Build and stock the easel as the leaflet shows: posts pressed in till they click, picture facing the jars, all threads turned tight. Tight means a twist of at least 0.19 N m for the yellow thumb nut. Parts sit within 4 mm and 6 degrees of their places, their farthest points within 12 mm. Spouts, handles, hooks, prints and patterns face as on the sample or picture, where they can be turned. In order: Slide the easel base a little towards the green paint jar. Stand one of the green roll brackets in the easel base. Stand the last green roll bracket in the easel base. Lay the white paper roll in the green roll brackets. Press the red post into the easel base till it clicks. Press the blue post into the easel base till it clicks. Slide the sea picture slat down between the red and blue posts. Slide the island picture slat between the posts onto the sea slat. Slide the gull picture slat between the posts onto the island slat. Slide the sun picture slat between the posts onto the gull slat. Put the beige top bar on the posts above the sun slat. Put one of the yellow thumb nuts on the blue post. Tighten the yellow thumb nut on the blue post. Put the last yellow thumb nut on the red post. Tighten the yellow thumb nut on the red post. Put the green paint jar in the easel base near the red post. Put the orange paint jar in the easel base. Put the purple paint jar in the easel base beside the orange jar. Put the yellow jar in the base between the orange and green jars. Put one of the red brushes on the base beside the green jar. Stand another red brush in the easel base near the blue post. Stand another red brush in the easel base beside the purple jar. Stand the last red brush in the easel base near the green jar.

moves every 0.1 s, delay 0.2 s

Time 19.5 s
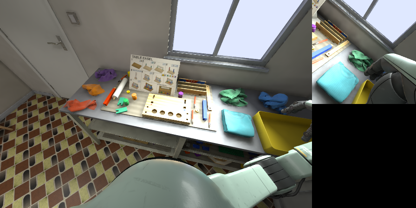C550 R652612318500600500514500599116t519487648i527625649m505626650r484626645e591611269 E508550

hold
R506500505
R515500512
R522500517
R526500519
R523499517
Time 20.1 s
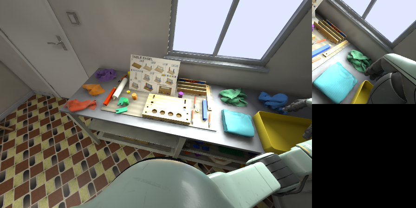C550 R658612322499600500514500599116t519487648i527625649m505626650r484626645e593605271 E508550

R517499513
R510499508
R504499504
R501500501
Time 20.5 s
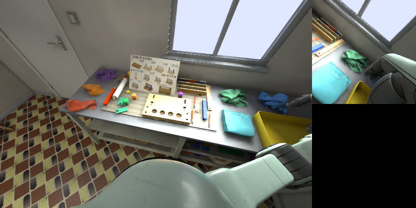C550 R666612328499600500514501599116t519487648i527625649m505626650r484626645e596595274 E508550

hold
hold
Rm500498500
Ri497500500m500477498r500488501
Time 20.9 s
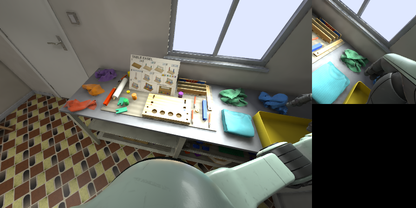C550 R666612328500600500514500599116t519487648i527625649m505626650r484626645e596596274 E508550

Ri495500500m501448482r500451492
Ri493500499m502436455r502430465
Rm502454450r503441438
Rm502480465r504473445
hold
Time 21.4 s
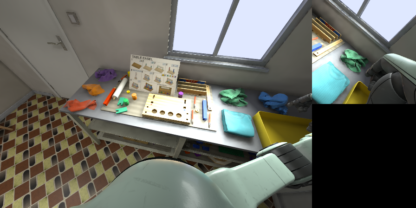C550 R666612328500600500514500599087t519487648i521622649m506563618r484563624e596596274 E508550

Rm500498492r500500491
Ri500501500m500500494
R493502503t500503501i500497500
R482505507t500507501i500494500
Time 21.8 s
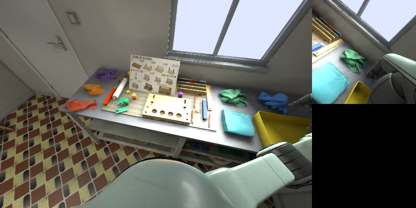C550 R666612328500600500514500599081t520487647i520621650m508552593r487549580e596596274 E508550

R470510512501500500500t500510501i500491500
R460513516501501500500t500511500i500490500
R455514518t500510500i500490500
R453515518t500510500i500489500
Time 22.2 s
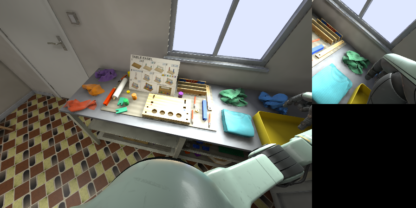C550 R657615332500600501514499599068t520496649i520612650m508553590r487549580e589609277 E508550

R453515517501500501500t500511500i500489500
R453515517501501501500t500511500i500489500
R453515517501501501500t500511500i500490500
R453515516t500510500i500490500
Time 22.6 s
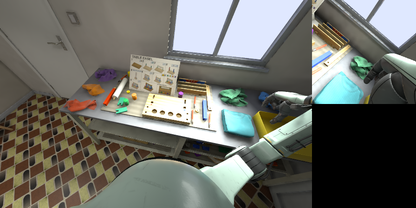C550 R636621340501600502515497599048t520509649i520598650m508553590r487549580e577625281 E508550

R453514516501500500500t500510500i500494500
R453514516501501500500t500510500i500495500
R452514516t500499500i500499500
R452513516t500509499i501487498m500500498r500500498
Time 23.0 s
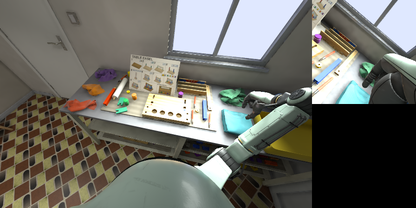C550 R615628347502600504517496598030t520522649i520588650m508553590r487549580e564637284 E508550

R452513515500500501500t500501500i500498500m500500499r500499500
R453513514500501501500t500504500i500499500m500500501r500500501
R452512514t501509498i501492498m500500499r500500499
R452511514t502522494i503479494m500500496r500500496
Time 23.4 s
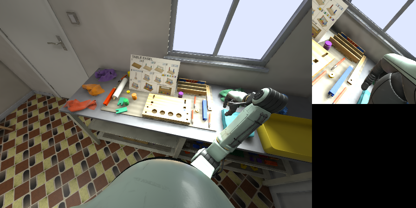C550 R594634354502600504518496598021t520527649i521582650m508552588r487548579e550646286 E508550

R452512514499500500500t500501500i499500500m500500501r499500500
R452512514t499492502i498511503m500500502r500500502
R451512513499501501500
R452512513
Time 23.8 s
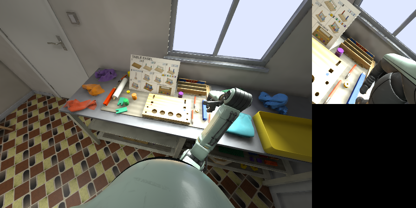C550 R573639360502600503519496598007t521537647i521573648m508552588r486548578e536652287 E508550

R452512513
R452513512499500501500
R452514512
R452514512
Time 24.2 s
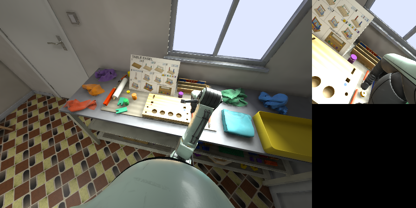C550 R551645366501600502520497598021t520529649i520583650m508553589r487548580e523656287 E508550

R452516512
R453518512500501501500
R456522511499501501500
R459525510
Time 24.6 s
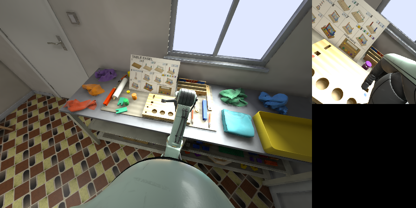C550 R530651371501600501520499598021t520528649i520583650m508553589r487548580e512659284 E508550

R467528508
R477529505500500500500
R487527502
R495522501
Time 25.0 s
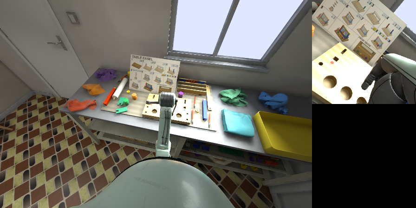C550 R513663375500600500521500598021t520528649i520583650m508553589r487548580e505662278 E508550

R499514500
hold
hold
hold
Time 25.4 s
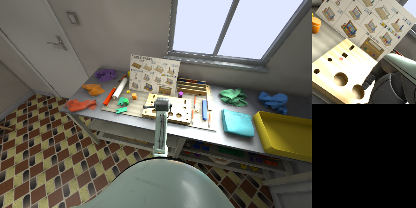C550 R511671375500600500521500598021t520528649i520583650m508553589r487548580e505663274 E508550

hold
R501514498t500502500i500497500
R502527496t500505500i501494500
R502525497
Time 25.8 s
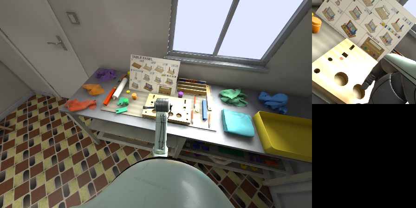C550 R511674375500600500521500598020t520529649i520583650m508553589r487548580e505663273 E508550

R501516499t500504500i501494500
R500510500t500504500i500494500
R500507500t500504500i500494500
Rt500499500i500496500
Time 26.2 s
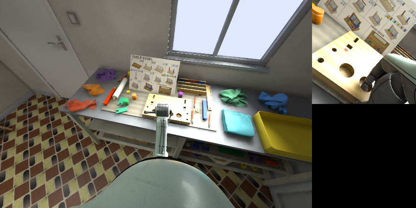C550 R511682374500600500521500598011t520534649i521575651m508552589r487548580e504665268 E508550

R500502500t500508498i501491497m500500499r500500499
Rt501518495i503482493m500500496r500500496
Rt502526492i504476490
Rm500500496r500500496
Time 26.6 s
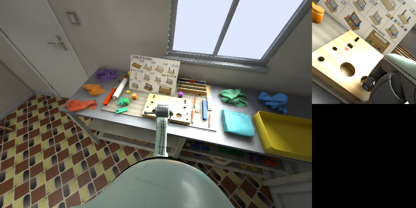C550 R511682374500600500521500598009t520535648i521573650m508553588r487548578e504665268 E508550

R500499499i504476491m500500496r500500497
R499497500m500500496r500500497
R495497501m500500496r500500497
R491497502m500500496r500501497
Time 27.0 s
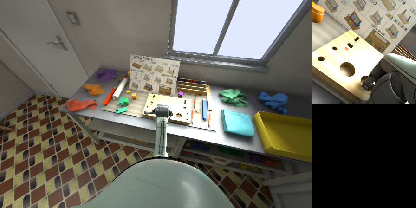C550 R511682374500600500521500598008t519536648i521573650m508553582r487548574e504665268 E508550

R487497503
R486497503t503525492m500500497r500501497
R485497503
R485497503m500501497r500501498
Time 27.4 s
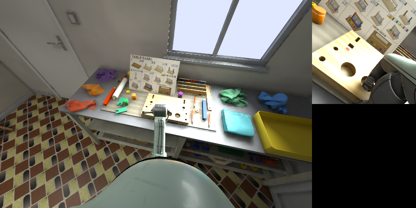C550 R507682375501600500522500598008t519536648i521573650m508553578r487550570e503665268 E508550

R485497504
R486497504t503524492r499502499
R485497503
R486497503
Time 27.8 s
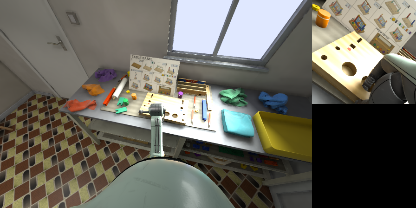C550 R503682376501600500522500598009t520536649i521573650m508554576r487551568e502664269 E508550

R491499502
R495500501
hold
hold
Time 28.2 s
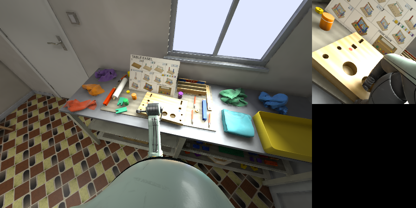C550 R500682377501600500522500598009t521536649i521573650m508554576r486552568e501664270 E508550

R498500500
Rt500524492
Rt499518494i503481493
R501500499t500506498i501493498
R503500499t500499500i500501500
hold
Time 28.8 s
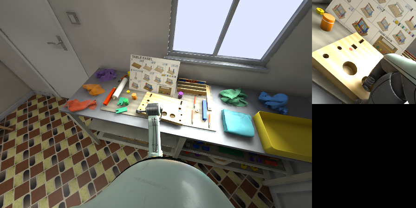C550 R500682377500600500522500598009t522536649i521573650m508554576r486552568e501664270 E508550

Rt499500500i500501500
Rt499500500
Rt499497500i499502500
Rt499493500i499508500m500499503r500499503
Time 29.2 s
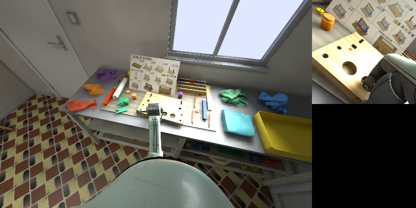C550 R500682377500600500521500598012t522534649i521575651m508554576r486552568e502664270 E508550

Rt498492500i499510499m500499505r500499506
Rt498497500i499506500m500499510r500499506
R500498500t499501500i500501500r501499506
R500490500m500500503r501498505
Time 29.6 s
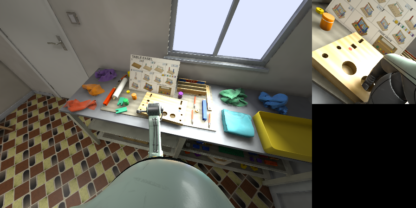C550 R500682377500600500521500598022t521527649i520583650m508553579r486551572e502664270 E508550

R499482500m500500503r501498505
R494480501t499501500r500499503
R488482502
R486487502m499500503
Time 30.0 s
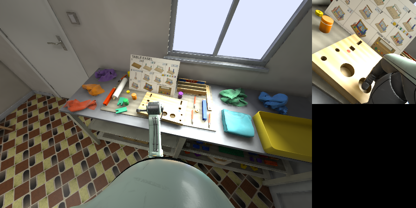C550 R500677377500600500521500598020t520529649i520583650m508552586r487549579e501663273 E508550

R487492502
hold
R498499501
R500500500
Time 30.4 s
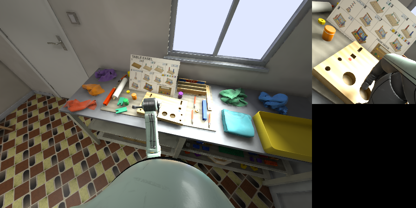C550 R494672377500600500521500598020t519529649i520583650m508552589r487549579e500662276 E508550

hold
hold
Rt500496501i499506501
Rt500483502i499519502
Rt500469501i499533500
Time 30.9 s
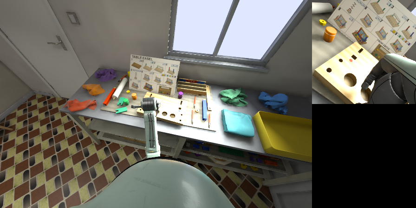C550 R494672378500600500521500598020t519529649i520584650m508552589r487549579e500662276 E508550

Rt500464498i500533497
Rt500474497i500522496
Ri501509497
hold
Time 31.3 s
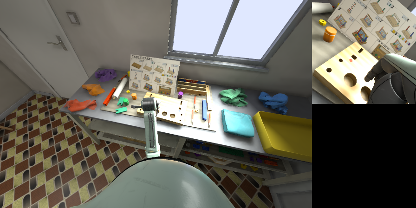C550 R494672378500600500521500598073t519495650i519620650m507552590r487549579e500662276 E508550

hold
R487499502500497498500t501501500i500499500
R472497503500494495500t500505501i499496500
R459496504501492492500t500508501i499494500
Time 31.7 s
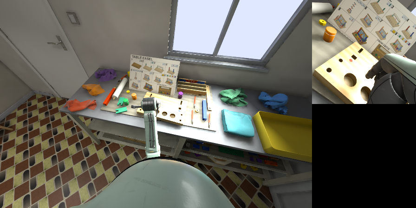C550 R494672378501600500521500598080t519487648i520620650m507552590r487549579e499662276 E508550

R451496505501490491500t500510501i500495499
R448496505501489491500t500511500i500498498
R447496505501488491500t500511500
R446497505501488490500t500511500i500497499
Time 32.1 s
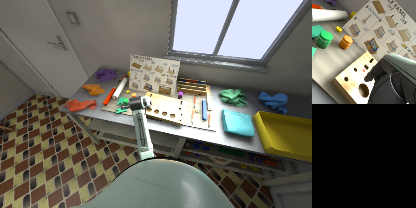C550 R475671380513599502507497600064t519497649i519609652m507552590r487549579e491660280 E508550

R446498506501489490500t500509498i500494500
R447500507501489490500t500510492i500491496
R448502508501488491500t501508490i500490490
R451508512501489491500t500503494i500495494
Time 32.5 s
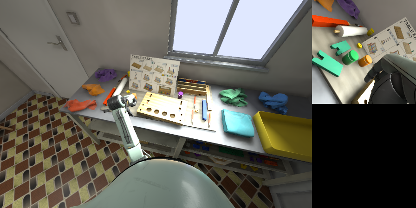C550 R452669382528596507489496599048t520511648i520604650m507552590r487549579e479656284 E508550

R456514515500490491500t500501495i500497492
R466520515500492493500t500503497i500498500
R477523513500494495500t501508497i501494500m501500497r500500498
R488522508500496498500t500501499i500499500m501500500r500500501
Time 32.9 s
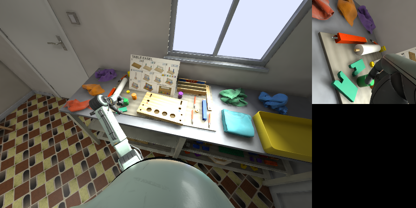C550 R432674388541591512473499596038t520517639i520595640m507552590r487549579e468650289 E508550

R497519504501498500500t500497500i500501497m500500501r500500501
R501511501
Ri500501498
hold
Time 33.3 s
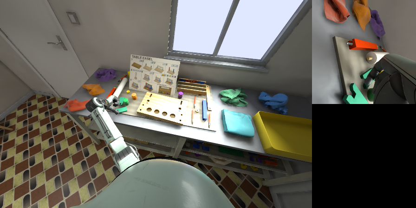C550 R427683391544589514468500595035t520519637i520594639m508552590r487549580e467650290 E508550

hold
hold
R500504500t500502497i500499497
R500508500t502505491i502496492
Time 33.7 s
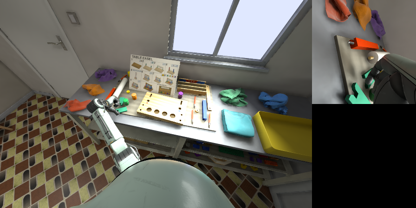C550 R427683391543589515468500595037t520518637i520594638m508552590r487549580e467650289 E508550

R500511500i502496493
R501511500t501504495i501495496
R501510500t500504499i500495499
R500508501i500495500
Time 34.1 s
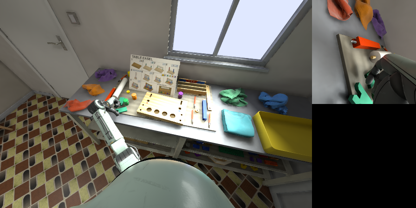C550 R427686391543589514468500595030t522522629i522590631m508552590r487549580e468650289 E508550

R500505500i501495500
Ri501495500
Ri500499500
Rt500503499i500498499m500500498r500500498
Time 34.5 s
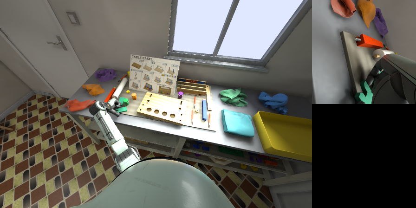C550 R427689391543589515468499595024t522525629i523584630m508552590r487549580e468651289 E508550

Rt501506498i501496498m500499496r500500496
R500502500t501506498i501494498
R500500500t501506499i501493499m500500496r500500496
R500490499m500500496r500500497
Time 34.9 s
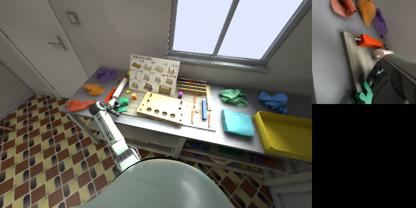C550 R427689391543589515468499595022t522527628i523584629m508551587r487549577e468651289 E508550

R501478500t501505499i501494499m501500496r500500497
R508470501500501503500t500503499i500497499m501500496r500501497
R519470501499503506500t499502499m500500496r500501497
R534473503499505510500m500501497
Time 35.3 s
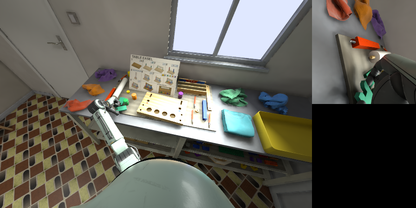C550 R429681391541590515469499595022t523527629i523584630m508552582r487549573e469650289 E508550

R546477506499506514500t500503499i501496499r500501498
R552482508498507516500i501495499m500501498r500501498
R554486509498507517500t500504498i501494498m500501498r500501498
R554489509499507517500t500505498m500501498r500501498
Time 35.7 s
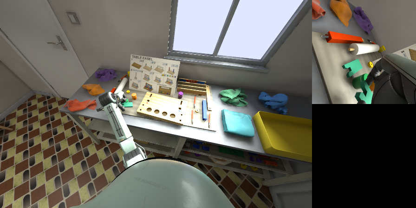C550 R446671393524597510478495597022t522528629i523584630m508553578r487550570e479653290 E508550

R554491509499507517500t500506498i501493497
R554492509499507517500i501493498m500501499
R555493509499507517500
R555493509499507517500
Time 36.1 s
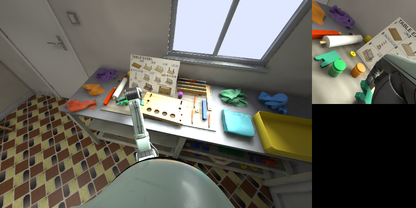C550 R469667397498600507490492599022t522528629i523584630m508554576r487551568e493656291 E508550

R554494509500507517500
R554494508500507517500
R555495508500507516500
R554495508500507516500
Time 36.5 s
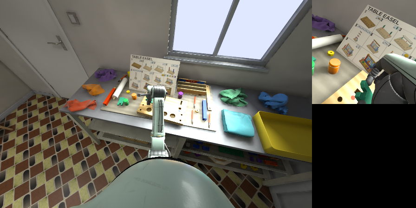C550 R492664401472596508502492600023t522528629i523584630m508554576r487551568e506655292 E508550

R554496507500507517500t500504498i501494498
R554497506500508517500t500505498
R553496506500508517500t500504499
R553494506500507517500i500495499
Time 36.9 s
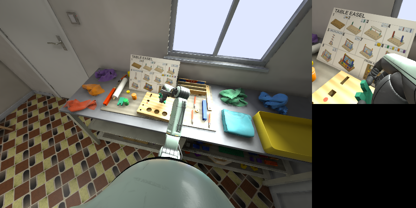C550 R515661405449585512515495599023t522528629i523584630m508554576r487551568e519653293 E508550

R552492506500507517500t500501499i500497499
R550492506500507516500m500499502r500500501
R546495505500506514500r500499502
R537503503500506511500t500502499m500499502
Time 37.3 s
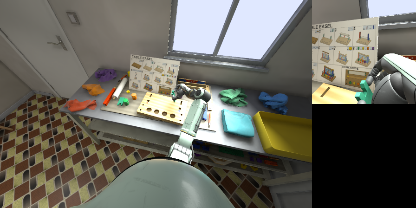C550 R537658408430569518526500597023t522528629i522584630m508554576r487551568e532648296 E508550

R528511502499505509500i501495499
R515516501t500503499m500500499r500501499
R505516501500501501500t500504499i501494498
R500511500t500505499m500501498r500501498
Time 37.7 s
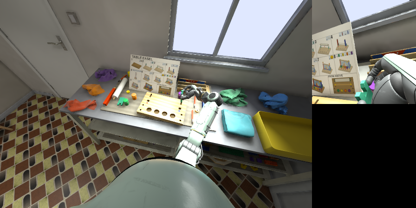C550 R550661409422559522531505595022t522528629i523584630m508553578r487551569e539645297 E508550

R500504500t500503499i500496498
Rt500502499i500497499m500500501r500499500
Rr500499502
R499500500m500499502
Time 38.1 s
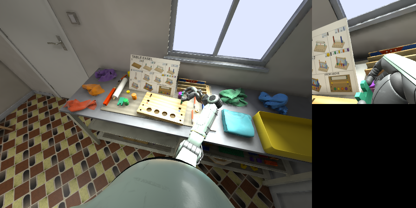C550 R550664409422559523532505595023t522528629i523584630m508554576r487551568e539645297 E508550

R498502498501500499500m500500502r500500502
R497505497502500498500
R497506498
R498505500
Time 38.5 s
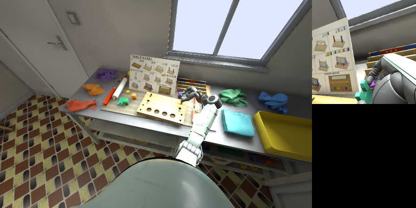C550 R549665408423560523532503595023t522528629i522584630m508553579r487551570e538646295 E508550

R499503502
R499502503501499500500
R500502501502499502500
R503502499503500505500
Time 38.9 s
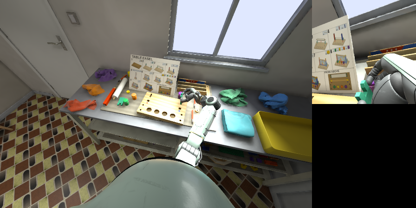C550 R549667409423560523531502595023t522528629i522585630m508554579r487551570e538646295 E508550

R506504495506500508500
R508505493508500510500
R506504495505501507500i501496499
Rt499503499i501495499m500500499r500500499
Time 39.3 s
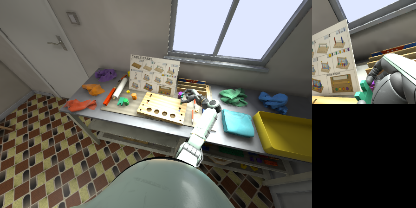C550 R551667408417549528531498595023t523528629i523584630m508554579r487551570e540647294 E508550

Ri501494499m500500498r500500498
Rt499504499m500500497r500501498
Rt499507498i501491497m500500499r500500499
R500502500t500515495i502484493m500500501r500500501
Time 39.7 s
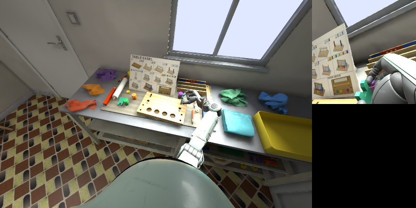C550 R551667407417547529531497595023t523528629i523584630m508554577r487551569e540647293 E508550

R499503500t501524491i504477489m500500501r500500501
R499505501m500500499r500500499
R499507501t502525490i505476489
R500509500
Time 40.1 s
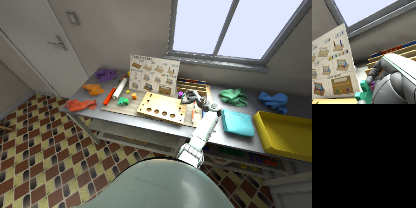C550 R551668407416547529531497595022t523528629i523583630m508554578r487551569e540647293 E508550

R500509501r500501499
R499508501
R499509502
R499510502
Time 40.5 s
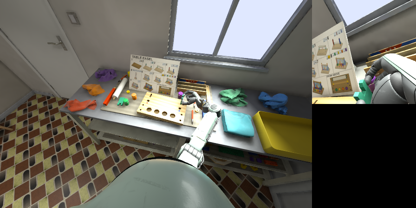C550 R551670407416547529531498595022t524527629i527582630m508554576r487552567e540647293 E508550

R499509501
R499509501
R499509502
R499510501
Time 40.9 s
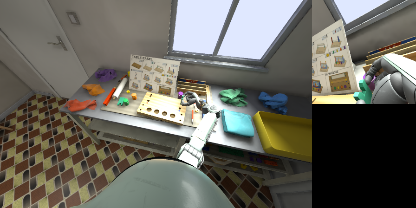C550 R551672407416547529531497595022t525527629i527583630m508554576r487552567e540647293 E508550

R498511501
hold
R498510500
hold
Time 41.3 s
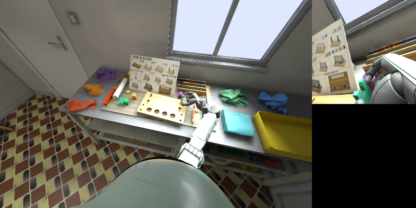C550 R552673408417547529531497595022t526527629i527583630m508554576r487552567e540647294 E508550

hold
R499505500t499515496i499486495
R499501500500500500500t500501500i500498500
R499501500t500499500i501500500
Ri501501500
Rt500499500
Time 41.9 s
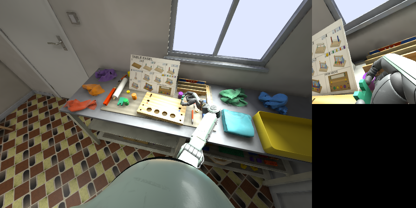C550 R552672407417547529531497595023t526527629i526583630m508554576r487552567e540647293 E508550

Rt500498500i500501500
Rt499495500i500504499
Rt497492504i497508503m500499506r500498505
Rt496496503i495507503m500500507r500496508
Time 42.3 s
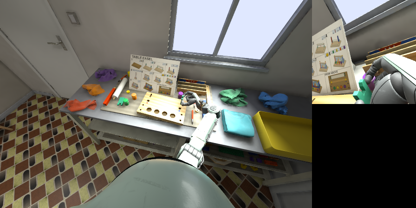C550 R551673407417547529531497595026t526525629i527585630m508554576r487552567e540647293 E508550

Rt497499501i496503502m500500507r500497509
R502499499t497501501i497501502m500500507r500499507
R510495497t495497507i497503507m500499506
R517489494t497494513i498507513r500500503
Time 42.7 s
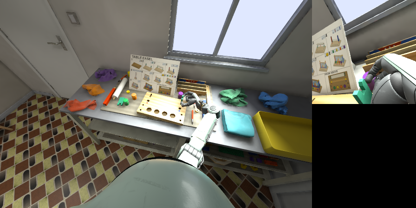C550 R551673407417547529531497595034t522520632i522592633m508553584r487548576e540647293 E508550

R519483494500500499500t499493513i499506513
R514479496499499497500t504493509
R501477500498498494500i500503504
R485476504497498491500t501498502
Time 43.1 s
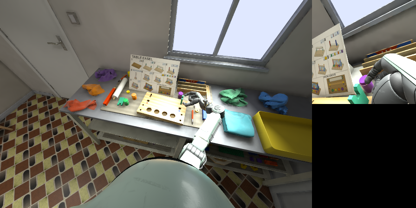C550 R558667405417548529531497595045t519513646i520600648m508552589r487548580e544645293 E508550

R468480507497497489500
R456485508496496488500t498499500
R450491509495497489500t498499500
R449495509496497489500
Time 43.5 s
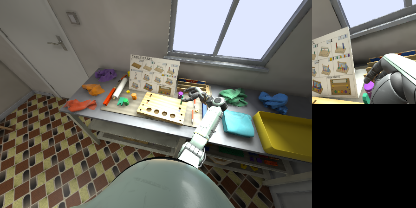C550 R550659407424561524527497596049t521510649i520603650m508552589r487548580e538647295 E508550

R449497508496497489500
R448498507496497490500
R448499507496497490500
R448500507496497490500
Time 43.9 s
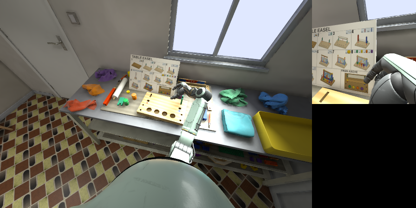C550 R527657410435574516523499597050t519509649i520603650m508552589r487548580e526649298 E508550

R448501507496497490500
R448501507496497490500
R448501506497497489500
R448501506497497489500
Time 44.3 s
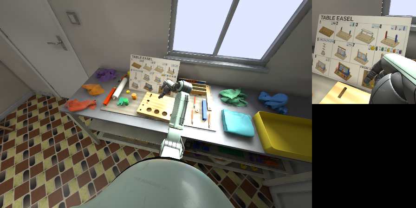C550 R505658413447584508519502598050t519509649i520603650m508552589r487548580e515648303 E508550

R448502505496498490500
R448502505497498490500
R448503505497498490500
R448503505497498490500
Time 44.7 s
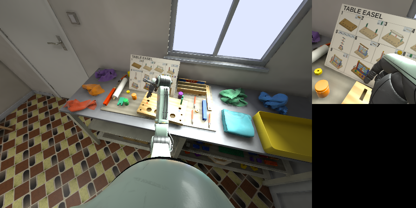C550 R482659415461592502516505599050t519509649i520603650m508552589r487548580e502645308 E508550

R448503505497498490500
R448504504497498490500
R448506504497498489500
R448508504497498489500
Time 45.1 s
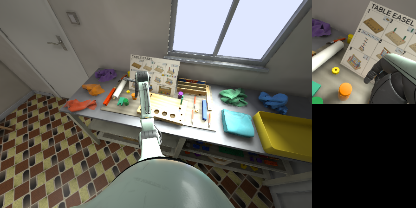C550 R460661417476597496514508599050t519509649i520603650m508552589r487548580e487639313 E508550

R450511503498498490500
R454514502498498492500
R465519501499498493500
R476522500500499495500
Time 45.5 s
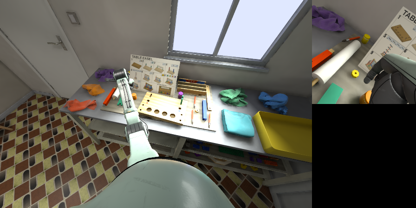C550 R438665418492599491512510599050t519509649i520603650m508552589r487548580e472630317 E508550

R487521500
R496518500500500500500
R500510500
hold
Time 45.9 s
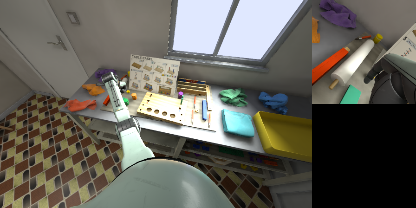C550 R429674418499599489512511599050t519509649i520603650m508552589r487548580e468627317 E508550

hold
hold
R500509500
R500517500
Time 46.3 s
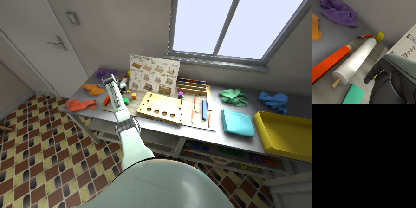C550 R429676418499599489511511599050t519509649i520603650m508552589r487548580e468628317 E508550

R500517499
R500512499
R500507500
R500503499
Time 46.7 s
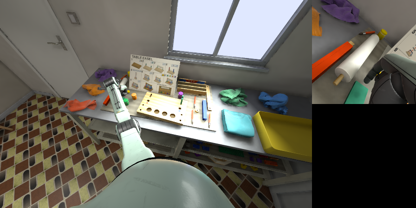C550 R429682418499599489511511599050t519509649i520603650m508552589r487548580e468629316 E508550

R500501496
R499500491
R499500489
R499500489
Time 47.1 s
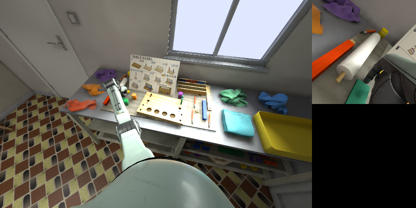C550 R428683416499599490511511599050t519509649i520603650m508552589r487548580e468631315 E508550

R499500489
R499500489
R499500489
R499500490
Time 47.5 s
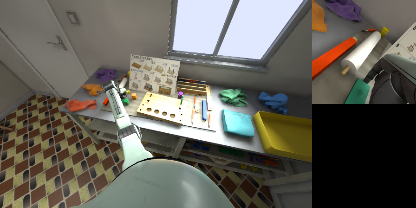C550 R428683411498599490511510599050t519509649i520603650m508552589r487548580e469635311 E508550

R499501494
R500500498
hold
hold
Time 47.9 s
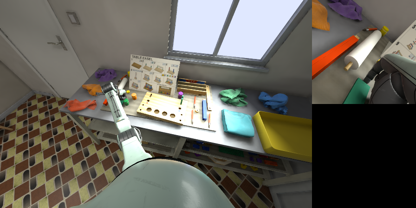C550 R428683408499599490511510599050t519509649i520603650m508552589r487548580e469637309 E508550

R500490502500499500500t501502499i500498500
R500482503500498500500t501506494i500495494
R500485502501493499500t501506492
R499493499502487498500t500504493i500496492
R499498497503483497500t499502495i500497493
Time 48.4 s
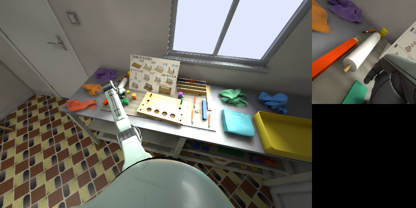C550 R428678409499599490509510599043t520514645i520598647m508552589r487548580e469636310 E508550

R499499496503482497500t500503498i500498500
R499501495503482498500t501509497i501493500m500500498r500500497
R498501496503482498500t500502499i500499499m500500501r500500499
R498502496503483498500t500504499i501495497m500500499r500500498
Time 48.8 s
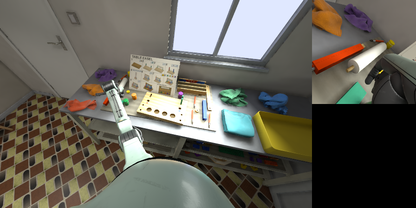C550 R427678408506600495483506598037t520518639i520595642m508552589r487548580e472640307 E508550

R498502496503483498500t500507499i501492497m500500496r500500497
R499502496503482497500t500510498i501490498m500500496
R499502495503482497500t500494499i499506499m500500502r500500503
R499502496503482498500
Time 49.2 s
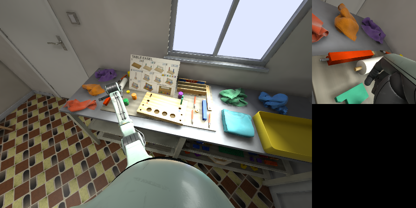C550 R427678406510599502457503590025t520526637i521586638m508552586r487548576e474642305 E508550

R499502496504482498500
R499503496504483498500
R498503496504483498500t498499500
R498503496504482497500t499500500
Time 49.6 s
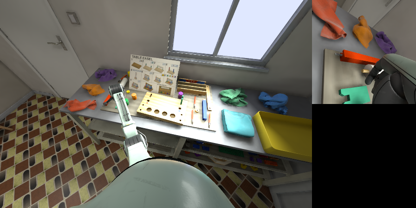C550 R426679405512599511434500575036t520518637i520594638m508552589r487548580e477645303 E508550

R499504496503482497500
R499504496503482498500t501500500
R499504497504483498500
R499504497504483498500
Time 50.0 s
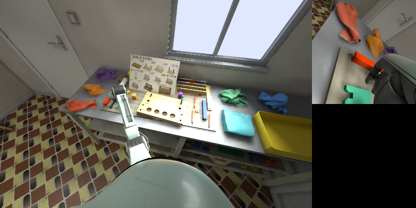C550 R426681404512597520416499554036t519518637i520594638m508552589r487548580e479645303 E508550

R500504496504483498500
R500503497504485499500
R500503497503488499500
R500502498502491499500
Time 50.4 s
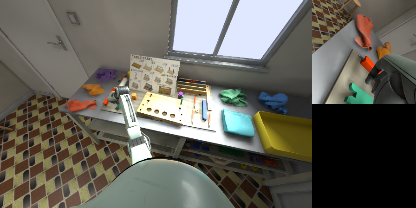C550 R425682402509595530405499530036t520518637i520594638m508552589r487548580e481646303 E508550

R499502498501493499500
hold
R500500500500499500500
hold
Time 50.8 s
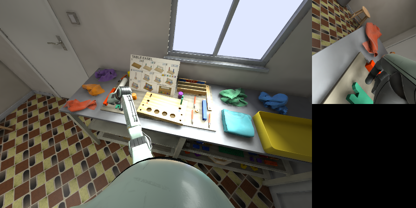C550 R425683402506594534402500518036t520518637i520594638m508552589r487548580e481646303 E508550

hold
R499504499t501501497i501498497
R498507499500501500500t502505492i502495492
R498510499
R499510500t501504495i501496496
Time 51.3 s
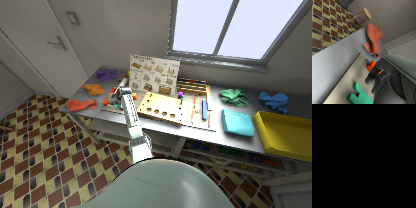C550 R424684402506594533402500517035t521519635i521593636m508552589r487548580e481646303 E508550

R500510500t500503498i500496499
R500509500i500495500
Rt500502500i500495500
Rt501502500i501495500
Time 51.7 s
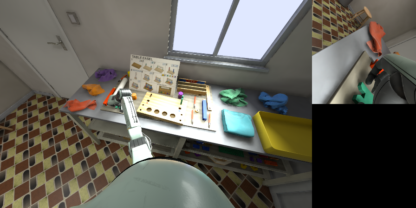C550 R424689402506594533402500518026t522525629i522587630m508552589r487548580e481647302 E508550

Ri500500501
Rt500503499i500499499r500500499
Rt500505499i500496499m500500497r500500496
Rt500506498i501494498m500500496
R500500500t500505499r500500496
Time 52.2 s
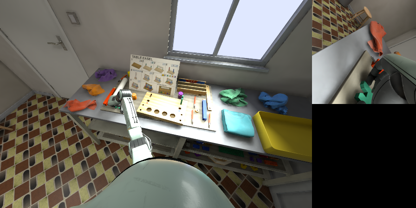C550 R424689402506594534402500518023t522527628i523585630m508552589r487548579e481647302 E508550

R500490500t500506499i501493498m500500496r500500497
R500478501500501500500t500505499i501494499m500500496r500500497
R499470505499503503500t500503499i500496499m500500496r500500497
R499469510496506506500t500502499i500497500m500500496r500501497
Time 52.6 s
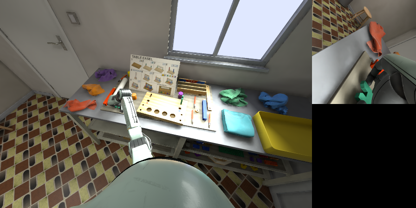C550 R424685402506594534402500519022t522527629i523584630m508552583r487549574e481646303 E508550

R503470514495509509500
R508474515494511511500m500501498r500502498
R512480513493511511500m500501500r500501499
R516484512493512511500
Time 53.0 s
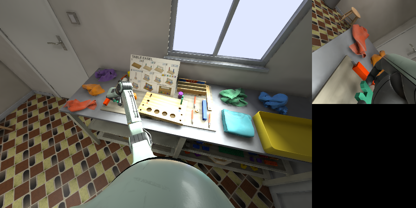C550 R425672407498596527406489531022t522528629i522585631m508553579r487550571e482642308 E508550

R518487510493512512500
R519489509493512512500
R520491509493512511500
R521491509493512511500
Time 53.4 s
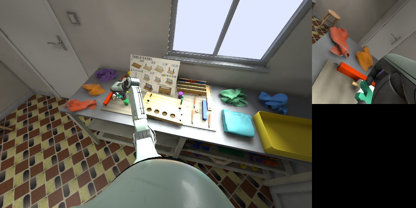C550 R432666411485597517416478550023t522528629i522585631m508553579r487550570e487642310 E508550

R522492508493512511500
R522493508493512511500
R522493508493512511500
R523494507493512511500
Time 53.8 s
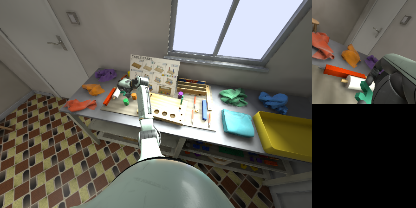C550 R441662415470595510431471567023t522528629i522585631m508553579r487550570e493642311 E508550

R523495507493512511500
R523495508493512511500
R522496507493512511500
R523497507493512511500
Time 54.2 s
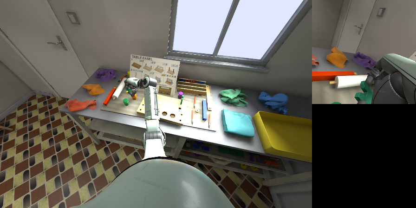C550 R450659418456589507451469581023t522528629i522585631m508553579r487550570e499643310 E508550

R523497507493512511500
R523498506493512511500
R522498506493512511500
R522498507493512511500
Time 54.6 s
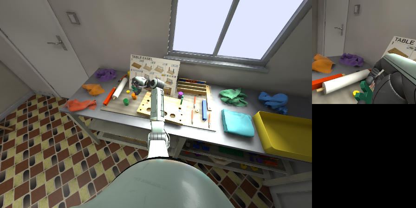C550 R460658421442581507472472592023t522528629i522585631m508553579r487550570e504645308 E508550

R523498507493512511500
R522499506493512511500
R522500505493512511500
R522500505494512511500
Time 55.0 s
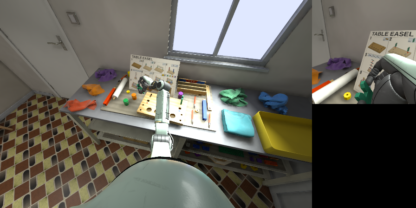C550 R469656424431571510494480598023t522528629i522585631m508553579r487550570e508646306 E508550

R522500506494512511500
R521501506493512511500
R521503505493511511500
R520505505493511511500
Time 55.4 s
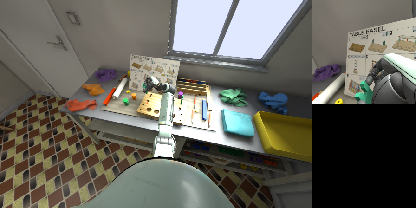C550 R478656427421560517515491599023t522528629i522585631m508553579r487550570e511648304 E508550

R516508504494510509500
R513511503495508507500
R508514502497505504500
R504516501499502502500
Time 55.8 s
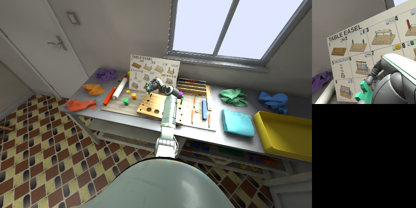C550 R486659429416550524529504596023t522528629i522585631m508553579r487550570e513649302 E508550

R501510500
R500503500
Ri501495498
Rr500500501
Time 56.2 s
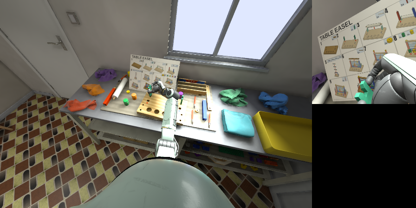C550 R487664429416548525531505595023t522528629i522585631m508553579r487550570e513649301 E508550

R500500500500501499500
R499502499502501499500
R498504497503501498500
R498506497502501499500
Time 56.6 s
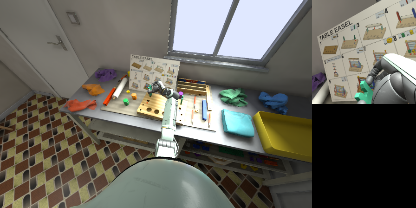C550 R487664429417549526532504595023t522528629i523584630m508553579r487550571e513650301 E508550

R499505500
R499503502501500500500
R499502503
R500502501502500502500
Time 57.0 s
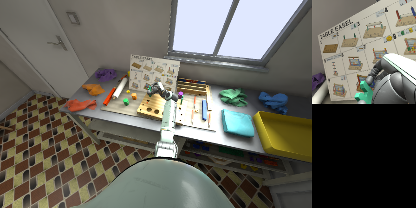C550 R486666429417549528532501595023t522528629i523584630m508553579r487550571e512651299 E508550

R503502499503500505500
R507503496506500508500t499503499r500500499
R508505494508500510500i501495498m500500499r500500498
R506505495505500507500t498504499i501494498m500500498r500501498
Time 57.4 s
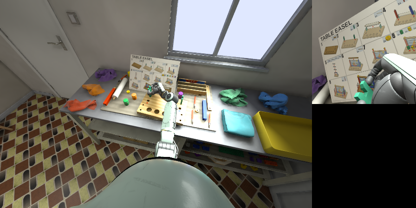C550 R487666429414542530532498595023t523527629i523584630m508553579r487550571e513652298 E508550

Rt498505499i501493498m500500497r500501498
hold
Rt499506499i501493498r500500499
Rt499508498i502491497
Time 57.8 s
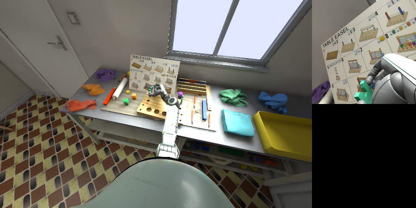C550 R489667428412535532532496595022t523527629i523584630m508553576r487551568e514652297 E508550

Rt500516495i503484493m500500501r500500501
R499504500t501524491i504477489
R499506500r499500500
R499508501t501526490i504476488m500501499r500500499
R499510501i503476489
R499511501t500526490
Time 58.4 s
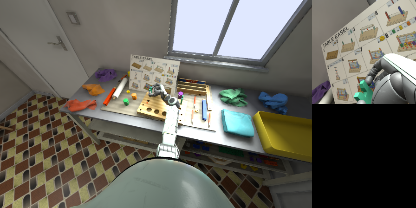C550 R489667428412535531532496595022t524527629i525583630m508554577r486551568e514652297 E508550

R499511501
R499512500
R499513500
R499513500
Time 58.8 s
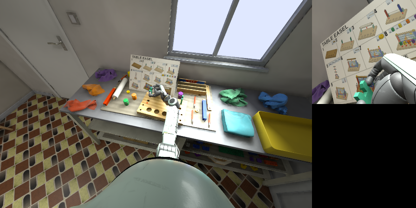C550 R489669428412535531532496595022t523527629i523583630m508554576r487551568e514652298 E508550

R499513500
R499513500
R499513500
R499513500
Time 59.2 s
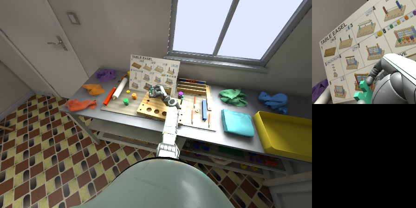C550 R489672428412535531532496595022t524527629i523583630m508554576r487551568e514652298 E508550

R499513500
Rt501526490
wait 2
R499507500t500515496i503486495
R499502499500500500500t500501500i500498500
R499501500t500499500i500501500
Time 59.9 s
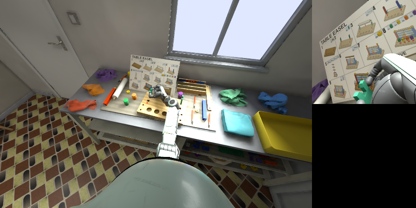C550 R489672429412535531532495595022t524527629i523583630m508554576r487551568e514652298 E508550

R499501500
Rt500499500
Rt500498500i500501500
Rt499495501i499504500
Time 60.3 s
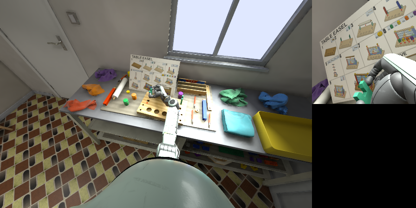C550 R489672428412535531531495595025t525526629i523584631m508554576r487551568e514652297 E508550

Rt498492504i498508502m500499506r500498505
Rt497495503m500500507r500499506
R502499499t497500501i499503502m500500507r500499506
R510496496m500500506r500499506
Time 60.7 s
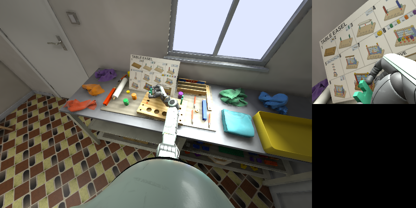C550 R489672428412535531532495595034t523520632i522590632m508554579r487550571e514652297 E508550

R518491493i500499500m500499505r500499505
R516482494501498499500m500499505r500499504
R506476497503495497500
R490473505504493495500
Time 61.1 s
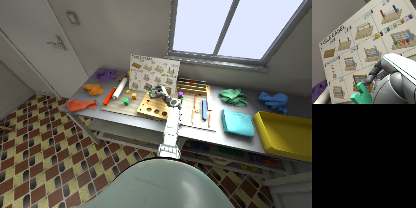C550 R494669426412535531531495595033t521521632i521591633m508553587r487549578e516653295 E508550

R477472511505492493500
R471476513505492493500
R471481513505493494500
R477486511504494495500
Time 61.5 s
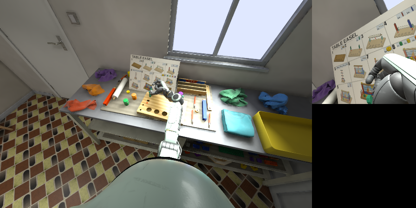C550 R488657428412541524520486597032t521521632i521591633m508553589r487548579e515648302 E508550

R484490508503496497500
R491495504
hold
R500499500500500500500
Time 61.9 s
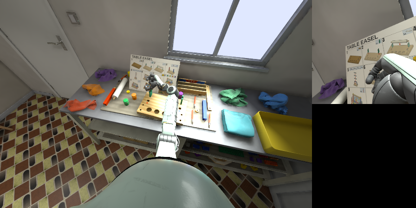C550 R479652432413545520512480597032t521521632i521591633m508553590r487548579e513645308 E508550

hold
hold
Rt501498504i500504506m499500505
Rt502489512i502515514m498506526
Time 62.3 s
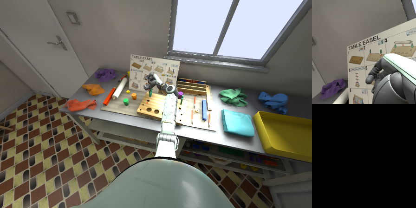C550 R478652432413545520512480597032t521521632i521591633m508553590r487548579e513645308 E508550

Rt503477516i504526516m498533551
Rt498471511i508524510m501563552
Rt498479504i506513503m502559531
Rt497490500i505507499m501541508
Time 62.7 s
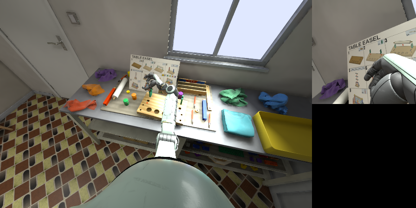C550 R478652432413545520512480597084t523498648i525619650m507583642r487548579e513645308 E508550

Rt499496499m501518500
hold
R499500500500499499500t499502501i501498501m500497500
R494501498502497497500t500506501i500494501m500491500
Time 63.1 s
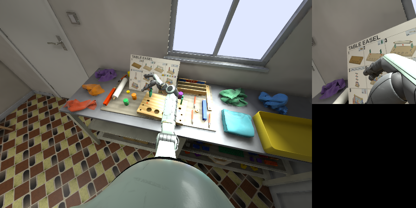C550 R478652432413545520512480597116t520487648i530625649m508625650r487548579e513645308 E508550

R488502497504494495500t500510501i500491501m500489500
R482503495505491493500t500511501i500490500m500489500
R477502494507489491500i500490499m500489500
R475503494508489490500t500506500i500490500m500489500
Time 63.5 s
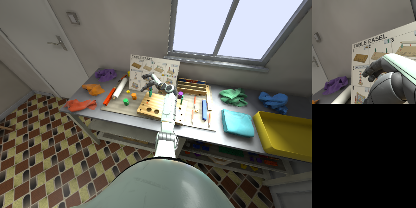C550 R474653431415550515501474597100t520496649i530615650m508613650r487548579e512643309 E508550

R474503494507488490500i500490500m500489500
R474503493507488490500t500502498i500490500m500489500
R474503493508488490500t500505499i500490500m500489500
R474503493508488490500t500509500i500490500m500495500
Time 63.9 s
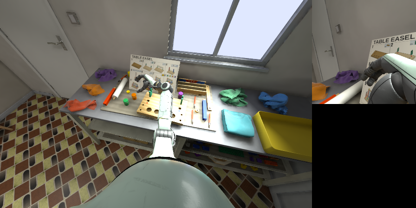C550 R462655427422562506480465591079t520503649i530602650m508599650r487548579e509641313 E508550

R474503493507488490500t500510500i500495500m500496500
R474504493507488490500t500511500i500496500
R473503493508488490500t499500500i500499500
R474504493508488490500t500509499i500493499m500494498r500500499
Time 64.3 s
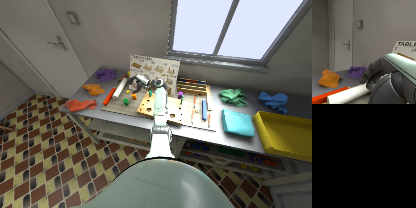C550 R451657424432573501457459581060t520514649i530593650m508592650r487548579e504637316 E508550

R474504493507487491500t500501500i500499500m500500499r500500501
R474503492507487491500t500505500m500501500
R474504492508488490500t500502500m500503501r500500501
R473503493508488490500
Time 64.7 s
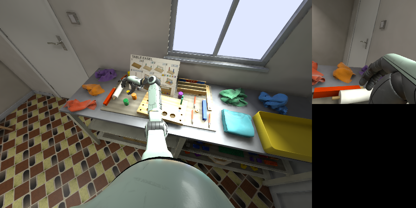C550 R440659421443582498437458565054t520518649i530590650m508590649r487548580e499633320 E508550

R474503492508488490500
R474503492508488490500
R474504492507488491500
R475504493507488491500
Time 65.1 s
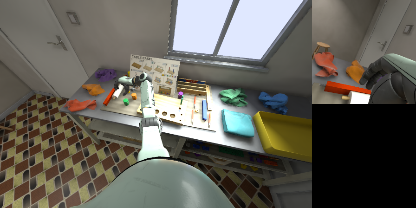C550 R429661417457590500420462547052t520520648i530591650m508591650r487548580e492629323 E508550

R476504493507489491500
R479503493506490492500
R483503494505492493500
R487502495504494495500
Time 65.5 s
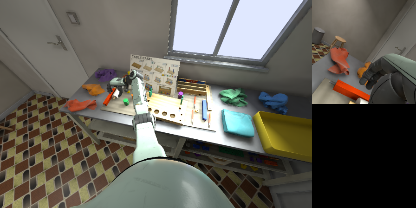C550 R419663414470595503409470528052t520520648i530591650m508591650r487548580e485625325 E508550

R491501496503495497500
R496500499
R499500500
R500500500500500500500
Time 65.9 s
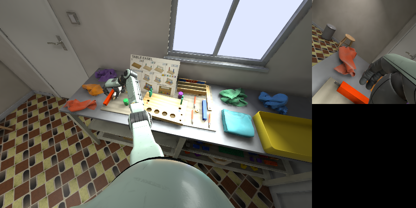C550 R415664413475597505406474520052t520520648i530591650m508591650r487548580e481623326 E508550

hold
B501500500
B507500500
B518500500
R500501502500500500500 B530500500
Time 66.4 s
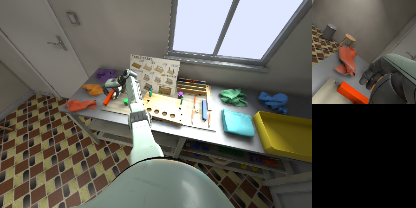C550 R415664413475597505406474520052t520520648i530591650m508591650r487548580e481623327 E508550

R501503503 B541500500
B549500500
B552500500
B552500500
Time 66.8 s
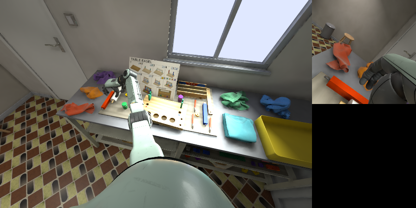C550 R415664413475597506406474520052t520520648i530591650m508591650r487548580e482623329 E508550

B549500499
B543500499
B533500500
B522500500
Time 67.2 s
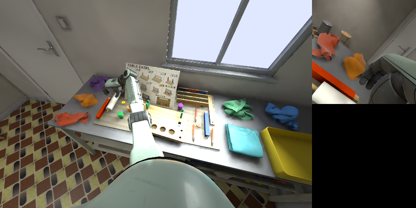C550 R415664413475597505406474520052t520520648i530591650m508591650r487548580e482623327 E508550

hold
hold
hold
hold
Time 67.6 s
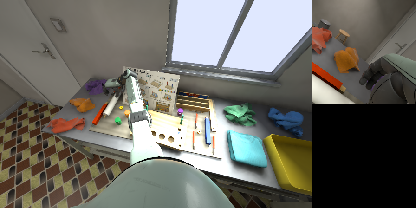C550 R415664412475597505406474520052t520520648i530591650m508591650r487548580e481623325 E508550

hold
R500504501
R499505500
R499506499
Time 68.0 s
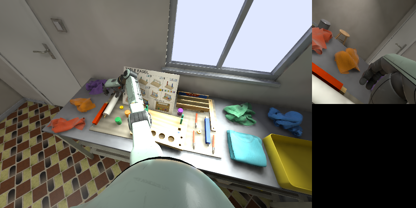C550 R415664413475597505406474520052t520520648i530591650m508591650r487548580e481623325 E508550

R499507500
R500508500
R500507500
R499507500
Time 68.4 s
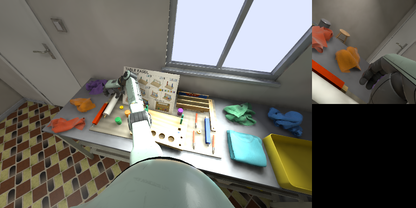C550 R414667413475597505406474520052t520520648i530591650m508591650r487548580e481623326 E508550

R499506500
R499506501
R500507500
R500507500
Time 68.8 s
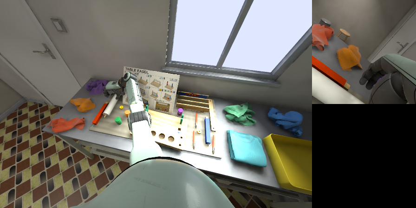C550 R414670413475597505406474520052t520520648i530591650m508591650r487548580e481623326 E508550

R499508500
R499513500
R500518500
R501518500
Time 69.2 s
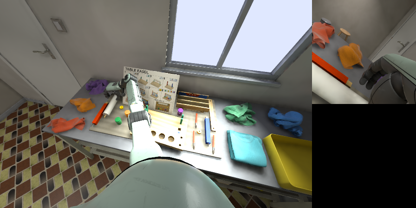C550 R414674413475597505406474520052t520520648i530591650m508591650r487548580e481622326 E508550

R500515500
R500510500
R500505500
hold
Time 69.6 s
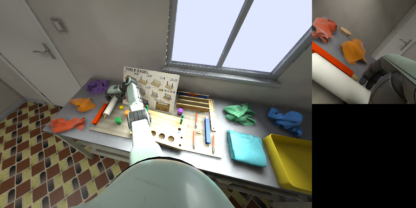C550 R414682413475597505406474520052t520520648i530591650m508591650r487548580e480621327 E508550

hold
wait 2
R500502500t499503500i500496500m500497500
Rt499505500i500495500m500495500
Ri500495500
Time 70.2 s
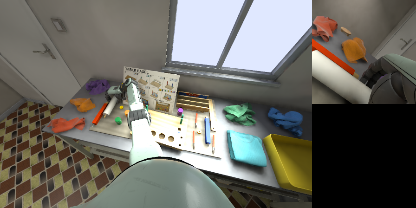C550 R414682413475597505406474520052t520521648i530591650m508591650r487548580e480621327 E508550

Rt500504500i500494500m500495500
Rt500499500i500499500m500499500
Rt500506499i500497499m500498499r500500499
R500502500t501513498i500494498m500495498r500500496
Rt501518497i499492498m500493498
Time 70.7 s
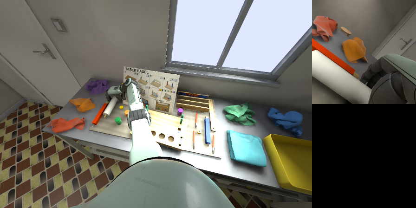C550 R414682413475597505406474520044t519524648i531586650m508586650r487548580e480621327 E508550

R500499500r500500496
R499490500t501517497i499491499m499492498r500500497
R499478499r500500497
R499469496501501500500i499491498r500500497
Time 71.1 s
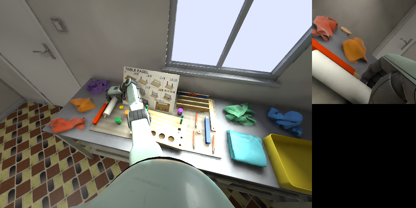C550 R414681413475597505406474520041t519526648i530585650m508586649r487548575e481621326 E508550

R499467492501503500500r500501497
R500471488500504500500
R500476485500505499500t502518496r500501497
R501479483501506499500
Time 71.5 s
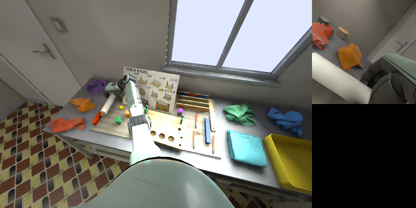C550 R414668410475597508406474524041t519525648i530585650m508585649r487549571e481629321 E508550

R504479481502508500500
R506479478502509500500r500501498
R509480478501510499500
R517482478501513499500
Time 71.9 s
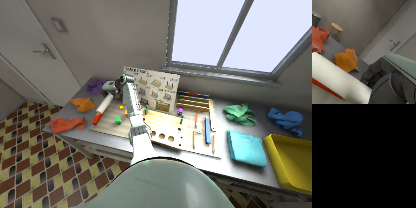C550 R415659402478597513410474534041t519525648i530585650m508585649r487550569e482640311 E508550

R525485479501515500500
R533488481500516500500
R539490484500517500500
R542493487499518500500
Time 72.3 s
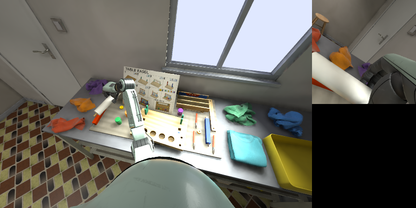C550 R426653393482596520419474553041t519526648i530585650m508585649r487551567e486650299 E508550

R543495488499518500500
R545496489499518500500
R545496489499518500500
R546497490500518500500
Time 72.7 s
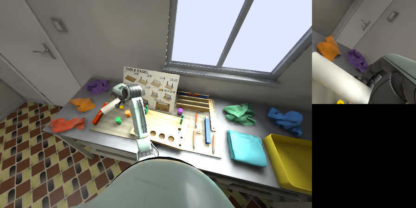C550 R445650387487596523437474573041t519526648i530585650m508585649r487551567e492656289 E508550

R547498490500518500500
R547498490499518500500
R547497491499518501500
R546498491499518501500
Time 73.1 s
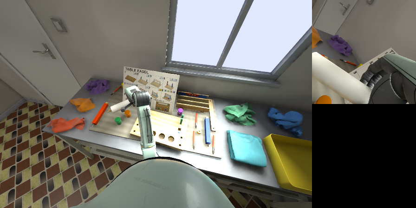C550 R466649382492596526460473588041t519526648i530585650m508585649r487551567e497661280 E508550

R547499491499518500500
R547500491500518500500
R546500490500518500500
R546501490499519500500
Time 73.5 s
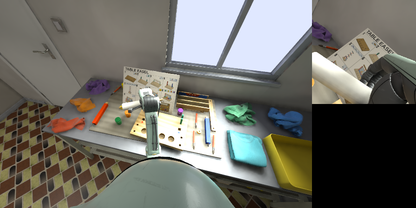C550 R486649378498596527486473595041t519526648i530585650m508585649r487551567e501663274 E508550

R546503491499519500500
R545506492499518500500
R542509492499516500500
R535513493500514500500
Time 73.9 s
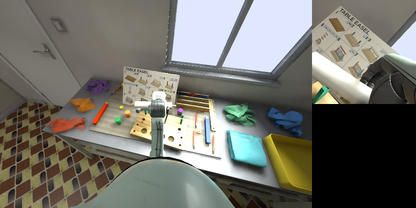C550 R507651373504596526514474595041t519526648i530585650m508585649r487551567e503664269 E508550

R527517495500511499500
R516519497499506499500
R506518499
R501511500500501500500
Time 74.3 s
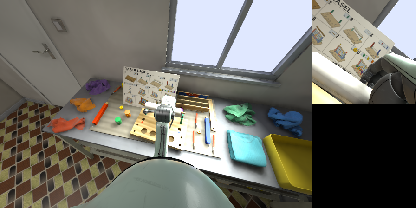C550 R519658371508597525529474592041t519526648i530585650m508585649r487551567e504666262 E508550

R500503500
hold
R500499500
R500499500
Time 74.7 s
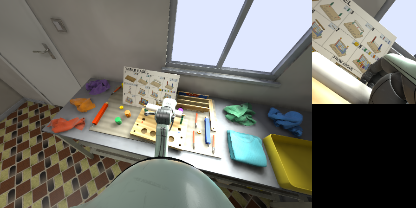C550 R519661371508597525530474592041t519526648i530585650m508585649r487551567e504666260 E508550

R501501499501500502500
R502502498501499504500
R502503498501499504500
R501504499
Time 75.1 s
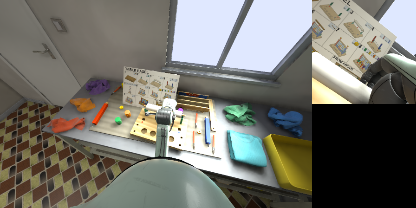C550 R519662370505597525530474592041t519526648i530585650m508585649r487551567e504666259 E508550

R500507500
R500510500
R500511500
R500509499
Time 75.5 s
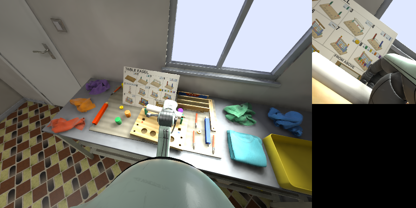C550 R519665370503597526530475592041t519526648i530585650m508585649r487551567e504667256 E508550

R500506500
R500504500
R500502500
hold
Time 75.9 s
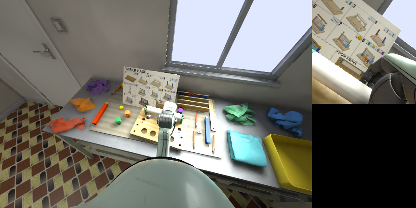C550 R519669371503597526530474592041t519526648i530585650m508585649r487551567e504667254 E508550

hold
Rt500510498i500495499m500496499r500501500
Rt500501500i500499500m500499500r500501500
Rt500499500i500501500m500501500r500499500
Rr500499500
Rt500499500i500501500m500501500
Ri500501500m500501500
Rt500496500i500504500m500504500
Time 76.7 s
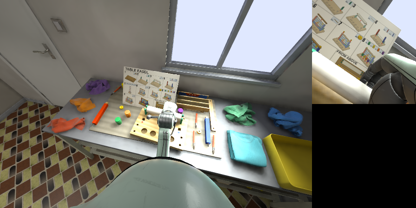C550 R519669371503597526530474592045t519524648i530587650m508587649r487550567e504667254 E508550

Rt500495500i500506500m500506500r500499505
Rt500496500r500499506
Rr500499507
R499496499r500499507
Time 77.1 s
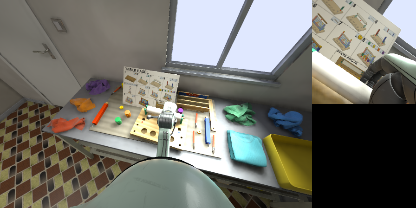C550 R519669371503597526530474592055t519519648i530593650m508593649r487549572e504667254 E508550

R499490497r500499506
R499485496
R500483496
R500486497
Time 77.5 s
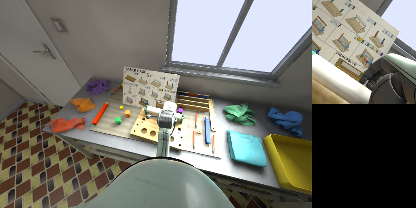C550 R519665369503597526530474592056t519519648i530593650m508593649r487548579e504667255 E508550

hold
hold
R500500500
hold
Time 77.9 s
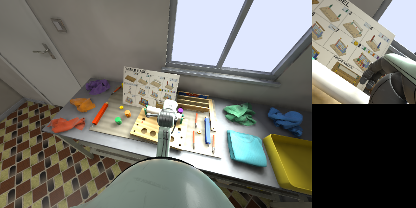C550 R519661369503597526530474592056t519519648i530593650m508593649r487548579e504667257 E508550

R495498501500498499500
R484493504500495499500t501506500i500497500m500498500
R472490508500491499500t500501500i500499500m500499500
R461489511499486499500t500504500i500498500m500499500
R454491514499483499500t500499500m500499500
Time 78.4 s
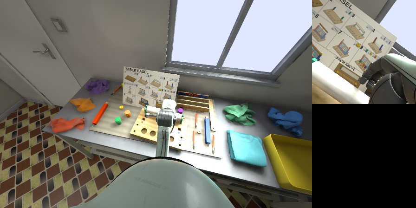C550 R514659370503596526525474593052t519521649i530592650m508592649r487548579e504666260 E508550

R452494516499482499500
R452497515499482499500
R453499513499482499500
R453499511499482499500
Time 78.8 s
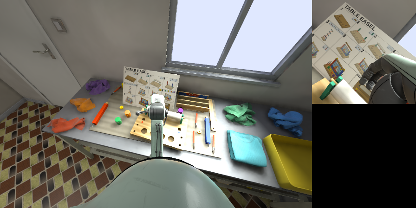C550 R494656376499597525500475597051t519521649i530591650m508591649r487548579e501664269 E508550

R455500508500481499500
R456500506500481498500
R456500504500482497500
R455501501500482497500
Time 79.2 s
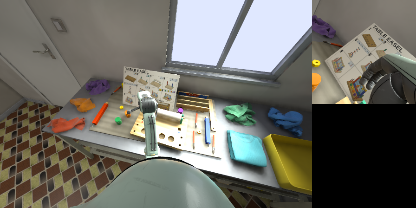C550 R474656380496597523472477593051t519521649i530591650m508591649r487548579e498662276 E508550

R455502499501482497500
R455502498500482497500
R453502498500482496500
R452503497500482496500
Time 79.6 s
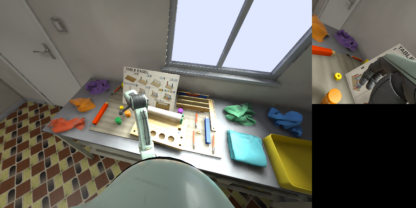C550 R454657380496598522447479582051t519521649i530591650m508591649r487548579e493660282 E508550

R452504496499482496500
R452504496499482495500
R452505496499483495500
R451506495499483495500
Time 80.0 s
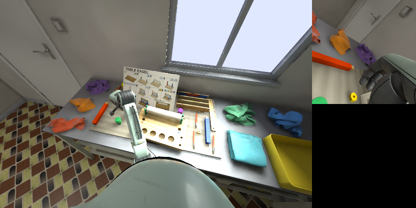C550 R432658379497598519425485564051t519521649i530591650m508591649r487548579e484656288 E508550

R451508494499483495500
R452510494499483496500
R453514494499483496500
R458518495499485496500
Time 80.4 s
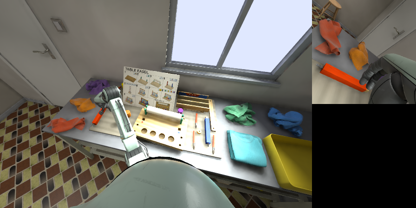C550 R411661376501598518410494542051t519521649i530591650m508591649r487548579e474650294 E508550

R469523496500489497500
R481524497500493498500
R491522498500496500500
R498515500
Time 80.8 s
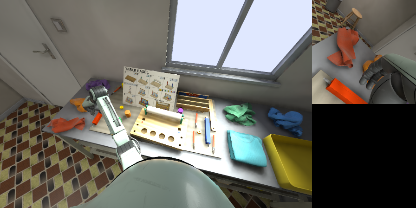C550 R394670374504598517403500523051t519521649i530591650m508591649r487548579e467645297 E508550

R501508500
hold
hold
hold
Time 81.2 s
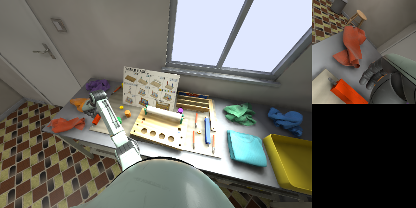C550 R393676374504598517402500521051t519521649i530591650m508591649r487548579e468646296 E508550

R500503500t500503500i500497500m500498500
R499507500t500505500i500495500m500496500
R499510500i500495500m500496500
R499511500t500504500i500495500m500496500
R500513500t500504500i500495500m500496500
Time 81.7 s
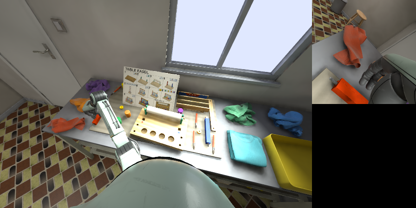C550 R393678374503598517402500521045t519524649i530587650m508589649r487548579e468647295 E508550

R500513500i500495500m500496500
R500510500t500504500i500495500m500496500
R500507500t500504500i500495500m500496500
Rt500504500i500495500m500496500
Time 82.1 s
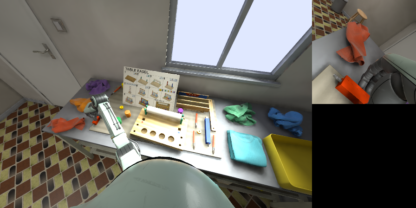C550 R392683374504599517402500521035t520528649i530581650m508584649r487548579e468648294 E508550

Rt500504500i500495500m501496500
Rt500504500i500499500m501496501
Rt500505500m500496500
Rt500505500m500495500
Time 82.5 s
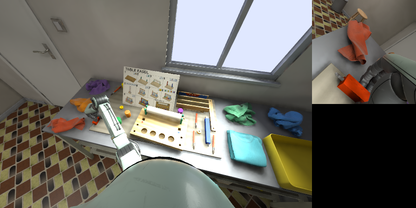C550 R392684374503598517402500521027t520532649i531577651m508579649r487548579e468648294 E508550

Rt500502500m500495500
Rt501509497i499493498m500496498
Rt503525492i498485496m499489495r500501497
Rt505539484i497479492m499483491r500500496
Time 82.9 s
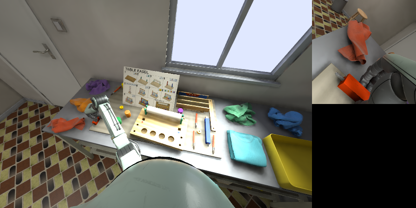C550 R392684374504598517402500521024t519534649i531578650m509575651r487548579e468648294 E508550

Rt505540483i497477492m499481491
Ri497476491m498480490r500500497
Rt504539483r500500497
Rr500500497
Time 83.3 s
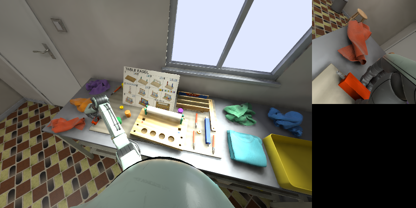C550 R392684374503598517402500521019t520538648i530576650m509575650r487548576e469648294 E508550

R501499500r500501497
R501489500r500501497
R502478500500501500500
R505472500501504502500r500501497
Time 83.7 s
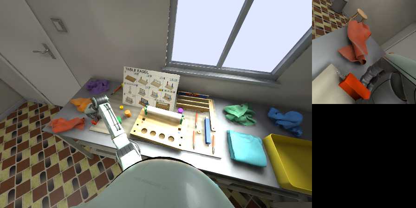C550 R392684374503599517402500521019t519538648i530577650m507575650r487549572e469647294 E508550

R508474500501507505500
R511479500502511508500
R514483499502514509500r500502499
R515485498502514510500
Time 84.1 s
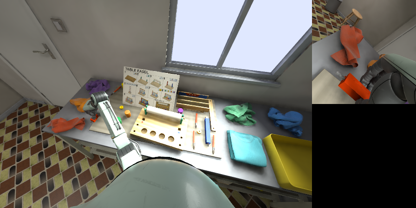C550 R395673374499598518404494529019t519537648i530576650m507575650r487550568e471650292 E508550

R515487499503514510500
R516489499503515510500
R516490499503515510500
R517490499503515510500
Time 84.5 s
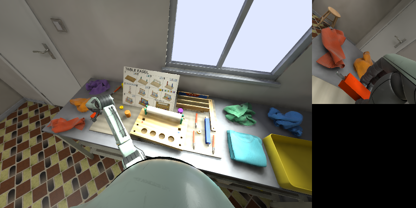C550 R401667374489597523415478549019t519537648i530576650m507575650r487552568e478656284 E508550

R517491498502515510500
R517491498502514510500
R517491498503514510500
R517492498503515510500
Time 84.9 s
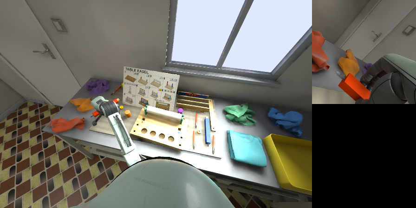C550 R408662373479593530433464566019t519537648i530576650m507575650r487552568e484661275 E508550

R517492498503515510500
R517492498503514511500
R517492498503514511500
R518493498503514510500
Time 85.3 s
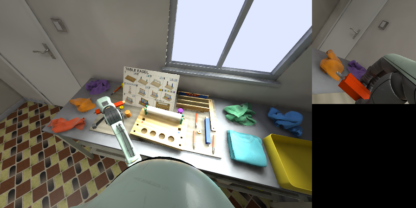C550 R416658373472588539457452576019t519537648i530576650m507575650r487552568e490664265 E508550

R518492498503514510500
R518492498503515511500
R518493498503514511500
R518493498503514510500
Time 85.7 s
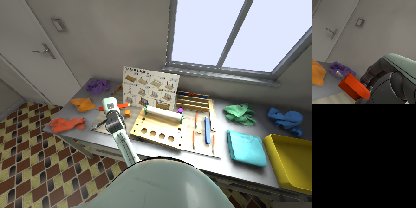C550 R423654373467581549483444581019t519537648i530576650m507575650r487552568e494666257 E508550

R518493498502514511500
R518494497503514511500
R518494498503514511500
R518494498503514511500
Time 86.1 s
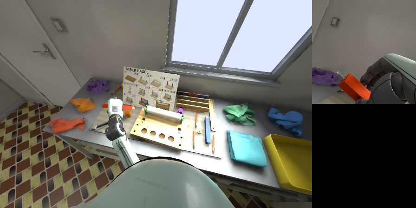C550 R432651372466573559510440579019t519537648i530576650m507575650r487552568e498667251 E508550

R518494498503514511500
R518495498503514511500
R518496498503514511500
R518495498503514511500
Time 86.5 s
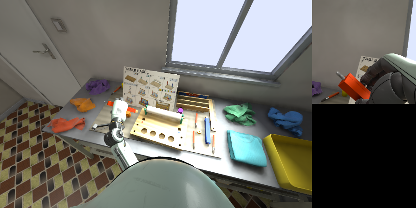C550 R440648371467564570537441571019t519537648i530576650m507575649r487552568e500667248 E508550

R518495498504514511500
R517496498504514511500
R517496498503514512500t504539483
R517495498503514512500
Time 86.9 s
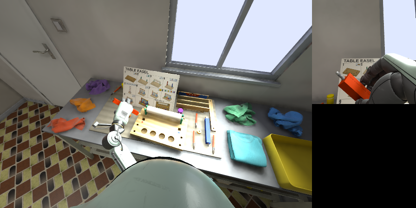C550 R448645371473554580561445558019t519537648i530576650m507575649r487552568e500667247 E508550

R517495498504514511500
R516495498504514511500
R516496499504514511500
R517496499504514511500
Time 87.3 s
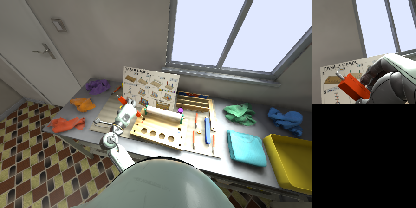C550 R456642370481545588580456540019t518537648i530576650m507575649r487552568e498667249 E508550

R516495498504514511500
R516494498504514511500
R516494498504514511500
R515494498504514511500
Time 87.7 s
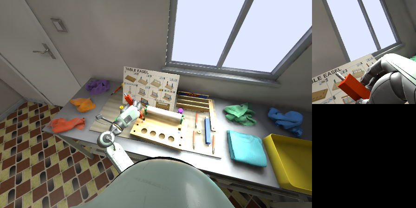C550 R464640369494536593593469519019t518537648i530576650m507575650r487552568e495667253 E508550

R515494498504514511500
R515494499504514511500
R514495499503513510500
R509497499502508506500
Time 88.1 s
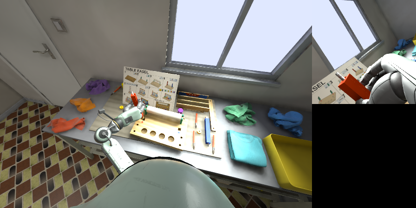C550 R472637369508530595599486496019t518537648i530576650m507575650r487552568e490666258 E508550

hold
hold
hold
R505500499501506504500
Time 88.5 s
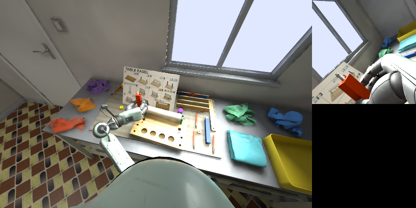C550 R475636368515528595599493487019t518537648i530576650m507575650r487552568e488665260 E508550

R511500499503511509500
R512502499504511509500
R510506499503509507500
R506512499502506505500
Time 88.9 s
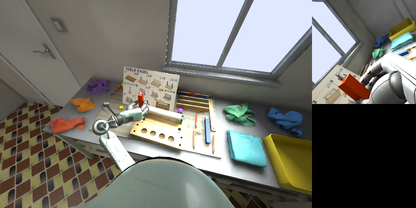C550 R479636368524526594597504475019t518537648i530576650m507575650r487552568e486664264 E508550

R503515500501503503500
R501510500
hold
hold
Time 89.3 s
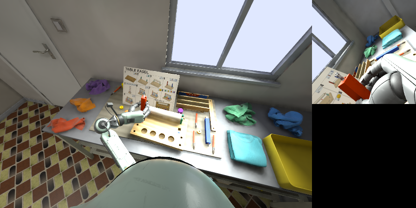C550 R481641368528525593595509469019t518537648i530576650m507575650r487552568e486664264 E508550

R500504499501502500500
R500508499502503499500
R500508500
R500506500
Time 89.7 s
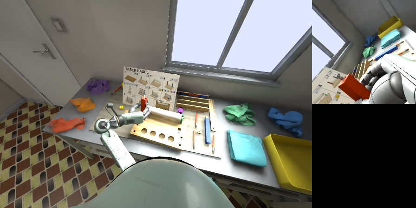C550 R481643367530524592594509467019t518537648i530576650m507575650r487552568e486664264 E508550

R502504500
R503502501
R500502500501500499500
R496503498502500496500
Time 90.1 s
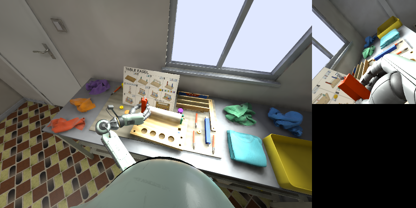C550 R482645368531523592594509467019t518537648i530576650m507575649r487552568e486664264 E508550

R491504495503500493500
R487506494504500492500
R491506496502500494500
R497505499500500498500
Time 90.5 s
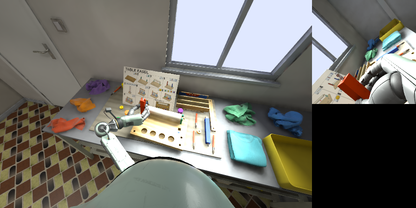C550 R478645366532516593594502467019t519537648i530576650m507575649r487552568e486665262 E508550

hold
hold
R500501500
R501497501499500501500
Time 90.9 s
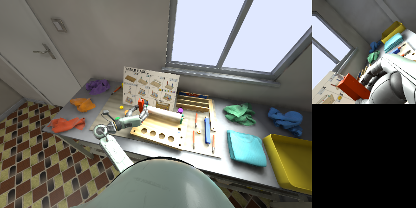C550 R478645366533514593594500467019t519537648i530576650m507575649r487552568e486665262 E508550

R507494504497500505500
R512492506496500509500
R509494504497500507500
hold
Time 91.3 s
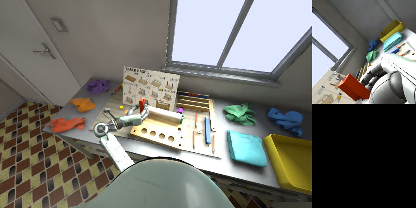C550 R480643367531520593594506467019t518537648i530575650m507575649r487552568e486664263 E508550

hold
hold
R501502500500500501500
R502503501499500502500t506538483i497476490
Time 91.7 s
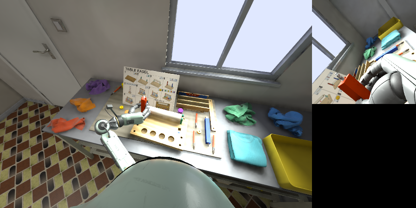C550 R481643367531522593594508467019t518537648i530575650m507575649r487552568e486664264 E508550

R501504501
R500505500
R502504500
R503502501
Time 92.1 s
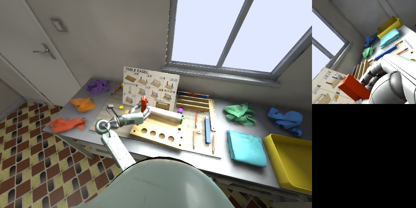C550 R481644368530523592594509467019t518537648i530575650m507575649r487552568e486664263 E508550

R500501500501500498500
R496502498502500496500
R491503495504500493500
R488503494505500492500
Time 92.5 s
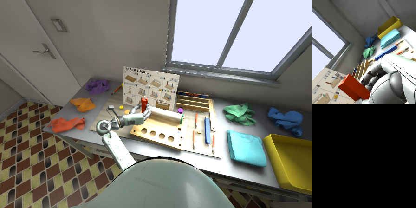C550 R481645367531521593594507467019t518537648i530575650m507574649r487552568e487664263 E508550

R491502496503500495500
R497500499501500498500
hold
R501500500
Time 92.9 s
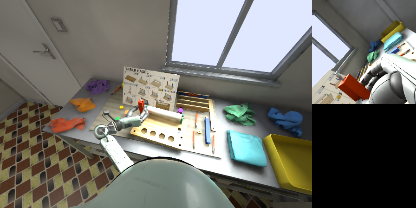C550 R478646366533514593594501467019t518537648i530575650m507574649r487552568e486665262 E508550

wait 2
R500501500
R500503500
R500505500
R500506500
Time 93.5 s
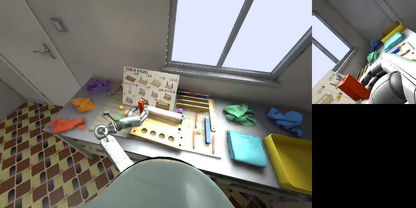C550 R478646366533514593594501467019t518537648i530575650m507574649r487552568e487665261 E508550

R500505500
R500505500
R500506500
R500507500
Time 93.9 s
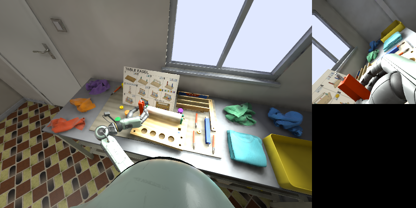C550 R478649366533514593594501467019t518537648i530575650m507574649r487552568e487665261 E508550

R500509500
R500510501
R500512501t505540482i497479492m500481491
R500514501
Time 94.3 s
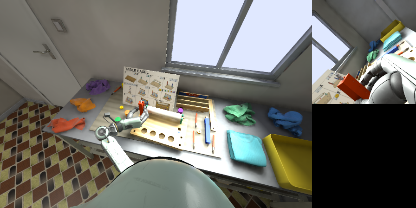C550 R478650366533513594594501467019t520537648i531575650m507574649r487552568e487665262 E508550

R500515501
R500501502500500500500
R500500501498500500500
R500502501
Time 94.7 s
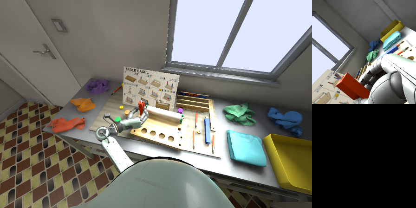C550 R478650366533512594594501467019t522537648i532575650m511574649r487552568e487665262 E508550

hold
hold
hold
Rt504538484i496480492m497482491
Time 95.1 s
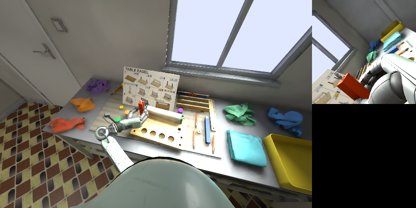C550 R478650366533513593594500467019t521537648i532575650m510574649r487552568e487665261 E508550

R500501500t502519494i498490497m498491497
R499501499t500499500i501500500m501500500
R499501499i501500500m501500500
Ri500501500m501500500
Rt500500499m500500499
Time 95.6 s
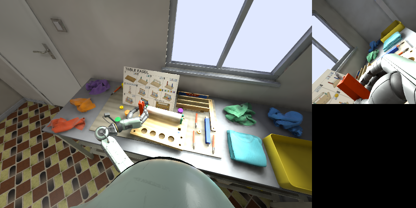C550 R478650366533514593594500467022t521535648i532577650m510576650r487552568e487665261 E508550

Rt500499499i499501499m500501499
Rt500495500i499504499m500505499r500499501
Rt499493501i499507500m499508500r500498505
Rt499495501i499505500m498507500r500497508
R500499498t499498500m498503500r500497508
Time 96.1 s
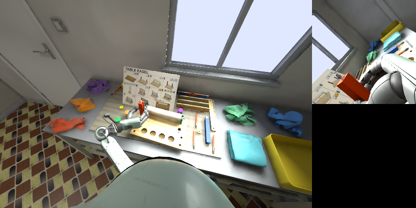C550 R478650365533514594594500467029t521532648i531580650m510580649r487552568e487665261 E508550

R497498490t499497500i500503500m499503500r500499506
R494497480t499494500i500506500m500506500r500500504
R496497475499500500500t500493500i500507500m500506500
R503497474497501500500t500495500
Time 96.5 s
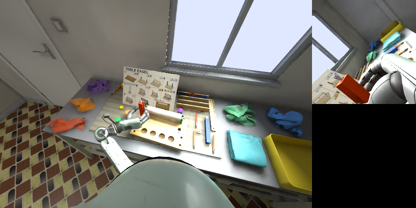C550 R476649362533514594594500467040t520527649i531585650m508586649r487549578e488665258 E508550

R518499477493501501500
R532500482490501502500
R542502486488502502500r500500501
R547503490486502502500
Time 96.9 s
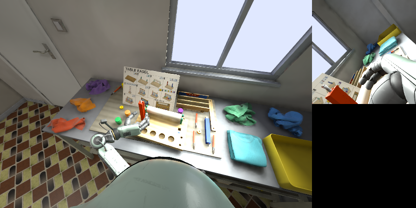C550 R481649351533522592594499467051t519521649i531591650m508591649r487549579e495667252 E508550

R549503493486502502500
R550503495487502502500
R550503495487502501500
R550504496486502501500
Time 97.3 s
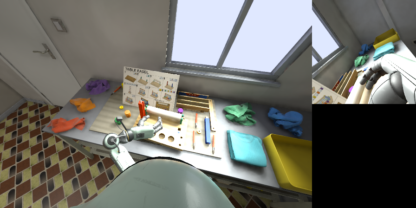C550 R502651347534541585594495465052t519521649i531591650m508591649r487549580e502667245 E508550

R549504496486502502500
R549504496487502502500
R550504497487502501500
R550504497487502501500
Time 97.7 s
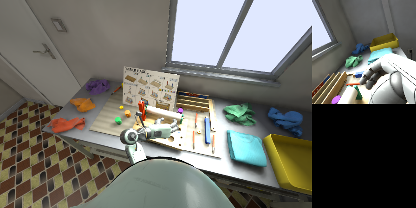C550 R524653345533559574593491466052t519521649i531591650m508591649r487549580e504667241 E508550

R550504497487502501500
R551505497487502501500
R550506497487501502500
R550507496487501502500
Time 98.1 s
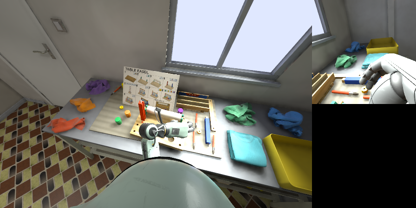C550 R546656343532573560593486467052t519521649i531591650m508591649r487549580e503667244 E508550

R551507496487501501500
R550509497487501501500
R548512497488502501500
R544516497489501501500
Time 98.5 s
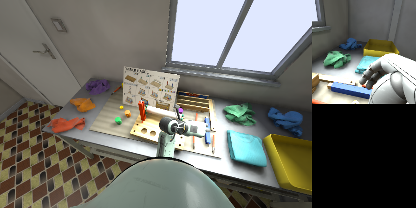C550 R568660340530585544594483469052t519521649i531591650m508591649r487549580e505667253 E508550

R535520497491501501500
R525522498494501501500
R514521500497500500500
R505518501
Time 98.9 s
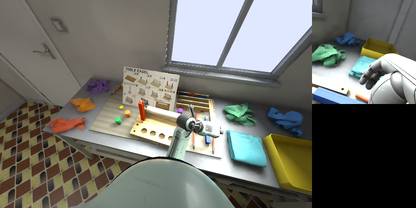C550 R585668338527591530594481471052t519521649i531591650m508591649r487549580e509666258 E508550

R501510500
R500503500
hold
hold
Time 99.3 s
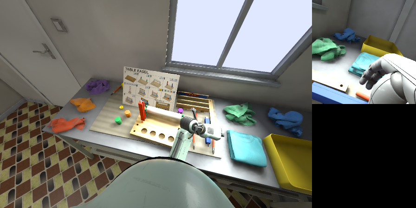C550 R587674338527592528594481472052t519521649i531591650m508591649r487549580e509667257 E508550

R500504500t500502500i500499500m500499500
R501508500t500505500i500495500m500496500
R501510499
R500511499t500504500i500495500m500496500
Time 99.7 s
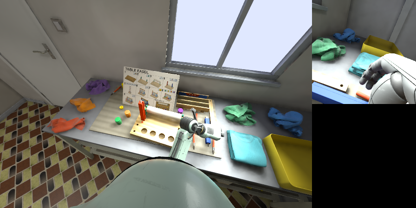C550 R587675338528592528594481472050t520522649i531591650m508590649r487549580e508667256 E508550

R500512500t500504500i500495500m500496500
R500513501m500496500
R500511500t500504500i500495500m500496500
R500506500t500504500i500495500m500496500
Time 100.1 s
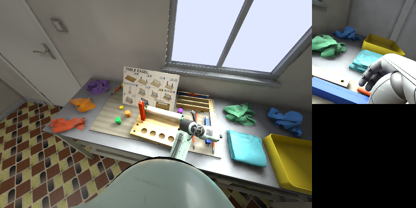C550 R587680338528592528594481472039t520527649i531584650m508585649r487549580e507667254 E508550

R500503500t500504500m500496500
Rt500504500i500495500m500496500
Rt500504500i500495500m500496500
Rt500504500i500495500m500496500
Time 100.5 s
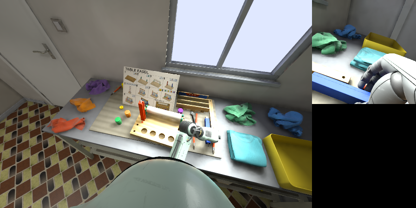C550 R587683338528592529594481472029t520531649i531579650m508580649r487549580e507667253 E508550

Rt499500500i500501500m500496501
Rt500501500i500499500m500500501
Rt501517495i499491497m499494497r500500498
Rt503532489i498483495m499487494r500500496
R500498500t505542482i497478492m499481491
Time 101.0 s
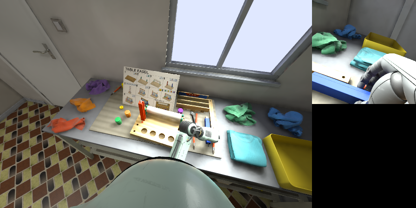C550 R587683338528592529594481472025t520533649i531576650m508577650r487549580e507667253 E508550

R500488500r500500496
R499478500499500499500t505541482i496479492r500500497
R497474500499496497500r500500497
R496474501498491495500r500500497
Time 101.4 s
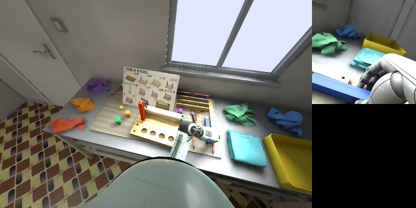C550 R587680338528592528594480472020t519536648i532574650m508575649r487549575e508667255 E508550

R494476501498487493500
R493479502498485492500t507541482r500501497
R492481502498484491500
R492481502498484491500m499482491r500501497
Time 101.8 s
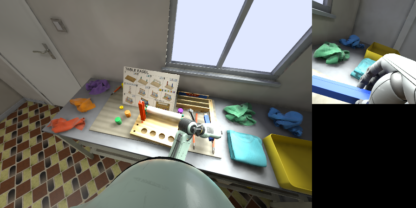C550 R585668338531590530595472487020t518536648i531574650m508575649r487549572e506667251 E508550

R492482501498484491500
R492483501498484491500r500501498
R492484502498485491500
R492483502499485491500
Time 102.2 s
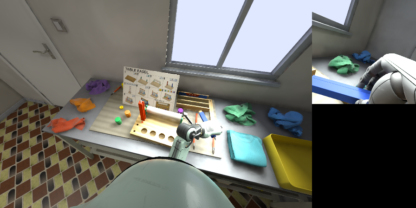C550 R582660339535587535590459512020t519536648i531574650m509575649r487550568e503667244 E508550

R491483502499484491500
R491484501498484490500
R490485501498485490500
R490485502498485491500t508541482m498482492r499501500
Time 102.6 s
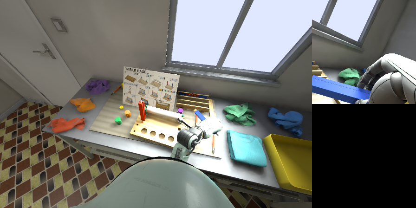C550 R578653341538583541578447534020t519536648i531574650m509575649r487551568e499667238 E508550

R490485502498485491500
R490485502498485490500
R490485502499485490500
R490486502499485490500
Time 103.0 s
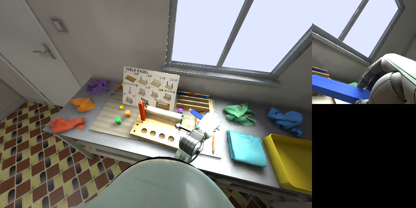C550 R574646342541579547559439552020t519536648i531574650m509574649r486552568e497667235 E508550

R489487502498486489500
R489487502498486489500
R489488502499485490500
R489489501499485490500
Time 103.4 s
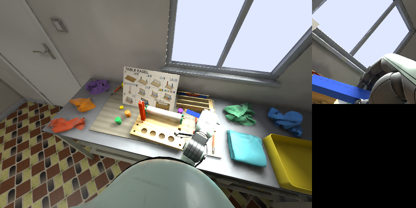C550 R569639343542573554535432565020t519536648i531574650m509574649r486552568e495667235 E508550

R489490501498486489500
R489491502498486488500
R489492502498486489500
R489493502498486489500
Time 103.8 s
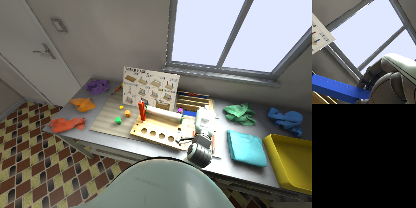C550 R564634344542568561508430571020t519536648i531574650m509574649r486552568e495667236 E508550

R489495501498486488500
R489497501498486488500
R489498501498486489500
R489499501498487488500
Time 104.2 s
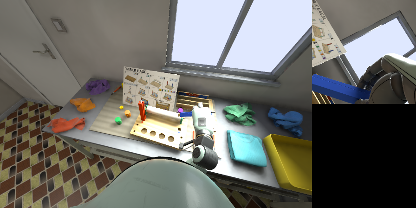C550 R559631345540562568480434572020t519536648i531574650m509574649r486552568e497667239 E508550

R489499501499487488500t508541482i496479492
R489499501499487488500
R490500501498487488500
R490501502498487488500
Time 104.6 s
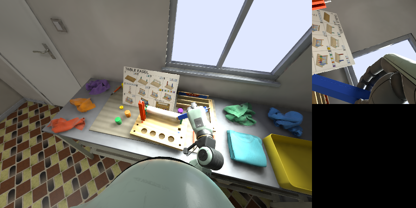C550 R554630345537556574454441567020t520536648i531574650m508574649r486552568e499667241 E508550

R491502501498487488500
R491502501498487488500
R490502501499487488500
R490503501499487488500
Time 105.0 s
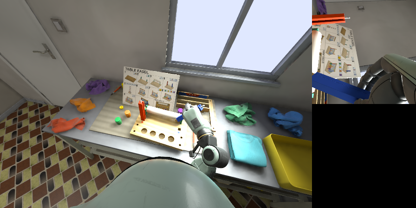C550 R549631346532551580431455557020t521535649i530574650m508573648r486552568e504667245 E508550

R491504500499487488500t506542481m499484493
R491503500499487488500
R491504501498487488500
R492505501498488488500
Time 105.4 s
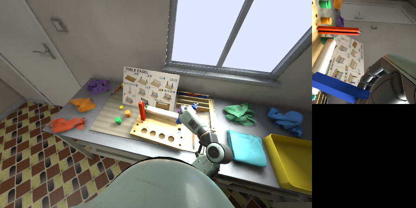C550 R545632347525546585414470542020t521535649i530574650m509573649r486552568e509667249 E508550

R495503501499492493500
hold
hold
hold
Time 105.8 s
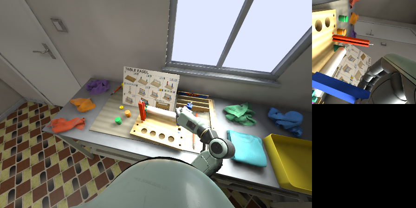C550 R541633347519545587406483529020t521535648i530574650m509573649r486552568e512667251 E508550

R497503500500495495500
R494506500500490490500
R493509500499489489500
R494511500499491491500
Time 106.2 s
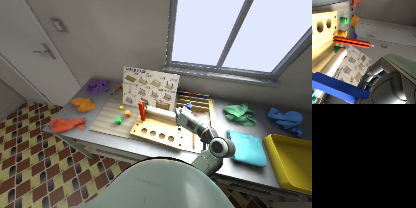C550 R540634347516544588404488524020t521535648i530574650m509573649r486552568e513667252 E508550

R497513500499494495500
R499514500499497498500
R499509500
Rt505542482
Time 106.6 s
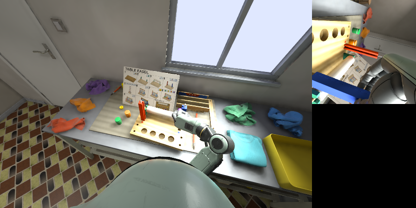C550 R538639347511543590401499512020t521535648i530574650m509573649r486552568e513667253 E508550

R500500500
hold
hold
R500502500500503499500
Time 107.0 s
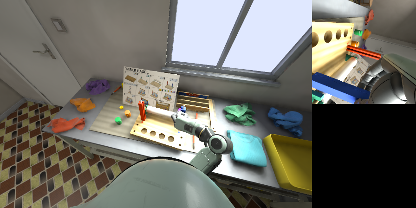C550 R538641347511543589401500512020t521535649i530574650m509574649r486552568e512667252 E508550

R499503500500505498500
R499502500500506498500
R499502500500505499500
R500502500500503499500
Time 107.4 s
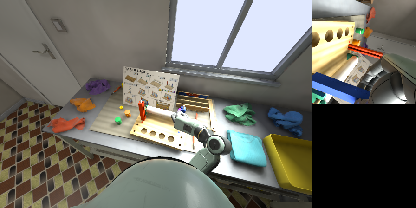C550 R538642347516543589401502517020t521535649i530574650m509574649r486552568e509667250 E508550

hold
hold
hold
R499500502496500500500
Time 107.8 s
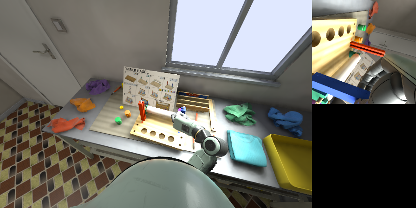C550 R538643347520543588402503521020t521535649i530574650m509574649r486552568e508667249 E508550

R498501503493501499500
R499503503
R499504501498500500500t504542482m498484493
R499503501
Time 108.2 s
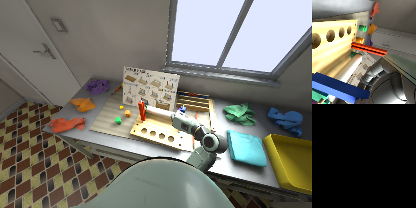C550 R538643348521548585402505521020t521535649i530574650m509574649r486552568e510667251 E508550

R499502502
R500502500502500501500
R502503496504500502500
R505504491507500503500
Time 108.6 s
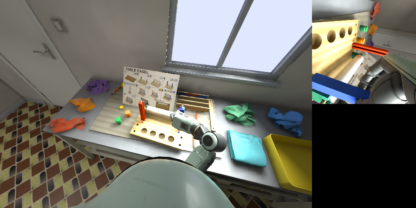C550 R537644349520548585402504521020t519536648i530574650m507574649r486552568e510667251 E508550

R507505487508500504500
R506505491506500503500
hold
hold
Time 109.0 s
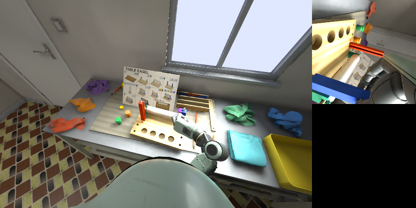C550 R539645345518540590402497521019t518536648i530574650m507574649r486552568e505667246 E508550

R501500501
R500497502498501500500
R497494507494501498500
R494492511491501497500
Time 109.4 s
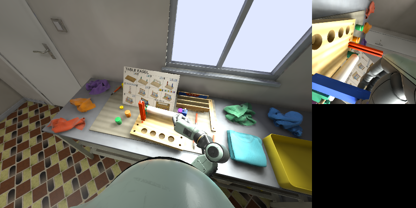C550 R539644345518541589402497521020t519536648i530574650m507574649r486552568e505667246 E508550

R495494508494501498500
R498498503498500499500
hold
hold
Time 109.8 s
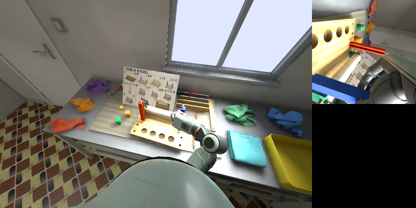C550 R538642348521548585403502522020t519536648i530574650m507574649r486552568e510667251 E508550

R500501500499500500500
R500503501
R500504501499499500500
R499505500
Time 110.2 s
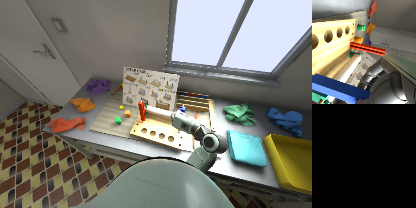C550 R538643348521549585403503522020t519536648i530574650m507574649r486552568e510667251 E508550

R499504501
R499502502
R500502500502500501500
R502503496504501502500
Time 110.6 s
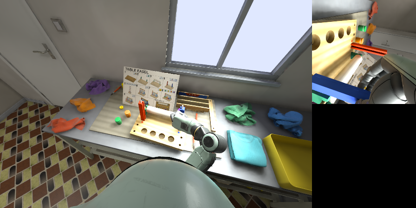C550 R537644349520549585402503521020t518536648i530574650m507574649r486552568e510667251 E508550

R505504490506501504500
R507505487508500505500
R505505492506500503500
R502505498
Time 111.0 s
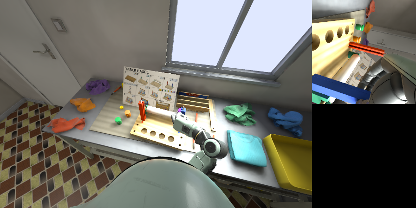C550 R539644345518542589402495522019t517536648i530574650m507574649r486552568e505667246 E508550

Rt508541482i498479492
hold
hold
R501501501
R500497502498500499500
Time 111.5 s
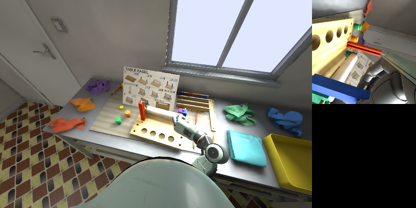C550 R539644345518540590403494522019t517536648i531574650m507574649r486552568e504667245 E508550

R497495508494500497500
R494493512492501496500
R495495508494501497500
hold
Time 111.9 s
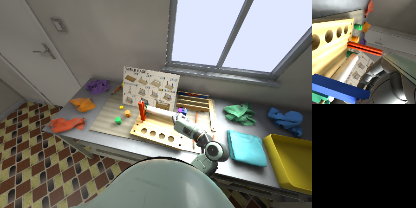C550 R538643347519545587403498522020t519536648i531574650m507574649r486552568e508667249 E508550

hold
hold
R500501501
R499503502499499500500
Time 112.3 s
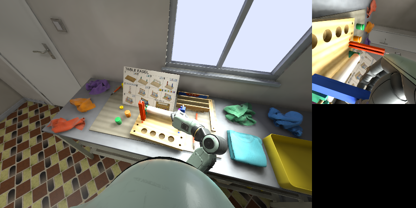C550 R538642348521547586403501523020t519536648i531574650m507574649r486552568e509667250 E508550

R499504502
R500504501
R499503501
R498502502
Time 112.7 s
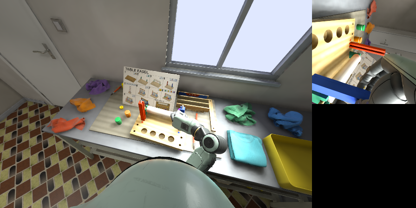C550 R538644348520548585403501522020t519536648i531574650m507574649r486552568e509667250 E508550

R500502500502500501500
R502502496504501503500t508541482
R505502491507501504500
R506503487509500504500
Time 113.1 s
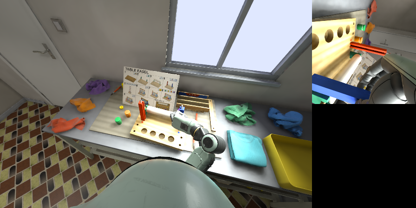C550 R537645348519547586403499522020t519536648i531574650m507574649r486552568e507667248 E508550

R504502491
R501501497502500501500
hold
hold
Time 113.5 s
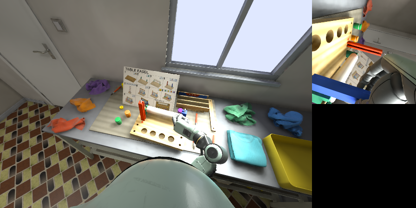C550 R539645345518539590403493522020t519536648i531574650m507574649r486552568e503667245 E508550

R500500500
R500502500
R500505500
R500506500
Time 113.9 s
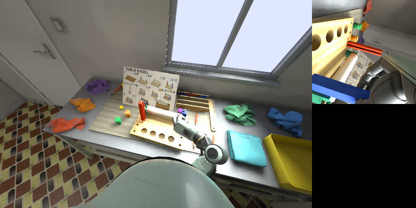C550 R539646345518539590403493522020t519536648i531574650m507574649r486552568e503667244 E508550

R500506500
R499506500
R499505500
R500506500
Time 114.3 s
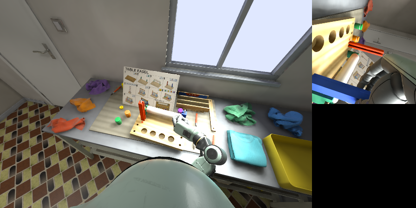C550 R539648345518539590403493522020t519536648i531574650m507574649r486552568e501667243 E508550

R501508501
R500510501
R500512501
R501514501t507541482m500483491
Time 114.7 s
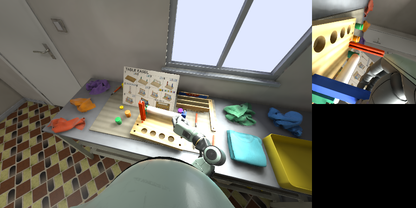C550 R539649345518538591403492522019t517536648i531574650m507574649r486552568e501667243 E508550

R500515501
R500500502499500500500
R500499502498500500500
hold
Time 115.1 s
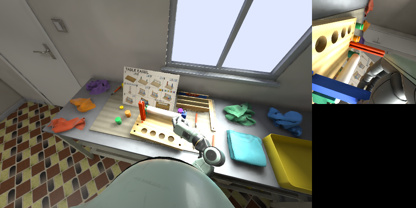C550 R540650345518537591403492523019t516536648i530573650m507574649r486552568e501668243 E508550

hold
hold
hold
R500501501499499500500t504530489i498486495m500488495
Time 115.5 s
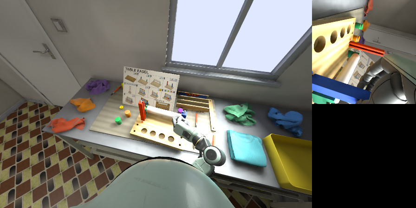C550 R539649345518539590403492523019t517536648i531573650m507574648r486552568e501667243 E508550

Rt501509498i499496499m500496499
R499501501t500499500i500501500m499500500
Rm500501500
R500501501i500501500
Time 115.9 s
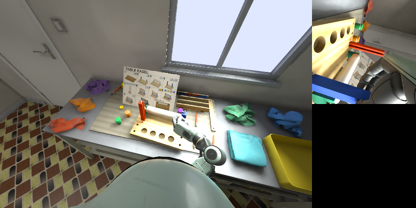C550 R539649345518539590403492522022t517534649i531574650m507575649r486552568e501667243 E508550

Rt500501500i500501500m500501500
Rt500498500i500503500m500503500
Rt501494500i500508500m500509500r500498504
Rt502494499r501497507
Rt502497500m501505501r501497508
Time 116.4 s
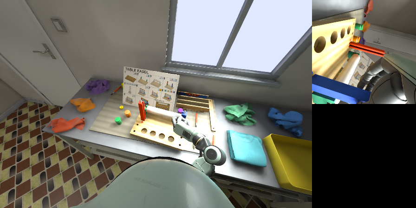C550 R539649345517539590403492522030t517530649i531578650m507579649r486551568e501667243 E508550

R500499498t501501500m501500501r500499507
R498495489r500500505
R497490480r500500503
R503484477499502502500
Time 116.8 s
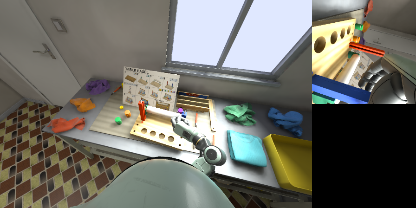C550 R539648343517539590403492522036t519528648i531583650m508583650r486549578e500667242 E508550

R511479479498504504500r500500501
R522473488496506506500
R531469498495507509500
R534470512495509510500
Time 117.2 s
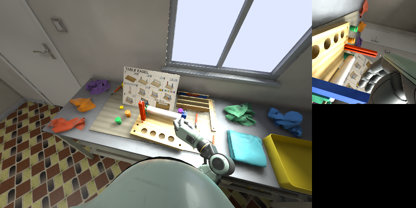C550 R544639334520543588405488528036t519529648i531583650m508583650r487549580e504667245 E508550

R531474525495510509500
R522482535494510508500
R512490541494510507500
R500500544495510506500
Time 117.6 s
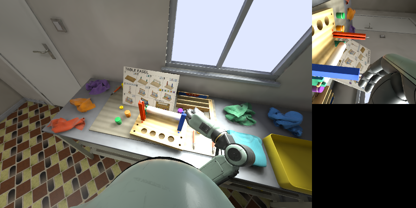C550 R557629344525554580412478542036t519529648i531583650m508583650r486549580e523665257 E508550

R490509544495509505500
R485513538496508504500
R485513532497507503500
R487511525498505502500
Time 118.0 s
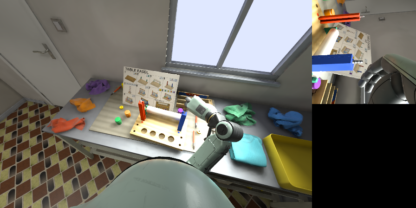C550 R555631362530563571421475556036t519529648i531583650m508583650r486549580e524663265 E508550

R491509518498504501500
R495505509
hold
hold
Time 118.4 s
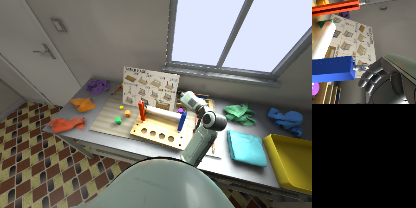C550 R551635370533566567425475562036t519529648i531583650m508583650r486549580e521663267 E508550

hold
hold
Rt500496501i499506502m499496497
Rt500483503i496520503m498480484
Rt500470501i493532501m499472463
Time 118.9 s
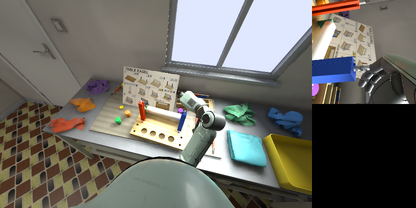C550 R551635370533566568425475561036t519529648i531584650m508583650r486549580e521663267 E508550

Rt500465498i494533497m500475453
Rt501474496i493521495m501491463
Ri495509497m501498477
hold
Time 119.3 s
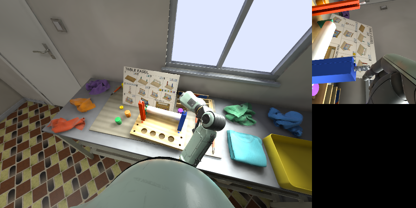C550 R551635370533566568425475561072t519495650i524620651m507552605r486549580e521663267 E508550

Rt500499500
hold
hold
hold
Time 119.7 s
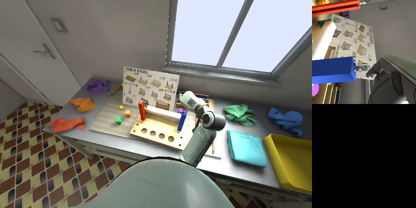C550 R551635370533566568425475561083t520487647i520625649m508552590r486549580e521663267 E508550

R500495500e499495499
R500487500e499487499
R499480500e500481500
R499477500e501479502
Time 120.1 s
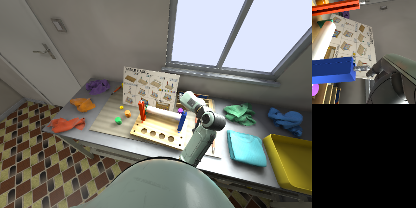C550 R551635370533566568425475561082t519487648i520625649m508552590r486549580e521662267 E508550

R500476500e502479502
R501479500e500480500
R500487500e497483496
R500495500
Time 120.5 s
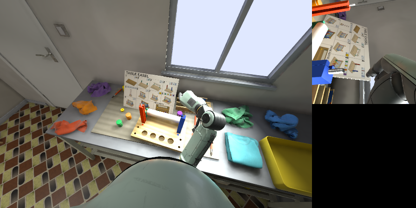C550 R551634370533566568425475561082t519487648i520625649m508552590r486549580e521662268 E508550

hold
hold
hold
hold
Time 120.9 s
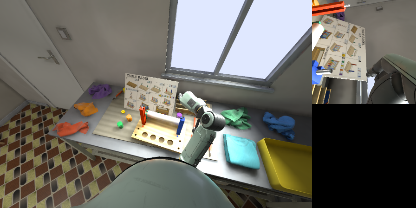C550 R551635370533566568425475561082t519487648i520625649m508552590r486549580e521663267 E508550

R503504507498503503500t500502501i500498501
R507508516496506506500t500505501i500494501
R511512524494509508500t500508501i500491501
R514515529493512509500t500510500i500491500
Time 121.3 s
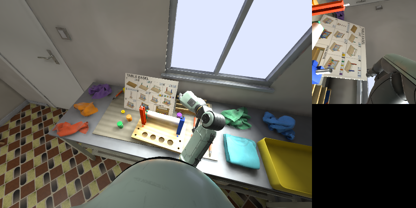C550 R552637372533568565428474564080t520489648i520623649m508552590r486549580e522662270 E508550

R515516531493513510500t500511500i500491500
R514516531493513510500t500511500i500490500
R515517531493513510500t500511500i500490500
R516517531493513510500t500511500i500489500
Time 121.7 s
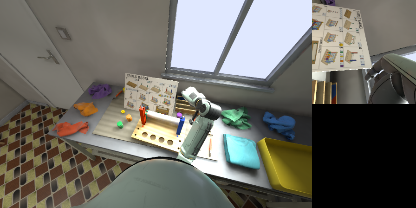C550 R558644384532580551444472578061t520501649i520611650m508552590r486549580e525659279 E508550

R516517531492513510500t500511500i500489500
R515517531492513510500t500511500i500489500
R515517532493513510500t500510500i500489500
R515517532493513510500t500509500i500489500
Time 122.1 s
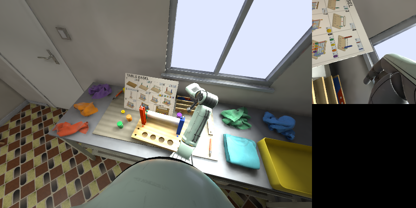C550 R565652397527590534465476591041t520515649i520596650m508552590r486549580e529653290 E508550

R516518531493513510500t500509500i500489500
R516518530494514509500t500509500i500494500
R514519528494513509500t500508500i500496500
R513519528494512509500t500503500i500497500
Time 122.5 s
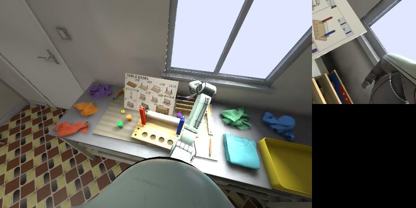C550 R571661410518597518488484598022t520526649i520583650m508552590r486549580e534643303 E508550

R512519525494512508500i500499500
R511520523495512507500t500506499i501493499m500500499r500500499
R509522520496511506500t500501500i500499500m500501500r500499500
R507524516497509504500t500503500i500498500r500499500
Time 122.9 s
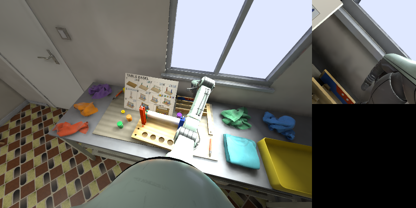C550 R576670421506600506508494599016t520531649i520580650m508552590r486549580e538631314 E508550

R505525512498507503500t500499500i500502500r500500501
R502523506499504502500i500501500
R500517502
R500509500
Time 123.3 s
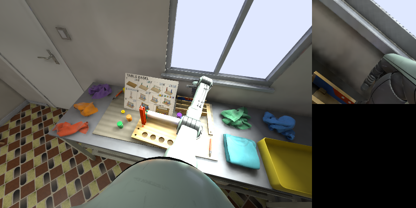C550 R579680428500600500520500598013t520534648i521579650m508553590r487548580e540623320 E508550

hold
hold
hold
R500504500t500502500i500499500
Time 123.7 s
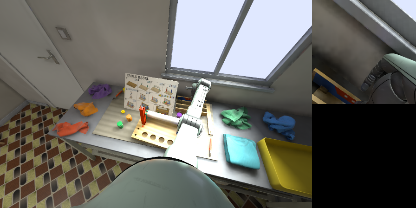C550 R579684428500600500521500598014t520533648i521579650m508553590r486548580e540623320 E508550

R500509500t500504500i500496500
R500513500
R500515499t500504500i500496500
R500514500t500503500i500496500
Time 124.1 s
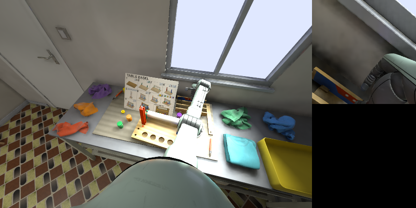C550 R579686428500600500521500598010t520536648i521577650m508553590r486548580e540623320 E508550

R500510500t499503500i500496500
R500504500t500503500i501496500
Rt500503500i501496500
Rt500504500i500496500
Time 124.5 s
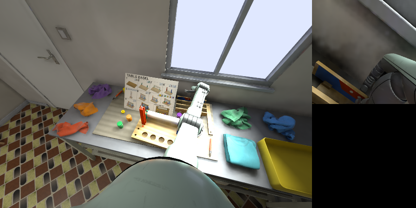C550 R579692428500600500521500598004t519540648i521572650m508553590r486548580e540622321 E508550

R500500500i500496500
Rt500504500i500496500
Rt500499500i500499500
R500498500t501505498i501495498m500500499r500500499
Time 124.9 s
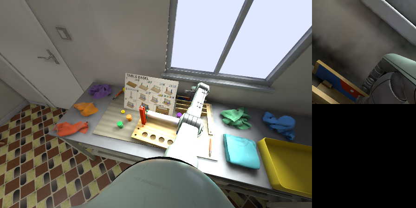C550 R579692428500600500521500598000t520543649i522568650m508553590r486548580e540622321 E508550

R500489500t501511496i502490496m500499496r500500496
R500477499t501515495i502486495
R501468495501501501500i502487495m500500496r500500496
R502465490501502502500m500500496r500500497
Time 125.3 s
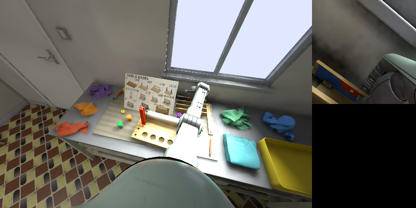C550 R579688428500600500521500598000t520545648i522566650m508552587r487548578e540623319 E508550

R501469482m500500496r500500497
R500475474499499501500m500500496r500500497
R499480467499498501500t503513496m500500496r500501497
R497482462498497501500
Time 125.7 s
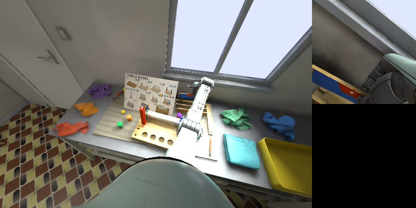C550 R579675422498600502522499597000t519545648i522566650m508552583r487548574e539631313 E508550

R494484457498496500500m500500496r500501497
R490485455498496500500
R483488456497497500500m500501497r500501497
R474491462
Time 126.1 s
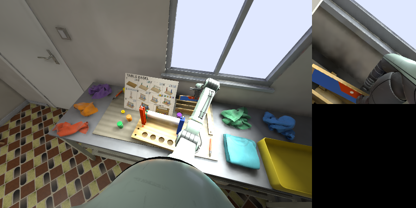C550 R577666404499600501518499598000t519545648i522566650m508553578r486550570e537642302 E508550

R465494470498500499500
R456498477498501499500r500501499
R451500483498502499500
R450501488499503499500
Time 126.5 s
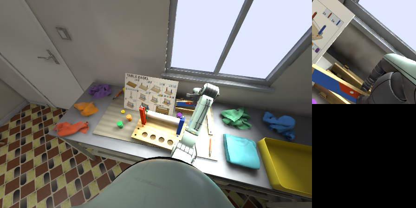C550 R564663389501600500517500599000t519545648i522566650m508554576r486550568e528651293 E508550

R452502490499503499500
R458503492499502499500
R466502494500502499500
R475501495
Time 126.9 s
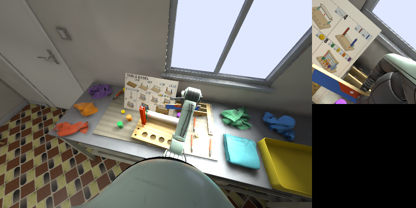C550 R543663383503600499521501598000t519545648i522566650m508554576r486551567e517657287 E508550

R483501497500501500500
R492501499
hold
R500499500
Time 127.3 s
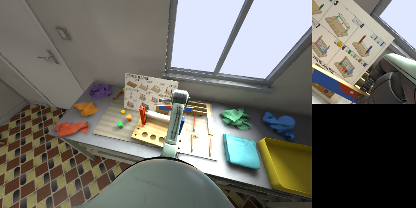C550 R533664382504600499523500597000t519545648i522566650m508554576r486551567e513658285 E508550

hold
R500498500
R500495500e500494501
R500489500e500488500
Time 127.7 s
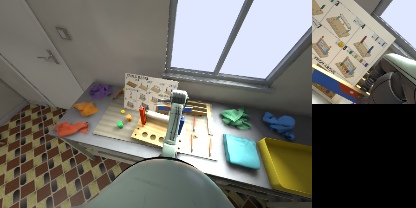C550 R533664382504600499523500597000t519545648i522566650m508554576r486551567e513658285 E508550

R500482500e500482501
R500477500e501479502
R500474500e501478503
R500477500e500479502
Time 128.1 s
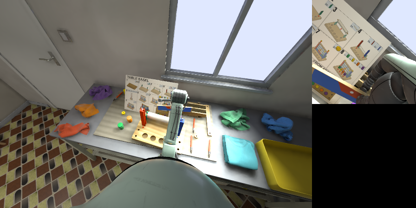C550 R533663382504600499523500597000t519545648i522566650m508554576r486551567e513658286 E508550

R500481500t504513496e500480501
R500481500e500480500
R500480500e500480500
R500480499e500480500
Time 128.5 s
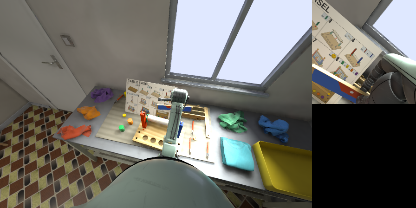C550 R533662382504600499523500597000t520545648i522566650m508554576r486551567e513658286 E508550

R500480499e500480500
R500481500e500480500
R500480500e500480501
R500480500e500480501
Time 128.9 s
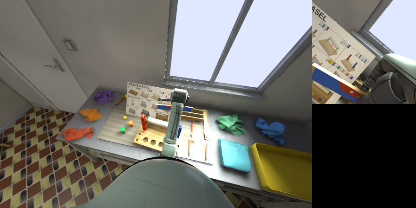C550 R533662382504600499523500597000t520545648i522566650m508554576r486551567e513658286 E508550

R500481500e500480500
R500481500e500480500
R500484500e499481498
R500490500e499485497
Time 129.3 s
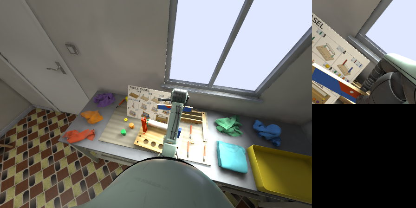C550 R533662382504600499523500597000t520545648i522566650m508554576r486551567e513658286 E508550

hold
R500499500
hold
hold
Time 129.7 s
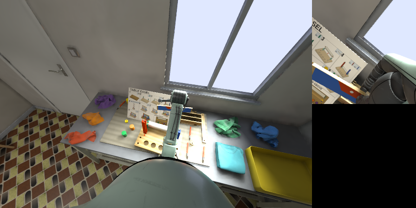C550 R533664382504600499523500597000t520545648i522566650m508554576r486551567e513658285 E508550

hold
R491498491500502500500
R482498482501503501500
R473498474502504501500
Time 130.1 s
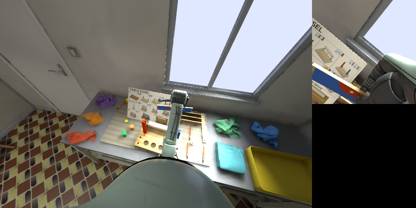C550 R532664380503600499524500597000t520545648i522566650m508554576r486551567e512659284 E508550

R468498468502506500500
R467499466502506501500
R469500468501506501500
R474503473501505501500
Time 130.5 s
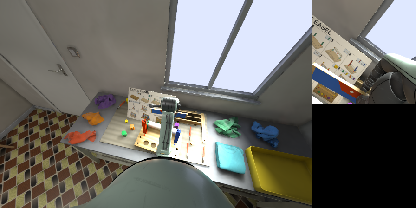C550 R519663367502600503532497595000t520545648i522566650m508554576r486551567e506664272 E508550

R479507479500504501500
R487512487500502501500
R495514495
R499509499
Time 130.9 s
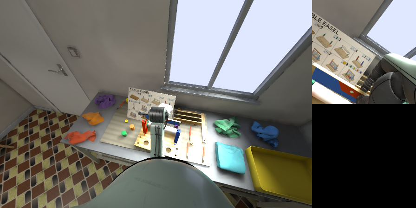C550 R510666358502600504538495593000t520545648i522566650m508554576r486551567e503666261 E508550

hold
hold
hold
R500502499500501500500
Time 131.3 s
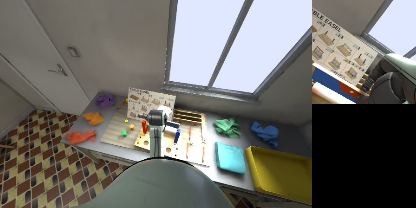C550 R509669358501600504537496593000t520545648i522566650m508554576r486551567e502666259 E508550

R500506498501502499500
R500510499
R500513499
R500513500
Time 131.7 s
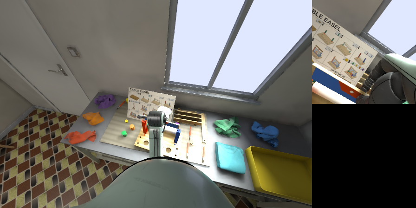C550 R509671357502600505539495592000t520545648i522566650m508554576r486551567e502667256 E508550

R500510500
R500506500
hold
hold
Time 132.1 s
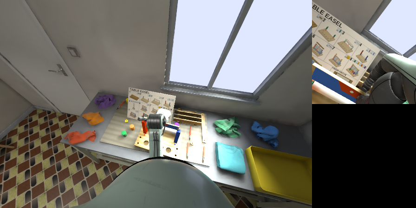C550 R509676357502600505539495592000t520545648i522566650m508554576r486551567e502667253 E508550

hold
R500504500
R500508499
R500506499
hold
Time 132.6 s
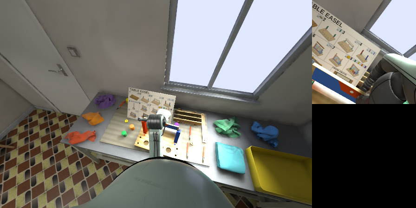C550 R509677357502600505539495592000t520545648i522566650m508554576r486551567e503667252 E508550

hold
R500514500
R500528500
R500534500
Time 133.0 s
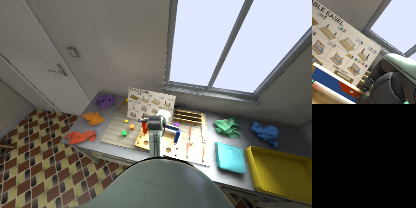C550 R509679357502600505539494592000t520545648i522566650m508554576r486551567e503667250 E508550

R500532500
R500533499
R500533500
R500532500
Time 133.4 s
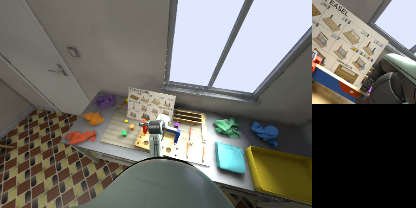C550 R509694357502600504539495592000t520545648i522566650m508554576r486551567e503667244 E508550

R500532500
R500532499
R500532499
R500532500
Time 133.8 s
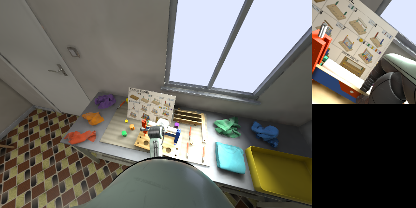C550 R509708357502600504539495592000t520545648i522566650m508554576r486551567e503667240 E508550

R500530500
R500520500
R500509499
R500503499
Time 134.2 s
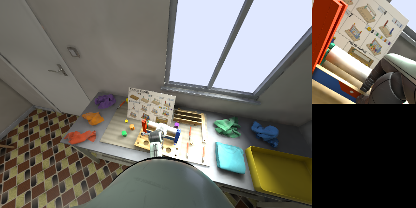C550 R509722357502600504539495592000t520545648i522566650m508554576r486551567e503667239 E508550

hold
hold
R500500500t502507498i501494498
Rt500499500i500499500
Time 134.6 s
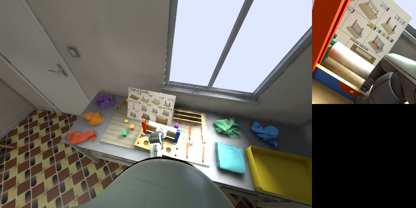C550 R509723357502600505539495592000t520545648i522566650m508554576r486551567e503667239 E508550

R500499500i500501500
Rt500499500
Ri500501500
Rt501499500
Rt500496500i499504500
Rt500495500
Rt500497500i499504500m500500502r500499502
Ri500503500r500498506
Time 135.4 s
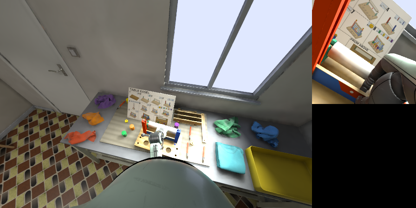C550 R509723357502600505539495592002t520541648i521570650m508554576r486551567e503667239 E508550

R500495500t500498500i500504500m500499508r500499506
R500485499t500496500i499505500m500499505r500499507
R501476500500501500500m500499509r500499506
R504471502500503500500i499503500r500499505
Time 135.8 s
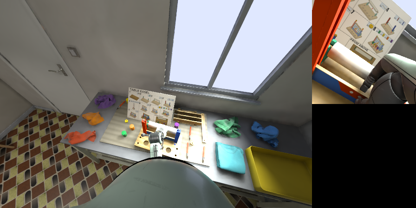C550 R509721357502600505539495592007t520538648i521574650m508553581r486550573e503667238 E508550

R511471506500507500500t500499500m500500506
R520473512499512500500r500500502
R527477517499515500500
R530483521499517500500
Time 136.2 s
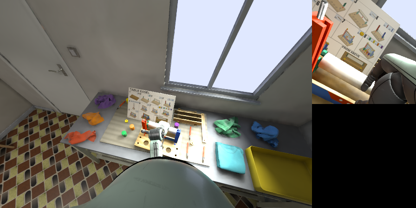C550 R513709359503600505546494588012t519535648i520578650m508552589r487549579e503667244 E508550

R532487522499518500500
R532489522500518500500
R532490522500518500500
R532491523499517500500
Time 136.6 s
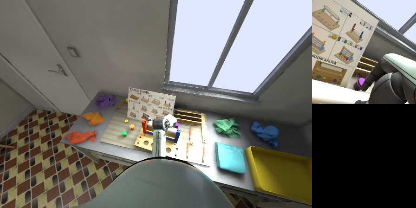C550 R527702367503600503568496573012t519535648i520579650m508552590r487549580e504666259 E508550

R532492523499517500500
R532492523499518500500
R532491523500518500500
R532492522500517500500
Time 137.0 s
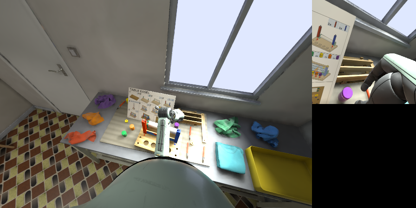C550 R541698377502600501585498553012t519535648i520579650m508552590r487549580e507662277 E508550

R532492522499517500500
R532492522499518500500
R532492522500517500500
R532492522500517500500
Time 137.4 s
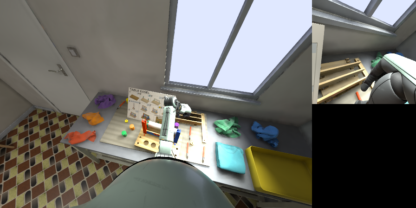C550 R555694388501600500596499528012t519535648i520579650m508552590r487549580e512654295 E508550

R532491521500517500500
R530491520500517500500
R528492518501515500500
R524493515501513500500
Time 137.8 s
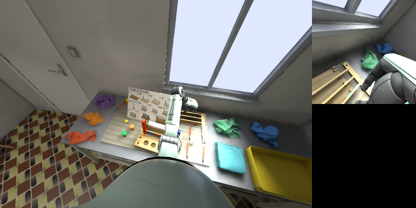C550 R569691397500600499600500501012t519535648i520579650m508552590r487549580e520640312 E508550

R520494511500511500500
R514495508500508499500
R509497505501505499500
hold
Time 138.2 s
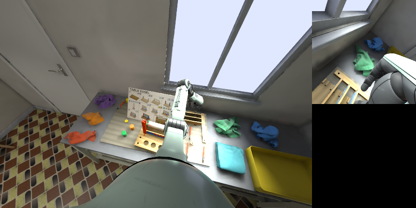C550 R579688403500600499598500482012t519535648i520579650m508552590r487549580e525626323 E508550

R500499500500500500500
hold
R500500500
R500502500
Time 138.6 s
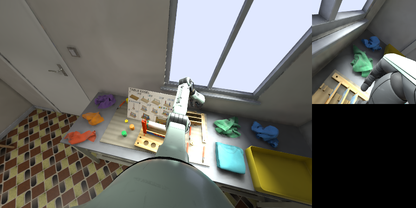C550 R581688404500600500598500479012t519535648i520579650m508552590r487549580e526624324 E508550

R500507500e500507500
R500515500e500516500
R500522500e500521500
R500523500e500521500
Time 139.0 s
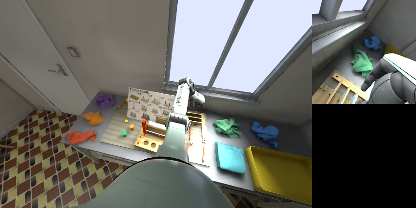C550 R581688404500600500598500479012t519535648i520579650m508552590r487549580e526626324 E508550

R500520500e500520500
R500513500e500518500
R500505500
hold
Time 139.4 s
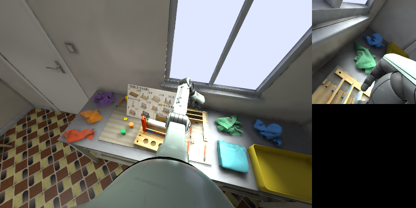C550 R581688404500600500598500479012t519535648i520579650m508552590r487549580e526625324 E508550

hold
hold
R500501500500499500500t500498500
R500502501500496500500
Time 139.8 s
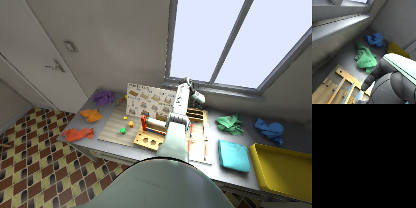C550 R581688404500600500598500479012t519535648i520579650m508552590r487549580e526624324 E508550

R500503503500491501500
R500504504500487501500
R500505505500484501500
R499506506500482501500
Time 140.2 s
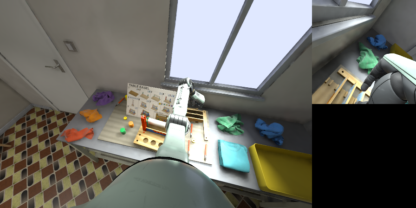C550 R581689405499600499599501489014t519533648i520579650m508552590r487549580e526628322 E508550

R499507506500482500500
R499507506501482500500
R499506506501482501500
R499506505500482501500
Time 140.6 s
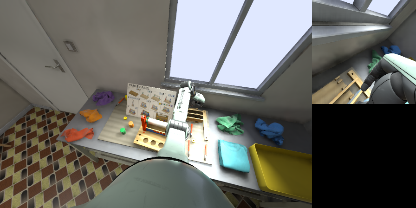C550 R581691408499600499599501516014t519533648i520579650m508552590r487549580e526633317 E508550

R500506505501482501500
R499507505501482501500
R498506505501483500500
R498506505501483500500
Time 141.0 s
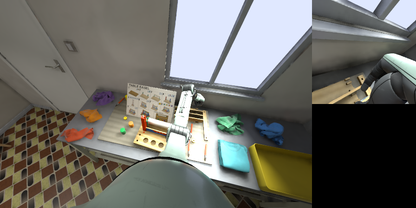C550 R580694410498600498590503543014t519533648i520579650m508552590r487549580e527637313 E508550

R498507505501482501500
R498506505501482500500
R499506504501482500500
R498507504501482500500
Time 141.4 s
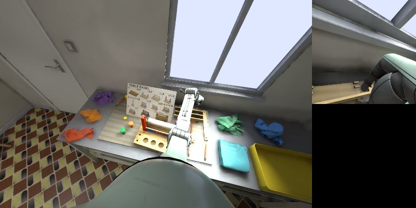C550 R579697413498600498575503566014t519533648i520579650m508552590r487549580e529639310 E508550

R497507505501482500500
R497507505501483500500
R498507504501483500500
R497507504501482500500
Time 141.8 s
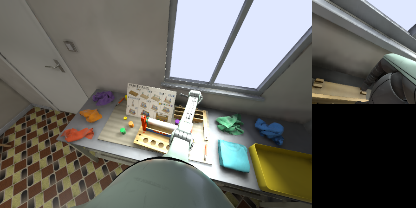C550 R578700415499600499554502584014t519533648i520579650m508552590r487549580e532639309 E508550

R497508503501483500500
R498509502501485500500
R498510502501488500500
R498511502500493500500
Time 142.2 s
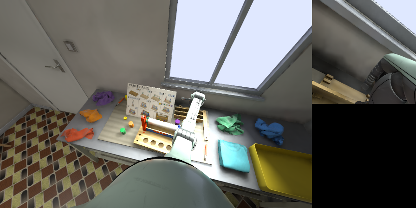C550 R577704416500600499531501595014t519533648i520579650m508552590r487549580e535637310 E508550

R499513500500497500500
R499509499
hold
hold
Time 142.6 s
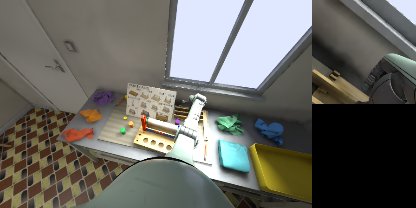C550 R576709417500600500521500598014t519533648i520579650m508552590r487549580e537635311 E508550

R500500500
hold
R500501500t500501500i500499500
R500504500t500504500i500496500
R500508500
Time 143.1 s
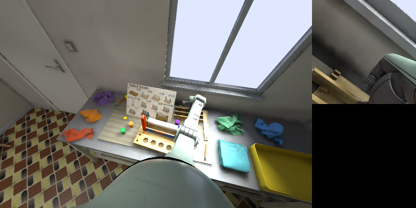C550 R576709417500600500521500598014t519533648i520579650m508552590r487549580e537635311 E508550

R500512500t500504500i501495500
R500515500t500503500i501495500
R500514500i501495500
R500510500t500503500i500495500
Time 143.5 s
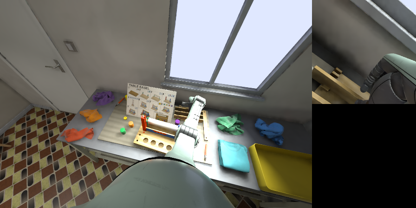C550 R576713417500600500521500598007t520537648i521574650m508552590r487549580e538632313 E508550

R500504500t500503500i500495500
Rt500503500i500495500
Rt500503500i501495500
Rt500503501i501495500
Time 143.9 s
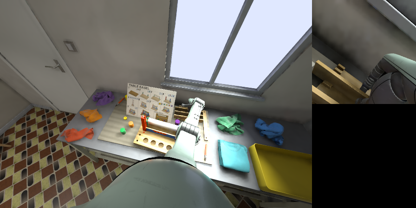C550 R576717417500600500521500598000t520541648i522568650m508552590r487549580e538631314 E508550

Rt499500500i500498499
Rt500505498i501493497m500500498r500500499
Rt501511496i502488495m500499496r500500496
Rt502517494i502488494
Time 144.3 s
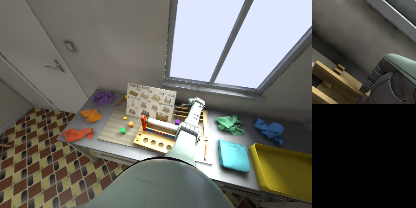C550 R577717417500600500521500598000t519541649i522564651m508552590r487549580e538631314 E508550

Rt502518494i502491495m500500496r500500496
R500499500500499500500i502490495m500500496r500500497
R500489500t501514496i502487495m500500496r500500497
R500477501t501512496i502485494m500500496r500501497
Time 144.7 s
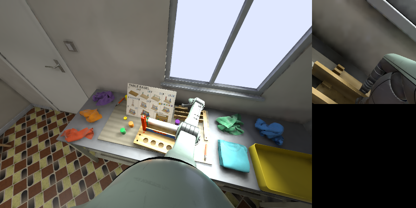C550 R576717417500600500521500598000t520543648i522564650m508552585r487549575e538631314 E508550

R498466503
R494458506501500500500m500500496r500501497
R489453509503500500500
R485452511503500500500t503512497m500501497r500501497
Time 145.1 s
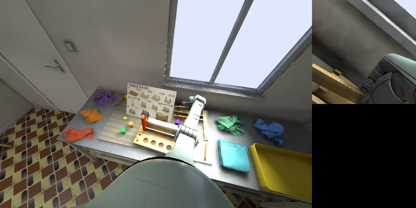C550 R576705418500600501521499598000t519544647i522564650m508552580r487550572e536636311 E508550

R483451513503499500500
R481452514503499500500
R479454516504498500500m500501499r500501499
R478455519504497500500
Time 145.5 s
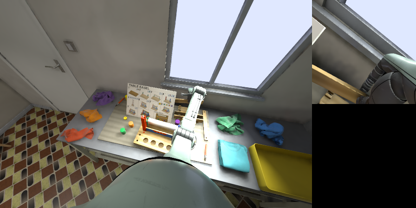C550 R569684423501600506520494598000t519543648i522564650m508553577r486551568e532637311 E508550

R476456518504496500500
R473457517503495500500
R470459514503493500500
R466461510504491500500t504513496i502486495
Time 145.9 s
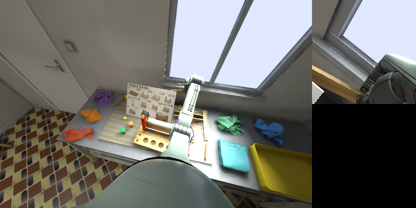C550 R559664431501599512515488598000t519543648i522564650m508554576r486552568e529632316 E508550

R462466504503488499500
R458471498502485499500
R455479491502483499500
R454487485502482498500
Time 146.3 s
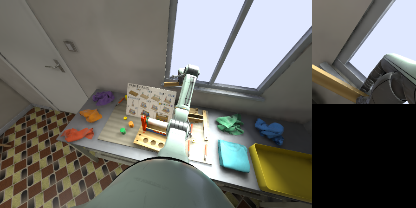C550 R543648434500599517499483599000t519543648i522564650m508554576r486552568e525631319 E508550

R454493481501481498500
R454497479500481498500
R455500477500481497500
R456503476500481497500
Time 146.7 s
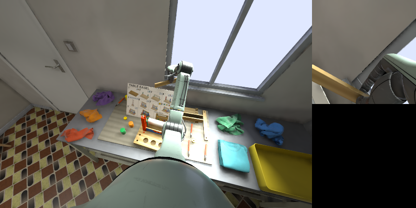C550 R523642428499598519472481594000t519543648i522564650m508554576r486552568e519635317 E508550

R456505475500481498500
R456508474500481498500
R456510474499481498500
R456512474499481498500
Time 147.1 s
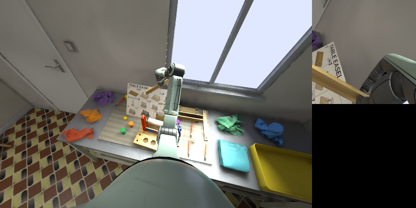C550 R503643417498598520446482582000t519543648i522564650m508554576r486552568e513641312 E508550

R457514474499481497500
R457516474498482498500
R457519474498482498500
R459521474498482498500
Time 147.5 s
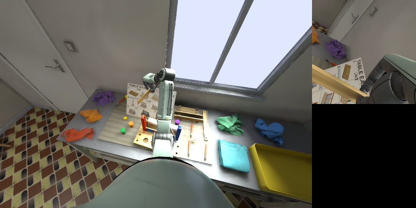C550 R484649405497598519424485563000t519543648i522564650m508554576r486552568e506645308 E508550

R459523475497482499500
R460525476497482499500
R461526477497482499500t505513496
R462527477497483499500
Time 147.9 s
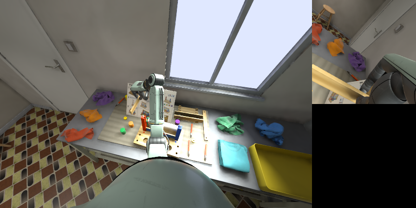C550 R465658394495599515409490540000t519543648i522564650m508554576r486552568e500648304 E508550

R462527477497483499500
R462529477497483499500
R463530478497483500500
R464530478497484500500
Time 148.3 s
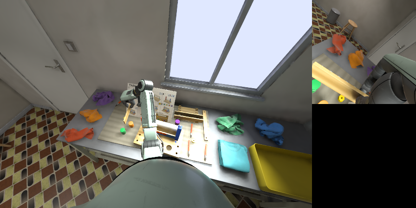C550 R448670383495599509401493515000t520543648i522564650m508554576r486552568e493650301 E508550

R465530478498484499500
R465531478498484499500
R465533478497484499500
R467534479498484500500
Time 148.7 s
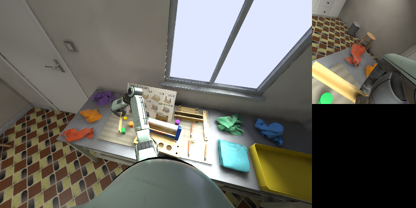C550 R431684373495600504401495490000t520543648i522564650m508554576r486552568e486650299 E508550

R470536480498486500500
R473536482498488499500
R479534485499490500500
R486532489500493500500
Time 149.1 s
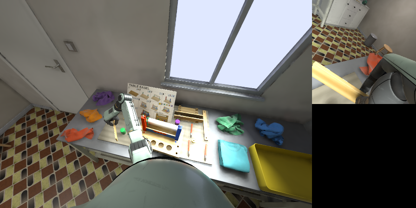C550 R417700364496600499406496467000t520543648i522564650m508554576r486552568e479647300 E508550

R493526494500496500500
R498519498
R500509500
R500502500
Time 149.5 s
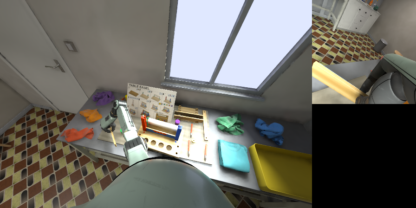C550 R412714360497600497409496458000t520543648i522564650m508554576r486552568e476645302 E508550

hold
hold
R502504501502497499500
R503508501503495499500
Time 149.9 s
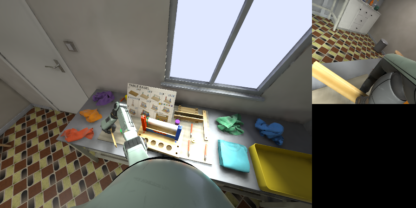C550 R412715360496600498409496459000t520543648i522564650m508554576r486552568e476645302 E508550

R502507500502496499500
R501504500
R500502500
hold
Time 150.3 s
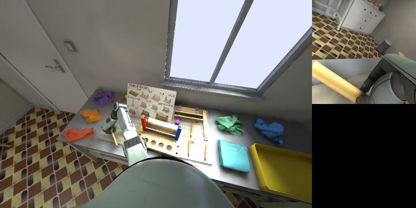C550 R413718360498600500411498454000t520543648i522564650m508554576r486552568e475644302 E508550

hold
hold
R500499500t502507498i501493498
Rt499500500i500499500
R500499500t500499500i500501500
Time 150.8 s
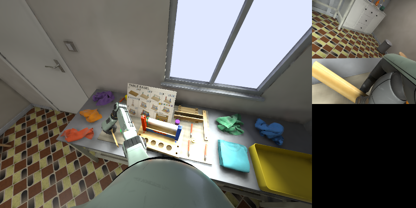C550 R413718360498600501411498454000t520543648i522565650m508554576r486552568e475645302 E508550

hold
Rt501499500
Ri500501500
Rt500495500i499505500m500500501r500500501
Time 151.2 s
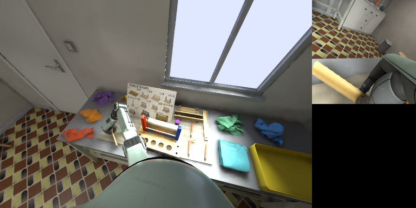C550 R413718360498600501411498454000t520541648i522566651m508554576r486552568e475645302 E508550

Rt500494500i499509499m500500502r500498505
R500497500t499498500i499504500m500499508r500499506
R500492500t500497500i500505500m500500506r500499506
R501488500500499500500t500496500i500505500m500497506r500499506
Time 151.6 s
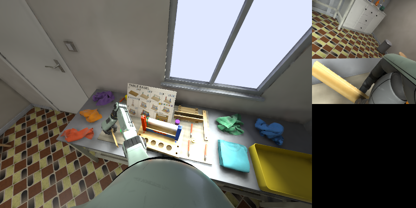C550 R412717360498600501411498454008t520536648i521573650m508553579r487550572e475645302 E508550

R501484501500497499500t500497500m500498505r500498505
R501485502499501498500t500499500i499503500m499500506r500499504
R500492501499517498500t500502500
R500499500499531499500m500501502
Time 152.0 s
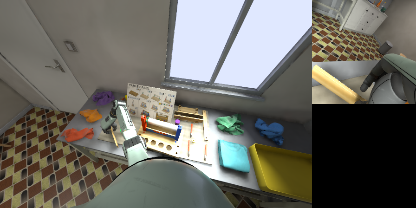C550 R413711360499600500412499453012t520533648i521577650m508551587r487548579e475645302 E508550

R501501499500536500500t500501500
R501500499501538500500m500500501
R500500499501537500500
R499500500500535501500
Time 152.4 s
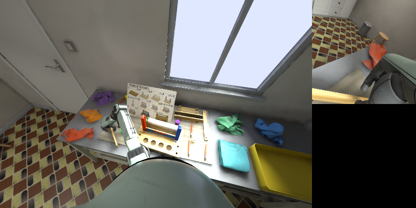C550 R413711360501600500400501503011t520535648i520578650m508552589r486549579e481655288 E508550

R500501500500533501500
R500501500501531500500
R500500500501531499500
R500500499501530500500
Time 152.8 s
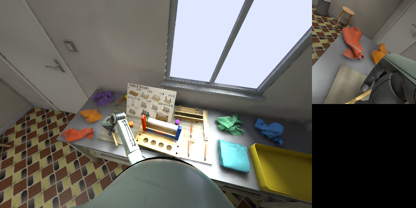C550 R413711360500600499415500552011t520535648i520578650m508552590r486549579e485661275 E508550

R500501499501529500500
R499501500500529499500
R499500500500529499500
R500500500501529500500
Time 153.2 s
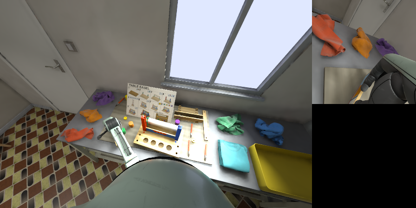C550 R413711360500600499447500584011t520535648i520578650m508552590r486549579e484663269 E508550

R500500500500529500500
R500500500500530499500
R500500500500531499500
R499501500500533499500
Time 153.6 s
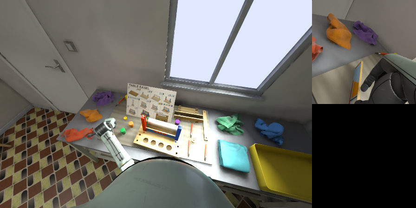C550 R413711360499600500489500599011t520535648i520578650m508552590r486549579e480662269 E508550

R499501500499535499500
R499500500499537500500
R500500500500539499500
R500500500499540499500
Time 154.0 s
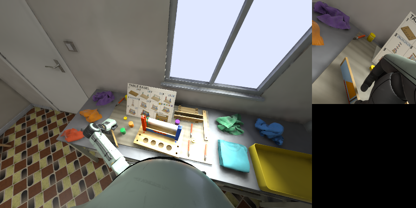C550 R413711361499600500541500591011t520535648i520578650m508552590r486549579e469657274 E508550

R499499500499539499500
R500499499499533499500
R500499499499518499500
hold
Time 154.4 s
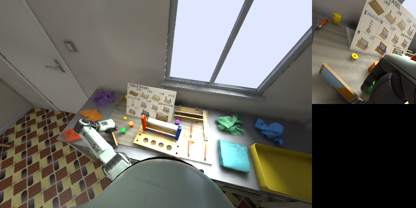C550 R413711360499600501584500554011t520535648i520578650m508552590r486549579e455646284 E508550

R501500499499501500500
hold
hold
R501502500500501500500t500501500i500497500
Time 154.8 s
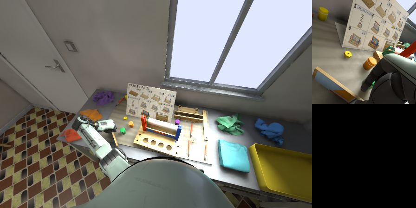C550 R413711360500600500587500550011t520535648i520578650m508552590r486549579e454645286 E508550

R503505500500502500500t500504500i501495500
R502510500i501495500
R501514500t500504500i501495500
R500514500t499503500i500495500
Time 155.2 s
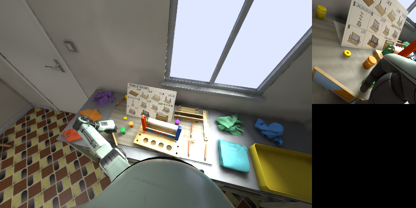C550 R414714360500600500588500548006t520538648i521574650m508552590r486549579e454644286 E508550

R500510500t499503500i500495500
R500505500t500504500i501495500
Rt500504500i500495500
Rt500504500i500495500
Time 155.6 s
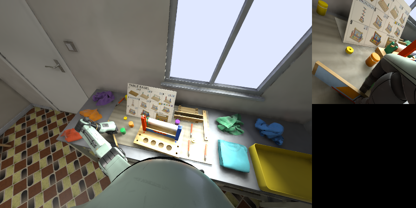C550 R414718360500600500587500548000t519542648i522568650m508552590r486549579e453644287 E508550

Rt500502499i500496498
Rt501508497i502491496m500500497r500500498
Rt502514495i503487494m500499496r500500496
R500498500t502515495i503486495
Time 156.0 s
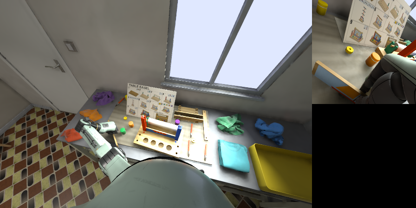C550 R414718360500600500587500548000t519543648i522565650m508552589r486549579e453644287 E508550

R500493500m500500496r500500497
R500488499m500500496r500500497
R500486499m500500496r500500497
R500487500m500500496r500501497
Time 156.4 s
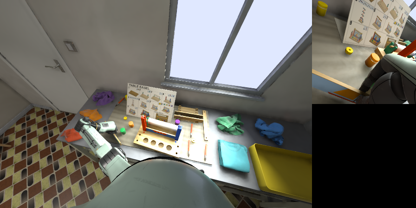C550 R414715360500600500587500548000t519544648i524565650m508552584r487549574e454644286 E508550

R500492501m500500496r500501497
hold
R500499500t503513496m500501497r500501497
hold
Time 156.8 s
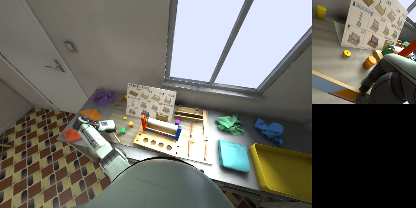C550 R414712360500600500587500548000t519544648i524565650m508552579r486550571e454645286 E508550

R500499500
R500495500m500502498r500501498e500495500
R500486500e500487500
R500479500e500481500
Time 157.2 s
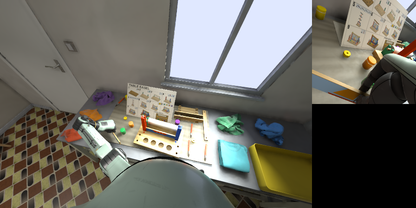C550 R414712360500600500587500548000t519544648i524565650m508553577r486551568e454645286 E508550

R501477499e500480500
R501479499e500480500
R500484500e500479501
R500492501e499487501
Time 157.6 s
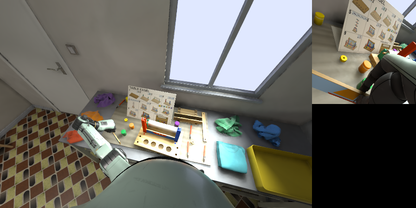C550 R414711360500600500587500548000t519544648i524565650m508555575r486551567e454645286 E508550

R500498500t504514496i501487495
hold
hold
hold
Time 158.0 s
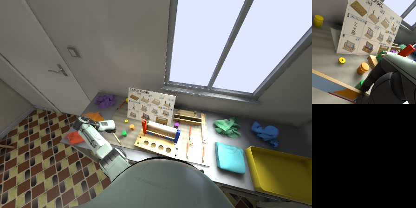C550 R414712360500600500587500548000t519544648i523565650m508555575r486551567e454645286 E508550

R509493500500498500500
R519487500500496500500
R528483500500494500500
R532480499500493500500
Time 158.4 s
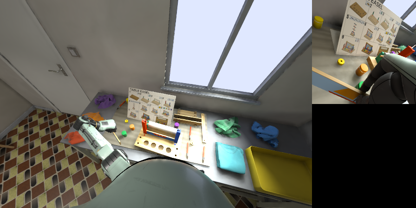C550 R418709360500600500586500551000t519544648i523565650m508555575r486551567e458648284 E508550

R535477499500493500500
R538475499500492499500
R539474499500491499500
R541473498500492500500
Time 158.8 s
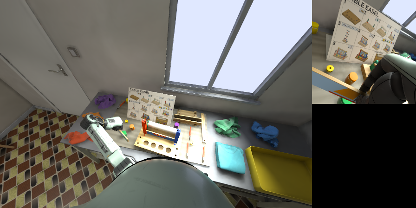C550 R433699360500600500579500561000t519544648i523565650m508555575r486551567e471656277 E508550

R543473498500492500500
R543473498500491499500
R542473499500491499500
R541474499500491499500
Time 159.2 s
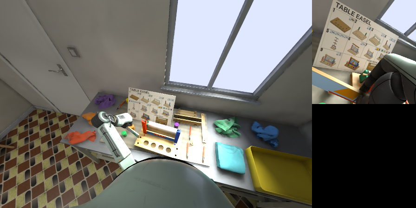C550 R451687359499600500570501571000t519544648i523565650m508555575r486551567e482662271 E508550

R542474498501491499500
R543474498501491499500
R543475498500491500500
R543475498501491500500
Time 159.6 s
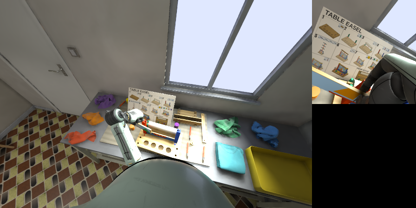C550 R470675358500600501559500581000t519544648i523565650m508555575r486551567e491664267 E508550

R544477498501491499500
R545479499501491498500t505514495
R545484499501491498500
R544490500502491499500
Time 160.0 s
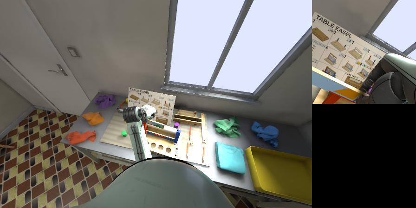C550 R490665358500600502547498588000t520544648i523565650m508555575r486551567e497665266 E508550

R539497500502492499500
R531506500501494498500
R520513500500496499500
R509516500
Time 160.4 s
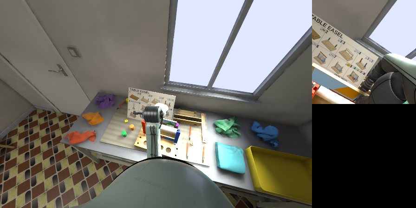C550 R507663358501600504536496593000t520544648i523565650m508555575r486551567e502666263 E508550

R502514500
R500507500
hold
hold
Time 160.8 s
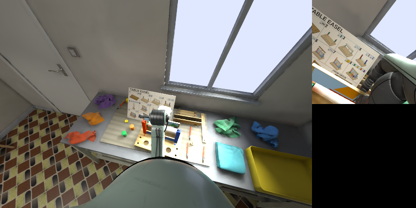C550 R510669358501600504534496594000t520544648i523565650m508555575r486551567e503666259 E508550

R500502499502504498500
R500505498503507497500
R499509498502505498500
R499513500
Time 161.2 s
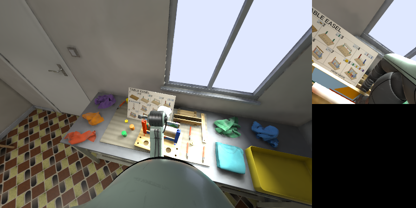C550 R510670357503600506539493592000t520544648i523565650m508555575r486551567e502667256 E508550

R500514500
R501511500
hold
R500501500
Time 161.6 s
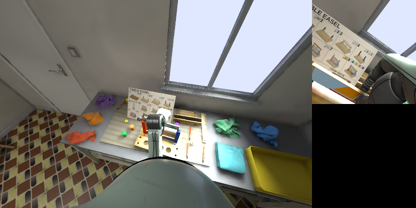C550 R510676357504600506540493591000t520544648i523565650m508555575r486551567e502667252 E508550

hold
hold
R500499499
R499500499501499500500
R499504499
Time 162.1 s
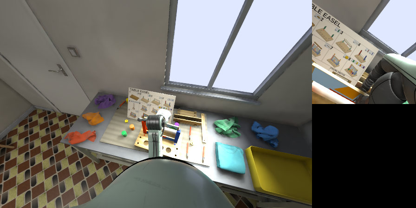C550 R510676357504600506540492591000t520544648i523565650m508555575r486551567e502667252 E508550

R500508499
R500507500
hold
hold
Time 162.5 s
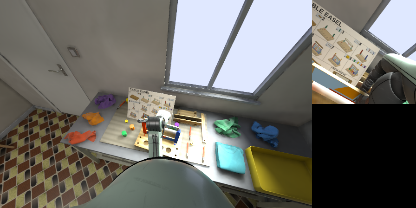C550 R510678357504600507540492591000t520544648i523565650m508555575r486551567e503667250 E508550

hold
R500512500
R500524500
R500529500
R499530500
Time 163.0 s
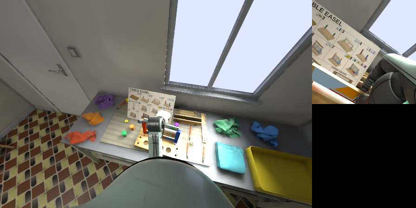C550 R510682357504600507540492591000t520544648i523565650m508555575r486551567e503667247 E508550

R499531500
R500530500
R500528500
R500529500
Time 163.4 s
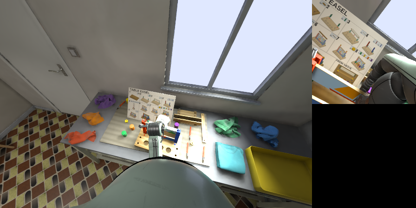C550 R510695357504600507540492591000t520544648i523565650m508555575r486551567e503667242 E508550

R500529500
R500527500
R500518500
R500508500
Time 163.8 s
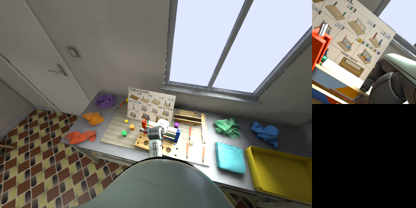C550 R510708357504600507540492591000t520544648i523565650m508555575r486551567e503667239 E508550

hold
R500500500
hold
hold
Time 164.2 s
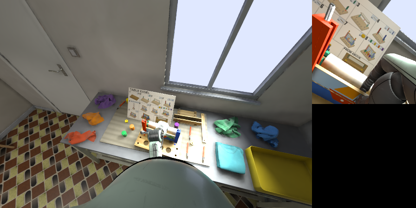C550 R510712357504600507540492591000t520543648i523566651m508555575r486551567e503667238 E508550

Rt502507498i501493498
Rt499500500i500499500
R500499500t500499500i500501500
hold
Rt501500500i500501500
Rt501499500
Rt500495500i499505500m500500501r500500501
Rt500493500i499508499m500500502r500498506
Rt500496500m500499505r500497508
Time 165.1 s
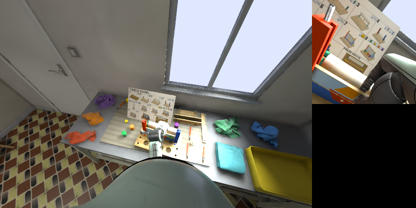C550 R510712357504600507540492591000t520541648i523567651m508555575r486551567e503667238 E508550

Rt500499500i499504500m500498509r500497508
R500495499t500499500i499503500m500499505r500499506
R500485498t500496500i499504500m500498506r500500504
R502478500t499497500m500499505r500500503
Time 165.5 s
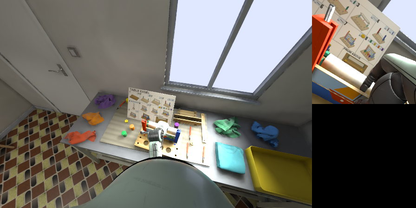C550 R510711357504600507540492591009t520537648i522575650m508553583r487548576e503667238 E508550

R507476504500499500500r500500502
R516480510499498501500m500500503
R527489518498498501500m500501502
R536497524498497500500
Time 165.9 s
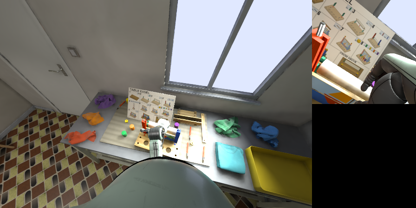C550 R512702358504600507539492592013t519534648i521579650m508552588r487548580e503667242 E508550

R541503527499497500500
R543506527499497500500
R543509526499496500500
R542510526499496500500
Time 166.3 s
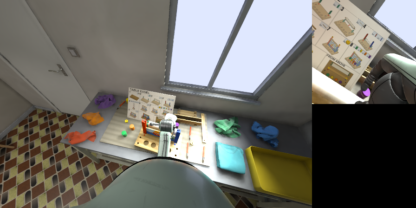C550 R528701369502600505535495594013t519533648i521579650m508552590r486548580e505667256 E508550

R543510526499496500500
R543511525499496500500
R542512525499497500500
R541513525499497500500
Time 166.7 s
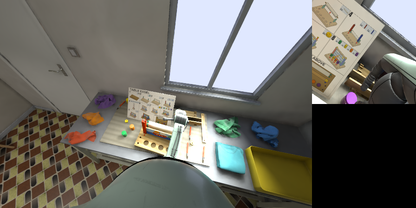C550 R547706380501600502528497596013t519533648i521579650m508552590r486548580e514663271 E508550

R540514524499496500500
R535516521500497500500
R527519516500498500500
R518521510
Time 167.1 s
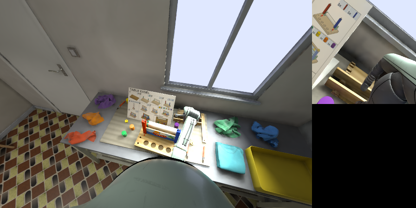C550 R565712391500600500523500597013t519533648i521579650m508552590r486548580e525656285 E508550

R508520505
R501515502
R498508500
hold
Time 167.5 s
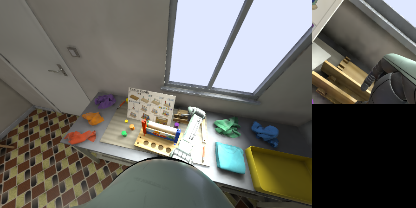C550 R572720395500600500521501598013t519533648i521579650m508552590r486548580e529653290 E508550

R499500500500499500500
hold
hold
R500504499t500502500i499498500
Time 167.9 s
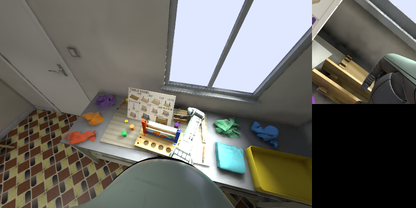C550 R572721395500600500521500598013t519533648i521579650m508552590r486548580e529653290 E508550

R500509499500499500500t500504500i500496500
R499513499t500504500
R500515499t500504500i500496500
R500514500t500503500i500496500
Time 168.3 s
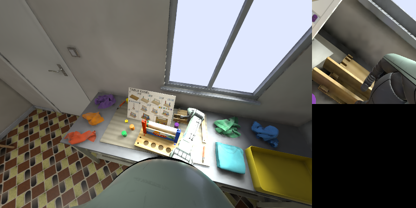C550 R572724395500600500520500598010t519536648i521576650m508552590r486548580e529652291 E508550

R500510500t500503500i500496500
R499505500t500503500i501496500
Rt500503500i501496500
Rt500503500i501496500
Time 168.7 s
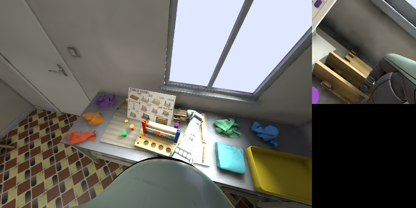C550 R572729394500600500520500598003t520540648i521572650m508552590r486548580e530652291 E508550

Rt500504500i500496500
Ri500496500
Rt500499500i500499500
Rt500505498i501494498m500500498r500500499
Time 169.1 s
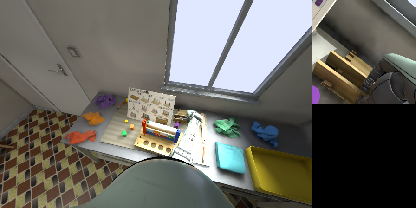C550 R572729395500600500520500598000t520543649i522568650m508552590r486548580e529652291 E508550

Rt501511496i502489495m500499496r500500496
R500498500t501515495i502486495
R500488500i502487495m500500496r500500496
R501477500m500500496r500500497
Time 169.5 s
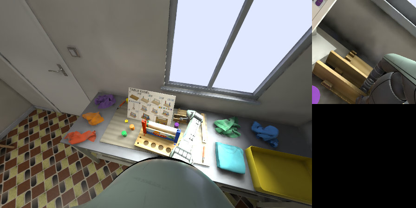C550 R572729394500600500520500598000t520544648i522566650m508552587r486548577e529652291 E508550

R504468498500498500500m500500496r500500497
R506463496500496499500t502513496m500500496r500501497
R501461493500494499500m500500496r500501497
R492461490499492499500
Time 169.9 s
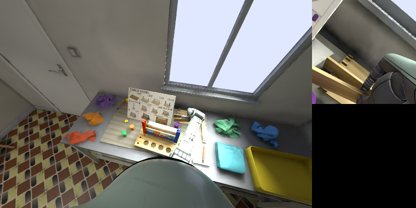C550 R573718394500600500518500598000t518545648i522565650m508552582r487548573e529653289 E508550

R477465491499491499500t503513496m500500497r500501497
R465470494499491498500
R456476496499491498500m500501498r500501498
R452479500500492499500
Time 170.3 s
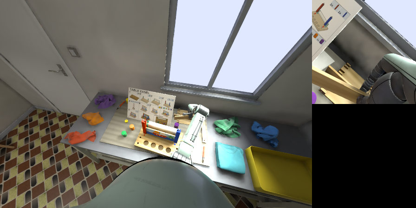C550 R566702390503600500506499600000t519545648i522565650m508552578r486550570e525656285 E508550

R450483501500492500500m500501498r500502499
R450485502500492499500
R450487502500492499500
R449489502500492500500
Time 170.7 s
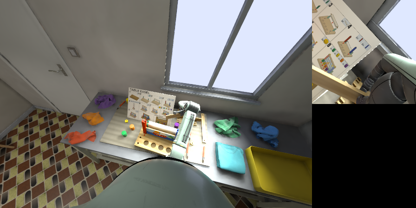C550 R546693390505600501494499600000t519545648i522565650m508553576r486551568e517659282 E508550

R448490502500491500500
R448491502500491500500
R449493501500490500500
R449494500500488500500
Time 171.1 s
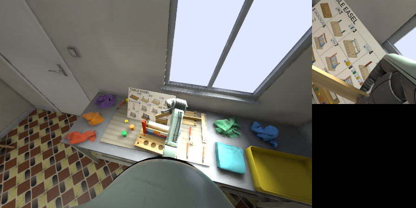C550 R523688391507600502481499598000t519545648i522566650m508553576r486552568e511660282 E508550

R449497500500487500500
R449499499500485501500
R451502497500483501500
R454504495499482501500
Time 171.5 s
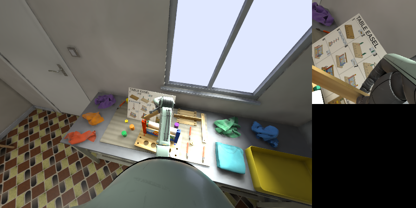C550 R500686391507600504463499593000t519545648i522566650m508553576r486552568e505660283 E508550

R458506493499482502500
R462507493499482502500t504513496m500501500
R464508492499482502500
R466509491499482501500
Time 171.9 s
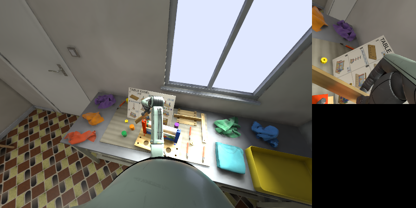C550 R480689388505600504439500580000t519545648i522566650m508554576r486552568e501659284 E508550

R467509490499482501500
R468509490498482502500
R469510489498482502500
R470511489499482501500
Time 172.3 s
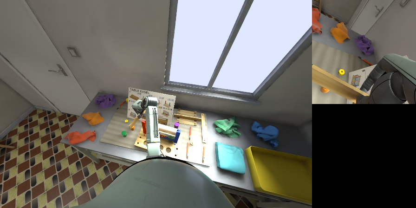C550 R465693384503600504420500560000t519545648i522566650m508554576r486552568e498658286 E508550

R471511488499482501500
R471511487499482502500
R471511487499482502500
R471512487499482501500
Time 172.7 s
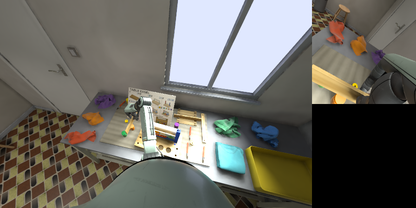C550 R451698379501600502406500535000t519545648i522566650m508554576r486552568e495657289 E508550

R472512487498482501500
R473513487498482501500
R473513487499482502500
R473514486499482502500
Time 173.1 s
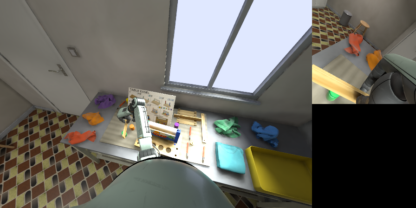C550 R438703373499600500400499507000t519545648i522566650m508554576r486552568e490654294 E508550

R474516485499482501500
R474517486500483501500
R475519486500483502500
R476522485500483502500
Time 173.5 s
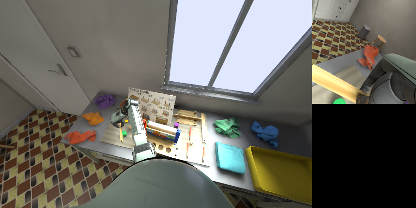C550 R426710367498600499402498479000t519545648i522566650m508554576r486552568e483650298 E508550

R481526487500486501500
R487527490500490500500
R493523494500495500500
R498517498501498501500
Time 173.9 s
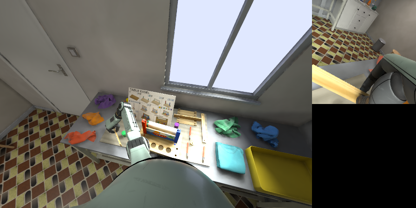C550 R417721361497600498410496457000t519545648i522566650m508554576r486552568e477644304 E508550

R500509499
hold
hold
R500500500
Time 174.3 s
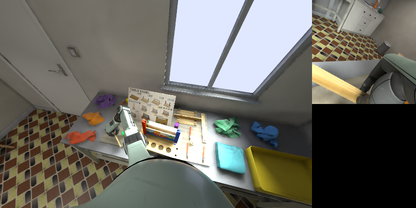C550 R415728359496600498411496454000t519545648i522566650m508554576r486552568e475642306 E508550

hold
R500501500500501500500
R501504500499504500500
R502508500498507500500
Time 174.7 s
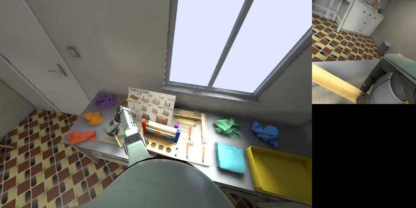C550 R415728359496600498411496455000t519545648i522566650m508554576r486552568e476642305 E508550

R502507500499505500500
R501505500
hold
hold
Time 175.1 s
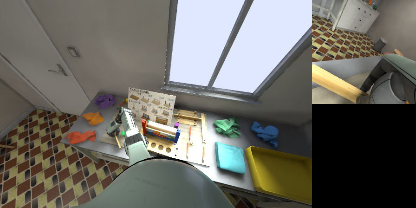C550 R416731359496600497408495461000t519545648i522565650m508554576r486552568e476643305 E508550

hold
Rt502507498i501494498
R500499500t500499500i500499500
Ri500501500
hold
Rt501500500i500501500
Rt501499500i500501500
Rt500495500i499504500
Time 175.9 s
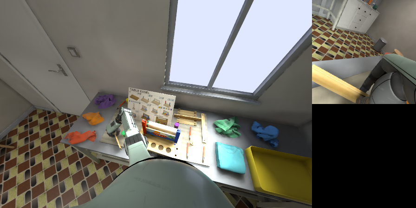C550 R416731359496600497408495461000t519542648i522568650m508554576r486552568e476643305 E508550

Ri499505500
R500497500t500498500i500503500m500500502r500499502
R500492500t500496500i499505500m500498505r500498506
R500487500501497499500i499505500m500498509r500499506
R499484500502491497500m500499505r500499507
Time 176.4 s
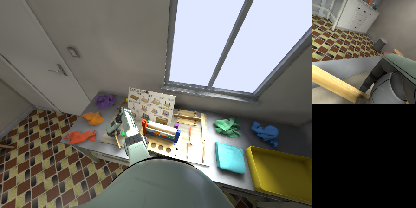C550 R416729359496600497408495461006t519538648i521572650m508554578r486551570e477644304 E508550

R499486500503494496500m500498505r500499506
R499493501502510498500i500501500m500499504r500498505
R500499499500524500500m500499504
R501500499499530500500
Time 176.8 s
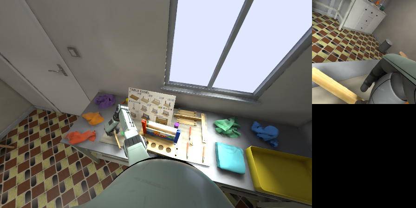C550 R416724360500600500408500460010t519535648i521577650m508551586r487549578e477646300 E508550

R501500500500534500500m500501502
R500501500501536500500
R499501499501534500500m500501502
R500500500500533501500
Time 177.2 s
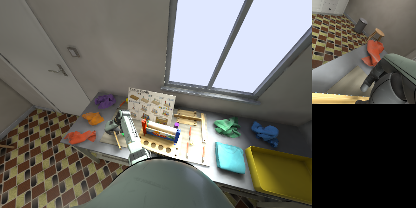C550 R416724360500600500400501510011t519535648i521577650m508552588r487548579e483657285 E508550

R500500500500531501500
R500500500501528500500
R500500500501527499500
R500501500501527500500
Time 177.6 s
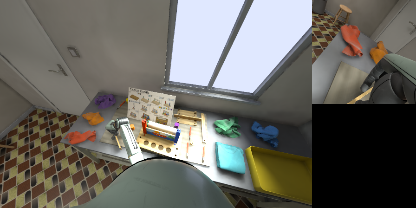C550 R416724360500600499416500554011t519535648i521577650m508552590r487548579e486662273 E508550

R499501500501526500500
R499501499500525500500
R500500500500525500500
R500500500500526499500
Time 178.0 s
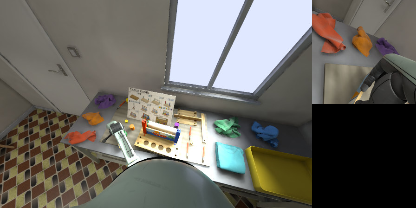C550 R416724360499600500444500583011t519535648i521577650m508552590r487548579e486663268 E508550

R500500500500526499500
R500500499500527500500
R500500499500528500500
R499500500500529500500
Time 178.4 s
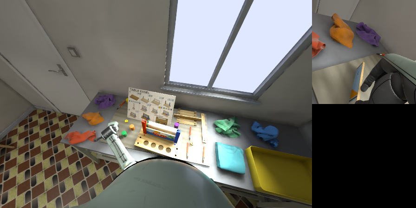C550 R416724360500600500481500598011t519535648i521577650m508552590r487548579e483663266 E508550

R499500500500531499500
R499500500500533499500
R499500500500534500500
R500500500499536500500
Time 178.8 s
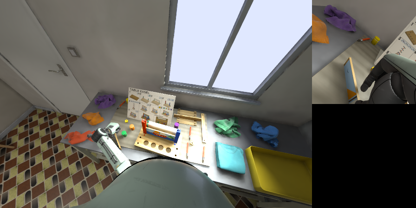C550 R416724360500600501528500596011t519535648i521577650m508552590r487548579e474660271 E508550

R500500500499537499500
R500500501499536499500
R500500500499534500500
R500499499499523500500
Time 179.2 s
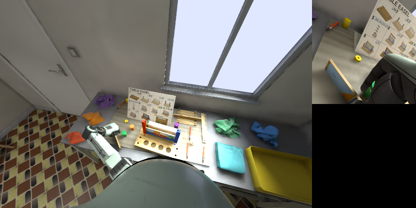C550 R416724360500600501574500567011t519535648i521577650m508552590r487548579e460651281 E508550

R500499499499509499500
hold
hold
R501501500t501499501
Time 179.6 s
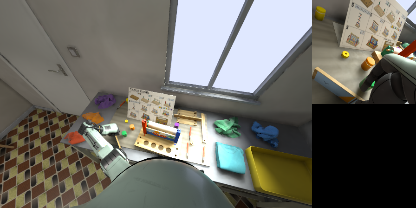C550 R416724360500600501587499550011t519535648i521577650m508552590r487548579e454645286 E508550

R502505501t500503500i500496500
R502511500500501500500t500504500i500495500
R501514500t500505500i500495500
R500513500t500504500i500495500
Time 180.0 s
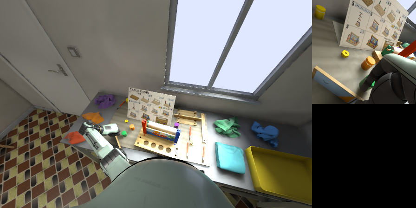C550 R417726360500600500587500550007t519537648i521574650m508552590r487548579e454644286 E508550

R500510500t500504500i500495500
R500505500t500504500i501495500
Rt500504500i501494500
Rt500504500i501495500
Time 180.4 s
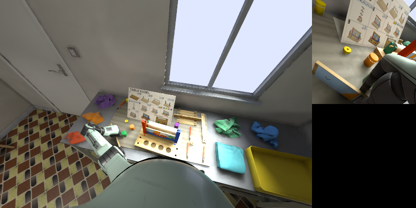C550 R417731360500600500587499549000t519542649i522569650m508552590r487548579e452643288 E508550

Rt500502499i500497499
Rt501507498i501492497m500500498r500500498
Rt501513495i502487494m500499496r500500496
R500498500t502515495i503486494
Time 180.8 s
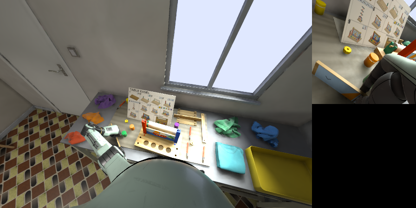C550 R417731360500600500587500549000t519543649i522566650m508552589r487548579e452643288 E508550

R500488500t502516495i503486495m500500496r500500496
R501478500t502515495m500500496r500500497
R507470500500498500500m500500496r500500497
R513466501499497499500i501485494m500500496r500501497
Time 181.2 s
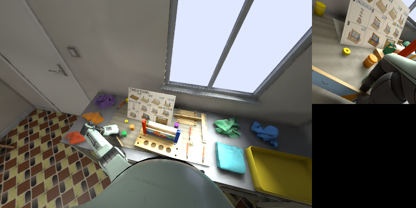C550 R417726360500600501587500549000t519545648i523566650m508552584r487548574e454645286 E508550

R520467501499496499500
R525470500500495500500t503514496m500500496r500501497
R529472499500494500500
R533471500500493499500t504514496m500501497r500501497
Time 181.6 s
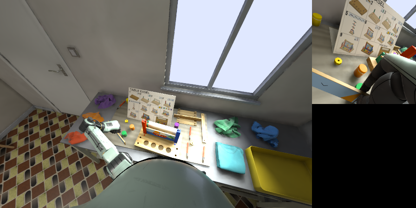C550 R425711360500600500584500555000t518545648i522565650m508552579r486549571e464652281 E508550

R537470499500493499500
R539470499500492500500
R541470499500491500500m500501499r500502499
R542470498501491499500
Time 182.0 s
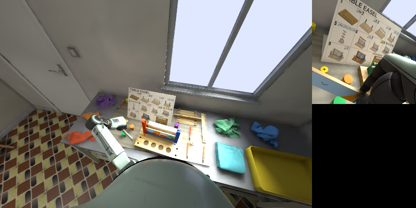C550 R440698360500600500577500564000t519545648i522565650m508553577r486550568e476659274 E508550

R542470498501491499500
R542470498500491500500
R543470498500492500500
R542472498501492499500
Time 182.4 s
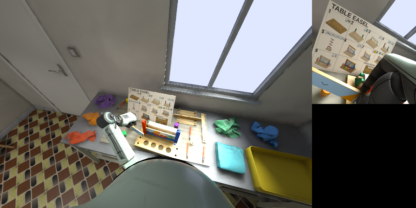C550 R459684359499600501567500574000t519545648i522565650m508554576r486552567e486663268 E508550

R542473498501491499500
R543472498501491499500
R544473498501491499500
R545476498501491499500
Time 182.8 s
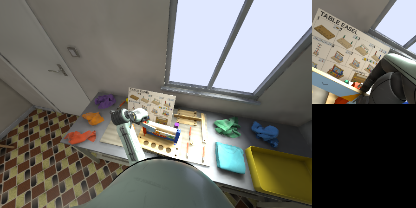C550 R478672358499600502556499583000t519545648i522565650m508554576r486552567e493665265 E508550

R546480499501492499500
R545486500501492499500t504515495i502486495
R542493500501492498500
R535502500500494498500
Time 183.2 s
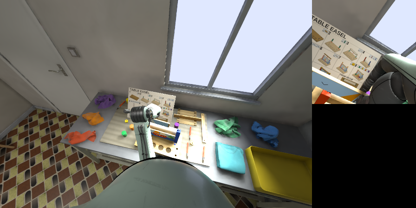C550 R498663358499600504544497590000t519545648i522565650m508554576r486552567e499665265 E508550

R525511500500496499500
R514516500500498499500
R505516500
R500509500
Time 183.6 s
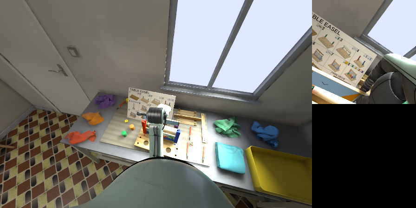C550 R510667358501600503538497593000t519545648i522565650m508554576r486552567e502666261 E508550

hold
hold
R500500500
R500501499501502500500
R499502499502505499500
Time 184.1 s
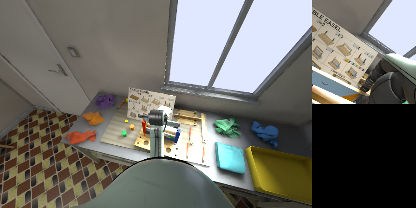C550 R510669358501600504538496593000t519545648i522565650m508554576r486552567e503666259 E508550

R498502499503506499500t505514495
R498503498503506499500
R499508499
R500513500500501500500
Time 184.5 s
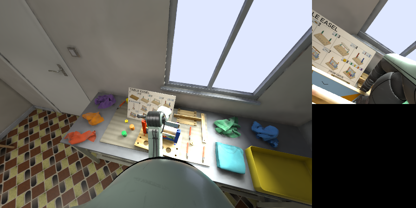C550 R509670357503600507544493589000t519545648i522565650m508554576r486552567e502667255 E508550

R501513500
R501510500
R500506500
hold
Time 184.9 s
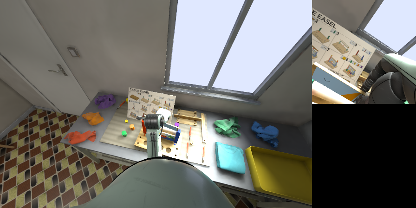C550 R509675357503600507546492588000t520545648i522565650m508554576r486552567e502667252 E508550

hold
hold
R500499499501497500500
R500499499501495499500
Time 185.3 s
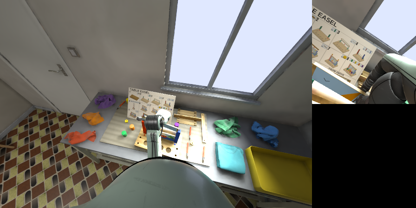C550 R509676357503600507546492588000t520545648i522565650m508554576r486552567e502667252 E508550

R500500499501495499500
R500500500501494500500
hold
hold
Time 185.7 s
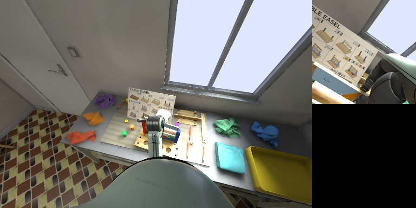C550 R509676357503600509538490592000t520545648i522565650m508554576r486552567e503667250 E508550

R501500500500499500500
R501500500501498500500
R501504500
R500508499
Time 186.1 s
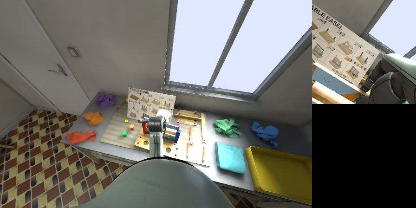C550 R510676357503599510536490593000t520545648i522565650m508554576r486552567e503667249 E508550

R500506499
R500502500
hold
hold
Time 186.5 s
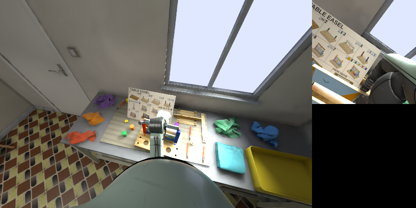C550 R510678357503599510536490593000t520545648i522565650m508554576r486552567e503667247 E508550

R500498500
R500495500
R500493500
R500493500
R500495500
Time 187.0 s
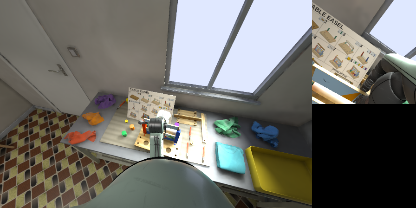C550 R510677357503599510536490593000t520545648i522565650m508554576r486552567e503667248 E508550

hold
hold
hold
hold
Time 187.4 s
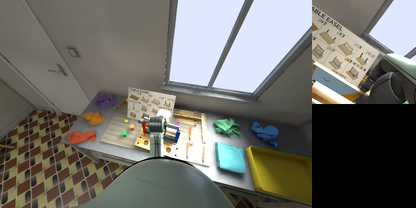C550 R510675357503599510536490593000t520545648i522565650m508554576r486552567e503667249 E508550

R499500500499501500500
hold
hold
hold
R500501500
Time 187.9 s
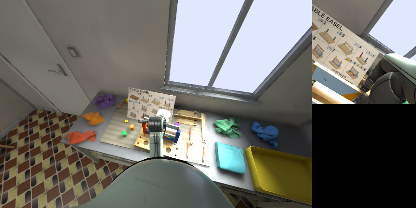C550 R509675357503600509537491592000t520545648i522565650m508554576r486552567e503667250 E508550

R500503500
R500506499
R500508499
R500505500
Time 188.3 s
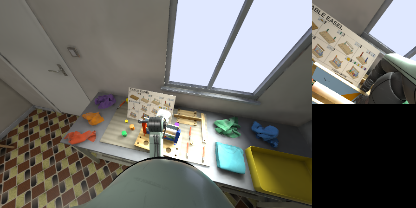C550 R509677357503600509537491592000t520545648i522565650m508554576r486552567e503667249 E508550

hold
hold
R500513500
R500527500
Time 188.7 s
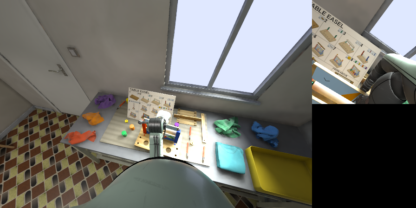C550 R509678357503600509537491592000t520545648i522565650m508554576r486552567e503667248 E508550

R500532499
R500530500
R500531500
R500529500
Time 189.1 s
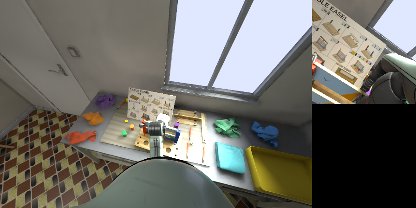C550 R509691357503600509537491593000t520545648i522565650m508554576r486552567e503667242 E508550

R500519499
R500509500
R500503500
Rt503514495
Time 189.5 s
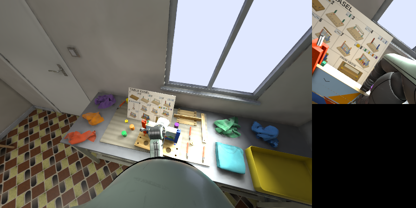C550 R509700357503600509537491593000t520545648i522566650m508554576r486552567e503667239 E508550

hold
hold
Rt501507498i501492497
R500499500t500500501i500499500
Rt500499500i500501500
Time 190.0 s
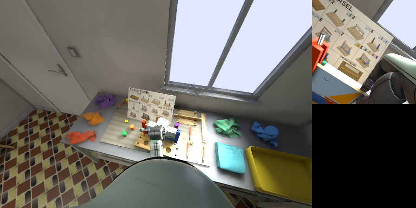C550 R509700357503600509537490592000t520544648i522566650m508554576r486552567e503667239 E508550

hold
Rt501500499i500501499
Rt501499500i500501500
Rt500495500i499505500m500500501r500500501
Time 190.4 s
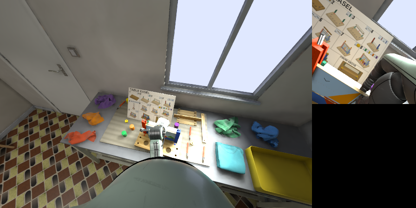C550 R509700357503600509537491592000t519543648i522567650m508554576r486552567e503667239 E508550

Rt500493500i499508500m500500502r500498505
Rt500495500i499506500m500499508r500496508
Rt500499500m500499506r500497508
R500495500t500499500i500502500m500497506r500499506
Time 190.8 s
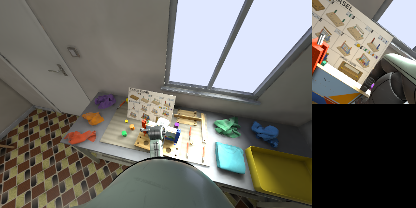C550 R510700357503600509537491592008t520537648i521574650m508553579r487550572e503667239 E508550

R500484499t500497500i500504500m500498505r500500505
R502477500
R506476503
R514481510499499500500i499501500m499501502
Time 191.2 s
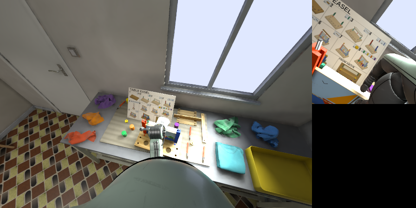C550 R510694357503600509537490592011t520534648i521578650m509550587r487549579e503667241 E508550

R525490520498498500500
R534499528498497500500
R538507531498497500500m500501502
R539511530499497500500
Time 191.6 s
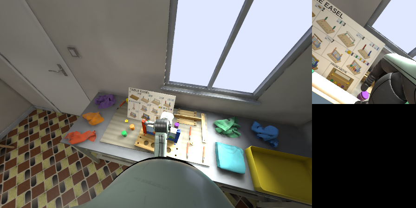C550 R520689365502600507534492594013t520534648i520579650m508551588r487549579e504667252 E508550

R539513529499497500500m500501501
R539515529499498500500
R539517530499498500500
R539518529499497500500
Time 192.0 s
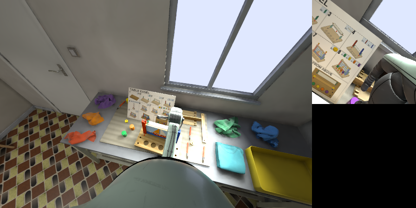C550 R537695378501600504530495595013t520534648i520579650m508552590r487549579e509665267 E508550

R538517529499497500500
R538517529499497500500
R538518528500497500500
R536519527500498500500
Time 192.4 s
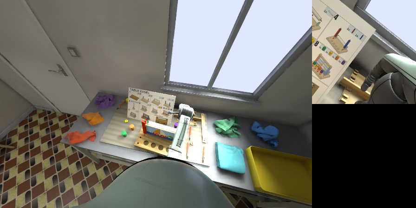C550 R554703391500600501525499597013t520534648i520579650m508552590r487549579e518659281 E508550

R533520524500498499500
R529520521500498499500
R523522516500498499500
R517523512
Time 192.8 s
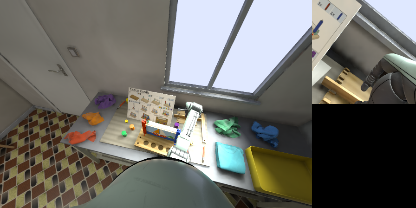C550 R569711402499600500521500598013t520534648i520579650m508552590r487549579e529650295 E508550

R509522507
R503519503
R499512500
R499503499500500500500
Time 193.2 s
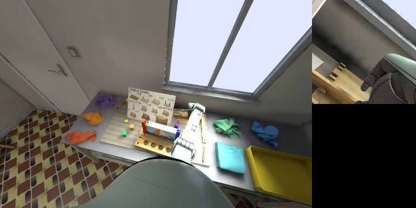C550 R575720405500600500520500598013t520534648i520579650m508552590r487549579e533645301 E508550

hold
R499500500
hold
hold
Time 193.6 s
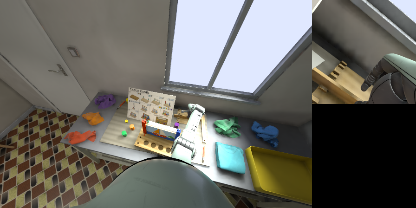C550 R574721405500600500520500598013t520534648i520579650m508552590r487549579e533645301 E508550

R499504501t500503500i501496500
R499509501t500504500i501494500
R499514501i501494500
R499516500t500503500i501494500
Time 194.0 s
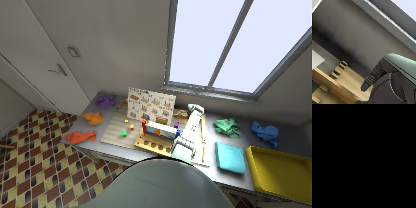C550 R574723406500600500520500598009t520536648i521576650m508552590r487549579e534644302 E508550

R500514500t500503500i501494500
R500509500t499503500i500494500
R500504500t500503500i500494500
Rt500504501i500494500
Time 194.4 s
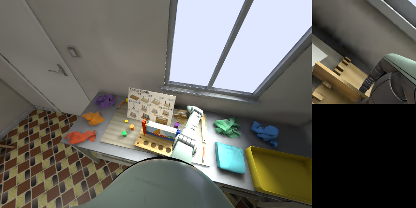C550 R574729405500600500520500598002t520540648i522568651m508552590r487549579e535642304 E508550

R500500500t500504500
Rt500501500
Rt501506498i502492497m500500498r500500499
Rt501511496i502486495m500500496r500500496
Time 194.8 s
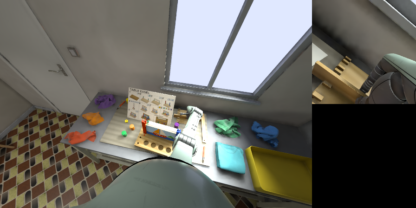C550 R574729406500600500520500598000t519541649i522565651m508552590r487549579e535642304 E508550

Rt502515495i503484494
Rt501515495m500500496r500500496
R500494500t501515495i503484494m500500496r500500497
R500482500m500500496r500500497
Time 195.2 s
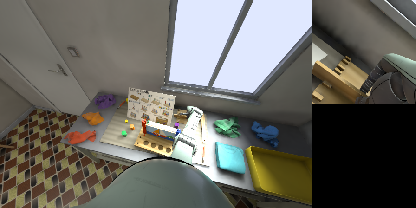C550 R574730406500600500520500598000t520542648i523563651m508552585r487549575e535642304 E508550

R499471504m500500496r500501497
R497464510501500500500
R494459517t503514496m500500496r500501497
R490456522501501500500
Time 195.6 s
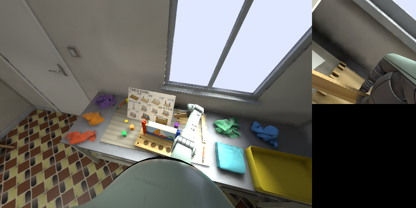C550 R573718408500600501521499598000t518543648i523563651m508552580r486549572e533644302 E508550

R488455526502501500500m500501497r500501497
R486455527502501501500
R485456526502501500500
R483456526502500500500t504514495m500501499r500501499
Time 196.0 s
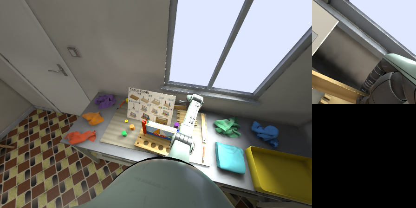C550 R568699418500600503522497597000t518543648i523563651m508553577r486551568e531640307 E508550

R481457524502498500500
R478457523503497500500
R474457519503496501500
R470459515503493501500
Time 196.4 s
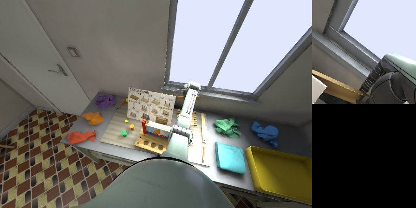C550 R560679429500600507520493598000t519543648i523563651m508554576r486552567e529634315 E508550

R467461510503490500500
R461466503503487500500
R458472496503484500500
R456480490502482499500
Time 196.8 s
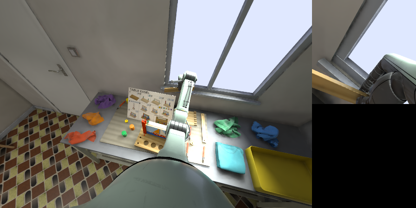C550 R545662434499599512506488599000t519543648i523563651m508554576r486552567e525632318 E508550

R455487484502481498500t505515496
R455492481501481498500
R456497479501481498500
R457499478501481498500
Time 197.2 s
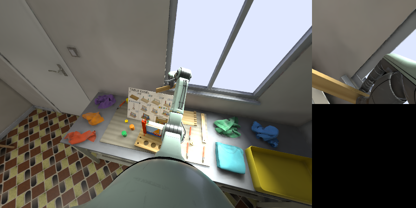C550 R525655428498599514478486596000t519543648i523563651m508554576r486552567e519637315 E508550

R457503475500481498500
R457505475500481498500
R457507474500481498500
R457508474500481498500
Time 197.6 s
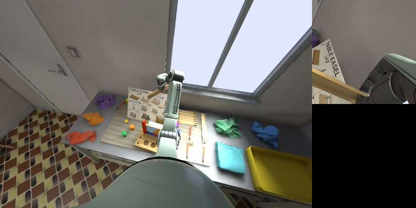C550 R506656418498599516451485586000t519543648i523564651m508554576r486552567e514643310 E508550

R457511473500481498500
R458514473499481498500
R458517474499481498500
R458519474499481499500
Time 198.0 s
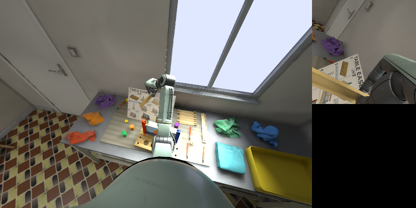C550 R487660406498599516428488568000t519543648i523564651m508554576r486552567e508648305 E508550

R458523474498481499500
R459525475498481499500
R460526476497482499500
R461527477497482499500
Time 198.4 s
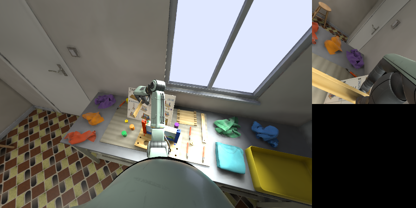C550 R468670395496599514411491545000t519543648i523564651m508554576r486552567e502651300 E508550

R462529477497482500500t506515495
R463530477498483500500
R463530477498483500500
R464530477497483499500
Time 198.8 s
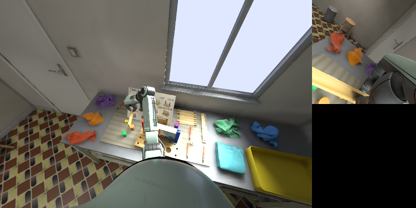C550 R451682384495600508402493519000t520543648i523564651m508554576r486552567e496652297 E508550

R464531478497483499500
R464532479498484500500
R466533478498484500500
R467534478498484500500
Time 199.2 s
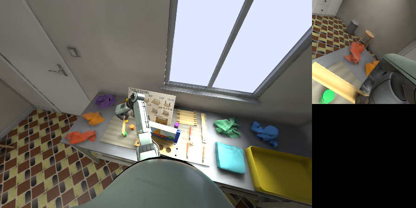C550 R435697374495600503400495494000t521543648i523564651m508554576r486552567e489652297 E508550

R468535479498485500500
R471537480498486500500
R476537482499488500500
R482534486500491500500
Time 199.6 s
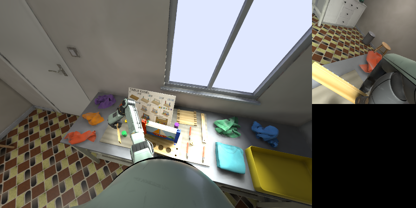C550 R421713364496600499405495470000t521543648i523564651m508554576r486552567e482649299 E508550

R489528491500495500500
R495522496
R499515498
R500506500501500500500
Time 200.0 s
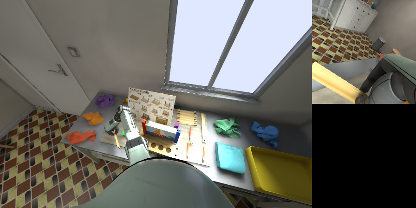C550 R415726360496600497408496462000t521543648i523564651m508554576r486552567e477645303 E508550

hold
hold
hold
R501504500500496502500
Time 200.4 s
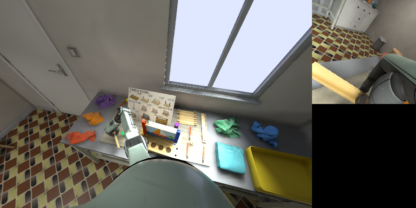C550 R415728360496600498408496462000t521543648i523564651m508554576r486552567e477645303 E508550

R502508499500493503500
R502507500
R501504500500499501500
hold
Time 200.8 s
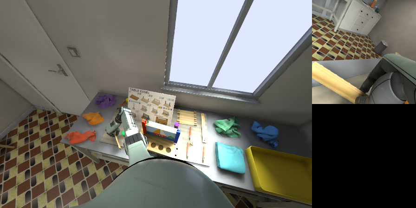C550 R415730359494600498410494456000t521543648i523564651m508554576r486552567e476642306 E508550

hold
hold
hold
Rt503511497i501488496
R500499500t501504499i500496499
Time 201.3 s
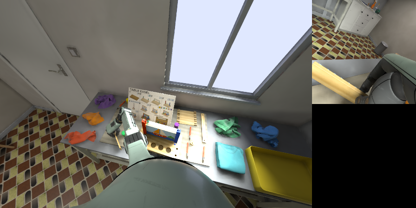C550 R415731359493600498410493456000t521543648i523564651m508554576r486552567e476642306 E508550

Rt500499500i501500500
Ri501500500
Rt500499500i500500499
Ri500501500
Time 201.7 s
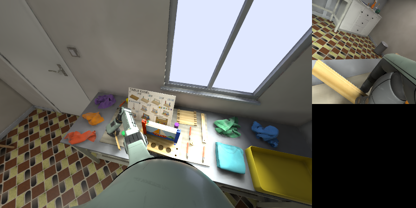C550 R415731359493600498410493456000t520541649i523565651m508554576r486552567e476642306 E508550

Rt501497499i500503499
Rt500493500i499509499m500499504r500499503
R500497500t500498500i499504499r500498504
R500492500t499497500i498506500m500497505r500498507
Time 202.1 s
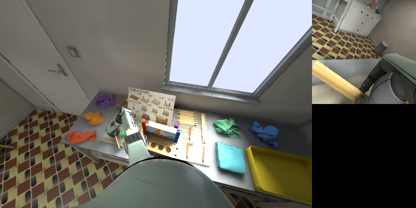C550 R415731359493600498410493456002t521539648i523567650m508554576r486552568e476642306 E508550

R500487500501498498500t499496500i498506500m500498505r500499507
R501484500502495495500t499496500m500499505r500499506
R500486501502500494500t499498500m500499504r500499504
R499493501500513496500t500501500m500500503r500499503
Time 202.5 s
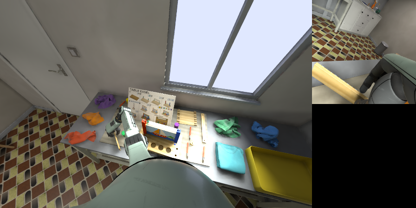C550 R416726359496600499411496454010t520534648i521575650m508551583r487549576e476643304 E508550

R500499499499525499500t500502500m500500503r500500502
R501500500500531500500
R501500499501534500500m500501502
R500500499501536501500m500501502
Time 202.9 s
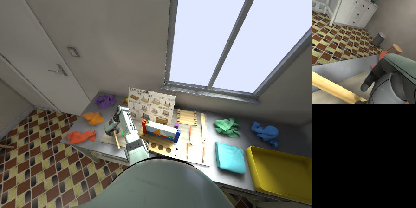C550 R416724360501600499403500477011t520534648i520578650m508551587r487548579e480652293 E508550

R500500500501535501500
R500500500500533500500
R499501500500530500500
R499501500501528500500
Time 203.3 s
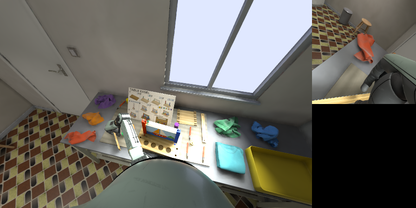C550 R416724360500600500405500530011t520535648i520578650m508552589r487548580e485660278 E508550

R500500500501527500500
R500500500501527500500
R500500500501527500500
R500500500500526500500
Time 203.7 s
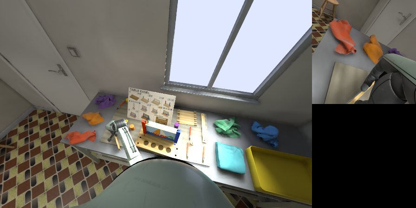C550 R416724360500600500426500567011t520535648i520578650m508552589r487548580e487663269 E508550

R499500500500526500500
R499501499500526499500
R500501499500526499500
R500500500500527500500
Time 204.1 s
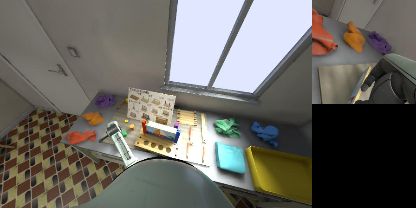C550 R416724360499600500459500591011t520535648i520578650m508552589r487548580e485663266 E508550

R500500500500528500500
R499500500500529499500
R499500500500531499500
R499500500500533500500
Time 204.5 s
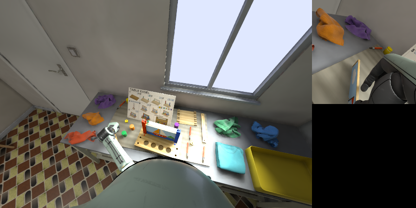C550 R416724360499600500500500600011t520535648i520578650m508552589r487548580e479662268 E508550

R500500500500535500500
R500500500499537499500
R499500500499537499500
R500500500499536499500
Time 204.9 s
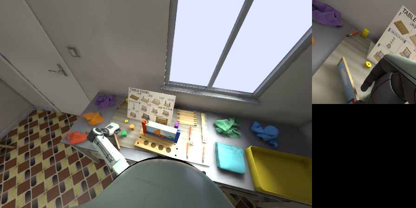C550 R416724360499600501549500587011t520535648i520578650m508552589r487548580e467656275 E508550

R500500500499532500500
R500499500499520500500
hold
hold
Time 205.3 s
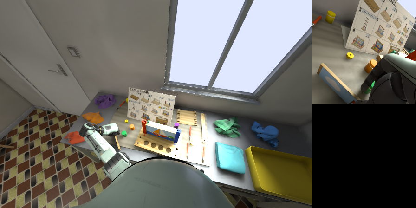C550 R416724360500600501585500553011t520535648i520578650m508552589r487548580e455646285 E508550

hold
hold
R501501498500502500500t500502500i500498500
R502502496500503500500t500503499i500497499
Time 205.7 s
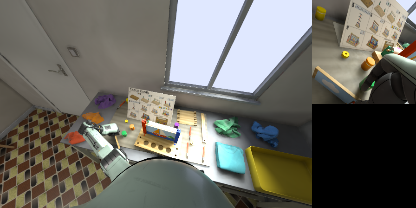C550 R416724360500600500586500551011t520535648i520578650m508552589r487548580e454645286 E508550

R502502495500503500500t501516496i502485496m500500498r500500498
R502503495500503500500t500501500i500499500m500501501r500500501
R501509497t500504499i500496499m500501500r500500499
R500514499t501515495i502486495m500500498r500500497
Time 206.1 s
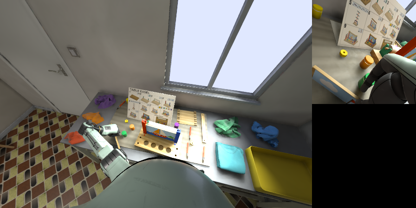C550 R417724358500600501588500547000t520544647i522569648m508552588r487549579e455645285 E508550

R500513500t500496501i500504501m500500501r500500501
R500509500t500503499i500497499m500500499r500500499
R501509499t502510497i502489497m500500496r500500497
Rt501513496i502487496m500500496r500500496
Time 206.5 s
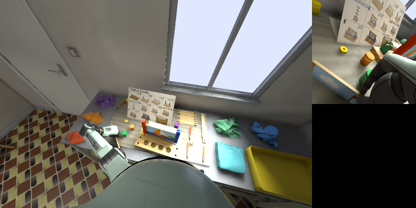C550 R417729358500600501589500546000t520544647i522570648m508552588r487548578e453644287 E508550

Rt501510497i501491497m500500496r500500497
Rt501507498i501493498m500500496r500500497
Rt501506499i501495499r500500497
Rt501508498i501493498m500500496r500501497
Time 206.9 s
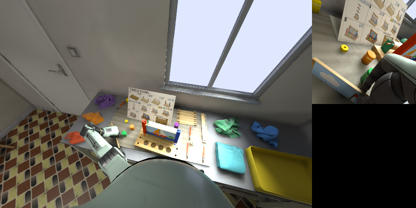C550 R417730358500600500589500546000t520546646i522567648m508553584r487548574e453644287 E508550

R500502500i501492497m500500496r500501497
Rt501510497i501490497r500501497
Rm500501497r500501497
Rr500501498
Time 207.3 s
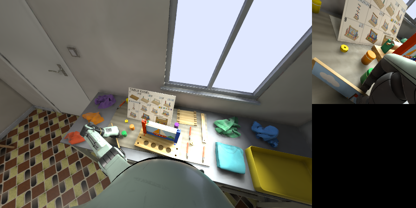C550 R417730358500600500589500546000t520546647i522567648m508553579r487549570e453643287 E508550

Rt501511497m500501498r500502499
R500500500
R500491500
R501480500i502489496r500500499
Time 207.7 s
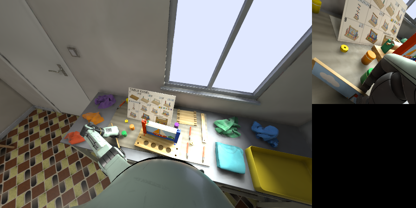C550 R417730358500600500589500546000t520546647i522567649m508554576r487551568e453644287 E508550

R506470501500499500500
R513465501499498499500
R520467501499496499500
R525470501500495499500
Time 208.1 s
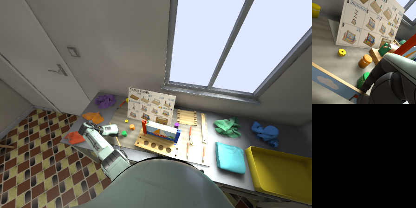C550 R419720358500600500588500547000t519546647i522567649m508554576r487552567e458648283 E508550

R529471501500494499500
R533471500500493500500
R537470499500492500500
R539469499500491499500
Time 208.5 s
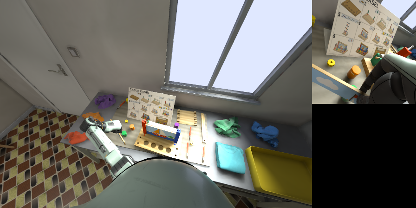C550 R430706358501600500584500554000t519546647i522567649m508554576r487552567e469656277 E508550

R541469499500491499500
R542470499501492500500t503511496i502488496
R542470499501491500500
R542470499500491499500
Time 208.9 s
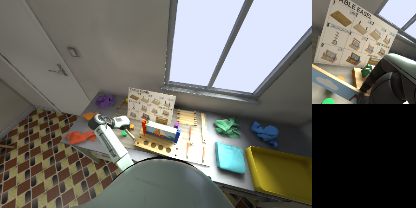C550 R447693358500600500576500565000t519546647i522567649m508554576r487552567e481661271 E508550

R543471499500491499500
R543472498501491500500
R542472498501491500500
R543472499501491499500
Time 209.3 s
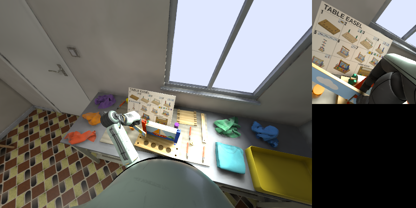C550 R466680357500600501566500575000t520546647i522567649m508554576r487552567e490664266 E508550

R544474499501491499500
R545477499501491499500
R546480500501491498500
R545485501501492498500
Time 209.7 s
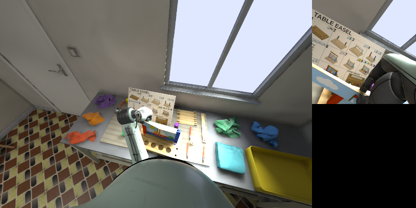C550 R485668357499600502554499584000t520546647i522567649m508554576r487552567e496665265 E508550

R542492501501493499500
R535502501501494499500
R525511501501496498500
R513516501500498499500
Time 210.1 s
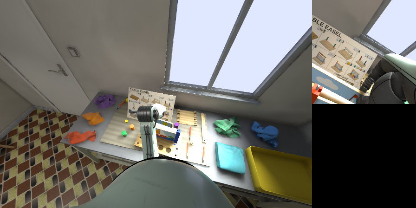C550 R504663357500600503543497590000t520546647i522567649m508554576r487552567e501666263 E508550

R504516500500499499500
R501509500
hold
hold
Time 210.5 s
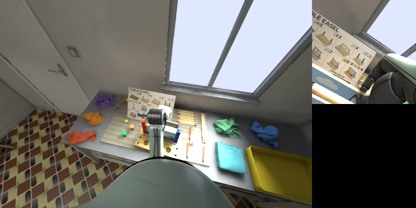C550 R510669357502600503540496592000t520546647i522567649m508554576r487552567e502666258 E508550

hold
R499502500502500500500
R499504499504500500500
R500509499
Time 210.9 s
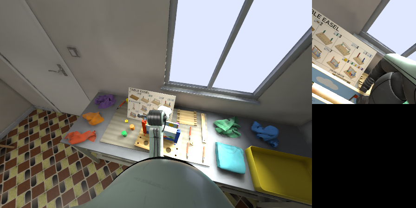C550 R510669357502600504540495591000t520546647i522567649m508554576r487552567e502667257 E508550

R500513499
R500513500501500500500
R500511500
hold
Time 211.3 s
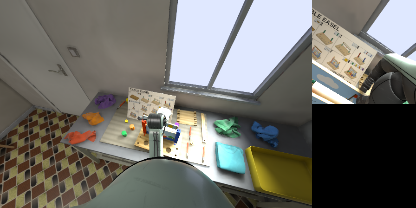C550 R510673357502600507540493591000t520546647i522567649m508554576r487552567e503667252 E508550

R500501500
hold
Rt503512497
hold
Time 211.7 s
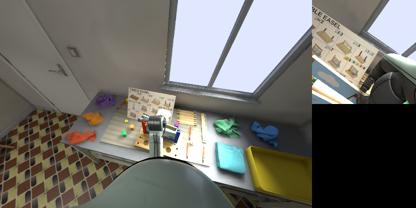C550 R510675357502600508540492591000t520546647i522567649m508554576r487552567e503667251 E508550

R499497500499500496500
R498493499498501493500
R498492499498501491500
R498492500498500491500
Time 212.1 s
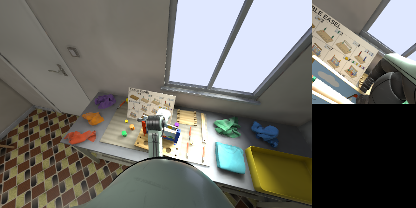C550 R509674357507600507540491591000t520546648i522567649m508554576r487552567e502667252 E508550

R498492499498500492500
R499493499498500492500
R499499500
R499506500499500498500
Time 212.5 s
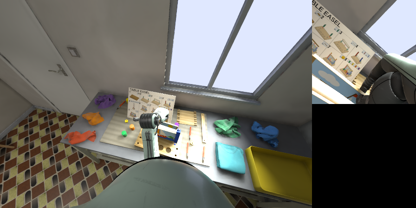C550 R509671357520598504539488591000t520546648i522567649m508554576r487552567e501667255 E508550

R500510500
R500509500
R500505500
R500502499
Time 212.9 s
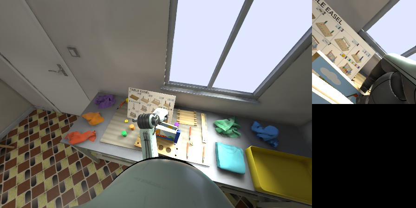C550 R509674357521598503539488591000t520546648i522567649m508554576r487552567e501667254 E508550

hold
R500500500
hold
R499497501498500497500
R497494502496499493500
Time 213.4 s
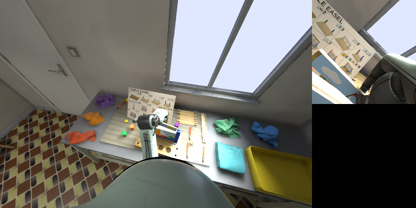C550 R509674357521598504539488591000t520546648i522567649m508554576r487552567e501667253 E508550

R496493502495498492500
R496494502495498492500
R498499501
R500504500
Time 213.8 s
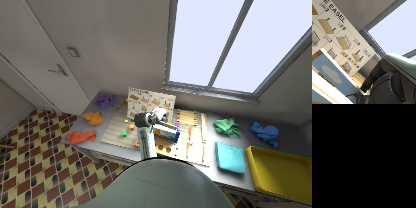C550 R509672357530595499536490593000t520546648i522567649m508554576r487552567e499666259 E508550

R500508500
R500508500
R500506500
hold
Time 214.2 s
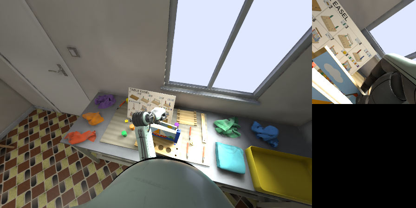C550 R508674357532595497535491593000t521546648i522567649m508554576r487552567e499667258 E508550

hold
hold
R499499500498500495500
R499498500497500491500
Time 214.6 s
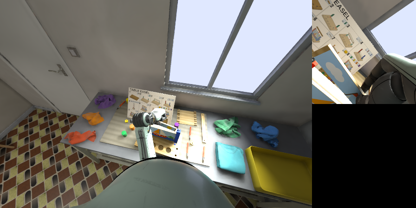C550 R508675357532595497535490593000t521546648i522567649m508554576r487552567e500667257 E508550

R498498501496499489500
R498499500496499490500
R499501500498500494500
R500504500499500498500
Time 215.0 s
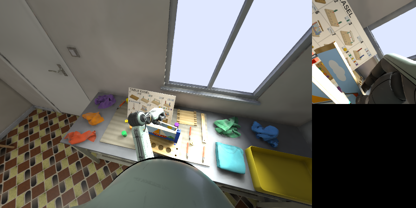C550 R508674357546589493533490594000t521546648i522567649m508554576r487552567e498666260 E508550

R501507500
R501508500
R500505500
hold
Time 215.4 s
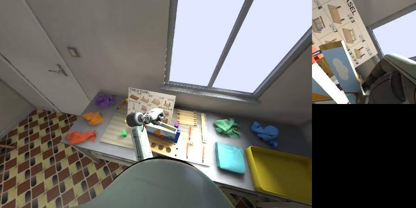C550 R508677357547588492533491594000t521546648i522567649m508554576r487552567e498666259 E508550

hold
R500497500
R500495500
R500493500
R500493500
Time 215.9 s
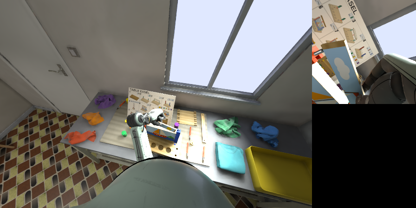C550 R508676357547588492533491594000t521546648i522567649m508554576r487552567e498666259 E508550

R500495500
hold
hold
hold
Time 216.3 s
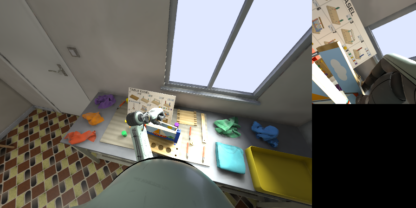C550 R508674357547588492533491594000t521546648i522567649m508554576r487552567e498666260 E508550

R500498500499499496500
R499495500498499493500
R499493500497499492500
R499494500497499492500
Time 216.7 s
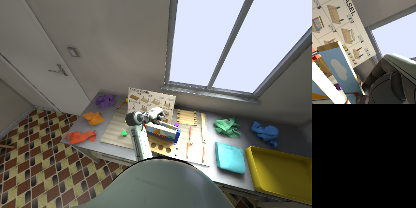C550 R509673357552585491532490594000t521546648i522567649m508554576r487552567e497666261 E508550

R500499500
R500505500
R500508500
R500509500
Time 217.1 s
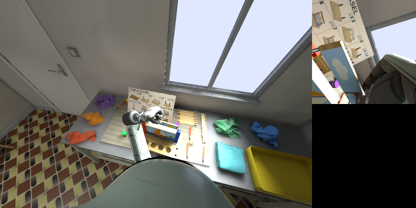C550 R509672357558581490530491595000t521546648i522567649m508554576r487552567e496666262 E508550

R500506500
hold
hold
hold
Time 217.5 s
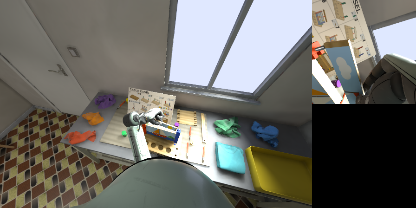C550 R509675357557581490530491595000t521546648i522567649m508554576r487552567e497666260 E508550

R499497500498500496500
R498493501497500492500
R497492501497500490500
R498494501497500491500
R499500500498500495500
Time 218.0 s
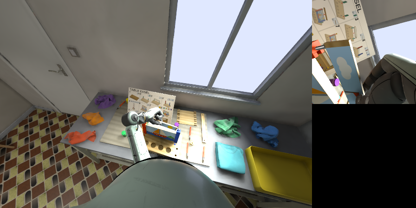C550 R508672357563576488530491595000t521546648i522567649m508554576r487552567e495665263 E508550

R500505500499500498500
R501508500
R500509500500500500500
hold
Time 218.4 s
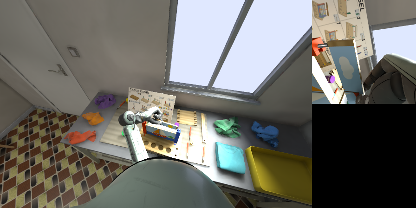C550 R508673357569571486529491595000t521546648i522567649m508554576r487552567e495665263 E508550

R500502500
hold
hold
R499496500499500496500
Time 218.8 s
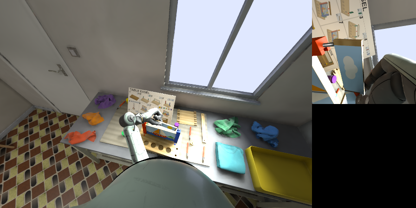C550 R508675357568572486529491595000t521546648i522567649m508554576r487552567e495666262 E508550

R499493500497500492500
R498493501497500490500
R498494501497500491500
R500499500498500494500t500512495i501489496
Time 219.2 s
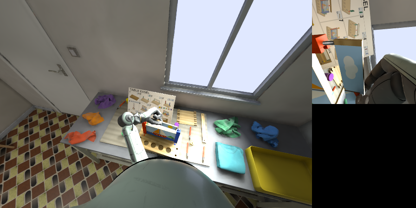C550 R508672357575564484528491595000t521546648i522567649m508554576r487552567e494665264 E508550

R501505500
R500509499
R500509499
R500505500
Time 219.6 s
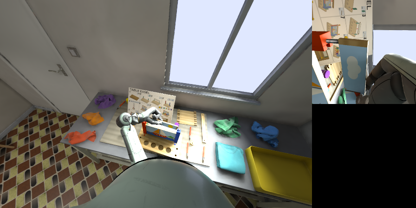C550 R508674357578560483528491596000t520546648i522567649m508554576r487552567e493665264 E508550

hold
hold
R498501501499500492500
R497502501498499485500
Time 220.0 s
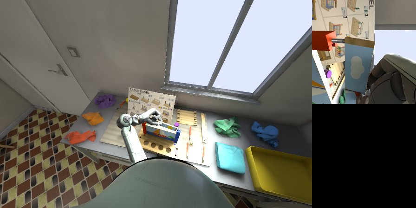C550 R508675357578560483528491596000t520546647i522567649m508554576r487552567e493665263 E508550

R498503501498499489500
R499505500
R500507500
R501508499
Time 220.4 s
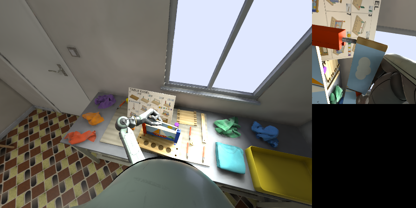C550 R508676357586548482526489596000t520546647i522567649m508554576r487552567e493665263 E508550

hold
R500501500
hold
hold
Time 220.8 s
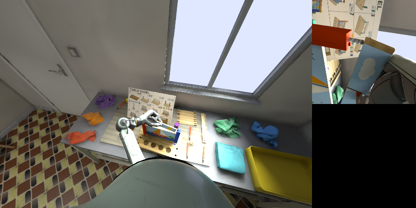C550 R508678357586548482526489596000t520546647i522567649m508554576r487552567e493665263 E508550

R500498500
R500495500
R500493500
R500493500
R500496500
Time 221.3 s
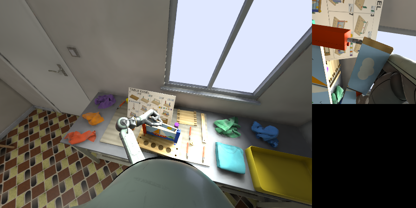C550 R508676357586548482526490596000t520546647i522567649m508554576r487552567e492665263 E508550

hold
hold
R501494500499500496500
R502488499497501492500
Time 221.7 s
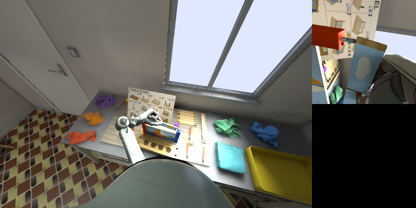C550 R508675357586548482526490596000t520546647i522567649m508554576r487552567e492665264 E508550

R503488499497501491500
R505491499497500491500
R504495499
R502498499499500498500
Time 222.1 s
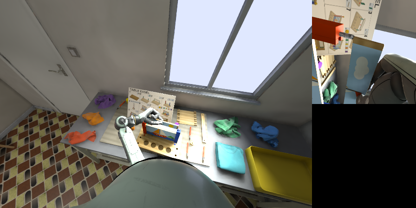C550 R509670357590538480525490596000t520546647i522567649m508554576r487552567e492665265 E508550

hold
hold
R500500500502500505500
R501499499504500510500
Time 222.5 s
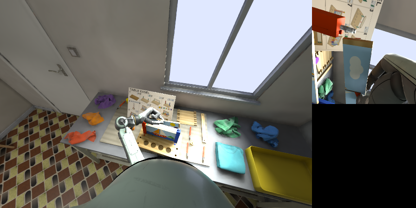C550 R510669357592534479525491596000t520546647i522567649m508554576r487552567e492665265 E508550

R502498499503500507500
R501499499
hold
hold
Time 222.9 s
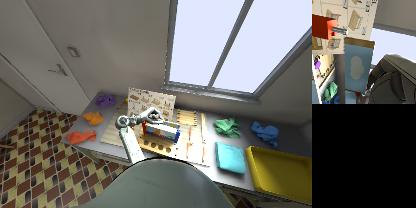C550 R510669357588543481526490596000t520546647i522567649m508554576r487552567e492665264 E508550

R499501501501501503500
R499502501502501506500
R500505500502500505500
R501509499501500504500
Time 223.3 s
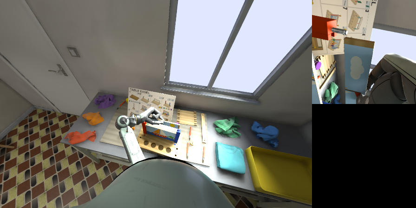C550 R510670357587546481527489596000t520546647i522567649m508554576r487552567e493665264 E508550

R501511499501500503500
R500509500501500503500
R500505500
hold
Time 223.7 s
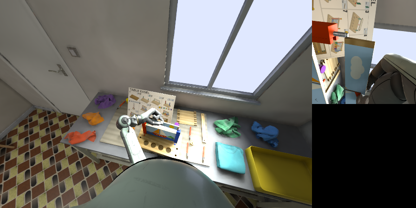C550 R510674356584552482528489596000t520546647i522567649m508554576r487552567e493665263 E508550

hold
hold
R500501500500500499500
R500503500500500498500
R499505501500500496500
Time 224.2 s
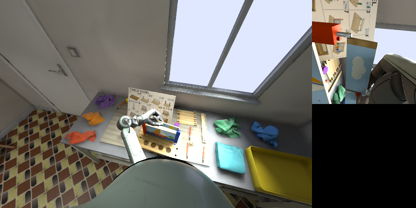C550 R510675357583552482528489595000t520546647i522567649m508554576r487552567e494665262 E508550

R499507501499500496500
R498509501499500497500
R498509501499500498500
R498506500t502512496i502488495
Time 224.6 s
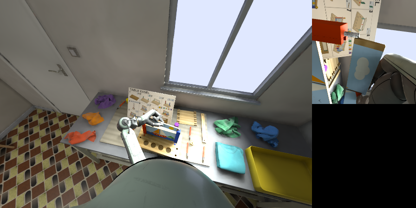C550 R510678357586548481527489595000t520546647i522567649m508554576r487552567e493665262 E508550

hold
hold
R498499501
hold
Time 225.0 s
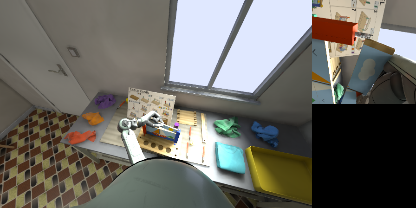C550 R510680356586547481527489596000t520546647i522567649m508554576r487552567e493665262 E508550

R498498501501500499500
R499496501
R499492501
R498489501
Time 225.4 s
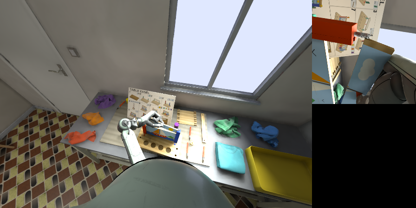C550 R510679356586547481527488595000t520546647i522567649m508554576r487552567e493665262 E508550

R498487501500500499500
R498486501500500498500
R498485500499500497500
R498486500499501497500
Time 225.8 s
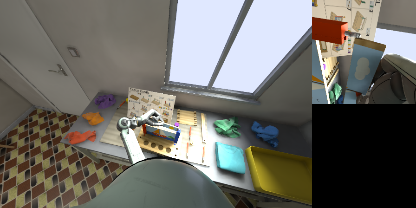C550 R510674357587546481527487595000t520546647i522567649m508554576r487552567e493665263 E508550

R499492500499501498500
R500497500
hold
hold
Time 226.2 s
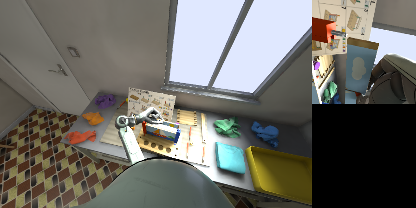C550 R510670357588543480527488595000t520546647i522567649m508554576r487552567e492665265 E508550

R501501500501500501500
R502501500501501503500
R502502500
R501504500
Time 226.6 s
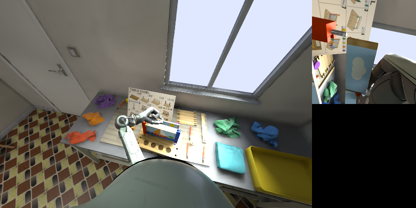C550 R510670357588544480528488595000t520546647i522567649m508554576r487552567e492665265 E508550

hold
hold
hold
R500504500
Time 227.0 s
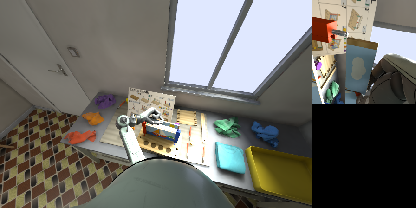C550 R510671357587545480529488595000t520546647i522567649m508554576r487552567e492665265 E508550

R500509500500500499500
R500511500
R499510500
R499506499
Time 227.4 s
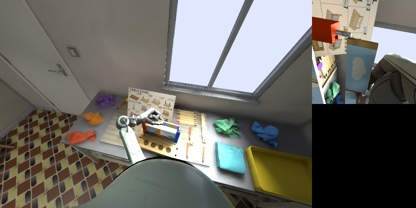C550 R510673357587544479529488595000t520546647i522567649m508554576r487552567e492665264 E508550

hold
hold
hold
R501505500
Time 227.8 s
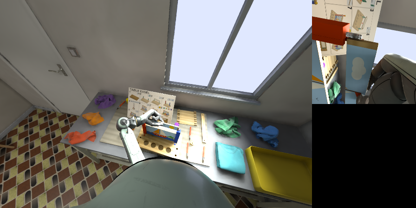C550 R510676357587544480529488595000t520546647i522567649m508554576r487552567e492665264 E508550

R501510500
R500508500
hold
hold
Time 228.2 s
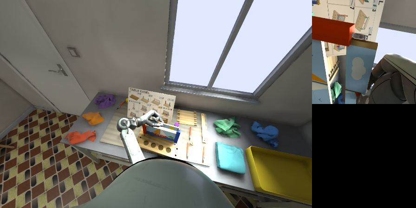C550 R510679357587544479529488595000t520546647i522567649m508554576r487552567e493665263 E508550

R500499500
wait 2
R500507500
R500513500
R500515500
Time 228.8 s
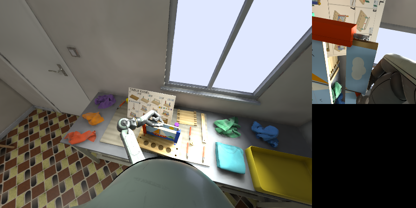C550 R510679357587544480529488595000t520546647i522567649m508554576r487552567e493665263 E508550

R500514500
R500512500
R500509500501500502500
R500506500501500503500
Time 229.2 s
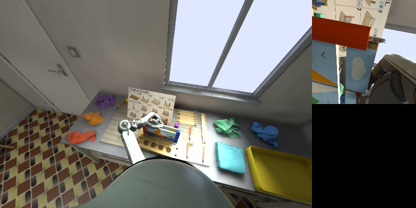C550 R510685357587544479529488595000t520546647i522567649m508554576r487552567e493665263 E508550

R500504500501500504500
R500502500
hold
hold
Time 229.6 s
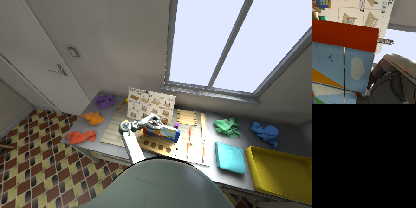C550 R510688357585548480529488595000t520546647i522567649m508554576r487552567e493665262 E508550

Rt501506498i501494498
R501499500t501500500i500499500
Rt500499500i500501500
hold
Rt500499500i500501500
Ri500501500
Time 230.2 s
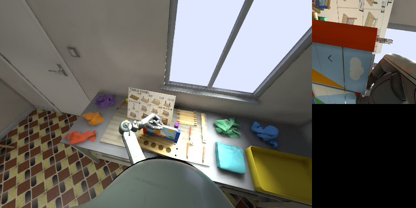C550 R510688357585548480529488595000t520544648i522569649m508554576r487552567e494665262 E508550

R500498500
R500488500t500496500i499504500m500500501r500500501
R501478500t500490500i499510500m500500502r500498506
R505474502502502501500t500487501i498513501m500498508r500497508
R512475505505504503500t500486501i499514501m500499505r500497508
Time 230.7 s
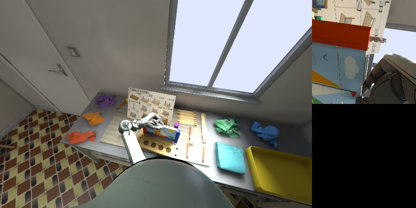C550 R510683357585548480529488595005t520540648i521573649m508554576r487551569e493665262 E508550

R520482509508506505500t500487501i499512501m500499508r500499506
R527489512511508506500m500500506r500500504
R532495514512509507500t500495500m499500507r500500503
R534499513513510508500r500500502
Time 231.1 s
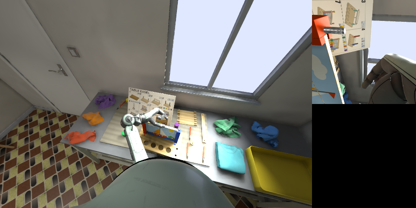C550 R519675360579557479539479590028t520524649i520589650m508552586r487548578e494665266 E508550

R534504511513510509500m500500502
R533508511513509508500
R533511510513509508500
R533512509514509508500
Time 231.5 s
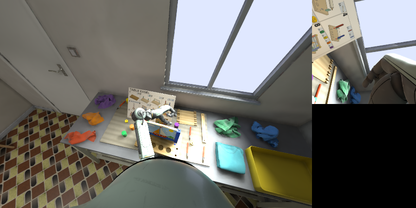C550 R533677366568571480555469577031t520522649i520590650m508552589r487548580e497664270 E508550

R534513508514509508500
R533515507513509508500
R533516507513509509500
R533516507514509509500
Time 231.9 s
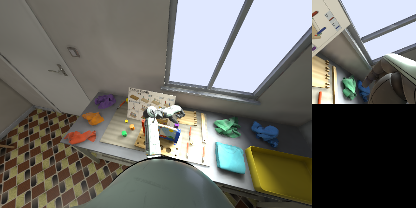C550 R547683370555582486570463561031t520522649i520590650m508552589r487548580e501664272 E508550

R533517507514510508500
R533518507513510508500
R533517506513509508500
R532517506514509508500
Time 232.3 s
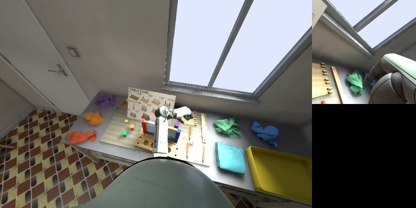C550 R562691374542591496583463542031t520522649i520590650m508552589r487548580e506663274 E508550

R532519506514509508500
R532519505513509508500
R532519505513509509500
R532519506514509509500
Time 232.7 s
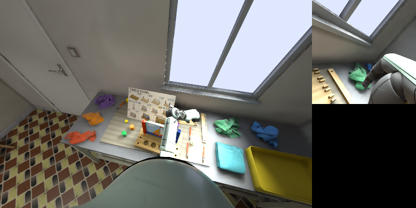C550 R576700377530595510592468522031t520522649i520590650m508552589r487548580e511662277 E508550

R532520505514509508500
R532520504513510508500
R531521504513510508500
R530523505514509508500
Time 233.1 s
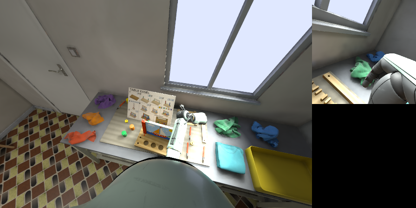C550 R590708380520595526598479502031t520522649i520590650m508552589r487548580e517660280 E508550

R530525504514509509500
R528526503513508508500
R523528502510507507500
R517529501508506506500
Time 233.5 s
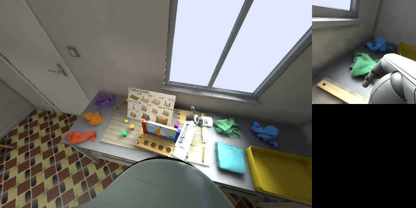C550 R603719382512590543599493486031t520522649i520590650m508552589r487548580e525657284 E508550

R508526500505503503500
R502520499
R499511500500500500500
hold
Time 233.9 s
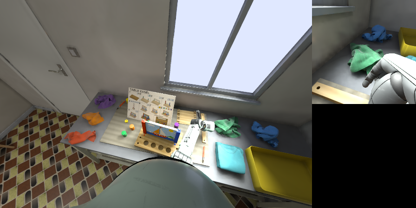C550 R608730383510587549598500481031t520522649i520590650m508552589r487548580e529654288 E508550

hold
hold
R500505499t500504500i500495500
R500509499t500505500i500494500
R500511499t500505500i500494500
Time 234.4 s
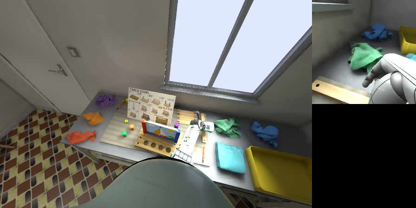C550 R608731383510587549598500480031t520522649i520590650m508552589r487548580e530653289 E508550

R500511500t499505500i500493500
R500510500t500504500i501493500
R500508500t500504500i501493500
Rt500505500i501493500
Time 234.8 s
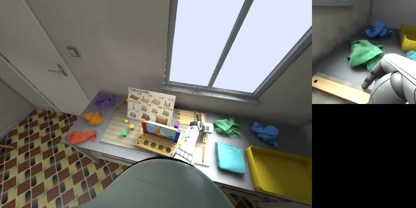C550 R608736383510587549598500481020t519528649i520582651m508552589r487548580e531652291 E508550

R500504499i500493500
R500504500t499501499i500497499
Rt500508498i501492497m500500499r500500499
Rt500515496i502486495m500500496r500500496
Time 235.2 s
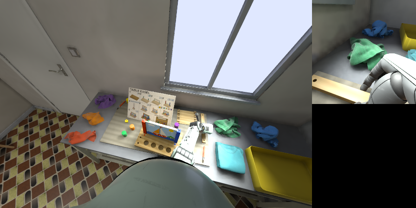C550 R608736383509586549598500481016t520530649i521576651m508552589r487548580e532651292 E508550

Rt501520495i503483494
Rm500500496r500500496
Rm500500496r500500497
R501502499i502484495m500500496r500500497
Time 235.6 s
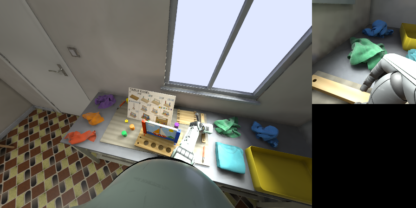C550 R608737383509587549598501481014t521531648i521574650m508552586r487548576e532651292 E508550

R501493499m500500496r500501497
R500482500m500500496r500501497
R495472500500498499500t501516497i502486496m500500496r500501497
R490467498500496499500t501511498i502490498m500500497r500501497
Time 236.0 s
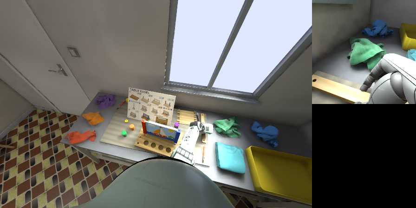C550 R608734382509587549598501480014t520531648i521574650m508553581r487549572e530653289 E508550

R483467496500493499500t501513497i502488496m500501497r500501497
R478469496500489500500t501514497i502485496r500501498
R475471494500487500500t502517496i503483495r500502499
R470469492500485500500t502518495i503482494
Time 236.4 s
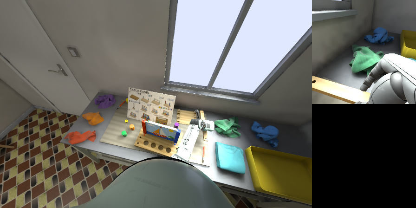C550 R602721382506587549599499489014t520531649i521575650m508553577r487550568e524659279 E508550

R465468490500484500500
R463469490500483500500
R462470490500482500500
R462470489500481501500
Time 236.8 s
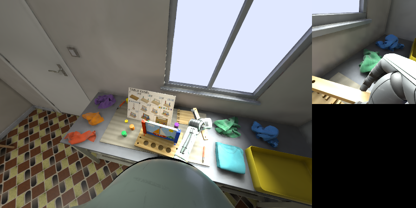C550 R588707378496587549599499511014t520532649i521575650m508554576r487552568e516664267 E508550

R462471489500481501500
R461472490500481501500
R461472490500481501500
R460473491500481501500
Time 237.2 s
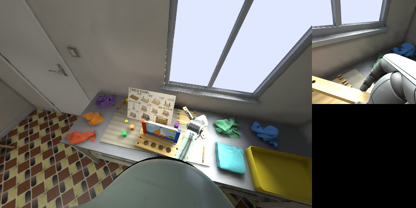C550 R570694373483587546593499538014t520532648i521575650m508554576r487552568e511666258 E508550

R459474491500482501500
R460475492500482501500
R459476492499481501500
R458477492499481501500
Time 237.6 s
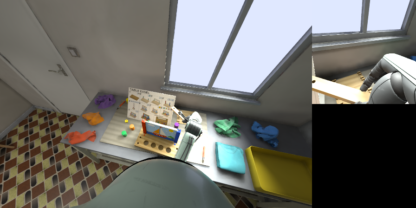C550 R552682368471587539579499561014t520532648i521575650m508554576r487552568e508667254 E508550

R458479492500481501500
R457482491500481502500
R457485491500482502500
R458489491500483502500
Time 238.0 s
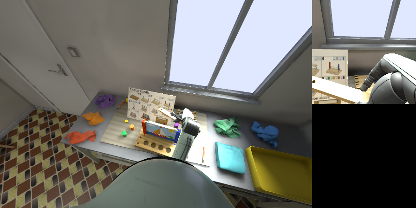C550 R533672364461588529559499581014t520532648i521575650m508554576r487552568e507667253 E508550

R462495491500484502500
R469505492500487501500
R478513494500490501500t503518495i502483494
R488516497
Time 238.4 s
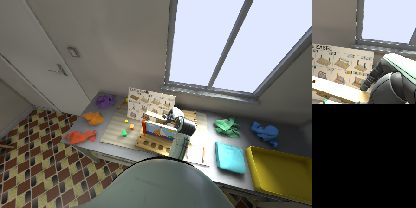C550 R515669359454587519537499593014t520532648i521575650m508554576r487552568e506667251 E508550

R496515499
R500509500
hold
hold
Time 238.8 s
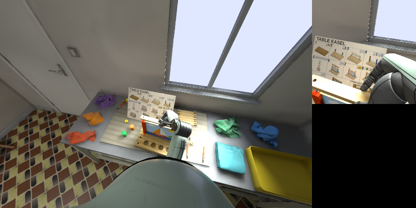C550 R510675358453587516531500595014t521532648i521575650m508554576r487552568e504667248 E508550

R499501501500499501500
R499503501
R500504500500500501500
R500504500
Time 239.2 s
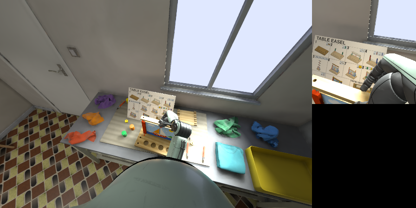C550 R510676358452586515530500595014t521532648i521575650m508554576r487552568e504667248 E508550

R500505500
R500507500
hold
hold
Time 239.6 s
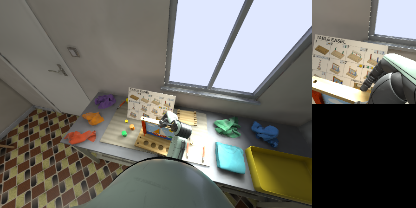C550 R510678358451586515530500595014t521532648i521575650m508554576r487552568e504667247 E508550

hold
R500497499
R500495499
R500493500
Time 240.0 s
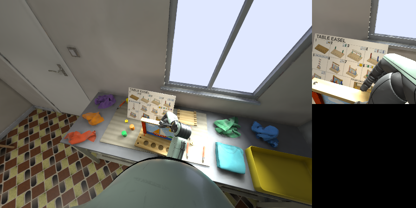C550 R510679358451586515530500595014t521532648i521575650m508554576r487552568e504667247 E508550

R500493501
R500495500
hold
hold
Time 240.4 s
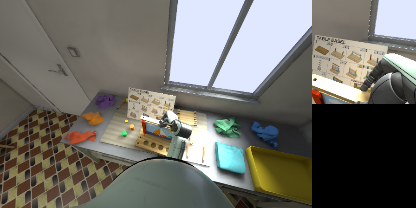C550 R510676358451586515531500595014t521532648i521575650m508554576r487552568e504667248 E508550

hold
R501501500501499502500
R501501500501498503500
R501501499500498502500
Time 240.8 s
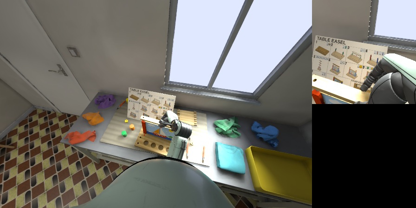C550 R510676358451586515530500595014t521532648i521575650m508554576r487552568e504667248 E508550

R501500500500499501500
hold
hold
R499500500501501500500
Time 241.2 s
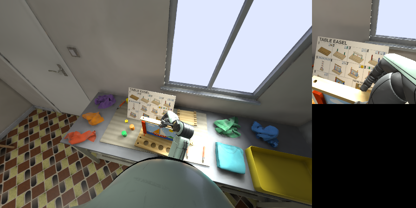C550 R511676358448584515528500596014t521532648i521575650m508554576r487552568e504667248 E508550

R499501500501502500500
R499505499
R499508499
R500507500
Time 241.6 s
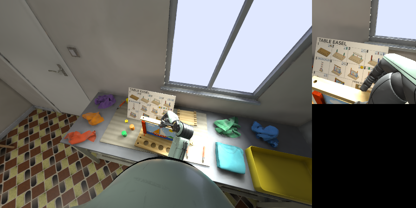C550 R510676358448584517530499595014t521532648i521575650m508554576r487552568e504667247 E508550

hold
hold
R500499500
hold
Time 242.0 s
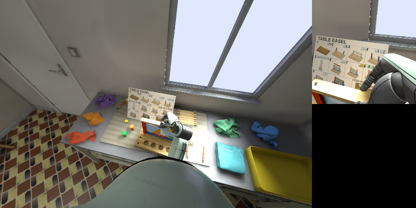C550 R510679358448584516530500595014t521532648i521575650m508554576r487552568e503667246 E508550

hold
R500497500
R500495500
R500493500
R500493500
R500495500
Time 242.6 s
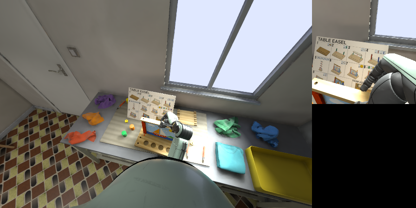C550 R510677358448584517530499595014t521532648i521575650m508554576r487552568e504667247 E508550

hold
hold
hold
R501501499500499502500
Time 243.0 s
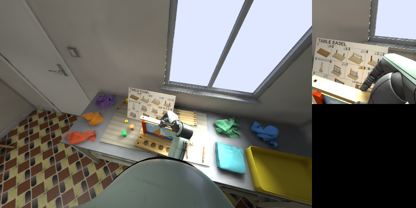C550 R510676358448584517530500595014t521532648i521575650m508554576r487552568e504667247 E508550

R503502499500498504500
R502502499500498503500
hold
hold
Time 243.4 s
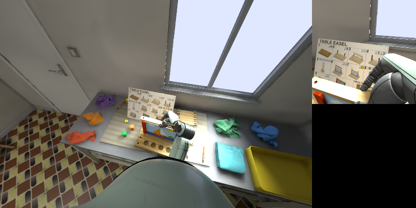C550 R511676358445582515528501596014t521532648i521575650m508554576r487552568e504667248 E508550

R500499500
hold
hold
R500500500501501502500
R500499500501501503500
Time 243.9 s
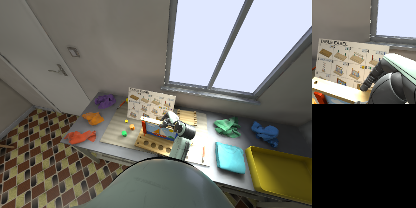C550 R511676358445582515528501596014t521532648i521575650m508554576r487552568e505667248 E508550

R500501500501501502500
R500504500
R500506500
R500506500
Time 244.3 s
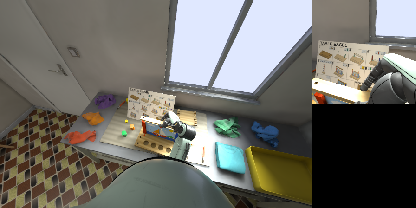C550 R511676358443580517529500596014t521532648i521575650m508554576r487552568e504667247 E508550

R500505500
hold
hold
hold
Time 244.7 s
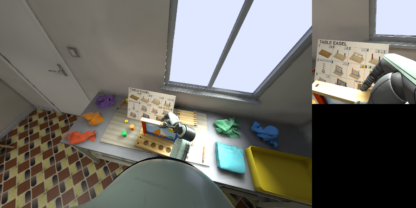C550 R511679358443580517529500596014t521532648i521575650m508554576r487552568e504667246 E508550

R500497500
R500495500
R501493500
R500493499t501518496
R500495499
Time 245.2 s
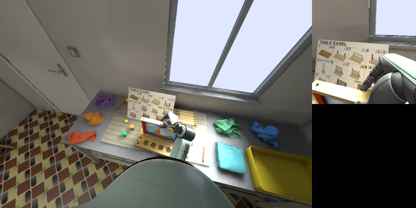C550 R511677358443580517529500596014t521532648i521575650m508554576r487552568e504667247 E508550

R500498500t500515496i502485495
Rt500510498i501491498m500501499r500500499
Rt500508498i501492498
Rt501508498
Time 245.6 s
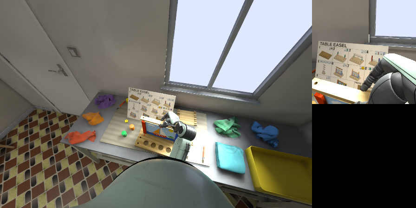C550 R511676358443580517529500596014t520532649i521575650m508554576r487552568e504667247 E508550

R500500500500499502500
R500501500499499503500
R501503500
R500504500
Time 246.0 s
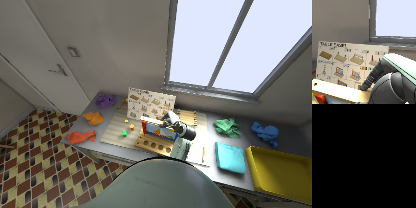C550 R511676358441579517528501596015t520531648i521576650m508555575r487552567e505667248 E508550

R500506500
R500507500
Rt501510498i502490497
Rt500512498i501489497
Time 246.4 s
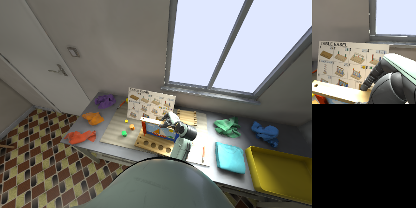C550 R511677358441579516528501596015t521531648i521575650m508555575r487552567e504667248 E508550

Rt500514497i502487496
Rt500516497i502485496
Rt501518496i503483495
R499503500
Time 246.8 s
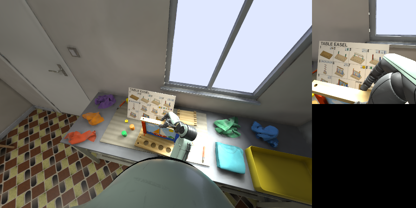C550 R511677358441579516528501596014t521532648i521575650m508555575r487552567e504667248 E508550

R499501500t500518495
R499498500
R500495500
R500495500t501514496i502485495
Rt502509498i501490497
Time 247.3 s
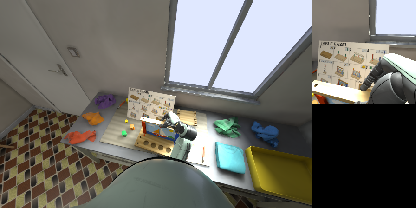C550 R511677358441579516528502596014t520532648i522575650m508555575r487552567e505667248 E508550

Rt501507499i500492498
hold
hold
R499501500500502499500
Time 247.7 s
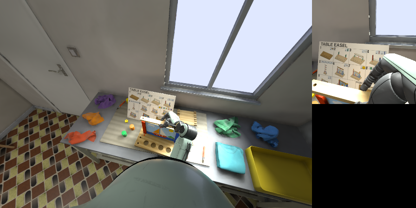C550 R511676358441579516528502596015t520531649i521575650m508555575r487552567e505667248 E508550

R499501500500504498500
R498501500500505498500
R498501500500504499500
hold
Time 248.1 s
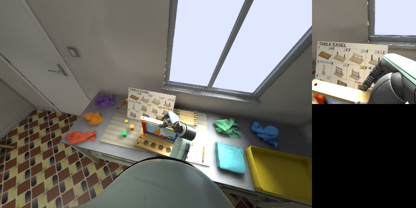C550 R510676358443580518532501595015t520531649i521576650m508555575r487552567e504667246 E508550

hold
R500500501501498499500
R500501500501497498500
hold
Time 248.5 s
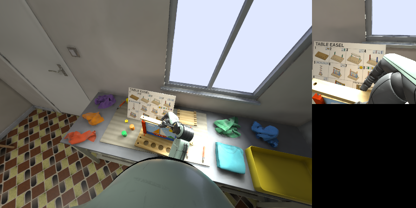C550 R510676358444580520534501594015t520531649i521576650m508555575r487552567e503667245 E508550

hold
hold
R501500501500499500500
R501501501500498500500
R500501500500498500500
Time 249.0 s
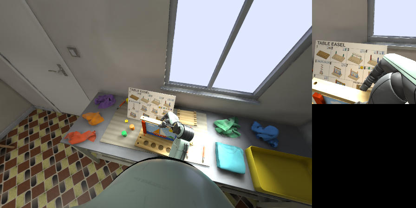C550 R510677358445581519532500595015t520531649i521576650m508555575r487552567e504667246 E508550

R500500500
hold
hold
R500500500500499500500
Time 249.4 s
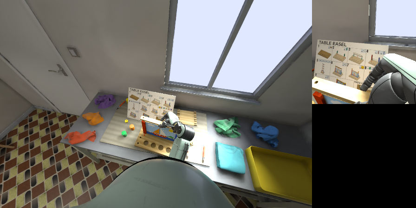C550 R510677358444581518530500595015t521531649i521576650m508555575r487552567e504667246 E508550

R500500500500498499500
R500502500500498499500
R500503500
hold
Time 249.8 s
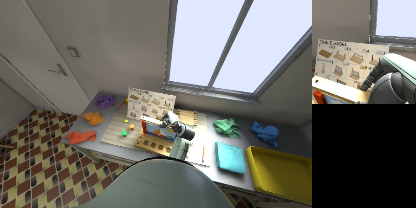C550 R510677358445582517528499596015t521531649i521575650m508555575r487552567e504667247 E508550

R500501499
Rt500509498i501491498
Ri501492498
hold
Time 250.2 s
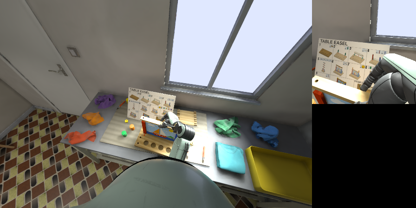C550 R510678358445582516528499596015t521531649i521575650m508555575r487552567e504667247 E508550

hold
R500499499t500508498
R500500499
R500501499
R500502500
R500502500
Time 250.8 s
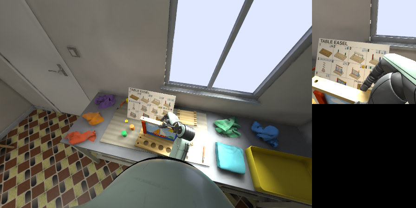C550 R510678358445582516528499596015t521531649i521575650m508555575r487552567e504667246 E508550

R500501500
hold
hold
R500501500501500499500
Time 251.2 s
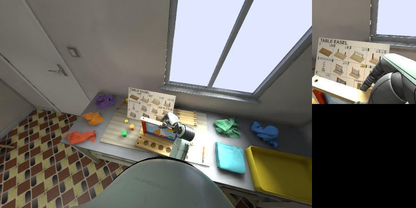C550 R510679358445582516528499596015t521531649i521575650m508555575r487552567e504667246 E508550

R500503500501500498500
R500506500501500498500
R499508500
R499508500
R500506500
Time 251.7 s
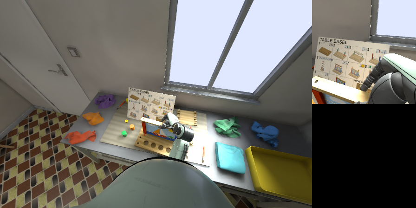C550 R510681358447583518528498596015t521531649i521575650m508555575r487552567e503667244 E508550

R500504500
R500503500t499510498i502490497
Rt498512497i502488496
Rt498514497i502486496
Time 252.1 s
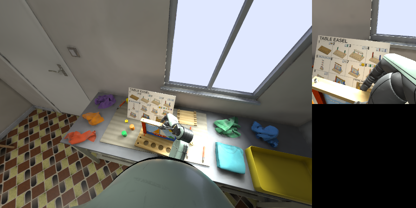C550 R510683358447583518528497596015t522531649i521575650m508555575r487552567e503667244 E508550

Rt499511498i502489497
R500501500t500504499i501497499
R500500500t500499500i500501500
hold
Rt500499500i500501500
Rt500499500i500501500
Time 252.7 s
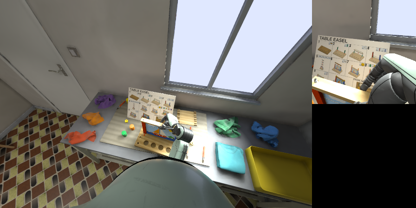C550 R510683358447583518528497596017t522530649i521577650m508555575r487552567e503667244 E508550

Rt500497500i500503500
R500500500t499494500i499508500m500499504r500498504
Rm500499507r500497507
Rt498498500i499505500m499500508r500497509
R503495499m499500507r500499507
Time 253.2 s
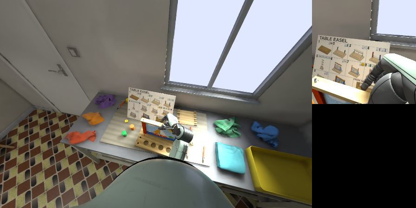C550 R510683358447583518528497596025t521525649i520584650m508554579r487550571e503667244 E508550

R509486497t498497500i499504500m500499506r500500505
R511479499500500499500t499498500m500499505r500500503
R507477506499499498500m500499504r500500502
R497481517499497496500m500500502
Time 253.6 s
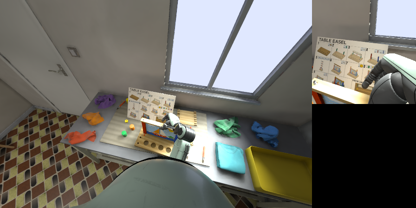C550 R513677357447583518528497596029t519523649i520588650m508553587r487549578e504667246 E508550

R484489531499494494500
R473497539499493493500
R467504541499493492500
R464509538499494492500t500501500
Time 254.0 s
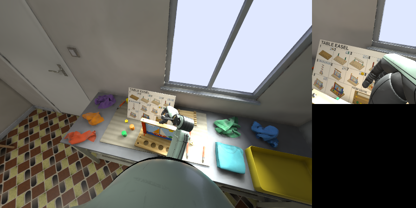C550 R508672369453587512520497598030t519522649i519589650m508552589r487549579e508666260 E508550

R461514534500494492500
R459519530500494492500
R458523526500494492500
R457525522500494492500
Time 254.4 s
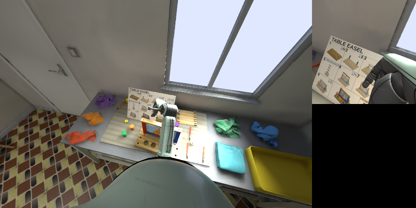C550 R491678384463593506510497599029t519523649i519589650m508552589r487549579e506664272 E508550

R457527519500494492500
R457528516500494493500
R456529513500494493500
R455530509501494492500
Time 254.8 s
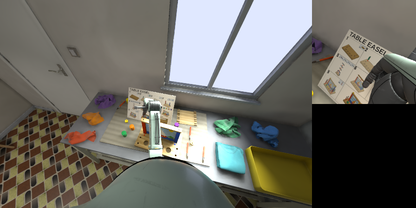C550 R473690393474597502500498600029t519523649i519589650m508552589r487549579e500661279 E508550

R455531508501494492500
R455532506500494492500
R456532505501494492500
R458534504501494493500
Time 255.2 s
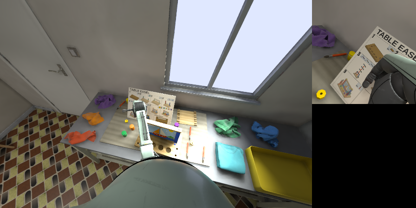C550 R453703397487599500490499599029t519523649i519589650m508552589r487549579e492658285 E508550

R460535503501495494500
R465534502501496494500
R473534500501496495500
R483531499
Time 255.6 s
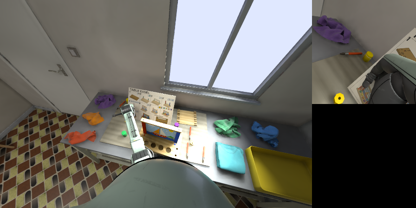C550 R437718398497600500482500598029t519523649i519589650m508552589r487549579e482654291 E508550

R493525499500499499500
R499517499
R500508499
hold
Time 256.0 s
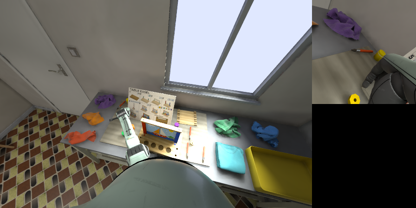C550 R432729398500600499480501598029t519523649i519589650m508552589r487549579e479651295 E508550

hold
hold
R500504500t500503500i500495500
R500508501t500505500i500494500
R500511501i501493500
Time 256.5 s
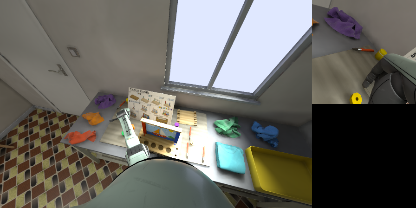C550 R432730398500600500480500598029t519523649i519589650m508552589r487549579e479651295 E508550

R500512500t500504500i501493500
R500511499t500504500i501493500
R500509499t500504500i501493500
Rt500504500i501493500
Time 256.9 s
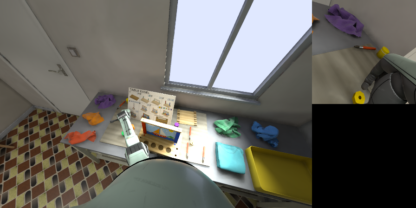C550 R432735398500600500480500598019t520529649i520581650m508552589r487549579e478649297 E508550

R500501500t500504500i501494500
Rt500501500i500497499
Rt500505499i500494498m500500499
Rt501509498i501490497m500500496r500500496
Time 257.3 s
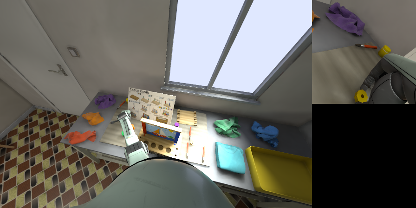C550 R431736399500600500480500598014t520531649i521575651m508552589r487549579e477649297 E508550

Rt501512497i502488497
R501499499m500500496
R501490499t501512497i502487496m500500496r500500497
R501479501m500500496r500500497
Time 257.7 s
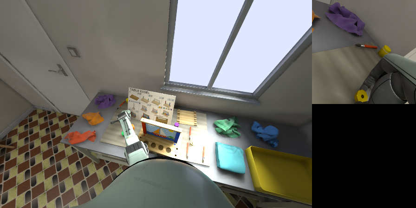C550 R432736398500600500480500598012t520533649i521574650m508553586r487549576e477649297 E508550

R506470502500498500500m500500496r500500497
R514467503500496500500m500500496r500501497
R526467504499494500500
R536469504499492500500m500500497r500501497
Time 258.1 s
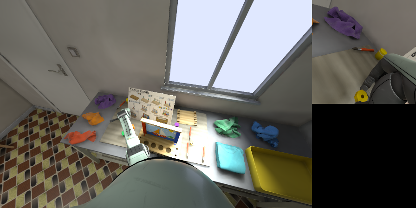C550 R434726399500600500478500597012t520532649i521574650m508553581r487549572e481652293 E508550

R542472505499490500500
R545475504498490500500m500501497r500501497
R546477503499490500500
R547479503499489500500
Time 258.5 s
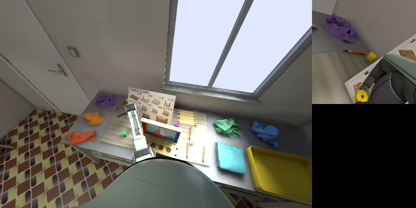C550 R450713400500600499465501594012t520532649i521574650m508553577r487550569e490655292 E508550

R547480503499489500500
R547480503499489500500
R547481502499489500500
R548480502499490500500
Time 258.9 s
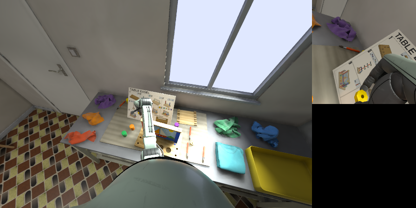C550 R470703401500600499450501587013t520532649i521574650m508554575r487551567e499655294 E508550

R548480502499490500500
R547480502499489500500
R547481502500489500500
R547481501500490500500
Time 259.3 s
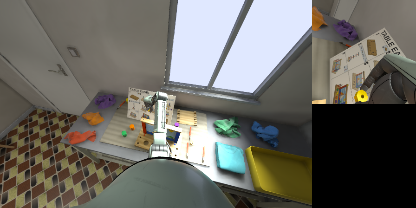C550 R491695402500600498437501577013t520532649i521574650m508554575r487551567e509651299 E508550

R547481500499490500500
R547480500499489500500
R547480501500489500500
R547480500500490500500
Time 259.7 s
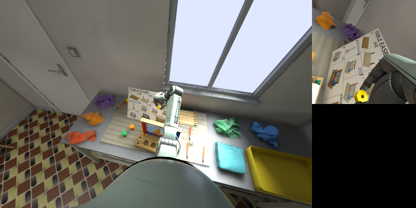C550 R512686402500600498425501566013t520532649i521574650m508554575r487551567e520645306 E508550

R546481499500490500500
R544481499500490500500
R538483500500492500500
R532486500500493499500
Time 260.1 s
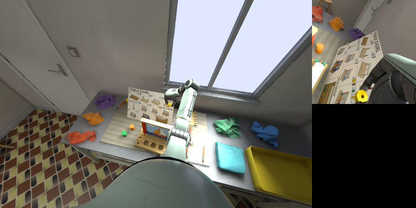C550 R533678402500600499415500553013t520532649i521574650m508554575r487551567e532635313 E508550

R525489499500494499500
R517492499500496500500
R509496499
hold
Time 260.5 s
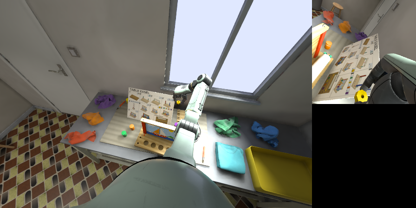C550 R546672402500600500410500544013t520532649i521574650m508554575r487551567e539627317 E508550

R500500500500500499500
hold
hold
B494500500
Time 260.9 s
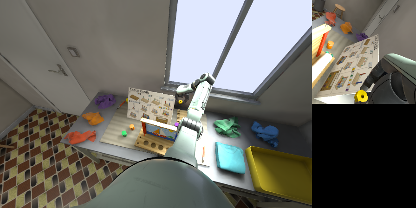C550 R548671402500600500410500543013t520532649i521574650m508554575r487551567e539626318 E508550

B483500500
B471500500
B461500500
B453500500
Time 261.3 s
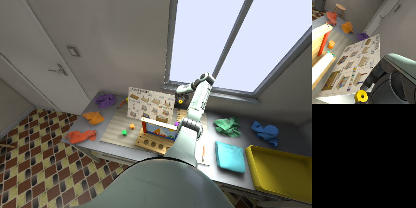C551 R547672401500600499410501543013t520532649i521574650m508554575r487551567e539626314 E508550

B448500500
B446500500
B446500500
B448500500
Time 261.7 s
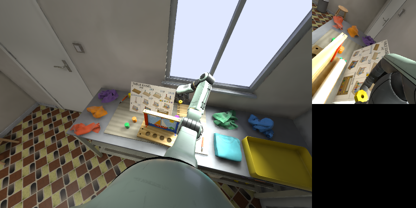C550 R547671402500600500410500543013t520532649i521574650m508554575r487551567e539626315 E508550

B453500500
B461500500
B471500500
B482500500
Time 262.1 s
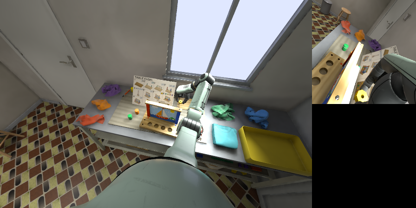C550 R548671402500600500410500543013t520532649i521574650m508554575r487551567e539626317 E508550

hold
hold
hold
hold
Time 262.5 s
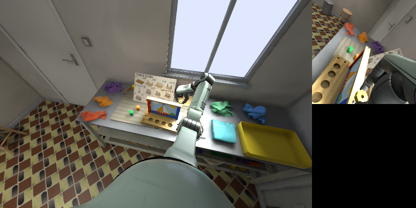C550 R547671402500600500410500543013t520532649i521574650m508554575r487551567e539626318 E508550

hold
hold
hold
hold
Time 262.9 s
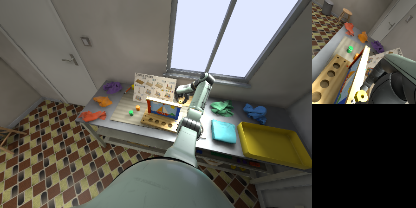C550 R547671402500600500410500543013t520532649i521574650m508554575r487551567e539626318 E508550

R500510501499502500500
R500518500499503501500
R500516499
R500509500
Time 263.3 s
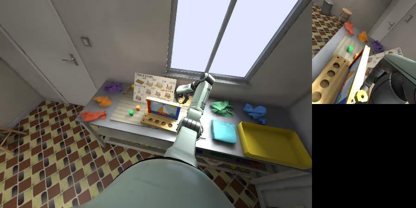C550 R547674402500600499410501544013t520532649i521574650m508554575r487551567e539627317 E508550

R500504500
hold
hold
R501501500501508499500i501489497r500501500
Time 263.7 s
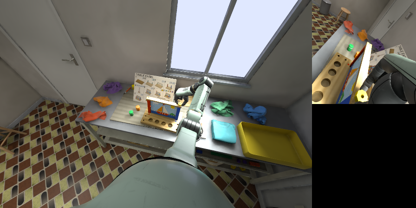C550 R547678402499600499411500545013t520532649i521573650m508554575r487551567e539627317 E508550

R502501499501517499500
R502501499501526500500
R502501500500534500500
R501501500500538500500
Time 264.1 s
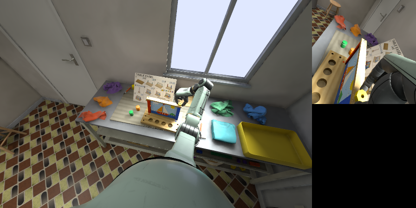C550 R548678402500600500424500565013t520533648i521574650m508554575r487552567e536635311 E508550

R501502499500539500500
R500501499500538500500
R500501500500538499500t501511498i502489497
R500501500500537499500
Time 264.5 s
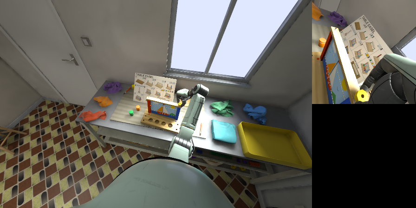C550 R548678402499600500472500596013t519533648i521574650m508554575r487552567e528647300 E508550

R500501499500536500500
R500501499500536500500
R499501500500536499500
R499501500499536499500
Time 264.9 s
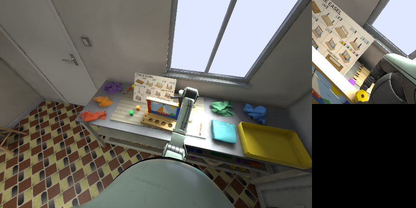C550 R548678402499600500527500596012t519533649i521574651m508554575r487552567e520652295 E508550

R499501500499536499500
R499501500499536499500
R499501500500536500500
R499501500500537500500
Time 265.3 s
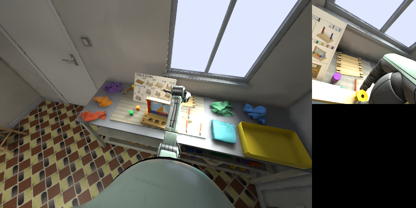C550 R548678402500600500573500568012t519533649i521574651m508554575r487552567e514651299 E508550

R498501500499538499500
R498501500499539499500
R498501501499540500500t503510498
R498501501499539500500
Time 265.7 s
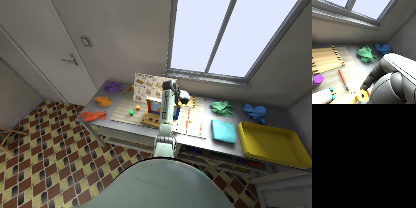C550 R548678402500600501598500517012t518533649i521575651m508554575r487552567e510644309 E508550

R499501501499536500500
R499501501499533500500
R498501501499528500500
R498501501499522501500
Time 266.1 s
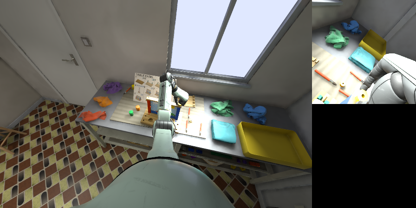C550 R548678402501600501593500463012t518534649i521575651m508554575r487552567e510629324 E508550

R499501502500520501500t504509498
R499501502500519501500
R499501501500515501500
hold
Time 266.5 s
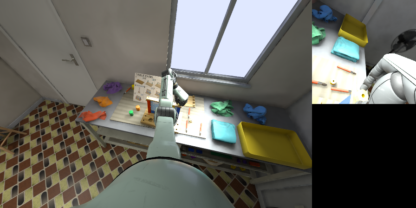C550 R548678402500600500576500436012t519534648i521576651m508554575r487552567e512616333 E508550

R499501502500502500500
hold
hold
R499501502500499501500t502505499i501493498
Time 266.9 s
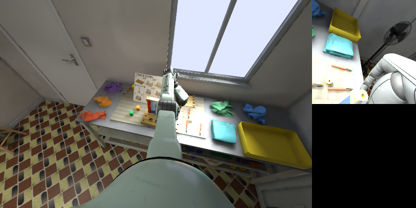C550 R548678402501600500572500430012t519534648i521576651m508554575r487552567e513612335 E508550

R500500503500497501500t500501500i500499500
R500500503500494500500t500499500i500501500
R499501502500491500500
R499501502500486500500t501499500
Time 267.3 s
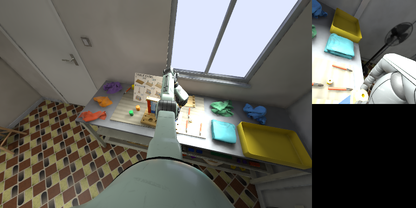C550 R548678402500600500575500434014t519533649i521578651m508554575r487552567e513614334 E508550

R500501501500480500500t500498500i500500499
R500501500500477500500t500495500i500503499
R499500499500475500500t500494500i499507499m500499506r500498505
R499500499500471500500t500496500m500499507r500499506
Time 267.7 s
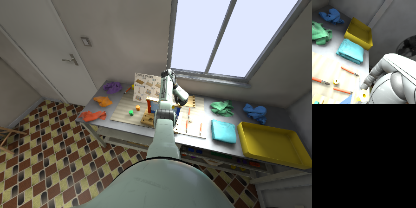C550 R548678402500600500590500457017t519531649i521579650m508554575r487552567e511626326 E508550

R500501499500468500500t500499500i499503500m500500507r500499506
R501500500501464500500t501501500i500499500m500500507r500499506
R501500500501461500500m500500506r500499506
R500501499500461500500t500501500m500499504r500499505
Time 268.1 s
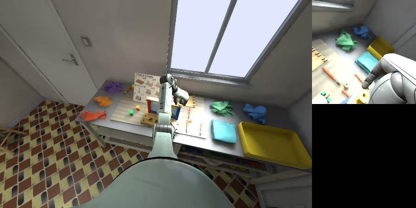C550 R548678402499600500600501505022t519528649i520585650m508553584r487550575e510640313 E508550

R499501499500462500500m499500503
R500500500501463500500r500499501
R500500500501463500500
R500500500501464500500m500500501
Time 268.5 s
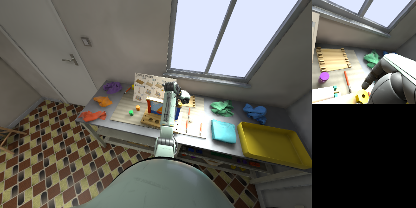C550 R548678402500600499580500560021t519529649i520584650m508552589r487549580e513650301 E508550

R501500500501465501500
R501501500500465501500
R500501501500465501500
R500500501500465501500
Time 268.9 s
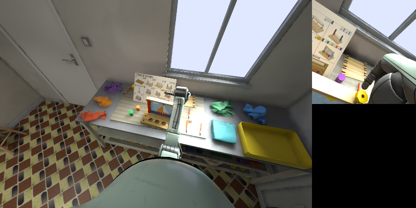C550 R548678402501600500537500593021t519529649i520584650m508552590r487548580e518652296 E508550

R500500500500465501500
R500501500500464501500
R500500500500463501500
R501500500499462502500
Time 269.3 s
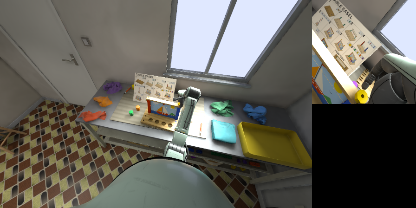C550 R548678402501600500483500599021t519529649i520584650m508552590r487548580e526649298 E508550

R501500500499461502500
R500500500499460501500
R500499500499463501500
R500498500499467501500
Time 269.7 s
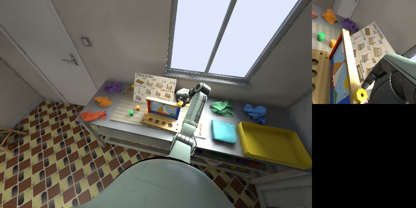C550 R548678402501600500431500572021t519529649i520584650m508552590r487548580e535638308 E508550

R500499500500471501500
R499499500500476500500
R500499500500481500500
R500500500500482500500
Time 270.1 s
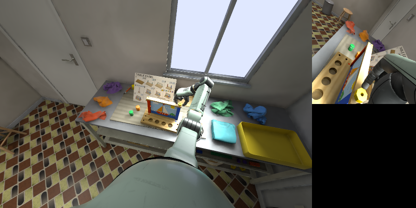C550 R548678402500600500406500535021t519529649i520584650m508552590r487548580e540624319 E508550

R500500500500483500500
R500499500499488500500
R500499500500495500500
hold
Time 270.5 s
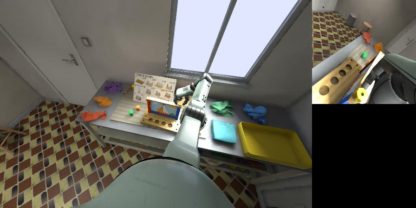C550 R548678402500600500401500511021t519529649i520584650m508552590r487548580e543610327 E508550

hold
hold
hold
R500500500t500502500i500498500
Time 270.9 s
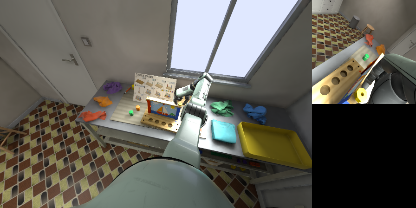C550 R548678402500600500401500510021t519529649i520584650m508552590r487548580e543610327 E508550

Rt500505500i500495500
R501499499
Rt500504500i500495500
R500500500499504500500t500504500i500498500
R500501500499508500500i500499500
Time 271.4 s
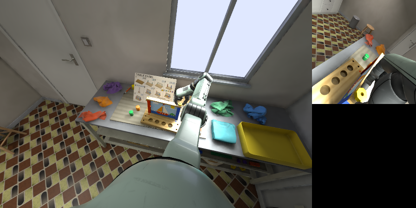C550 R549678402500600500401500511015t519533649i520580650m508552590r487548580e543611327 E508550

R500501500500514500500t500499500i500497500
R500500500501519500500t501503499i501493499m500500499r500500499
R500500499500522500500t501507498i501489497m500500496r500500496
R500501499500524500500t501510498i501489497
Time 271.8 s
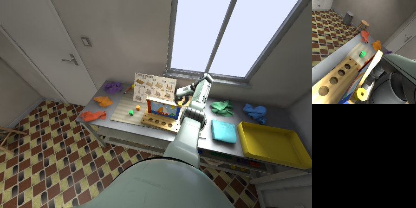C550 R548678402500600500404500527013t519534649i520579651m508552590r487548580e541621321 E508550

R500501500500528500500m500500496r500500496
R500500500500531500500t502510498m500500496r500500497
R500500500500534500500m500500496r500500497
R500500500501537500500m500500496r500501497
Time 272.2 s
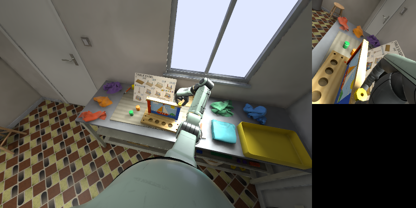C550 R548678402500600499422500562011t519535648i521577650m508552585r487548575e536636310 E508550

R500500500501537500500m500500496r500501497
R499500500500537500500
R499500500500536500500m500500497r500501497
R499500501500535499500m500501497r500501497
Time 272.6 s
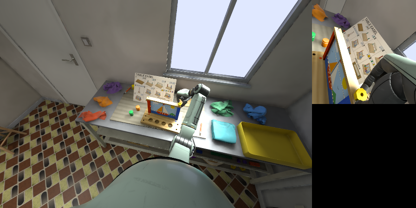C550 R549678402499600500466500594011t519535649i521577650m508553580r487549571e528647300 E508550

R499500501500535499500
R499500501500535499500m500501498r500502498
R499500501500535500500
R499500502500535500500
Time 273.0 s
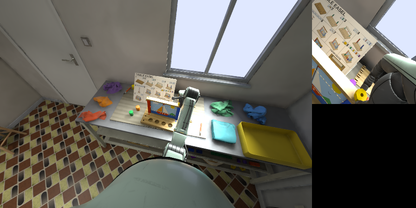C550 R549678401500600500521500598012t519534649i521577650m508553577r487550568e520652295 E508550

R499500502499535499500
R499500502499536499500
R500500502499536499500
R500500502499537499500
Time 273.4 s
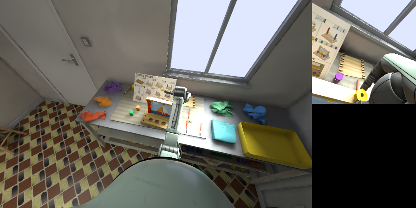C550 R548678401499600500568500573012t518534649i521576650m508554576r487552567e514651299 E508550

R500500503499539500500t505511497i501492498
R500500503499540500500
R500500502499540499500
R500500503499538499500
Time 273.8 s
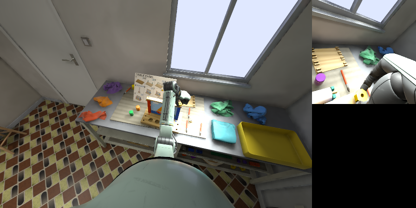C550 R549678402499600501597501524012t517534649i521576650m508554576r487552567e510644310 E508550

R500500503499534500500
R501499502499532500500
R501499502499528500500
R501500502499522501500
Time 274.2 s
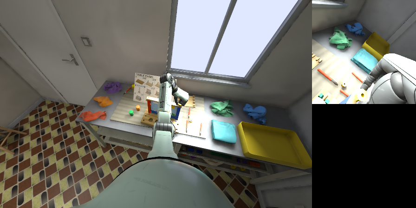C550 R549678402500600501595500469012t518535648i521577650m508554576r487552567e510630323 E508550

R501499502499519501500t506511498
R501499502499518501500
R501500501499515501500
R501499501500508500500
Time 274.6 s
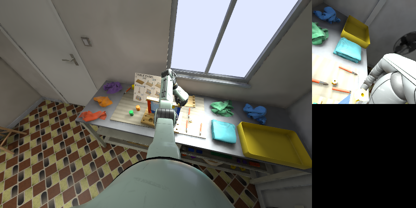C550 R548678402500600500579500439012t518535648i521577650m508554576r487552567e513616333 E508550

hold
hold
R502500501499499501500t504506499i501494499
R502501502499497501500t500501500i500499500
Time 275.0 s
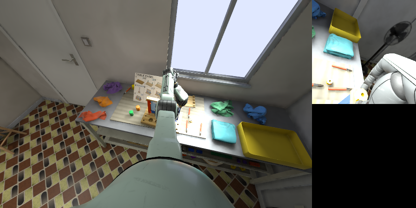C550 R548678402501600501572500431012t518535648i520577650m508554576r487552567e513612335 E508550

R502501502500494501500t500499500i500501500
R502501501500491501500
R501501501499485500500t501499500i500501500
R499500500499480500500t501499500
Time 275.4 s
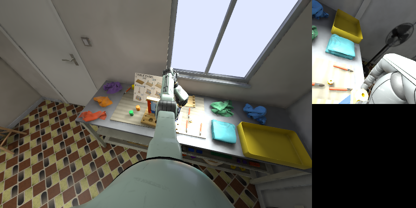C550 R549678402500600501576500435014t517534648i520579650m508554576r487552567e513616333 E508550

R499500499500478500500t501496500i499504500
R500500499500476500500t501495500i500504499m500499506r500498505
R500501499500471500500t501497500m500498509r500498506
R500501499500467500500m500499510r500499506
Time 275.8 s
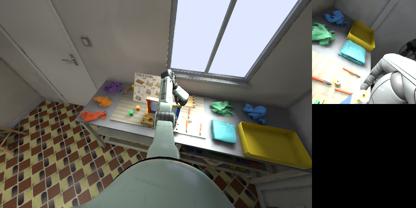C550 R549678402500600500592500461018t518531649i520581650m508554576r487552567e510629323 E508550

R500501499500464500500m500498505r500499507
R500500500500462500500m500500503r500499506
R500500500500461500500m500500503r500499505
R500500500501461500500
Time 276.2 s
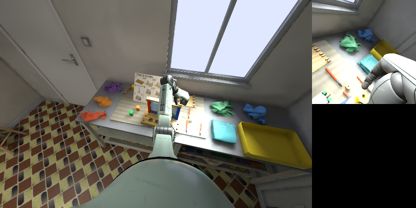C550 R549678402499600500599501512020t519529648i520584650m508551586r487549576e510643310 E508550

R500501499501462500500m500501502
R500501500500464500500
R500500500500464500500m500501501
R500500500501464501500
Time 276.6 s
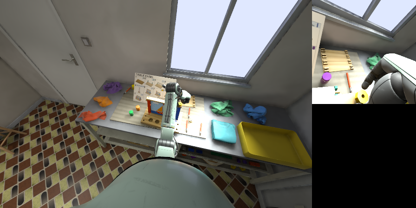C550 R549678402500600499576500565020t519529648i520584650m508552589r487549579e514651299 E508550

R500501500501465501500
R500501500500466501500
R500500501500465501500
R501500501500464501500
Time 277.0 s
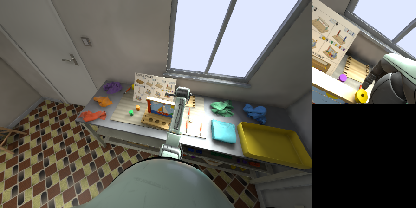C550 R548678402501600500531500595021t519529648i520584650m508552589r487549579e520652295 E508550

R501501500499464501500
R500500500499463502500
R500500500499462502500
R500500500500461501500
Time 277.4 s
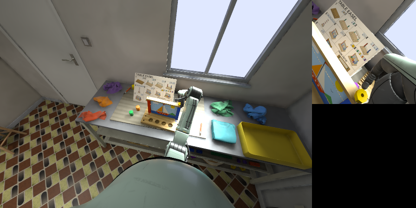C550 R549678402501600500476500597021t519529648i520584650m508552589r487549579e528647300 E508550

R500499500500460501500
R500499500499464501500
R500499500499468501500
R500499500499471501500
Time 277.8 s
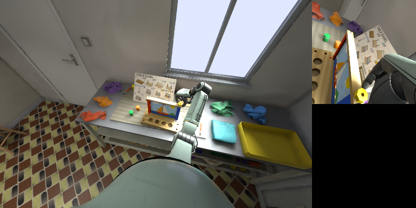C550 R548678402501600501426500567021t519529649i520584650m508552589r487549579e537634311 E508550

R500499500500476500500
R500499500500481500500
R500500500499483500500
R500499500500483500500
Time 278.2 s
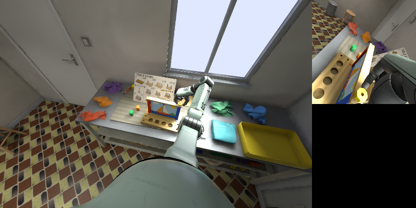C550 R549678402500600500405500532021t519529648i520584650m508552589r487549579e541621321 E508550

R499499500500487500500
R499500500500494500500
R500500500
hold
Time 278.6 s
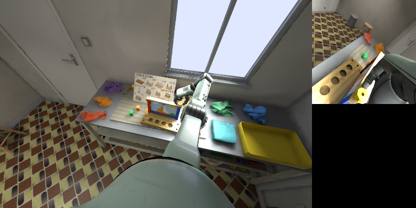C550 R548678402500600500401500511021t519529648i520584650m508552589r487549579e543610327 E508550

hold
R501500499t501503500i500499500
Rt501505500i500497500
R501499500t500504500
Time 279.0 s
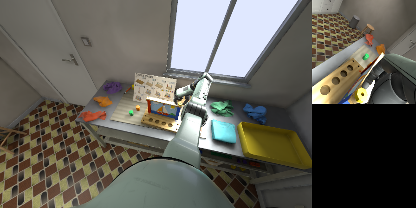C550 R549678402500600500401500511020t519529648i520584650m508552589r487549579e543610327 E508550

Rt500504500i500497500
R500500500500503500500t500503500i500497500
R500500500500508500500t500503500i499501500
R500500500500514500500t500503500
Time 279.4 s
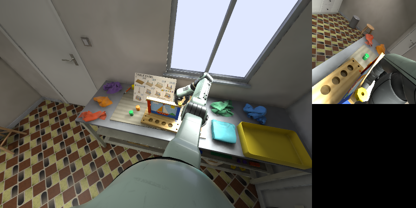C550 R549678402500600500401500511014t520534648i520582650m508552589r487549579e543611326 E508550

R500500500500519500500t500504500
R500500499500521500500t500500499i500499500
R499500499500523500500t501504499i501494499m500500499r500500499
R499500500500527500500t501507498i501491498m500499496r500500496
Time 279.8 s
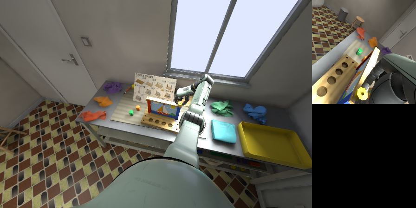C550 R549678402500600500406500534012t519537649i520583650m508553590r487549579e540624318 E508550

R500500500500530500500t501510498i501491498
R500500499500534500500m500500496r500500496
R499500500500537500500m500500496r500500497
R499500500500537500500m500500496r500500497
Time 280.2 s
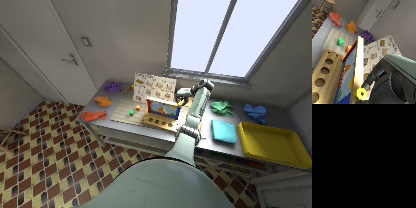C550 R549678402500600500429500571010t519537648i520580649m508552586r487549576e535639307 E508550

R499500501501537500500m500500496r500501497
R499500501501536499500m500500496r500501497
R499500501500535499500
R499500502500535500500t502510497m500500497r500501497
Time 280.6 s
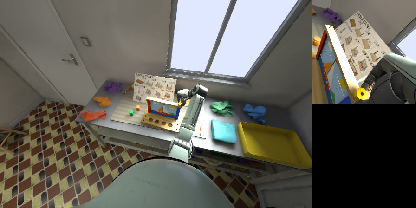C550 R549678402499600500479500598011t519536649i520580649m508552581r487550572e526649298 E508550

R499500502500535499500
R500500502500535499500m500501498r500501498
R500500502500535499500r500501498
R500500502499535499500m500502498
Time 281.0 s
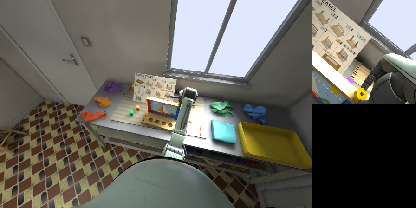C550 R549678402499600500532500595011t519536648i520579649m508552577r487551569e519652295 E508550

R500500503499536499500t502510498
R500500503499537499500
R500500503499537499500i501495499
R500500503499538499500t503511497
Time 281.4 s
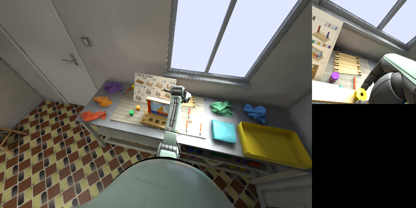C550 R549678401499600500577500564013t518535649i521578649m508554575r487552567e513650301 E508550

R501500503499540499500
R501500503499540499500t504511497i500496499
R501500503499538500500
R502499502499534500500t505511498
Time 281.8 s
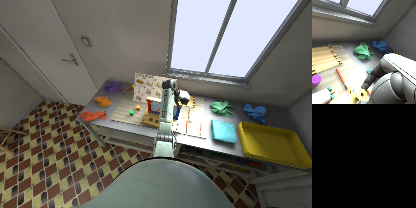C550 R549678402500600501600500510013t518535648i521578649m508554575r487552567e510641313 E508550

R502499502499532500500
R502499502499528500500
R503499502499522500500
R503500502499519500500
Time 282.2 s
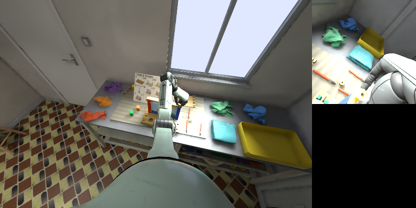C550 R549678402500600501591501459013t518535648i520579649m508554575r487552567e511627326 E508550

R503500502499518500500t506511498
R503499501499516500500
R503499501499510500500i501494499
hold
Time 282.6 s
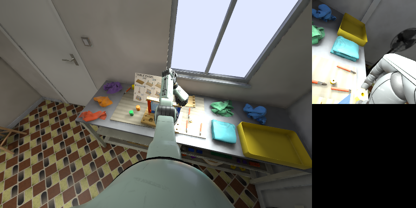C550 R549678402500600500576500435012t518536648i520580649m508554575r487552567e513613334 E508550

R504499500500500501500
hold
hold
R503500500499499500500t504507498i500496499
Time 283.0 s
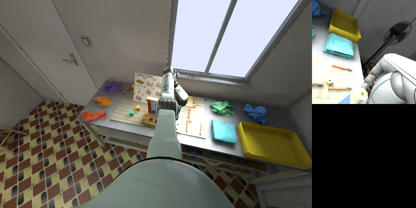C550 R549678402500600501572500431012t518536649i520580650m508554575r487552567e514611335 E508550

R503500500499497500500t501502500i500499500
R503501500500494500500t500499500i500501500
R503501500500491500500
R501500499499485500500i500502500
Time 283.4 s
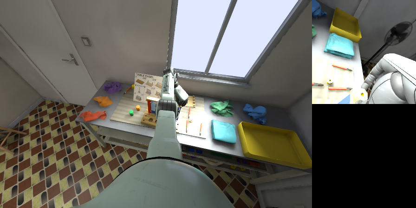C550 R549678402500600501574500433014t518535649i520580650m508554575r487552567e513614333 E508550

R500500499499480500500t501500500i500502500
R499501498499477500500t500498500i499504500
R499501498499473500500i500502500
R500501499499469500500t499498499
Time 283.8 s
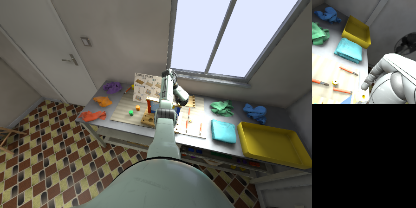C550 R549678402500600501588501452017t519532649i520582650m508554575r487552567e511627325 E508550

R500500499500466500500i500498500
R500500499500464500500t499500499
R500501499500462499500
R500500499500461499500t500498500m500499505r500498504
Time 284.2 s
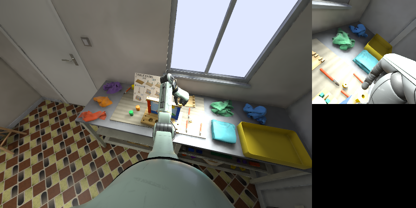C550 R549678402499600500600501499020t519530648i520583650m508554575r487552567e510641312 E508550

R500500500500461500500i500501500m500499507r500497507
R501500500501462501500t501499500m500500507r500497508
R500501500501463501500m499501505r500499507
R500501500500464500500i500501500m499501504r500500506
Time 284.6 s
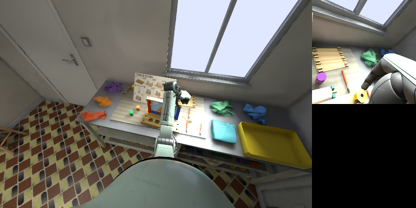C550 R549678402500600499583500555020t518529648i520582650m508553581r487549572e513650300 E508550

R500500500500465500500
R500501500500465501500m500500503
R500500501500465501500
R501500501500465501500m500500502
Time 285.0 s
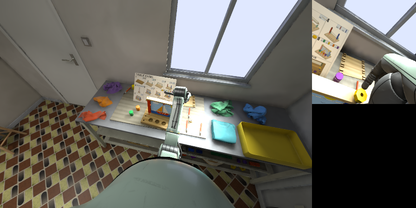C550 R549678401501600499542500591021t519529648i520584650m508554585r487548579e519652295 E508550

R501500501500465502500m500500502
R500501500500464502500m500499502
R500500500500463501500
R500500500500463501500m500499501
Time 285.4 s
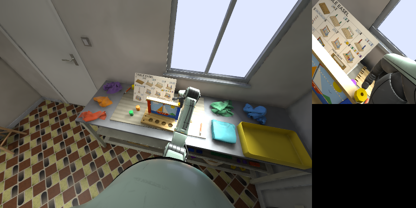C550 R549678402501600500489500599021t519529648i520584650m508554588r487549579e526649298 E508550

R500500500499462501500
R500500500499463501500m500500501
R500499501499465501500
R500499500499467501500
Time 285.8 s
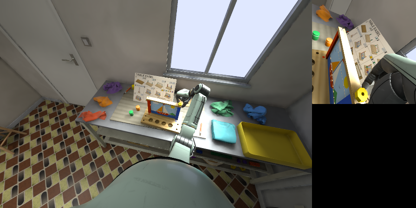C550 R549678402501600500437500577020t519529648i520584650m508552589r487549579e535639308 E508550

R500499499500471501500
R500499499500475500500
R500499500500478500500
R500499500499486500500
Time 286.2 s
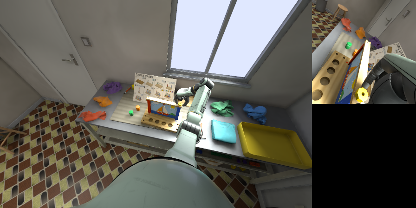C550 R549678401500600500408500540021t519529648i520584650m508553590r487549579e541624318 E508550

hold
hold
hold
Rt501502500i500498500
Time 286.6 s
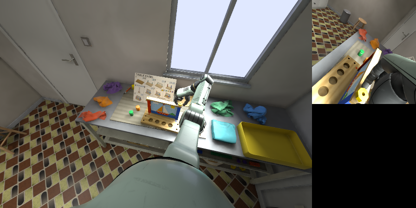C550 R549678401500600500403500523021t519529648i520584650m508553590r487549579e542618322 E508550

Rt501503500i500496500
R500500501
Rt500503500i500496500
Rt500502501i500501500
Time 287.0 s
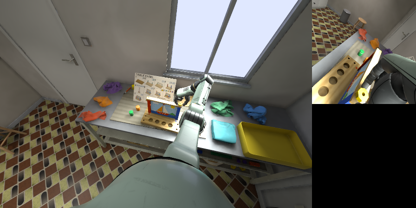C550 R549678401500600500403500524017t519531648i520582650m508553590r487549579e542618323 E508550

Rt500502501
Rt500503500
Rt500505500
Rt500505500
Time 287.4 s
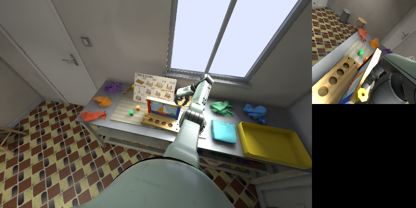C550 R549678402500600500403500524015t520534649i520583650m508553590r487549579e542618323 E508550

Rt500499500i500499500
R500500500t500503499i500495499m500500499r500500499
Rt501507497i501492498m500499496r500500497
Rt501510497i501490498r500500496
Rm500500496
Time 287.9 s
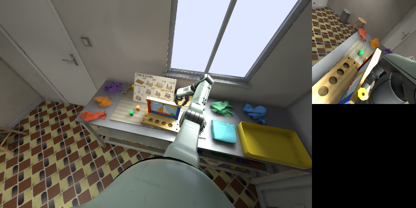C550 R549678402500600500403500524012t520536648i520581650m508553588r487549578e542618323 E508550

Rm500500496r500500497
Rm500500496r500500497
R500500500500501500500m500500496r500500497
R500500500500505500500m500500496r500501497
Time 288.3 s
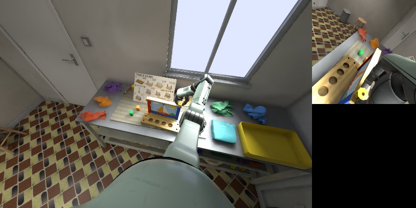C550 R549678402500600500403500524011t520537648i520581650m508552583r487549574e542618323 E508550

R500499500500512500500m500500496r500501497
R500499500501519500500
R500500500501524500500m500501497r500501497
R500500500500528500500
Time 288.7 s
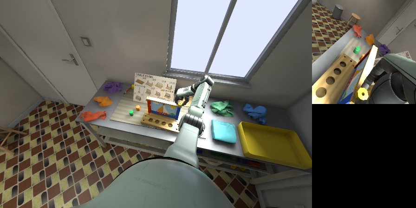C550 R549678402500600500409500540011t520537648i520580650m508552578r487550570e540626318 E508550

R500500500500531500500
R500500500500534500500m500501499r500501499
R500500500500537500500
R500500501500538500500
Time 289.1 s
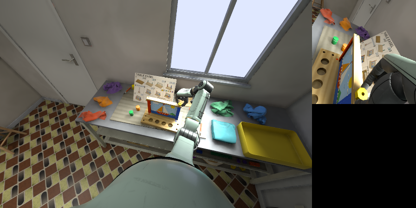C550 R549678401500600500437500578011t520537648i520580650m508554576r487551568e534640307 E508550

R500500501500538499500
R500500501500537499500
R501500501500536500500
R501500501500536500500
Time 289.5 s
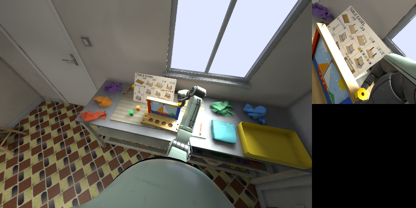C550 R549678401500600500490500600012t520536648i521579650m508554576r487551568e526650298 E508550

R501500501500536499500
R501500501500535499500
R501500501500535499500
R501500501499535499500
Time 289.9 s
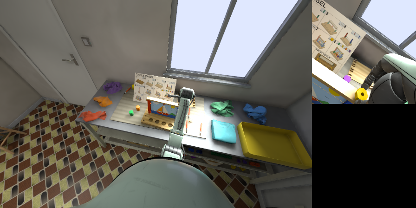C550 R549678401499600500544500590012t520535648i521579650m508554576r487551568e518653295 E508550

R501500501499536499500t500510498i500495499
R502500501499537500500
R502500501499538500500
R502500501499538499500
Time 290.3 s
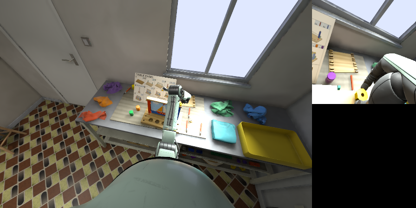C550 R549678402499600501584500554013t519534649i520578649m508554576r487551568e513650301 E508550

R502500500498539499500t502511497
R502500500498540500500
R502500500499537500500
R502500500499534500500
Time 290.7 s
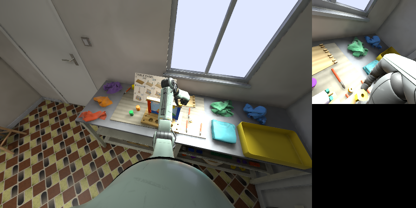C550 R549678402500600501600500497013t518534649i521578649m508554576r487551568e510640314 E508550

R502499500499531500500t504511498
R502499499498526501500t504512498
R502500500498522501500t505512497
R502500500499519501500
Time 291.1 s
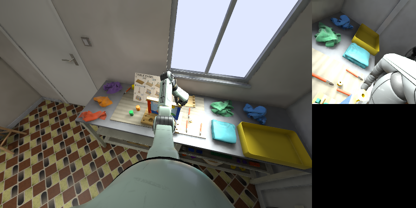C550 R549678402500600501588500453013t518535649i521578650m508554576r487551568e511625326 E508550

R502499499499518501500t505512497
R503499499499514501500t505511498
hold
hold
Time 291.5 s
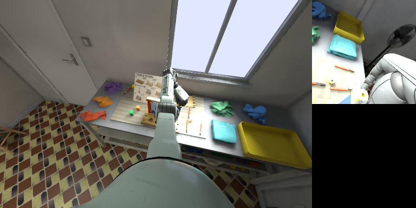C550 R549678402500600501573500432012t518535648i520579650m508554576r487551568e514612334 E508550

hold
R501500499t503508498i500497499
R501500500499498500500t501502500i500499500
R501500500499495500500t500499500i500501500
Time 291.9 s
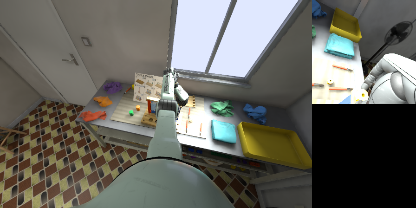C550 R549678402500600501572500431012t518535649i520579650m508554576r487551568e514611335 E508550

R501500499499491501500
R500501499499485501500t501499500
R500501499499480500500i500501500
R500501498500478500500t501498500i500504500
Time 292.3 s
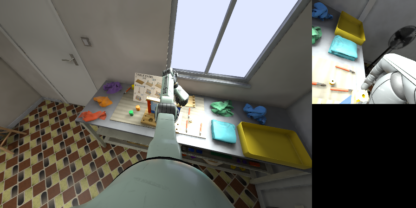C550 R549678402500600500581500442016t517533649i520580650m508554576r487551568e512619331 E508550

R499501498500475500500t500497499i499503500
R500501499500471500500i500501500
R500501499500467500500i500499500m500500501r500500501
R500500499500464500500t500498500i500499500m500499506r500498506
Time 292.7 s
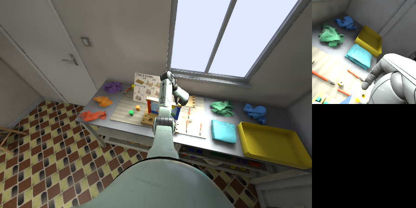C550 R549678402500600500597500477020t518530648i520583650m508554576r487551568e510633320 E508550

R500500500500462500500t501499500i500501500m500499507r500499506
R500500500500461500500m500500507r500499507
R500501499500461500500m500500503r500499506
R500501499501462500500m500500503r500499505
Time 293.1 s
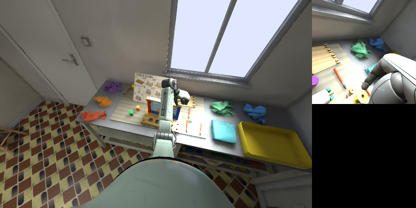C550 R549678402500600499594500534021t519529648i520583650m508553582r487550574e511646306 E508550

R500501500501463500500m500500503r500499503
R500500500500464501500
R500500500500465501500m500500503r500500501
R500501501500465501500
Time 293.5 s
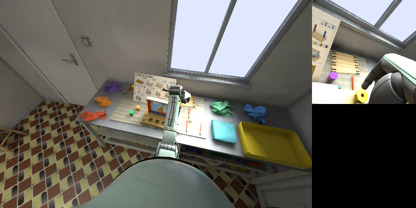C550 R549678402501600499560500580021t519529648i520584650m508553586r487548579e515652297 E508550

R500501501500465501500m500500502
R500500500501465501500m500500502
R500500500500465501500
R500500500499464501500
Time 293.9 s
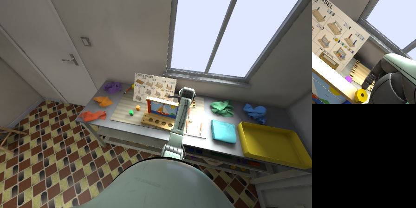C550 R549678402501600500511500599021t519529648i520584650m508553588r487549580e522652296 E508550

R500500501499463502500
R500501501500462502500
R501500500500461502500
R501500500499460501500
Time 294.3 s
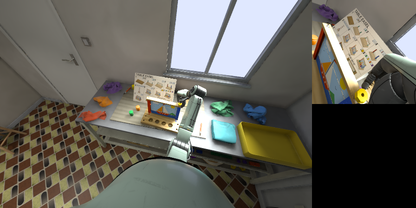C550 R549678402501600500456500590021t519529648i520584650m508553589r487549580e530645302 E508550

R500499500499463501500
R499499500499468501500
R499499500499471501500
R500499500500476500500
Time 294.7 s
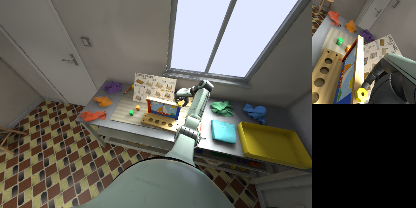C550 R549679402500600500415500553021t519529648i520584650m508553589r487549580e538631314 E508550

R500499499500481500500
R500499499500483500500
R500499501500484500500
R500500501499487500500
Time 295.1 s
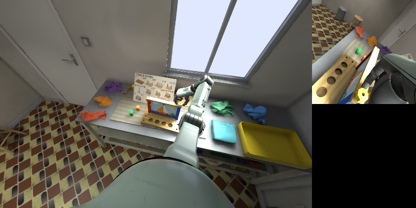C550 R549678402500600500402500522021t519529648i520584650m508553589r487549580e542618323 E508550

R499499500500493500500
hold
R500500499
hold
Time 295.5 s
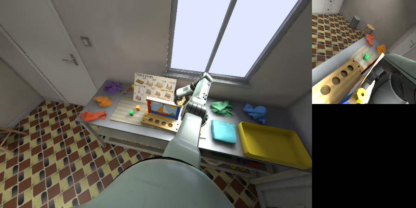C550 R548678402500600500400500510021t519529648i520584650m508553589r487549580e543610327 E508550

Rt501502500i500498500
R501500500t501504500i500496500
R502500500
R501500500t500503500i500496500
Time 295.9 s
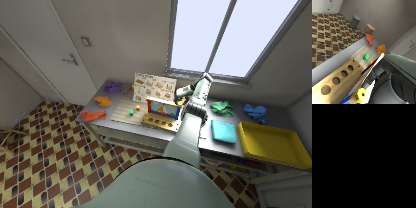C550 R549678402500600500401500510018t519530648i520582650m508553589r487549580e543610327 E508550

R500500500500502500500t500502500i500501500
R500500500500506500500t500502501
R501500500500510500500t500503501i500501500
R500500500500516500500t500503500
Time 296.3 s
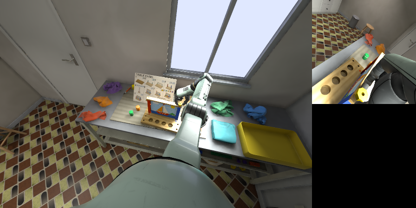C550 R549678402500600500401500514015t520534648i520582650m508553589r487549580e543612326 E508550

R500500500500520500500t500505500
R500500499500521500500t500505500
R500500500500523500500t499500500i500499500
R500501500500528500500t500503499i500494499m500500499r500500499
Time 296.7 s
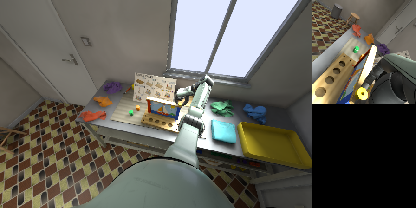C550 R549678402500600500409500541012t520537649i520582650m508553589r487549580e540626318 E508550

R499501500500531500500t501507497i501491498m500499496r500500496
R500501500500534500500t501510497i501490498
R500500500500537500500m500500496r500500496
R500500500500538500500t500510497i501491498m500500496r500500497
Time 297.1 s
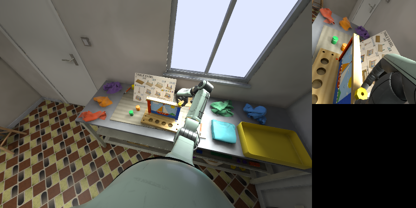C550 R549678402500600499437500578010t520537648i520580650m508552586r487549576e534640307 E508550

R500500501501537500500m500500496r500500497
R500500501500536499500m500500496r500500497
R500500501500535499500m500500496r500501497
R500500501500535500500
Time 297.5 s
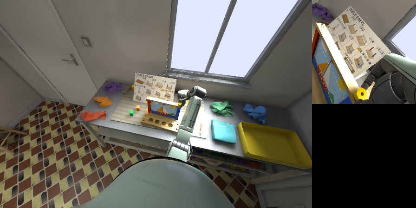C550 R549678402500600500490500599010t520537648i521579650m508552581r487549573e526649298 E508550

R500500501500535500500m500500497r500501497
R500500502500535499500
R500500502500535499500m500501498r500501498
R501500502499535499500
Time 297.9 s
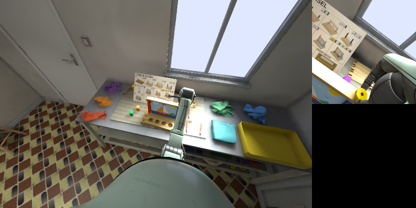C550 R549678402499600500542500591011t520536648i521578650m509552578r487550569e518652295 E508550

R501500502499536499500i501494498m500501498r500502499
R501500502499536499500
R501500501499537500500
R501500502499540500500t502512497
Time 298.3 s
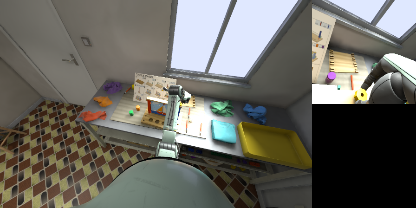C550 R549678402500600501583500555012t519535648i521578649m509554576r487552568e513650301 E508550

R501499502499540499500i501494499
R502499502499539499500
R502499501499537500500
R502499501499534500500t504512498
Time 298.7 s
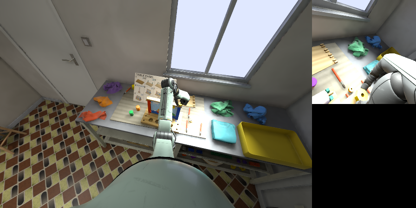C550 R549678402500600501600500498012t518535648i521578649m509554575r487552568e510640314 E508550

R502499501499532500500
R502499501499527501500
R503500501499521501500t505512497
R503500501499518501500
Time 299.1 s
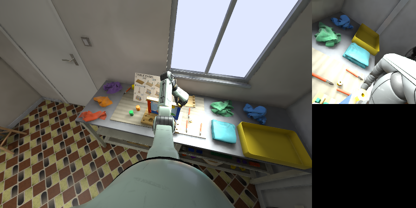C550 R549678402500600501588500453012t518536649i521578650m509554575r487552568e511626326 E508550

R503499500499518501500
R503499500499515500500
Rt505512497
R503499500499502501500
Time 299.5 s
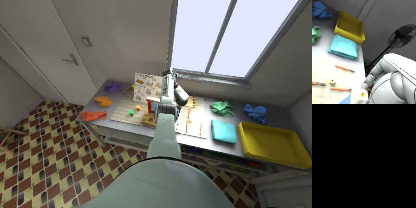C550 R549678402501600501573500432012t518536649i520578650m509554575r487552568e513613334 E508550

Rt506512497
hold
Rt503507499i500497499
R502500500499498500500t500501500i500499500
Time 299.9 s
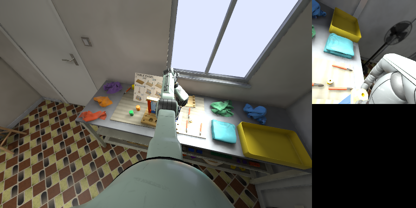C550 R549678402500600501572500431011t518536649i520578650m509554575r487552568e514611335 E508550

R502500499499496500500t500499500i500501500
R502500499499494501500
R501501499499489501500t501500500i500502500
R500501499500483500500t501500500
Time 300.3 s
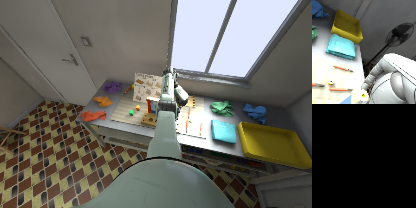C550 R549678402500600500576500435015t517533649i520579650m509554575r487552568e513614333 E508550

R499500498500479500500t500498499i499504500
R499500498499477500500t500498499i500502500
R500501499499474500500t499498499i500501500
R500501500500469500500i500499500
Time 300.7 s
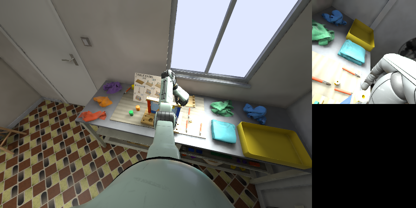C550 R549678402500600500592500460018t518531648i520583650m509554575r487552568e511628325 E508550

R500501499501466500500
R500500499501463500500
R500500499500461500500
R500500500500461500500t501499501i500501500m500499506r500498505
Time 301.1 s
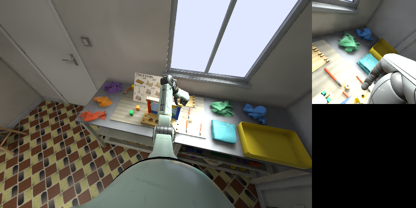C550 R549678402500600500599500510019t518530648i520582650m509554575r487552568e510642311 E508550

R500501500501462500500m500498509r500499506
R500501500501463500500m499499510r500499506
R500500500500464500500i500501500m500500504r500499506
R500500500500464501500t501500500m500500503r500498505
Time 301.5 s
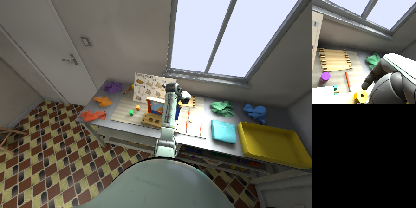C550 R549678402501600500577500564020t519529649i520583650m508552584r487551573e513651299 E508550

R500501500500465501500m500500503r500498504
R500501500500465501500r500499503
R500500501501465501500m500500503
R500500501501465502500m500501502
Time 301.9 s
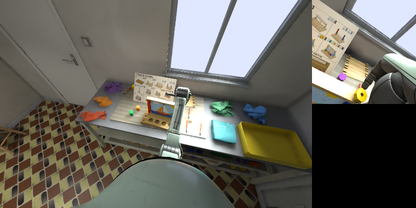C550 R549678401501600499533500595020t519529649i520584650m508552587r487548579e519652295 E508550

R500500501500465502500
R500500501499464501500
R500500500499462501500
R500500500500461501500
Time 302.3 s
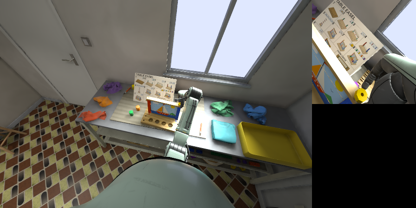C550 R549678402501600500479500598020t519529649i520584650m508552589r487548580e527648299 E508550

R500500500500461501500
R500499500499462501500
R500499500499465501500
R500499500499468501500
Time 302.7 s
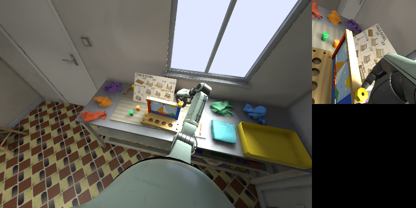C550 R549679402501600500428501569020t519529649i520584650m508552589r487548580e536637309 E508550

R500499500500477501500
R500499500500490501500
hold
hold
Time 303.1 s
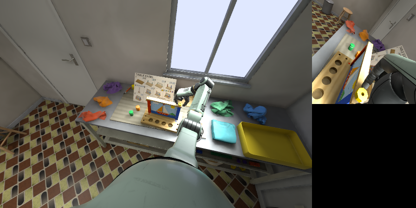C550 R549679401500600500409500541020t519529649i520584650m508552589r487548580e540626317 E508550

Rt500501500i500501500
Rt500505500i500497500
R501500501t500506500i500496500
Rt500505500
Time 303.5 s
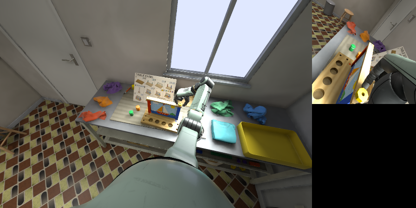C550 R549678402500600500409500541019t520530649i520584650m508552589r487548580e540626317 E508550

Rt500505500i500496500
Rt500504500i500501500
Rt500505500i500501500
Rt500503499i500496499r500500499
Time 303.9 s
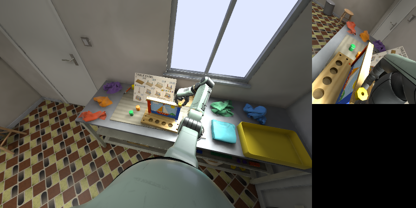C550 R549678402500600500409500541012t520536649i520582650m508553589r487548580e540626317 E508550

Rt500506498i501492499m500500497r500500497
Rt501509497i502488498m500499496r500500496
hold
Rt501510497m500500496r500500497
Rt501511497m500500496r500500497
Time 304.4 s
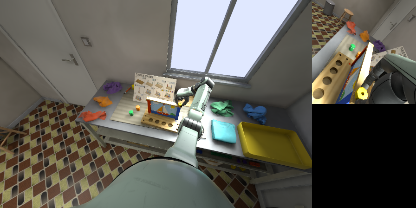C550 R549678402500600500409500541010t520537649i521579650m508552586r487549576e540626317 E508550

R500500499500502500500m500500496r500500497
R500500499500506500500m500500496r500500497
R500500500500515500500m500500496r500501497
R500500500500525499500
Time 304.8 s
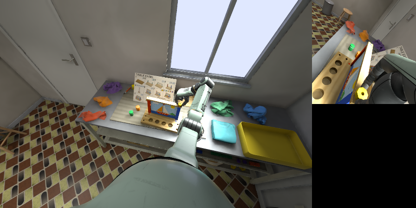C550 R549678402499600500411499545010t519538648i521580650m508552581r487549573e540628316 E508550

R500500500500531499500m500501497r500501497
R500500500500535500500
R500500500500537500500
R500500500500537500500t502510498m500501499r500501498
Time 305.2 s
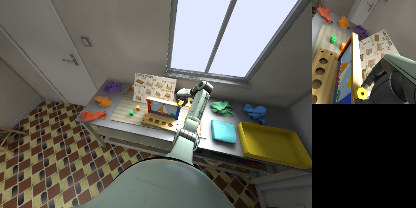C550 R549678402500600500440500580010t519537649i521579650m508553577r487550569e534640306 E508550

R499500501500537500500
R500500501500536499500
R500500501500535499500
R500500501500535499500
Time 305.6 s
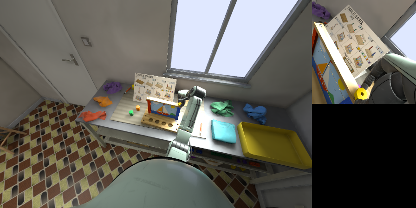C550 R549678402500600500492500600011t520536649i521578650m508554576r487551567e525650298 E508550

R500500501500535500500
R500500501500535500500
R500500501500535499500
R500500502499535499500
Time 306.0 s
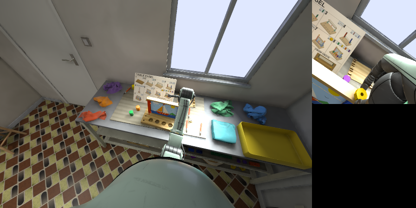C550 R549678401499600500544500590011t520536649i521578650m508554576r487551567e518652296 E508550

R501500502499535499500
R501500502499536499500
R501500502499538500500i500494498r499501500
R501501502499539500500
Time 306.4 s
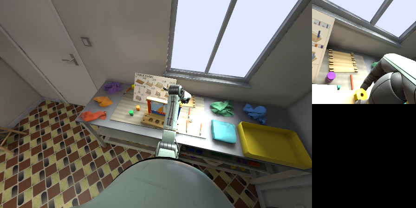C550 R549678402500600500584500554012t519535649i521577650m508554576r487551567e513650301 E508550

R501500501499540499500
R502500501499539499500t504513497
R502500501499537500500
R502500501499534500500
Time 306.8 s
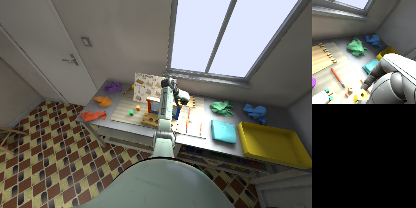C550 R549678402500600501600500497012t518535649i521577649m508554576r486552567e510639314 E508550

R502500501499531500500
R502500501499525500500
R503500501499520501500
R503499500499519501500t506512497
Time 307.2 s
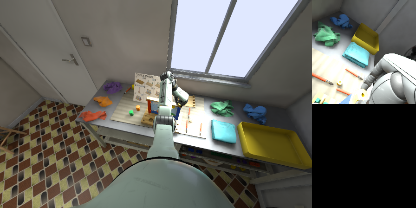C550 R549679402501600501588500452012t518535649i521578650m508554576r486552567e511625327 E508550

R503500500499518501500
R503500500499514501500
hold
R503499500499502500500
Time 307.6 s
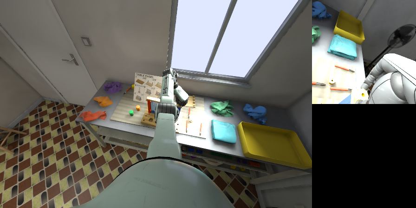C550 R549679402500600501573500432011t518536649i520578650m508554576r486552567e514612334 E508550

hold
hold
hold
R503500500500499501500t503506499i500497500
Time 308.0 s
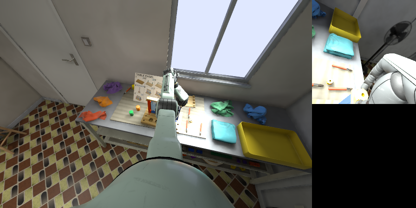C550 R549678402501600500572500430011t518536649i520578650m508554576r486552567e514611335 E508550

R502500500500497501500t501500500i500499500
R502500500499494500500t500499500i500501500
R502501500499491500500
R501501500499486501500t501500500i500501500
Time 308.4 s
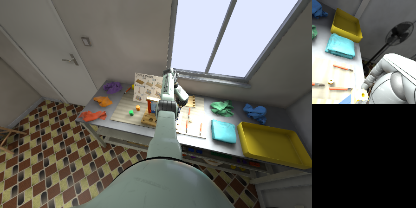C550 R549678402501600501575500434014t517534649i520579650m508554576r486552567e513614334 E508550

R500501499499480501500i500501500
R499500498499478500500t502496500i500505500m500500501r500500501
R499500498500475500500t502494499i499504500m500499506r500498505
R500501499500471500500t501495499m500498509r500499506
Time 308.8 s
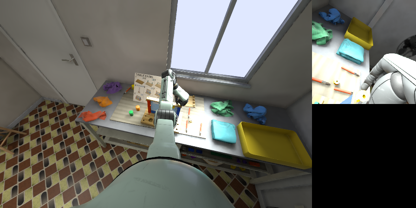C550 R549678402500600500590500456017t518531649i520581650m508554576r486552567e511626326 E508550

R500501499500468500500t501498499m500498509r501499506
R500501499500465500500t500501500m500500506r501499506
R500501499500462500500r500499505
R500500500500461500500m499500503r500499505
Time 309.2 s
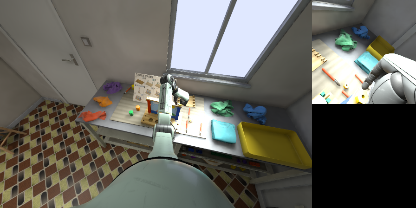C550 R549678402500600500600500504022t519527648i520584650m508552586r487550575e510640313 E508550

R500500500500462500500m499500502
R500501500501463500500
R500501500501463500500m500501501
R500500500500464500500
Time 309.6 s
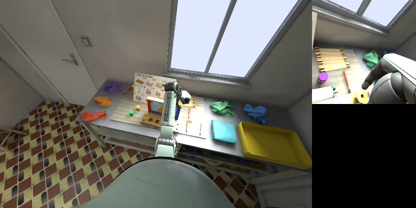C550 R549678402500600500581500558021t519528649i520584650m508552589r487549580e513650301 E508550

R500500500500465501500
R500501500500465501500
R500501500500465501500
R500500500500465501500
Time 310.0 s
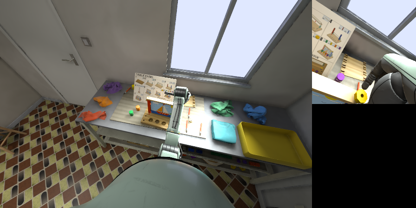C550 R549678402501600499538500592021t519528649i520584650m508552589r487549580e518652296 E508550

R501500500500464502500
R501501500500471502500
R500500500500486501500
R499500500
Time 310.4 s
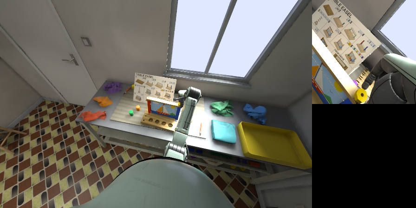C550 R549678402501600500489500599021t519528649i520584650m508552589r487549580e525649297 E508550

hold
hold
Rt500503500i500497500
R501501500t500505500i500495500
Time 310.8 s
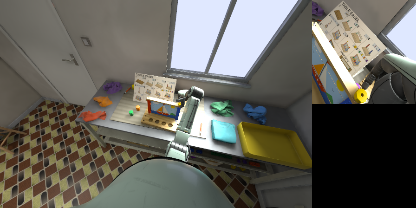C550 R549678402500600500486500599021t519528649i520584650m508552589r487549580e526649298 E508550

hold
Rt500504500i501495500
R500500499500504500500t500504500i501495500
R500500500500510500500t500499500i500495500
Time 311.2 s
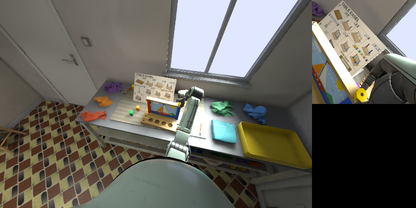C550 R549679402500600500486500599014t519533649i520579650m508553589r487549580e526649298 E508550

R500500500500520500500t500502499i500497499
R499500500500530500500t501507498i501494498m500500497r500500497
R499500499500534500500t501512497i501491497m500500496r500500496
R499500500500535500500
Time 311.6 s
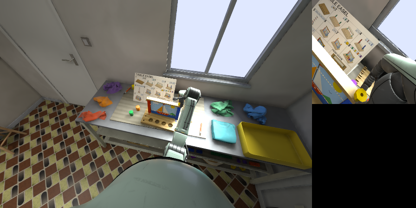C550 R549679402500600500516500599013t519533648i521577650m508553589r487549579e522652296 E508550

R500500500500535499500t502510498m500500496r500500497
R500499501500536499500m500500496r500500497
R500499501499536499500m500500496r500500497
R500500501499537499500m500500496r500501497
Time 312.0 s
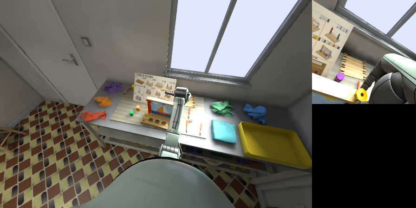C550 R549679402499600500565500576012t518534648i521576650m508553584r487549574e515652297 E508550

R500500501500538500500t503511498m500500496r500501497
R500499501500540500500
R500499501499540499500m500500497r500501497
R500500502499539499500
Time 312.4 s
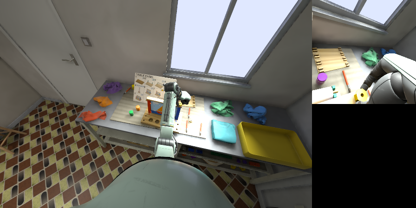C550 R549679402499600501596501528012t518534649i521576650m508553579r487550571e511646307 E508550

R501500502499538500500m500501497r500501497
R501499501499534500500
R501499501499529500500
R501499502499525500500
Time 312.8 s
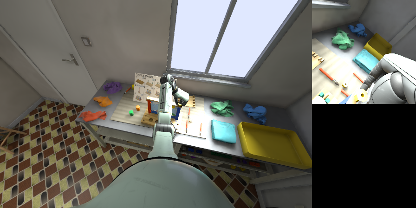C550 R549679402500600501596500472012t517534649i521576650m508554576r487551568e510633321 E508550

R502499501500516500500t506511497r500501500
R502499501
hold
hold
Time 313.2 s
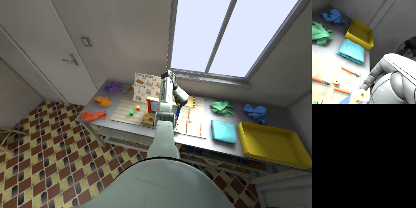C550 R549679401500600500586500450012t518534648i521576650m508554575r487552567e511624327 E508550

R501499502499499500500t504508499i501494499
R501500502499497500500t501503500i500498500
R501500502500495501500t500499500i500500499
R501500502500491501500i500500499
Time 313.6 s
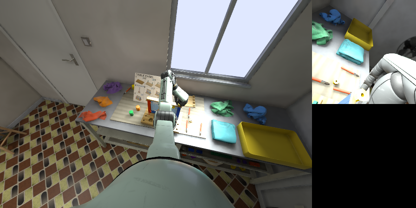C550 R549679402501600500587499451013t518534648i521577650m508554575r487552567e511624328 E508550

R501500501500481500500t500499500i500500499
R500500501500473500500t501499500i500501500
R500500500500469500500t501497499i500503500
R500500499500464500500t501496499i500504500
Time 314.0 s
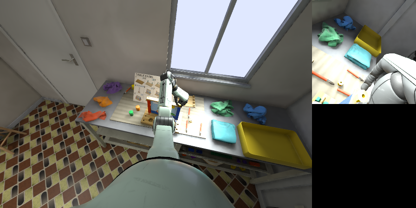C550 R549679402500600500597500476016t518532649i520579649m508554575r487552567e510633320 E508550

R500501499500461500500t500497500
R500501499501461500500m500499505r500498504
R500500500501461500500t501500501m500499507r500499506
R500500500500462500500i499501501m500500507r500499506
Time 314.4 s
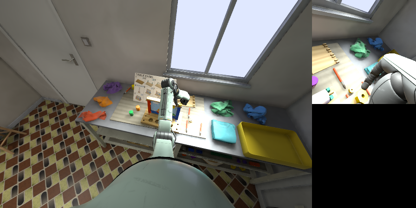C550 R549679402500600500595500532021t518528648i520582649m508554576r487551568e511646306 E508550

R500501500500463501500m500500507r500499507
R500501500501464501500m500500506
R500500500501464501500m500499505r500498505
R500500500500464501500m500500503
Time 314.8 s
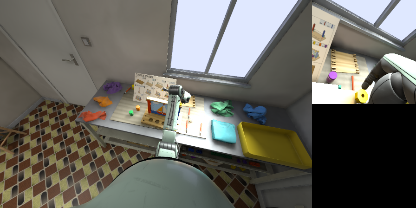C550 R549679402501600500562500579021t519529649i520584650m508553586r487549577e515652297 E508550

R500500500500464501500m500500502
R501500500500464501500
R501501500500464501500
R500501500500464502500
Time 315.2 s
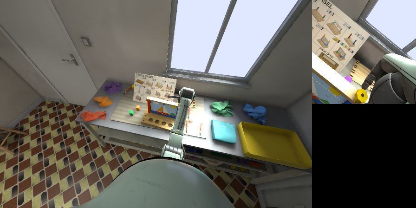C550 R549679402501600500511500599021t519529649i520584650m508552589r487548579e522651296 E508550

R500500500500463502500
R500500501500462501500
R500500501499461501500
R500499500499462501500
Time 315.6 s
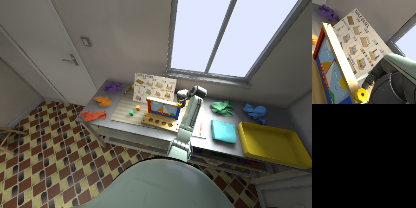C550 R549679402501600501456500590021t519529649i520584650m508552589r487548579e530645302 E508550

R500499500499464501500
R500499499500471501500
R497499497499485501500
R497499496499495501500i500497499
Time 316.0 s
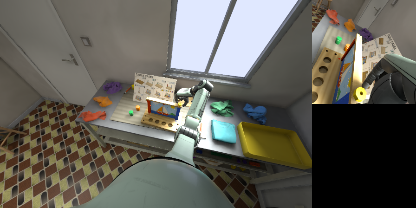C550 R549679402501600501417500556022t519529649i519585651m508552589r487548579e538632313 E508550

hold
Ri501497499
hold
Ri501497499
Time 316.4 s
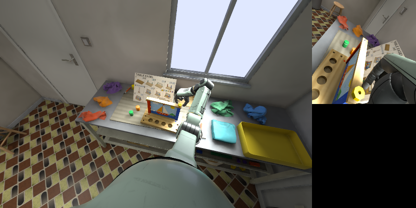C550 R549679402500600501415500552021t519529649i520585650m508552589r487548579e539630314 E508550

Ri501496499
R497500495499498501500t500503500
R495500492498491501500t500505500i500495500
R494500491498488501500t500505500i500496500
R495500493t500505500i500497501
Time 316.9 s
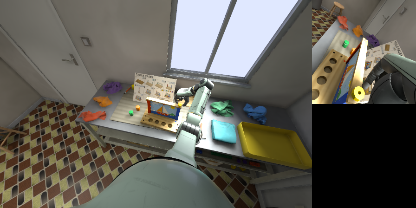C550 R549679402500600501413500550019t519530649i520583650m508552589r487548579e539629315 E508550

Rt501500500i500496500
R498500499499501500500t502500500i501495500
R499500500499507500500i501494500
R499500500499519500500i501495500
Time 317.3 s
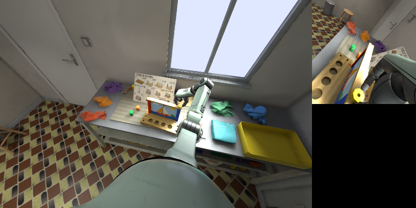C550 R548679400499600500409500542015t517532649i520578650m508552589r487548579e539629316 E508550

R499500499500528500500i500495500
R499501498500534499500i500495500
R499501499500539499500i500495500
R498501500500540500500i501495500
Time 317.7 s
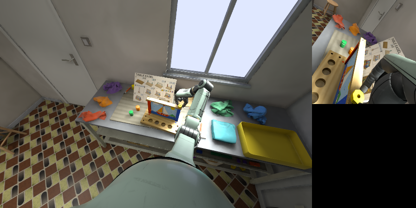C550 R548679400500600499427500568014t517529649i521572650m508552589r487548579e534639307 E508550

R498501500500539500500t503509499i501497499
R497501500500538500500t504514497i501493497m500500497r500501497
R496501500500537499500t506518496i502490496m500500496r500500496
R495500501500537499500
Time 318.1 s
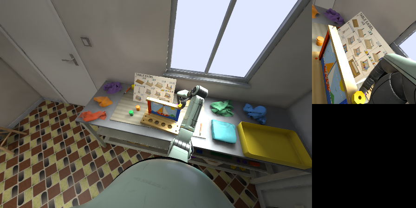C550 R548679400499600499477501597014t515529649i522569650m508552589r487548579e525650297 E508550

R495500502500537500500t508516497m500500496r500500497
R494500502500536500500t509515497m500500496r500500497
R494500503500537499500t511515497m500500496r500500497
R494500503500537499500m500500496r500501497
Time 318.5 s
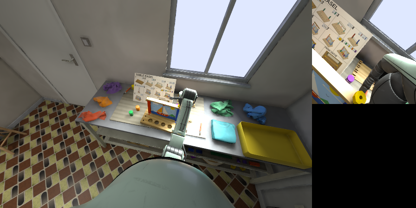C550 R548679399499600499532502595012t512531648i522569650m508553584r487549575e518653294 E508550

R495500503500538499500m500500496r500501497
R496500502500539499500
R496500503500539499500t511514497i501489496m500501497r500501497
R496500504499540499500
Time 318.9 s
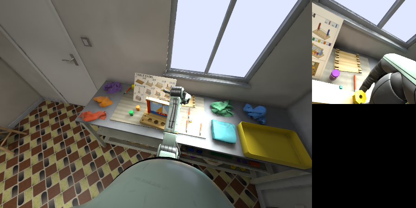C550 R548679399499600499578501563011t513532648i522570650m508553579r487549571e512651300 E508550

R496500504499541499500t515514498m500501498r500501498
R497500504499538499500
R497500504499524500500i501490497r500501499
R497500504500509500500
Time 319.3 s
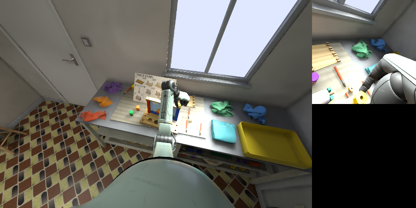C550 R548679399500600499600500509011t507532647i522570650m508554576r487550568e509642312 E508550

R497500504500503500500
hold
hold
R498500501t513510499i501491497
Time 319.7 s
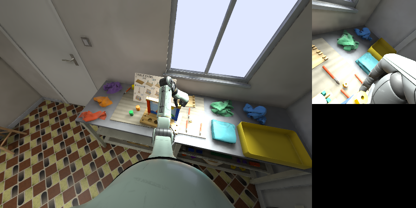C550 R548679399500600499600500495011t508533648i522571650m508554576r487551567e509640314 E508550

R498499499499500500500t504503500i500497499
R498499499t499500500i499500500
Rt500499500i500501500
Rt501498500
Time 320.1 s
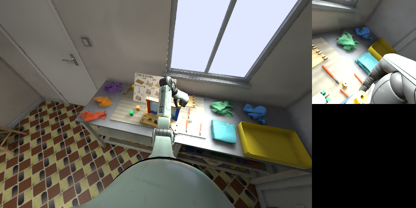C550 R547679398500600498600500496012t508532648i522572650m508554576r487551567e509640313 E508550

hold
Rt500497500i499502500
Rt504495500i498508499m500499504r500499503
R500500499t507494501i497512499m500499507r500498507
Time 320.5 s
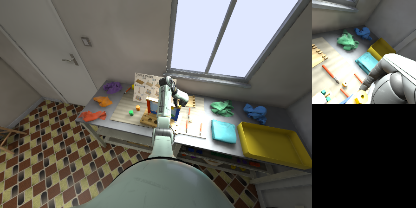C550 R547679398500600498600500495015t508531648i522575651m508554576r487551567e509640313 E508550

Rt509497501m500500506r500497508
Rt507500501i500503500m500500503r500498508
R499500500500497500500t504503500i500498500m500498505
R497500499501490501500t502503500r500500503
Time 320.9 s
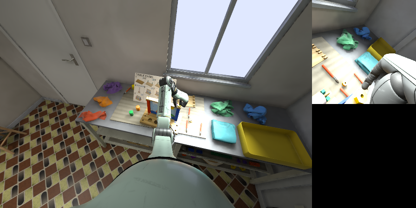C550 R547679398500600498600500495026t516525648i519586650m508553582r487548575e509640313 E508550

R496499498502481501500m499500506
R498499498501472500500t501501500m499500503r500500501
R500500499500466500500m500501502
R501501500500463501500m500501501
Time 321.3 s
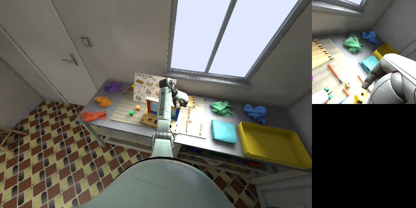C550 R546678398500600499599501516021t519528649i520584650m508551588r487548579e509647306 E508550

R500500500501463501500
R500500500501464501500
R500500500501464501500
R500500500501463501500
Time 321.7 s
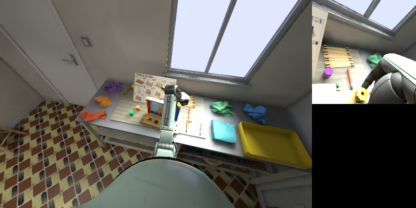C550 R546679398500600498575501566021t519529649i520584650m508552589r487548579e513653296 E508550

R500500500501463501500
R501500500500463501500
R501500500500463501500
R500500500500463501500
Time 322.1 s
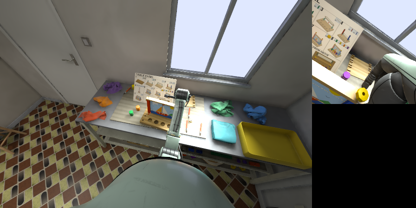C550 R546679398500600499528501596021t519529649i520584650m508552589r487548579e519654293 E508550

R500500500500469502500
R501499501500484502500
R500500500500496501500
hold
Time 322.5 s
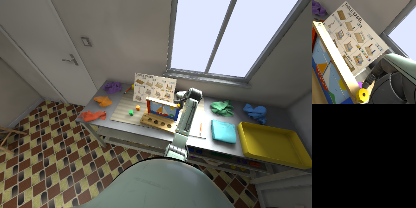C550 R546678398500600499479501598021t519529649i520584650m508552589r487548579e525650296 E508550

hold
R501501502501500500500t500502500i500497500
R502502503501499500500t500504500i500495500
Rt500504500
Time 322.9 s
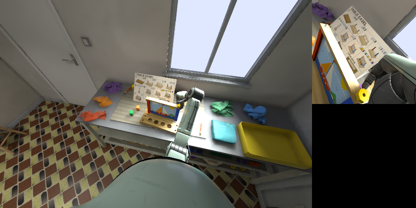C550 R546678398500600499478501598021t519529649i520584650m508552589r487548579e526650296 E508550

Rt500504500i500495500
R499500500500501500500t500504500i500495500
R499500500500504500500t500504500i501495500
R500500500500517500500t500501500i500498500
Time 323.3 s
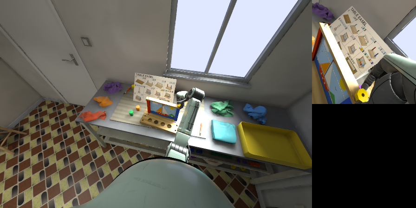C550 R546679399500600500477500597014t519533649i520579650m508552589r487548579e526650296 E508550

R500501500500530500500t501505499i501494498m500500499r500501499
R499501500500535500500t502509498i501490497m500500496r500500496
R500500500500536499500t504511497i501489497
R500500499500536499500t507511497m500500496r500500496
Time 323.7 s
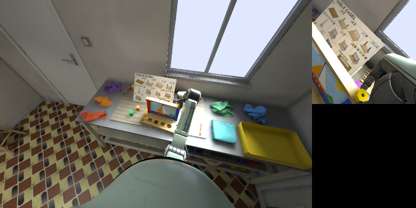C550 R546679399499600500509500600012t516534649i521577650m508552589r487549579e520653293 E508550

R501500499500535499500t510511498m500500496r500500497
R501500499500536500500m500500496r500500497
R500500499499537500500t512511498m500500496r500501497
R498500500499537500500
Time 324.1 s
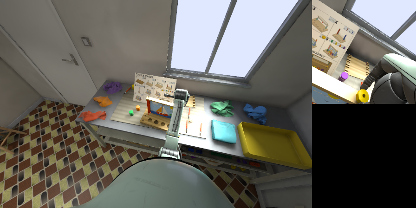C550 R547679399499600500559500581012t513534648i521576650m508553583r487548574e514654294 E508550

R498500501499539499500t512511498i500491498m500500496r500501497
R499500500499541499500
R500500499499541500500i500491497m500500497r500501497
R500500497498539500500t512509499i500490497m500501498
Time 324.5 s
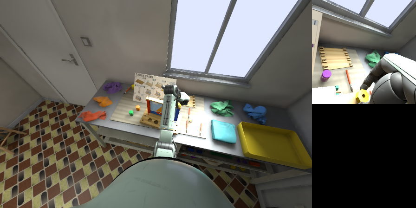C550 R547679399500600501593500536010t510535647i522576650m508553579r487550570e510648304 E508550

R500500498498526500500
R500499499m500501499r500501499
hold
Rt521510500
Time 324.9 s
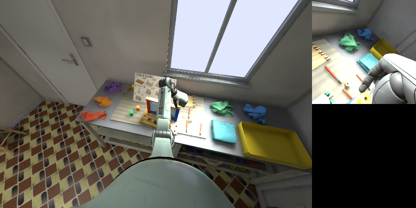C550 R547679399500600501600500494010t499534646i524572650m508554576r487550568e509641312 E508550

Rr500501500
R500500500500500500500
hold
hold
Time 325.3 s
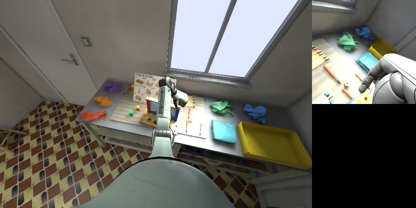C550 R547679399500600502600500496010t499534646i524572649m508554576r486552567e508642311 E508550

hold
hold
hold
hold
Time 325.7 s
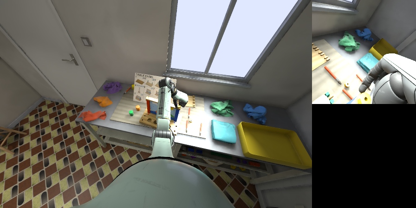C550 R547679399500600502600500496010t499534645i524572650m508554576r486552567e508642311 E508550

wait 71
Rt519511500i499494498
R500499501t519507501i499498499m500499502r500499502
Rt518500502i498507500m500498508r500499506
Rt518494503i498513501m500499509r500496509
Rt518493503i497514501m500500507r500498507
Rt515492502i496509500m500500507r500499506
Rt515495501i497503500m500500505r500500504
Rt517497501m500500503
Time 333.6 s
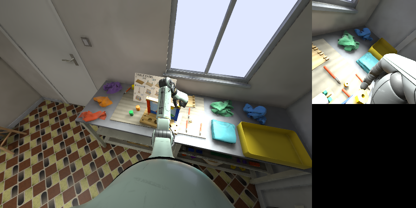C550 R547679399500600501600500495022t510528648i522585650m508552585r487549576e509642313 E508550

R500498503t513503501i500498500
R500488504t508502501i500498500
R500479503t503511499i501491498m500500499r500500499
R502477498500497500500t499521495i503480495m500500497r500500496
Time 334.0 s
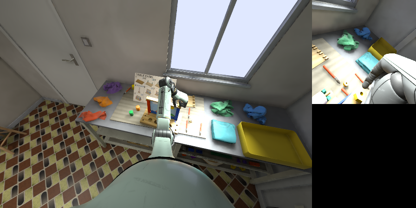C550 R547678399500600501600500495025t521526649i520586650m508552589r487549580e509641313 E508550

R504481492499493501500t498500500i500499500m500500501r500499500
R507489487499488501500t499499501i499502501m500500501r500500501
R510498484499484501500t499490503i499510503m500500502
R511506484499483501500t500496501
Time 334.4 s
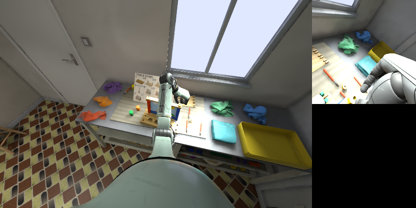C550 R548669397499600500600501503009t520536647i521576649m508552588r487548578e510643310 E508550

R511510486500483501500
R511514487500482501500i499501500
R512517488500482501500
R512519490500482501500
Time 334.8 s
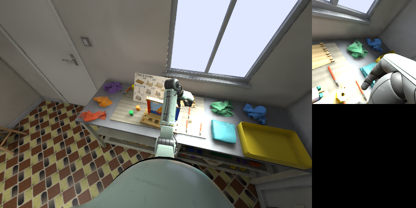C550 R552672390498600499596502529018t520530649i521582650m508552589r487549579e513651299 E508550

R512522491500482500500
R512524492500482500500
R512524493500483500500
R512524493501483501500
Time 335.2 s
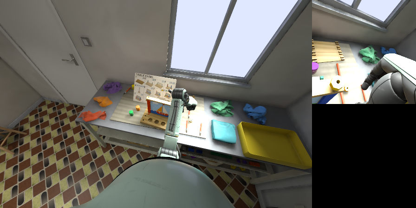C550 R558681386498600498584503555018t520530649i520583650m508552589r487549579e516656289 E508550

R512525493501482501500
R513525493501482500500
R513525493501482500500
R512526493501482500500
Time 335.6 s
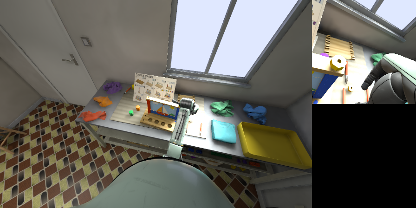C550 R563692383497600497565504576018t520530649i520583650m508552589r487549579e518659282 E508550

R512525493501483500500
R512525493501483500500
R512526493501482500500
R511526492501482500500
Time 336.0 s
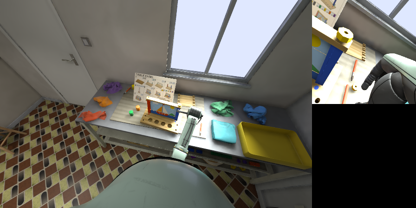C550 R569703380498600497542503591018t520530649i520583650m508552589r487549579e522660277 E508550

R511525492501482500500
R511524493501483500500
R511523494501484499500
R509521493501485499500
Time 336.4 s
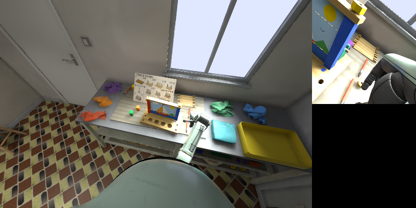C550 R574715377499600498516502599018t520530649i520583650m508552589r487549579e526659277 E508550

R508517494501487500500
R506512496500490500500
R504509497500493500500
R502505498
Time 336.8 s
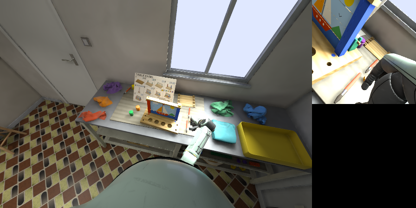C550 R578723374499600499494501600018t520530649i520583650m508552589r487549579e531657279 E508550

hold
R499500500500500500500
hold
R500500500 B501500500
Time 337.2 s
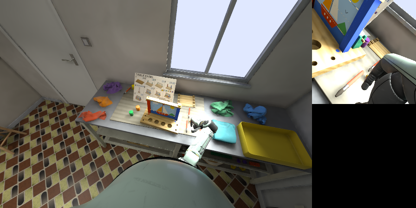C550 R578725374500600499489501599018t520530649i520583650m508552589r487549579e532657279 E508550

B508500500
B522500500
B535500500
B543500500
B543500500
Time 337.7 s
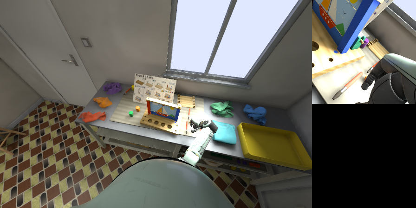C550 R579725375500600500490500599018t520530649i520583650m508552589r487549579e533657284 E508550

B537500500
B525500500
B511500500
hold
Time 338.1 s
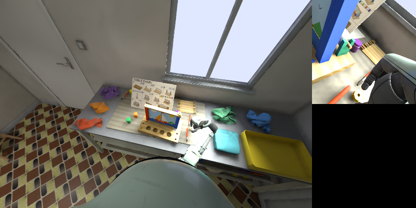C551 R578726373499600499489501599018t520530649i520583650m508552589r487549579e532656278 E508550

hold
hold
hold
hold
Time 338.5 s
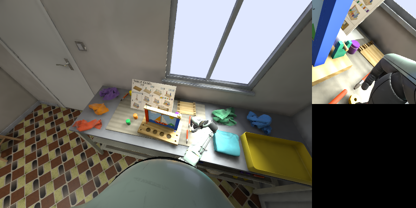C550 R579725374500600499490501599018t520530649i520583650m508552589r487549579e532657280 E508550

hold
hold
R500502500
R500506501
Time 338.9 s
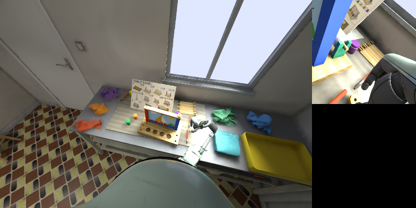C550 R578725374500600499490501599018t520530649i520583650m508552589r487549579e532657279 E508550

R500507502500499500500
R501507502
R501506501501499500500
R500506501
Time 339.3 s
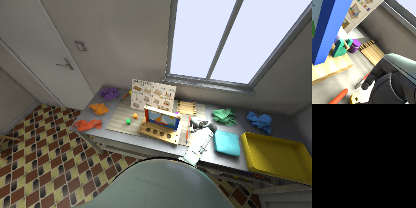C550 R579728374499600499489501599018t520530649i520583650m508552589r487549579e533656280 E508550

R500506501
R501507502500499499500
R501509501
R500511500
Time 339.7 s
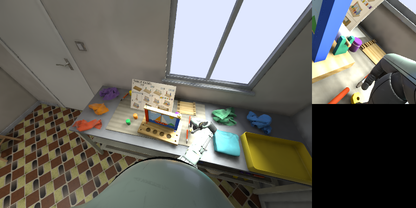C550 R579731375500600500488500599018t520530649i520583650m508552589r487549579e534655281 E508550

R499511499
R499508500
R500504500
hold
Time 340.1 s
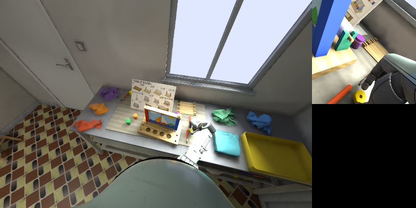C550 R579735375500600500487500599018t520530649i520583650m508552589r487549579e535655282 E508550

hold
hold
R500501500t500504500i501496500
Rt500506500i501494500
Ri501494500
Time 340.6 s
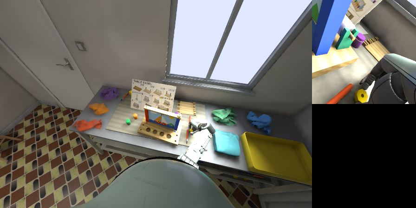C550 R579736375500600500487500599018t520530649i520582650m508552589r487549579e535654282 E508550

Rt500505500i501494500
Rt500502499i500496499
Rt501506498i501492498m500500498r500500498
Rt501511497i502489497m500499496r500500496
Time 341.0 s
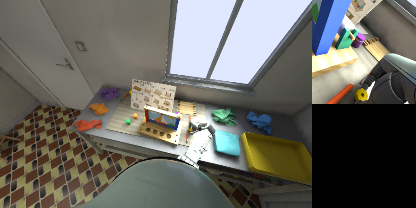C550 R579736375500600500487500599012t520535649i521578651m508552589r487549579e535654282 E508550

Rt501512497i502489497
R500499500t501512497i502488497m500500496r500500497
R499490500m500500496r500500497
R499478501i501488497m500500496r500500497
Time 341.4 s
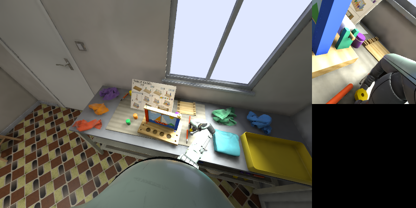C550 R579736375500600500487500599010t520535648i521577650m508551585r487549575e535655282 E508550

R495471504500498500500m500500496r500501497
R489468510500495501500m500500496r500501497
R480467517499492501500
R473468523499490501500m500501497r500501497
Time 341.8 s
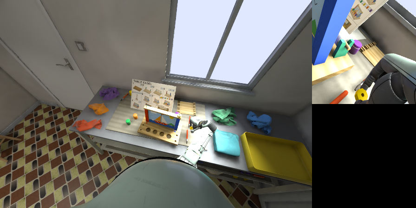C550 R576724377500600500484500599010t520535648i521577650m508552580r487549571e533656282 E508550

R468471525499488502500
R466472524498487502500
R465472524499487501500m500502498r500501498
R464472523499488501500
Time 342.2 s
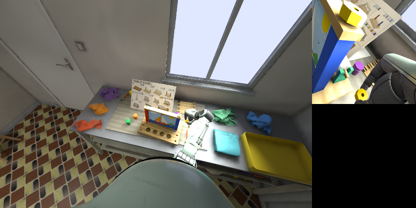C550 R563711387499600498467501594011t520535648i521577650m508553577r487550569e532652289 E508550

R463472520499488501500
R463471518500488501500
R462472514500488501500
R460472511501488501500
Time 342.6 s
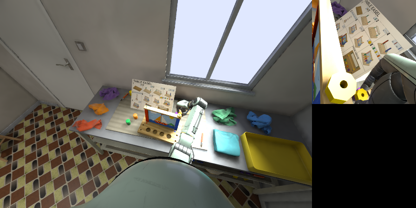C550 R546698396499600497450502586012t520535648i521577650m508554575r487551567e529648297 E508550

R459472509501488501500
R459472507500489500500
R458473506500489500500
R457475504501489501500
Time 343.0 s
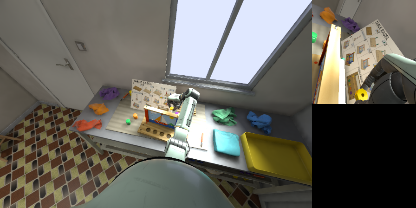C550 R528686400499600498435501576012t520535648i521577650m508554575r487551567e524646303 E508550

R456476501501489501500
R456476499501489500500
R455478497500489500500
R454482495500489501500
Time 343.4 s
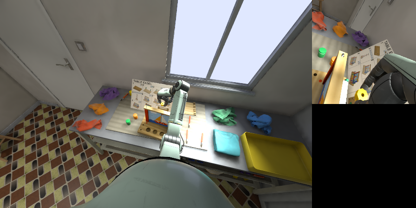C550 R509675401500600499423501564012t520535648i521577650m508554575r487551567e517645307 E508550

R456487493500489501500
R459491492500490500500
R466499493501492500500
R475509494500494501500
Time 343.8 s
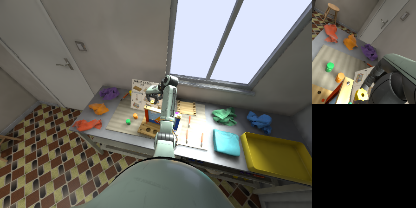C550 R489668398500600500413501550012t520535648i521577650m508554575r487551567e510644309 E508550

R486515496500496501500
R495515499
R500510500
hold
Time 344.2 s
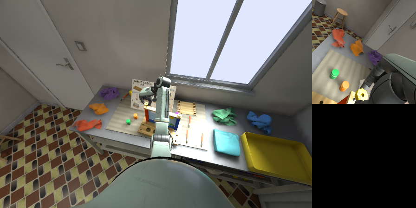C550 R482674397500600500410500544012t520535648i521577650m508554575r487551567e507646307 E508550

hold
hold
R500501500500501501500
R500503500500502502500
R500504500
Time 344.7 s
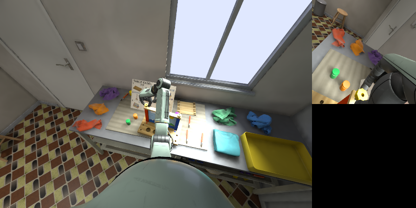C550 R482675397500600500411500545012t520535648i521577650m508554575r487551567e507646306 E508550

R500504500
R500505500
R500506500
R500504500
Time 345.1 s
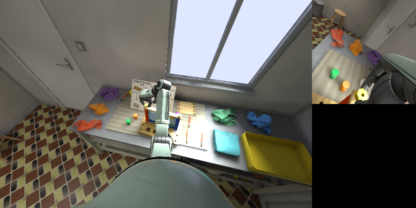C550 R482676397498600500411498546012t520535648i521577650m508554575r487551567e507647306 E508550

hold
hold
R499501500500507499500
R499500500500517498500
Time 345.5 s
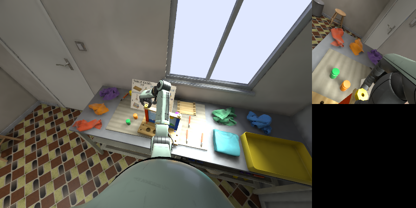C550 R482678397498600500411498546011t520536648i521577650m508554575r487551567e507647305 E508550

R499500499499527499500
R499500499500535500500t501510498i501489497
R499500499500537500500
R499500500500537499500
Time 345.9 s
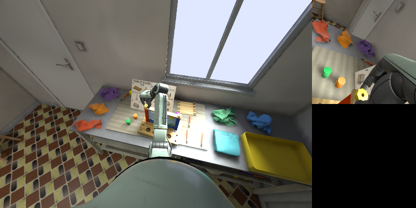C550 R482678397499600500435500576012t519535649i521577650m508554575r487551567e504653297 E508550

R499501500500537499500
R499501499500537500500
R499500500500537500500t503511497
R499501500500537499500
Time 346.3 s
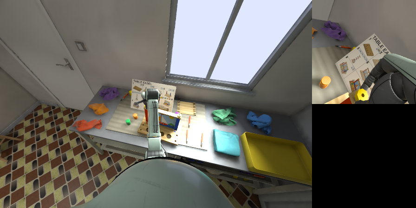C550 R482678397499600500486500599012t519535649i521577650m508554575r487551567e499657290 E508550

R499500500500537499500
R499500500500537499500
R499501500500538499500
R499500500500539499500
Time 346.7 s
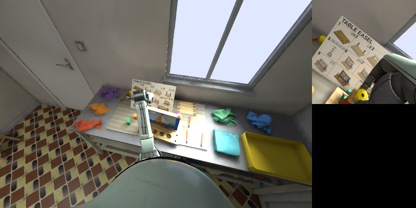C550 R482678397499600500541500591012t520535649i521577650m508554575r487551567e492656291 E508550

R499500500499539500500
R499500500499539500500
R499500500499539499500
R499500501499538499500
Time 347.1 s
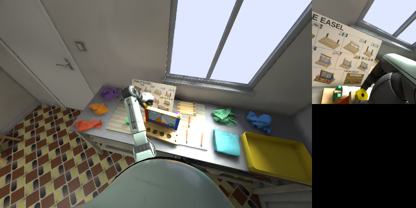C550 R482678396499600501585500552012t520535649i521577650m508554575r487551567e484649300 E508550

R499500500499528499500
R499500500499513500500
hold
hold
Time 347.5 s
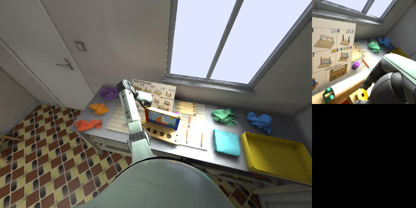C550 R482678396500600500599500514012t520535648i521577650m508554575r487551567e480641309 E508550

R500500500500500500500
hold
Rt501507498i501493498
R500500501500499500500t500502500i500498500
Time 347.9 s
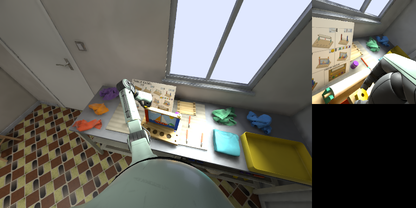C550 R482678396500600500599500514012t520535648i521577650m508554575r487551567e480641309 E508550

R500499502500497500500t500499500i500501500
R500499501500494500500
R500500501500489500500t501499500i500501500
R500500501500476500500
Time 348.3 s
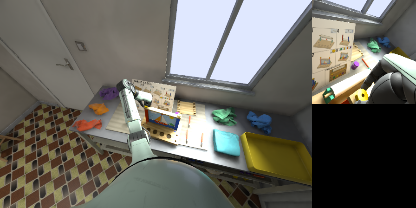C550 R482677397500600500598500519014t519533649i520579651m508554575r487551567e480642308 E508550

R500500500500464500500t501497500i500503500
R500500499500460500500t500495500i499506499m500500502r500499504
R501500499500459501500t499495500i499505499m500499507r500497507
R501501499501459501500t499498500i500502500r500498509
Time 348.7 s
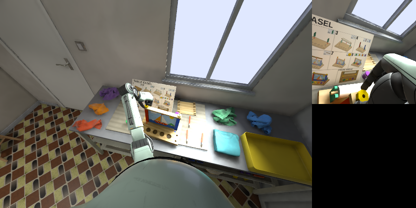C550 R482677397501600499578500562019t520531649i520582650m508554576r487551568e485650298 E508550

R500501500501460500500m499500507r500499507
R500500500500462500500i500499500m499501505r500500505
R500500500500463501500m500500503r500500503
R500500500500463501500m500500503r500500502
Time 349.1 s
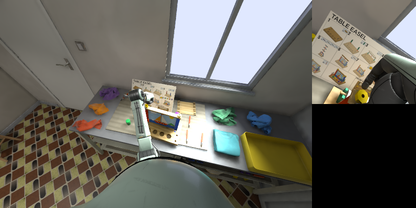C550 R482678397501600500529500596022t520528649i520584650m508554584r487549577e493656290 E508550

R501501500500464501500
R501501500500464501500m500500502
R500500500500463501500m500500502
R500500500500462501500
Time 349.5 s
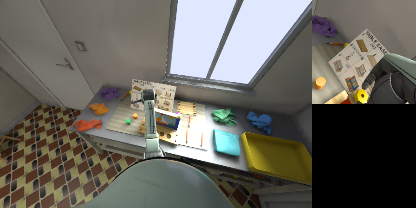C550 R482678397501600500473500596022t520528649i520584650m508553587r487549579e500656291 E508550

R500500500499461501500m500499502
R500500500499460501500
R500500500499460501500
R501500500499459501500
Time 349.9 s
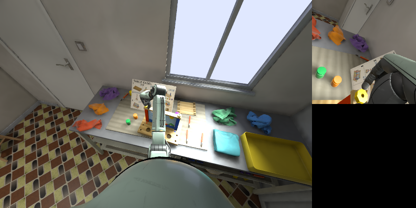C550 R482678397501600501424500564021t520528649i520584650m508552589r487549579e505651300 E508550

R500500500499458500500
R500499500499459500500
R500499500499462500500
R500499500499466500500
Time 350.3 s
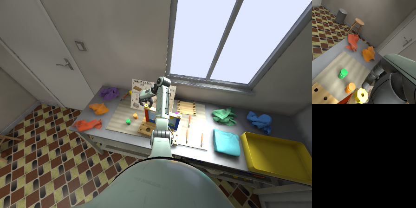C550 R482678397500600501400500507021t520528649i520584650m508552589r487549579e507638316 E508550

R500499499499478500500
hold
R500499500500499500500
R500499500
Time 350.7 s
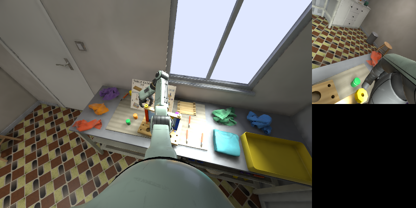C550 R482678396500600500404500473021t520528649i520584650m508552589r487549579e507628324 E508550

Rt500502500i500499500
R500501500t500505500i501495500
R501501501t500505500
Rt500505500i500495500
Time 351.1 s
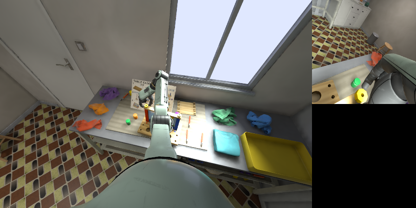C550 R482677397500600500404500473018t520530649i520583650m508552589r487549579e506628325 E508550

R501500500t500504500i500495500
R501500500500504500500t500504500i499500500
R500500500500509500500t500500499i500498500
R500500500500519500500t500503499i501494499m500500499r500500499
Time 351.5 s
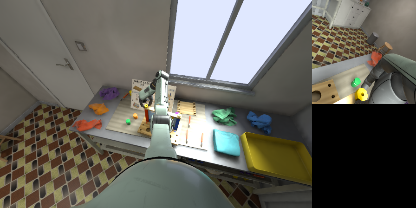C550 R482678397500600500403500476012t520535649i520580651m508552589r487549579e507629324 E508550

R500500500500530500500t501507498i502490498m500500496r500500497
R501500500500537500500t501510498i502489497r500500496
R501500500500540500500i501490497m500500496
R500500500501541500500t501510497i501490497m500500496r500500497
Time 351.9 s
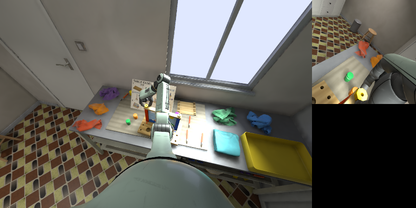C550 R482678397500600500401500517011t520535648i521578650m508552586r487549577e508640314 E508550

R500500500501541500500m500500496r500500497
R500500500500540500500m500500496r500500497
R500500500500539500500m500500496r500501497
R500500500501537500500
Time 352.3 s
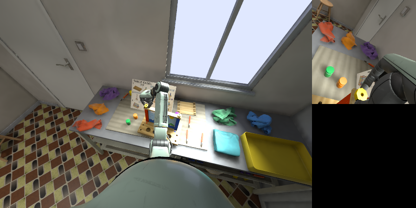C550 R482678397500600500430500572011t520535648i521577650m508553581r487549573e505651299 E508550

R499500500501536500500t501511498m500500497r500501497
R499499500500536500500
R500500501500536500500m500501498r500501497
R500500501500536499500
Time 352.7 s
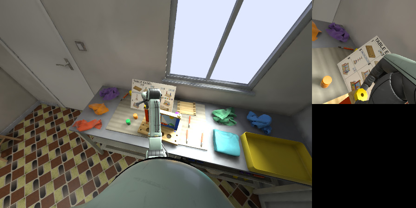C550 R482678397499600500480500598011t519535649i521577650m508553578r487550569e499656291 E508550

R499500501500536499500
R499500501500537500500
R500500501499538500500
R500500502499539499500
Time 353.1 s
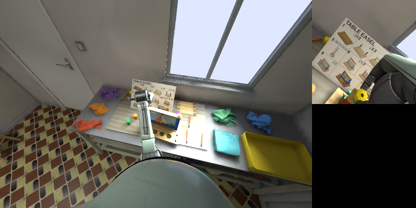C550 R482678397499600501535500594012t518534649i521576650m508554577r487551568e493656290 E508550

R499500502499540499500t504511497i501492498m500501499r500501500
R499500501499541499500
R500500502499542499500
R500500502499542500500
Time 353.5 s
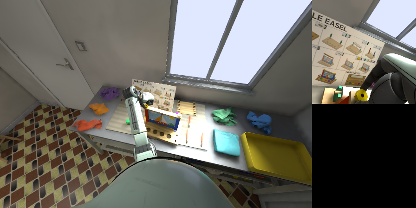C550 R482678397499600501583500556012t518534649i521576650m508554576r487552568e485650299 E508550

R500499502499532500500
R500499502499515499500
hold
hold
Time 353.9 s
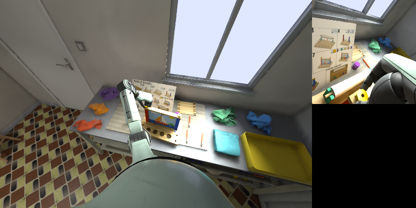C550 R482678397500600501599500514012t518534648i521576650m508554576r487552568e480641309 E508550

hold
R500500500500500500500
Rt505512497
hold
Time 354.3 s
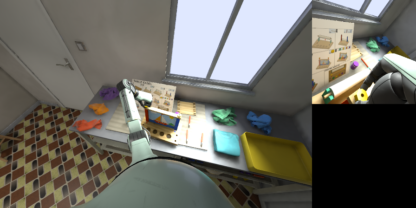C550 R482678397501600501599499514012t519534648i521576650m508554576r487552568e480641309 E508550

hold
R501500502499499501500t503510498i501493498
R501500502498497501500t501504499i500497499
R500500502499494500500t499500500i500501500
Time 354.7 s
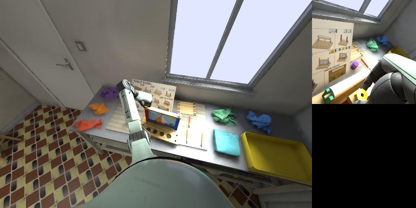C550 R482678397500600501599500514012t520534648i521576650m508554576r487552568e480641309 E508550

R500500502499490500500t500499500
R500500501499478500500i500501500
R500501500499466500500t501499500
R500501499500462500500t501499500i500502500
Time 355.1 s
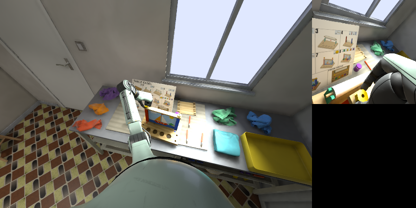C550 R482678397500600500594500533016t519532649i521578650m508554576r487552568e482645305 E508550

R501500499500461501500t500496500i500504500
R501501499500461501500i500503500
R501501500500461500500
R500501500500462500500t499500500i500501500m500499505r500498504
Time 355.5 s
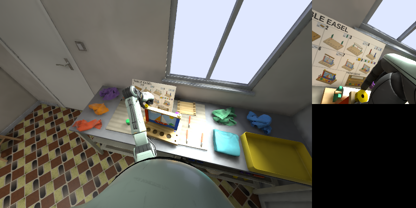C550 R482678397500600500560500580021t520529649i521582650m508554576r487552568e489653294 E508550

R500501500500463501500m500499507r500497507
R500501499500463501500m500500507r500497508
R500501499500462501500i499501500m500500507r500499507
R500501500500462501500m500500503r500500505
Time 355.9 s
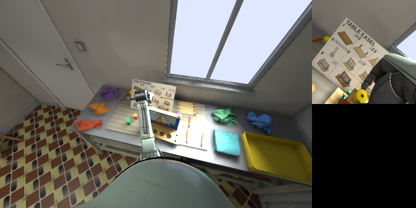C550 R482678397501600500507500600021t519529649i521583650m508553582r487549574e496657290 E508550

R500500500499463501500m500500503
R500501500499462500500m499500503
R500501500500461501500r500500501
R500501500499461501500m500500502
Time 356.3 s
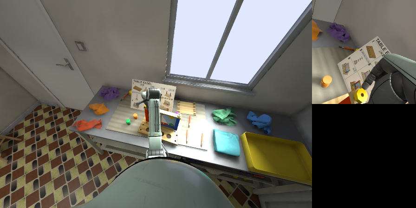C550 R482678397501600501452500587021t519529649i520584650m508553587r487549579e502654294 E508550

R500500500499461501500m500499502
R500499500499461501500
R500499500499461500500
R500500500499461500500
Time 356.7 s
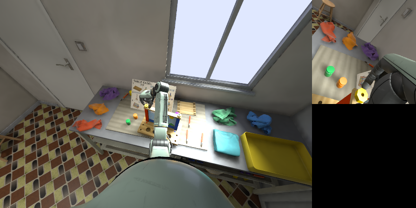C550 R482678397500600501411500545021t519529649i520584650m508552589r487549580e506647306 E508550

R500500500499461501500
R500499500499463501500
R500499500499465500500
R500499499500473500500
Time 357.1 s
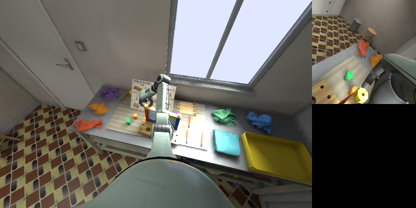C550 R482678397500600500401500488020t519529649i520584650m508552590r487549580e507633321 E508550

R500498499500486500500
hold
hold
R500500500
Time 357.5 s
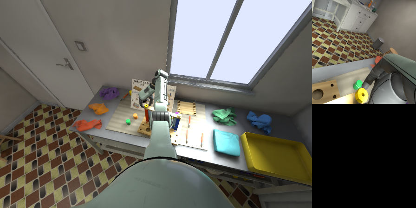C550 R482678397500600500407500463020t519529649i520584650m508552590r487549580e506624327 E508550

Rt500503500i500497500
R500501501500501499500t500505500i500495500
R501500501t500505500
Rt500505500i501495500
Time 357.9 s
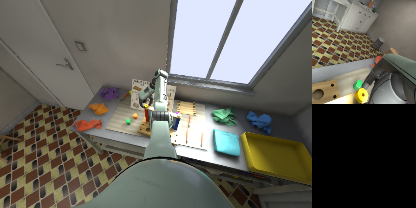C550 R482678397500600500407500464017t519531649i520582650m508552590r487549580e506624327 E508550

R501500500500502500500t500504500i500499500
R501500500500506500500t500504500
R501500500500513500500t500504500
R500500500500524500500t500501499i500494499
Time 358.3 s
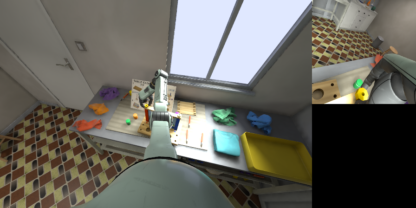C550 R483678397501600500405501468012t519536649i520581651m508552590r487549580e506626327 E508550

R500500500500532500500t501504499i501490498m500500497r500500498
R500500500501536501500t501508498i502487497m500499496r500500496
R500500500501538500500t501509497
R501500500500538500500t501510497m500500496r500500496
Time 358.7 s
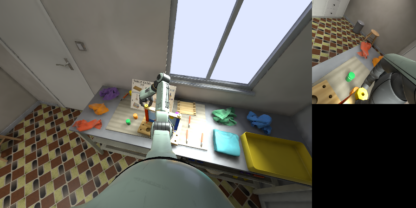C550 R482678397501600500401501512010t520536649i520579650m508552587r487549578e508639315 E508550

R500500500500538500500i501489497m500500496r500500497
R500500500501539500500m500500496r500500497
R500500500501539500500t500510498m500500496r500501497
R500500500501538500500
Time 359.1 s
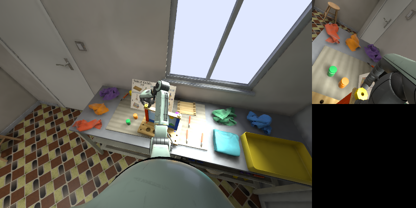C550 R483678397501600500425501566010t520536648i521578650m508552583r487549573e505650301 E508550

R500500501500537500500m500500496r500501497
R500500501500537500500
R500500501500537500500m500501497r500501497
R500500501501537499500
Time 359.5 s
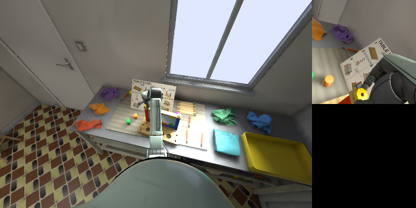C550 R483678397500600499473500596010t520535649i521577650m508552578r487550570e500656292 E508550

R500500501501537499500
R500500501500537499500i501492498m500502499r500501499
R500500502500537500500
R500500502500537500500
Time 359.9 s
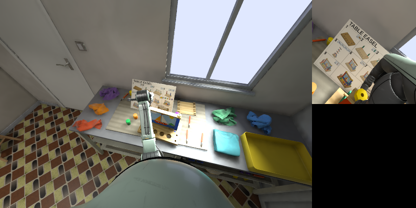C550 R483678397500600500530500595011t519535649i521577650m508553576r487551568e494656290 E508550

R501500501499538499500
R501500502499539499500
R501500502499539499500
R501500501499539499500t503513497
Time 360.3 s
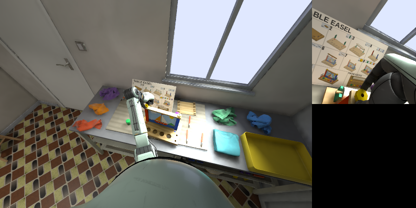C550 R483678397500600501578500563012t518534649i521576650m508554575r487551567e486651298 E508550

R501500501499539500500
R501500501499528500500t504513497
R501499501499511499500
Rt505513497
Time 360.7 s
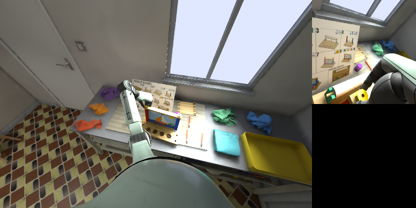C550 R482678397500600501599500515012t517535649i521576650m508554575r487551567e481641309 E508550

R502500501499500500500
Rt505511497i501493498
R501500501t502505499i501497499
R501500501499498500500t499500500i500501500
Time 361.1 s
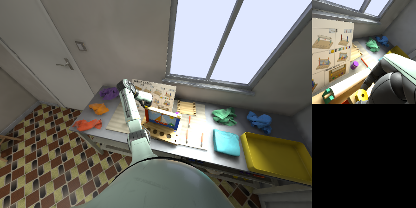C550 R482678397501600501599499513012t518535649i521576650m508554575r487551567e480641310 E508550

R501500501499495500500
R501501500499492500500t500499500i500501500
R500501499499482500500i500501500
R500501499499470500500t501499500i500502500
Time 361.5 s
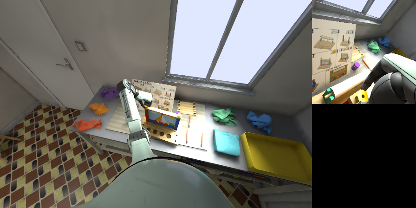C550 R482678397501600500598499520015t516532649i521578650m508554576r487551567e480642308 E508550

R501501499500463500500t501495499i499506500m500499502r500499502
R501501499500461501500t501495499i499505500m500499506r500498506
R500501499500461501500t501496499m500500507r500497508
R500501500500461500500t501500500m500500507r500498508
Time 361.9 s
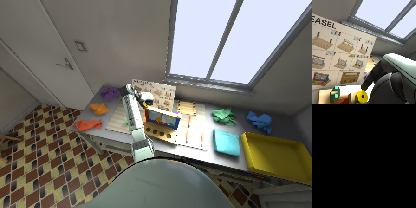C550 R482678397500600500575500566021t518528649i520583650m508553578r487550570e486651297 E508550

R500501500500461500500m500500503r500499506
R499501499500462500500m500500503
R500501499500462501500m500500503r500500502
R500500499500462501500
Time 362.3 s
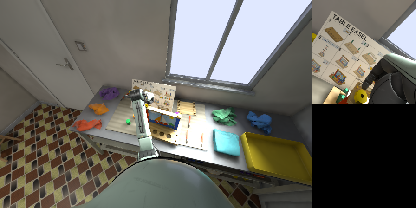C550 R482678397501600500526500596022t519528648i520584650m508553584r487548578e494656290 E508550

R500500500500463501500m500500503
R500501500499463501500
R500501500499462501500m500500502
R500500500499461501500t500501500
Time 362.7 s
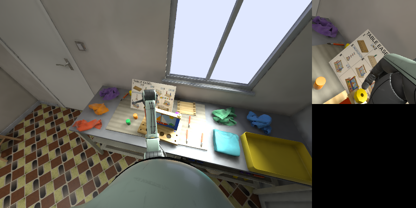C550 R482678397501600500470500596022t519528649i520584650m508553588r487548579e500656291 E508550

R500500500499461501500m500499501
R500500500500461501500
R499500500500461501500
R500499500499461501500
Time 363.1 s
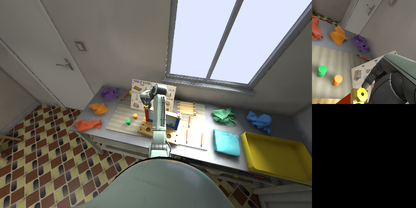C550 R482678397501600501422500563020t519529648i520584650m508552589r487548579e505650301 E508550

R500499500499460500500
R500499500499461500500
R500499500499462501500
R500499500499464501500
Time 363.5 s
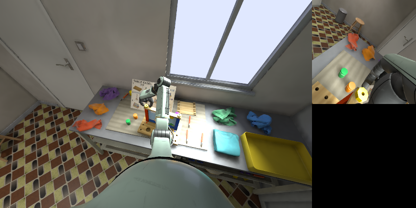C550 R482678397501600501400501508020t519529648i520584650m508552589r487548579e507638316 E508550

R500499499499470500500
R499499499500483500500
R499499500500494500500
hold
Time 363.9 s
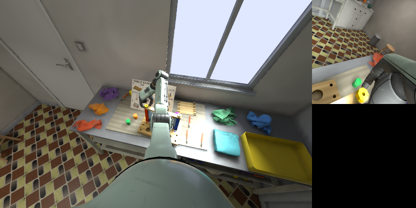C550 R482678397500600500406500466020t519529648i520584650m508552589r487548579e506625326 E508550

hold
R501500500t500501500i500498500
R501500501t500504500i500495500
Rt500504500
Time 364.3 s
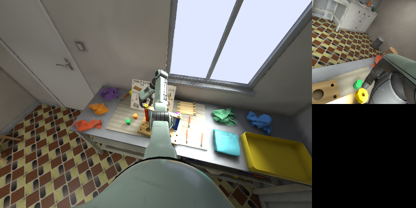C550 R482678397500600500407500465020t519529648i520583650m508552589r487548579e506625327 E508550

R500500500500501500500t500504500i500495500
R500500500500504500500t500504500i500500499
R501500500500509500500i500501500
R501500500500520500500t500503500
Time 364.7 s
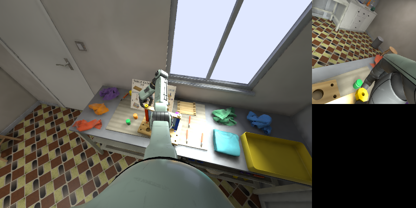C550 R482678397500600500406500467013t519534648i520580650m508552589r487548579e506625327 E508550

R500500500501531500500t500503500
R500500499501536500500t500503500
R500500499500538500500t500499500i500497500
R500501500500539500500t501503499i501493499m500500499r500500499
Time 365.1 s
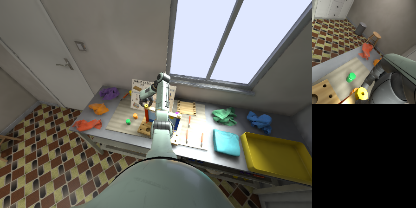C550 R483678397501600500400501508012t519537649i520582650m508552589r487548579e508638316 E508550

R500501500500539500500t501507498i501490498m500500496r500500497
R500500500501538500500t501510497i501490497r500500496
R500500500501538500500m500500496
R500500500500538500500t500511498i501491498m500500496r500500497
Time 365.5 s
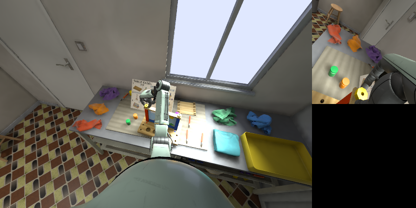C550 R483678397500600500422500563010t520537648i520579650m508552586r487548577e506650301 E508550

R500500501500538500500m500500496r500500497
R499500501501537500500m500500496r500500497
R500500501501536499500t500510497m500500496r500501497
R500500501500537499500t501511497m500500496r500501497
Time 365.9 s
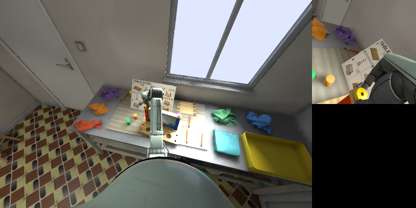C550 R483678397500600500470500595010t519536649i520578650m508552581r487548573e501656292 E508550

R500500501500537500500
R500500502500537500500m500501498r500501497
R500500502500537499500
R500500502500537499500
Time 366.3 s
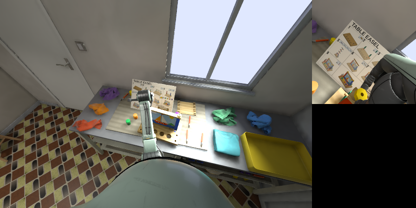C550 R483678397499600500526500597011t519535649i521578650m509553577r487549569e494656290 E508550

R500500502500538499500i501493498m500501499r500502499
R500500502500539499500
R501500502499539499500
R501500502499539500500
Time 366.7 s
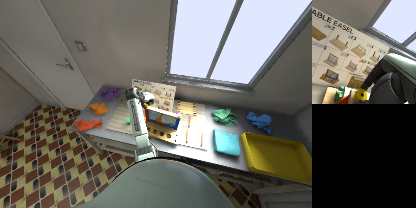C550 R483678397500600501575500566012t518535649i521577650m509554576r487552567e487652297 E508550

R501500502499539500500
R501500502499532499500
R502500502499516499500t505512497
hold
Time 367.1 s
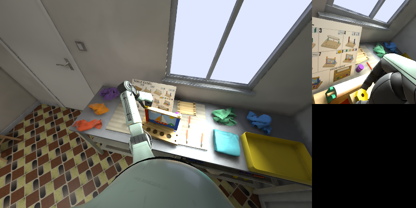C550 R482678397500600501599500517012t517535649i521577650m509554576r487552567e481642308 E508550

R502499501
Ri501494498
R501500501500500500500
Rt504513497i501494499
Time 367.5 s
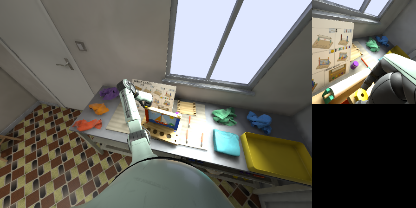C550 R482678397500600501599499514012t518535649i521577650m509554576r487552567e480641309 E508550

hold
hold
R502500502499499500500t503508498i501496499
R502500502498497500500t500502500i500499500
R502500502499494500500t500499500i500501500
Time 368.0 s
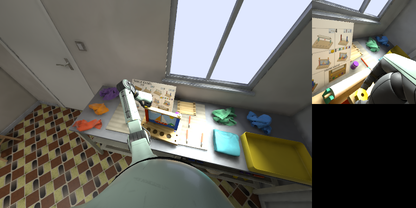C550 R482678397501600502599499513012t519535649i521578650m509554576r487552567e480641309 E508550

R502500501499490500500
R501501500499478500500t501500500i500502500
R501501500499466500500
R501501499499461500500t500498500i499504500
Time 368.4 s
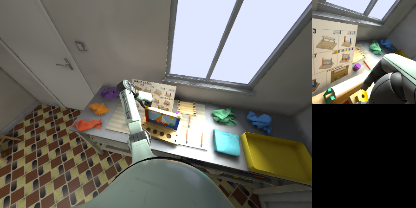C550 R482678397501600501596499527016t518532649i521579650m509554576r487552567e482645305 E508550

R501501498499460500500t499497499
R501501499500460500500
R500501500500460501500
R500501500500460501500m500500501r500499501
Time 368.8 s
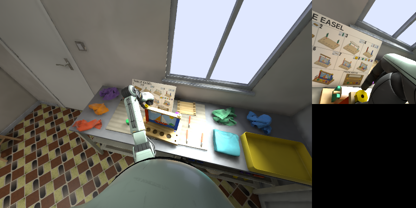C550 R483678397501600500566499575020t519529649i520582650m509554576r487552567e489654294 E508550

R500501499500461501500t501500500m500499506r500498506
R500501499500462500500m500499507
R500500500500463500500m499500507r500499506
R500500500499464501500m500500503r500499506
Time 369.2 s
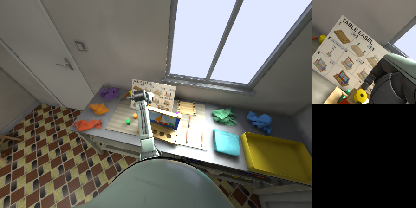C550 R483678397501600500513500599021t519529648i520583650m509553579r487550571e496657289 E508550

R500501500499464501500m500500503r500499506
R500501500499463501500m500500503r500499504
R500500500500462501500
R500500500500461501500m500500503
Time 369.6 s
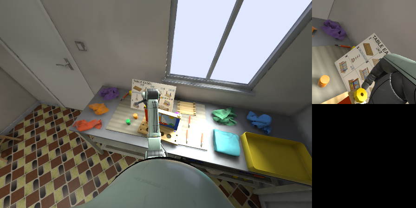C550 R483678397501600500459500591021t519529648i520583650m508553585r487549578e502655294 E508550

R500500500499460501500
R500499500499460501500m500500502
R500499500499460501500m499500502
R500500500499460500500
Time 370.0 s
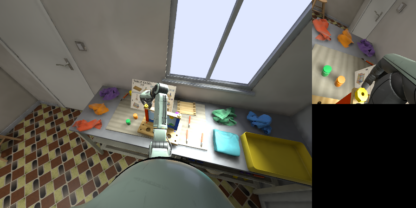C550 R483678397501600501415500553021t519529648i520583650m508553588r487548579e507647306 E508550

R500499500499461500500m500500501
R500499500499463500500
R500499500499466500500
R500499500500469500500
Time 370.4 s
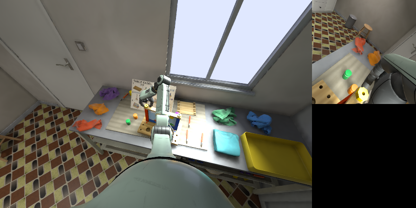C550 R483678397501600500400501495021t519529648i520583650m508553589r487548579e507633321 E508550

R499498500500479500500
hold
hold
R501500499
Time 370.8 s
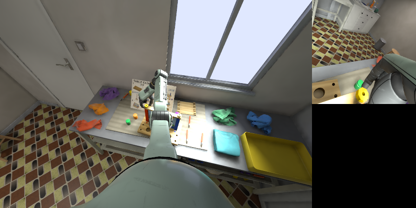C550 R482678397500600500409500458021t519529648i520583650m508553589r487548579e505622329 E508550

hold
Ri500498500
R500501501t501504500i501495500
R501501501500499501500i501494500
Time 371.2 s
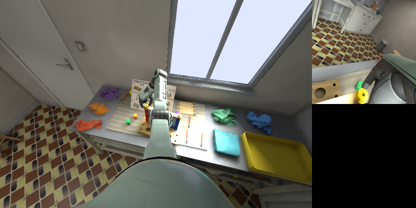C550 R482678397501600500409501458021t519529648i520583650m508553589r487548579e505623329 E508550

Rt500504500i500497500
R501500500500500500500t500503500i500500499
R501500500500503500500t500503500i500500499
R500500500500508500500t500503500
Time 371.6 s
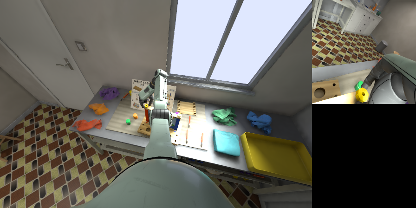C550 R483678397500600500409500458015t520533648i520581651m508553589r487548579e506622329 E508550

R500500500500517500500t500503500i499500500
R500500500500527500500t500503500
R500500500500533500500t500503500
R500500500500536500500t499500500
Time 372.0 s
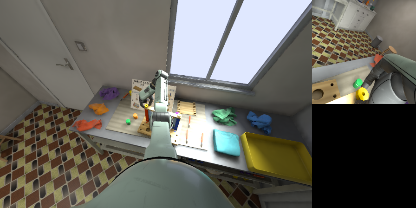C550 R483678397500600500403500476013t520536648i520582650m508553589r487548579e507631323 E508550

R500500500500537500500t500502499i501496499
R500500500500539501500t500506498i501492498m500500497r500500497
R500500501500539500500t500509498i501489498m500499496r500500496
R500500500500539500500t500509498i501491498
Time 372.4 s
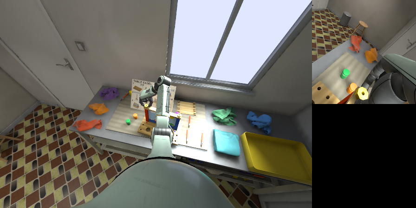C550 R483678397500600499405500531012t520537648i520581650m508553589r487548579e507645308 E508550

R500500500501539500500m500500496r500500497
R500500501501539500500m500500496r500500497
R500500501500538500500t500510497m500500496r500500497
R500500501500536499500t500509497m500500496r500501497
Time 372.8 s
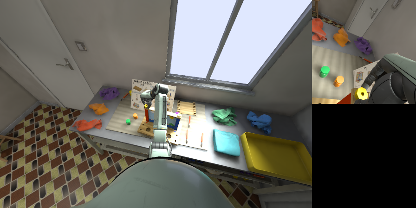C550 R483678397500600500440500580010t520537649i521579650m508552584r487548575e503654295 E508550

R500500501500536499500t500510497m500500496r500501497
R500500502500536500500
R500500501500536499500m500501497r500501497
R500500501500537499500
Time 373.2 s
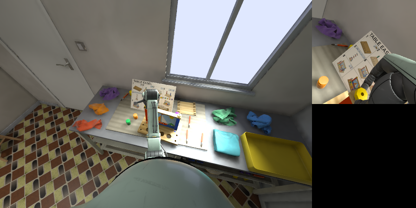C550 R483678397499600500492500600011t520536648i521578649m508552579r487549571e498657290 E508550

R500500502500537499500
R500500502500538499500i500495499m500501499r500502499
R501500502499539499500
R501500502499540499500
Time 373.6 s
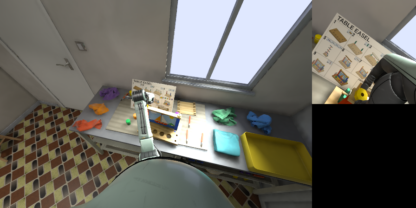C550 R483678397499600500547500588012t520535648i521578649m508553577r487550568e491655292 E508550

R501500502499540499500t502511498
R501500502499540500500
R502500502499540500500
R502499501499528499500
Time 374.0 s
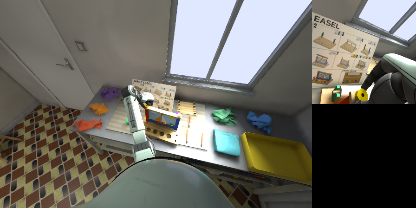C550 R483678397499600501589500546013t518535649i521577649m508554576r487552568e483646303 E508550

R502499501498512499500t504512497
R502500501
hold
Rt503511497i500497499
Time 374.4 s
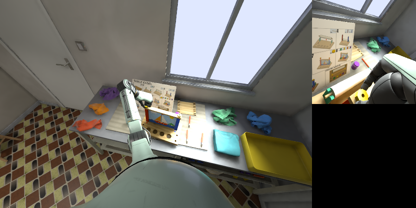C550 R483678397500600501599500514012t518534649i521577649m508554576r487552568e481641309 E508550

R502500501499499500500t501505499i500499500
R501501501499498500500t499500500i500501500
R501501501499495500500
R501501500499492500500t500499500i500501500
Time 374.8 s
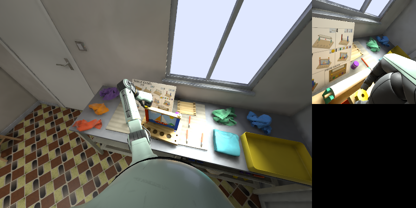C550 R483678397500600500599500515013t519534649i521577649m508554576r487552568e480641309 E508550

R501501499499482501500i500502500
R500501499499469501500t501499500i500502500
R500501499500461500500t500497500i499503500
R501501499500459500500t500497499i500502500
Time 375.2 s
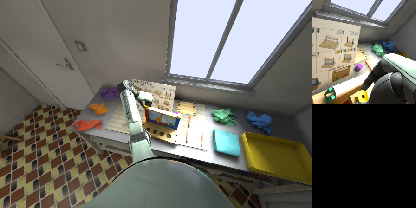C550 R483678397499600500594501535017t519531649i521579649m508554576r487552568e483646303 E508550

R501501499500460500500i500501500
R500501499500461500500
R500501500500462500500t500499500m500499503r500499503
R500500500500463501500i499501500m500498508r500498506
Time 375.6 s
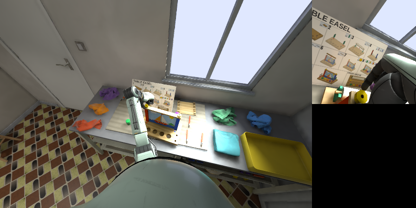C550 R482678398500600500557500582021t519528648i520581649m508554576r487552568e490654293 E508550

R500501499500463501500t500500501i499502500m500498509r500499506
R500501499500463501500m500498506r500499506
R500501500500463501500t501501500m500499504r500499506
R500500500500463501500m500500503r500498505
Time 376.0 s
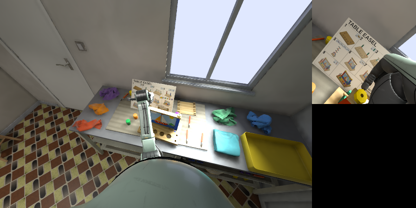C550 R483678397501600500504500600021t519528649i520583649m508552584r487550574e497657290 E508550

R500500500500463501500m499502504
R500500500499462501500m499501502
R500500500499461501500m500501502
R500500500500460501500
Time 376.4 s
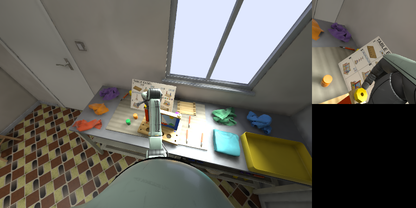C550 R483678397501600500451500587020t520529649i520584650m508552588r487548579e503654296 E508550

R500500500500460501500
R500500500499459501500
R500499500499459500500
R500499500499461500500
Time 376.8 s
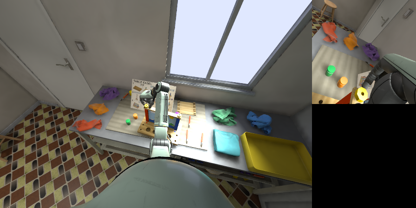C550 R483679397500600501410500543021t520529649i520584650m508552589r487548579e507645309 E508550

R499499500499463501500
R499499500500466501500
R500499500500468500500
R500499500500472500500
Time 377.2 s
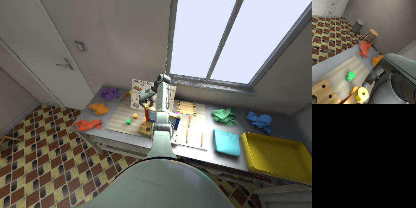C550 R482679397500600500401500486021t520529649i520584650m508552589r487548579e507630323 E508550

R500499500500484500500
hold
hold
Rt500502500
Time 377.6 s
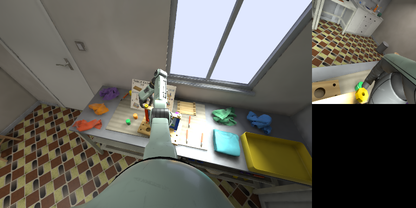C550 R483679397499600500411499454020t520529649i520584650m508552589r487548579e506621330 E508550

Rt499505500i500497500
R500500501
Rt500504500
R500499500500504500500t500504500i500497500
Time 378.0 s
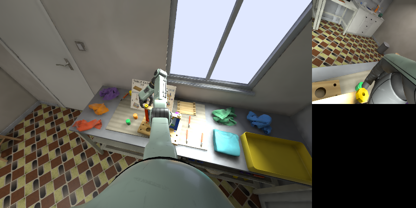C550 R482678397500600500411500455017t519532649i520582650m508552589r487548579e505621330 E508550

R500499500500509500500t500504500i500501500
R501500500500519500500
R501500500500527500500t500504500
R500500499500533500500t500504500
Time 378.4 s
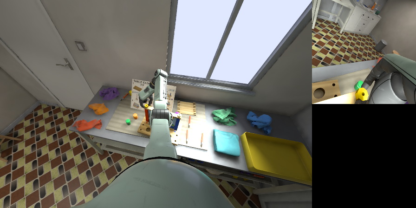C550 R483678398500600500407500464012t519536649i520582650m508552590r487548579e507626326 E508550

R499500499500536500500t500499500
R500501500500538500500t501503499i500497500m500500499
R500501500500539500500t501507498i500493499m500500496r500500497
R499500500500539500500t501510497i501491498r500500496
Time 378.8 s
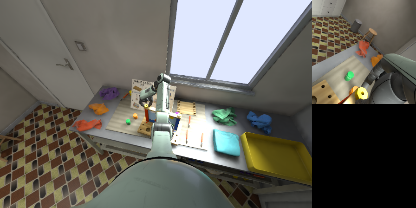C550 R483678398500600500401500516012t519537649i520583650m508552590r487548579e507641313 E508550

R499500500501540500500m500500496
R499500500501540500500t501511497i501492498m500500496r500500497
R499500500500539500500m500500496r500500497
R499500501500538500500m500500496r500500497
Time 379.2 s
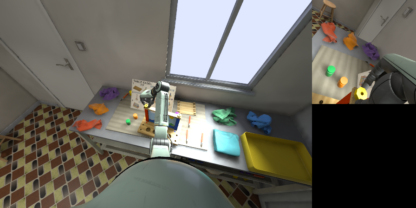C550 R483678397500600500428500570010t519538648i520580649m508553585r487548575e504652298 E508550

R499500501500537499500m500500496r500501497
R499500501501536499500m500500496r500501497
R499500502501536499500
R499500502500537499500m500501497r500501497
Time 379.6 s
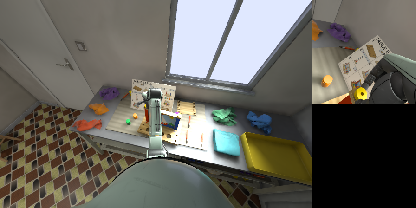C550 R483678397499600499478501598010t519537649i520580649m508553580r487549571e499657290 E508550

R499500503500537499500
R499500503500536499500
R500500503499537499500i501494499r500502499
R500500503499539499500t503512497i501495499
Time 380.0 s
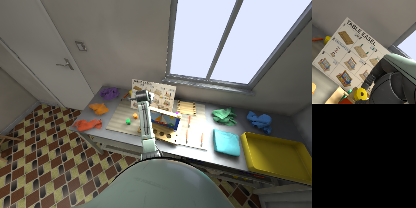C550 R483678397499600500534500594011t518536649i520579649m508554576r487550568e492656291 E508550

R500500503500540499500
R500500503499540499500
R501500503499541499500
R501500502499540499500
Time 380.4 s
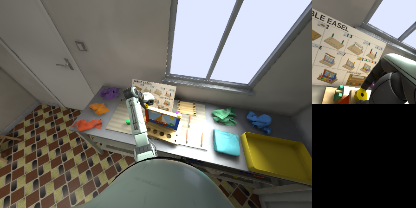C550 R483678397499600501581501559011t518536649i521579649m508554576r487552567e485649300 E508550

R501499502499528499500t504513497
R502499502499512499500
hold
Rt505513497
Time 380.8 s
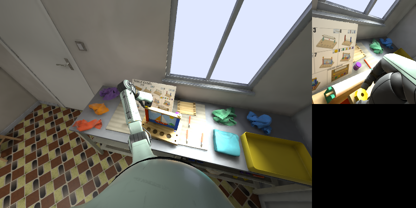C550 R483678397500600501599500515011t517536649i521579649m508554576r487552567e481641309 E508550

R501500500500500500500
hold
Ri500495499
hold
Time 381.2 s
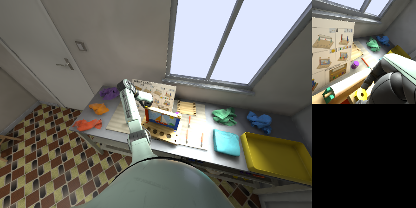C550 R482678397500600502599500514011t518536649i521579649m508554576r487552567e480641309 E508550

hold
R502500502499499500500t502506499i500497500
R502500503498497500500t499500500i500499500
R502500503498494499500t500499500i500501500
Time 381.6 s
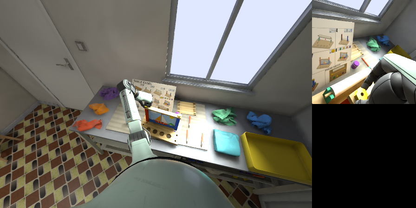C550 R482678397500600502599500514011t519536649i520579649m508554576r487552567e481641309 E508550

R502501502499490499500
R501501501499477500500t502501500i500502500
R501501500499465500500t502501500i500502500
R501501499500460500500t501499499i500503500
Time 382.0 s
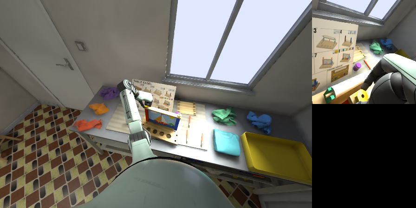C550 R483678398500600500596500527016t517532649i520580650m508554576r487552567e482644305 E508550

R501501499500459500500i500502500
R501501499500459500500t499499499i500500499
R500501500500460500500i500498500
R500500500500461500500
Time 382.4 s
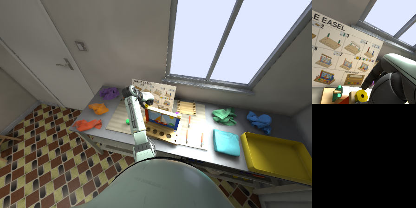C550 R482678398500600500564500577018t519531649i520582650m508554576r487552567e489654294 E508550

R501500500500462500500t499500500
R501500500500462501500m500500501r500500501
R501501500500462501500t500498500i500501500m500499506r500498505
R500501500500463501500i500502500m500500507r500499506
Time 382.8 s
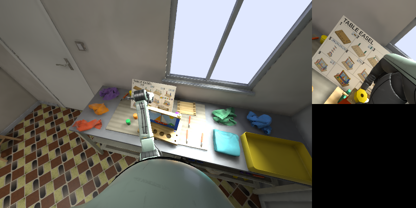C550 R483678398501600500512500599018t519531648i520581650m508554576r487552567e497656290 E508550

R500501500500463500500t501498500m499500507r500499506
R500500500500462500500i500502500m499501505r500499506
R500500500499461501500r500498505
R500501500499460501500i499500500m500500503r500498504
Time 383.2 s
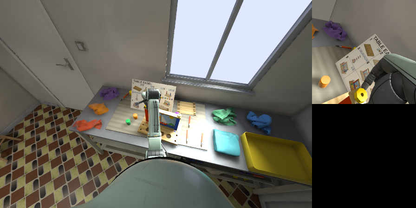C550 R483678397501600500457500590021t519529648i520583650m508553584r487550574e502654294 E508550

R501500501500459501500i499500500
R501500501500459500500m500500502
R500499500499459500500m500500502r500500501
R500499500499460500500m500500502
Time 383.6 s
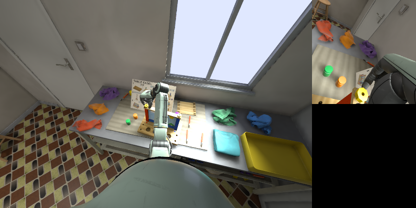C550 R483679398500600501413500549021t519529648i520584650m508553587r487548579e507646307 E508550

R500499500499461501500
R500499500499464501500m500500501
R500499500500468500500
R500499500500470500500
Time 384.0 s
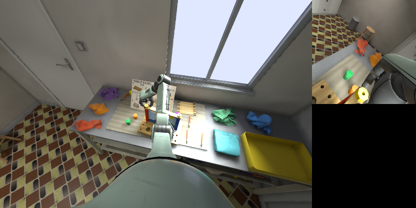C550 R483679397500600500400500491021t519529648i520584650m508553589r487548580e507631322 E508550

R499499500500473500500
R499499500500485500500
R500499499500496499500
hold
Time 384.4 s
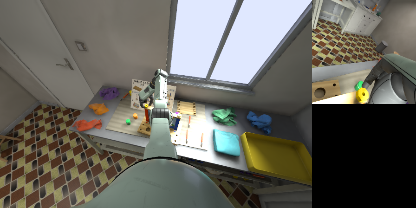C550 R482678398499600500413499451021t519529648i520584650m508553589r487548580e505618332 E508550

R500500500500500500500
hold
hold
hold
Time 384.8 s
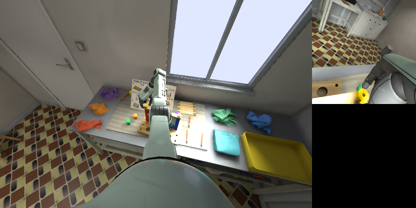C550 R482678398500600500414500449021t519529648i520584650m508553589r487548580e505618332 E508550

Ri500501500
R501500500t500503500i500497500
Rt500504500i500496500
R501500501
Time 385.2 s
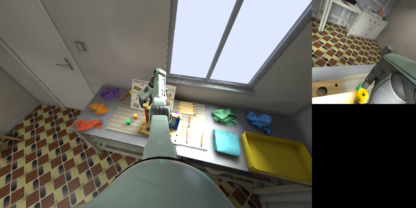C550 R483678398500600500414500449021t519529648i520584650m508553589r487548580e505618332 E508550

R500500501500501500500t500503500i501496500
R500500500500504500500t500503500i500501500
R501500500500509500500t500503500i500501500
R501500500500517500500t500503500
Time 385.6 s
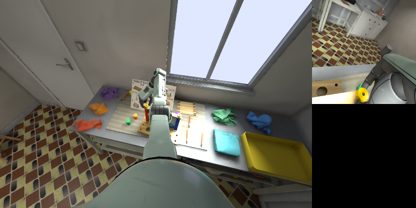C550 R483678398500600500412500452015t520533648i520582650m508553589r487548580e505619331 E508550

R500500500500525500500t500503500
R500500500500530500500t500503500
R500500500500533500500t499500500
R500501500500536500500t500501499i500495499r500500499
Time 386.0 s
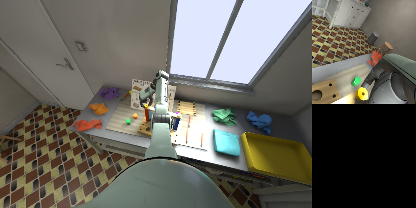C550 R483678398500600500401500485013t520536649i520583650m508553589r487548580e507631323 E508550

R500501500500538500500t500505498i500492498m500500497r500500497
R500500500500540500500t501509498i501490498m500500496r500500496
R500500500501541500500
R500500500501540500500t501509498m500500496r500500496
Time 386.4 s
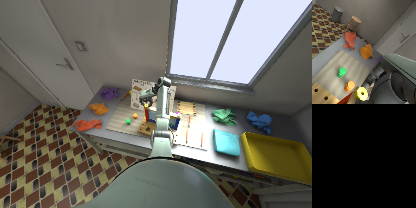C550 R483679398500600499409501542012t519536648i520580649m508553587r487548577e507645308 E508550

R500500500500539500500m500500496
R499500500500537500500m500500496r500500497
R499500501501536500500m500500496r500501497
R499500501500536500500
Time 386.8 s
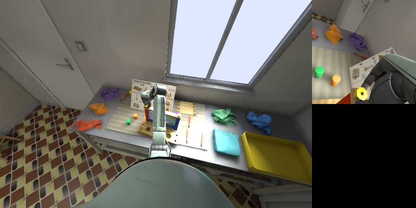C550 R483678398500600499449500586011t519536648i521580650m508553582r487548573e503654295 E508550

R499500501500535499500m500500497r500501497
R500500502500535499500m500500497r500501497
R500500502500536499500i500495499m500501497
R500500502500536499500r500501498
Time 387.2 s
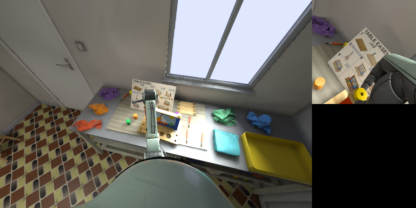C550 R483678398499600500502500600012t519535648i521578649m508553578r487550569e497657290 E508550

R500500502500537499500r500502499
R500500502500538499500
R500500502499539499500t502511498
R501500503499540499500
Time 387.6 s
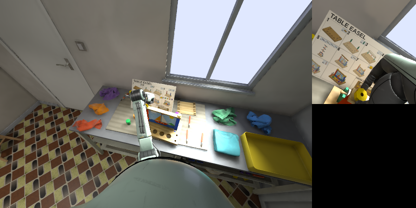C550 R483678398499600501555500583013t519534649i520578649m508554576r487552567e490654293 E508550

R501500503499540499500
R501500502499541500500t504512497
R501500502499540500500i500497499
R501500502499526499500
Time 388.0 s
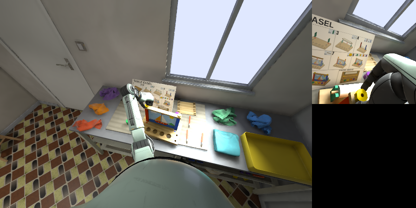C550 R483678398499600501593501536013t518534649i521578649m508554576r487552568e483646304 E508550

hold
hold
hold
hold
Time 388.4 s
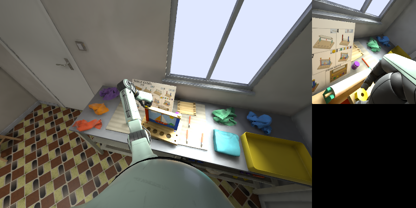C550 R483678398500600501599500514013t519535648i520578649m508554576r487552568e480641309 E508550

R502500502499499500500t502506499i500498500
R502500503499498500500t500501500i500499500
R502500502499495500500t500499500i500501500
R502501501499490500500
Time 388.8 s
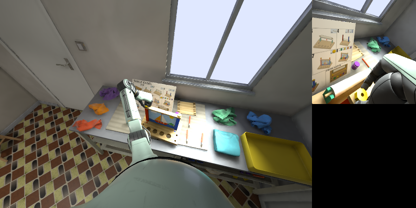C550 R483678398500600501599500516014t518533649i520579650m508554576r487552568e481641310 E508550

R501501500499479500500t501501500i500502500
R500501500499469500500t501501500
R500501499499465500500t501500499i500503500
R501501499500463500500t500499499i500501500
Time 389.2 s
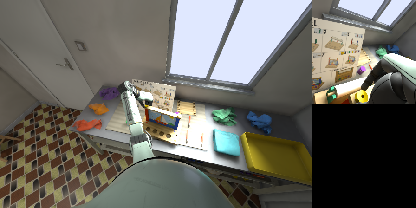C550 R483678398500600500590500544018t519531649i520580650m508554576r487552568e483646303 E508550

R501501499500463500500
R500501499500463500500
R500501500500463500500
R500501500500464501500
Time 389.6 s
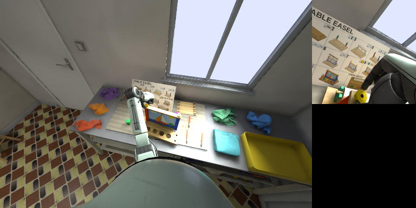C550 R483678398500600500553500585019t519530648i520581650m508554576r487552568e490654293 E508550

R500501499499464501500t500499500i500501500m500499505r500498505
R500500500500466500500m500498509r500499506
R500501500500478501500i499502500m500498509r500499506
Rm500500507r500499506
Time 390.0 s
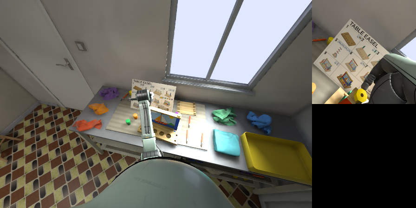C550 R483678398501600500503500600019t519529648i520582650m508553581r487550572e497656290 E508550

Rr500498505
R500500500500500500500m500500503r500498505
Rt500501500m500500503
R500500499t500504500i500496500
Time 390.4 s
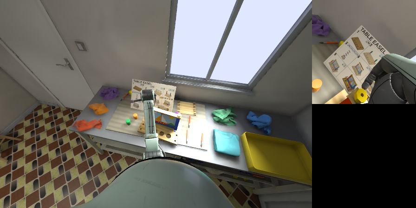C550 R483679398500600500495500600020t519529648i520584650m508552588r487549578e498656290 E508550

hold
Ri500496500
R500500500t500503500i500496500
Ri500496500
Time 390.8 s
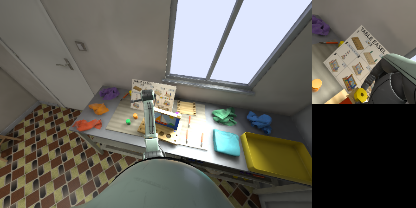C550 R483679398500600500495500600015t519533648i520580650m508552590r487548580e498656290 E508550

Rt500499500i500496500
Rt500501500i500498500
Rt501505499i501495499m500500498r500500498
Rt501510498i501492498m500499496r500500496
Ri501491498
Rt501510498i502490497m500500496r500500496
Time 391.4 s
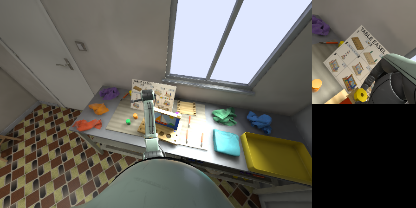C550 R483679398500600500496500600012t519534648i521577650m508552588r487548578e498656290 E508550

Rt501510498m500500496r500500497
R500500500500504500500m500500496r500500497
R500500500500510500500i501491498m500500496r500501497
R500500500500520500500
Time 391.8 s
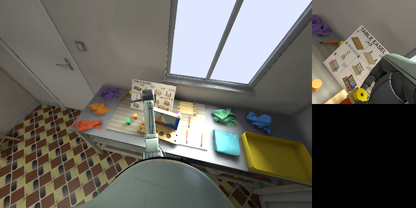C550 R483679398500600500498500600011t519534648i521577650m508552583r487548573e497656290 E508550

R500500500500531500500m500500496r500501497
R500500500500536499500
R500500500499536499500m500501497r500501497
R500500501499536500500
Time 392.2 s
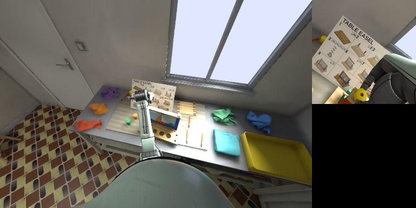C550 R483679398499600500539500592011t519534648i521577650m509552578r487549570e493655291 E508550

R500500501500537500500
R500500501500537499500t503510498m500501499r499502499
R500500501499537499500
R500500501499536499500
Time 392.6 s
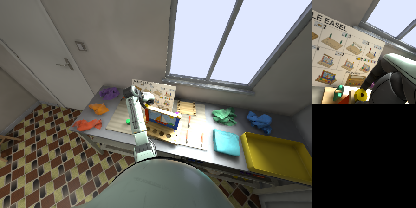C550 R483679398499600500582500557012t518534649i521576650m508553577r486551568e485650300 E508550

R501500501499534499500
R501500501500521500500
R501500501500507500500
hold
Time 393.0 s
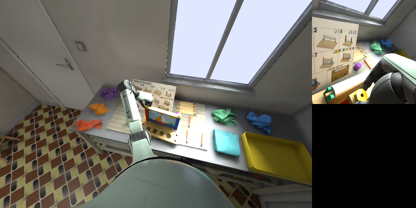C550 R483679398500600500599500515012t518534649i521576650m509554576r486552567e481641309 E508550

hold
R500500502499499500500t503508498i501494498
R500500502499497500500t501503500i500498500
R500500502500494500500t500499500i500501500
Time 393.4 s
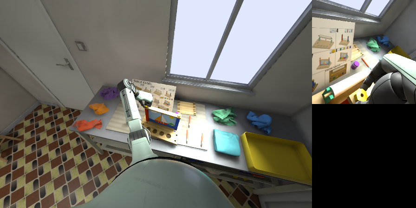C550 R483679398500600500599500514012t518534649i521576650m509554576r486552567e480640310 E508550

R500500502500490500500
R500501501500478501500t500499500
R500501501500466501500i500501500
R500500500500461500500t501497500i500503500
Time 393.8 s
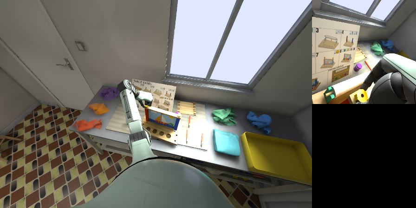C550 R483679398500600500595500533015t518531649i521578650m509554576r486552567e482644306 E508550

R500500500501460500500t501495500i499506500m500499504r500498503
R501501500501461500500t501497500m500499508r501497507
R501501500500461500500t501499500m500498509r501497508
R501500500500461501500t501501500m499500507r501498507
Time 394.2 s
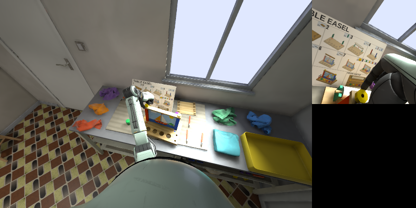C550 R482679398500600499560500580022t519527649i520583650m509553580r486550571e489653295 E508550

R500500500501462501500m499500503r500500505
R500500499501464501500m500500503r500500504
R501500500500464501500m500500503
R501500500500464501500
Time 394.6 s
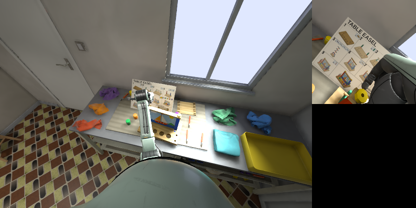C550 R482679398501600500506500600021t520528649i520584650m508552587r487549579e496656290 E508550

R500500500500465501500
R500500500499464501500m500501501
R501500501499463501500
R501500501500462501500
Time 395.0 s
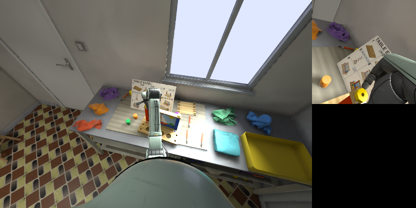C550 R482679398501600500453500588021t520528649i520584650m508552589r487548580e502654295 E508550

R500500500500462501500
R500500500499461501500
R501500500499460501500
R501500500499461500500t499500500
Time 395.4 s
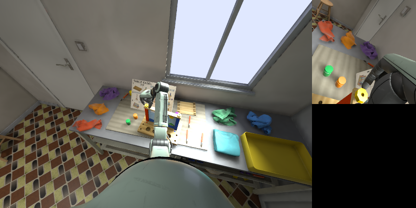C550 R482679398500600501412500547021t520529649i520584650m508552590r487548580e506646307 E508550

R501500500499462500500
R500500500499469501500
R500500500499483501500
hold
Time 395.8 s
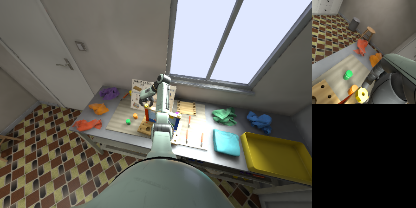C550 R483679398500600500400500494021t520529649i520584650m508552590r487548580e508633320 E508550

R500500499
hold
R500500500500498500500t500503500i500497500
R499500500500490500500t500505500i500494500
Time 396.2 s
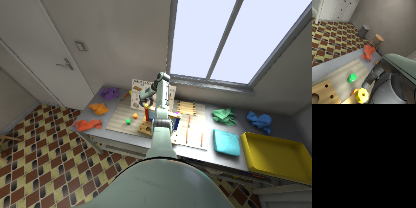C550 R482679398500600500401500489021t519529649i520584650m508552590r487548580e507632322 E508550

R498500500500487500500t500505500
R499500500500492500500t500505500i501494500
R500500500500498500500t500505500i501494500
R500500500500501500500t500501499i500497499
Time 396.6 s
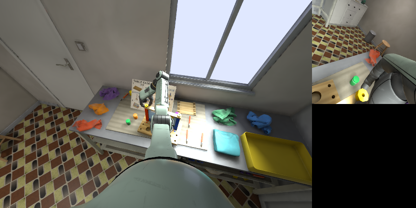C550 R482679398500600500403500476013t520534649i520579650m508553590r487548580e507627325 E508550

R500501500500508500500t500505498i500494498m500500498r500500499
R500501500500520500500t501510497i502490497m500499496r500500496
R500500500500530500500t501512497i502489497
R501500500500537500500m500500496r500500496
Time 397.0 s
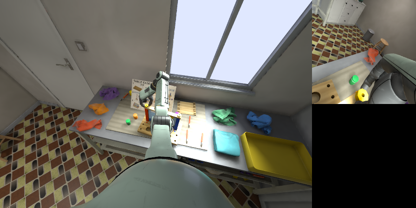C550 R482679398500600500401500490012t519534648i521577650m508553588r487548578e507632321 E508550

R501500500500541500500m500500496r500500497
R500500499500541500500m500500496r500500497
R500500499501541500500i501489497m500500496r500500497
R500500500501540500500m500500496r500501497
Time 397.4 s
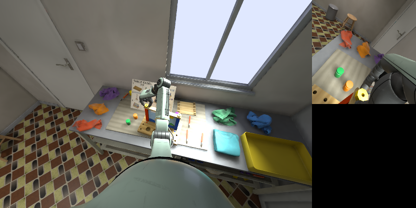C550 R482679398500600499412500547011t519535648i521577650m508552583r487548574e507646307 E508550

R500500500500538500500
R500500500500537499500t502511497m500500497r500501497
R500500499500536499500
R500500499500535500500m500501498r500501498
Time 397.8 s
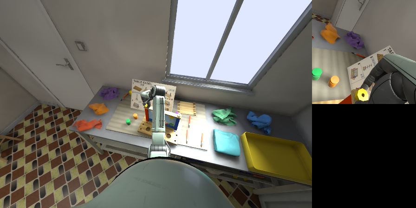C550 R482679398500600500454500589011t519535648i521577650m508552579r487550570e502654295 E508550

R500500500500535500500
R500500500500536499500m500502498r499502499
R499500500500536499500
R499500500499536499500
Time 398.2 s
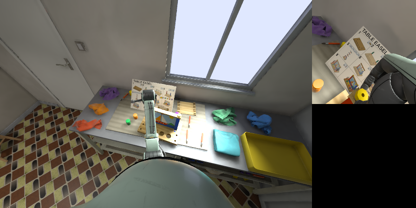C550 R482679398499600500507500600012t520535648i521577650m508554576r487551568e496656290 E508550

R500500500499537499500
R500500500499538499500
R499500500499540499500
R499499500500540500500
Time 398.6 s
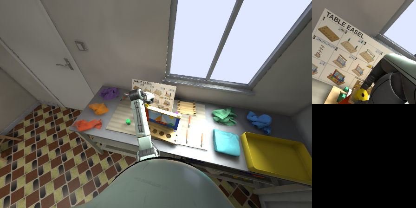C550 R482679398499600500560500580012t520535648i521577650m508555575r486552568e489653294 E508550

R500499500500528500500
R500499500499512499500
hold
hold
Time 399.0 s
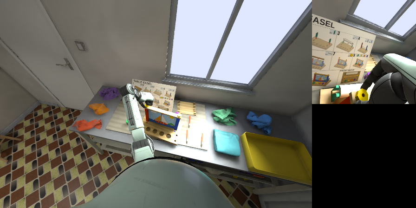C550 R482679398500600500587500549012t519535648i521577650m508555575r486552568e484648301 E508550

hold
R501499500500499500500t503510498i501491498
R501499500500497501500t501504499i500496499
R501499500500495501500t499500500i500501500
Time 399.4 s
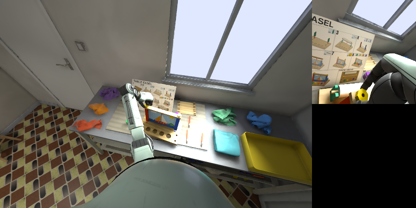C550 R482679398500600500587500550012t519535648i521577650m508555575r486552568e484648301 E508550

R501499500500490500500t500499500
R501500500500478500500i500501500
R500500500500467500500t500500499i500501500
R501500499500462500500t500499500i500502500
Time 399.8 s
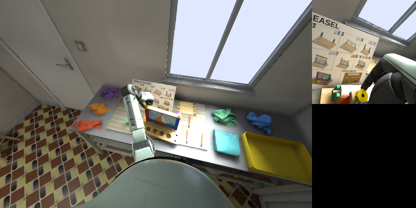C550 R482679398500600500575500566015t519533649i521578650m508554575r486552568e486650298 E508550

R501500499501461501500t499496500i500504500
R501500499501462501500
R500500500500464500500
R500500501500475501500i499501500m500499506r500498505
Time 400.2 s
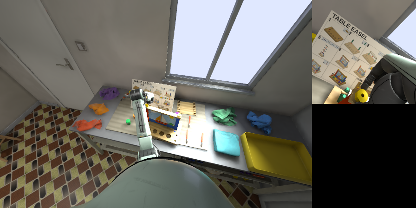C550 R482679398500600500527500596020t519530648i521582650m508555575r486552568e494656291 E508550

R500500500500490501500m500499507r500499506
Rm500500507r500499506
Rt501500500i500501500m500501505r501499506
Rm500500503r501499505
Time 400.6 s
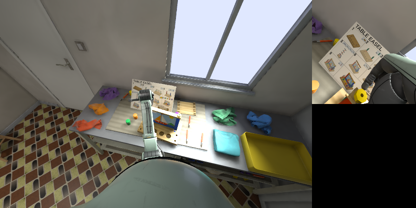C550 R482679398500600500505500600021t519529648i520583650m508553582r486550573e496656290 E508550

Rm500500503r500498504
Rt500502500i500497500m499499505r500499503
R500501500t500504500i500495500
R499501500i501495500
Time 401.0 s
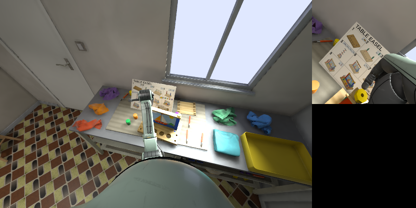C550 R482679398500600500505500600021t520529648i520583650m508553587r486548579e496656290 E508550

R499501500t500503500i501494500m500500501
Rt500503500i501495500
Rt500503500i500495500
R500500500500506500500t500501500i500497499
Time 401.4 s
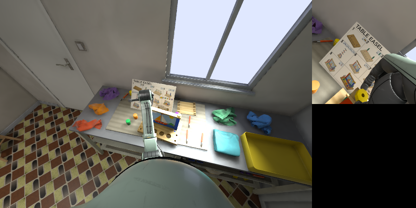C550 R482679398500600500505500600014t520533648i521577650m508553589r487548580e496656290 E508550

R500500500500520500500t500505499i500493498m500500498r500500498
R500501500500532500500t501510498i501490497m500500496r500500496
R500500500500537500500t502510497i501489497
R500500500500539499500t504512497i502488497m500500496r500500496
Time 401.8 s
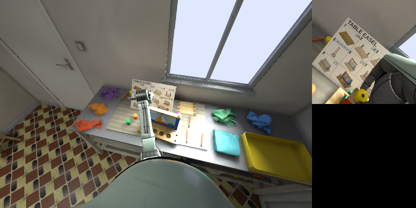C550 R482679398499600500532501595012t518534648i521576650m508553587r487548578e493656291 E508550

R500500500500540499500m500500496r500500497
R500499500500539499500i501489497m500500496r500500497
R500499499499525499500t507511498m500500496r500501497
R500499499499509500500
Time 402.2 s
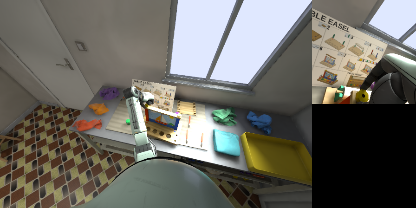C550 R482679399500600501580500560012t515534648i522575650m508553582r487548574e485650299 E508550

Rt510511498m500500497r500501497
Rm500500497r500501497
R500499499500500500500
Rt510512498m500501497r500501498
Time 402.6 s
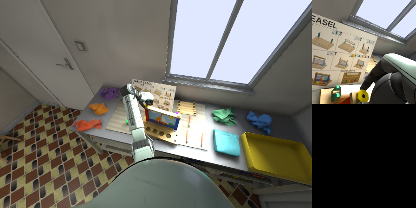C550 R482679398500600500584500554012t515533648i522575650m508553578r487550570e484648300 E508550

hold
hold
Rt510511498i500491497r500501499
Rt505505499i500496499
Rt500499500i500501500r500500501
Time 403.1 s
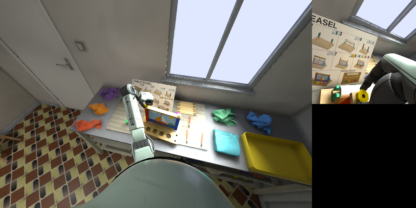C550 R482679398500600500584500554013t514533648i522576650m508554576r487552568e484648300 E508550

Rr500499501
hold
Rt501499500i499501500
Rt501498500i499502500
Rt502494500i499507500m500499503r500499502
Rt503495500i498508499m500499507r500498506
Rt504498500r500498507
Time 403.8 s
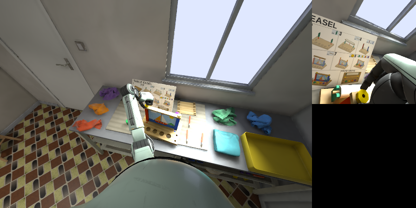C550 R482679398500600500584500554018t515530648i521580650m508554576r487550569e484648301 E508550

Ri499502500m500500507r500499507
Ri500499500m500500506r500500505
Rm500500506
Rt501500500m500499504r500500502
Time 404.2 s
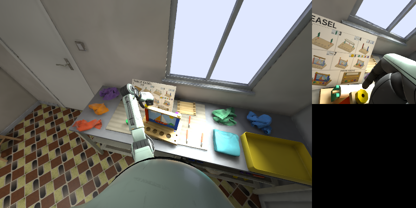C550 R482679398500600500584500554023t518528648i520585650m508553585r487548577e484648301 E508550

Ri500499500m500500502
Rm500500501
hold
Rt500498500i499502500
R500492500t500494500i499505500
R500481500t501491500i500509500
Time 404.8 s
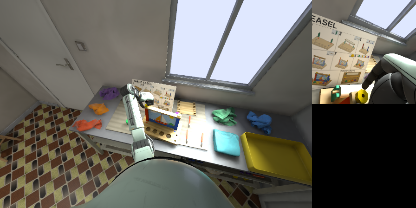C550 R482679398500600500584500554022t519528648i520585650m508552589r487548579e484648301 E508550

R494478502500499500500t500491500i500509500
R486482505500497500500
R475495508500495499500i500502500
R466510509500493499500
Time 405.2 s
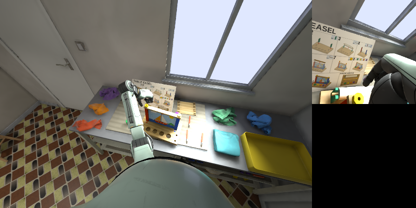C550 R479671400500600500583500556037t519518648i519595650m508552589r487548579e482646304 E508550

R462524505500492500500
R463533499501492500500
R465539494501493500500
R467540491500493501500
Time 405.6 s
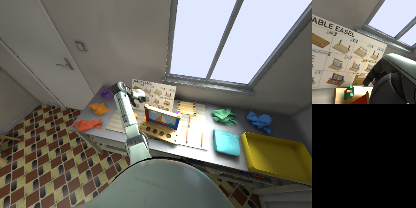C550 R464680401501600500576499565038t519517648i519595650m508552589r487548579e477645302 E508550

R468541490500492501500
R469543490500492501500
R470542490500493501500
R472541491500494501500
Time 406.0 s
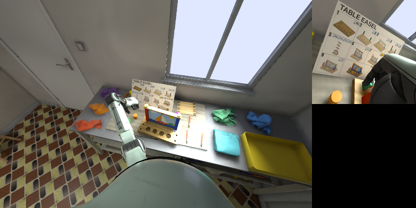C550 R449698398501600500568500573038t519517648i519595650m508552589r487548579e473647298 E508550

R477539492500495501500
R483535493500496501500
R490528495501497501500
R496522498
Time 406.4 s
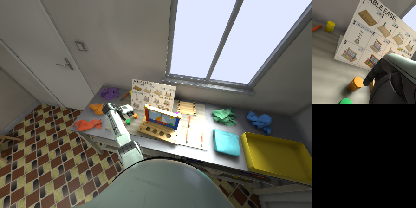C550 R439715394501600499562500578038t519517648i519595650m508552589r487548579e469646296 E508550

R499514499
hold
hold
R501504500t500501500
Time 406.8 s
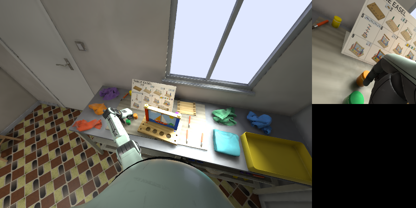C550 R437722393500600500562500579038t519517648i519595650m508552589r487548579e468646296 E508550

R501508500t500505500i500496500
R501511500i500495500
R500512500t500505500i500495500
R500511500i500495500
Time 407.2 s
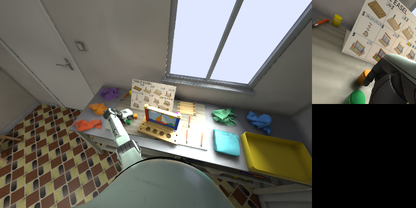C550 R438725393500600500562500579033t519520648i520592650m508552589r487548579e468646297 E508550

R500508500t500503500i500495500
R500504500t500503500i500495500
Ri500495500
Rt500503500i500495500
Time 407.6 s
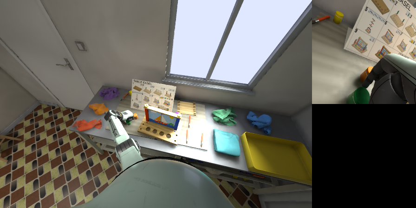C550 R438728393500600500562500579026t519524648i520586650m508552589r487548579e467644298 E508550

Rt500503500i500495500
Rt500503500i500495500
Rt500499500i500499500
Rt501504500i501495499m500500499r500500499
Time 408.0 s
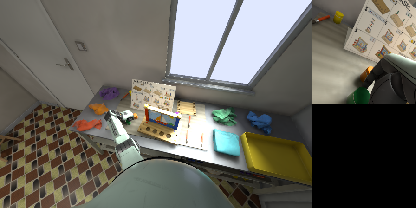C550 R438728393500600500562500579023t519526648i520582650m508552589r487548579e467644298 E508550

Rt501509499i501491498m500500496r500500497
R500499500t501513498i501488497r500500496
R500490500m500500496
R501479499t501514497i502487497m500500496r500500497
R507473497m500500496r500500497
R515472493m500500496r500500497
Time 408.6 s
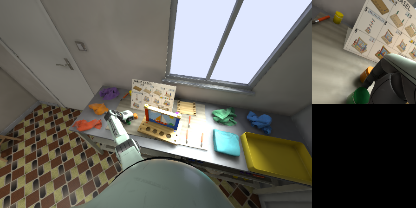C550 R438725393500600500562500579020t519527649i520580650m508552584r487548575e469646296 E508550

R522474489t501513498m500500496r500501497
R528477486500499499500
R533478484m500500497r500501497
R536477481
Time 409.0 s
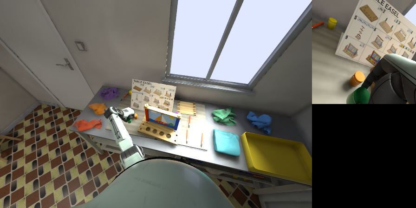C550 R445714390500600500561500579020t519528649i520580650m508553579r487549572e476654288 E508550

R539477480500499500500m500501498r500501497
R539477480
R539477482499499499500
R539478484499499499500m500501499r500501499
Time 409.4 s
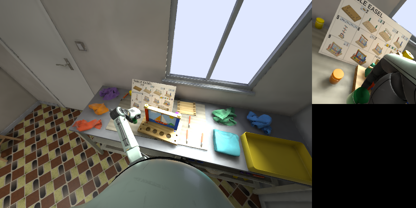C550 R461703381500600501560499580020t519528649i520580650m508553577r487550568e486661277 E508550

R536481489500499500500
R531483495500499500500
R525487500499499500500
R520491502
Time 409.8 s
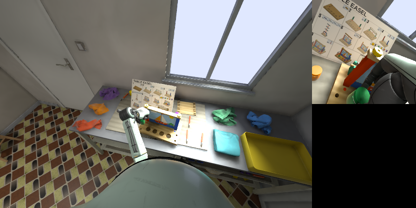C550 R477694375499600501558499581021t519528649i520580650m508554575r487551567e493663271 E508550

R512495502499500499500
R505497501
hold
hold
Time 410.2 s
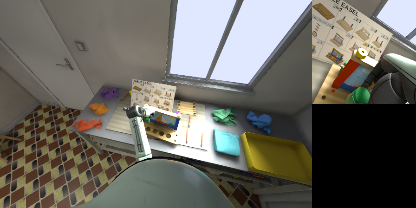C550 R484690376500600500558500582021t520528649i520580650m508554575r487551567e494663272 E508550

hold
R500503500
R500508500e500508500
R500516500e500517500
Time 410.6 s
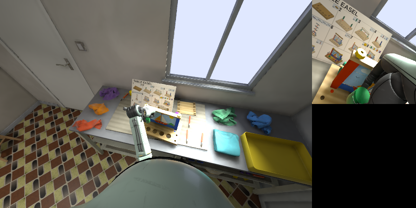C550 R485691376500600500558500582021t520528649i520580650m508554575r487551567e494663272 E508550

R500522500e500521499
R500525500e501521498
R500523500e500521499
R500521500e500521500
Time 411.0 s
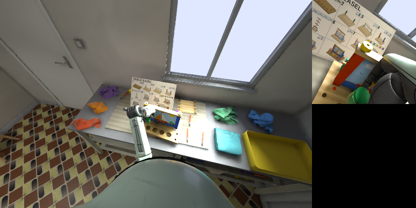C550 R485692376500600500558500582021t520528649i520580650m508554575r487551567e494663271 E508550

R500520500e500521500
R500520500e500521500
R500520500e500521500
R500518500e500520500
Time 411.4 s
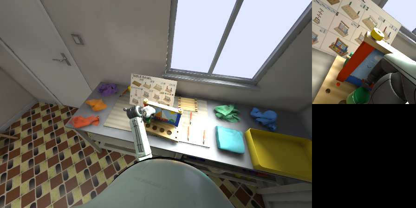C550 R485692376500600500558500582021t520528649i520580650m508554575r487551567e494663271 E508550

R500513500e500519502
R500506500e500511502
hold
hold
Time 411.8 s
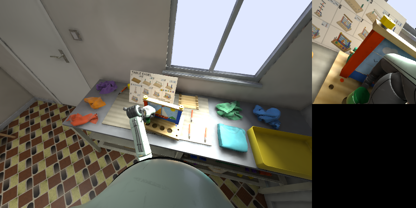C550 R485690376500600500558500582021t520528649i520580650m508554575r487551567e494663272 E508550

hold
hold
R499509499499500501500
R499516499499499502500
R500514499
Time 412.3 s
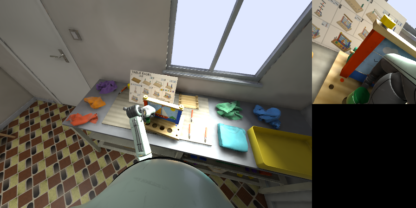C550 R484691376500600500558500582021t520528649i520580650m508554575r487551567e494663271 E508550

R500508499
R500508500
R500511500
R500512500
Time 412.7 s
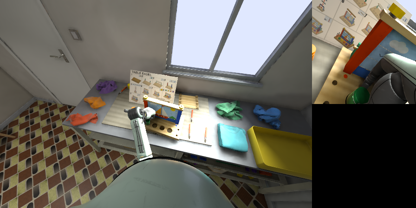C550 R484696375498600499557502582021t520528649i520580650m508554575r487551567e495664270 E508550

R500509500
R500507500
R500505500
hold
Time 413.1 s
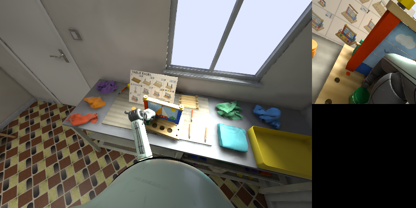C550 R484701375498600499557502582021t520528649i520580650m508554575r487551567e495664269 E508550

hold
Rt500507499i501494499
R500500500t500499500i500499500
Ri500501500
hold
Rt500499500i500501500
Ri500501500
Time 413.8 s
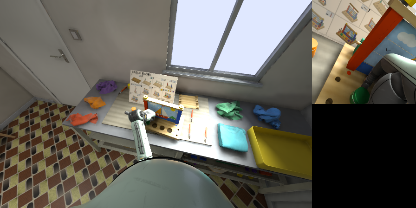C550 R484702376498600499557502582024t519525649i520582650m508554575r487551567e495664269 E508550

Rt500495500i499505500m500500501r500500501
Rt500495500i499508500m500499506r500498506
Rt500497500m500499507
Ri500503500m500500507r500499506
R500495500m500500507r500499507
R500484500t500497500i500504500m500499506r500499506
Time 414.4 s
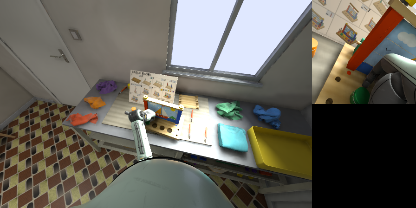C550 R484702376498600499557502582031t519521649i519590650m508553582r487549573e495664269 E508550

R497477498t500496500i500505500m500499505
R491478494500498499500r500500502
R481483494501495499500
R470490500502492498500
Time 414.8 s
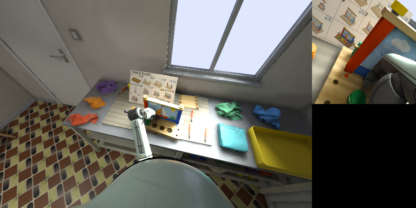C550 R483695375498600499557502582036t519519649i519594650m508552589r487548579e494664270 E508550

R462496510502490497500
R459499521501488498500
R461500531500487499500
R466500538500487499500
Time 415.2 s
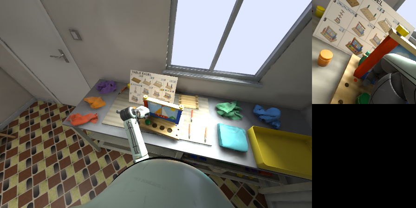C550 R469691377502600502545497589037t519518649i519595650m508552589r487548580e490662274 E508550

R474500543499486500500
R482500545499487502500
R489501543500489503500
R493504537500490503500
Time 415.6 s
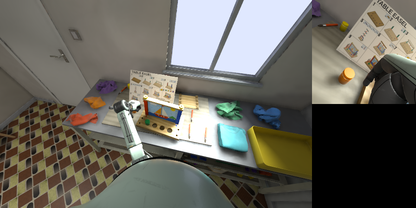C550 R456691394503600501526499596037t519518649i519595650m508552589r487548580e483655289 E508550

R496509527500493502500
R499514515
R500513505501499501500
R501507501
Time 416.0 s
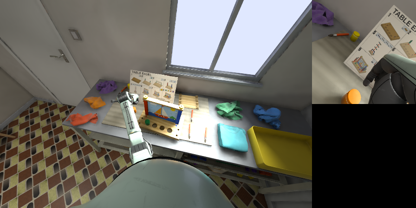C550 R452694408501600499514501599037t519518649i519595650m508552589r487548580e482649298 E508550

hold
hold
hold
R500505500t500505500i500496500
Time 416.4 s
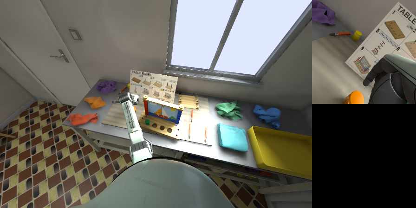C550 R452696409500600500514500599037t519518649i519595650m508552589r487548580e482650298 E508550

R501509501t500507500i500495500
R501512501i500494500
R500512500t500505500i500494500
R500511500t500504500i500494500
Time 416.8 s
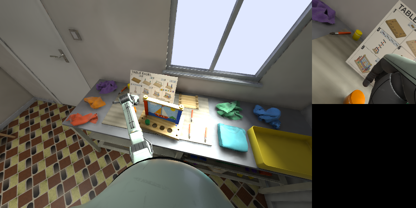C550 R452699409500600500514500599030t519523649i519591650m508552589r487548580e483650298 E508550

R500509500t500504500i500494500
R500505500t501504500i501494500
Rt500505500i501493500
Rt500502499i500496499
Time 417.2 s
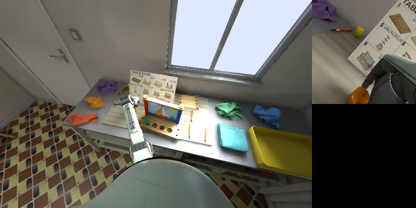C550 R452704409500600500514500599022t519527649i520584650m508552589r487548580e483650298 E508550

R500501499t501507498i501492498m500500498r500500498
Rt501512497i501488497m500499496r500500496
R500500500t501514497i502488497
R500498500i502487497m500500496r500500496
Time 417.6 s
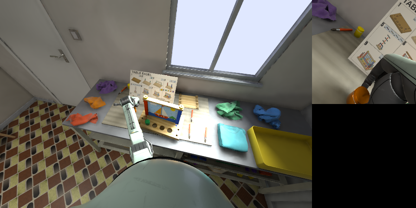C550 R452704409500600500514500599020t519528648i520582650m508552588r487549579e483650298 E508550

R500489500m500500496r500500497
R500479499500499500500m500500496r500500497
R502475493500497499500m500500496r500501497
R505475485500495498500
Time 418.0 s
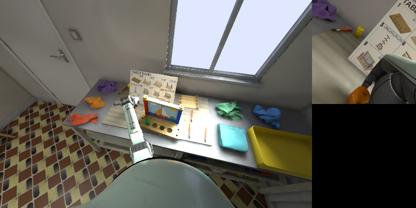C550 R452701409500600500513500599019t519529648i520581650m509552583r487549574e483650298 E508550

R508478473501491498500m500500496r500501497
R511481463501487497500
R515485457501484496500t502513498m500501497r500501497
R519487456501484496500
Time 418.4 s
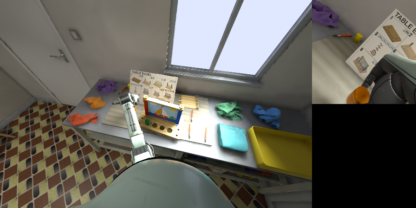C550 R455690400503600502502498600019t519529648i520581650m509552578r487550570e487656288 E508550

R524489459500484497500
R529491463499484498500m500501499r500501499
R537493470498485499500
R543494475498486500500
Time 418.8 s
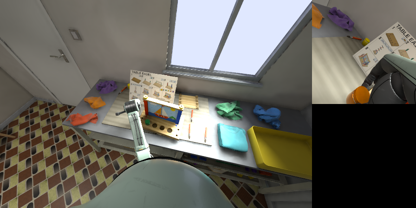C550 R464685382507600505478496597020t520529649i520581650m509553576r487551568e495663273 E508550

R546497480498486501500
R547500483497487501500
R548502486497488502500
R548505487497488502500
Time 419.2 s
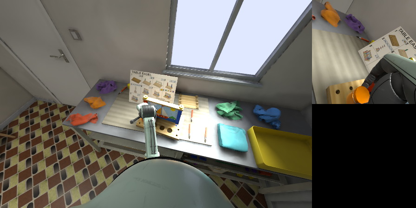C550 R483682371505600505457498590020t520529649i520581650m508554576r487551568e502665267 E508550

R547509489498489502500
R544512492498490502500
R536515496497492501500
R526517500498494501500
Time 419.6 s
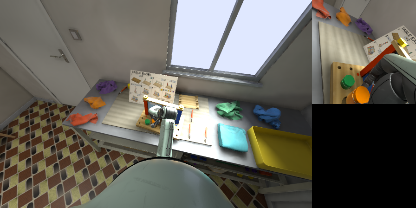C550 R503685366501600503442498581020t520529649i520581650m508554576r487551568e508665267 E508550

R515517501499497500500
R506516500
R501509500
hold
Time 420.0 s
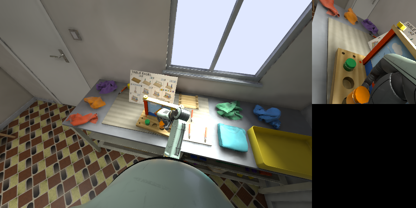C550 R513693365499600500436499577020t520529649i520581650m508554576r487551568e511664268 E508550

R500500500
hold
hold
R499501499499500499500
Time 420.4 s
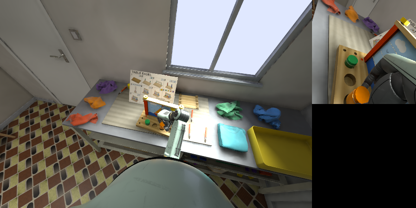C550 R513695365500600500436500577020t520529649i520581650m508554576r487551568e511664267 E508550

R499502499
R500503500
R501504500
R500508500
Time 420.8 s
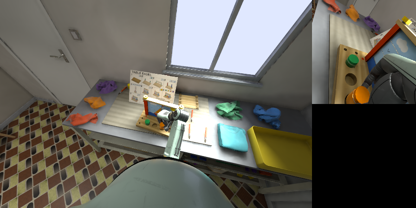C550 R513695365501600500436501577020t520529649i520581650m508554576r487551568e510664267 E508550

R500512500
R500512499
R500509500
R500506500
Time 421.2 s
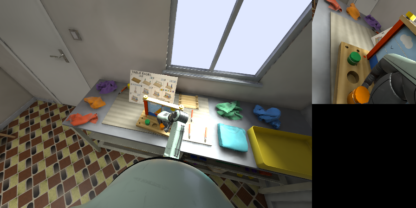C550 R513700365501600499436501577020t520529649i520581650m508554576r487551568e510665266 E508550

R500505500
hold
hold
R500500500t500510498i501491498
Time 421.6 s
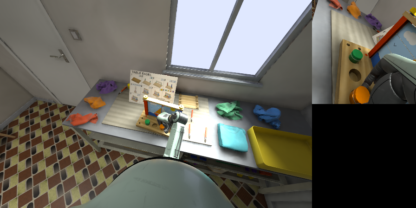C550 R513702365501600500436501577020t520529649i520581650m508554576r487551568e510665266 E508550

Rt500503499i500497499
Rt500499500i500501500
hold
Rt500499500
Ri500501500
Rt501497500i500503500
Rt500494500i499507500m500499504r500499503
Rt500495500m500499507r500497507
Rt500498500i500503500m499501508r500497508
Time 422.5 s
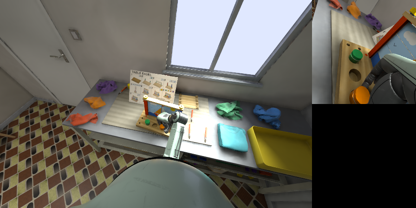C550 R513702365501600500436501577026t520525649i520585650m508554576r487551568e510665266 E508550

R500494500i500501500m499500507r500498507
R500484500t500497500i500504500m500500506r500500505
R500475498501499500500t500495500i500505500m500499505
R501469494502497499500r500500502
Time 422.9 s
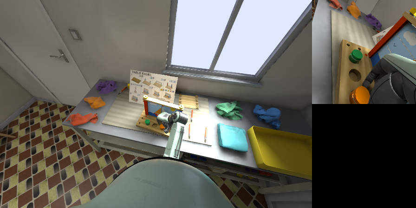C550 R513700365501600500436501577031t520522649i519590650m508553585r487548577e510665266 E508550

R505464491504496499500
R511458490505494499500m500500501r500500501
R516454492506492499500
R519453495507492499500
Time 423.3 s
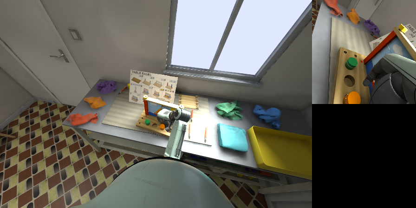C550 R515685362502600505433498574038t519517649i519595650m508553589r487548579e512664268 E508550

R522455498507492499500
R525457502506493499500
R528458507506494498500
R531462511507494498500
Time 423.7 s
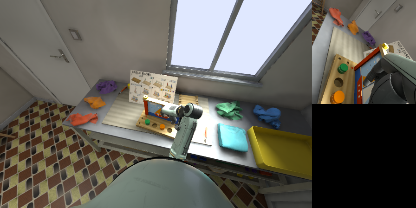C550 R523665361503599516424491565038t520517649i519595650m508553590r487548580e519661276 E508550

R533470517507494497500
R533481525506494497500
R530493532505495497500
R527505538505496496500
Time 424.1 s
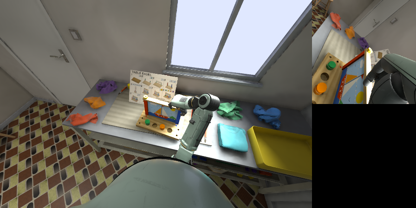C550 R537650367504596527418488556038t520517649i519595650m508553590r487548580e530654287 E508550

R520516540504496495500
R513527539503496495500
R507534535502496495500
R503539533502497495500
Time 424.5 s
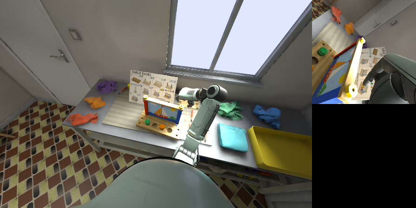C550 R548653384507594533414489549038t520517649i519595650m508553590r487548580e535648295 E508550

R500541531501498495500
R499542530500498495500
R499541529499498496500
R500539527499497497500
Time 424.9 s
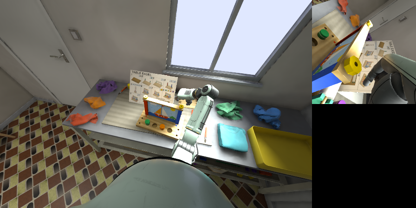C550 R550670399511593534411495545038t520517649i519595650m508553590r487548580e533645300 E508550

R500537523499497498500
R501534519499497498500
R501530514499497499500
R500525507
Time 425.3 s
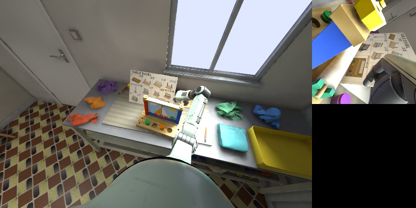C550 R550687410513594532409499541038t520517649i519595650m508553590r487548580e535638308 E508550

R499518502
R499509500
hold
R499501499
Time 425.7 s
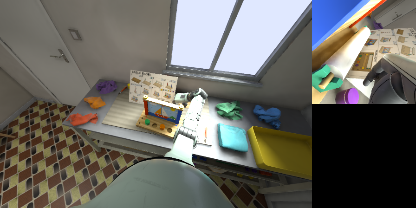C550 R550696413513594531408500539038t520517649i519595650m508553590r487548580e536635311 E508550

hold
R499502500t500503500i500497500
R499504500t500505500i500495500
R499508499t500505500i500495500
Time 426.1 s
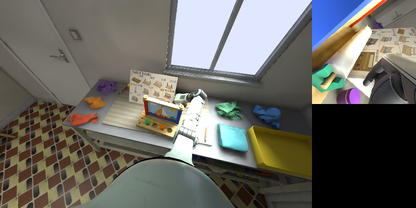C550 R550697413513594532408500539038t520517649i519595650m508553590r487548580e535636311 E508550

R499511499t500504500i500495500
R499512500t500504500i500494500
R500511500t500504500i500494500
R500508500t500504500i500494500
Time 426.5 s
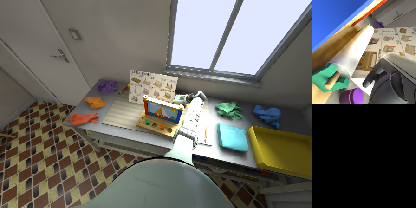C550 R550701413513594532408500539030t520522649i520589650m508552590r487548580e535636311 E508550

R500504500t500504500i501494500
Rt500504500i501494500
Rt500500499i500498500
Rt500505499i500494499m500500499r500500499
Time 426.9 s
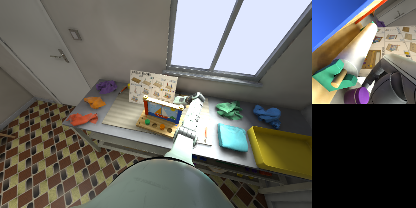C550 R550704413513594532408500539022t520526649i520582650m508552590r487548580e536635311 E508550

Rt501510498i501490497m500499496r500500496
Rt501514498i502487497
Rm500500496r500500496
Rt501514497m500500496r500500497
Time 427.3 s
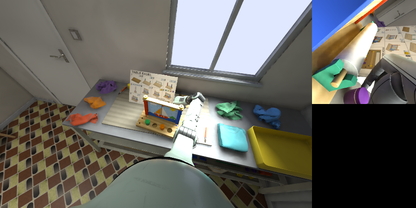C550 R550704413513594532408500539021t519527648i520580650m508552587r487548577e535635311 E508550

R500496499i501488497m500500496r500500497
R500486500i501487497m500500496r500500497
R500474499m500500496r500501497
R500465496500503501500
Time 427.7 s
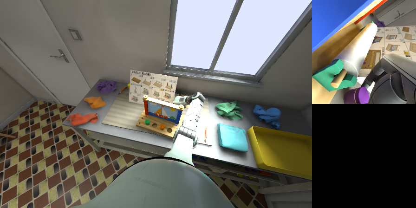C550 R550703413513594532408500539020t519528648i520580650m508552582r487548573e535636310 E508550

R500461492501506501500m500500497r500501497
R498460490501508501500
R496460489501510501500t502513498m500501498r500501498
R494459489501511501500
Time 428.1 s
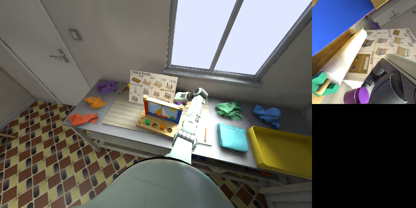C550 R550687410514594532410498544020t519528648i520581650m508552578r487550570e533641305 E508550

R491457488501513501500m500502498r500502499
R488455488501515501500
R485454486501516500500
R483454483501517500500
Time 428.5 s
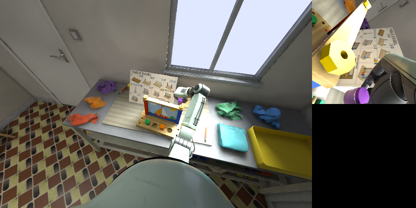C550 R547668405519593531420496560021t520528649i520580650m508554576r487551568e529647300 E508550

R482456481501518500500
R481460479501518500500
R479465475501518500500
R478473470500519500500
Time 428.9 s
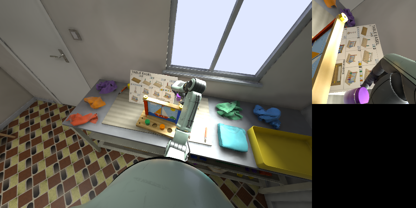C550 R540648397526593527439494579021t520528649i520580650m508554575r487552568e523650298 E508550

R479483466499519500500
R480492463499519501500
R482502462498519501500
R485513463498518501500
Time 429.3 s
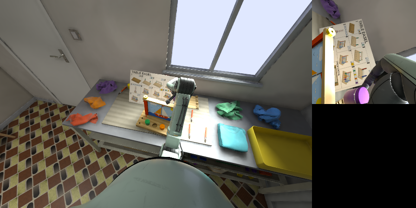C550 R531638383533592520464493593021t520528649i520580650m508554575r487552568e514654293 E508550

R488526466498518501500
R492537471497518500500
R495544477497517500500
R498548483498516501500
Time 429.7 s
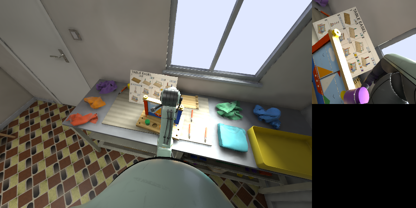C550 R525646366535593508491494599021t520528649i520580650m508554575r487552568e506662278 E508550

R501551490498515501500
R502552495499514500500
R504551499499513500500
R505549502499512501500
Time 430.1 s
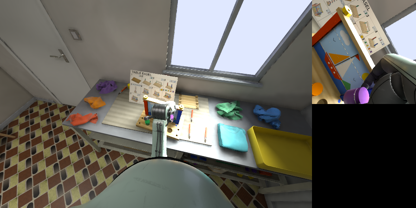C550 R524668359534594497516498599021t520528649i520580650m508554575r487552568e503666262 E508550

R505543504499510501500
R504535505499507500500
R502526503
R500518501500501500500
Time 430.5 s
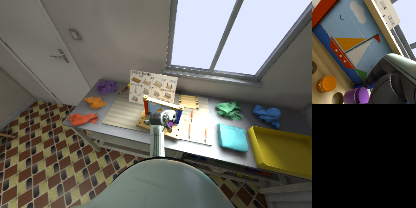C550 R527688360532594489533500595021t520528649i520580650m508554575r487552568e503667257 E508550

R500509500
hold
hold
R500500499500500501500
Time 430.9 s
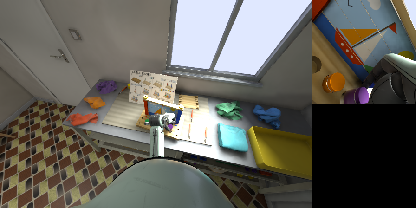C550 R527695361532594488535500594021t520528649i520580650m508554575r487552568e503667256 E508550

R501502497
R501503498500500501500
R500504499
R500508500
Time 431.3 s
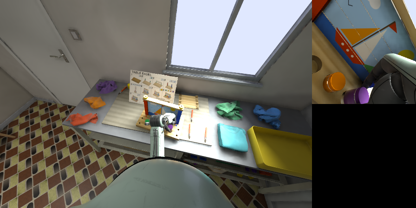C550 R527695360531594488535501594021t520528649i520580650m508554575r487552568e503667255 E508550

R500512500
R500511500
R500509500
R500507500
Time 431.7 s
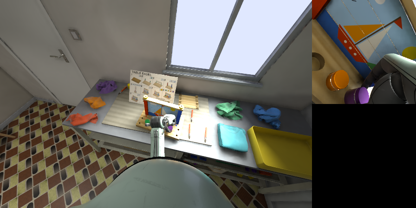C550 R527699360531594488535501594021t520528649i520580650m508554575r487552568e503667254 E508550

R500505500
hold
hold
Rt500510498i501490498
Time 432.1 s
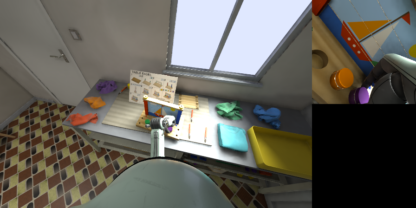C550 R527702360531594488535501594021t520528649i520580650m508554575r487552568e503667254 E508550

R500499500t500503499i500497499
Rt500499500i500501500
hold
Rt500499500
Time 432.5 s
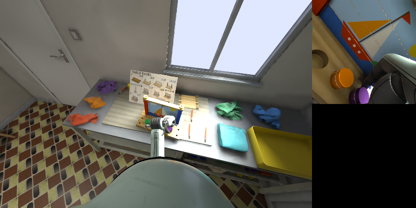C550 R527702360531594488535501594023t520526649i520581650m508554575r487552568e503667254 E508550

Ri500501500
R500500500t500497500i499503500
Rt500494500i499509500m500499504r500499503
Rt500495500i500507500m500498508r500499506
Rt500498500m500498509r500499506
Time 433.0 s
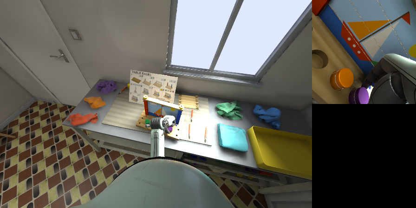C550 R527702360531594488535501594026t519524649i520584650m508554575r487552568e503667254 E508550

Rt500501500m500499508r500499506
R498495500t500499500i500502500m500500506r500498505
R495485502t500496500i500505500r500498505
R491476503t500496500m500501502
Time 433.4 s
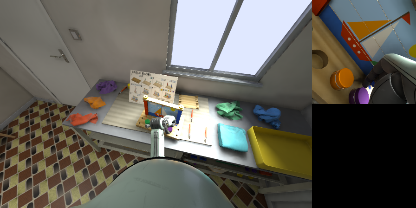C550 R527702360531594488535501594031t519521649i520590650m508552586r487550575e503667254 E508550

R487472502501499500500
R481468501501498499500m500500501
R475464500501497499500
R471461502502496500500
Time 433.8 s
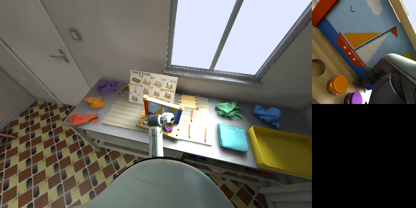C550 R522691361531594489534500594038t519517649i520595650m508553589r487548579e502667257 E508550

R469460505502495500500
R469460508501495499500
R470461511501495499500
R471462515501494500500
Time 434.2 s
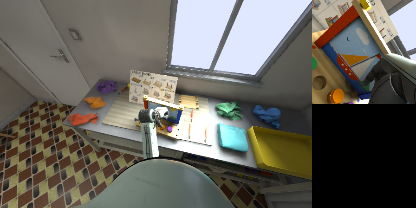C550 R509674362533594495527496596038t520517649i520595650m508552590r487548579e499665265 E508550

R471463520501494500500
R472465524501495500500
R473467527501495500500
R473471530501495500500
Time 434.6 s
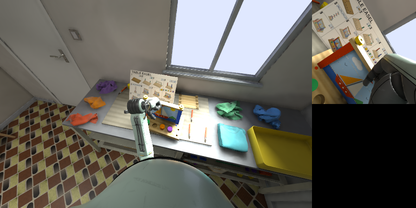C550 R496657370534594499519494598038t520517649i520595650m508552590r487548579e492660281 E508550

R472477534500494500500
R472485537500494500500
R471494539500494501500
R472503541499494501500
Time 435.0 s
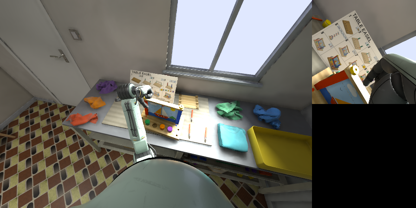C550 R484645384535594502511494599038t520517649i520595650m508552590r487548579e484651296 E508550

R476510542498493501500
R480515543499493501500
R488519542499493501500
R496521539499492500500
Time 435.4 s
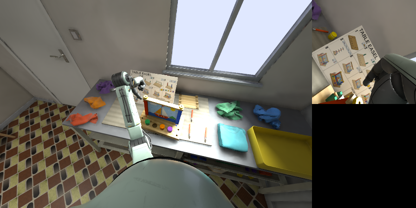C550 R472647402534594502501497600038t520517649i520595650m508552590r487548579e480643307 E508550

R504521533500493500500
R509519525500494501500
R511515517500495501500
R509510510
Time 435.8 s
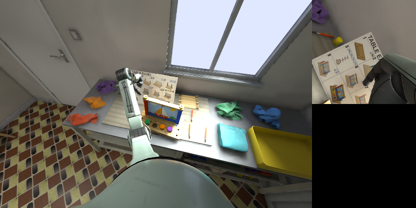C550 R471655418534594503491500600038t520517649i520595650m508552590r487548579e482637314 E508550

R505505504
hold
hold
hold
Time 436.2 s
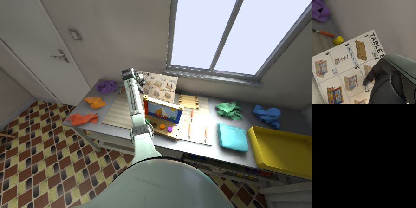C550 R474659422534594504488500599038t520517649i520595650m508552590r487548579e483637314 E508550

B500500501
B500500506
R500500500 B500500513
B500500520
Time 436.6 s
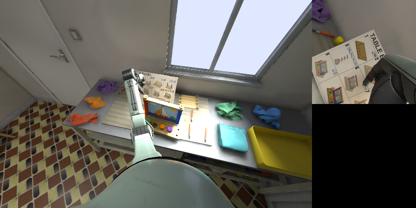C550 R474659422534594504488500599038t520517649i520595650m508552590r487548579e483637314 E508550

B500500526
R498500500 B500500532
B500500539
B500500544
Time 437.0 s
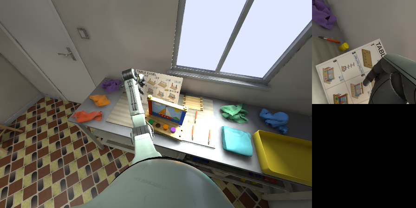C550 R474659422533594504488500599038t519517649i520595650m508552590r487548579e482637314 E508550

R499499499500499500500 B500500549
B500500553
R500500500 B500500557
B500500560
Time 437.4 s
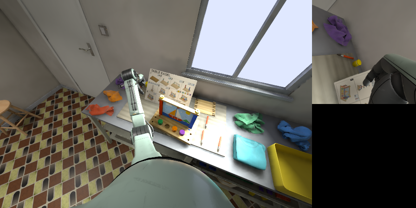C550 R473659422533594505487500599038t520517649i520595650m508552590r487548579e481637314 E508550

B500500564
B500500566
R499500499 B500500567
B500500566
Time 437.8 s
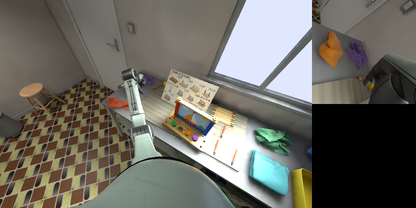C550 R473659422533594504487500599038t520517649i520595650m508552590r487548579e481637314 E508550

B500500566
B500500566
B500500565
B500500563
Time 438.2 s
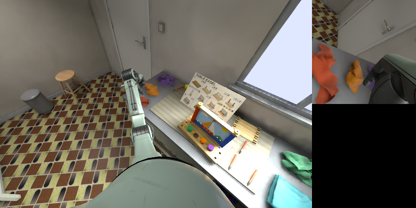C550 R473659422533594504487500599038t520517649i520595650m508552590r487548579e481637314 E508550

B500500559
B500500555
R501500500 B500500551
B500500547
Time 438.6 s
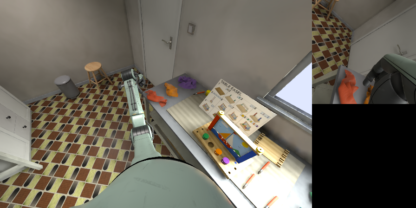C550 R473659422534594504487500599038t520517649i520595650m508552590r487548579e482637314 E508550

R501500500 B500500541
B500500536
R501499500 B500500529
B500500523
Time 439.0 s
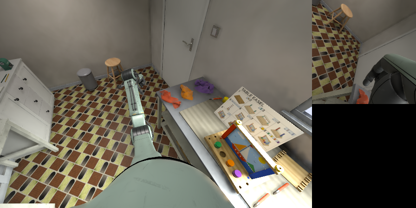C550 R473659422534594504487500599038t520517649i520595650m508552590r487548579e482637314 E508550

R502500500 B500500516
R502500500 B500500510
B501500503
B508500500
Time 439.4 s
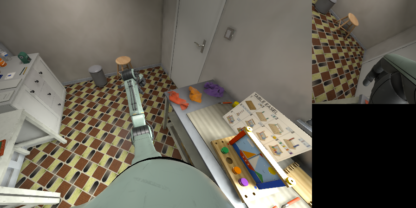C550 R474659422534594504487500599038t520517649i520595650m508552590r487548579e484637314 E508550

B518500499
B529500500
B539500500
B547500500
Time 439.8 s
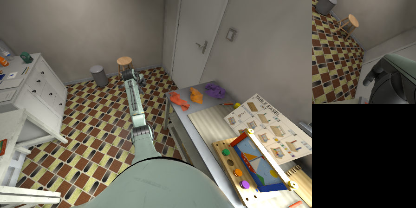C550 R474658423533594505487499599038t520517649i520595650m508552590r487548579e484637317 E508550

B552500499
B555500500
B557500500
B556500500
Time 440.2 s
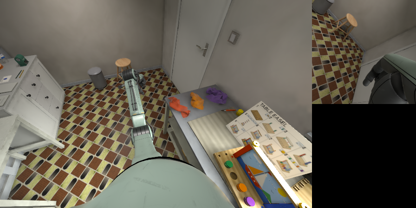C550 R474659422533594505487500599038t520517649i520595650m508552590r487548579e484637317 E508550

B551500500
B546500500
B538500500
R500498498 B529500500
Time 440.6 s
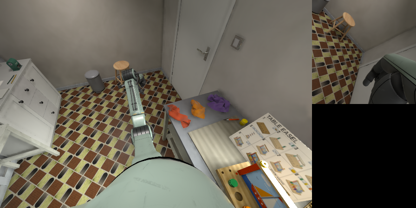C551 R474659422533594504487500599038t520517649i520595650m508552590r487548579e484637316 E508550

B518500500
hold
B500500496
B499500490
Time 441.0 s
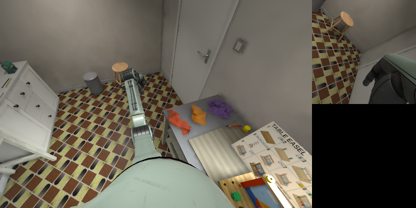C551 R474659422533594504487500599038t520517649i520595650m508552590r487548579e484637313 E508550

B500500482
B500500475
R502502502500501500500 B500500469
R502500500 B500500464
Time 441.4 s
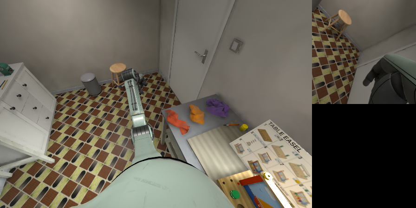C550 R474659422534594505487500599038t520517649i520595650m508552590r487548579e485637315 E508550

B500500458
B500500452
B500500447
R501500501 B500500443
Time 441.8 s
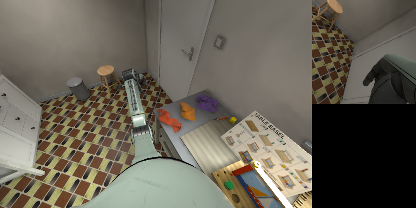C550 R474659422534594504488500599038t520517649i520595650m508552590r487548579e486637315 E508550

R501500500 B500500440
B500500437
B500500435
B500500434
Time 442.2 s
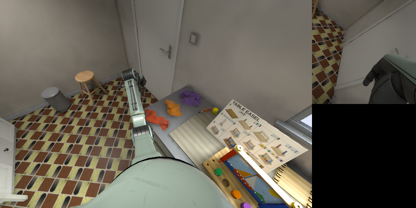C550 R474659422534594504488500599038t520517649i520595650m508552590r487548579e486637314 E508550

B500500433
R501500500 B500500433
B500500434
B500500436
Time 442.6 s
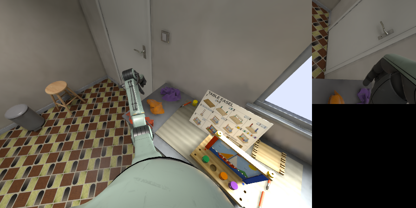C550 R474659422534594504488500599038t520517649i520595650m508552590r487548579e486637314 E508550

B500500438
B500500441
B500500444
R499499500 B500500448
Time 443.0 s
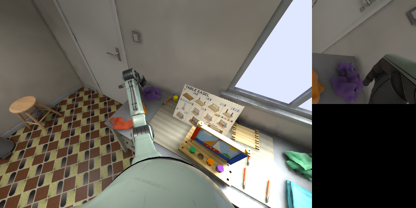C550 R474659422534594504488500599038t520517649i520595650m508552590r487548579e486637314 E508550

B500500454
R499500499 B500500460
B500500465
R499500500 B500500471
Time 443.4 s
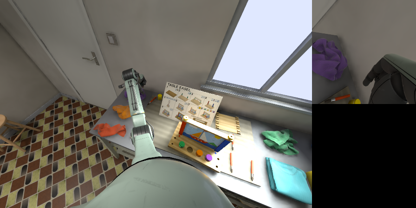C550 R474659422533594504488500599038t520517649i520595650m508552590r487548579e485637314 E508550

B500500478
R499500500 B500500485
R498500499 B500500492
hold
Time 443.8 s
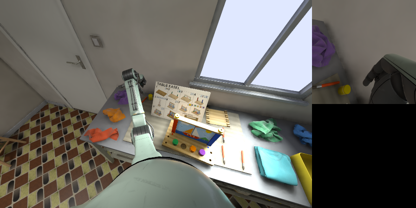C550 R474659422533594504488500599038t519517649i520595650m508552590r487548579e484637314 E508550

hold
hold
hold
R503504509
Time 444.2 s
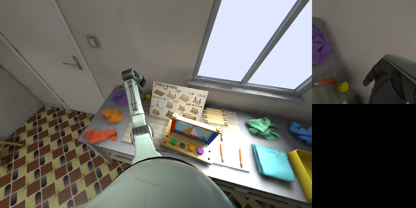C550 R474659422534594504488500599038t520517649i520595650m508552590r487548579e484637314 E508550

R506509519
R509513528500501500500
R511516533500501500500
R511515534
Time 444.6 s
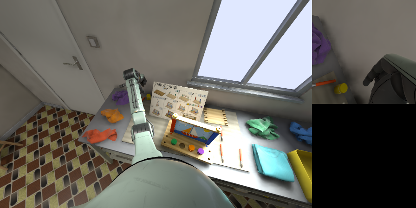C550 R476663430534594504488500599038t520517649i520595650m508552590r487548579e484633319 E508550

R510514531
R509512526501501500500
R508510521
R505507516
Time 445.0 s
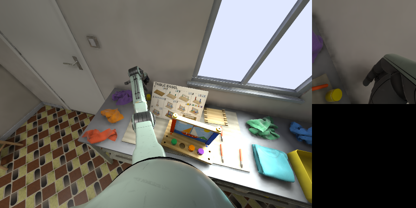C550 R480669443534594502490501599038t520517649i520595650m508552590r487548579e485621328 E508550

R504505511
R503502506
hold
hold
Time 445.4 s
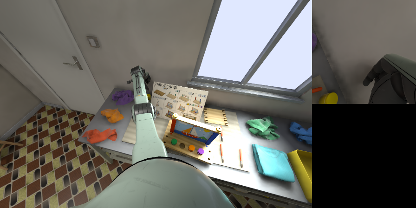C550 R482672448534594503490501599038t520517649i520595650m508552590r487548579e486614332 E508550

R500500500
hold
R500501500
R500506500e500507499
R500514500e500516499
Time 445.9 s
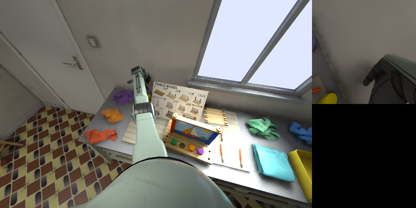C550 R482672448534594503490500599038t520517649i520595650m508552590r487548579e486614332 E508550

R500521500e500522499
R500525501e500523500
R500527500e500522500
R500524500e500522500
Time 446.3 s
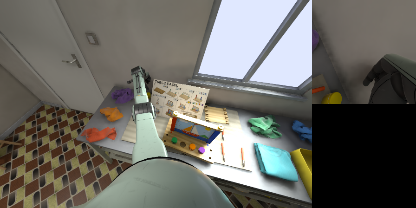C550 R482672448534594503490500599038t520517649i520595650m508552590r487548579e486614332 E508550

R500522500e500522499
R500521500e500523499
R500522500e500523499
R500518500e500523499
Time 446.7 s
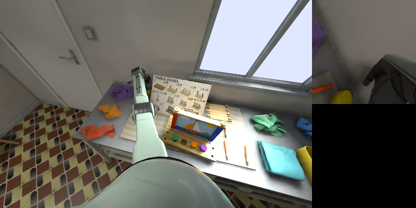C550 R482673448534594503490500599038t520517649i520595650m508552590r487548579e486614332 E508550

R500511500e500518499
R500504500e500507499
hold
hold
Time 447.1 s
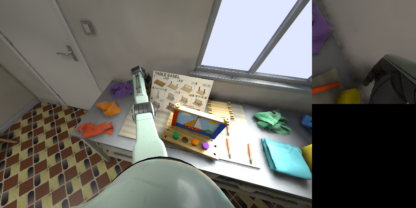C550 R482671448534594503490500599038t520517649i520595650m508552590r487548579e486614332 E508550

hold
hold
E488500
E463500
E438500
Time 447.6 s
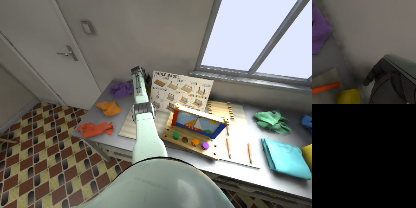C550 R480672448534594504489500599038t520517649i520595650m508552590r487548579e485614332 E507550

E427500
E440500
hold
hold
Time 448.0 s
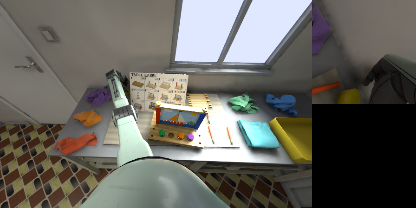C550 R423672434532594513463500593038t520517649i520595650m508552590r487548579e459614324 E492550

hold
hold
hold
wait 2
R501504500t500504500i500496500
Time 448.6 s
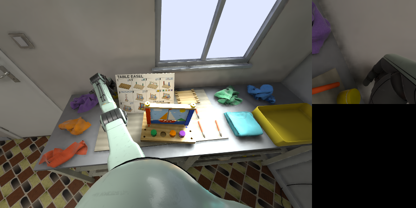C550 R412672430531594514458500591038t520517649i520595650m508552590r487548579e454614322 E489550

R502508501t500505500i500495500
R501511501t500505500i500494500
R500512500t500504500i500494500
R500511500t500504500i500494500
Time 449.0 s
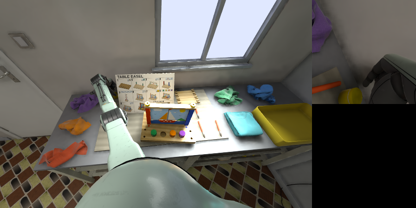C550 R412675430531594514458500591031t520521649i520590650m508552590r487548579e454614322 E489550

R500509500t500504500i500493500
R500505500t500504500i500493500
Rt500504500i501493500
Rt500504500i501493500
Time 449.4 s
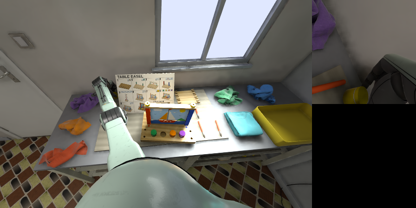C550 R412679430531594514458500591023t520526649i520583651m508552589r487548579e454613322 E489550

Ri500495499
Rt501508498i501491497m500500497r500500498
Rt501514497i502487496m500499496r500500496
hold
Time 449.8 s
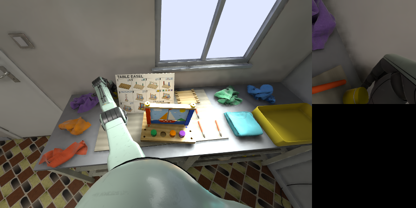C550 R412679430531594514458500591021t519526649i520580650m508552589r487548579e454613322 E489550

Rt501515497i502487497m500500496r500500496
Rm500500496r500500497
Rm500500496r500500497
Rm500500496r500501497
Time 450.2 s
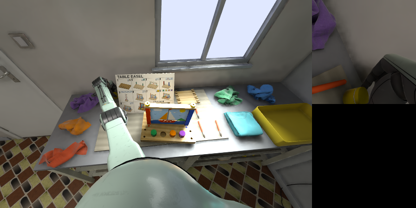C550 R412679430531594514458500591020t519527649i521579650m508552583r487548574e454613322 E489550

R501499501
Rm500500496r500501497
hold
Rm500501497r500501497
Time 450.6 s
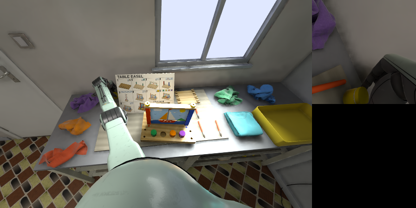C550 R413679430531594514458500591020t519527649i521579650m508552579r487550571e454613322 E489550

hold
R500493500
R500483500m500501499r500501499
R500471500501500500500
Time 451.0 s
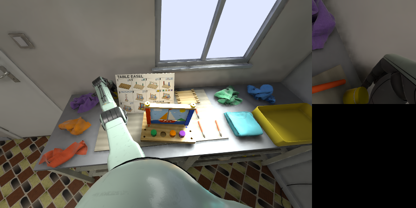C550 R413678430531594514458500591020t519527649i521579650m508553576r487550568e454613322 E489550

R501460502502501500500
R503454504503502500500
R504450505504502499500
R506450504505503498500
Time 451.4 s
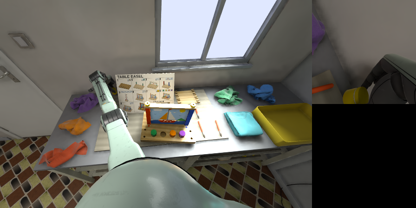C550 R413661432531594517459497591021t519527648i521579650m508554575r487551567e454615322 E489550

R507449503505503499500
R507450503506503499500
R508449503507504498500
R510450500506504498500
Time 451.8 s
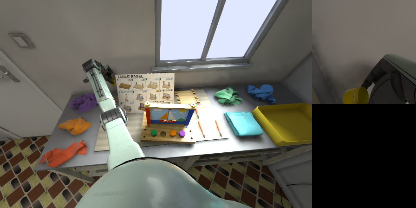C550 R416639433533591524462490592021t519527648i521579650m508554575r487551567e454613322 E489550

R511450498506504499500t502514498
R514453494506505499500
R516457488506506498500
R518467478506506498500
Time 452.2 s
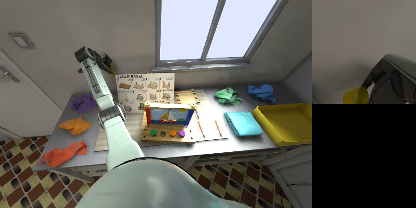C550 R421617433536588530468481593021t520527649i520580650m508554575r487551567e452611323 E489550

R520478468504507498500
R522490461503508498500
R523499457502507498500
R524506456500507498500
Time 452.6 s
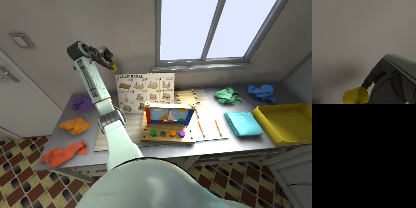C550 R430606420541585533477474594021t520527649i520580650m508554575r487551567e452619318 E489550

R523509455500507498500
R522512455500507498500
R523515456499507499500
R523516457499507499500
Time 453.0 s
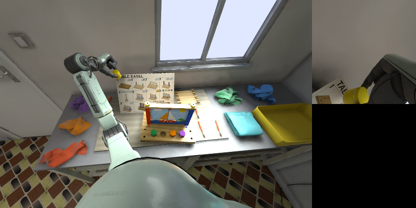C550 R441609400545584531486472595021t520527649i520580650m508554575r487551567e455632308 E489550

R523517457499506499500
R523518457498506499500
R523518457498506499500
R524519458498506499500
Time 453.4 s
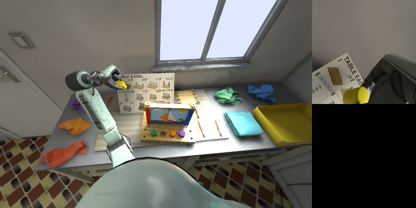C550 R451616381547584527494472596021t520527649i520580650m508554575r487551567e460644296 E489550

R525520460498506499500
R525520461498506500500
R526521461498506500500
R528522463497506500500
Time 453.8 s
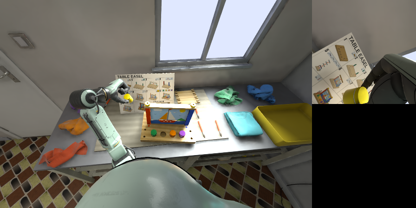C550 R462624363549584522502474596021t520527649i520580650m508554575r487551567e466654284 E489550

R530523464497506501500
R532524468497506501500
R535525471496506501500
R537526476495506502500
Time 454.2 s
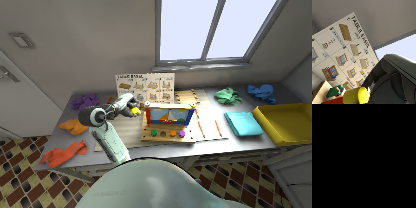C550 R475634347549586516511476597021t520527649i520580650m508554575r487551567e477661271 E489550

R539527482495506503500
R541528488494506504500
R543529493493506505500
R542529498494505506500
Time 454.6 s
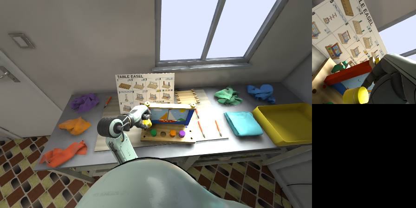C550 R493646338545589505520485597021t520527649i520580650m508554575r487551567e490666260 E489550

R538529502495504506500
R532529505495503506500
R523529509496503505500
R513527510497502504500
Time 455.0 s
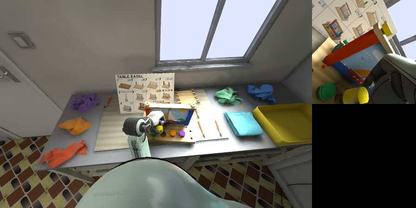C550 R509659338536593494527496596021t520527649i520580650m508554575r487551567e497667253 E489550

R505522507
R501515504500500500500
hold
hold
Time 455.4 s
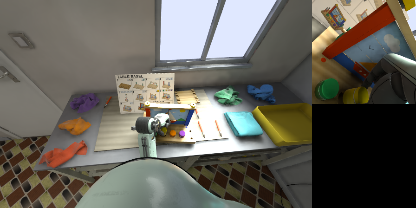C550 R513669340532594490530500596021t520527649i520580650m508554575r487551567e498667250 E489550

hold
R500500500
hold
R500501498499500501500
R500503498
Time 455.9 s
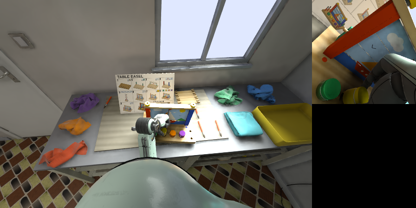C550 R513670340533594490529500596021t520527649i520580650m508554575r487551567e498667249 E489550

R500504499
R500506500
R500509500
R500512500
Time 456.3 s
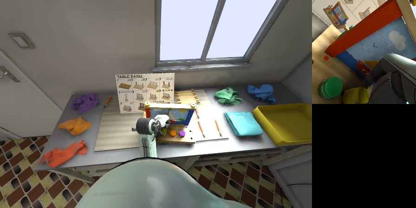C550 R513671340532594489529501596021t520527649i520580650m508554575r487551567e498667248 E489550

R500511500
R500508500
R500506500
R500504500
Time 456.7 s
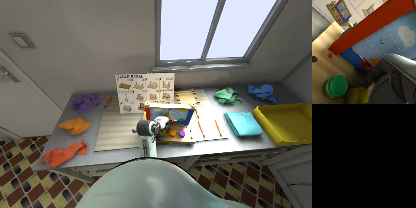C550 R513676340532594489529501596021t520527649i520580650m508554575r487551567e498667245 E489550

hold
hold
R500500500t501508498i501493498
Rt500501500i500499500
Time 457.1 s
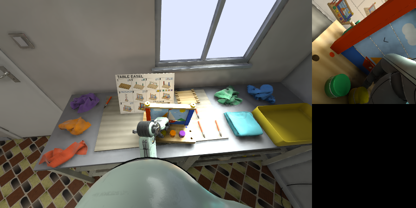C550 R513677340532594489529501596022t520527649i520580650m508554575r487551567e499667244 E489550

Rt500499500i500501500
hold
Rt500499500i500501500
Rt500499500
Rt500495500i499504500
Rt500493500i499509500m500499506r500498505
Rt500496500i500507500m500499507r500497508
R500500499t500500499m500501508r500498509
Rt500502500m500500507r500499507
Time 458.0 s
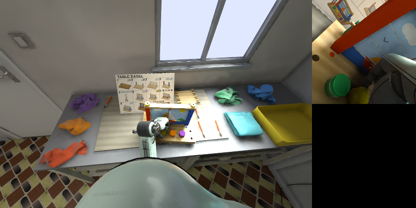C550 R513677340532594489529501596031t520520649i519588651m508553579r487550570e499667244 E489550

Rt500502500m499500506
Rm499499505r500500503
hold
R498494501
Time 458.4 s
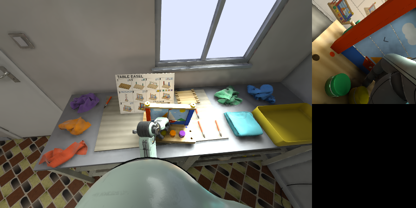C550 R513677340532594489529501596031t520522649i520590651m508553588r487548578e499667244 E489550

R494484502
R497478501501502500500
R506478498502505501500
R520483495504508503500
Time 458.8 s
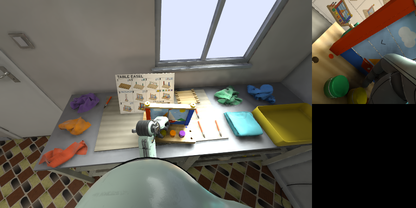C550 R511672340532594489530501595030t520522649i520590651m507552589r487548580e498667248 E489550

R534489493506512504500
R543493492507514505500
R547494493508515505500
R548495494508516505500
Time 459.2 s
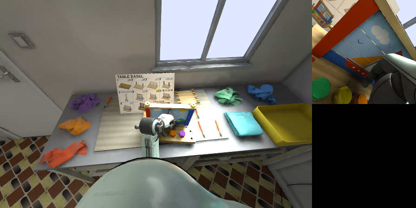C550 R522666338525596492544496590030t520522649i520590651m507552589r487548580e499667248 E489550

R548495496508516505500
R547495499508516504500
R546495504507515504500
R541495510506513503500
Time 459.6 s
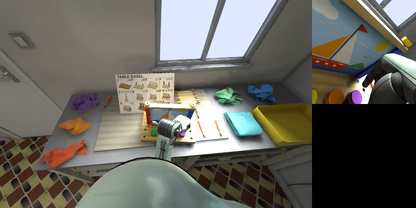C550 R543664336515599499564491576030t520522649i520590651m507552589r487548580e501667250 E489550

R534496517505511503500
R525497519504509502500
R518497517502506501500
R511498512501504500500
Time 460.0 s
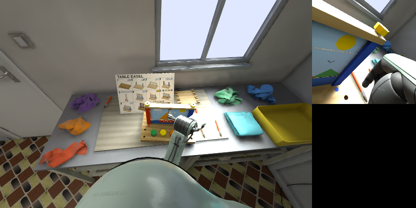C550 R559662341509599505578490562030t520522649i520590651m507552589r487548580e506666260 E489550

hold
hold
R499500500
hold
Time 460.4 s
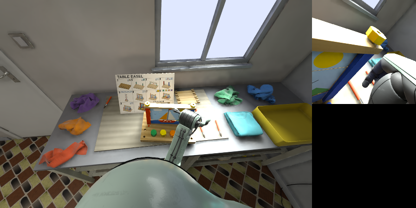C550 R563661345509599506581489558030t520522649i520590651m507552589r487548580e508665263 E489550

hold
hold
Rt499497501i499505501
Rt499486502i498516501
Rt499474501i499526500
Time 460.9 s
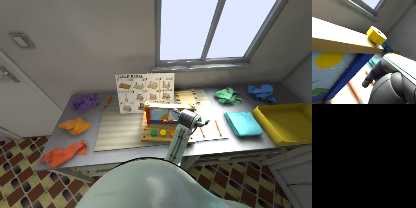C550 R563661346509599506581489558032t520521649i520591651m507552589r487548580e508665263 E489550

Rt500471498i500525498
Rt501479496i501518496
hold
hold
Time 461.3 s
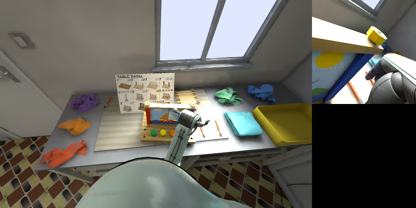C550 R563661345509599506581489558076t519491649i519620650m507552590r487548580e508665263 E489550

hold
hold
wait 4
R512502498503503502500t500509502i500499500
R524505496506507504500t500513502i500495500
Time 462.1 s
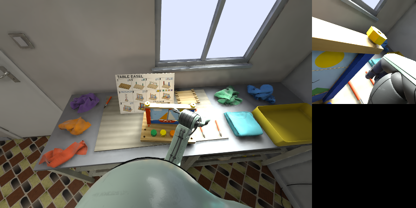C550 R563661345509599506581489558080t520487647i520620650m507552590r487548580e508665263 E489550

R535509495508510505500t500515501i500493499
R543511495509512506500t500512500i500496498
R546511496509514506500t500510500i500497498
R545512499509515506500t500508499i500496499
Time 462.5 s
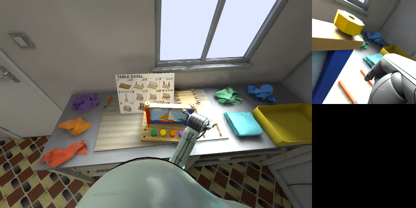C550 R577665344503599516589490545059t520503649i520610651m507552590r487548580e512665262 E489550

R544514504508516505500t500509493i500493500
R544516507507517505500t501511486i500490496
R542519510506517504500t501509484i500489490
R539520512505517503500t501506488i501490485
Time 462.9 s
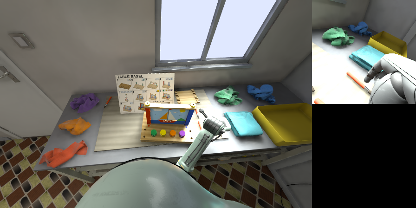C550 R597671346498596528598496521042t520516642i520602649m507552590r487548580e519663266 E489550

R533522511504515502500t501506493i502491485
R525523509503511502500t501508497i502492491
R514521506501506501500t501507498i502491496
R505517503500503499500t500507499i501492499
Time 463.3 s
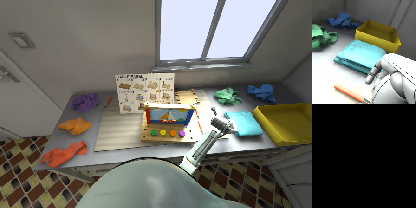C550 R611681351499594534600501500026t522525630i522588631m507552590r487548580e525660270 E489550

R500510501t500502498i500497498m500500499r500500499
Rt500493500i500499500m501500500r500500501
R499500500t500495500i500498500r500500501
Rt500501501i500498501m500500501r500500501
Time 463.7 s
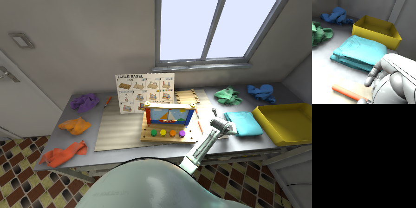C550 R613686351501594534600500497020t522529628i523582630m508552589r487548579e525660270 E489550

hold
Rt500505500r500500499
Rt500505500i500498500
R500500500t500501499i500498499
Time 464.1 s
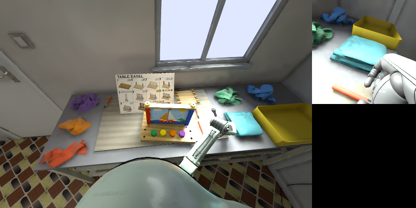C550 R613686351501594534600500497018t522530629i523580631m508552590r487548580e524661270 E489550

Rt501506497i502492497m500500497r500500498
Rt500501500i500499500m500500499r500500501
Rt500501500i500498500r500500501
Rt500500502i499503502m500500502
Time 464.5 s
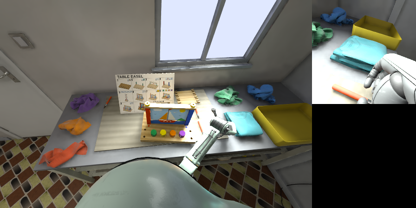C550 R613686351501594534600500497010t523535627i524575629m508552588r487548579e524661270 E489550

Rm500500501
hold
Ri500501500
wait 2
R501503499t500502499i500498499
R501507498t500504498i500496498m500500498r500500498
R500510499t500501499i500499499m500501500r500500499
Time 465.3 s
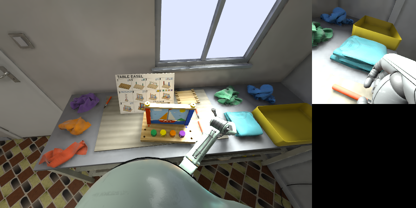C550 R613686351501594534600500497011t522535629i523578630m508552589r487548580e524661270 E489550

R500510500t500502499i500498499m500500499r500500499
R500509500t500504499i500496499m500500496r500500496
R500507500t501505498i501495498
R500504500t500498501i500502501m500500502r500500502
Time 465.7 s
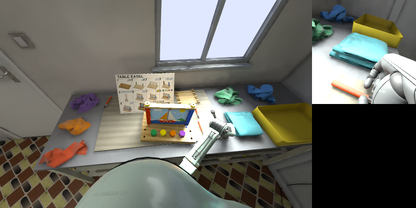C550 R613690351501594534600500497006t523538627i524575629m508552587r487548578e524661269 E489550

Ri499504502m500499504
Rm500500503
Rm500501502
Rt500501500i500499500m500501501
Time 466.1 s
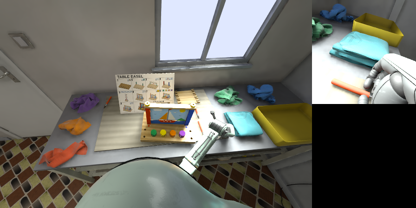C550 R613692351501594534600500497009t522537628i523577630m508552589r487548580e523661269 E489550

R500501500t500505500i501495500
hold
Rt500503500i501495500
Ri500495500
Rt499501500i500495500
Rt500498500i499500500
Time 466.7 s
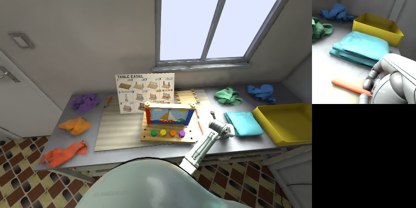C550 R613692351501594534600500497002t523541628i524571631m508553589r487548580e523661269 E489550

Rt500501499i500498498m500500499r500500499
Rt501504498i501496497m500500496r500500496
Rt501507497i502493497
Rm500500496r500500496
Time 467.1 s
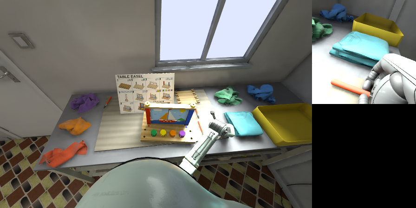C550 R613692351501594534600500497001t522541628i524569630m508553589r487549579e523661269 E489550

Rt501507497i501494498m500500496r500500497
R500497500i500494498m500500496r500500497
R500493500t500508497m500500496r500500497
R500489500t501508497i501493497m500500496r500501497
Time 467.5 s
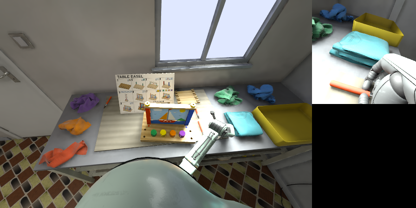C550 R613692351501594534600500497000t523542628i525567630m508553583r487549574e524661269 E489550

R500487500m500500496r500501497
R500491500
Rm500501497r500501497
hold
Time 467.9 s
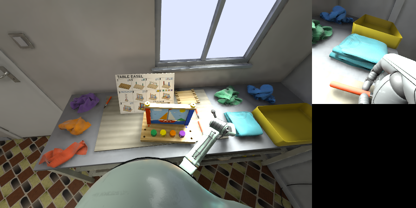C550 R613687351501594534600500497000t522542628i525567630m508553578r487550570e524661270 E489550

hold
R497487498500499499500r500502499
R493475495499497498500
R483471489497493494500
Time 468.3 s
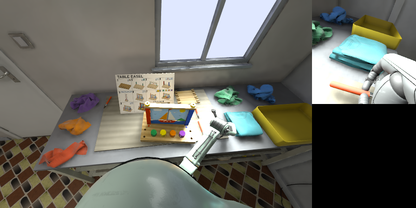C550 R613686351501594534600500498000t522542628i525567630m508554576r487550568e524661270 E489550

R473472484495490490500
R467476481493488489500
R464481481492487488500
R464485483492487488500
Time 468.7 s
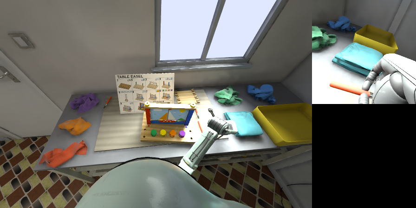C550 R605674345508595529599488509000t522542628i525567630m508554576r487552567e517664264 E489550

R463487485492488488500
R462488488491488488500
R461489490490489488500
R460489492490489488500
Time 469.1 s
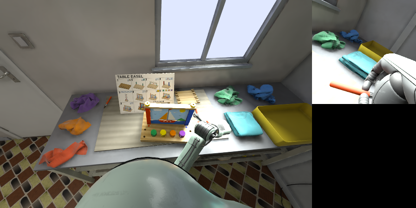C550 R589667337522595520591473530000t522542628i525567630m508554576r487552567e505667253 E489550

R459490495491488489500
R459491497491489489500
R458491499490489488500
R456492502490489488500
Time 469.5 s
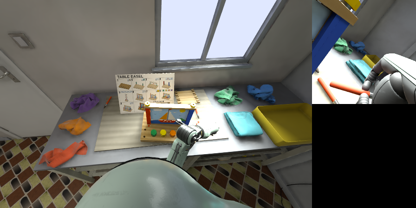C550 R572662334537592512579462549000t522542628i525567630m508554576r487552567e498667243 E489550

R456493503491489489500
R457493504492489489500
R458493504492489489500
R458494504491490489500
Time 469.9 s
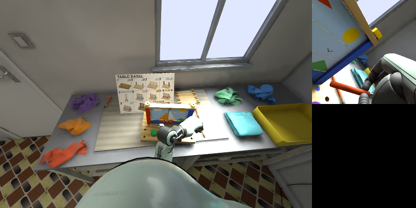C550 R554657334552585507561457566000t522542628i525567630m508554576r487552567e498667235 E489550

R458495504491490489500
R457496504492489489500
R456497503492489489500
R455497501491489488500
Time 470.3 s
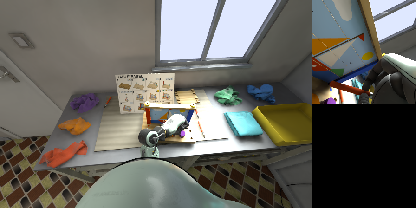C550 R536654336566575506542457580000t522542628i525567630m508554576r487552567e501667233 E489550

R454498500491489488500
R454500500492489488500
R454501500491489488500t502509496i501494497
R455501501491489487500
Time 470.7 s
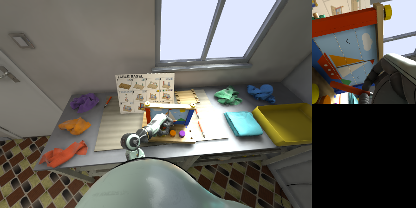C550 R516652336578562510520461590000t522542628i525567630m508554576r487552567e504667235 E489550

R456503504491489487500
R459505510491490487500
R463506517490491488500
R469510523491492489500
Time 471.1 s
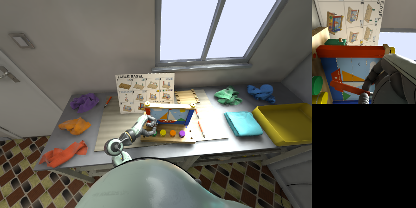C550 R497652337587547516498471596000t522542628i525567630m508554576r487552567e501667241 E489550

R478516525493494491500
R488520520495496494500
R496520511497498498500
R499516504
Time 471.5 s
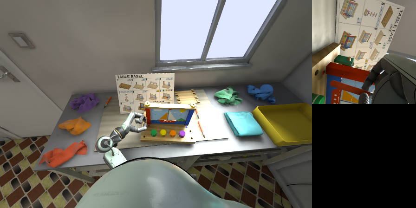C550 R486657347592535520485484598000t523543628i525567630m508554576r487552567e495667248 E489550

R500508501
R500502500
hold
hold
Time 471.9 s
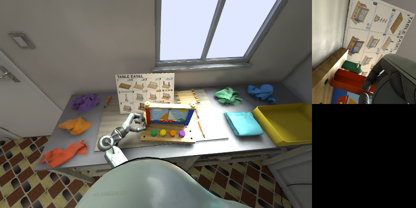C550 R485662349592535520484486598000t523543628i525567630m508554576r487552567e495667247 E489550

R501503501
R502505501
R502506501
R501505500
R500505500
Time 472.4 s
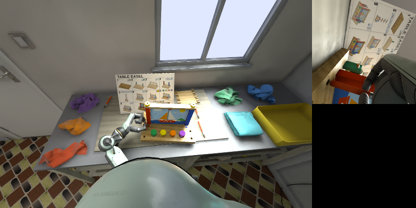C550 R486664349592535520483486598000t523543628i525567630m508554576r487552567e496667247 E489550

R500505500
R500505500
hold
hold
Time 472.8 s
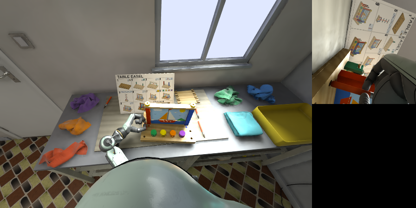C550 R486665350591535521483486598000t521543628i525568630m508554576r487552567e496667247 E489550

R501507500499500500500
R501510501498500501500
R501512501498500501500t504507497i501492497
R501512501498500501500
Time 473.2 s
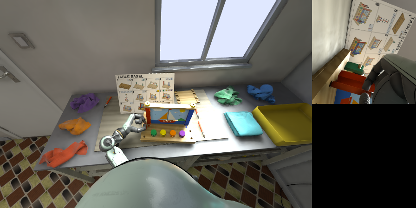C550 R486666350591536520484486598000t521543627i525569631m508554576r487552567e496667247 E489550

R501511501
R501509501
R501507500
hold
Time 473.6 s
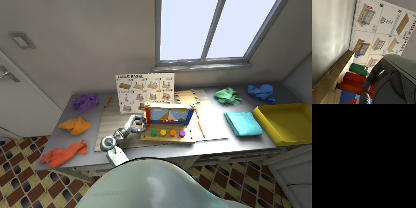C550 R486669350591537520484488598000t522543628i524568631m508554576r487552567e496667247 E489550

hold
hold
R501506500501500498500
R501508500503500496500
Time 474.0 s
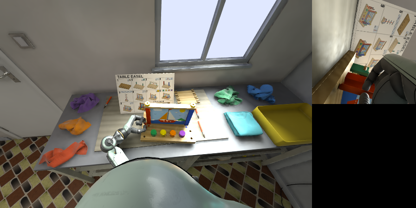C550 R486669350591537520484488598000t522543628i524568631m508554576r487552567e496667247 E489550

R501508500
hold
R501504501
hold
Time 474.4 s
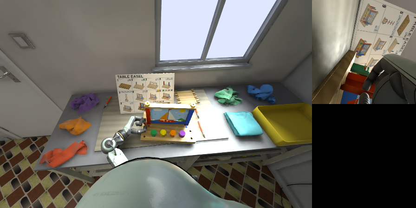C550 R486670350592534521483485597000t522543628i524568631m508554576r487552567e497667246 E489550

Rt503505498i501494497
R500502500t501502499i500498499
R500501500500500500500t500499500i500501500
hold
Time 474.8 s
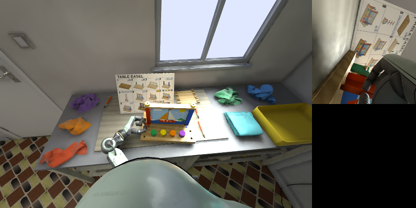C550 R485670350592534521483485597000t522543628i524568631m508554576r487552567e497667246 E489550

Rt500499500i500501500
Rt500499500i500501500
R500499500t500497500i499503500
Rt500493500i499507499m500499504r500498504
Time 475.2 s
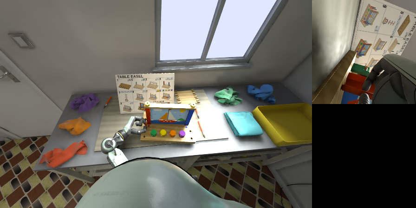C550 R486671350592534521483485597001t522542628i524570631m508554576r487552567e497667246 E489550

Rt500495501m500498508r500498506
Rm500498509r500499506
Rm500500507r500499507
Rm500501506r500499506
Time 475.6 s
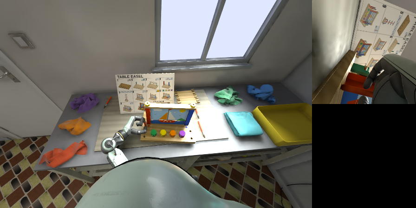C550 R486671350592534521483485597009t522536629i523576630m508552583r487550573e497667246 E489550

Rr500498505
hold
hold
hold
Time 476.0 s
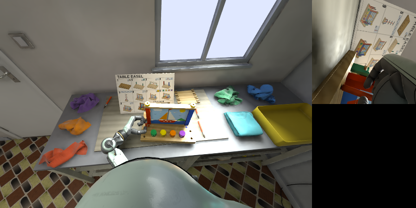C550 R486671350592534521483485597010t522536629i523577630m508553589r487548579e497667246 E489550

R490496497t501497500i500503500
R478492495
R470491498499498501500
R467492504497496502500
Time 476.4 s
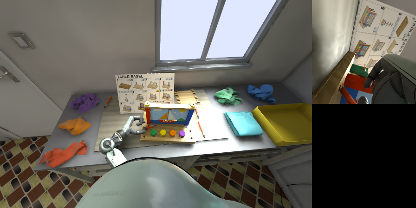C550 R481669348592534521483485597013t522534629i523579630m508553589r487548579e495667248 E489550

R463494513494492504500
R460496521492488506500
R462498526491487507500
R465499528490486508500
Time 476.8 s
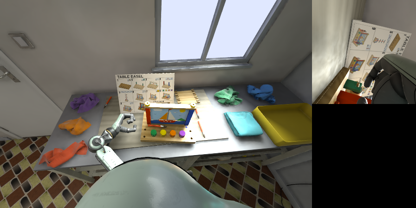C550 R464666354587541529472492596014t523533629i523580630m508553589r487548579e487666254 E489550

R467500530490485508500
R468501530491485508500
R469502530491486508500
R470502531491486508500
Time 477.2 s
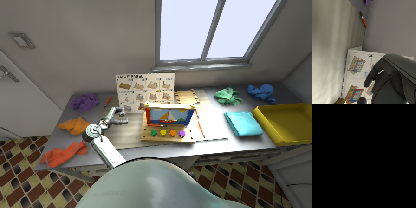C550 R449667367575554539453502588014t523533629i523580630m508553589r487548579e479664264 E489550

R470501531491485508500
R471501531491485508500
R472502531491485508500
R472503531491485509500
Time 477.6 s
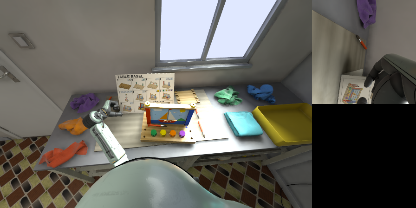C550 R434668381559567544435508576014t523533629i523580630m508553589r487548579e473659275 E489550

R472503531491485509500
R472502531491485508500
R473503530491485508500
R473504530491485509500
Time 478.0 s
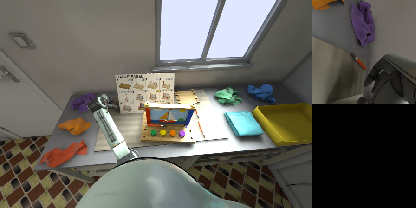C550 R420670394542579545419510558014t523533629i523580630m508553589r487548579e468652289 E489550

R474505530491486509500
R475506530491486508500
R478508526492487508500
R481509522494489507500
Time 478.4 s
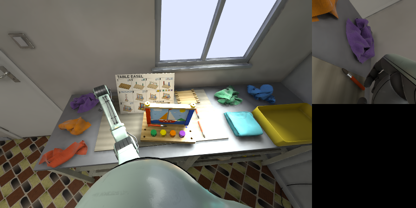C550 R407672407523589540408507538014t523533629i523580630m508553589r487548579e464640305 E489550

R484512518495491506500
R488517515496492506500
R492520510497494504500
R497520505
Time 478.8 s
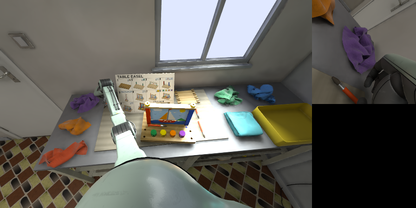C550 R399678415510593534403502524014t523533629i523580630m508553589r487548579e463628316 E489550

R500516501500500502500
hold
hold
hold
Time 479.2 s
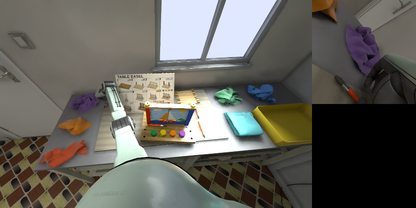C550 R398684416507594533402500522014t523533629i523580630m508553589r487548579e463626318 E489550

R501501500
hold
hold
R500500501
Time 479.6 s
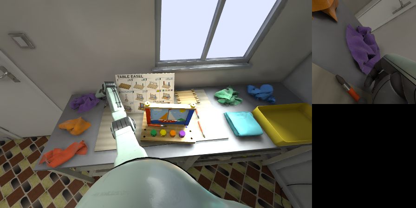C550 R398685416507594533402499522014t523533629i523580630m508553589r487548579e463626318 E489550

hold
hold
hold
R500504499t500503500i500497500
R500508499t499505500i500495500
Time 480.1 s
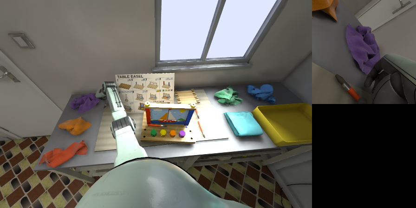C550 R398685417507594534402499522014t523533629i523580630m508553589r487548579e463626318 E489550

R500511500
R500511500t500503500i501495500
R501510500i500495500
R500508500i500495500
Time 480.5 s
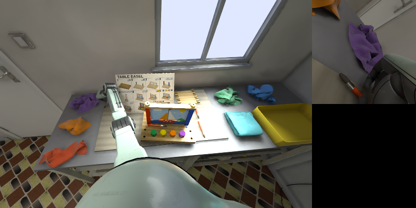C550 R398689416507594533402499522007t522538629i524575630m508553589r487548579e463625318 E489550

R500504500t500502500i500495500
Rt500502500i501495500
Rt500504500i501495500
Rt500501500i500500501
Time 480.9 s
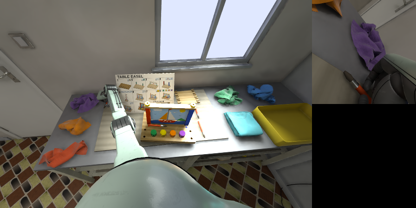C550 R398691417507594534402499522002t522540629i524569631m508553589r487548579e462625319 E489550

Rt500502498i500498498
Rt501505497i501495497m500500496r500500497
Rt501508496i501493496r500500496
R500498500t501507497m500500496
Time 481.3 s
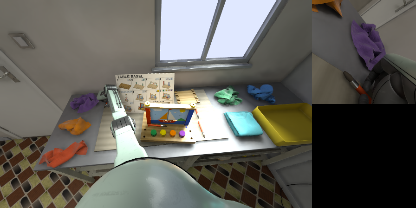C550 R398691416507594534402499522000t522541628i525567630m508553588r487548579e462625319 E489550

R500494500t501508497i501493497m500500496r500500496
R500489501t501505498i501495498m500500496
R500486501t500503499i500497499m500500496r500500497
R500491500m500500496r500501497
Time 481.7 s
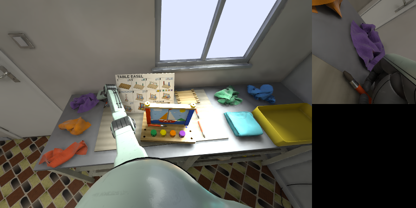C550 R398689416507594534402499522000t522541628i525567630m508553582r487548573e463626318 E489550

Rr500501497
Rm500501497r500501498
Rr500502499
R500499500
hold
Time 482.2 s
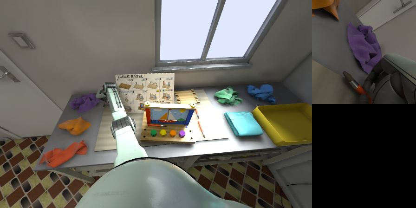C550 R398686416507594533402499522001t522541628i525567631m508554577r487550570e463626318 E489550

R501493500
R501481501
R504468503501502501500
R508457504502504502500
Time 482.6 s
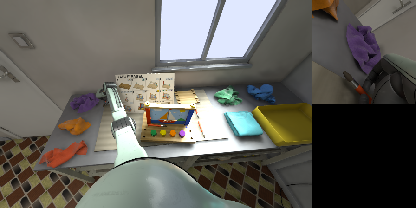C550 R399682417507594534402499522001t522541628i525567631m508554577r487551570e463626318 E489550

R511452504503506503500i501496498r500500499
R513449504504507504500t501504498i501495498
R516451503504508504500t501505498i501495497m500500499r500500498
R518451502504508504500t501506498i501494497
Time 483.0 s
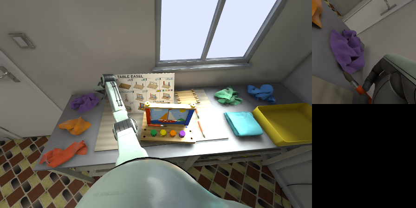C550 R403662419505592538405493529001t522541629i525567631m508554577r487551569e465629317 E489550

R520452501505508504500t501507497i501493496r500501499
R521453500505508504500t501508496
R523454499504508504500
R525453498504509504500t501509496i502492496
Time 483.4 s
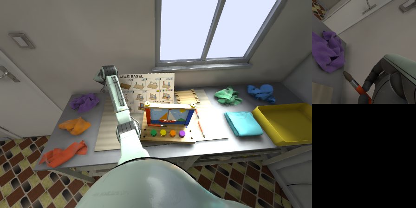C550 R411640419504590544410484540000t523541629i525567630m508554576r487552568e468632316 E489550

R526454497504509504500m500500499
R527455495503508504500
R528456494503508505500
R529456493503508505500
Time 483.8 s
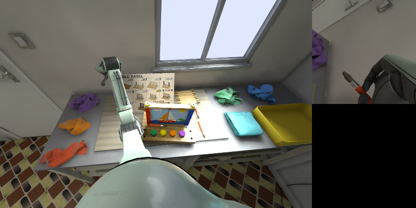C550 R423620418504587549417476550000t523541629i526567631m508554576r487552568e471631317 E489550

R530457492503508504500
R531458491503508504500
R531459490502508505500
R533460490502507505500
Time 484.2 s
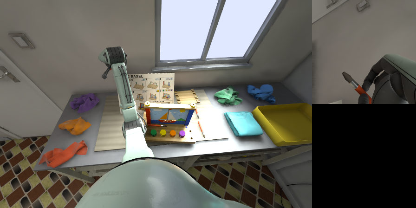C550 R436601414503585553425467558000t522541628i526567631m508554575r487552568e475629320 E489550

R534461490501507505500
R535462490501507505500
R536462490501507505500
R537464489500507505500
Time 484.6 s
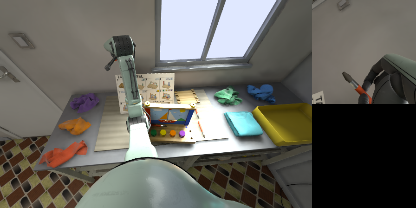C550 R451584409502584555435459564000t522541628i526567631m508554575r487552568e481624326 E489550

R539466489500506505500
R541467490500506506500
R543470490499506506500
R544472490499505506500t501507497i500493496
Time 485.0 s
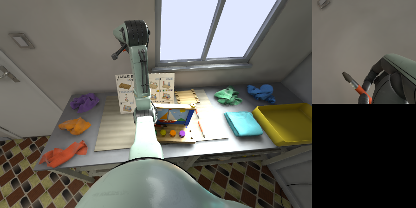C550 R468569405500583555446454570000t522541628i526567631m508554575r487552568e491616332 E489550

R545475490499504507500t501504499i500495498
R547479490498504507500i500496498m500500501
R549483490498504507500r500499501
R550486490498504508500m500500502
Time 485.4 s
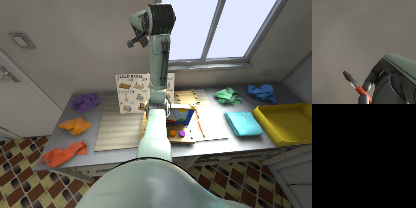C550 R488558400495584554456450574000t523541629i525567631m508554576r487552568e508608336 E489550

R551489490498503508500
R552492490498503509500
R552495490497503509500
R552498489497502509500
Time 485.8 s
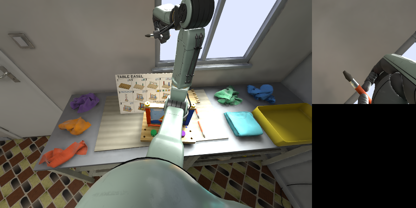C550 R510553395487584552466447578000t523541629i525567631m508554577r487551568e529605333 E489550

R552501488497502509500
R552504488497502510500
R551507488496502511500t501505497i501495497
R550511487496502511500t501506497i501494497m500500499
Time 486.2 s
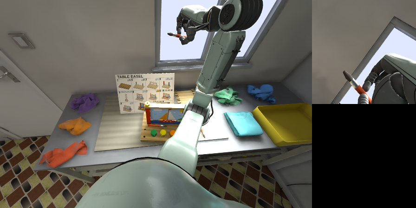C550 R533553390477584549476447581000t523541629i525567631m508554577r487551568e549605324 E489550

R549515485496502512500t501507497r500501499
R547520484496503512500t501508497i502493496
R543526483496503513500t501509496i502492495m500500499
R537533482495502514500t500507497i501493496
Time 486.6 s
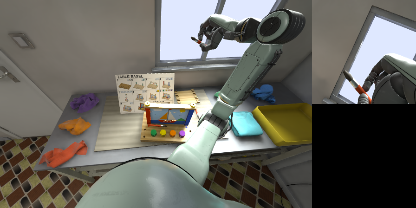C550 R554559383463582544489449585000t523541629i525567631m508554577r487552568e562609311 E489550

R531538482494502514500
R525542482494502514500
R518546481495502514500i501494497
R512548481494502514500t501504498i501496498
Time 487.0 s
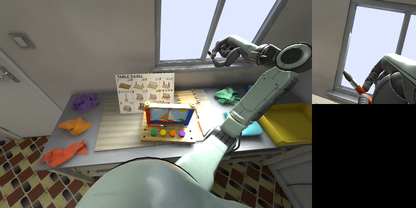C550 R568575375447575539502455589000t523541629i525567631m508554576r487552568e566621297 E489550

R507537486495501511500m500500501
R503517494r500499501
Rt500505498i501495497
R499499500t500504498i500496498
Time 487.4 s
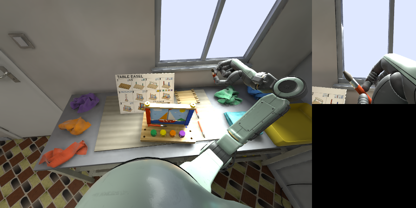C550 R571590369436568536511461591000t523541629i525567631m508554576r487552568e562631289 E489550

Rm500500501
R500511496499501503500i501496498
R501532488496502508500
R501546483494502512500
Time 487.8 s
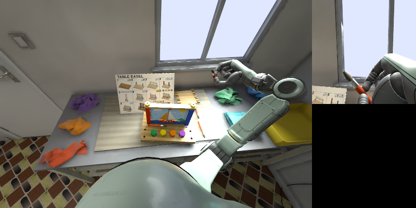C550 R571592368436567536512462592000t523541629i525567631m508554577r487551568e562632288 E489550

R499550482494501513500
R496550482494501513500
R493550482494502512500
R492550483494502512500
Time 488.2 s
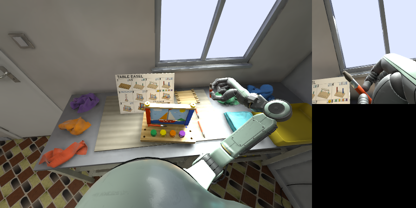C550 R570613360424557532520473594000t523541629i525567631m508554578r487551568e553645278 E489550

R491550483494501511500
R490550484494501511500
R489549485494501511500
R488549486494501510500
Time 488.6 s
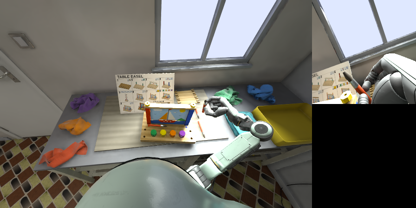C550 R566635353416545530527486595000t523541629i525567631m508554578r487551568e541655268 E489550

R488549488494501509500t500505498i500495497
R489545490495500507500
R491539493497500505500
R494532496498501503500i501495497m500500499
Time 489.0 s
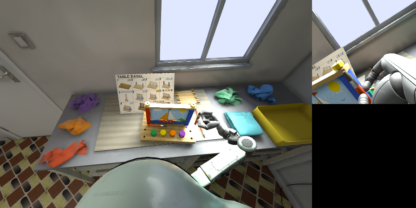C550 R561656347410535528529498596000t523541629i525567631m508554578r487551568e531660262 E489550

R497524498t501506498i501494497r500501499
R498515499499500500500t501507497i501493496
R500506500t501505498i501495497m500500499
R500501500t501504498i501496498
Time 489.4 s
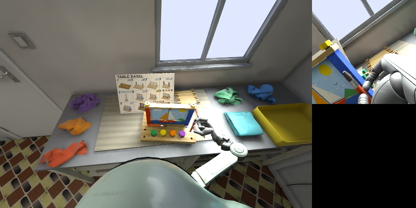C550 R559667346410532528530501595000t523541629i525567631m508554577r487552568e528662260 E489550

Rt500504498m500500501r500499501
hold
hold
hold
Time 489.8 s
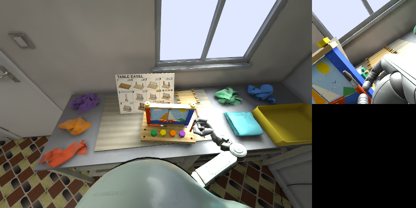C550 R558667346410532528530501595000t523541629i525567631m508554577r487551568e528662260 E489550

hold
hold
R500503499501499500500
R500507499502499499500
R500508499
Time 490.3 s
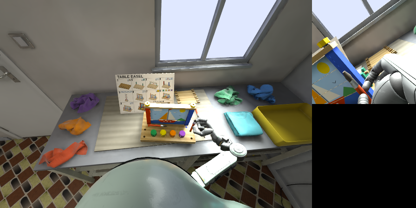C550 R558668346409532527529500596000t523541629i525567631m508554577r487551569e528662260 E489550

R499506500
R499503500
R500501500
hold
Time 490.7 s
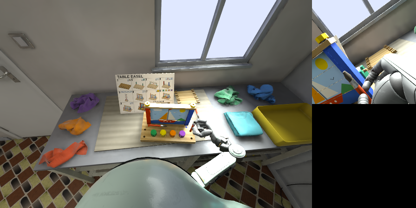C550 R558670346410533528529499596000t523541629i525567631m508554577r487551569e528662260 E489550

hold
R500503500
R500507499
R499508499
R499508499
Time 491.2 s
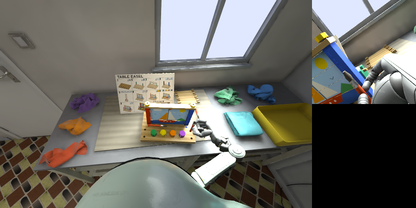C550 R558671346410533528529499596000t523541629i525567631m508554577r487551569e528662260 E489550

R500507500
R500505500
hold
R500501500
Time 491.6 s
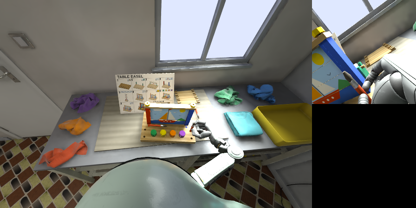C550 R558675345410533528529499596000t523541629i525567631m508554577r487551569e527662259 E489550

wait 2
R500500500t500502499i500498499
R500499500t499500500i500499500
Rt500499500i500501500
hold
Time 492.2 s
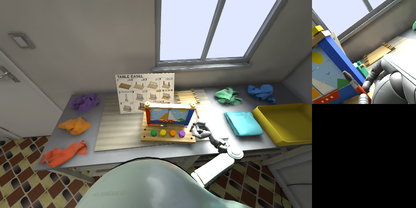C550 R558675345410533528529499596001t523541629i525567631m508554577r487551569e527662259 E489550

Rt501499500i500502500
Rt500498500
Rt500495500i499505500m500500501
Ri499508500m500499506r500498505
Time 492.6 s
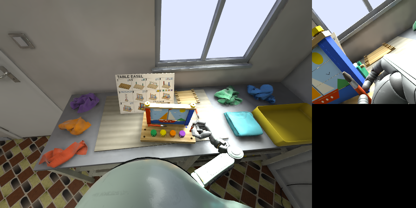C550 R558675345410533528529499596003t523539629i525569631m508554577r487551569e527662259 E489550

Rm500500507r500498507
Rt500500499m500500507r500498508
R504498498t500500499i500502499m500499506r500499506
R514495495t500498499i500503499m500499505r500500504
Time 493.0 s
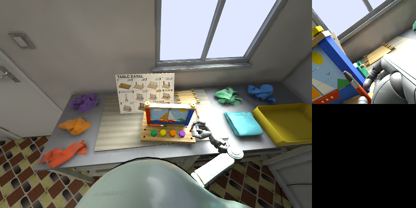C550 R558675345410533528529499596011t523535629i524576631m508553584r487549574e527662259 E489550

R521492495501499499500t500497500
R520492499503497496500
R516493504505494493500
R511494508506491491500
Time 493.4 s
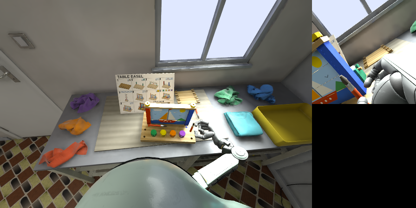C550 R565672344410534527528497596014t522533628i524579630m508552589r487549579e534660261 E489550

R507495512507489489500
R505496513508489488500
R504496513509489488500
R503496513509489488500
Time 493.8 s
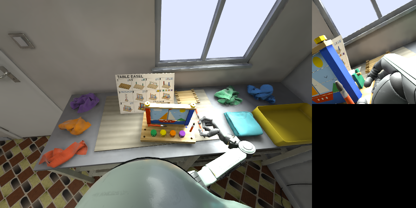C550 R569670348412544518512484598015t522532628i524580630m508552589r487549579e544654268 E489550

R503496514508489488500
R503497514508489489500
R502497514508490489500
R502497514508490488500
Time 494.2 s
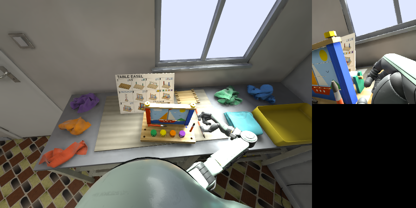C550 R571669353419558510491471595015t522532628i524580630m508552589r487549579e551647276 E489550

R502497513508489488500
R502497514508489488500
R502497514509489488500
R501497514509489488500
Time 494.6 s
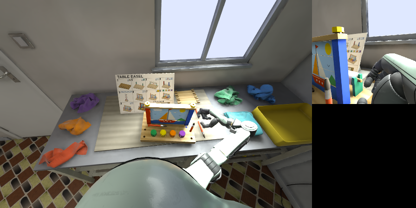C550 R573669359429570506470462588015t522532628i524580630m508552589r487549579e556640284 E489550

R501497513508489489500
R501497513508489489500
R502497514508489488500
R502497514508489488500
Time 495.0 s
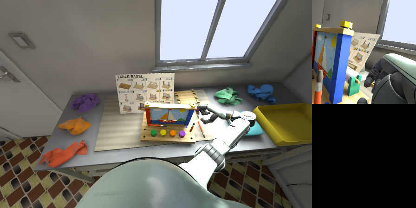C550 R574668365441581505449458575015t522532628i524580630m508552589r487549579e559633291 E489550

R502497514508489489500
R501498513509489489500
R501498513509489489500
R502498513508489489500
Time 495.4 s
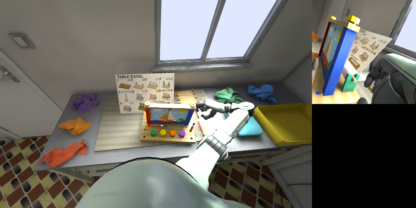C550 R575667371455589507430460559015t522532628i524580630m508552589r487549579e560626298 E489550

R502498514508489489500
R502498514508489488500
R502498513508488488500
R502499513508488489500
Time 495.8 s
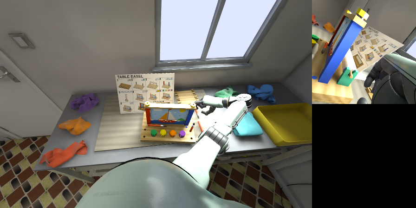C550 R577667378469594512415467541015t522532628i524580630m508552589r487549579e561620304 E489550

R502499513508489489500
R502499513508489489500
R503498513508489489500
R502498513508489489500
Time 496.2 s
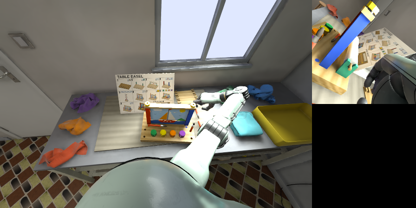C550 R578667384483596520405479521015t522532628i524580630m508552589r487549579e559615309 E489550

R502499512508489490500
R502500510507490491500
R502500508505493493500
R501499506504495495500
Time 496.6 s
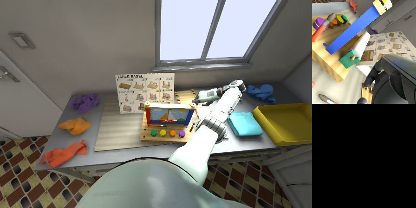C550 R580666390494595530400493502015t522532628i524580630m508552589r487549579e558613312 E489550

R501499504502496497500
R501500501501498498500
R500500500
hold
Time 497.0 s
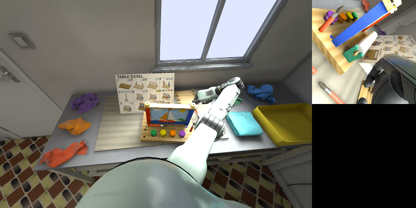C550 R581666392498594534400500494015t522532628i524580630m508552589r487549579e557612314 E489550

hold
R500501500
R500507500e501506501
R500516500e501515500
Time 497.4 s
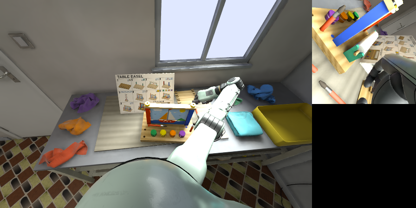C550 R581666392498594534400500494015t522532628i524580630m508552589r487549579e557612313 E489550

R500523500e500520500
R500525500e500519500
R500519500e500518500
R500516500e500518500
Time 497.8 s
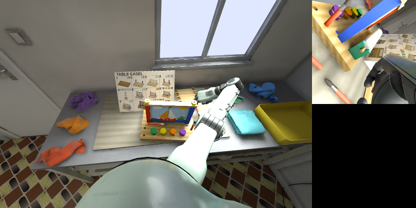C550 R581668392498594534400500494015t522532628i524580630m508552589r487549579e557612313 E489550

R500518500e500518500
R500519500e500518500
R500513500e500519500
Re500512500
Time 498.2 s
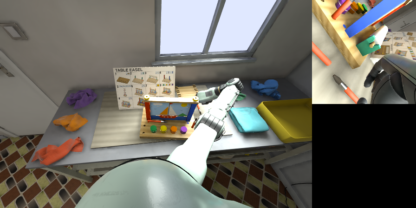C550 R581668392498594534400500494015t522532628i524580630m508552589r487549579e557612313 E489550

hold
hold
hold
hold
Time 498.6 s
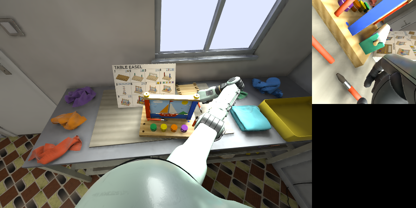C550 R581666392498594534400500494015t522532628i524580630m508552589r487549579e557612314 E489550

R499505499t500502500i500498500
R498508499t500505500i500495500
R498510499
R499511500i500495500
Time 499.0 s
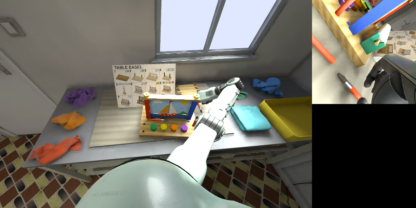C550 R580668392498594534400500495012t523534629i524578630m508552589r487549579e557613313 E489550

R500511500499501500500t500502500i501495500
R500508500
R500504500500500500500t500502500i501495500
Rt500502500i500496501
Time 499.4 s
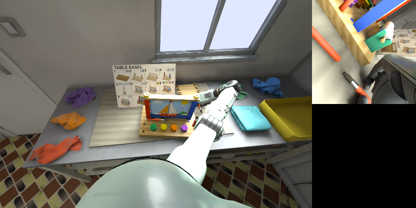C550 R580672392498594534400500495005t523538629i524572630m508552589r487549579e557613313 E489550

Rt500503500i500496501
Rt499504500i500496501
Rt500501499i500499500
Rt501504498i501497498m500500497r500500498
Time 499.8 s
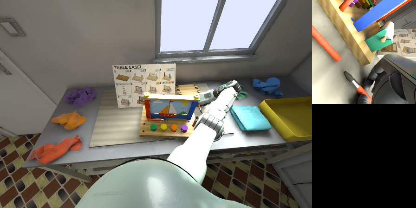C550 R580672392498594534400500495001t522540629i525568630m508552589r487549579e557613314 E489550

Rt501506496i501494496m500499496r500500496
Rt501507497
Rt501508497i501493497m500500496r500500497
R500499500m500500496r500500497
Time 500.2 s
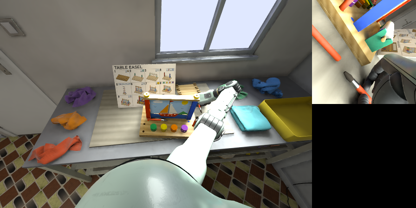C550 R580673392498594534400500495000t523541628i525567629m508552586r487549576e557613314 E489550

R500495500m500500496r500500497
R500490500t500506497i501494497m500500496r500501497
R500487499t500504498i501496498m500500496r500501497
R500491500t500503499i500497499r500501497
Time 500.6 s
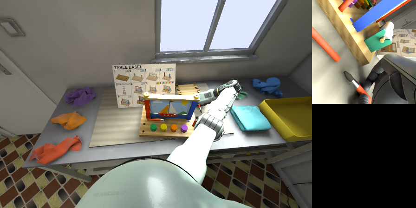C550 R580670392498594534400500495000t523541628i525567630m508552581r487549572e557613313 E489550

R500497500m500501498
Rm500502499r500501498
hold
R500499500i501496498r500501500
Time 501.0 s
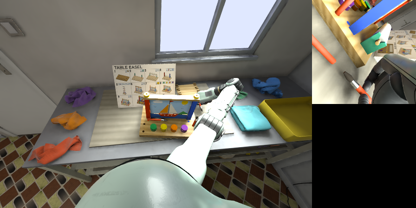C550 R580668392498594534400500495000t522541629i525567630m508553577r487550569e557613313 E489550

R500496500
R500493500
R500495500
R499498500
hold
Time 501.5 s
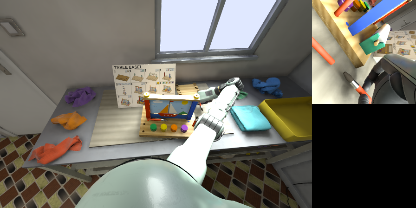C550 R580666392498594534400500495001t522541629i525567630m508554577r487551569e557613313 E489550

R500500500
hold
R500495500e500496500
R500487500e500488500
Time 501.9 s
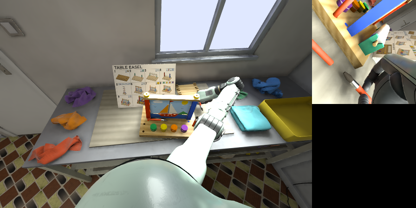C550 R580666392498594534400500495001t522541629i525567630m508554577r487551569e557613313 E489550

R500479500e500481500
R500474499e500479500
R499475499e500479500
R499478500e500479500
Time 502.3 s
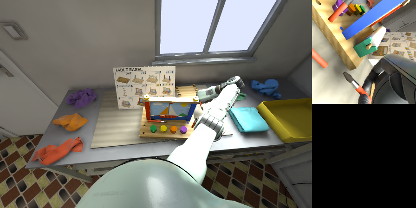C550 R580664392498594534400500495001t522541629i525567630m508554577r487551569e557613313 E489550

R500480500e500479500
R500483500e500479500
R500489500e500482500
hold
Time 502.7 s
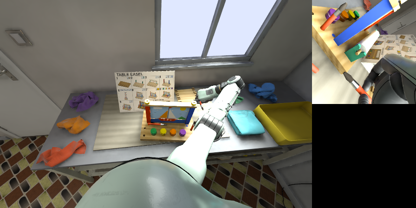C550 R580665392498594534400500495001t522541629i525567630m508554577r487551569e557613313 E489550

hold
hold
hold
hold
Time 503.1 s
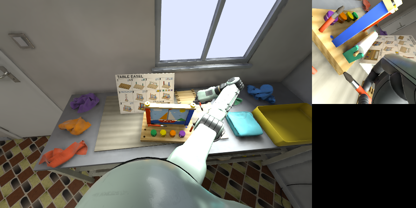C550 R580666392498594534400500495001t522541629i525567630m508554577r487551569e557613313 E489550

B498500500
R500499500 B490500500
B477500500
B465500500
B456500499
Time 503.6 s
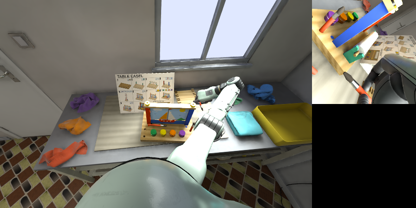C551 R580666391498594533400500495001t522541629i525567630m508554577r487551569e557613310 E489550

B450500499
B448500500
B451500500
B457500500
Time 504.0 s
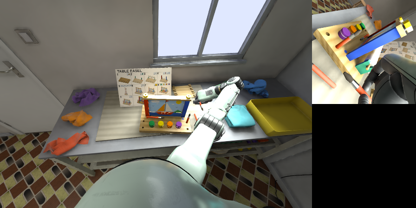C550 R580666392498594534400500495001t522541629i525567630m508554577r487551569e557613311 E489550

B465500500
B477500500
B490500500
hold
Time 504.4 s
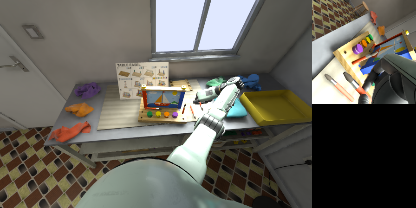C550 R580665392498594534400500495001t522541629i525567630m508554577r487551569e557613313 E489550

hold
hold
hold
R498498497498503503500
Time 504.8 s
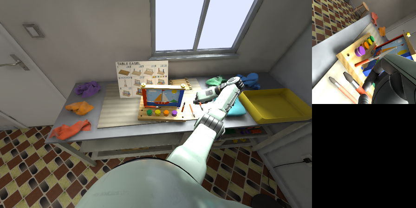C550 R580666392498594534400500495001t522541629i525567630m508554577r487551569e557613313 E489550

R495499497496506506500
R494499497494509508500
R493498495493511510500
R493497494492512511500
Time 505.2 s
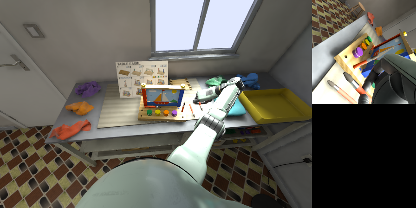C550 R579666391495595530400494501001t522541629i525567630m508554577r487551569e557613313 E489550

R492498494492512511500t501504499
R492498495492512511500i501495498
R492498495492512511500
R493498495492512511500t501505498m500500499r500500499
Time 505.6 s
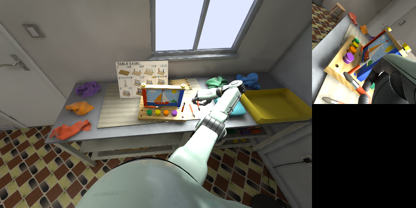C550 R575664388483597520405479521001t522541629i525567630m508554577r487551569e558615311 E489550

R493498495492512512500t501506498i500494497
R493498495492512512500t501505498i500495497
R493499495492512511500t501504498i500496498
R493499495492512511500t501505497i501495497
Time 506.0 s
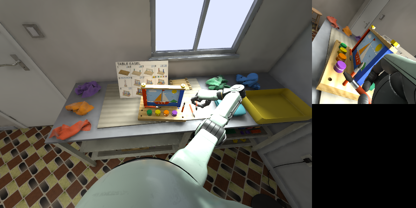C550 R571663386470594512415467542001t523541629i525567631m508554577r487551568e558619307 E489550

R493499494491512512500t501506497i501494497m500500499
R494499495492511512500t501507497r499501499
R494499495492511512500t501506498
R493499495492512511500t501505498i501495497
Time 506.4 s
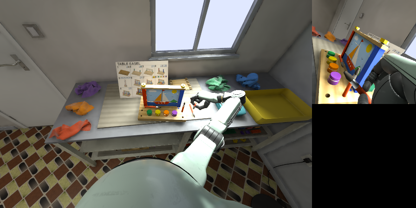C550 R567663383455589507431461561001t523541629i525567630m508554576r487551568e557625303 E489550

R493500495492512511500i501496498
R493500494492511512500
R494500495492511512500t500506497i501494497
R494500495491511512500t501507497
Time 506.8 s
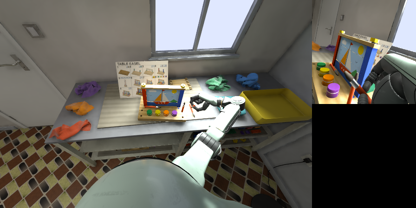C550 R564662381441581505451459577001t523541629i525567630m508554576r486552567e554633297 E489550

R493500495491511512500t501506497
R493500495492511512500t501507497
R494500494492511512500t501508497i502493496
R494500494492512512500t501509496
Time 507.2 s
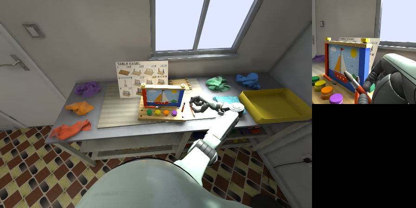C550 R560661379429570506472464589001t523541629i525567630m508554576r486552567e550640291 E489550

R494500494492512512500i501492495
R493500495492511512500
R493501495492511512500
R492501495491511512500
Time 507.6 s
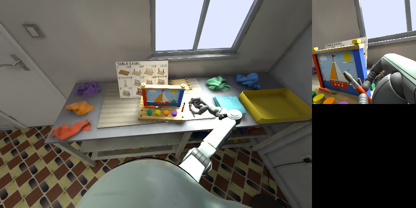C550 R558661377419557512495472596000t523541629i525567630m508554576r486552567e544648284 E489550

R492501495491511512500
R492502495492511512500
R491503496493510512500
R491505497493509510500
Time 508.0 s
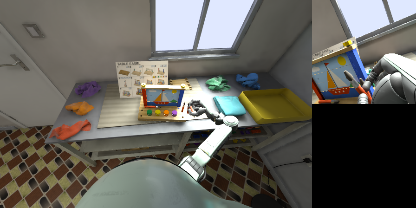C550 R554661375412543520515487598000t523541629i525567630m508554576r486552567e536654277 E489550

R491507498494507508500t500507497i501493497
R494511499496504505500t500505498i501495498
R497513499499502503500t500504498i501496498
R499509500500501501500m500500501r500499501
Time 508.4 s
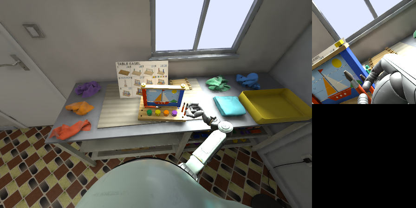C550 R550663374410533527529499596000t523541629i525567631m508554576r486552567e531658272 E489550

hold
Rm500500502
hold
R500500500
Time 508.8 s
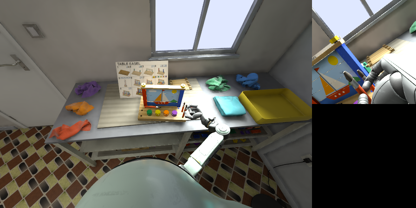C550 R550666374410532528530500595001t523541629i525567631m508554577r486551568e530659272 E489550

R500503500501500499500
R499506500502500499500
R499507500
R500506500
R500505500
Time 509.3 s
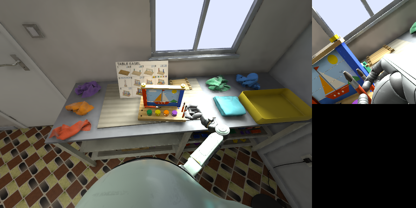C550 R549668374410532529530498595001t523541629i525567631m508554578r486551568e529659271 E489550

R500505500
hold
R500501500
hold
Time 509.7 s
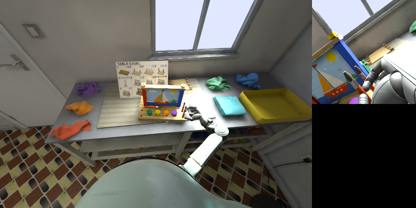C550 R549670374410532529530498595001t523541629i525567631m508554578r486551568e529659271 E489550

hold
R500503500
R500507500
R500508500
R500508500
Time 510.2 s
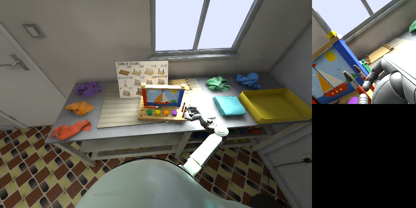C550 R549671374410532529530498595001t523541629i525567631m508554578r486551568e529659271 E489550

R500507500
R500505500
R500503500
hold
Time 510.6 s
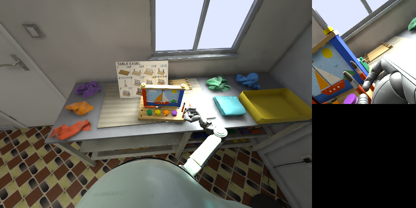C550 R550674374410532529530498595001t523541629i525567631m508554578r486551568e529659271 E489550

Rr501500501
Rt500505498i501495497m500500499
Rt500504498i501496498r500501500
R500500500t500501499i500499499r499500499
Rt500499500i500501500m500500501
Rm500500501
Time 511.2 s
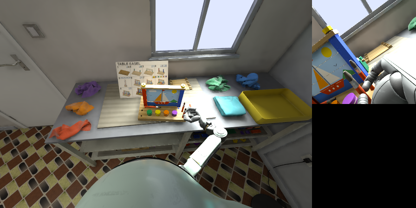C550 R550675374410532529530498595002t523540629i525567630m508554577r486551568e530659271 E489550

Rt500499500i500501500
Rt500499500i500501500
Rt500496500i499503500
Rt500494500i499508500m500499503r501499504
Rt499496500m500499507r501498507
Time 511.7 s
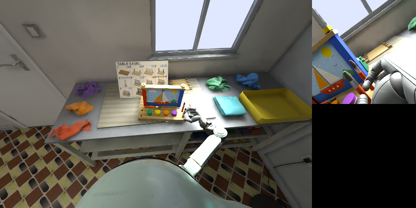C550 R550675374410532529530498595004t523539629i525569631m508554578r486551568e530659271 E489550

Rt499499500i499505500m499500507r501497508
Rt499502500m499500507r500499506
Rm500500505r500500505
Rm500500503
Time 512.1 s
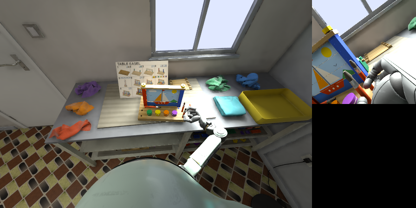C550 R550675374410532529530498595011t523535629i524576631m508553585r487548576e530659271 E489550

Rm500500502r500500502
hold
hold
hold
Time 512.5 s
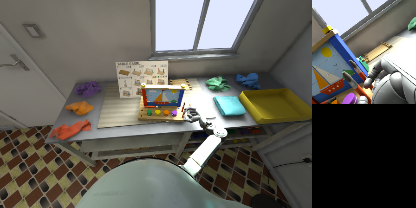C550 R550675374410532529530498595010t522536629i523577631m508553589r487549579e530659271 E489550

hold
R510495496t500499500i500501500
R519491493500499499500t500495500i500504500
R519484494501498495500t500492500i499508500
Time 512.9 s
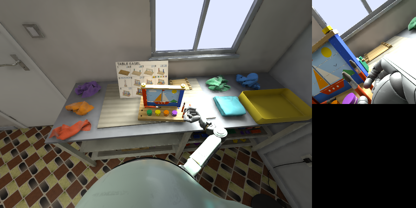C550 R550675374410532529530499595010t522536629i523577631m508553589r487549580e531658271 E489550

R512479495501498491500t500490500i499510500
R503473497501497487500t499489502i498511502
R495469499501495484500t496489508i497510508
R491470499501495483500t496489513i498507511
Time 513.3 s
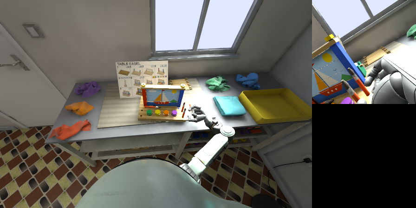C550 R557667371413541527527495596024t522527629i522586631m508553589r487549580e534657273 E489550

R488474499501495483500t498490515i498510516
R485478499501494483500t503490511i500509511
R482483498501494483500t503491506i500511506
R480489499500495482500t502491502i500510501
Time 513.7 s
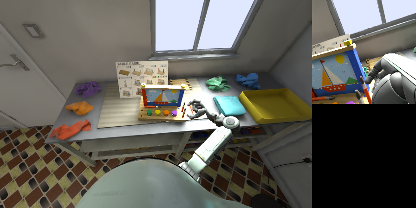C550 R553656370425562522517487598045t519513645i519600647m508553589r487549580e533656275 E489550

R479495501499495483500t502489501i500511500
R478500503499495483500t502488500i500510500
R478504505499495483500t498492500
R477507506498495483500
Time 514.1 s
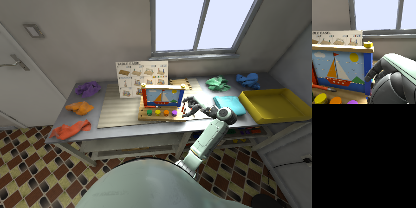C550 R545652370443580516506484599064t522500649i519614650m508553589r487549580e529657277 E489550

R477508506498495483500
R477510507498495482500
R477512507498495482500
R477513507498495483500
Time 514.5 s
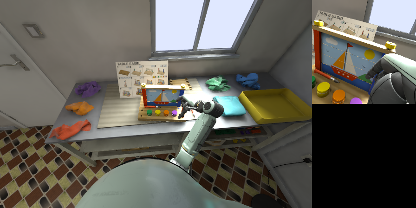C550 R536656372466593510495487599073t520494649i519618650m508553589r487549580e522658280 E489550

R477513508499495483500
R477514508498495483500
R478516507498496483500
R480516506499496485500
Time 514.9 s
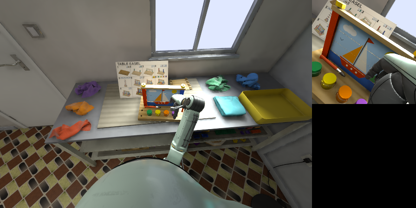C550 R527663376491599506484493598073t520494649i519618650m508553589r487549580e513660280 E489550

R484516505499497488500
R490517503499498493500
R495517502500499497500
R499510501
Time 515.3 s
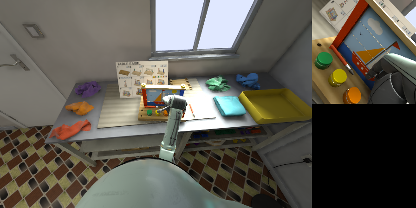C550 R520670378512599503478499598073t520494649i519618650m508553589r487549580e507661279 E489550

R500503500500500500500
hold
hold
hold
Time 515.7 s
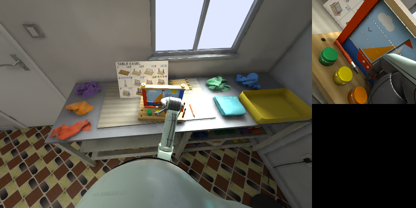C550 R520673378513599503478500598073t520494649i519618650m508553589r487549580e507662277 E489550

R498506500
R496511501
R496512502
R497509502
R497506501
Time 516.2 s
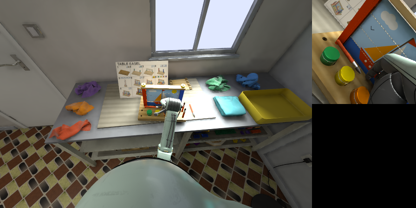C550 R519677379513599503478500598073t520494649i519618650m508553589r487549580e506662276 E489550

R495503500
R493501500
R491500500
R491500500
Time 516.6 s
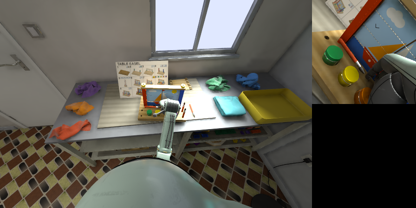C550 R517679379513599503478500598073t520494649i519618650m508553589r487549580e505662275 E489550

R491500500
R490500501
R489500501
R490500500
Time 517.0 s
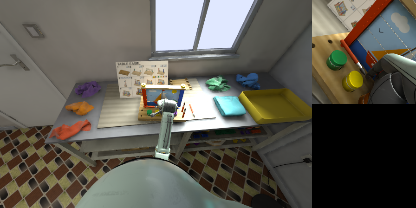C550 R513679379513599503478500598073t520494649i519618650m508553589r487549580e504663275 E489550

R490500500
R490500500
R491500501
R494500501
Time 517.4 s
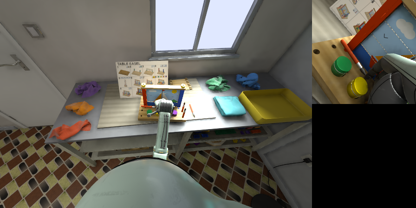C550 R508679380513599503478500598073t520494649i519618650m508553589r487549580e502663274 E489550

hold
hold
hold
R497499500
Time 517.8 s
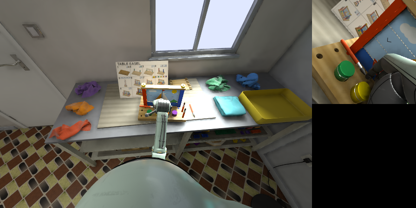C550 R506679380513599503478500598073t520494649i519618650m508553589r487549580e502663274 E489550

R493499500
R491500501
R490500501
R490500501
R490500501
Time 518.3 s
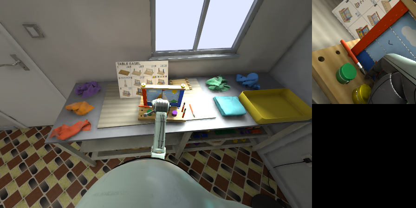C550 R503679380513599503478500598073t520494649i519618650m508553589r487549580e501663275 E489550

R490500501
R491500500
R495500500
R498500500
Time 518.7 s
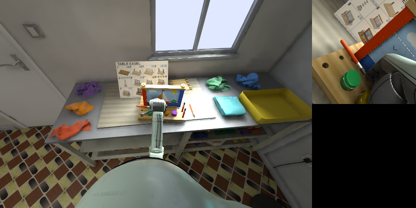C550 R499679380513599503478500598073t520494649i519618650m508553589r487549580e500663275 E489550

hold
hold
R502489499t500502500i500498500
R502478498500500499500t500505500i500495500
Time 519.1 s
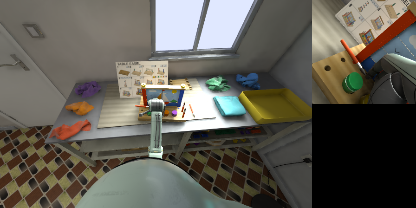C550 R498679380513599503478500598073t520494649i519618650m508553589r487549580e499663275 E489550

R494475492502502495500t499508500i500492500
R483479486503504491500t499510500i500491500
R471486487502505487500t500511500i500490500
R463494492501505486500t500509498i500489496
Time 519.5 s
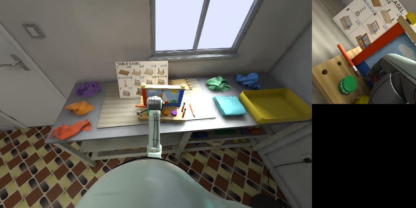C550 R495669377520598506481498598060t519502649i519610650m508553589r487549580e497663275 E489550

R459499500501506485500t500510492i500489490
R458503506500506484500t501511485i501490485
R461505515500507484500t502510482i502491484
R467506523500508484500t502507487i502491490
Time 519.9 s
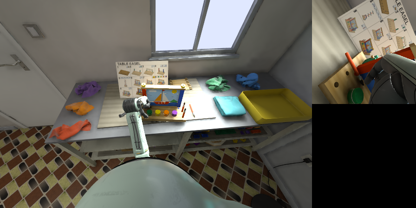C550 R479668376543590504490501599038t520517641i520594640m508553589r487549580e486661277 E489550

R477506529500508486500t502507494i502491496
R489506533501507488500t501507499i501494500
R497507533501507489500t500508500i501495500
R502509530501507490500t499500500i500497499r500500499
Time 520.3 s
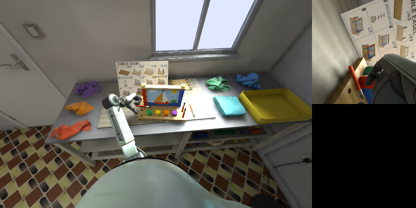C550 R469670388562579497503501600022t523527629i523583631m508553589r487549580e475654289 E489550

R504511524501505493500t500498500i500499500r500500501
R504514515500502496500t500500499i500499500r500500501
R503514506t500504500r500500501
R502508501501500500500
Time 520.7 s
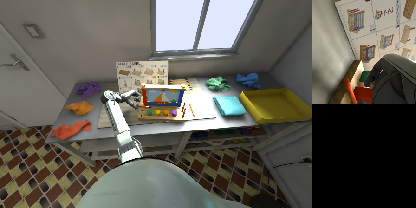C550 R470674398570571492511501599020t522528629i523581630m508553589r487549580e470647298 E489550

Rt501507498i501492497m500500499r500500498
Rt500499500i500499500m500500501r500500499
Rt500500501i500502500m500500501
R501502500t500499501i500500502m500500501r500500501
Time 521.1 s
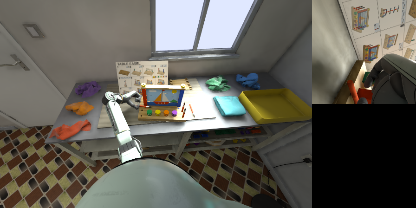C550 R470676398571570492511500599011t522534628i524576629m508553589r487549579e470647298 E489550

R501505500t500504500i500496501
R501508500t500505500
R500510500i501495500
R500511500t500503500i501495500
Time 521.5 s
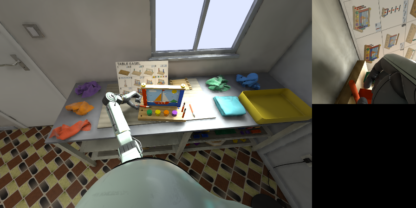C550 R471678398570571492511500599010t522535629i524575631m508553590r487549580e470648297 E489550

R500510500i501495500
R500508500t500502500i500495500
Rt500503500i500495500
Rt500504500i501495500
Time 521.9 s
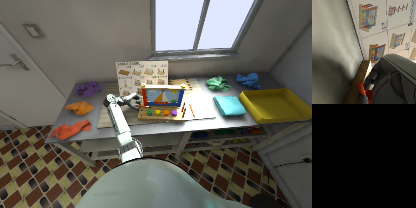C550 R471682399571570493511499599004t522539629i524570631m508552590r487549580e470648297 E489550

Rt500504500i501495500
Rt500501499i500497499m500500499
Rt501504497i501495497m500500497r500500497
Rt501507496i502492495m500500496r500500496
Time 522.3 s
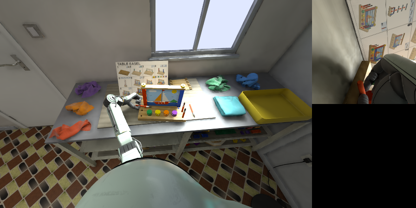C550 R470682399570571493511499599000t522541630i524568632m508552590r487549580e470648297 E489550

Rm500500496
Rt500508496i501492496m500500496r500500497
R500502499m500500496r500500497
R499500499m500500496r500500497
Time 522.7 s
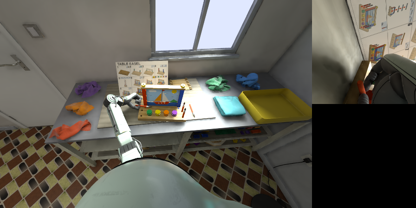C550 R471682399570571493511499599000t522541628i525567630m508553585r487549576e470648297 E489550

R498497498t501508496m500500496r500501497
R496494496t501507497m500500496r500501497
R496493496t501505498i501495498m500500497r500501497
R498496498t501503499i501496499m500501497r500501497
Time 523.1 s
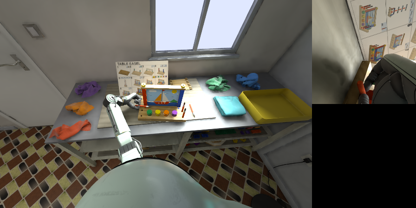C550 R470681398570571493511500599000t522541628i525567631m508553579r487549572e470648297 E489550

Ri501496498
Rm500501500r500501499
Rt500504498
R496499499
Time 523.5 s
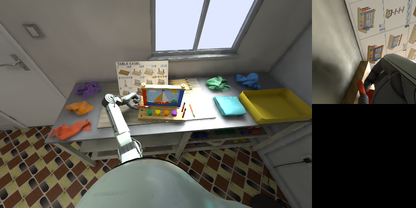C550 R469680397570571492511500599000t523541629i525567631m508554577r487551569e470648296 E489550

R488498498
R478497498
R466497497
R457498496
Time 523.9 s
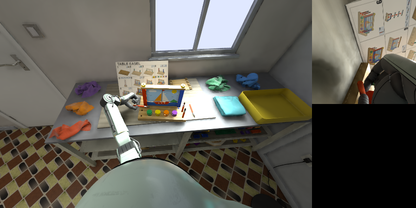C550 R464679397570571493511500599000t522541629i525567631m508554577r487551569e467647297 E489550

R454501495t501504498
R459506496t501505498i501495498
R470512497t501506497i501494497m500500499r500501499
R481516499t501507497
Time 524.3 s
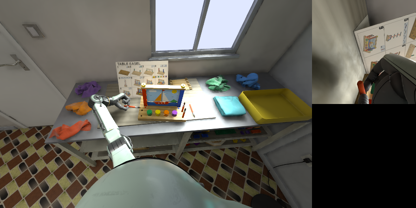C550 R445680395571570492511500599000t523541629i525567631m508554577r487551569e456639300 E489550

R490517500i501493496
R496515500t501509496i501492496m500500499
R499511500t501508497i501493497
R500507500t501505498i501496498r500500499
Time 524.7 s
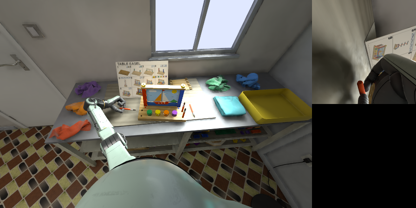C550 R440687394571570492511500599000t523541629i525567631m508554576r487552568e452636302 E489550

R500504500t500504498
R500502500m500500501r500499501
R500501500i500497498
hold
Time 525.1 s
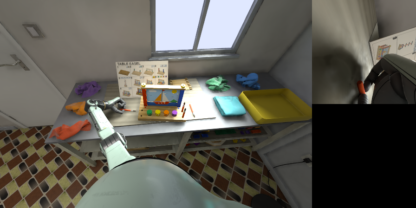C550 R439689394571570492511500599000t523541629i525567631m508554576r487552567e452636302 E489550

hold
Rm500500501
R501499500t500501499i500499499
Rt500499500i500501500m500500499
Rm500500499
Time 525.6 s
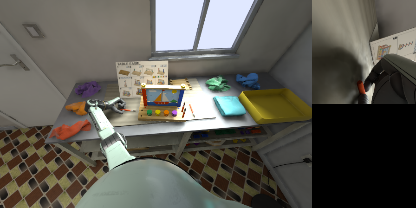C550 R439689394570571493511500599001t523541629i525567631m508554577r487551569e452636302 E489550

Rt500499500i500501500
Rt500499500i500501500
Rt500497500i500502500
Rt500494500i499507500m500499503r500499502
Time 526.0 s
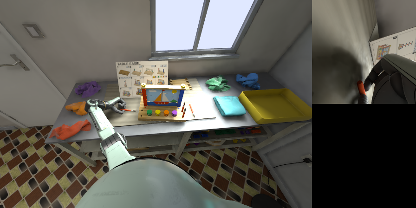C550 R440689394570571492511500599003t522539629i524569631m508554576r487551569e453636301 E489550

Rt500496500i499508500m500499507r500498506
Rt500499500m500498509r500499506
R500498500m500500508r500499507
R500492500500500502500t500498500i500504500m500500506r500499505
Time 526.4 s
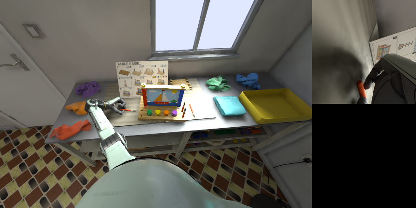C550 R440689394570571492511500599011t522535629i524576631m508552583r487549574e453636302 E489550

R501486500500500504500r500499504
R504488500500500509500
R506494500501500514500m500500501
R507497500502501517500r500500501
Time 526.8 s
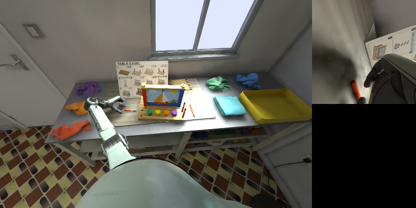C550 R440685395565576493511500599014t522533629i524580631m508552589r487548579e455639300 E489550

R508498500501501518500
R508498499501500518500
R508498499502500518500
R508498499502501518500
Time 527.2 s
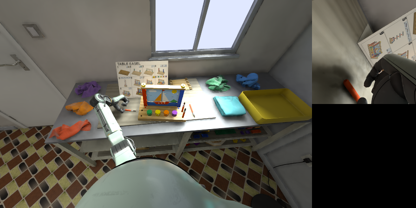C550 R442685394542591494511501599015t522533629i524580631m508552589r487548580e465646296 E489550

R508499499502501518500
R508499499502500518500
R508500499502500518500
R508500499502500517500
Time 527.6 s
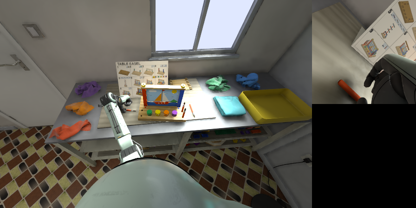C550 R444684394515599497511501599015t522533629i524580631m508552589r487548580e474652292 E489550

R509501499502500517500
R509501499502500518500
R508502499502501517500
R507502499502501515500
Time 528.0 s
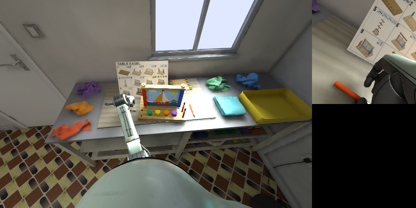C550 R447685394488599500511501599015t522533629i524580631m508552589r487548580e483657287 E489550

R506501499502500513500
R505502500502500510500
R503501500502500507500
R502501500501500504500
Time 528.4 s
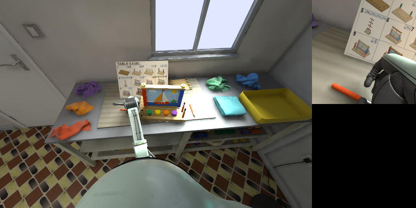C550 R448685394469595503511500599015t522533629i524580631m508552589r487548580e488659282 E489550

R500500500
hold
hold
hold
hold
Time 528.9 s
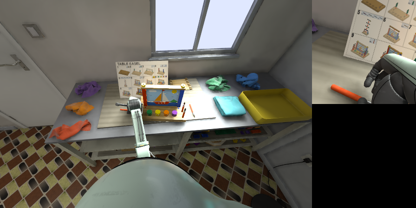C550 R449685394466594504511500599015t522533629i524580631m508552589r487548580e489660281 E489550

hold
R500501500
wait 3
R499504500t500504500i500496500
R499508500500501500500t500505500i500495500
R499510500i500495500
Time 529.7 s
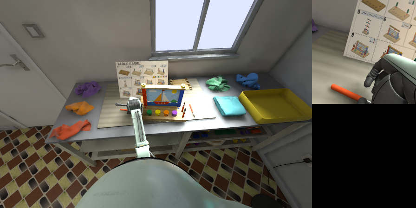C550 R449686394466594504511500599015t522533629i524580631m508552589r487548580e489660281 E489550

R500510500i501495500
R500510499i501495500
R500509500t500501500i501495500
Rt500502500i500495500
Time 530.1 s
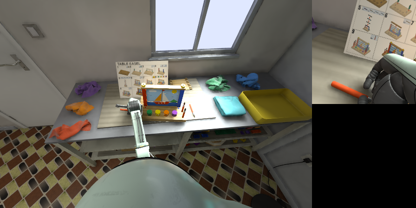C550 R448690394466594504512500599006t522538629i524574631m508552589r487548580e489660280 E489550

R500501500t500503500i500495500
Rt499503500i500495500
Rt500499500i500499499
Rt500502498i501497497m500500499r500500499
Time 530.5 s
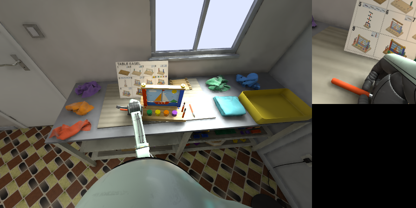C550 R448692394466594505512500599002t523540629i524568631m508552589r487548580e489661280 E489550

Rt500505497i501494496m500500496r500500496
Rt500507497i501493496
R500497500i501494497m500500496r500500496
R500493500t501508497i501494497m500500496r500500497
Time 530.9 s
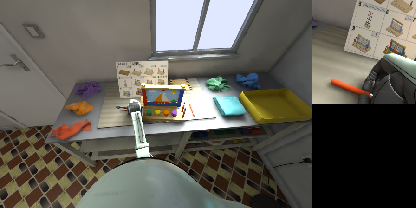C550 R448692394466594504512500599000t522540628i525566630m508552587r487548577e489661280 E489550

R500489500t501506498i500496499m500500496r500500497
R500487500t501503499i500498500m500500496r500500497
R500491500m500500496r500501497
Rr500501497
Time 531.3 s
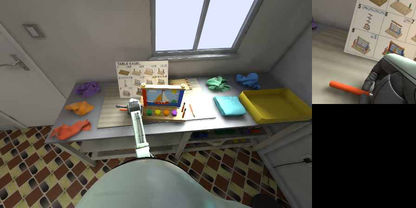C550 R448688394466594505512499599000t522541628i525566630m508553582r487548573e489660281 E489550

Rm500501497r500501498
hold
R500498500m500501499r500502499
R502490500500500497500
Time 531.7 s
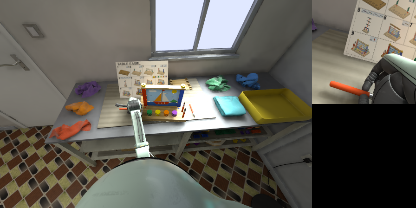C550 R448687394466594505512500599001t522540628i525567631m508553577r487549570e489660281 E489550

R504483500500500493500
R506481500500500488500t501504499
R508483500500500484500
R510485500500500482500t501505498i501496498r500500499
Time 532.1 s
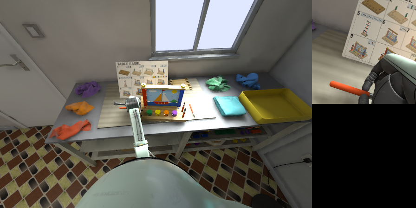C550 R450681394476597505512498599001t522540628i525567631m508554577r487551569e487659283 E489550

R509487499500500482500t501506498i501495498m500500499
R509488499500500481500t501506497i501494497
R509489499500499481500t501507497
R508489499500499481500t502508496i501493496m500500499r500501499
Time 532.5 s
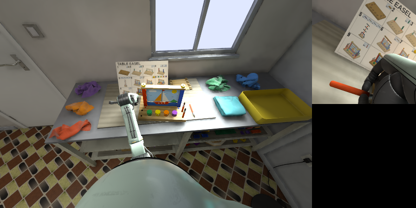C550 R456675393503600505511494599000t522541629i525566631m508554577r487551568e483657287 E489550

R508490498500500481500
R508490498500500481500t502509496
R508490498500500481500i501492497
R507491498500500482500
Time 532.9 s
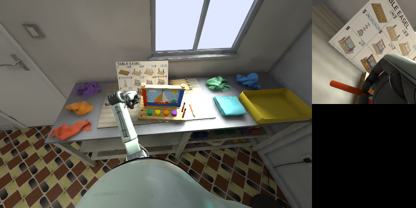C550 R461670393531595506508491599000t523541628i525566630m508554576r487552567e478655289 E489550

R507491499500500482500
R507491499500500481500
R507491498500500481500
R508492498500500482500
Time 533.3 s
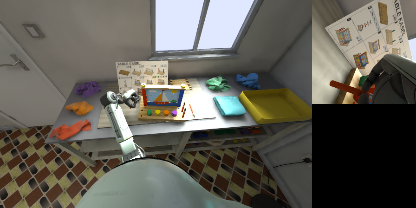C550 R466665392556582506506489599000t523541628i525566631m508554576r487552567e473653289 E489550

R509493499500500482500t501506497i501495497
R509493499500500481500t501504498i501497498
R509494498500500481500m500500501r500499501
R510495498500500482500t501505498
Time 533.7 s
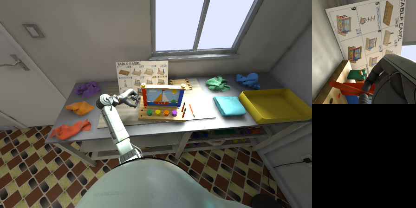C550 R470661391577563506502488599000t523541628i525566631m508554576r487552567e471653288 E489550

R510496498500500482500
R508499499500500484500i500496498
R507503499500500487500
R505509499500500492500
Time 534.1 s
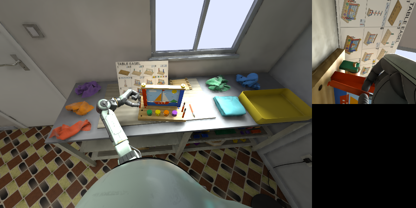C550 R475659391591541506499488599000t523541628i525566631m508554577r487551568e471654287 E489550

R502513500
R501509500500500499500
hold
hold
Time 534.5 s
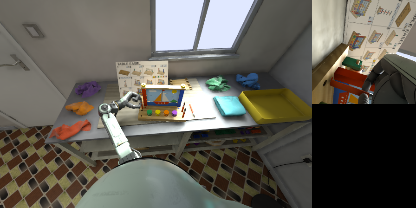C550 R476662390594534506498488599000t523541628i525566631m508554577r487551568e471655285 E489550

hold
R499501499499498500500
R498501498498495501500
R498501497498495501500
R499501497498495501500
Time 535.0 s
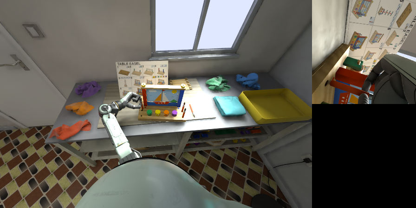C550 R476663390594534508496489599000t523541628i525566631m508554577r487551568e472656284 E489550

hold
hold
hold
R499504500
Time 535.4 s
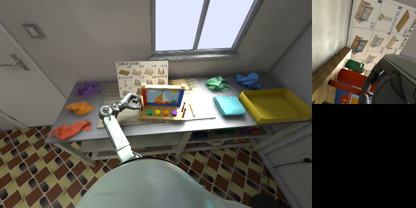C550 R476663390593535512490491599000t523541628i525566631m508554577r487551568e474657282 E489550

R499508499
hold
hold
hold
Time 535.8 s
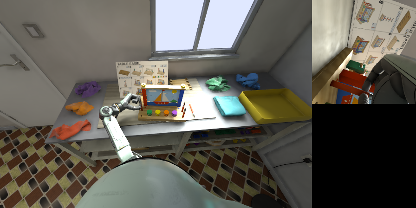C550 R475665389593535512491491599000t523541628i525566631m508554577r487551568e474657281 E489550

R500500500
hold
R500503500
R500506500
R500507500
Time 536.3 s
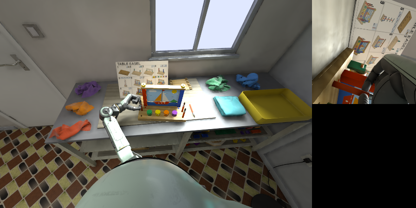C550 R475666389593535512491491599000t523541628i525566631m508554577r487551568e474657281 E489550

R500507500
R500507500
R500505500
R500503500
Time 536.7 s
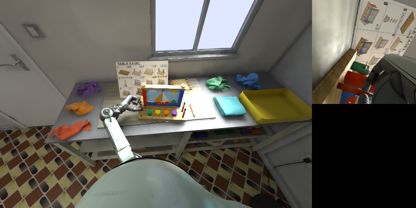C550 R475669389593535512491491599000t523541628i525566631m508554577r487551568e474657281 E489550

R500501500
R500500500499500500500
Ri501495498
Rm500500499r500500499
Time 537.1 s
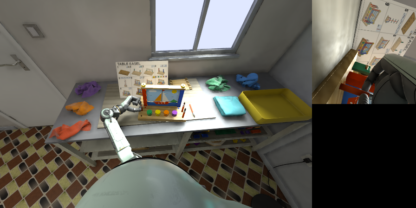C550 R475670389593535512491491599000t522541628i525566631m508554577r487551568e474657281 E489550

Rt501504498i501496498
Rt500501499i500499499m500501500r500501500
Rt500499500i500501500m500500501r500500501
hold
R500499500t500499500i500501500
Rt500499500i500501500
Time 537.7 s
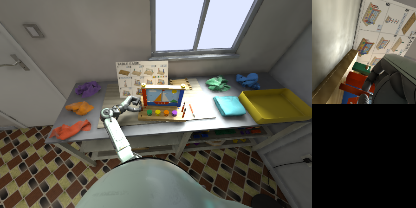C550 R475670389593535512491492599002t522540628i525567631m508554577r487551568e474657281 E489550

Rt500497500i499503500
Rt500494500i499508499m500499504r500499503
Rt500495500i499508499m500499507r500499506
Rt500498500m500500507r500498508
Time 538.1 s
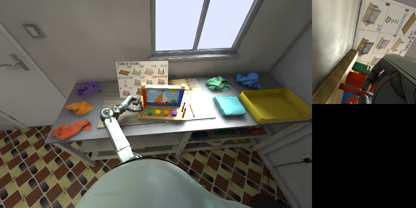C550 R475669389593535512491492599005t522538628i524569631m508554577r487551569e474657281 E489550

Rt500501500m500500507r500499506
Rm500500506r500499505
hold
hold
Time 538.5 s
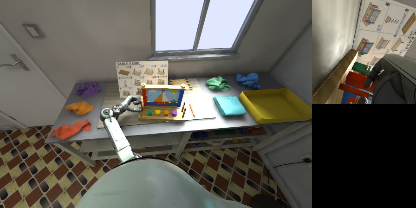C550 R475669389593535512491492599010t522535628i523576630m508553586r487549577e474657281 E489550

hold
R489496499t500501500i500499500r500500501
R479491497
R478484495499497501500t501505498i501496498m500500498r500500498
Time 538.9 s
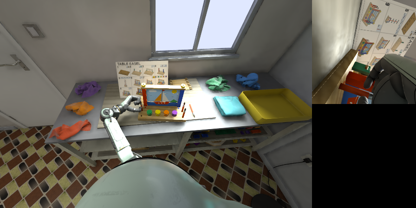C550 R475669389593535512491492599010t522536628i523576630m508553589r487549579e473657282 E489550

R484479494498495502500t501500500i500499500m500500501r500499500
R496473493496492504500t500503499i500497499m500500499r500500499
R507470492495489505500t499498501i499501501m499500502r500500501
R518471492494487505500t499499501i499502501
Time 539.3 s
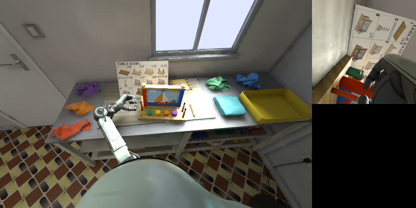C550 R467661387591538516485494599007t523538628i524574630m508553589r487548579e472657281 E489550

R525475493494486505500i500502501m500500501
R533480494494485506500
R540485495493485506500
R544489496493485505500
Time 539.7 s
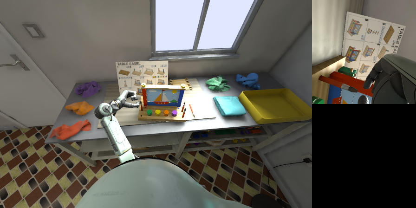C550 R475650385583547531465501594008t522537629i524575630m508553590r487548579e481661275 E489550

R544493497493486505500
R543495498493487505500
R541497498494488504500
R540499498495488504500
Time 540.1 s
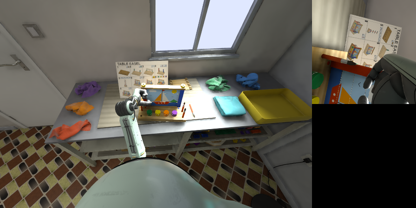C550 R493646384570558543444506583008t522537629i524575630m508553590r487548579e491663273 E489550

R540499499495488504500
R541499499494488504500
R541500499494488504500
R542502499495488504500
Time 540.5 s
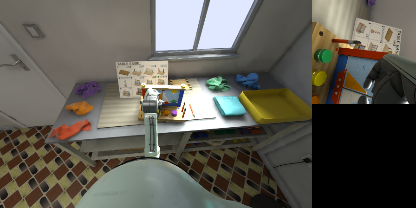C550 R511646383557565550429509570008t522537629i524575630m508553590r487548579e501662276 E489550

R543502499495488504500
R545502499494487504500
R549503499494486505500
R553505499494485506500
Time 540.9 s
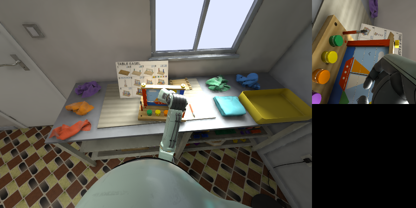C550 R529646383543572554416509554008t522537629i524575630m508553590r487548579e514659283 E489550

R553506500493484505500
R550508501494484505500
R543510502495486505500
R538513503495487504500
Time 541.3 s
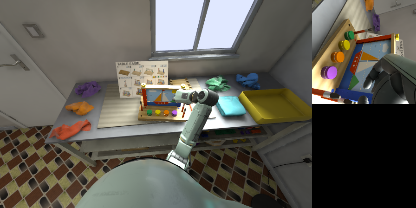C550 R551649383523580555405506531008t522537629i524575630m508553590r487548579e532650291 E489550

R532516504495488502500
R525520506495489502500
R520523509496490502500
R515526509496491501500
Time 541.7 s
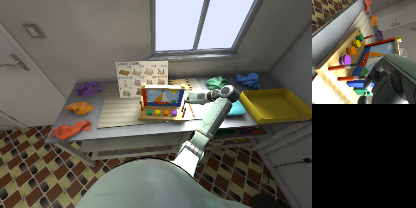C550 R567656384507585553401502511008t522537629i524575630m508553590r487548579e544640297 E489550

R510530509496492500500
R506532510497492500500
R503533510498494499500
R500534508498495499500
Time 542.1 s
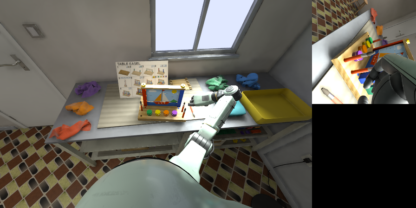C550 R573669388497588548400499496008t522537629i524575630m508553590r487548579e550631303 E489550

R498530505498497499500
R499522502
R500512500
hold
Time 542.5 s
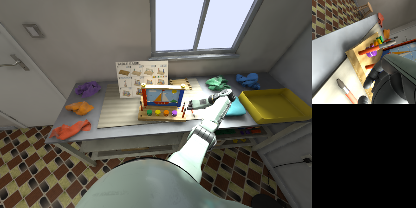C550 R572683391495589545401499489008t522537629i524575630m508553590r487548579e551626307 E489550

hold
hold
R499504500
R498508500
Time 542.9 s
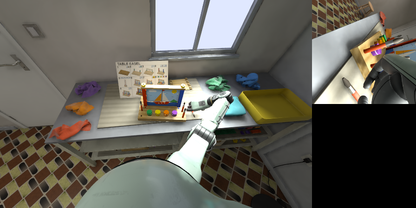C550 R573684391495589545401500490008t522537629i524575630m508553590r487548579e551627307 E489550

R499510500
R500511500
R500510500
R500507500
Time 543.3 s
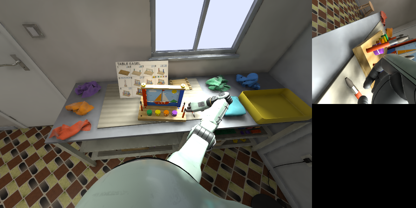C550 R572688391495589545401500490008t522537629i524575630m508553590r487548579e551626307 E489550

R500503500
hold
hold
R499502500t500504500i500497500
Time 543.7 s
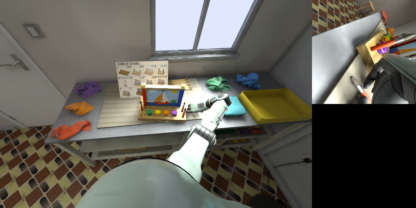C550 R572690391495589545401500490008t522537629i524575630m508553590r487548579e551626307 E489550

Rt500506500i500495500
R500502500
Ri500496501
Rt500502500i500496501
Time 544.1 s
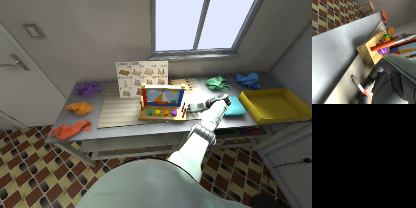C550 R572691391495589545401500490001t522542629i524572630m508553590r487548579e551626308 E489550

Rt500498499i500499500
Rt501502498i501497498m500500498r500500498
Rt501505497i501495497m500499496r500500496
Rt501507497
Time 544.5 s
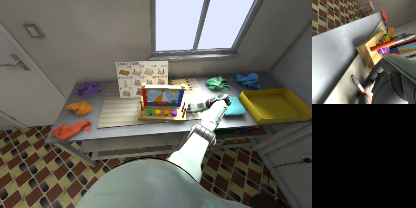C550 R572691391495589545401500490001t522542628i524570630m508553589r487549579e551626308 E489550

Rt501507497i501494498m500500496r500500496
Rm500500496r500500497
R500498500m500500496r500500497
R500494499m500500496r500501497
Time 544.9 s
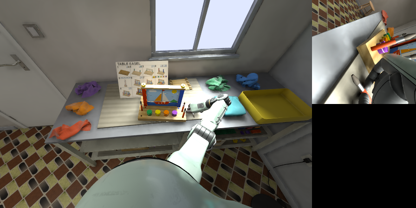C550 R572691391495589545401500490000t522543628i525569629m508552584r487549574e551626308 E489550

R500489500t501506497m500500496r500501497
R500487500t500504498i500497499m500500496r500501497
R500491500t500503499i500498500m500501497r500501497
Rr500501498
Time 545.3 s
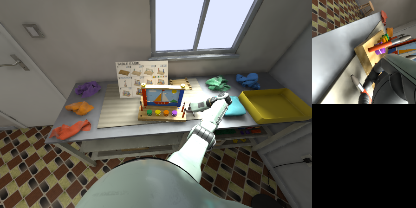C550 R572687391495589545401500490000t522543628i525569630m508552579r487550570e551627307 E489550

hold
Ri501497499r500501500
R500497500
R500487498500502502500
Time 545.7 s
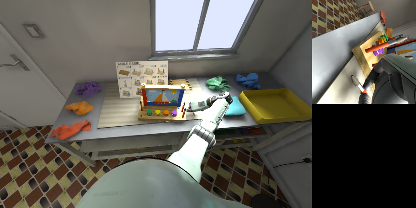C550 R572686391495589545401500490000t522543628i524569630m508553577r487551568e551627307 E489550

R500476495500504504500
R499470491500508507500t501504498i500496498m500500501
R497469488500512510500t501505498m500501500
R495470488500514512500t501506498i500495498m500501499
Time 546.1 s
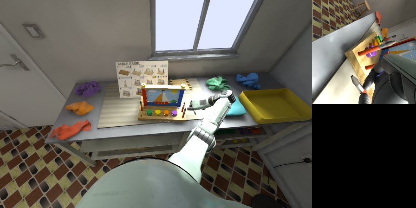C550 R572677389493589545400494497000t522543628i525569630m508553577r487551568e550630304 E489550

R492472490500514513500i501494497r500500499
R490474491500514513500t501507497i501493497
R489476492500515512500t501508496i501492496
R488478493500515512500
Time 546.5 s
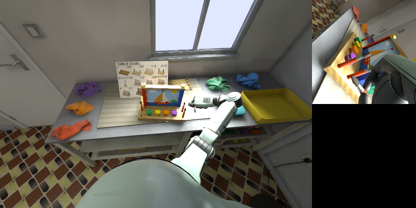C550 R569664384488587547404477518000t522543629i524569630m508554576r487551568e548638296 E489550

R486480494500515512500
R484482495500515512500
R482483496500515512500
R481485497500515512500
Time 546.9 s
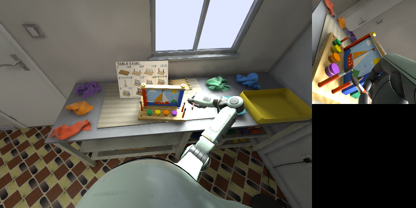C550 R563655382484585550417462539000t522543629i524569630m508554576r487551568e543646288 E489550

R479488497500515512500
R478490498500516511500
R478491499501516511500
R478491499501515511500
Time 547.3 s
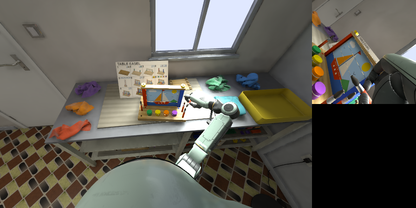C550 R554649380483583553436449558000t522543629i524569630m508554576r487551568e534654280 E489550

R478492499501515511500
R478493499501515511500
R478495499501515511500
R478496500501515511500
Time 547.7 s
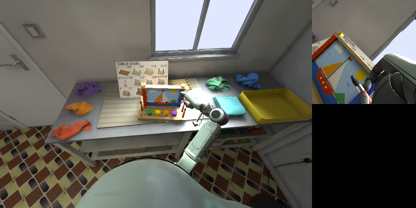C550 R544645380482579558461440570000t522543629i524569630m508554576r487551568e523661272 E489550

R478497500501515511500
R478497500500515511500
R478498500500516511500
R478498501501515511500
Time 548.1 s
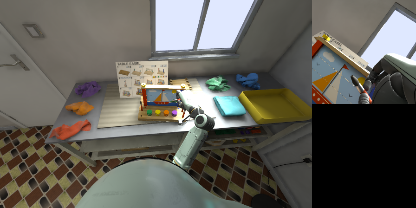C550 R534643380483576562489436576000t522543629i524569630m508554576r487551568e511665263 E489550

R478499501502515511500
R478500500502515511500
R478500500501515511500
R479500500501514511500
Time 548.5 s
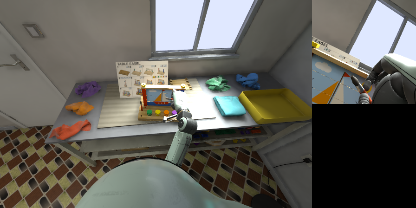C550 R525643381485573567518435574000t522543629i524569630m508554576r487551568e503667253 E489550

R480501500502513511500
R481502499502513510500
R482502499502513510500
R482502500503512511500
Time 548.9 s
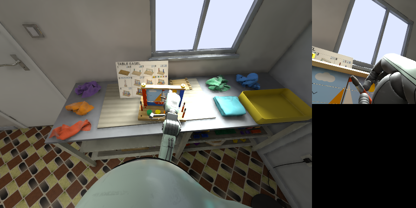C550 R516643381488569571543439566000t522543629i524569630m508554576r487551568e499667246 E489550

R482502500503512510500
R482503499503512510500
R481504499503513511500
R481505499503514511500
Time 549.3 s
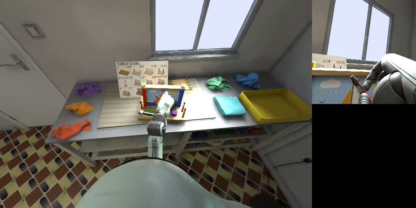C550 R508644381491564576564445554000t522543629i524569630m508554576r487551568e499667244 E489550

R480505499504514511500
R479505499504514511500
R479505499504514511500
R479506499505514511500
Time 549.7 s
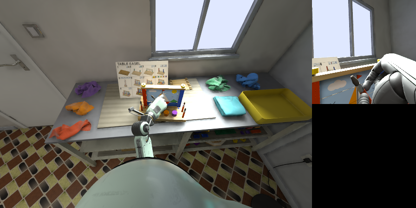C550 R499646380498558581582454535000t522543629i524569630m508554576r487551568e498667247 E489550

R480506499505515511500
R480507498504515512500
R479508498504514511500
R479508499504514511500
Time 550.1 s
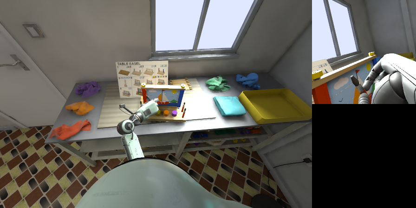C550 R490648379507552585594468511000t522543629i524569630m508554576r487551568e493667255 E489550

R479509499504515511500
R481509499504513510500
R489505499502508506500
R498502500
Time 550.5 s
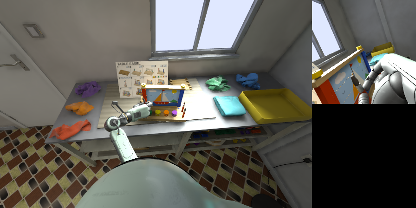C550 R481651378518547586598483489000t522543629i524569630m508554576r487551568e486665264 E489550

Rt502507497m500500499
Rt502504498i501495497
Rt502504499i501496498m500500501
Rt501504499r500500501
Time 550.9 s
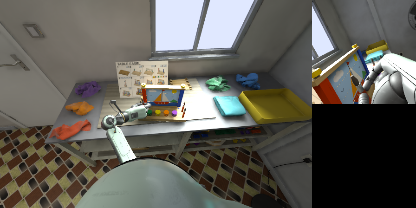C550 R480652378519547586598485486000t523543629i524569630m508554576r487551568e484664265 E489550

R495503499501503503500
R487509499503509507500t500504498
R483513499504512508500
R484515498504511507500
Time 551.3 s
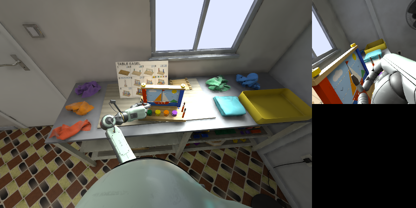C550 R478654378522546586597491480000t523542630i525569630m508554577r487551568e482663268 E489550

R489517498502508506500t500505498i501495498
R495519499501504504500i501496498m500500499
R499514500i501495498r500500499
R500506500t500504498i500496498
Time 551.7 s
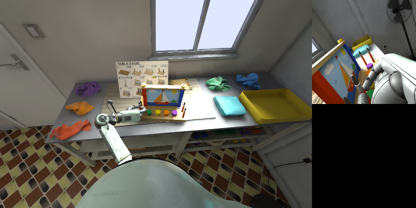C550 R473661377529545585595500467000t523542629i525569630m508554577r487551568e478661271 E489550

R500501500499500500500m500500501r499500500
hold
Rr500500501
R500502499499499500500
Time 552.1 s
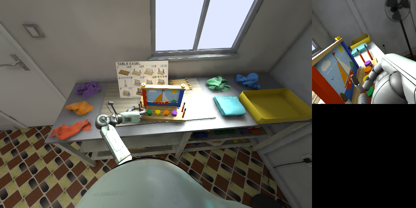C550 R473663377529545584595500467000t523542629i524569630m508554577r486551568e478662271 E489550

R501505498498497499500
R501505498
hold
R500501499
hold
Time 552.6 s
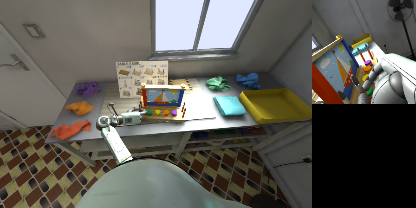C550 R474665377527546584595498470000t523542629i524569630m508554577r486551569e479662270 E489550

hold
hold
R501500500
R501503500
R501506500
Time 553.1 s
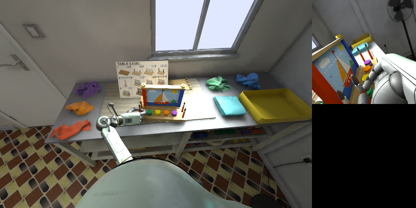C550 R474665376527546584595498470000t523542629i524569630m508554577r486551569e479662269 E489550

R501506500
R500503500
hold
hold
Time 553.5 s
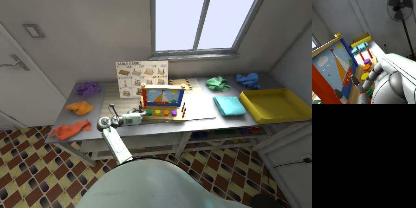C550 R474667376528546584595498470000t523542629i524569630m508554577r486551569e479662269 E489550

hold
hold
R500503500
R500506500
R500507501
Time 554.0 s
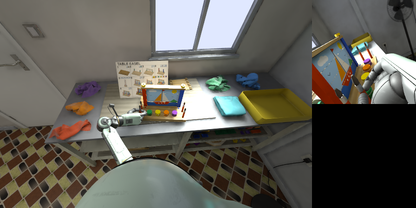C550 R474667377527546584595498470000t523542629i524569630m508554577r486551569e479663269 E489550

R500507501
R500506500
R500505500
R500503500
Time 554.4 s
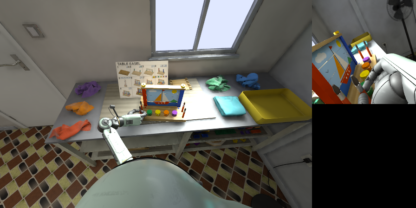C550 R474670377528546584595498470000t523542629i524569630m508554577r486551569e480663269 E489550

hold
hold
Rt500502499i500498499
R500499500t500501500i500499500
Rt500499500i500501500
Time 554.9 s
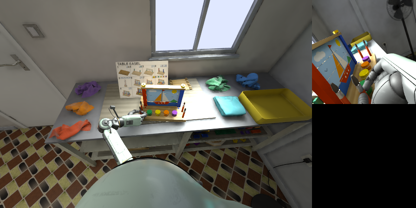C550 R474671377527546584595498470000t523542629i524569630m508554577r486551569e480663269 E489550

Rt500499500
Rt500499500i500502500
Rt500498500
Rt500495500i499505500m500500501
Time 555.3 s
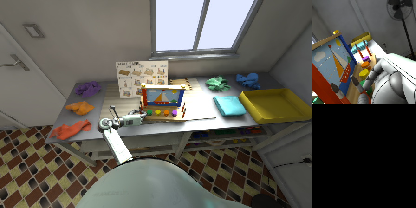C550 R474671377527546584595498470002t523541630i524570630m508554577r486551569e480663269 E489550

Rt500495499i499506500m500499506r500498505
Rm500498509r500499506
Rm500499509r500499507
Rm500500506r500499506
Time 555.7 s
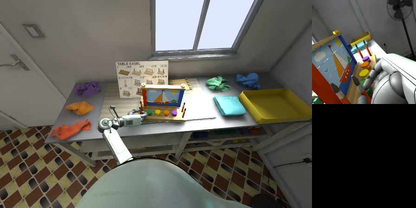C550 R474671377527546584595498470009t523536629i523576631m508553583r487550573e480663269 E489550

Rr500499505
R498497495t500496500i500504500m500500502r500499503
R496492486t499493502i499507500
R496486482t500490501i499510500
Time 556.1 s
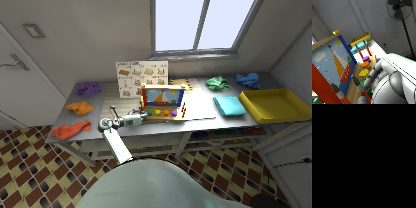C550 R474670376527546584595498470011t523535629i523577631m508553589r487549579e480663268 E489550

R499481483t499489502i498510501
R505474489t499492500i499507501
R512466496t499496500
R518461501
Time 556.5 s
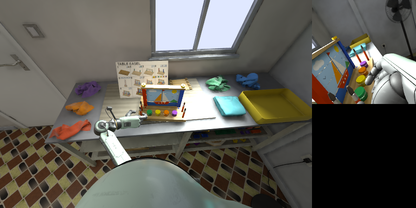C550 R473662369527547584595498470030t522523631i522589631m508552589r487548580e481664265 E489550

R519460502
R518463502
R516468502
R513474502
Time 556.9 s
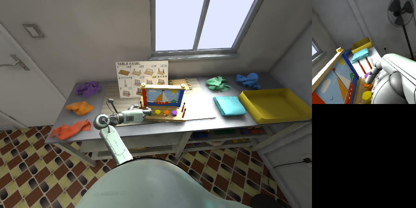C550 R481645369527547584595499470031t521522630i522590632m508552589r487548580e481663268 E489550

R509481502
R505489501
R502495500
hold
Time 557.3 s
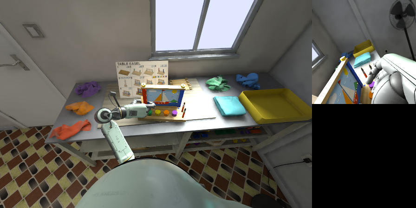C550 R485636370527547584595498470031t521522630i522590632m508552589r487548580e480662271 E489550

hold
R498501500500499499500
R489501498500495500500t497496506i498504506
R478500495500491500500t497495509i498505508
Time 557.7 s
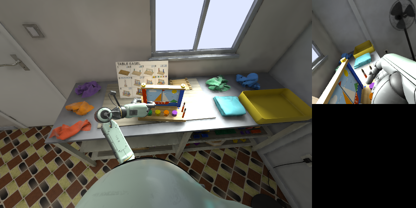C550 R485636370527546584596498470031t521522630i522590632m508552589r487548580e480662271 E489550

R468499493500488500500t497496507
R461500492500485500500t498499503
R463500493500485500500t499500501
R469500494500487500500t501500500
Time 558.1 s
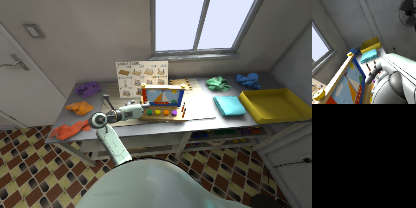C550 R471636367512547588599498488038t518517639i520595640m508552589r487548580e480663266 E489550

R476500495500490500500t502499500
R482500497500493500500
R491500499500496500500
hold
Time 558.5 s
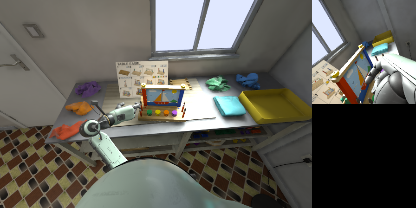C550 R459636365499547588600497503039t519516639i520595640m508552589r487548580e479664263 E489550

hold
hold
hold
hold
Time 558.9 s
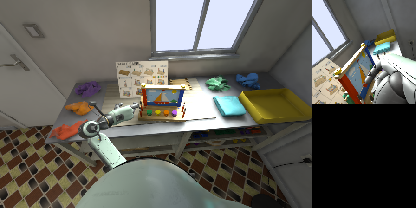C550 R459636365497547588600498504039t519516639i520595640m508552589r487548580e480664263 E489550

hold
hold
hold
hold
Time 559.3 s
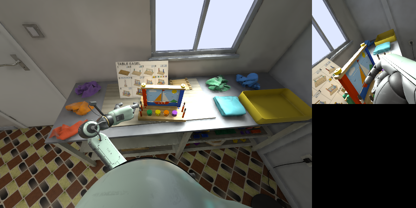C550 R459636365497547588600498504039t519516639i520595640m508552589r487548580e480664262 E489550

hold
hold
hold
hold
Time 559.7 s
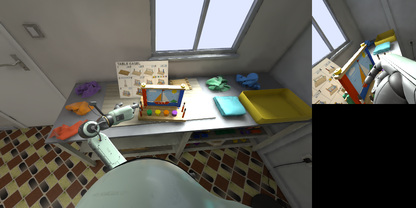C550 R459636365497547588600498504039t519516639i520595640m508552589r487548580e480664262 E489550

done
